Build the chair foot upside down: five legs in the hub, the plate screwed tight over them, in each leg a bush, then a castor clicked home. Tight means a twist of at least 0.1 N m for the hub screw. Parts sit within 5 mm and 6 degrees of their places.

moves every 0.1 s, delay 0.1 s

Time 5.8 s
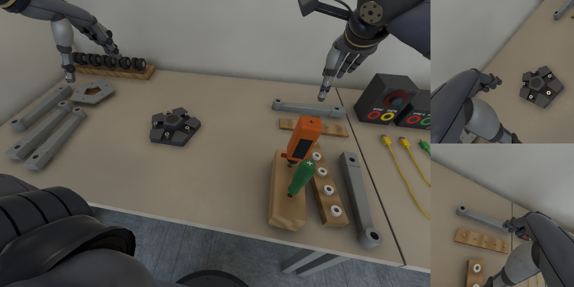C549 R569564354500600500546500589096t515488623i521606624m504606625r487607622l472604602e607535270 L438550349500600500454499411096t515512623i521394624m504394625r487393622l472396602e380557294 E528549

hold
R505501492500499500500
R513503481500498500500
R523505467500497500500
R531507456500496500500
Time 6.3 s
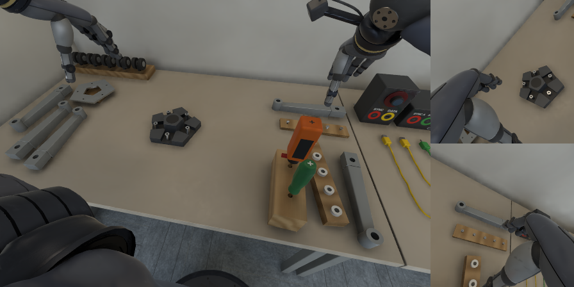C549 R573565348500600500544500590096t515488623i521606624m504606625r487607622l472604602e611536267 L438550349500600500454499411096t515512623i521394624m504394625r487393622l472396602e380557294 E528549

R535508449500495500500
R535508447500495500500
R535508446499495500500
R536509446499494500500
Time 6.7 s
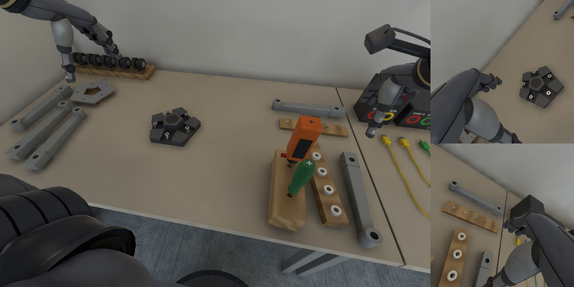C549 R587568327500600501538499592096t515488623i521606624m504606625r487607622l472604602e627540247 L438550349500600500454499411096t515512623i521394624m504394625r487393622l472396602e380557294 E528549

R537508447499494501500
R536508447499495501500
R536508446499495500500
R536509446499495500500
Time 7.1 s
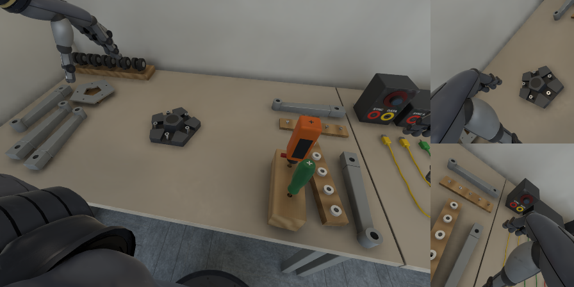C549 R602572304500600500531500595096t515488623i521606624m504606625r487607622l472604602e637546219 L438550349500600500454499411096t515512623i521394624m504394625r487393622l472396602e380557294 E528549

R536508447500495500500
R536508447500495500500
R535508449500495500500
R533508452499495500500
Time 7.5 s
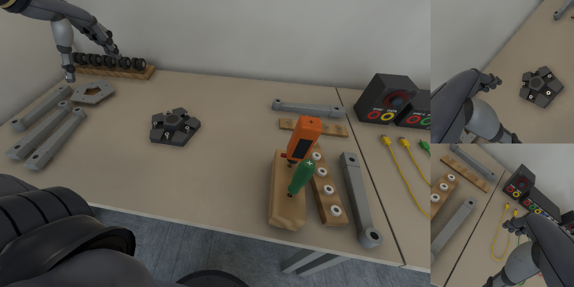C549 R618575282500600501523499597096t515488623i521606624m504606625r487607622l472604602e635550187 L438550349500600500454499411096t515512623i521394624m504394625r487393622l472396602e380557294 E528549

R527506461499496500500
R519504472
R510502485500499500500
R504501494
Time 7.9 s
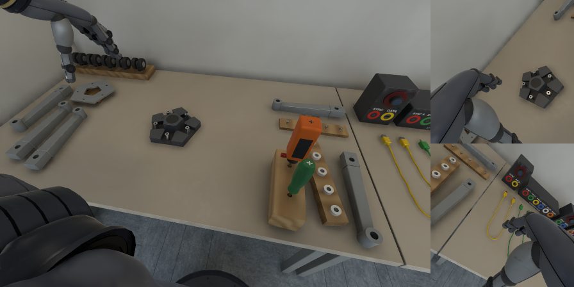C549 R628578267500600500519500598096t515488623i521606624m504606625r487607622l472604602e626550167 L438550349500600500454499411096t515512623i521394624m504394625r487393622l472396602e380557294 E528549

hold
hold
hold
R500498500 L500497500
R500492500e501494502 L500491500e500492500
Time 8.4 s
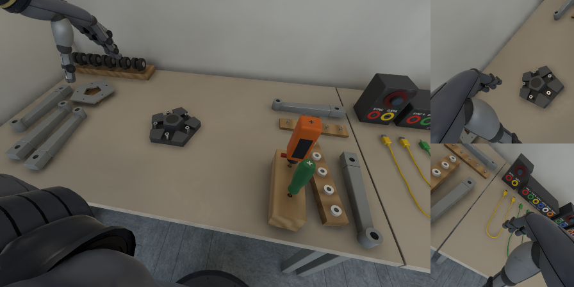C549 R629578266500600500518500598096t515488623i521606624m504606625r487607622l472604602e625550165 L438550349499600500454499411096t515512623i521394624m504394625r487393622l472396602e380557294 E528549

R500483501e501486502 L500484500e500484500
R500476500e501480502 L500477499e500478501
R500475500e501480502 L500475499e501478502
R500478500e501481501 L500478500e501479502
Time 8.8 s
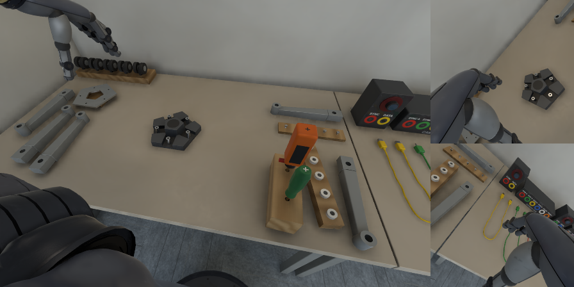C549 R629576266500600500518500598096t515488623i521606624m504606625r487607622l472604602e625552165 L438548349500600500454499411096t515512623i521394624m504394625r487393622l472396602e380557295 E528549

R500481500e500481501 L500481500e500481500
R500482500e500481500 L500482500e500481500
R500482500e500481500 L500482500e500482500
R500482500e500481500 L500483500e500482499
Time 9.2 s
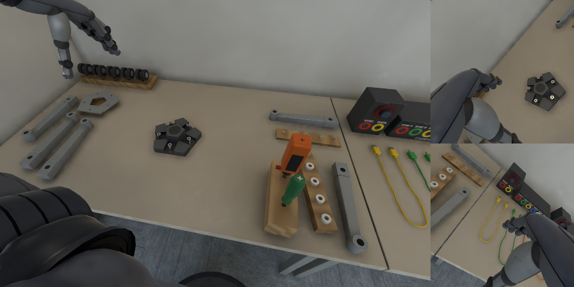C549 R629576266500600500518500598096t515488623i521606624m504606625r487607622l472604602e626552166 L438548349499600500454499411096t515512623i521394624m504394625r487393622l472396602e380556295 E528549

R500481500e500480500 L500481500e500481499
R500482500e499478499 L500482500e499480498
R500486500e499480498 L500486500e499483496
Re498490499
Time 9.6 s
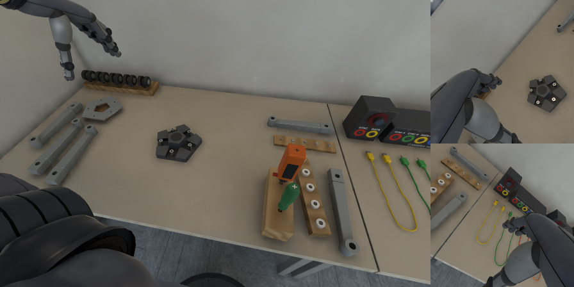C549 R629577266500600500518500598096t515488623i521606624m504606625r487607622l472604602e626552165 L438549349499600500454499411096t515512623i521394624m504394625r487393622l472396602e380557295 E528549

L500498500
hold
hold
hold
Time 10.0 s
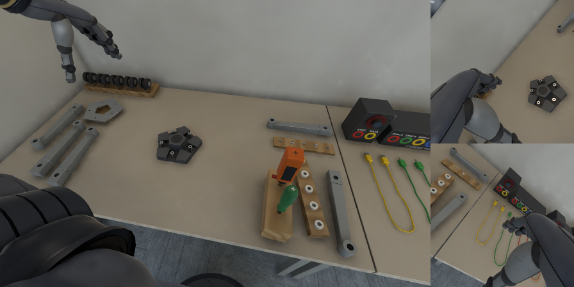C549 R629578266500600500518500598096t515488623i521606624m504606625r487607622l472604602e625551165 L438550349499600500454499411096t515512623i521394624m504394625r487393622l472396602e380557294 E528549

B501500499
B505500490
B512500474
R501501500 B520499455
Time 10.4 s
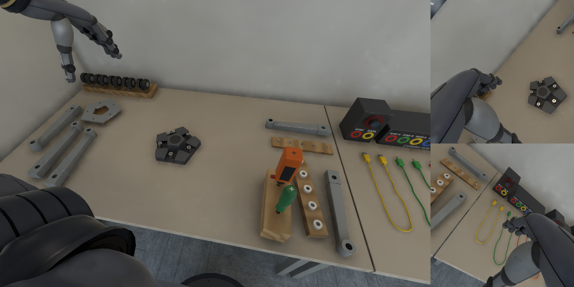C549 R629578266500600500518500598096t515488623i521606624m504606625r487607622l472604602e626551166 L438550349500600500454500411096t515512623i521394624m504394625r487393622l472396602e380557293 E528549

L504501503 B526499442
R503501501 B530498435
R502500500 B530498436
B526499443
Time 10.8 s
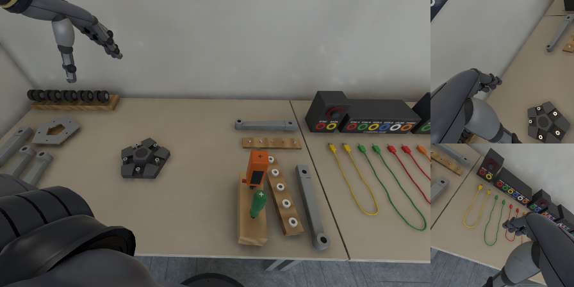C549 R629578266500600500518500598096t515488623i521606624m504606625r487607622l472604602e626551167 L438550349500600500454499411096t515512623i521394624m504394625r487393622l472396602e377557289 E528549

B520499458
B513500474
R498499499 L497499498
R498499500 L497499498
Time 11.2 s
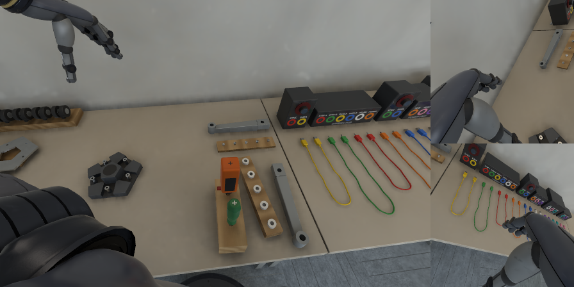C549 R629578266500600500518500598096t515488623i521606624m504606625r487607622l472604602e625551164 L438550349499600499454499411096t515512623i521394624m504394625r487393622l472396602e379557294 E528549

hold
hold
hold
hold
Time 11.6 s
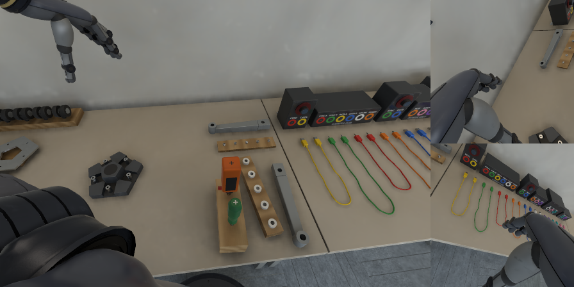C549 R629578266500600500518500598096t515488623i521606624m504606625r487607622l472604602e626551165 L438550349500600500454500411096t515512623i521394624m504394625r487393622l472396602e380557295 E528549

hold
hold
E499500
E486503
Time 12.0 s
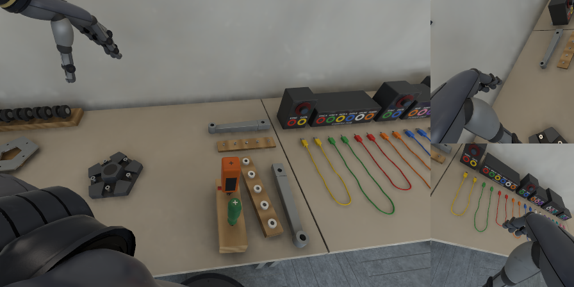C549 R629578266500600500518500598096t515488623i521606624m504606625r487607622l472604602e625551165 L438550349500600500454499411096t515512623i521394624m504394625r487393622l472396602e380557294 E528549

E458508
E427515
E407518
E408518
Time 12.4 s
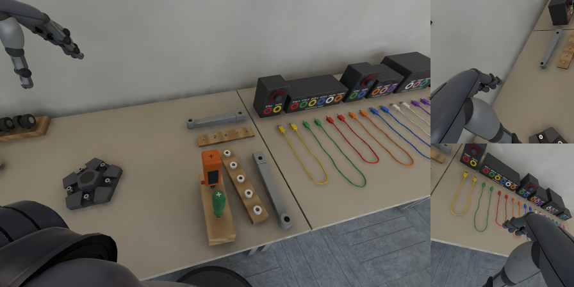C552 R620577289500600500500500600096t515488623i521606624m504606625r487607622l472604602e635550189 L417549336500600500471499404096t515512623i521394624m504394625r487393622l472396602e370556271 E517551

E431514
hold
hold
hold
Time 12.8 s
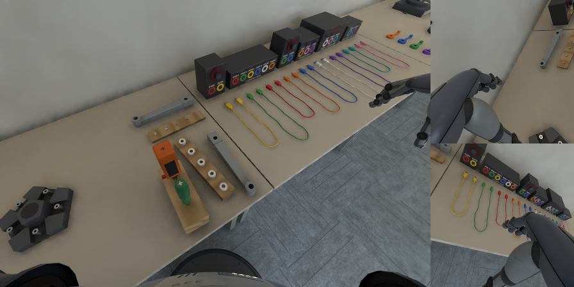C555 R599576320500600500472500596096t515488623i521606624m504606625r487607622l472604602e641549229 L391548308500600499499499400096t515512623i521394624m504394625r487393622l472396602e364555233 E501554

hold
hold
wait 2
B497500496
B490500485
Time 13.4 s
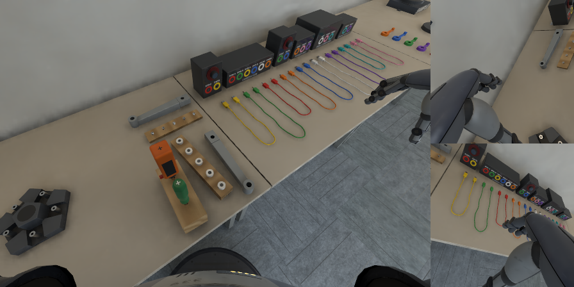C555 R598576321500600500471500596096t515488623i521606624m504606625r487607622l472604602e641549230 L390548307500600499500499400096t515512623i521394624m504394625r487393622l472396602e364555232 E500554

B481501471
R502499496 B471501457
L502498497 B463502447
B457502438
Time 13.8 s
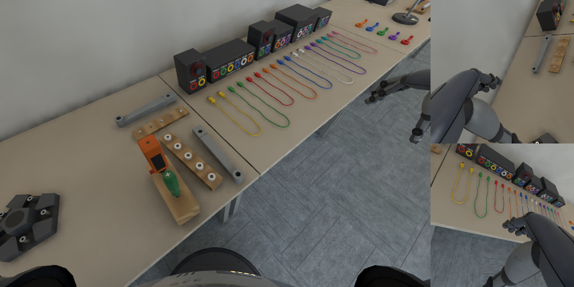C555 R598576321500600500471500596096t515488623i521606624m504606625r487607622l472604602e641549234 L390548307500600499500499400096t515512623i521394624m504394625r487393622l472396602e364555230 E500554

R500499498 B453503431
L500500500 B451503427
B452503427
B454503431
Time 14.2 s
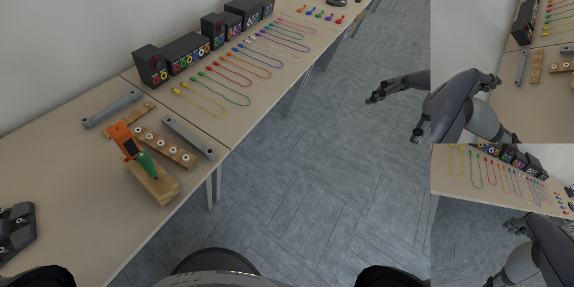C555 R598576321500600500471500596096t515488623i521606624m504606625r487607622l472604602e641549236 L390548307500600499500499400096t515512623i521394624m504394625r487393622l472396602e364555231 E500554

B458503438
L498501501 B464502447
L498501501 B473501460
B482501473
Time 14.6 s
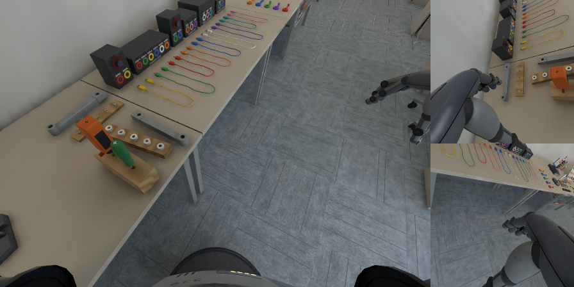C555 R598576321500600501471499596096t515488623i521606624m504606625r487607622l472604602e641549234 L390548308500600500500500400096t515512623i521394624m504394625r487393622l472396602e364555232 E500554

R498501503 B492501487
R498501504 L499501502 B496500502
B494500517
B487500532
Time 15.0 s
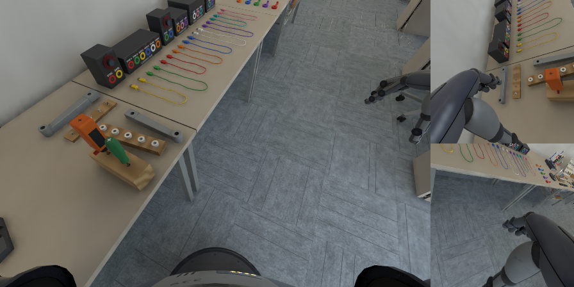C555 R598576321500600500471500596096t515488623i521606624m504606625r487607622l472604602e641549229 L390548307500600499500499400096t515512623i521394624m504394625r487393622l472396602e364555232 E500554

R499498497 L498499495 B481500546
B476499560
R499499499 B472499570
R499500501 B470498576
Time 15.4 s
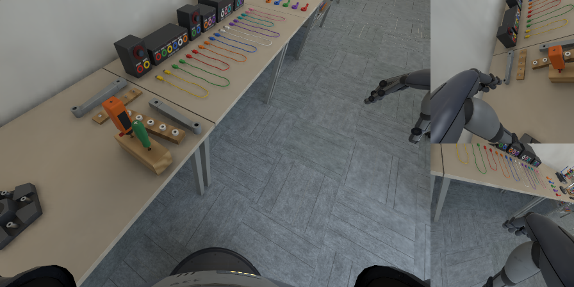C555 R598576322500600500471500596096t515488623i521606624m504606625r487607622l472604602e642549229 L390548307500600499500499400096t515512623i521394624m504394625r487393622l472396602e365555237 E500554

L500500500 B470498579
B470498578
B472498572
B475498564
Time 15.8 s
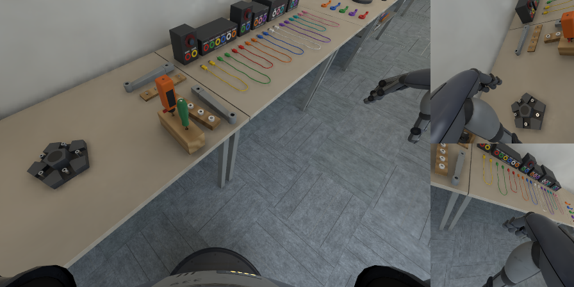C555 R597576322500600500471500596096t515488623i521606624m504606625r487607622l472604602e642549229 L390548307500600499500499400096t515512623i521394624m504394625r487393622l472396602e365555236 E500554

B480499553
B485499538
R502501501 L502500503 B490499523
B497500510
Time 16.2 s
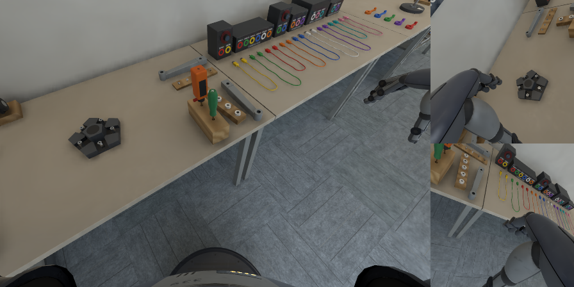C555 R597576322500600500471500596096t515488623i521606624m504606625r487607622l472604602e642549230 L390548307500600500500500400096t515512623i521394624m504394625r487393622l472396602e365555234 E500554

R502501500 B503500507
R501501501 B510500516
R499501502 B516500529
B522500540
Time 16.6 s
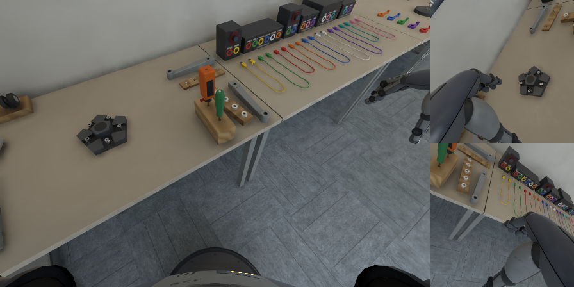C555 R598576322500600500471499596096t515488623i521606624m504606625r487607622l472604602e641549228 L390548307500600500500500400096t515512623i521394624m504394625r487393622l472396602e364555233 E500554

B527501550
R499500502 L499501500 B532501559
B536502567
B539502572
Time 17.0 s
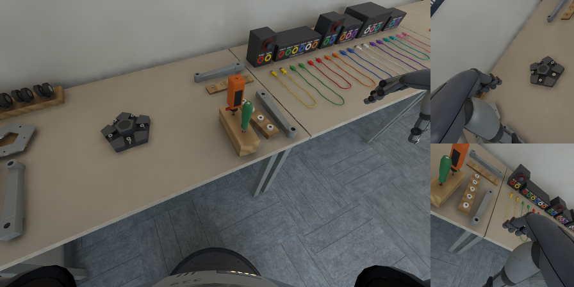C555 R597576322500600500471500596096t515488623i521606624m504606625r487607622l472604602e642549226 L390548307500600500500500400096t515512623i521394624m504394625r487393622l472396602e364555233 E500554

B541502577
B542503579
B542503581
R498499500 L498500499 B542503579
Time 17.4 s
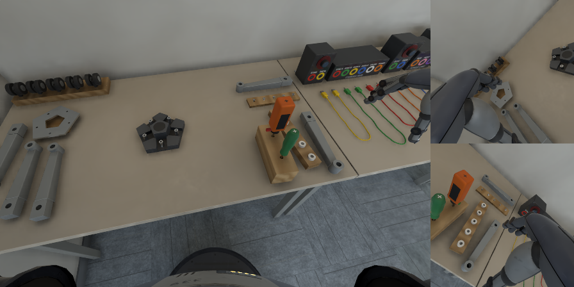C555 R597576322500600500471500596096t515488623i521606624m504606625r487607622l472604602e641549224 L390548307500600499500499400096t515512623i521394624m504394625r487393622l472396602e364555234 E500554

B541503575
B538503572
R500500499 L500500500 B535502565
B531502556
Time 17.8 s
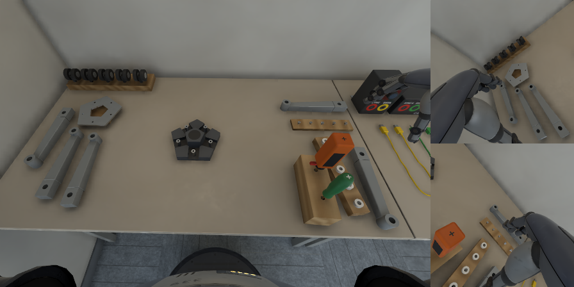C555 R597576322500600500471500596096t515488623i521606624m504606625r487607622l472604602e642549225 L389548306500600499500499400096t515512623i521394624m504394625r487393622l472396602e364555232 E500554

B526501548
B521501539
R501499498 L501499499 B515501528
B509501518
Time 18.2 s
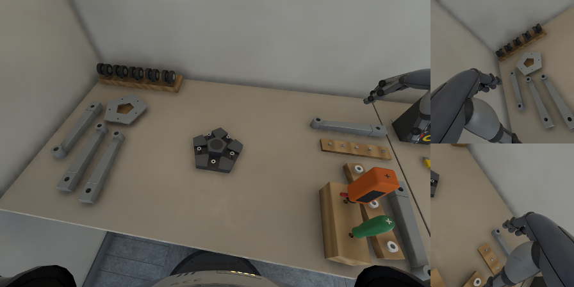C555 R597576322500600500471500596096t515488623i521606624m504606625r487607622l472604602e642549228 L390548307500600499500499400096t515512623i521394624m504394625r487393622l472396602e364555232 E500554

R502499498 L501499500
L501499499
R501500498
hold
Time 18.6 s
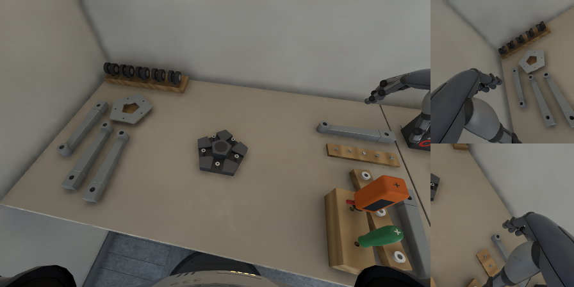C555 R598576322500600500471500596096t515488623i521606624m504606625r487607622l472604602e641549231 L390548307500600499500499400096t515512623i521394624m504394625r487393622l472396602e364555232 E500554

hold
hold
hold
hold
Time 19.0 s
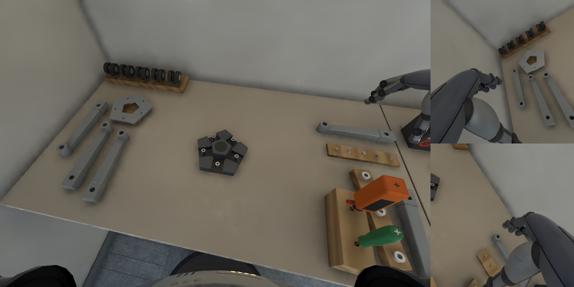C555 R598576321500600500471500596096t515488623i521606624m504606625r487607622l472604602e642549230 L390548307500600499500499400096t515512623i521394624m504394625r487393622l472396602e364555232 E500554

B500500500
hold
Le501503505
hold
Le500506505
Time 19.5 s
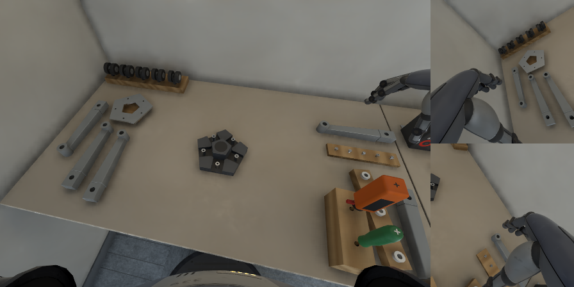C555 R598576321500600500471500596096t515488623i521606624m504606625r487607622l472604602e641549230 L390548307500600499500499400096t515512623i521394624m504394625r487393622l472396602e364556232 E500554

hold
Le500506505
hold
Le500506506
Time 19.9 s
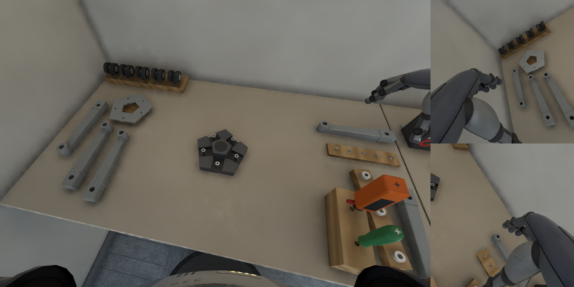C555 R598576321500600500471500596096t515488623i521606624m504606625r487607622l472604602e641549230 L390548307500600499500499400096t515512623i521394624m504394625r487393622l472396602e364557234 E500554

hold
Le501505509
L501505502500503500500t500493501i500507501m500508500r500508500l500505503
L502515506500509500500t500489501i500512501m500512500r500512500l500509505
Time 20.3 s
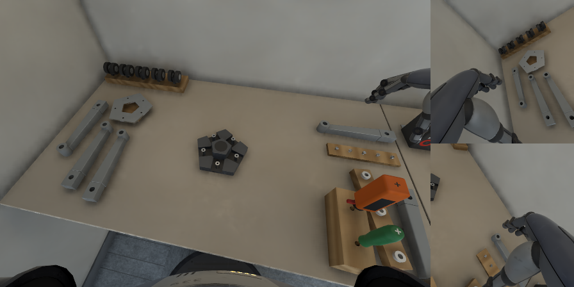C555 R598576322500600500471500596096t515488623i521606624m504606625r487607622l472604602e641549230 L390548307500600499500499400096t515512623i521394624m504394625r487393622l472396602e364559237 E500554

L502528511500517500500t500488501i500513501m500512500r500512500l501509504
L502538516500524500500t500488500i500511500m500512500r500512500l501510504
L502545519500528500500t500488500i500511500m500512500r500512500l500508503
L503549520500529500500t500488500i500510500m500512500r500512500l500513502
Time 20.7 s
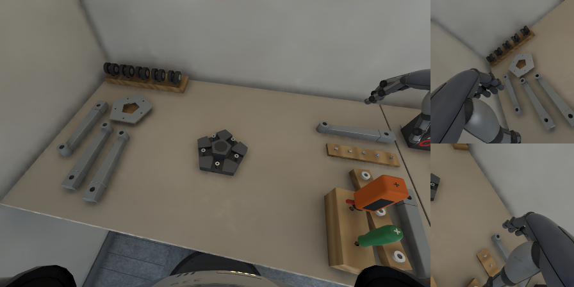C555 R598576321500600500471500596096t515488623i521606624m504606625r487607622l472604602e641549230 L391559311500600499477499403074t515498625i521410626m504408625r488408622l473407607e365567237 E500554

L503549520501530500500t500488500i500511500m500511500r500511500l500512501
L503549520501530500500t500487499i500506499m500503499r500505500l500505499e503510506
L503547520501529500500t500501500i500502500m500502500r500502500l500499499e500500508
L504544520501528500500t500497500i500504500m500502500r500502500l500501500e497487509
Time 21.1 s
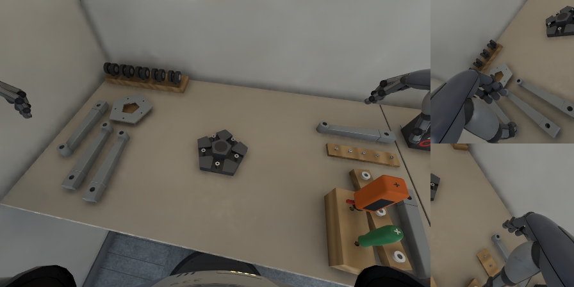C555 R598576321500600500471500596096t515488623i521606624m504606625r487607622l472604602e641549230 L392580320500600499438499422045t515482624i521423625m504422625r488422622l472421609e367572237 E500554

L504540518501525500500t502476494i500515497m500509498
L503530513501519500500t500493499i500504499m500502499e495469511
L501521509501514500500t500507501i500495501m500499501e496473509
L500516507501511500500e499489511
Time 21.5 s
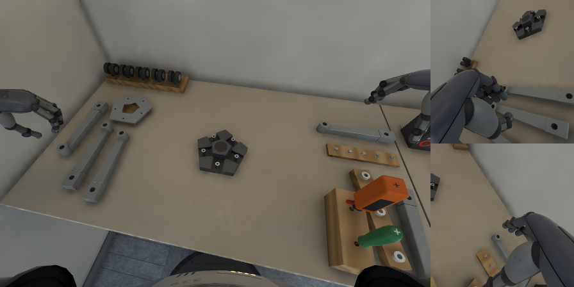C555 R598576321500600500471500596096t515488623i521606624m504606625r487607622l472604602e642549230 L394597327500600499414500449023t516468622i521433624m504427624r488424622l472421609e365564241 E500554

L500517507500510500500e503513514
L501518508500510500500e506525516
L501522509500513500500e510532522
L501533514500520500500
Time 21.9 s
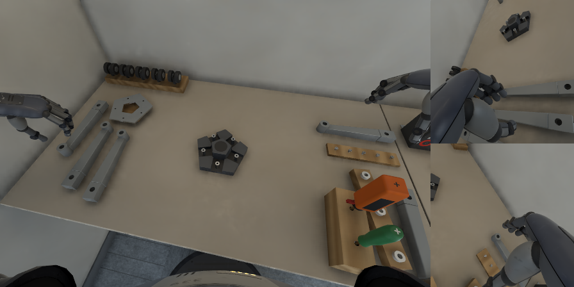C555 R598576321500600500471500596096t515488623i521606624m504606625r487607622l472604602e641549230 L394604330500600500407500463043t515482624i521424626m504424626r488424622l472422609e366566247 E500554

L503544519500526501500
L505546520500528501500
L505539518500525500500
L503529513500518500500
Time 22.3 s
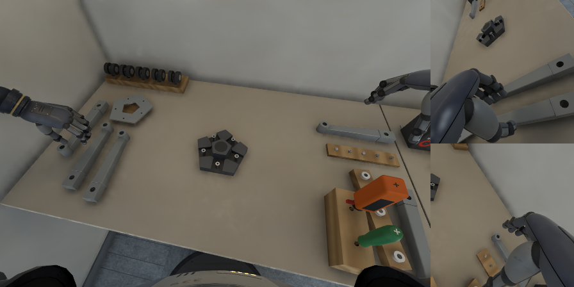C555 R598576321500600500471500596096t515488623i521606624m504606625r487607622l472604602e642549230 L395621337500600500400500497043t515482624i521424626m504424626r488424622l472422609e375581263 E500554

L501518507500512501500
L500508503
hold
hold
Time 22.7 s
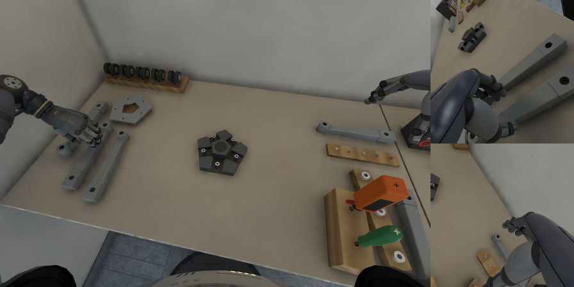C555 R598576321500600500471500596096t515488623i521606624m504606625r487607622l472604602e641549230 L395629341500600500401500516043t515482624i521424626m504424626r488424622l472422609e381585273 E500554

L500507499
L500516499
L500521500
L500520500t500495500i500505500m500505500r500504500l500503500
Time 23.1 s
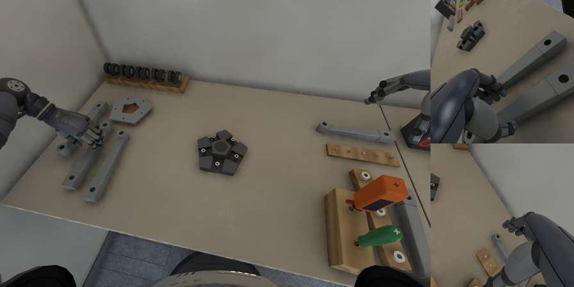C555 R598576321500600500471500596096t515488623i521606624m504606625r487607622l472604602e641549230 L395633341500600500401500516043t515482624i521424626m504424626r488424622l472422609e381586272 E500554

L500517500t500494500i500506500r500505500l500504500
L500513499i500506500m500506500r500505500l500504500
L500508499t500495500i500506500m500506500r500505500l500504500
L500503500t500496500i500506500m500506500r500505500l500504500
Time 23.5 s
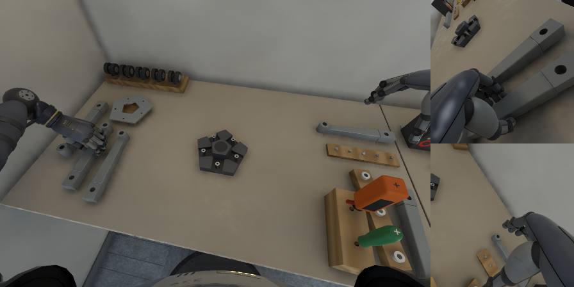C555 R598576321500600500471500596096t515488623i521606624m504606625r487607622l472604602e641549230 L395640341500600500401500516033t515477624i521430626m504429626r488428622l472425609e383588272 E500554

Lt500501500i500504500m500506500r500505500l500505500
L500500500t500493498i500505498m500502499r500507500l500509500
Lt501478494i500510497m500504498
Lt503466488i499515495m500506497r500504499
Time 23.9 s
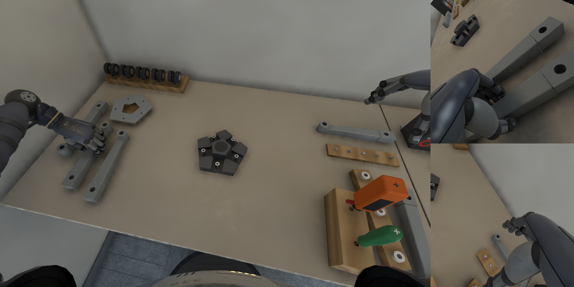C555 R598576321500600500471500596096t515488623i521606624m504606625r487607622l472604602e641549230 L395641341500600500401500516028t515477625i521434626m504434626r488435622l472432610e383589272 E500554

Lt503464486i499517494m500507497r500506498
Lt503464486i499519494m500509497l501503499
L500498500t503465486r501506498
L501488500500499500500
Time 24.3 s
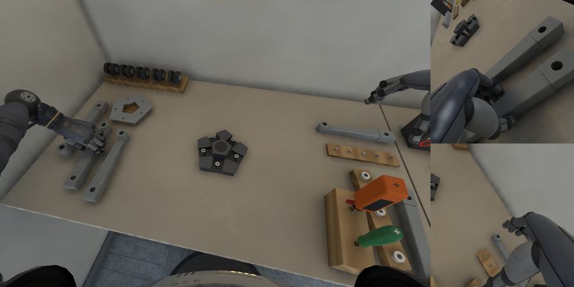C555 R598576321500600500471500596096t515488623i521606624m504606625r487607622l472604602e641549230 L395641341500600500401500516025t516474624i521434625m504434625r487436622l472436609e383589272 E500554

L503476500500496500500i500520493l500501500
L510468499500489500500
L518466497500481500500t500466486i500521492
L527470496500475500500e484493474
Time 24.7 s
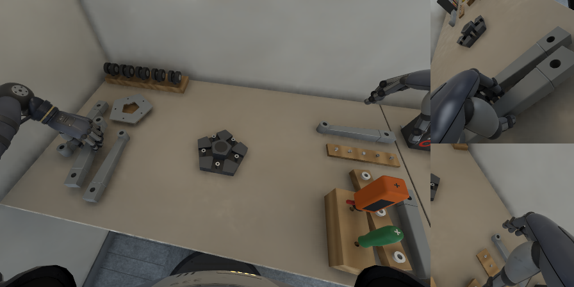C555 R598576321500600500471500596096t515488623i521606624m504606625r487607622l472604602e642549230 L397633341500600500400500509025t518474624i521433626m503434625r488436622l472438609e381587270 E500554

L533476497500471499500e485492472
L539485497500470499500
L543491496500470500500
L545496495500469499500
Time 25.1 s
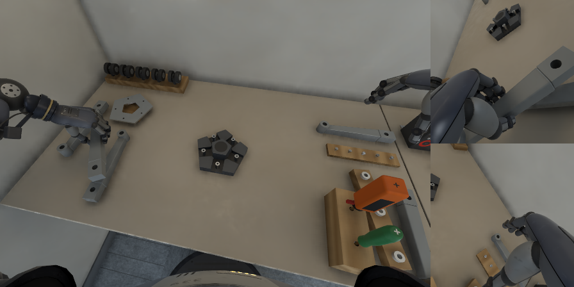C555 R598576321500600500471500596096t515488623i521606624m504606625r487607622l472604602e642549230 L411623340499600500405499469025t518474624i522433625m503435625r488436622l472438609e375584259 E500554

L545497495500469499500t499466486i499520493l500501500
L544499495500470499500
L544501496500470499500
L544503497500469499500
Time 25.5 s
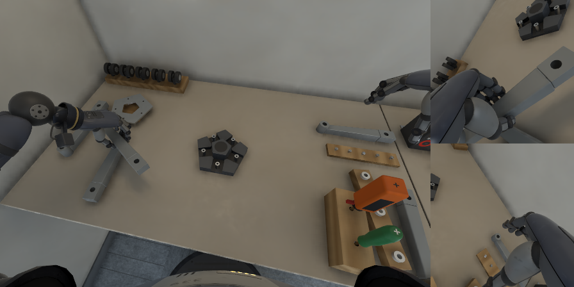C555 R598576321500600500471500596096t515488623i521606624m504606625r487607622l472604602e642549230 L429622338499600499427499431025t517474624i522434625m503435625r488436622l472438609e374585254 E500554

L545505498500469499500e526536517
L545507500500469499500
L544509500500470500500t498466486m501509496
L540509501500472500500
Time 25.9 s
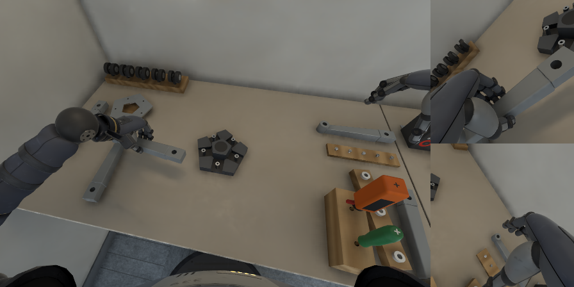C555 R598576321500600500471500596096t515488623i521606624m504606625r487607622l472604602e642549230 L448625337500600499464499407025t517474624i522434625m503435625r488436622l472438609e384598261 E500554

L536509501500474500500
L528507500500480500500
L519504500501487500500
L509502500500493500500
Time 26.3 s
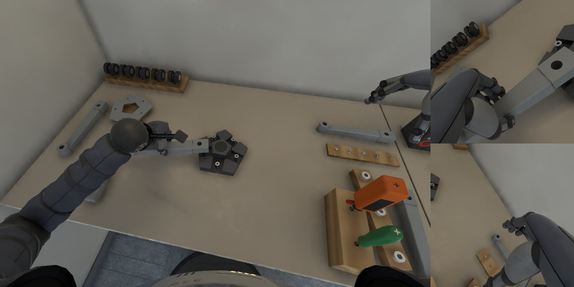C555 R598576321500600500471500596096t515488623i521606624m504606625r487607622l472604602e641549230 L463628337500600499498499400025t517474624i522434625m504435625r488436622l472438609e402612270 E500554

L502500500500498500500
L499499500
hold
L500500500
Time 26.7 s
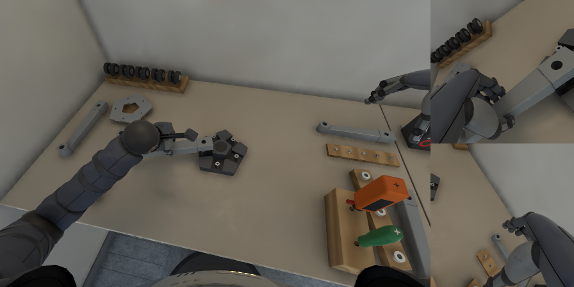C555 R598576321500600500471500596096t515488623i521606624m504606625r487607622l472604602e641549230 L466629337500600500507500400025t517474624i522434625m504435625r488436622l472438609e406613271 E500554

L498505500500501499500
L496511500500502499500
L497512500500502499500t497466486m501508497l501501500
L499510499
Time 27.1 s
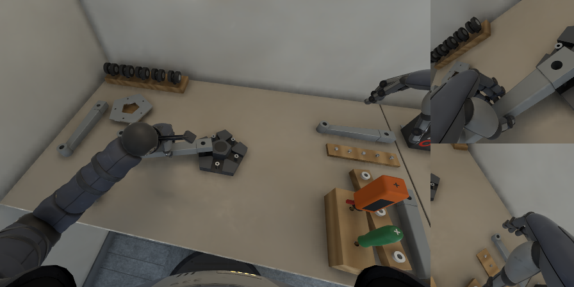C555 R598576321500600500471500596096t515488623i521606624m504606625r487607622l472604602e641549230 L465632337501600500505500400025t517474624i522434625m504435625r488436622l472438609e404613269 E500554

L500506498
L500502498
L500499497
hold
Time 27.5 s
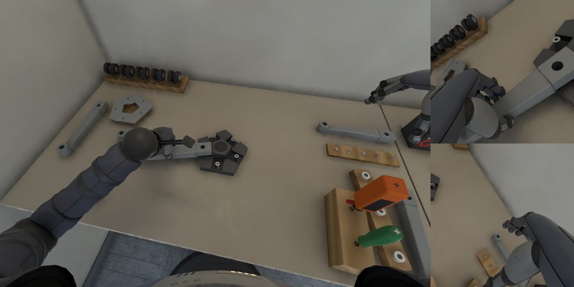C555 R598576321500600500471500596096t515488623i521606624m504606625r487607622l472604602e641549230 L465635337501600500504500400025t516474624i522434625m505434625r488436622l473437610e404614267 E500554

L499499500
L499500504
L499500505
L500499505
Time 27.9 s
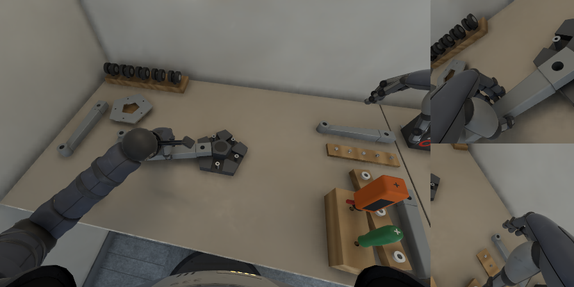C555 R598576321500600500471500596096t515488623i521606624m504606625r487607622l472604602e641549230 L465635337501600500504500400025t516474624i522434625m505434625r488436622l473437610e404614267 E500554

L501499503
L502499500
L502500496
L501500495
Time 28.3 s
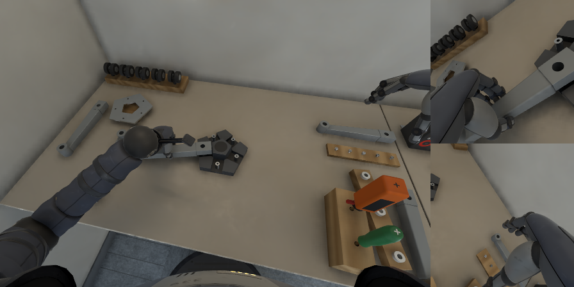C555 R598576321500600500471500596096t515488623i521606624m504606625r487607622l472604602e641549230 L465635338501600500504500400025t516474624i522434625m505434625r488436622l473437610e404614268 E500554

L500500496
hold
L499501499
L499502501
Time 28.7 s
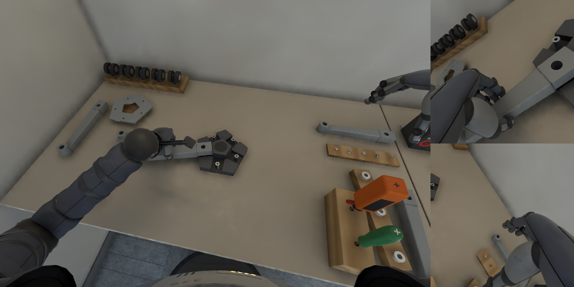C555 R598576321500600500471500596096t515488623i521606624m504606625r487607622l472604602e641549230 L465635337501600500505500400025t516474624i522434625m505434625r488436622l473437610e404614267 E500554

L499506501
L500509500
L500510499
L500508499
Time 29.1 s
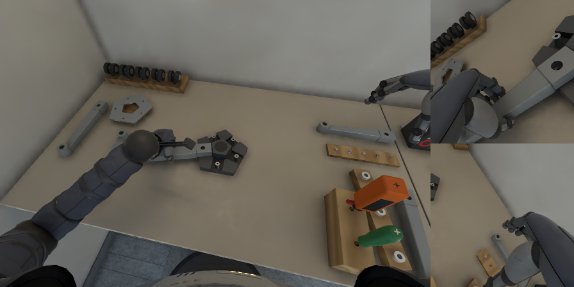C555 R598576321500600500471500596096t515488623i521606624m504606625r487607622l472604602e641549230 L465638337501600500504500400025t516474624i522434625m505434625r488436622l473437610e404615266 E500554

L500504500
hold
hold
hold
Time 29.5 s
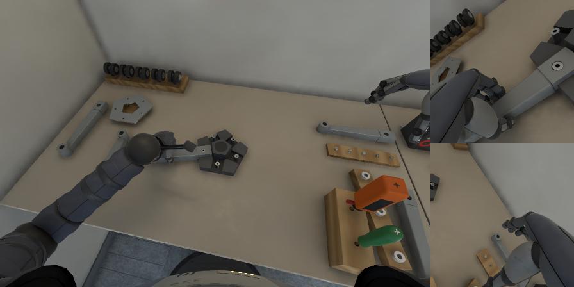C555 R598576321500600500471500596096t515488623i521606624m504606625r487607622l472604602e641549230 L465641337501600500504500400025t516474624i522434625m505434625r488436622l473437610e404615265 E500554

L500499499
L500500499500500500500t498473491i499515496m500506498r501505498l500502500
Lt499491498i499505499m500502499r500502499l500501500
Lt500501500i500499500m500499500r500499500l500499500
L500499499500500500500t500502500i500498500m500498500r500498500l500497500
Lt499503500i501497500m500497500r500496500l500496500
Lt499503500i500496500m500496500r500496500l500495500
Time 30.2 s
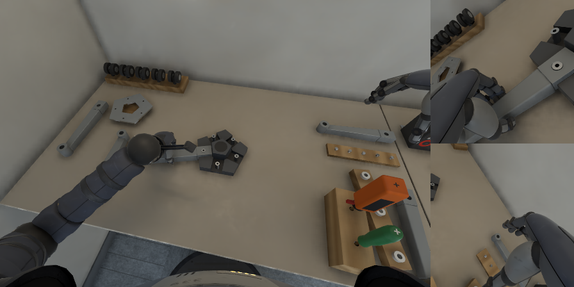C555 R598576321500600500471500596096t515488623i521606624m504606625r487607622l472604602e641549230 L465641337501600500505500400029t516477624i521432626m505433625r488434622l473436610e404615265 E500554

Lt499505500i500494500m500494500r500492500l500489500
Lt499503500i500497500
hold
Lt500499500
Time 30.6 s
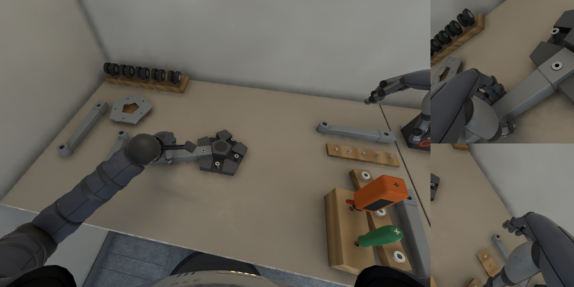C555 R598576321500600500471500596096t515488623i521606624m504606625r487607622l472604602e641549230 L465640337501600500505500400040t515481624i522426626m505427625r488427622l473425610e404615265 E500554

L500498500t500499500i499500500
L500489500
L499480500500499500500t500502500i500498500m499498500r500498500l500498499
L495477503500497500500
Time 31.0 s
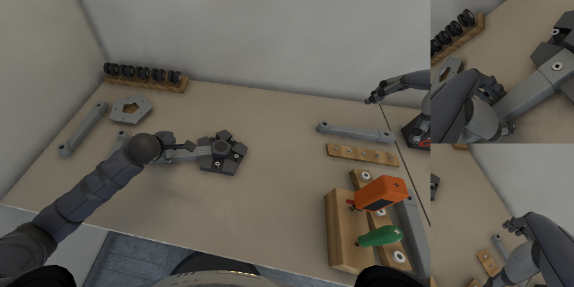C555 R598576321500600500471500596096t515488623i521606624m504606625r487607622l472604602e641549230 L465639337501600500505500400039t515480624i521426626m505426625r488425622l473424610e404615266 E500554

L488480506500494500500
L474482512500488500500
L461484517500483500500
L452485521500479500500e489489506
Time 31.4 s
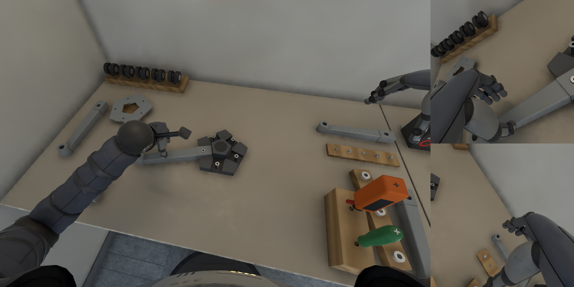C555 R598576321500600500471500596096t515488623i521606624m504606625r487607622l472604602e641549230 L459630340501600500515500401043t515482624i521424626m504424625r488424622l473422609e403613269 E500554

L446487522500477500500
L443490522500476501500
L443493521500476501500
L443496520500476500500
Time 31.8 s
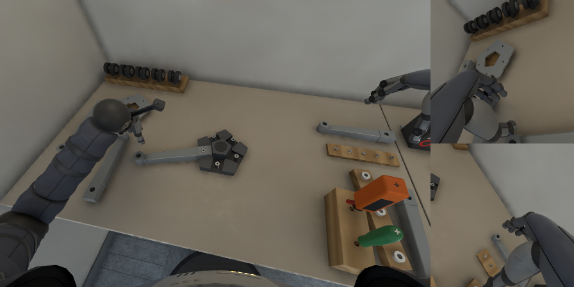C555 R598576321500600500471500596096t515488623i521606624m504606625r487607622l472604602e641549230 L437624349501600500546500411043t515482624i521424626m504424625r488424622l473422609e399609271 E500554

L442499518500476500500
L441501518500476501500e493490506
L441502519500476501500e495489510
L442505520500476501500e499490512
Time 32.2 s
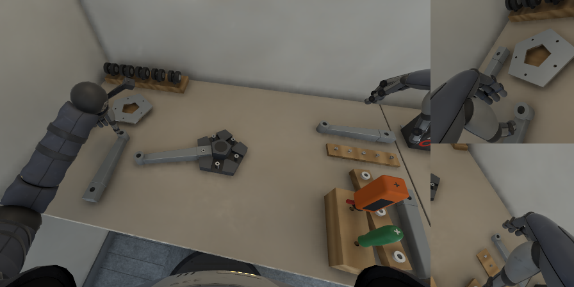C555 R598576321500600500471500596096t515488623i521606624m504606625r487607622l472604602e641549230 L412624357501600500574500433043t515482624i521424626m504424625r488424622l473422609e397605273 E500554

L444507520500477501500
L448509518500479500500
L454510515500481500500
L466509512500485501500
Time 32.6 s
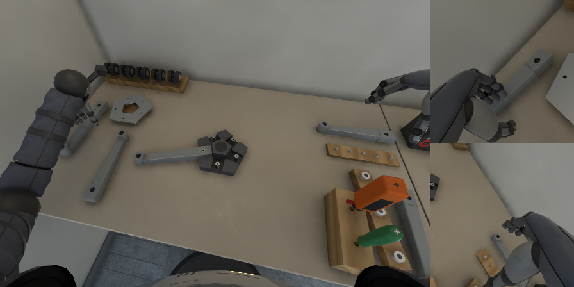C555 R598576321500600500471500596096t515488623i521606624m504606625r487607622l472604602e641549230 L388627365501600500592499461043t515482624i521424626m504424625r488424622l473422609e397601279 E500554

L478507508500490501500
L490504504
L497501501
hold
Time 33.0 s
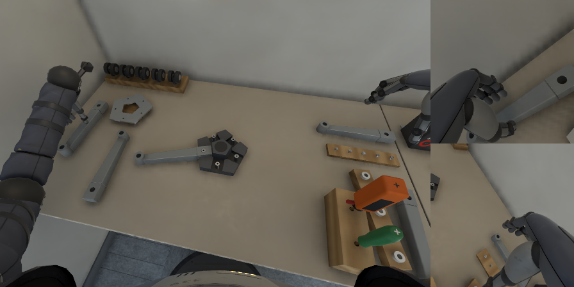C555 R598576321500600500471500596096t515488623i521606624m504606625r487607622l472604602e641549230 L378629368501600500597499476043t515482624i521424626m504424625r488424622l473422609e399599283 E500554

hold
L500508500
L500516500
L501520500500499500500
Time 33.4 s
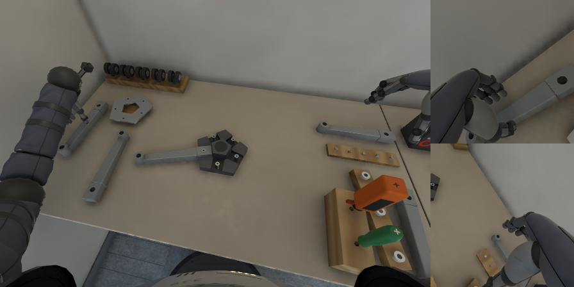C555 R598576321500600500471500596096t515488623i521606624m504606625r487607622l472604602e641549230 L377631368500600500597500476043t515482624i521424626m504424625r488424622l473422609e399599283 E500554

L500520500t500495500i500506500m500505500r500504500l500506500
L500517501t500494500i500507500r500505500
L500514500i500507500m500505500r500505500l500506500
L500508500t500495500i500507500m500505500r500505500l500506500
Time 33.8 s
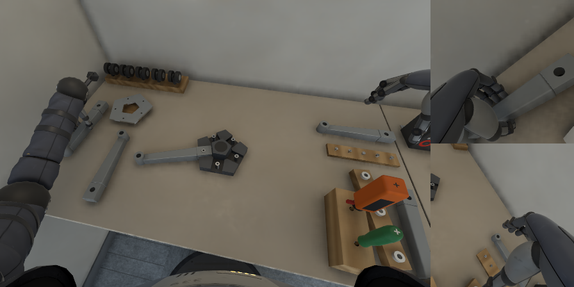C555 R598576321500600500471500596096t515488623i521606624m504606625r487607622l472604602e641549230 L377639369500600500597500477035t515479624i521429626m504428625r488427622l473426609e401601282 E500554

Lt500496500i500502500m500505500r500505500
Lt500501500m500506500r500505500l500505500
Lm500503500r500505500l500505500
Lt501486496i499511497m501503498r500507500l500506500
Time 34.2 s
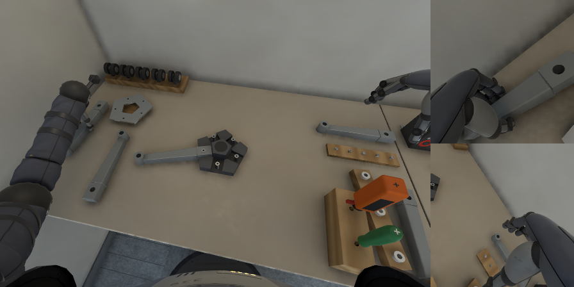C555 R598576321500600500471500596096t515488623i521606624m504606625r487607622l472604602e641549230 L377641369500600500597500477029t515477625i521432626m504433626r488433622l473432609e401602282 E500554

Lt502471491i499517495m501505497
Lt504462485i499520493m501508496r500505498l500501500
Lt503463486m500507497r500506498l500501500
L500498500t503464486i499520493
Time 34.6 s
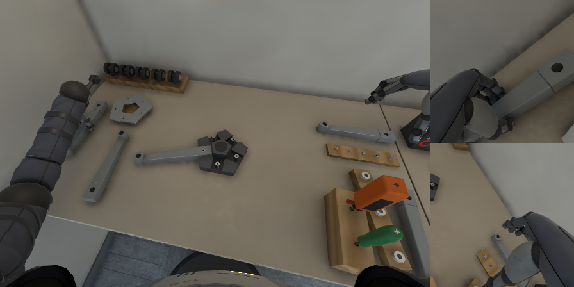C555 R598576321500600500471500596096t515488623i521606624m504606625r487607622l472604602e641549230 L377641369500600500597500477026t516475624i521435626m504435625r487436622l473437609e401602282 E500554

L501490500r501505498
L502481500500502500500t502465486l500502500
L510475501500508500500e491494498
L519474501500515500500
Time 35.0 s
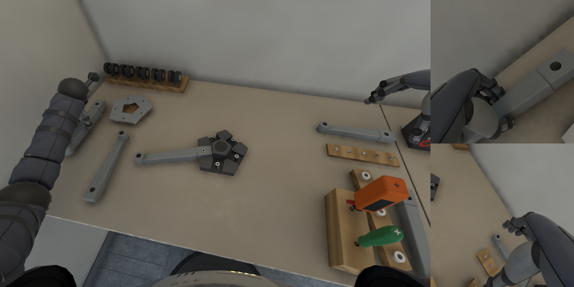C555 R598576321500600500471500596096t515488623i521606624m504606625r487607622l472604602e642549230 L378637368500600500597500476025t517475624i521434626m504435625r488437622l473438609e401601282 E500554

L529475502500521500500
L536478503500526500500
L541482504501528500500
L543486504501529500500
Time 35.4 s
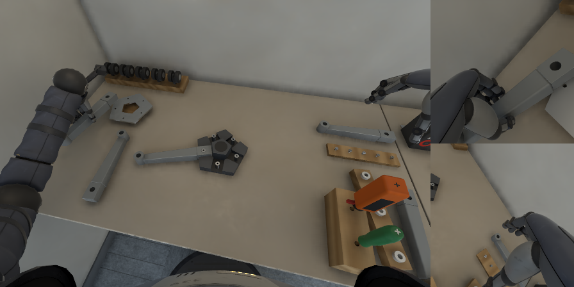C555 R598576321500600500471500596096t515488623i521606624m504606625r487607622l472604602e642549230 L389627370500600499586500449025t517475624i521434626m504435625r488437621l472438609e397600280 E500554

L545492504500529500500
L546496505500529500500t500465486m500507498r500504499l501502500
L547499505500529500500
L547499505500529500500e503499503
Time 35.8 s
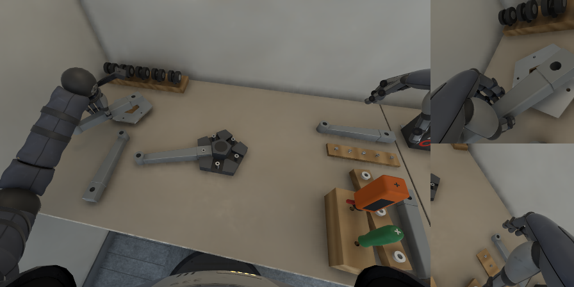C555 R598576321500600500471500596096t515488623i521606624m504606625r487607622l472604602e642549230 L408624372499600500557500418025t516475624i521434626m504435625r488437621l473438609e397601279 E500554

L548499505500529499500e503498505
L547498505500529499500
L546498505500529499500
L545497505500528500500
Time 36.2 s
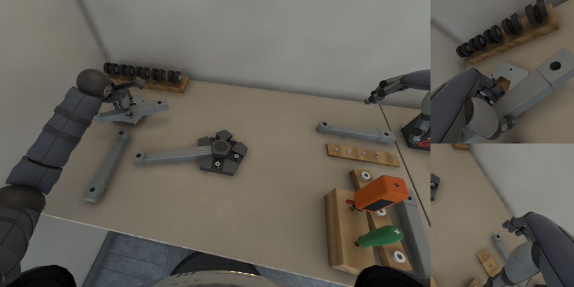C555 R598576321500600500471500596096t515488623i521606624m504606625r487607622l472604602e642549230 L429624374499600500517500401025t516475624i521434626m503435625r487436622l473438609e399601281 E500554

L546497504500528500500
L546496504501529499500t499466487l501501499
L546497505501529499500
L546498505500529500500
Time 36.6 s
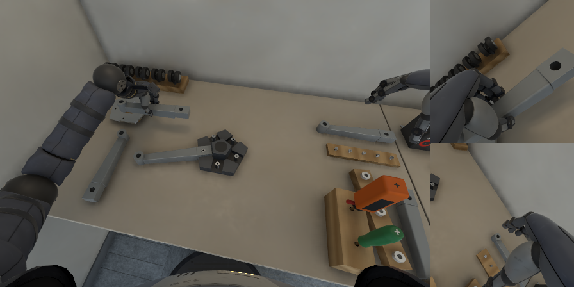C555 R598576321500600500471500596096t515488623i521606624m504606625r487607622l472604602e641549230 L448623376499600500475500403025t516475624i521434626m503435625r487436622l473438609e404600287 E500554

L546499505500529500500
L546502504500529500500
L545505503500529500500
L544507503500528499500
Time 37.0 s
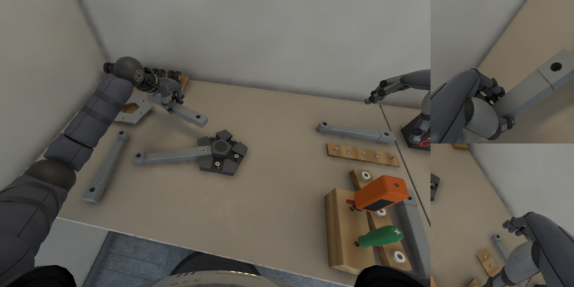C555 R598576321500600500471500596096t515488623i521606624m504606625r487607622l472604602e641549230 L468624378499600500437499423025t516475624i521434626m503435625r487436622l473438609e413597295 E500554

L541509503500526499500
L536510502501524500500
L527508501501518500500
L518505500500512500500
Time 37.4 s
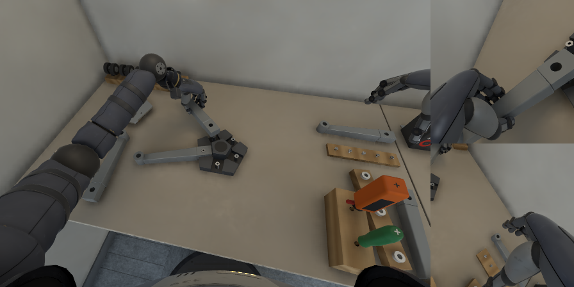C555 R598576321500600500471500596096t515488623i521606624m504606625r487607622l472604602e641549230 L485628379500600500412500453025t516475624i521434626m503435625r487436622l473438609e426594303 E500554

L508502500500506500500
hold
hold
Lt498466487m501506498r501505498
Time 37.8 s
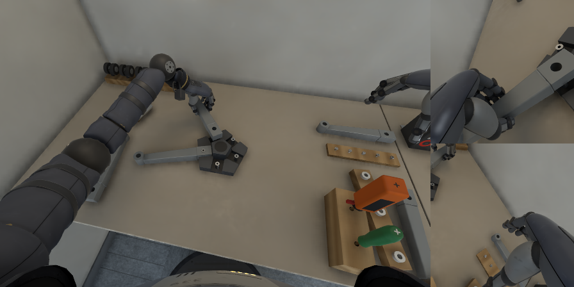C555 R598576321500600500471500596096t515488623i521606624m504606625r487607622l472604602e641549230 L490630380499600500407500463025t516475624i521434626m503435625r487436622l473438609e430593305 E500554

L500500499
L500504500499501499500
L500509500497502498500
L500511500
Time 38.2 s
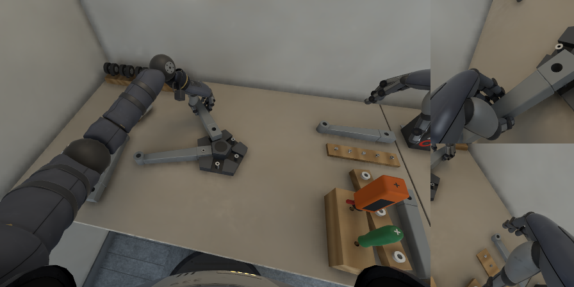C555 R598576321500600500471500596096t515488623i521606624m504606625r487607622l472604602e641549230 L490630380500600500407500464025t515475624i521434626m504435625r488436621l473437609e431593305 E500554

L500511500
L499507499
L498502499
L497499499
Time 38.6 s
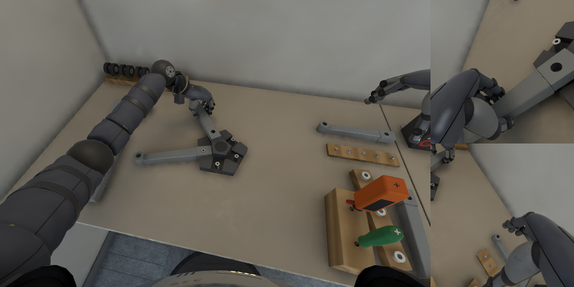C555 R598576321500600500471500596096t515488623i521606624m504606625r487607622l472604602e641549230 L490635380501600497406500465025t515475624i521434626m504435625r488436621l473437609e432594305 E500554

hold
L500500500
L503500501
L505500502
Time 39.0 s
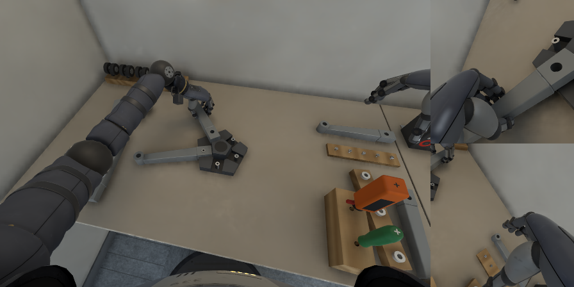C555 R598576321500600500471500596096t515488623i521606624m504606625r487607622l472604602e641549230 L489635380501600497406500465025t515475624i521434626m504435625r488436621l473437609e431594305 E500554

L505499502
L503499500
L500499498
L497500498
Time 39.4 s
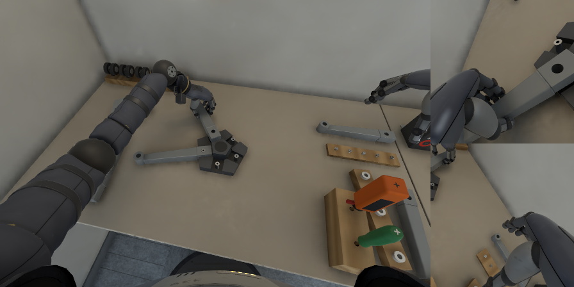C555 R598576321500600500471500596096t515488623i521606624m504606625r487607622l472604602e641549230 L491635380501600497406500465025t514475624i521435626m504435625r488436622l473437609e433594305 E500554

L495499498
L496499498
hold
L500501500
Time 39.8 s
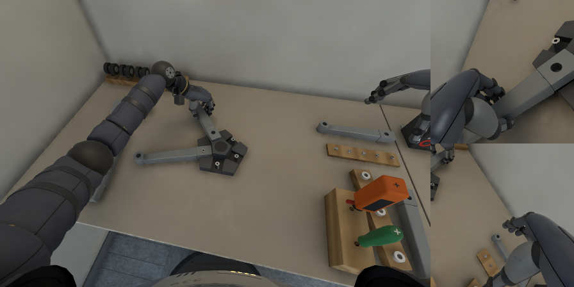C555 R598576321500600500471500596096t515488623i521606624m504606625r487607622l472604602e641549230 L490635379501600498406500465025t515475624i520434626m504435625r488436621l473438609e432595304 E500554

L501503501
L501506501
L500508500r501504499l499501500
L500509500
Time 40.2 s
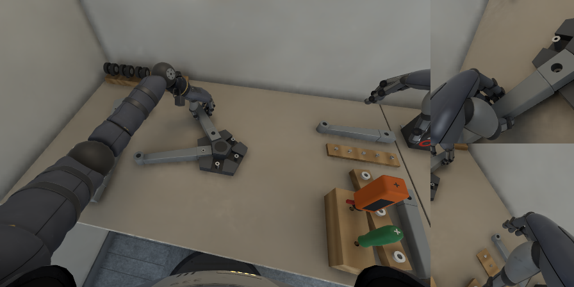C555 R598576321500600500471500596096t515488623i521606624m504606625r487607622l472604602e641549230 L490637380501600498407500464025t515475624i520434626m504435625r488436621l473437609e432595304 E500554

L500508500
L500504500l501503499
hold
hold
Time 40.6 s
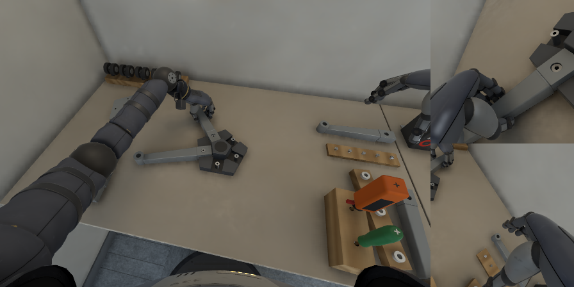C555 R598576321500600500471500596096t515488623i521606624m504606625r487607622l472604602e641549230 L490641380501600497407500465025t515475624i520434626m504435625r488436622l472437609e433596304 E500554

hold
hold
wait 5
R499500500500501501500
R497499500500502503500
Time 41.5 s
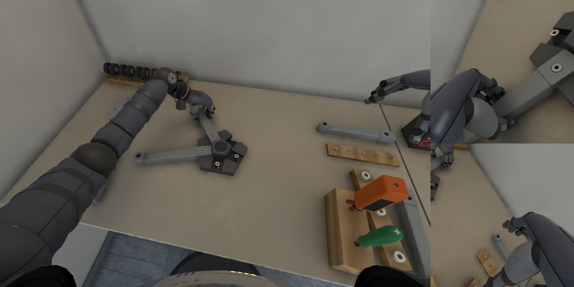C555 R598576321500600500471500596096t515488623i521606624m504606625r487607622l472604602e641549230 L490641380501600498406500465025t515475624i520434626m504435625r488436622l473438609e433596304 E500554

R494499501499503505500
R492499502498504507500
R491498502498506510500
R489498503498507512500
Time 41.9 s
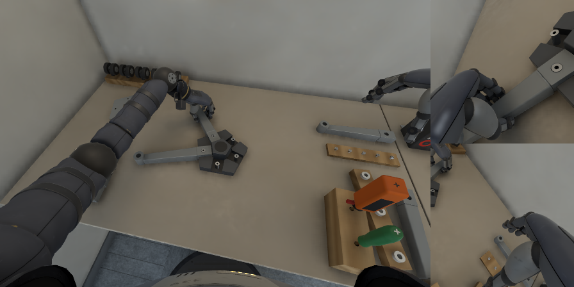C555 R595576322493600499475499597096t515488623i521606624m504606625r487607622l472604602e641549231 L490641380501600498406500465025t515475624i520434626m504435625r488436622l473438609e433596304 E500554

R487497503497508514500
R485496504496510516500
R484495505495511518500 Lt500466487m500505499r500505498l501502500
R483493506494512520500
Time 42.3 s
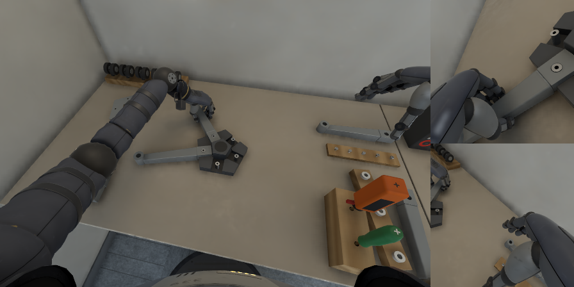C555 R589574323473596497487500599096t515488623i521606624m504606625r487607622l472604602e642549232 L490641380501600498406500465025t515475624i520434626m504435625r488436622l473438609e433596304 E500554

R482492507492514522500
R481490508491515524500
R481489509490516526500
R482487510488517528500
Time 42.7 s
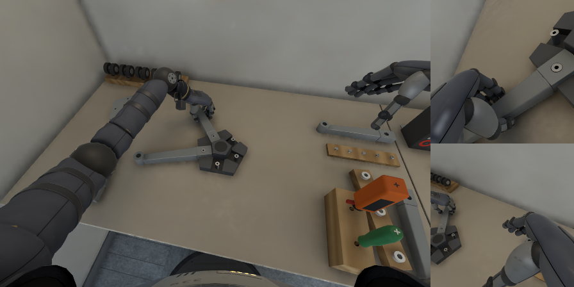C555 R580571326443582495506510599096t515488623i521606624m504606625r487607622l472604602e642549234 L490641380501600498406500465025t515475624i520434626m504434625r488436621l473438609e433596304 E500554

R484485511486517529500
R486484513485518531500
R487483515483519532500
R489482516481520534500
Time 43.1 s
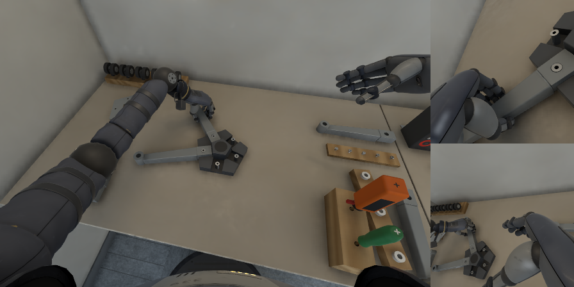C555 R572563332413550500521535591096t515488623i521606624m504606625r487607622l472604602e642549237 L490641380501600498406500465025t515475624i520434626m504434625r488436621l473438609e433596304 E500554

R492482518479520535500
R496483519477519536500
R499484521475519538500
R503486522473519539500
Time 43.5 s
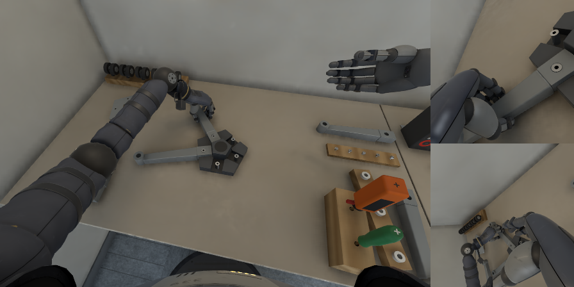C555 R568554340402504519516571568096t515488623i521606624m504606625r487607622l472604602e642549240 L490641380501600498406500465025t515475624i520434626m504434625r488436621l473438609e433596304 E500554

R506488523472519539500
R509491524471518540500
R511494524470518542500
R514498524469517543500
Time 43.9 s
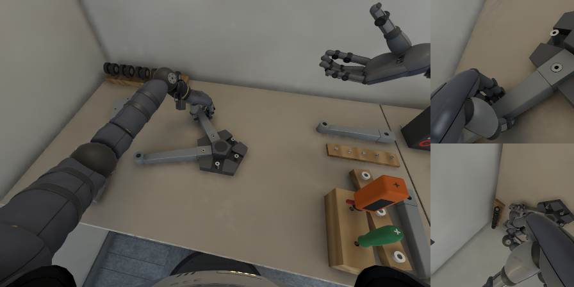C555 R571547351422466552481592533096t515488623i521606624m504606625r487607622l472604602e641550243 L490641380501600498406500465025t515475624i520434626m504434625r488436621l473438609e433596304 E500554

R515502523468516543500
R516506522468515544500
R517510521468515544500
R517512520468515545500
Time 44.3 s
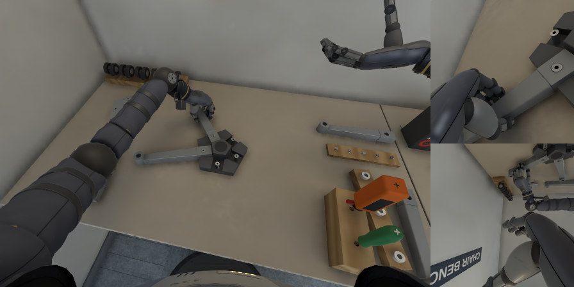C555 R578547362458459581436577506096t515488623i521606624m504606625r487607622l472604602e641551247 L490641380501600498406500465025t515475624i520434626m504434625r488436621l473438609e433596304 E500554

R522506521470516550500
R530491520479519549500 Li500520493r500504499l500503499
R537476517489522540500
R540471511494523532500
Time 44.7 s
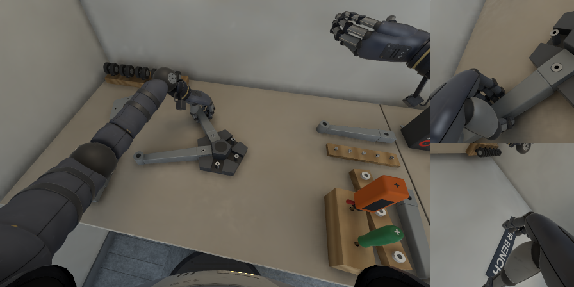C555 R591550373506490599401510507096t515488623i521606624m504606625r487607622l472604602e641552249 L490641380501600498406500465025t515475624i521434626m504434625r488436621l473438609e433596304 E500554

R540475506494522527500
R538483502492520525500
R535490499490518524500e499498498
R530498496489516523500e500500497
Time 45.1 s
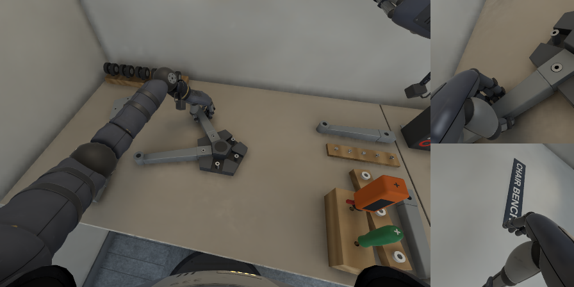C555 R609542376537510592413471539096t515488623i521606624m504606625r487607622l472604602e641552249 L490641380501600498406500465025t515475624i521434626m504434625r487436622l472438609e433596304 E500554

R524505493487514522500e500500497
R519509491485513521500e500499498
R515516490483512522500e500501502 Le500499500
R510524492481511524500e498502507
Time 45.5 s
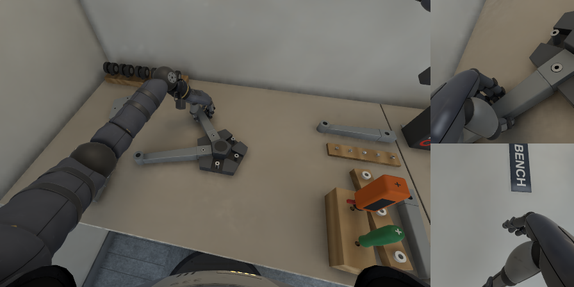C555 R621544373547541578436455563096t515488623i521606624m504606625r487607622l472604602e641551248 L490640380501600498406500465025t515475624i521434626m504434625r487436622l472438609e433596304 E500554

R506531495480511524500e497505512 L500499499
R503533496480511523500e496508516
R499533494480511521500
R496530492481510519500
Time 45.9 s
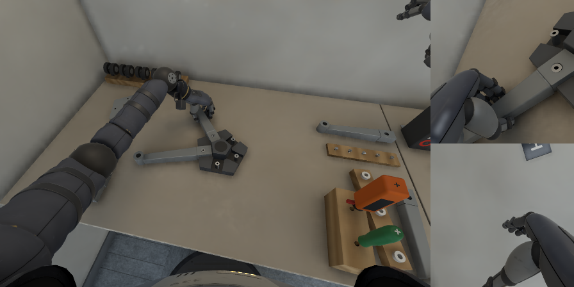C555 R624558370538576553464459584096t515488623i521606624m504606625r487607622l472604602e640553252 L490640380501600498406500465025t515475624i521434626m504434625r487436622l473438609e433596304 E500554

R494526490483509517500
R493524489484507516500e497507510
R491521489485506514500e496509512
R491518489486505512500
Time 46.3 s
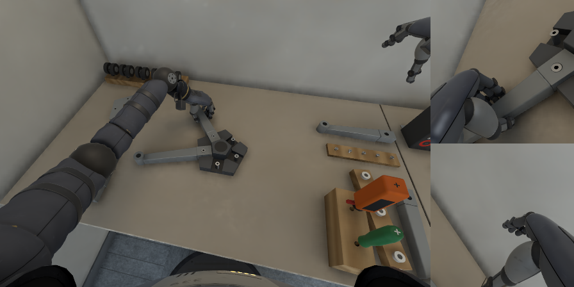C555 R621571365520594527484476596096t515488623i521606624m504606625r487607622l472604602e639556257 L490641380501600498406500465025t515475624i521434626m504434625r487436622l473438609e433596304 E500554

R491514490488504510500
R493511491490503508500
R494508492491503507500
R495506493493502505500
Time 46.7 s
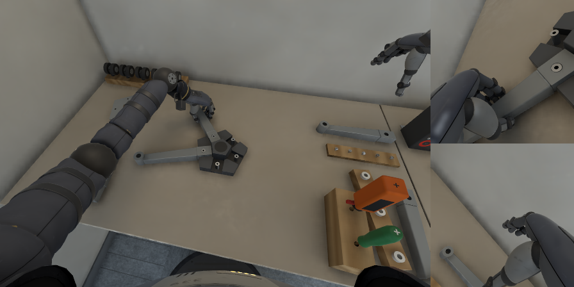C555 R617578360506599508493492599096t515488623i521606624m504606625r487607622l472604602e638559260 L490641380501600498406500465025t515475624i521434626m504434625r487436622l473438609e433596304 E500554

R496504495495501503500
R497502497497500502500e499504502
Re499504502
hold
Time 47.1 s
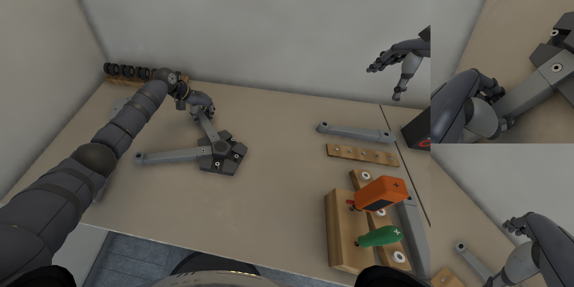C555 R615580358500600500495500600096t515488623i521606624m504606625r487607622l472604602e637559261 L490641380501600498406500465025t515475624i521434626m504434625r487436622l473438609e433596304 E500554

hold
Lt499466487m500506498l502502499
hold
L499499500
L498500500500499500500t499472491i500516495m500504499r500503499l500501500
Lt499489498i500506499m500502500r500501500
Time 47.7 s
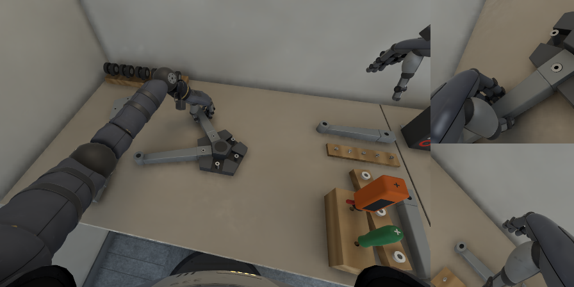C555 R614580358500600500495500600096t515488623i521606624m504606625r487607622l472604602e637560262 L490641380501600498407500464025t515475624i521434626m503435625r487436622l473437608e433596304 E500554

Lt500501500i500499500m500499500r500499500l500499500
Lt500502500i499498500m500498500r500498500l500498500
Lt500502500i500497500m500497500r500497500l500497500
Lt500503500i500496500m500496500r500496500l500496500
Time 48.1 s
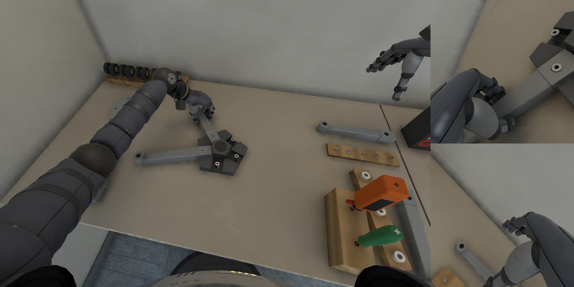C555 R614580358500600500495500600096t515488623i521606624m504606625r487607622l472604602e637560262 L490641380501600498407500464030t515478625i521432626m503433626r487434622l473436609e433596304 E500554

Lt500505499i500494499m500494499r500492500l500490500
Lt500503499l500490500
Lt500501500m501497500
hold
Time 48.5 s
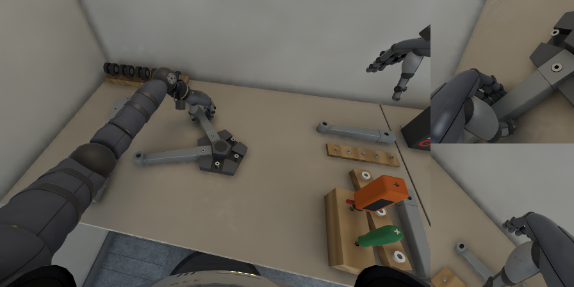C555 R614580358500600500495500600096t515488623i521606624m504606625r487607622l472604602e637560262 L490640380501600498407500464040t515481624i521426625m503427625r487426622l473425609e433596304 E500554

R500501500t500503501i500497501m500497500r500497500l500498501 L500499500t500499500
R502506500500501500500t500511501i500489501m500488500r500488500l500491504 L500489499i500501500
R505513501500503500500t500512501i500489501m500488500r500488500 L499479499
R507519502501503500500t500512500i500489500m500488500r500489500 L494475496500498500500
R508523502500503500500t500511500i500489500m500488500r500488500l501492503 L488477491500496500500
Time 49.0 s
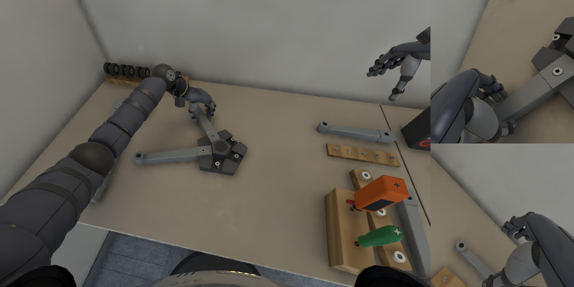C555 R616583358500600500497500600083t515498625i521595626m504596625r488596622l472597606e637560261 L490636380501600498407500464039t515480624i521426625m504426625r487426622l473424609e432595304 E500554

R508527503500504500500t500512500i500489500m500488500r500488500l501486503 L476478483500492500500
R509529503500505500500t500513500i500489500m500488500r500488500 L464476475500489500500
R510531503500505500500t500504500i500499500m500499500r500495500l500494501 L456473470500487500500
R512533503501505500500t501522497i500489499m500494499r500495500l500496500 L454470467500486500500
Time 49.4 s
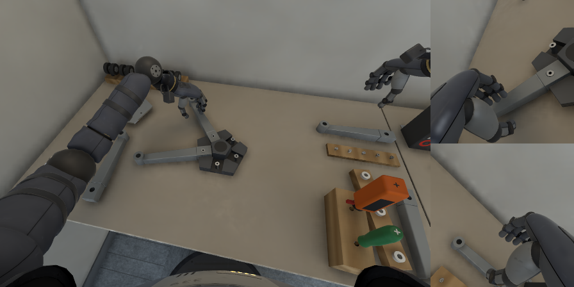C555 R619594359500600500502500600054t515512625i521582626m504581625r488582622l473583609e638562259 L480626373501600499411500454039t515480624i521426625m504426625r487426622l473424609e419597299 E500554

R512535504501505500500t500502500i500495500m500496500l500496500 L454468467500486500500e453496471
R512535504500505500500t500502500i500498500m500498500 L455468468499486500500e456491472
R511534504500505500500t499493501i500501500m500499500 L454468468499486500500
R511534504500505500500t500497500m500499500 L454469468499485500500
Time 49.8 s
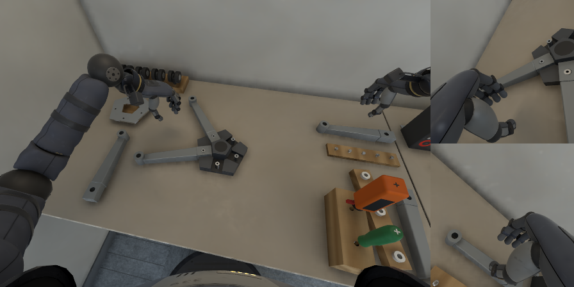C555 R624609361500600500510500600041t515521624i521576626m504577625r488577622l473579609e637565258 L461613359501600500423501436039t515480624i521426625m504426625r487426622l473424609e399596286 E500554

R510531503500505499500 L454469467499485500500
R510527503501505499500 L454469467499486500500
R508523503501504500500 L453468467499486501500
R506519502500503500500 L453468468500486501500
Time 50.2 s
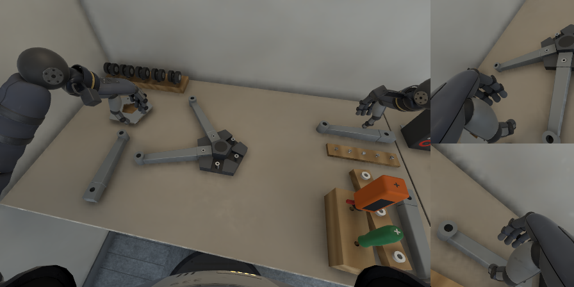C555 R629622362500600500517500599043t515518624i521576625m504576625r488577622l473578609e636569259 L442600345501600500438501421039t515480624i521426625m504426625r487426622l473424609e383589272 E500554

R505515502500502500500 L453468468500485500500
R504512501500502500500 L453469468499485500500e473464453
R503507500 L457470469499487500500e482471458
L461472473499488500500e492492469
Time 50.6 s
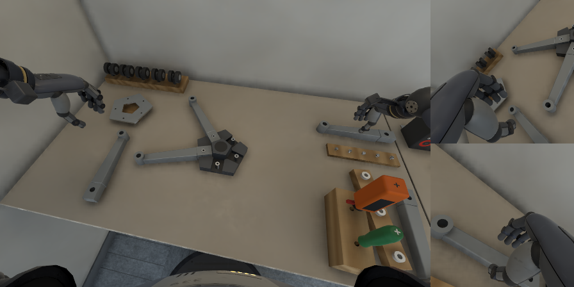C555 R631629363500600500521500598043t515518624i521576625m504576625r488577622l473578609e635572260 L422586331500600501457501410039t515480624i521426625m504426625r487426622l473424609e370576253 E500554

L469479479499491500500e500506484
L478486486499493500500
L488493493
hold
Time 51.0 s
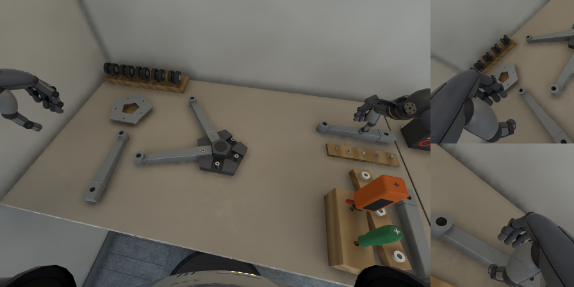C555 R631630363500600500521500598043t515518624i521576625m504576625r488577622l473578609e635572260 L409577322500600500470501405039t515481624i521427625m504426625r487426622l473424609e368576244 E500554

R500500500
hold
L499500500
hold
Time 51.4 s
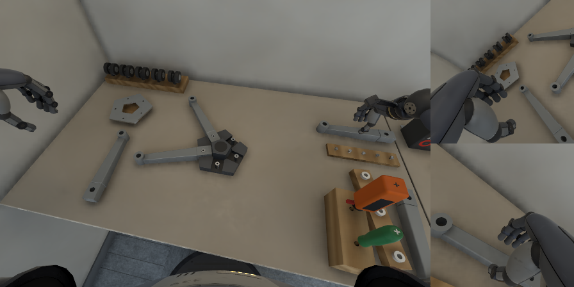C555 R631630363500600500521500598043t515518624i521576625m504576625r488577622l473578609e635572260 L408576321500600500471500404039t515481624i521427625m504426625r487426622l473424609e368576244 E500554

R500503500
R500511500
R500518500
R500520501
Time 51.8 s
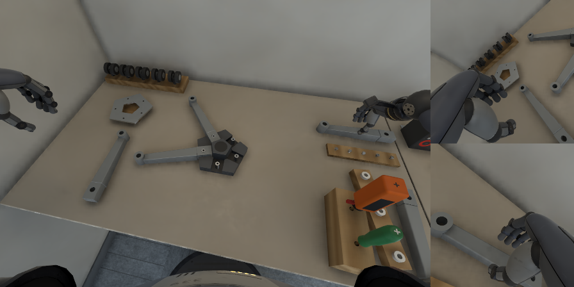C555 R631632363500600500521500598043t515518624i521576625m504576625r488577622l473578609e635573260 L408576321500600500471500404039t515481624i521427625m504426625r487426622l473424609e368576244 E500554

R500518501t500505500i500495500m500495500r500495500l500495500
R500516500
R500511500i500495500m500495500r500495500l500495500
R500505500t500504500i500495500m500495500r500495500l500495500
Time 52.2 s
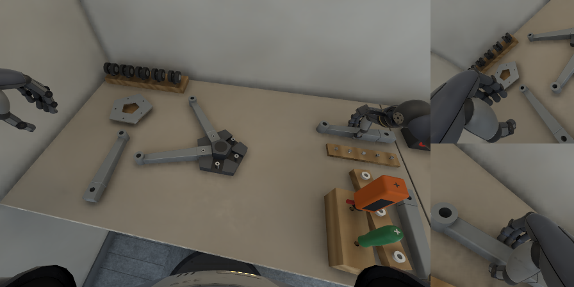C555 R631639364500600500521500598036t515521624i521572625m504572625r488573622l473575609e634576261 L408576321500600500470500404039t515481624i521427625m504426625r487426622l473424609e368576244 E500554

Ri500495500m500495500r500495500l500495500
Rt500504500i500495500m500495500r500495500l500495500
Rt500501500i500499500m500499500r500494500l500495500
Rt501513497i500495498m500498499r500498499
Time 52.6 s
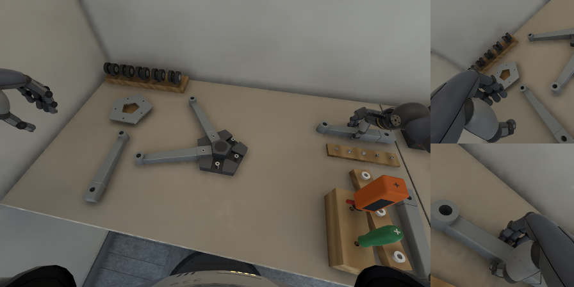C555 R631641364500600500521500598029t515523624i521567625m504568625r488568622l472569609e633576261 L408576321500600500470500404039t515481624i521427625m504426625r487426622l473424609e368576244 E500554

Rt502526492i500489497m500495498r500496499
Rt503536486i499484494m500492496r500495498l500498500
Rt503534487i499483495m500492497
R500495500t502534487i499481494m500490497l501497500
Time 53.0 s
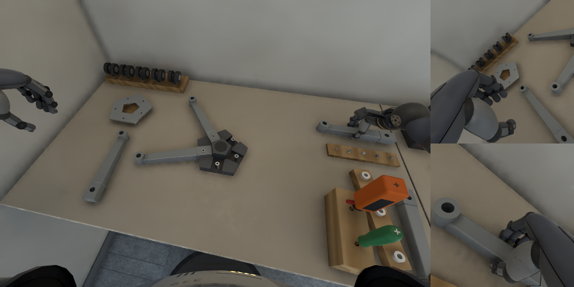C555 R631641364500600500521500598026t516526624i521566625m504567625r487566622l472566609e633576261 L408576321500600500470500404039t515481624i521427625m504426625r487426622l473424609e368576244 E500554

R499487500
R494479501501498500500
R483475501501493500500i500480493r501496499l501498499
R470472502500488500500
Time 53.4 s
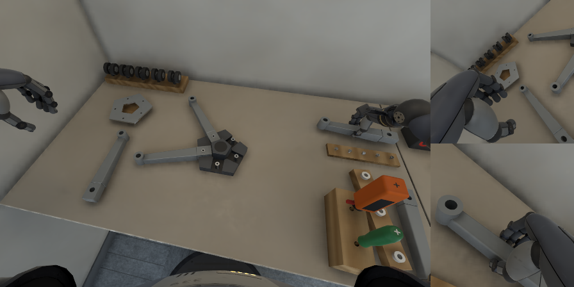C555 R630637364500600500520500598025t517526624i520567625m503566625r487565621l472564609e634575261 L408576321500600500470500404039t515481624i521427625m504426625r487426622l473424609e368576243 E500554

R456469503500483500500
R449467503500479500500e499493509
R446466503500478500500t499534486l500499500
R446464503500478500500
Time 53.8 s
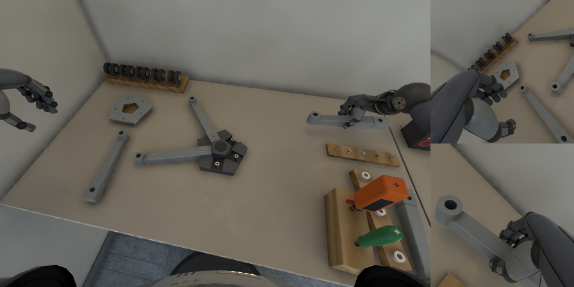C555 R614624365500600501497499600025t517526624i521567625m503566625r487565621l473564609e634572262 L408576321500600500471500404039t515481624i521427625m504426625r487426622l473424609e368576244 E500554

R446463502499478500500
R447462503500478500500
R447462503500478500500
R447464503500478500500
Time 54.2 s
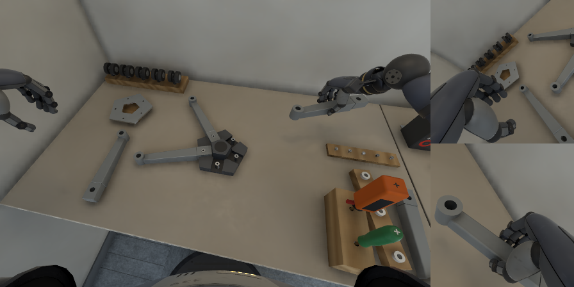C555 R591609366500600500465500594025t517526624i521567625m503566625r487565622l472564609e631572271 L408576321500600500470500404039t515481624i521427625m504426625r487426622l473424609e368576244 E500554

R446465503500478500500
R445467504500479500500t498533486m501491496
R443469504500479500500e474492537
R441474504500479500500
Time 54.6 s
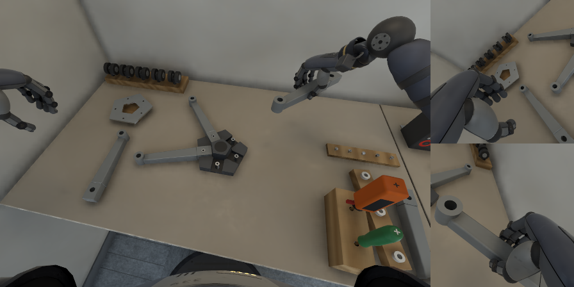C555 R568595367500600501437500578025t517526624i521567625m503566625r487565622l472564609e622572285 L408576321500600500470500404039t515481624i521427625m504426625r487426622l473424609e368576244 E500554

R440478502500479500500
R438485500500479501500
R437494498500480501500
R437503494500481500500
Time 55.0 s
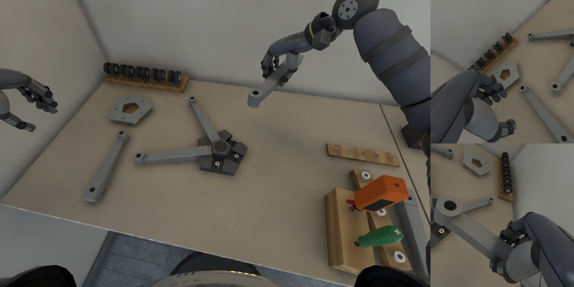C555 R542585368500600500416500554025t516526624i521567625m504566625r487565622l472564609e608569300 L408576321500600500471500404039t515481624i521427625m504426625r487426622l473424609e368576244 E500554

R439510491500482500500
R441517488500483500500
R443522485500484500500e466508513
R444525484500485500500t497533487l501498500
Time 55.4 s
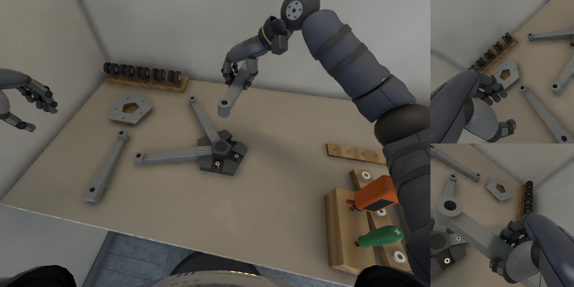C555 R516590365500600500404500529025t516526624i521567625m504566625r487565622l472564609e592571309 L408576321500600500471500404039t515481624i521427625m504426625r487426622l473424609e368576244 E500554

R445527482501486501500
R447528481501486501500
R448529480500486500500
R448529479500486500500
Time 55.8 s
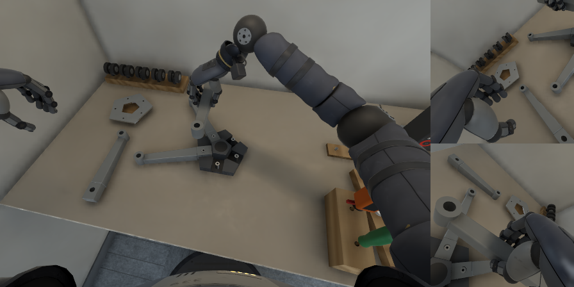C555 R492601357500600500400500508025t516526624i521566625m504566625r487566622l472565609e577576313 L408576321500600500470500404039t515481624i521427625m504426625r487426622l473424609e368576244 E500554

R448529478500486500500
R450528478500487501500
R454526480501487501500e461505498
R461523483501489500500e468497499
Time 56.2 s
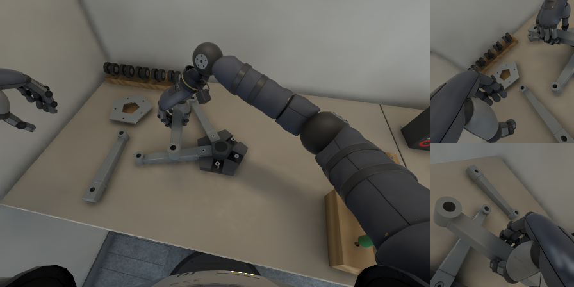C555 R470614348500600500401500487025t515526624i521566625m504566625r487566622l472565609e559581313 L408576321500600500471500404039t515481624i521427625m504426625r487426622l473424609e368576244 E500554

R472515488500492500500e477491501
R484509493500496500500e487493501
R494503497e495496501
hold
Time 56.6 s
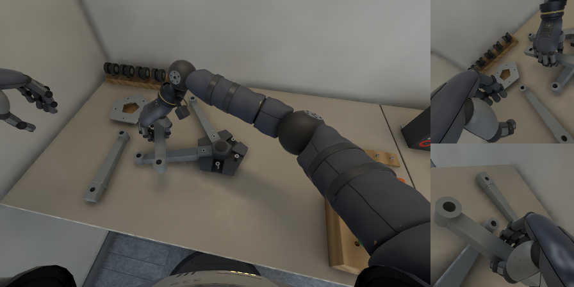C555 R458622343501600500403501475025t515526624i521566625m504566625r487566622l472565609e548579313 L408576321500600500470500404039t515481624i521427625m504426625r487426622l473424609e369576244 E500554

R501498500500500501500
hold
R500499500
B497500497
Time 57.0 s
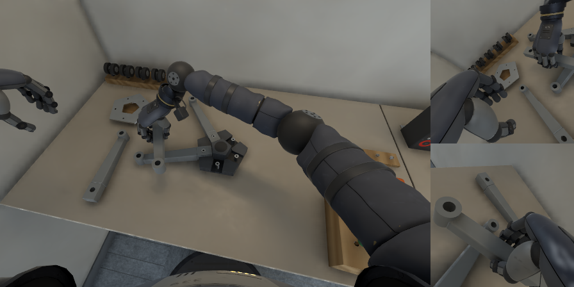C555 R457622343500600500403500475025t515526624i521566625m504566625r487566622l472565609e548579313 L408576321500600500470500404039t515481624i521427625m504426625r487426622l473424609e368576244 E500554

B488500486
B474501470
R502497497 L502498497 B460502454
R503496496 B449503442
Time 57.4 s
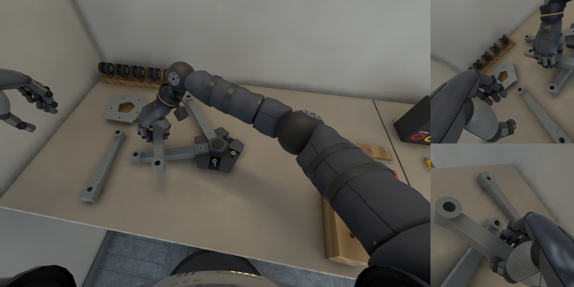C555 R457623342500600499403500475025t515526624i521566625m504566625r487566622l472565609e548579311 L408577321501600499470499404039t515481624i521427625m504426625r487426622l473424609e369576242 E500554

R503496497 L503497496 B442503435
B439504432
L500500500 B440504432
B444503437
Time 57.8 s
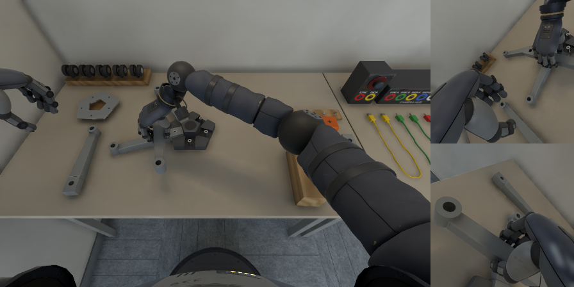C555 R457622343500600500403500475025t515526624i521566625m504566625r487566622l472565609e548579313 L408576322500600500470500404039t515481624i521427625m504426625r487426622l473424609e368576244 E500554

B453502448
L499500500 B464502460
B478501475
R498501503 L498502503500500500500
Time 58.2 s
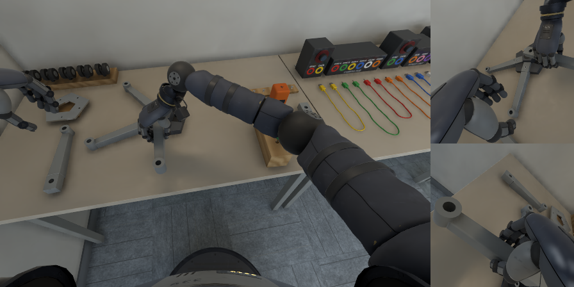C555 R457622343500600500403500475025t515526624i521566625m504566625r487566622l472565609e548579314 L408576322500600500471500404039t515481624i521427625m504426625r487426622l473424609e368576245 E500554

R497501502 L497502502
hold
L500500500
hold
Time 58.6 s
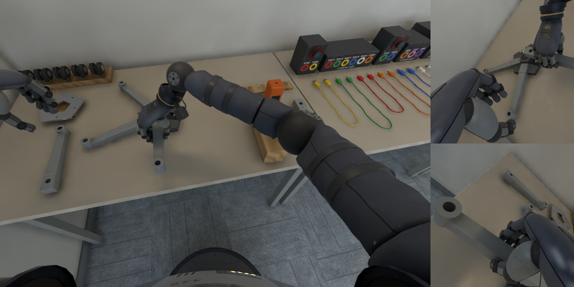C555 R457623343500600500403500475025t515526624i521566625m504566625r487566622l472565609e548579312 L408577321500600500471500404039t515481624i521427625m504426625r487426622l473424609e369576243 E500554

hold
hold
Rt497533487i500482494m501491497
hold
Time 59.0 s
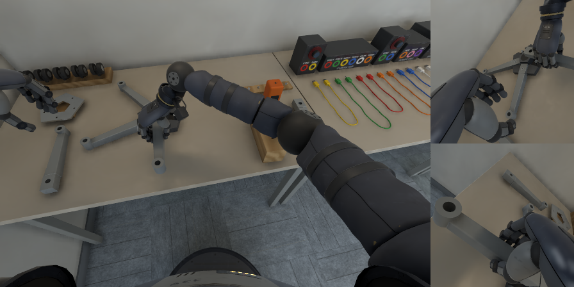C555 R457622343500600500403500475025t515526624i521566625m504566625r487566622l472565609e548579313 L408576321500600500471500404039t515481624i521427625m504426625r487426622l473424609e368576244 E500554

hold
R500507499e501499500
R500515499e501499501
R500517500e501500500
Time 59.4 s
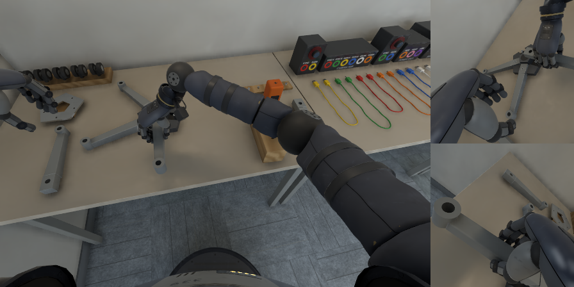C555 R457624343500600500403500475025t515526624i522566625m504566625r488566622l473565610e548579313 L408576321500600500471500404039t515481624i521427625m504426625r487426622l473424609e368576244 E500554

R500513500
R500507499
hold
hold
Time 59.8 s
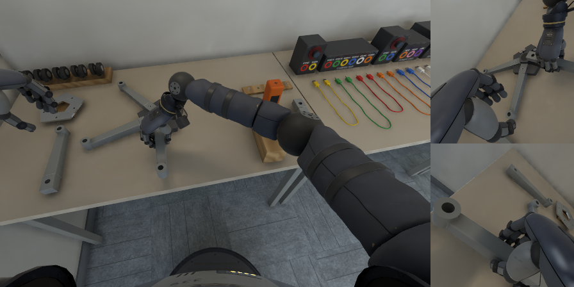C555 R457630343500600500403500475025t515526624i522566625m504566625r488566622l473565610e548580313 L408576321500600500471500404039t515481624i521427625m504426625r487426622l473424609e369576243 E500554

hold
R499505500501500499500e498495502
R498510499e498496501
R498511499501500499500e498498500
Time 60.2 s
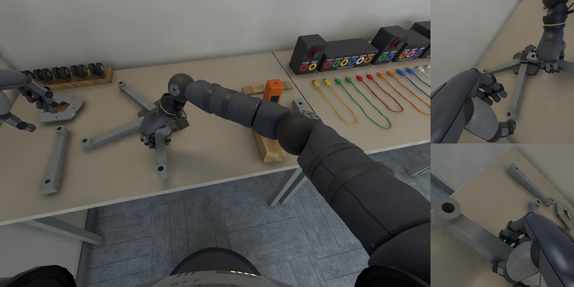C555 R456631343501600501403501475025t515526624i522566625m504566625r488566622l473565610e547579313 L408576321500600500470500404039t515481624i521427625m504426625r487426622l473424609e368576244 E500554

R500510499e499500500
R502506500e502500500
R503501500e504500500
R503499500e503500500
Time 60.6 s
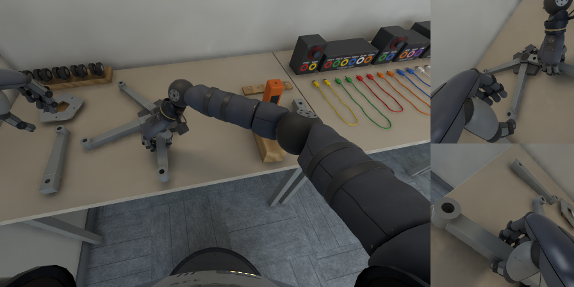C555 R457635343501600501403502475025t515526624i522566625m504566625r488566622l473565610e547579313 L408576321500600500470500404039t515481624i521427625m504426625r487426622l473424609e369576244 E500554

R502499500e503499500
R500500499
R497499499
R495499499
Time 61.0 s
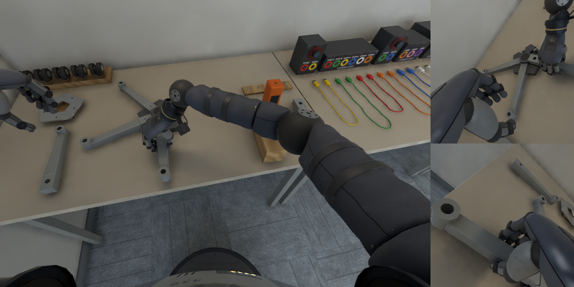C555 R457635342501600501403501475025t515526624i522566625m504566625r488566622l473566610e548579313 L408576321500600500470500404039t515481624i521427625m504426625r487426622l473424609e369576244 E500554

R495499499
R497499500
R499499500
R502499501t498534486m500492497l500497499
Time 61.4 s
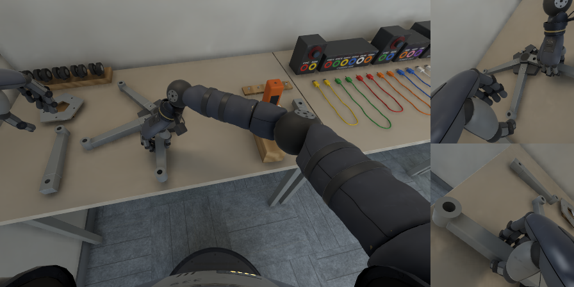C555 R455635343501600501403502475025t515525624i522566625m504566625r488566622l473565610e546579313 L408576321500600500470500404039t515481624i521427625m504426625r487426622l473424609e368576244 E500554

R504499501
R504499501
R503500500
R500501500
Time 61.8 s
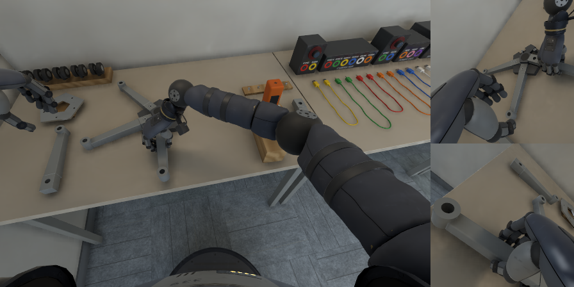C555 R457635343501600501403501475025t515525624i522566625m504566625r488566622l472565609e547579313 L408576321500600500470500404039t515481624i521427625m504426625r487426622l473424609e368576244 E500554

R499503499
R499506499
R499509499
R499509500
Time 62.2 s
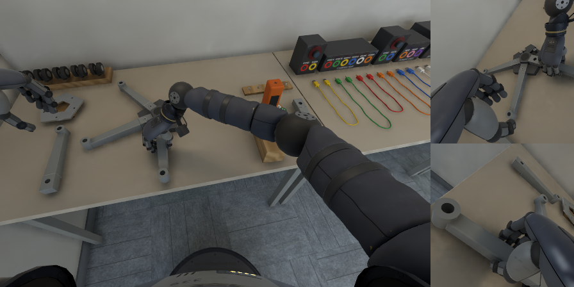C555 R456638343501600501403502475025t515525624i522566625m504566625r488566622l472565609e546580312 L408576321500600500470500404039t515481624i521427625m504426625r487426622l473424609e368576244 E500554

R500508500
hold
hold
R500499500
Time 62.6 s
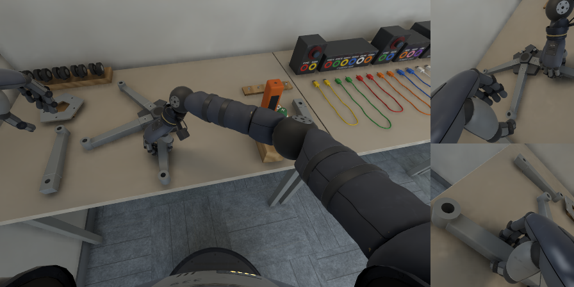C555 R456641343501600501403502475025t515525624i522566625m504566625r488566622l472565609e545582312 L408576321500600500470500404039t515481624i521427625m504426625r487426622l473424609e368576244 E500554

hold
R500500499t499526491i499487496m501494498r501496499l501498500
Rt499509498i499495499m500498499r500499500l500499500
Rt500499500i500501500m500501500r500501500l500501500
Rt500498500i501502500m500502500r500502500l500502500
Rt500498500i501503500m500503500r500504500l500504500
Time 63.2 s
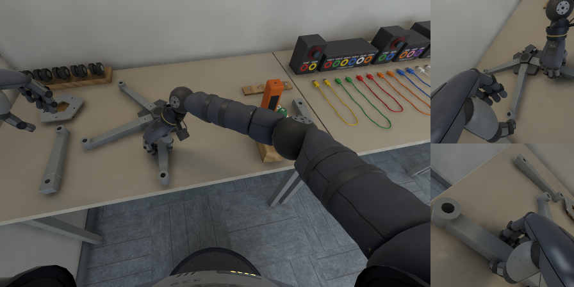C555 R456641342501600501403501475028t515524624i521566625m504567625r488566622l472565609e545582312 L408576321500600500470500404039t515481624i521427625m504426625r487426622l473424609e368576244 E500554

Rt499497500i500504500m500504500r500505500l500505500
Rt499495500i499506500m500505500r500506500l500509500
Rt500497500i499504500m500504500
Rt500499500
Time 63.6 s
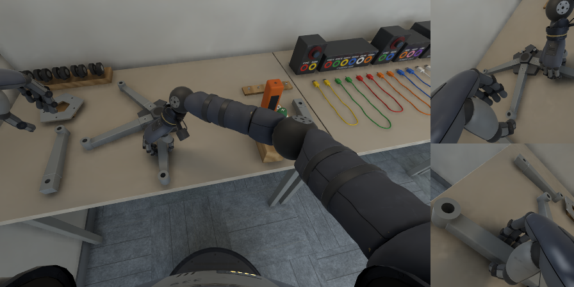C555 R456641342501600501403501475037t515520625i522571625m504571625r488572622l473572609e545582312 L408576321500600500471500404039t515481624i521427625m504426625r487426622l473424609e368576244 E500554

Rt500501500
R501498500t500499500i500502500m500502500r500502500l500502500
R501489500m500502500l500502500
R501479501500501500500i500502500
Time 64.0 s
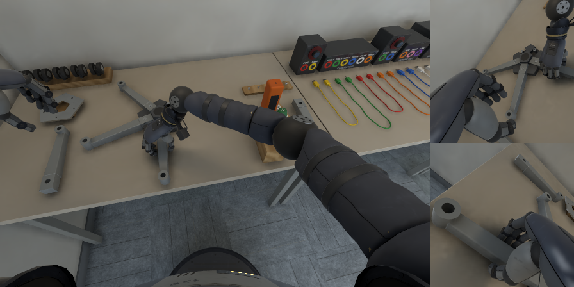C555 R456640342501600501403502475041t515519624i521574625m504575625r488575622l473577609e546582312 L408576321500600500470500404039t515481624i521427625m504426625r487426622l473424609e369576244 E500554

R505476504500504500500e512484507
R512479508500509500500e520483508
R523481515500516500500e530485508
R533481521500523501500e541487506
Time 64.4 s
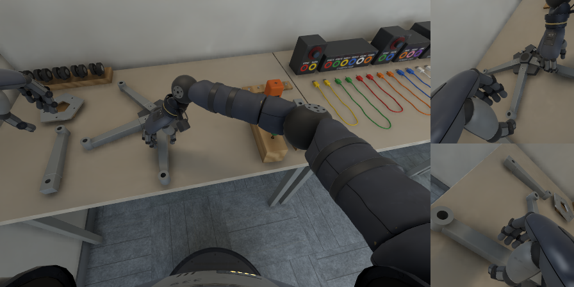C555 R460631345501600501401502484043t515518624i521576625m504576625r488576622l473578609e551576314 L408576321500600500470500404039t515481624i521427625m504426625r487426622l473424609e369576244 E500554

R540481526500528501500e545485504
R543482527500529500500
R544483527499530500500
R544483527499531500500
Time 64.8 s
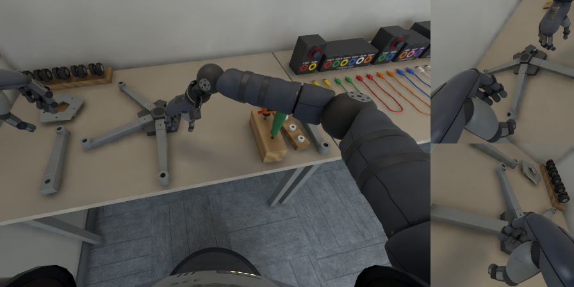C555 R476623356501600501403501524043t515518624i521576625m504576625r488576622l473578609e568570316 L408576321500600500470500404039t515481624i521427625m504426625r487426622l473424609e368576244 E500554

R545483528500531500500
R545484528500530500500
R546485529500530500500e525485495
R545485529500530500500
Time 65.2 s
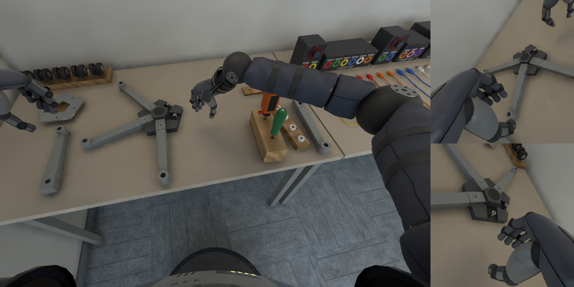C555 R496616368501600500423501564043t515518624i521576625m504576625r488576622l473578609e583565314 L408576321500600500470500404039t515481624i521427625m504426625r487426622l473424609e368576244 E500554

R545485530500531500500
R545486530500531500500
R546486531500531500500
R546488529500530500500
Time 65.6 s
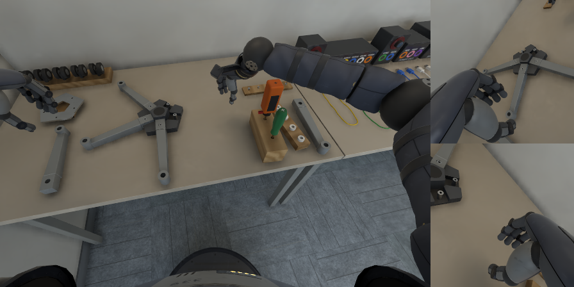C555 R515610381500600500459500591043t515518624i521576625m504576625r488576622l473578609e591560312 L408576321500600500470500404039t515481624i521427625m504426625r487426622l473424609e368576244 E500554

R547490526500530500500e506491498
R549491522500530500500e507489498
R552493517500530500500
R554496511500530499500
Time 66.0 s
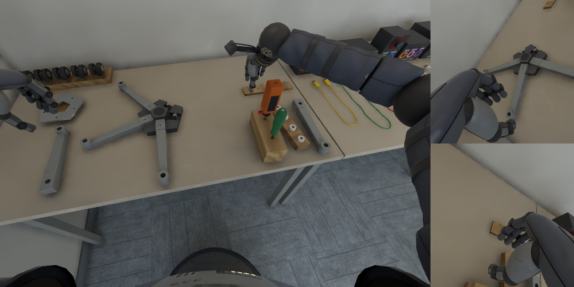C555 R536605391500600499503501600043t515518624i521576625m504576625r488576622l473578609e594555311 L408576321500600500470500404039t515481624i521427625m504426625r487426622l473424609e369576244 E500554

R554499505500530499500
R555504498500531500500
R554509491500530500500e517501490
R552512485500530500500e517501490
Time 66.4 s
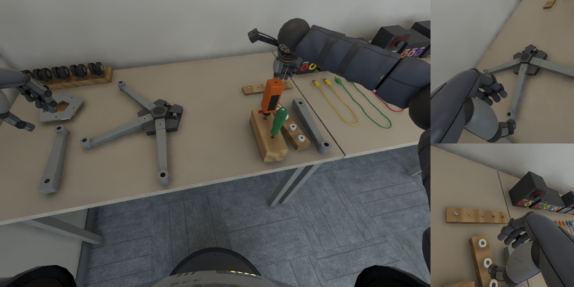C555 R559606393499600499547501588043t515518624i521576625m504576625r488576622l473578609e599555309 L408576321500600500471500404039t515481624i521427625m504426625r487426622l473424609e368576244 E500554

R548517480500530499500
R543523477500530499500
R539527474500530499500
R535530473500530500500e511509490
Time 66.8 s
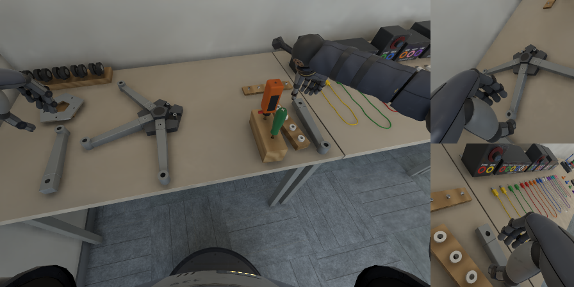C555 R579614384500600500580500560043t515518624i521576625m504576625r488576622l473578609e606558304 L408576321500600500470500404039t515481624i521427625m504426625r487426622l473424609e368576244 E500554

R531530474500529500500e507509493
R526529477500526500500e504510495
R518523483499519500500
R512516490499513500500
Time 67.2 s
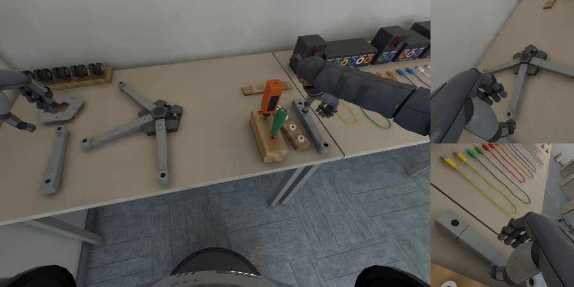C555 R592627374500600501597500524043t515518624i521576625m504576625r488576622l473578609e610563300 L408576321500600500470500404039t515481624i521427625m504426625r487426622l473424609e368576244 E500554

R506507496500507500500
R501503498
hold
hold
R500507500
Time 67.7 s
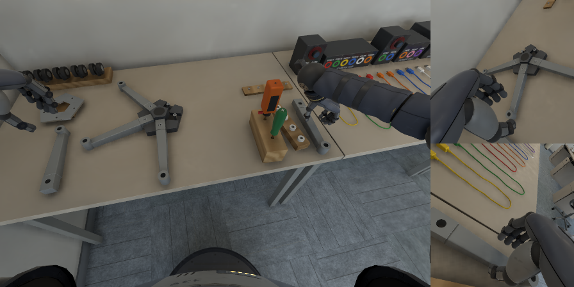C555 R594630372500600500599500515043t515518624i521576625m504576625r488576622l473578609e610565300 L408576321500600500470500404039t515481624i521427625m504426625r487426622l473424609e369576244 E500554

R500515500
R500520500
R500520500t500505500i500496500m500496500r500495500l500496500
R501517500t500506500i500495500m500495500
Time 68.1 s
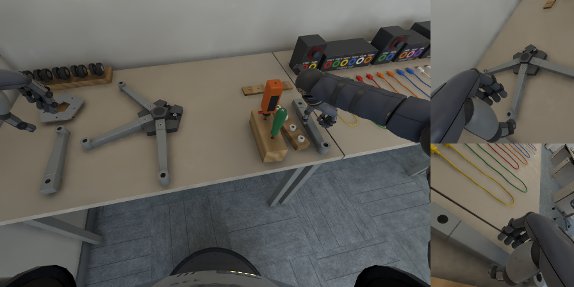C555 R594635372500600500599500515043t515518624i521576625m504576625r488576622l473578609e609568300 L408576321500600500470500404039t515481624i521427625m504426625r487426622l473424609e368576244 E500554

R500514500i500495500m500495500r500494500l500496500
R500507500t500505500i500495500m500495500r500494500l500496500
R500502500t500504500i500495500m500495500r500494500l500495500
Rt500504500i500495500m500495500r500494500l500495500
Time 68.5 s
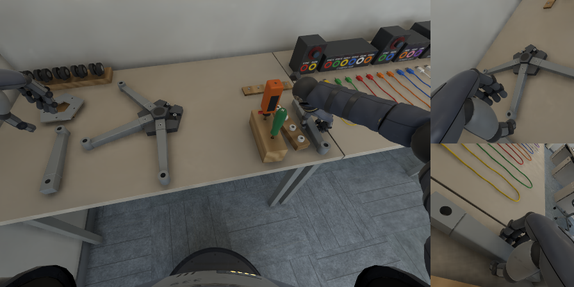C555 R594641372500600500599500515031t515524624i521570625m504570625r488569622l473573609e608571300 L408576321500600500471500404039t515481624i521427625m504426625r487426622l473424609e368576244 E500554

Rt500506498i500497499m500499499r500498499l500494500
Rt502520494i500492497m500497498r500497499
Rt503533488i499485495m500493497r500495498
Rt503535486i499483494m500491497
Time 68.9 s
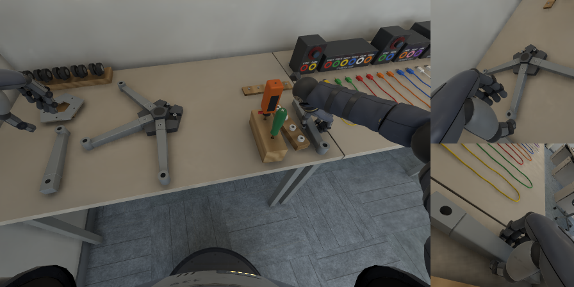C555 R594641372500600500599500515027t515525624i521567625m504567625r487566622l473566609e608571300 L408576321500600500470500404039t515481624i521427625m504426625r487426622l473424609e368576244 E500554

Ri499482495l500499500
R500497500i500481494
R500488500500499500500
R498475502500498500500t502532487m501490497
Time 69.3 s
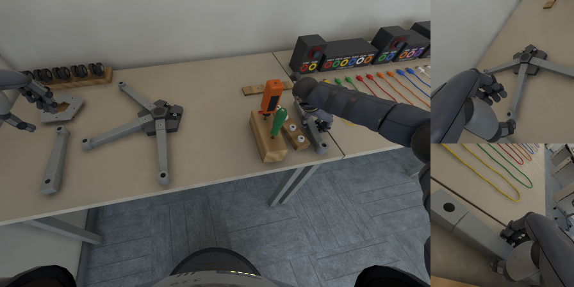C555 R594641372500600500599500515025t516528624i521568625m504567625r487566622l473565609e608571300 L408576321500600500470500404039t515481624i521427625m504426625r487426622l473424609e368576244 E500554

R492463509500492500500e503481503
R484455516500484500500e501477505
R475453521500479500500e496477508
R467454524500477500500e490480511
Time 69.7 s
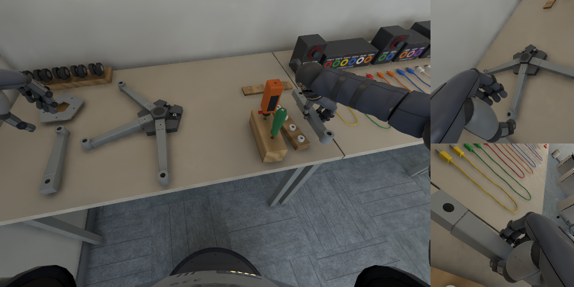C555 R590627375500600500596500527025t517527624i522568625m504567625r487566622l473565609e609564301 L408576321500600500470500404039t515481624i521427625m504426625r487426622l473424609e368576244 E500554

R460459525500477500500e484482514
R455465524501478500500e480486515
R449474523501479500500t500532487e475490516
R446483522500480501500e470493517
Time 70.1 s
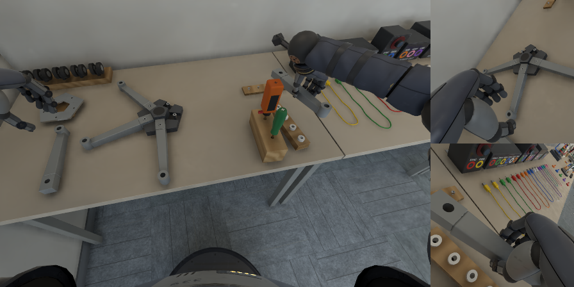C555 R574610386500600500582500557025t517527624i522568625m504567625r487566622l473565609e603556306 L408576321500600500471500404039t515481624i521427625m504426625r487426622l473424609e368576244 E500554

R443493521500479501500e467497517
R442501519501479500500e467499515
R441507514501480500500e465504514
R440509510500481500500e466506510
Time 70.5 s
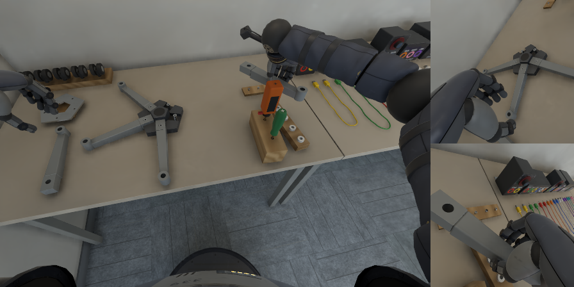C555 R550607395500600500560501580025t516527624i522568625m504567625r487566622l473565609e589554313 L408576321500600500470500404039t515481624i521427625m504426625r487426622l473424609e368576244 E500554

R439510503501481501500e468506509
R440512495501482500500e472507506
R442512489501484500500e473507505
R444516483500486501500e476509503
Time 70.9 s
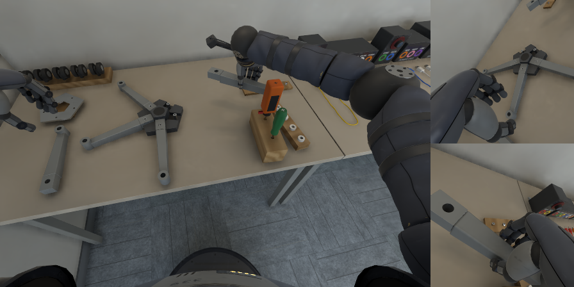C555 R525611396500600500536500593025t516527624i522568625m504567625r487566622l473565609e575557317 L408576321500600500470500404039t515481624i521427625m504426625r487426622l473424609e368576244 E500554

R447520478500487501500e479513501
R450524474500488500500e479515500
R457525474500489500500t499532487r501495499e483512499
R465525475500491501500
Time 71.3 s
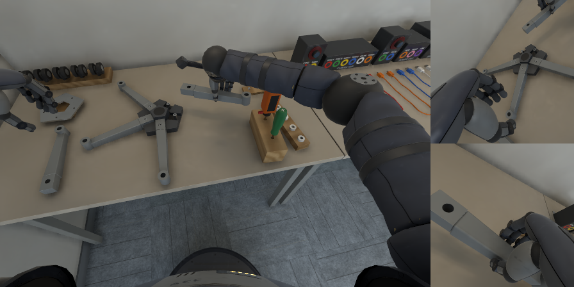C555 R502620388500600500517500599025t516527624i522568625m504567625r487566622l473565609e565562318 L408576321500600500471500404039t515481624i521427625m504426625r487426622l473424609e368576244 E500554

R475521481500493501500l501497499
R484515487500496500500
R493507494500498500500
Rl500499500
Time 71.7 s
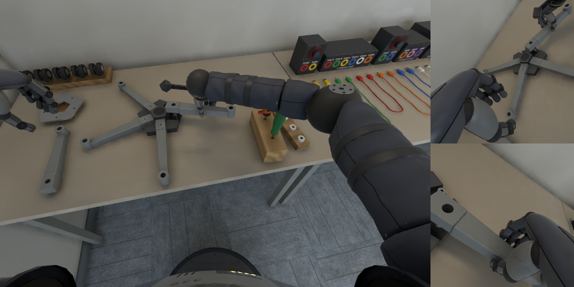C555 R490629380500600500506500600025t516527624i522568625m504567625r488566622l473564609e560567317 L408576321500600500470500404039t515481624i521427625m504426625r487426622l473424609e369576244 E500554

hold
hold
hold
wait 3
R501504500501500501500
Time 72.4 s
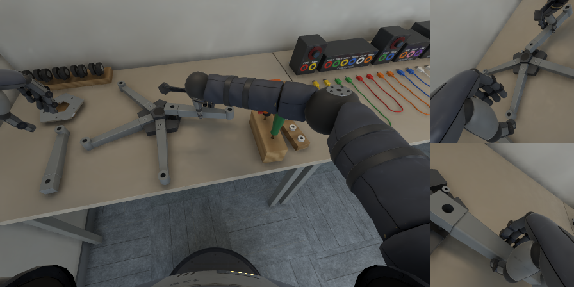C555 R489630379500600499506501600025t516527624i522568625m504567625r488566622l473565609e560567317 L408576321500600500470500404039t515481624i521427625m504426625r487426622l473424609e369576244 E500554

R502510499
R502512499501499501500
R501510500501499501500
R501506501501500501500
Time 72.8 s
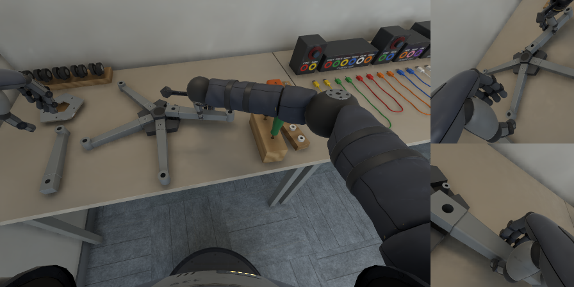C555 R490633379499600500505500600025t516527624i522568625m504567625r488566622l473565609e560569317 L408576321500600500470500404039t515481624i521427625m504426625r487426622l473424609e369576244 E500554

R502502502
R501499503
R501499502
R500499499
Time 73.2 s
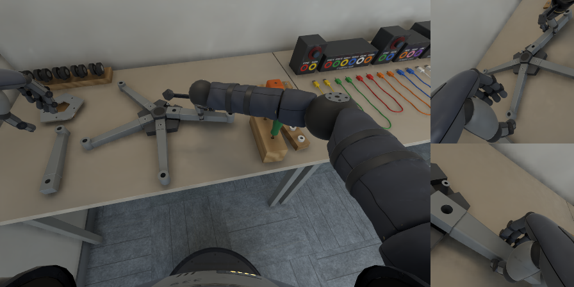C555 R490635380498600501505499600025t515527624i522567625m504567625r488566622l473565609e560571316 L408576321500600500470500404039t515481624i521427625m504426625r487426622l473424609e369576244 E500554

R500499496
R500500495
R500500495
R499499497
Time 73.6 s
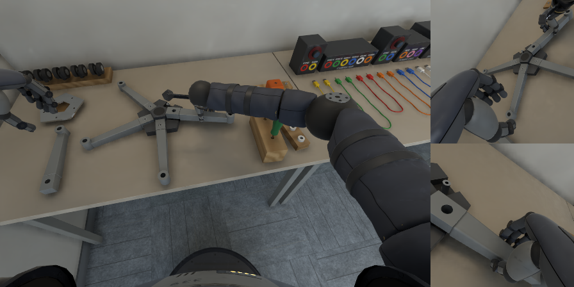C555 R490635379498600501505499600025t515527624i522567625m504567625r488566622l473565609e561571316 L408576321500600500470500404039t515481624i521427625m504426625r487426622l473424609e369576244 E500554

R499499500
R499499502
R500499503t498533487r501494498l501498500
R500499503
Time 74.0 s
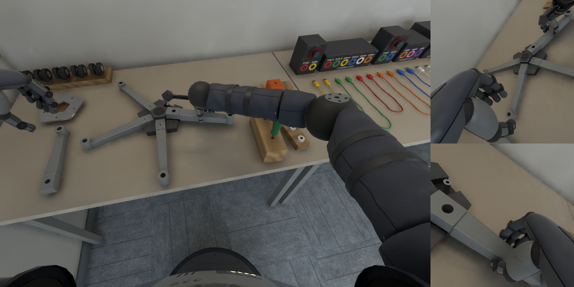C555 R490635379498600501505499600025t516527624i522567625m504567625r488565622l473564609e560571316 L408576321500600500470500404039t515481624i521427625m504426625r487426622l473424609e368576244 E500554

R500500502
R500501500
R501502498
R501505497
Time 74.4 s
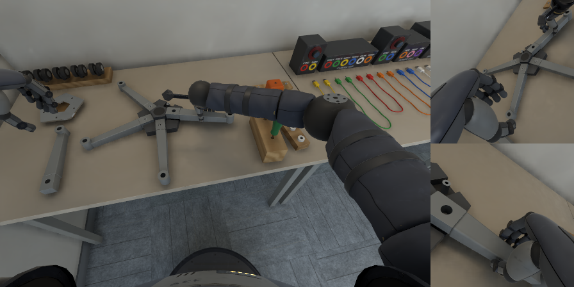C555 R490636380498600501505499600025t515527624i522567625m504567625r488565622l473564609e560571316 L408576321500600500470500404039t515481624i521427625m504426625r487426622l473424609e369576244 E500554

R500508498e498502500
R500509500e497502500
R500508500e498503499
Re500502499
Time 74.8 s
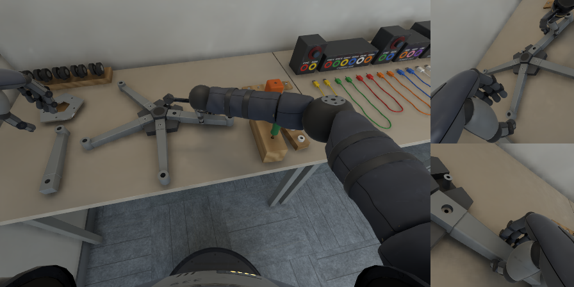C555 R490639379498600501505499600025t515527624i522567625m504566625r488565622l473564609e559572316 L408576321500600500470500404039t515481624i521427625m504426625r487426622l473424609e368576244 E500554

hold
R500499500
hold
R500500499t499526491i499486496m500493497r500496499l501499500
Rt499509498i500495499m500498499r500499500l500499500
Rt500499500i500501500m500501500r500501500l500501500
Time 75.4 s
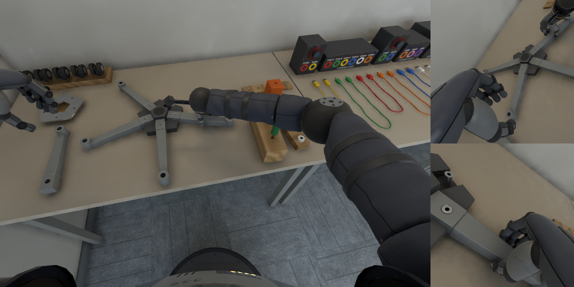C555 R490641379498600501505499600025t515526624i521567625m504567625r488565622l473564610e559573316 L408576321500600500470500404039t515481624i521427625m504426625r487426622l473424609e369576244 E500554

Rt500498500i500502500m500502500r500502500l500502500
Rt500497500i500503500m500503500r500503500l500504500
Rt499497500i500504500m500504500r500504500l500505500
Rt499494500i500506500m500505500r500507500l500510500
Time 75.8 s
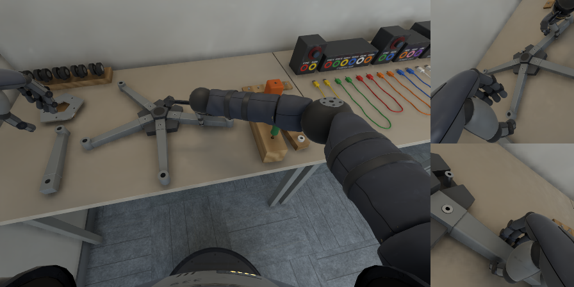C555 R490641379498600501505499600031t516524624i521570625m504569625r488568622l473567610e559573316 L408576321500600500470500404039t515481624i521427625m504426625r487426622l473424609e368576244 E500554

Rt500496500i500502500
Rt500498500
hold
R500498500t500501500 L499501500500501500500t500502500i500498500m500498500r500498500l500498501
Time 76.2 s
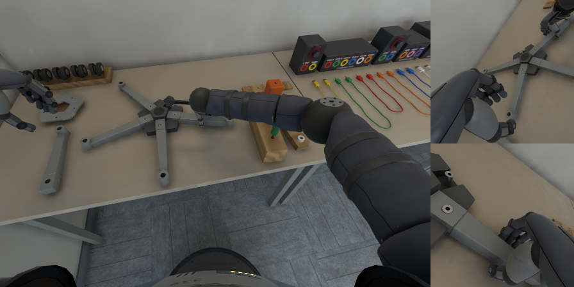C555 R490641379498600501505499600040t515519624i521574625m504574625r488574622l473576610e559573316 L408576321500600500470500404039t515481624i521427625m504426625r487426622l473424609e368576244 E500554

R500489500l499500500 L493509503500505500500
R501478500 L485519506500510500500
R505474496500499500500 L477531509500516500500
R511474489 L471538511500520500500
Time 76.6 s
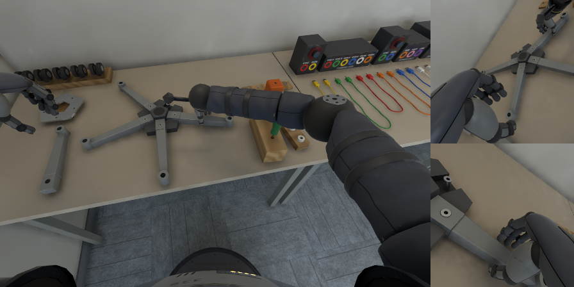C555 R490636379498600501505499600039t515520624i521573625m504574625r488575622l472576610e560571316 L405580323500600500464500407043t515482624i521425625m504424625r487424622l473422610e370580243 E500554

R520471480500497500500e534482501 L467542512500523500500
R529466472500496500500e545477498 L466544513501524501500
R534463466499495499500 L466545513501524501500
R535462463499495499500 L466544513501524501500
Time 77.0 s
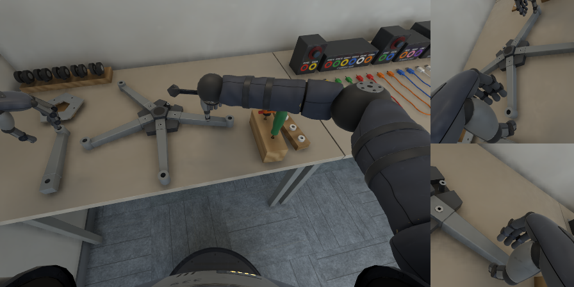C555 R498623371498600502501498600039t515520624i521573625m504574625r488575622l472576610e574564317 L391598328501600500436500423043t515482624i521425625m504424625r487424622l473422610e373587242 E500554

R534461463499494500500 L465544513500524501500
R534460463499494500500 L465544514500524501500
R535459465499495499500e543475481 L468540513501522501500
R538460466499495499500 L472535511501519501500
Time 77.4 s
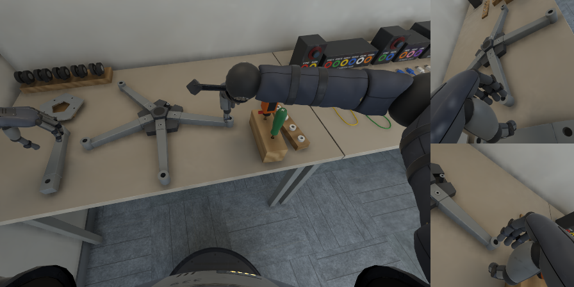C555 R512607356498600502493498600039t515520624i521573625m504574625r488575622l472576610e594555311 L376617333501600499413500450043t515482624i521425625m504424625r487424622l473422610e374587252 E500554

R541461469498495499500 L479526507501515501500
R545464471498495499500 L486517505500510501500
R550469474499495500500 L493509502500505501500
R554474477499495500500e548491449
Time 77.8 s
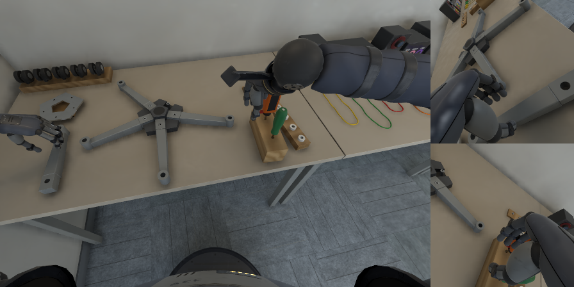C555 R530590343499600501486499599039t515520624i521573625m504574625r488575622l472576610e613546299 L367628337501600500404501471043t515482624i521425625m504424625r487424622l473422610e378586265 E500554

R558481479499495500500e544495442
R560486482500496499500e542501436
R562491484499496499500e535505433
R562492484499496500500
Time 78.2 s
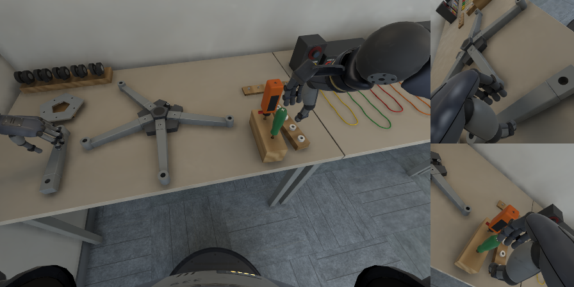C555 R553582334499600501480499598039t515520624i521573625m504574625r488575622l472576610e632545275 L367630337500600500404500472043t515482624i521425625m504424625r487424622l473422610e378586266 E500554

R561493484499496500500
R560492483500497499500
R557492483500497499500
R551492485500497499500
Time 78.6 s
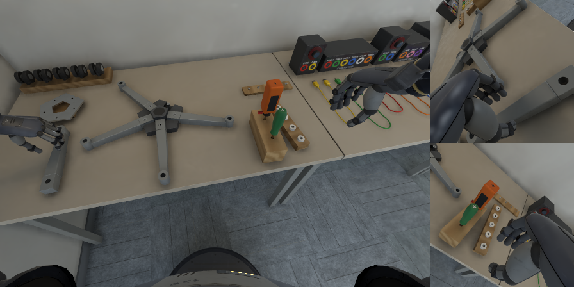C555 R580579327499600500474500597039t515520624i521573625m504574625r488575622l472576610e641548247 L366630337500600500404500472043t515482624i521425625m504424625r487424622l473422610e378586266 E500554

R539494489500497500500
R526497493499498500500
R513499497
hold
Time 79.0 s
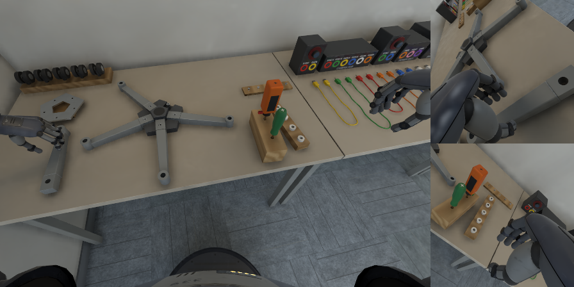C555 R597576322499600500471499596039t515520624i521573625m504574625r488575622l472576610e641550231 L366630337500600500404500472043t515482624i521425625m504424625r487424622l473422610e378586266 E500554

hold
hold
hold
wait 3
L500508500
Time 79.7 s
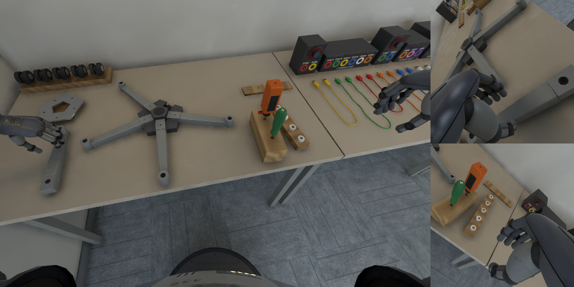C555 R598576321500600500470500596039t515520624i521573625m504574625r488575622l472576610e641550231 L367630337500600500404500472043t515482624i521425625m504424625r487424622l473422610e378586266 E500554

L500515500
L501520500
L501520500t500496500i500504500m500504500r500505500l500502500
L500518500t500495500m500505500l500503500
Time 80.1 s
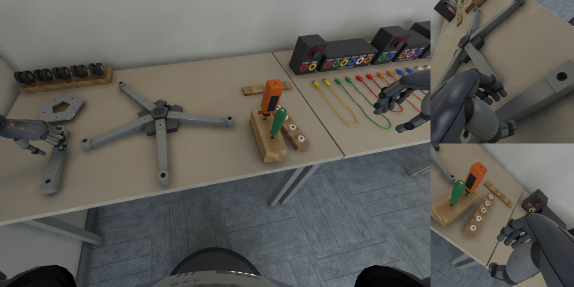C555 R598576321500600500470500596039t515520624i521573625m504574625r488575622l472576610e641550231 L367635337500600500404500472043t515482624i521425625m504424625r487424622l473422610e379587266 E500554

L499514500i500504500m500505500r500505500
R500500500 L500507500t500496500i500504500m500505500r500505500l500503500
Li500504500m500505500r500505500l500503500
L500500500t500497500i500504500m500505500r500505500l500503500
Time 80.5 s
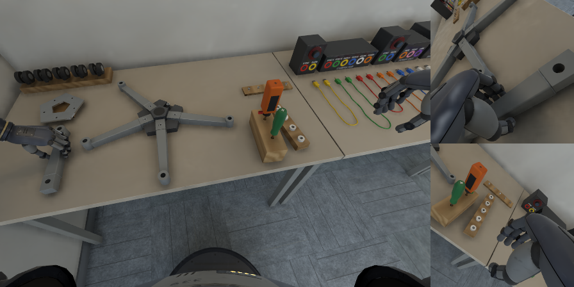C555 R598576322500600500470500596039t515520624i521573625m504574625r488575622l472576610e642550231 L367641337500600500404500472032t515477624i521430625m504430625r487430622l473425610e380589267 E500554

Lt500501500i500504500m500501500r500506500l500504500
Li499500500m500501499r500501500l500505500
Lt501487497i499505498m500504498r501502499l500507500
Lt502473492i499512496m500507497r501505498
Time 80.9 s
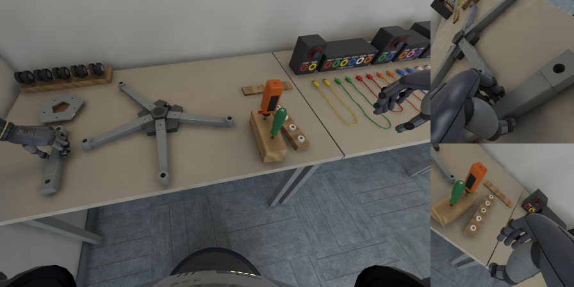C555 R598576322500600500470500596039t515520624i521573625m504574625r488575622l472576610e641550231 L366641337500600500404500472030t515478624i521433625m504433625r487435622l473430610e380589267 E500554

Lt503465487i500517494m500510496
L501498500t503467488m500510497
L501489500i500517495l500501500
L503478500500501500500t502468488
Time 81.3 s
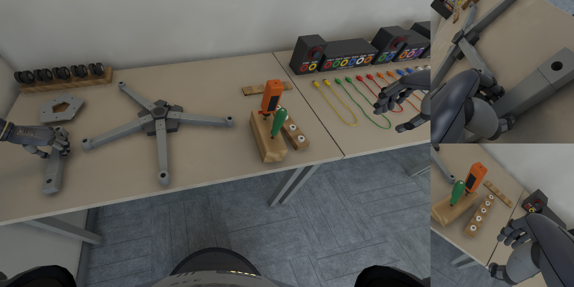C555 R598576322500600500470500596039t515520624i521573625m504574625r488575622l472576610e642550231 L367641337500600500404500472025t516474624i521434625m504434625r488435622l473435610e380589267 E500554

L514469500500504500500i499518494
L528466501500506500500m501510496
L541467503500509500500
L550472506500511500500e501500503
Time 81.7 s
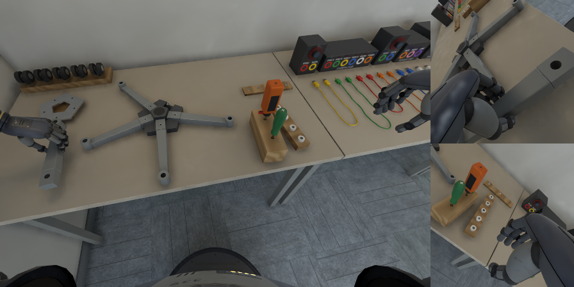C555 R598576322500600500470500596039t515520624i521573625m504574625r488575622l472576610e642550231 L373630337500600500403500477025t517474624i520433625m504434625r488436621l472436610e379588265 E500554

L557484508500512500500e503501507
L560495509500512499500e509506512
R500500500 L562501509500513499500t500468488
L561503509500513499500
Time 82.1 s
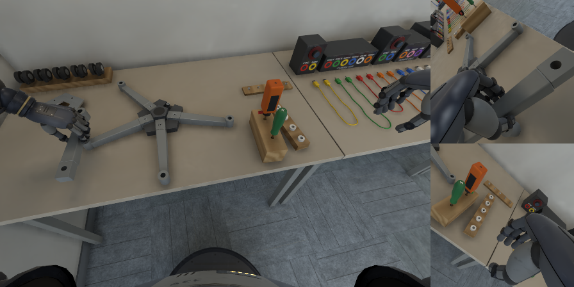C555 R598576322500600500470500596039t515520624i521573625m504574625r488575622l472576610e642550231 L396623340500600500400500494025t517474624i520433625m504434625r488436621l472436610e380589267 E500554

L557503508500512500500
L552503507500510500500
L539502505500508500500
L526501503500505499500e508502510
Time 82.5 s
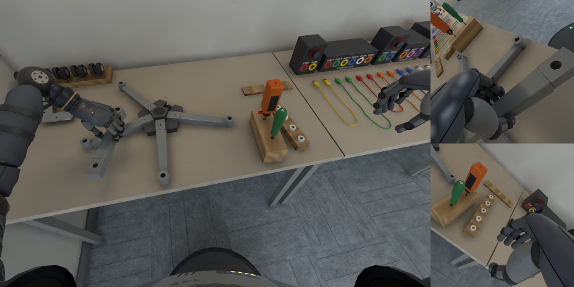C555 R598576322500600500470500596039t515520624i521573625m504574625r488575622l472576610e641550231 L420625344499600500401499512025t517474624i520433625m504434625r488436621l472436610e389595276 E500554

L512500502e501498505
Lt499468488
hold
hold
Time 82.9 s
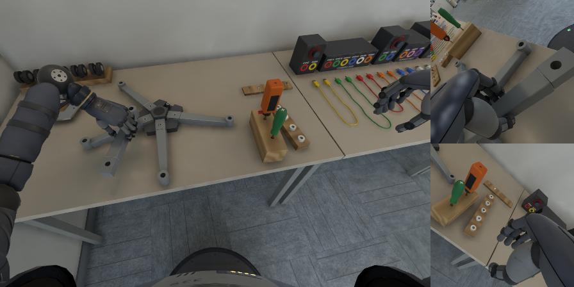C555 R598576322500600500470500596039t515520624i521573625m504574625r488575622l472576610e642550231 L427625345500600500401500516025t517474624i520433625m504434625r488436621l472436610e391595278 E500554

hold
hold
B503500500
B511500500
B523500498
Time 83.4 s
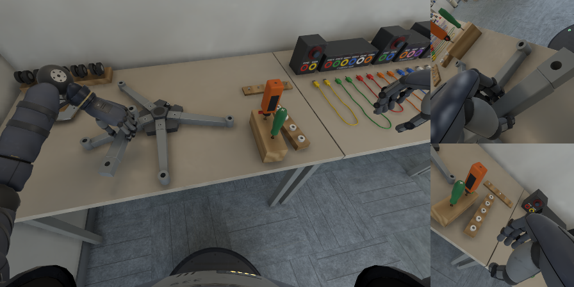C555 R598576322500600500470500596039t515520624i521573625m504574625r488575622l472576610e641550231 L427625345500600500401500516025t517474624i520433625m504434625r488436621l472436610e391595279 E500554

B536500494
Lt498468488 B547499490
B555499490
B561498491
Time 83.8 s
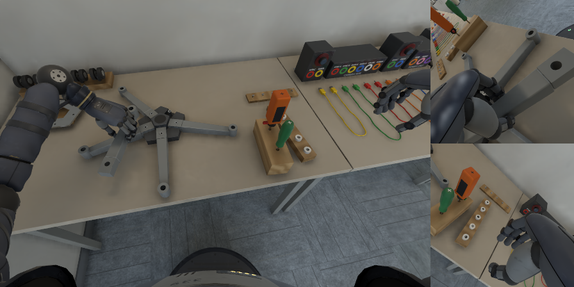C555 R598576322500600500470500596039t515520624i521573625m504574625r488575622l472576610e642550231 L427625345500600500401500516025t516474624i520433625m504434625r488436621l472436610e391595279 E500554

B565498492
B566498494
B564498496
B560498497
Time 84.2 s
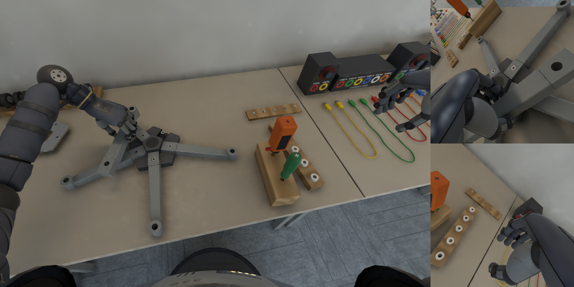C555 R598576322500600500470500596039t515520624i521573625m504574625r488575622l472576610e642550231 L427625345500600500401500516025t516474624i520433625m504434625r488435621l472436610e391595278 E500554

B554498498
B546498500
B535498501
B523498503
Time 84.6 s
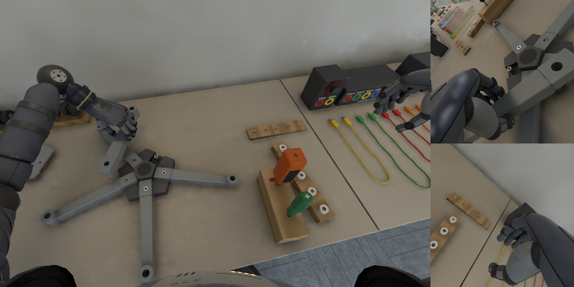C555 R598576321500600499470500596039t515520624i521573625m504574625r488575622l472576610e642550230 L427625345500600500401500516025t516474624i520433625m504434625r488435621l472436610e391594278 E500554

B511498503
hold
hold
hold
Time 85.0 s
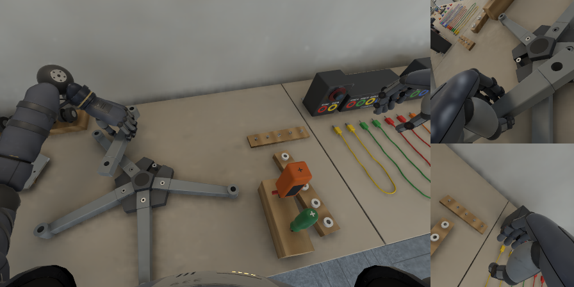C555 R598576321500600499470500596039t515520624i521573625m504574625r488575622l472576610e642550230 L427625345500600500401500516025t516474624i520433625m504434625r488435621l472436610e391594278 E500554

hold
hold
hold
hold
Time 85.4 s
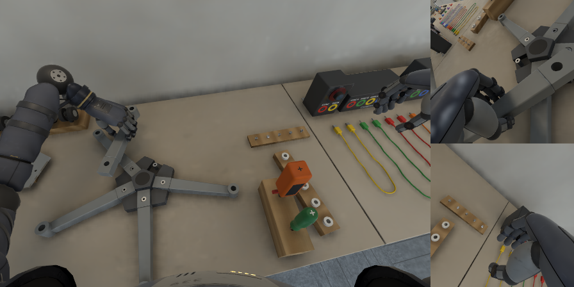C555 R598576321500600500470500596039t515520624i521573625m504574625r488575622l472576610e642550231 L427625345500600500401500516025t516474624i520433625m504434625r488435621l472436610e391595278 E500554

hold
hold
hold
L511497502500503500500 B500500500
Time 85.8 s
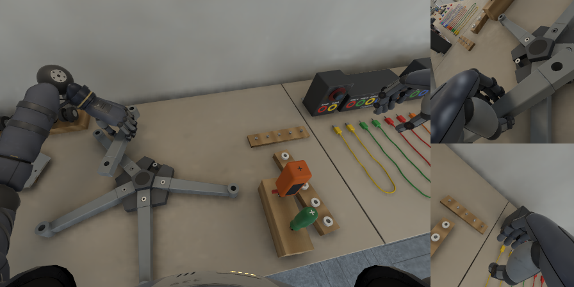C555 R598576322500600500470500596039t515520624i521573625m504574625r488575622l472576610e642550231 L427625345500600500401500516025t516474624i520433625m504434625r488435621l472436610e391595278 E500554

L523494505500506500500
L535492508500509500500e513493522
L542492510500511500500e517492526
L547498509500511500500e525498526
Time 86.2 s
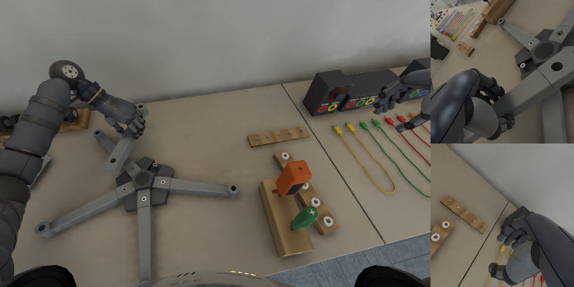C555 R598576322500600500470500596039t515520624i521573625m504574625r488575622l472576610e642550231 L435623347500600500403500524025t516474624i520433625m504434625r488435621l472436610e395594284 E500554

L550506506500511500500
L546512503500509500500
L539514502500508500500
L528512501500506500500
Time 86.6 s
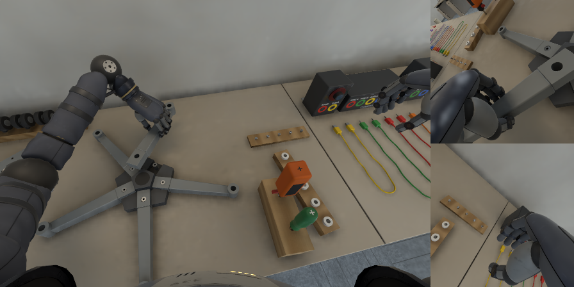C555 R598576322500600500470500596039t515520624i521573625m504574625r488575622l472576610e641550231 L455625350500600500408500539025t516474624i520433625m504434625r488435621l472436610e406594293 E500554

L518508500500504500500t498468488i500518494m500511496r500504499l501501499
L509503499
Ll501502499
hold
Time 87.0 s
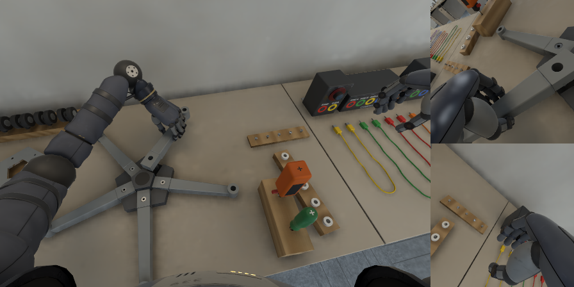C555 R598576322500600500470500596039t515520624i521573625m504574625r488575622l472576610e641550231 L464630350500600500411500545025t515474624i521434625m504434625r487435622l473436609e412596296 E500554

L499499500
L500500500
L500505500499500500500
L501510499498500501500t499468487l500501500
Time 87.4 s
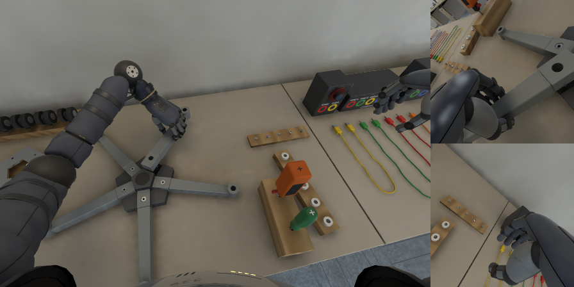C555 R598576322500600500470500596039t515520624i521573625m504574625r488575622l472576610e642550231 L464630350500600500411500545025t515474624i521434625m504435625r487435622l473436609e412596296 E500554

L501511500
L501510500499500501500
L499506501
L498502501
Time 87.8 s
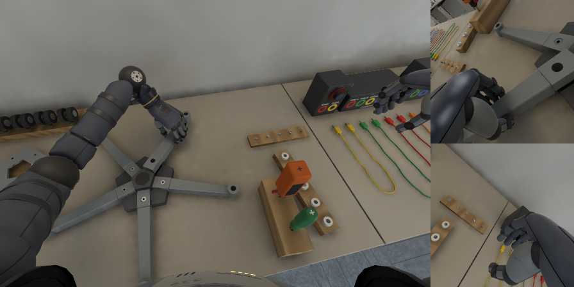C555 R598576322500600500470500596039t515520624i521573625m504574625r488575622l472576610e641550231 L464635350498600497411500545025t515474624i521434625m504434625r487435622l473436609e413597296 E500554

L498499501
L498499501
L500499500
L503499499
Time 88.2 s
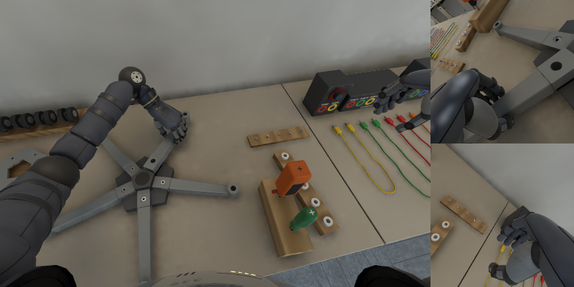C555 R598576322500600500470500596039t515520624i521573625m504574625r488575622l472576610e641550231 L464635351498600497410500544025t516474624i521433625m504434625r487436622l473436609e414597296 E500554

L505499498
L505499498
L502499498
L500499499
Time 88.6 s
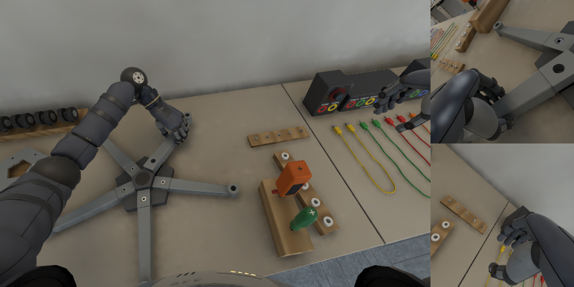C555 R598576322500600500470500596039t515520624i521573625m504574625r488575622l472576610e642550231 L465635350498600497411500545025t515475624i521434625m504435625r487435622l473436609e414597296 E500554

L497499500
L496500501
L496500501i500517494l499501500
hold
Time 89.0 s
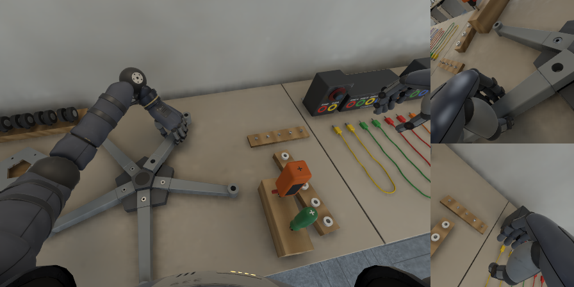C555 R598576322500600500470500596039t515520624i521573625m504574625r488575622l472576610e642550231 L464635350499600497410500545025t515475624i521434625m504435625r487435622l473436609e414597296 E500554

L500500500
L501503500
L501506500
L501509500
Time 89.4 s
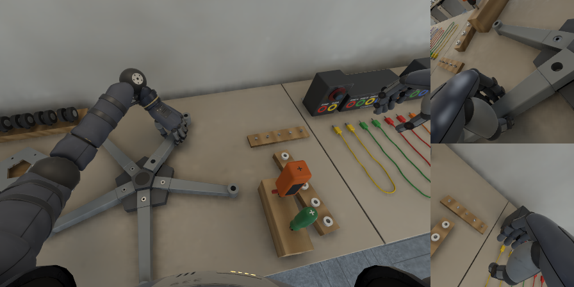C555 R598576322500600500470500596039t515520624i521573625m504574625r488575622l472576610e641550231 L464636350498600497410500544025t515474624i521434625m504435625r487435622l472436609e414598296 E500554

L501509499
L500508499
L500504500
L500501500
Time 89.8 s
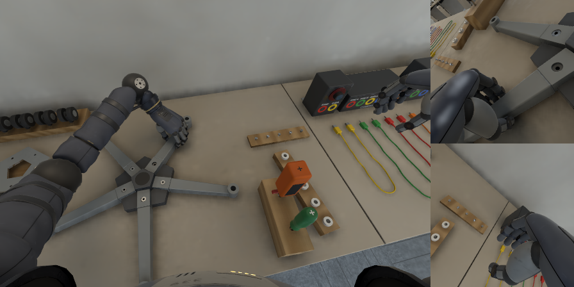C555 R598576322500600500470500596039t515520624i521573625m504574625r488575622l472576610e642550231 L464640350498600497410500544025t515474624i521434625m504435625r487435622l472436609e414599295 E500554

hold
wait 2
L499500500500499500500t499475492i500513496m501508497r500503500l501501500
Lt499491498i500504499m500503499r500501500l500501500
Lt500501500i500499500m500499500r500499500l500499500
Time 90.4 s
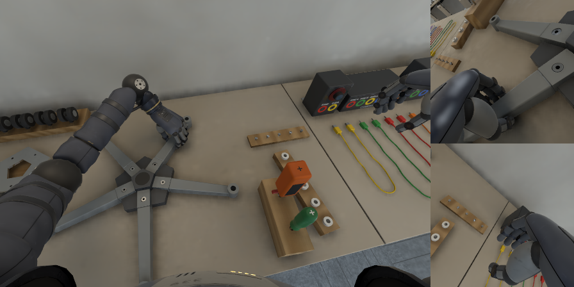C555 R598576322500600500470500596039t515520624i521573625m504574625r488575622l472576610e641550231 L464641350499600497410500544026t515475624i521434625m504434625r487435622l472436609e414599295 E500554

Lt500502500i500498500m500498500r500498500l499497500
Lt500502500i500497500m500497500r500496500l500496500
Lt500503500i500496500m500496500r500495500l500495500
Lt500505500i500494500m500494500r500493500l500490500
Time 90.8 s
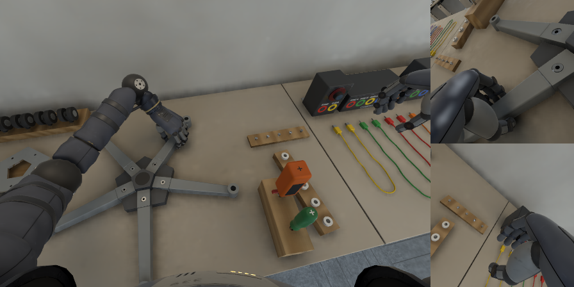C555 R598576322500600500470500596039t515520624i521573625m504574625r488575622l472576610e642550231 L464641350499600497410500544031t515478624i521431625m504432625r487433622l472433609e414599295 E500554

Lt500503500i500497500
Lt500501500i500498500l500495500
Lt500499500
L500498500
L500489500
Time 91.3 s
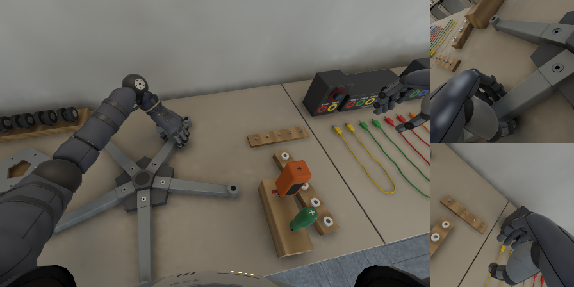C555 R598576322500600500470500596039t515520624i521573625m504574625r488575622l472576610e641550231 L464641350498600497410500544040t515481624i521426625m504426625r487426622l472424609e414599295 E500554

L499479500t500504500i500496500m500495500r501495499l501495500
L494477499500498500500t500508500i500492500m500491500r501491499l501493500
L487479498499494500500l500493500
L473480496499488500500r500496500
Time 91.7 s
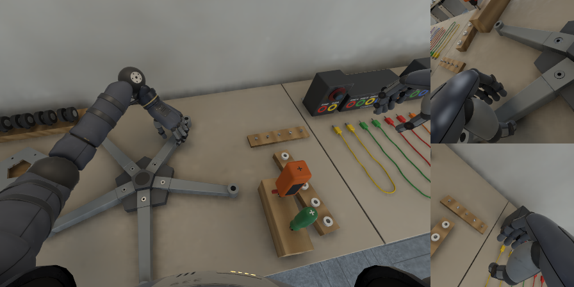C555 R598576322500600500470500596039t515520624i521573625m504574625r488575622l472576610e641550231 L463634350498600497410500543047t515484624i521422625m504421625r488421621l473419610e413597295 E500554

L459481495499483499500m500499500
L448485493500479499500
L442490492500477499500
L440496491499476499500
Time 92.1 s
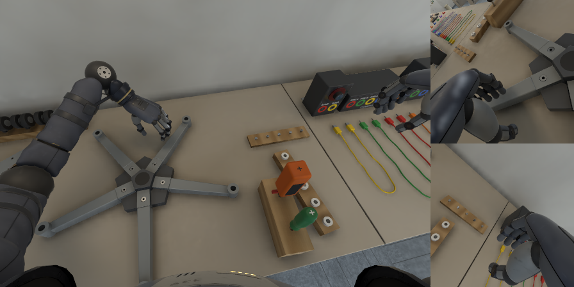C555 R598576322500600500470500596039t515520624i521573625m504574625r488575622l472576610e641550231 L448626348500600496402501521055t515488624i521418625m504418625r488417621l472415609e400596287 E500554

L440500491499477499500
L440502492500477499500e467489462
L440501492500477499500
L440500491500477499500
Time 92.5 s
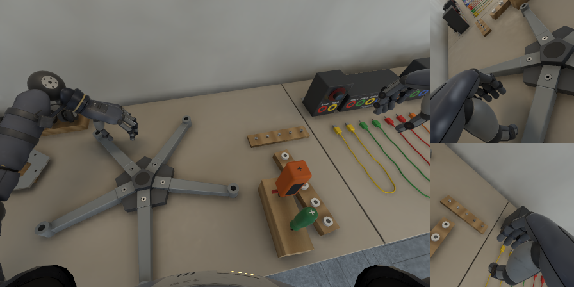C555 R598576322500600500470500596039t515520624i521573625m504574625r488575622l472576610e642550231 L422625345503600496401502486055t515488624i521418625m504418625r488417621l472415609e385593271 E500554

L440500491500478499500
L440500492500477499500
L440501492500477500500
L440503492500477500500
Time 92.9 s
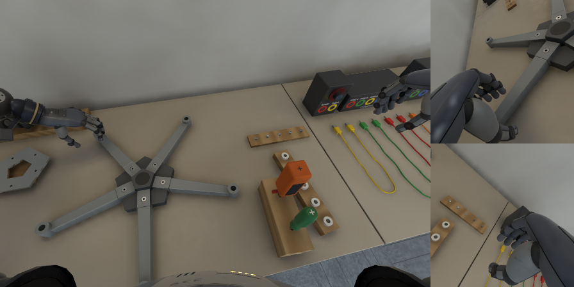C555 R598576322500600500470500596039t515520624i521573625m504574625r488575622l472576610e642550231 L397625341506600498412504453055t515488624i521418625m504418625r488417621l472415609e375587256 E500554

L441504492500477499500
L441505493500477499500
L441505493500477500500
L445506493500479500500
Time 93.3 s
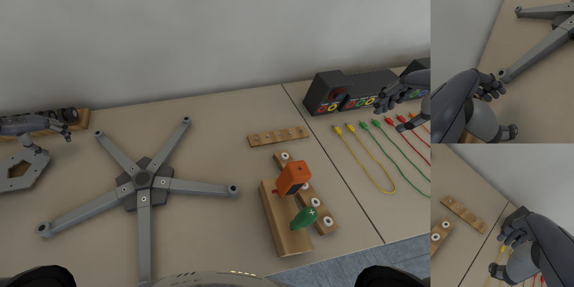C555 R598576322500600500470500596039t515520624i521573625m504574625r488575622l472576610e642550231 L371627338508600501433506426055t515488624i521418625m504418625r488417621l472415609e371583247 E500554

L452506494500482500500
L465506496500486501500
L477504497500490501500
L488502499
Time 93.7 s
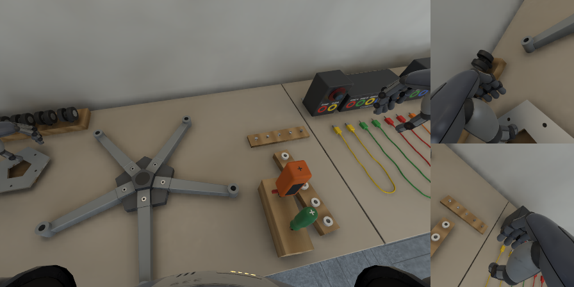C555 R598576322500600500470500596039t515520624i521573625m504574625r488575622l472576610e642550231 L351629335508600503455506411055t515488624i521418625m504418625r488417621l472415609e370581245 E500554

hold
hold
L501500500
L501502500
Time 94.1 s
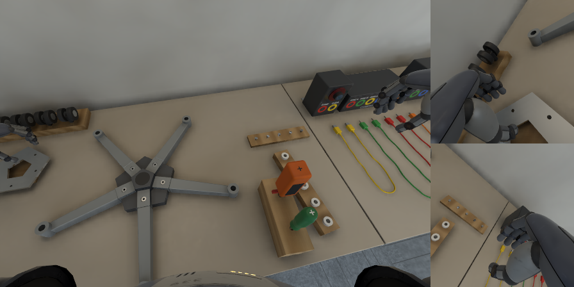C555 R598576322500600500470500596039t515520624i521573625m504574625r488575622l472576610e642550231 L348629335507600503459506409055t515488624i521418625m504418625r488417621l472415609e370581245 E500554

L500510500e501502500
L500520500t500495500i500504500m500504500r500504500l500503500e503507502
L500524500t500494500i500505500m500505500r500505500l500504500e505510503
L501521500i500505500m500505500r500505500l500504500
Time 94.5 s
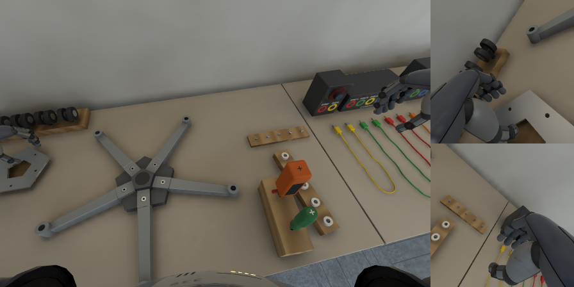C555 R598576322500600500470500596039t515520624i521573625m504574625r488575622l472576610e641550231 L348633335507600503459506409053t515487624i521419625m504418625r488418621l472416610e371582245 E500554

L501512500t500496500i500505500m500505500r500505500l500504500
Lt500496500i500505500m500505500r500505500l500504500
Li500505500m500505500r500505500l500504500
Lt500502500i499500500m500505500r500505500l500504500
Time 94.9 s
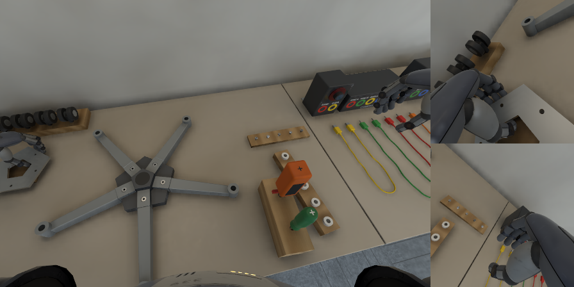C555 R598576322500600500470500596039t515520624i521573625m504574625r488575622l472576610e642550231 L348639335507600503458506409042t515482624i521426625m504425625r488425621l473422609e372585246 E500554

Lt500488498i499505499m500502499r500505500l500506500
Lt502473493i499512497m500504498r500502500
Lt503462488i500517495m500507497r500503499
Lt503465489i500518496r500505499
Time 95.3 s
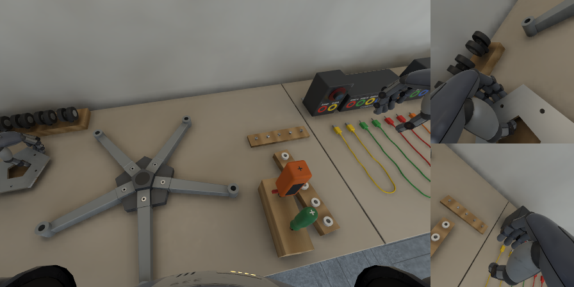C555 R598576322500600500470500596039t515520624i521573625m504574625r488575622l472576610e642550231 L348639335507600503458506409039t516481624i521427625m504427625r488428622l473428609e372585246 E500554

L500498500t502466489i500520495m501511497l500502500
L500490500
L502481500
L509479498501503500500m500510497
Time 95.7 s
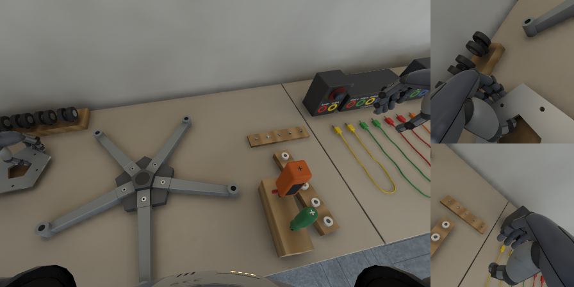C555 R598576322500600500470500596039t515520624i521573625m504574625r488575622l472576610e642550231 L348638335507600503458506409037t516480624i521427625m504427625r487428622l473430609e372585246 E500554

L520481495501507499500
L535484491501512499500
L549487488502517499500
L557490486503519498500
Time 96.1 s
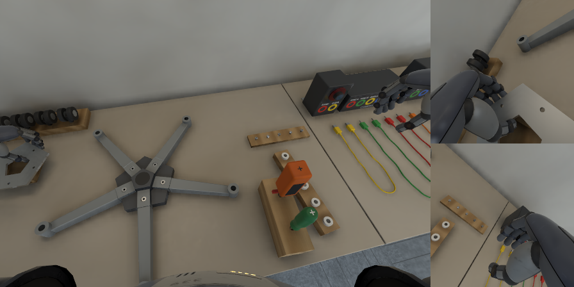C555 R598576322500600500470500596039t515520624i521573625m504574625r488575622l472576610e642550231 L356630333508600504450508414037t516480624i521427625m504428625r487428622l473431609e370582241 E500554

L560490486503520498500e501503486
L561491486502521498500e501502490
L562491486502521497500e502504495
L562492486502521497500e502505499
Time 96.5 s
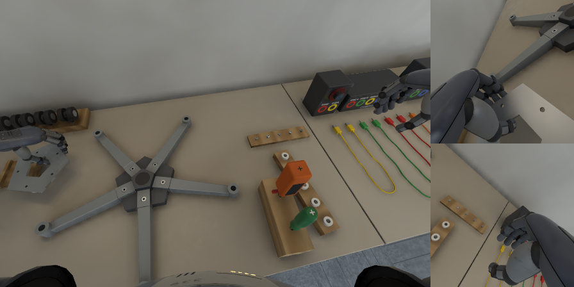C555 R598576322500600500470500596039t515520624i521573625m504574625r488575622l472576610e642550231 L381627328512599505427512432037t516480624i521427625m504428625r487428622l473431609e371583234 E500554

L562493486501521497500e502505504
L562493487501521497500t501465488m501509498r501505499e502505508
L561492487501521497500e503506512
L561492487501521497500e504508517
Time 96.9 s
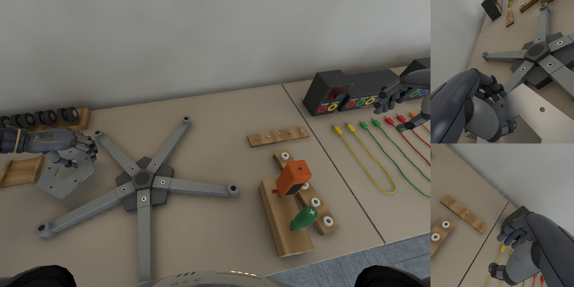C555 R598576322500600500470500596039t515520624i521573625m504574625r488575622l472576610e642550231 L408624322517598503411517458037t516480624i521427625m504428625r487428622l473431609e372585235 E500554

L562493487501521497500
L562495487501521496500
L561497488501520496500
L557501489500519497500
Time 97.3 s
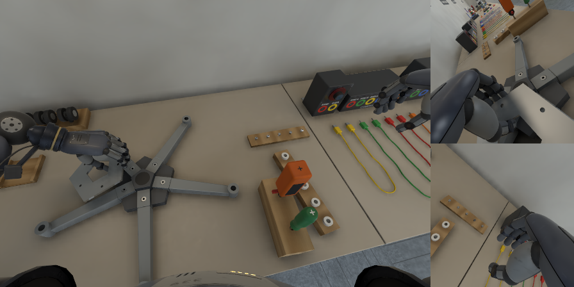C555 R598576322500600500470500596039t515520624i521573625m504574625r488575622l472576610e642550231 L434621316522598499403522487037t516480624i521428625m504428625r488428622l473431609e375591243 E500554

L552504490500517497500
L539505492500513498500
L526504494500509499500
L512502497
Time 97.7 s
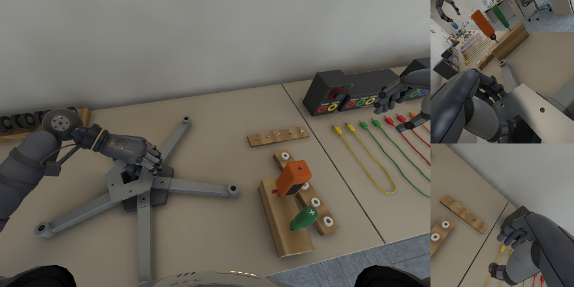C555 R598576322500600500470500596039t515520624i521573625m504574625r488575622l472576610e641550231 L456623311525597493404526511037t516480624i521428625m504428625r488428622l473431609e383600254 E500554

hold
hold
hold
hold
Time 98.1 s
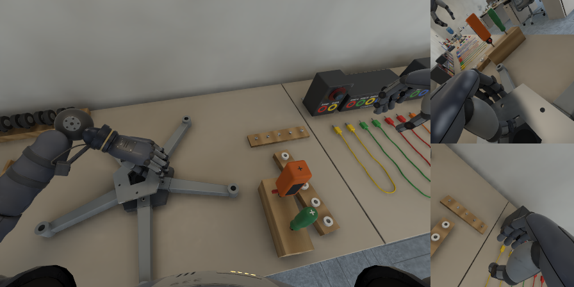C555 R598576322500600500470500596039t515520624i521573625m504574625r488575622l472576610e642550231 L459623310525596492405526515037t516480624i521428625m504428625r488428622l473431609e385602256 E500554

L500500500
hold
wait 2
L500504500501500503500
L501508499501499506500t500465488
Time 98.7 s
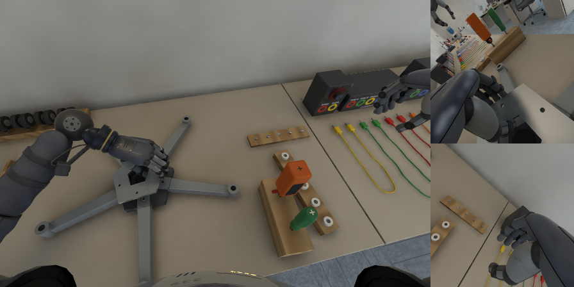C555 R598576322500600500470500596039t515520624i521573625m504574625r488575622l472576610e642550231 L459624311525596492405526515037t516480624i521428625m504428625r488428622l473431609e385602256 E500554

L501510499
L501509500
L502507500500500501500
L503503500
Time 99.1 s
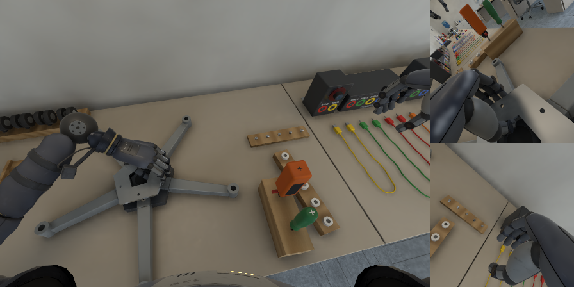C555 R598576322500600500470500596039t515520624i521573625m504574625r488575622l472576610e641550231 L459628310521598493403521514037t515480624i521428625m504428625r488428622l473431609e385602256 E500554

L503501499501500502500
L502502499
hold
L501502500500500501500
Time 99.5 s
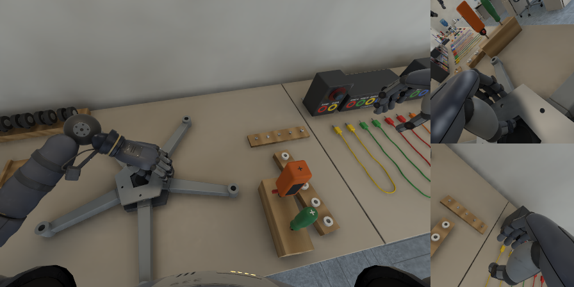C555 R598576322500600500470500596039t515520624i521573625m504574625r488575622l472576610e642550231 L460629310519598494403519514037t515480624i521428625m504428625r488428622l473431609e386603257 E500554

hold
hold
L500499500500500500500
hold
hold
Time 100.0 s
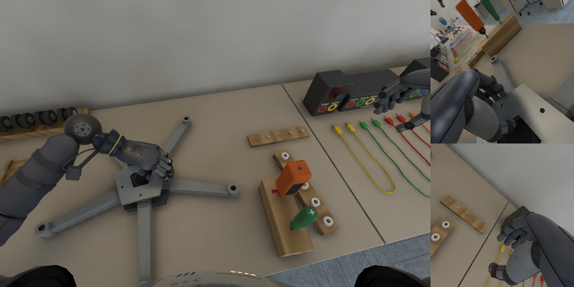C555 R598576322500600500470500596039t515520624i521573625m504574625r488575622l472576610e642550231 L460629311518598494403518514037t515480624i521428625m504428625r488428622l473431609e386602257 E500554

hold
L500500500t501470491i499516496m500508498
Lt500487498i500507499m500503499r500502499
Lt500501500i500499500m500499500r500499500l500499500
Lt500502500i500498500m500498500r500498500l500498500
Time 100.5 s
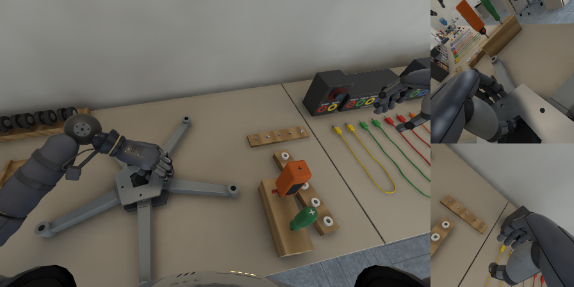C555 R598576322500600500470500596039t515520624i521573625m504574625r488575622l472576610e641550231 L460629311518598494403519514038t516480624i521427625m504427625r488428622l473431609e386602257 E500554

Lt500503500i500497500m500497500r500497500l500496500
Lt500504500i500497500m500496500r500496500l500495500
Lt499509500i500494500m500494500r500493500l500490500
Li500496500l500491500
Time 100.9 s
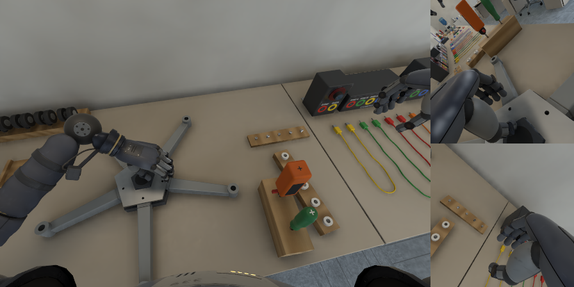C555 R598576322500600500470500596039t515520624i521573625m504574625r488575622l472576610e641550231 L460629311518598494403518514045t516483624i521423625m504423625r488424622l473426610e386602257 E500554

Lm500498500l500493500
hold
hold
L500493500t499504500
L500483499499500499500
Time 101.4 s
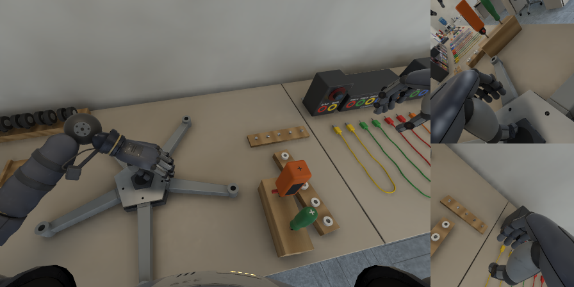C555 R598576322500600500470500596039t515520624i521573625m504574625r488575622l472576610e641550231 L460629311518598494403518514052t515487624i521420625m504420625r488419622l473417610e386602257 E500554

L501478499t500499500
L500479500t500497500
L500486500
Lt500498500
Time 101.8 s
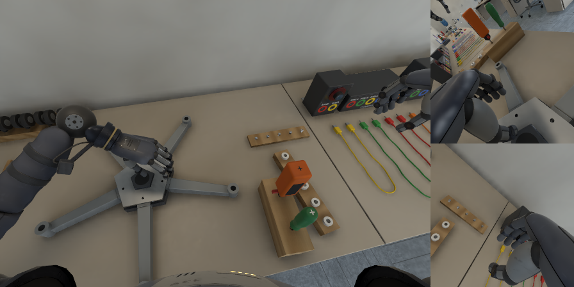C555 R598576322500600500470500596039t515520624i521573625m504574625r488575622l472576610e641550231 L460621310518598493403519514054t515489624i521420625m504420625r488419622l473417610e385600259 E500554

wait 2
Li500499500
Lt500504501i499494501m500509496r500504499l500501500
Lt500513501i497485501m500526483r500522491l502513499
Lt500520499i495479499m501533464r501536472l505535487
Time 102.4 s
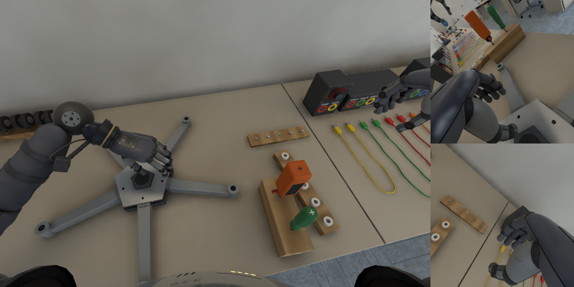C555 R598576322500600500470500596039t515520624i521573625m504574625r488575622l472576610e641550231 L460620310518598493403519514053t515488625i521418626m504422624r488420621l473417610e385600260 E500554

Lt500519498i495482497m502524458r502534457l506542465
Lt500513498m502510470r502516457l503526455
Lm501501488r501504475l501508468
Lm500500495l500500488
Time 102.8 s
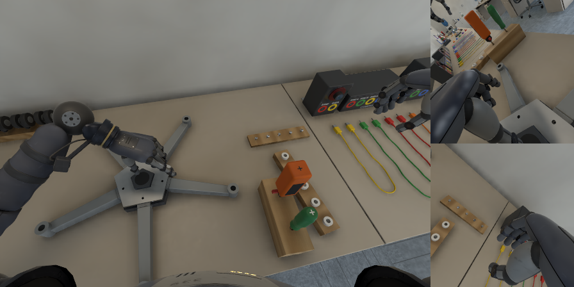C555 R598576322500600500470500596039t515520624i521573625m504574625r488575622l472576610e642550231 L460620310518598493403519514070t515511623i515395624m506456579r490461577l479462575e385600260 E500554

Lr500500498
Lr500500498l501500498
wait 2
Ll500500499
L501500501t500491502i500510502l500499499
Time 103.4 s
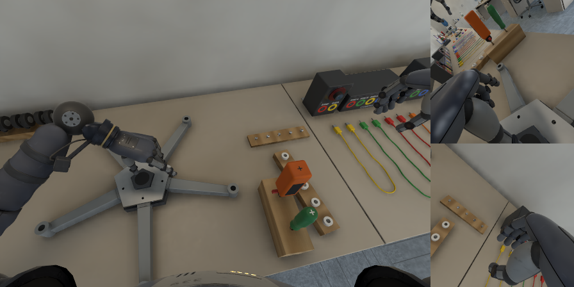C555 R598576322500600500470500596039t515520624i521573625m504574625r488575622l472576610e641550231 L460620310518598493403519514072t515512623i515394624m506456574r490460566l479462561e385600260 E500554

L508501504501498501500t500484501i500517499l500499499
L517503509501495501500t500485499i500516496
L524504513501493501500t500489495i500513488
L527504515500491502500t500490488i501512485
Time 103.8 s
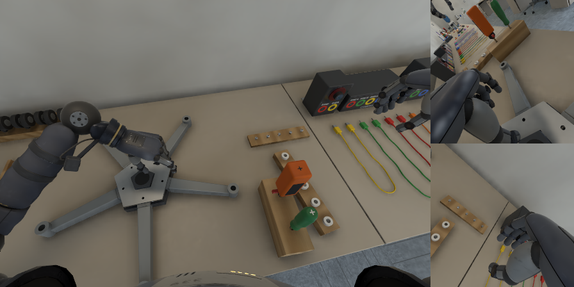C555 R598576322500600500470500596039t515520624i521573625m504574625r488575622l472576610e642550231 L465621313518598495402518509046t515496623i515413621m506456574r490460566l479461560e387602262 E500554

L531505517500490502500t500490485i501510489
L534506519501489502500t501489488i502509495
L536506520501489502500t501488493i501509498
L537506521501488502500t501490497i501508499
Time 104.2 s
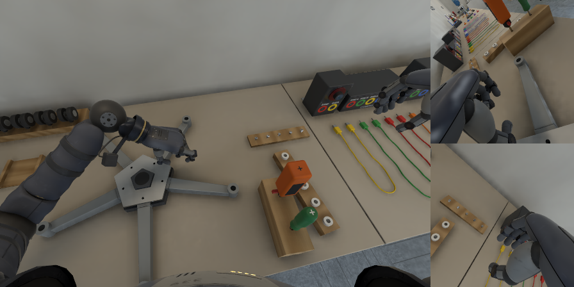C555 R598576322500600500470500596039t515520624i521573625m504574625r488575622l472576610e642550231 L478623321515599497401515495026t516483608i517427608m506456574r490460566l479461560e395606269 E500554

L538506521501488503500t501490499
L538506521501488503500i501505500
L538506521501488502500t500499500i500501500
L538506521500488502500t500502499i501506498m500500499r500499499l500500499
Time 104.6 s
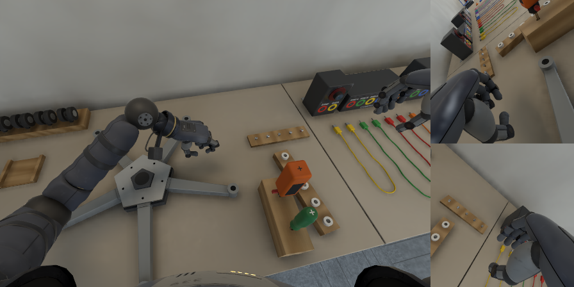C555 R598576322500600500470500596039t515520624i521573625m504574625r488575622l472576610e641550231 L494626330511599500403511478010t517471606i518435608m506456574r490460566l479461560e408610279 E500554

L537506520500488502500t500502500i500501500m501500500r500499500
L537506521500488503500t500498499i500503499m501500500
L537507521500488503500t501489497i501508497m500500498r500500498l500500498
L538507521500488502500t500499500i500501500m499500500r500500501l501500500e541502512
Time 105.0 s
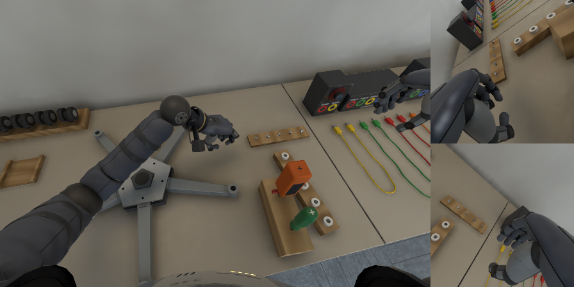C555 R598576322500600500470500596039t515520624i521573625m504574625r488575622l472576610e642550231 L510629339507600501408506461009t517471606i518438607m507456574r490459565l478461559e423612286 E500554

L538507521501488502500t501493498i501505498m499500499r500500499l501500499
L537507520500488502500t500503502i499495502m500500502r500500502l500500501
L534506519500489502500i499495502r500500501l500500501
L531506518500490502500
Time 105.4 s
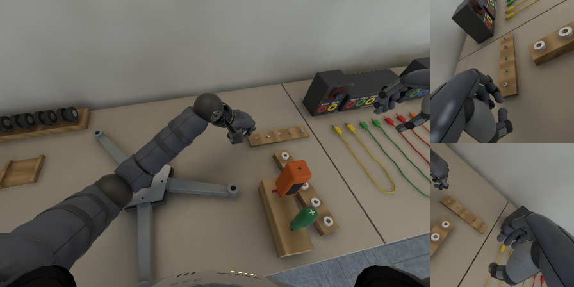C555 R598576322500600500470500596039t515520624i521573625m504574625r488575622l472576610e641550231 L526632348503600501416503445004t518467605i518440606m506457574r490460565l479461559e441611292 E500554

L528506516500491502500
L524505513500493501500e523489509
L518504510500494501500e513486512
L513503508500495501500e507486512
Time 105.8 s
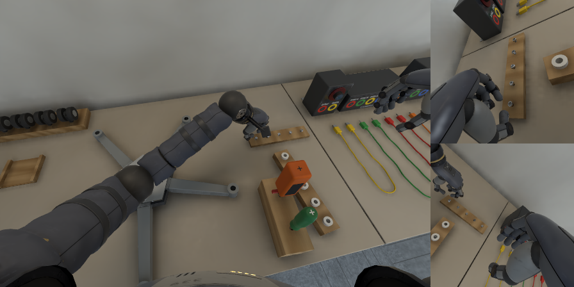C555 R598576322500600500470500596039t515520624i521573625m504574625r488575622l472576610e641550231 L537634354500600501423501436008t517469606i518436608m506456575r490460566l479461559e454607296 E500554

L507502505e503492507
hold
hold
hold
L499508500e496498501
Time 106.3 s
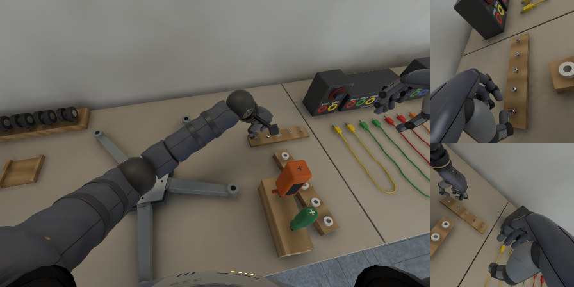C555 R598576322500600500470500596039t515520624i521573625m504574625r488575622l472576610e641550231 L540635356499600501426500433008t517470606i518436608m506456575r490460566l479461559e456603299 E500554

L500515500e493497503
L499516500e493497503
L498513501t500496500i500504500e494498502
L499508501t500495500i500505500
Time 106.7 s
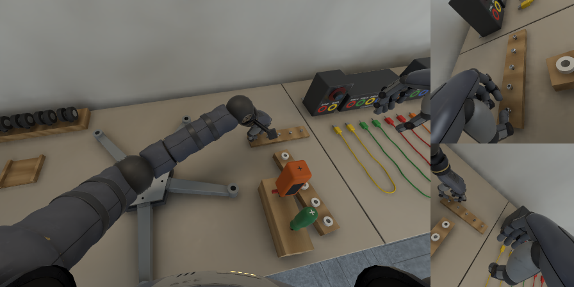C555 R598576322500600500470500596039t515520624i521573625m504574625r488575622l472576610e641550231 L540640356499600501426500433008t517470606i518436608m506456575r490460566l479461559e454603300 E500554

L500503500i501505500
Li501505500
Lt500499500i501505500
Lt500499500i500505500
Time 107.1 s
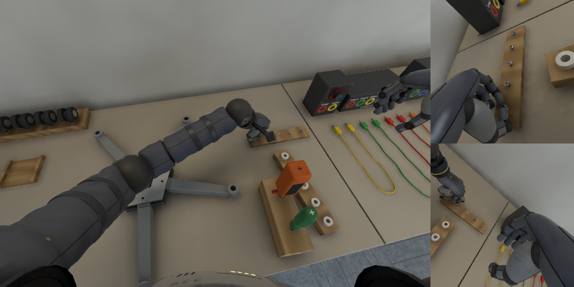C555 R598576322500600500470500596039t515520624i521573625m504574625r488575622l472576610e641550231 L540642356500600501426500433000t518465606i519442608m506457575r490460566l479461559e453603300 E500554

Lt500502499i500501499
Lt500498498i500502498m500500498r500500499l500500499
Lt501495497i501504497m500500497r500500497l500500497
Lt501494497i501505497m500500497l501500497
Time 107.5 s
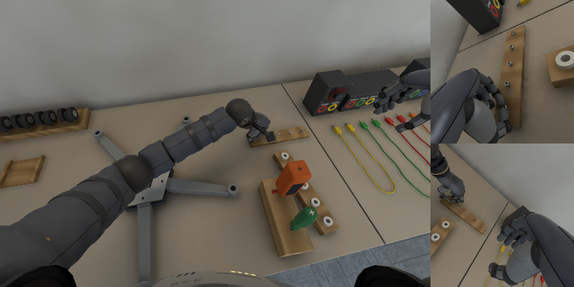C555 R598576322500600500470500596039t515520624i521573625m504574625r488575622l472576610e641550231 L540642356500600501426500433000t517466606i519445607m506456574r490460566l479461559e453603300 E500554

Lt501493497i501507497m500500497r500500497
Lm500500497r500500497l501499498
L500498500t500492497m500500497l501500498
L500495500m500500497r500500497l500500498
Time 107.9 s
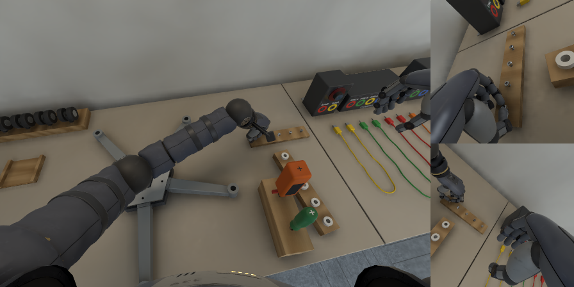C555 R598576322500600500470500596039t515520624i521573625m504574625r488575622l472576610e641550231 L540642356500600501426500433000t518465606i519445608m507456570r490460562l479461556e453603300 E500554

L500492500
L500490499m500500497r500499497l500500498
L500488500
L499485500t501493496m500500497r500499498l500499498
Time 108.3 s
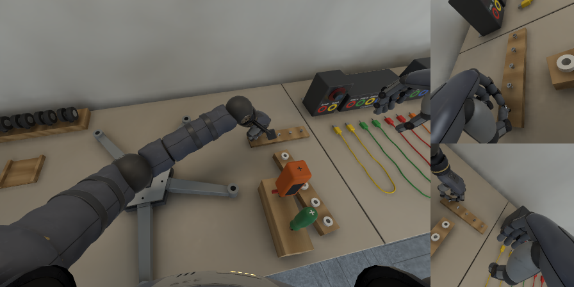C555 R598576322500600500470500596039t515520624i521573625m504574625r488575622l472576610e641550231 L540639356500600501426500433000t517465607i519445608m507456567r490460559l479460554e453602301 E500554

L495484498
L489486496
L477490493499499500500m500499499r499499499l500499499
L464494489
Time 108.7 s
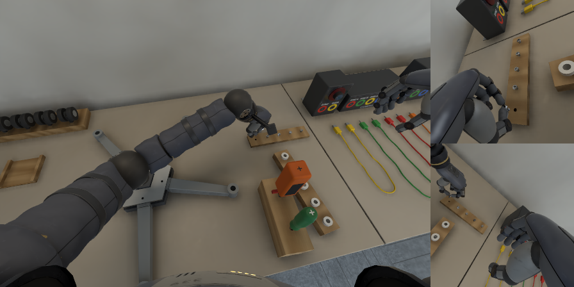C555 R598576322500600500470500596039t515520624i521573625m504574625r488575622l472576610e641550231 L538633356500600501426500433000t518465607i519445608m507456564r491459557l479460552e451601302 E500554

L452496486
L445496483500499500500
L442494482e445504484
L442493482499499500500e445500482
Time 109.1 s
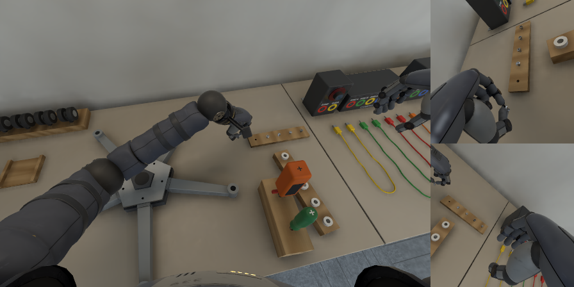C555 R598576322500600500470500596039t515520624i521573625m504574625r488575622l472576610e641550231 L519630350500600501427500432000t518465607i519445608m507455563r490458556l478459551e433604297 E500554

L442492482499499500500e446497479
L442493482499499500500
L442494482
L442494482500499500500
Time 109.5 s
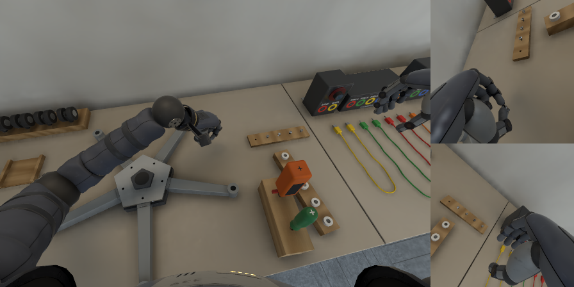C555 R598576322500600500470500596039t515520624i521573625m504574625r488575622l472576610e641550231 L495627342500600501428501431000t518465607i519445608m507455563r490458556l478459551e410603288 E500554

L442494482
L442494482499499501500
L442496482499499501500
L442499482499499500500
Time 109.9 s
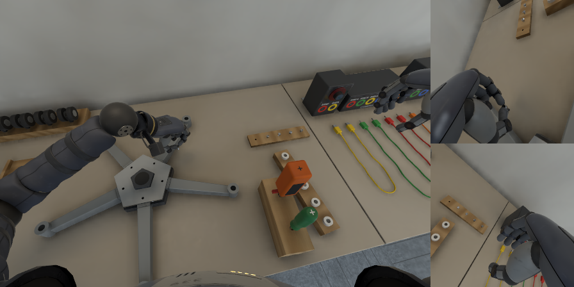C555 R598576322500600500470500596039t515520624i521573625m504574625r488575622l472576610e642550231 L470624334500600501429501430000t518465607i519445608m507455563r490458556l478459551e389597273 E500554

L443502482500499500500
L446505482500499500500
L456509485
L467512490
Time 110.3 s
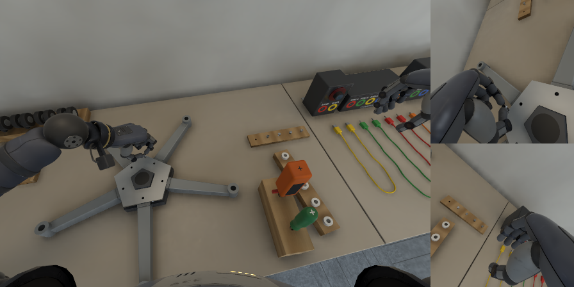C555 R598576322500600500470500596039t515520624i521573625m504574625r488575622l472576610e642550231 L446625326500600501430501429000t518465607i519445608m507455563r490458556l478459551e372580254 E500554

L481514495
L492514498
L498509499
hold
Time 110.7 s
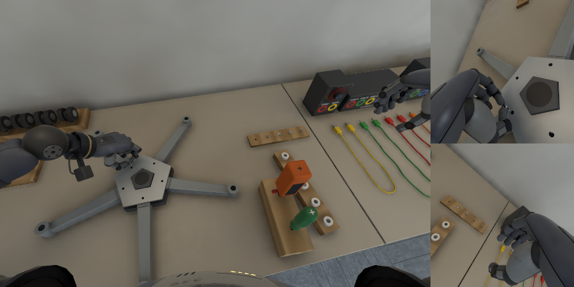C555 R598576322500600500470500596039t515520624i521573625m504574625r488575622l472576610e641550231 L436630323500600500430500429000t518465607i519445608m507455563r490458556l478459551e367572247 E500554

hold
hold
L501500500500499500500
L501501499
hold
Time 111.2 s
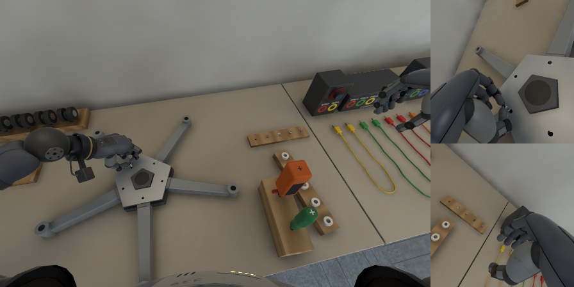C555 R598576322500600500470500596039t515520624i521573625m504574625r488575622l472576610e642550231 L436631323500600500430500428000t518465607i519445608m507455563r490458556l478459551e368572247 E500554

hold
hold
L500500500498500501500
L499500501496500501500
L499500501496500500500
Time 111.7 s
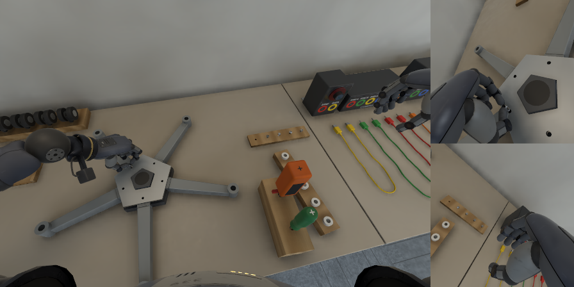C555 R598576322500600500470500596039t515520624i521573625m504574625r488575622l472576610e642550231 L437631323500600499431499428000t518465607i519445608m507455563r490458556l478459551e368573247 E500554

L499500501496500500500
L500501500
L500501500
L500502500
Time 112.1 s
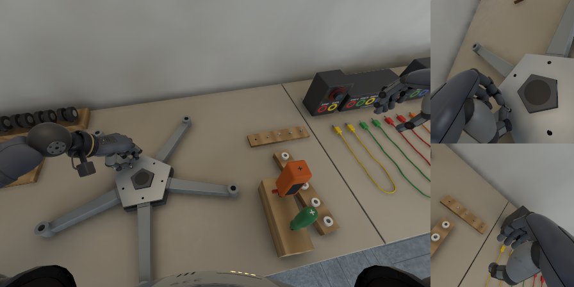C555 R598576322500600500470500596039t515520624i521573625m504574625r488575622l472576610e642550231 L436632323499600494430495428000t518465607i519445608m507455563r490458556l478459551e368574249 E500554

L500503500
L500504500
L500503500
hold
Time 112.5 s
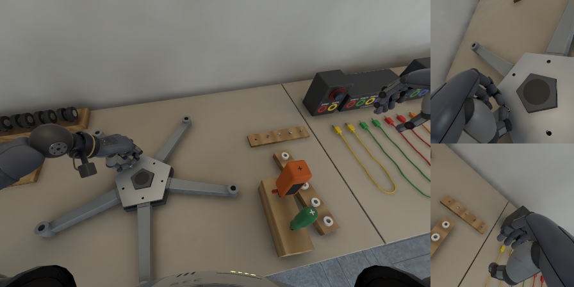C555 R598576322500600500470500596039t515520624i521573625m504574625r488575622l472576610e642550231 L436633323499600494430495428000t518465607i519445608m507455563r490458556l478459551e369575249 E500554

Lt499493496i501508495r500499499
hold
hold
L499502500
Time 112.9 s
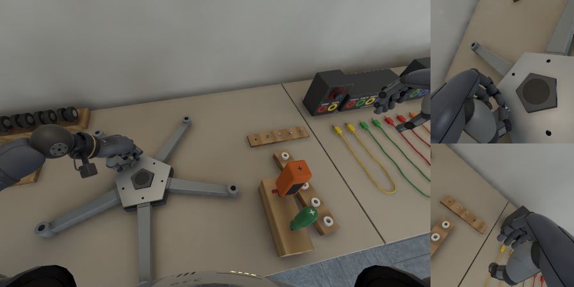C555 R598576322500600500470500596039t515520624i521573625m504574625r488575622l472576610e642550231 L436633323499600494431495428000t517465607i519445608m507455563r490457556l478459551e369575249 E500554

L499503500
L500504500
L500503500
L500502500
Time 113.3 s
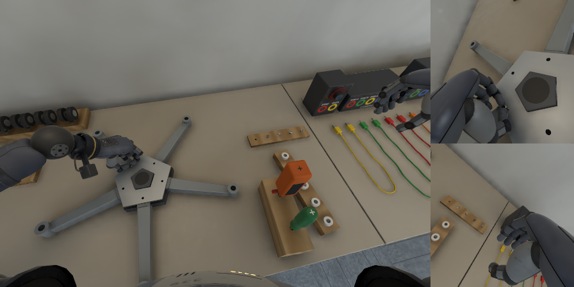C555 R598576322500600500470500596039t515520624i521573625m504574625r488575622l472576610e642550231 L436634323499600494431495428000t517465607i519445608m507455563r490457556l478459551e369576249 E500554

Lt502493496i501506496
hold
hold
Lt501496498i501503498
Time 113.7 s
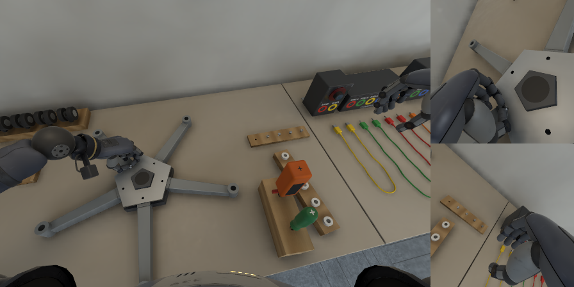C555 R598576322500600500470500596039t515520624i521573625m504574625r488575622l472576610e642550231 L436635323499600494431495428000t516466607i519445608m507455563r490457556l478459551e369576249 E500554

Lt499500500i500500501
Lt500502500i500498500
Lt500503500i499497500
Lt500505500i499493500m500500501r500500501l500500501
Lt501506501i499491500m500501505r500501504l500501503
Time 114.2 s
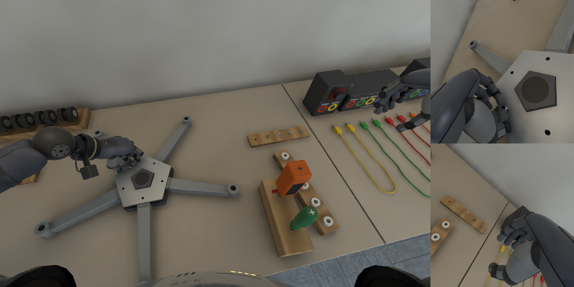C555 R598576322500600500470500596039t515520624i521573625m504574625r488575622l472576610e641550231 L436635323499600494430495428003t516467607i519444608m507455563r490457556l478459551e369576249 E500554

Lt501503500m500502507r500503505
Lm500501507r500502506l501502505
Lm500500506r500500504l500500503
Lr500500504l500500503
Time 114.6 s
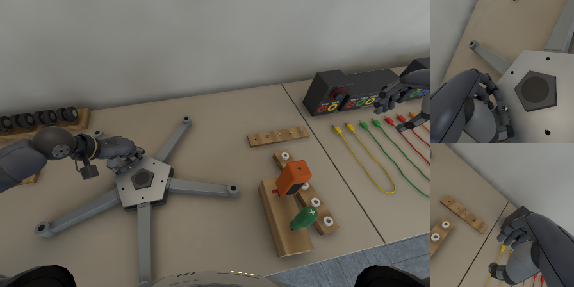C555 R598576322500600500470500596039t515520624i521573625m504574625r488575622l472576610e642550231 L436635323499600494430495428011t517472607i518435608m507457570r490460561l478460555e369576249 E500554

Lr500500502
Lr500500502l501500502
L500494500t500498499i500502499l501501502
L500485500t501495498i501504498m500500499r500500499l501501500
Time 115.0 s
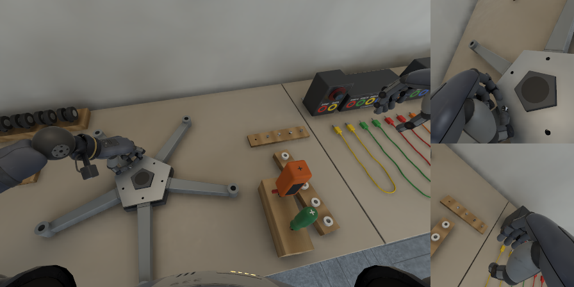C555 R598576322500600500470500596039t515520624i521573625m504574625r488575622l472576610e642550231 L436635323499600494431495428011t517472607i518435608m507457573r490460565l478460558e369576249 E500554

L504481501t500498499i500502499m500500501r500500501l500500501
L511485503t500497499i500503499m500500499r500500499l500500499
L524490508t500501501i500499501m499500501r500500501l500500501
L537496513501501500500
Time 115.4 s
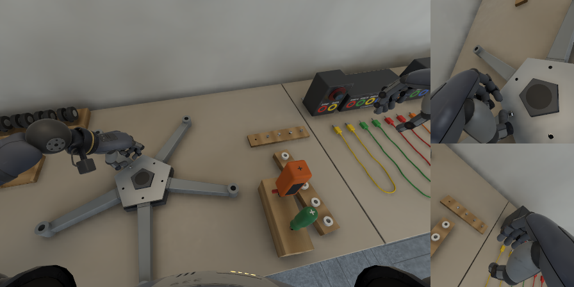C555 R598576322500600500470500596039t515520624i521573625m504574625r488575622l472576610e642550231 L438628324499600494431495428006t517468605i518438607m507457573r490460565l479461559e369575250 E500554

L548499517
L554501518501501500500
L557501518
L558502517501501500500
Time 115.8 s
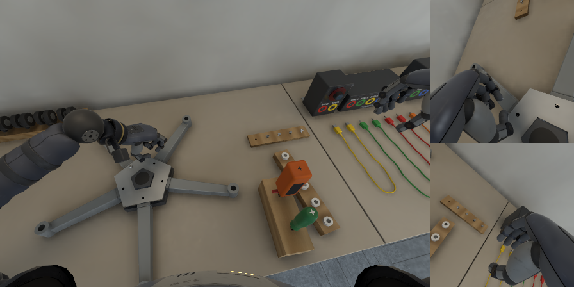C555 R598576322500600500470500596039t515520624i521573625m504574625r488575622l472576610e642550231 L457628330499600495430496429007t517469606i518437608m506457574r490460566l478461559e381591265 E500554

L558503517501501500500
L558504517501501500500
L558504517501501500500
L558504517502501499500
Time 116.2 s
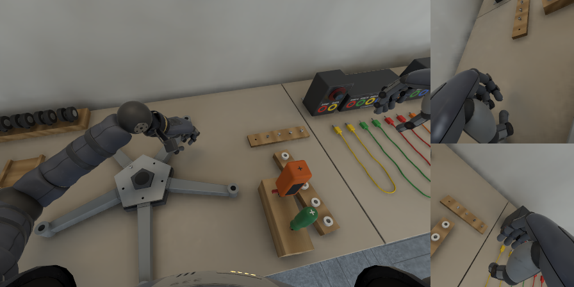C555 R598576322500600500470500596039t515520624i521573625m504574625r488575622l472576610e642550231 L482629338499600496429496430007t517469606i518437608m506457574r490460566l478461559e400602281 E500554

L558504517
L557504517
L557504517501501500500
L558505517502501500500
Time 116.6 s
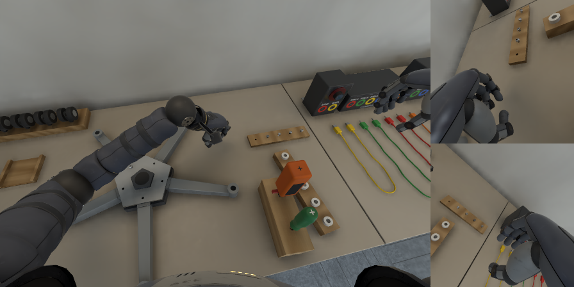C555 R598576322500600500470500596039t515520624i521573625m504574625r488575622l472576610e642550231 L507631345499600497428497431008t517469606i518437608m506457574r490460566l478461559e422605293 E500554

L558505517502501499500
L557505517
L554505516501501499500e548485513
L550504515e541475516
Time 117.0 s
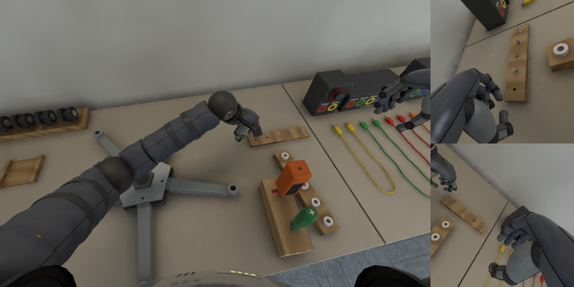C555 R598576322500600500470500596039t515520624i521573625m504574625r488575622l472576610e641550231 L531633353499600498427498432008t517469606i518437608m506457574r490460566l478461559e445603300 E500554

L541504512502501499500e531473515
L529503509e522477511
L516503506e512486507
hold
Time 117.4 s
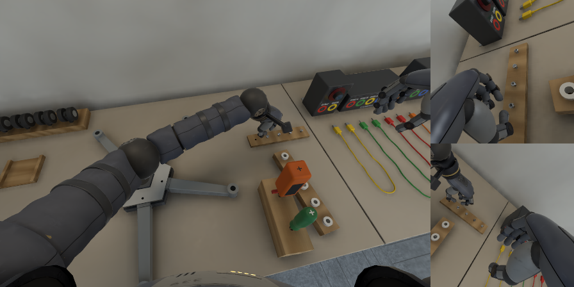C555 R598576322500600500470500596039t515520624i521573625m504574625r488575622l472576610e641550231 L549635358499600500426499433008t517469606i518437608m506457574r490460566l478461559e460593306 E500554

hold
hold
hold
L500508500e499498501
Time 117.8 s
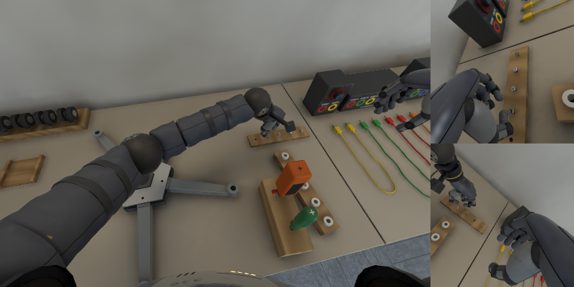C555 R598576322500600500470500596039t515520624i521573625m504574625r488575622l472576610e642550231 L551635359500600500426500433008t517469606i518437608m506457574r490460566l478461559e461591307 E500554

L500516500e499496502
L499516501e499497502
L499512501t500496500i500504500e499498502
L499508500t500495500i500505500e499498502
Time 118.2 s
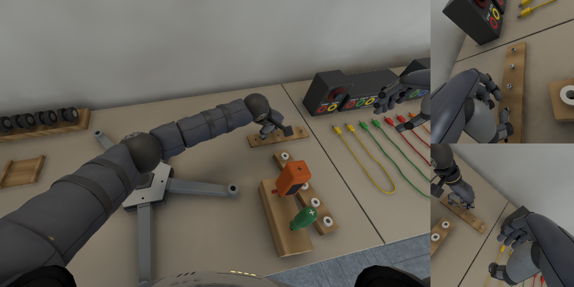C555 R598576322500600500470500596039t515520624i521573625m504574625r488575622l472576610e641550231 L551640359500600500426500433008t517469606i518437608m506457574r490460566l478461559e461590307 E500554

Li500505500e499496503
Li500505500
Lt500499500i501505500
L500500500t500499500i501505500
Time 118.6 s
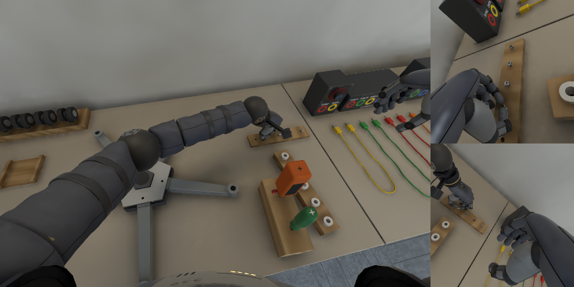C555 R598576322500600500470500596039t515520624i521573625m504574625r488575622l472576610e641550231 L551642359500600500426500433000t518465606i518442608m506457574r490460566l478461559e460589308 E500554

Lt500502500i500501500
Lt500498498i500502498m500500499r500500499l500500499
Lt501495497i501504497m501500497r500500497l501500497
Li501505497
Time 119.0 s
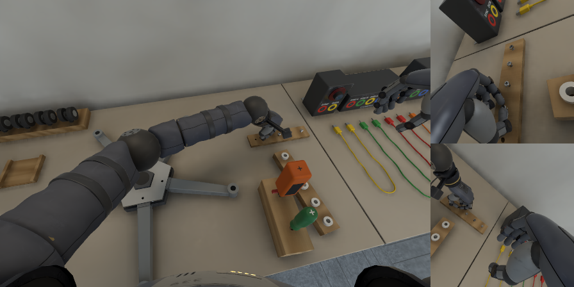C555 R598576322500600500470500596039t515520624i521573625m504574625r488575622l472576610e641550231 L551642359500600500426500433000t517466606i519444608m506457574r490460566l478461559e460589308 E500554

Li501506497m500500497r500500497l501499497
Lt500494498i501507497m500500497r500500497
L500498500t500493497m500500497l500500498
L500495500i501507496m500500497r500500497l500500498e498493504
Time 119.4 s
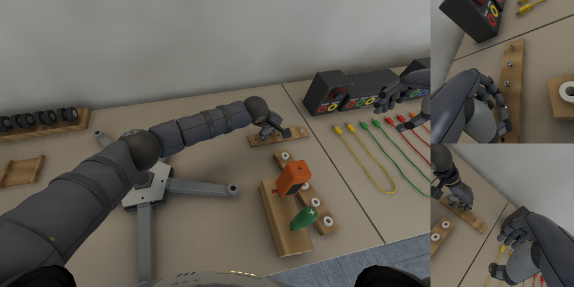C555 R598576322500600500470500596039t515520624i521573625m504574625r488575622l472576610e641550231 L551642359500600500426500433000t518465606i519445608m506457570r490460562l479460555e460589308 E500554

L500492500e497489506
L499490500m500500497r500499497l500499498e498490506
L499488500e499495503
L499485499e498497502
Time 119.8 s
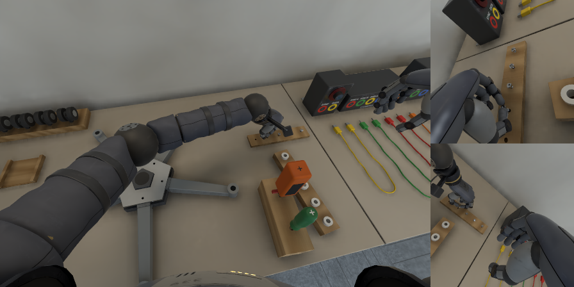C555 R598576322500600500470500596039t515520624i521573625m504574625r488575622l472576610e641550231 L551639359500600500426500433000t517465607i519445608m507457566r490460559l479460553e459586310 E500554

L496484498500501500500m500499498r500499498l500499499
L489486495500502500500
L476489489500503500500
L462492483499505500500m500499499r499499499
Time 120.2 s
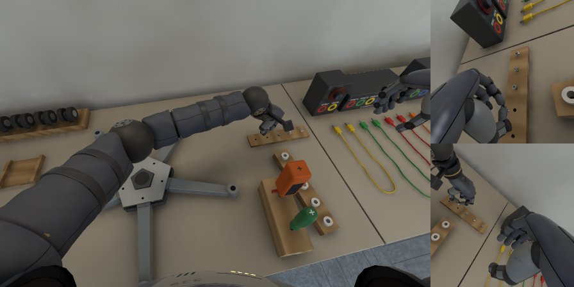C555 R598576322500600500470500596039t515520624i521573625m504574625r488575622l472576610e641550231 L548633358500600500425500434000t517465607i519445608m507456564r490458556l478459552e456584311 E500554

L451494478499508500500
L445495475500509500500
L443494474500509500500e437498489
L442494473499509501500e438493486
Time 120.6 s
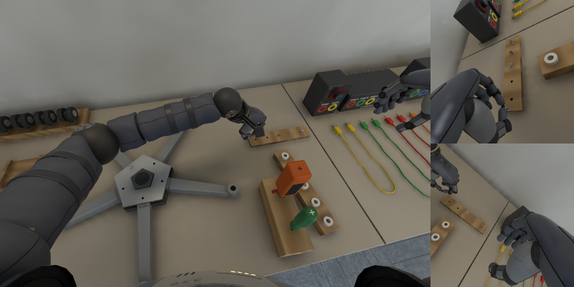C555 R598576322500600500470500596039t515520624i521573625m504574625r488575622l472576610e642550231 L530630349500600501419501442000t517465607i519445608m507455563r490458556l478458551e434586310 E500554

L442493473499509501500
L442494473499510500500
L442494474499510500500
L442494474499509500500
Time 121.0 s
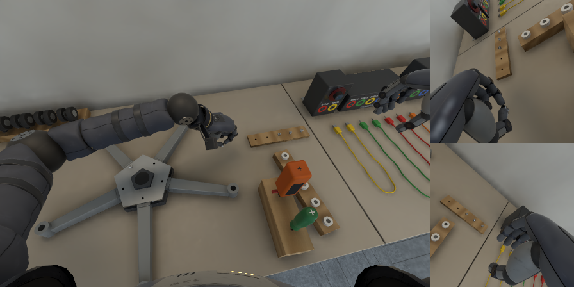C555 R598576322500600500470500596039t515520624i521573625m504574625r488575622l472576610e641550231 L505627338500600501412500453000t517465607i519445608m507455563r490458556l478458551e408583302 E500554

L443494473499509500500
L443495473499510501500
L442494474500510501500
L442494474500509500500
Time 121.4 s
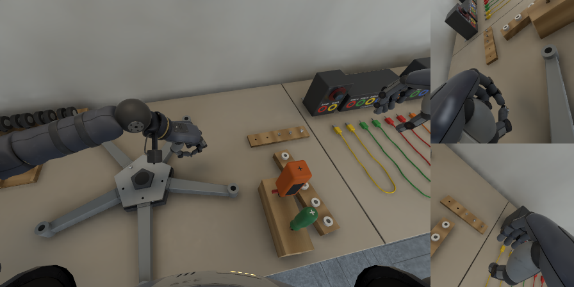C555 R598576322500600500470500596039t515520624i521573625m504574625r488575622l472576610e642550231 L481624327500600500406500465000t517465607i519445608m507455563r490458556l478458551e386577286 E500554

L442496473499509500500
L442499474499509500500
L443505474499509500500
L446509476499509500500
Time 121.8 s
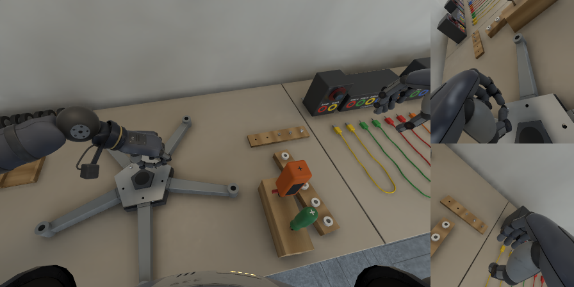C555 R598576322500600500470500596039t515520624i521573625m504574625r488575622l472576610e642550231 L457623315500600500402500478000t517465607i519445608m507455563r490458556l478458551e371567264 E500554

L454512480499507500500
L465514485500505500500
L479516491500503501500
L491515496
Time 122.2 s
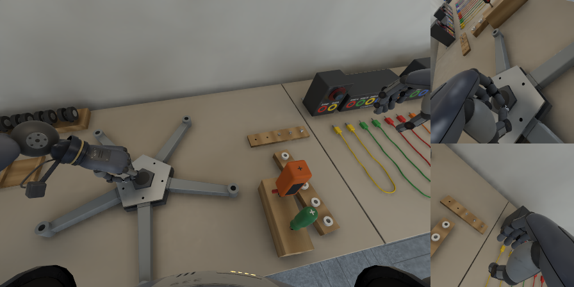C555 R598576322500600500470500596039t515520624i521573625m504574625r488575622l472576610e642550231 L438627306501600500401501488000t517465607i519445608m507455563r490458556l478458551e365558248 E500554

L498509500
L500503500500501500500
L500500500
hold
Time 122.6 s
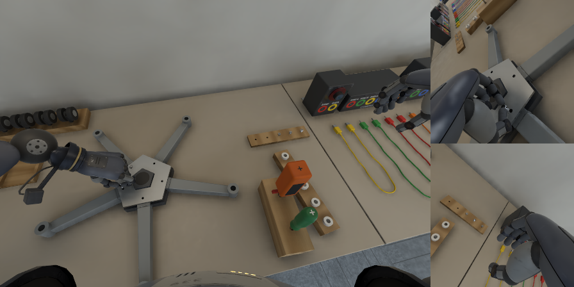C555 R598576322500600500470500596039t515520624i521573625m504574625r488575622l472576610e642550231 L435631305500600500401500490000t517465607i519445608m507455563r490458556l478458551e365558247 E500554

hold
L500500499
L499500499
hold
L499500499
hold
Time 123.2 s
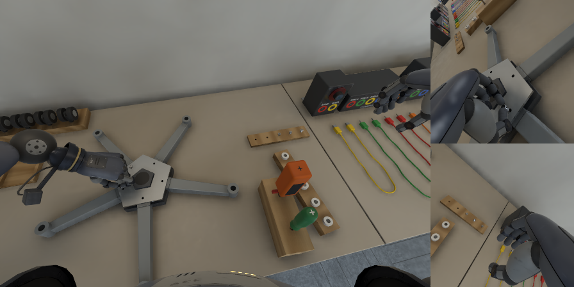C555 R598576322500600500470500596039t515520624i521573625m504574625r488575622l472576610e642550231 L435631305500600500401500490000t517465607i519445608m507455563r490458556l478458551e365558247 E500554

hold
L501500500498500501500
L501501501496500502500
L501501502496500502500
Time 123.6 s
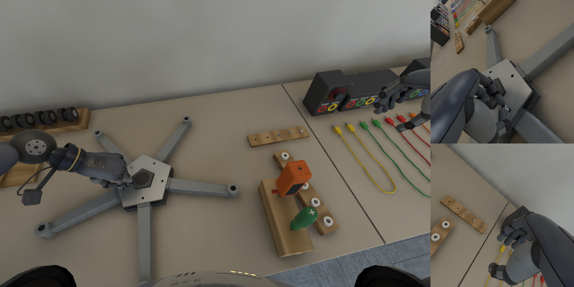C555 R598576322500600500470500596039t515520624i521573625m504574625r488575622l472576610e642550231 L435631305499600499401499490000t517465607i519445608m507455563r490458556l478458551e365558247 E500554

L501501501496499502500
hold
L500501500
L500502500
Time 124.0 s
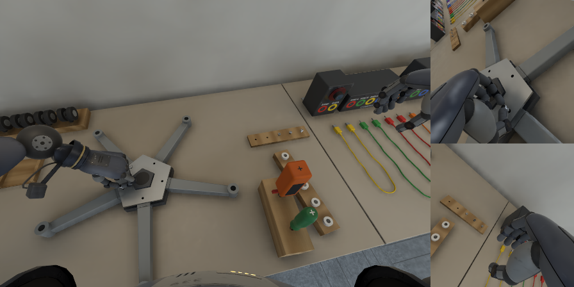C555 R598576322500600500470500596039t515520624i521573625m504574625r488575622l472576610e642550231 L435632305497600494401496489000t517465607i519445608m507455563r490458556l478458551e366560250 E500554

L500504500
L500504500
L500503500
hold
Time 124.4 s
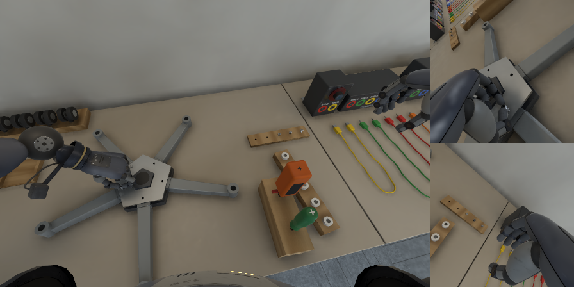C555 R598576322500600500470500596039t515520624i521573625m504574625r488575622l472576610e642550231 L435633305497600494401496489000t517465607i519445608m507455563r490458556l478458551e366560250 E500554

hold
hold
L500501500
L500502500
L500503500
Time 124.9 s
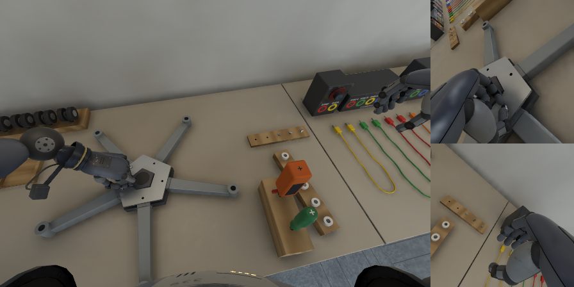C555 R598576322500600500470500596039t515520624i521573625m504574625r488575622l472576610e641550231 L435634305497600494401496489000t517465607i519445608m507455563r490458556l478458551e366561250 E500554

L500503500
hold
hold
hold
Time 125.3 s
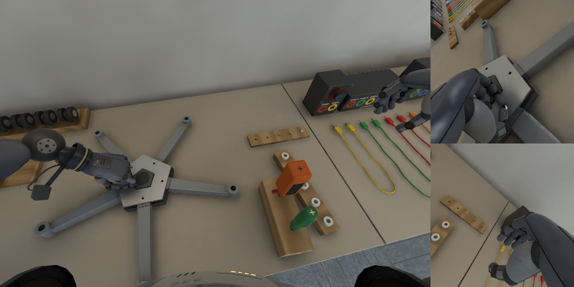C555 R598576322500600500470500596039t515520624i521573625m504574625r488575622l472576610e642550231 L435635305497600494401496489001t517466607i519445608m507455563r490458556l478458551e366561250 E500554

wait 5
Lt500496498i500503498
Lt500499500i500501500
Lt500502500i500498500
Lt500503500i500497500
Lt500504500i499495500
Lt500506501i499491500m500501505r500502503l500501503
Lt500504500m500502507r500502506
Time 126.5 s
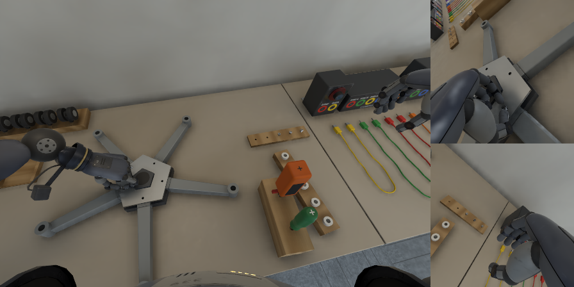C555 R598576322500600500470500596039t515520624i521573625m504574625r488575622l472576610e641550231 L435635305497600494401496489006t517469607i518441608m507455563r490458556l478458551e366561250 E500554

Lt500502499m500502508r500501504l501503504
Lt500500499m500500506r500500503l501502503
Lm500499504r500500502l501501503
Lr500500502
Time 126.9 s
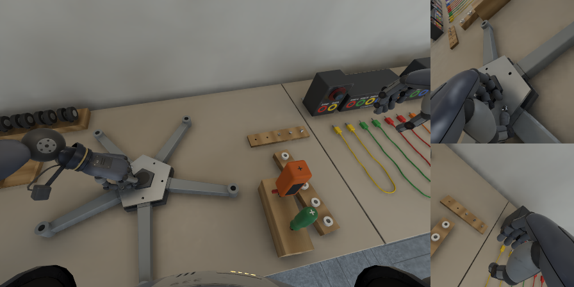C555 R598576322500600500470500596039t515520624i521573625m504574625r488575622l472576610e642550231 L435635305497600494401496489011t517472606i518435608m507457572r490460562l478461556e366561250 E500554

Lr500500502l501500502
L500494499t500499499i500502499r500500503l500500502
L500485499t500496499i500504499m500500499r500500501l500499500
L504481503t500499500i500501500m500500501r500500502l500500501
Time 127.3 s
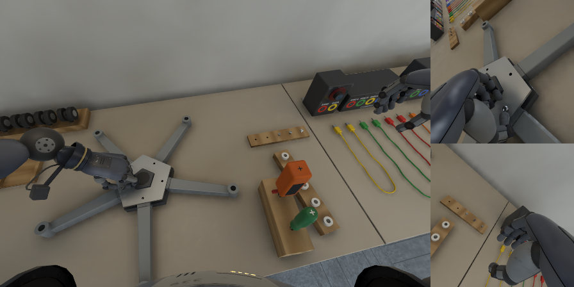C555 R598576322500600500470500596039t515520624i521573625m504574625r488575622l472576610e642550231 L435633305497600494401496489010t517471606i518436607m507456573r490460565l478461559e366561250 E500554

L509483507t501497499i501503499m500500499r500500499l501500500
L519489515500499500500t500500501i500499501m500500501r500500501l501500501e505507520
L530493525501498500500e509513532
L539496532501497499500
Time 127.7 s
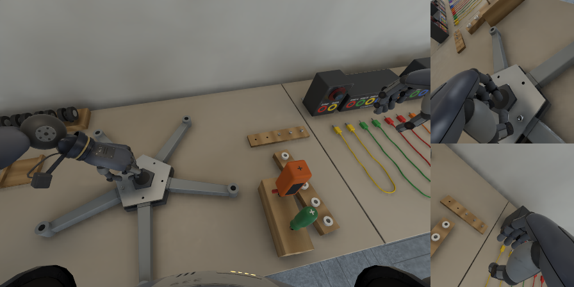C555 R598576322500600500470500596039t515520624i521573625m504574625r488575622l472576610e642550231 L441627310497600494401496488007t518469606i518437608m507456573r490460565l479461559e366561254 E500554

L545499536501496499500
L547501537501496499500
L547503537501496500500
L546504537502496500500
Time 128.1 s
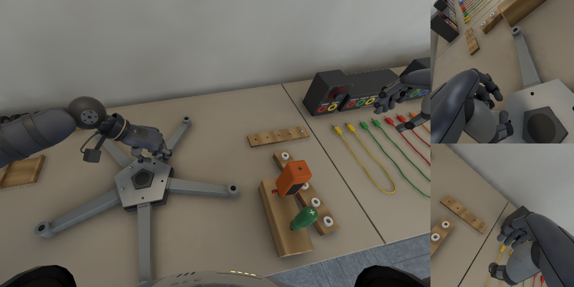C555 R598576322500600500470500596039t515520624i521573625m504574625r488575622l472576610e642550231 L460627325498600495401497483008t517470607i518436608m507456574r490460566l479461559e375570273 E500554

L547506537502496499500
L547507538502496499500e538511539
L547507537502496499500
L546507537502496500500
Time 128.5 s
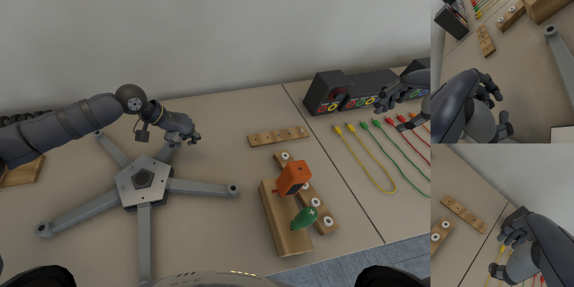C555 R598576322500600500470500596039t515520624i521573625m504574625r488575622l472576610e642550231 L477629339499600496402498478008t517470607i518436608m507456574r490460566l479461559e391577291 E500554

L546508537501496500500
L546507538502496499500
L547507538502496499500
L544507536502496499500
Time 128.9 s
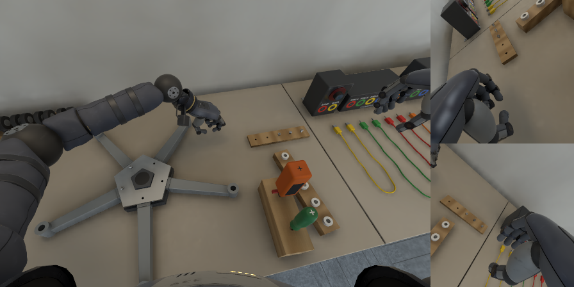C555 R598576322500600500470500596039t515520624i521573625m504574625r488575622l472576610e641550231 L500632357499600498404499472008t517470607i518436608m507456574r490460566l479461559e411580304 E500554

L540506533502497500500
L532505527502497500500
L523503519e531496508
L513503511e518496504
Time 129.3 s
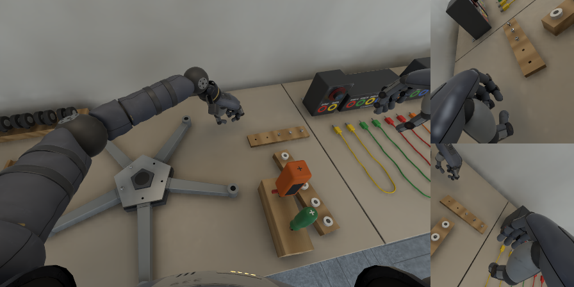C555 R598576322500600500470500596039t515520624i521573625m504574625r488575622l472576610e641550231 L516634370500600499405499468008t517470607i518436608m507456574r490460566l479461559e432581312 E500554

L505501505
hold
hold
hold
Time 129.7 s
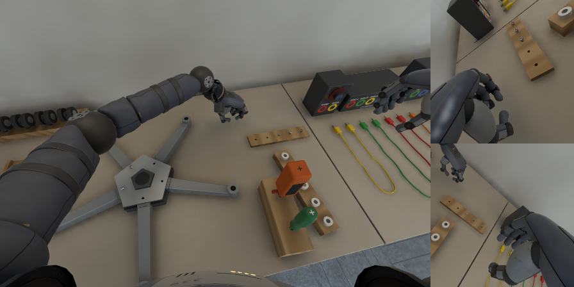C555 R598576322500600500470500596039t515520624i521573625m504574625r488575622l472576610e641550231 L518635372500600500405500467008t517470607i518436608m507456574r490460566l479461559e437580313 E500554

hold
L499500500
L499501501
hold
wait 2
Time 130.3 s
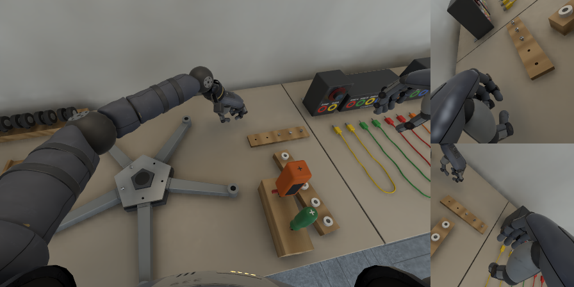C555 R598576322500600500470500596039t515520624i521573625m504574625r488575622l472576610e641550231 L518635372500600500405500467008t517470607i518436608m507456574r490460566l479461559e437580313 E500554

B500500496
B500500483
B500500464
R502500499 L502499499 B500500447
R503500498 B500500438
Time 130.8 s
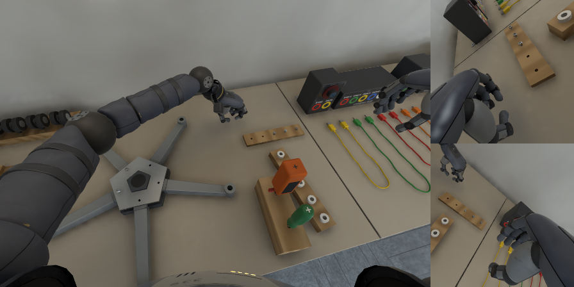C555 R598576321500600500470500596039t515520624i521573625m504574625r488575622l472576610e642550231 L518635372500600500405500467008t517470607i518436608m507456574r490460566l479461559e438580313 E500554

R502500498 L502499499 B500500435
B500500439
B500500449
B500500465
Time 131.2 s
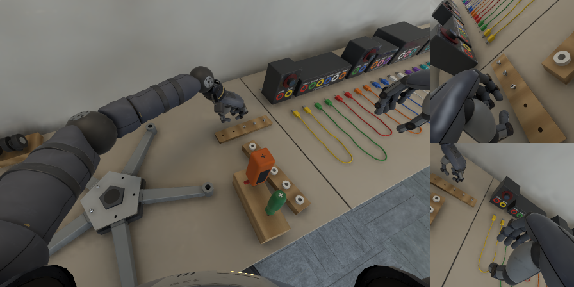C555 R598576321500600500470500596039t515520624i521573625m504574625r488575622l472576610e641550231 L518635372500600500405500467008t517470607i518436608m507456574r490460566l479461559e437580313 E500554

L498500500 B500500483
R498500501
L497500501
R498499501
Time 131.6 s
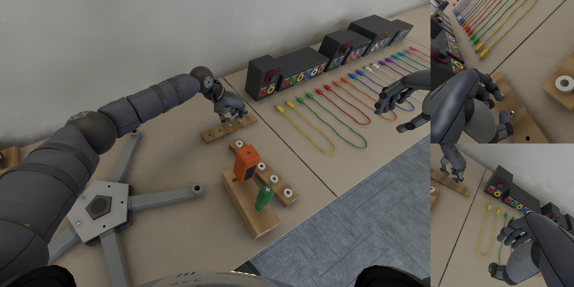C555 R598576321499600500470500596039t515520624i521573625m504574625r488575622l472576610e641550231 L518635372499600500405499467008t517470607i518436608m507456574r490460566l479461559e437580313 E500554

hold
hold
hold
hold
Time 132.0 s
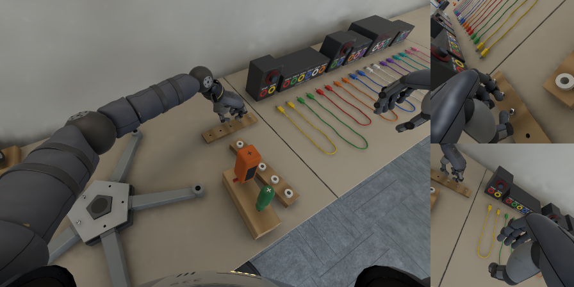C555 R598576322500600500470500596039t515520624i521573625m504574625r488575622l472576610e641550231 L518635372500600500405500467008t517470607i518436608m507456574r490460566l479461559e437580313 E500554

hold
hold
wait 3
L499508500
L499515501
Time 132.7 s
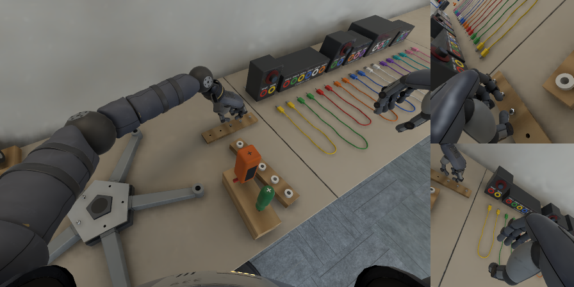C555 R598576322500600500470500596039t515520624i521573625m504574625r488575622l472576610e641550231 L518635372500600500405500467008t517470607i518436608m507456574r490460566l479461559e437580313 E500554

L499517501500499500500
L500512500t500496500i500505500
L500507500t500495500
L500503500i500506500
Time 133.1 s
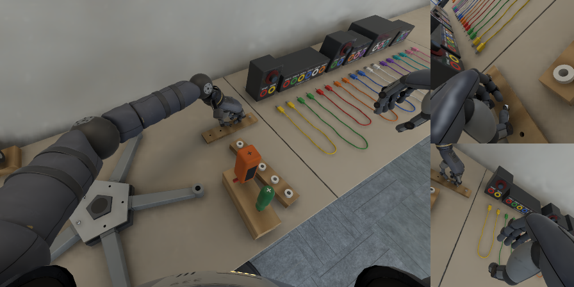C555 R598576322500600500470500596039t515520624i521573625m504574625r488575622l472576610e641550231 L517641372500600500406500466005t517468607i518439608m507456574r490460566l479461559e438583312 E500554

Li501506500
Lt500499500i501506500
Li500503499
Lt500500498i500502498
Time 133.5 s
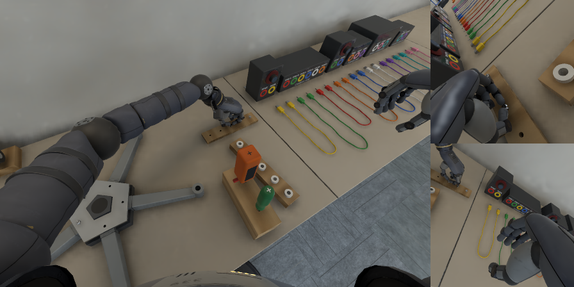C555 R598576322500600500470500596039t515520624i521573625m504574625r488575622l472576610e641550231 L517642373500600500406500467000t517465607i519445609m507456574r490460566l479461559e439583312 E500554

Lt501498497i501502497m500500497r500500498l500500498
Li501503498r500500497
Lt501495498i501505498m500500497r500500497l500500497
Lt500495498m500500497r500500497
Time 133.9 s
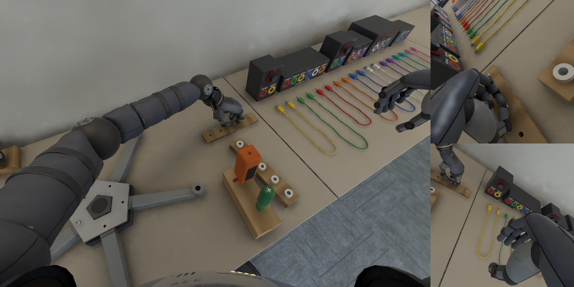C555 R598576322500600500470500596039t515520624i521573625m504574625r488575622l472576610e641550231 L517642373500600500406500467000t518465606i519445608m507456571r490460564l479461558e438583312 E500554

Lt500494497i501506497m500500497r500500497l501499498
L500498500t500493497i501507497m500500497r500500497l501499498
L500495500i501508496m500500497r500500497l501499498
L500492500
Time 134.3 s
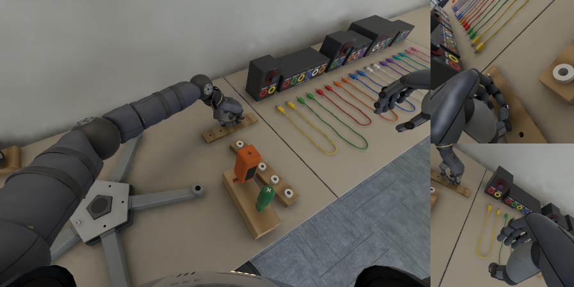C555 R598576322500600500470500596039t515520624i521573625m504574625r488575622l472576610e641550231 L517641373500600500406500467000t517465606i519446608m507456568r490460560l479460555e438583312 E500554

L500490500t501492496m500500497r500499497l500500498
L500487500
L499485499
L495485497m500499498r500499499l500499499
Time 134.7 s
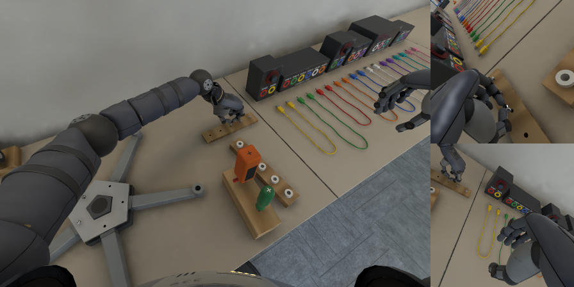C555 R598576322500600500470500596039t515520624i521573625m504574625r488575622l472576610e641550231 L517637373500600500406500466000t517465606i519446609m507456564r490459557l479460552e438582312 E500554

L490486493500501500500
L478489485500502500500
L466492477500503500500r499499499l500499499e456498490
L456496471500504500500e447498484
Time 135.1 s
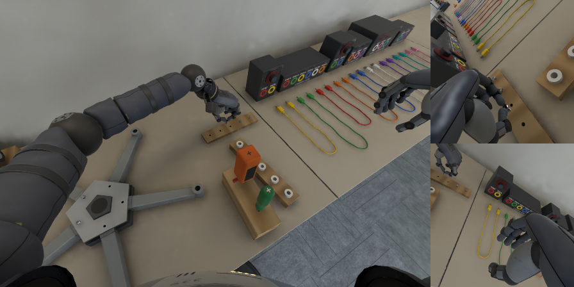C555 R598576322500600500470500596039t515520624i521573625m504574625r488575622l472576610e641550231 L511631368500600500405500468000t517465606i519446609m507455563r490458557l478459552e430580312 E500554

L451497467500505500500
L448498464499505500500
L448497463499505500500
L448497464499505500500
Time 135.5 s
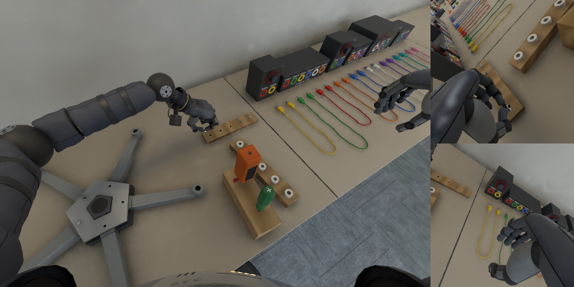C555 R598576322500600500470500596039t515520624i521573625m504574625r488575622l472576610e642550231 L490630354500600501403500475000t517465606i519446609m507455563r489457556l478458551e407579303 E500554

L448497464499505500500
L447498465499504500500e455488460
L447499465499505500500
L448499465499505500500
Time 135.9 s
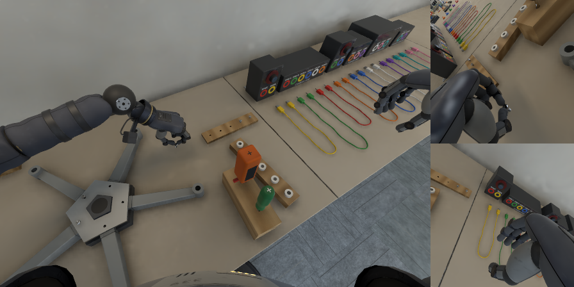C555 R598576322500600500470500596039t515520624i521573625m504574625r488575622l472576610e642550231 L468629339500600501402500481000t517465606i519446609m507455563r489457556l478458551e387576287 E500554

L448499465499505500500
L447498465499505500500
L448498465500505500500
L450498465500504500500
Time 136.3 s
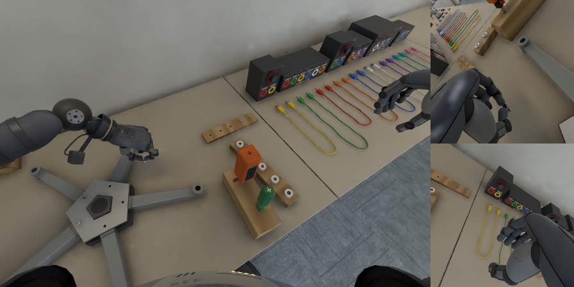C555 R598576322500600500470500596039t515520624i521573625m504574625r488575622l472576610e642550231 L446628324500600500401500488000t517465606i519446609m507455563r489457556l478458551e372569267 E500554

L453499466499504500500
L460501471499504500500
L470504478
L483509487
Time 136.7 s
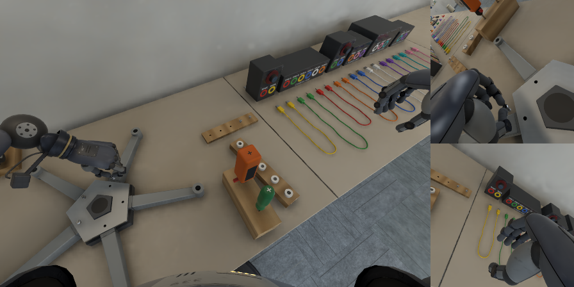C555 R598576322500600500470500596039t515520624i521573625m504574625r488575622l472576610e642550231 L428628310501600501400501493000t517465606i519446609m507455563r489457556l478458551e365558248 E500554

L493513495499501501500
L498509499
hold
L500500500
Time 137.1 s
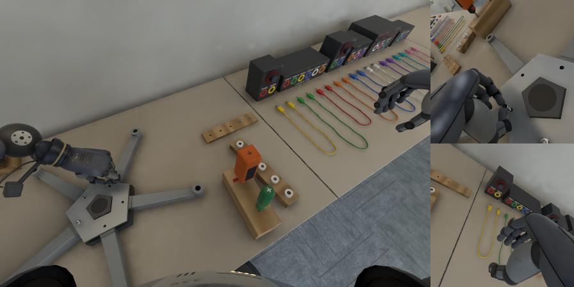C555 R598576322500600500470500596039t515520624i521573625m504574625r488575622l472576610e642550231 L424631308500600500400500494000t517465606i519446609m507455563r489457556l478458551e365556245 E500554

hold
hold
hold
L500500501498500498500
L500500501496500497500
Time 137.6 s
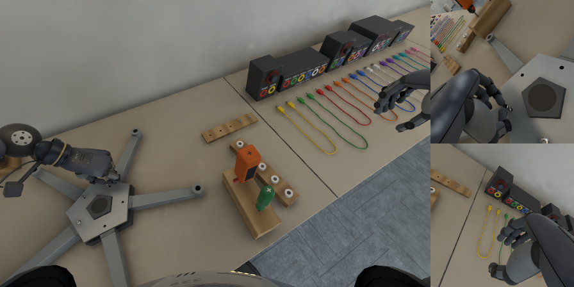C555 R598576322500600500470500596039t515520624i521573625m504574625r488575622l472576610e642550231 L424631308500600500400500494000t517465606i519446609m507455563r489457556l478458551e365556245 E500554

L500501501495500496500
L500501502496500497500
hold
L500501500
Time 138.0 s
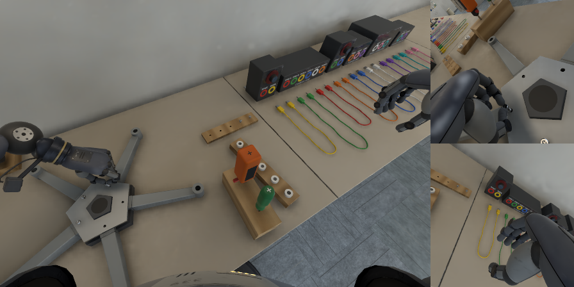C555 R598576322500600500470500596039t515520624i521573625m504574625r488575622l472576610e642550231 L425632308505600494400504494000t517465606i519446609m507455563r489457556l478458551e365558247 E500554

L500502500
L500504500
L500504500
L500503500
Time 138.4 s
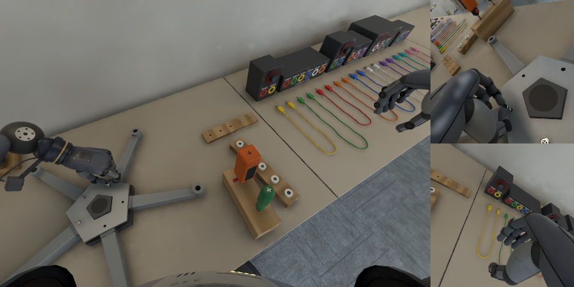C555 R598576322500600500470500596039t515520624i521573625m504574625r488575622l472576610e641550231 L425633308505600493400504494000t517465606i519446609m507455563r489457556l478458551e365559248 E500554

hold
hold
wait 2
L500501500
L500503500
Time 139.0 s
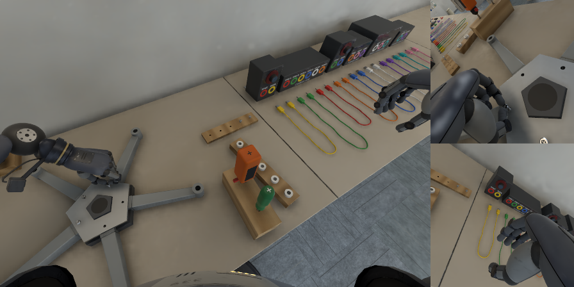C555 R598576322500600500470500596039t515520624i521573625m504574625r488575622l472576610e642550231 L425633308505600493400504494000t517465606i519446609m507455563r489457556l478458551e365559248 E500554

L500503500
L500503500
hold
hold
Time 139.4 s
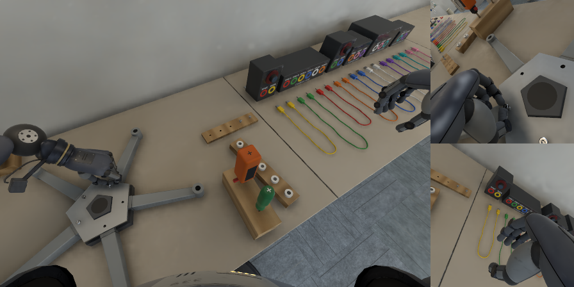C555 R598576322500600500470500596039t515520624i521573625m504574625r488575622l472576610e642550231 L424635308505600494400504494000t517465606i519446608m507455563r489457556l478458551e365559248 E500554

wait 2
Lt501495498i501505497
Lt500498499i500502499
Lt500501500i500499500
Lt500502500i500498500
Lt500504500i499496500
Lt500506500i499491500m500501502r500501501l500501501
Lt500506500i499490499m500501506r501503503l500500503
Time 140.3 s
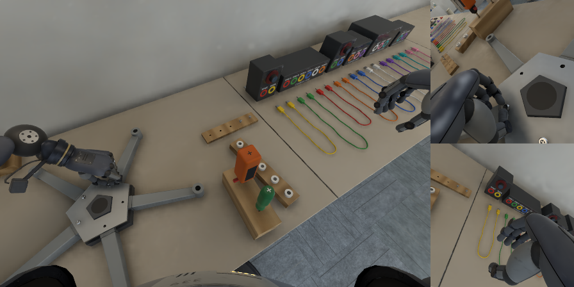C555 R598576322500600500470500596039t515520624i521573625m504574625r488575622l472576610e642550231 L425635308505600493400504494003t517467606i518444608m507455563r489457556l478458551e365560248 E500554

Lt500503500m500502507r500502506l500501504
Lm500501507r500501505l501502506
Lt500499500m499500505
Lm499499504r500500502l500500502
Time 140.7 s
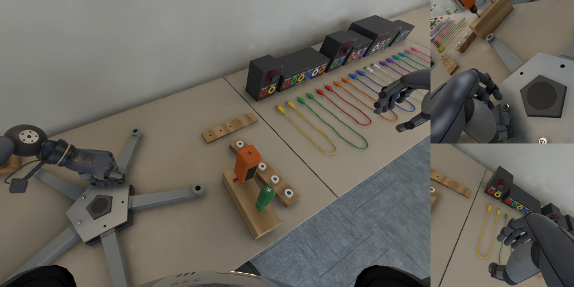C555 R598576322500600500470500596039t515520624i521573625m504574625r488575622l472576610e642550231 L425635308505600493400504494012t517472606i517434607m507457570r490460561l478460556e365560248 E500554

Lr500500502l500500502
L500498500t500498500i500503500r500500504l501501502
L500490500t500498499i500502499r500500502l501501501
L501482501t500498500i500502500r500500502
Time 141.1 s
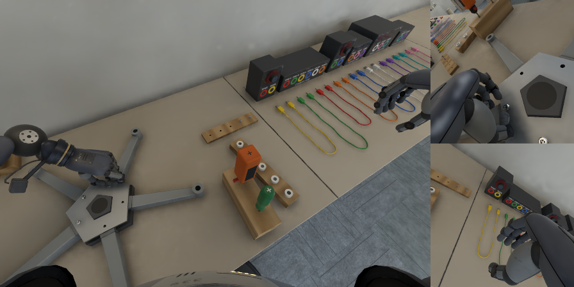C555 R598576322500600500470500596039t515520624i521573625m504574625r488575622l472576610e642550231 L425634308505600493400504494011t517471606i518434608m506456574r490460564l478461559e365559248 E500554

L507483505500498500500t500499500i500502500r500499500
L515489510500496500500i500501501
L528496519500493500500t500499499i500502499
L538501527501490500500t501500500i500501500e508516528
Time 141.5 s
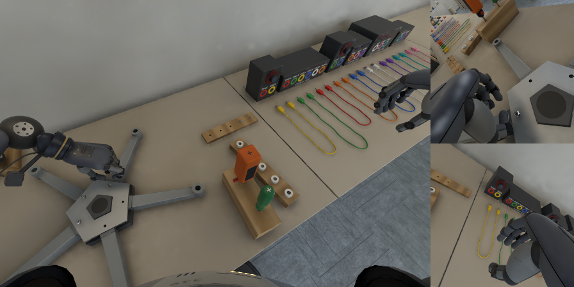C555 R598576322500600500470500596039t515520624i521573625m504574625r488575622l472576610e642550231 L428628310505600494400504491008t517469606i518436608m506456574r490460566l479461559e365559249 E500554

L546503532501487500500r500500501e511518534
L550503534501486501500t500501501
L552503534501486501500
L552502535501485501500
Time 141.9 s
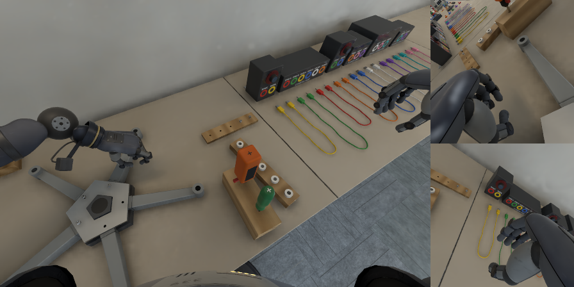C555 R598576322500600500470500596039t515520624i521573625m504574625r488575622l472576610e642550231 L446629323505600495403503475008t518469606i518436608m506456574r490460566l479461559e370567263 E500554

L551502535501485501500
L551502534501486501500
L552503534502486501500
L552503535502485501500
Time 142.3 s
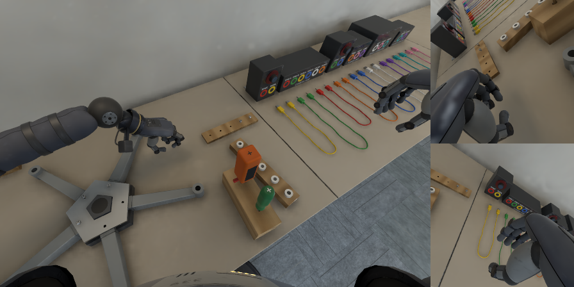C555 R598576322500600500470500596039t515520624i521573625m504574625r488575622l472576610e642550231 L468630338504600497411502455008t517470607i518436608m506456574r490460566l479461559e382576281 E500554

L551503535501485501500e545512539
L551503535501485501500e548510536
L551504535501485501500e552509533
L551504534501485501500
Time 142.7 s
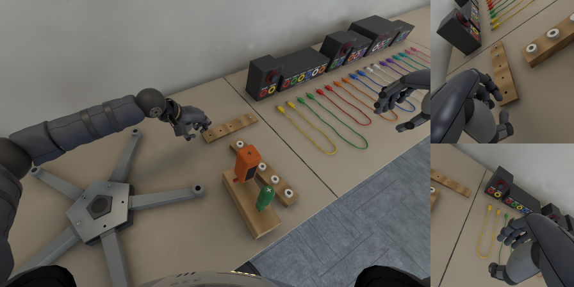C555 R598576322500600500470500596039t515520624i521573625m504574625r488575622l472576610e642550231 L490631353503600499422501437008t517470607i518436608m506456574r490460566l479461559e401581298 E500554

L551503535501486501500
L551504534500486501500
L547505532500486502500
L542505528501488502500
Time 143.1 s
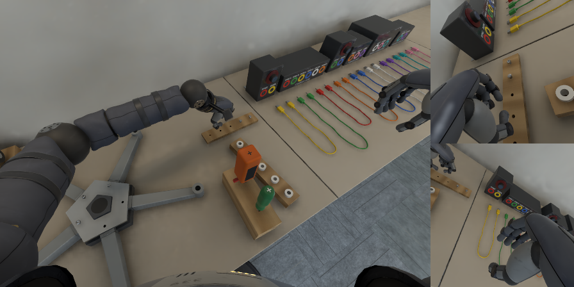C555 R598576322500600500470500596039t515520624i521573625m504574625r488575622l472576610e641550231 L512633368502600499437501423008t517470607i518436608m506456574r490460566l479461559e426584309 E500554

L531505521501491501500
L520504514501493500500
L509502508
hold
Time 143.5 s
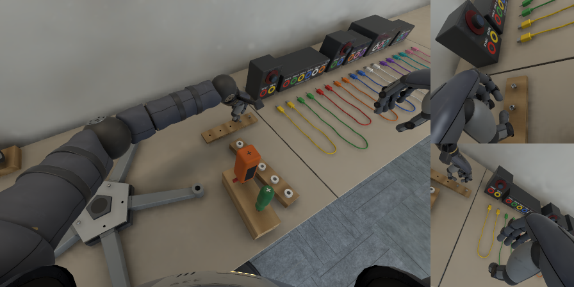C555 R598576322500600500470500596039t515520624i521573625m504574625r488575622l472576610e641550231 L526634377500600500448500414008t517470607i518436608m506456574r490460566l479461559e445583312 E500554

hold
hold
L499509500
L499516500
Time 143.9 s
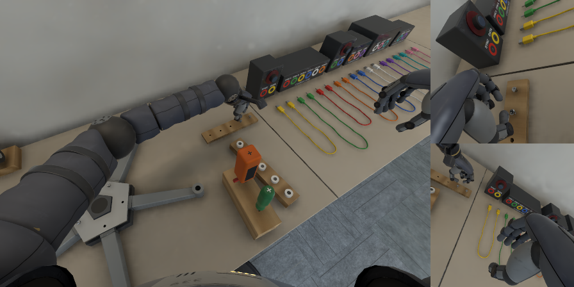C555 R598576322500600500470500596039t515520624i521573625m504574625r488575622l472576610e641550231 L527634378501600500449501414008t517470607i518436608m506456574r490460566l479461559e447583312 E500554

L499517499
L499513499t500496500i501504500
L499508500t500495500i501505500e501500500
L500504500i500505500
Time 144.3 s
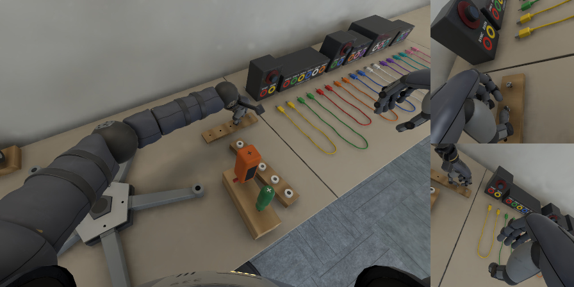C555 R598576322500600500470500596039t515520624i521573625m504574625r488575622l472576610e641550231 L526641378500600500449500414007t517469607i518437608m506456574r490460566l479461559e448586311 E500554

Li500505500
Lt500499500i500505500
Lt500498500i501506500
Lt500502499i500501499
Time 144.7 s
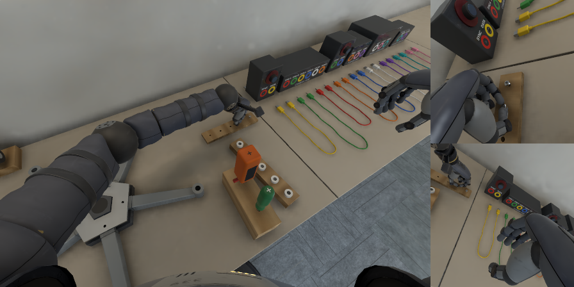C555 R598576322500600500470500596039t515520624i521573625m504574625r488575622l472576610e641550231 L526642378500600500449501414000t517465607i518443609m506456574r490460566l479461559e448586311 E500554

Lt501499498i501503497m500500499r500500499
Lt501497497m500500497r500500497l500499498
Lt501495498i501505498l501500497
Lt500495498m500500497r500500497l501500497
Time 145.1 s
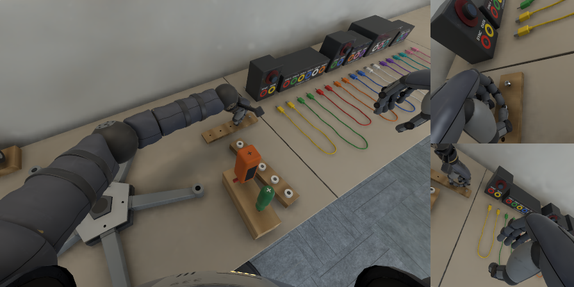C555 R598576322500600500470500596039t515520624i521573625m504574625r488575622l472576610e641550231 L526642378500600500449500414000t518466606i519445607m506456573r490460565l479461559e448586311 E500554

L500499500t500494498i501506497m500500497r500500497l501500498
L500497500t500493497i501507496m500500497r500500497l500500498
L500495500t500492497i501508496m500500497r500500497l500500498
L499493500
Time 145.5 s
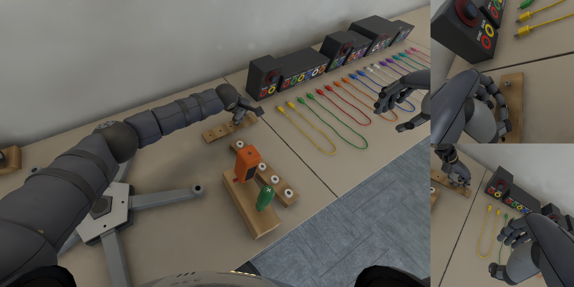C555 R598576322500600500470500596039t515520624i521573625m504574625r488575622l472576610e641550231 L526642378500600500449500414000t518465606i519445608m506456569r490460561l479461555e448585311 E500554

L499490500m500500497r500499497l500499498
L500487500
L500485499t501492496m500500497r500499498l500499498
L496485497499501501500
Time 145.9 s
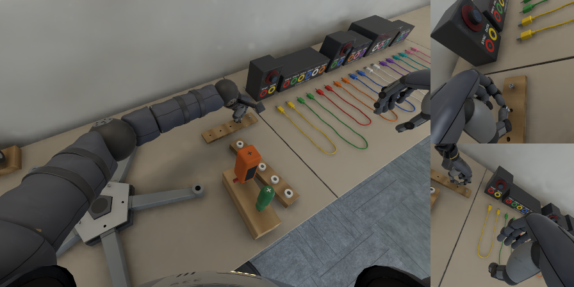C555 R598576322500600500470500596039t515520624i521573625m504574625r488575622l472576610e641550231 L526637378501600500449501414000t517465607i519445609m506456565r490459558l479460553e447584312 E500554

L492486493500504500500m500499498r500499498l500499499
L482489484500508500500
L472492474500512500500
L462495467500516500500
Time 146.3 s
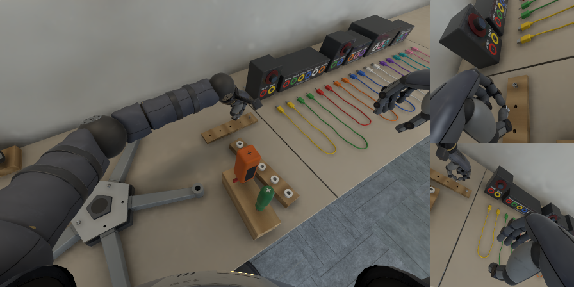C555 R598576322500600500470500596039t515520624i521573625m504574625r488575622l472576610e641550231 L522632374500600500444500417000t518465607i519445609m506455563r490458556l478459551e440583312 E500554

L457497461499518500500e441498486
L455498459499519500500
L455497459499520500500
L455497458499520500500
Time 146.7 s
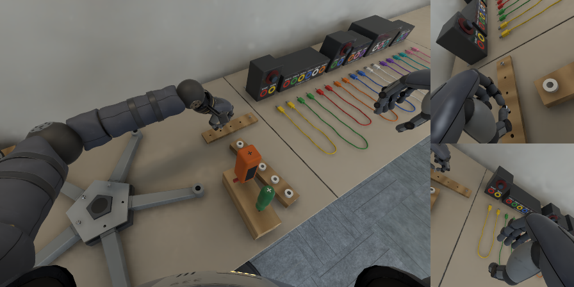C555 R598576322500600500470500596039t515520624i521573625m504574625r488575622l472576610e642550231 L506630359500600501426500433000t518465607i519445609m506455563r490458556l478459551e416582306 E500554

L455497458500520500500
L454498458499519500500
L454498459499519500500
L455498459499520500500
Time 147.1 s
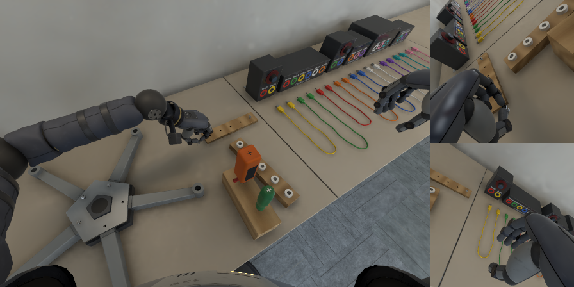C555 R598576322500600500470500596039t515520624i521573625m504574625r488575622l472576610e642550231 L489629344500600501411500454000t518465607i519445609m506455563r490458556l478459551e395579294 E500554

L455499458499520500500
L455499459499520500500
L455499459499520500500
L455499459500519501500
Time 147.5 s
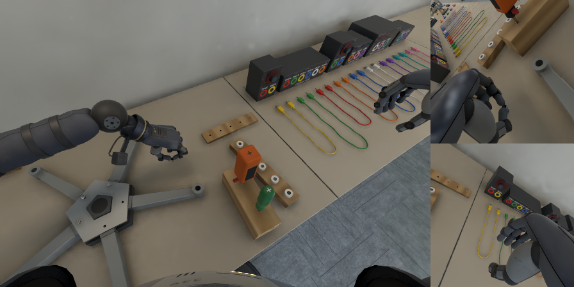C555 R598576322500600500470500596039t515520624i521573625m504574625r488575622l472576610e642550231 L468628324500600500401500484000t518465607i519445609m506455563r490458556l478459551e379573277 E500554

L455499459500519501500
L456499459499519500500
L459500461499518500500
L466502468499515500500
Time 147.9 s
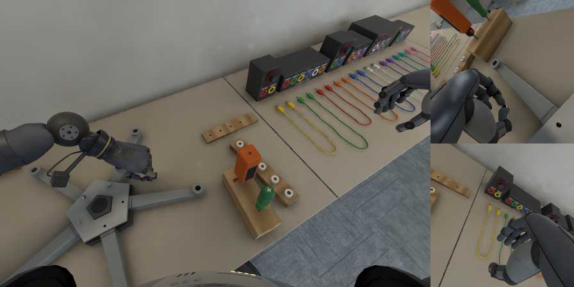C555 R598576322500600500470500596039t515520624i521573625m504574625r488575622l472576610e642550231 L449627306500600501401500512000t518465607i519445609m506455563r490458556l478459551e369565260 E500554

L475505476499511500500
L486510486499506500500
L494512494499503500500
L498509499
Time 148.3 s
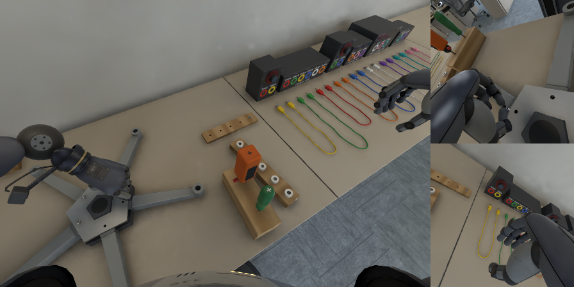C555 R598576322500600500470500596039t515520624i521573625m504574625r488575622l472576610e642550231 L438629296501600500404501528000t518465607i519445609m506455563r490458556l478459551e366559250 E500554

L499503500500500501500
hold
L500500500
hold
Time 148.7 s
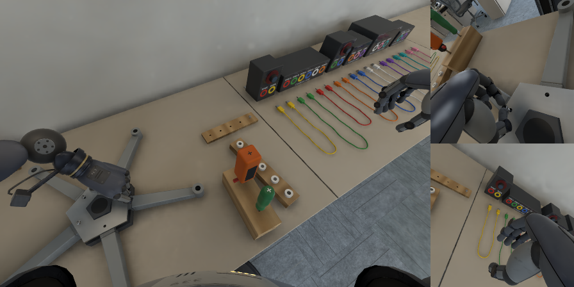C555 R598576322500600500470500596039t515520624i521573625m504574625r488575622l472576610e642550231 L438631295500600500404500529000t518465607i519445609m506455563r490458556l478459551e366560250 E500554

L500501501498500501500
L500502501496500501500
L500502501496500501500
L500502500
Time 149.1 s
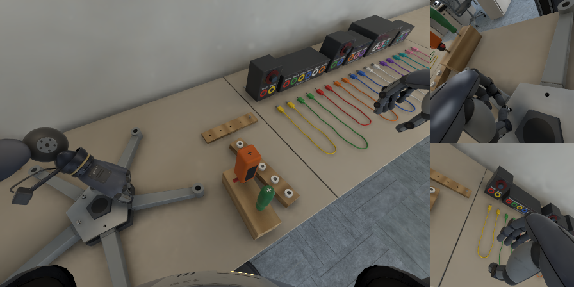C555 R598576322500600500470500596039t515520624i521573625m504574625r488575622l472576610e642550231 L438632295499600497404500529000t518465607i519445609m506455563r490458556l478459551e366561251 E500554

L500502500
L500503499
L500503500
L500503500
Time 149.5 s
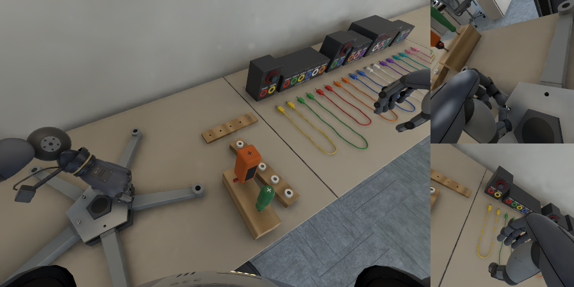C555 R598576322500600500470500596039t515520624i521573625m504574625r488575622l472576610e642550231 L437633295498600495404500529000t518465607i519445609m506455563r490458556l478459551e366562252 E500554

hold
hold
hold
L500501500
L501502500
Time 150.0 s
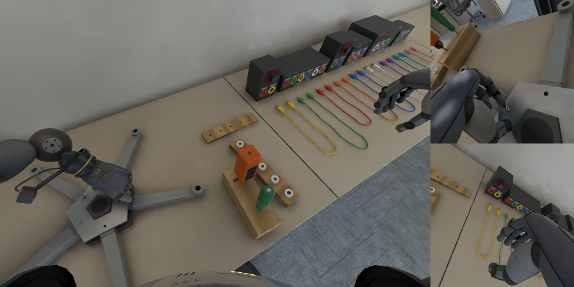C555 R598576322500600500470500596039t515520624i521573625m504574625r488575622l472576610e642550231 L438633295498600495404500529000t518465607i519445609m506455563r490458556l478459551e366562252 E500554

L501503500
L500503500
hold
L500501500
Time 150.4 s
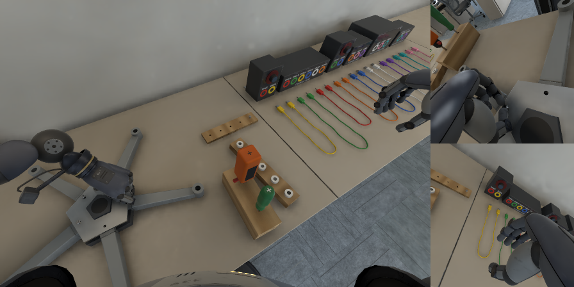C555 R598576322500600500470500596039t515520624i521573625m504574625r488575622l472576610e642550231 L438635295498600495404500529000t518465607i519445609m506455563r490458556l478459551e366563252 E500554

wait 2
Lt500496498i501504498
Lt501500500i500501500
Lt500502500i500498500
Lt500503500i500497500
Lt500505500i499493500m500500501r500500501l500500501
Lt500506500i499490500m500501505r500500503
Lt500504499i499492499m500501506r500501503l501502505
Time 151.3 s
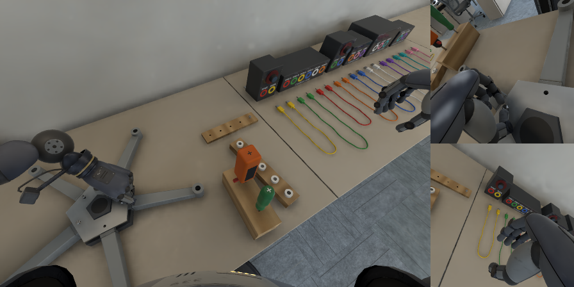C555 R598576322500600500470500596039t515520624i521573625m504574625r488575622l472576610e642550231 L438635295498600495404500529005t518469607i518442609m506455563r490458556l478459551e366563253 E500554

Lm500500506r500502506l500501503
Lm500500506r500500504l501502504
Lm500500505r500500504l501502503
Lt500499500l501501503
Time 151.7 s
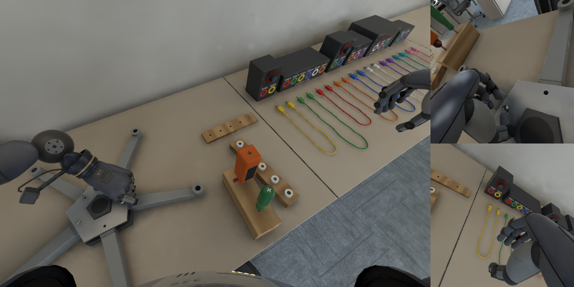C555 R598576322500600500470500596039t515520624i521573625m504574625r488575622l472576610e642550231 L438635295498600495404500529012t518472606i518434608m506456571r490460562l478460556e366563253 E500554

Lm500500502r500500502
L500495500t499499500i500501500r500500502l500499502
L500485500t500497499i501504499m500500499r499500500l500499500
L503481503500499500500t500499500i500501500m500500501r500501501l500500501
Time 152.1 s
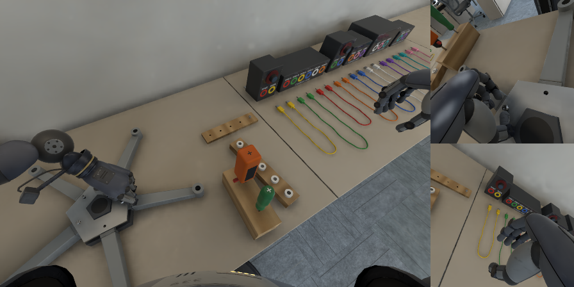C555 R598576322500600500470500596039t515520624i521573625m504574625r488575622l472576610e642550231 L438634295498600495404500529011t518472606i518434608m506456574r491459565l479461559e366562252 E500554

L509486508501497500500t500497500i500503499m500500499r500500499l500500499e501498506
L518493515500493500500t500501500i500501500m500500501r500500501l500500501e504504515
L528499525500489499500t500498499i500504499m500500499r500500499l500500499e508511525
L536502533501486499500t500500501i500501500m500500501r500500501l500500501e513518532
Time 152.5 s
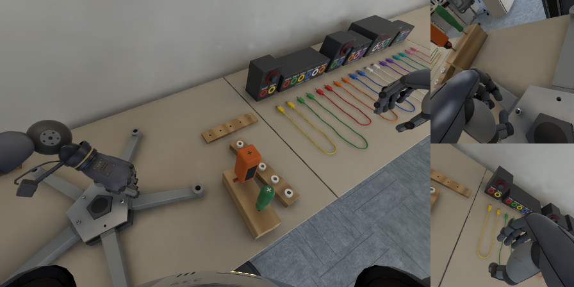C555 R598576322500600500470500596039t515520624i521573625m504574625r488575622l472576610e642550231 L442628299498600496403500524008t518469606i518437607m506457574r490460565l479461559e367562255 E500554

L542503538501484500500t500500501i500499501e517521537
L545503539501483500500e521520540
L546502540501482500500
L545501540501482500500
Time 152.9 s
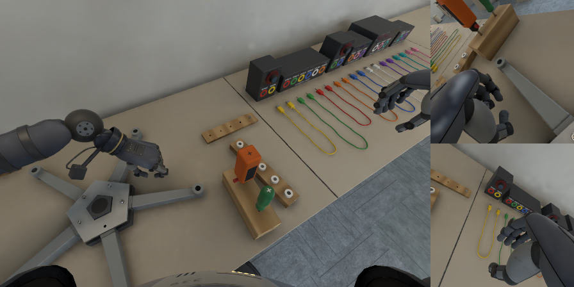C555 R598576322500600500470500596039t515520624i521573625m504574625r488575622l472576610e642550231 L459630314500600496400500502007t518469606i518437608m506457574r490460566l478461560e374570271 E500554

L545501540501482499500
L545502540501482499500
L545502541502482500500
L545502541502482501500
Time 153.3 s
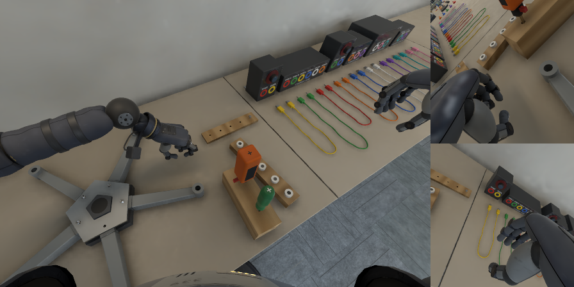C555 R598576322500600500470500596039t515520624i521573625m504574625r488575622l472576610e642550231 L478630331501600496403500476008t518469606i518437608m506457574r490460566l478461560e387577287 E500554

L545502540501482500500
L545502540501482500500
L545502540501482500500
L545503540502482500500e551503525
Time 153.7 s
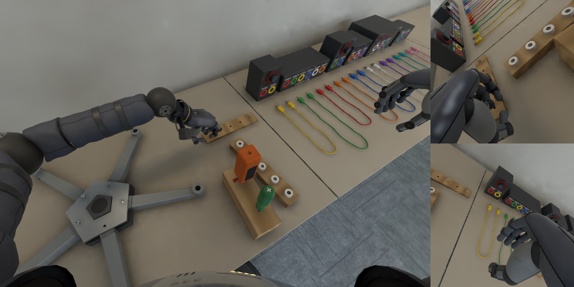C555 R598576322500600500470500596039t515520624i521573625m504574625r488575622l472576610e641550231 L497631348501600497413500451008t518469606i518437608m506457574r490460566l478461560e405581301 E500554

L545503541502482501500
L545502541501483501500
L545502540501483500500
L543503539502483500500
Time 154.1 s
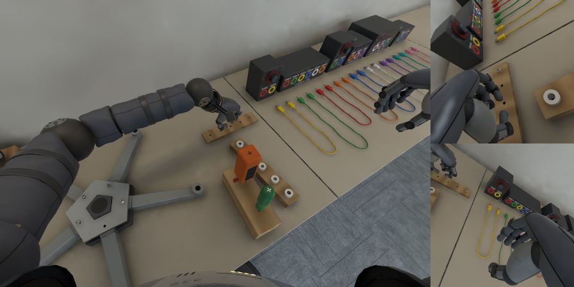C555 R598576322500600500470500596039t515520624i521573625m504574625r488575622l472576610e642550231 L516632366501600498428499431008t518469606i518437608m506457574r490460566l478461560e429582311 E500554

L539505535501484501500e562492505
L531506528501487501500e554485504
L522505520501491501500e541484502
L512503512501494500500e525489501
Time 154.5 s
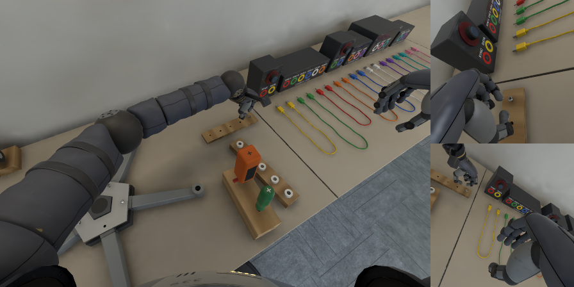C555 R598576322500600500470500596039t515520624i521573625m504574625r488575622l472576610e641550231 L533634380500600499445499417008t518469606i518436608m506457574r490460566l478461560e454579314 E500554

L504502506501497500500
hold
hold
hold
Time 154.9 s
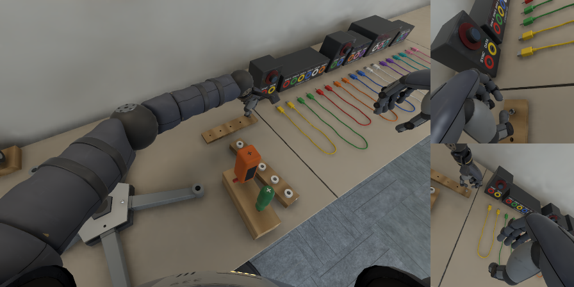C555 R598576322500600500470500596039t515520624i521573625m504574625r488575622l472576610e641550231 L536635384500600500449500414008t518469606i518436608m506457574r490460566l478461560e461576314 E500554

L500508500
L499515500
L499516500
L500513500t500496500i500504500
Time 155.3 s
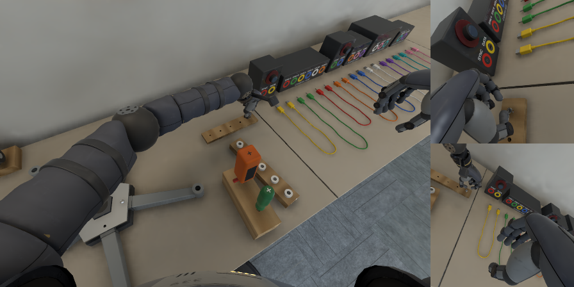C555 R598576322500600500470500596039t515520624i521573625m504574625r488575622l472576610e641550231 L536638384500600500449500414008t518469606i518436608m506457574r490460566l478461560e462577313 E500554

L500508500t500495500i500505500
Li501505500
Li501505500
Lt500499500i501505500
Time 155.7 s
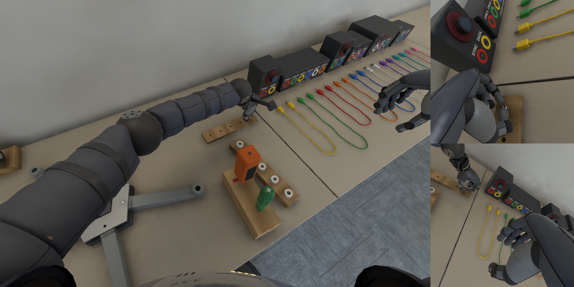C555 R598576322500600500470500596039t515520624i521573625m504574625r488575622l472576610e641550231 L536642384500600500449500414001t518465606i518441608m506457574r490460566l478461560e463579312 E500554

Lt500499500i500505500
Lt500502499i500501499
Lt500498498i500503498m500500498r500500499l500500499
L500501500t501495496i501505496m500500497r500500497l501500497
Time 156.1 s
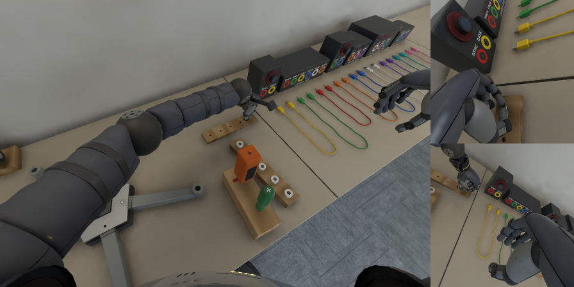C555 R598576322500600500470500596039t515520624i521573625m504574625r488575622l472576610e641550231 L536642384500600500449500414000t518465607i519445609m506457574r490460566l478461560e463579312 E500554

Lt501494497i501506496m500500497
Lt501493497i502507496m500500497r500500497l501499497
L500499500t500493497m500500497r500500497l501500497
L500497500m500500497r500500497l500500498
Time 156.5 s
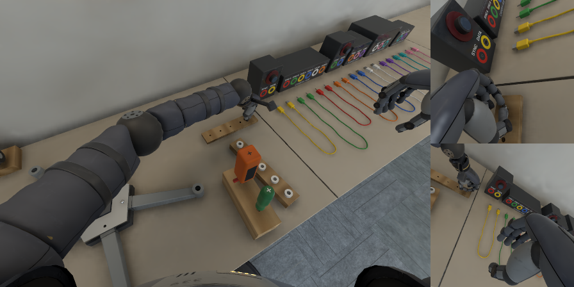C555 R598576322500600500470500596039t515520624i521573625m504574625r488575622l472576610e641550231 L536642384500600500449500414000t518465606i519445608m506456571r490460563l479461557e463579312 E500554

L500495500i500507496m500500497r500500497l500500498
L499492500
L499490500m500500497r500499497l500499498
L499487500
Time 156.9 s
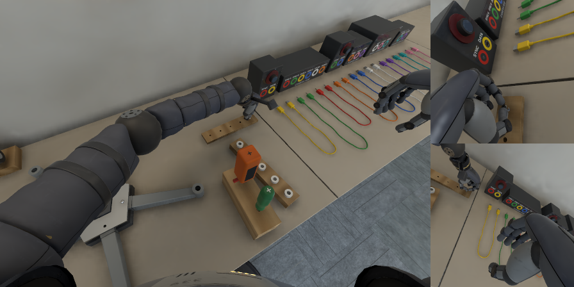C555 R598576322500600500470500596039t515520624i521573625m504574625r488575622l472576610e641550231 L536640384500600500449500414000t518465606i519445608m506456567r490460559l479460554e462578312 E500554

L500485499m500500497l500499498
L497485496500501500500m500499498r499499499
L492487492500504500500
L481489483500508500500e463498505
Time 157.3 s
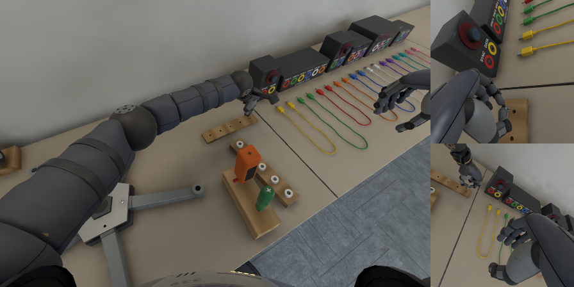C555 R598576322500600500470500596039t515520624i521573625m504574625r488575622l472576610e641550231 L536634383500600500449500414000t518465606i519445608m506456564r490459557l478459552e459576314 E500554

L472492473500512500500m500499499r500499499l500499499e448500503
L463495464500516500500e438502498
L459496459499519500500e436502492
L457496456499521500500e438500488
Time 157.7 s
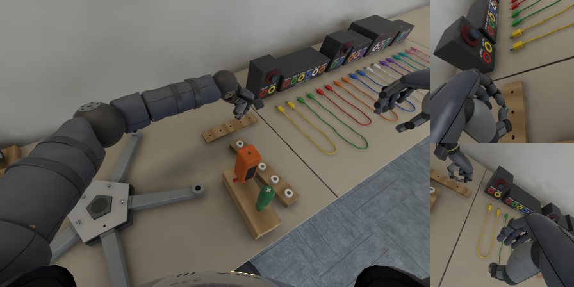C555 R598576322500600500470500596039t515520624i521573625m504574625r488575622l472576610e641550231 L525630373500600501435501424000t518465606i519445608m506455563r490458556l478458551e439576314 E500554

L456496456499521500500e440498484
L456497456499520500500e444495481
L456496456499520500500
L457496456499521500500
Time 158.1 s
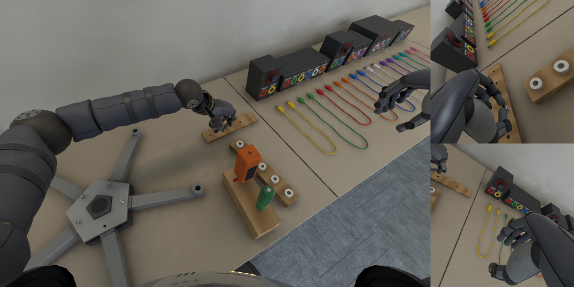C555 R598576322500600500470500596039t515520624i521573625m504574625r488575622l472576610e641550231 L507629354500600501416501446001t518465606i519445608m506455562r490457556l478458551e414575308 E500554

L457497456499521500500
L456498456499520500500
L456498456499520500500
L456497457499520501500
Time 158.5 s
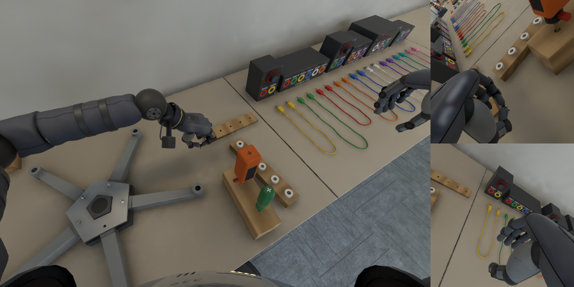C555 R598576322500600500470500596039t515520624i521573625m504574625r488575622l472576610e641550231 L489627336500600501404501472001t518465606i519445608m506455562r490457556l478458551e394572296 E500554

L456497457499520501500
L456496457499520500500
L456496457499521500500
L456497456499521500500
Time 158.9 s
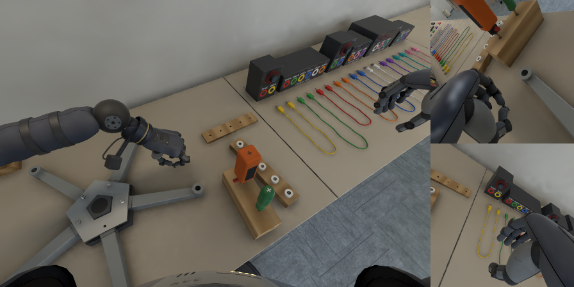C555 R598576322500600500470500596039t515520624i521573625m504574625r488575622l472576610e641550231 L470625317500600501400500501001t518465606i519445608m506455562r490457556l478458551e379568280 E500554

L456497457500520500500
L456499457499520500500
L456501458499520501500
L456504459499520501500
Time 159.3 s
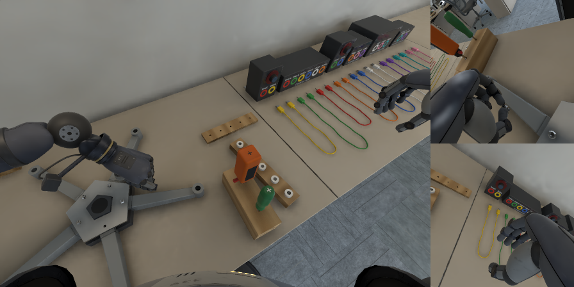C555 R598576322500600500470500596039t515520624i521573625m504574625r488575622l472576610e642550231 L452624299501600501405500530001t518465606i519445608m506455562r490457556l478458551e369562261 E500554

L458506461499519500500
L464509467499516500500
L473511475499512500500
L484513487500507501500
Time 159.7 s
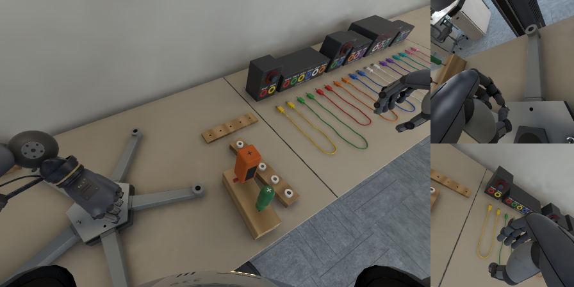C555 R598576322500600500470500596039t515520624i521573625m504574625r488575622l472576610e642550231 L435626283501600500416500554001t518465606i519445608m506455562r490457556l478458551e365555245 E500554

L493514495500503501500
L498509499
hold
hold
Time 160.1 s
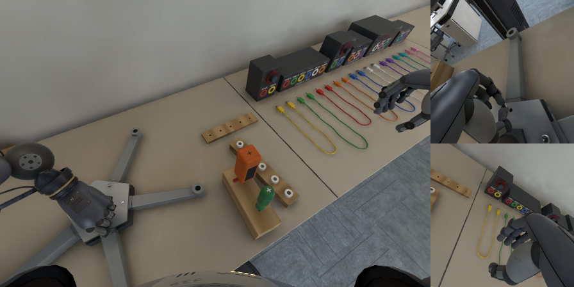C555 R598576322500600500470500596039t515520624i521573625m504574625r488575622l472576610e642550231 L430631279500600500420500560001t518465606i519445608m506455562r490457556l478458551e364554243 E500554

hold
hold
L500501501498500500500
L500501501497500500500
L500501500496500500500
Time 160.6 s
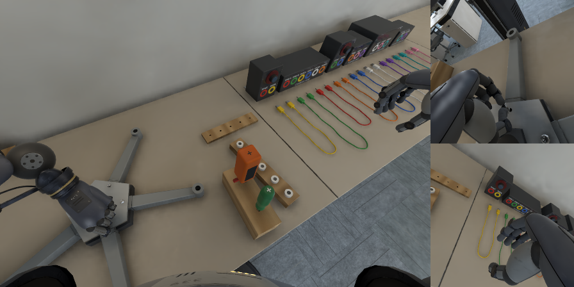C555 R598576322500600500470500596039t515520624i521573625m504574625r488575622l472576610e641550231 L430631279500600499420501560001t518465606i519445608m506455562r490457556l478458551e364554243 E500554

L500501500497500500500
L500502500
L500502500
L500502500
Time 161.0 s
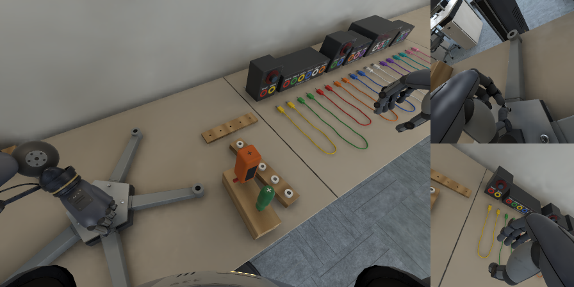C555 R598576322500600500470500596039t515520624i521573625m504574625r488575622l472576610e642550231 L430632279500600495420503560001t518465606i519445608m506455562r490457556l478458551e365556245 E500554

L500503500
L500503500
L500503501
hold
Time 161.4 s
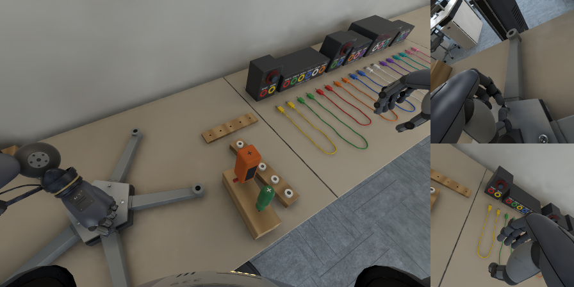C555 R598576322500600500470500596039t515520624i521573625m504574625r488575622l472576610e642550231 L430633279500600495420503560001t518465606i519445608m506455562r490457556l478458551e365556245 E500554

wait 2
L500501499
L500502500
L500503500
L500503500
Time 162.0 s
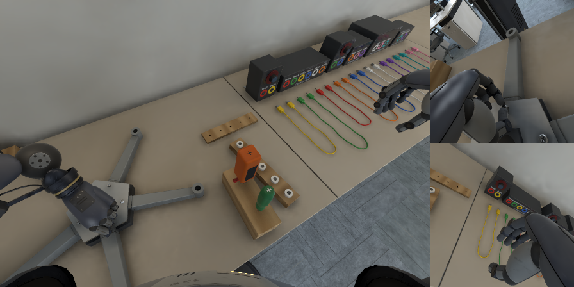C555 R598576322500600500470500596039t515520624i521573625m504574625r488575622l472576610e642550231 L430634279500600495420503560001t518465606i519445608m506455562r490457556l478458551e365556246 E500554

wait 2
Lt500494498i501506497
Lt500498499i500502499
Lt500501500i500499500
Lt500503500i500498500
Lt500504500i499496500
Lt500508502i499490500m500501504r500502502l500501501
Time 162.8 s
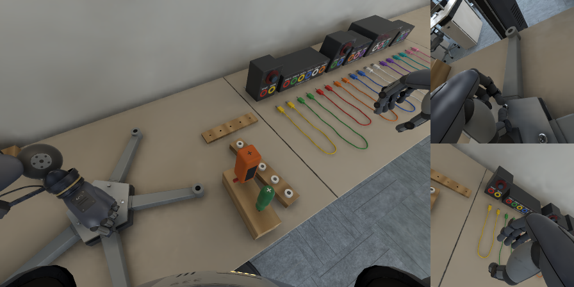C555 R598576322500600500470500596039t515520624i521573625m504574625r488575622l472576610e642550231 L430635279500600495420503560001t517466606i519444608m506455562r490457556l478458551e365557246 E500554

Lt500504500m500501506r500502506l501502505
Lm500500506r500500505l500501504
Lm500500506r500500503l500500504
Lm500501505r500500502l500501504
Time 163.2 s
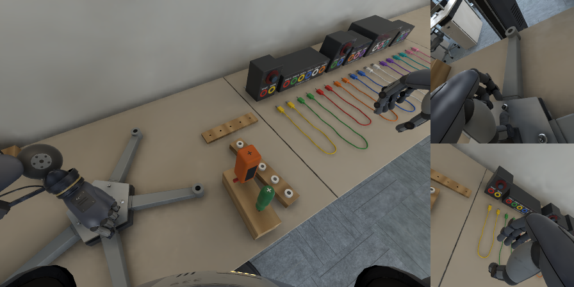C555 R598576322500600500470500596039t515520624i521573625m504574625r488575622l472576610e642550231 L430635279500600495420503560011t517472607i518435608m506456568r490459561l478460554e365557246 E500554

Lm500501504r500500502
Lr500500502l501501503
L500498500r500500502
L500488500m500500501r500500502
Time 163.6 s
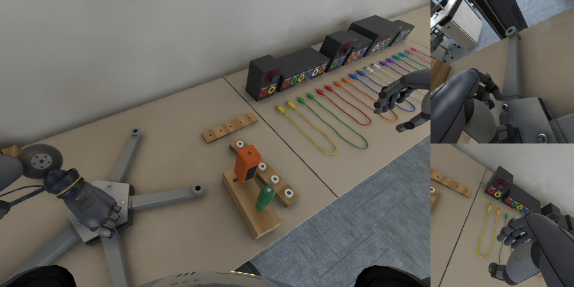C555 R598576322500600500470500596039t515520624i521573625m504574625r488575622l472576610e642550231 L430635279500600495420503560011t517472606i518434608m506457573r490459563l478461559e365557246 E500554

L500476500
L500473500r500501501
L500477500r500501501
L500487500
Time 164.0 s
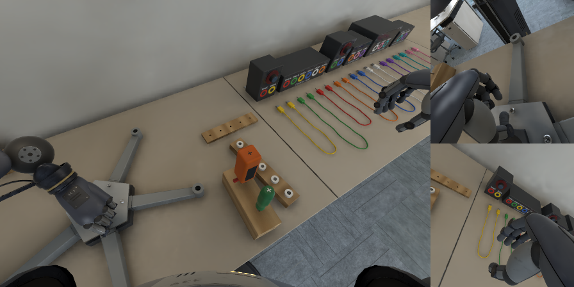C555 R598576322500600500470500596039t515520624i521573625m504574625r488575622l472576610e642550231 L430627279500600496420503560011t517472606i518434608m506457574r490459565l479461560e364554244 E500554

hold
hold
hold
Ri500501500
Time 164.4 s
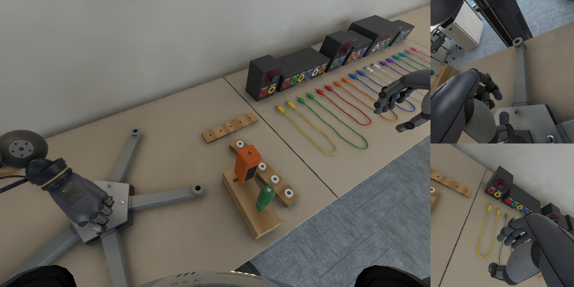C555 R598576322500600500470500596039t515520624i521573625m504574625r488575622l472576610e642550231 L430623279500600495420503560011t517472606i518434608m506457574r490460566l479461560e364553243 E500554

Rt500497501i500505501m500502501r500499499
Rt500487502i501515502m500510502r500487494l502494499
Rt500476500i501521501m501521501r501470476l504477490
Rt500474497i502525497m502527499r502469457l507463469
Rt500481497m502521498r501483455l505473458
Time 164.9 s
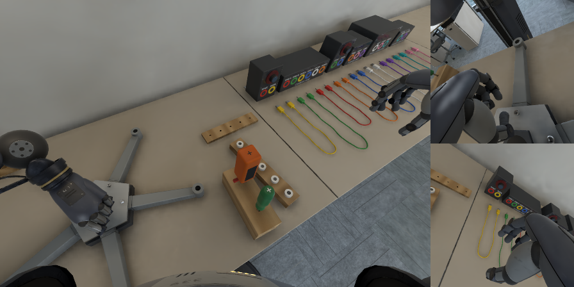C555 R598576322500600500470500596065t515507626i522589628m504585627r489558612l474566607e642550231 L430624279500600495420503560011t517472606i518434608m506457574r490460566l479461560e364553243 E500554

Ri501509498l502488466
Rr501500492l500499484
Rr500500498l501500496
Rr500500498l501500498
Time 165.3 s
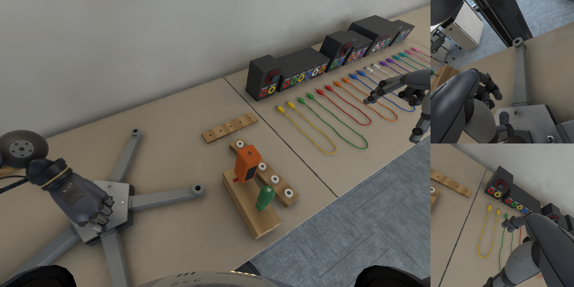C555 R598576322500600500470500596096t515488623i524606624m506606625r490540569l479538564e642550231 L430624279500600495420503560011t517472606i518434608m506457574r490460566l479461560e364553243 E500554

Rr500500498 L499499500500499500500
Rr500500498l500500498 L497494505500494500500
L494488511500487500500
L491482516501479500500
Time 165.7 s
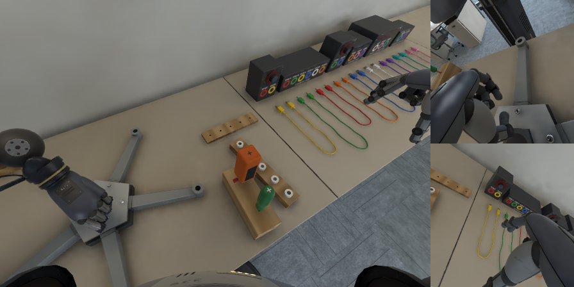C555 R598576322500600500470500596096t515488623i524606624m506606625r490540566l479538561e642550231 L430622280500600495416503555011t517472606i518434608m506457574r490460566l479461560e364553242 E500554

Rl500501499 L489477520501474500500
L488475522501472500500
L488475522501471500500e500494478
L488475523500470500500e502494480
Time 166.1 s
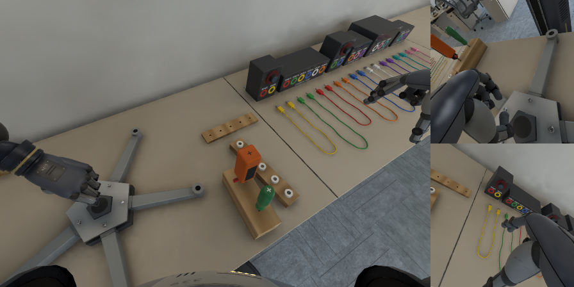C555 R598576322500600500470500596096t515488623i524606624m506606625r490540566l479539560e642550231 L425612289501600497402502520011t517472606i518434608m506457574r490460566l479461560e364548234 E500554

L488474523501470500500e502494481
L487474522500470501500
L488474522501470501500
L488474522501471500500
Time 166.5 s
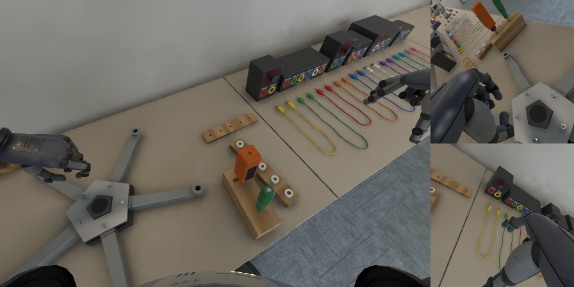C555 R598576322500600500470500596096t515488623i524606624m506606625r490540566l479539560e642550231 L420601299502600498403501475011t517472606i518434608m506457574r490460566l479461560e365545226 E500554

L488474523501471500500
L488475523500470501500
L488475523500470501500
L488474522500470501500
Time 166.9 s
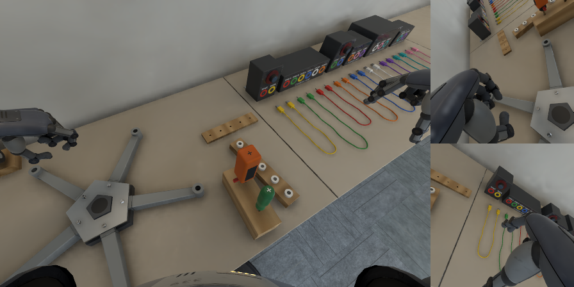C555 R598576322500600500470500596096t515488623i524606624m506606625r490540566l479539560e642550231 L414590309501600499423501436011t517472606i518434608m506457574r490460566l479461560e365544222 E500554

L489474522500470500500
L489476521500472500500
L490479519500475501500
L493484514500481501500
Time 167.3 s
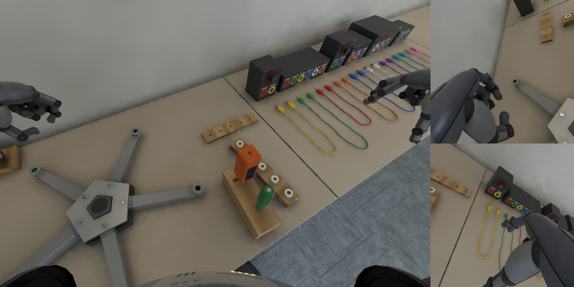C555 R598576322500600500470500596096t515488623i524606624m506606625r490540566l479539560e641550231 L409580318501600500455500410011t517472606i518434608m506457574r490460566l479461560e365543225 E500554

L495490510500487500500
L497495505
L499498501500498500500
hold
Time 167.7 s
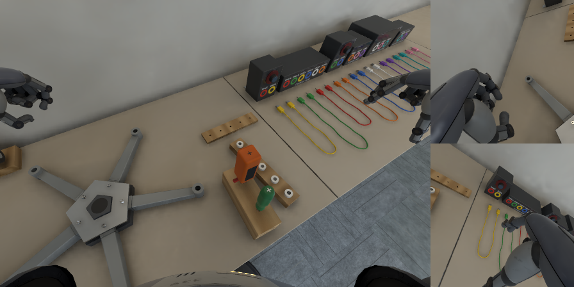C555 R598576322500600500470500596096t515488623i524606624m506606625r490540566l479539560e642550231 L408576322500600500470500404011t517472606i518434608m506457574r490460566l479461560e364545229 E500554

hold
hold
hold
B499500504
B496500515
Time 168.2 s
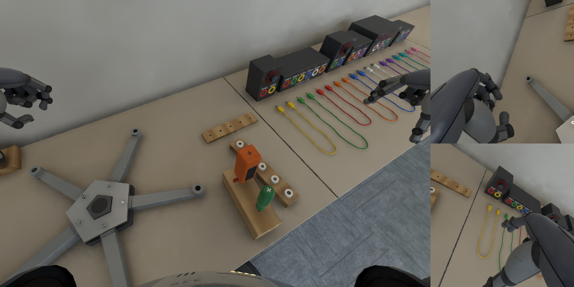C555 R598576322500600500470500596096t515488623i524606624m506606625r490540566l479539560e642550231 L408576321500600500471500404011t517472606i518434608m506457574r490460566l479461560e364545229 E500554

B491500531
R499499499 B486499546
R498499499 L498499497 B482499558
R498499499 B479499566
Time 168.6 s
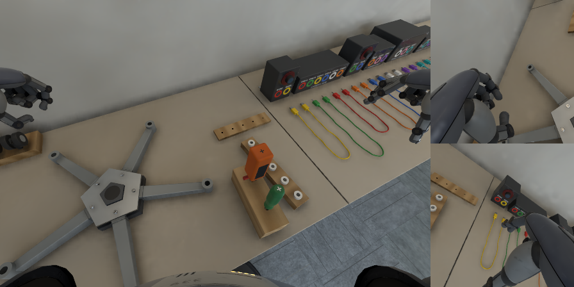C555 R598576322500600500470500596096t515488623i524606624m506606625r490540566l479539560e642550228 L408576321500600499471500404011t517472606i518434608m506457574r490460566l479461560e365545233 E500554

B478499571
R500500500 B478499572
B479499569
B481499561
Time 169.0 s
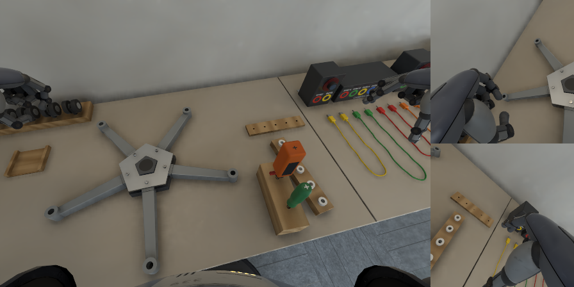C555 R597576322500600500470500596096t515488623i524606624m506606625r490540566l479539560e642550229 L407576321500600500471500404011t517472606i518434608m506457574r490460566l479461560e365544233 E500554

B485499550
R501500500 B489499536
R502501500 B494500520
L502501502
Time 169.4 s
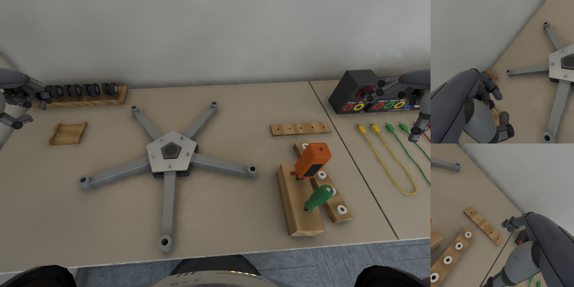C555 R597576322500600500470500596096t515488623i524606624m506606625r490540566l479539560e642550231 L407576321500600500471500404011t517472606i518434608m506457574r490460566l479461560e365544230 E500554

R502501500 L502500502
L501500502
hold
hold
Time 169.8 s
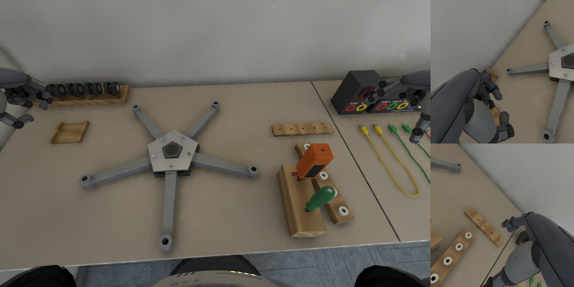C555 R598576321500600500470500596096t515488623i524606624m506606625r490540566l479539560e641550231 L408576321500600500471500404011t517472606i518434608m506457574r490460566l479461560e364545229 E500554

hold
hold
hold
R493500498500493500500t500507501i500493501m500492500
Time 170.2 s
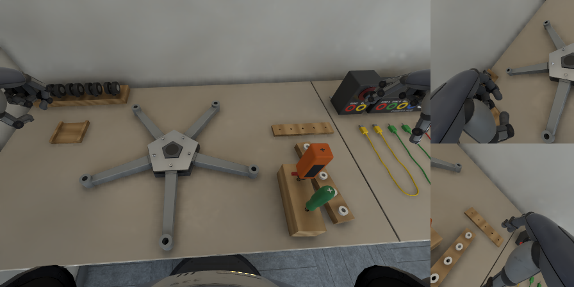C555 R598576321500600500470500596096t515488623i524606624m506606625r490540566l479539560e641550231 L408576321500600500471500404011t517472606i518434608m506457574r490460566l479461560e364545229 E500554

R486500495500486500500t500512501i500488501m500488500
R478500493500479500500t500512501i500487500m500488500
R474500492500474500500t500512500i500489500m500488500
R471500491500471500500t500504500i500499500m500498500
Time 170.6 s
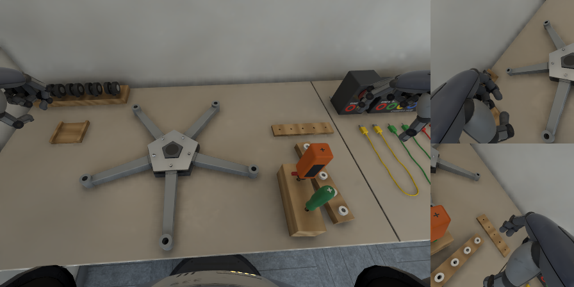C555 R591576319500600500449500586077t515500624i524592625m506593625r490540566l479539560e642550232 L408576321500600500471500404011t517472606i518434608m506457574r490460566l479461560e364545229 E500554

R470500491500470500500t501516500i500494500m500493499r500500498l500500498
R470500490500469500500t500505500i500496500m500495500r500500501l500500499
R470500490500469500500r500500501
R470502491500470501500t500508499i500495500m500495500r499500500
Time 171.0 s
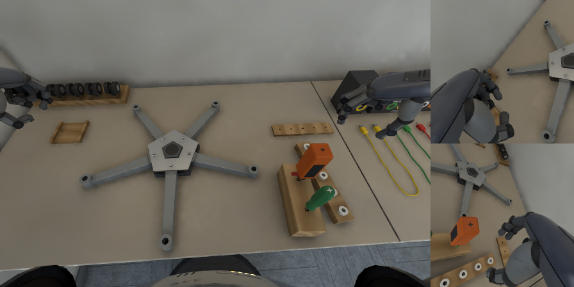C555 R578576315501600500417500555059t515511624i524586625m506585625r490540566l479539559e642549239 L408576321500600500471500404011t517472606i518434608m506457574r490460566l479461560e364545229 E500554

R471504491499470501500t500499500i500499500m500499500r499500500
R474508491499471500500m500501500r501500500
R477511492500474500500r501500500
R483510494500481500500
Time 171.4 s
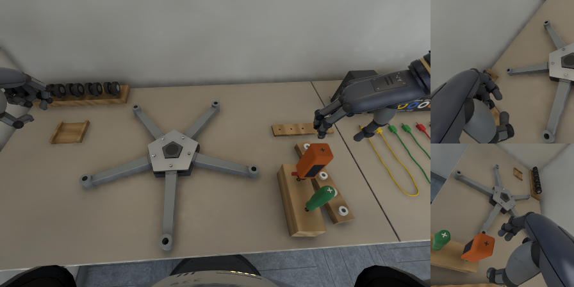C555 R566578311501600500401501515058t515511624i524584625m506584625r490540566l478539559e640548251 L408576321500600500471500404011t517472606i518434608m506457574r490460566l479461560e364545229 E500554

R489507496500488500500
R495504498500494500500
R499501499
hold
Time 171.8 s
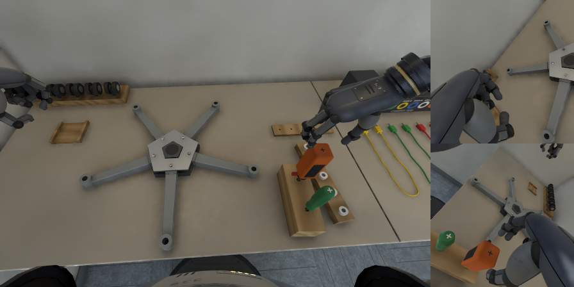C555 R562581310501600500400501499060t515510624i524584625m506585625r490540566l479539559e639549258 L408576321500600500471500404011t517472606i518434608m506457574r490460566l479461560e364545229 E500554

hold
R500509500
R500519500e500501496
R500524500e500502495
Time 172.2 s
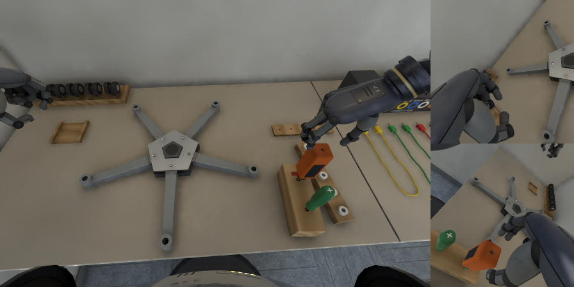C555 R562584310500600500400500499060t515510624i524584625m506585625r490540566l479539559e639549257 L408576321500600500471500404011t517472606i518434608m506457574r490460566l479461560e364545229 E500554

R500524500e501502496
R500524499
R500523499t500505500i500496500m500496500
R500521500i500495500m500495500
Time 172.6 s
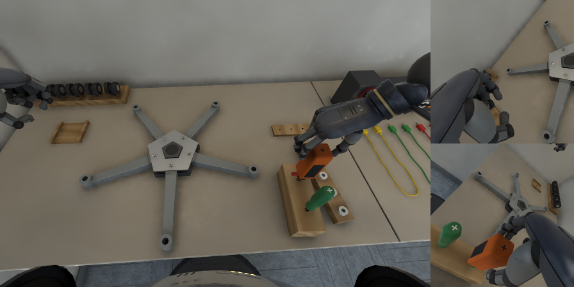C555 R562594310500600500400500499059t515510624i524584625m506584625r490540566l479539559e639550256 L408576321500600500471500404011t517472606i518434608m506457574r490460566l479461560e364545229 E500554

R500517500t500505500i500495500m500495500
R501509500t500504500i500495500m500495500
Rt500504500i500495500m500495500
R500500500t500504500i500495500m500495500
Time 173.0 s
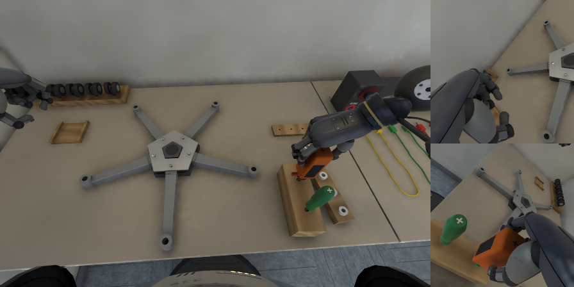C555 R562600310500600500400500499046t515516624i524577626m506578625r490540566l479539559e639552255 L408576321500600500471500404011t517472606i518434608m506457574r490460566l479461560e364545229 E500554

Rt500504500i500495500m500495500
Rt500504500i500495500m500495500
Rt500499500i500498500m500498500
Rt501517496i499492498m500493498r500500499l500500499
Rt503535489i498484496m500486495r500500497l501500498
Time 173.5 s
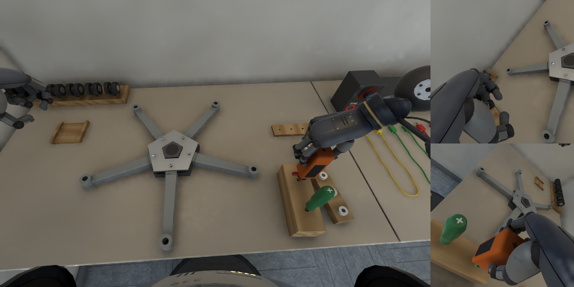C555 R562600310500600500400500499040t515518625i524572626m506572625r490540566l479539559e640552255 L408576321500600500471500404011t517472606i518434608m506457574r490460566l479461560e364545229 E500554

Rt505547480i498477493m499479491l501501497
Rt505545481r500500497
R500498500t505545480i497475492m499477490r500500497l500500498
R500488500l500500498
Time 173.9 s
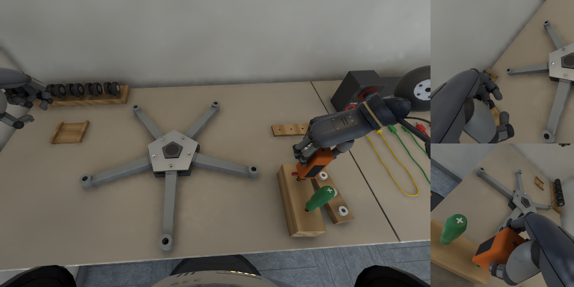C555 R562600310500600500400500499035t516521624i524572625m506572625r491540562l479540556e639552255 L408576321500600500471500404011t517472606i518434608m506457574r490460566l479461560e364545229 E500554

R500477500t505545480r500500497l500500498
R500470500
R500467500r499500497l500501498
R500468500
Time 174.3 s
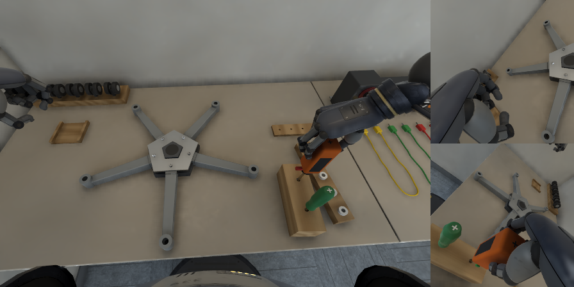C555 R562591310500600500400500499035t516522624i523572625m506572625r491540559l479540554e639551256 L408576321500600500471500404011t517472606i518434608m506457574r490460566l479461560e364545229 E500554

R498472500
R490480502500502500500r500501499l500501499
R480487506500505500500
R466493511500509500500e491493527
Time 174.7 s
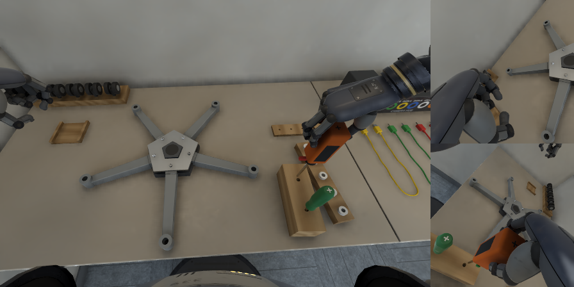C555 R560581310500600500400500501035t516521624i523572625m506572625r490541557l478541552e639549258 L408576321500600500471500404011t517472606i518434608m506457574r490460566l479461560e364545229 E500554

R453497514500512500500m499477491r500501499l500501499e486490537
R445501517500514500500
R442504519500515500500
R441506519501516501500r500502499
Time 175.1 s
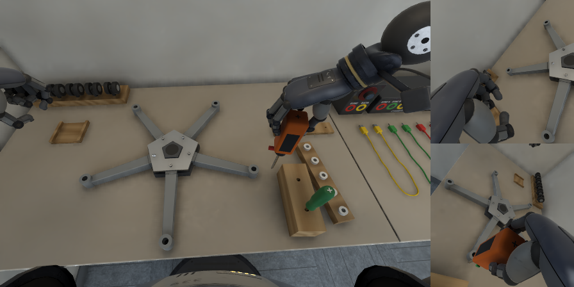C555 R540580317501600499402501519035t516521624i523572625m506572625r490542556l478542551e633545273 L408576321500600500471500404011t517472606i518434608m506457574r490460566l479461560e364545229 E500554

R440506519501516501500
R440505519501516501500e458487547
R440505520500517500500
R440506520500517500500
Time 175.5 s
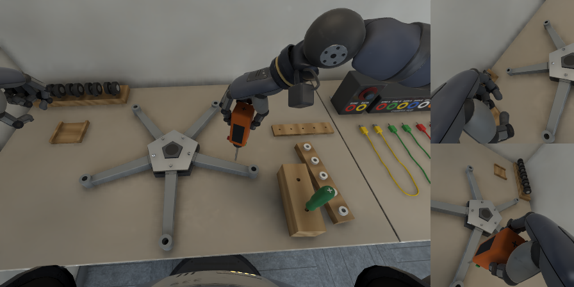C555 R515583325500600499409501541035t516521624i523572625m506572625r490543556l478542551e617541295 L408576321500600500471500404011t517472606i518434608m506457574r490460566l479461560e364545229 E500554

R441506519501516500500
R445506518501515501500
R451505516501513501500e448496523
R464504512501510500500e460495515
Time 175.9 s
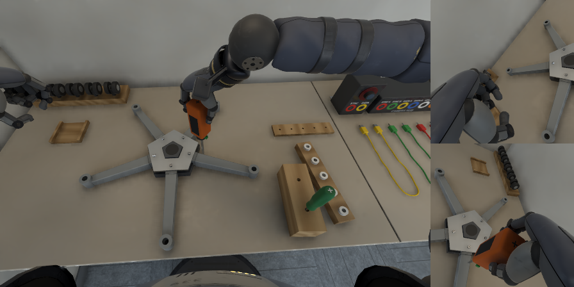C555 R491585333500600499420501561035t516521624i523572625m506572625r490543556l478542551e594538310 L408576321500600500471500404011t517472606i518434608m506457574r490460566l479461560e365545229 E500554

R476503508501507500500e472498509
R488501504501504501500e487500504
Re496500501
hold
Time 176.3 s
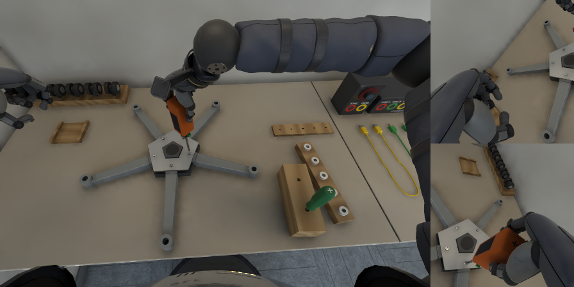C555 R482587336500600500426500567035t516521624i523572625m506572625r490543556l478542551e581537315 L408576321500600500471500404011t517472606i518434608m506457574r490460566l479461560e365545229 E500554

hold
hold
hold
R500502500499500500500
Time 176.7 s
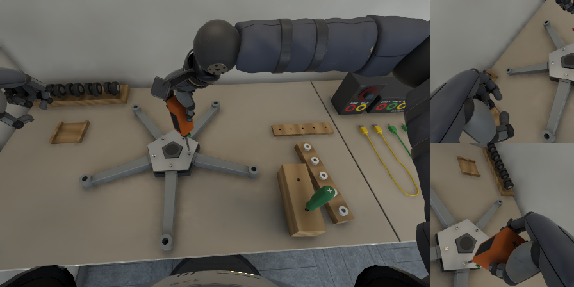C555 R482587336500600500426500567035t516521624i523572625m506572625r490543556l478542551e581537315 L408576321500600500471500404011t517472606i518434608m506457574r490460566l479461560e365545229 E500554

R501504500498500501500
R501504500
R500503500
R500503500
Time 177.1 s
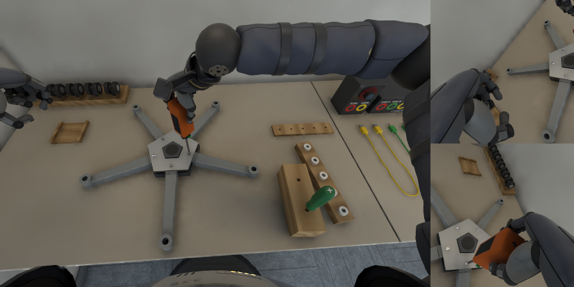C555 R482589336499600498426501567035t516521624i523572625m506572625r490543556l478542551e581539315 L408576321500600500471500404011t517472606i518434608m506457574r490460566l479461560e364545229 E500554

R500503499
R500502499
R501503499
R501503500
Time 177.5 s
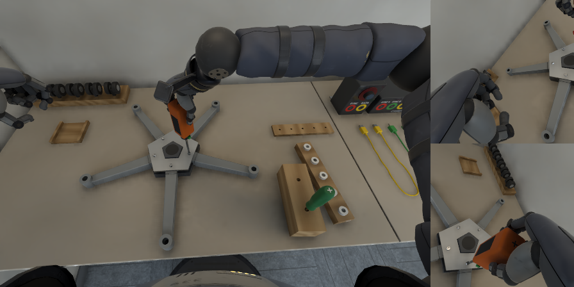C555 R482590336499600498426500567035t516521624i523572625m506572625r490543556l478542551e581539315 L408576321500600500471500404011t517472606i518434608m506457574r490460566l479461560e364545229 E500554

R501504500
hold
R501505500
R501506500
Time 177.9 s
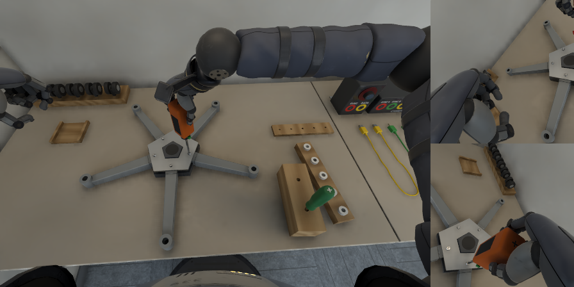C555 R482590336499600498426500567035t516522624i523572625m506572625r490543556l478542551e581539315 L408576321500600500471500404011t517472606i518434608m506457574r490460566l479461560e364545229 E500554

R501507500
R501508499
R501510499t504545480i498475492
hold
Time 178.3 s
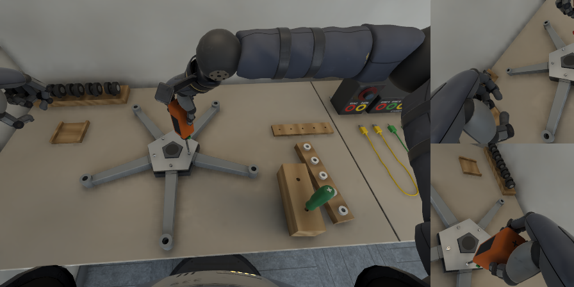C555 R482590336499600499426500567035t515522624i523572625m506572625r490543556l478542551e581540316 L408576322500600500471500404011t517472606i518434608m506457574r490460566l479461560e364545229 E500554

hold
hold
hold
R502510500
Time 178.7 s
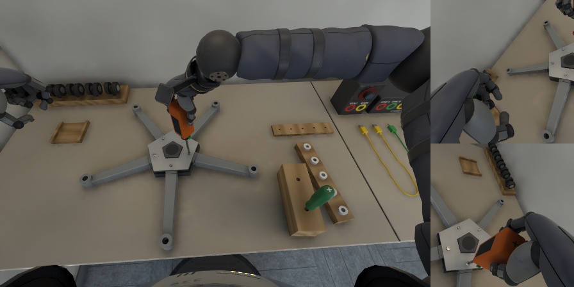C555 R482590336498600499426500567035t514522624i524572625m507572625r490543556l478542551e581540316 L408576322500600500471500404011t517472606i518434608m506457574r490460566l479461560e364545230 E500554

hold
hold
hold
hold
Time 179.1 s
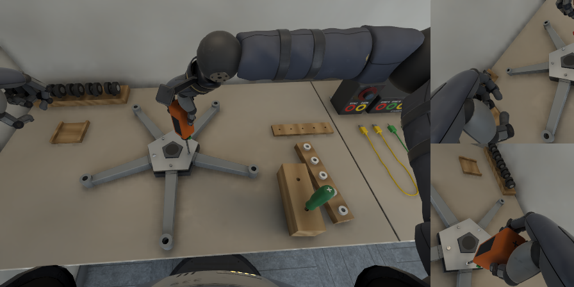C555 R482591336498600499426500567035t514522624i524572625m507572625r490543556l478542551e582540316 L408576322500600500471500404011t517472606i518434608m506457574r490460566l479461560e364545230 E500554

R501510500
hold
hold
hold
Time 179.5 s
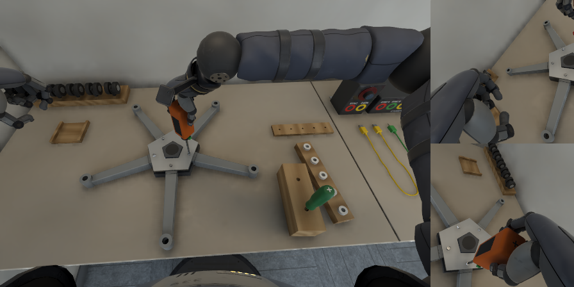C555 R482591336498600499426500567035t514522624i524572625m507572625r490543556l478542551e582540316 L408576322500600500471500404011t517472606i518434608m506457574r490460566l479461560e364545230 E500554

Rt507545480m498476490
R501509500
R501509500
hold
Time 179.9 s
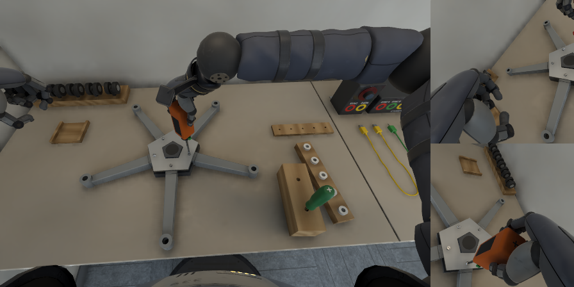C555 R482591336498600499426500567035t515521624i523572625m504572625r490543556l478542551e582540316 L408576322500600500471500404011t517472606i518434608m506457574r490460566l479461560e364545230 E500554

R501509500
hold
R501509500
hold
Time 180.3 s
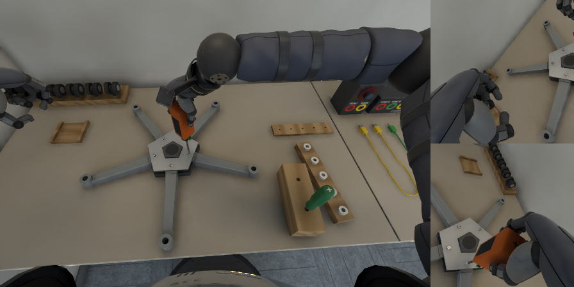C555 R482591336499600499426500567035t515521624i523572625m504572625r490543556l478542551e582541316 L408576322500600500471500404011t517472606i518434608m506457574r490460566l479461560e364545230 E500554

R501509500
hold
hold
R502509501
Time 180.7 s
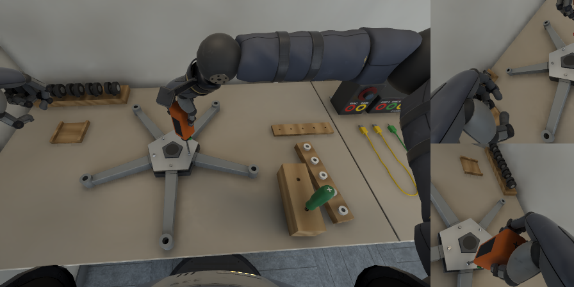C555 R481591336498600499425500567035t512521624i524570625m505572625r490543555l478542551e582541316 L408576322500600500471500404011t517472606i518434608m506457574r490460566l479461560e364545230 E500554

hold
Rt512546480i497478493
hold
R503509503500502499500
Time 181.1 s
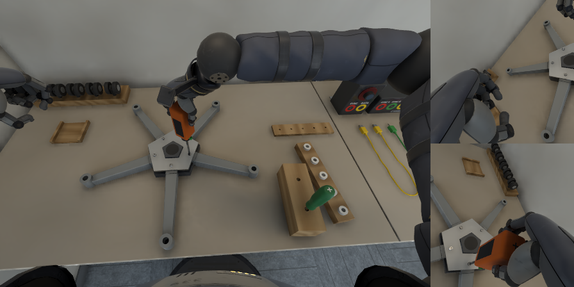C555 R481591335498600498425500566035t509520624i524569625m506572625r490544555l478542551e582541316 L408576322500600500471500404011t517472606i518434608m506457574r490460566l479461560e365545230 E500554

R502506503500498499500t514547480
R502502503500494499500
R501499503500492499500t515547480
R501497503500491499500
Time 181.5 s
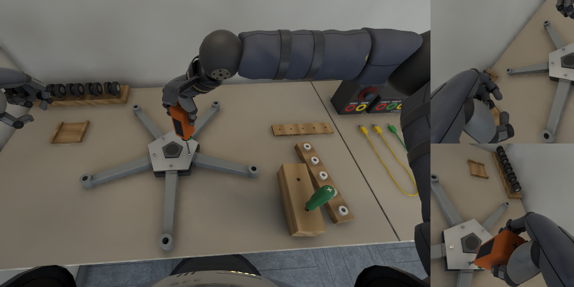C555 R481591335499600498420500560035t512520624i524569625m505571625r490544555l478542551e582541315 L408576321500600500471500404011t517472606i518434608m506457574r490460566l479461560e365545229 E500554

R500496502501490499500
R500496501501490500500t511548478i497477492m500478491
R500496500500491500500e500500500
R500496500500490500500e500500500
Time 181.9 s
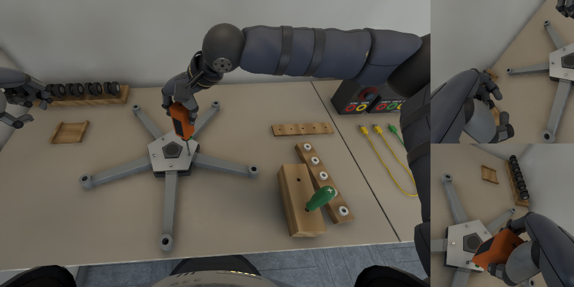C555 R482591336500600498412501547035t518520624i524570625m505570625r490544555l478542551e583542315 L408576321500600500471500404011t517472606i518434608m506457574r490460566l479461560e365545229 E500554

R499495499500489500500t505548479m501480492e501502500
R499495499500489501500e501503500
R500497499500489500500
R500499500500488500500t501547479
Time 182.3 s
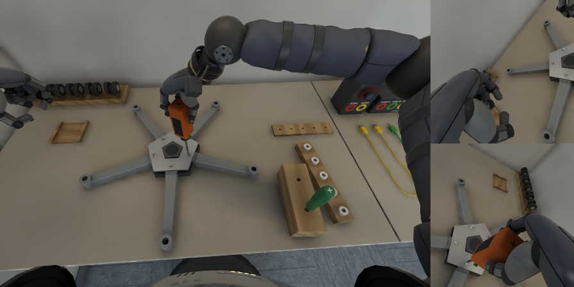C555 R481590336500600498405500532035t521520624i524571625m507569625r490544555l478542551e583543315 L408576321500600500471500404011t517472606i518434608m506457574r490460566l479461560e365545229 E500554

R500499500500488500500
R500498500500490500500
R500498499500494500500
Rt501547479m498480491
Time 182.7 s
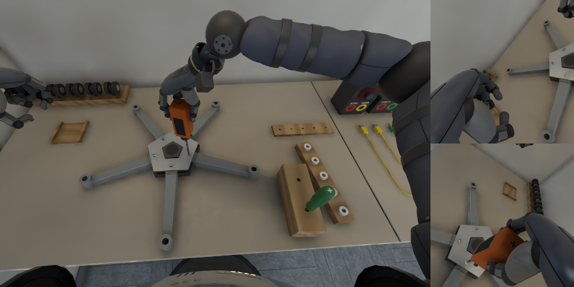C555 R481589336500600498401500517035t520520624i524571625m507570625r490544555l478542551e582546315 L408576321500600500471500404011t517472606i518434608m506457574r490460566l479461560e364545229 E500554

R500499499
hold
R499498500
R496491503500503500500t501547479
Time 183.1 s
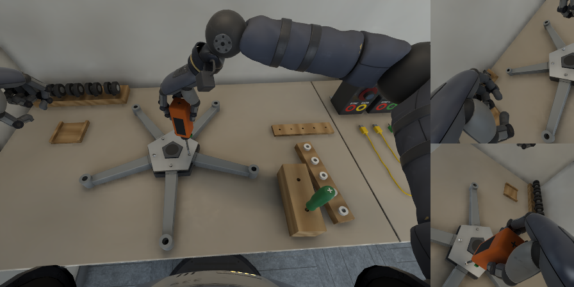C555 R481589336500600498401501516035t519520624i523571625m505570625r490544555l478542551e582546316 L408576321500600500471500404011t517472606i518434608m506457574r490460566l479461560e364545229 E500554

R492485506500507500500
R484486510500512500500
R477492514500516500500
R470497518500520500500e469483504
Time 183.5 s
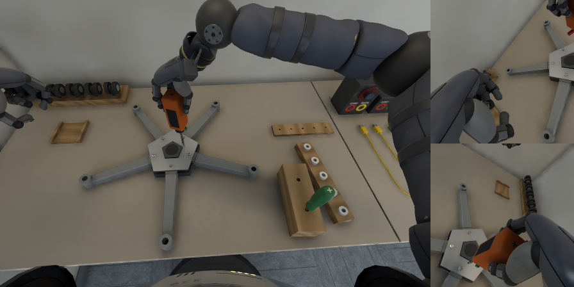C555 R476585339500600498404501528035t517520624i523571625m505570625r490544555l478542551e578543317 L408576321500600500471500404011t517472606i518434608m506457574r490460566l479461560e364545229 E500554

R467499521500523500500
R468500520500523500500t502546480
R472502517500521500500
R479503513501515500500
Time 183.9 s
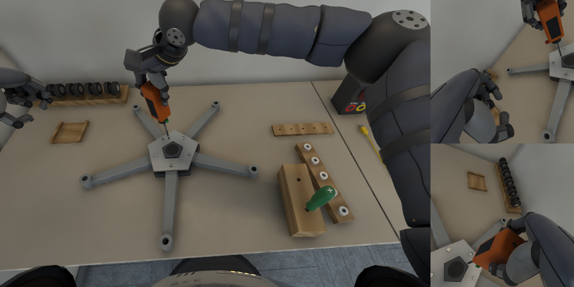C555 R463585348500600497418501557035t515521624i523571625m505571625r490544555l478542551e564537318 L408576321500600500471500404011t517472606i518434608m506457574r490460566l479461560e365545229 E500554

R487504509501510500500
R494502505
R499500501500502501500
hold
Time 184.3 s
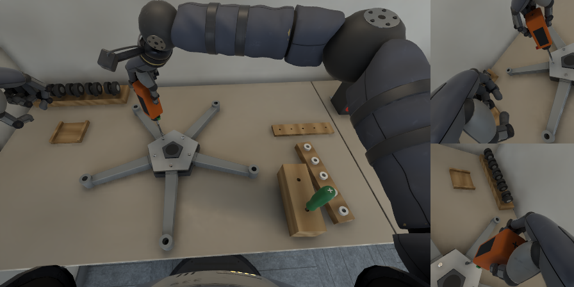C555 R458587351500600498426501567035t513521624i524571625m505571625r490544555l478542551e555537318 L408576321500600500471500404011t517472606i518434608m506457574r490460566l479461560e365545229 E500554

R501499499501500500500
hold
hold
hold
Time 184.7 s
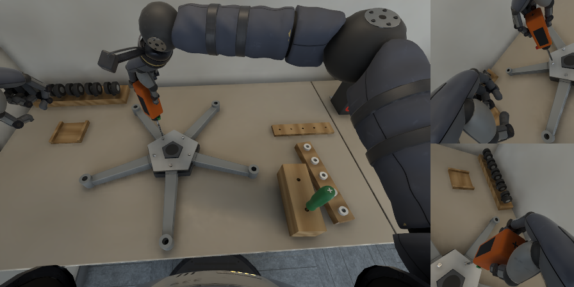C555 R458587351499600498426501567035t513521624i524571625m505571625r490544555l478542551e555537318 L408576321500600500471500404011t517472606i518434608m506457574r490460566l479461560e365545229 E500554

Rt506546480m500477490
R501498499
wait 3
R500501500
R500504499
R500505499500500501500
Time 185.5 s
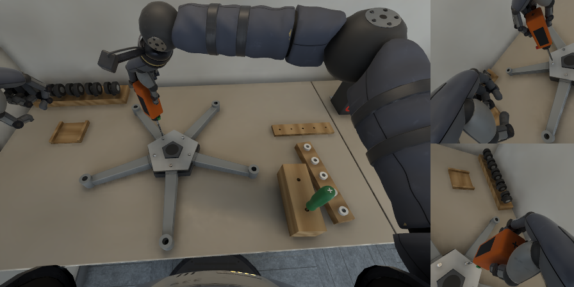C555 R458587351499600498426501567035t514521624i524571625m505571625r490544555l478542551e555537318 L408576321500600500471500404011t517472606i518434608m506457574r490460566l479461560e365545229 E500554

R500504499
R500503500
R500503499
R500502499t507546480
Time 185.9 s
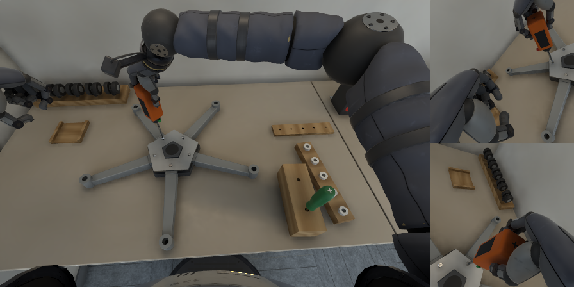C555 R457589351498600498426500567035t514521624i524571625m505571625r490544555l478542551e555538318 L408576321500600500471500404011t517472606i518434608m506457574r490460566l479461560e364545229 E500554

R501502499
R501503500
hold
hold
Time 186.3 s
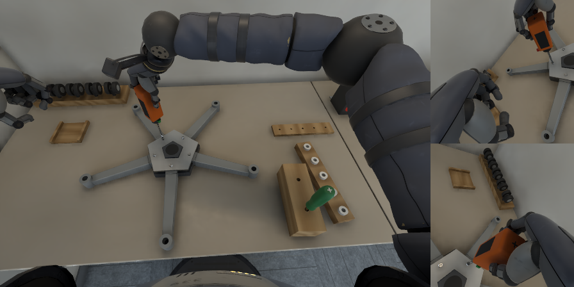C555 R457590351498600499426500567035t515521624i524571625m505571625r490544555l478542551e556538318 L408576321500600500471500404011t517472606i518434608m506457574r490460566l479461560e364545229 E500554

R500504500
R500505499
R501506499
R501508500
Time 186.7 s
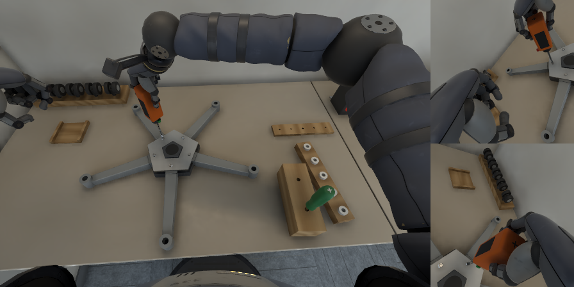C555 R457590351498600499426499567035t515521624i524571625m505571625r490544555l478542551e556539318 L408576321500600500471500404011t517472606i518434608m506457574r490460566l479461560e364545229 E500554

R501509500
R501509500
R501509500
hold
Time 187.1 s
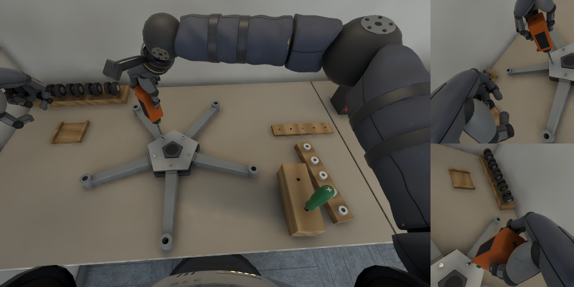C555 R457590351498600499426499567035t515521624i524571625m505571625r490544555l478542551e556539319 L408576322500600500471500404011t517472606i518434608m506457574r490460566l479461560e364545230 E500554

hold
R501509501
hold
R501509500
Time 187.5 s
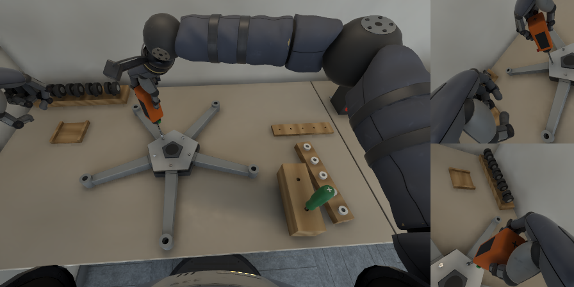C555 R457590351498600499426499567035t515521624i524571625m505571625r490544555l478542551e556539319 L408576322500600500471500404011t517472606i518434608m506457574r490460566l479461560e364545230 E500554

hold
R501509500
R501509501
hold
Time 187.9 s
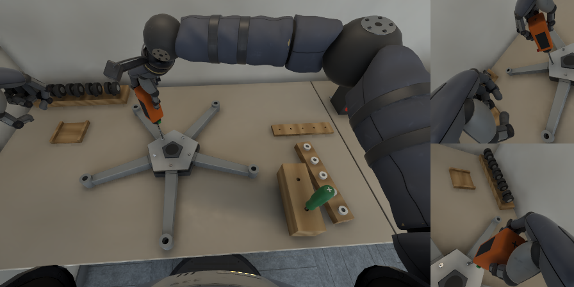C555 R457590351498600499426499567035t515521624i524571625m505571625r490544555l478542551e556539319 L408576322500600500471500404011t517472606i518434608m506457574r490460566l479461560e364545230 E500554

R501509501
hold
R500509500
hold
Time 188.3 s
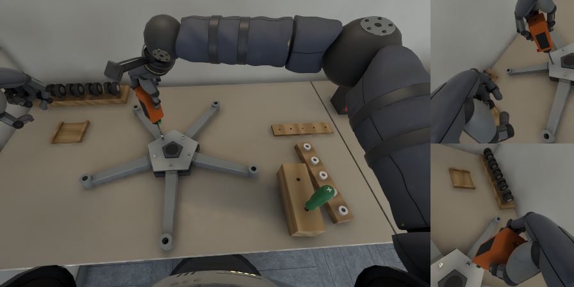C555 R458591351498600499426499567035t515521624i524571625m505571625r490544555l478542551e556539319 L408576322500600500471500404011t517472606i518434608m506457574r490460566l479461560e364545230 E500554

hold
R501509501
hold
R501509500
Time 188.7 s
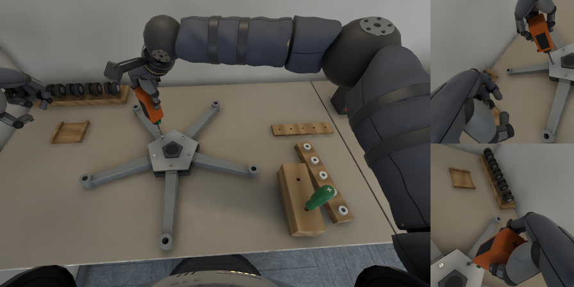C555 R457591351498600499426499567035t515521624i524571625m505571625r490544555l478542551e556539319 L408576322500600500471500404011t517472606i518434608m506457574r490460566l479461560e364545230 E500554

hold
R501509500
hold
R501509501
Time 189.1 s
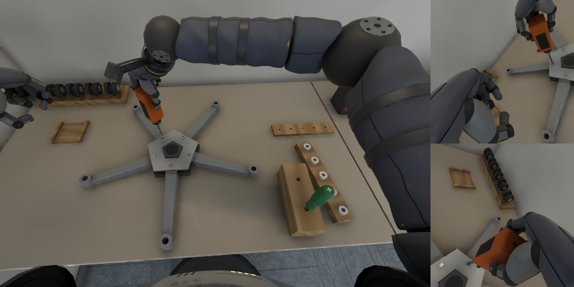C555 R457591351498600499426499567035t515521624i524571625m505571625r490544555l478542551e556539319 L408576322500600500471500404011t517472606i518434608m506457574r490460566l479461560e364545230 E500554

hold
hold
R500509500
hold
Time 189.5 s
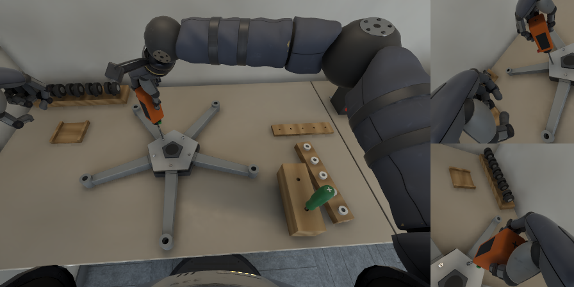C555 R457591351498600499426499567035t514521624i524570625m506571625r490544555l478542551e556540319 L408576322500600500471500404011t517472606i518434608m506457574r490460566l479461560e364545230 E500554

hold
Rt513546480
hold
hold
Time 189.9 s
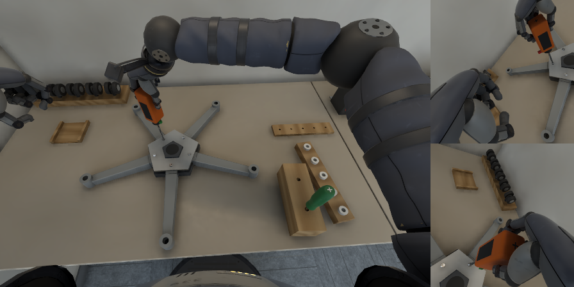C555 R457591350498600498425499566035t509521624i525569625m507572625r490544555l478542551e556540319 L408576322500600500471500404011t517472606i518434608m506457574r490460566l479461560e365545230 E500554

Rt516547480
hold
hold
hold
R502505503500498498500t517547479i496477491
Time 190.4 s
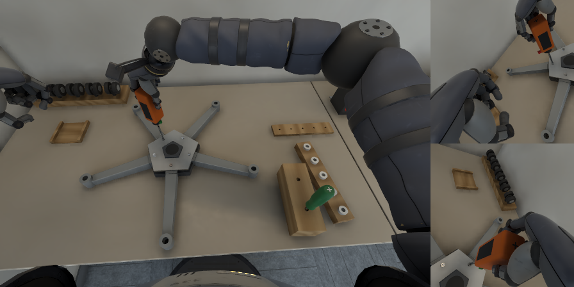C555 R457591350497600498425499566035t509521624i525569625m507572625r490544555l478542551e556540319 L408576322500600500471500404011t517472606i518434608m506457574r490460566l479461560e364545230 E500554

R501502503500494498500
R500499503500492499500
R500496502500491500500e501500500
R500496501500491500500
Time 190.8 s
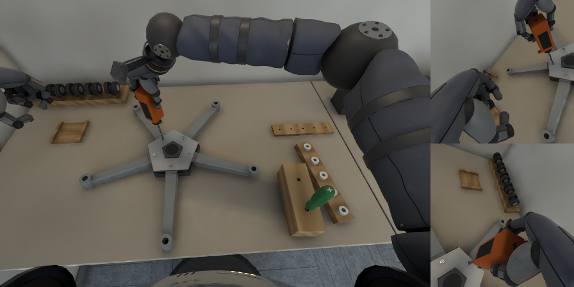C555 R457591351499600498420500560035t512520624i524569625m506572625r490544555l478542551e556541319 L408576321500600500471500404011t517472606i518434608m506457574r490460566l479461560e365545229 E500554

R500495501500491500500
R500495500500490500500
R499495499500490501500
R499495499500490501500m500480491
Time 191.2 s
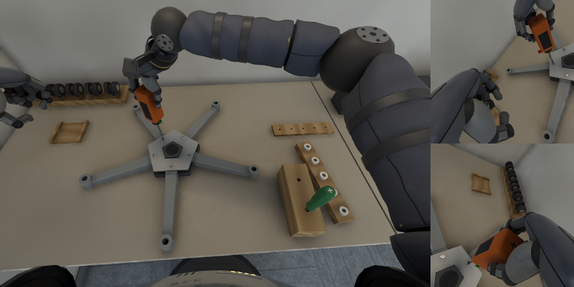C555 R458591351500600498411501545035t519520624i524570625m506570625r490544555l478542551e557543318 L408576321500600500471500404011t517472606i518434608m506457574r490460566l479461560e365545229 E500554

R500495499500489500500
R500495499500488500500
R500497498500488500500t500547479i497474491m499482492
R500499499500489500500
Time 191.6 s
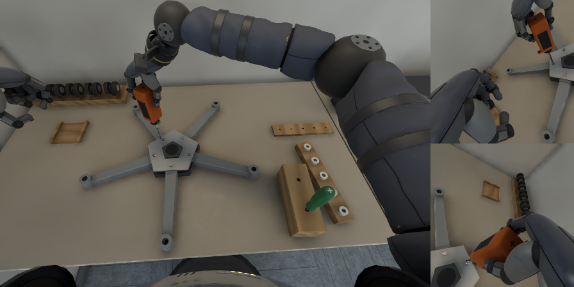C555 R457590351500600498404500529034t526520624i523571625m507568624r490544555l478542551e555546319 L408576321500600500471500404011t517472606i518434608m506457574r490460566l479461560e365545229 E500554

R500499500500490500500t497547479
R500498500
Rt497547479i498474491
hold
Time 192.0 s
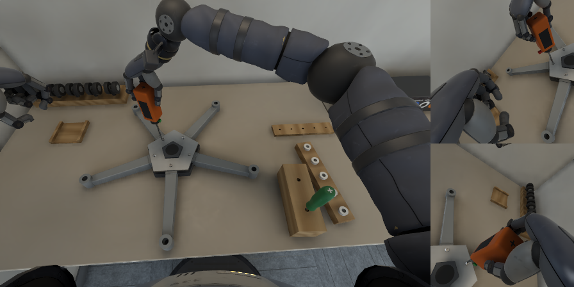C555 R457589351500600498401500516034t524520624i523571625m506568624r490544555l478542551e554548319 L408576321500600500471500404011t517472606i518434608m506457574r490460566l479461560e365545229 E500554

Rt497547480
R501498499
R503492495500503500500
R505485489500506500500e510484500
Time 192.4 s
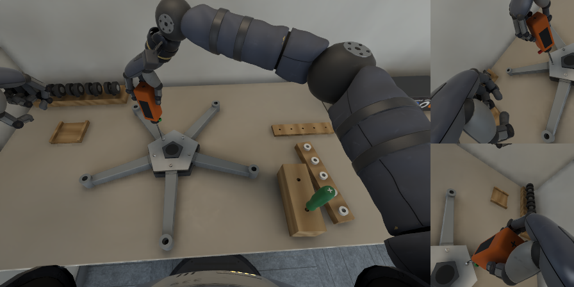C555 R457589351500600498401500516035t519520624i523571625m506570625r490544555l478542551e554548319 L408576321500600500471500404011t517472606i518434608m506457574r490460566l479461560e365545229 E500554

R508486481500511500500
R512492473500516500500
R514496466500521500500
R516498462499524500500
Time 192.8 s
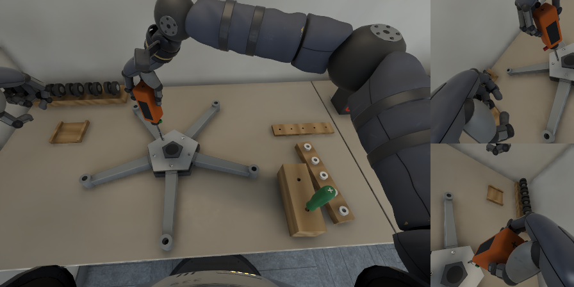C555 R460585343500600498405500531035t517520624i523571625m506570625r490544555l478542551e561541318 L408575321500600500471500404011t517472606i518434608m506457574r490460566l479461560e365545229 E500554

R515500463499523500500t502546480i498475492
R513502468499520500500
R509504476499515500500
R506504484499510500500
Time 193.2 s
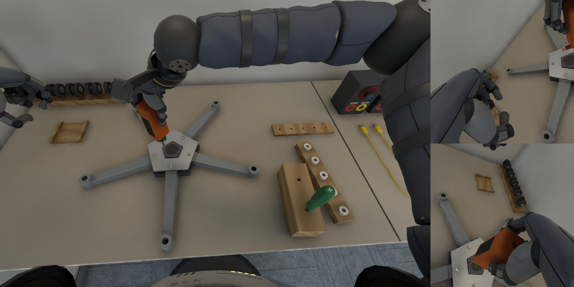C555 R466585329499600498420500560035t515521624i523571625m506571625r490544555l478542551e568532317 L408575321500600500471500404011t517472606i518434608m506457574r490460566l479461560e364545229 E500554

R503502492500505500500
R502500498500502500500
Re499496499
R500499500
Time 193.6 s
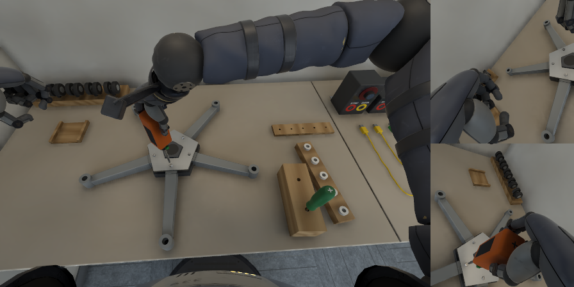C555 R468586324498600498426500567035t514521624i524571625m506571625r490544555l478542551e568531316 L408575321500600500471500404011t517472606i518434608m506457574r490460566l479461560e365545229 E500554

hold
R500499499
hold
R500500499
R500503500
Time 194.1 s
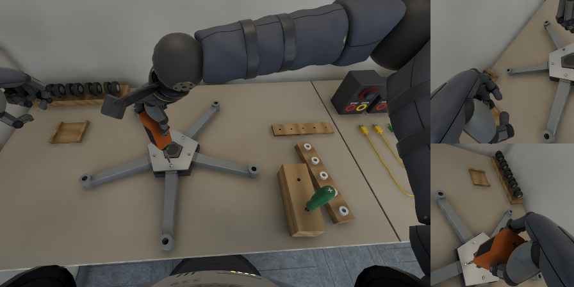C555 R468586324498600498426500567035t514521624i524571625m507571625r490544555l478542551e568530316 L408576321500600500471500404011t517472606i518434608m506457574r490460566l479461560e365545229 E500554

R500505500499500500500
R501504500
R501503500t506546480m499478491
R501503500
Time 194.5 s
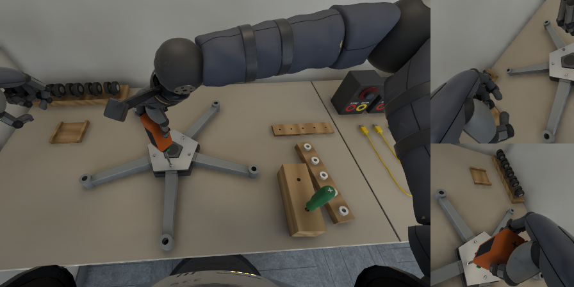C555 R468589324499600497426501567035t514521624i524571625m507571625r490544555l478542551e568531316 L408576321500600500471500404011t517472606i518434608m506457574r490460566l479461560e365545229 E500554

R500503499
R500502499
R500502499
R501503500
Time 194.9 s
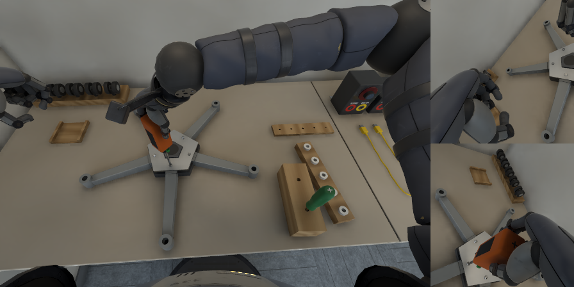C555 R468590324498600497426500567035t514521624i524571625m507571625r490544555l478542551e568532317 L408576321500600500471500404011t517472606i518434608m506457574r490460566l479461560e364545229 E500554

hold
R501504500
hold
R501506499
R501507499t507546480
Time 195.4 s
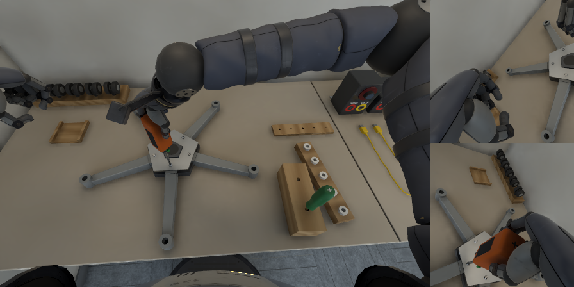C555 R468590325498600498426500567035t514521624i524571625m507571625r490544555l478542551e568532317 L408576321500600500471500404011t517472606i518434608m506457574r490460566l479461560e364545229 E500554

R501508499
R501509500
hold
R501509500
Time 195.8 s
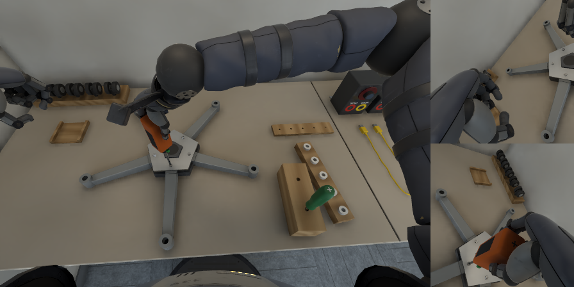C555 R468590324498600498426500567035t515521624i524571625m507571625r490544555l478542551e568533317 L408576322500600500471500404011t517472606i518434608m506457574r490460566l479461560e364545230 E500554

hold
R502509500
hold
R501509501
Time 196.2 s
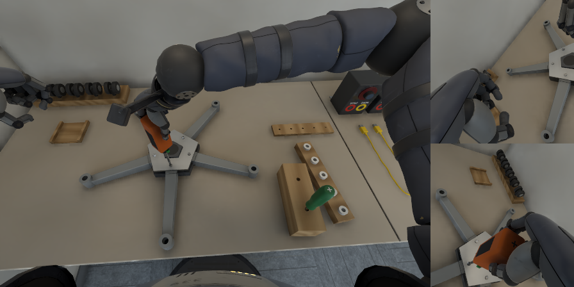C555 R468590324498600498426500567035t515521624i524571625m507571625r490544555l478542551e568533317 L408576322500600500471500404011t517472606i518434608m506457574r490460566l479461560e364545230 E500554

hold
hold
R501509500
hold
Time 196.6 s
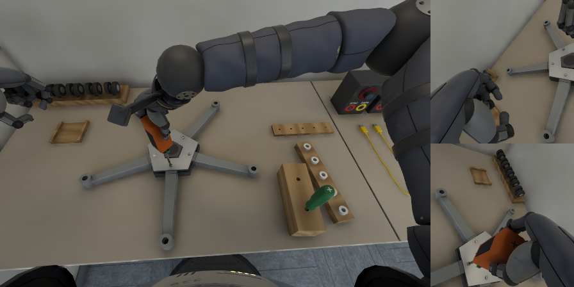C555 R468590324498600498426500567035t515521624i524571625m507571625r490544555l478542551e568533317 L408575322500600500471500404011t517472606i518434608m506457574r490460566l479461560e364545230 E500554

hold
hold
hold
R501509500
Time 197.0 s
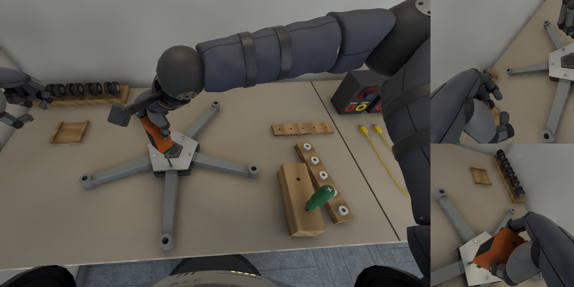C555 R468591324498600498426500567035t515521624i524571625m507571625r490544555l478542551e568533317 L408575322500600500471500404011t517472606i518434608m506457574r490460566l479461560e364545230 E500554

hold
hold
hold
hold
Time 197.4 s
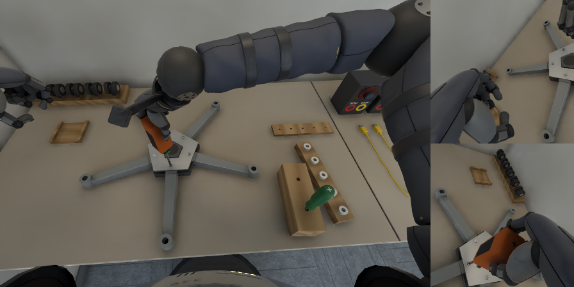C555 R468591324498600498426500567035t515521624i524571625m507571625r490544555l478542551e568533317 L408575322500600500471500404011t517472606i518434608m506457574r490460566l479461560e364545230 E500554

hold
R501508500
hold
R501507501
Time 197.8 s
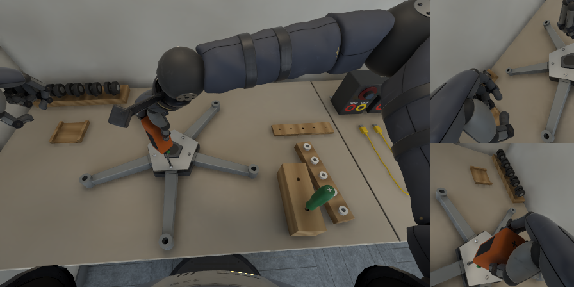C555 R468591324498600498426500567035t515521624i524571625m507571625r490544555l478542551e568533317 L408575322500600500471500404011t517472606i518434608m506457574r490460566l479461560e364545230 E500554

R501508501t508546479
hold
hold
hold
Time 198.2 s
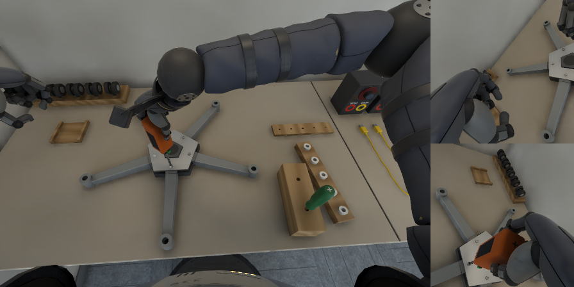C555 R468591324498600498426500567035t512521624i524570625m507572625r490544555l478542551e568534317 L408575322500600500471500404011t517472606i518434608m506457574r490460566l479461560e364545230 E500554

R502508501t513546480m498476491
hold
Rt516547480
hold
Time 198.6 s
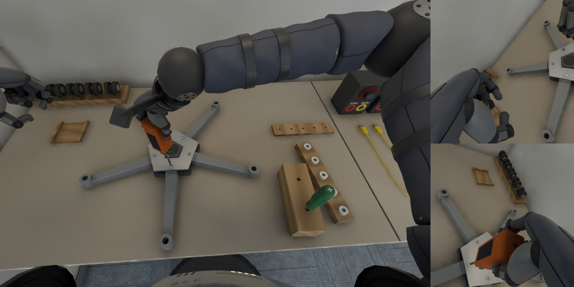C555 R468591324498600497425500566035t509521624i525569625m509573625r490544555l478542551e568534317 L408576322500600500471500404011t517472606i518434608m506457574r490460566l479461560e365545230 E500554

Rt517547479
hold
R502507502500500498500t518547478m496475490
R501503502500496498500
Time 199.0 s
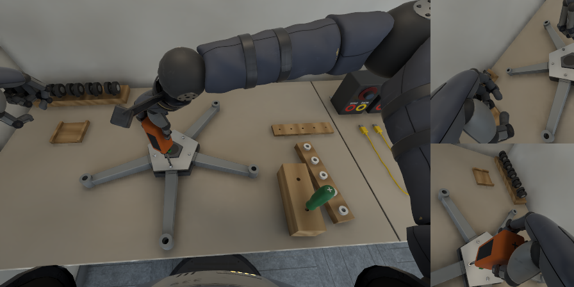C555 R468591324497600497424500565035t510521624i525569625m509573625r490544555l478542551e568534317 L408575322500600500471500404011t517472606i518434608m506457574r490460566l479461560e364545230 E500554

R501500503500493499500t519547478
R501498503500492499500
R501496502500491499500
R501496502500491500500i496476491m499477491
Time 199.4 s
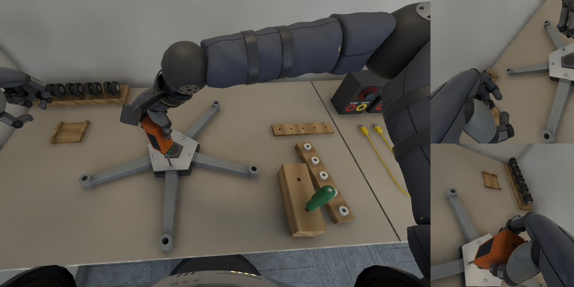C555 R468591324499600497416501555035t514520624i524570625m506571625r490544555l478542551e569534317 L408575321500600500471500404011t517472606i518434608m506457574r490460566l479461560e365545229 E500554

R500495501500491500500e503500500
R500495500500491500500e502500500
R500495500500491500500e502500500
R500495500500490500500e502502500
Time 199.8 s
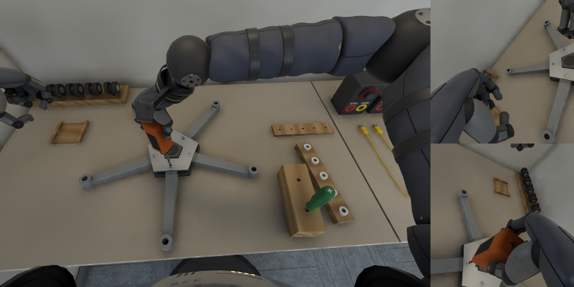C555 R468591324500600497409501541035t520520624i522570625m505570625r490544555l478542551e571536317 L408576321500600500471500404011t517472606i518434608m506457574r490460566l479461560e365545229 E500554

R500495499500490500500t507548478m500481492e502502500
R500494499500490501500
R500494498500489500500t502547479
R499493498500489500500
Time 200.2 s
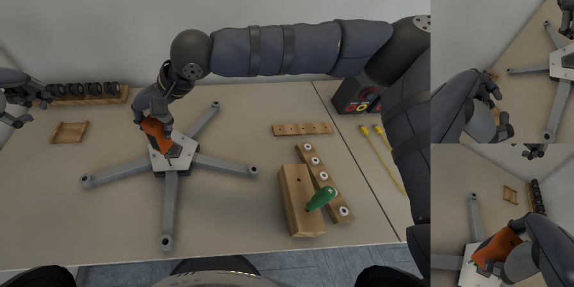C555 R468591324500600497403500525034t525521624i521571625m505568625r490544555l478542551e572538317 L408576321500600500471500404011t517472606i518434608m506457574r490460566l479461560e365545229 E500554

R500496498499492499500t497546480
hold
Rt495546480
R501500500500500500500
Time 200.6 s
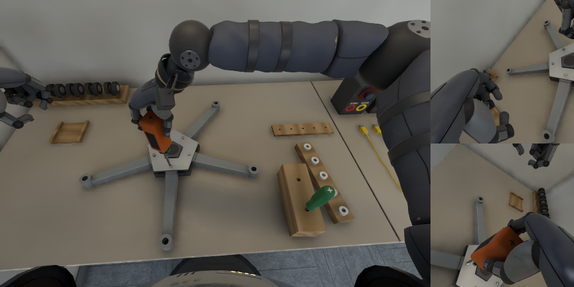C555 R467589324501600497401501516034t525521624i521572625m505568625r490544555l478542551e571540317 L408576321500600500471500404011t517472606i518434608m506457574r490460566l479461560e365545229 E500554

hold
Rt496546480
R501495502500502500500
R502488507500504500500
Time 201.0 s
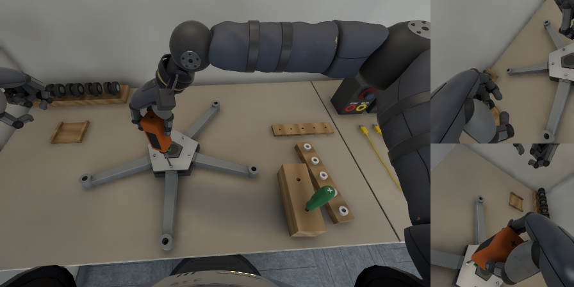C555 R468589325501600497401501516035t521521624i521572625m505569625r490544555l478542551e571540318 L408576321500600500471500404011t517472606i518434608m506457574r490460566l479461560e364545229 E500554

R504485515500509500500t498546479
R507489522500514500500
R509495531500519500500e503490498
R511498538500523500500t503545480i499475491m500478490e502490498
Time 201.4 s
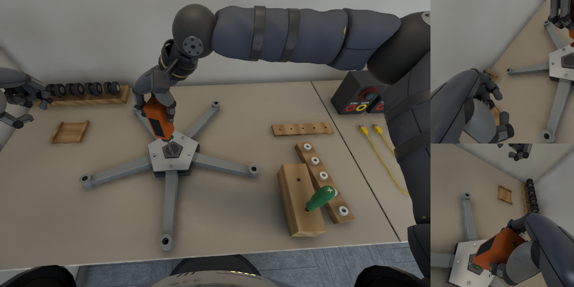C555 R470585332500600497405501531035t515521624i522571625m505571625r490544555l478542551e572537317 L408576321500600500471500404011t517472606i518434608m506457574r490460566l479461560e365545229 E500554

R511499539500523500500e501491498
R510501535501521500500e499495499
R508503527501517500500e497497500
R506504519500513500500e498498500
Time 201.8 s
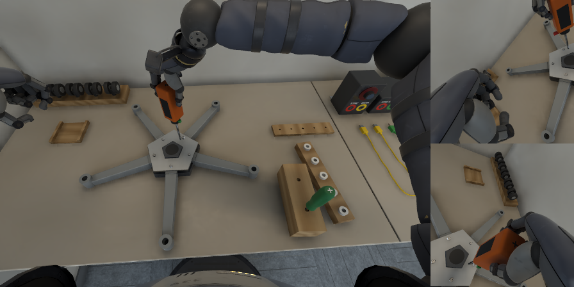C555 R474585348499600497420501560035t514521624i523571625m506572625r490544555l478542551e573534316 L408576321500600500471500404011t517472606i518434608m506457574r490460566l479461560e365545229 E500554

R504502511500508500500e498498500
R502500505
hold
hold
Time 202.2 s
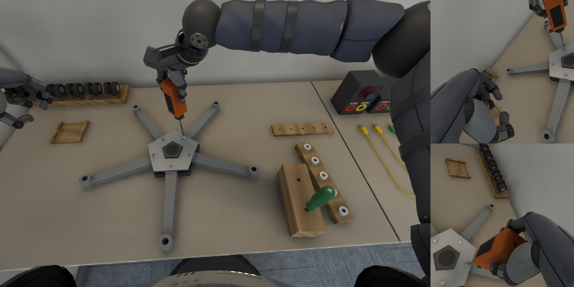C555 R475587352499600497426501568035t514521624i523571625m506572625r490544555l478542551e572534316 L408576321500600500471500404011t517472606i518434608m506457574r490460566l479461560e364545229 E500554

R500499499
hold
R500501499
R500504499501500501500
R500505499
R500504499
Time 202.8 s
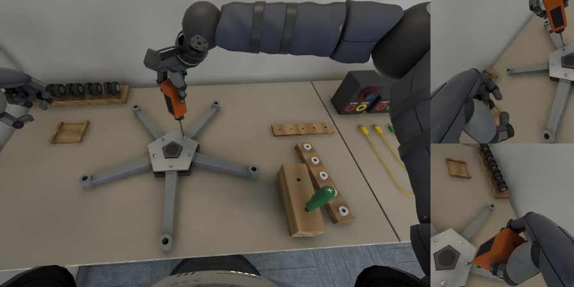C555 R475588352498600498426500567035t514521624i523571625m506572625r490544555l478542551e572534316 L408576321500600500471500404011t517472606i518434608m506457574r490460566l479461560e365545229 E500554

R500503499
R500503500
R501503500
R501502499
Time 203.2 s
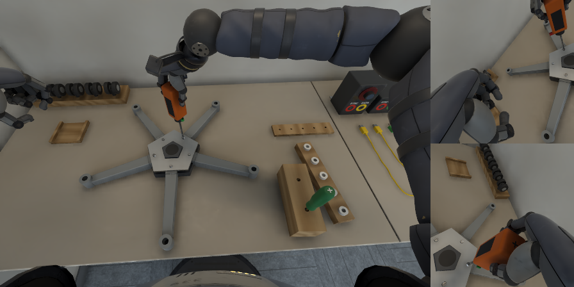C555 R475590352498600498426500567035t514521624i523571625m506572625r490544555l478542551e572535317 L408576321500600500471500404011t517472606i518434608m506457574r490460566l479461560e365545229 E500554

R501503499
Rt506546480i498476492
R501504500
hold
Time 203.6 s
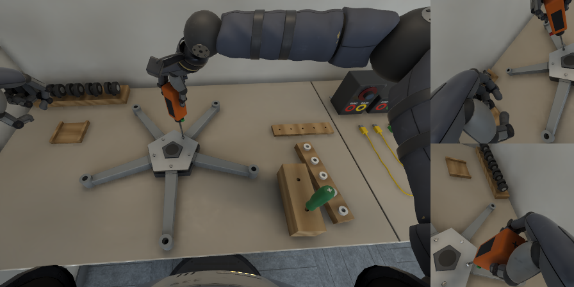C555 R475590352498600498426499567035t514521624i523571625m506571625r490544555l478542551e572536317 L408576321500600500471500404011t517472606i518434608m506457574r490460566l479461560e364545229 E500554

R501505500
R501506500
R501507500
R501509499
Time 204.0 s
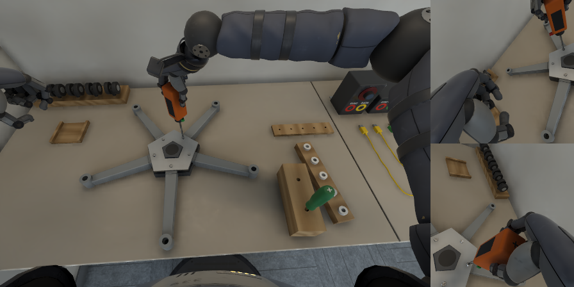C555 R475590352498600499426499567035t514521624i523571625m506571625r490544555l478542551e572536317 L408576321500600500471500404011t517472606i518434608m506457574r490460566l479461560e364545229 E500554

R501510499
hold
hold
hold
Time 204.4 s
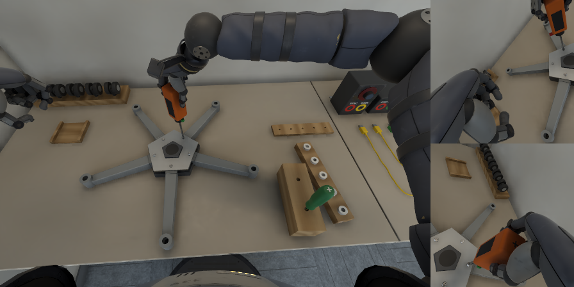C555 R475590352497600499426499567035t514521624i523571625m506571625r490544555l478542551e573536317 L408576322500600500471500404011t517472606i518434608m506457574r490460566l479461560e364545230 E500554

hold
hold
R501509500
hold
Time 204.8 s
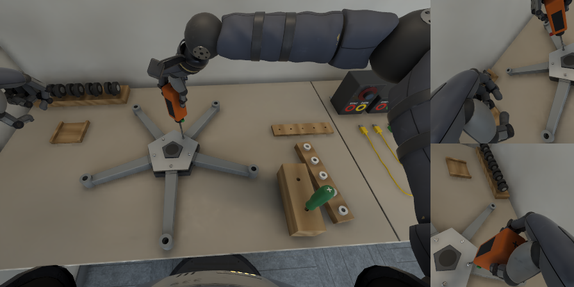C555 R475590352497600499426499567035t514521624i523571625m506571625r490544555l478542551e573536317 L408576322500600500471500404011t517472606i518434608m506457574r490460566l479461560e364545230 E500554

R501509500
hold
R501509500t507546480
hold
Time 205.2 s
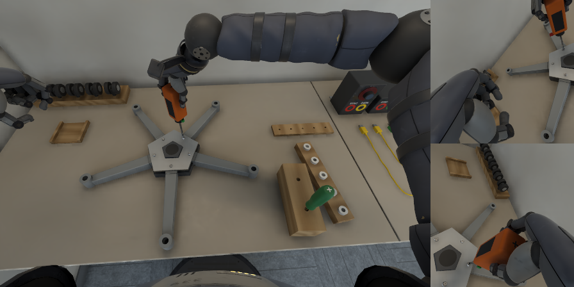C555 R475591352497600499426499567035t514521624i523571625m506571625r490544555l478542551e573536317 L408576322500600500471500404011t517472606i518434608m506457574r490460566l479461560e364545230 E500554

R501509501
hold
R501509500
R501509500
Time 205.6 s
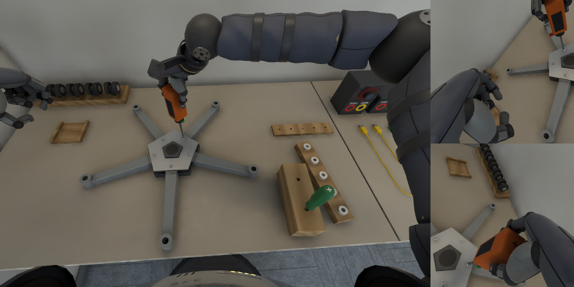C555 R475591352497600499426499567035t515521624i523571625m506571624r490544555l478542551e572536317 L408576322500600500471500404011t517472606i518434608m506457574r490460566l479461560e364545230 E500554

R501509500
hold
hold
R501509500
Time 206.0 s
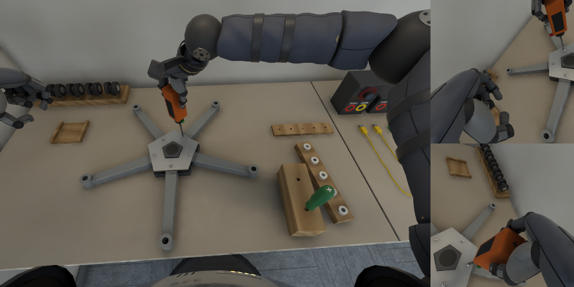C555 R475591352497600499426499567035t515521624i523571625m506571624r490544555l478542551e573537317 L408576322500600500471500404011t517472606i518434608m506457574r490460566l479461560e364545230 E500554

hold
hold
R501509501
hold
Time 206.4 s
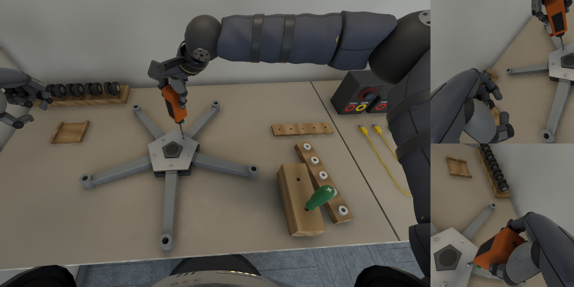C555 R475591352498600499426499567035t515521624i523571625m506571624r490544555l478542551e573537317 L408576322500600500471500404011t517472606i518434608m506457574r490460566l479461560e364545230 E500554

hold
hold
hold
R502509501t511546480m499476491
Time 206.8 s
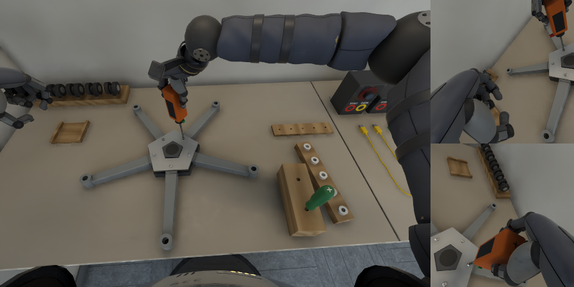C555 R475591352497600498426499567035t511521624i523570625m507572625r490544555l478542551e573537317 L408576322500600500471500404011t517472606i518434608m506457574r490460566l479461560e364545230 E500554

hold
hold
Rt515546479
hold
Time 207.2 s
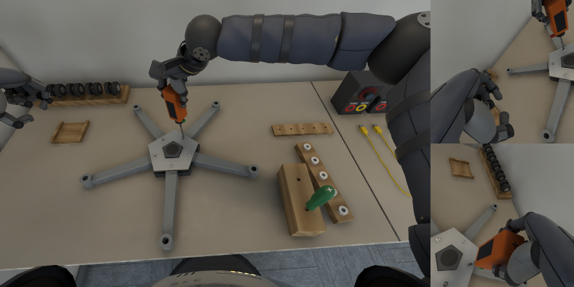C555 R475591352497600498425500566035t509521624i524569625m509573625r490544555l478542551e573537317 L408576322500600500471500404011t517472606i518434608m506457574r490460566l479461560e365545230 E500554

hold
Rt516547479
hold
hold
R501505502500498499500t517547479m496475490
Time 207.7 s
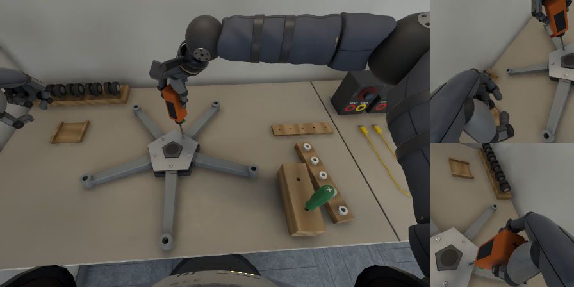C555 R475591352497600498425499566035t510521624i524569625m509573625r490544555l478542551e573537317 L408576322500600500471500404011t517472606i518434608m506457574r490460566l479461560e364545230 E500554

R501502503500493499500
R501499503500491499500
R501497503500492499500t516547478m500477491
R501496502500492500500
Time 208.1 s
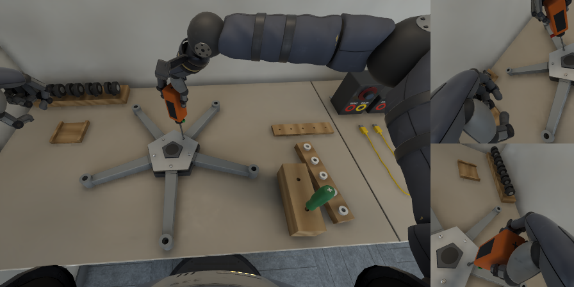C555 R475591352498600498418500558035t513520624i523570625m505572625r490544555l478542551e573538317 L408576321500600500471500404011t517472606i518434608m506457574r490460566l479461560e364545229 E500554

R500496501500491501500
R500496500500490501500e501502500
R499495499500490500500
R499495499500490500500t507547479
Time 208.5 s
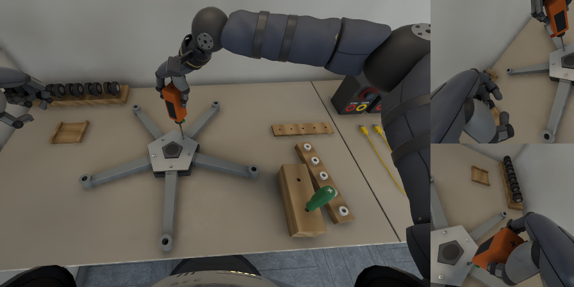C555 R475591352498600497411500545035t520520624i523571625m507570625r490544555l478542551e573541317 L408576321500600500471500404011t517472606i518434608m506457574r490460566l479461560e364545229 E500554

R499495499500490500500
R500495499500489500500
R500494499500488500500t501547479i498475491m499481492
R500496498500489500500
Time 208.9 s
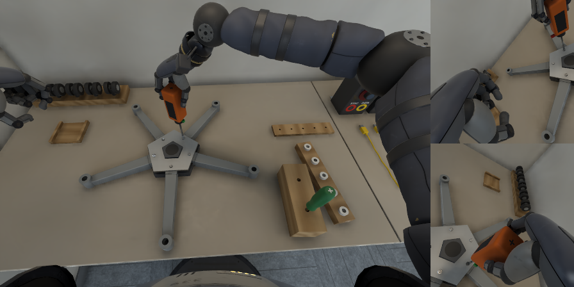C555 R475590352499600497404500530034t526521624i522571625m506568624r490544555l478542551e572544317 L408576321500600500471500404011t517472606i518434608m506457574r490460566l479461560e365545229 E500554

R500499499500490500500t496546479m499483492
R500499500500494500500
Rt495546480m500483493
hold
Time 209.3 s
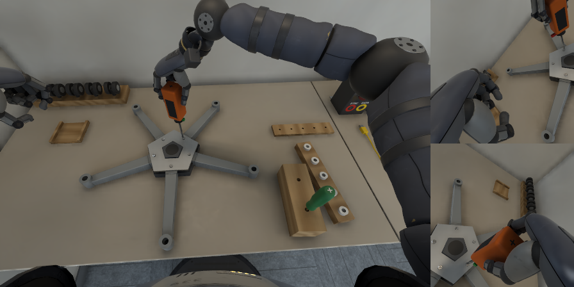C555 R475589352499600497401500516034t524521624i521572625m504568624r490544555l478542551e571546318 L408576321500600500471500404011t517472606i518434608m506457574r490460566l479461560e365545229 E500554

Rt496546480
R500498499
R496492497500503500500
R492486493500506500500t499546480i500475492m501480491
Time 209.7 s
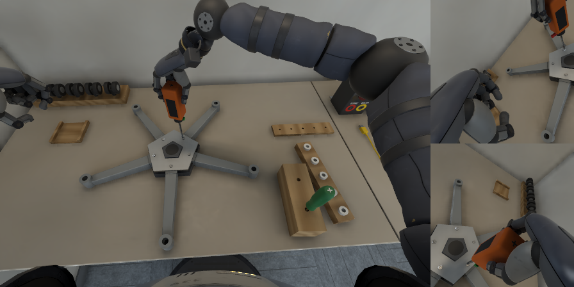C555 R474589352499600497401500516035t519521624i522572625m504570625r490544555l478542551e571546318 L408576321500600500471500404011t517472606i518434608m506457574r490460566l479461560e364545229 E500554

R485486486500511500500
R479492480500516500500e492476498
R473496476500521500500i497476492m499477490
R470498474500524500500
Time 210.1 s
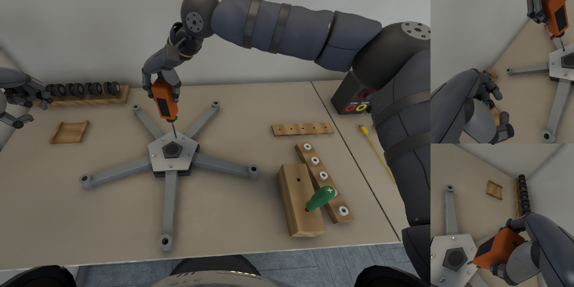C555 R468585347499600498405500531035t513521624i525571625m507572625r490544555l478542551e568539318 L408576321500600500471500404011t517472606i518434608m506457574r490460566l479461560e364545229 E500554

R470501474500523500500
R474502478500520500500t508545480m498475490
R481503484500516500500
R488503489499511501500
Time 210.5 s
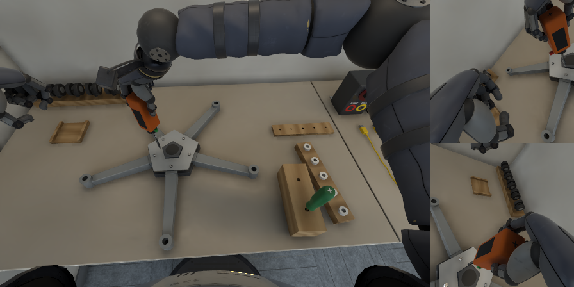C555 R458585338499600498418500557035t512521624i525571625m507573625r490544555l478542551e557529316 L408576321500600500471500404011t517472606i518434608m506457574r490460566l479461560e365545229 E500554

R495502494
R499500498500502500500
hold
R500499500500500500500
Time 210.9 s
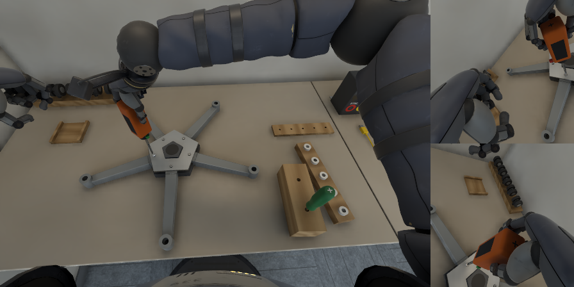C555 R453587334498600498426500567035t513521624i525571625m507572625r490544555l478542551e553528316 L408576321500600500471500404011t517472606i518434608m506457574r490460566l479461560e365545229 E500554

hold
R501502500t508546480
R502505500501500500500
R501505500
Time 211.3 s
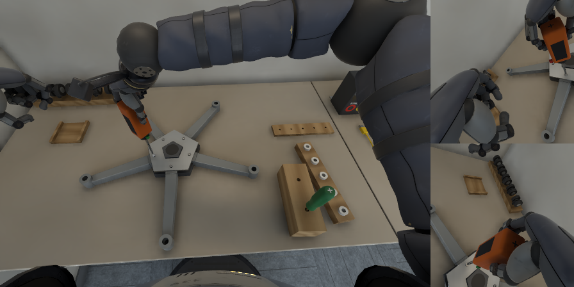C555 R453588334498600498426500567035t514521624i525571625m507572625r490544555l478542551e553528316 L408576321500600500471500404011t517472606i518434608m506457574r490460566l479461560e365545229 E500554

R500503499
R500503499
R501503499
R501502500
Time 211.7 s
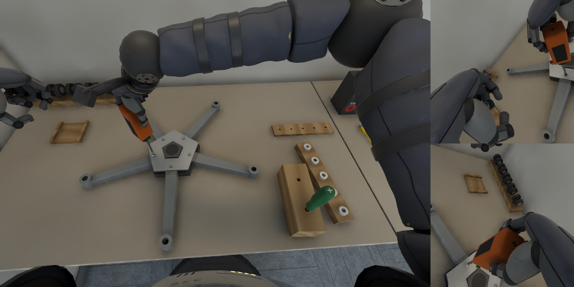C555 R453590334498600499426499567035t515521624i525571625m506572625r490544555l478542551e553529316 L408576321500600500471500404011t517472606i518434608m506457574r490460566l479461560e365545229 E500554

R501502500
hold
R501503499
hold
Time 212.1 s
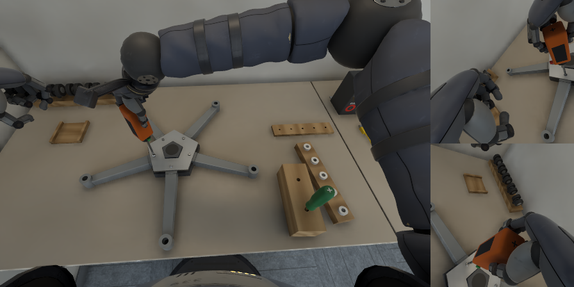C555 R453590334498600499426499567035t515521624i525571625m506572625r490544555l478542551e553529316 L408576321500600500471500404011t517472606i518434608m506457574r490460566l479461560e364545229 E500554

R500504500
R501505500
R501506500
R501508500e500501500
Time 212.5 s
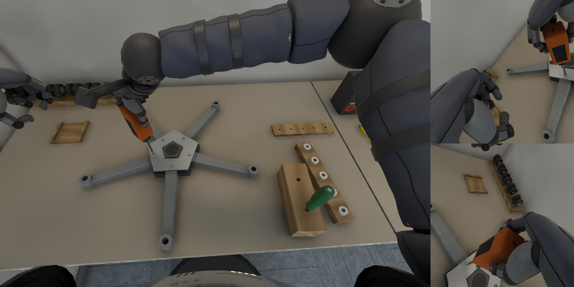C555 R453590334498600499426499567035t515521624i525571625m506572625r490544555l478542551e553530316 L408576321500600500471500404011t517472606i518434608m506457574r490460566l479461560e364545229 E500554

R501509500e499501500
R501509499t507546480m499477490e500501500
hold
R501509500
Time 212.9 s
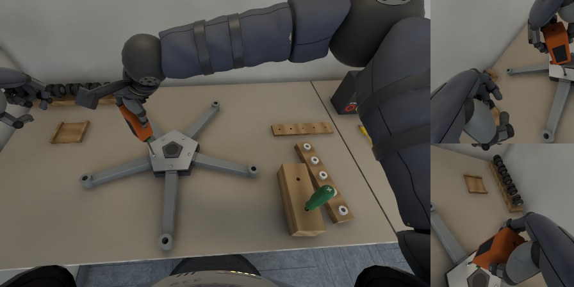C555 R453590334497600500426498567035t516521624i525571625m507571625r490544555l478542551e553529316 L408576322500600500471500404011t517472606i518434608m506457574r490460566l479461560e364545230 E500554

hold
hold
hold
hold
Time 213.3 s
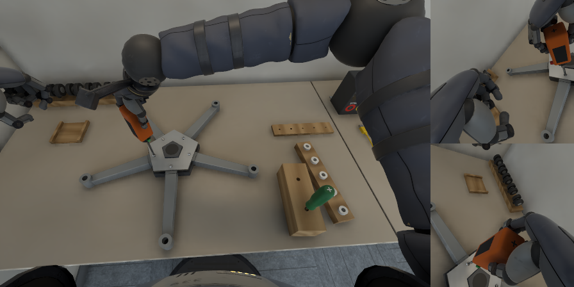C555 R453590334497600499426499567035t517521624i525571625m507571625r490544555l478542551e553529316 L408575322500600500471500404011t517472606i518434608m506457574r490460566l479461560e364545230 E500554

hold
hold
R501508500
hold
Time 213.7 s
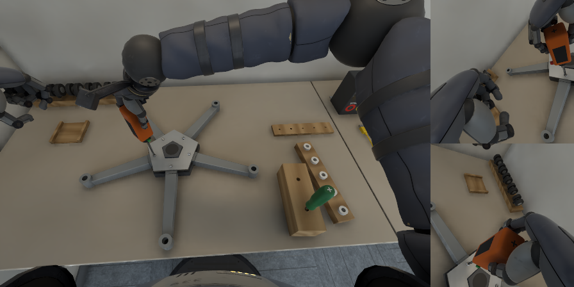C555 R453591334498600499426499567035t517521624i525571625m507571625r490544555l478542551e553529316 L408575322500600500471500404011t517472606i518434608m506457574r490460566l479461560e364545230 E500554

R501508501
hold
hold
R500508500
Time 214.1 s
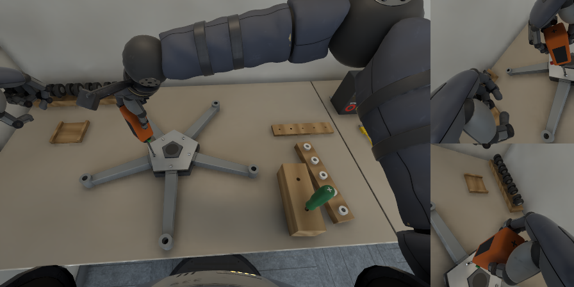C555 R453591334498600499426499567035t517521624i525571625m507571625r490544555l478542551e553529316 L408575322500600500471500404011t517472606i518434608m506457574r490460566l479461560e364545230 E500554

hold
R501508500
hold
hold
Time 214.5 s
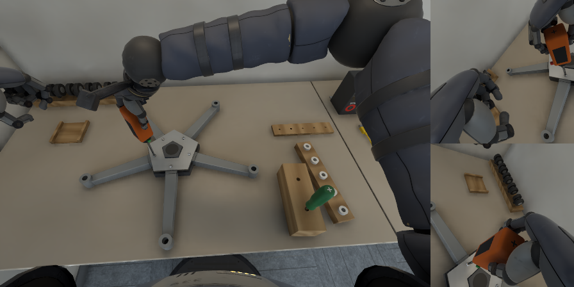C555 R453591334498600499426499567035t517521624i525571625m507571625r490544555l478542551e552529316 L408575322500600500471500404011t517472606i518434608m506457574r490460566l479461560e364545230 E500554

hold
hold
R500508500
hold
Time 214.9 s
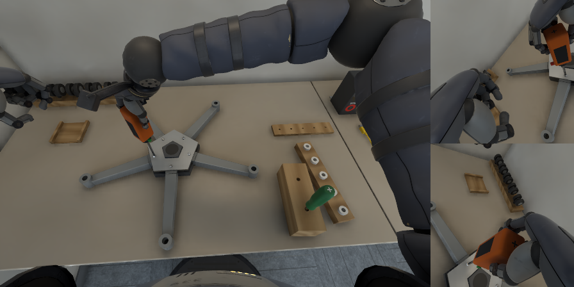C555 R453591334498600499426499567035t512521624i525570625m508573625r490544555l478542551e553529316 L408575322500600500471500404011t517472606i518434608m506457574r490460566l479461560e364545230 E500554

Rt512546479m497475490
hold
hold
Rt516546479
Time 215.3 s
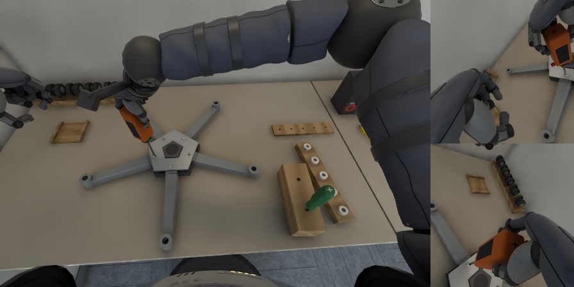C555 R453591333497600499425499566035t510521624i526569625m508573625r490544555l478542551e553530317 L408576322500600500471500404011t517472606i518434608m506457574r490460566l479461560e365545230 E500554

R503508502
hold
hold
R503509502t517547479i495478492
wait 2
R501505503500498499500t518547478i496477492
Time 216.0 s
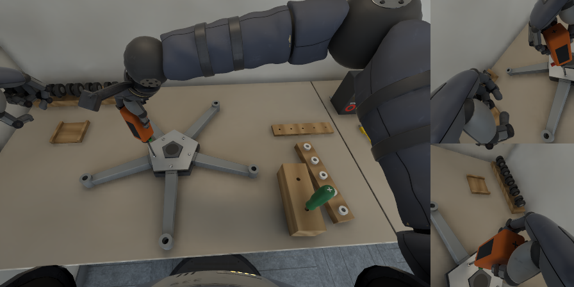C555 R453591334497600499424498566035t511521624i525569625m508573625r490544555l478542551e553530317 L408575322500600500471500404011t517472606i518434608m506457574r490460566l479461560e364545230 E500554

R501502503500494499500
R500499503500492499500
R500497502500492500500
R500496502500491500500
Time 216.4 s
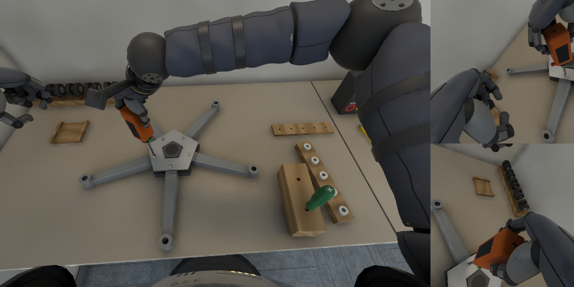C555 R453591334498600499418499558035t514520624i524570625m507572625r490544555l478542551e554531317 L408575321500600500471500404011t517472606i518434608m506457574r490460566l479461560e364545229 E500554

R500496501500491500500
R500496500500491500500m499478491
R500496500500491501500
R499495500500490501500
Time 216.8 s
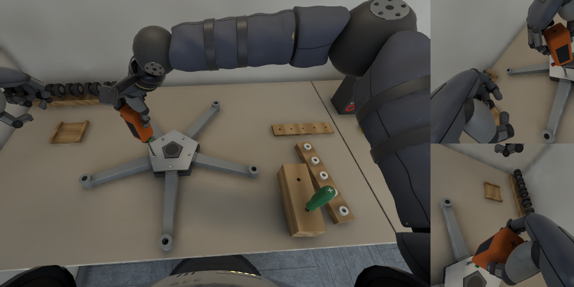C555 R453591334499600498410500544035t520520625i524571625m506570625r490544555l478542551e556534317 L408575321500600500471500404011t517472606i518434608m506457574r490460566l479461560e365545229 E500554

R499495499500489500500t506548478
R499495498500489500500e499505501
R500495498500489500500t501547478m499482492e499505501
R500494499500489501500e500506501
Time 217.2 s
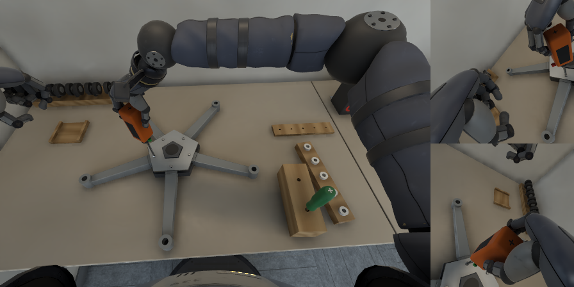C555 R453591334499600498404500529034t526520624i523571625m506568624r490544555l478542551e556538318 L408576321500600500471500404011t517472606i518434608m506457574r490460566l479461560e365545229 E500554

R501498499500490500500t496546479i498474491
hold
R500500500499498500500t495546480
hold
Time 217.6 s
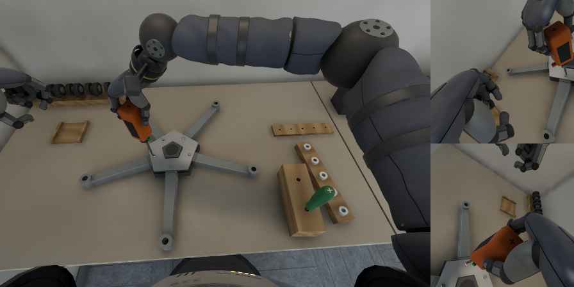C555 R453589334499600498401499516034t527521624i523571625m506568624r490544555l478542551e556540318 L408576321500600500471500404011t517472606i518434608m506457574r490460566l479461560e364545229 E500554

Rt495546480i498475491
R501497499
R502491500t496546480
R504484499
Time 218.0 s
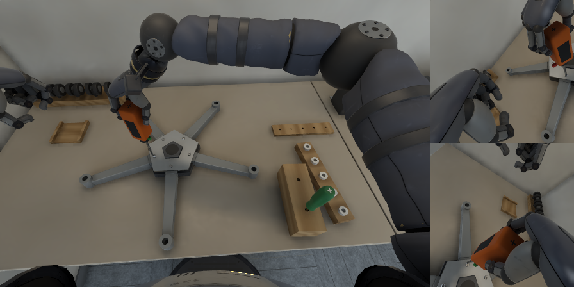C555 R453589334499600498401499515035t522521624i523572625m506570625r490544555l478542551e556540318 L408576321500600500471500404011t517472606i518434608m506457574r490460566l479461560e365545229 E500554

R514483496
R527485493
R542488490500499500500e542491496
R553491488t502546480i498476492m499478491e551493493
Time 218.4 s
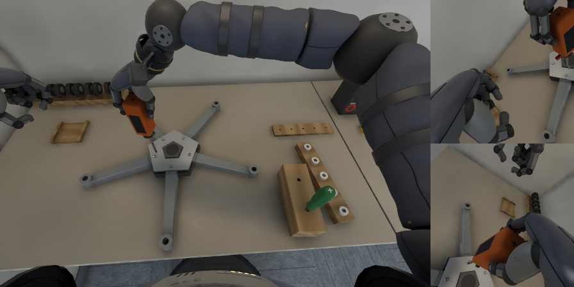C555 R459584333499600498401499516035t517521624i523571625m506571625r490544555l478542551e562538318 L408576321500600500471500404011t517472606i518434608m506457574r490460566l479461560e365545229 E500554

R558493486e556497489
R560494486500499499500e557501485
R560496486500498499500e558502480
R560496486e556505476
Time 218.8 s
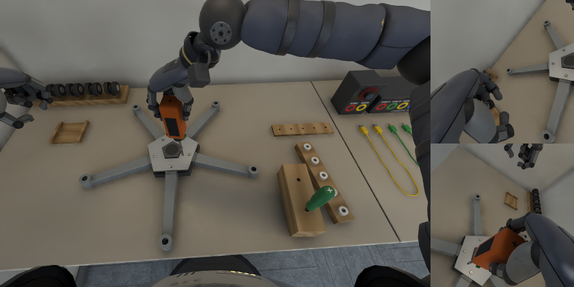C555 R482581327499600498401499514035t515521624i525571625m507572625r490544555l478542551e585536313 L408576321500600500471500404011t517472606i518434608m506457574r490460566l479461560e364545229 E500554

R560497486499498500500e555506471
R560498487
R560497487
R560497486500499499500
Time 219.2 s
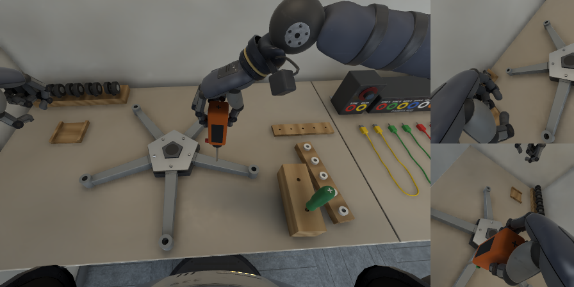C555 R507580322498600498401498512035t515521624i525571625m507572625r490544555l478542551e609539301 L408576321500600500471500404011t517472606i518434608m506457574r490460566l479461560e364545229 E500554

R560498486500498499500
R560498487499498499500e538508452
R561498487e535506447
R560499487499498500500
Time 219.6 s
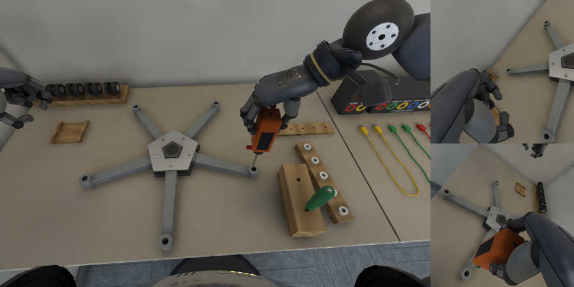C555 R533579316499600499401499510035t515521624i525571625m507572625r490544555l478542551e627543282 L408576321500600500471500404011t517472606i518434608m506457574r490460566l479461560e364545229 E500554

R555502488
R549505490t506546479m498477490
R537505493
R524504495500499499500
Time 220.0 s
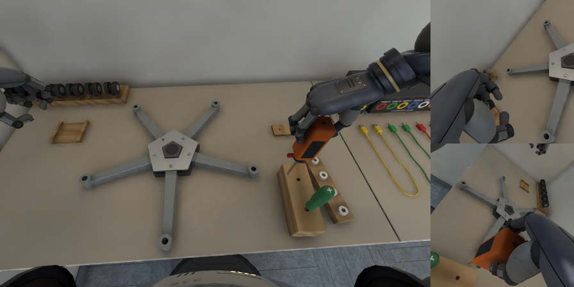C555 R556580311498600498400498509035t515521624i525571625m506572625r490544555l478542551e638547261 L408576321500600500471500404011t517472606i518434608m506457574r490460566l479461560e364545229 E500554

R512503498
hold
hold
hold
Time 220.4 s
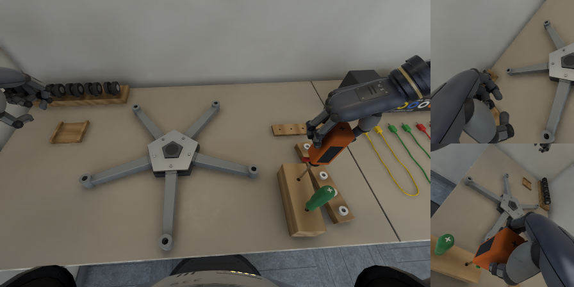C555 R563581310499600498400499508035t515521624i524571625m505572625r490544555l478542551e640548255 L408576321500600500471500404011t517472606i518434608m506457574r490460566l479461560e364545229 E500554

hold
hold
R500500500500498500500
R499502500499496500500
R499504500499495500500
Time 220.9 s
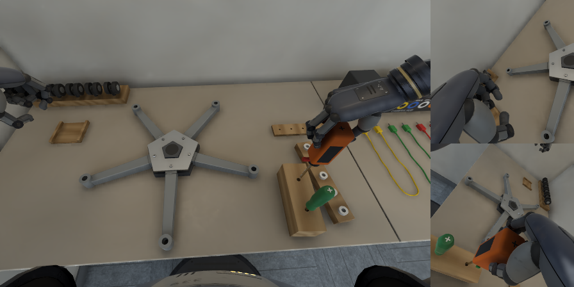C555 R563581310499600498400499507035t515521624i524571625m505572625r490544555l478542551e639548255 L408576321500600500471500404011t517472606i518434608m506457574r490460566l479461560e364545229 E500554

R499505500
R500506500500498500500
R500507499
R500504499
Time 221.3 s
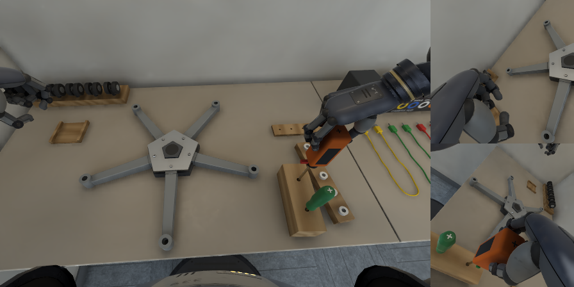C555 R562584310499600497400499502035t515521624i524571625m505572625r490544555l478542551e639549256 L408576321500600500471500404011t517472606i518434608m506457574r490460566l479461560e364545229 E500554

hold
R500499500
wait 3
R500508500
R500518500
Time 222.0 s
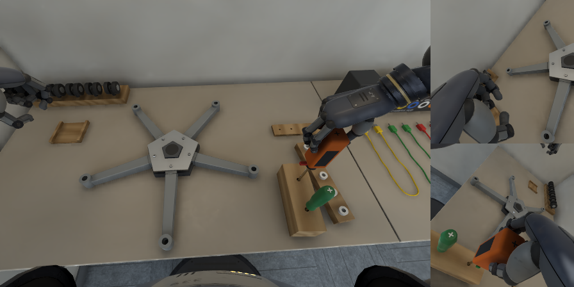C555 R562585310499600497400499501035t515521624i524571625m505572625r490544555l478542551e639549256 L408576321500600500471500404011t517472606i518434608m506457574r490460566l479461560e364545229 E500554

R500524500
R500523499
R500521499
R500517499t504536487i497481494m500482493
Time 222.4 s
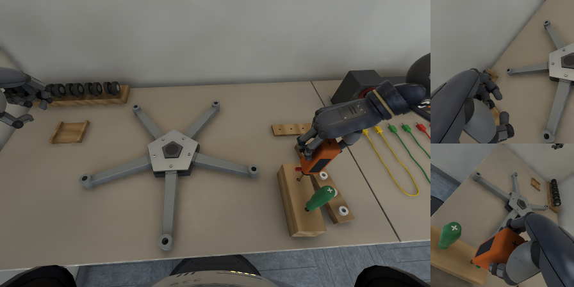C555 R562595310499600497400499501035t515521624i524571625m505572625r490544555l478542551e639551255 L408576321500600500471500404011t517472606i518434608m506457574r490460566l479461560e364545229 E500554

R500510500t501513498i499494499m500494499
Rt500499500i500501500m500501500
Rt500498500i501502500m500502500
Rt500498499i501503500m500503500
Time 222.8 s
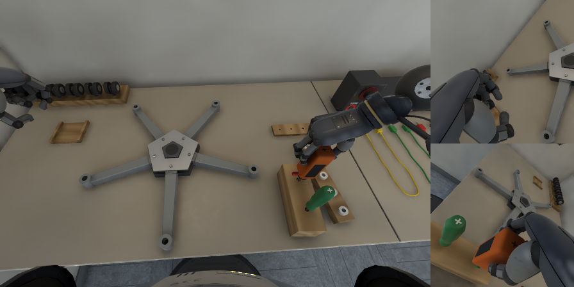C555 R562600310499600497400499501038t516519625i524572625m506572625r490544555l478542551e639552255 L408576321500600500471500404011t517472606i518434608m506457574r490460566l479461560e364545229 E500554

Rt500497499i500504500m500504500
Rt500489499i500511500m500511500r500498504l501498503
Ri499511500m500511500r500499503l501497504
Rt499494500i500506500m500506500r500498506l500499504
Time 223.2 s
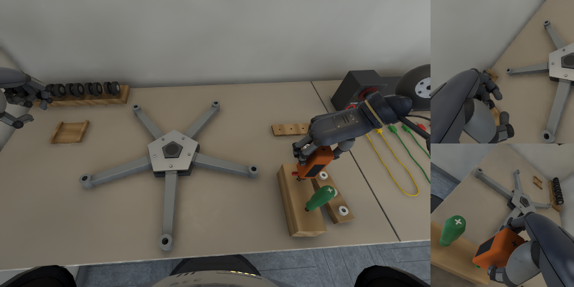C555 R562599310499600498400499501050t516514624i524578625m506579626r490543556l478542551e639552255 L408576321500600500471500404011t517472606i518434608m506457574r490460566l479461560e364545229 E500554

Rt499499501r500499503l500499502
Rt500501501l500500502
Rr500500502
R500498500t500501500i499500500l500500502 L502501501500501500500t499504500i499496499
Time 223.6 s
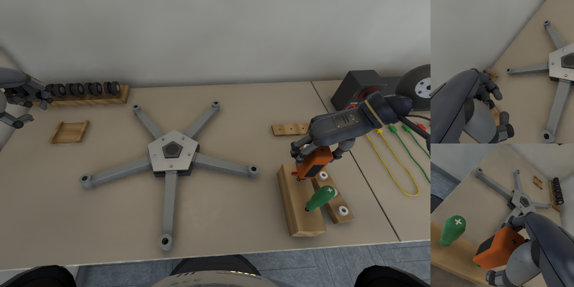C555 R562599310499600497400499501062t515508624i524585625m506585626r490541561l478540556e640552255 L408576321500600500471500404011t517472606i518434608m506457574r490460566l479461560e364545229 E500554

R500488500r500500502 L511506505500504500500t499505500
R500477500r500500502l501500502 L522513511500508500500t500504500
R499470500r500500502 L533521517500513500500i500499500
R500469500e499492502 L542526522500516500500
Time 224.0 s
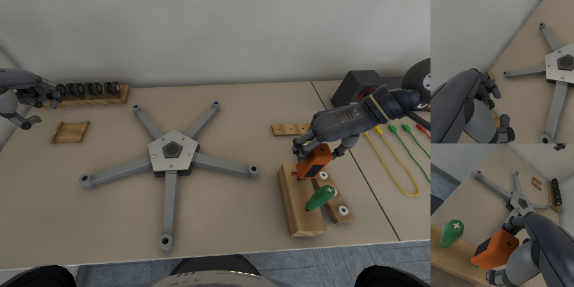C555 R562594310499600498400499501061t515509625i523585625m506585626r490541564l478540558e639551256 L412578324500600500465500406017t517476606i517430607m506457574r490460566l479461560e364546234 E500554

R501470501500501500500r500499501l500500501e499492501 L547529524500517500500
R502473501500503500500r500499501l500499501e499493501 L548530524500518500500
R506481502500507500500 L549530524501519500500
R511488504500512500500 L549529525501518500500
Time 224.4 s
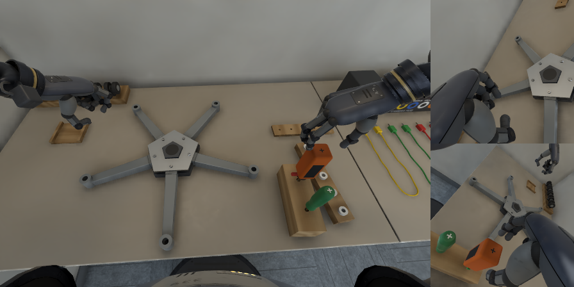C555 R563582310499600498400499503061t515509624i523585625m506585626r490540566l479539559e639548256 L431591333500600499443499418018t517476606i517430607m506457574r490460566l479461560e366556254 E500554

R518492507500519500500 L549530524501518500500
R523493509500525500500 L549530524501518500500
R527493509501528499500 L549529524500518500500e531522545
R529493509501529499500 L549529524500518500500e535520543
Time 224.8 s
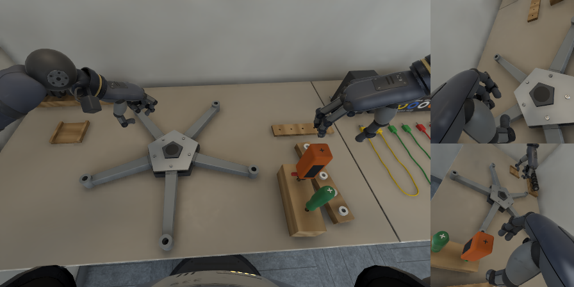C555 R570578313499600498404500529061t515509624i523585625m506585626r490540566l479539560e641548249 L452603344500600500423500437018t517476606i517430607m506457574r490460566l479461560e376567276 E500554

R530496509501530500500 L548529525501518499500e539519540
R531499509500530500500 L548530525501518499500
R531500509500530499500 L548530524501518500500
R530500509500530499500 L548530524501518500500
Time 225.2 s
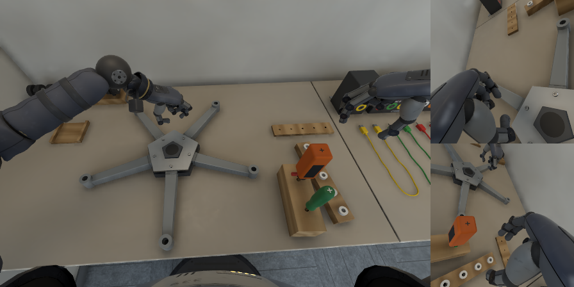C555 R582576317499600499426500567061t515509624i523585625m506585626r490540566l479539560e642549237 L473616355500600499408500460018t517476606i517430607m506457574r490460566l479461560e393576294 E500554

R528500509501528499500 L545528522501517500500
R525499508501525499500 L540524520501515500500
R519499505500519499500 L530517515501511500500
R512499503500512500500 L520512510500507500500
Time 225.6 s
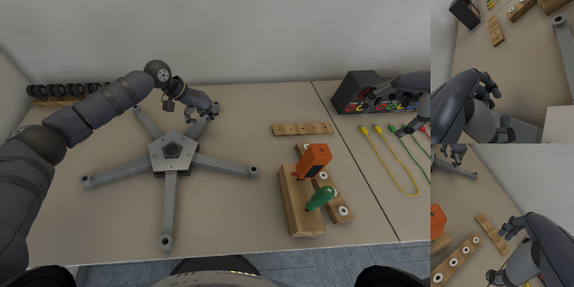C555 R594576320500600500459500591061t515509624i523585625m506585626r490540566l479539560e641550231 L492628364500600500401500484018t517476606i517430607m506457574r490460566l479461560e414582306 E500554

R505500502500506500500 L509506505500504500500
hold
hold
hold
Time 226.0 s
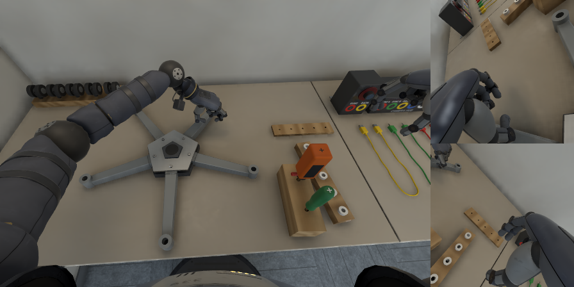C555 R598576322500600500470500596061t515509624i523585625m506585626r490540566l479539560e641550231 L497632367499600499400499491018t517476606i517430607m506457574r490460566l479461560e422582309 E500554

hold
hold
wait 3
B500500497
B500500487
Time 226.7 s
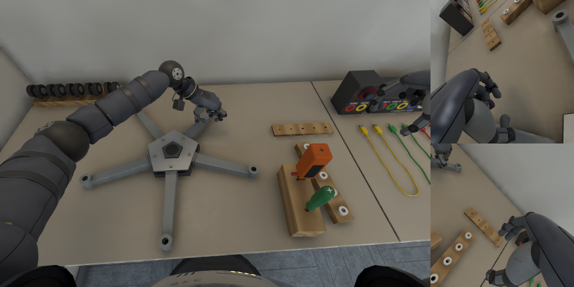C555 R598576322500600500470500595061t515509624i523585625m506585626r490540566l479539560e641550231 L497631367500600500400500491018t517476606i517430607m506457574r490460566l479461560e422583308 E500554

B500500473
R501500499 L502500500 B500500459
B500500448
R502500498 L502499500 B500500438
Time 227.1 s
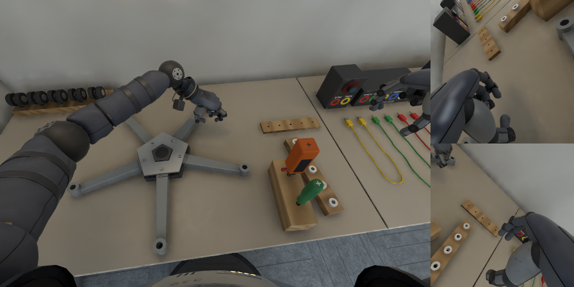C555 R598576321500600500470500595061t515509624i523585625m506585626r490540566l479539560e641550233 L498632367500600499400500491018t517476606i517430607m506457574r490460566l479461560e421583307 E500554

R501500499500501500500 B500500431
R500500499 B500500426
R500500499 L501500499 B500500424
B500500425
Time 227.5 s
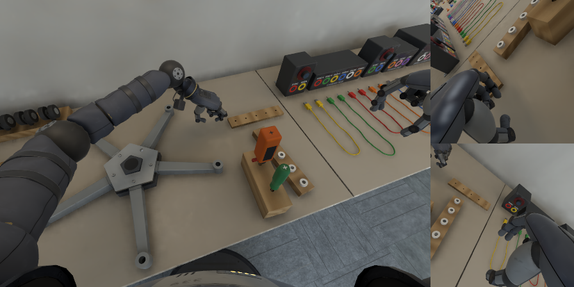C555 R598576321500600500471500596061t515509624i523585625m506585626r490540566l479539560e641550234 L498631367500600499400500491018t517476606i517430607m506457574r490460566l479461560e420582306 E500554

B500500428
B500500434
B501500442
L498500500 B501500452
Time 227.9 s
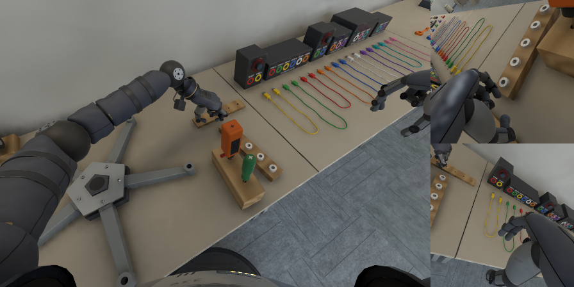C555 R598576321500600500471500596061t515509624i523585625m506585626r490540566l479539560e641550233 L498632367499600499400499491018t517476606i517430607m506457574r490460566l479461560e421583307 E500554

R499500501 B500500464
R498500501 B500500478
hold
R498499501500499500500 L497500500
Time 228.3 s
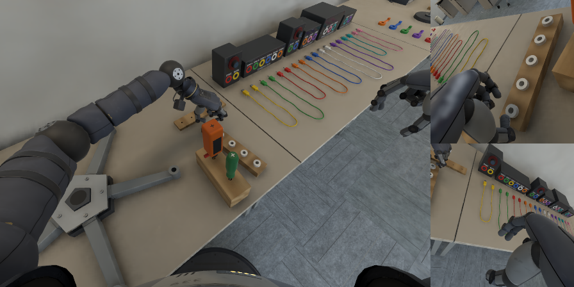C555 R598576321500600500471500596061t515509624i523585625m506585626r490540566l479539560e641550231 L498631367499600500400499491018t517476606i517430607m506457574r490460566l479461560e422583309 E500554

hold
hold
L501499500
hold
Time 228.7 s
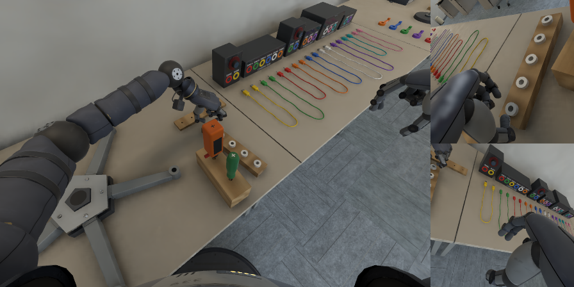C555 R598576322500600500470500595061t515509624i523585625m506585626r490540566l479539560e642550231 L497632367500600499400500491018t517476606i517430607m506457574r490460566l479461560e422583308 E500554

hold
hold
hold
hold
hold
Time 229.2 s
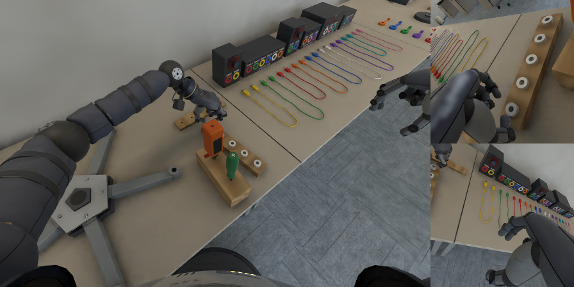C555 R598576322500600500470500595061t515509624i523585625m506585626r490540566l479539560e641550231 L497631367500600500400500491018t517476606i517430607m506457574r490460566l479461560e422583309 E500554

hold
hold
L500509500
L500518500t500496500i500504500
L500520500t500495500
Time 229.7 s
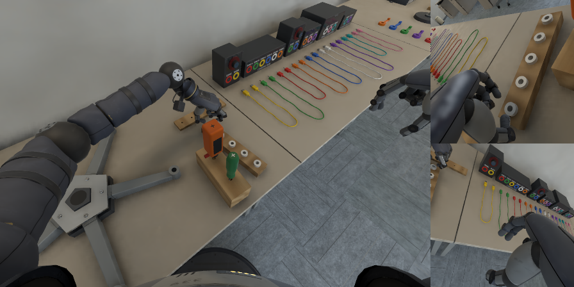C555 R598576322500600500470500595061t515509624i523585625m506585626r490540566l479539560e641550231 L497634367500600499400500491018t517476606i517430607m506457574r490460566l479461560e423583308 E500554

L500516500i500505500
L500509500i500505500
L500503500t500498500i500505500
Lt500502500i500501500
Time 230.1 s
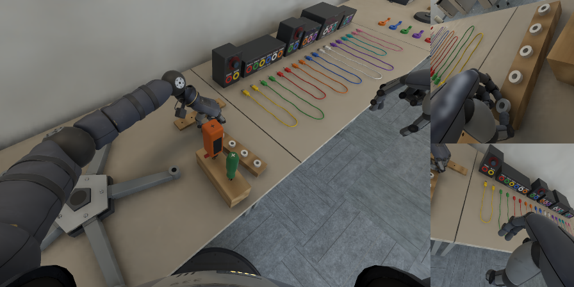C555 R598576322500600500470500595061t515509624i523585625m506585626r490540566l479539560e641550231 L498639367500600499400500491010t517472606i518436608m506457574r490460566l479461560e424586307 E500554

Lt501498498i501503498m500500498r500499498l500500498
Lt501493497i501506496m500500497r500500497
Lt501492497i501507496m500500497r500500497l501500497
Lt501491498i502509497m500500497r500500497
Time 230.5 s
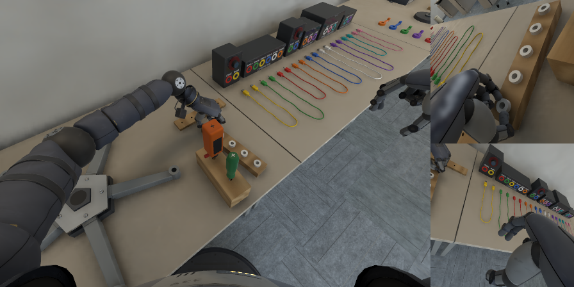C555 R598576322500600500470500595061t515509624i523585625m506585626r490540566l479539560e641550231 L498640367500600500400500491009t518471605i518437607m506457572r490460564l479461558e424586307 E500554

Lm500500497r500500497l501499497
L500498500t501492497m500500497r500500497
L500489500m500500497r500500497l500500498
L499479500i501509495m500500497r500499497l500500498
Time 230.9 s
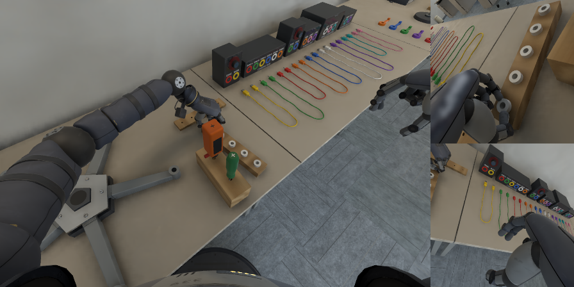C555 R598576322500600500470500595061t515509624i523585625m506585626r490540566l479539560e641550231 L497639367499600499400499491008t517470606i519437608m506456568r490460560l479460554e424586307 E500554

L496476500
L490481499500499500500t501495498i500506497m500500497r500499498l500499498
L476488499500496500500t501498498i500504498
L460494500500494500500m500499498r499499499l500499499
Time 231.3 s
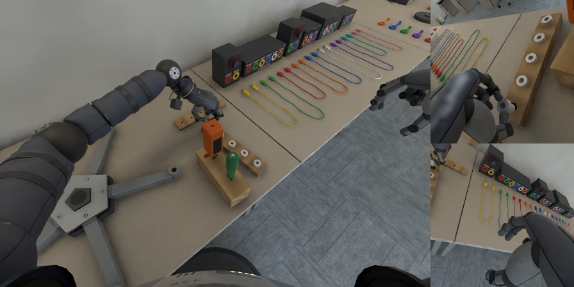C555 R598576322500600500470500595061t515509624i523585625m506585626r490540566l479539560e641550231 L494630367500600500400500490008t517470607i518437608m506456565r491459557l479460552e421583308 E500554

L447497500500493500500r499498499e462496484
L440498500500492499500l500499500e459494480
L437498500500491499500
L436498500499491500500
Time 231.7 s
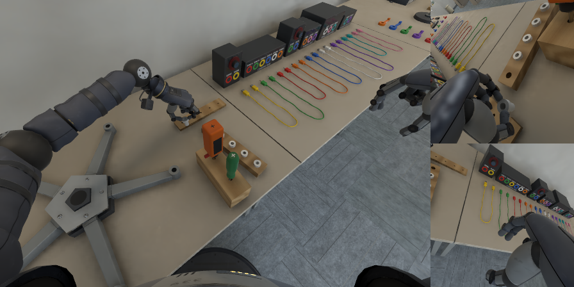C555 R598576322500600500470500595061t515509624i523585625m506585626r490540566l479539560e642550231 L472629367500600500402500479009t518470606i518437608m506456563r490457556l478459551e406581301 E500554

L437498500499491500500
L437498500500491500500
L436498500500491501500
L436498500500491501500e476490479
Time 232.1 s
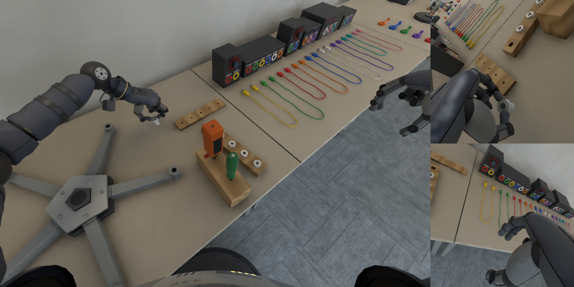C555 R598576322500600500470500595061t515509624i523585625m506585626r490540566l479539560e641550231 L445628367500600500406500466009t518470606i518437608m506455563r490457556l478458551e392580291 E500554

L437498500500491500500e479490481
L438497500500492500500e483491483
L441498500500492500500
L447499500500492500500
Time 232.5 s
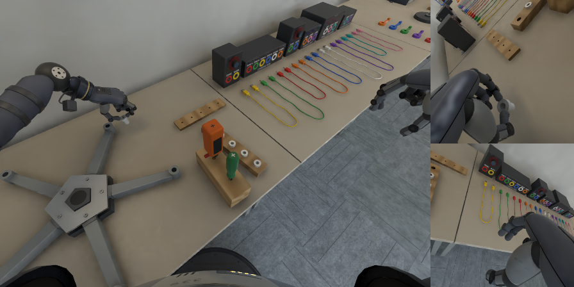C555 R598576322500600500470500595061t515509624i523585625m506585626r490540566l479539560e642550231 L418627367500600500411500454009t518470606i518437608m506455563r490457556l478458551e383576282 E500554

L460499500500494500500
L474499500500497501500
L488500500500499501500
L496500501
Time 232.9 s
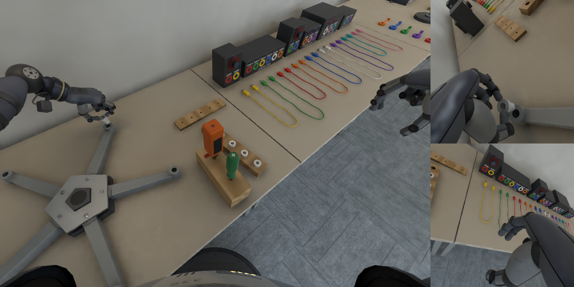C555 R598576322500600500470500595061t515509624i523585625m506585626r490540566l479539560e642550231 L403626367500600500415500448009t518470606i518437608m506455563r490457556l478458551e380574279 E500554

hold
hold
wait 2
L501499499
hold
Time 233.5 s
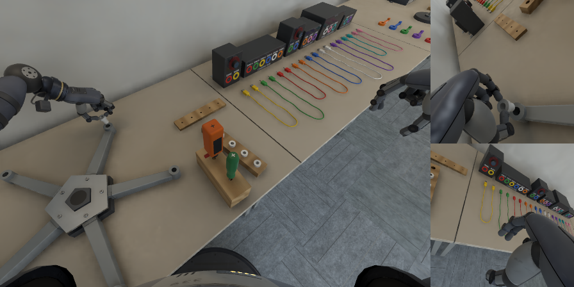C555 R598576322500600500470500595061t515509624i523585625m506585626r490540566l479539560e642550231 L402626367500600500415500448009t518470606i518437608m506455563r490457556l478458551e380574279 E500554

Lt499498498
L500500500
hold
hold
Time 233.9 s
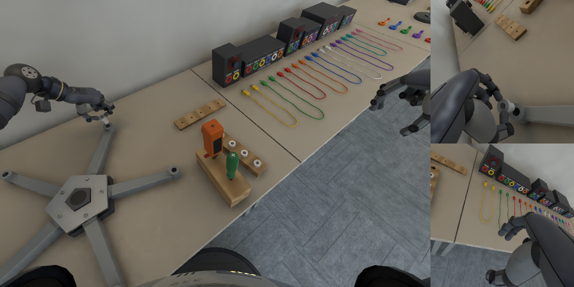C555 R598576322500600500470500595061t515509624i523585625m506585626r490540566l479539560e642550231 L402626367500600500415500448009t518470606i518437608m506455563r490457556l478458551e380574279 E500554

L501502500502499503500
L501503499505499507500
L501504498506499509500
L501504499506500509500
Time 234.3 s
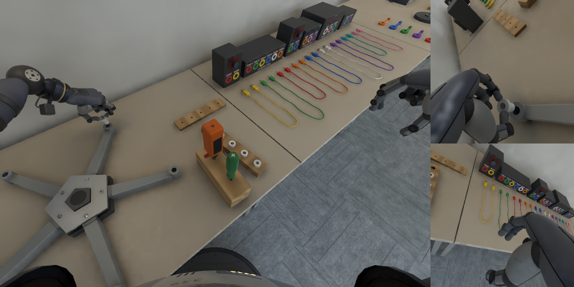C555 R598576322500600500470500595061t515509624i523585625m506585626r490540566l479539560e641550231 L402627367493600505415497447009t518470606i518437608m506455563r490457556l478458551e379574277 E500554

L501505499506500509500
L502505500505499508500
L501504500505499508500
L501504499504500507500
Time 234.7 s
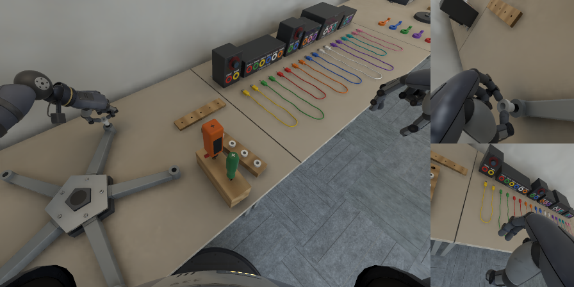C555 R598576322500600500470500595061t515509624i523585625m506585626r490540566l479539560e642550231 L402629367481597512417490445009t518470606i518437608m506455563r490457556l478458551e376573274 E500554

L501505499503500504500
L501506499503500502500
L500505499
L501504498t499497499i501505498
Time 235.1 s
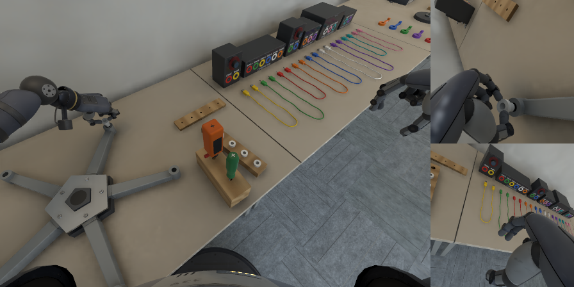C555 R598576322500600500470500595061t515509624i523585625m506585626r490540566l479539560e641550231 L402631367475595517417488445009t518470606i518437608m506455563r490457556l478458551e376573272 E500554

L502504498t499496498i501506497
L502504498i501507497
L501505499497500499500t500494497i501508496
L499505499495500497500t501493497i502509496l500500499
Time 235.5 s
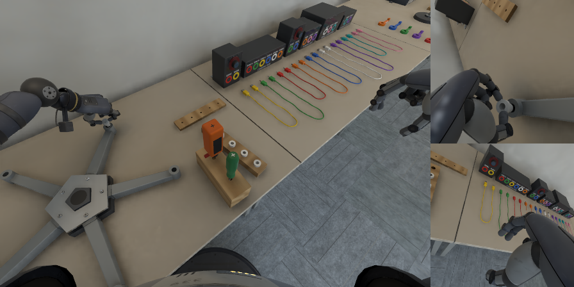C555 R598576322500600500470500595061t515509624i523585625m506585626r490540566l479539560e641550231 L403631366475595517417488445009t517470606i518437607m506455563r490457556l478458551e375573271 E500554

L498505502491500495500t501492496i502510496
L498505505488500493500
L498504507488500493500i501509496m500499499
L498505506489501493500
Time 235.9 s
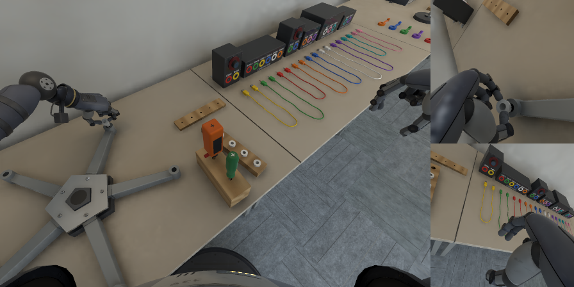C555 R598576322500600500470500595061t515509624i523585625m506585626r490540566l479539560e641550231 L402631367482598505417488446009t517470606i518437607m506455563r490457556l478458551e378574276 E500554

hold
hold
L500505500499500500500
hold
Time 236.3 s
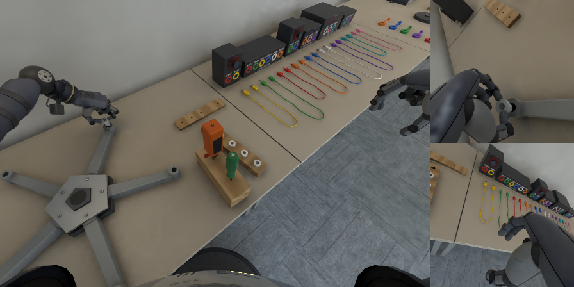C555 R598576322500600500470500595061t515509624i523585625m506585626r490540566l479539560e641550231 L402632368487599498416488448009t518470606i518437607m506455562r490457556l478458551e381575281 E500554

hold
L500496500e498494500
L501488500
L500485500t499494497i501508496
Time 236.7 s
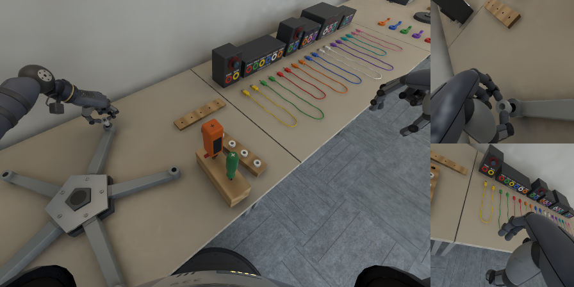C555 R598576322500600500470500595061t515509624i523585625m506585626r490540566l479539560e641550231 L402630367487599497416487448009t518470606i518437608m506455562r490457556l478458551e381574281 E500554

L500488499t499497498i501505498
Lt499498498
Lm500501501l501500501
L500500500
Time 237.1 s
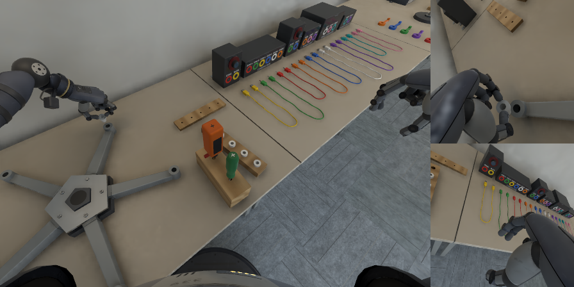C555 R598576322500600500470500595061t515509624i523585625m506585626r490540566l479539560e641550231 L402626367487599497416488448009t517470606i518437608m506455562r490457556l478458551e380572281 E500554

hold
L500500500
L501504499501499502500
L502508498503498505500
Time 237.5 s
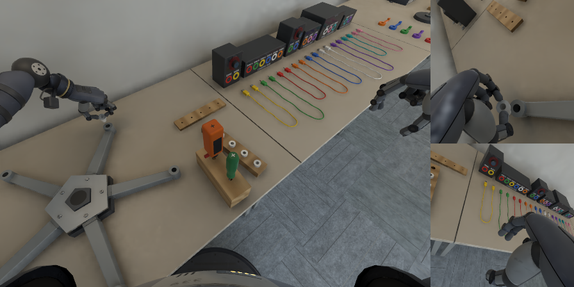C555 R598576322500600500470500595061t515509624i523585625m506585626r490540566l479539560e641550231 L402626367487599497416487447009t517470606i518437608m506455563r490457556l478458551e380572281 E500554

L502509497504498505500
L502508498503499504500
L501507499503500503500
L501507499
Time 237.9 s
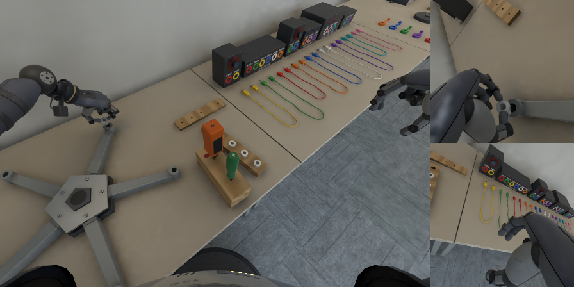C555 R598576322500600500470500595061t515509624i523585625m506585626r490540566l479539560e642550231 L403630367480598502418484445009t517470606i518437608m506455563r490457556l478458551e379573278 E500554

L500506498
L501505498t500497498
L501505498500500500500t500496498i501506498
L501504499t500495498
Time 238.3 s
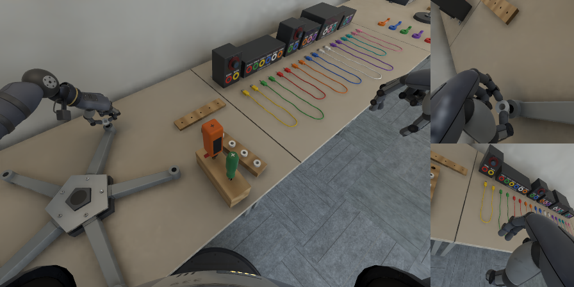C555 R598576322500600500470500595061t515509624i523585625m506585626r490540566l479539560e641550231 L403632366479598503418484445009t517470606i518437607m506455563r490457556l478458551e378573277 E500554

L500503499498500499500t500494497i501508497
L498503500496500497500t500493497
L497503503492500495500t500492496i501509496m500499499
L497503505489500494500
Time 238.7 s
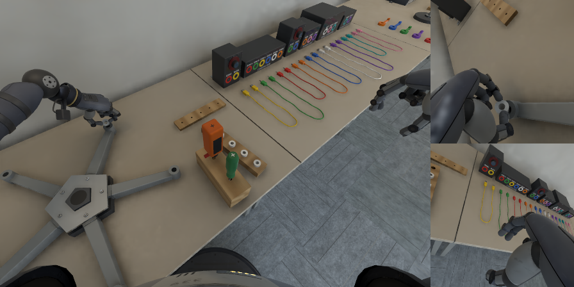C555 R598576322500600500470500595061t515509624i523585625m506585626r490540566l479539560e641550231 L403632366482598500418485445009t517470606i518437608m506455563r490457556l478458551e378574278 E500554

L497503506488500493500l500500499
L497503506489500493500
L498503503493500496500
hold
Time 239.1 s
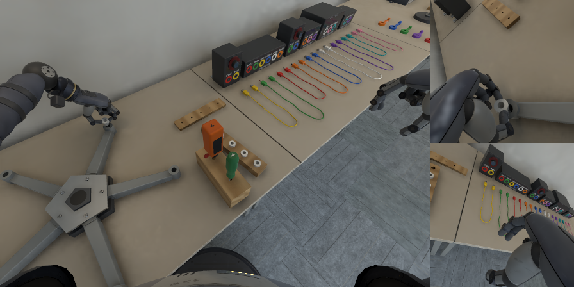C555 R598576322500600500470500595061t515509624i523585625m506585626r490540566l479539560e641550231 L402633367491598484416484448009t518470606i518437607m506455562r490457556l478458551e385574286 E500554

Lt500494497
L500501500t500493497i502509496
Lt500496498i501507498
Lt500498499i501504499
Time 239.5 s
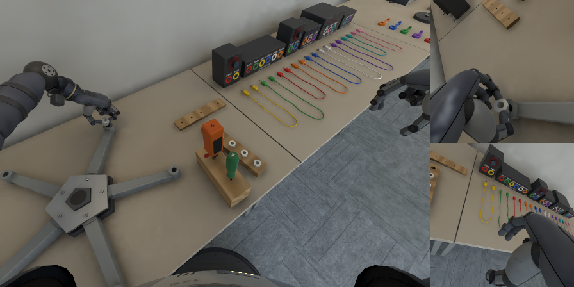C555 R598576322500600500470500595061t515509624i523585625m506585626r490540566l479539560e641550231 L402633367491598484416484448009t518470606i518437607m506455562r490457556l478458550e386575287 E500554

Lt500499500i500501500
Lt500501500i500499500
Lt499502500i499498500
L499501500t499504500i499497500
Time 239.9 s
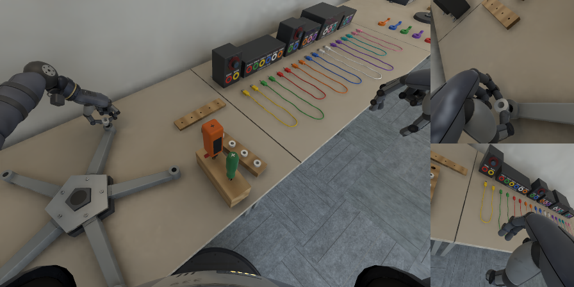C555 R598576322500600500470500595061t515509624i523585625m506585626r490540566l479539560e641550231 L402633367491598484416484448010t518471606i518436608m506455562r490457556l478458550e386574287 E500554

hold
L500499500m500500501r500500501l500500501
Li500499500m500501505r500502503l500501503
Lm500501506r500501503l501503504
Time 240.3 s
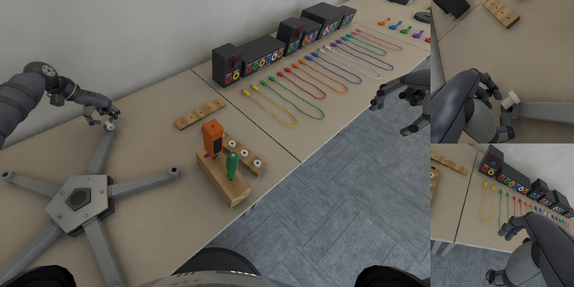C555 R598576322500600500470500595061t515509624i523585625m506585626r490540566l479539560e642550231 L402633367491598483416484448015t517474606i517433608m506455563r490457557l478458551e386575287 E500554

Lm500500506r500502506l501501504
Lm500500506r500500504l501500502
L500497499504500497500m500501505r500500504l500500502
L500494498509501495500m500501504r500500502l500500502
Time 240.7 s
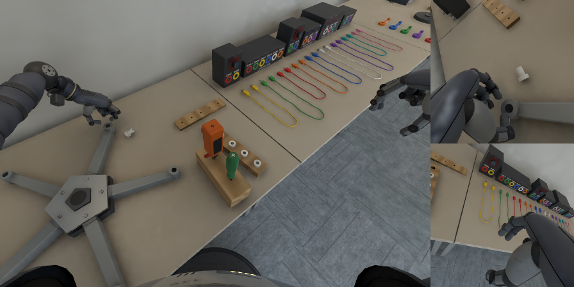C555 R598576322500600500470500595061t515509624i523585625m506585626r490540566l479539560e642550231 L402633367492598484416485448015t517474606i517433608m506456571r490459562l478460555e386574287 E500554

L499493497511501494500r500500502
L499493498511500494500r500500502l500500502
L499495500
L500498500502500499500r500501501
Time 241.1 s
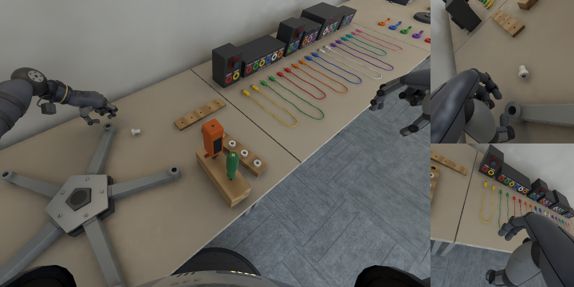C555 R598576322500600500470500595061t515509624i523585625m506585626r490540566l479539560e642550231 L402630367500600499415499447014t517474606i517433608m506456574r490459565l478460558e381576280 E500554

Ll501500501
Lt500496500i500505500
Lt500495500
L500500500i501505500
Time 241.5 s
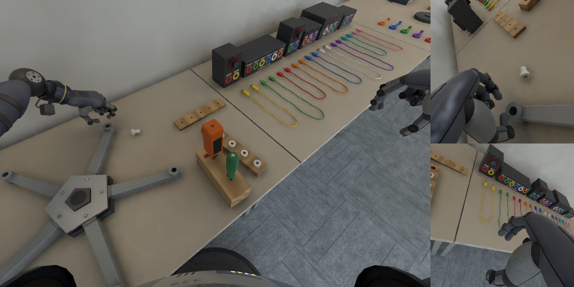C555 R598576322500600500470500595061t515509624i523585625m506585626r490540566l479539560e641550231 L402630367500600500415500447011t517472606i517435608m506456574r490460566l479460559e380576279 E500554

Li501505500
Lt501498500i501505500
Lt500498500i500505500
Lt500497500i500505500
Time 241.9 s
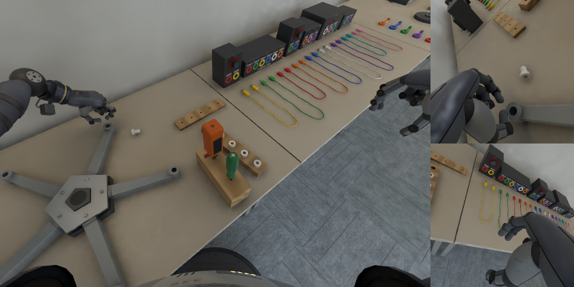C555 R598576322500600500470500595061t515509624i523585625m506585626r490540566l479539560e641550231 L402630367500600499415500447004t518468606i519441608m506456574r490460566l479460559e381576279 E500554

Lt500496500i501505500
Lt500496500i501506499
Lt500497500
Lt500497500
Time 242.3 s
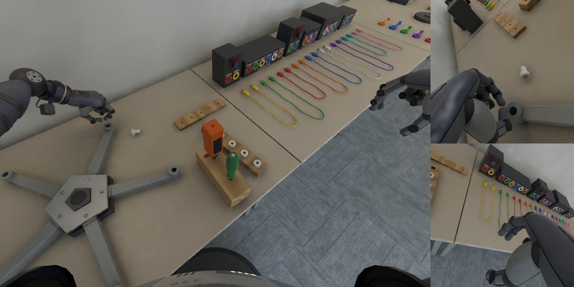C555 R598576322500600500470500595061t515509624i523585625m506585626r490540566l479539560e642550231 L403630367500600500415500447000t518464607i519448608m506456574r490460566l479460559e381576279 E500554

Lt500497500
Lt500496500
Lt500495499
Lt500497498i500503498
L500501500i500503498m500500497r500500497l500500498
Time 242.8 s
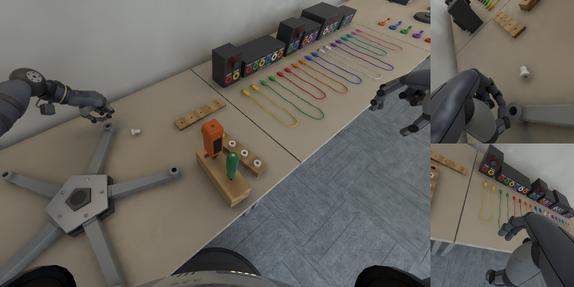C555 R598576322500600500470500595061t515509624i523585625m506585626r490540566l479539560e642550231 L403630367500600500415500447000t517460607i519448608m506456574r490460566l479460559e381576279 E500554

L500502500
L500506500m500500497r500500497l500500498
L499511499m500500497r500499498l500500498
L499514499m500500497r500499498
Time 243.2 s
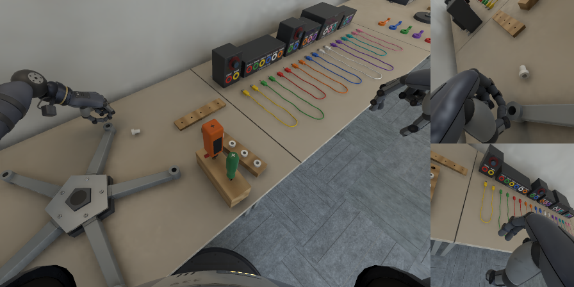C555 R598576322500600500470500595061t515509624i523585625m506585626r490540566l479539560e641550231 L403631367500600500415500447000t517461606i519449607m507456571r490460563l478460557e381576279 E500554

L498515499r500499498
L499515499
L499515499
L499514500i500502499l501499499
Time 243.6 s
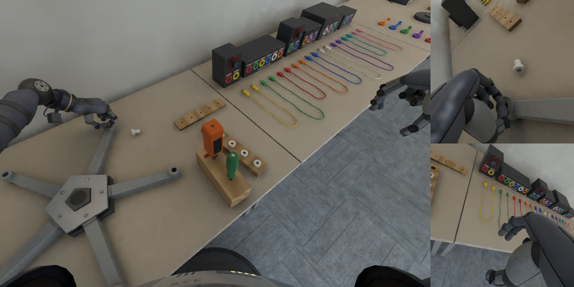C555 R598576322500600500470500595061t515509624i523585625m506585626r490540566l479539560e642550231 L402638367500600500415500447000t517460606i519449607m507456568r490459561l478460556e382579279 E500554

L498517499t502487493i503512493l501500500e502503501
L498517499t504477484i505521484m500500499l500500499
Lt506471478i507525478m500500497r500499498l500499498
Lr500499497l500499498
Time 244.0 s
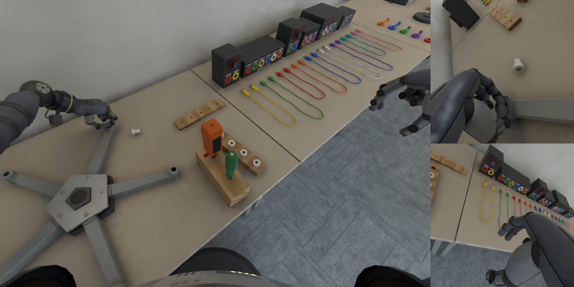C555 R597576322499600500470500595061t515509624i523585625m506585626r490540566l479539560e641550232 L401638368500600501415501447000t517460604i520450605m507456568r490459560l478460555e381579281 E500554

Lm500500497l501499498
L499515499m500499498r500499498l500499498
L499506499m500499498r500499498
L499495499499501500500i506525478
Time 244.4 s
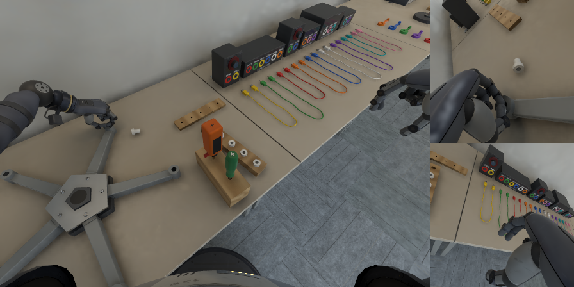C555 R598576322499600500470500595061t515509624i523585625m506585626r490540566l479539560e641550232 L401638368500600501415501447000t517459604i520449606m507456564r490458558l479459552e381579281 E500554

L501487500500502500500t504481488i504516487m500500502r500501501l501501501
L503481499501504500500t501500497i500497497m500501505r500502504l501502505
L507484497502508501500t500516500i498482500m499500506r500502508l501502507
L512491496504513502500t499518502i497480501m499500504
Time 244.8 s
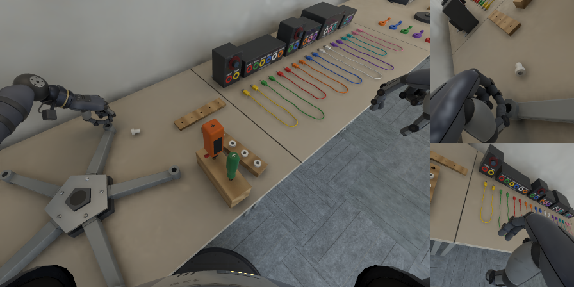C555 R598576322500600500470500595061t515509624i523585625m506585626r490540566l479539560e642550231 L402633366500600501413500451000t518459604i519447605m507456567r490459560l479460555e381577279 E500554

L516494496505517502500t499516502m500500502r500501504l500501504
L517494496505519501500i499495501m500501505r500500502
L515494496504516501500
L511496496503511501500
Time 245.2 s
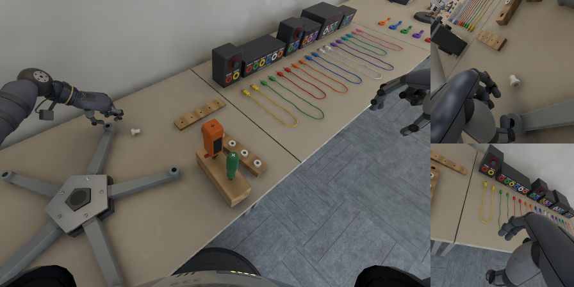C555 R598576322500600500470500595061t515509624i523585625m506585626r490540566l479539560e642550231 L409630365499600508404501474019t517477606i517429608m506457573r490460565l479461560e381577280 E500554

L505498498
L501500499500502500500
hold
hold
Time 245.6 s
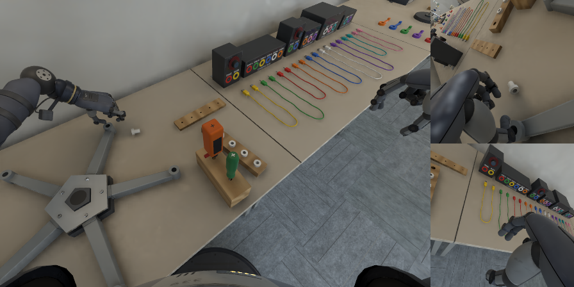C555 R598576322500600500470500595061t515509624i523585625m506585626r490540566l479539560e642550231 L411629364498599510402500481019t517477606i517429608m506457574r490459566l479461560e382577280 E500554

B499500501
B495500509
B488500525
R499499499 B479499543
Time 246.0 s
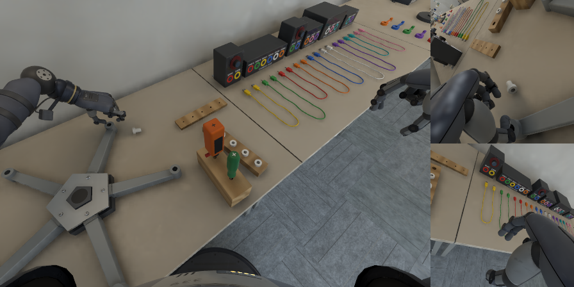C555 R598576321500600500470500595061t515509624i523585625m506585626r490540566l479539560e641550230 L411629364498600510402500481019t517477606i517429608m506457574r490459566l479461560e382577281 E500554

R497498498 L497499497 B472499557
B467498565
B466498567
B467498565
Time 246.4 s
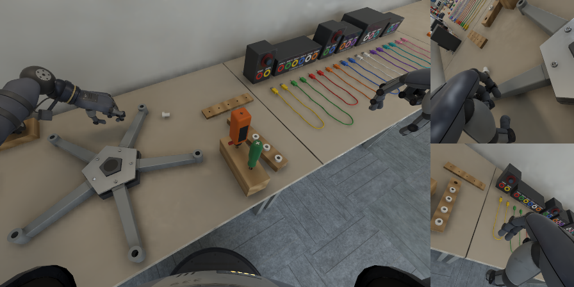C555 R597576322500600500470500595061t515509624i523585625m506585626r490540566l479539560e642550229 L411629364498600510402500481019t517477606i517429608m506457574r490459566l479461560e384577286 E500554

R501501501 B472498555
R501501501 B478499543
B486499525
R502501501 L502501502 B495500511
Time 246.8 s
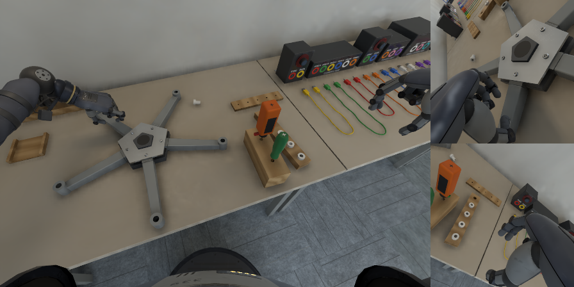C555 R597576322500600500470500595061t515509624i523585625m506585626r490540566l479539560e642550231 L411629364499599510402501481019t517477606i517429608m506457574r490459566l479461560e383577283 E500554

R503501501 L503500503 B506500510
B515500522
R499501504 L499502502 B523501540
B530501554
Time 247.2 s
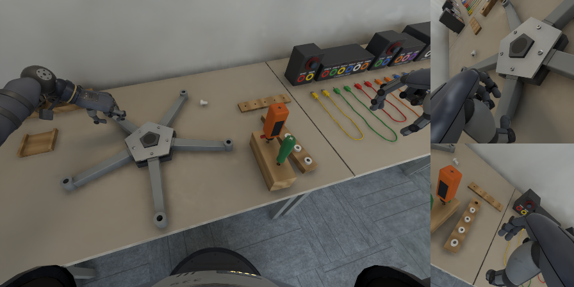C555 R598576322499600500470499595061t515509624i523585625m506585626r490540566l479539560e641550228 L411628364498599510402500481019t517477606i517429608m506457574r490459566l479461560e382577282 E500554

L496502500 B536502563
B540502569
R500501501 L499500500 B543503574
B543503574
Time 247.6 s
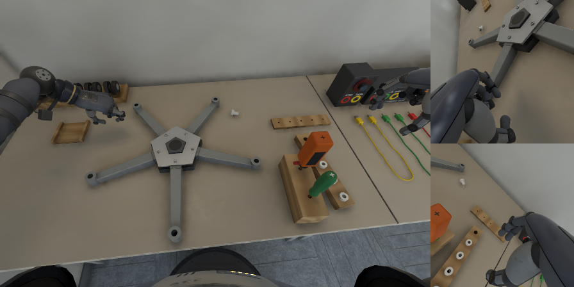C555 R597576322500600500470500595061t515509624i523585625m506585626r490540566l479539560e642550225 L410629364498599510402500481019t517477606i517429608m506457574r490459566l479461560e383577281 E500554

B541503572
B538502565
B533502556
L501499499 B526501545
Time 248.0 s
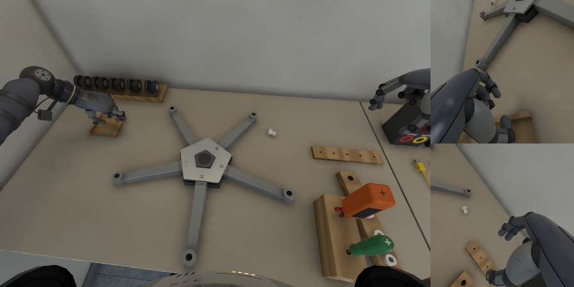C555 R597576322500600500470500595061t515509624i523585625m506585626r490540566l479539560e642550226 L411629364498600510402500481019t517477606i517429608m506457574r490459566l479461560e383577280 E500554

R501499498 B518501532
B510500515
R502499496 L502498499 B503500501
B500500488
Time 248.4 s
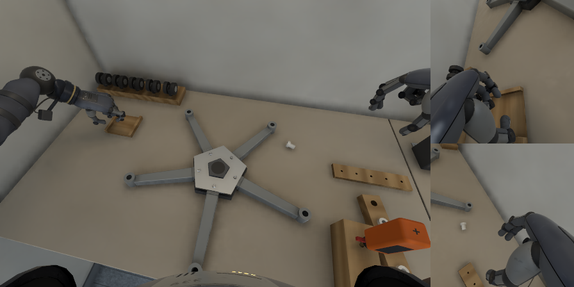C555 R598576322500600500470500595061t515509624i523585625m506585626r490540566l479539560e642550231 L411629364499600510402500481019t517477606i517429608m506457574r490459566l479461560e382577279 E500554

B499500477
B500500465
L501501501 B500500455
R501500500 L502500501 B500500446
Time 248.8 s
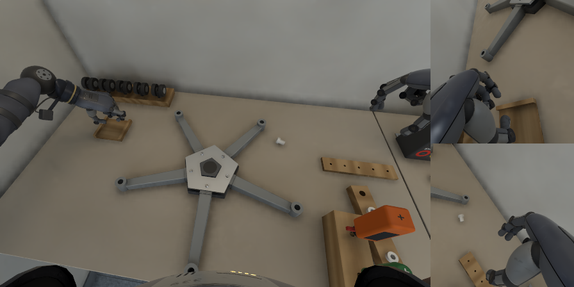C555 R598576322500600500470500595061t515509624i523585625m506585626r490540566l479539560e641550233 L411629364498599510402500481019t517477606i517429608m506457574r490459566l479461560e381577278 E500554

B500500439
B500500432
R501500499 L501500500 B500500426
B500500422
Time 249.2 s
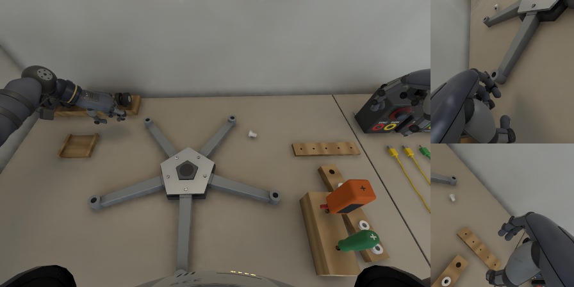C555 R598576321500600500470500595061t515509624i523585625m506585626r490540566l479539560e641550234 L411629364498599510402500481019t517477606i517429608m506457574r490459566l479461560e380577277 E500554

R500500499 B500500420
B500500419
B500500420
B500500423
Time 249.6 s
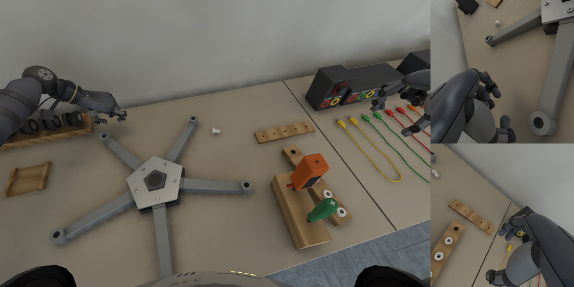C555 R598576321500600500470500595061t515509624i523585625m506585626r490540566l479539560e641550234 L412629364498599510402500481019t517477606i517429608m506457574r490459566l479461560e380577277 E500554

B500500427
B501500433
B501500441
L499500500 B500500449
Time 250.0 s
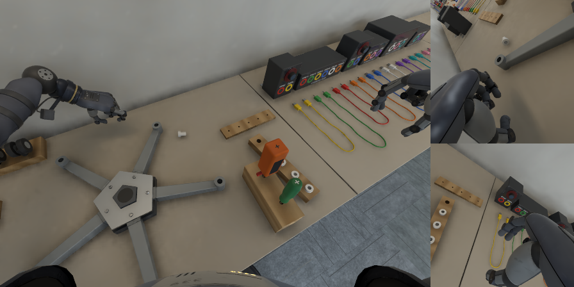C555 R598576321500600500470500595061t515509624i523585625m506585626r490540566l479539560e641550233 L411629364498599510402500481019t517477606i517429608m506457574r490459566l479461560e381577278 E500554

R499500501 B500500459
B500500469
L499500499 B500500480
hold
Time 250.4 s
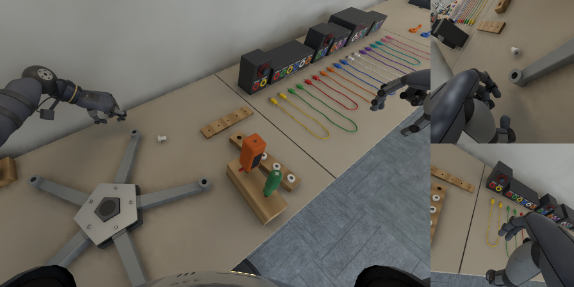C555 R598576321500600500470500595061t515509624i523585625m506585626r490540566l479539560e641550232 L411629364498599510402500481019t517477606i517429608m506457574r490459566l479461560e381577280 E500554

R498499501 L498500499
hold
hold
hold
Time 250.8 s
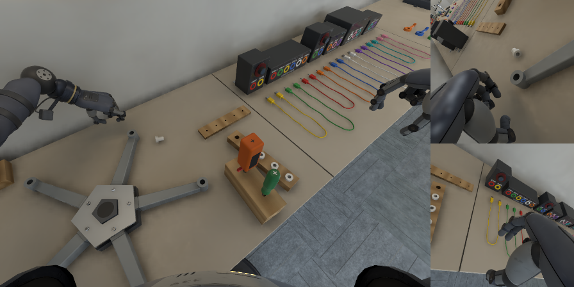C555 R598576322500600500470500595061t515509624i523585625m506585626r490540566l479539560e642550231 L411629364498599510402500481019t517477606i517429608m506457574r490459566l479461560e382577280 E500554

hold
L506499498502506500500
L512497496504514501500
L519497494506521501500
L523496494507526500500
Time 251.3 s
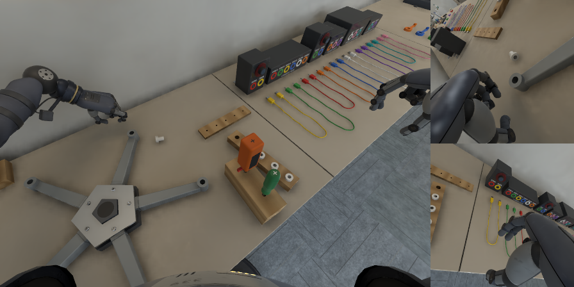C555 R598576322500600500470500595061t515509624i523585625m506585626r490540566l479539560e642550231 L413629363499599513400500490019t517477606i517429608m506457574r490459566l479461560e382577281 E500554

L525498493507528499500
L526498493507529498500
L526499492507529497500
L526499493507530497500
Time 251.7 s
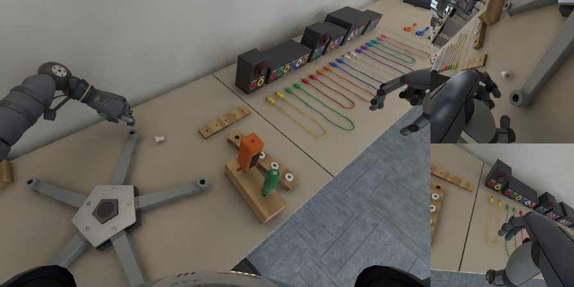C555 R598576322500600500470500595061t515509624i523585625m506585626r490540566l479539560e641550231 L424627361507597522405500530019t517477606i517429608m506457574r490459566l479461560e386579285 E500554

L525501493507530496500e513502514
L525503494507529495500e514502515
L524508494506529494500e517504515
L522513494505529494500
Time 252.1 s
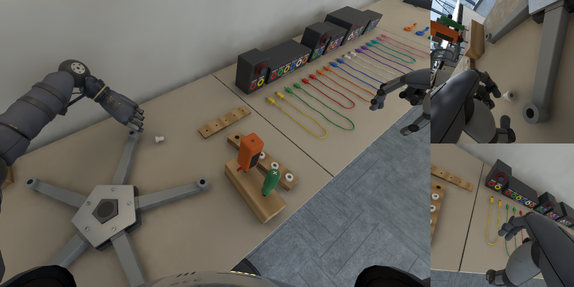C555 R598576322500600500470500595061t515509624i523585625m506585626r490540566l479539560e641550231 L436627358524594526426500568019t517477606i517429608m506457574r490459566l479461560e391580290 E500554

L518517494504528494500
L514519494503525495500
L510517495502519496500
L507512497501512497500
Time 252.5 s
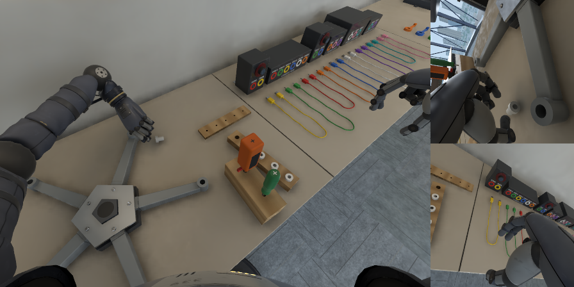C555 R598576322500600500470500595061t515509624i523585625m506585626r490540566l479539560e641550231 L444634355541589518459500591019t517477606i517429608m506457574r490459566l479461560e400583296 E500554

L503505499501506498500
hold
hold
L500500500
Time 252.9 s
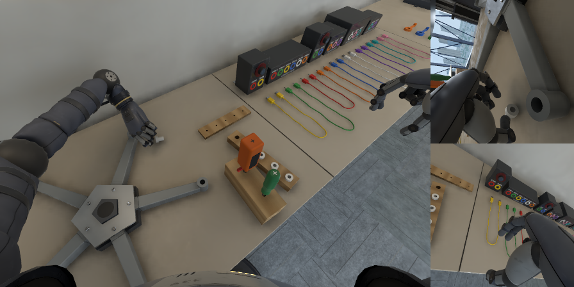C555 R598576322500600500470500595061t515509624i523585625m506585626r490540566l479539560e642550231 L446637354546588514470500596019t517477606i517429608m506457574r490459566l479461560e403584298 E500554

L501502500
L504508502
L507515504t501496500i501504500
L508517505t501495500i501505500
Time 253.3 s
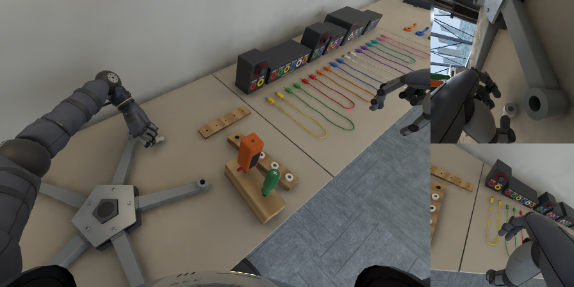C555 R598576322500600500470500595061t515509624i523585625m506585626r490540566l479539560e642550231 L447639355546588514470500595019t517477606i517429608m506457574r490459566l479461560e404585298 E500554

L507514503i500505500
L504508501i500505500
Lt500498500i501505500
L500500500t500498500i501505500
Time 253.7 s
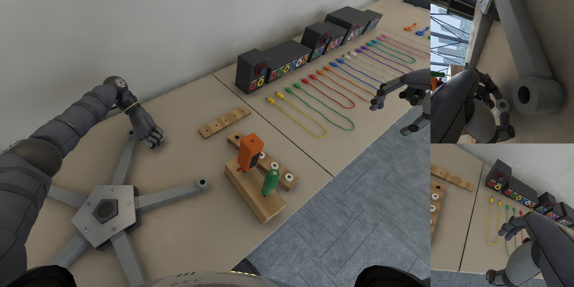C555 R598576322500600500470500595061t515509624i523585625m506585626r490540566l479539560e641550231 L450644356546588514470500595011t518472606i518436608m506457574r490459566l479461560e408587300 E500554

Lt500501500i500501500
Lt500498499i500503498m500500499r500500499l500500499
Lt500494497i501506496m500500497r500500497l501500497
Lt501491496i502508495
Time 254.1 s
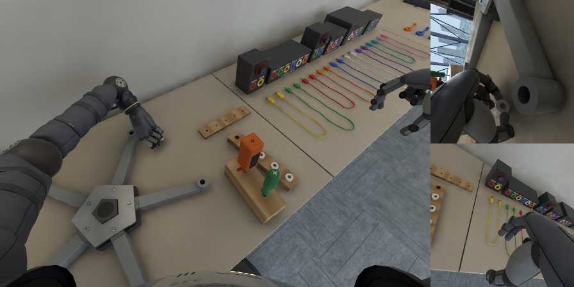C555 R598576322500600500470500595061t515509624i523585625m506585626r490540566l479539560e641550231 L450644356546588514470500595009t518472606i518438608m506457574r490459565l479461559e408587300 E500554

Lm500500497r500500497l501499497
L500498500t500492497i501511496m500500497r500500497l501500497
L500488500t500492497m500500497l500500498
L500478500m500500497r500500497l500500498
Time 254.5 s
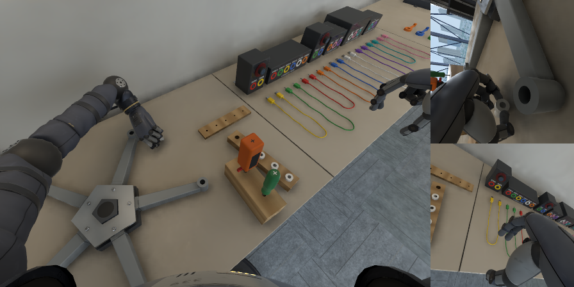C555 R598576322500600500470500595061t515509624i523585625m506585626r490540566l479539560e642550231 L450644356546588514470500595008t518470606i518437608m506457569r491460561l480461555e408587300 E500554

L500477499500498502500
L499482499499495503500i502511494m500500497r499499497l500499498
L499488500497489506500e490493497
L499493501495484509500m500500497l500499498
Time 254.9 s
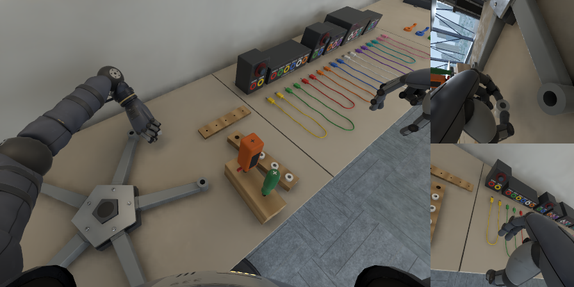C555 R598576322500600500470500595061t515509624i523585625m506585626r490540566l479539560e641550231 L450635356542589516465500594008t518470607i518438609m506457566r490459558l479460553e405584299 E500554

L498495501494480511500
L498496501492477512500m500499498r500499499l500499499
L497496501491475512500
L498496502490475511500
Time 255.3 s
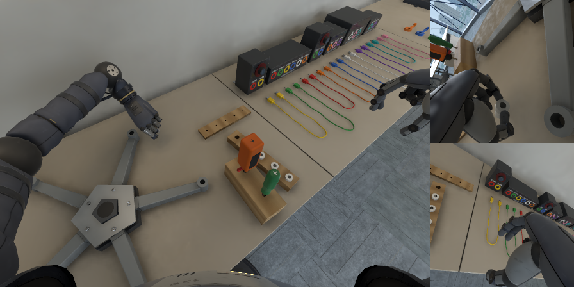C555 R598576322500600500470500595061t515509624i523585625m506585626r490540566l479539560e642550231 L448633357521596516438501579008t518470607i518438609m506456563r490458557l478459552e401582298 E500554

L497495502489475510500m500499500r500499499l500499499
L497494503488474509500
L496494503487474508500
L495494503487474507500
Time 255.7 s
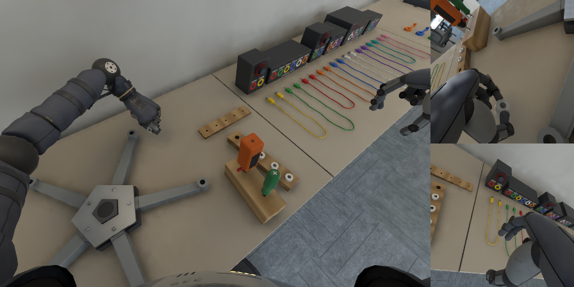C555 R598576322500600500470500595061t515509624i523585625m506585626r490540566l479539560e641550231 L446631357503600504414500550009t518470607i518438609m506455563r490457556l478458551e400581298 E500554

L495494503487474505500e498495502
L495495504487474504500e497494501
L494495504486474502500
L494495504486475501500
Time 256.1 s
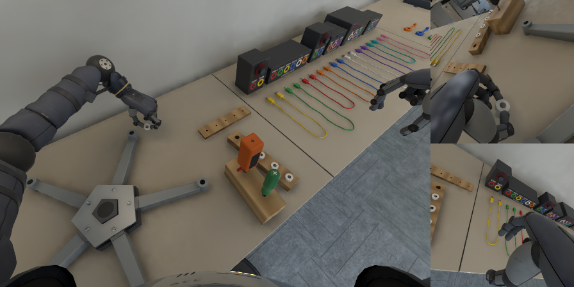C555 R598576322500600500470500595061t515509624i523585625m506585626r490540566l479539560e642550231 L444629358498599484401500514009t518470607i518438609m506455563r490457556l478458551e400579298 E500554

L494496503486475500500
L494496503486474498500
L493496503487474497500
L493496502487474496500
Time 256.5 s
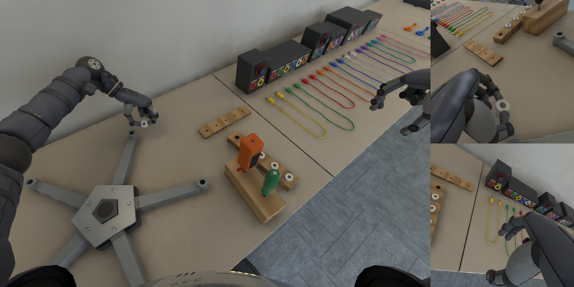C555 R598576322500600500470500595061t515509624i523585625m506585626r490540566l479539560e641550231 L441627359509593464403500476009t518470607i518438609m506455563r490457556l478458551e398579297 E500554

L492496502487474494500
L491497503488474493500
L489498503488474492500e485503484
L488499503489475491500e484503482
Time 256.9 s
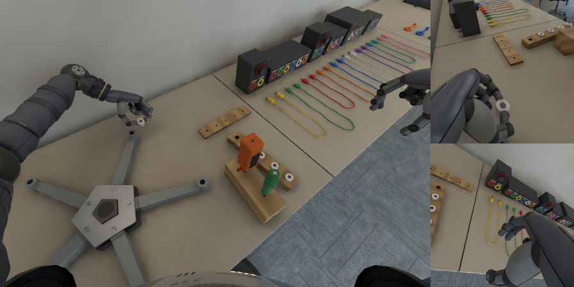C555 R598576322500600500470500595061t515509624i523585625m506585626r490540566l479539560e641550231 L439625360532584456419500441009t518470607i518438609m506455563r490457556l478458551e394581292 E500554

L486501504490475489500
L485502505491475488500
L485503505492476489500
L486504504494479490500
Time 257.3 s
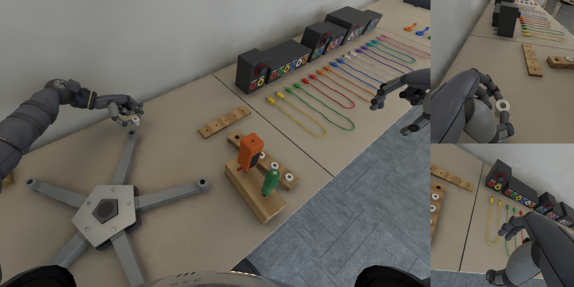C555 R598576322500600500470500595061t515509624i523585625m506585626r490540566l479539560e642550231 L434625362560570462446500416009t518470607i518438609m506455563r490457556l478458551e388584284 E500554

L489504503496484492500
L492503502498489494500
L496501501499494497500
hold
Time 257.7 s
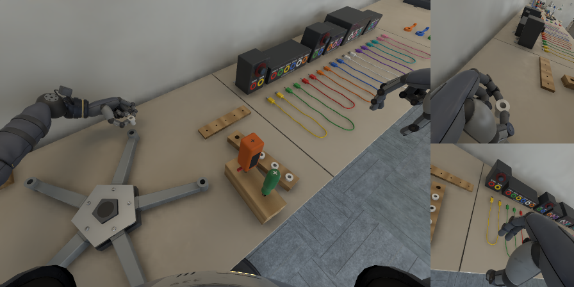C555 R598576322500600500470500595061t515509624i523585625m506585626r490540566l479539560e642550231 L430626363575561473466500406009t518470607i518438609m506455563r490457556l478458551e384586277 E500554

hold
L501500500
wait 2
L499502496501500504500
L499505491503500508500
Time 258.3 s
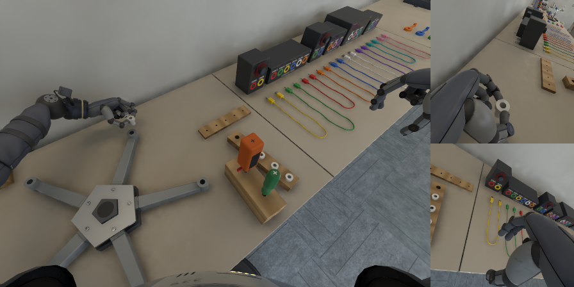C555 R598576322500600500470500595061t515509624i523585625m506585626r490540566l479539560e642550231 L430626363574561473466500406009t518470607i518438609m506455563r490457556l478458551e384586276 E500554

L498506488504500511500
L498506488504500511500
L498505490503500509500
L499505492502501507500
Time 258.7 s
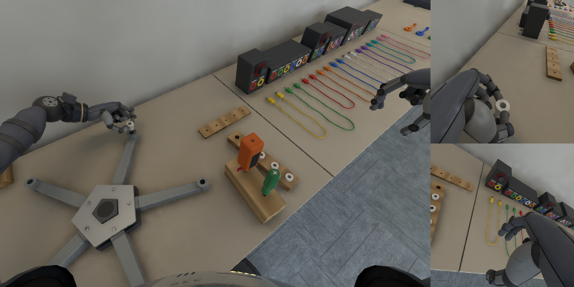C555 R598576322500600500470500595061t515509624i523585625m506585626r490540566l479539560e642550231 L429629359564573477466500406009t518470607i518438609m506455563r490457556l478458551e379584271 E500554

L499506496502501505500
L500507499501500504500e498496499
L501506499
L502503499
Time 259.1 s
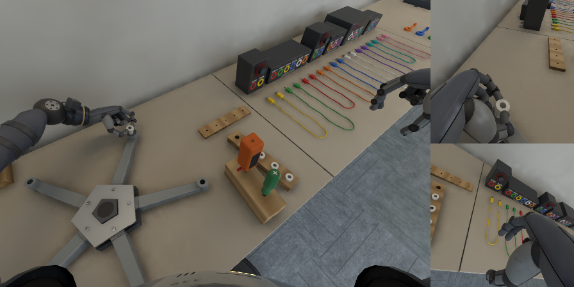C555 R598576322500600500470500595061t515509624i523585625m506585626r490540566l479539560e642550231 L429632357559578478466499406009t518470607i518438609m506455563r490457556l478458551e378582269 E500554

L503502499
L503501500
L502501499499500498500
L500500498499500495500
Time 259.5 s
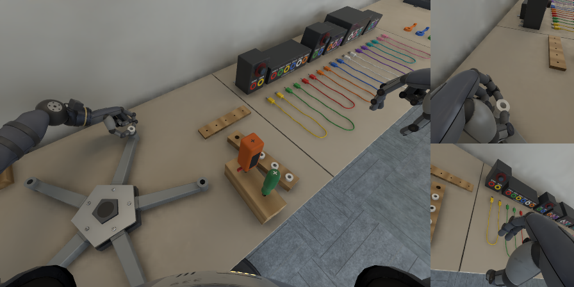C555 R598576322500600500470500595061t515509624i523585625m506585626r490540566l479539560e642550231 L430632357559578478466499406009t518470607i518438609m506455563r490457556l478458551e378582269 E500554

L498501500497500491500
L496501502496500488500
L495501502495500487500
L495501502496500489500
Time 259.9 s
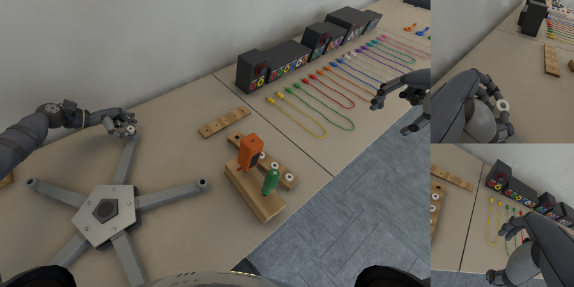C555 R598576322500600500470500595061t515509624i523585625m506585626r490540566l479539560e642550231 L429632357569568475466500406009t518470607i518438609m506455563r490457556l478458551e379585270 E500554

L497501501497500493500
hold
L499500500500500500500
hold
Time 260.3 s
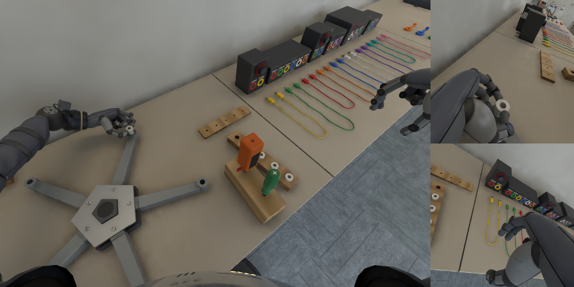C555 R598576322500600500470500595061t515509624i523585625m506585626r490540566l479539560e641550231 L428632357575561472466499406009t518470607i518438609m506455563r490457556l478458551e382588272 E500554

Lt499494497i502508495
Lt500498499i501503499
Lt500501500i500499500
Lt500503500i499498500
Lt499504500i499497500
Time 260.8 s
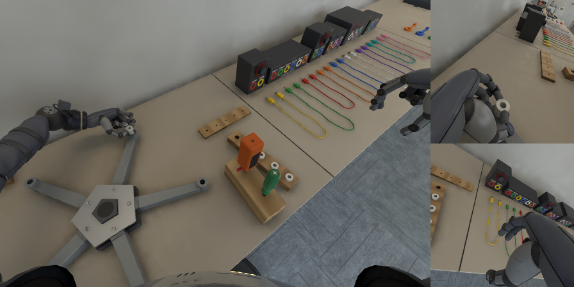C555 R598576322500600500470500595061t515509624i523585625m506585626r490540566l479539560e641550231 L428632357574561472466500406010t518471607i518437609m506455563r490457556l478458551e382588272 E500554

Lt499505500i499496500
Lt499503500i499495499m500501505r500500503l501502503
Li500496499m500500506r500501503l500501503
Li500498499m500500506r500502507l501502506
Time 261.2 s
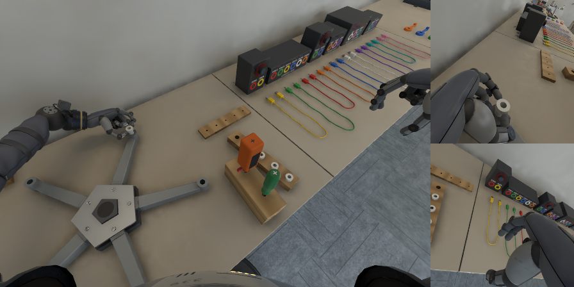C555 R598576322500600500470500595061t515509624i523585625m506585626r490540566l479539560e642550231 L428632357574561472466499406017t517476607i517432609m506455564r490457556l478459551e382588272 E500554

Lm500500505r500501503l500501504
L501498500m500501505r500500502
L501490500r500500502l500500502
L500483500500500502500
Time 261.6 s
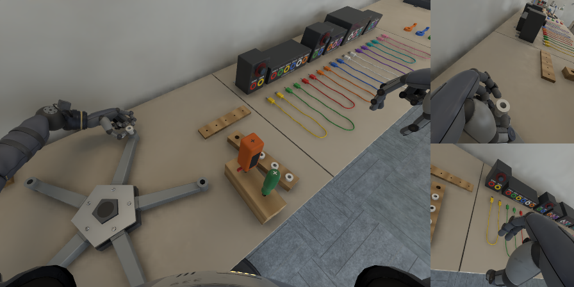C555 R598576322500600500470500595061t515509624i523585625m506585626r490540566l479539560e642550231 L428632357574561472466499406018t517476607i517430608m506456572r490459562l478460557e382588272 E500554

L499485500502500505500m500500501r500500502l501500502
L500491500504500509500r500500502
L501495500506500515500
L500497500508500521500
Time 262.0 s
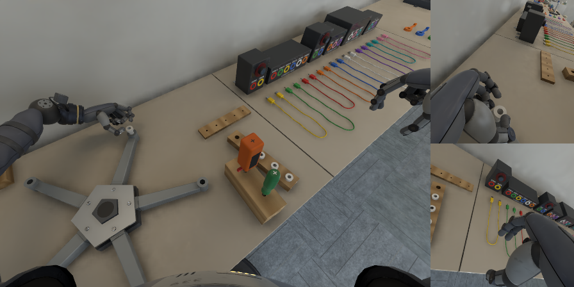C555 R598576322500600500470500595061t515509624i523585625m506585626r490540566l479539560e642550231 L428627358570567474466500406018t517476607i517430608m506456574r490459564l479460559e379584270 E500554

L501497499509500524500r500501501
L501496499509500526500
L501498500510500526500e492480498
L501500500510500526500
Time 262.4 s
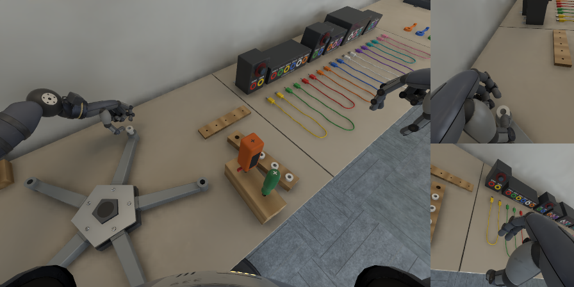C555 R598576322500600500470500595061t515509624i523585625m506585626r490540566l479539560e642550231 L427627358543589483466499406018t517476607i517430608m506456574r490460566l479460559e375576268 E500554

L501501500509500524500
L501501500508500521500
L501501500506500516500
L500502500504500511500
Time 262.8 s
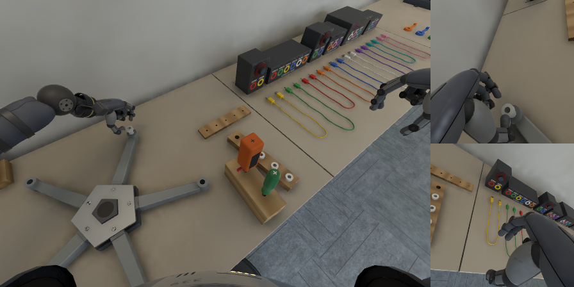C555 R598576322500600500470500595061t515509624i523585625m506585626r490540566l479539560e641550231 L427627358510599496466500406018t517476607i517430608m506456574r490460566l479460559e373572268 E500554

hold
L500500500501500502500
L500500500
hold
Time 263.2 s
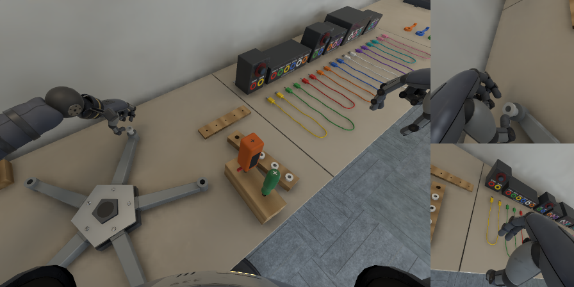C555 R598576322500600500470500595061t515509624i523585625m506585626r490540566l479539560e642550231 L426627358500600500466500406018t517476607i517430608m506456574r490460566l479460559e374572269 E500554

Lt500496500i500504500
L500501500t500495500i500505500
L500502500i500505500
L500502500i500505500
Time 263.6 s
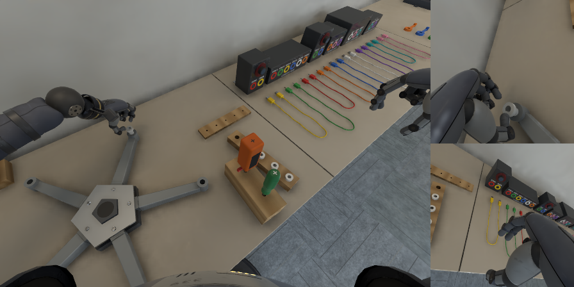C555 R598576322500600500470500595061t515509624i523585625m506585626r490540566l479539560e641550231 L426628358500600500466500406013t517473607i517433608m506456574r490460566l479460559e374572269 E500554

L500502500t500498500i500505500
L500502500i501505500
L500503500t501497500i501505500
L500503500t501497500i501505500
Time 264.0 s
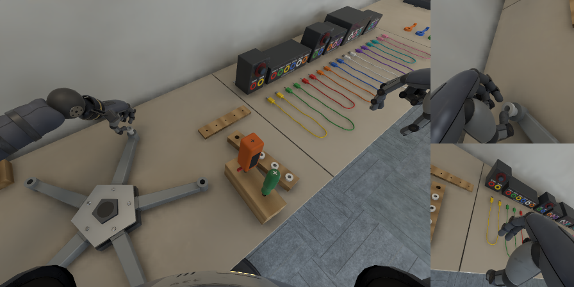C555 R598576322500600500470500595061t515509624i523585625m506585626r490540566l479539560e642550231 L426629358500600500466500406007t517470607i518439608m506456574r490460566l479460559e374573269 E500554

Lt500496500i500505500
L500501500i500505500
L500502500t500496500i501505500
L499507499t500497499i501504499
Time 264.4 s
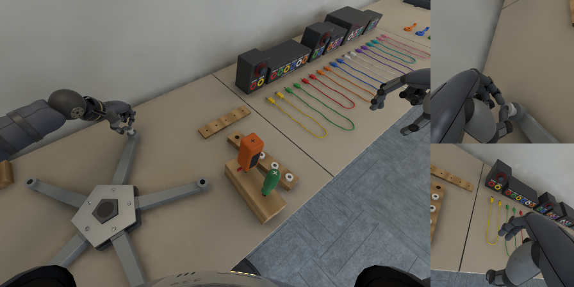C555 R598576322500600500470500595061t515509624i523585625m506585626r490540566l479539560e642550231 L426629359500600500466500406000t518466607i519445608m506456574r490460566l479460559e374573269 E500554

L499511499t500497499
L499513499t500497500i500501500
L499518498t500498501
L499521498t500498501
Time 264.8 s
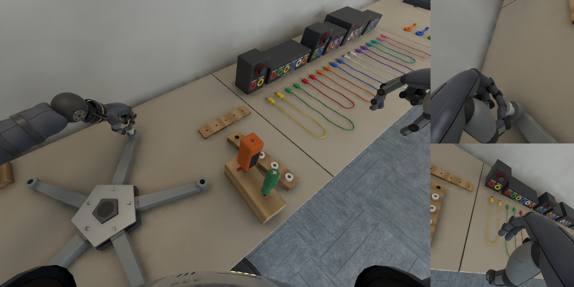C555 R598576322500600500470500595061t515509624i523585625m506585626r490540566l479539560e641550231 L426632359500600501466501406000t518462605i520449606m506456574r490460566l479460559e374574269 E500554

L499519499t500496500
L498520498t500497501
L498524497
L499524498
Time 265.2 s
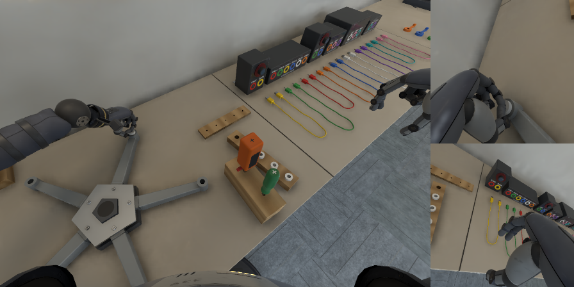C555 R598576322500600500470500595061t515509624i523585625m506585626r490540566l479539560e641550232 L426636359500600502466502406000t517460605i520449606m506456574r490460566l479460559e374575270 E500554

hold
hold
L499517499t501509502i498488503
L499510500t500510503i497486503
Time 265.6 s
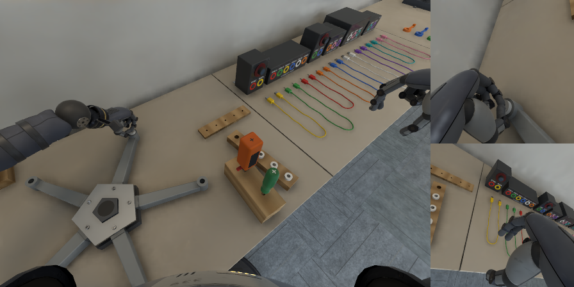C555 R598576322500600500470499595061t515509624i523585625m506585626r490540566l479539560e641550232 L426636360501600503466503406000t517460604i520449605m506456574r490460566l479460559e374576270 E500554

L500502501t501512504i497485504
L500493501t501514505i496484505
L502488499499501500500t500520504i496481502
L507484499500503500500t499514501i499494500
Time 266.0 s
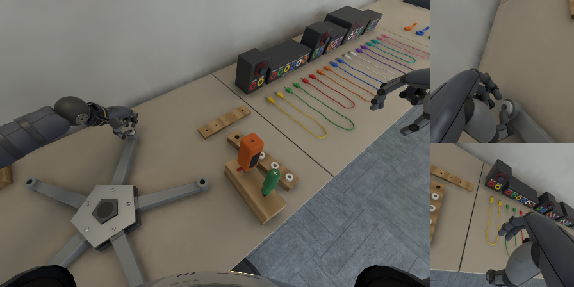C555 R598576322500600500470500595061t515509624i523585625m506585626r490540566l479539560e642550231 L426634358500600500466500406014t518473607i517431609m506456574r490460566l479460559e375575269 E500554

L520488497500508500500t499502499i500502499
L534494496500514500500t500495498
L548500495500520500500t500494499e512505519
L557501494500524500500
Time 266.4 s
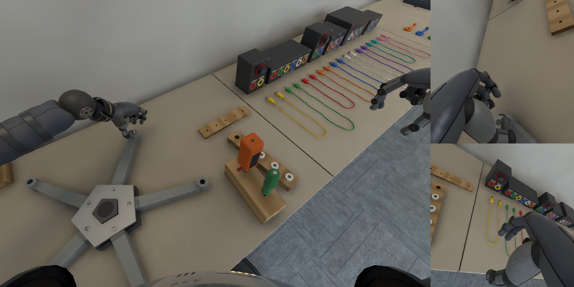C555 R598575322500600500470500595061t515509624i523585625m506585626r490540566l479539560e642550231 L437630357500600500452500412021t517478606i517429608m506456574r490460566l479460559e376575272 E500554

L562499493500525500500i500501500
L563498492500526500500
L563498492500526500500
L562498492500525500500
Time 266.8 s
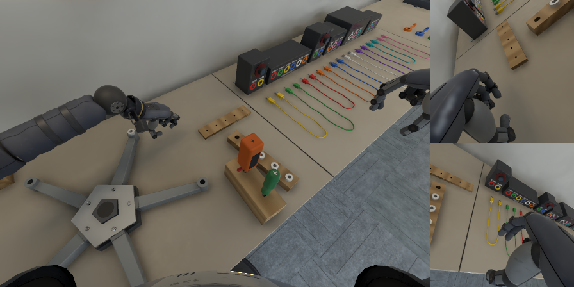C555 R598576322500600500470500595061t515509624i523585625m506585626r490540566l479539560e641550231 L463630354500600500423500436018t517476606i517430608m506456574r490460566l479460559e385579283 E500554

L562498492500525500500
L562499492500526500500e540505532
L563499492500526499500e544503531
L563498492500526499500
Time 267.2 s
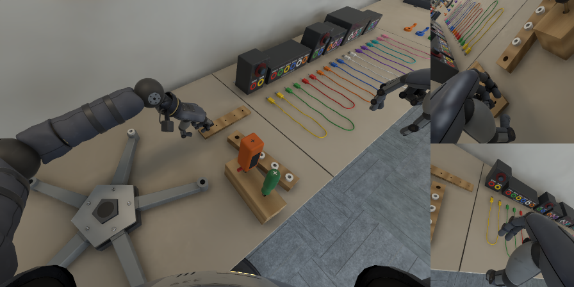C555 R598576322500600500470500595061t515509624i523585625m506585626r490540566l479539560e642549231 L490629351499600500405499470018t517476606i517430608m506456574r490460566l479460559e401583297 E500554

L563499492500526500500
L561500492500525500500
L558503492500523500500
L551504494501521499500
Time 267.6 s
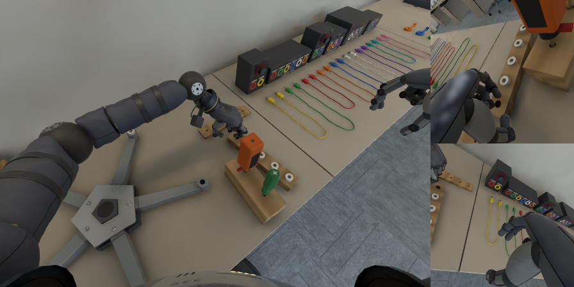C555 R598576322500600500470500595061t515509624i523585625m506585626r490540566l479539560e641550231 L516629347499600499400499507018t517476606i517430608m506456574r490460566l479460559e424584308 E500554

L539505495501516499500
L525505497500511500500
L512503498500506500500
hold
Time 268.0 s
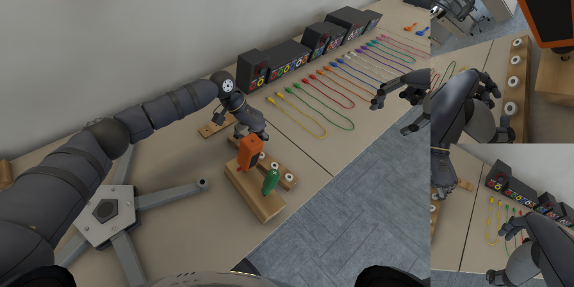C555 R598576322500600500470500595061t515509624i523585625m506585626r490540566l479539560e641550231 L530631346499600499404500527018t517476606i517430608m506456574r490460566l479460559e443584312 E500554

hold
hold
hold
L500509500
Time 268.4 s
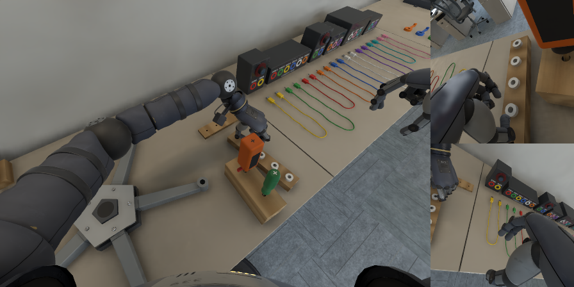C555 R598576322500600500470500595061t515509624i523585625m506585626r490540566l479539560e642550231 L532631346500600500404500529018t517476606i517430608m506456574r490460566l479460559e445584312 E500554

L500518500t500497500i500504500
L500520500t500496500i500505500e502506497
L499516501i501505500
L499509500t501497500i501505500
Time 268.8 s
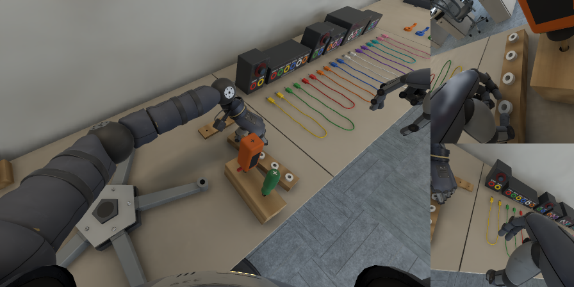C555 R598576322500600500470500595061t515509624i523585625m506585626r490540566l479539560e641550231 L531638346500600500404500529013t517473606i517434608m506456574r490460566l479460559e445586311 E500554

Li501505500
Lt500498500i500501500
L500500500t499499498i500503498m500500499
Lt500496497i501506496m500500497r500500497l500500498
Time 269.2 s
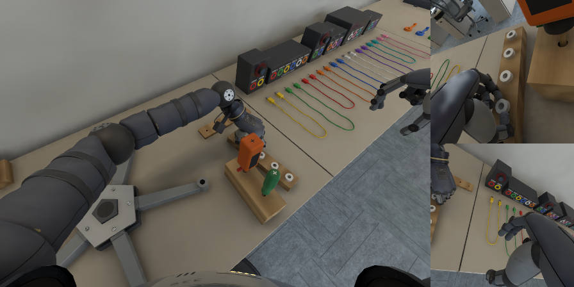C555 R598576322500600500470500595061t515509624i523585625m506585626r490540566l479539560e641550231 L531639346500600500404500529010t517471607i518437608m506456574r490460566l479460559e445587311 E500554

Lt501493496i502509495
Lm500500497r500500497l501500497
Lt500492497i501510496m500500497r500500497
L500498500m500500497r500500497l501499498
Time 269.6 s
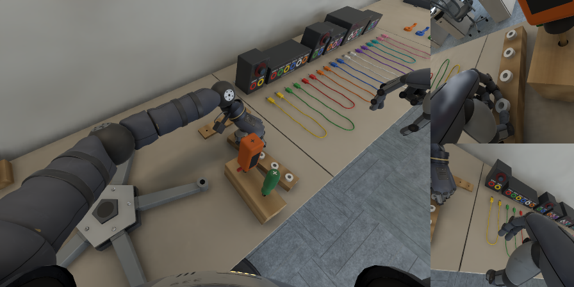C555 R598576322500600500470500595061t515509624i523585625m506585626r490540566l479539560e641550231 L531640346500600500404500529008t518470606i518437607m506456571r490460563l479460556e446587311 E500554

L500489500m500500497r500500497l500500498
L500479499m500500497r500500497l500500498
L497477499
L491481499i502511495m500500497r500499498l500499498
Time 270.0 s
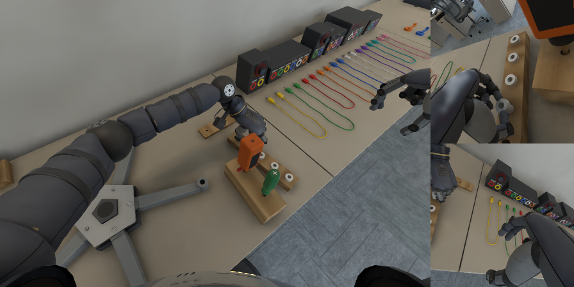C555 R598576322500600500470500595061t515509624i523585625m506585626r490540566l479539560e641550231 L531634345500600500404500529008t518470606i518437608m506456567r491460559l479460554e445585311 E500554

L478488499500499500500
L465492497500498500500
L452494495499498500500m500499498r499499499l500499499e453499492
L444494493499498500500e448497489
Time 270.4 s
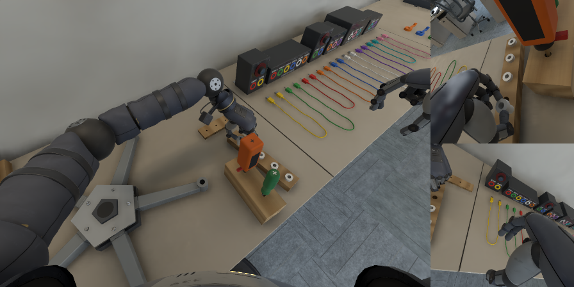C555 R598576322500600500470500595061t515509624i523585625m506585626r490540566l479539560e641550231 L520629345500600500404500527008t518470606i518437608m506456564r491459558l479459552e435584311 E500554

L440493492500498500500
L440493492500498500500r500499499l500500499
L440493492499498500500
L440494491499498501500
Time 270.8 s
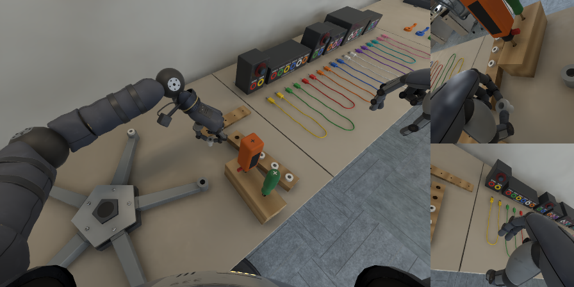C555 R598576322500600500470500595061t515509624i523585625m506585626r490540566l479539560e642550231 L495626341500600500403500524009t518470606i518437608m506455563r490458556l478458551e413583304 E500554

L441493491500498501500e455490473
L442493491500498500500e458488471
L445493492499498500500e464489471
L451495492499498500500e471490474
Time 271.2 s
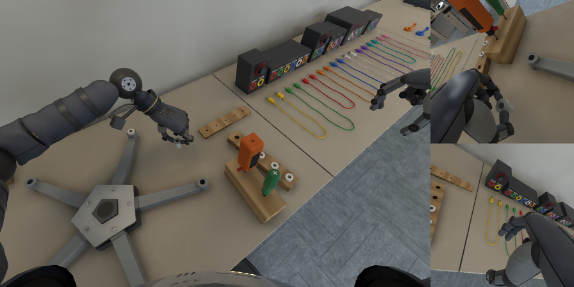C555 R598576322500600500470500595061t515509624i523585625m506585626r490540566l479539560e642550231 L470623337500600500402500521009t518470606i518437608m506455563r490458556l478458551e393579293 E500554

L464496494
L476498496
L488499499
hold
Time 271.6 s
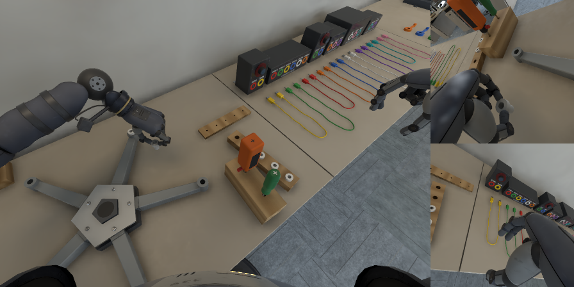C555 R598576322500600500470500595061t515509624i523585625m506585626r490540566l479539560e642550231 L456621335500600500402500519009t518470606i518437608m506455563r490458556l478458551e384576283 E500554

hold
hold
B497500502
B488500508
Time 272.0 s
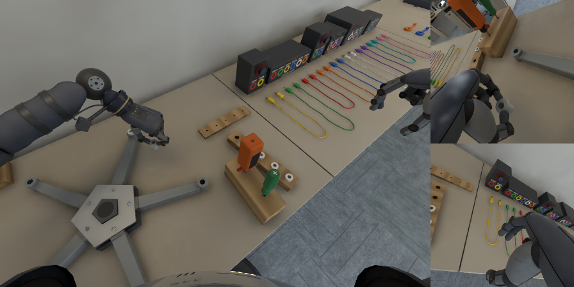C555 R598576322500600500470500595061t515509624i523585625m506585626r490540566l479539560e641550231 L456621335500600500402500520009t518470606i518437608m506455563r490458556l478458551e383576283 E500554

L500499499 B475500518
B461499528
L499497495501499500500 B450498536
R498498496 B443498541
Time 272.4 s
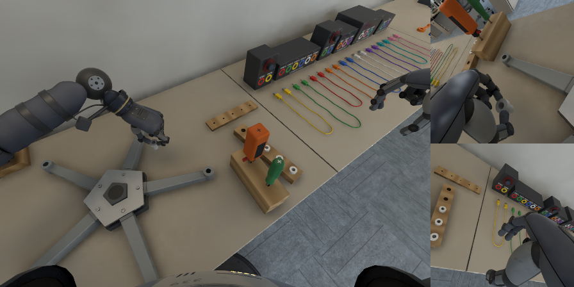C555 R598576321500600500470500595061t515509624i523585625m506585626r490540566l479539560e642549231 L456621335500600499402500519009t518470606i518437608m506455563r490458556l478458551e384576287 E500554

R499499499 L499499498t499493497i502511494r500499500 B438498543
B436497544
B438497544
B442498540
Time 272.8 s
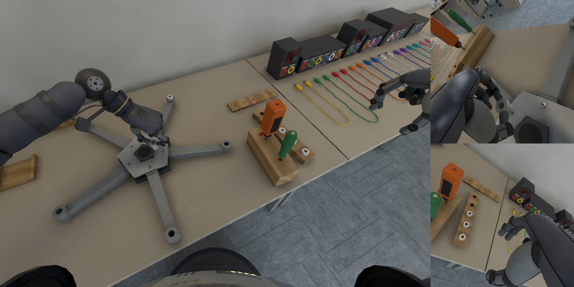C555 R597576322500600500470500595061t515509624i523585625m506585626r490540566l479539560e642550232 L456621335500600500402500519009t517470606i518437608m506455563r490457556l478458551e384576288 E500554

B450498533
B460499528
B472499519
R501502503 L501502503 B485500509
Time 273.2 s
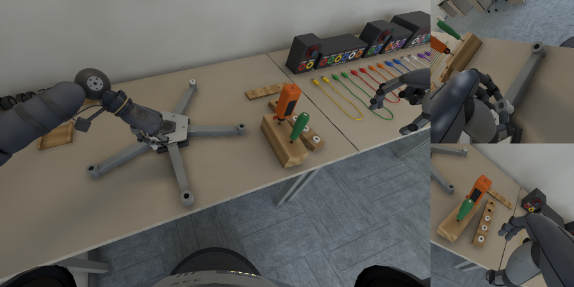C555 R597575322500600500470500595061t515509624i523585625m506585626r490540566l479539560e642550233 L456621335500600500402500519009t517470606i518437608m506455563r490457556l478458551e383576286 E500554

L501502503
R501501502 L501501503
hold
hold
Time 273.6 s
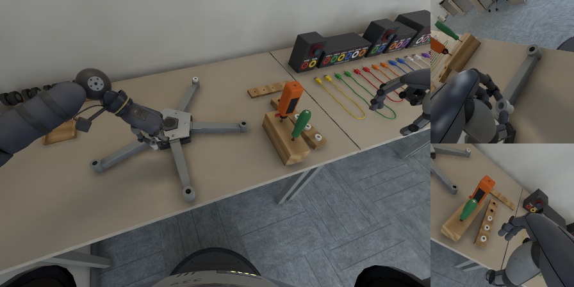C555 R598576322500600500470500595061t515509624i523585625m506585626r490540566l479539560e641550230 L456621335500600500402500519009t517470606i518437608m506455563r490457556l478458551e383576282 E500554

L500499498
hold
hold
L498501500
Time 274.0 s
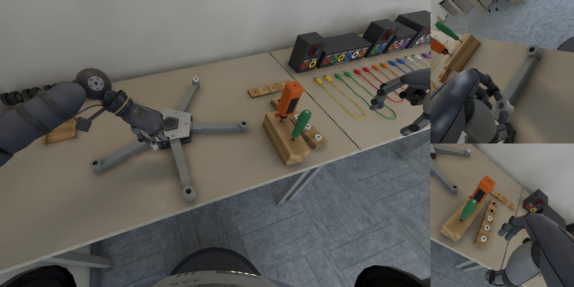C555 R598576322500600500470500595061t515509624i523585625m506585626r490540566l479539560e642550231 L456621335500600500402500519009t517470606i518437608m506455563r490457556l478458551e383576283 E500554

L486501498
L471502495500499500500
L455505493500498500500
L444507492500497500500
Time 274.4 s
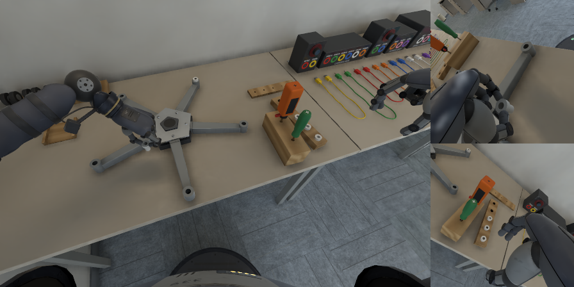C555 R598576322500600500470500595061t515509624i523585625m506585626r490540566l479539560e641550231 L448622334500600500402500518009t517470606i518437608m506455563r490457556l478458551e380575279 E500554

L438507492500497500500
L437507491500498500500
L440506491500498500500
L446505492e489486478
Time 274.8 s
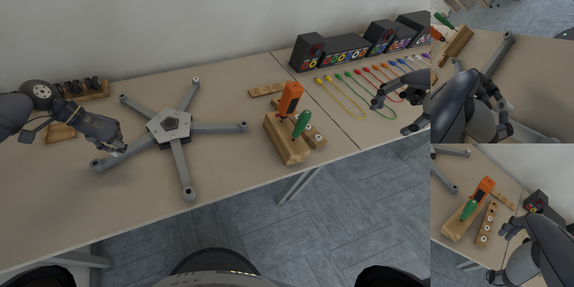C555 R598576322500600500470500595061t515509624i523585625m506585626r490540566l479539560e642550231 L422625330500600500401500514009t517470606i518437608m506455563r490457556l478458551e372570266 E500554

L459504494499499501500
L473503496499499501500
L487502498
hold
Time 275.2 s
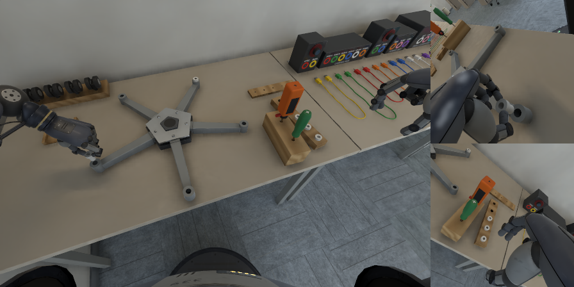C555 R598575322500600500470500595061t515509624i523585625m506585626r490540566l479539560e642550231 L406626328500600500401500512009t517470606i518437608m506455563r490457556l478458551e369566259 E500554

hold
hold
L500503499505500499500
L500505498510500498500
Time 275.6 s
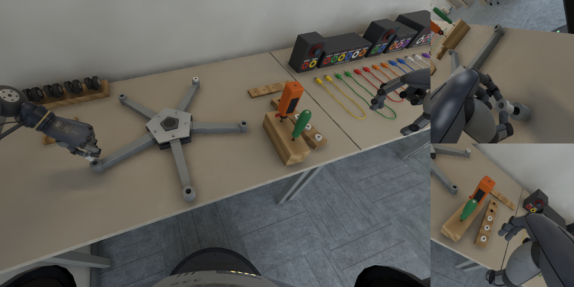C555 R598575322500600500470500595061t515509624i523585625m506585626r490540566l479539560e641550231 L406626328500600500401500512009t517470606i518437608m506455563r490457556l478458551e369566259 E500554

L500506498512500497500
L500506498512500497500
L500506498511500497500
L500506498509500498500
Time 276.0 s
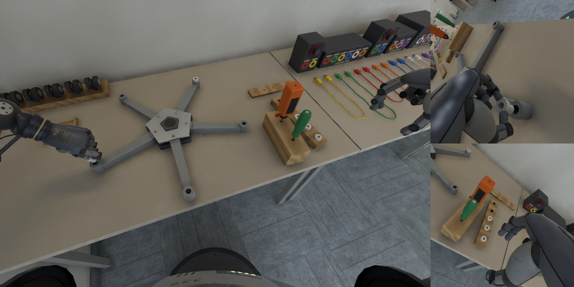C555 R598575322500600500470500595061t515509624i523585625m506585626r490540566l479539560e642550231 L406629327504598517401502512009t517470606i518437608m506455563r490457556l478458551e367563253 E500554

L500506499506500499500
L500506499504500499500
L500506498
L500504498
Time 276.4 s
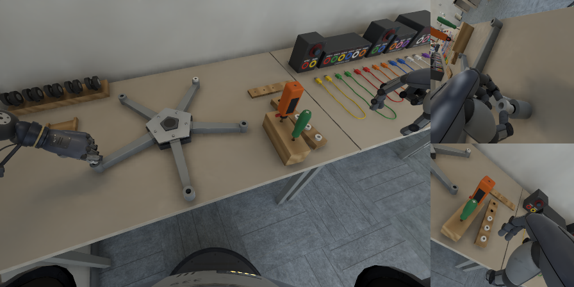C555 R598575322500600500470500595061t515509624i523585625m506585626r490540566l479539560e642550231 L406632327506597525401503513009t517470606i518437608m506455563r490457556l478458551e366561249 E500554

L500503497
L500504497
L500503498497500500500
L499503500495500501500
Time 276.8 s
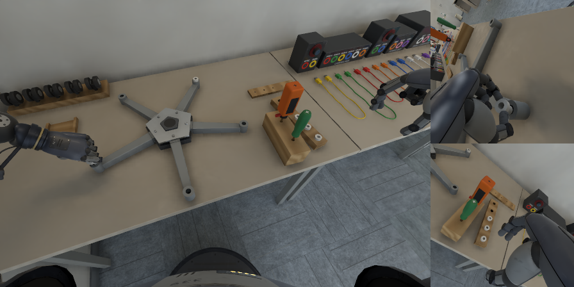C555 R598576322500600500470500595061t515509624i523585625m506585626r490540566l479539560e641550231 L406632326506597526401503513009t517470607i518437608m506455563r490457556l478458551e365561248 E500554

L500502503491500501500
L501502504487500502500
L502502506486500502500
L501503506487500502500
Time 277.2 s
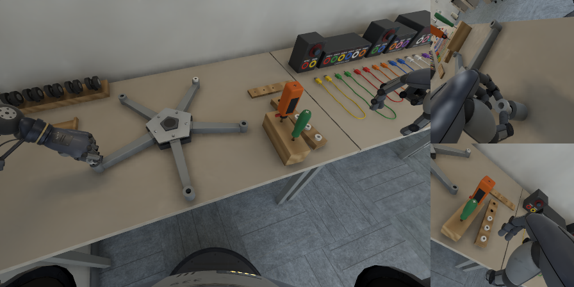C555 R598575322500600500470500595061t515509624i523585625m506585626r490540566l479539560e641550231 L406632327504599512401503512009t517470606i518437608m506455563r490457556l478458551e367564253 E500554

L501503504492500501500
hold
L500501500499500500500
hold
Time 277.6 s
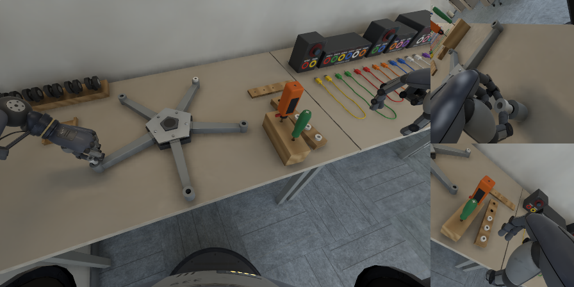C555 R598576322500600500470500595061t515509624i523585625m506585626r490540566l479539560e641550231 L406633328503600503401503512008t517470606i518438607m506455563r490457556l478458551e369568258 E500554

hold
L500494501
L500487500
L500484500
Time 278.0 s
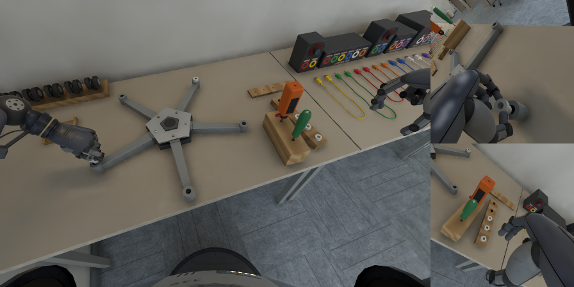C555 R598575322500600500470500595061t515509624i523585625m506585626r490540566l479539560e642550231 L406631328503600502401503512008t517470607i518438607m506455563r490457556l478458551e369568258 E500554

L500487499
L500493500
L500498500
hold
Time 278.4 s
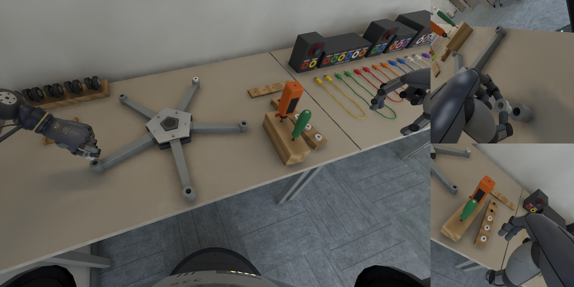C555 R598575322500600500470500595061t515509624i523585625m506585626r490540566l479539560e641550231 L406627328503600502401503512008t517470607i518438607m506455563r490457556l478458551e368566258 E500554

hold
L500504499503500501500
L499509497505500501500
L499510496506500501500
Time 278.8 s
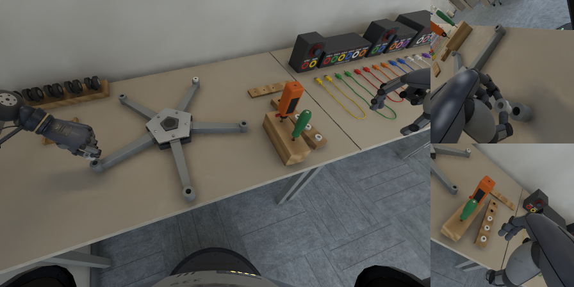C555 R598575322500600500470500595061t515509624i523585625m506585626r490540566l479539560e641550231 L406628327502600505401502512008t517470607i518438607m506455563r490457556l478458551e368566257 E500554

L499508497505500501500
L500507498504500501500
L499506499503500500500
L500505499
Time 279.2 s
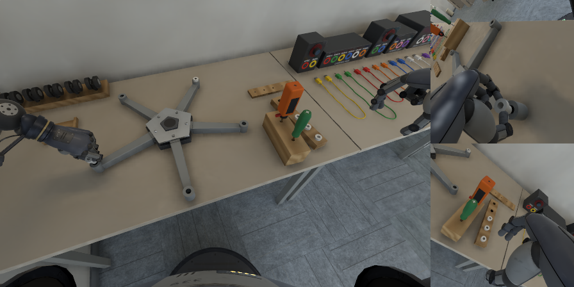C555 R598575322500600500470500595061t515509624i523585625m506585626r490540566l479539560e642550231 L406631327501599511401500512008t517470607i518438607m506455563r490457556l478458551e367565254 E500554

L500504498
L501502497
L500501497
L499501498498500500500
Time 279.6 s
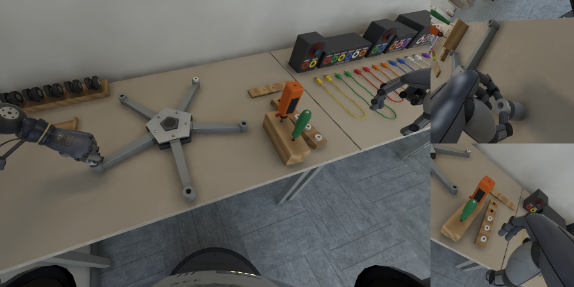C555 R598575322500600500470500595061t515509624i523585625m506585626r490540566l479539560e642550231 L406633326502599512401500512008t517470607i518438607m506455563r490457556l478458551e367564253 E500554

L498500500495500501500
L500500503490500502500
L501500504487500502500
L501501505487500502500e509510524
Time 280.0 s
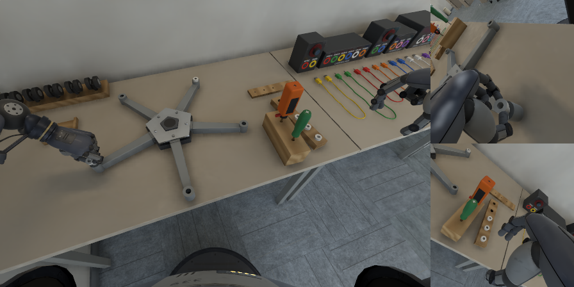C555 R598575322500600500470500595061t515509624i523585625m506585626r490540566l479539560e641550231 L405633326500600502401500512008t516470607i518438607m506455563r490457556l478458551e368566256 E500554

L501501505488500502500e509507522
L501500504493500501500t502492496i502509497
hold
hold
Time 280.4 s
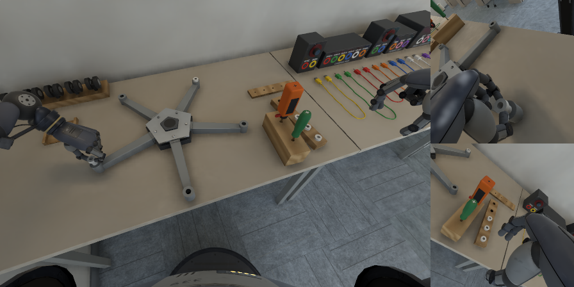C555 R598576322500600500470500595061t515509624i523585625m506585626r490540566l479539560e641550231 L406633327498599489401500512008t517470607i518438607m506455563r490457556l478458551e371570264 E500554

hold
Lt500496498i500505498
Lt499500500i500501500
Lt500502500i500499500
Lt500503500i500498500
Lt500504499i500497499
L499500500i500497500
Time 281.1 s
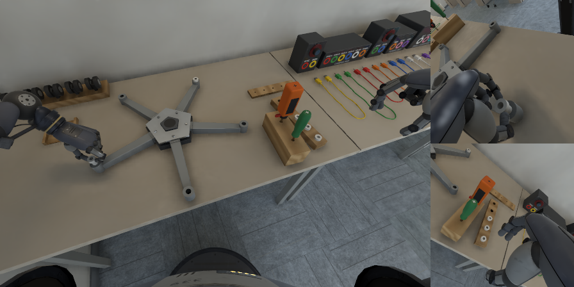C555 R598576322500600500470500595061t515509624i523585625m506585626r490540566l479539560e641550231 L406633327498599489401500512012t517473607i519436608m506455563r490457556l478458551e371570264 E500554

Lt500501500i500497500m500500501r500500501l500500501
Li499498500m500501505r500501502l500501504
Lt500499500i499499500m500501506r500502506l500501503
Lm500500506r500501504l501502505
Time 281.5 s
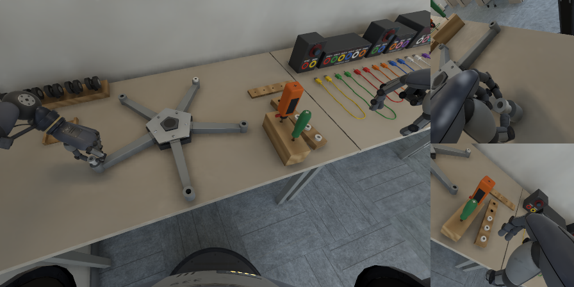C555 R598576322500600500470500595061t515509624i523585625m506585626r490540566l479539560e642550231 L405633327498599489401500512015t517474607i518433607m506456566r490458558l478459553e371570264 E500554

L500498500501500500500m500500506l501500503
L501495500504500499500m500500505r500500502l500500503
L501492500507500499500l500500502
L500491499508500499500r500500502
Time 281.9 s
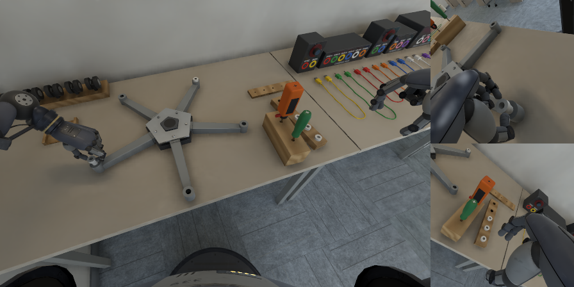C555 R598576322500600500470500595061t515509624i523585625m506585626r490540566l479539560e642550231 L406632327499600492401500512014t517474607i518433607m506456573r490459562l478460557e371569263 E500554

L500493499506500499500m500500501r500500502
L500497500r500500502l501500501
L500500501501500500500
Lr500501501
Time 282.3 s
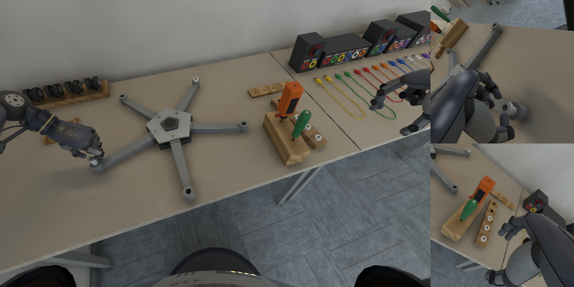C555 R598576322500600500470500595061t515509624i523585625m506585626r490540566l479539560e642550231 L406630327500600499401500512014t517474607i518433607m506456574r490459565l479460559e369567259 E500554

Lt500495500i500505501r500501501l500501501
L500499499
Li500505500
Li501506500
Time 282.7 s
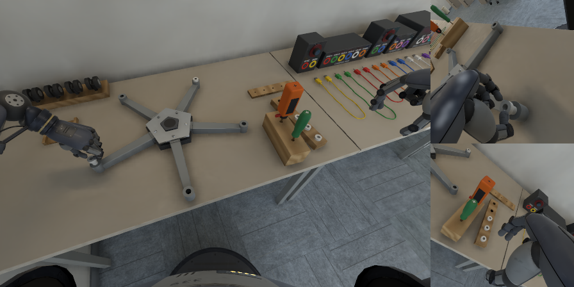C555 R598576322500600500470500595061t515509624i523585625m506585626r490540566l479539560e642550231 L406630327500600500401500512008t517470607i518437608m506456574r490460566l479461560e369567259 E500554

Lt501499500i501506500
Lt501498500i501506500
Lt500497500i500506500
Lt500496499i501506499
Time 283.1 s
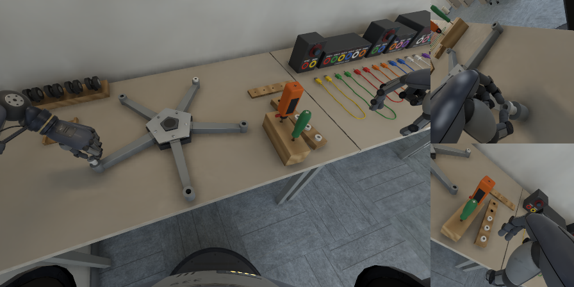C555 R598576322500600500470500595061t515509624i523585625m506585626r490540566l479539560e642550231 L406630327500600500401500512002t518467607i519444608m506456574r490460566l479461560e369567259 E500554

Lt500496499
Lt500496500
Lt500497500
Lt500497500
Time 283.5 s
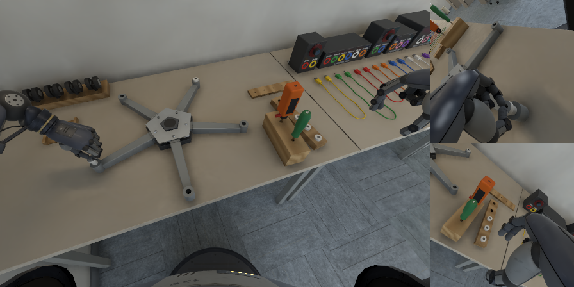C555 R598576322500600500470500595061t515509624i523585625m506585626r490540566l479539560e642550231 L406630327500600500401500512000t518463606i520448608m506456574r490460566l479461560e369567259 E500554

Lt500496500
L500501500t500496500
Lt500498499i500503499
Lm500500497r500499498l500499498
L500503500t500498498r500500497l501500497
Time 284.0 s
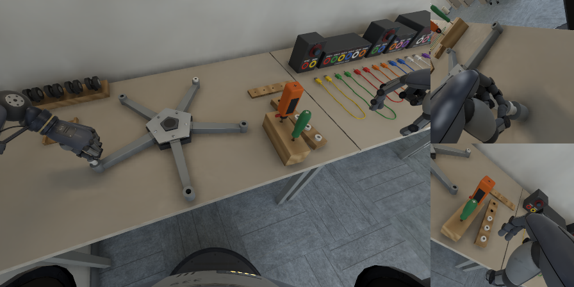C555 R598576322500600500470500595061t515509624i523585625m506585626r490540566l479539560e642550231 L406630327500600500401500512000t518460607i519448608m506456574r490460566l479461560e369567259 E500554

L499508500m500500497r500500497l501500497
L499512500m500500497r500500497l500500498
L498515500t501493496i501507496
L498519500t503481488i504517488m500500498r500499499l500499499
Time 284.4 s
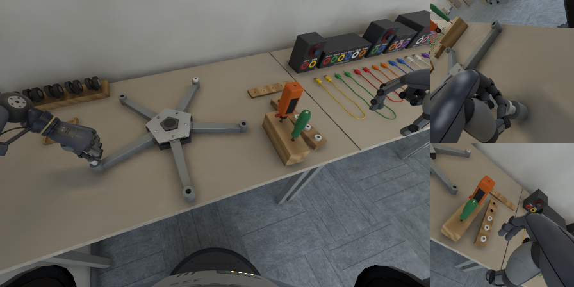C555 R598576322500600500470500595061t515509624i523585625m506585626r490540566l479539560e641550231 L406631328500600500401500512000t517460605i519449607m506456570r490460562l479461556e369568260 E500554

L497522500t505473479i505524479m500500497r500499498l500499498
L497524499t506472478i504524479m500500497r500500497l501499498
L496525500i505525478m500500497r500500497l500499498
L496525500i506525478m500500497r499499497l500499498
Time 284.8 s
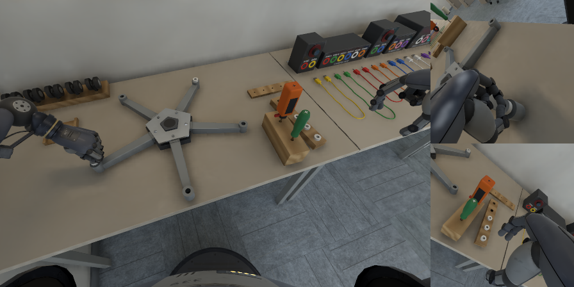C555 R597576322499600500470500595061t515509624i523585625m506585626r490540566l479539560e641550232 L405635328500600500401500512000t516459604i520450606m506456567r490459560l479460554e369569261 E500554

Ll500499498
L497522500m500499498l500499498
Lr500499499
hold
Ri500501500m500499500 Lr500499499
Rt500495501i498506501m500488496
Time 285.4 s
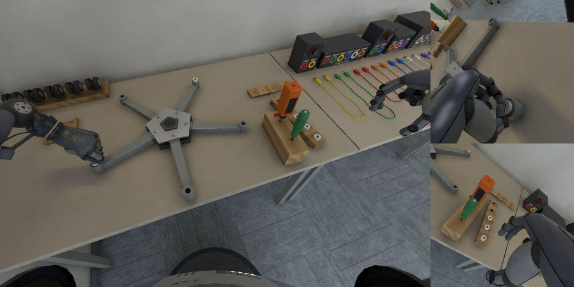C555 R597576322499600500470499595061t515509624i523585625m506585626r490540566l479539560e641550232 L405636329501600500401501512000t516459604i520449605m506455563r490458556l478458551e369570261 E500554

Rt500488500i495514500m499470481
Rt500483499i493517499m500465463
Rt500485498i494513498m501475461
Ri497507498m501489474
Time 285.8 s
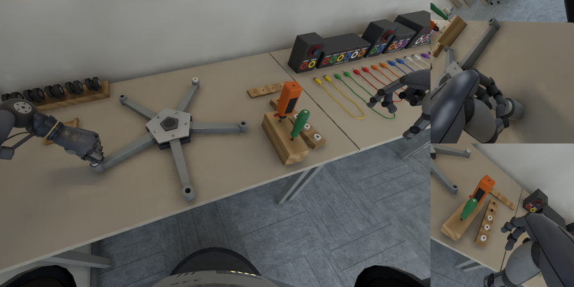C555 R597576322499600500470499595064t515497625i518599626m505554604r490540566l479539560e641550232 L405636329501600500401501512000t516459604i520449605m506455563r490457556l478458551e369570261 E500554

Rt500496499
Rm500499494 Lt506474479i506525479
Rm500500495 Li506524479
R497504506500499500500t500508501i499492501 L498518500t506477482i505521482r500500501
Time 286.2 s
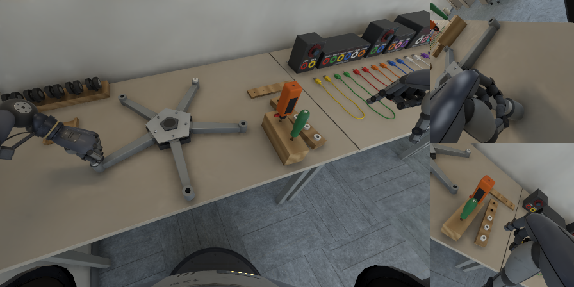C555 R597576322499600500470499595071t515488623i516604624m506543578r490540566l479539560e641550232 L405636329501600500401501512000t516459604i520449605m506455563r490457556l478458551e369570261 E500554

R496511511500496500500t500512501i499488501 L498513500t503489492i502509493m500501505r500502503l500500502
R496518514499494499500t500513501i500489500 L499506500t501505500i499493501m500502508r500501505l501502504
R497521515499493499500t500511497i500494498 L500499501t501511503i499487503m500501506r500501505l501502505
R498524516500491500500t500511490i500492488 L502489500500498501500m500500503r500501504l500501503
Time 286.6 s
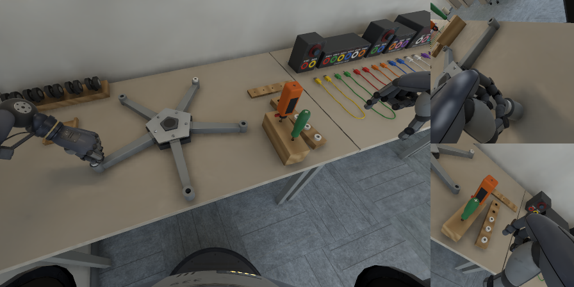C555 R597580324500600500465500594053t515499624i515591626m506543574r490540566l479539560e641550233 L405636328500600500401500512000t517459603i520449604m506457568r490459559l478459553e369569260 E500554

R498528517500490500500t501512483i501489482 L502479499501496500500i498490504m500500502r500500502
R499531518500489500500t501509486i501490485 L502472498501490500500t500502501i499497501m500500504r500500502l500500502
R499533519501489500500t501511492i502490493 L501471497500483500500t500499500i500501500r500500502
R498534520501489500500t499503499i500499500 L501469495500477500500r500500502
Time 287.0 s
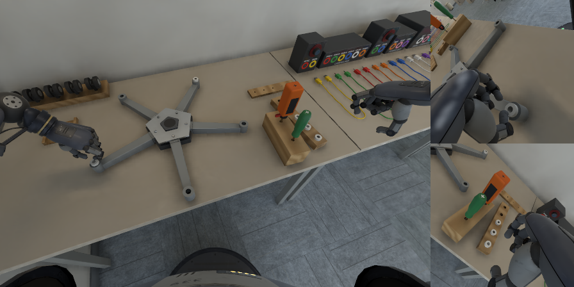C555 R597591331500600499452501588031t516515609i516578609m506543574r490540566l479539560e642550239 L406628327500600500400500505008t517470606i518435608m506457572r490459563l478460557e368566257 E500554

R497534520500489500500t501512496i502489496m500500498r500500498l500501498 L502464494500472500500r500500502l500500501
R498533520500488500500t500503499i500496499m500501500r499500500l501500500 L502459494500470499500i500501500
R499533520500488500500i500498500m500500501r500500501l500500501 L503458494500470499500r500501501
R499533520501489500500t500498501r500500501l500500501 L503458495500470500500t500499500l501501501
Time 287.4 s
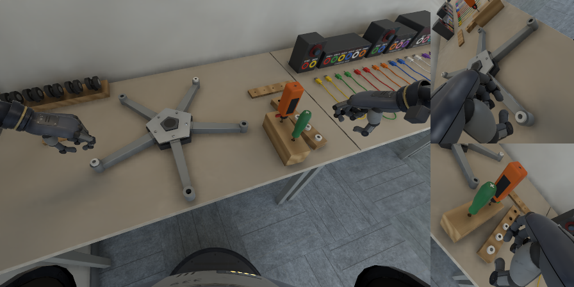C555 R596606340500600499438501578016t517525605i517568606m506543573r490540565l479539559e641552249 L407613325499600500406499467006t517468606i518437608m506457574r490459565l478460558e365554245 E500554

R498533520501489500500t501503499i501495499m501500500 L502459495500469500500i499501500
R498532518500489500500t501512496i502487495m500500497r500500497l501500498 L502459495500469499500e501481473
R498529517500490500500t500500501i500501500m500501500r500501500l501500500e491510527 L502459494500470499500
R498526515501491499500t500496501i499506502m500500501r500500501e492507522 L502460494500471499500
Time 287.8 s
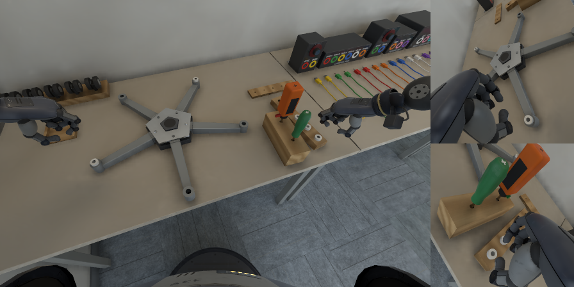C555 R595620348500600499426500567011t517528605i518564605m506543573r490540565l479539559e638556261 L408595323499600500430500429005t517468606i518438608m506457574r490460566l479461559e364544233 E500554

R499521513501492499500t500494502l500500501 L502463495500472499500
R499517510500494500500 L502470496500477500500
R499513509500496500500 L501478497499483500500
R499510506500497500500 L501488498499490499500
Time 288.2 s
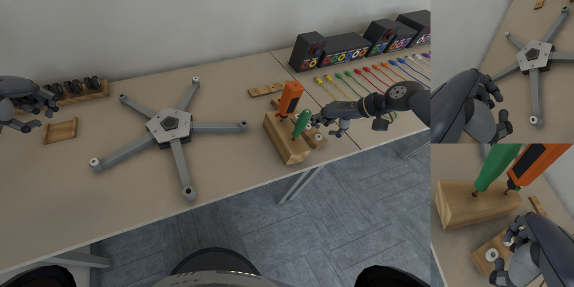C555 R594629354500600499418501558017t517524606i517570607m506544574r490540566l479539560e634559269 L408579321499600501462500407005t517468606i518438608m506457574r490460566l479461559e365539227 E500554

L500495500
L500499500500499500500
hold
R500500500
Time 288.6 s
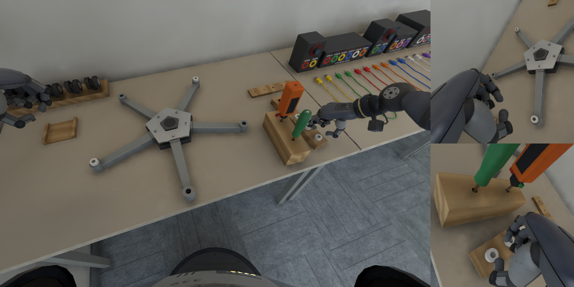C555 R594631355500600499417501555017t517524606i517570607m506544574r490540566l479539560e633561271 L409575320500600500471500404005t517467606i518438608m506457574r490460566l479461559e365539227 E500554

R500505500
R500514501
R500519500t500505500i500495500
R500518499
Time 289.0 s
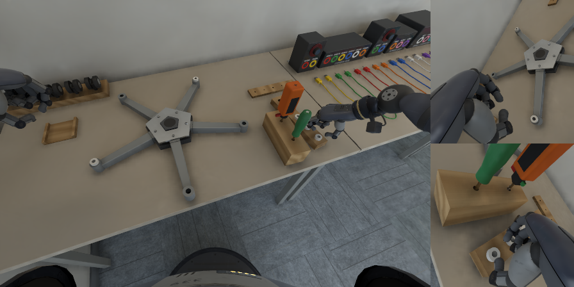C555 R594634356500600499417501556017t517524606i517570607m506544574r490540566l479539560e633562272 L409575320500600500471500404005t517468606i518438608m506457574r490460566l479461559e365539227 E500554

R501513499i500495500
Ri500495500
Ri501495500
Rt501500502i501495500
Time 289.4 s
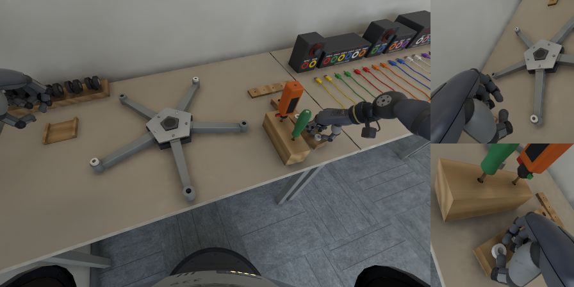C555 R595638356500600500417500556008t517530604i518564608m506543574r490540566l479539560e633563273 L409576320500600500471500404005t517468606i518438608m506457574r490460566l479461559e365539228 E500554

Rt501502502i501495500
Ri499500500
Rt500503503
Rt500503503
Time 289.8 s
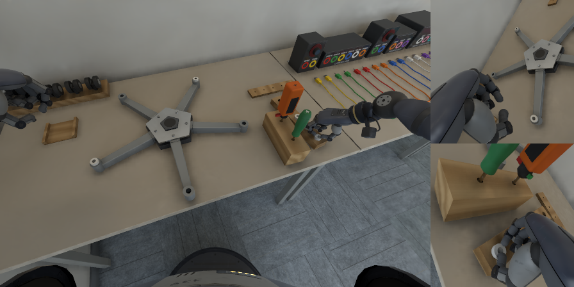C555 R594637356500600500417500556004t517533604i518560608m506543574r490540566l479539560e632563273 L409576320500600500471500404005t517468606i518438608m506457574r490460566l479461559e365539227 E500554

hold
Rt500501503
Rt500500503
Rt500500503
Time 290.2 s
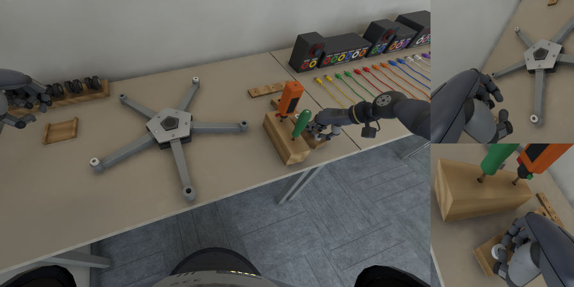C555 R594637356500600500417500556000t518538604i518561608m506543574r490540566l479539560e632563273 L409576320500600500471500404005t517468606i518438608m506457574r490460566l479461559e365539227 E500554

R501505499
R501501499t500499503
R501495499t500485503i499506500
R500489499500500500500t499480502i499509500
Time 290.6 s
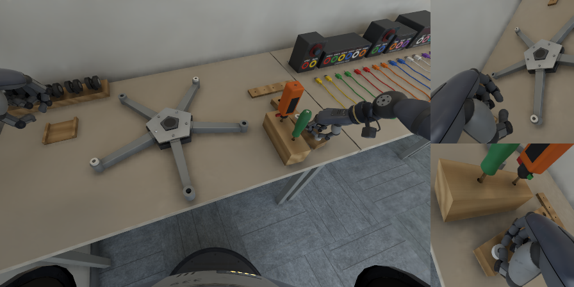C555 R594637356500600500417500556000t517540604i518561608m506543574r490540566l479539560e633563273 L409576320500600500471500404005t517468606i518438608m506457574r490460566l479461559e365539227 E500554

R500485499t499482501
R501486498t500495500
R502490498t500501500
R501495498t500503500
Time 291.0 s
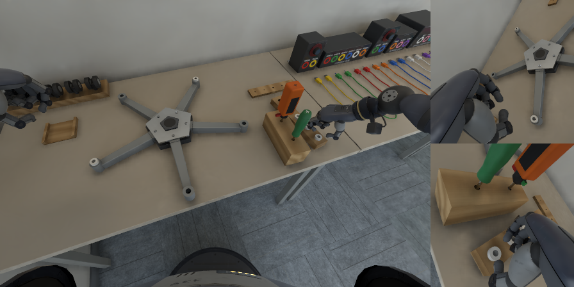C555 R594632355500600500417500556021t517521607i517570608m506543574r490540566l479539560e633561271 L409575320500600500471500404005t517468606i518438608m506457574r490460566l479461559e365539227 E500554

hold
R500500500
hold
R500504500
R500512500
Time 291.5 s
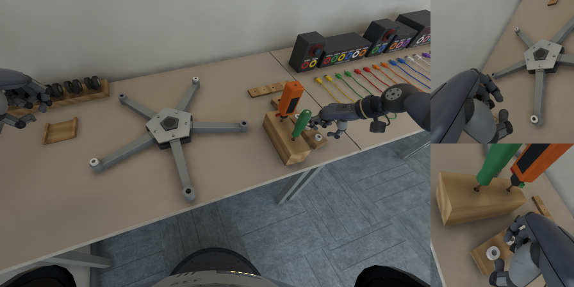C555 R595631355500600500417500556018t517523606i517570608m506543574r490540566l479539560e634561270 L409575320500600500471500404005t517468606i518438608m506457574r490460566l479461559e365539227 E500554

R500518500t501504500i501495500
R500518500e497504505
R500514500i500495500
R500507500t500502500i500495500
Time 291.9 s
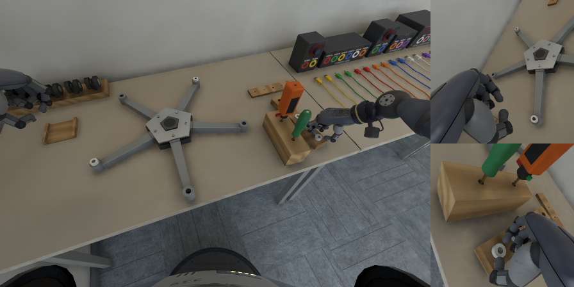C555 R595637354500600499417501556014t517526607i518566608m506543574r490540566l479539560e633563271 L409576320500600500471500404005t517468606i518438608m506457574r490460566l479461559e365539227 E500554

Rt500502500i501495500
Rt500503500i501495500
Rt500501499i500498499
Rt500505497i500495497m500500497r500500497l500500498
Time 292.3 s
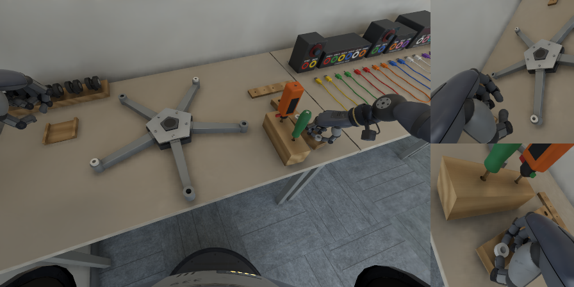C555 R595639355500600500417500556010t517528607i518562608m506543574r490540566l479539560e633564272 L409576320500600500471500404005t517468606i518438608m506457574r490460566l479461559e365539227 E500554

Rt501508496i502492495
Ri502492496m500500497r500500497l501500497
Rt501509497i502490496m500500497r500500497
R500496499m500500497r500500497l501501497
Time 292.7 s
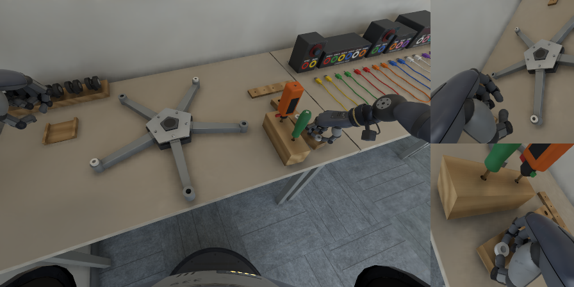C555 R595639355500600500417500556008t518530606i519563607m506544571r490540563l479539557e633564272 L409576320500600500471500404005t517468606i518438608m506457574r490460566l479461559e365539227 E500554

R500486499m500500497r500500497
R500476499
R499475494i501490495m500500497r500501497l500500498
R498479485500499500500
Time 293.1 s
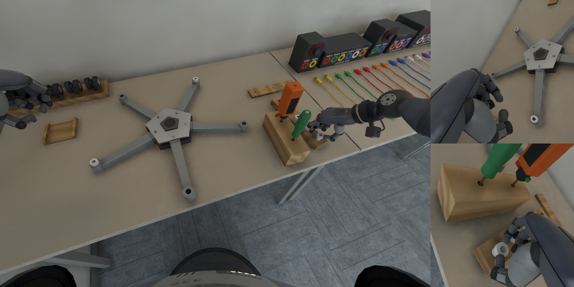C555 R595634354500600500417501556008t518530607i519562608m507544568r490540560l479540554e633562270 L409576320500600500471500404005t517467606i518438608m506457574r490460566l479461559e365539227 E500554

R496481471500498500500m500500497l500500498
R492482458500497500500r499501498l500501498
R485483448500496500500
R476487445499495500500t500509495m500501499r500501499l500501499
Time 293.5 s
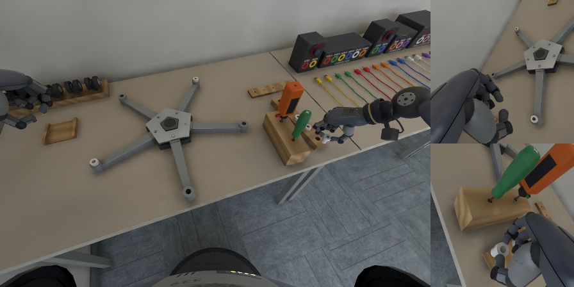C555 R593626343501600500416501554008t518530607i518562608m507544564r490541557l479540552e638557260 L409576320500600500471500404005t517467606i518438608m506457574r490460566l479461559e365539227 E500554

R465492449499495501500
R455497457499494501500m500501499r500502499l500501500
R447501466500494500500
R443503475500494500500
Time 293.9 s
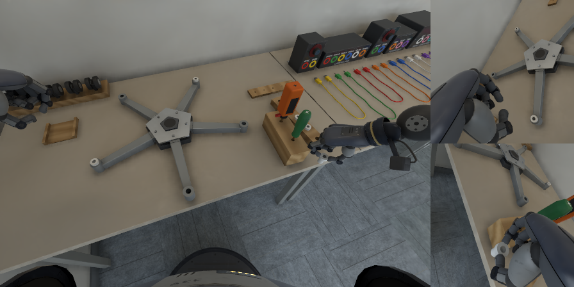C555 R579622322501600500412501547009t518530607i518562608m507545563r490542556l478541551e641554248 L409576320500600500471500404005t517468606i518438608m506457574r490460566l479461559e365539227 E500554

R439503483499493501500e494509532
R437503488499492501500e489511544
R437503492500493500500e483511552
R437504492500493500500e477516554
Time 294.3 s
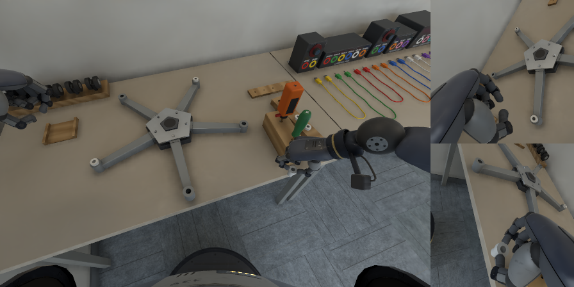C555 R557623314501600500408501539009t518530607i518562608m507545563r490543556l478542551e638557260 L409576320500600500471500404005t517468606i518438608m506457574r490460566l479461559e365539227 E500554

R436503492500493501500e471518555
R436502491500493501500e464519555
R437502491500493500500e457518554
R437503492500493500500e451519550
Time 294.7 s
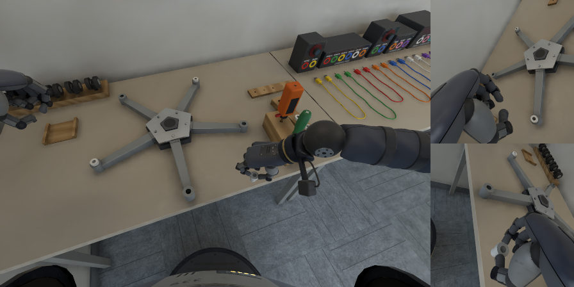C555 R526624310500600500404501528009t518530607i518562608m507545563r490543556l478542551e626564283 L409576320500600500471500404005t517468606i518438608m506457574r490460566l479461559e365539227 E500554

R437503492500494501500e446517545
R439503492500494501500
R443502492501494501500
R451502493501495500500
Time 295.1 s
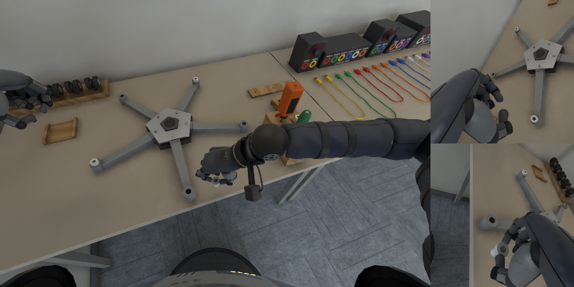C555 R500626306501600499402501518009t518530607i518562608m507545563r490543556l478542551e603572303 L409576320500600500471500404005t517468606i518438608m506457574r490460566l479461559e365539227 E500554

R464501495500496500500
R478501497
R490500499500499501500
hold
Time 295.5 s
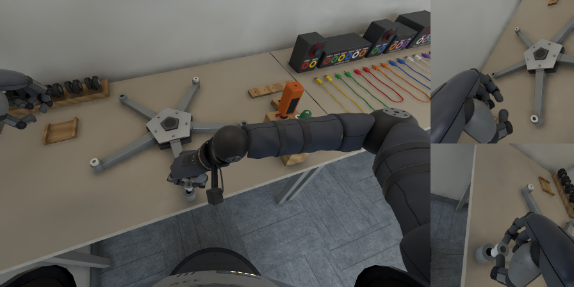C555 R484626304501600499401501512009t518530607i518562608m507545563r490543556l478542551e587575310 L409576320500600500471500404005t517468606i518438608m506457574r490460566l479461559e366539227 E500554

hold
R501500500
hold
R500500500501500500500
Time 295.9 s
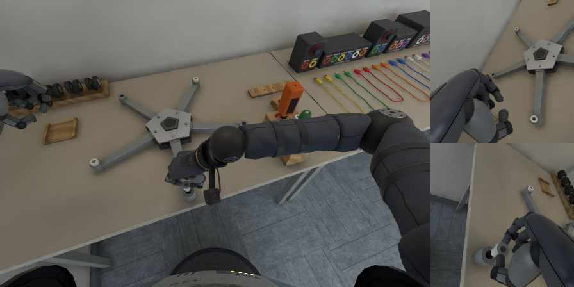C555 R483626304500600499401500512009t518530607i518562608m507545563r490543556l478542551e586575310 L409576320500600500471500404005t517468606i518438608m506457574r490460566l479461559e365539227 E500554

R500502499504500500500
R500505498508500499500
R500506498510500499500
R500506498511500498500
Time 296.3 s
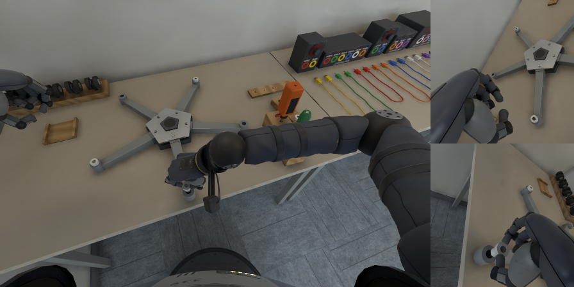C555 R483628304501600507401500512009t518530607i518562608m507545563r490543556l478542551e586576310 L409576320500600500471500404005t517468606i518438608m506457574r490460566l479461559e365539227 E500554

R500506498511500498500
R499505498510500499500
R499505499507500500500
R500506499504500500500
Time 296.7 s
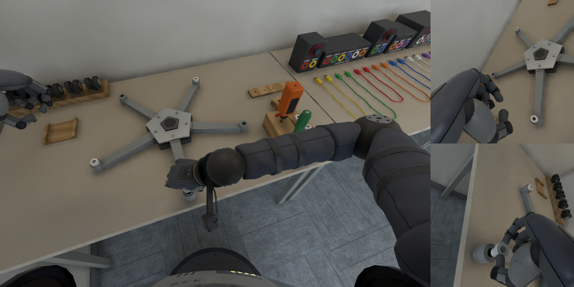C555 R483630304503598522401500512009t518530607i518562608m507545563r490543556l478542551e584579310 L409576320500600500471500404005t517468606i518438608m506457574r490460566l479461559e365539227 E500554

R501506498
R500504498
R500503497
R500502497
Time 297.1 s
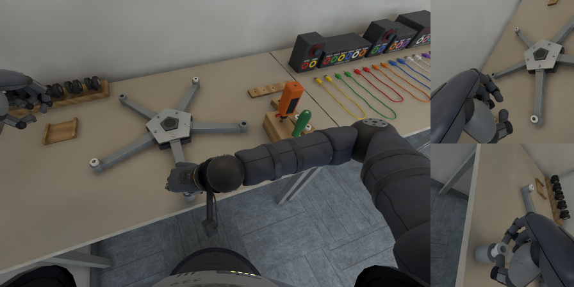C555 R483632303503597524401500512009t518530607i518562608m507545563r490543556l478542551e583581309 L409576320500600500471500404005t517468606i518438608m506457574r490460566l479461559e365539227 E500554

R500502498498500500500
R499501500496500500500
R500500503492500501500
R501500504488500502500e507489502
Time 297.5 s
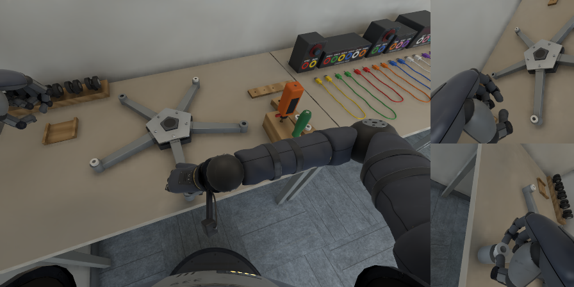C555 R482632302503598520401500512009t518530607i518563608m507545563r490543556l478542551e583582309 L409576320500600500471500404005t517468606i518438608m506457574r490460566l479461559e365539227 E500554

R501501506486500502500e507489502
R501501507487500501500
R501501505492500501500
R501500503
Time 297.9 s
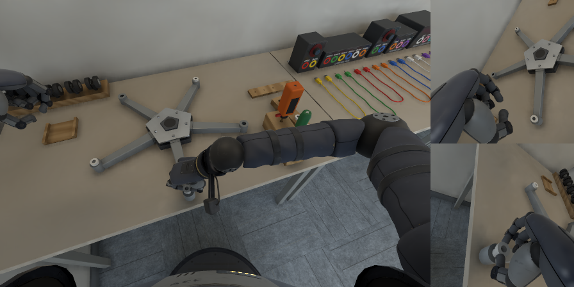C555 R483633304501600502401500512008t518530606i518562608m507545563r490543556l478542551e586578310 L409576320500600500471500404005t517468606i518438608m506457574r490460566l479461559e365539227 E500554

hold
Rt500507497
Rt500506498i502491496 L500500500
Rt500502499i501496499
Rt500499500i500501500
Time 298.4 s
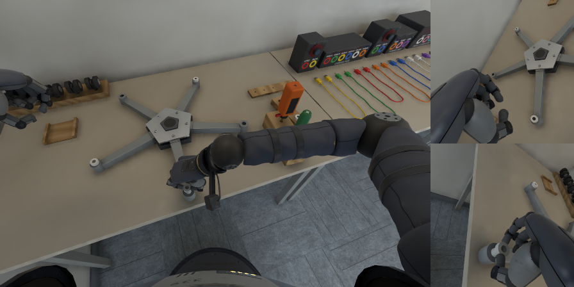C555 R483633304500600501401500512008t518531606i518562608m507545563r490543556l478542551e586578310 L409576320500600500471500404005t517468606i518438608m506457574r490460566l479461559e365539227 E500554

Rt500498500i500502500
Rt499497500i499503500
Rt499496500i499503500
hold
Rt500499500m500499504r500498504l501498502
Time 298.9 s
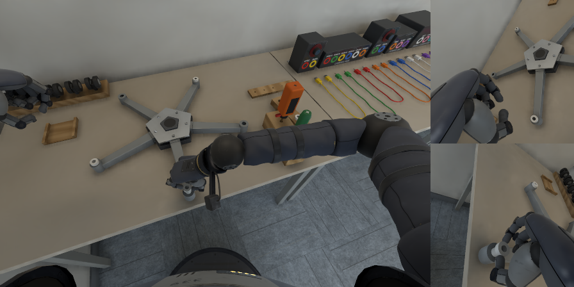C555 R483633304500600501401500512013t517527606i517566608m507545563r490543556l478542551e586578310 L409576320500600500471500404005t517468606i518438608m506457574r490460566l479461559e365539227 E500554

Ri500501499m500499506l500499503
Rm500500506r500498507l501498505
Rm500500506l500499504
R500497499499500500500m500500505r500500504
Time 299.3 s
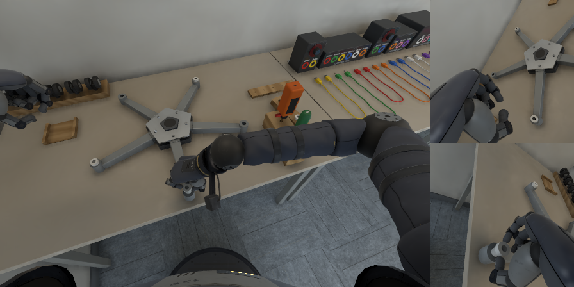C555 R483633304500600501401500512015t517526606i517568608m507544568r490541560l478540554e586578310 L409576320500600500471500404005t517468606i518438608m506457574r490460566l479461559e365539227 E500554

R500495499r500500502l500500502
R500493499m500500502r500500502
R500493499l500500502
R500495500r500500501
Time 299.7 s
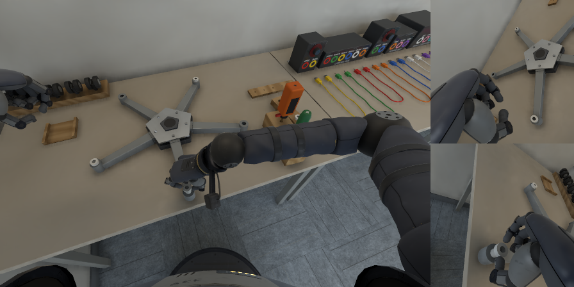C555 R483631304500600500401500512015t517526606i517568608m507544573r490541565l478540558e586577310 L409576320500600500471500404005t517468606i518438608m506457574r490460566l479461559e365539227 E500554

Rl501500501
hold
Rt500502500i500498500
Rt500505500i500495500
hold
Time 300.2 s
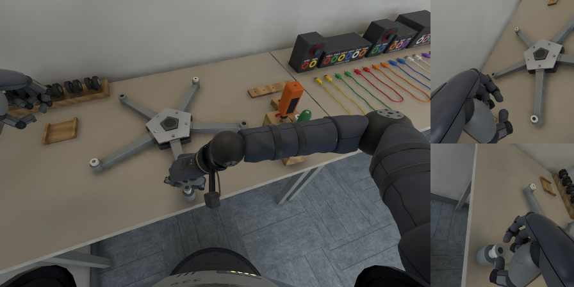C555 R483630304500600500401500512014t517526606i517568608m507544574r490541566l479540559e586576310 L409576320500600500471500404005t517468606i518438608m506457574r490460566l479461559e365539227 E500554

Ri500495500
Ri500495500
Rt500501500i501495500
Rt500502500i501495500
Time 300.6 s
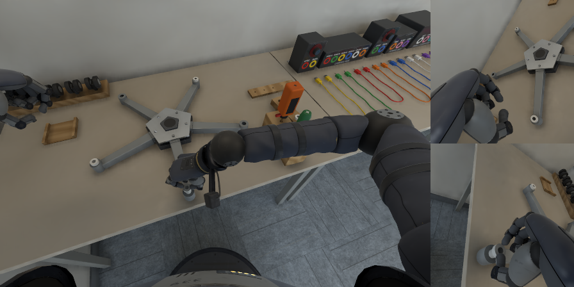C555 R483630304500600500401500512006t517531606i518561608m507544574r490541566l479540559e586576310 L409576320500600500471500404005t517468606i518438608m506457574r490460566l479461559e365539227 E500554

Rt500503500i500495500
Rt500504500i500495500
Rt500504500i500495500
Rt500503500i500496500
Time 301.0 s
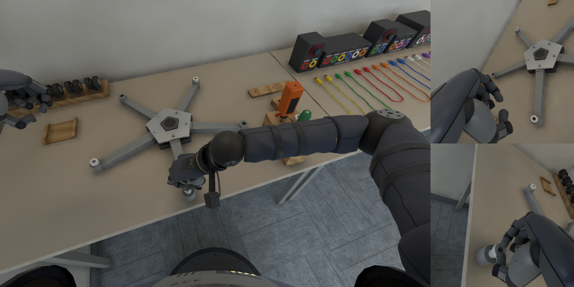C555 R483630304500600500401500512000t517534606i519555608m507544574r490541566l479540559e586576310 L409576320500600500471500404005t517468606i518438608m506457574r490460566l479461559e365539227 E500554

Rt500503500i500497500
Rt500503500
Rt500504500
Rt500505500
Rt500502498i500497498
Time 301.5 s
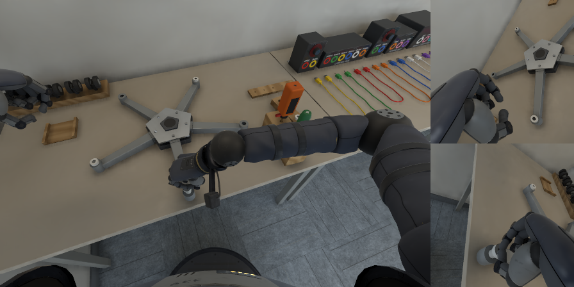C555 R483630304500600500401500512000t517539607i519552609m507544574r490541566l479540559e586576310 L409576320500600500471500404005t517468606i518438608m506457574r490460566l479461559e365539227 E500554

R500501500t501502498i501497498m500500498r500500498l500500498
R500504500m500500497r500500497
R501509499m500500497l500500497
R501513499t501505498i501495498m500500497r500500498
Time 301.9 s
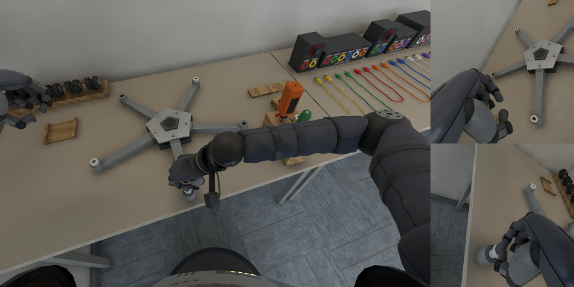C555 R483630304500600500401500512000t518540606i520551607m507544572r490541563l479540557e586576310 L409576320500600500471500404005t517468606i518438608m506457574r490460566l479461559e365539227 E500554

R502516500t502517490i503485489r500501498
R503518500t504526480i505477479m500500497r500501498l500501498
R503520501t506529476i506475476m500500497r500500497
R503520501m500500497r499500497l500501498
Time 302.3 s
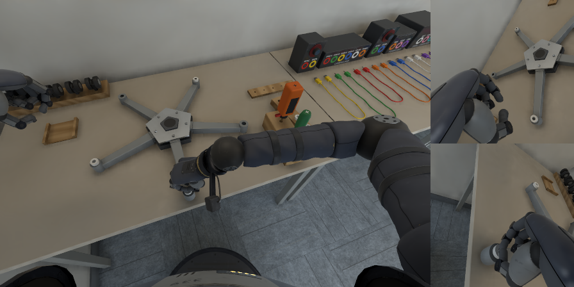C555 R483634304499600501401499512000t517541605i520550606m507544568r490541561l479540555e586579309 L409576320500600500471500404005t517468606i518438608m506457574r490460566l479461559e365539227 E500554

R504521501i506475477m500500497l500501498
R504522501t506528477m500500497r500501497l500501498
Rl500501498
R503522501m500501498r500501498
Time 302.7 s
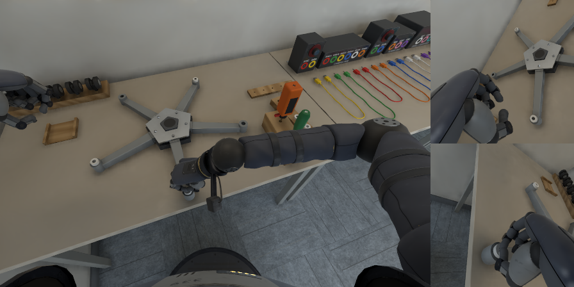C555 R482635305497600501401497511000t517542604i520552605m507544564r490542557l478542552e587580309 L409576321500600500471500404005t517468606i518438608m506457574r490460566l479461559e365539228 E500554

Rt506527479i506474479r500501499
R503521501
R502517501t505522485i505479485m500500502r500500501l501499501
R501512501t502508495i501493496m500499506r500499504l501498503
R501505501t501494502i499507502m500497508r500498508l500499505
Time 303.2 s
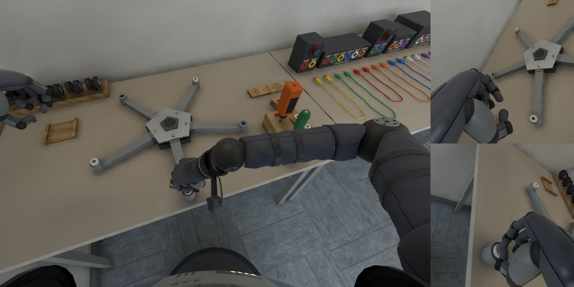C555 R482635304498600501401497511000t517542604i520551605m507545563r490542556l478542552e587580309 L409576320500600500471500404005t517468606i518438608m506457574r490460566l479461559e365539228 E500554

R500499501t500495503i499506503m500499508r500499505l500499503
R502491500t499487504i497515504m499500506
R506485500500501500500t499483502i497520502r500500502l500500502
R520484503500502500500t499488501i497513500l500500502
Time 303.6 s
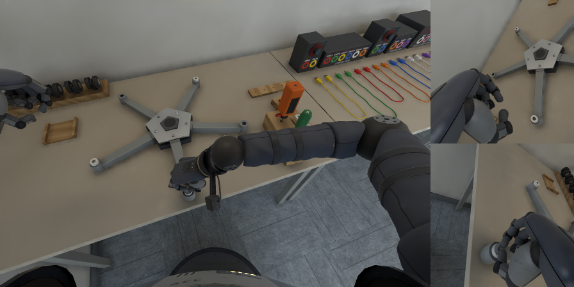C555 R483633304500600500401500512001t518535606i519559608m506543573r490541563l478540556e587579309 L409576320500600500471500404005t517468606i518438608m506457574r490460566l479461559e365539227 E500554

R535486505500503500500t500494499i499504499r500500502e533482490
R550489507500505500500r500500502l500500501
R559492508500506500500i500498500
R564494508499506500500l501500501
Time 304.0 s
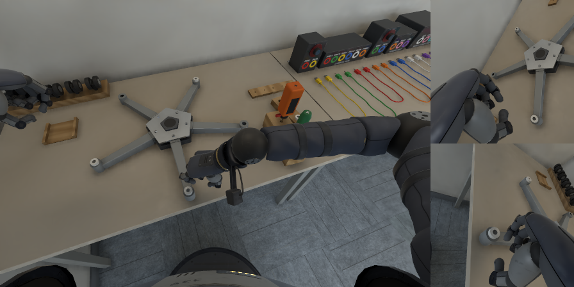C555 R497628306500600500401500517019t517523606i517571607m506543574r490541565l478540558e601572304 L409576320500600500471500404005t517468606i518438608m506457574r490460566l479461559e365539227 E500554

R565495509499506499500
R564496509500506499500t499500500
R564496508500506500500l500499501
R565497508500507500500
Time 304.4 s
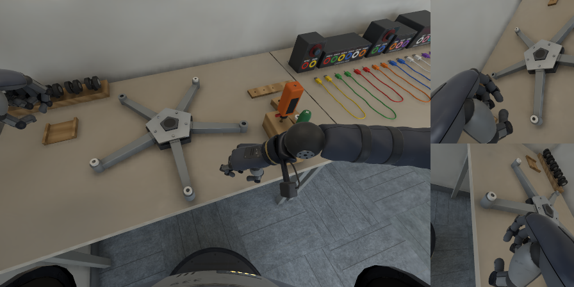C555 R524625310500600500403500526018t517523606i517570608m506543574r490541566l479540559e624565286 L409576320500600500471500404005t517468606i518438608m506457574r490460566l479461559e365539227 E500554

R565496507500507499500
R565496508500506499500
R564496509499506500500
R563497513499506500500
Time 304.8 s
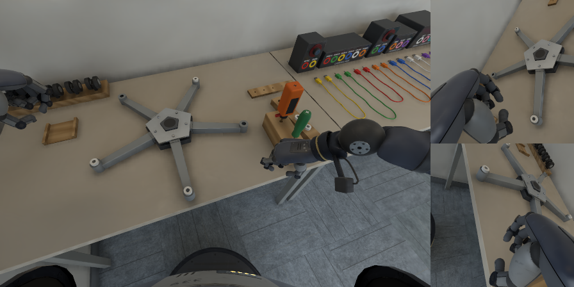C555 R551623313500600500406500535018t517523606i517570608m506543574r490541566l479539560e637558261 L409576320500600500471500404005t517468606i518438608m506457574r490460566l479461559e365539227 E500554

R562497517500506499500
R559498525500506499500
R555499533500506499500
R545502542500505500500
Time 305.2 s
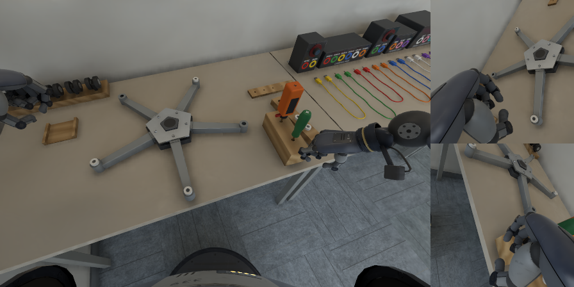C555 R578622320500600500410500544018t517523606i517570608m506543574r490541566l479539560e641554248 L409576320500600500471500404005t517468606i518438608m506457574r490460566l479461559e365539227 E500554

R533506548500505500500e495504530
R516511555500505499500
R503514560500505499500
R493517558500504499500
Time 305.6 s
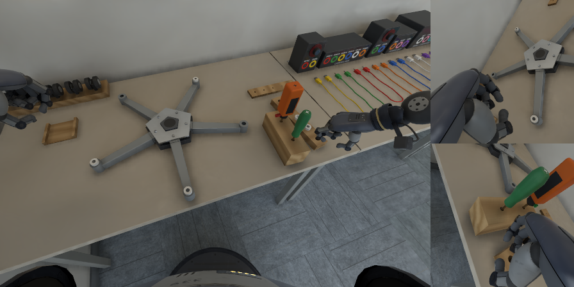C555 R593624340500600500414500551018t516523606i517570608m506543574r490541566l479539560e638555259 L409576320500600500471500404005t517468606i518438608m506457574r490460566l479461559e365539227 E500554

R490516554501503499500
R490512543501503499500e479509538
R493508530e483506528
R496504516e491502513
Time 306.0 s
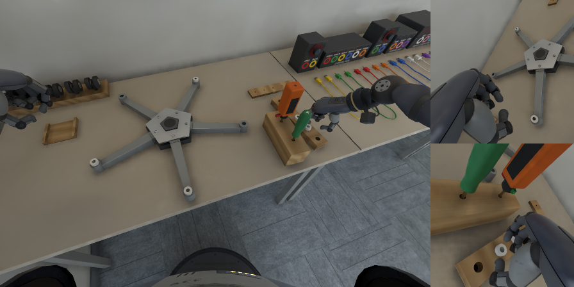C555 R590630362500600499416500555018t516523606i517570608m506543574r490541566l479539560e629561278 L409576320500600500471500404005t517468606i518438608m506457574r490460566l479461559e365539227 E500554

hold
hold
hold
R500509500
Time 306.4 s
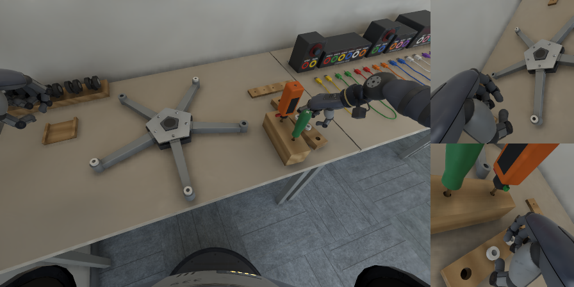C555 R589631367500600500417500555018t516523606i517570608m506543574r490541566l479539560e627561282 L409576320500600500471500404005t517468606i518438608m506457574r490460566l479461559e365539227 E500554

R500518500t501504500i501496500
R500520500i501495500
R500516500t501504500i501495500
R500509499i500495500
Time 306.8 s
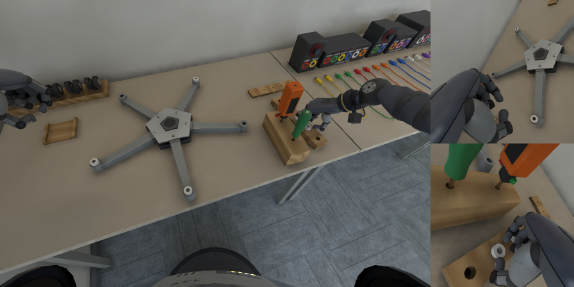C555 R589637367500600500417500555014t517526606i518567608m506543574r490541566l479539560e626564283 L409576320500600500471500404005t517468606i518438608m506457574r490460566l479461559e365539227 E500554

Rt500502500i500495500
R500501499500501500500t500502500i500495500
Rt500500499i500498499
Rt500504498i501496497m500500498r500500497l500500498
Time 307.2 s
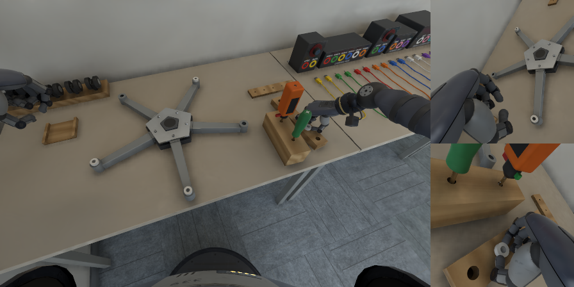C555 R589639367500600500417500556010t517528606i518563608m506543574r490541566l479539560e626565283 L409576320500600500471500404005t517468606i518438608m506457574r490460566l479461559e365539227 E500554

Rt501508497i502493496m501500497l501500497
Rm501500497r500500497
Rt501508497i501490496m500500497r500500497l501501497
R500499500m500500497
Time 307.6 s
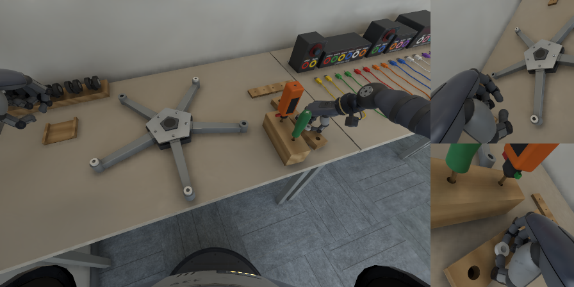C555 R589639367500600500417500556008t518530606i519563607m507543571r490541563l479539557e626565283 L409576320500600500471500404005t517468606i518438608m506457574r490460566l479461559e365539227 E500554

R500489500m500500497r500500497l500500498
R500477501m500500497r500500497l500500498
R497472504500503500500
R491474508500507500500m500500497r500501497l500501498
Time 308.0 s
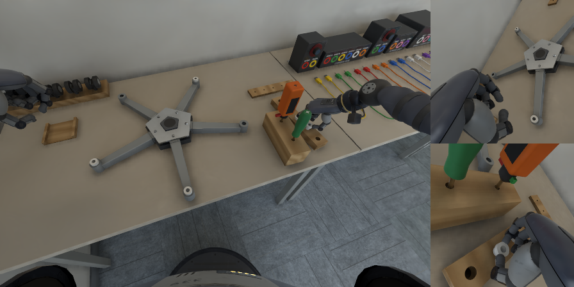C555 R589635367500600500417500556008t518530606i518563608m506543568r491540560l479540554e627563282 L409576320500600500471500404005t517467606i518438608m506457574r490460566l479461559e365539227 E500554

R482475519500515500500e496485508
R473473529500522500500e490480517
R467469537500526500500t500508496m500501498r499501499l500501499
R465466540500528500500
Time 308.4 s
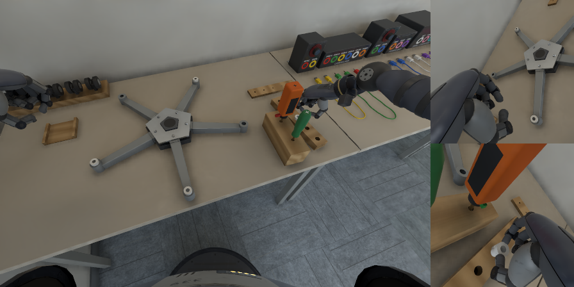C555 R584625372500600500427500568008t518530607i518563608m506543565r491541557l479541552e625557286 L409576320500600500471500404005t517468606i518438608m506457574r490460566l479461559e365539227 E500554

R462465537500529500500
R459468531500530500500m500501499r500501499
R454477519500530500500
R450486508501530500500e465480526
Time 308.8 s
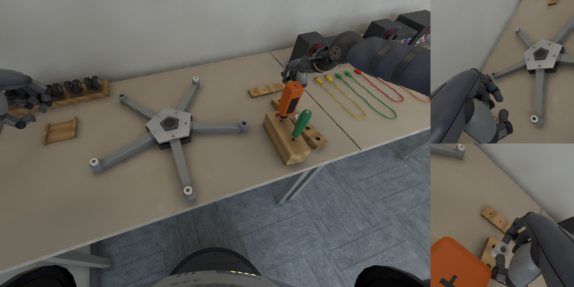C555 R566609389500600499465501594009t518530607i518563608m506544563r490542556l478542551e614547299 L409576320500600500471500404005t517468606i518438608m506457574r490460566l479461559e365539227 E500554

R447498496501530500500e464483523
R447508487501531500500
R454521476500532500500
R463530469500531500500
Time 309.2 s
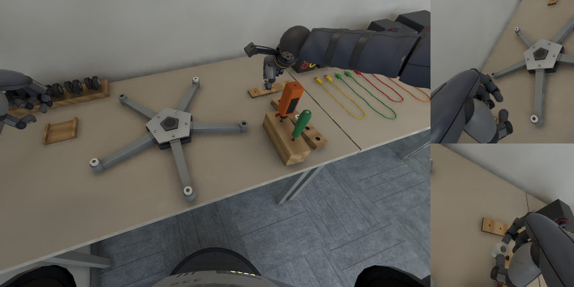C555 R544608389500600500508500600009t518530607i518563608m506545563r490543556l478542551e598541309 L409576320500600500471500404005t517468606i518438608m506457574r490460566l479461559e365539227 E500554

R474534464500529500500
R483534463500527501500e477515510
R489527470500521501500
R492518480500514500500
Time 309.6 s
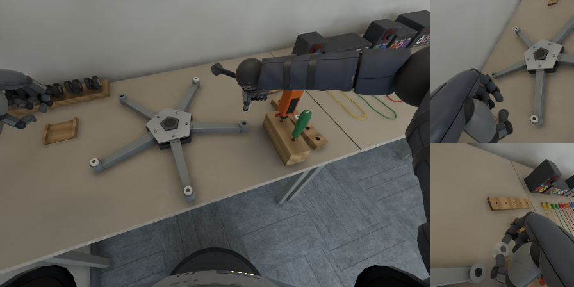C555 R532621374500600500549500587009t518530607i518563608m506545563r490543556l478542551e586546314 L409576320500600500471500404005t517468606i518438608m506457574r490460566l479461559e365539227 E500554

R496510490500507500500
hold
R501500499499501500500
hold
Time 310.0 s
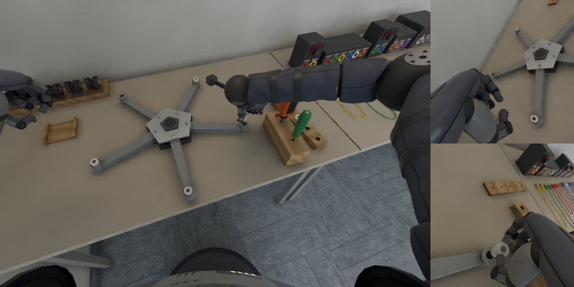C555 R530626369500600501560499580009t518530607i518563608m506545563r490543556l478542551e583549316 L409576320500600500471500404005t517468606i518438608m506457574r490460566l479461559e365539227 E500554

hold
R499503500497500496500
R499505501494500492500
R498507501493500491500
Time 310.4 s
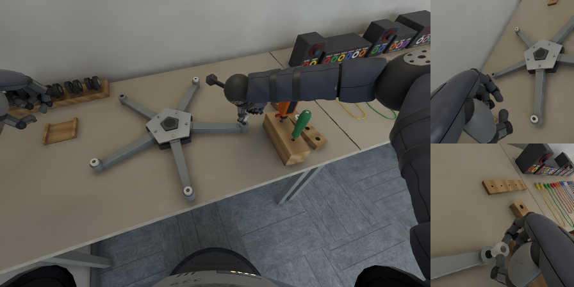C555 R530627369502600498560500580009t518530606i518563608m506545563r490543556l478542551e582550316 L409576320500600500471500404005t517468606i518438608m506457574r490460566l479461559e365539227 E500554

R499506502493500491500
R499506501493500492500
R499505501495499493500
R500506500496499495500
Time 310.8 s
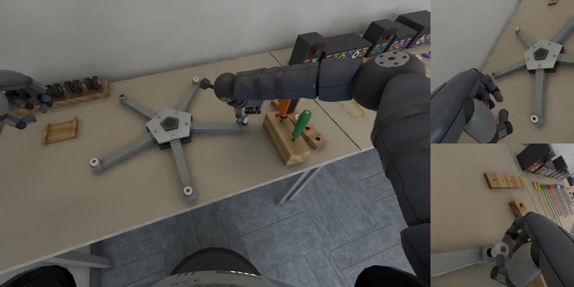C555 R530629369515598488560501580009t518530607i518563608m506545563r490543556l478542551e573551318 L409576320500600500471500404005t517468606i518438608m506457574r490460566l479461559e365539227 E500554

R500506501498500497500
R499505501
R498504501500500499500
R498503501
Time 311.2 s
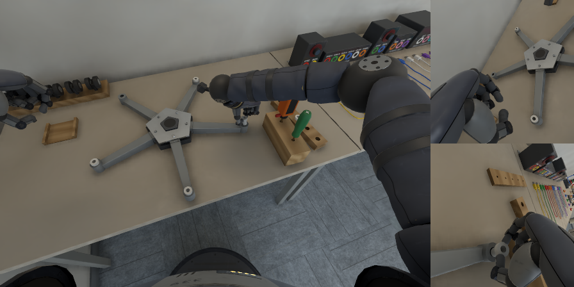C555 R530632369520597484560500580009t518530606i518563608m506545563r490543556l478542551e569553318 L409576320500600500471500404005t517468606i518438608m506457574r490460566l479461559e365539227 E500554

R498502501
R499501501501500502500
R501500501503500504500
R503500499506500508500e517495498
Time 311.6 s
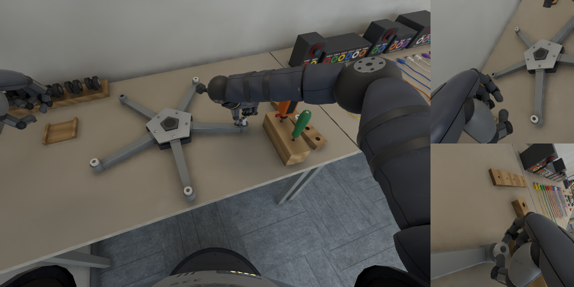C555 R529632370520597485560500580009t518530606i518563608m506545563r490543556l478542551e569554318 L409576320500600500471500404005t517468606i518438608m506457574r490460566l479461559e365539227 E500554

R504500497508500511500
R505501496508500511500
R505501496507500510500
R503501497504500506500
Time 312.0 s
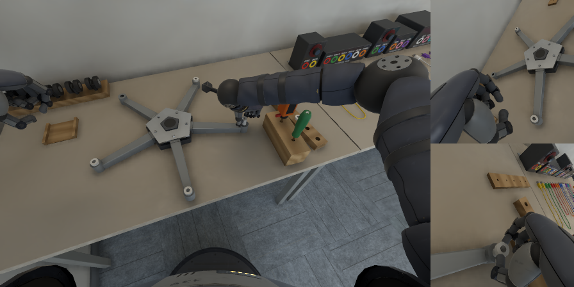C555 R530633369507600495560500580009t518530606i518563608m506545563r490543556l478542551e578552317 L409576320500600500471500404005t517468606i518438608m506457574r490460566l479461559e365539227 E500554

hold
hold
Rt500506497i502492497
Rt500502499i501497499
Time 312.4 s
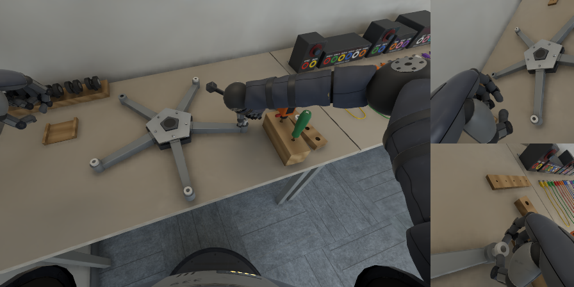C555 R530633369501600498560500580009t518530606i518563608m506545563r490543556l478542551e581553316 L409576320500600500471500404005t517468606i518438608m506457574r490460566l479461559e365539227 E500554

R501500500t500499500i500501500
Rt500497500i499502500
Rt499496500i499503500
hold
Ri500503500m500499502r500499502l500499501
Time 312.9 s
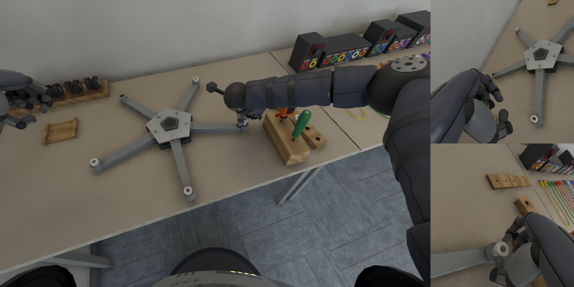C555 R530633369502600498560501580014t518527606i517566608m506545563r490543556l478542551e581553316 L409576320500600500471500404005t517468606i518438608m506457574r490460566l479461559e365539227 E500554

Rm500499506r500500504
Ri500501500r500499504l501498505
R500500500m500500506r500498507l500499504
Rm500500506l500499503
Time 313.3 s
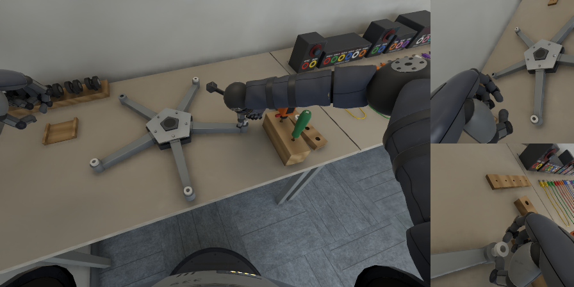C555 R530633369502600498560501580015t517526606i517568608m506544568r490542560l479540555e581553316 L409576320500600500471500404005t517468606i518438608m506457574r490460566l479461559e365539227 E500554

R500497500501500500500r500499504l500500502
R499494500501500501500m500500503
R499492500501500501500l501500502
R500493500501500501500r500500501
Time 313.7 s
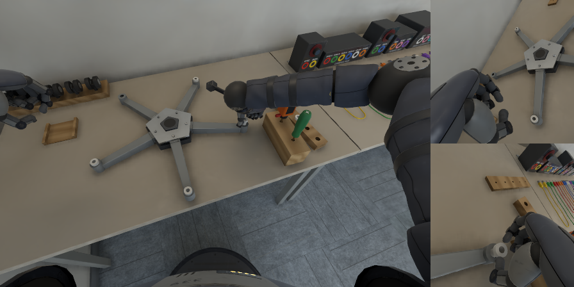C555 R530631369501600499560500580015t517526606i517568608m506544574r490540565l478539557e582552316 L409576320500600500471500404005t517468606i518438608m506457574r490460566l479461559e365539227 E500554

Rl500500502
hold
Rl500500501
Rt500505500i500495500
R500499500
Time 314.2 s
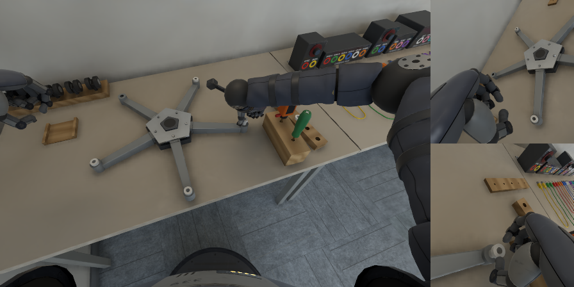C555 R530630369500600500560500580015t517526606i517568608m506544574r490540566l478539559e582551316 L409576320500600500471500404005t517468606i518438608m506457574r490460566l479461559e365539227 E500554

Ri501495500
Rt500502500i501495500
Ri501495500
Rt500502500i500495500
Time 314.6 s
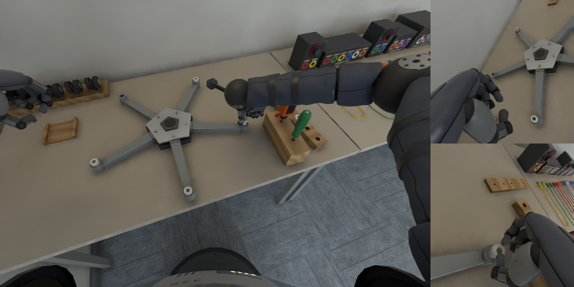C555 R530630369500600500560500580006t517531607i518561608m506544574r490540566l478539559e582551316 L409576320500600500471500404005t517467606i518438608m506457574r490460566l479461559e365539227 E500554

Rt500503500i500495500
Rt500504500i500495500
Rt500504500i501494500
Ri501495499
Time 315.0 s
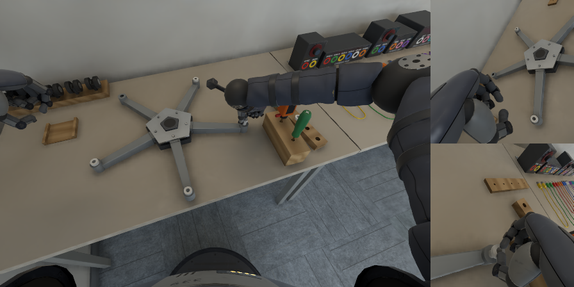C555 R530630369500600500560500580000t517535607i519555609m506544574r490540566l478539559e582551316 L409576320500600500471500404005t517468606i518438608m506457574r490460566l479461559e365539227 E500554

Rt500503500
Rt500503500
Rt500504500
Rt500505500
Rt500503498i500497499
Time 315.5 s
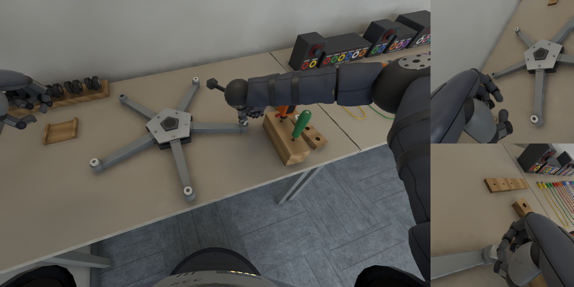C555 R530630369500600500560500580000t517538607i519551608m506544574r490540566l478539559e582551316 L409576320500600500471500404005t517468606i518438608m506457574r490460566l479461559e365539227 E500554

R500501500m500500498r500500498l500500498
R500504500t501502498m500500497r500500497
R500508500m500500497r500500497l501500497
R499512499m500500497r500500497l501501498
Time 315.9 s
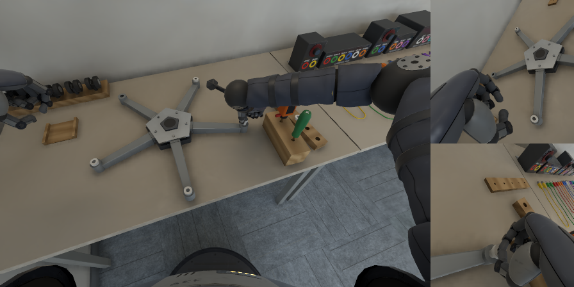C555 R530630369500600500560500580000t517539607i519550608m507544572r490540564l478539558e582552316 L409576320500600500471500404005t517468606i518438608m506457574r490460566l479461559e365539227 E500554

R499516498t501508496i501494496r500501498
R500520497t503519488i504484488m500500498r500501498l500501499e496508501
R501523497t505528479i506476479m500500497r500501498l500500498e495508501
R501526497t506529477i507475477m500500497r500500497l500500498
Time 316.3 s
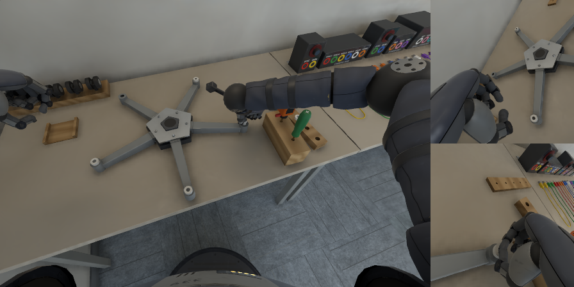C555 R530632370500600502560499580000t517540605i520550606m507544569r490541561l479540555e582553317 L409576320500600500471500404005t517468606i518438608m506457574r490460566l479461559e365539228 E500554

R501529497m500500497r500500497l500500498
R500527497m500500497l500501498
Rr500501498l500501498
Rt506527478i507474478m500501498l500501498
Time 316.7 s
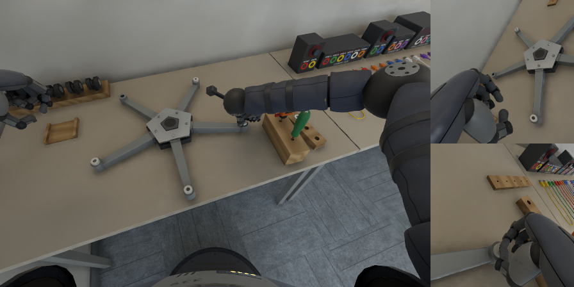C555 R529635371500600503560498580000t517542604i519552605m507544565r490541558l478541553e581555318 L409576321500600501471500404005t517468606i518438608m506457574r490460566l479461559e365539229 E500554

R501524498r499501498
Rt506526479i507473479m500501499r499501499
R501520498t505524482i506475482
R501514499t503512492i503487493m500499504r500498502l501499503
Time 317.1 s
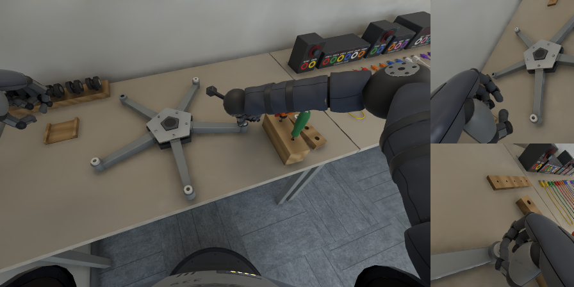C555 R529635371500600503560497580000t517542604i519552605m507545563r490542556l478542551e581555318 L409576321500600500471500404005t517468606i518438608m506457574r490460566l479461559e365539229 E500554

R502508500t501497501i500503501m500497506r500498507l501498507
R502501500t500491503i498509503m500499506r500499505l500499505
R502491502498499500500t500489503i498513503r500500503l500499502
R502482505499497500500t499483504i497520503m500500502r500500502l500500502
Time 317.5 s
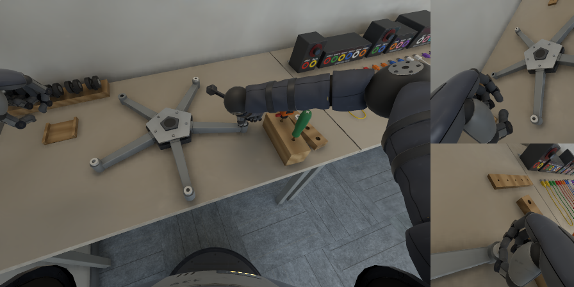C555 R530634369500600500560500580000t517537605i519557606m507543569r490540562l478540557e581554316 L409576320500600500471500404005t517468606i518438608m506457574r490460566l479461559e365539227 E500554

R504474513500491500500i498512500m499500502e507482498
R507470523500482500500t500494500i500505500m499500504r500500502
R512466532500476500500t500499499i500499500r500500502l500500501
R516463536500472500500r500500502
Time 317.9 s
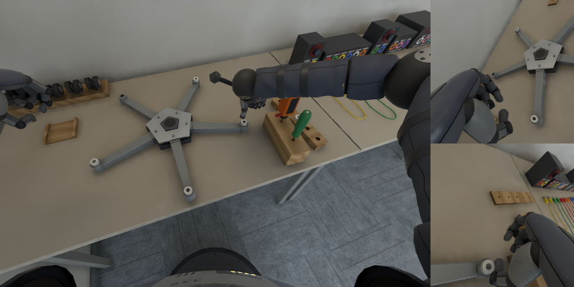C555 R532623376500600500544500590018t517524607i517571608m506543573r490540564l478540559e585548315 L409576320500600500471500404005t517468606i518438608m506457574r490460566l479461559e365539227 E500554

R523463534500470500500
R531467529500469500500l501499501e529486485
R539475521500470500500
R546486514500470500500
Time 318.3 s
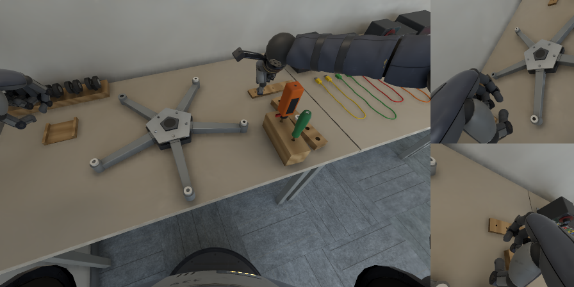C555 R543609390500600500502500600018t517524607i517570608m506543574r490540566l479539560e596542310 L409576320500600500471500404005t517468606i518438608m506457574r490460566l479461559e365539227 E500554

R550498505500470501500
R550510495501471500500
R547519486501470500500
R543529478500469500500
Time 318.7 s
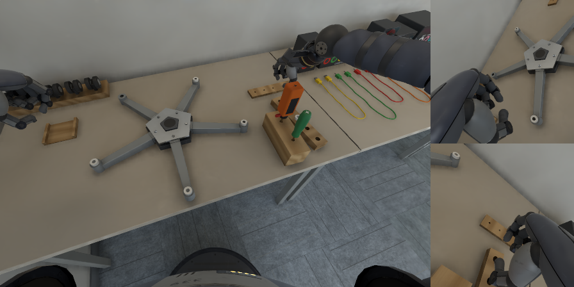C555 R560608391500600500465500594018t517524607i517570608m506543574r490540566l479539560e610546301 L409576320500600500471500404005t517468606i518438608m506457574r490460566l479461559e365539227 E500554

R539536475500470500500
R533541478500471500500
R526539483500475500500
R517531489500481500500
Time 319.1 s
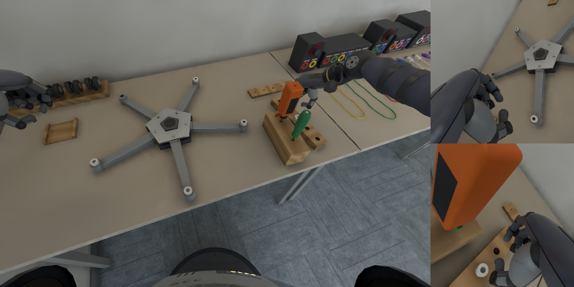C555 R579624381500600500426500567018t517524607i517570608m506543574r490540566l479539560e619558293 L409576320500600500471500404005t517468606i518438608m506457574r490460566l479461559e365539227 E500554

R510519493500488499500e497508501
R504508497
hold
R500500500
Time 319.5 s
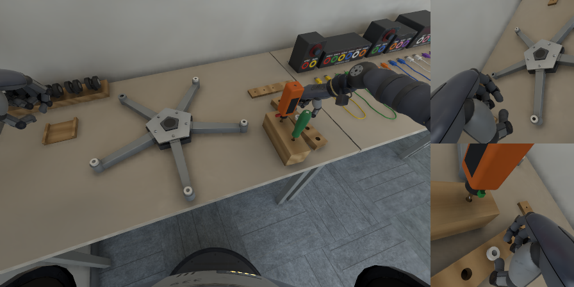C555 R583631379500600500417500556018t517524607i517570608m506543574r490540566l479539560e618563293 L409576320500600500471500404005t517468606i518438608m506457574r490460566l479461559e365539227 E500554

R500501500500500500500
hold
R500503500
R500511500
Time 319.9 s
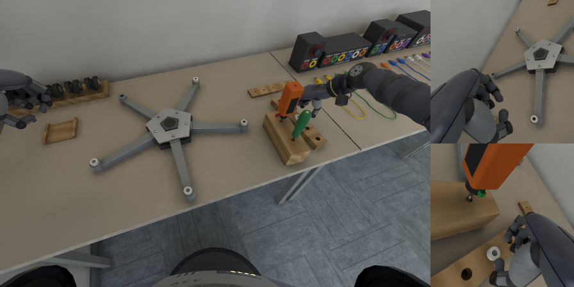C555 R583632379500600500417500556018t517524607i517570608m506543574r490540566l479539560e618564293 L409576320500600500471500404005t517468606i518438608m506457574r490460566l479461559e365539227 E500554

R500518500t501505500i501495500
R500519500
R500514500i501495500
R501507500i500495500
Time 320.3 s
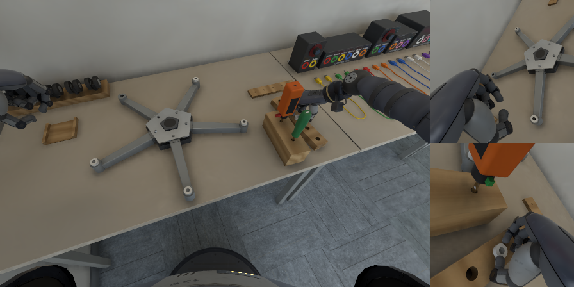C555 R583638379500600500417500556012t518528607i518566608m506543574r490540566l479539560e616567294 L409576320500600500471500404005t517468606i518438608m506457574r490460566l479461559e365539227 E500554

Rt500501500i500495500
R500501499t500497500i499500500
Rt500501498i501498498r500500499l500500499
Rt500506497i501495497m500500497r500500497l500500497
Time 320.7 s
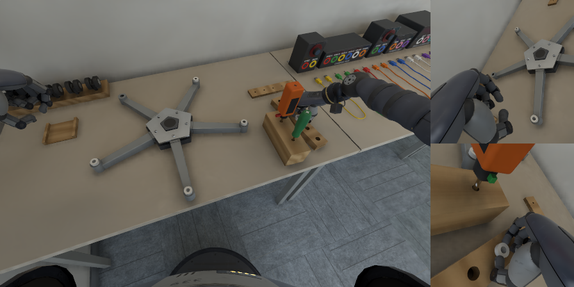C555 R583639379500600500417500556011t518527607i518564608m506543574r490540566l479539560e616568294 L409576320500600500471500404005t517468606i518438608m506457574r490460566l479461559e365539227 E500554

Rt501510496i502490496l501500497
Ri501491497m500500497r500500497
Rm500500497r500500497l501501497
R500496500i501491496m500500497
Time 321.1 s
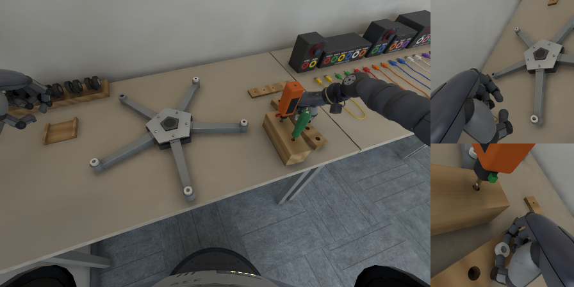C555 R583639379500600500417500556009t518529606i518563607m506543570r490540563l479539557e616568294 L409576320500600500471500404005t517468606i518438608m506457574r490460566l479461559e365539227 E500554

R500486500m500500497r500500497l500500498
R498476501i502490496m501500497r500501497l500500498
R495471503
R487470506500501500500t500508496m500500497r500501498l500501498e499484505
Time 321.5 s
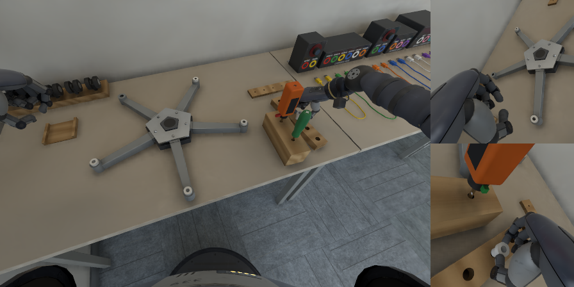C555 R582633379500600500417500556008t518530606i518563608m507543566r490540559l479540553e617565293 L409576320500600500471500404005t517468606i518438608m506457574r490460566l479461559e365539227 E500554

R475468512500502500500e493482510
R463466517500502500500e485482518
R456465519500503500500m500501499r500501499l500501499
R452465517500505500500
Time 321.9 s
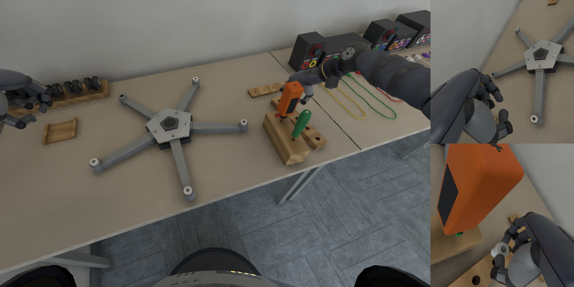C555 R570618385500600500419500558008t518530607i518563608m506543564r490541558l479541552e614558297 L409576320500600500471500404005t517468606i518438608m506457574r490460566l479461559e365539227 E500554

R449466510500506500500
R448467501500507500500m500501499r499501499l500501499e485477511
R448468493500508500500e489471506
R450469488500509500500
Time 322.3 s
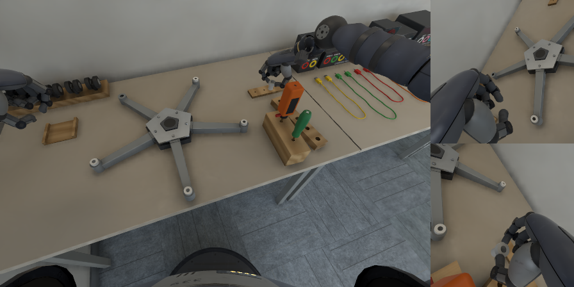C555 R551606388500600500423501564009t518530607i518563608m506545563r490542557l478542551e607550304 L409576320500600500471500404005t517467606i518438608m506457574r490460566l479461559e365539227 E500554

R454471487500508501500
R461475489500507501500
R471483491500505500500
R482489495500503500500
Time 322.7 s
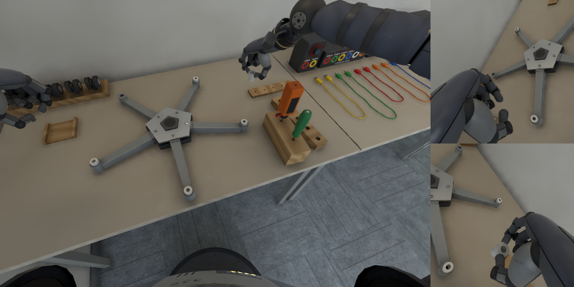C555 R530593383500600500432500573009t518530607i518563608m506545562r490542556l478542551e602539307 L409576320500600500471500404005t517468606i518438608m506457574r490460566l479461559e365539227 E500554

R492495498
hold
hold
hold
B503500497
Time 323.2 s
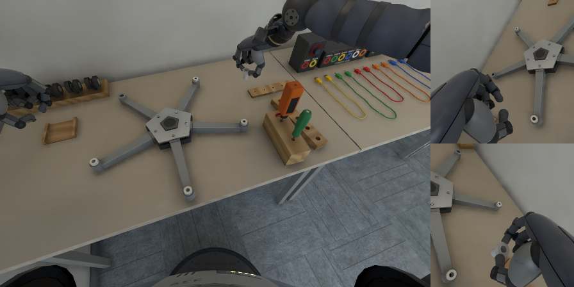C555 R527591382500600500433500574009t518530607i518563608m506545562r490542556l478542551e599537307 L409576320500600500471500404005t517468606i518438608m506457574r490460566l479461559e365539227 E500554

B513500487
B529499472
R502503504 B543498458
R504505506 L503502508 B550498452
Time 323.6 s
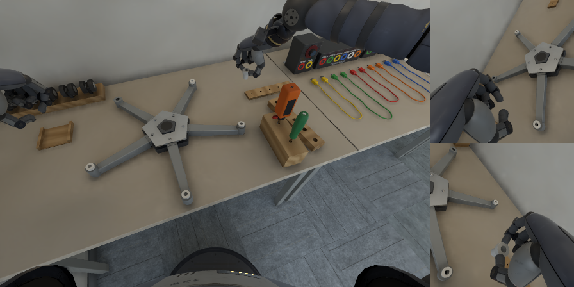C554 R527590382500600501433500574009t518530607i518563608m506545562r490542556l478542551e600537310 L409575321500600501471501404005t517468606i518438608m506457574r490460566l479461559e366539229 E500554

B548498455
B539498463
B523499477
L499498493 B509500495
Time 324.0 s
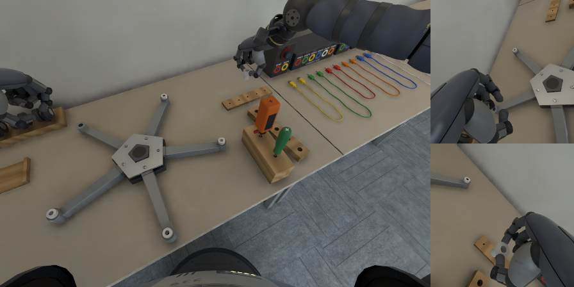C555 R527592381500600499433501574009t518530607i518563608m506545562r490542556l478542551e600537305 L409576320500600499471499404005t517467606i518438608m506457574r490460566l479461559e365539225 E500554

R497496495 B503500512
L498499496 B505500525
L498501500 B509500537
R499503504 B513500547
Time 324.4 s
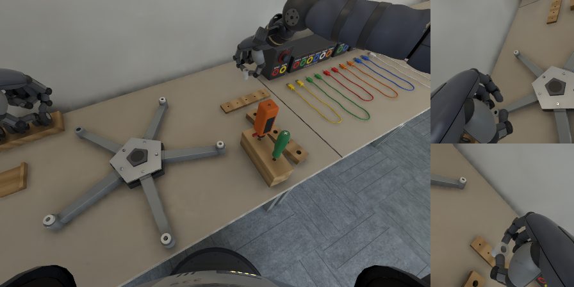C555 R527590382500600500433500574009t518530607i518563608m506545562r490542556l478542551e599537309 L409575321500600500471500404005t517467606i518438608m506457574r490460566l479461559e365540228 E500554

R499502502 B515500556
L499499499 B518501564
R498498498 B519501571
R498499500 L498500499 B521501576
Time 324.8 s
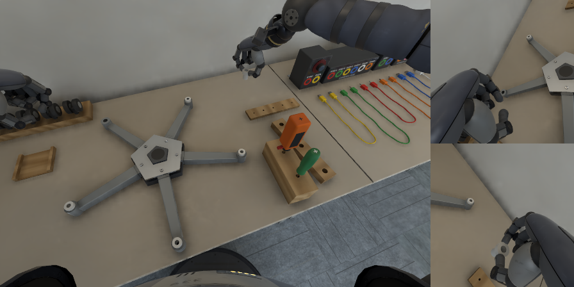C555 R527591382500600500433500574009t518530607i518563608m506545562r490542556l478542551e599537307 L408576320500600500471500404005t517467606i518438608m506457574r490460566l479461559e365539226 E500554

B521501578
B522501579
B521501577
R499499499 B520501574
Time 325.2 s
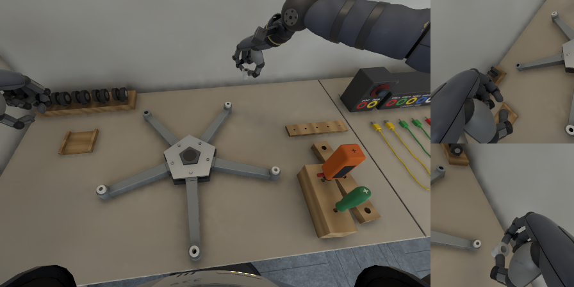C555 R526591382500600500433500574009t518530607i518563608m506545562r490542556l478542551e599537307 L408576320500600500471500404005t517467606i518438608m506457574r490460566l479461559e365539226 E500554

B519501569
B517501561
B514501551
R502500499 B511500541
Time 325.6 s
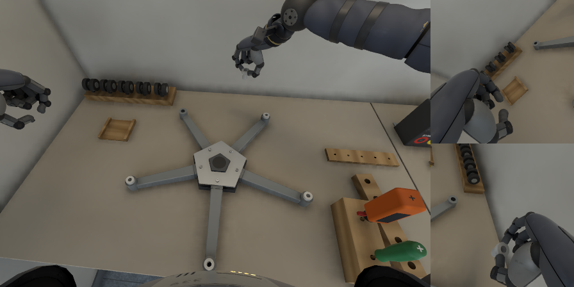C555 R526591382500600500433500574009t518530607i518563608m506545562r490542556l478542551e599537308 L408576320500600500471500404005t517467606i518438608m506457574r490460566l479461559e366539226 E500554

L502499499 B508500529
R502499499 B505500517
R503500499 L502499501
hold
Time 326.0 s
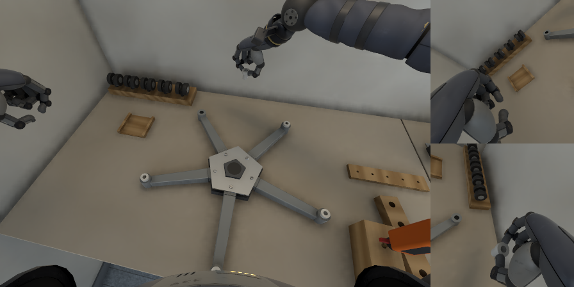C555 R527591382500600500433500574009t518530607i518563608m506545562r490542556l478542551e599537307 L409576320500600500471500404005t517467606i518438608m506457574r490460566l479461559e366539226 E500554

hold
R500499500t500507497i502490494r500501500 L500500499
hold
hold
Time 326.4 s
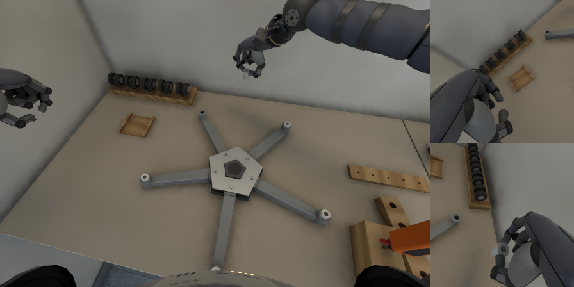C555 R527591382500600500433500574009t518530607i518563608m506545562r490543556l478542551e599537307 L409575320500600500471500404005t517467606i518438608m506457574r490460566l479461559e365539227 E500554

hold
hold
R490510500500501500500
R478521501500503500500
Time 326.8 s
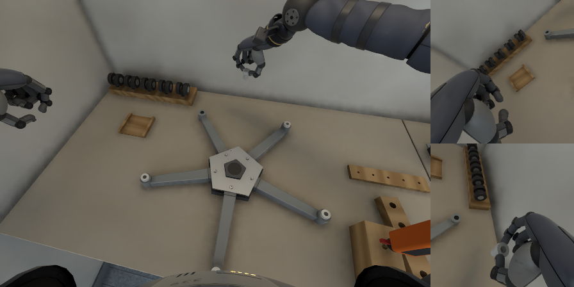C555 R527591382500600500433500575009t518530607i519562608m506545562r490543556l478542551e599537307 L409576320500600500471500404005t517467606i518438608m506457574r490460566l479461559e365539227 E500554

R466533502500504500500
R459539503500505500500
R455543502500506500500e461514517
R454543502501506500500e458515515
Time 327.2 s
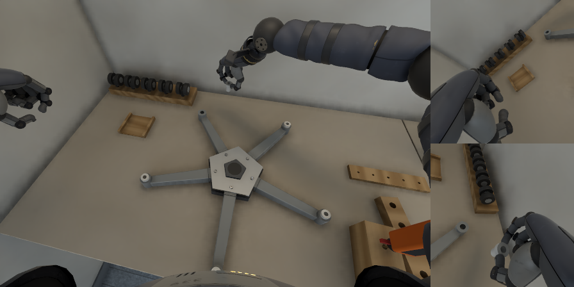C555 R512605382500600499438501579009t518530607i519562608m506545562r490543556l478542551e590541313 L409576320500600500471500404005t517467606i518438608m506457574r490460566l479461559e365539227 E500554

R456541502501506500500e456517513
R461537502501506500500e459519510
R470528502501504500500e468516506
R480519501501503500500
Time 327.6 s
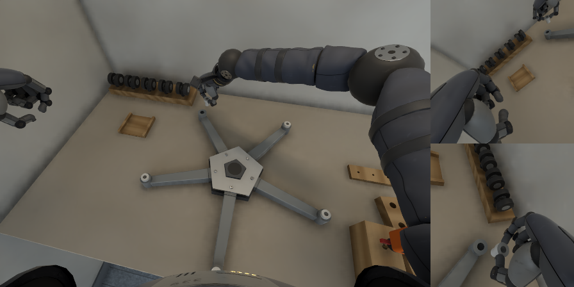C555 R496621383500600500444500583009t518530607i519562608m506545562r490543556l478542551e572549318 L409575320500600500471500404005t517467606i518438608m506457574r490460566l479461559e365539227 E500554

R491509501
hold
R501500500
hold
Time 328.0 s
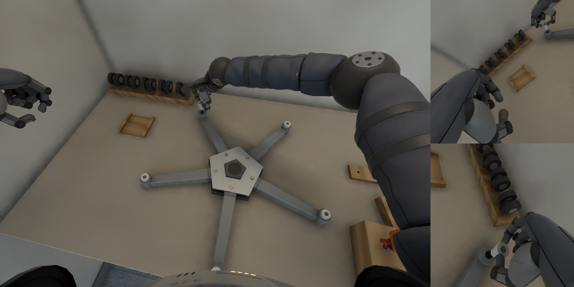C555 R490626384500600500447500585009t518530607i519562608m506545562r490543556l478542551e566552319 L409575320500600500471500404005t517467606i518438608m506457574r490460566l479461559e365539227 E500554

hold
R500502500502500496500
R499504500505500492500
R498505500507500490500
R498506499506500490500
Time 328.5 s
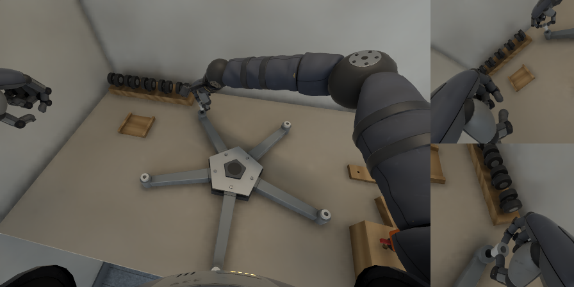C555 R490627384506600504447500585009t518530607i519562608m506545562r490543556l478542551e563551319 L409575320500600500471500404005t517467606i518438608m506457574r490460566l479461559e365539227 E500554

R498506499505500491500
R499505500505500492500
R499505500504500494500
R499506499502500496500
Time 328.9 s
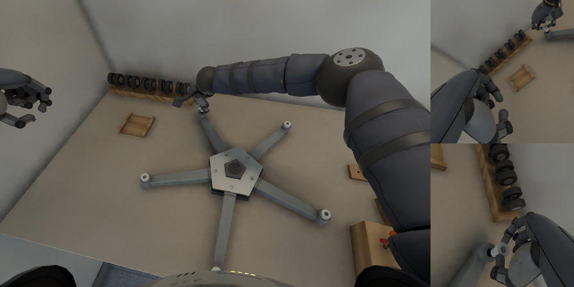C555 R490629384519597512447500585009t518530607i519562607m506545562r490543556l478542551e558550319 L409575320500600500471500404005t517467606i518438608m506457574r490460566l479461559e365539227 E500554

R499506499e499507499
R499504499e501510500
R499502498
R498502497
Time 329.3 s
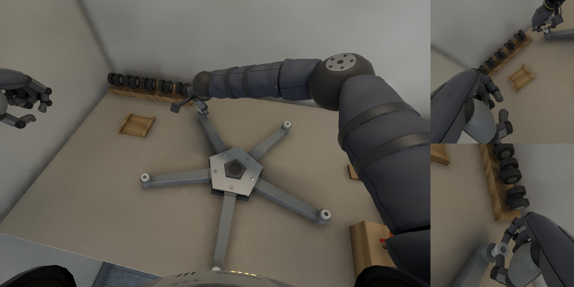C555 R490631384522597514447500585009t518530607i519562607m506545562r490543556l478542551e557553319 L409576320500600500471500404005t517467606i518438608m506457574r490460566l479461559e365539227 E500554

R498501499499500502500
R499501502498500505500
R502500502495500508500
R504500501493500511500
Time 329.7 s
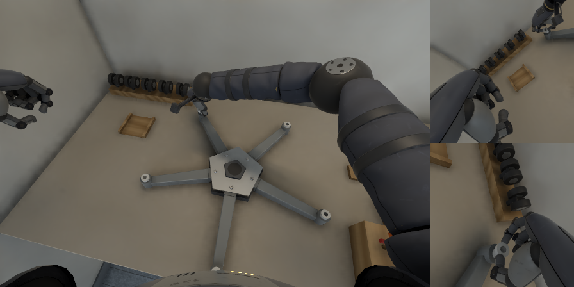C555 R489632384519597512447500585009t518530607i519562607m506545562r490543556l478542551e558555319 L409576320500600500471500404005t517467606i518438608m506457574r490460566l479461559e365539227 E500554

R506500503493500512500
R506500504494500511500
R504500503496500506500
hold
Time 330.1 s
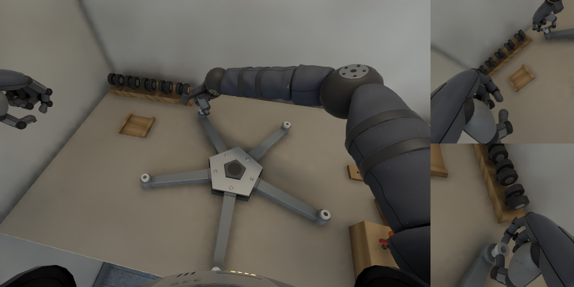C555 R490632384504600503447500585009t518530607i519562607m506545562r490543556l478542551e564558319 L409576320500600500471500404005t517467606i518438608m506457574r490460566l479461559e365539227 E500554

hold
Rt500506497i500493497
Rt500502499i500498499
Rt500499500i500501500
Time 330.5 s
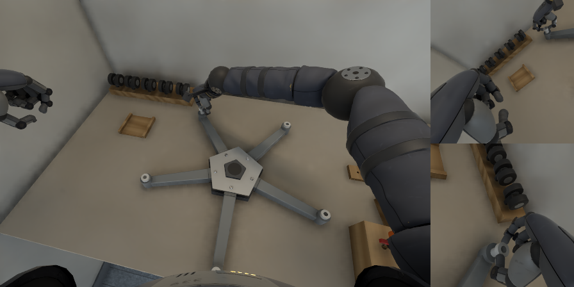C555 R490632384502600501447500585009t518530607i519562607m506545562r490543556l478542551e565558319 L409576320500600500471500404005t517467606i518438608m506457574r490460566l479461559e365539227 E500554

Rt500497500i501502500
Rt500496501i500503500
Rt500497500
Ri500502500m500499502r500499501l500499501
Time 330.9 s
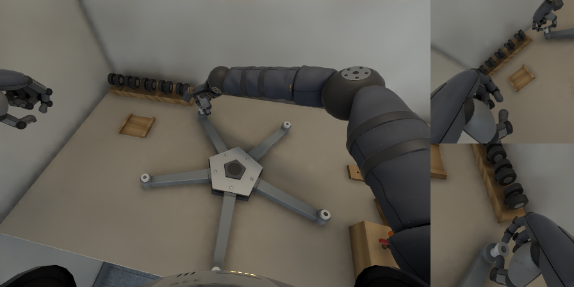C555 R490632384502600501447500584013t518527607i519565608m506545562r490543556l478542551e564558319 L409576320500600500471500404005t517467606i518438608m506457574r490460566l479461559e365539227 E500554

Rt499500499i499501500m500499506r500500503l501497503
Ri499501500r500498506l501498505
Rm500500506r500499503l500499503
Rm500500506r500497504l500501504
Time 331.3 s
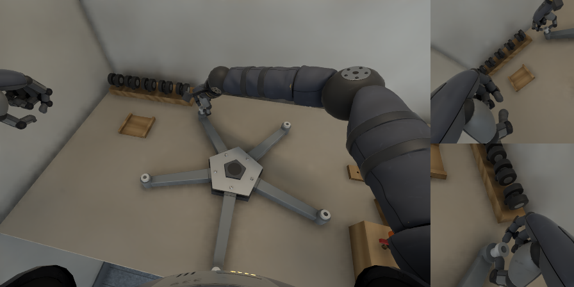C555 R490632384502600501447500584014t517526606i518567608m506544567r490542559l478540554e564558319 L409576320500600500471500404005t517467606i518438608m506457574r490460566l479461559e365539227 E500554

R500497499500500501500r500498504l500500503
R500494499499500501500m500500503
R500492500499500501500l500500501
R500493500499500501500r500501501l501500501
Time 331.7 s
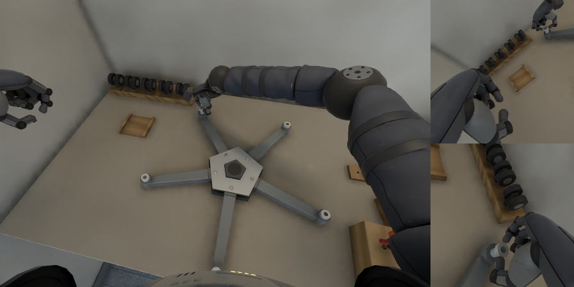C555 R490631384501600501446500584014t517526606i518567608m506544573r490539564l478540558e565558319 L409576320500600500471500404005t517467606i518438608m506457574r490460566l479461559e365539227 E500554

Rr500501501
hold
Rl500499501
Rt500505500i500495500
hold
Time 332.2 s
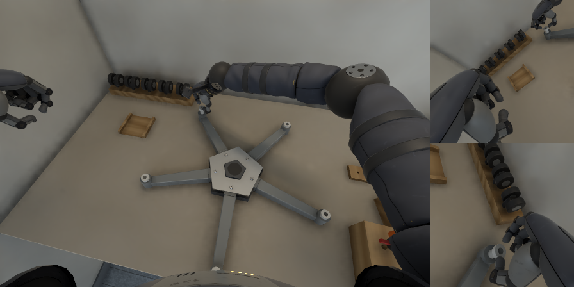C555 R490630384500600500446500584014t517526606i518567608m506544574r490540566l479539559e566557319 L409576320500600500471500404005t517467606i518438608m506457574r490460566l479461559e365539227 E500554

R500499499i500495500
Rt500502500i500495500
Ri500495500
Rt500502500i500495500
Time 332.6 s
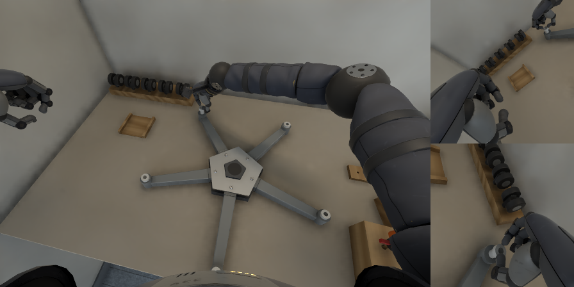C555 R490629384500600500446500584006t517531606i518561608m506544574r490540566l478539560e566557319 L409576320500600500471500404005t517467606i518438608m506457574r490460566l479461559e365539227 E500554

Rt500503500i500495500
Rt500504500i500495500
Ri501495500
Rt500503500i500496500
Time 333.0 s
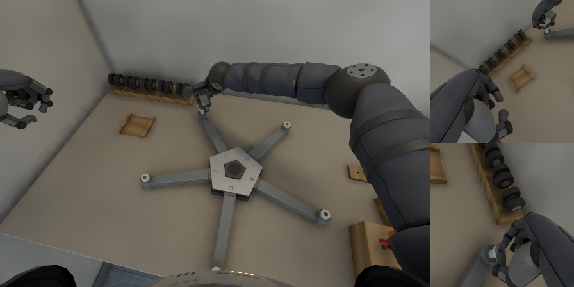C555 R490629384500600500446500584000t517534606i519555608m506544574r490540566l478539560e566557319 L409576320500600500471500404005t517467606i518438608m506457574r490460566l479461559e365539227 E500554

Rt500503500i500497499
Rt500503500
Rt500504500
Rt500505500
R501501500t500500499
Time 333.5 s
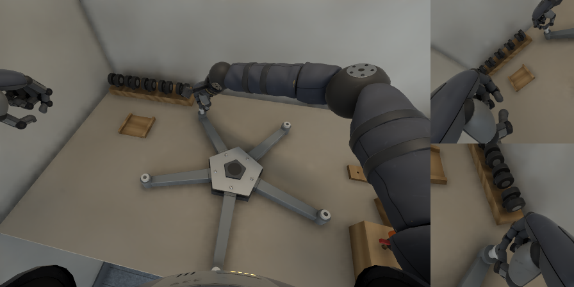C555 R490629384500600500446500584000t517539607i519552608m506544574r490540566l478539560e566557319 L409576320500600500471500404005t517467606i518438608m506457574r490460566l479461559e365539227 E500554

Rt501502498i501497498m500500498r500500498l501501498
R500504500m500500497r500500497
R500509500m500500497r500500497l501500497
R500513499m500500497r500501498l500500498
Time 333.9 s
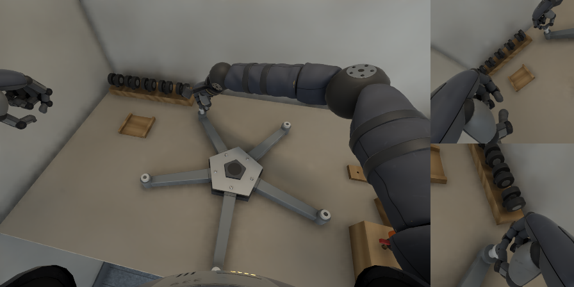C555 R490630384500600500446500584000t518539606i520551607m506544572r490540564l479540558e566557319 L409576320500600500471500404005t517467606i518438608m506457574r490460566l479461559e365539227 E500554

R502517498500500500500t502513493i502488493r500501498
R502522498t504523484i505479484m500500497r500501498l500501498
R503526499t505529477i506475477m500500497r500500497l500501498e497510499
R504530499i506475478m500500497r500500497l500501498e496511499
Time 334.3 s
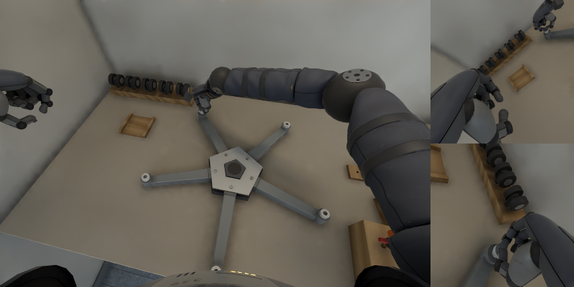C555 R490632385499600501446498584000t517540605i520550606m506544569r490541561l479540556e565560319 L409576321500600500471500404005t517467606i518438608m506457574r490460566l479461559e365539228 E500554

R504532499m500500497l500501498
R504530498m500500497r500501498l500501498
Rr500501498l500501498
R504528498m500501498
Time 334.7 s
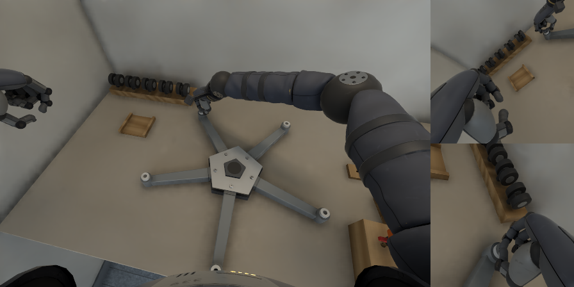C555 R490635385498600502446497584000t517541604i520551605m507544565r490541558l478541553e564561320 L409575321500600501471500404005t517467606i518438608m506457574r490460566l479461559e365539229 E500554

Rr500501498l500500499
Rt505527479
Lt500501502i500499502m500500501
Lt501507509i499491511m499499510r500500504l500501501
Lt500523517i498475517m498486535r499498525l501503513
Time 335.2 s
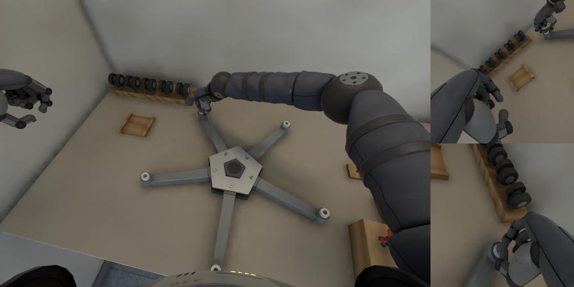C555 R490635385497600503446496584000t517542604i520552605m507545563r490543556l478542551e565561320 L409575321500600501471500404005t517468607i518438609m506457574r490460566l479461559e365539229 E500554

Lt499534515i501464512m497463546r497473550l499491538
Rr499501500 Lt500535507i503472504m498443536r497444548l494458546
Lt498521500i504483499m500458516r499444527l491438527
Lt498510498i503493498m501475501r500466506l495450504
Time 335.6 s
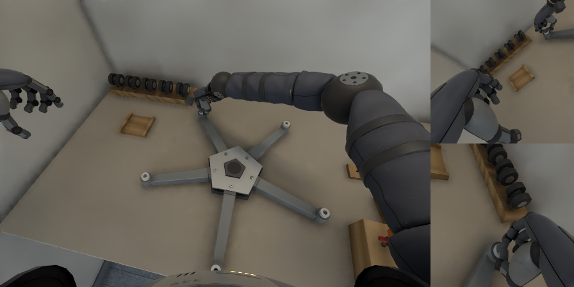C555 R490635385497600503446496584000t517542604i520552605m507545563r490543556l478542551e565561320 L409575321500600501471500404076t517502625i518401626m503421624r487434617l477450600e365540229 E500554

Rt505526479i506474479 Lm500489499r500482498l499473493
Ri506475479 Lm500493499
Ll500495498
R503524499t505524482i506477482m500500501r500500501
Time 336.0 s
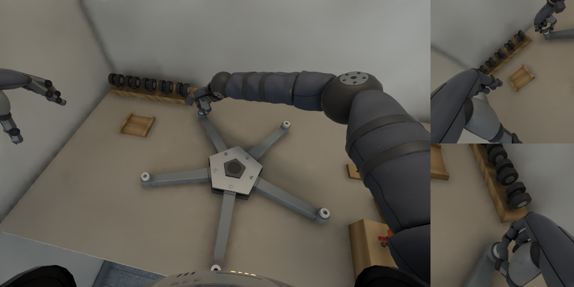C555 R490635385497600502446496584000t517542604i520552605m507545563r490543556l478542551e565561320 L409575321500600501471500404096t515512623i521398625m504394625r487395622l472397603e365540229 E500554

R502516500t502512492i502488493m500499505r500500503l500500502
R501508501t500497501i499503501m500498506r501496506l501497505
R501500501t500491503i498510503m500499509r500497508l501497506
R502491500i498512504l501499505
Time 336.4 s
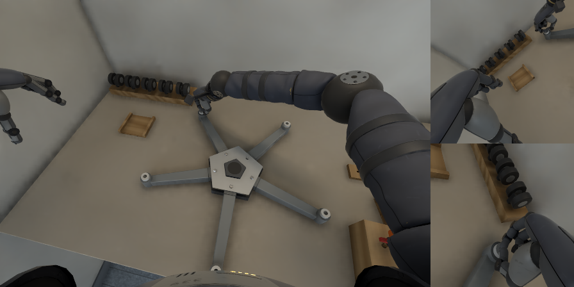C555 R490635384499600501446499584000t518541603i520551604m507544567r490542559l478541554e565560319 L409575320500600500471500404096t515512623i521398625m504394625r487394621l472397603e365539228 E500554

R504483499i498511504m500501505l501500504
R512477493500501500500i499503501r500500502l501500502e516480500
R525474486500502500500i500499500l500500501
R536471480500502500500
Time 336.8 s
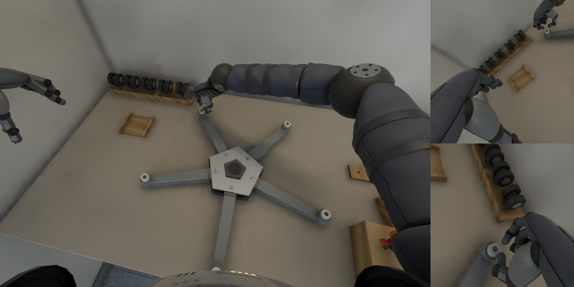C555 R493629383500600500447500585006t517533606i518564609m507544574r490540566l479539559e569555318 L409575320500600500471500404096t515512623i521398625m504394625r487394621l472397603e365539227 E500554

R544469477500503500500
R548467474500503500500
R549465473499503500500e551474477
R548464473499503500500
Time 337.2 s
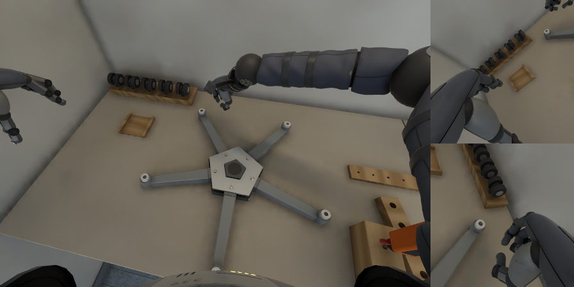C555 R510616373500600501450499587006t517532607i518562608m507544575r490540566l478539560e589545313 L409575320500600500471500404096t515512623i521398625m504394625r487394621l472397603e365539227 E500554

R547463474499504499500
R547463474499504499500
R548463474499503500500e543483461
R549465474499503500500e541488458
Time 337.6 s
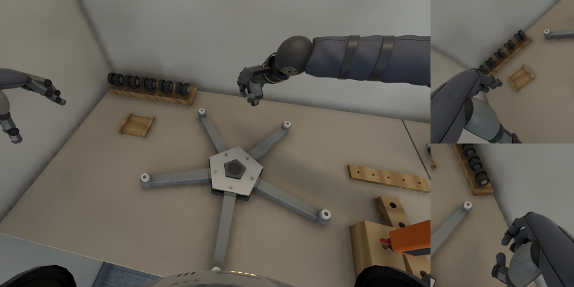C555 R530600362500600501455499590006t517532607i518562608m507544575r490540566l478539560e610536300 L409575320500600500471500404096t515512623i521398625m504394625r487394621l472397603e365539227 E500554

R549467473499503500500e538492455
R550470471499503500500
R552475469500503499500
R553480467500503499500
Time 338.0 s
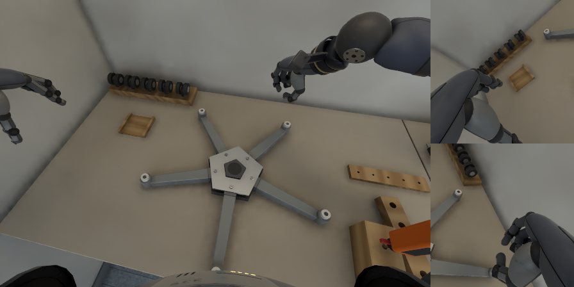C555 R551586351500600501460499592006t517532607i518562608m507544575r490540566l478539560e626533281 L409575320500600500471500404096t515512623i521398625m504394625r487394621l472397603e365539227 E500554

R554485465499503500500
R554487464499504500500
R554489464499504500500
R551491465499504499500
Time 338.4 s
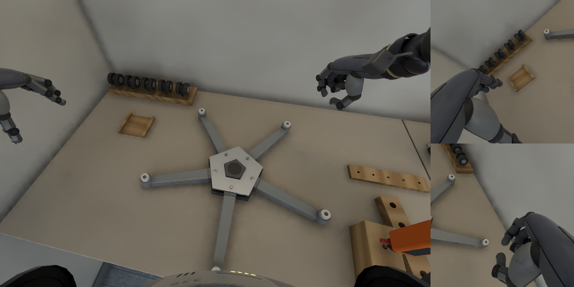C555 R573579337500600501465499594006t517532607i518562608m507544575r490540566l478539560e639541257 L409575320500600500471500404096t515512623i521398625m504394625r487394621l472397603e365539227 E500554

R548492467499503499500
R540493473499502500500
R530495481500502500500
R518497489
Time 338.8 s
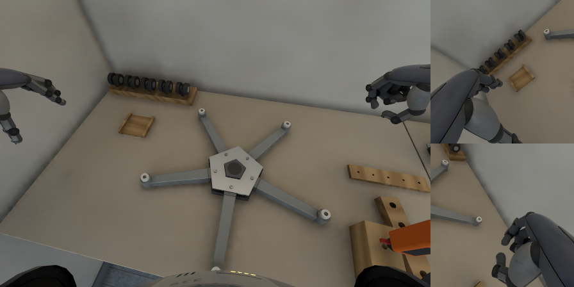C555 R591576324500600501469499595006t517532607i518562608m507544575r490540566l478539560e642552236 L409575320500600500471500404096t515512623i521398625m504394625r487394621l472397603e365539227 E500554

R508499495
hold
hold
hold
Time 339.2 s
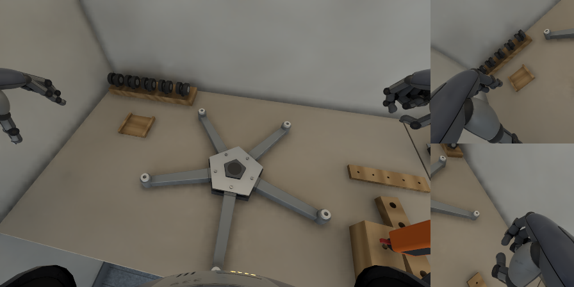C555 R598575320500600501470499595006t517532607i518562608m507544575r490540566l478539560e641555231 L409575320500600500471500404096t515512623i521398625m504394625r487394621l472397603e365539227 E500554

B500500495
B501500481
B502500462
R502501500 L502500501 B503500448
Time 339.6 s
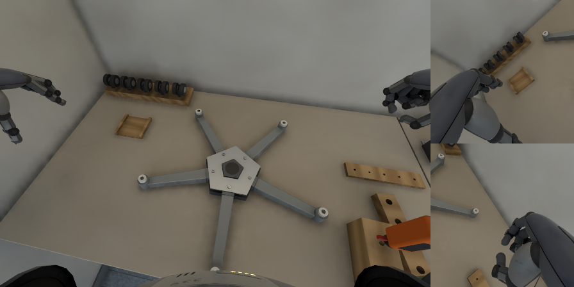C555 R598574320500600501470499595006t517532607i518562608m507544575r490540566l478539560e642555233 L409575320500600500471500404096t515512623i521398625m504394625r487394621l472397603e365539225 E500554

B503500443
R501500499 B503500448
B502500461
B501500481
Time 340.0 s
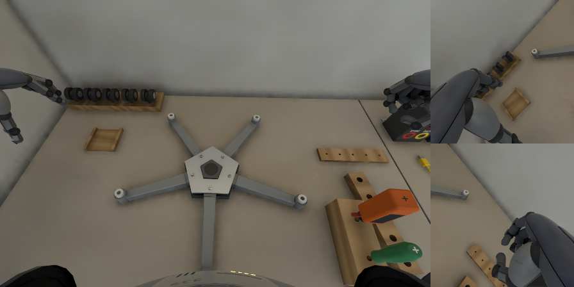C555 R598575320500600501470499595006t517532607i518562608m507544575r490540566l478539560e641555233 L409575320500600500471500404096t515512623i521398625m504394625r487394621l472397603e365540225 E500554

R498500500
R498500501 L498500499
hold
hold
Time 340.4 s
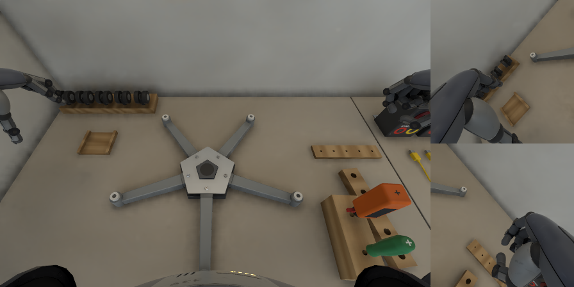C555 R598575320500600501470499595006t517532607i518562608m507544575r490540566l478539560e642555231 L409575320500600500471500404096t515512623i521398625m504394625r487394621l472397603e365539227 E500554

hold
L498506512500499500500t500494501i500504500m500507500r500507500l500506503
L495512525500497500500t500488501i500509500m500512500r500512500l500510505
L492520538501495499500t500485501m500512500r500512500l500511505
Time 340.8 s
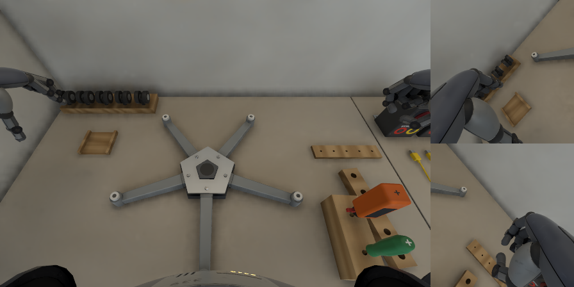C555 R598575320500600501470499595006t517532607i518562608m507544575r490540566l478539560e641555231 L408577324500600500472500404093t515508624i520403627m504398625r487398622l473402606e365540229 E500554

L490524547501495500500t500487500i501505498m500512500r500512500l500505502
L489526552501494500500t499494500i501506499m500505500r500505500l500504501
L489527554501494500500t500496500i500504500m500505500r500505500
L489527555502494500500t500494500m500501500
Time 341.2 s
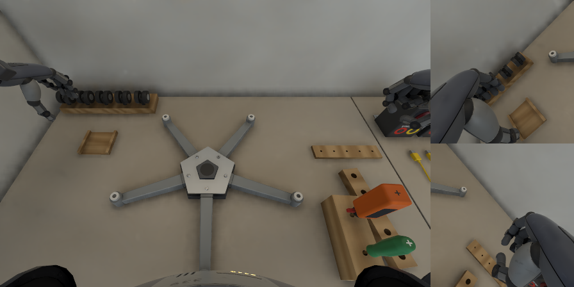C555 R598575320500600501470499595006t517532607i518562608m507544575r490540566l478539560e641555231 L404587343501600501480501402068t515494624i521412625m504410625r487411622l473412610e365553246 E500554

L489527555502494500500t501481499i500507500m500505500
L489527555502493500500t500494500i500504500m500502500
L489527555502493501500t500506500i500499500l499495499e521521542
L488527555502494501500i500497500
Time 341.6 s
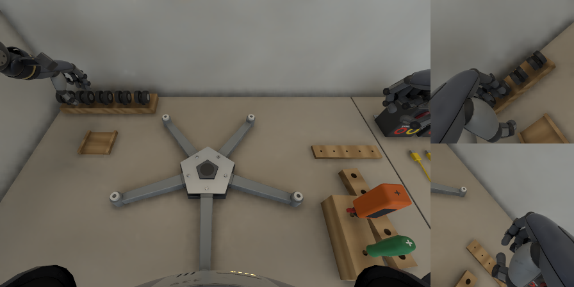C555 R598575320500600501470499595006t517532607i518562608m507544575r490540566l478539560e641555231 L399599366501600502489502401053t515483624i521417626m504414625r487413622l473415610e371567265 E500554

L488526554502494501500
L490525550502494500500
L491522545502495500500
L492516535501496501500
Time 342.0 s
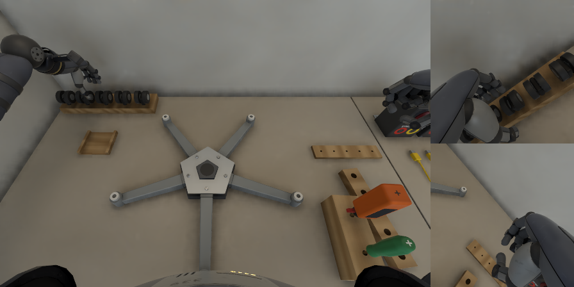C555 R598575320500600501470499595006t517532607i518562608m507544575r490540566l478539560e641555231 L395610388501600503497503400063t515492624i521414626m504414625r487413622l472411609e382574282 E500554

L495510523501497501500
L497504511
hold
L499499500
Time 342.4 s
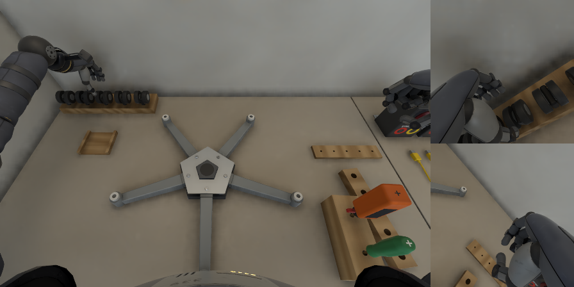C555 R598575320500600501470499595006t517532607i518562608m507544575r490540566l478539560e641555231 L393614397500600504500504400063t515492624i521414626m504414625r487413622l472411609e390575291 E500554

hold
L500501500
L500509500
L500517500
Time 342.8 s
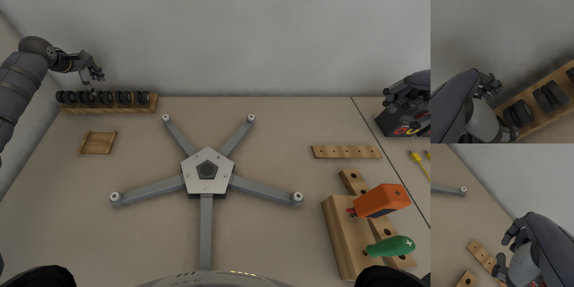C555 R598575320500600501470499595006t517532607i518562608m507544575r490540566l478539560e641555231 L393614397500600504500504400063t515492624i521414626m504414625r487413622l472411609e390575291 E500554

L500522500
L499523501t500495500i500504500m500504500r500504500l500502500
L500520501t500494500m500505500r500505500l500503500
L500516500i500505500m500505500r500505500l500502499
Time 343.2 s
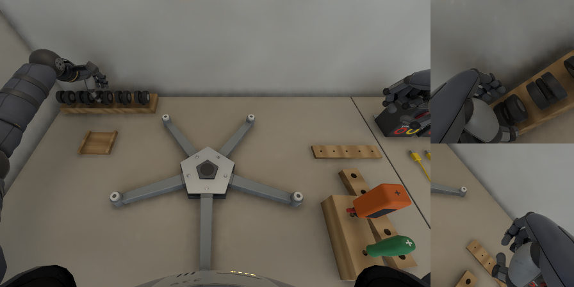C555 R598575320500600501470499595006t517532607i518562608m507544575r490540566l478539560e641555231 L393624397500600504500504400059t515490624i521416626m504416625r487415622l473414610e391578291 E500554

L500509500t500496500i500505500m500505500r500505500
Lt500496500i500505500m500505500r500505500
Lt500496500i500505500m500505500r500505500l500503500
Lt500496500i500505500m500505500r500505500l500506500
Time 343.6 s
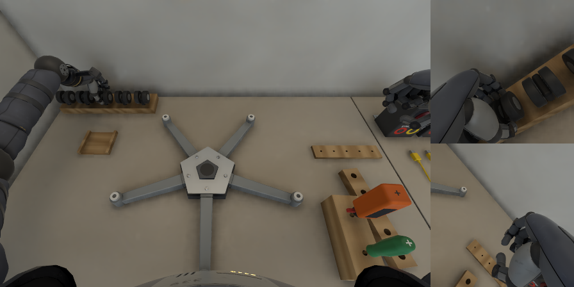C555 R598575320500600501470499595006t517532607i518562608m507544575r490540566l478539560e641555231 L392627397500600504500504400047t515484624i521422626m504422625r487422622l473415609e392580291 E500554

Lt500496500i500501500m500505500r500505500
Lt500496500m500499500r500505500l500504500
Lt500496500r500505500l500505500
Lt500496500r500505500l500505500
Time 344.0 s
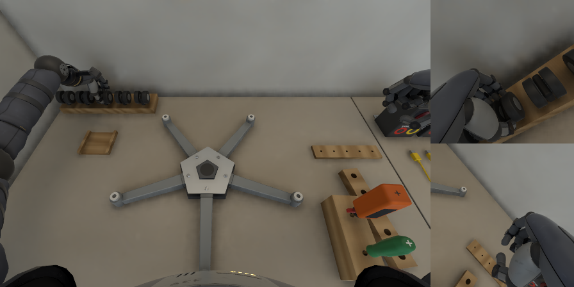C555 R598575320500600501470499595006t517532607i518562608m507544575r490540566l478539560e641555231 L392627397500600504500504400042t515481624i521423626m504424626r487428622l473422609e392580291 E500554

Lt500490498i500507499m500504499r500502500l500505500
Lt502468489i499520495m500511497r501505499
L500498500t506450475i499530490m500516495r501508498
L500488500t506449473i499531490m500516495r501509497
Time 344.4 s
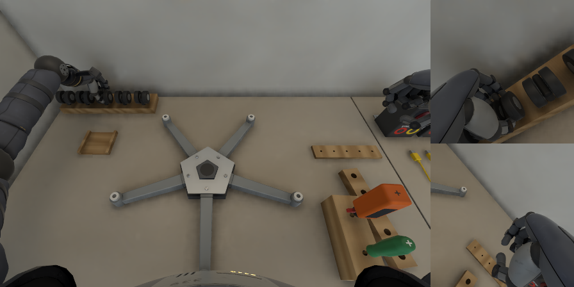C555 R598575320500600501470499595006t517532607i518562608m507544575r490540566l478539560e641555231 L392627397500600504500504400038t516477624i521424625m504425625r487429622l473428609e392580291 E500554

L500477500t504457480i500528492m501514496r501507498
L500473498t502460483i500526493m501513497
L500475495500502500500t503455478i500529491m501514496r501507498e491489496
L501482483500506500500t504451474i499532490m500516495
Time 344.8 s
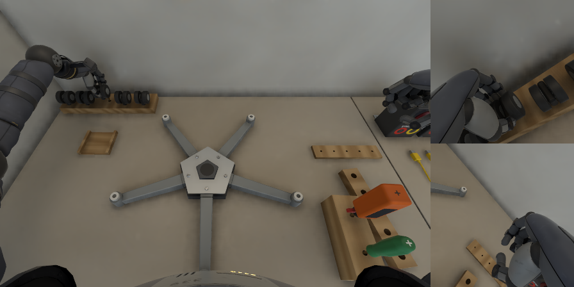C555 R598575320500600501470499595006t517532607i518562608m507544575r490540566l478539560e641555231 L392618397500600504500504400037t517477624i521424625m504425625r487430621l473428609e391577291 E500554

L503487470500511500500t504449471i499534488m501517494r501508498
L506492455499516500500
L510494445499519500500r501507498
L517497441499521500500r501506499
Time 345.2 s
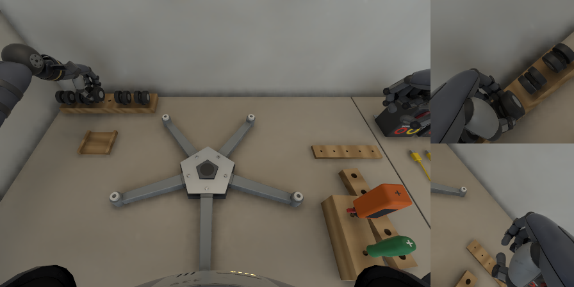C555 R598575320500600501470499595006t517532607i518562608m507544575r490540566l478539560e642555231 L395613382500600504482504402036t517476624i518424625m503425625r487431621l473428609e382575281 E500554

L523498441499522500500
L526499442499523500500
L527500442498523500500t503450472r502503499e482478463
L526500442498523500500
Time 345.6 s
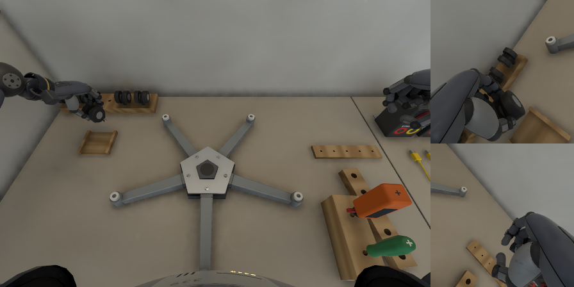C555 R598575320500600501470499595006t517532607i518562608m507544575r490540566l478539560e641555231 L404613358500600503452503412036t517476624i517424625m503425625r486431622l473428609e371571262 E500554

L525499441499522500500
L525499441499522500500t502450472r501508498
L525499442499522500500
L526499442499523500500
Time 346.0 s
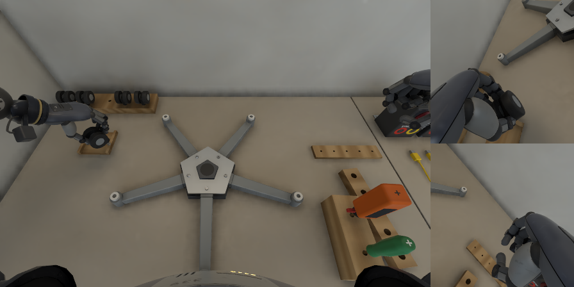C555 R598575320500600501470499595006t517532607i518562608m507544575r490540566l478539560e641555231 L415612333500600502427501432036t517476624i517424625m503425625r486430621l473428609e365559247 E500554

L526500443498522500500r502505499
L524500446498521500500
L521500452499519500500
L516499464500514500500
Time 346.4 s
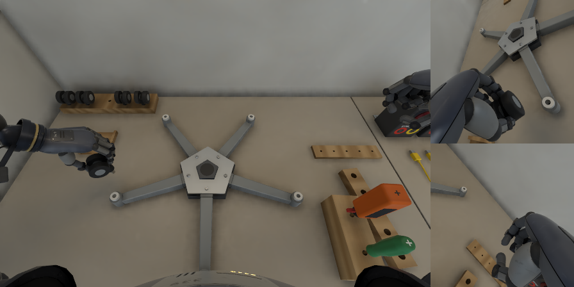C555 R598575320500600501470499595006t517532607i518562608m507544575r490540566l478539560e641555231 L425612310500600500409500458036t516476624i517424625m503425625r486430622l473428609e364545237 E500554

L511499476500509500500
L505500488499505500500
L501500496t502450472i503534488r502506498
hold
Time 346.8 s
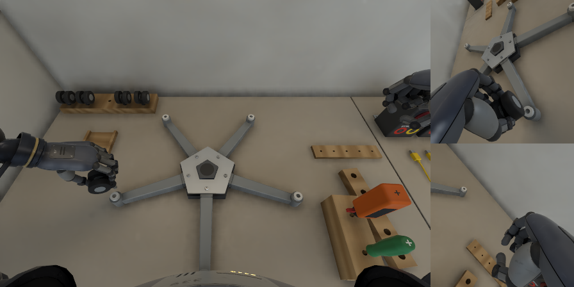C555 R598575320500600501470499595006t517532607i518562608m507544575r490540566l478539560e641555231 L429612301499600500405499469036t516476624i518424625m504425625r486430622l473428609e365539234 E500554

Lt502450472r501508498
L500500500t508451473i497532489m499520493
L502504497498500504500
L503507494496500509500t515451474i496529490m498522493r501503499
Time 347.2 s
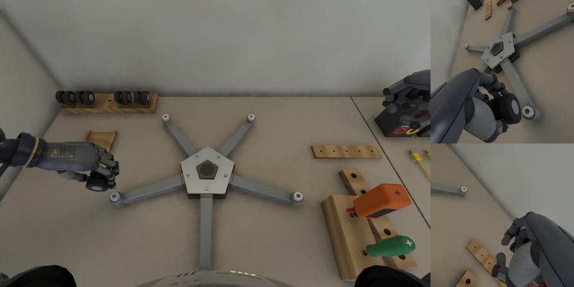C555 R598575320500600501470499595006t517532607i518562608m507544575r490540566l478539560e641555231 L429612301499600499405499469035t505475622i524426625m506422625r487432621l473428609e365539234 E500554

L503508493496500511500t516451474i496530490r501502500
L502507495497500510500
L502505497498500507500t516451473i497531489
L502504500498500505500i497532489r501498500
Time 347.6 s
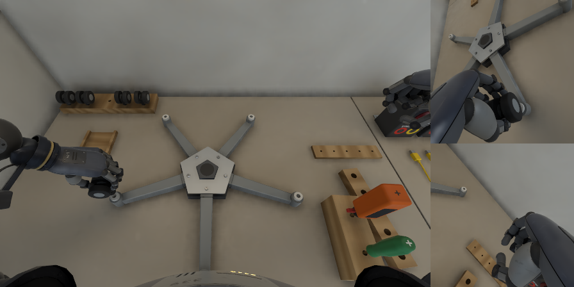C555 R598575320500600501470499595006t517532607i518562608m507544575r490540566l478539560e641555231 L430616298484599494406483470036t509475623i523425625m505423625r487432621l473428609e364544237 E500554

L502504501
L502503501
L502502501t511451472i498534488r500498500
L502501502
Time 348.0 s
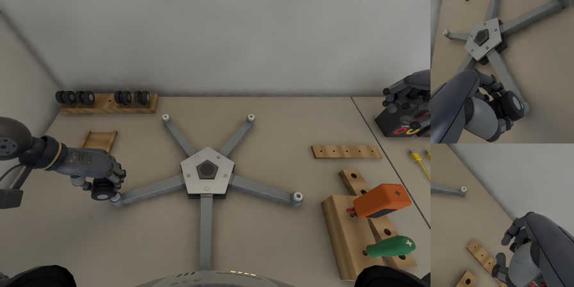C555 R598575320500600501470499595006t517532607i518562608m507544575r490540566l478539560e641555231 L430617298481598492407480470036t513475623i522423626m504423625r487433621l473428609e364549240 E500554

L503501500
L503501498501500499500r501500500
L501501499502500495500
L497500500503501491500
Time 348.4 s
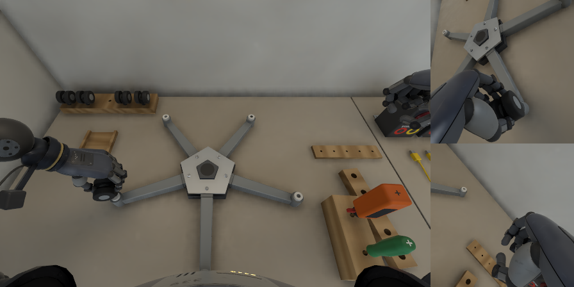C555 R598575320500600501470499595006t517532607i518562608m507544575r490540566l478539560e642555231 L431618298482598493407480470036t515475623i522424626m504424625r487433620l473428609e364550240 E500554

L494501498503501488500
L492502497504500487500t508450472m500519494r500498501
L493502498504499490500
L495502499
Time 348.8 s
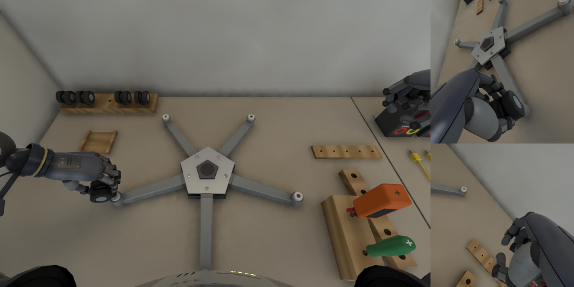C555 R598575320500600501470499595006t517532607i518562608m507544575r490540566l478539560e642555231 L428618297497600498405496470036t516475623i522424626m504424625r487433621l473428609e365539235 E500554

L498502500501500498500r500496501
L499501500500500499500
hold
Lr500498500
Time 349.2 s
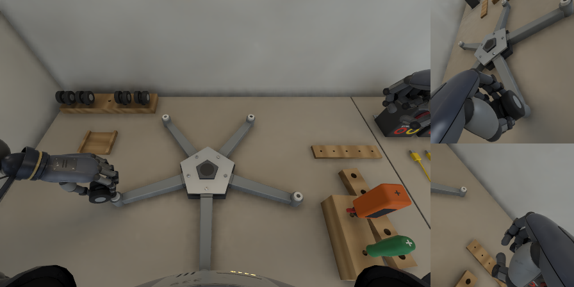C555 R598575320500600501470499595006t517532607i518562608m507544575r490540566l478539560e641555231 L427619297500600499405500469036t516475623i522423626m504424625r487432621l473428609e365537233 E500554

L500500500r501500500
L501505500
L501510500
L500512499
L499511499
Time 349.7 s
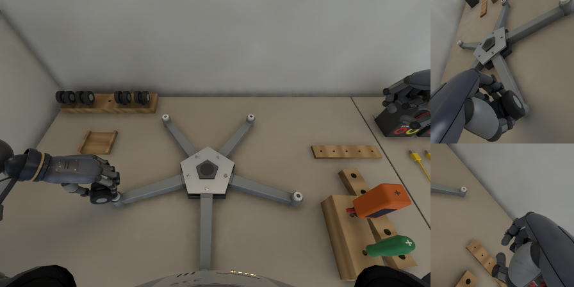C555 R598575320500600501470499595006t517532607i518562608m507544575r490540566l478539560e641555231 L427621297500600499405499469036t517475624i522423626m504424625r488432621l473428609e365538234 E500554

L500511499r500498500
L500513499t506450471i498533489m500518494
L500514499r500499500
Lt506449471m500517495r500501500
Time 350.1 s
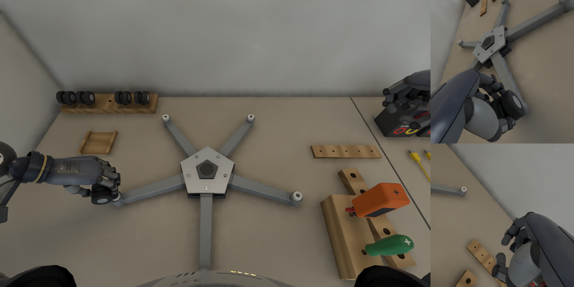C555 R598575320500600501470499595006t517532607i518562608m507544575r490540566l478539560e641555232 L427623298500600500405500469036t517476624i522424625m504425625r487433621l473428609e364539235 E500554

L500512499
hold
Lr501499501
L500510499
L501507499r500498501
L501505499r500497501
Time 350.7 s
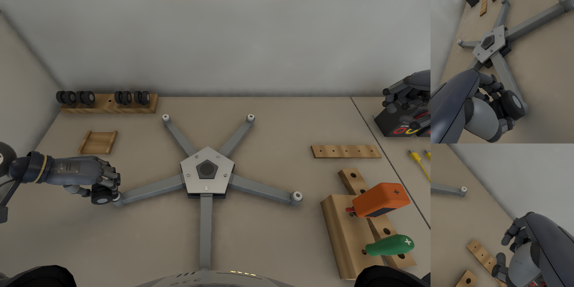C555 R598575320500600501470499595006t517532607i518562608m507544575r490540566l478539560e641555232 L427623298500600500405500469036t516476623i522424625m504425625r487433621l473428609e365539235 E500554

L501504499t504459482i498525493m500513496
Lt501485496i499509499m500505499r500499500
Lt500501500i500499500m500499500l500499500
L501504500t500502500i501498500m500498500r500498500l500497500
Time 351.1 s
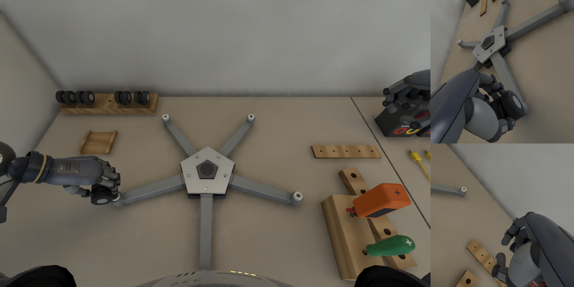C555 R598575320500600501470499595006t517532607i518562608m507544575r490540566l478539560e641555231 L427623297500600500405500469038t516477623i522423625m504424625r487433621l473428609e365539235 E500554

Lt500502500i501497500m500497500r500496500l500496500
L501502499t500503500i500496500m500496500r500495500l500495500
Lt499515500i499489500m500489500r501488501l500489500
Lt499518500i499488500m500488500r501479500l500487500
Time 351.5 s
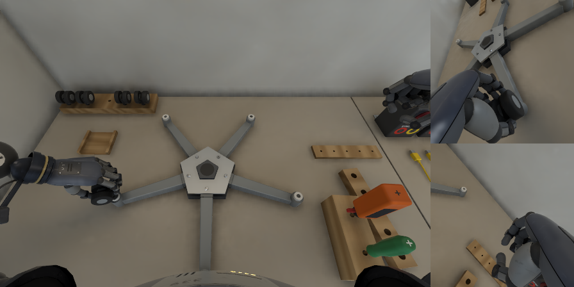C555 R598575320500600501470499595006t517532607i518562608m507544575r490540566l478539560e642555231 L427624297500600499405500469047t516481624i522419625m504420625r487429621l472422609e365539235 E500554

Lt499511500i499494500m500493500r501481500
Lt499503500i499501500m500500501r500492500
Lt500499501m500502500r500501500
Lt500499501
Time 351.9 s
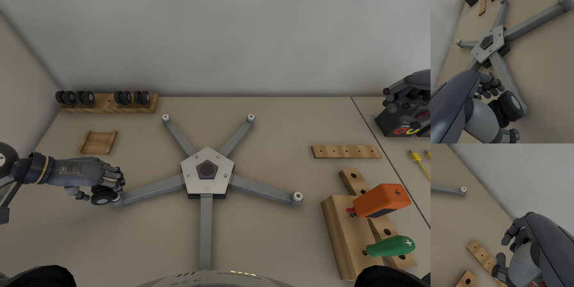C555 R598575320500600501470499595006t517532607i518562608m507544575r490540566l478539560e641555231 L427624297500600499405500469068t515495624i521411626m504412626r488410622l472411609e365539235 E500554

L500498500
L500489500t500499500
L500479500
L500474500
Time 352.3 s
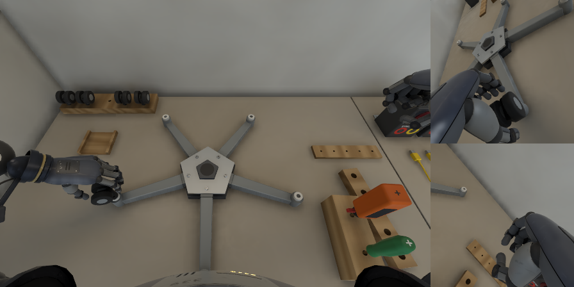C555 R598575320500600501470499595006t517532607i518562608m507544575r490540566l478539560e641555231 L427620297500600499405500469066t515494625i521412626m504413625r488412621l472411609e365538234 E500554

L500473500i500499500r500501500
L498476501500499500500t500492500i500504500m500503500
L494481502500498500500t500499500i500502500m500501500
L485488506500494499500t500489500i500506500m500503500
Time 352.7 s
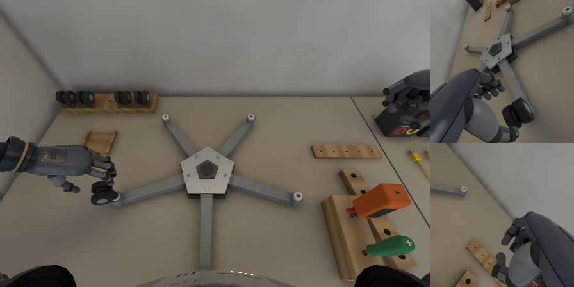C555 R598575320500600501470499595006t517532607i518562608m507544575r490540566l478539560e641555231 L427611297500600499405500469064t515492625i521413626m504413625r488413621l472411609e366533230 E500554

L476494509500491499500t500503500i500499500m500499500
L468497512500488500500
L465499512500487500500
L466507509500487500500
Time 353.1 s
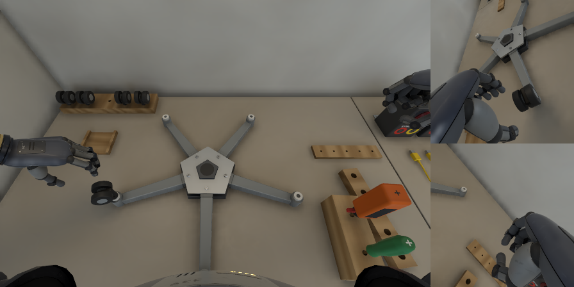C555 R598575320500600501470499595006t517532607i518562608m507544575r490540566l478539560e641555231 L416607301501600499411500455062t515491625i521414626m504414625r488413621l472411609e367529226 E500554

L470515504500488500500
L477517501500490500500
L483514500501493500500
L491508500500496500500
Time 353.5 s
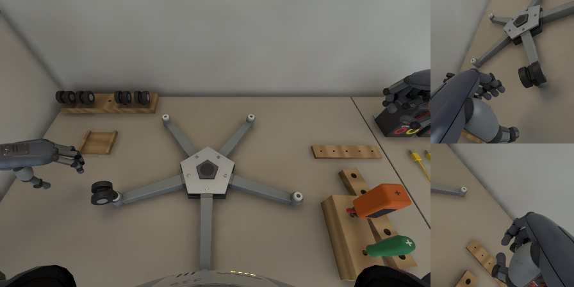C555 R598575320500600501470499595006t517532607i518562608m507544575r490540566l478539560e641555231 L405613303501600499419501441064t515492625i521414626m504414625r488413621l472411609e368527224 E500554

hold
hold
hold
B500500498
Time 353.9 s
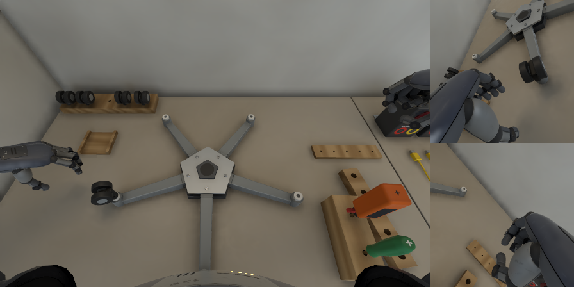C555 R598575320500600501470499595006t517532607i518562608m507544575r490540566l478539560e641555231 L403614303501600500420501440064t515492625i521414626m504414625r488413621l472411609e368528224 E500554

B499500491
B497500482
B495500472
B494500463
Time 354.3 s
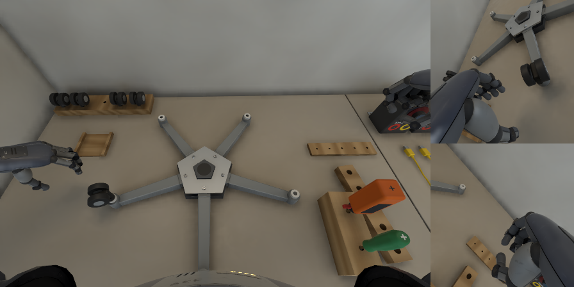C555 R598575320500600501470499595006t517532607i518562608m507544575r490540566l478539560e642555232 L403614303501600499420501440064t515492625i521414626m504414625r488413621l472411609e368527222 E500554

R501500498 L501499500 B492500454
R501500499 B491500446
L501500500 B490501439
B489501433
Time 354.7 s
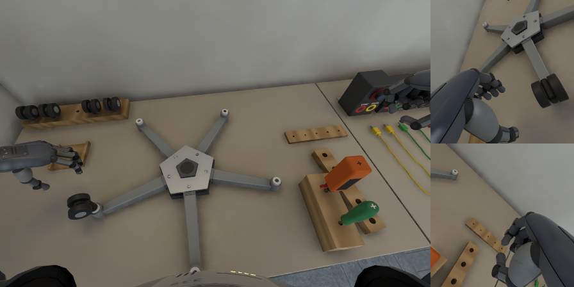C555 R598575320500600501470499595006t517532607i518562608m507544575r490540566l478539560e641555234 L403614303501600499420501440064t515492625i521414626m504414625r488413621l472411609e368528221 E500554

L501500500 B488501428
R501500499 B488501424
B487501420
B486501418
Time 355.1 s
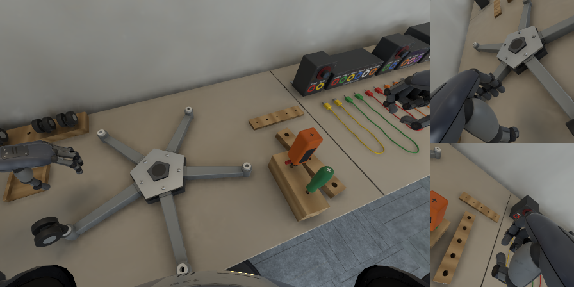C555 R598575320500600501470499595006t517532607i518562608m507544575r490540566l478539560e641555235 L403614303501600500420501440064t515492625i521414626m504414625r488413621l472411609e368528221 E500554

L500500500 B486501417
B487501417
B487501419
B487501422
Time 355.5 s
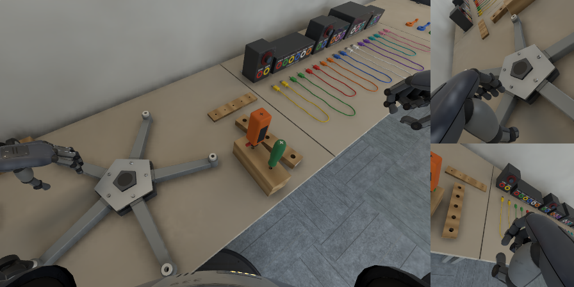C555 R598575320500600501470499595006t517532607i518562608m507544575r490540566l478539560e641555236 L403614303501600500420501440064t515492625i521414626m504414625r488413621l472411609e368528221 E500554

B487501425
B488501429
B489501435
B491501442
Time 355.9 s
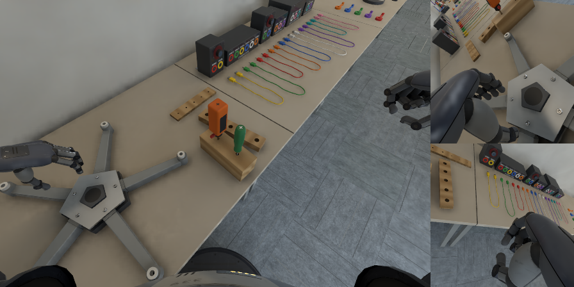C555 R598575320500600501470499595006t517532607i518562608m507544575r490540566l478539560e641555235 L403614304501600499420501440064t515492625i521414626m504414625r488413621l472411609e368528222 E500554

R499500501 L499500500 B492501449
B493501457
B494501466
R499499500 B496500475
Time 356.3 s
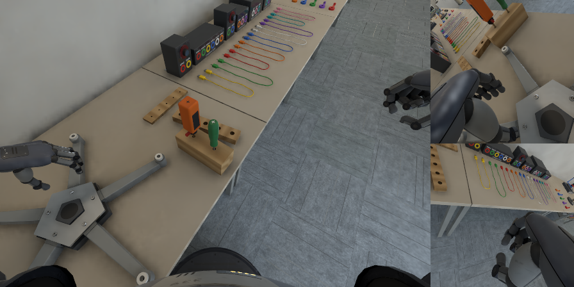C555 R598575320500600501470499595006t517532607i518562608m507544575r490540566l478539560e641555233 L403614303501600499420501440064t515492625i521414626m504414625r488413621l472411609e368528223 E500554

L499500499 B497500484
R498500502 B498500494
B491500507
B478500524
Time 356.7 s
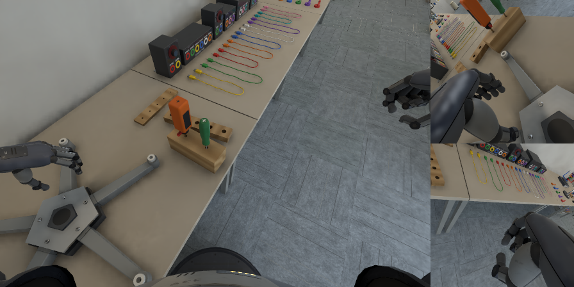C555 R598575320500600501470499595006t517532607i518562608m507544575r490540566l478539560e641555231 L403614303501600499420501440064t515492625i521414626m504414625r488413621l472411609e368527224 E500554

L499499497 B462499541
R499497494 B450498553
B444497558
L500499497 B444497557
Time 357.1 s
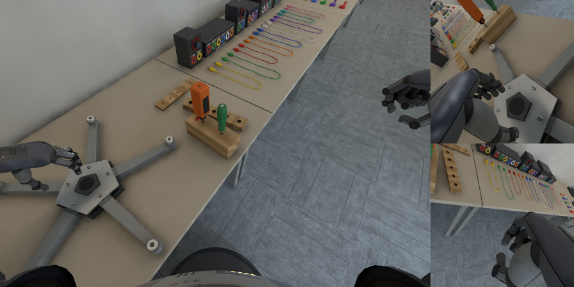C555 R598575320500600501470499595006t517532607i518562608m507544575r490540566l478539560e642554231 L403614303501600499420501440064t515492625i521414626m504414625r488413621l472411609e369527229 E500554

B450498551
B461498539
L501501503 B477499525
B494500511
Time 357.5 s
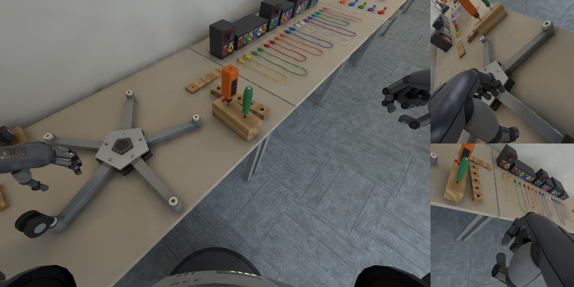C555 R598574321500600501470499595006t517532607i518562608m507544575r490540566l478539560e642555232 L403613303501600500420501440064t515492625i521414626m504414625r488413621l472411609e368527227 E500554

R501502504 L501502505 B511500509
B526500522
R500502504 B539501538
L499501502500500500500 B549502550
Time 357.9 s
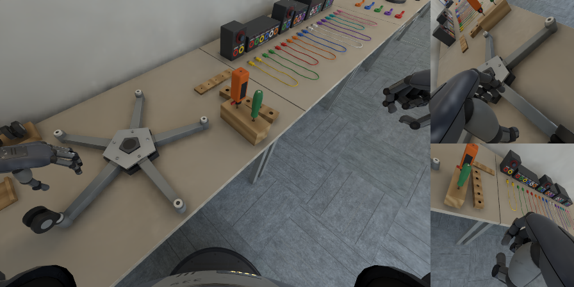C555 R598575320500600501470499595006t517532607i518562608m507544575r490540566l478539560e641555227 L403613303501600500420501440064t515492625i521414626m504414625r488413621l472411609e368528224 E500554

R497500503 B557502557
L498501501 B561503561
B561503562
B557503558
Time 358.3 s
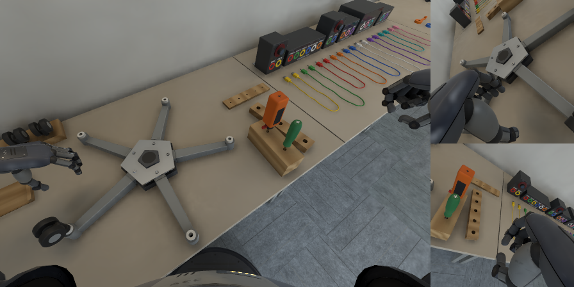C555 R597575320500600501470499595006t517532607i518562608m507544575r490540566l478539560e641554224 L403614303501600500420501440064t515492625i521414626m504414625r488413621l472411609e368527223 E500554

B549502549
B538501539
B525501525
B511500511
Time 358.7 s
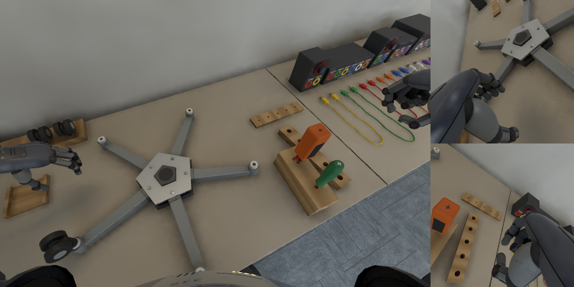C555 R597575320500600500470500595006t517532607i518562608m507544575r490540566l478539560e642554228 L403614302501600500420501440064t515492625i521414626m504414625r488413621l472411609e369527222 E500554

R502499495 L502498498
hold
hold
hold
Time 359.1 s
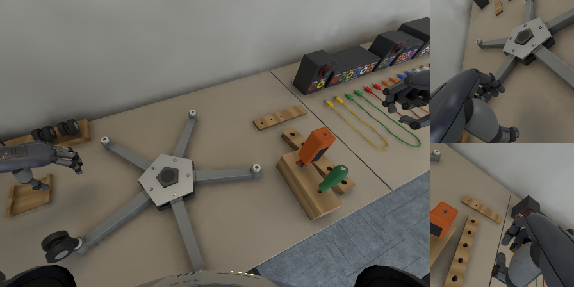C555 R598575320500600501470499595006t517532607i518562608m507544575r490540566l478539560e641555232 L403613303501600500420501440064t515492625i521414626m504414625r488413621l472411609e368528224 E500554

hold
hold
R500499499
L500500499
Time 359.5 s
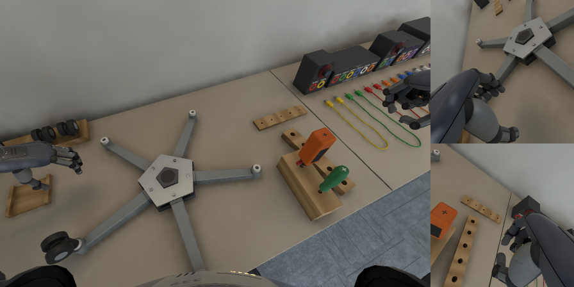C555 R598575320500600501470499595006t517532607i518562608m507544575r490540566l478539560e641555231 L403614303501600500420501440064t515492625i521414626m504414625r488413621l472411609e368527223 E500554

hold
hold
L487499503500495500500
L473498507500489500500
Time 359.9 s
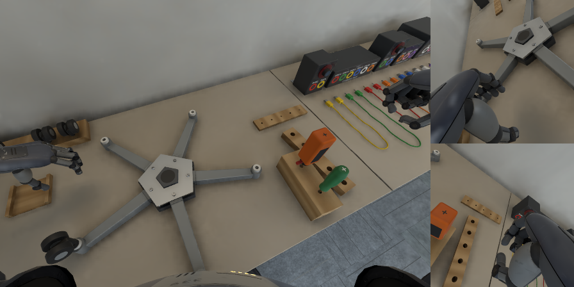C555 R598575320500600501470499595006t517532607i518562608m507544575r490540566l478539560e641555231 L403614303501600500421501439064t515492625i521414626m504414625r488413621l472411609e368527223 E500554

L458498510500483500500
L448498513501480499500
L442497515501478500500
L441497515501477500500
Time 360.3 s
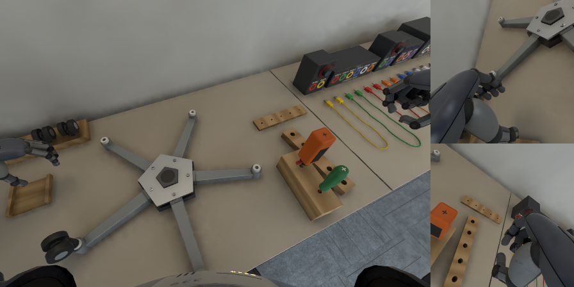C555 R598575320500600501470499595006t517532607i518562608m507544575r490540566l478539560e641555231 L384613308502600501439502421064t515492625i521414626m504414625r488413621l472411609e369527221 E500554

L440497514500476500500e499500505
L440497515501476500500e498501509
L441497515501476500500
L441497515501476501500
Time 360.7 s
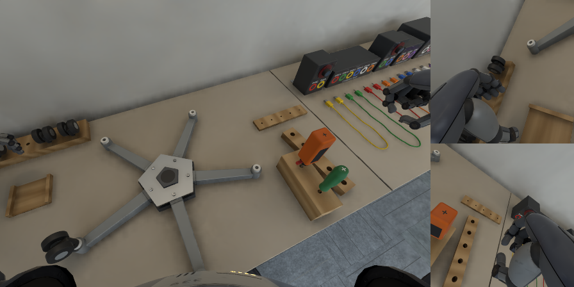C555 R598575320500600501470499595006t517532607i518562608m507544575r490540566l478539560e641555231 L358612314502600502470503405064t515492625i521414626m504414625r488413621l472411609e368528223 E500554

L440497515500476501500
L440497515500476501500
L441499515501476501500
L442501515501477501500
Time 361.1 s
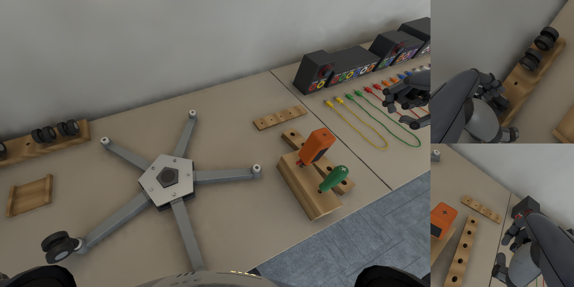C555 R598575320500600501470499595006t517532607i518562608m507544575r490540566l478539560e641555231 L332610320501600503505503400064t515492625i521414626m504414625r488413621l472411609e366532229 E500554

L446505515501478501500
L452509513501480501500
L464510509500485501500
L476508506500490501500
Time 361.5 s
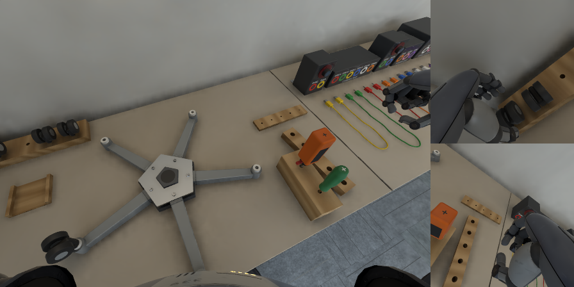C555 R598575320500600501470499595006t517532607i518562608m507544575r490540566l478539560e642555231 L311613326499600504535504406064t515492625i521414626m504414625r488413621l472411609e364545238 E500554

L488504503500495501500
hold
hold
hold
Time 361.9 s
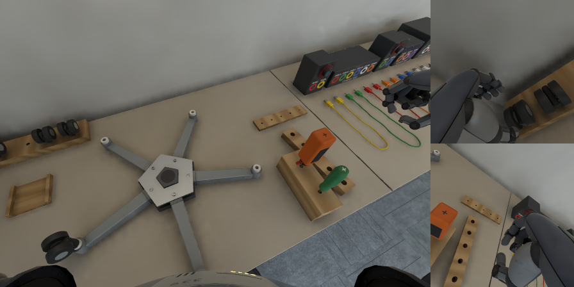C555 R598575320500600501470499595006t517532607i518562608m507544575r490540566l478539560e641555231 L306614327499600504541504409064t515492625i521414626m504414625r488413621l472411609e364553242 E500554

L500509500
L500518500
L500524500
L500523500t500497500i500503500m500504500r500504500l500503500
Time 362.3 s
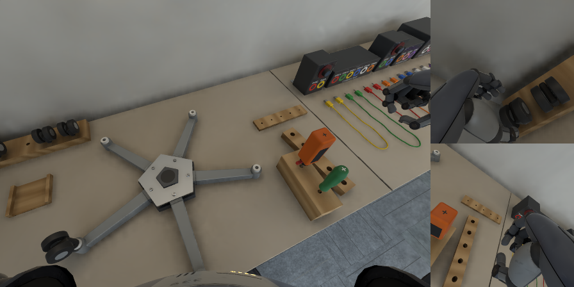C555 R598575320500600501470499595006t517532607i518562608m507544575r490540566l478539560e641555231 L306619327498600504541504409064t515492625i521414626m504414625r488413621l472411609e364555242 E500554

L501520500t500496500i500504500m500505500r500505500
L501515500t500496500i500504500m500505500r500505500l500503500
L500509500t500496500i500505500m500505500r500505500l500504500
Lt500496500i500505500m500505500r500505500l500504500
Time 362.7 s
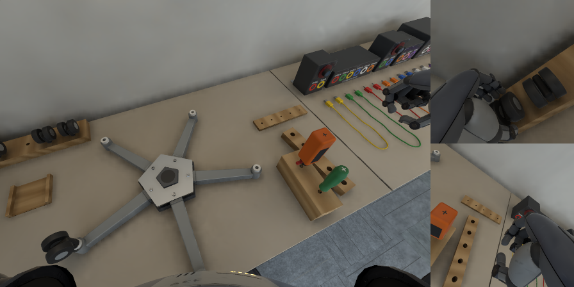C555 R598575320500600501470499595006t517532607i518562608m507544575r490540566l478539560e641555231 L306627327498600504541504409055t515489625i521418626m504419625r488418621l473415609e365560244 E500554

Lt500496500i500505500m500505500r500505500l500504500
Lt500496500i500505500m500505500r500505500l500504500
Lt500496500i500505500m500505500r500505500l500504500
Lt500496500i500500499m500499500r500505500l500504500
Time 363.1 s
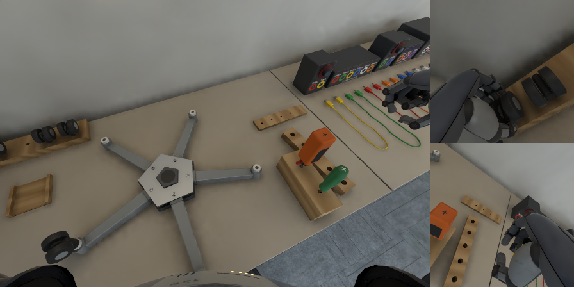C555 R598575320500600501470499595006t517532607i518562608m507544575r490540566l478539560e641555231 L306627327498600504541505409045t515484625i521423626m504424625r488425622l473421609e365560244 E500554

Lt500496500i500499500m500499500r500505500l500504500
Lt500495500r500505500l500504500
Lt500495500r500499500l500504500
Lt500490498i500506499m500503499r500502499l500502500
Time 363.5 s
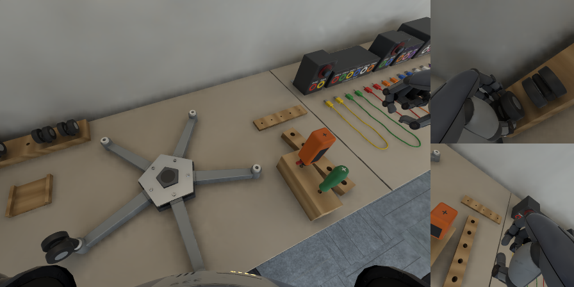C555 R598575320500600501470499595006t517532607i518562608m507544575r490540566l478539560e641555231 L306627327498600504541505409042t516480625i521422626m504424625r488428622l472426609e365560244 E500554

L500498500t502468489i500518496m500510497r500506499
L500488500t504459483i500524494m500513497r500507498
L500476500i499523494r501507498
L501466501500501500500t504458481i499527493m500515496r501506499l500501500
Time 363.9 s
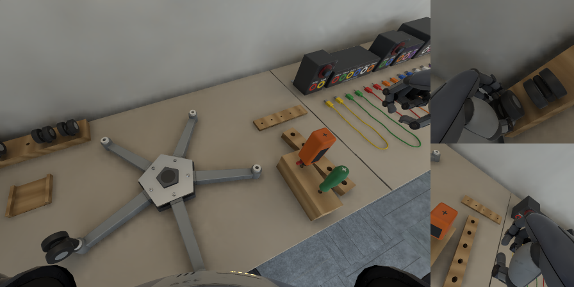C555 R598575320500600501470499595006t517532607i518562608m507544575r490540566l478539560e642555231 L306624327498600504541504409037t516476624i522423625m504424625r487430621l472427609e365559244 E500554

L506461502500504500500t503461483i499525493r501504499
L515456505500510500500t504456479i499529492m501516495r501505499
L524453508500516500500t505452474i499532490m501518494r501506499
L531460509500520500500t506448469i499535488m501519493r501507499
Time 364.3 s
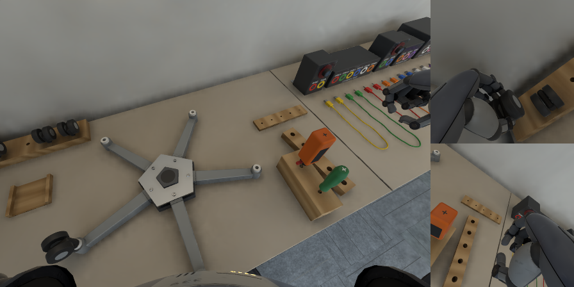C555 R598575320500600501470499595006t517532607i518562608m507544575r490540566l478539560e642555231 L310607329499600504531504405037t516476624i521423625m504425625r487432621l472428609e364551241 E500554

L536471510500524500500r501502500
L539484510499527499500t506448470m500520493r500494501
L541493510499529499500
L542498510500530500500r500497501
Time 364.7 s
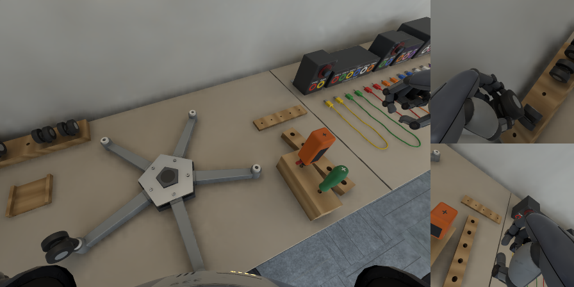C555 R598575320500600501470499595006t517532607i518562608m507544575r490540566l478539560e641555231 L326597333500600503495503400036t515475624i523423625m505424625r488432621l472428609e364549240 E500554

L542498509500531500500r501507498
L542498508500530500500
L541499509499530500500r500502499
L541499509499530500500r500496501
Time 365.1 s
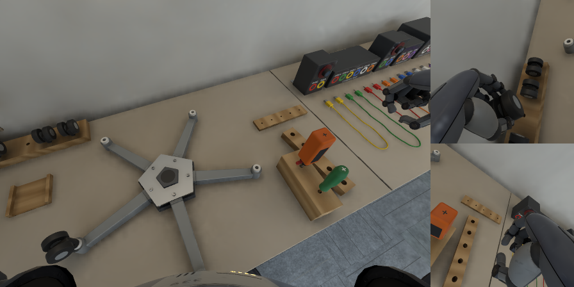C555 R598575320500600501470499595006t517532607i518562608m507544575r490540566l478539560e641555231 L344596337501600503452503412036t515475624i523423625m505424625r488434621l472428609e365556246 E500554

L541499510499530500500
L539498509500528500500t508449470m500521493r500501500
L535498507500525500500
L526498505499519500500
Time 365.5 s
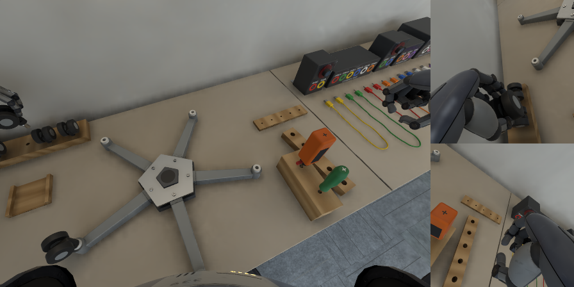C555 R598575320500600501470499595006t517532607i518562608m507544575r490540566l478539560e641555231 L361596341501600502420502440036t515475624i523423625m505424625r487433621l472428609e368565257 E500554

L517499503499513500500t509449470r501498501
L508499502500506499500
hold
Lr500497500
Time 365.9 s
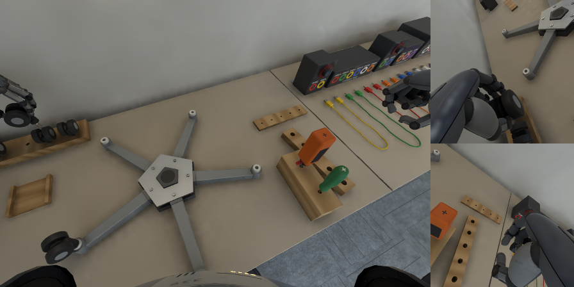C555 R598575320500600501470499595006t517532607i518562608m507544575r490540566l478539560e641555231 L367595342502600501411502454036t516475624i523423625m505424625r488433622l472428609e370567263 E500554

L500500499500500500500
L501499500r500499500
R500495500e500496500 L501495500r500504499e500497501
R500487500e500488500 L500487500e500489501
R500480500e500482501 L500479500r500501500e500482501
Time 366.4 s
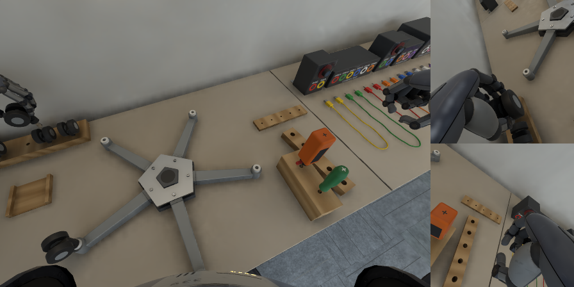C555 R598574320500600501470499595006t517532607i518562608m507544575r490540566l478539560e641554231 L367595342502600501411502454036t516475624i523423625m505424625r488433621l472428609e370567264 E500554

R500476499e500480502 L500475499r500497501e500479501
R501476499e500479501 L500476499e500479501
R501480500e500480500 L500479500e500480500
R500483500e500482500 L500482500e500482500
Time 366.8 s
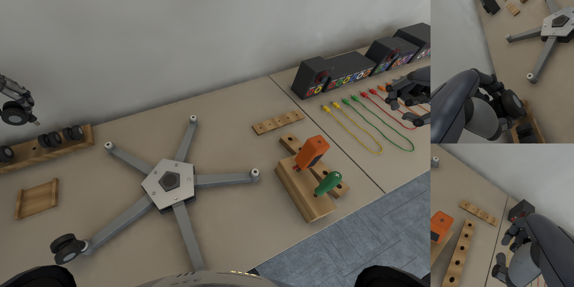C555 R598573320500600501470499595006t517532607i518562608m507544575r490540566l478539560e642554232 L367593342502600501411502454036t516475624i523423625m505424625r487432621l472428609e370567264 E500554

R500483500e500482500 L500482500i497536487r501500500e500482500
R500481500e500481500 L500481500e500481500
R500484500e500482499 L500483500e500482500
R500491499e500486497 L500490500e500486499
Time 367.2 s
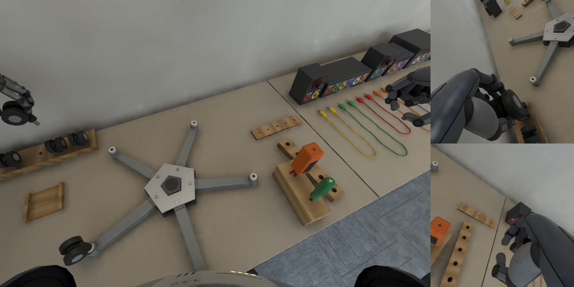C555 R598573320500600501470499595006t517532607i518562608m507544575r490540566l478539560e642554232 L367593342502600501411502454036t516475624i523423625m505424625r488432621l472428609e370566264 E500554

hold
hold
hold
hold
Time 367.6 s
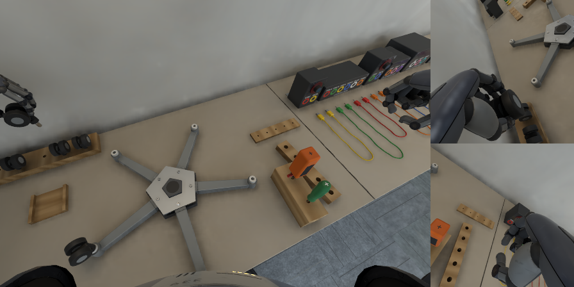C555 R598575320500600501470499595006t517532607i518562608m507544575r490540566l478539560e641554231 L367595342502600501411502454036t516475624i523423625m505424625r488432621l472428609e370567264 E500554

L509507501500506500500
L519517504500514500500
L530527507500521501500
L536532509500525501500
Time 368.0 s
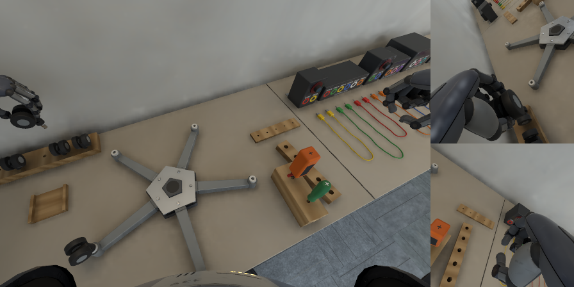C555 R598574320500600501470499595006t517532607i518562608m507544575r490540566l478539560e642554231 L371599343502600501407502462036t516475624i523423625m505424625r488432621l472428609e372569266 E500554

L540536509499528501500
L541536509500529501500
L542536509500529500500
L541536509500529500500
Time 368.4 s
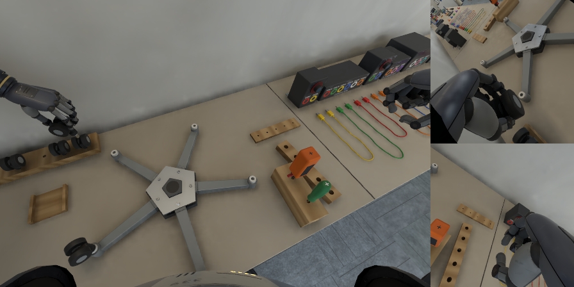C555 R598574320500600501470499595006t517532607i518562608m507544575r490540566l478539560e641554231 L387614346500600500400500501036t516475624i523423625m505424625r488432621l472428609e379576276 E500554

L538534508500527501500
L534530508500524501500
L526522506500518500500
L517514504500512500500
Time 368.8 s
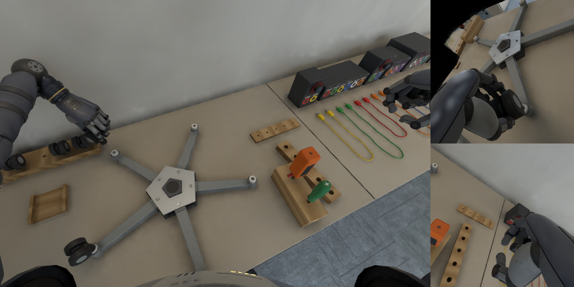C555 R598574320500600501470499595006t517532607i518562608m507544575r490540566l478539560e641554231 L403628350500600500408500540036t516475624i523423625m505424625r488432621l472428609e390582287 E500554

L508507502501506500500
hold
hold
hold
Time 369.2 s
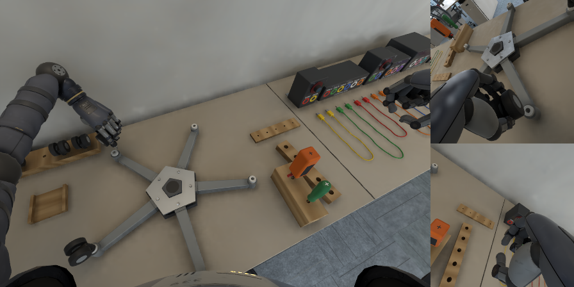C555 R598574320500600501470499595006t517532607i518562608m507544575r490540566l478539560e641554231 L408632351500600500414500551036t516475624i523423625m505424625r488432621l472428609e394583290 E500554

L499502498501500503500
L499505496502500507500
L498506495503500508500
L497506495503500508500
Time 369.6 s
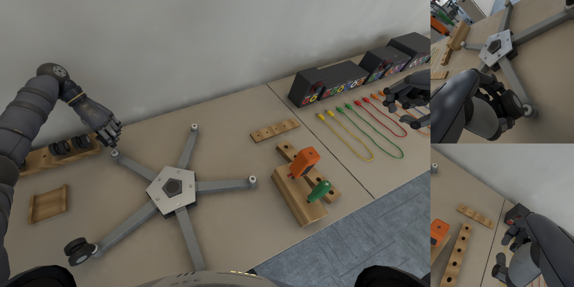C555 R598574320500600501470499595006t517532607i518562608m507544575r490540566l478539560e641554231 L407633351495600502414495551036t516475624i523423625m505424625r488432621l472428609e392584289 E500554

L498505496503500507500
L499505496502500506500
L501504498502500505500
L501504498
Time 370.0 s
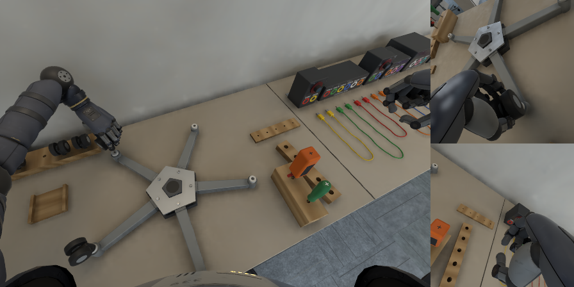C555 R598574320500600501470499595006t517532607i518562608m507544575r490540566l478539560e642554231 L406636349485599506415484550036t516475624i523423625m505424625r488432621l472428609e390585285 E500554

L501503499501500502500
L502503499
L503502499e499498499
L503501499
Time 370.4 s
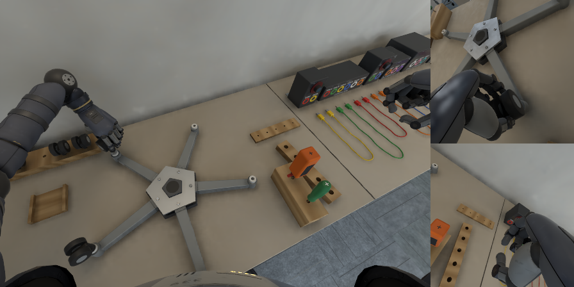C555 R598574320500600501470499595006t517532607i518562608m507544575r490540566l478539560e641554231 L406638349481598507416480550036t516475624i523423625m505424625r488432621l472428609e389586284 E500554

L502500498
L502500497499500499500
R501500500 L501501499497500495500
L499501503495500491500
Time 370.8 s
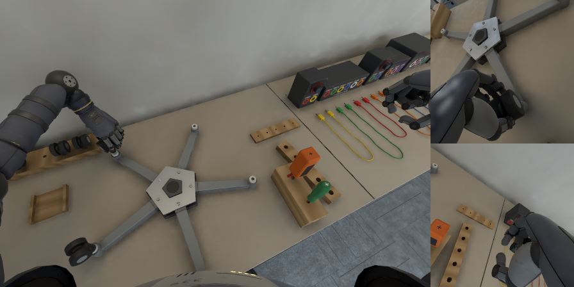C555 R598575320500600501470499595006t517532607i518562608m507544575r490540566l478539560e642554231 L407638348481598507416480550036t516475624i523423625m505424625r488432621l472428609e389586284 E500554

L495502505494500489500
L493502504493500489500
L495502503495500491500
L497502502497500495500
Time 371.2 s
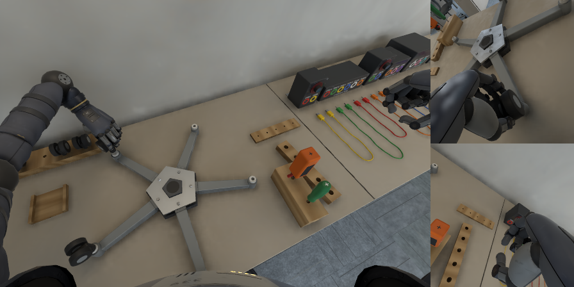C555 R598575320500600501470499595006t517532607i518562608m507544575r490540566l478539560e642554231 L405639350494600500414495550036t516475624i523423625m505424625r488432621l472428609e393585289 E500554

L499502500
hold
hold
hold
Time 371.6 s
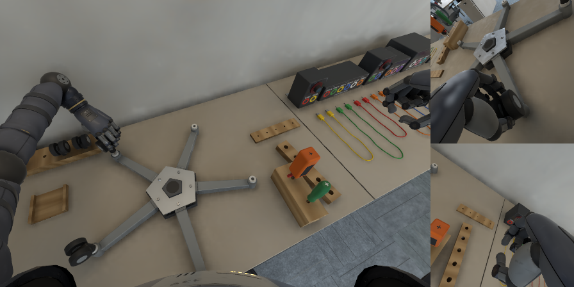C555 R598575320500600501470499595006t517532607i518562608m507544575r490540566l478539560e642554231 L404640350498600497414500551036t516475624i523423625m505424625r488432621l472428609e395584291 E500554

L500506500
L500512500
L500514500
L499512500
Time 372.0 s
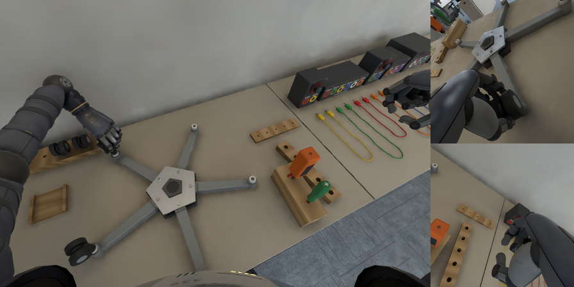C555 R598575320500600501470499595006t517532607i518562608m507544575r490540566l478539560e641554231 L404643350498600497414500550036t516475624i523423625m505424625r488432621l472428609e396585292 E500554

L499514500
L498517500
L498517500t506448469i497533489m500518494r499500500
hold
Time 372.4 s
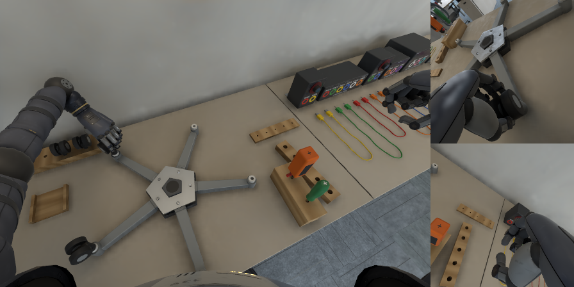C555 R598575320500600501470499595006t517532607i518562608m507544575r490540566l478539560e641555232 L403644352499600498414500551036t516475624i523424625m505425625r488433621l472428609e397585294 E500554

hold
hold
L500513500
L500509500
L501506499
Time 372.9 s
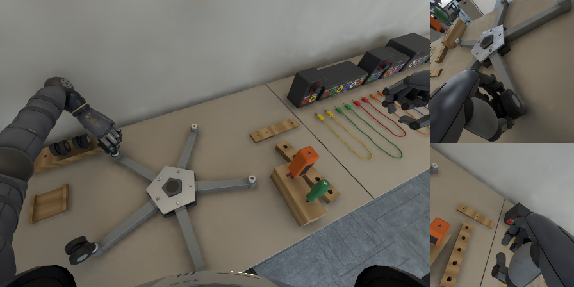C555 R598575320500600501470499595006t517532607i518562608m507544575r490540566l478539560e641555232 L403644351499600498414500550036t516474623i523423625m505424625r487432621l472428609e397585294 E500554

L501503499t504459481i498526494m500515497
L501503499t501485496i499509499m500505499
Lt500501500i500499500m500499500r500499500l500499500
Lt500502500i500498500m500498500r500498500l500497500
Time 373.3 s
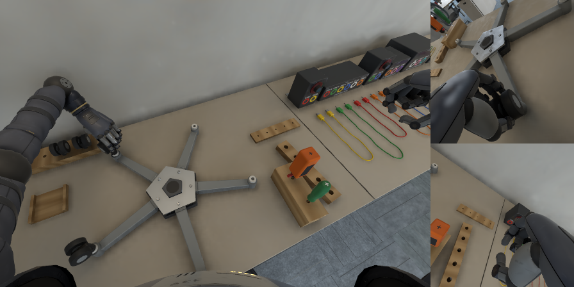C555 R598575320500600501470499595006t517532607i518562608m507544575r490540566l478539560e641554231 L404644350498600497414500551038t516476624i522422625m505423625r487432621l472428609e397585292 E500554

Lt500502500i500497500m500497500r500496500l500496500
Lt500502500i500496500m500496500r500495500l500495500
Lt500516500i500489500m500489500r501488501l500488500
Lt499520500i499489500m500488500r500482500l500486499
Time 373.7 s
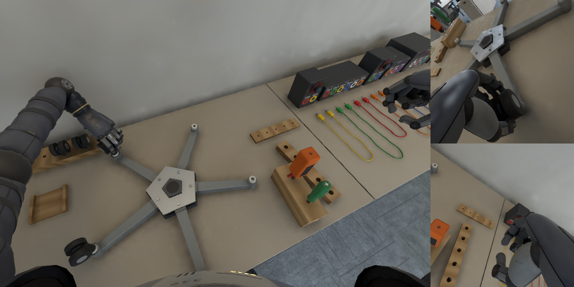C555 R598575320500600501470499595006t517532607i518562608m507544575r490540566l478539560e642554231 L404645350498600497414500551046t516480624i523418625m505419625r487428621l472422610e397585292 E500554

Lt499513500i499494500m500493500r500486500
Lt500503500i499501500m500501500r500494499
Lt500498500i499504500
hold
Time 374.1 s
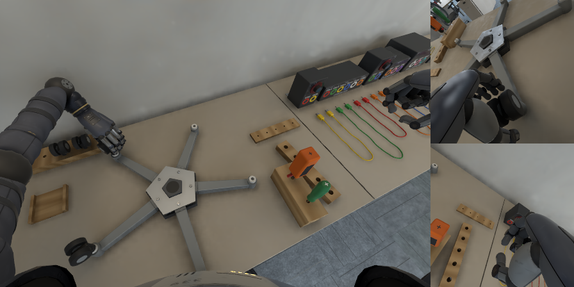C555 R598575320500600501470499595006t517532607i518562608m507544575r490540566l478539560e641554231 L404644350498600497414500551069t515495624i521411626m505411625r487412621l472410609e397585292 E500554

L500498500i500501500
L500488500
L500476500t500498500r500501500l500501501
L500470500t500499500i500501500m499501500
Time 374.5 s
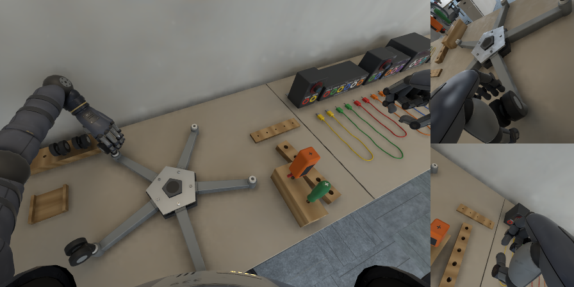C555 R598575320500600501470499595006t517532607i518562608m507544575r490540566l478539560e641554231 L404641350498600497414500551066t515494624i521413626m505412625r487413621l472410609e396585292 E500554

L499470500e490487498
L498476500500497499500m500501500e488485497
L495483500500492499500
L491489500500484499500
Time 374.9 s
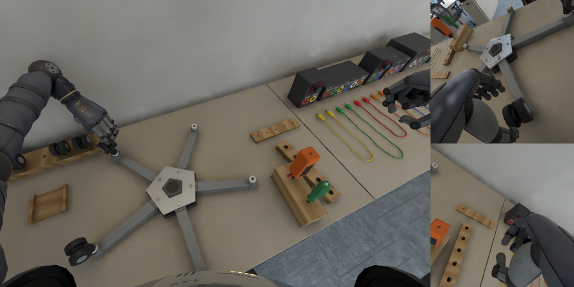C555 R598575320500600501470499595006t517532607i518562608m507544575r490540566l478539560e641554231 L403630350499600497412500548065t515493624i521413626m504413625r487413621l472411609e392580291 E500554

L487492500500478499500
L483494499500474499500
L482495499500471499500
L481496499500470500500
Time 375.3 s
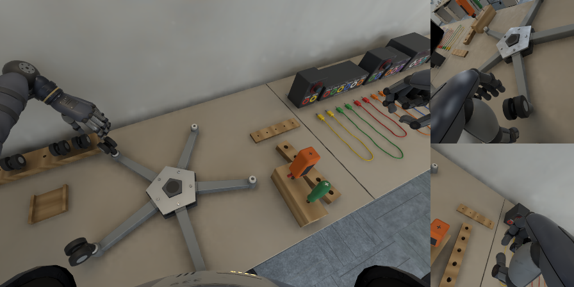C555 R598575320500600501470499595006t517532607i518562608m507544575r490540566l478539560e641554231 L397626350500600497401501516064t515493624i521414626m504413625r487413621l472411609e386579284 E500554

L481497499501470500500
L480498499501470499500
L480500499501470499500
L480502499501470499500
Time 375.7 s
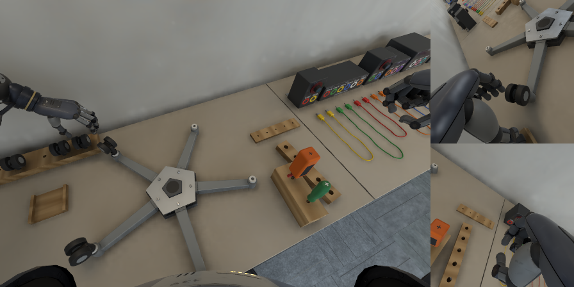C555 R598575320500600501470499595006t517532607i518562608m507544575r490540566l478539560e641554231 L389625350502600498404501472064t515493624i521414626m504413625r487413621l472411609e378580272 E500554

L480503499501470499500
L480504499500470500500
L480504499500470500500
L481505500501470500500
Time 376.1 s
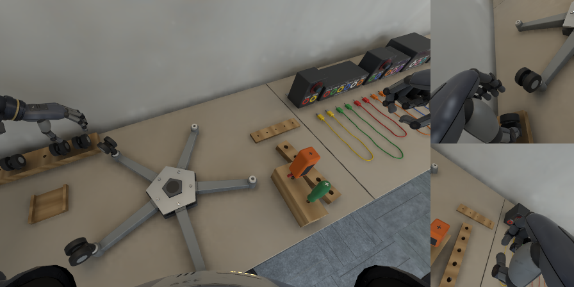C555 R598575320500600501470499595006t517532607i518562608m507544575r490540566l478539560e641554231 L381627350503600500426502433064t515493624i521414626m504413625r487413621l472411609e372578260 E500554

L481505500501470500500
L480504500501470500500
L480504500501470500500
L481505500501470500500
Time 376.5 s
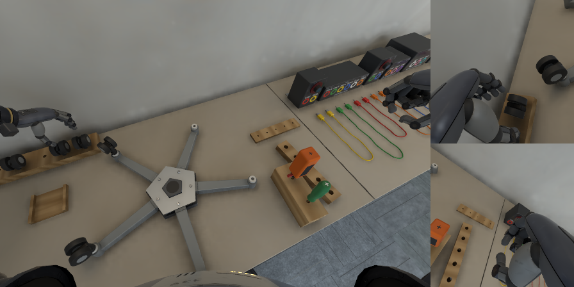C555 R598575320500600501470499595006t517532607i518562608m507544575r490540566l478539560e641554231 L372629350502600502462503408064t515493624i521414626m504414625r487413621l472411609e368573250 E500554

L482505500501470500500
L481506500501470500500
L481508500500470500500
L483507501500471500500
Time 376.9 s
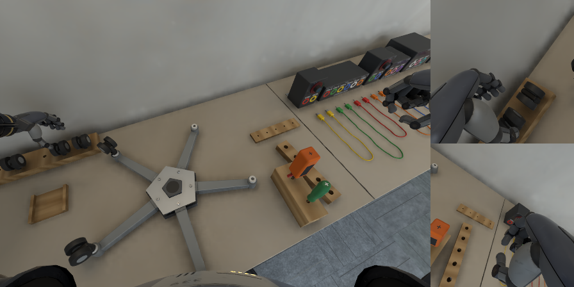C555 R598575320500600501470499595006t517532607i518562608m507544575r490540566l478539560e641554231 L364631350500600504505504400064t515493624i521414626m504414625r487413621l472411609e366567246 E500554

L485507501501474500500
L488505501501481501500
L492504501500487501500
L496502501500493500500
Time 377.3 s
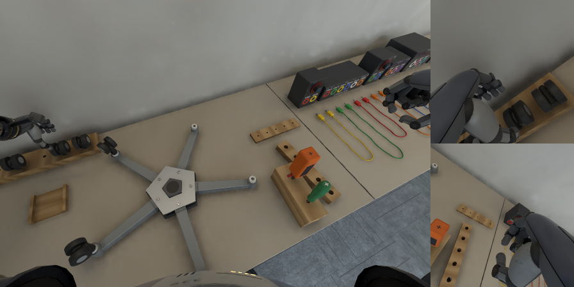C555 R598575320500600501470499595006t517532607i518562608m507544575r490540566l478539560e641554231 L358634350498600504537505407064t515493624i521414626m504414625r487413621l472411609e367569246 E500554

hold
hold
hold
L500509499
L500518499
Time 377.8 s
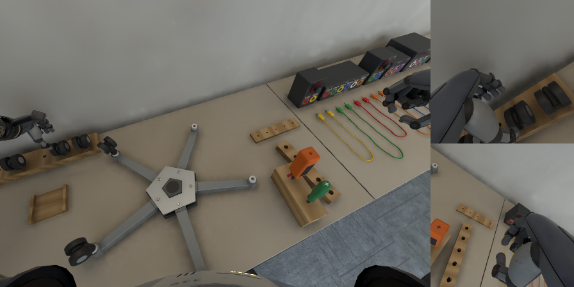C555 R598575320500600501470499595006t517532607i518562608m507544575r490540566l478539560e641554231 L357634350498600504541505409064t515493624i521414626m504414625r487413621l472411609e367570247 E500554

L501523500
L501523500t500495500i500504500m500504500r500505500l500503500
L500521500t500494500m500505500
L500516500t500494500i500504500m500505500r500505500l500503500
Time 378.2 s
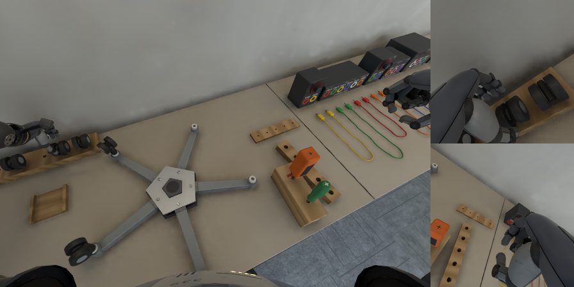C555 R598575320500600501470499595006t517532607i518562608m507544575r490540566l478539560e641554231 L357643350498600504541505409062t515492624i521415626m504414625r487415621l472412610e368574248 E500554

L500509500t500495500i500505500m500505500r500505500l500504500
Lt500496500i500505500m500505500r500505500l500504500
Lt500496500i500505500m500505500r500505500l500503500
Lt500496500i500505500m500505500r500505500l500503500
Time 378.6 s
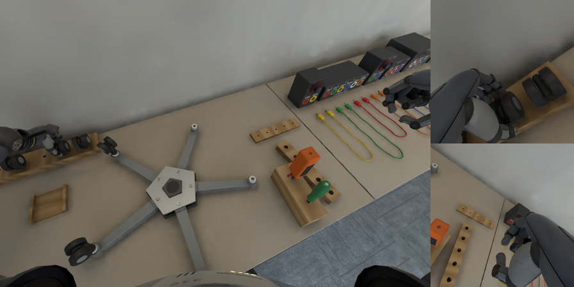C555 R598575320500600501470499595006t517532607i518562608m507544575r490540566l478539560e641554231 L357647350498600504541505409049t515485624i521421626m504421625r487422621l472418610e369577248 E500554

Lt500496500i500505500m500505500r500505500l500503500
Li500501500m499500500r500504500l500503500
L500500499t500496500r500504500l500503500
Lr500504500l500504500
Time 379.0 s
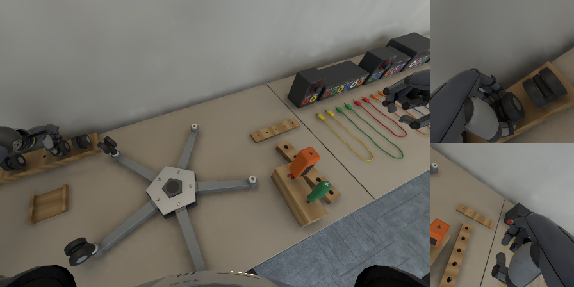C555 R598575320500600501470499595006t517532607i518562608m507544575r490540566l478539560e642554231 L357647350498600504541505409042t515481624i521424626m504425626r487428621l472421610e369577248 E500554

Lt500492499i500507499m501504499r500501500l500506500
Lt502470491i499520496m501510497r501504499
L500498500t505452477i499530490m501516495r501507498
L500488499t506449474i499532489m500516495r501508498
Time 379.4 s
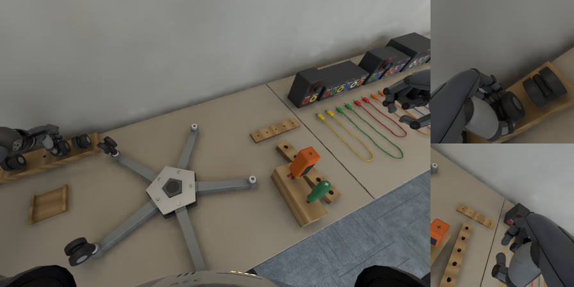C555 R598575320500600501470499595006t517532607i518562608m507544575r490540566l478539560e641554231 L357647350498600504541505409039t515479624i521424626m504425625r487428622l472427610e369577248 E500554

L500476499t505455480i499530491r500507499l500502500
L501473498t504459482i499528492m500515496
L503475496500501500500t503461483i499526492m501513496
L509480486500503500500t504455479i499529491m501514496r501506499
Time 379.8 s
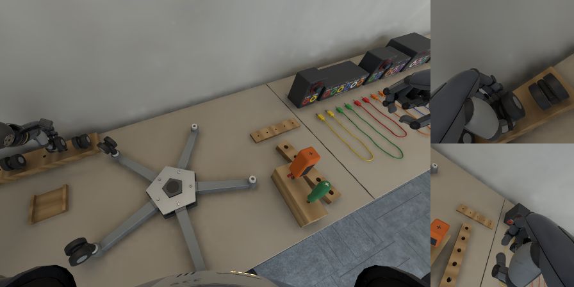C555 R598575320500600501470499595006t517532607i518562608m507544575r490540566l478539560e641554231 L357640350498600504541505409037t516477624i521425626m503426625r487431621l472430610e368573247 E500554

L517484475500504500500t504451475i499532489m501516495r501507498
L530487466499507500500t505447470i500535487m501518494r501508498
L542488462499509499500
L552491466499509499500m500519494
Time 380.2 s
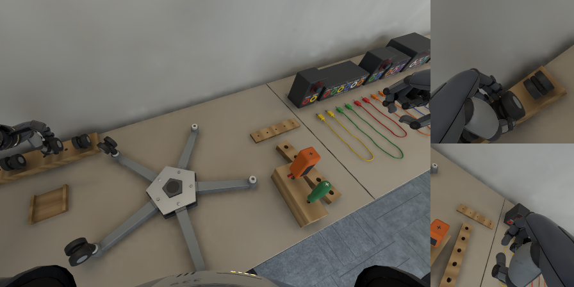C555 R598575320500600501470499595006t517532607i518562608m507544575r490540566l478539560e642554231 L365633340498600504535505406036t516477624i522425626m504426625r487434621l472430610e365555241 E500554

L557494473499509499500i492532488m499523492r500495502
L560496482499509499500t512448470r500493502
L561498488499509500500
L562499493499509500500t514449471i492532488r501501500
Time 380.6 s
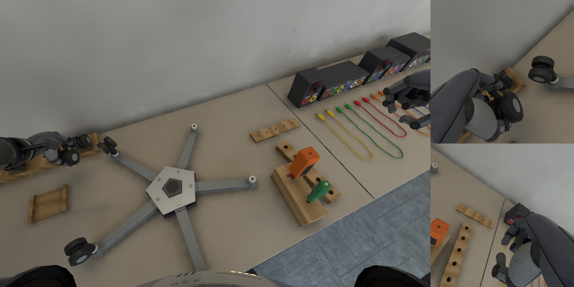C555 R598575320500600501470499595006t517532607i518562608m507544575r490540566l478539560e641554231 L388630329499600503522504403035t510475623i528428625m505423626r487434621l472430610e364542240 E500554

L562500497499510499500t514449470r501507498
L563500500500510499500
L563500501500510500500t513448470i492534487r500499500e511565516
L563500501500510500500i492535486m500522492r500496501e518564522
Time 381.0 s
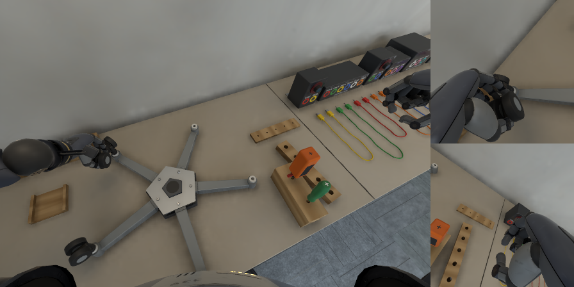C555 R598575320500600501470499595006t517532607i518562608m507544575r490540566l478539560e641554231 L415630327500600503509503400035t514476624i528427626m505424626r488436621l472430610e365562242 E500554

L563500501499510500500e524560528
L564501499499510499500e530555531
L563500498500509499500r501494501e534548533
L563499495500509500500
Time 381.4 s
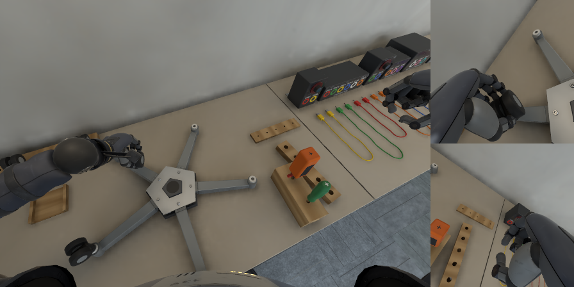C555 R598575320500600501470499595006t517532607i518562608m507544575r490540566l478539560e641554231 L442630327500600502494502400035t519475624i524424626m503425626r487437621l472430610e375588253 E500554

L563499493499509500500
L562500490499509500500t506450471i496539485r501496501
L561500488500509500500
L561501485500508500500
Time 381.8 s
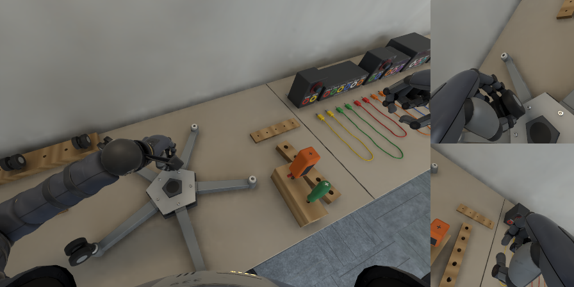C555 R598575320500600501470499595006t517532607i518562608m507544575r490540566l478539560e641554231 L468630324500600501481501402035t519474623i524424626m503425626r487437620l472430610e392605267 E500554

L561502483499508499500t503451472r501493502
L560502482499508499500e550517520
L559503481500508500500e549513518
L555503482500507500500e548510514
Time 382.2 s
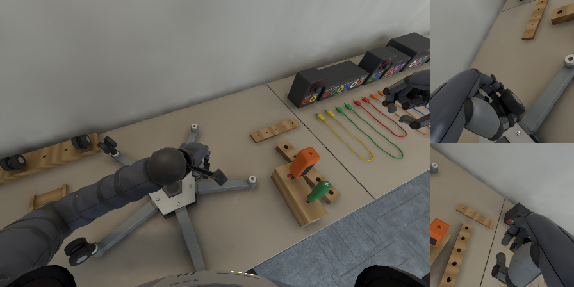C555 R598575320500600501470499595006t517532607i518562608m507544575r490540566l478539560e641554231 L494631317501600500469500405035t521474623i522422626m502425626r487438620l472430610e414614277 E500554

L549503483500507500500t501452473m503522492
L537501487500505500500
L525501491500503499500
L512500496499502499500
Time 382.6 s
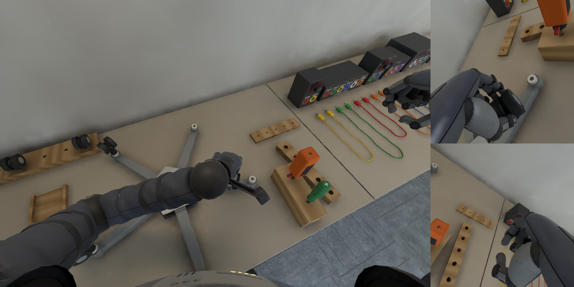C555 R598575320500600501470499595006t517532607i518562608m507544575r490540566l478539560e641554231 L515632311500600500460500408035t520474623i522423626m503425626r487437620l472430610e432618282 E500554

hold
Lt501452473
hold
hold
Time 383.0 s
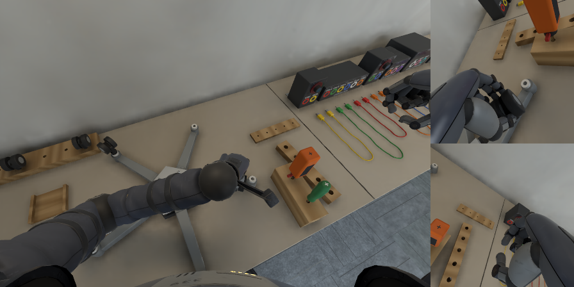C555 R598575320500600501470499595006t517532607i518562608m507544575r490540566l478539560e641554231 L518632310500600500459500409035t519474623i522423626m503424626r487437620l472430610e435618282 E500554

hold
Lt501452473m502523491r502495501 B499500502
B495500510
B489500521
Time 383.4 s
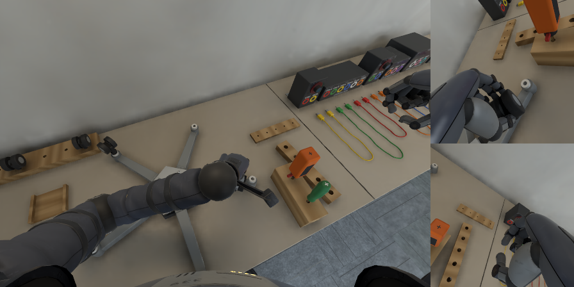C555 R598575320500600501470499595006t517532607i518562608m507544575r490540566l478539560e641554231 L518632310501600499459500409035t518474623i522423626m503424626r487436621l472430610e435618282 E500554

R498499499 B483500533
Lt502452473r503498501 B477499543
L499499498501499500500 B472499552
R499499499 L499499499 B468498560
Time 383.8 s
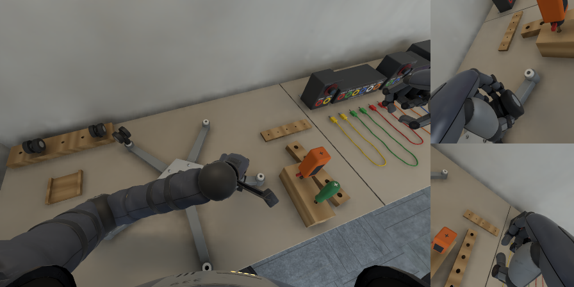C555 R597575320500600501470499595006t517532607i518562608m507544575r490540566l478539560e641554231 L518632309500600499459500409035t516473623i522423626m503423626r486435621l472430610e435618281 E500554

Lr503497501 B465498566
B462498572
R499500500 B460497576
L499500499 B458497581
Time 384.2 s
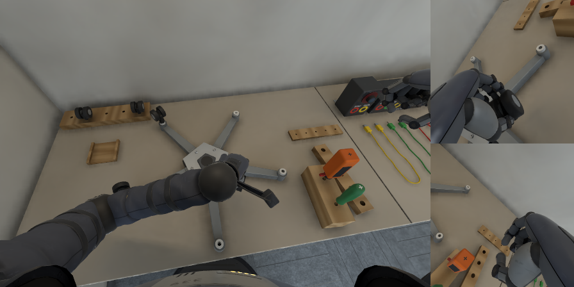C555 R597575320500600501470499595006t517532607i518562608m507544575r490540566l478539560e641554231 L518632309500600500459500409035t515473623i523423626m503423626r486435621l472430610e435618281 E500554

B458497581
B459497578
L501499500 B460497577
R501500500 B462497572
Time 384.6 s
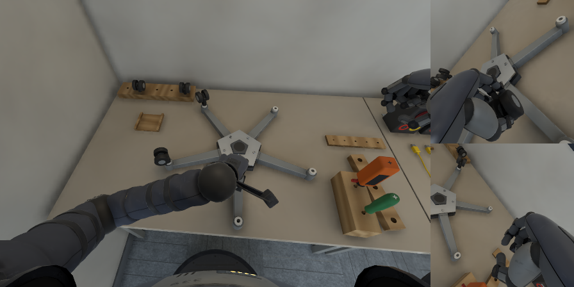C555 R597575320500600501470499595006t517532607i518562608m507544575r490540566l478539560e641554233 L518632310501600500459500409035t515473623i523423626m503423626r486435621l472430610e433618277 E500554

B465497566
B469498559
R501500500 B473498550
L501500500 B478499541
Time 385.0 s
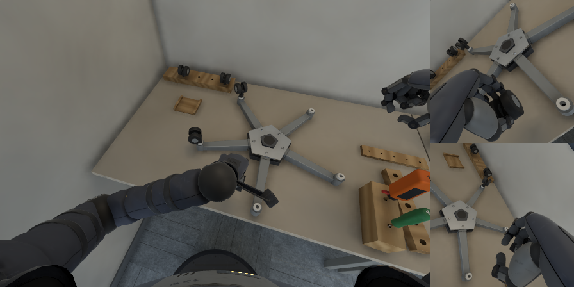C555 R597575320500600501470499595006t517532607i518562608m507544575r490540566l478539560e642554232 L518632310501600500459500409035t515473623i523423626m503423626r486435621l472430610e435618282 E500554

B483499531
B489499521
L501500501t504453474i498540484m502525490r503499500 B495499511
R501501500
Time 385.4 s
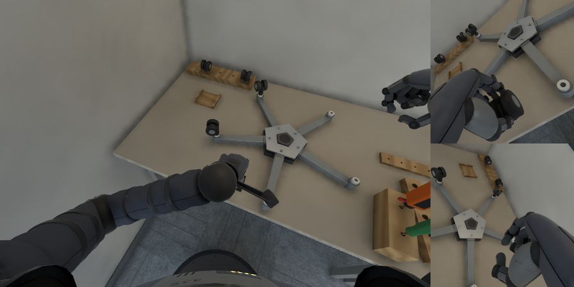C555 R597575320500600501470499595006t517532607i518562608m507544575r490540566l478539560e641554232 L518632310501600500459500409035t515473623i523423626m503423626r486435621l472430610e435619282 E500554

hold
R501500500
L500499499500501500500
Li500538486m502524491r503498500
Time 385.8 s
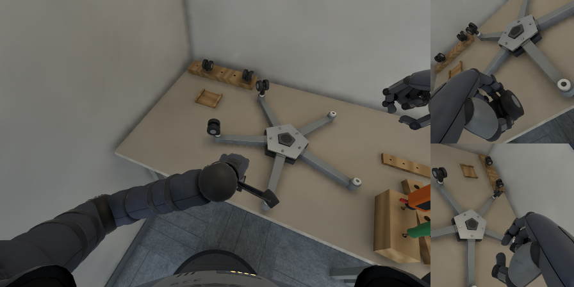C555 R598575320500600501470499595006t517532607i518562608m507544575r490540566l478539560e641554231 L518632310500600500459500409036t515474623i521423626m503424626r486435621l472430610e435618281 E500554

hold
Lt504451473r502500500
Li499538486r502505499
hold
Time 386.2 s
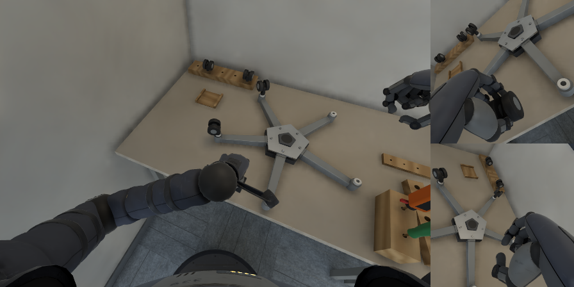C555 R598575320500600501470499595006t517532607i518562608m507544575r490540566l478539560e641554231 L518632310500600500459500409036t512475623i522424626m505424625r488433621l472430610e435618282 E500554

hold
L509499497t508450473i501536487m501523492r502502499 B500500500
L521499493
L532500490t509450473i497537486
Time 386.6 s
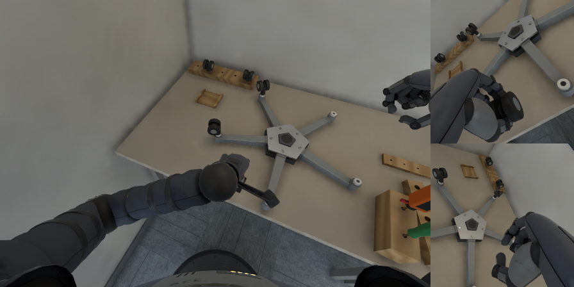C555 R598575320500600501470499595006t517532607i518562608m507544575r490540566l478539560e642554231 L520632309500600500459500409036t511476623i523425626m505424625r488434621l472430610e436619282 E500554

L538500488t514450473i488533486m497524491r501506499
L539499488500499500500t518450473i491533486m497525491r501507498
L535499489i494534486r503499500e533493506
L526500491t513449472i494535485r503495501e521488514
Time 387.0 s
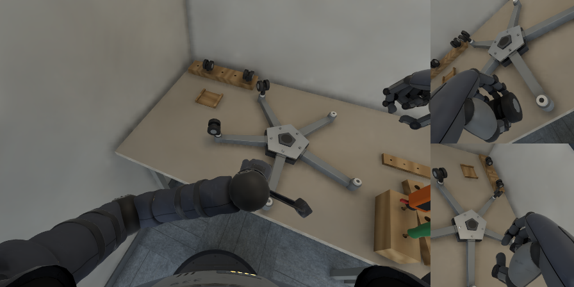C555 R598575320500600501470499595006t517532607i518562608m507544575r490540566l478539560e641554231 L532632305500600500459500409035t509475623i526428626m505423626r487436621l472430610e451619282 E500554

L517500495e513488515
L508500497e506493509
L502499499
Lt508451472i495539484r502492502
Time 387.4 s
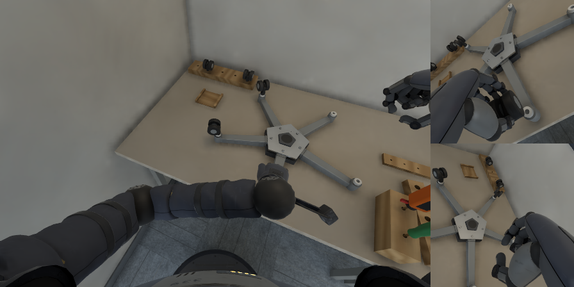C555 R598575320500600501470499595006t517532607i518562608m507544575r490540566l478539560e641554231 L543632302500600500459500409035t516474624i525424626m505424626r488438620l472430610e458615287 E500554

hold
hold
hold
hold
hold
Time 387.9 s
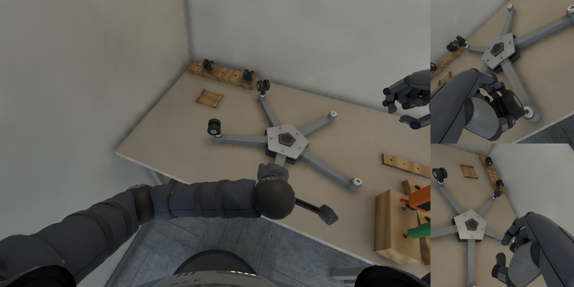C555 R598575320500600501470499595006t517532607i518562608m507544575r490540566l478539560e641554231 L543632302500600500459500409035t517474624i525424626m504424626r488438620l472430610e458615287 E500554

hold
L500502499496501500500e499498502
L502504499493502501500e499496505
L503504499491503501500e499492509
L503504498491503500500e499490512
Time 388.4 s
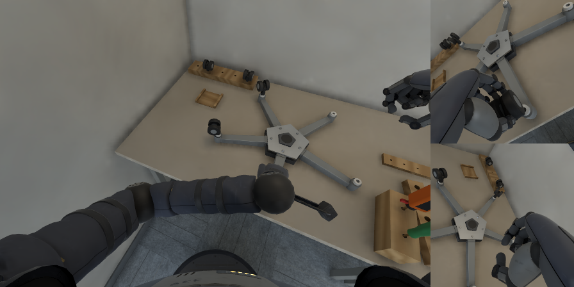C555 R598575320500600501470499595006t517532607i518562608m507544575r490540566l478539560e641554231 L543634302499600493458494410035t517474624i525424626m504424626r488438620l472430610e458614288 E500554

L503504498492502500500e499491511
L502504498493501501500e500493508
L502503500495501501500e501493507
L501503502496500501500e501493507
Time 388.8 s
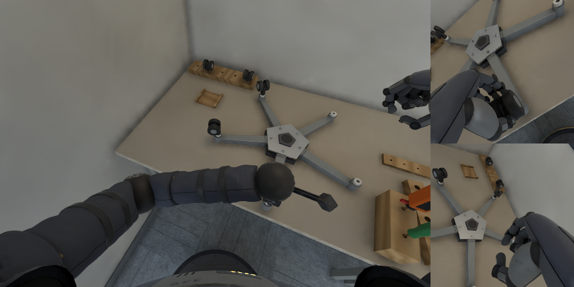C555 R598575320500600501470499595006t517532607i518562608m507544575r490540566l478539560e641554231 L544636300498598482455483412035t517474624i525424626m504424626r488438620l472430610e457611292 E500554

L501503502498500501500e500494507
L501503502e499494507
L500502502e498493507
L499501503e497492507
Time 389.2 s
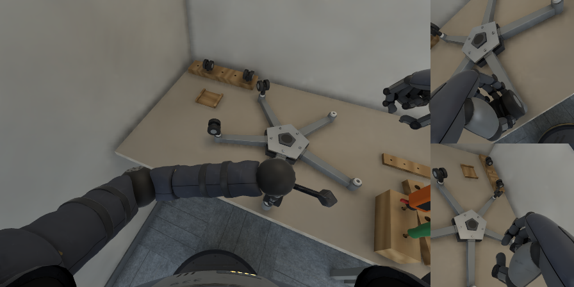C555 R598575320500600501470499595006t517532607i518562608m507544575r490540566l478539560e641554231 L545637301497598480455480413035t517474624i525424626m504424626r488438620l472430610e457608295 E500554

L501501502e499493507
L503500500e501493507
L500500497504500498500e496493507
L496500496508500496500
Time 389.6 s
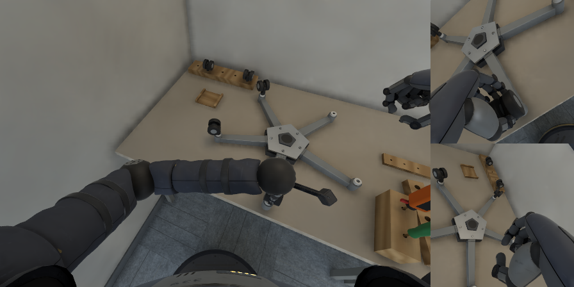C555 R598575320500600501470499595006t517532607i518562608m507544575r490540566l478539560e641554231 L545637302497598480455481413035t518474624i525424626m504424626r488438620l472430610e457605298 E500554

L494501493510500494500
L495502491511500494500
L496503492508500496500
L498503494504500498500
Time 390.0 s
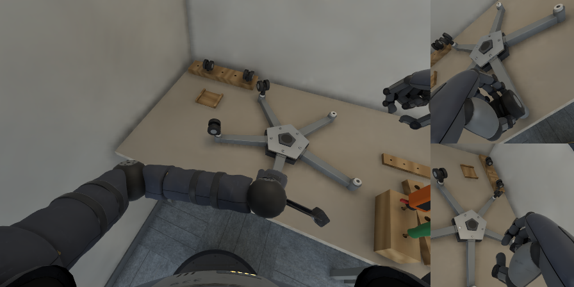C555 R598575320500600501470499595006t517532607i518562608m507544575r490540566l478539560e641554231 L544638300504600493454496411035t518474624i525424626m504424626r488438620l472430610e453605298 E500554

hold
L499501498
hold
Lt505451472m501524490r502492502
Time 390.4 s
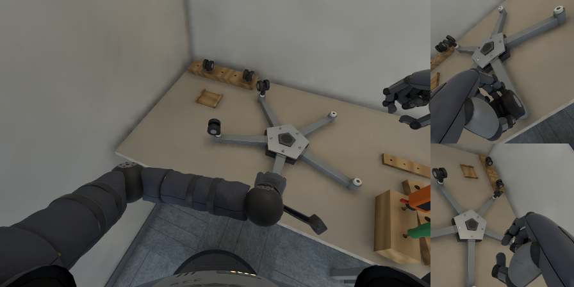C555 R598575320500600501470499595006t517532607i518562608m507544575r490540566l478539560e641554231 L543639299506600497455501411035t518474624i525424626m504424626r488438620l472430610e451606297 E500554

L500501499e500498502
L500506498e500499501
L500512498
L499514498
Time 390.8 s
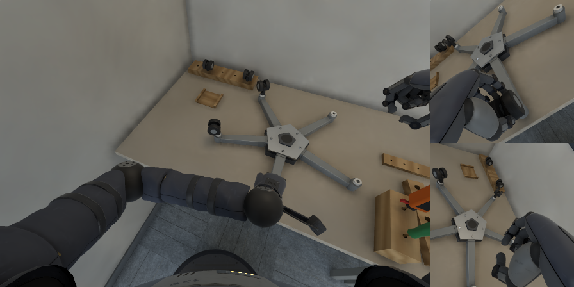C555 R598575320500600501470499595006t517532607i518562608m507544575r490540566l478539560e641554231 L543640298506600498455501411035t517474624i525424626m505424626r488437620l472430610e451606297 E500554

L499513497
L498512497
L498515497
L498515498t506450470i495535488m500520494r500497501
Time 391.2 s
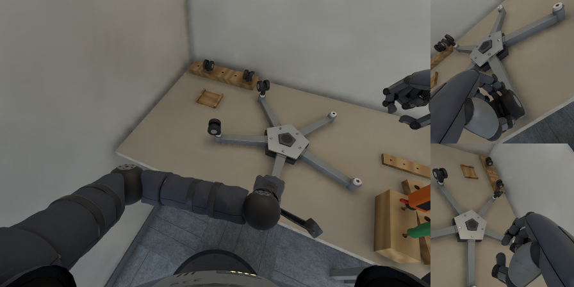C555 R598575320500600501470499595006t517532607i518562608m507544575r490540566l478539560e642554231 L544643299508600499454503411035t517474624i525424625m505424625r488437620l472430610e451607297 E500554

L498515498
Lr500499500
hold
Lt506451471r501501500
Rt500497504i499504506m499499504r500500501
Rt500485514i499517515m499503521r500498512l501499504
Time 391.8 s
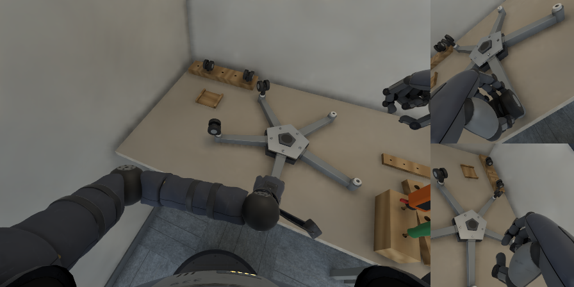C555 R598575320500600501470499595006t517532607i518562608m507544575r490540566l478539560e642554231 L544643299508600499454503411035t517473623i525423625m504423625r487436620l472430610e451608296 E500554

Rt499469517i501533516m497525542r499509538l501500525
Rt499464511i504533508m498549542r497546553l497523546
Rt499472502i504524500m499556525r498562539l492559538
Rt498485498i503511498m501533507r499549514l492562514
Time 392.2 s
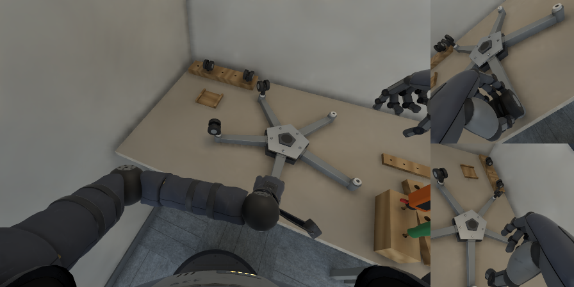C555 R598575320500600501470499595064t517503625i518595626m503568618r489551608l479541589e642554231 L544643299508600499454503411035t517473623i525423625m504423625r487436620l472430610e450608296 E500554

Rm500518501r500527499l496536497
Rt499498500m500507500r500512498l500512495
Rl501505497
hold
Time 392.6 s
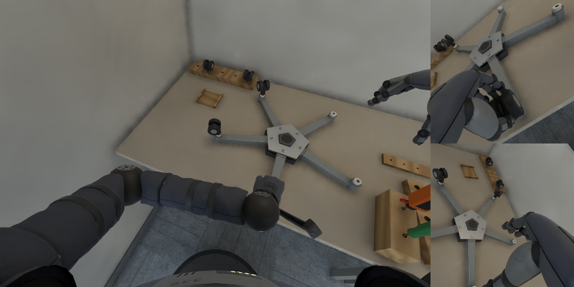C555 R598575320500600501470499595096t515488623i521603625m504605626r487605622l471601604e642554231 L544643299508600499454503411035t517473623i525423625m504423625r487436620l472430610e450608296 E500554

hold
Rl499504498 L498511499
L498508500
L499506500498499503500r501499501
L499504500t504460481i496528493m501516496
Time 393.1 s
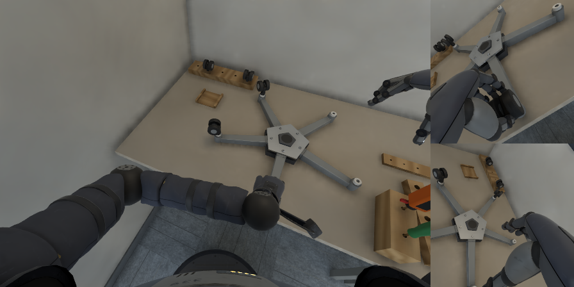C555 R598575320500600501470499595096t515488623i521602625m504606625r487607621l472603603e642554231 L544643298508600499454502411035t517473623i525423625m504423625r487436620l472430610e450607296 E500554

L498503500t501485496i498510499m500506499r500499500
Lt500501500i500499500m500499500l500499500
Lt500502500i500498500m500498500r500498500l500497500
Lt500503500i500497500m500497500r500496500l500496500
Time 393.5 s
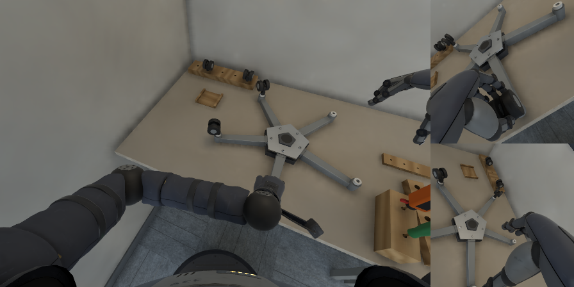C555 R598575320500600501470499595096t515488623i521602625m504606625r487607621l472604602e641554231 L543643298507600498455502411038t517475624i525422626m503421626r487436620l472430610e451607296 E500554

Lt500504500i500497500m500497500r500495500l500495500
Lt499518500i498490500m500489500r500486501l500486500
Lt498520500i498485499m500489499r501477501l500484499
Lt499513500i496491499m500494499r501483501
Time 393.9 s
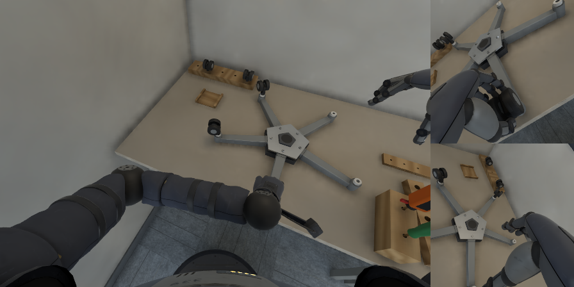C555 R598575320500600501470499595096t515488623i521602625m504606625r487607621l472604602e641554231 L543644298506600497455500411052t517482624i525415626m503416626r487429621l472421610e451608296 E500554

Lt499504501i497501500m501501500
Li498507500m501504500r500499500
Lt500499500
R501502501t500504501i500498500m500496500r500495500l500497502 L500498500
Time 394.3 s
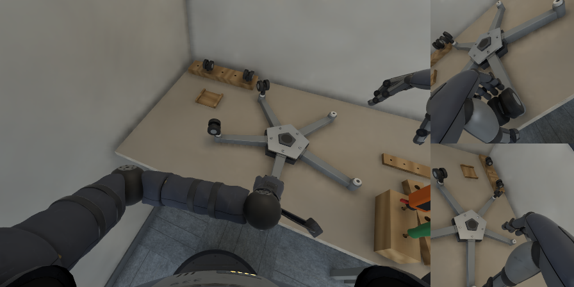C555 R598575320500600501470499595096t515488623i521602625m504606625r487607621l472604602e641554231 L543644298505600497455500411069t515495625i521410625m504411625r488412622l472410609e451608296 E500554

R508509505t500511501i500490500m500488500r500487500l500491505 L500488500t500499500
R517518511500499500500t500514501m500488500r500488500 L500477500e505491508
R527528518500498499500t500513500i500493499m500488500r500488500l501491504 L501472500
R534535523500498499500t500512500i500492499m500488500r500488500l501491503 L500472500
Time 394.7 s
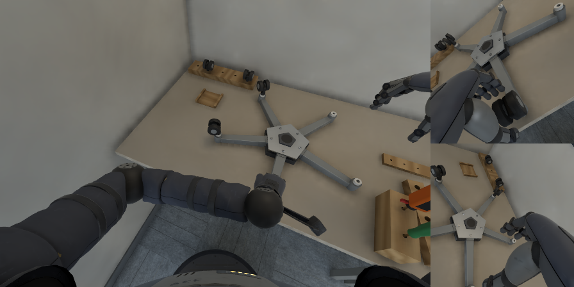C555 R601578322500600501470499595081t515499624i521593626m504596625r488595621l472597606e642555230 L543639298506600497455500411066t515494624i521412625m504413625r488412622l472410609e452606297 E500554

R537539525500498499500t500505500i500498500m500498500r500494500l500494502 L494478501
R538540526501498499500t501525497i500486499m500493499r500495500l500494501 L485486501
R538541526501498499500t500503500i500495500m500495500r500497500l500496500 L470496502
R538541526500498499500t501520497i500488499m500491499 L457504503500499501500e458499500
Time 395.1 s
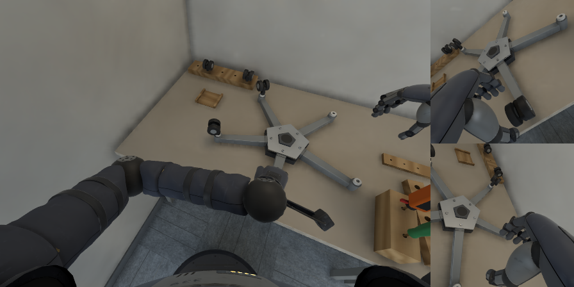C555 R616594333501600501467500594058t515514624i521585626m504587625r488585621l472587609e641553233 L540629298506600497455500411066t515494625i521412625m504413625r488412622l472410609e451603300 E500554

R538540527500498498500t500491501i500502500m500499500 L447513502e445499496
R539540527501498498500 L443521501501500501500e437499489
R539540526501498499500 L444529499501502501500e434499481
R538539526501498499500i500502500 L446533497e435496476
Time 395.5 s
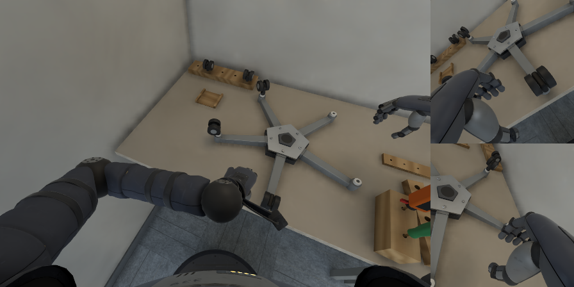C555 R633612344502600501464500593050t515516624i521580625m504582625r488583621l473585609e641551244 L520634299505600498456500410066t515494625i521412625m504413625r488412622l472410609e429603298 E500554

R536537525501498499500 L448536495500503501500e438493471
R532534522501498499500 L449536494500503501500e442488468
R523525517 L448536493500503501500e445484465
R515517512 L447534491500504501500e449480464
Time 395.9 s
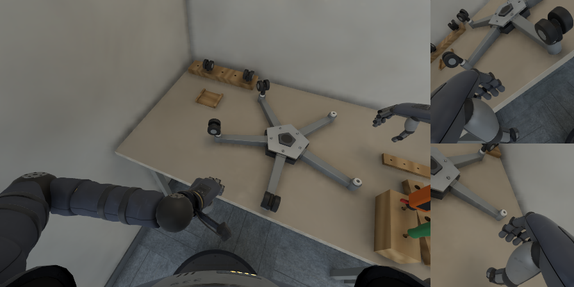C555 R649628354503600501461500592055t515512625i521582625m504583625r488583621l473585609e638552262 L497649297503600499452500412066t515494625i521412625m504413625r488412622l472410609e403600286 E500554

R507507506501500499500 L446530487501504501500e453477462
L445527483501504501500e457473460
L445522478500505501500e461469459
R500500499 L446517474500506501500e464466458
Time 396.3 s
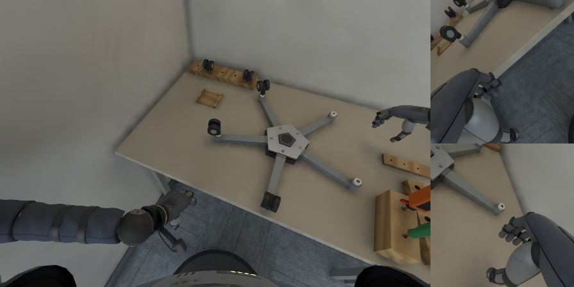C555 R653632357504600502460500592056t515512625i521582625m504583625r488583621l473585609e635555268 L474662292502600499447500415066t515494625i521412625m504413625r488412622l472410609e382590269 E500554

L447512470500506501500e469463458
L447507467501506501500e474460458
L448503464501506500500e479456460
L449501464500505500500
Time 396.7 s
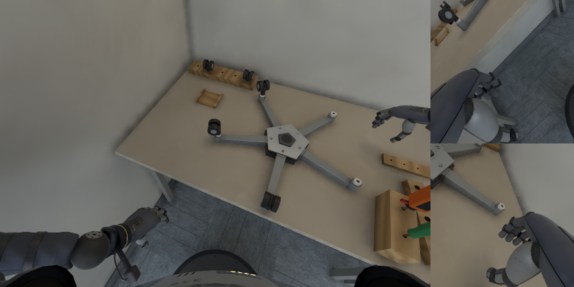C555 R653632357504600502460500592056t515512625i521582625m504583625r488583621l473585609e636555267 L451667280500600500440500420066t515494625i521412625m504413625r488412622l472410609e369575251 E500554

L452499467500505501500
L457499470500505501500
L467499477500504501500
L478500484
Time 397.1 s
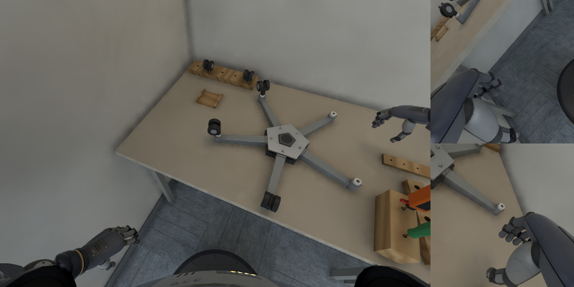C555 R653632357504600502460500592056t515512625i521582625m504583625r488583621l473585609e636555268 L431667265500600500434500425066t515494625i521412625m504413625r488412622l472410609e364557238 E500554

L489500492500501500500
hold
hold
hold
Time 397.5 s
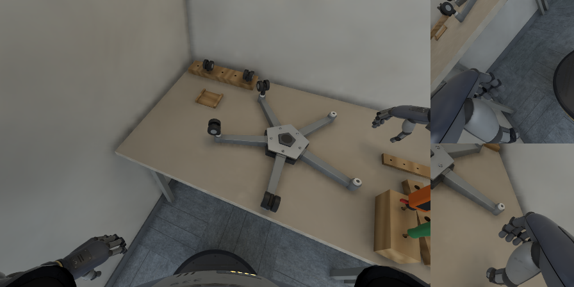C555 R653632357504600502460500592056t515512625i521582625m504583625r488583621l473585609e636555268 L425667261500600500432500427066t515494625i521412625m504413625r488412622l472410609e364553236 E500554

hold
hold
L501500501
hold
hold
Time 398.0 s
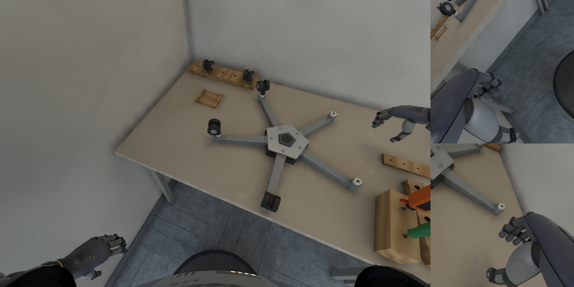C555 R653632357504600502460500592056t515512625i521582625m504583625r488583621l473585609e635555268 L425667261500600500432500426066t515494625i521412625m504413625r488412622l472410609e364553236 E500554

hold
B502500503
B507500511
B514500523
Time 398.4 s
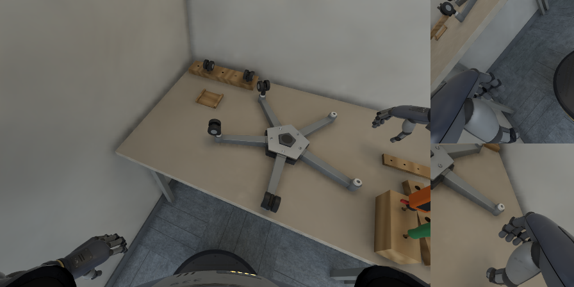C555 R653632357504600502461500592056t515512625i521582625m504583625r488583621l473585609e636555267 L425667261500600500432500426066t515494625i521412625m504413625r488412622l472410609e364553236 E500554

R498501503 B522501535
R498501504 B530501547
R498501504 B537502556
L499500501 B542502564
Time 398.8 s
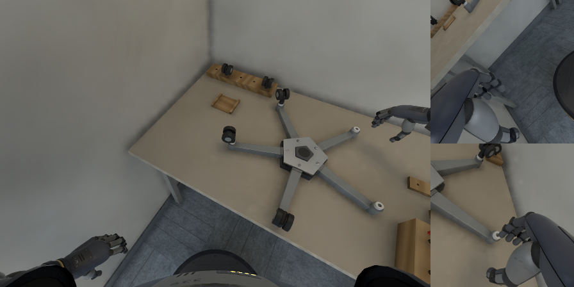C555 R652632358504600502460499592056t515512625i521582625m504583625r488583621l473585609e636555263 L425667261499600500432500426066t515494625i521412625m504413625r488412622l472410609e364553237 E500554

R498500502 L499500500 B545503570
B548503575
R498499501500499500500 B551504578
B552504579
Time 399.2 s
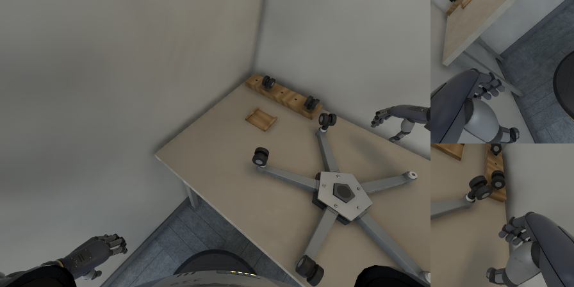C555 R652632358504600502460500592056t515512625i521582625m504583625r488583621l473585609e636555262 L425667261499600500432500426066t515494625i521412625m504413625r488412622l472410609e364553237 E500554

B551504578
B549504574
B546503569
B542503562
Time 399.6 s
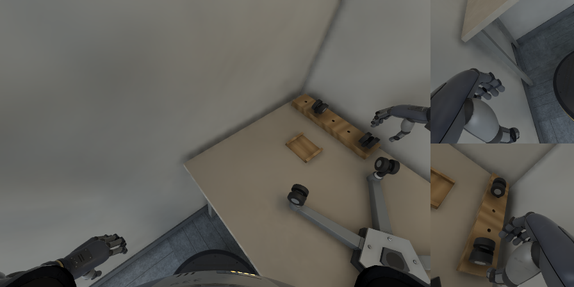C555 R652632358504600502460500592056t515512625i521582625m504583625r488583621l473585609e635555268 L425667261499600500432500426066t515494625i521412625m504413625r488412622l472410609e364553235 E500554

R501499498 B536502555
B530502547
B524501536
R500498497 B516501524
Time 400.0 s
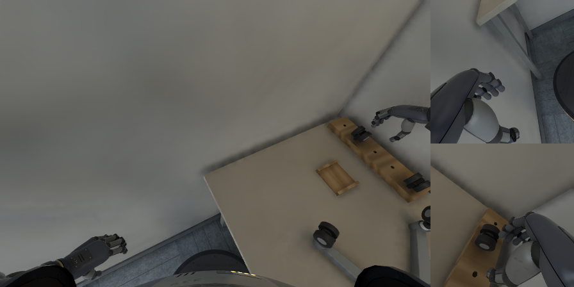C555 R652632357504600502460500592056t515512625i521582625m504583625r488583621l473585609e636555264 L425667260500600500432500426066t515494625i521412625m504413625r488412622l472410609e364553236 E500554

R501499497 B508501512
R502499496500501500500 L501499499
hold
L500500500
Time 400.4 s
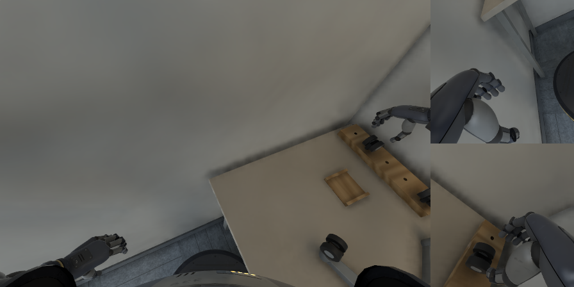C555 R653632357504600501460500592056t515512625i521582625m504583625r488583621l473585609e635555268 L425667261500600500432500426066t515494625i521412625m504413625r488412622l472410609e364553235 E500554

hold
hold
hold
hold
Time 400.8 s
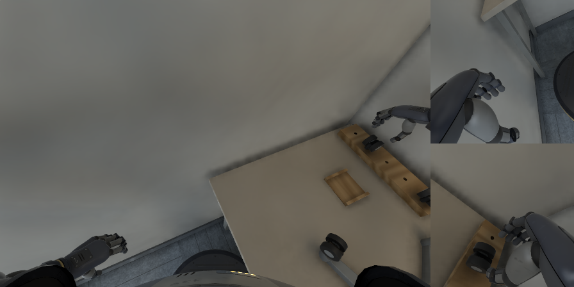C555 R653632357504600502460500592056t515512625i521582625m504583625r488583621l473585609e636555267 L425667261500600500432500426066t515494625i521412625m504413625r488412622l472410609e364553235 E500554

R500501499 B500500500
R500509499
R500517499
R500522499
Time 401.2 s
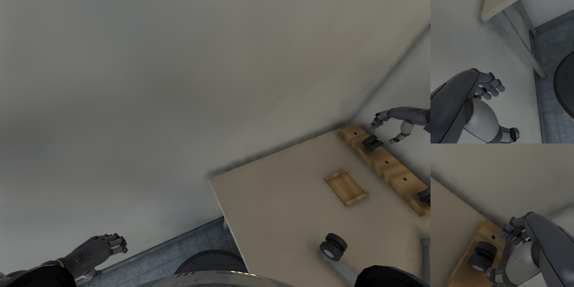C555 R653635357504600502460500592056t515512625i521582625m504583625r488583621l473585609e635555268 L425667261500600500432500426066t515494625i521412625m504413625r488412622l472410609e364553236 E500554

R500523499t500504500i500496500m500496500r500496500l500496500
R501521499t500505500i500495500r500495500l500495500e496515502
R500516498i500495500m500496500r500495500l500495500e498514500
R500509499t500504500i500495500m500496500r500495500l500495500
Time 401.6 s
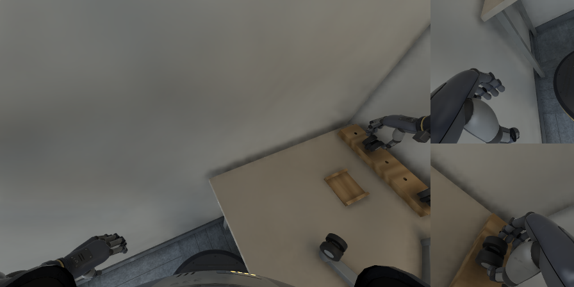C555 R653644356504600502461500592048t515515625i521578625m504579625r488579622l473580609e634561270 L425667261500600500432500426066t515494625i521412625m504413625r488412622l472410609e364553236 E500554

Rt500504500i500495500m500496500r500495500l500495500
Rt500499500i500501500m500496500r500495500l500495500
Rt500500499i500499500m500501500r500496500
Rt501523495i500488498m500496499
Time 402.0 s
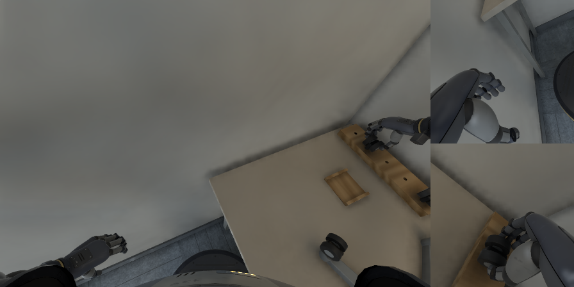C555 R653645356504600502460500592046t515515625i521576625m504576625r488573622l472574609e634563270 L425667261500600500432500426066t515494625i521412625m504413625r488412622l472410609e364553236 E500554

Rt504545484i499476494m500489497
Rt507556472i499468489m500483495
Rt507553473i499467489
Rt507553472i499464488m501480494r500498500l500498500
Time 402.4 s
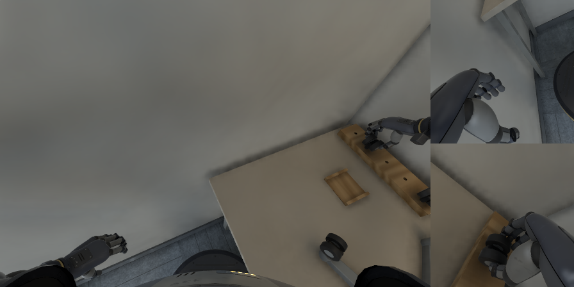C555 R653645356504600502460500592040t515521624i521576625m503577625r488571622l472573609e633563270 L425667261500600500432500426066t515494625i521412625m504413625r488412622l472410609e364553236 E500554

hold
R500498500i502463487m502479493r500498500l500498500
R500489499
R500479499
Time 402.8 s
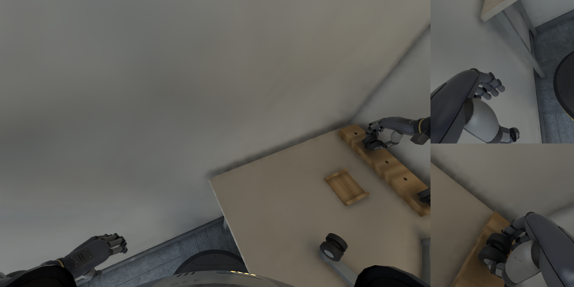C555 R653644356504600502460500592040t518522624i521577626m504576625r487569621l472571609e633562270 L425667261500600500432500426066t515494625i521412625m504413625r488412622l472410609e364553235 E500554

R499474499
R498475497500498500500
R493482492500493500500
R488489486500488501500
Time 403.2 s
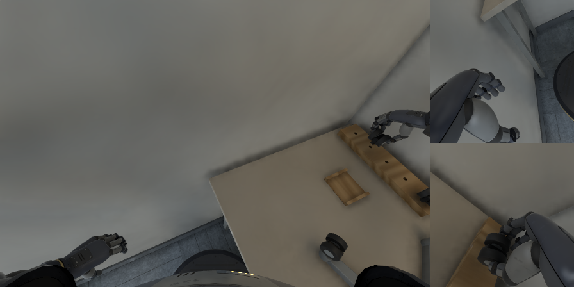C555 R652634355504600502458500591040t516522624i524576626m506577625r488569621l472571609e636558266 L425667261500600500432500426066t515494625i521412625m504413625r488412622l472410609e364553236 E500554

R481492478500482501500
R475492471499477501500
R471491466499474501500
R470490464499472501500
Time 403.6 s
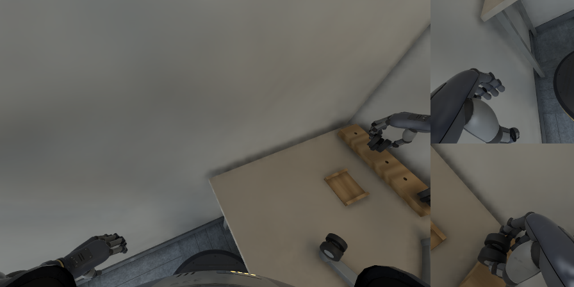C555 R643631345503600502434500576040t516522624i524576626m506577625r488569621l472571609e638556259 L425667261500600500432500426066t515494625i521412625m504413625r488412622l472410609e364553236 E500554

R470490464499472501500
R470490465499472501500
R472491467499474501500
R475492471499477501500
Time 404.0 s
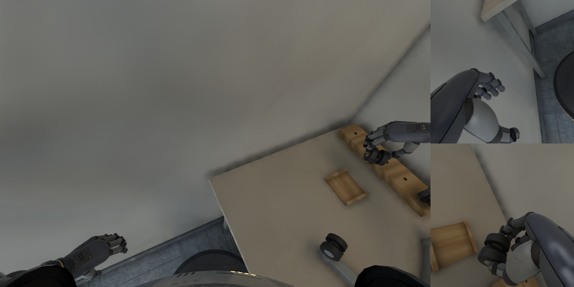C555 R631627330501600502410500543040t516522624i524576626m506577625r488569621l472571609e640554250 L425667261500600500432500426066t515494625i521412625m504413625r488412622l472410609e364553236 E500554

R481494478499483501500
R487496486499488500500
R493498493500494500500
hold
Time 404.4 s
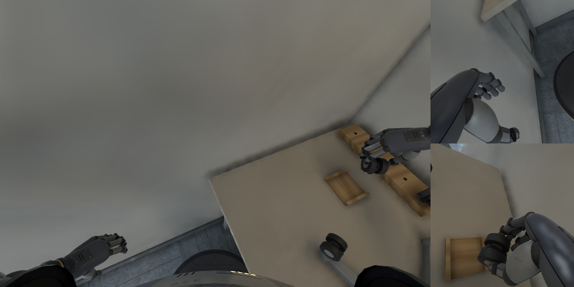C555 R624625322501600502402501522040t516522624i524576626m506577625r488569621l472571609e641553246 L425667261500600500432500426066t515494625i521412625m504413625r488412622l472410609e364553236 E500554

hold
hold
B497500501
B489500505
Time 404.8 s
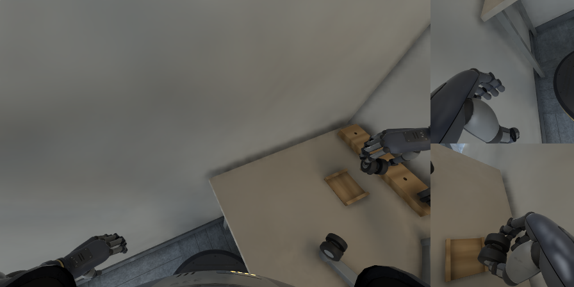C555 R623625322501600502402500521040t516522624i524576626m506577625r488569621l472571609e641553245 L425667261500600500432500426066t515494625i521412625m504413625r488412622l472410609e364553236 E500554

B478500512
R500498496500500500500 B466499519
Rt508553472 B455499525
R499498497 B447498528
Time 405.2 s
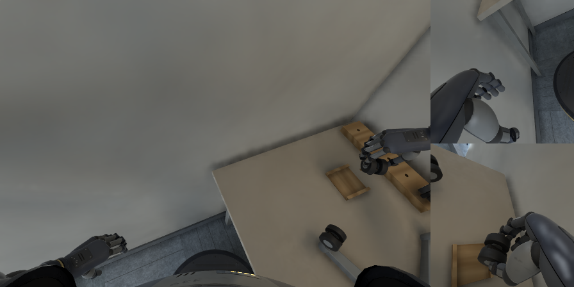C555 R623625321500600501402500521040t516522624i524576626m506577625r488569621l472571609e641553245 L425667261500600500432499427066t515494625i521412625m504413625r488412622l472410609e364552238 E500554

B441498530
R499499500 B436498531
B433498531
B434498532
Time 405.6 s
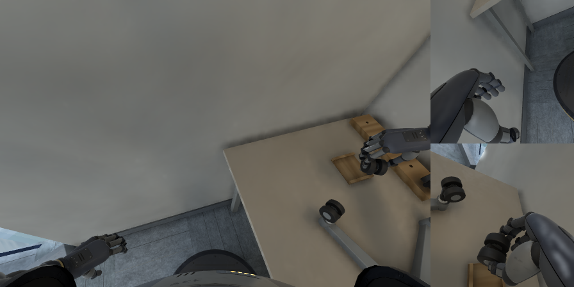C555 R623625321501600501402500522040t518522624i524576626m506577625r488569621l472571609e642553247 L425667261500600500432500426066t515494625i521412625m504413625r488412622l472410609e364552240 E500554

B436498531
L500500500 B441498528
B448498525
R501501502 B456499520
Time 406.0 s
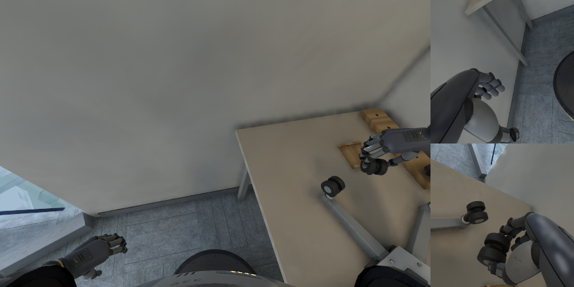C555 R623625322501600502402500522040t518522624i524576626m506577625r488569621l472571609e642553247 L425667261500600500432500426066t515494625i521412625m504413625r488412622l472410609e364553241 E500554

B466499515
R501501501 L500500502 B478499510
B490500505
B495500495
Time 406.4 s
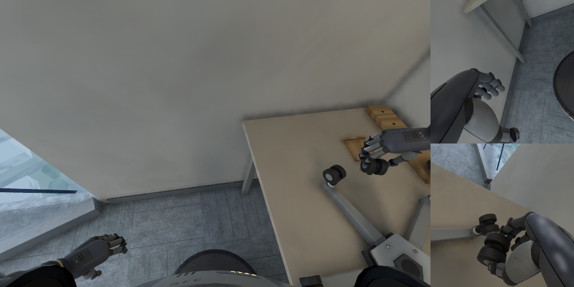C555 R623625322501600502402500522040t518522624i524576626m506577625r488569621l472571609e641553247 L425667262500600501432500426066t515494625i521412625m504413625r488412622l472410609e364553238 E500554

B492500483
B485500468
R502498495 L501499497 B478501455
L501499497 B472501443
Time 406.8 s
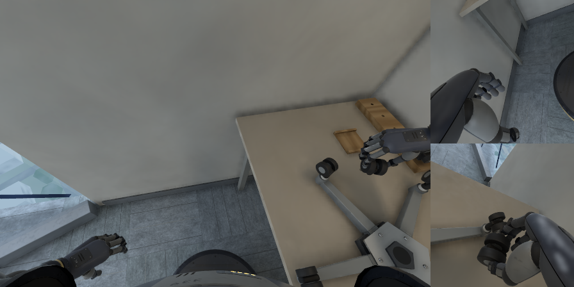C555 R623625321501600501402500521040t518522624i524576626m506577625r488569621l472571609e641553247 L425667261500600500432500427066t515494625i521412625m504413625r488412622l472410609e364552233 E500554

B467502435
R500499499 B463502429
B462502425
B462502424
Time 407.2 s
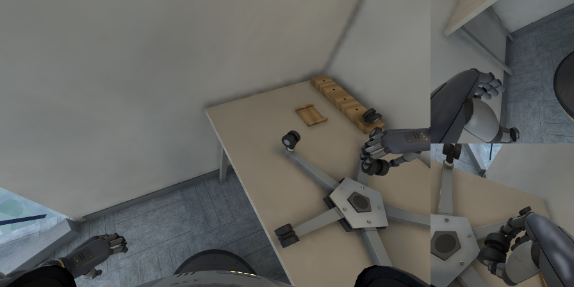C555 R624625321501600501402500522040t518522624i524576626m506577625r488569621l472571609e640553250 L425667261500600500432500426066t515494625i521412625m504413625r488412622l472410609e363553234 E500554

B462503424
B464502428
B468502436
B473502447
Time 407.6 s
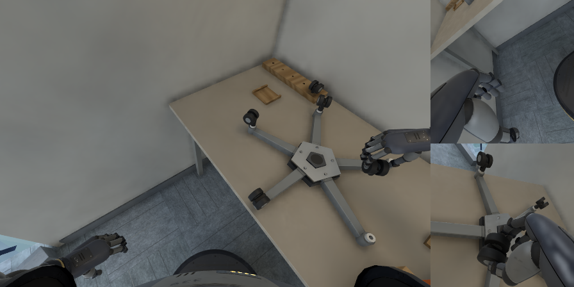C555 R624625321500600502402500522040t518522624i524576626m506577625r488569621l472571609e640553250 L425667262499600500432500426066t515494625i521412625m504413625r488412622l472410609e363553235 E500554

B478501457
R498500502t507552472i496463486 B485501472
B492500486
R498500503 L499500500
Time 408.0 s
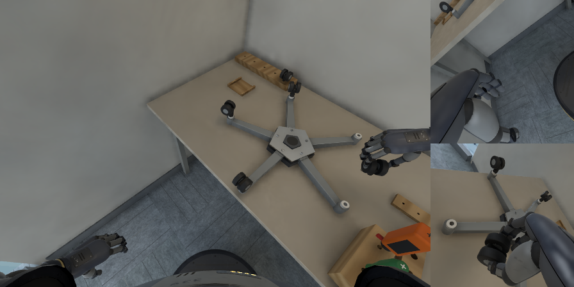C555 R624625321500600502402500522040t519522624i521577626m505576625r488569621l472571609e641553247 L425667262499600500432500426066t515494625i521412625m504413625r488412622l472410609e364553236 E500554

hold
Rt501552473
L500500500
R501499499
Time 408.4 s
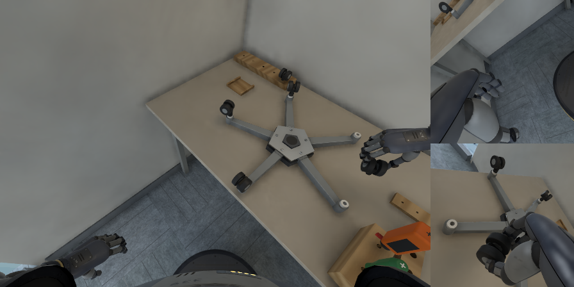C555 R623625321501600502402500521039t523522624i518577625m504575625r488569621l472571609e641553245 L425667261500600500432500426066t515494625i521412625m504413625r488412622l472410609e364552235 E500554

Rt499552473
hold
hold
Rt499552474
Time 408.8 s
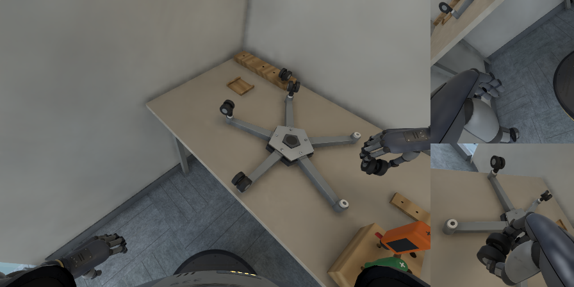C555 R623625322501600502402500522039t521522624i518577625m504575625r488569621l472571609e641553245 L425667261500600500432500426066t515494625i521412625m504413625r488412622l472410609e364552235 E500554

hold
R499500498500499500500
R494501493500494500500
R488502486500489500500
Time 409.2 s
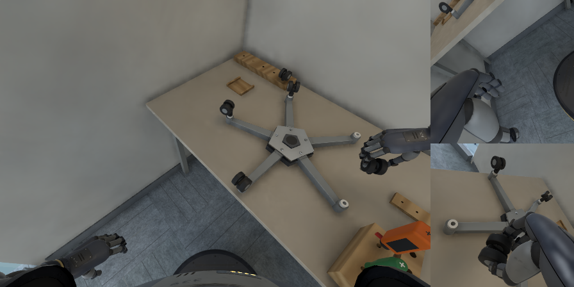C555 R623625321501600502402500520040t516521624i518576625m504576625r488569622l472571609e641553245 L425667261500600500432500426066t515494625i521412625m504413625r488412622l472410609e364552236 E500554

R482504478499484500500
R477505473499479500500
R474506470499476500500
R474506470499476500500
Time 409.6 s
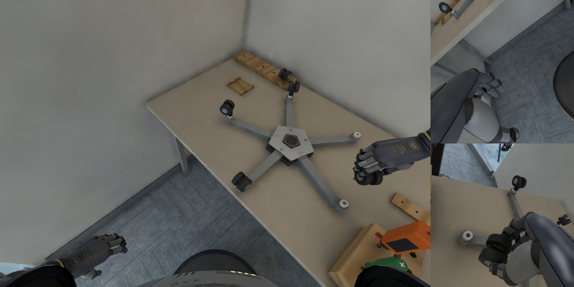C555 R615627311500600501400500494040t515521624i519576625m504576625r488569622l472571609e641552243 L425667261500600500432500426066t515494625i521412625m504413625r488412622l472410609e364552236 E500554

R477506473499479500500
R480505477499482500500
R485504483499486500500
R490502489499491501500
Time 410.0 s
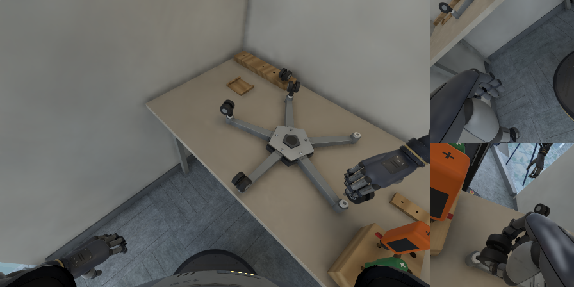C555 R606629300501600500406501465040t515521624i519576625m504576625r488569622l472571609e641552242 L425667261500600500432500426066t515494625i521412625m504413625r488412622l472410609e364552236 E500554

R495501495500496501500
R499500499500499500500
hold
hold
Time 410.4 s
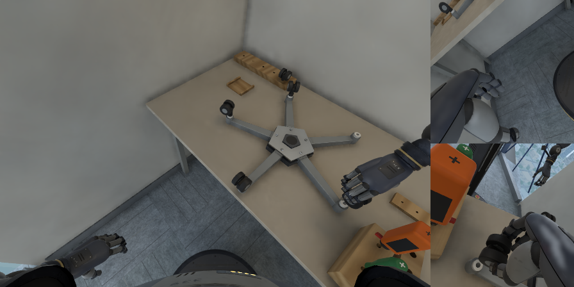C555 R604630298500600500409500459040t515521624i519576625m504576625r488569622l472571609e641552242 L425667261500600500432500426066t515494625i521412625m504413625r488412622l472410609e364552236 E500554

R501504497502499496500
R503508494504499491500
R504509493504499490500
R503507494504499492500
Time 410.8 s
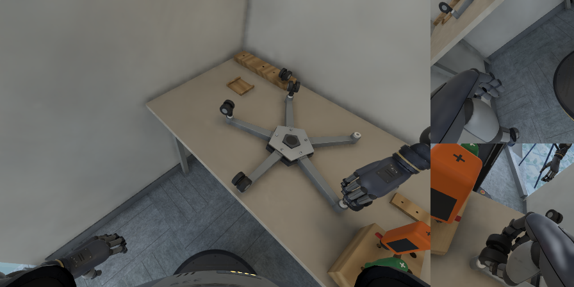C555 R605632297509600504410509458040t515521624i519576625m504576625r488569622l472571609e642552241 L425667261500600500432500426066t515494625i521412625m504413625r488412622l472410609e364552235 E500554

R501506496503499494500
R498505498502500496500t505553473m501479492
R497504500501500498500
R498503499
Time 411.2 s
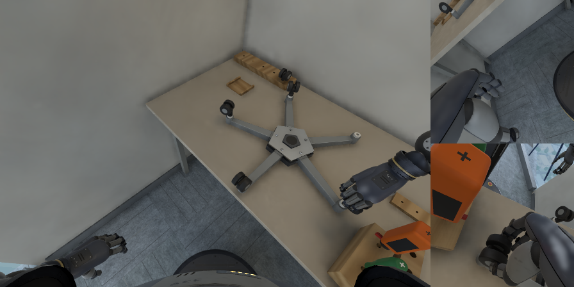C555 R605635296516598507411518458040t515521624i519576625m504576625r488569622l472571609e642552239 L425667261500600500432500426066t515494625i521412625m504413625r488412622l472410609e364552236 E500554

R499502498
R498501497
R497501499500500500500
R497501501
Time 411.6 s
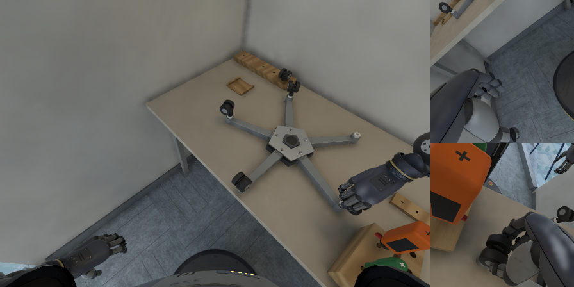C555 R605636295517598508411519458040t514521624i519576625m504576625r488569622l472571609e642552239 L425667261500600500432500426066t515494625i521412625m504413625r488412622l472410609e364552236 E500554

R500501502498500504500
R504501501496500509500
R508501503494500512500
R509502505494499512500
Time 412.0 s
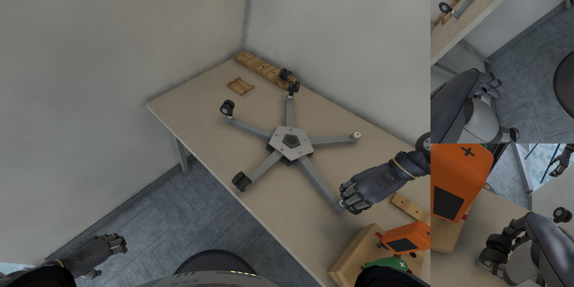C555 R606636296510599505410511458040t514521624i519576625m504576625r488569622l472571609e642552240 L425667261500600500432500426066t515494625i521412625m504413625r488412622l472410609e364553236 E500554

R507503504496499509500
R504503503498500505500
R502501501499500502500
hold
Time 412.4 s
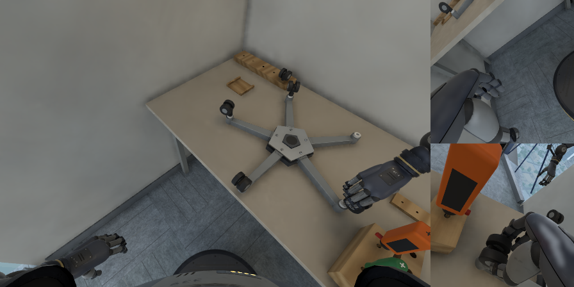C555 R608637297499600499409499458040t514521624i519576625m504576625r488569622l472571609e641553243 L425667261500600500432500426066t515494625i521412625m504413625r488412622l472410609e364552235 E500554

R500499500
hold
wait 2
R500505500
R500511500
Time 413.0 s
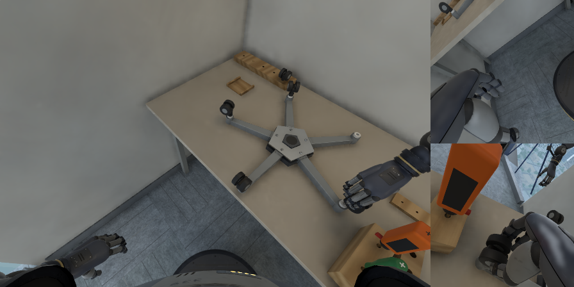C555 R608637297499600499410499457040t514521624i519576625m504576625r488569622l472571609e641553243 L425667261500600500432500426066t515494625i521412625m504413625r488412622l472410609e364552236 E500554

R500513500
R501511501
R501510501
R502513501
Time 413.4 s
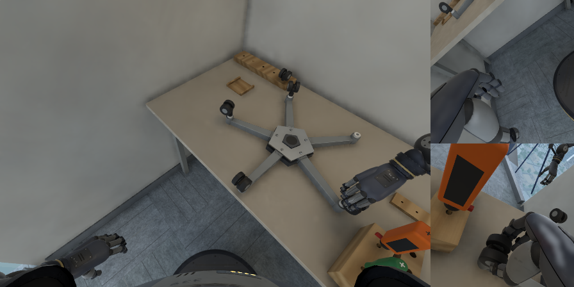C555 R608640297499600499410499457040t514521624i519576625m504576625r488569622l472571609e641554245 L425667261500600500432500426066t515494625i521412625m504413625r488412622l472410609e364552236 E500554

Rt508554470i501466488m500481495
hold
hold
hold
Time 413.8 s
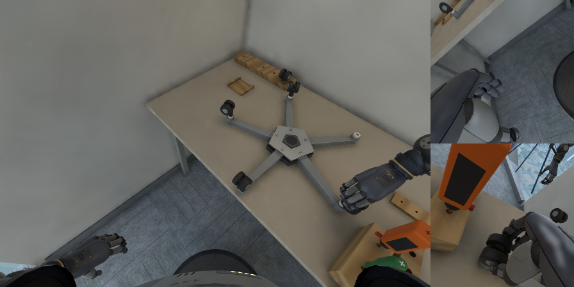C555 R609641298499600500410499457040t514522624i518577625m503577625r487569622l472571609e642555246 L425667262500600500432500426066t515494625i521412625m504413625r488412622l472410609e365553236 E500554

R501509501
R500507501
R500505501
R500503501t505543482i502473493m501485496
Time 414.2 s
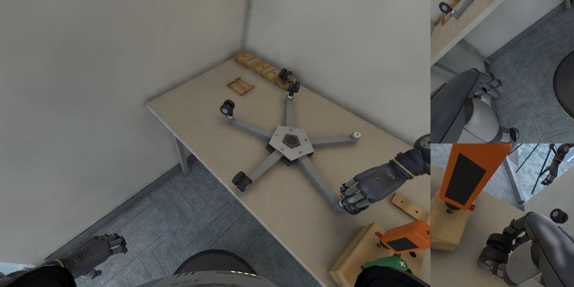C555 R609641298499600500410499457040t514522624i518577625m503577625r487569622l472571609e641555246 L425667261500600500432500426066t515494625i521412625m504413625r488412622l472410609e364553236 E500554

Rt501516497i501490499m501495499
Rt500499500i499501500m500501500r500501500l500501500
R500503500t500498500i499502500m500502500r500503500l500503500
Rt500498499i499503500m499503500r500504500l500504500
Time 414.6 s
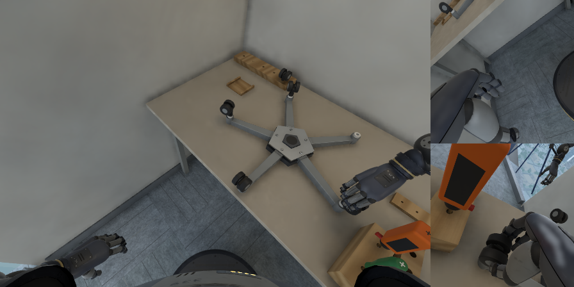C555 R608641297499600499410499457044t515520624i518579625m503579625r487570622l472571609e641555246 L425667261500600500432500426066t515494625i521412625m504413625r488412622l472410609e364552236 E500554

Rt500497499i499504500m500504500r500505500l500505500
Rt500486500i501510500m500509500r500514500l500512500
Rt500490501i502507500m501506500
Rt500495501i503502500m501501500r500507500
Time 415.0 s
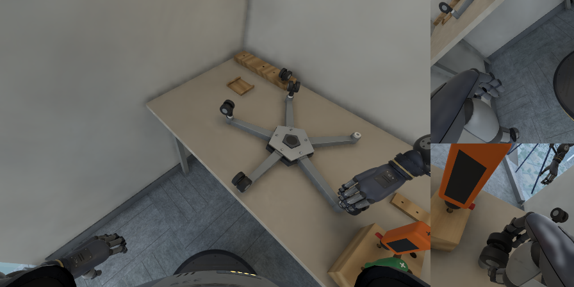C555 R608641297499600499410499457060t515511624i518587625m503586625r487581622l472582610e641555245 L425667261500600500432500426066t515494625i521412625m504413625r488412622l472410609e364552235 E500554

Ri502496500m501496500
hold
Ri501497500m500498500
R500498500t500501500
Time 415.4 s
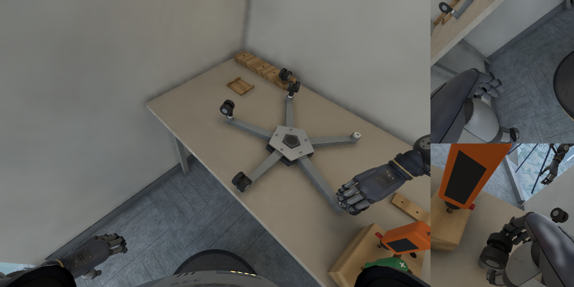C555 R608641297499600499410499457059t514509624i520584625m504583625r487584622l472585609e641555245 L425667261500600500432500426066t515494625i521412625m504413625r488412622l472410609e364552235 E500554

R500488500
R500478500
R500472500
R499472501500501500500t500497500i500503500m500503500r500503500l500503500
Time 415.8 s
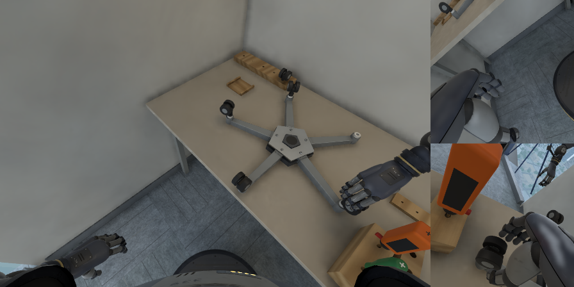C555 R608635297499600499410499457058t515510624i521583625m504583625r487584622l472585609e641553243 L425667261500600500432500426066t515494625i521412625m504413625r488412622l472410609e364552235 E500554

R500477503500503500500
R500483508500506501500r500502500
R499489517499512501500
R499492526499519500500
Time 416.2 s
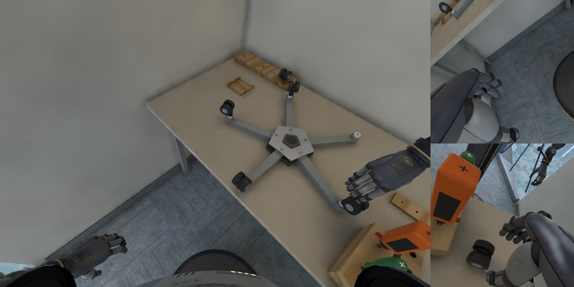C555 R608626300499600500407499463064t514507624i521586625m504586625r487587622l472588609e642552240 L425667261500600500432500426066t515494625i521412625m504413625r488412622l472410609e364552236 E500554

R498494533500524500500
R498494537501527500500
R498493539500529501500
R498493539500530501500
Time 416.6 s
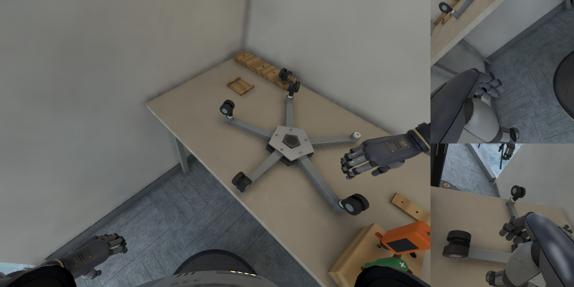C555 R607623314498600499400498499064t514507624i521586625m504586625r487587622l472588609e641553244 L425667261500600500432500426066t515494625i521412625m504413625r488412622l472410609e364552236 E500554

R498492540501529500500
R498491540501529500500
R498490540501529500500
R498489540501530500500e498497511 Le500500499
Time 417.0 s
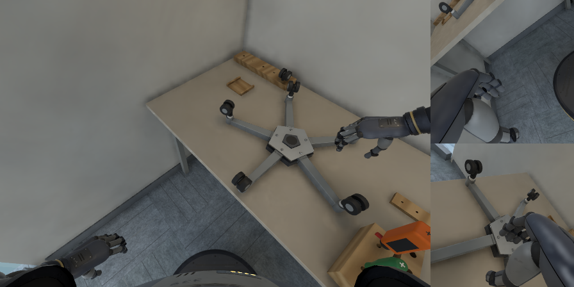C555 R606620331497600500409497541064t514507624i521586625m504586625r487587622l472588609e641553248 L425667261500600500432500426066t515494625i521412625m504413625r488412622l472410609e364552236 E500554

R498489540501529500500
R499488540501529500500
R498491539501529500500
R498491540501530499500
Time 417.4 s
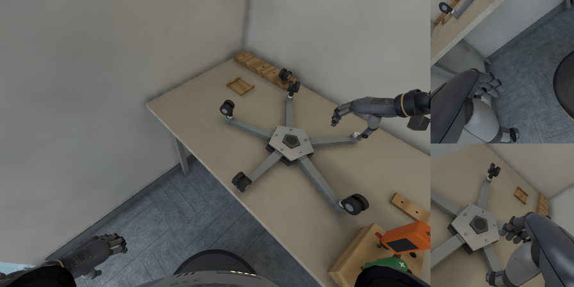C555 R606615348497600502435497576064t514507624i521586625m504586625r487587622l472588609e640553254 L425667261500600500432500426066t515494625i521412625m504413625r488412622l472410609e364553235 E500554

R497493539501530499500
R496495539501529500500
R495499538501529500500e489496532
R495502538500530499500
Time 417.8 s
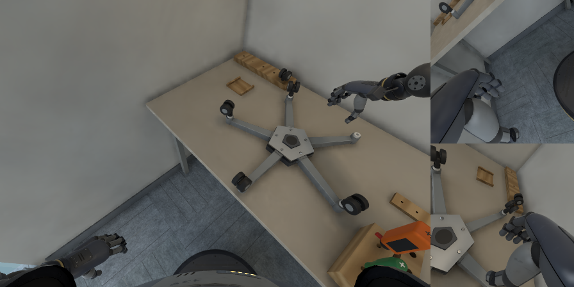C555 R604612365498600503473496596064t514507624i521586625m504586625r487587622l472588609e637553264 L425667261500600500432500426066t515494625i521412625m504413625r488412622l472410609e364553235 E500554

R494504537501530499500
R492508535501529499500
R491512532500529499500
R491514531500530499500
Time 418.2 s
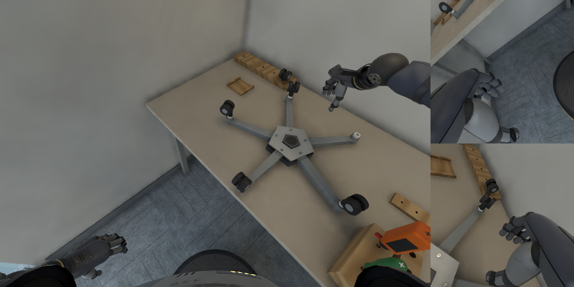C555 R601615381500600504515496599064t514507624i521586625m504586625r487587622l472588609e630553279 L425667261500600500432500426066t515494625i521412625m504413625r488412622l472410609e364553235 E500554

R490517529500530499500e467507541
R489519528500530498500e462508540
R490518526500528498500e460510536
R491517523500524499500e460511532
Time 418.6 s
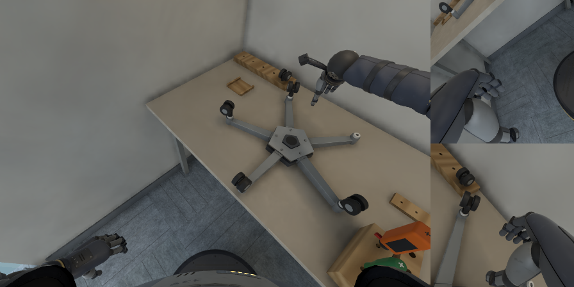C555 R597622393502600504555496583064t514507624i521586625m504586625r487587622l472588609e616556296 L425667261500600500432500426066t515494625i521412625m504413625r488412622l472410609e364553236 E500554

R493513517500518499500
R496508511500512499500
R499503505501507499500
R500501501
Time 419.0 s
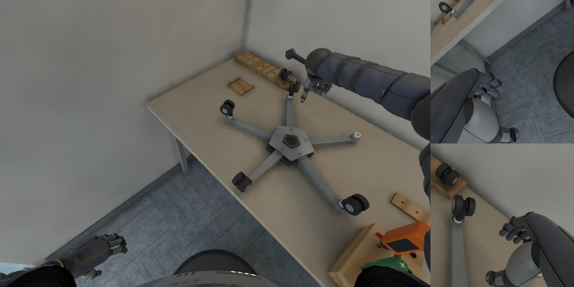C555 R595626400503600503574496568064t514507624i521586625m504586625r487587622l472588609e602560306 L425667261500600500432500426066t515494625i521412625m504413625r488412622l472410609e364553235 E500554

hold
hold
hold
B507500500
R500500500 B518500500
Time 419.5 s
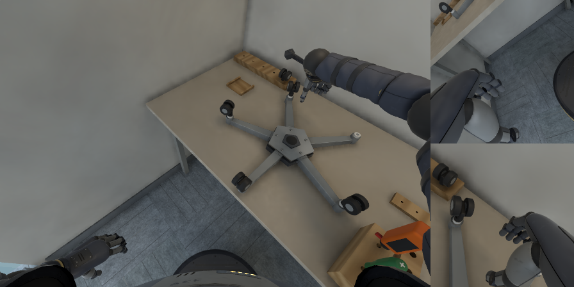C555 R595626400504600504574495567064t514507624i521586625m504586625r487587622l472588609e601560307 L425667261500600500432500426066t515494625i521412625m504413625r488412622l472410609e364553235 E500554

B531500500
B543500501
B553500502
B560500502
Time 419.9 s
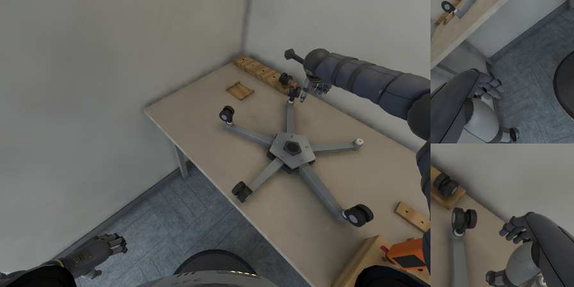C555 R595626400504600504574494567064t514507624i521586625m504586625r487587622l472588609e601560308 L425667262500600501432500426066t515494625i521412625m504413625r488412622l472410609e364553236 E500554

B564500501
B565500500
B563500500
B558500500
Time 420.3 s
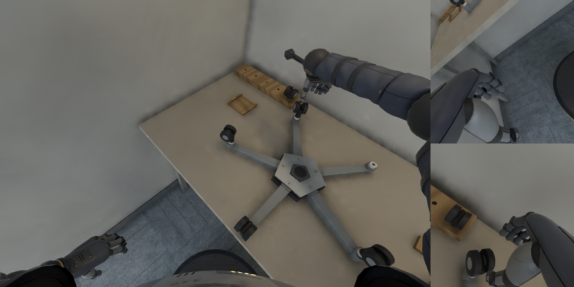C555 R595626400504600504574495567064t514507624i521586625m504586625r487587622l472588609e601560307 L425667261500600500432500426066t515494625i521412625m504413625r488412622l472410609e364553235 E500554

B552500500
B542500500
B531500500
B518500499
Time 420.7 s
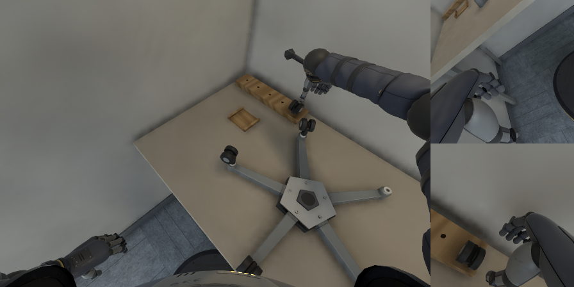C555 R595627399504600503574495567064t514507624i521586625m504586625r487587622l472588609e601560306 L425667261500600500432500427066t515494625i521412625m504413625r488412622l472410609e364553234 E500554

hold
hold
hold
hold
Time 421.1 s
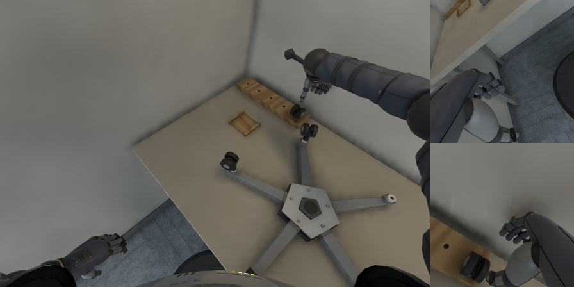C555 R595626400504600503574495567064t514507624i521586625m504586625r487587622l472588609e601560307 L425667261500600500432500427066t515494625i521412625m504413625r488412622l472410609e364553235 E500554

hold
hold
hold
hold
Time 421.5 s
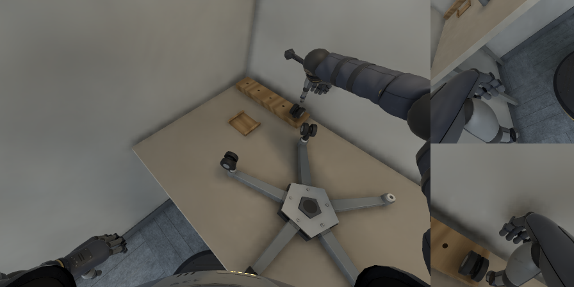C555 R595626400504600503574495567064t514507624i521586625m504586625r487587622l472588609e601560306 L425667261500600500432500426066t515494625i521412625m504413625r488412622l472410609e364553235 E500554

hold
hold
R497510500
R494521499
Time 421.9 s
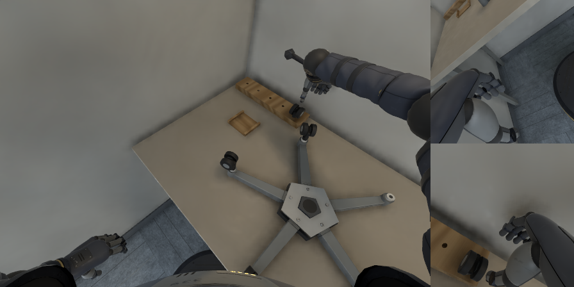C555 R595626400504600504574495567064t514507624i521586625m504586625r487587622l472588609e601560307 L425667261500600500432500426066t515494625i521412625m504413625r488412622l472410609e364553235 E500554

R492529499
R493531499500499500500
R494530499
R497527499t501504500i500496500m500496500r500496500l500496500
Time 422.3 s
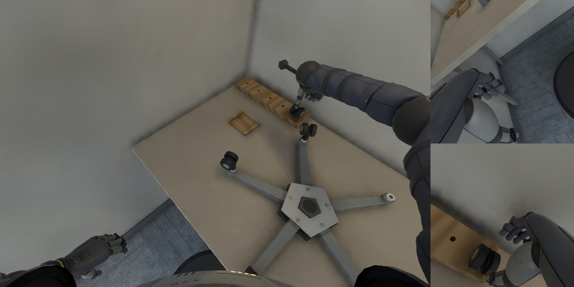C555 R592637400504600503574495567064t514507624i521586625m504586625r487587622l472588609e598566308 L425667261500600500432500426066t515494625i521412625m504413625r488412622l472410609e364553235 E500554

R500521500t501505500i500495500m500495500r500495500l500495500
R500516500t500505500i500495500m500495500r500495500l500496500
R500509500t500505500i500495500m500495500r500495500l500496500
Rt500504500i500495500m500495500r500495500l500496500
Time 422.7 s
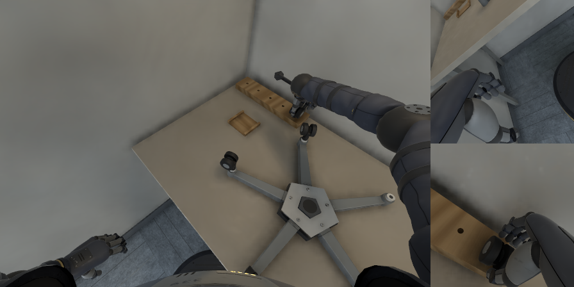C555 R591647399504600503574495567055t515512624i521582625m504582625r487582622l472583609e594571308 L425667261500600500432500426066t515494625i521412625m504413625r488412622l472410609e364553235 E500554

Rt500504500i500495500m500495500r500495500l500496500
Rt500504500i500495500m500495500r500495500l500496500
Rt500504500i499500500m500495500r500495500l500496500
Rt500504500i500501500m500500499r500495500l500496500
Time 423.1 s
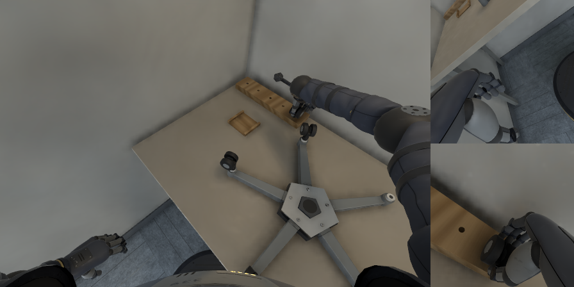C555 R591648399504600504574495567046t515516624i521577625m504577625r487577622l472579609e594572308 L425667261500600500432500426066t515494625i521412625m504413625r488412622l472410609e364553235 E500554

Rt500504500m500501500r500495500l500496500
Rt500504500r500495500l500495500
Rt500501500i500499500r500499500l500499500
Rt501522494i500488498m500493498r500499499
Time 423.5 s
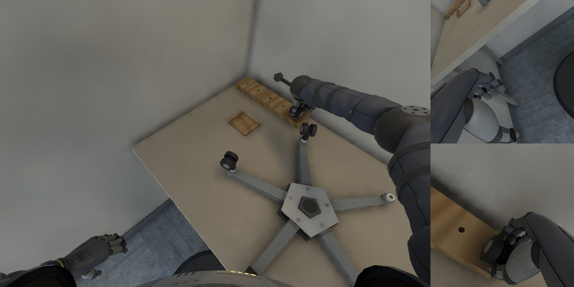C555 R591647399504600504574495567042t515520625i521578626m504577626r487571622l472573609e594572308 L425667261500600500432500426066t515494625i521412625m504413625r488412622l472410609e364553235 E500554

R500498500t504542483i499476494m501487496
R500488500t507554470i499468490m501483494r501493498e504490501
R501476500t505546477i499471491m501485495r501491498
R502472499500499500500t504541482i499473493m501485496r501492498l501498500
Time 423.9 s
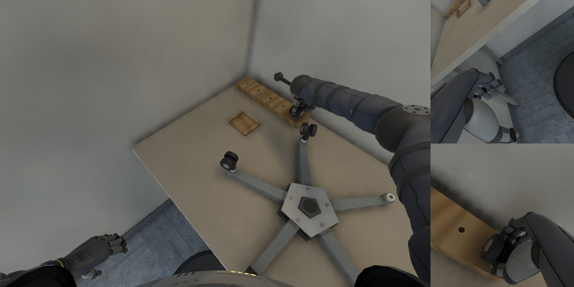C555 R591646399504600503574495567037t516524624i521577625m504575625r487572622l472573609e595570308 L425667261500600500432500426066t515494625i521412625m504413625r488412622l472410609e364553235 E500554

R504473496500496500500t505545478i499470491m501483495r501492498
R510476489500488500500t506550472i499467489m500482494r501492498
R517478481500481501500t506552470i499466488m500482494
R522479473499475501500t505552470
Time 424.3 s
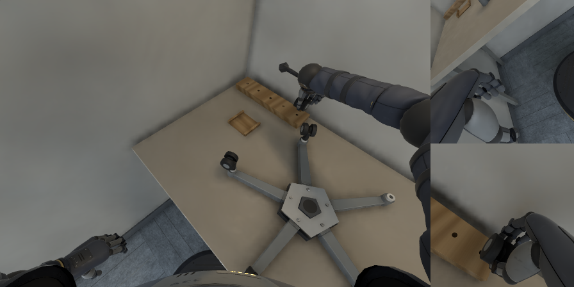C555 R593635397504600504568495573036t517524624i521577625m504575625r487569621l473571609e604564305 L425667261500600500432500426066t515494625i521412625m504413625r488412622l472410609e364553235 E500554

R525479469499471501500r501492498e548482459
R526482466499470500500i500465488e544483454
R526486464499469501500e539488451
R526490463499469501500m501481494r501503501e532492453
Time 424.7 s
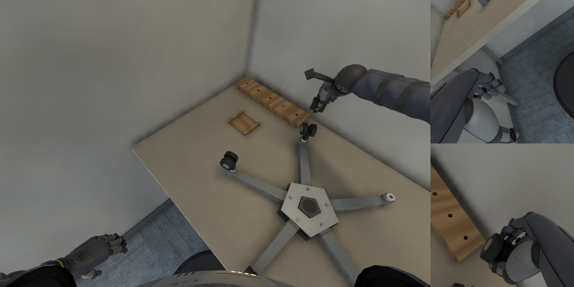C555 R603627385502600504534496594036t516525624i521577625m503575625r487566620l473571609e623557288 L425667261500600500432500426066t515494625i521412625m504413625r488412622l472410609e364553235 E500554

R527494461499469501500m501479493r500508502e526493456
R525498461499470500500
R523502462500471500500t507550471r501500500
R521504463500472501500i496468489r501491497
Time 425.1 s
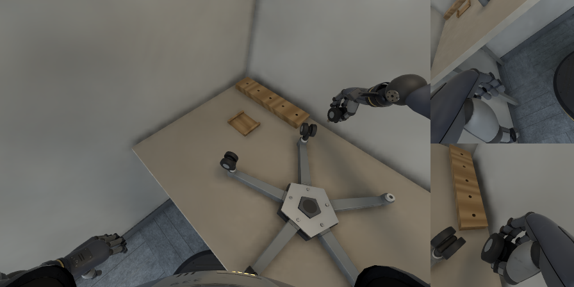C555 R613624369500600502490498599035t514526623i524575625m505577626r487570622l473571609e635554269 L425667261500600500432500426066t515494625i521412625m504413625r488412622l472410609e364553235 E500554

R520506463499472501500
R521507462499471500500t509550471i497467488r501494499
R522507460499470500500t509550471r501497500
R522506459499470500500r501500500
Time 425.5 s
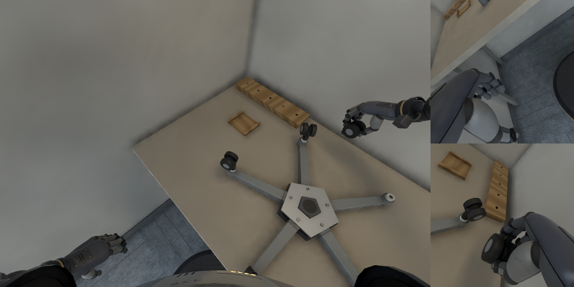C555 R622626353499600502450498587035t514526623i523575625m504577626r487566621l473571609e639555257 L425667261500600500432500426066t515494625i521412625m504413625r488412622l472410609e364553235 E500554

R522506459499469500500t509550471r500505501
R522506459499469500500
R523506459499469500500t510550471r500499500
R523506459499469500500r501494498
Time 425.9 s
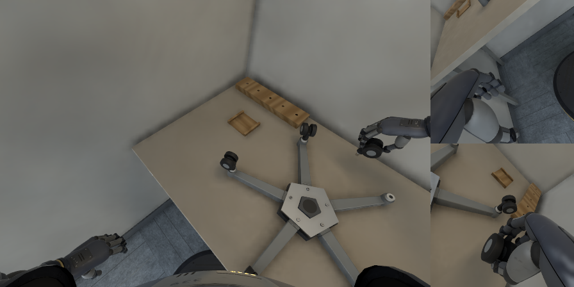C555 R632629335499600501418499557035t514526623i524575625m505577626r488569621l473571609e640555251 L425667261500600500432500426066t515494625i521412625m504413625r488412622l472410609e364553235 E500554

R523506459499469500500
R522506461499470500500r500501500
R521506464499472499500
R518505470499477499500
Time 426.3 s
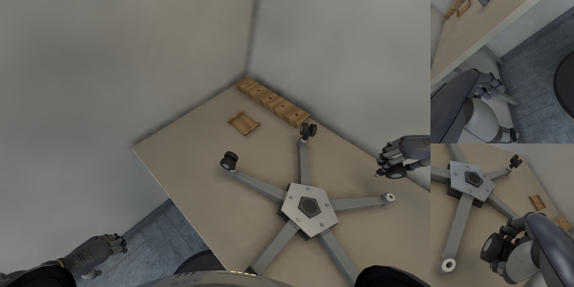C555 R641631318499600501401499515035t516526624i524575625m505576626r488565620l473571609e640556250 L425667261500600500432500426066t515494625i521412625m504413625r488412622l472410609e364553235 E500554

R513504478498484500500m499478492r500500501
R508502488498491500500r500498500
R503501496499496499500r501500500
Rr500504501
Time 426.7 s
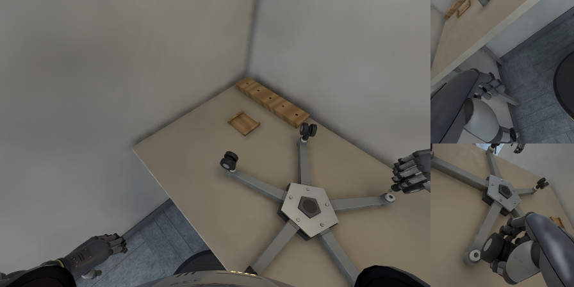C555 R647632309499600500400499490035t516526624i524575625m505576625r488566621l473571609e640556250 L425667261500600500432500426066t515494625i521412625m504413625r488412622l472410609e364553235 E500554

hold
R500500499i496466488r500501500
R500502498500500498500t508550471r500497499
R500504498500501495500
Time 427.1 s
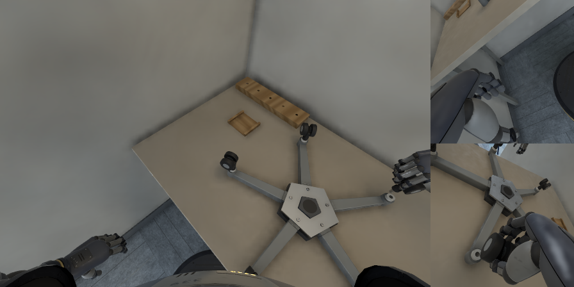C555 R647633309500600500401500489035t516526624i523575625m504576625r488569622l473571609e640556250 L425667261500600500432500426066t515494625i521412625m504413625r488412622l472410609e364553235 E500554

R500505497500501492500
R500505496501501491500m501480493r501502501
R500505496501501492500r501504501
R500504496500501494500
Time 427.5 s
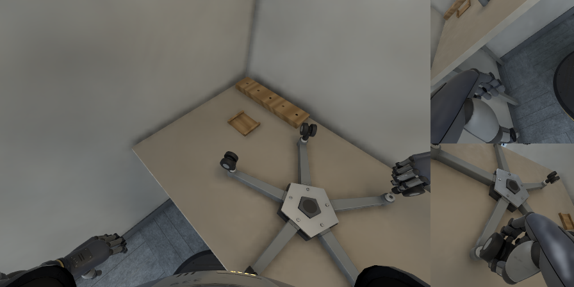C555 R648635308510600500401510490035t519525624i522576625m504575625r488566621l473571609e641555247 L425667261500600500432500426066t515494625i521412625m504413625r488412622l472410609e364553235 E500554

R500504497500500495500
R499504499501500495500t505551470r500501500
R497504500
R497503499500500499500
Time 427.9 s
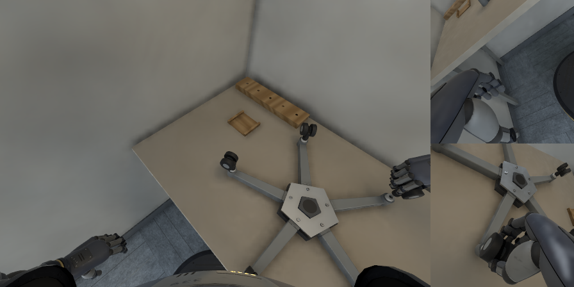C555 R648637306518598501402518491036t518525624i522577626m504575625r488567621l473571609e641554244 L425667261500600500432500426066t515494625i521412625m504413625r488412622l472410609e364553235 E500554

R498502499
R498503499t504551471i498464487
R497502500
R497500502
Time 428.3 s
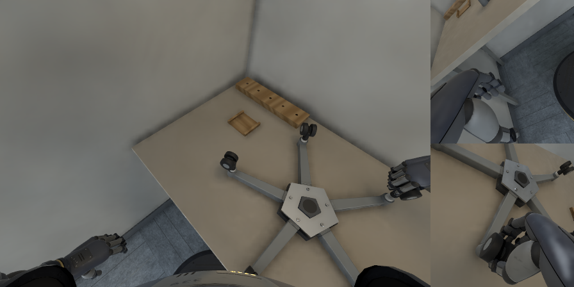C555 R647638306519598501402519491036t518525624i523577626m504575625r488567621l473571609e641554244 L425667261500600500432500426066t515494625i521412625m504413625r488412622l472410609e364553235 E500554

R498500502500500503500r501498500
R501500501500500508500
R505501500499500512500
R508502501499500513500r500502500
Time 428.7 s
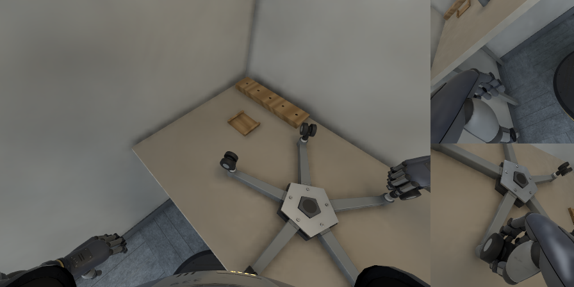C555 R647638306515599501402515491035t516525624i524575625m505576625r488567622l473571609e641554245 L425667261500600500432500426066t515494625i521412625m504413625r488412622l472410609e364553235 E500554

R507502502499500511500
R505502502499499507500r501500500e497506517
R502501501500499504500r501495499e498502510
Re500500505
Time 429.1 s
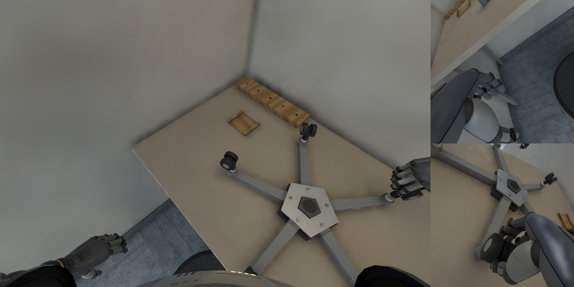C555 R650640306501600499400501491035t515525624i524575625m505576625r488569622l473571609e640558252 L425667261500600500432500426066t515494625i521412625m504413625r488412622l472410609e364553235 E500554

R500500500t507551471r500499499
Rr500503500
hold
R500503500r501496499
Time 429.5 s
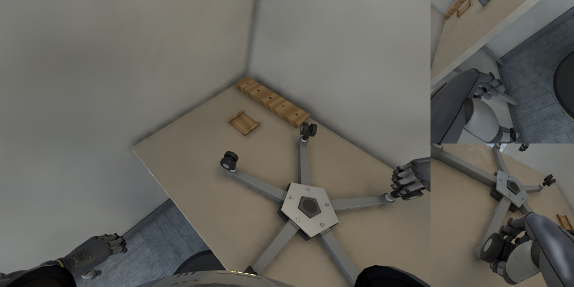C555 R650640307499600499400499490035t516525624i524575625m505576625r488568621l473571609e639558254 L425666261500600500432500426066t515494625i521412625m504413625r488412622l472410609e364552235 E500554

R500510500t508550471r501493498
R500513500r501495499
R501513500r500501500
R501512500t507551471i496466487r500506502
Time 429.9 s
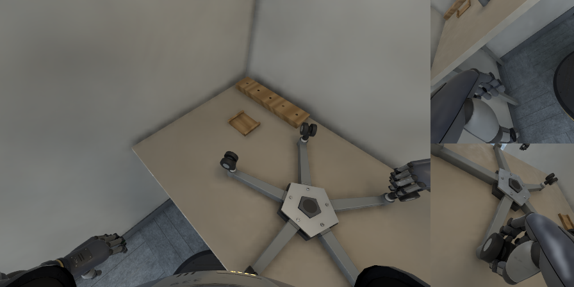C555 R650643307499600499400499490035t517525624i524575625m505576625r488565620l473571609e639559255 L425667261500600500432500426066t515494625i521412625m504413625r488412622l472410609e364552235 E500554

R502516500
R502517500t506551470i497468489m500481494r499500500
Rr500501500
R502515501499500499500
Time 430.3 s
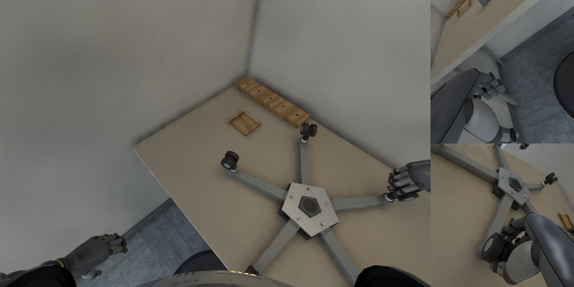C555 R652644307499600500400499491035t516525624i521576625m504576625r488567621l473571609e640560257 L426667262500600501432500426066t515494625i521412625m504413625r488412622l472410609e365553236 E500554

hold
Rr500499500
R501513501
R500510501
R500507501r500502500
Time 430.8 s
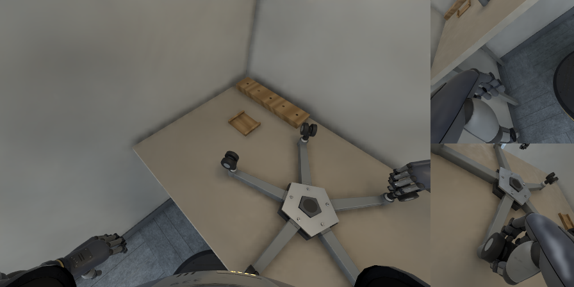C555 R651644307499600500400499491036t516526623i521577625m504576625r487566621l473571609e640560257 L425667262500600500432500426066t515494625i521412625m504413625r488412622l472410609e365553236 E500554

R500504501t507550472i499467490m500482495
R499503501t502527491i499484497m500491498r500501500
Rt500499500i499500500m500499500r500499500
Rt500498500i499501500m500501500r500501500l500502500
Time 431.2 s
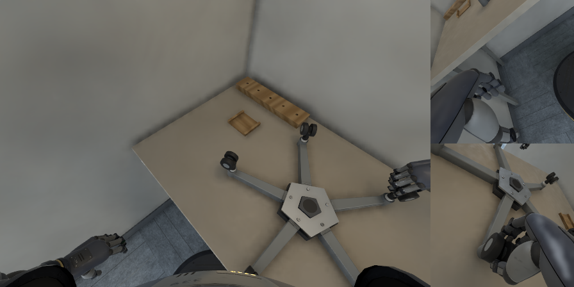C555 R651643307500600499400500491037t516525624i522578625m504576625r487567621l473571609e639559255 L425666261500600500432500426066t515494625i521412625m504413625r488412622l472410609e364552235 E500554

Rt500498500i500502500m500502500r500503500l500504500
Rt500498500i500503500m500504500r500505500l500505500
Rt499489500i500508500m500508500r500513501l500510500
R500500500t499479500i500513500m500513500r500517501l500515500
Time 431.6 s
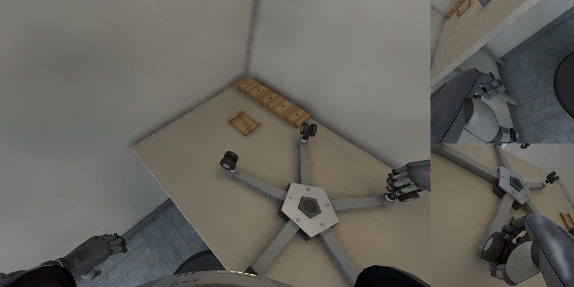C555 R650644307500600499400500491044t516521624i521581625m504580625r487571621l473576610e639559255 L425666261500600500432500426066t515494625i521412625m504413625r488412622l472410609e364552235 E500554

Rt499484500i500509500m500508500r500514500
Rt500494500i500502500m500502500r501508500
Ri500496500m500498500
Rt500502500
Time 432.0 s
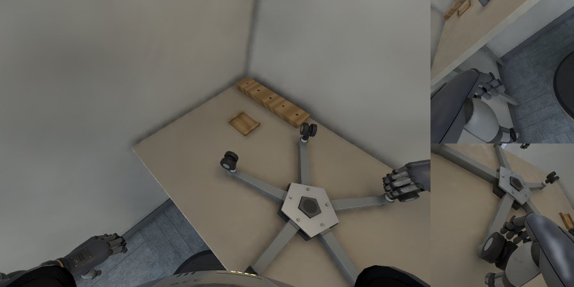C555 R650644307500600499400500491070t515504624i521591625m504589626r487587622l473590609e639560255 L425666261500600500432500426066t515494625i521412625m504413625r488412622l472410609e364552235 E500554

hold
R500492500
R500481500
R500472500
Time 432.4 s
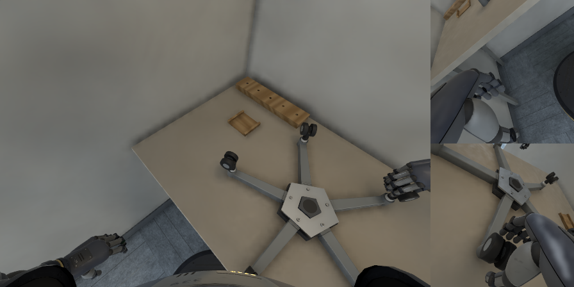C555 R650642307500600499400500491067t515506624i521588625m504588626r488588622l473590609e639559255 L425666261500600500432500426066t515494625i521412625m504413625r488412622l472410609e364552235 E500554

R500469499
R496472500500502500500
R489476503500504500500
R477478507500507500500
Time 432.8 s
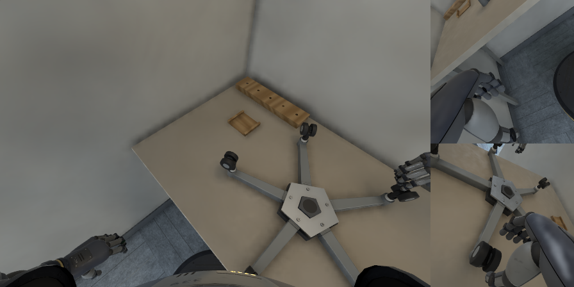C555 R649630307500600499400500493067t515506624i521588625m504588626r488588622l473590609e641555249 L425667261500600500432500426066t515494625i521412625m504413625r488412622l472410609e364552235 E500554

R463476510500510500500
R453473512500513500500
R448471513500515500500
R448471513500516501500
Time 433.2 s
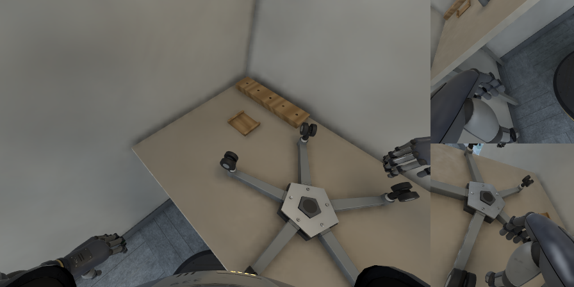C555 R633619311501600499400501508067t515506624i521588625m504588626r488588622l473590609e642552241 L425667261500600500432500426066t515494625i521412625m504413625r488412622l472410609e364552235 E500554

R452472513501515501500
R462478511501512501500
R473484508500509501500
R485491504
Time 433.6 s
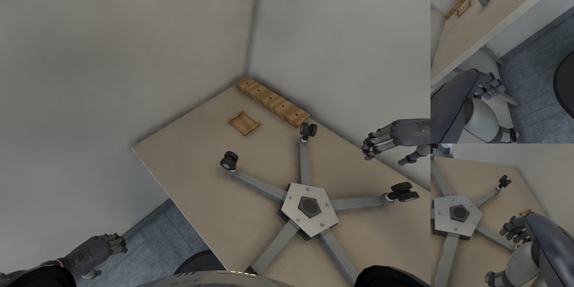C555 R614608316500600500404500527067t515506624i521588625m504588626r488588622l473590609e642550236 L425667261500600500432500426066t515494625i521412625m504413625r488412622l472410609e364552235 E500554

R494496501500502500500
R499500500
hold
hold
E490502
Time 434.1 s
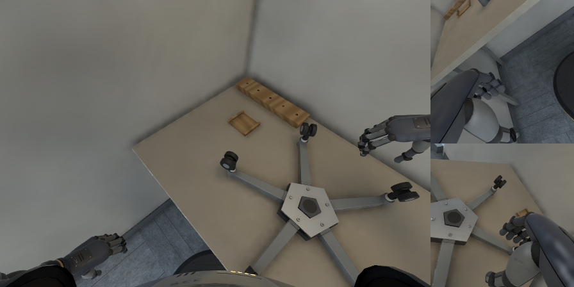C555 R612607317500600500405500531067t515506624i521588625m504588626r488588622l473590609e642549235 L425667261500600500432500426066t515494625i521412625m504413625r488412622l472410609e364552235 E500554

E466508
E433515
R500500500 E401523
E378529
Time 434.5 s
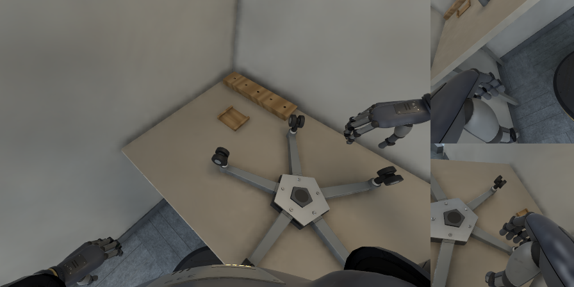C556 R601606329500600500402500520067t515506624i521588625m504588626r488588622l473590609e640549252 L422666252500600500441500419066t515494625i521412625m504413625r488412622l472410609e364552220 E494556

E370531
E379529
E403523
E438514
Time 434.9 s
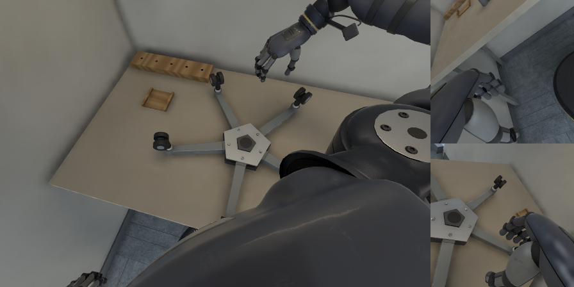C563 R540604367500600500405500468067t515506624i521588625m504588626r488588622l473590609e612547319 L422664212500600500489500401066t515494625i521412625m504413625r488412622l472410609e389550155 E464563

hold
hold
hold
hold
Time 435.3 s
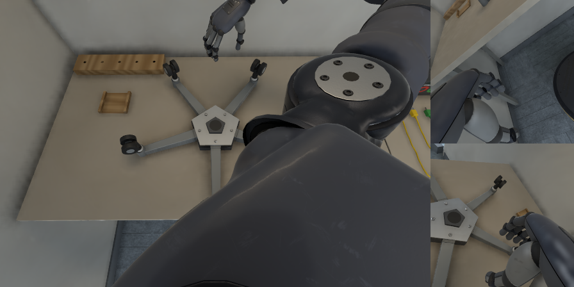C566 R511604373500600500414500449067t515506624i521588625m504588626r488588622l473590609e592546341 L429663196500600500510500400066t515494625i521412625m504413625r488412622l472410609e408549133 E451566

hold
hold
hold
hold
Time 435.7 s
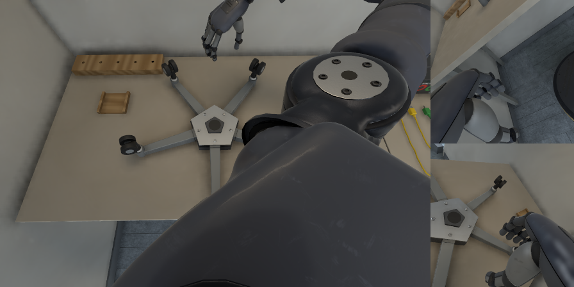C566 R511604373500600500414500449067t515506624i521588625m504588626r488588622l473590609e592546342 L429663196500600500510500401066t515494625i521412625m504413625r488412622l472410609e408549133 E451566

hold
hold
hold
hold
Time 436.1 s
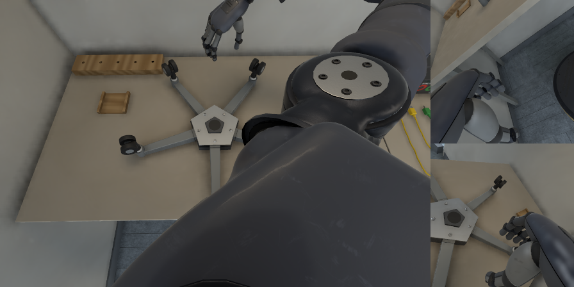C566 R511604373500600500414500449067t515506624i521588625m504588626r488588622l473590609e592546342 L429663196500600500510500401066t515494625i521412625m504413625r488412622l472410609e408549133 E451566

done
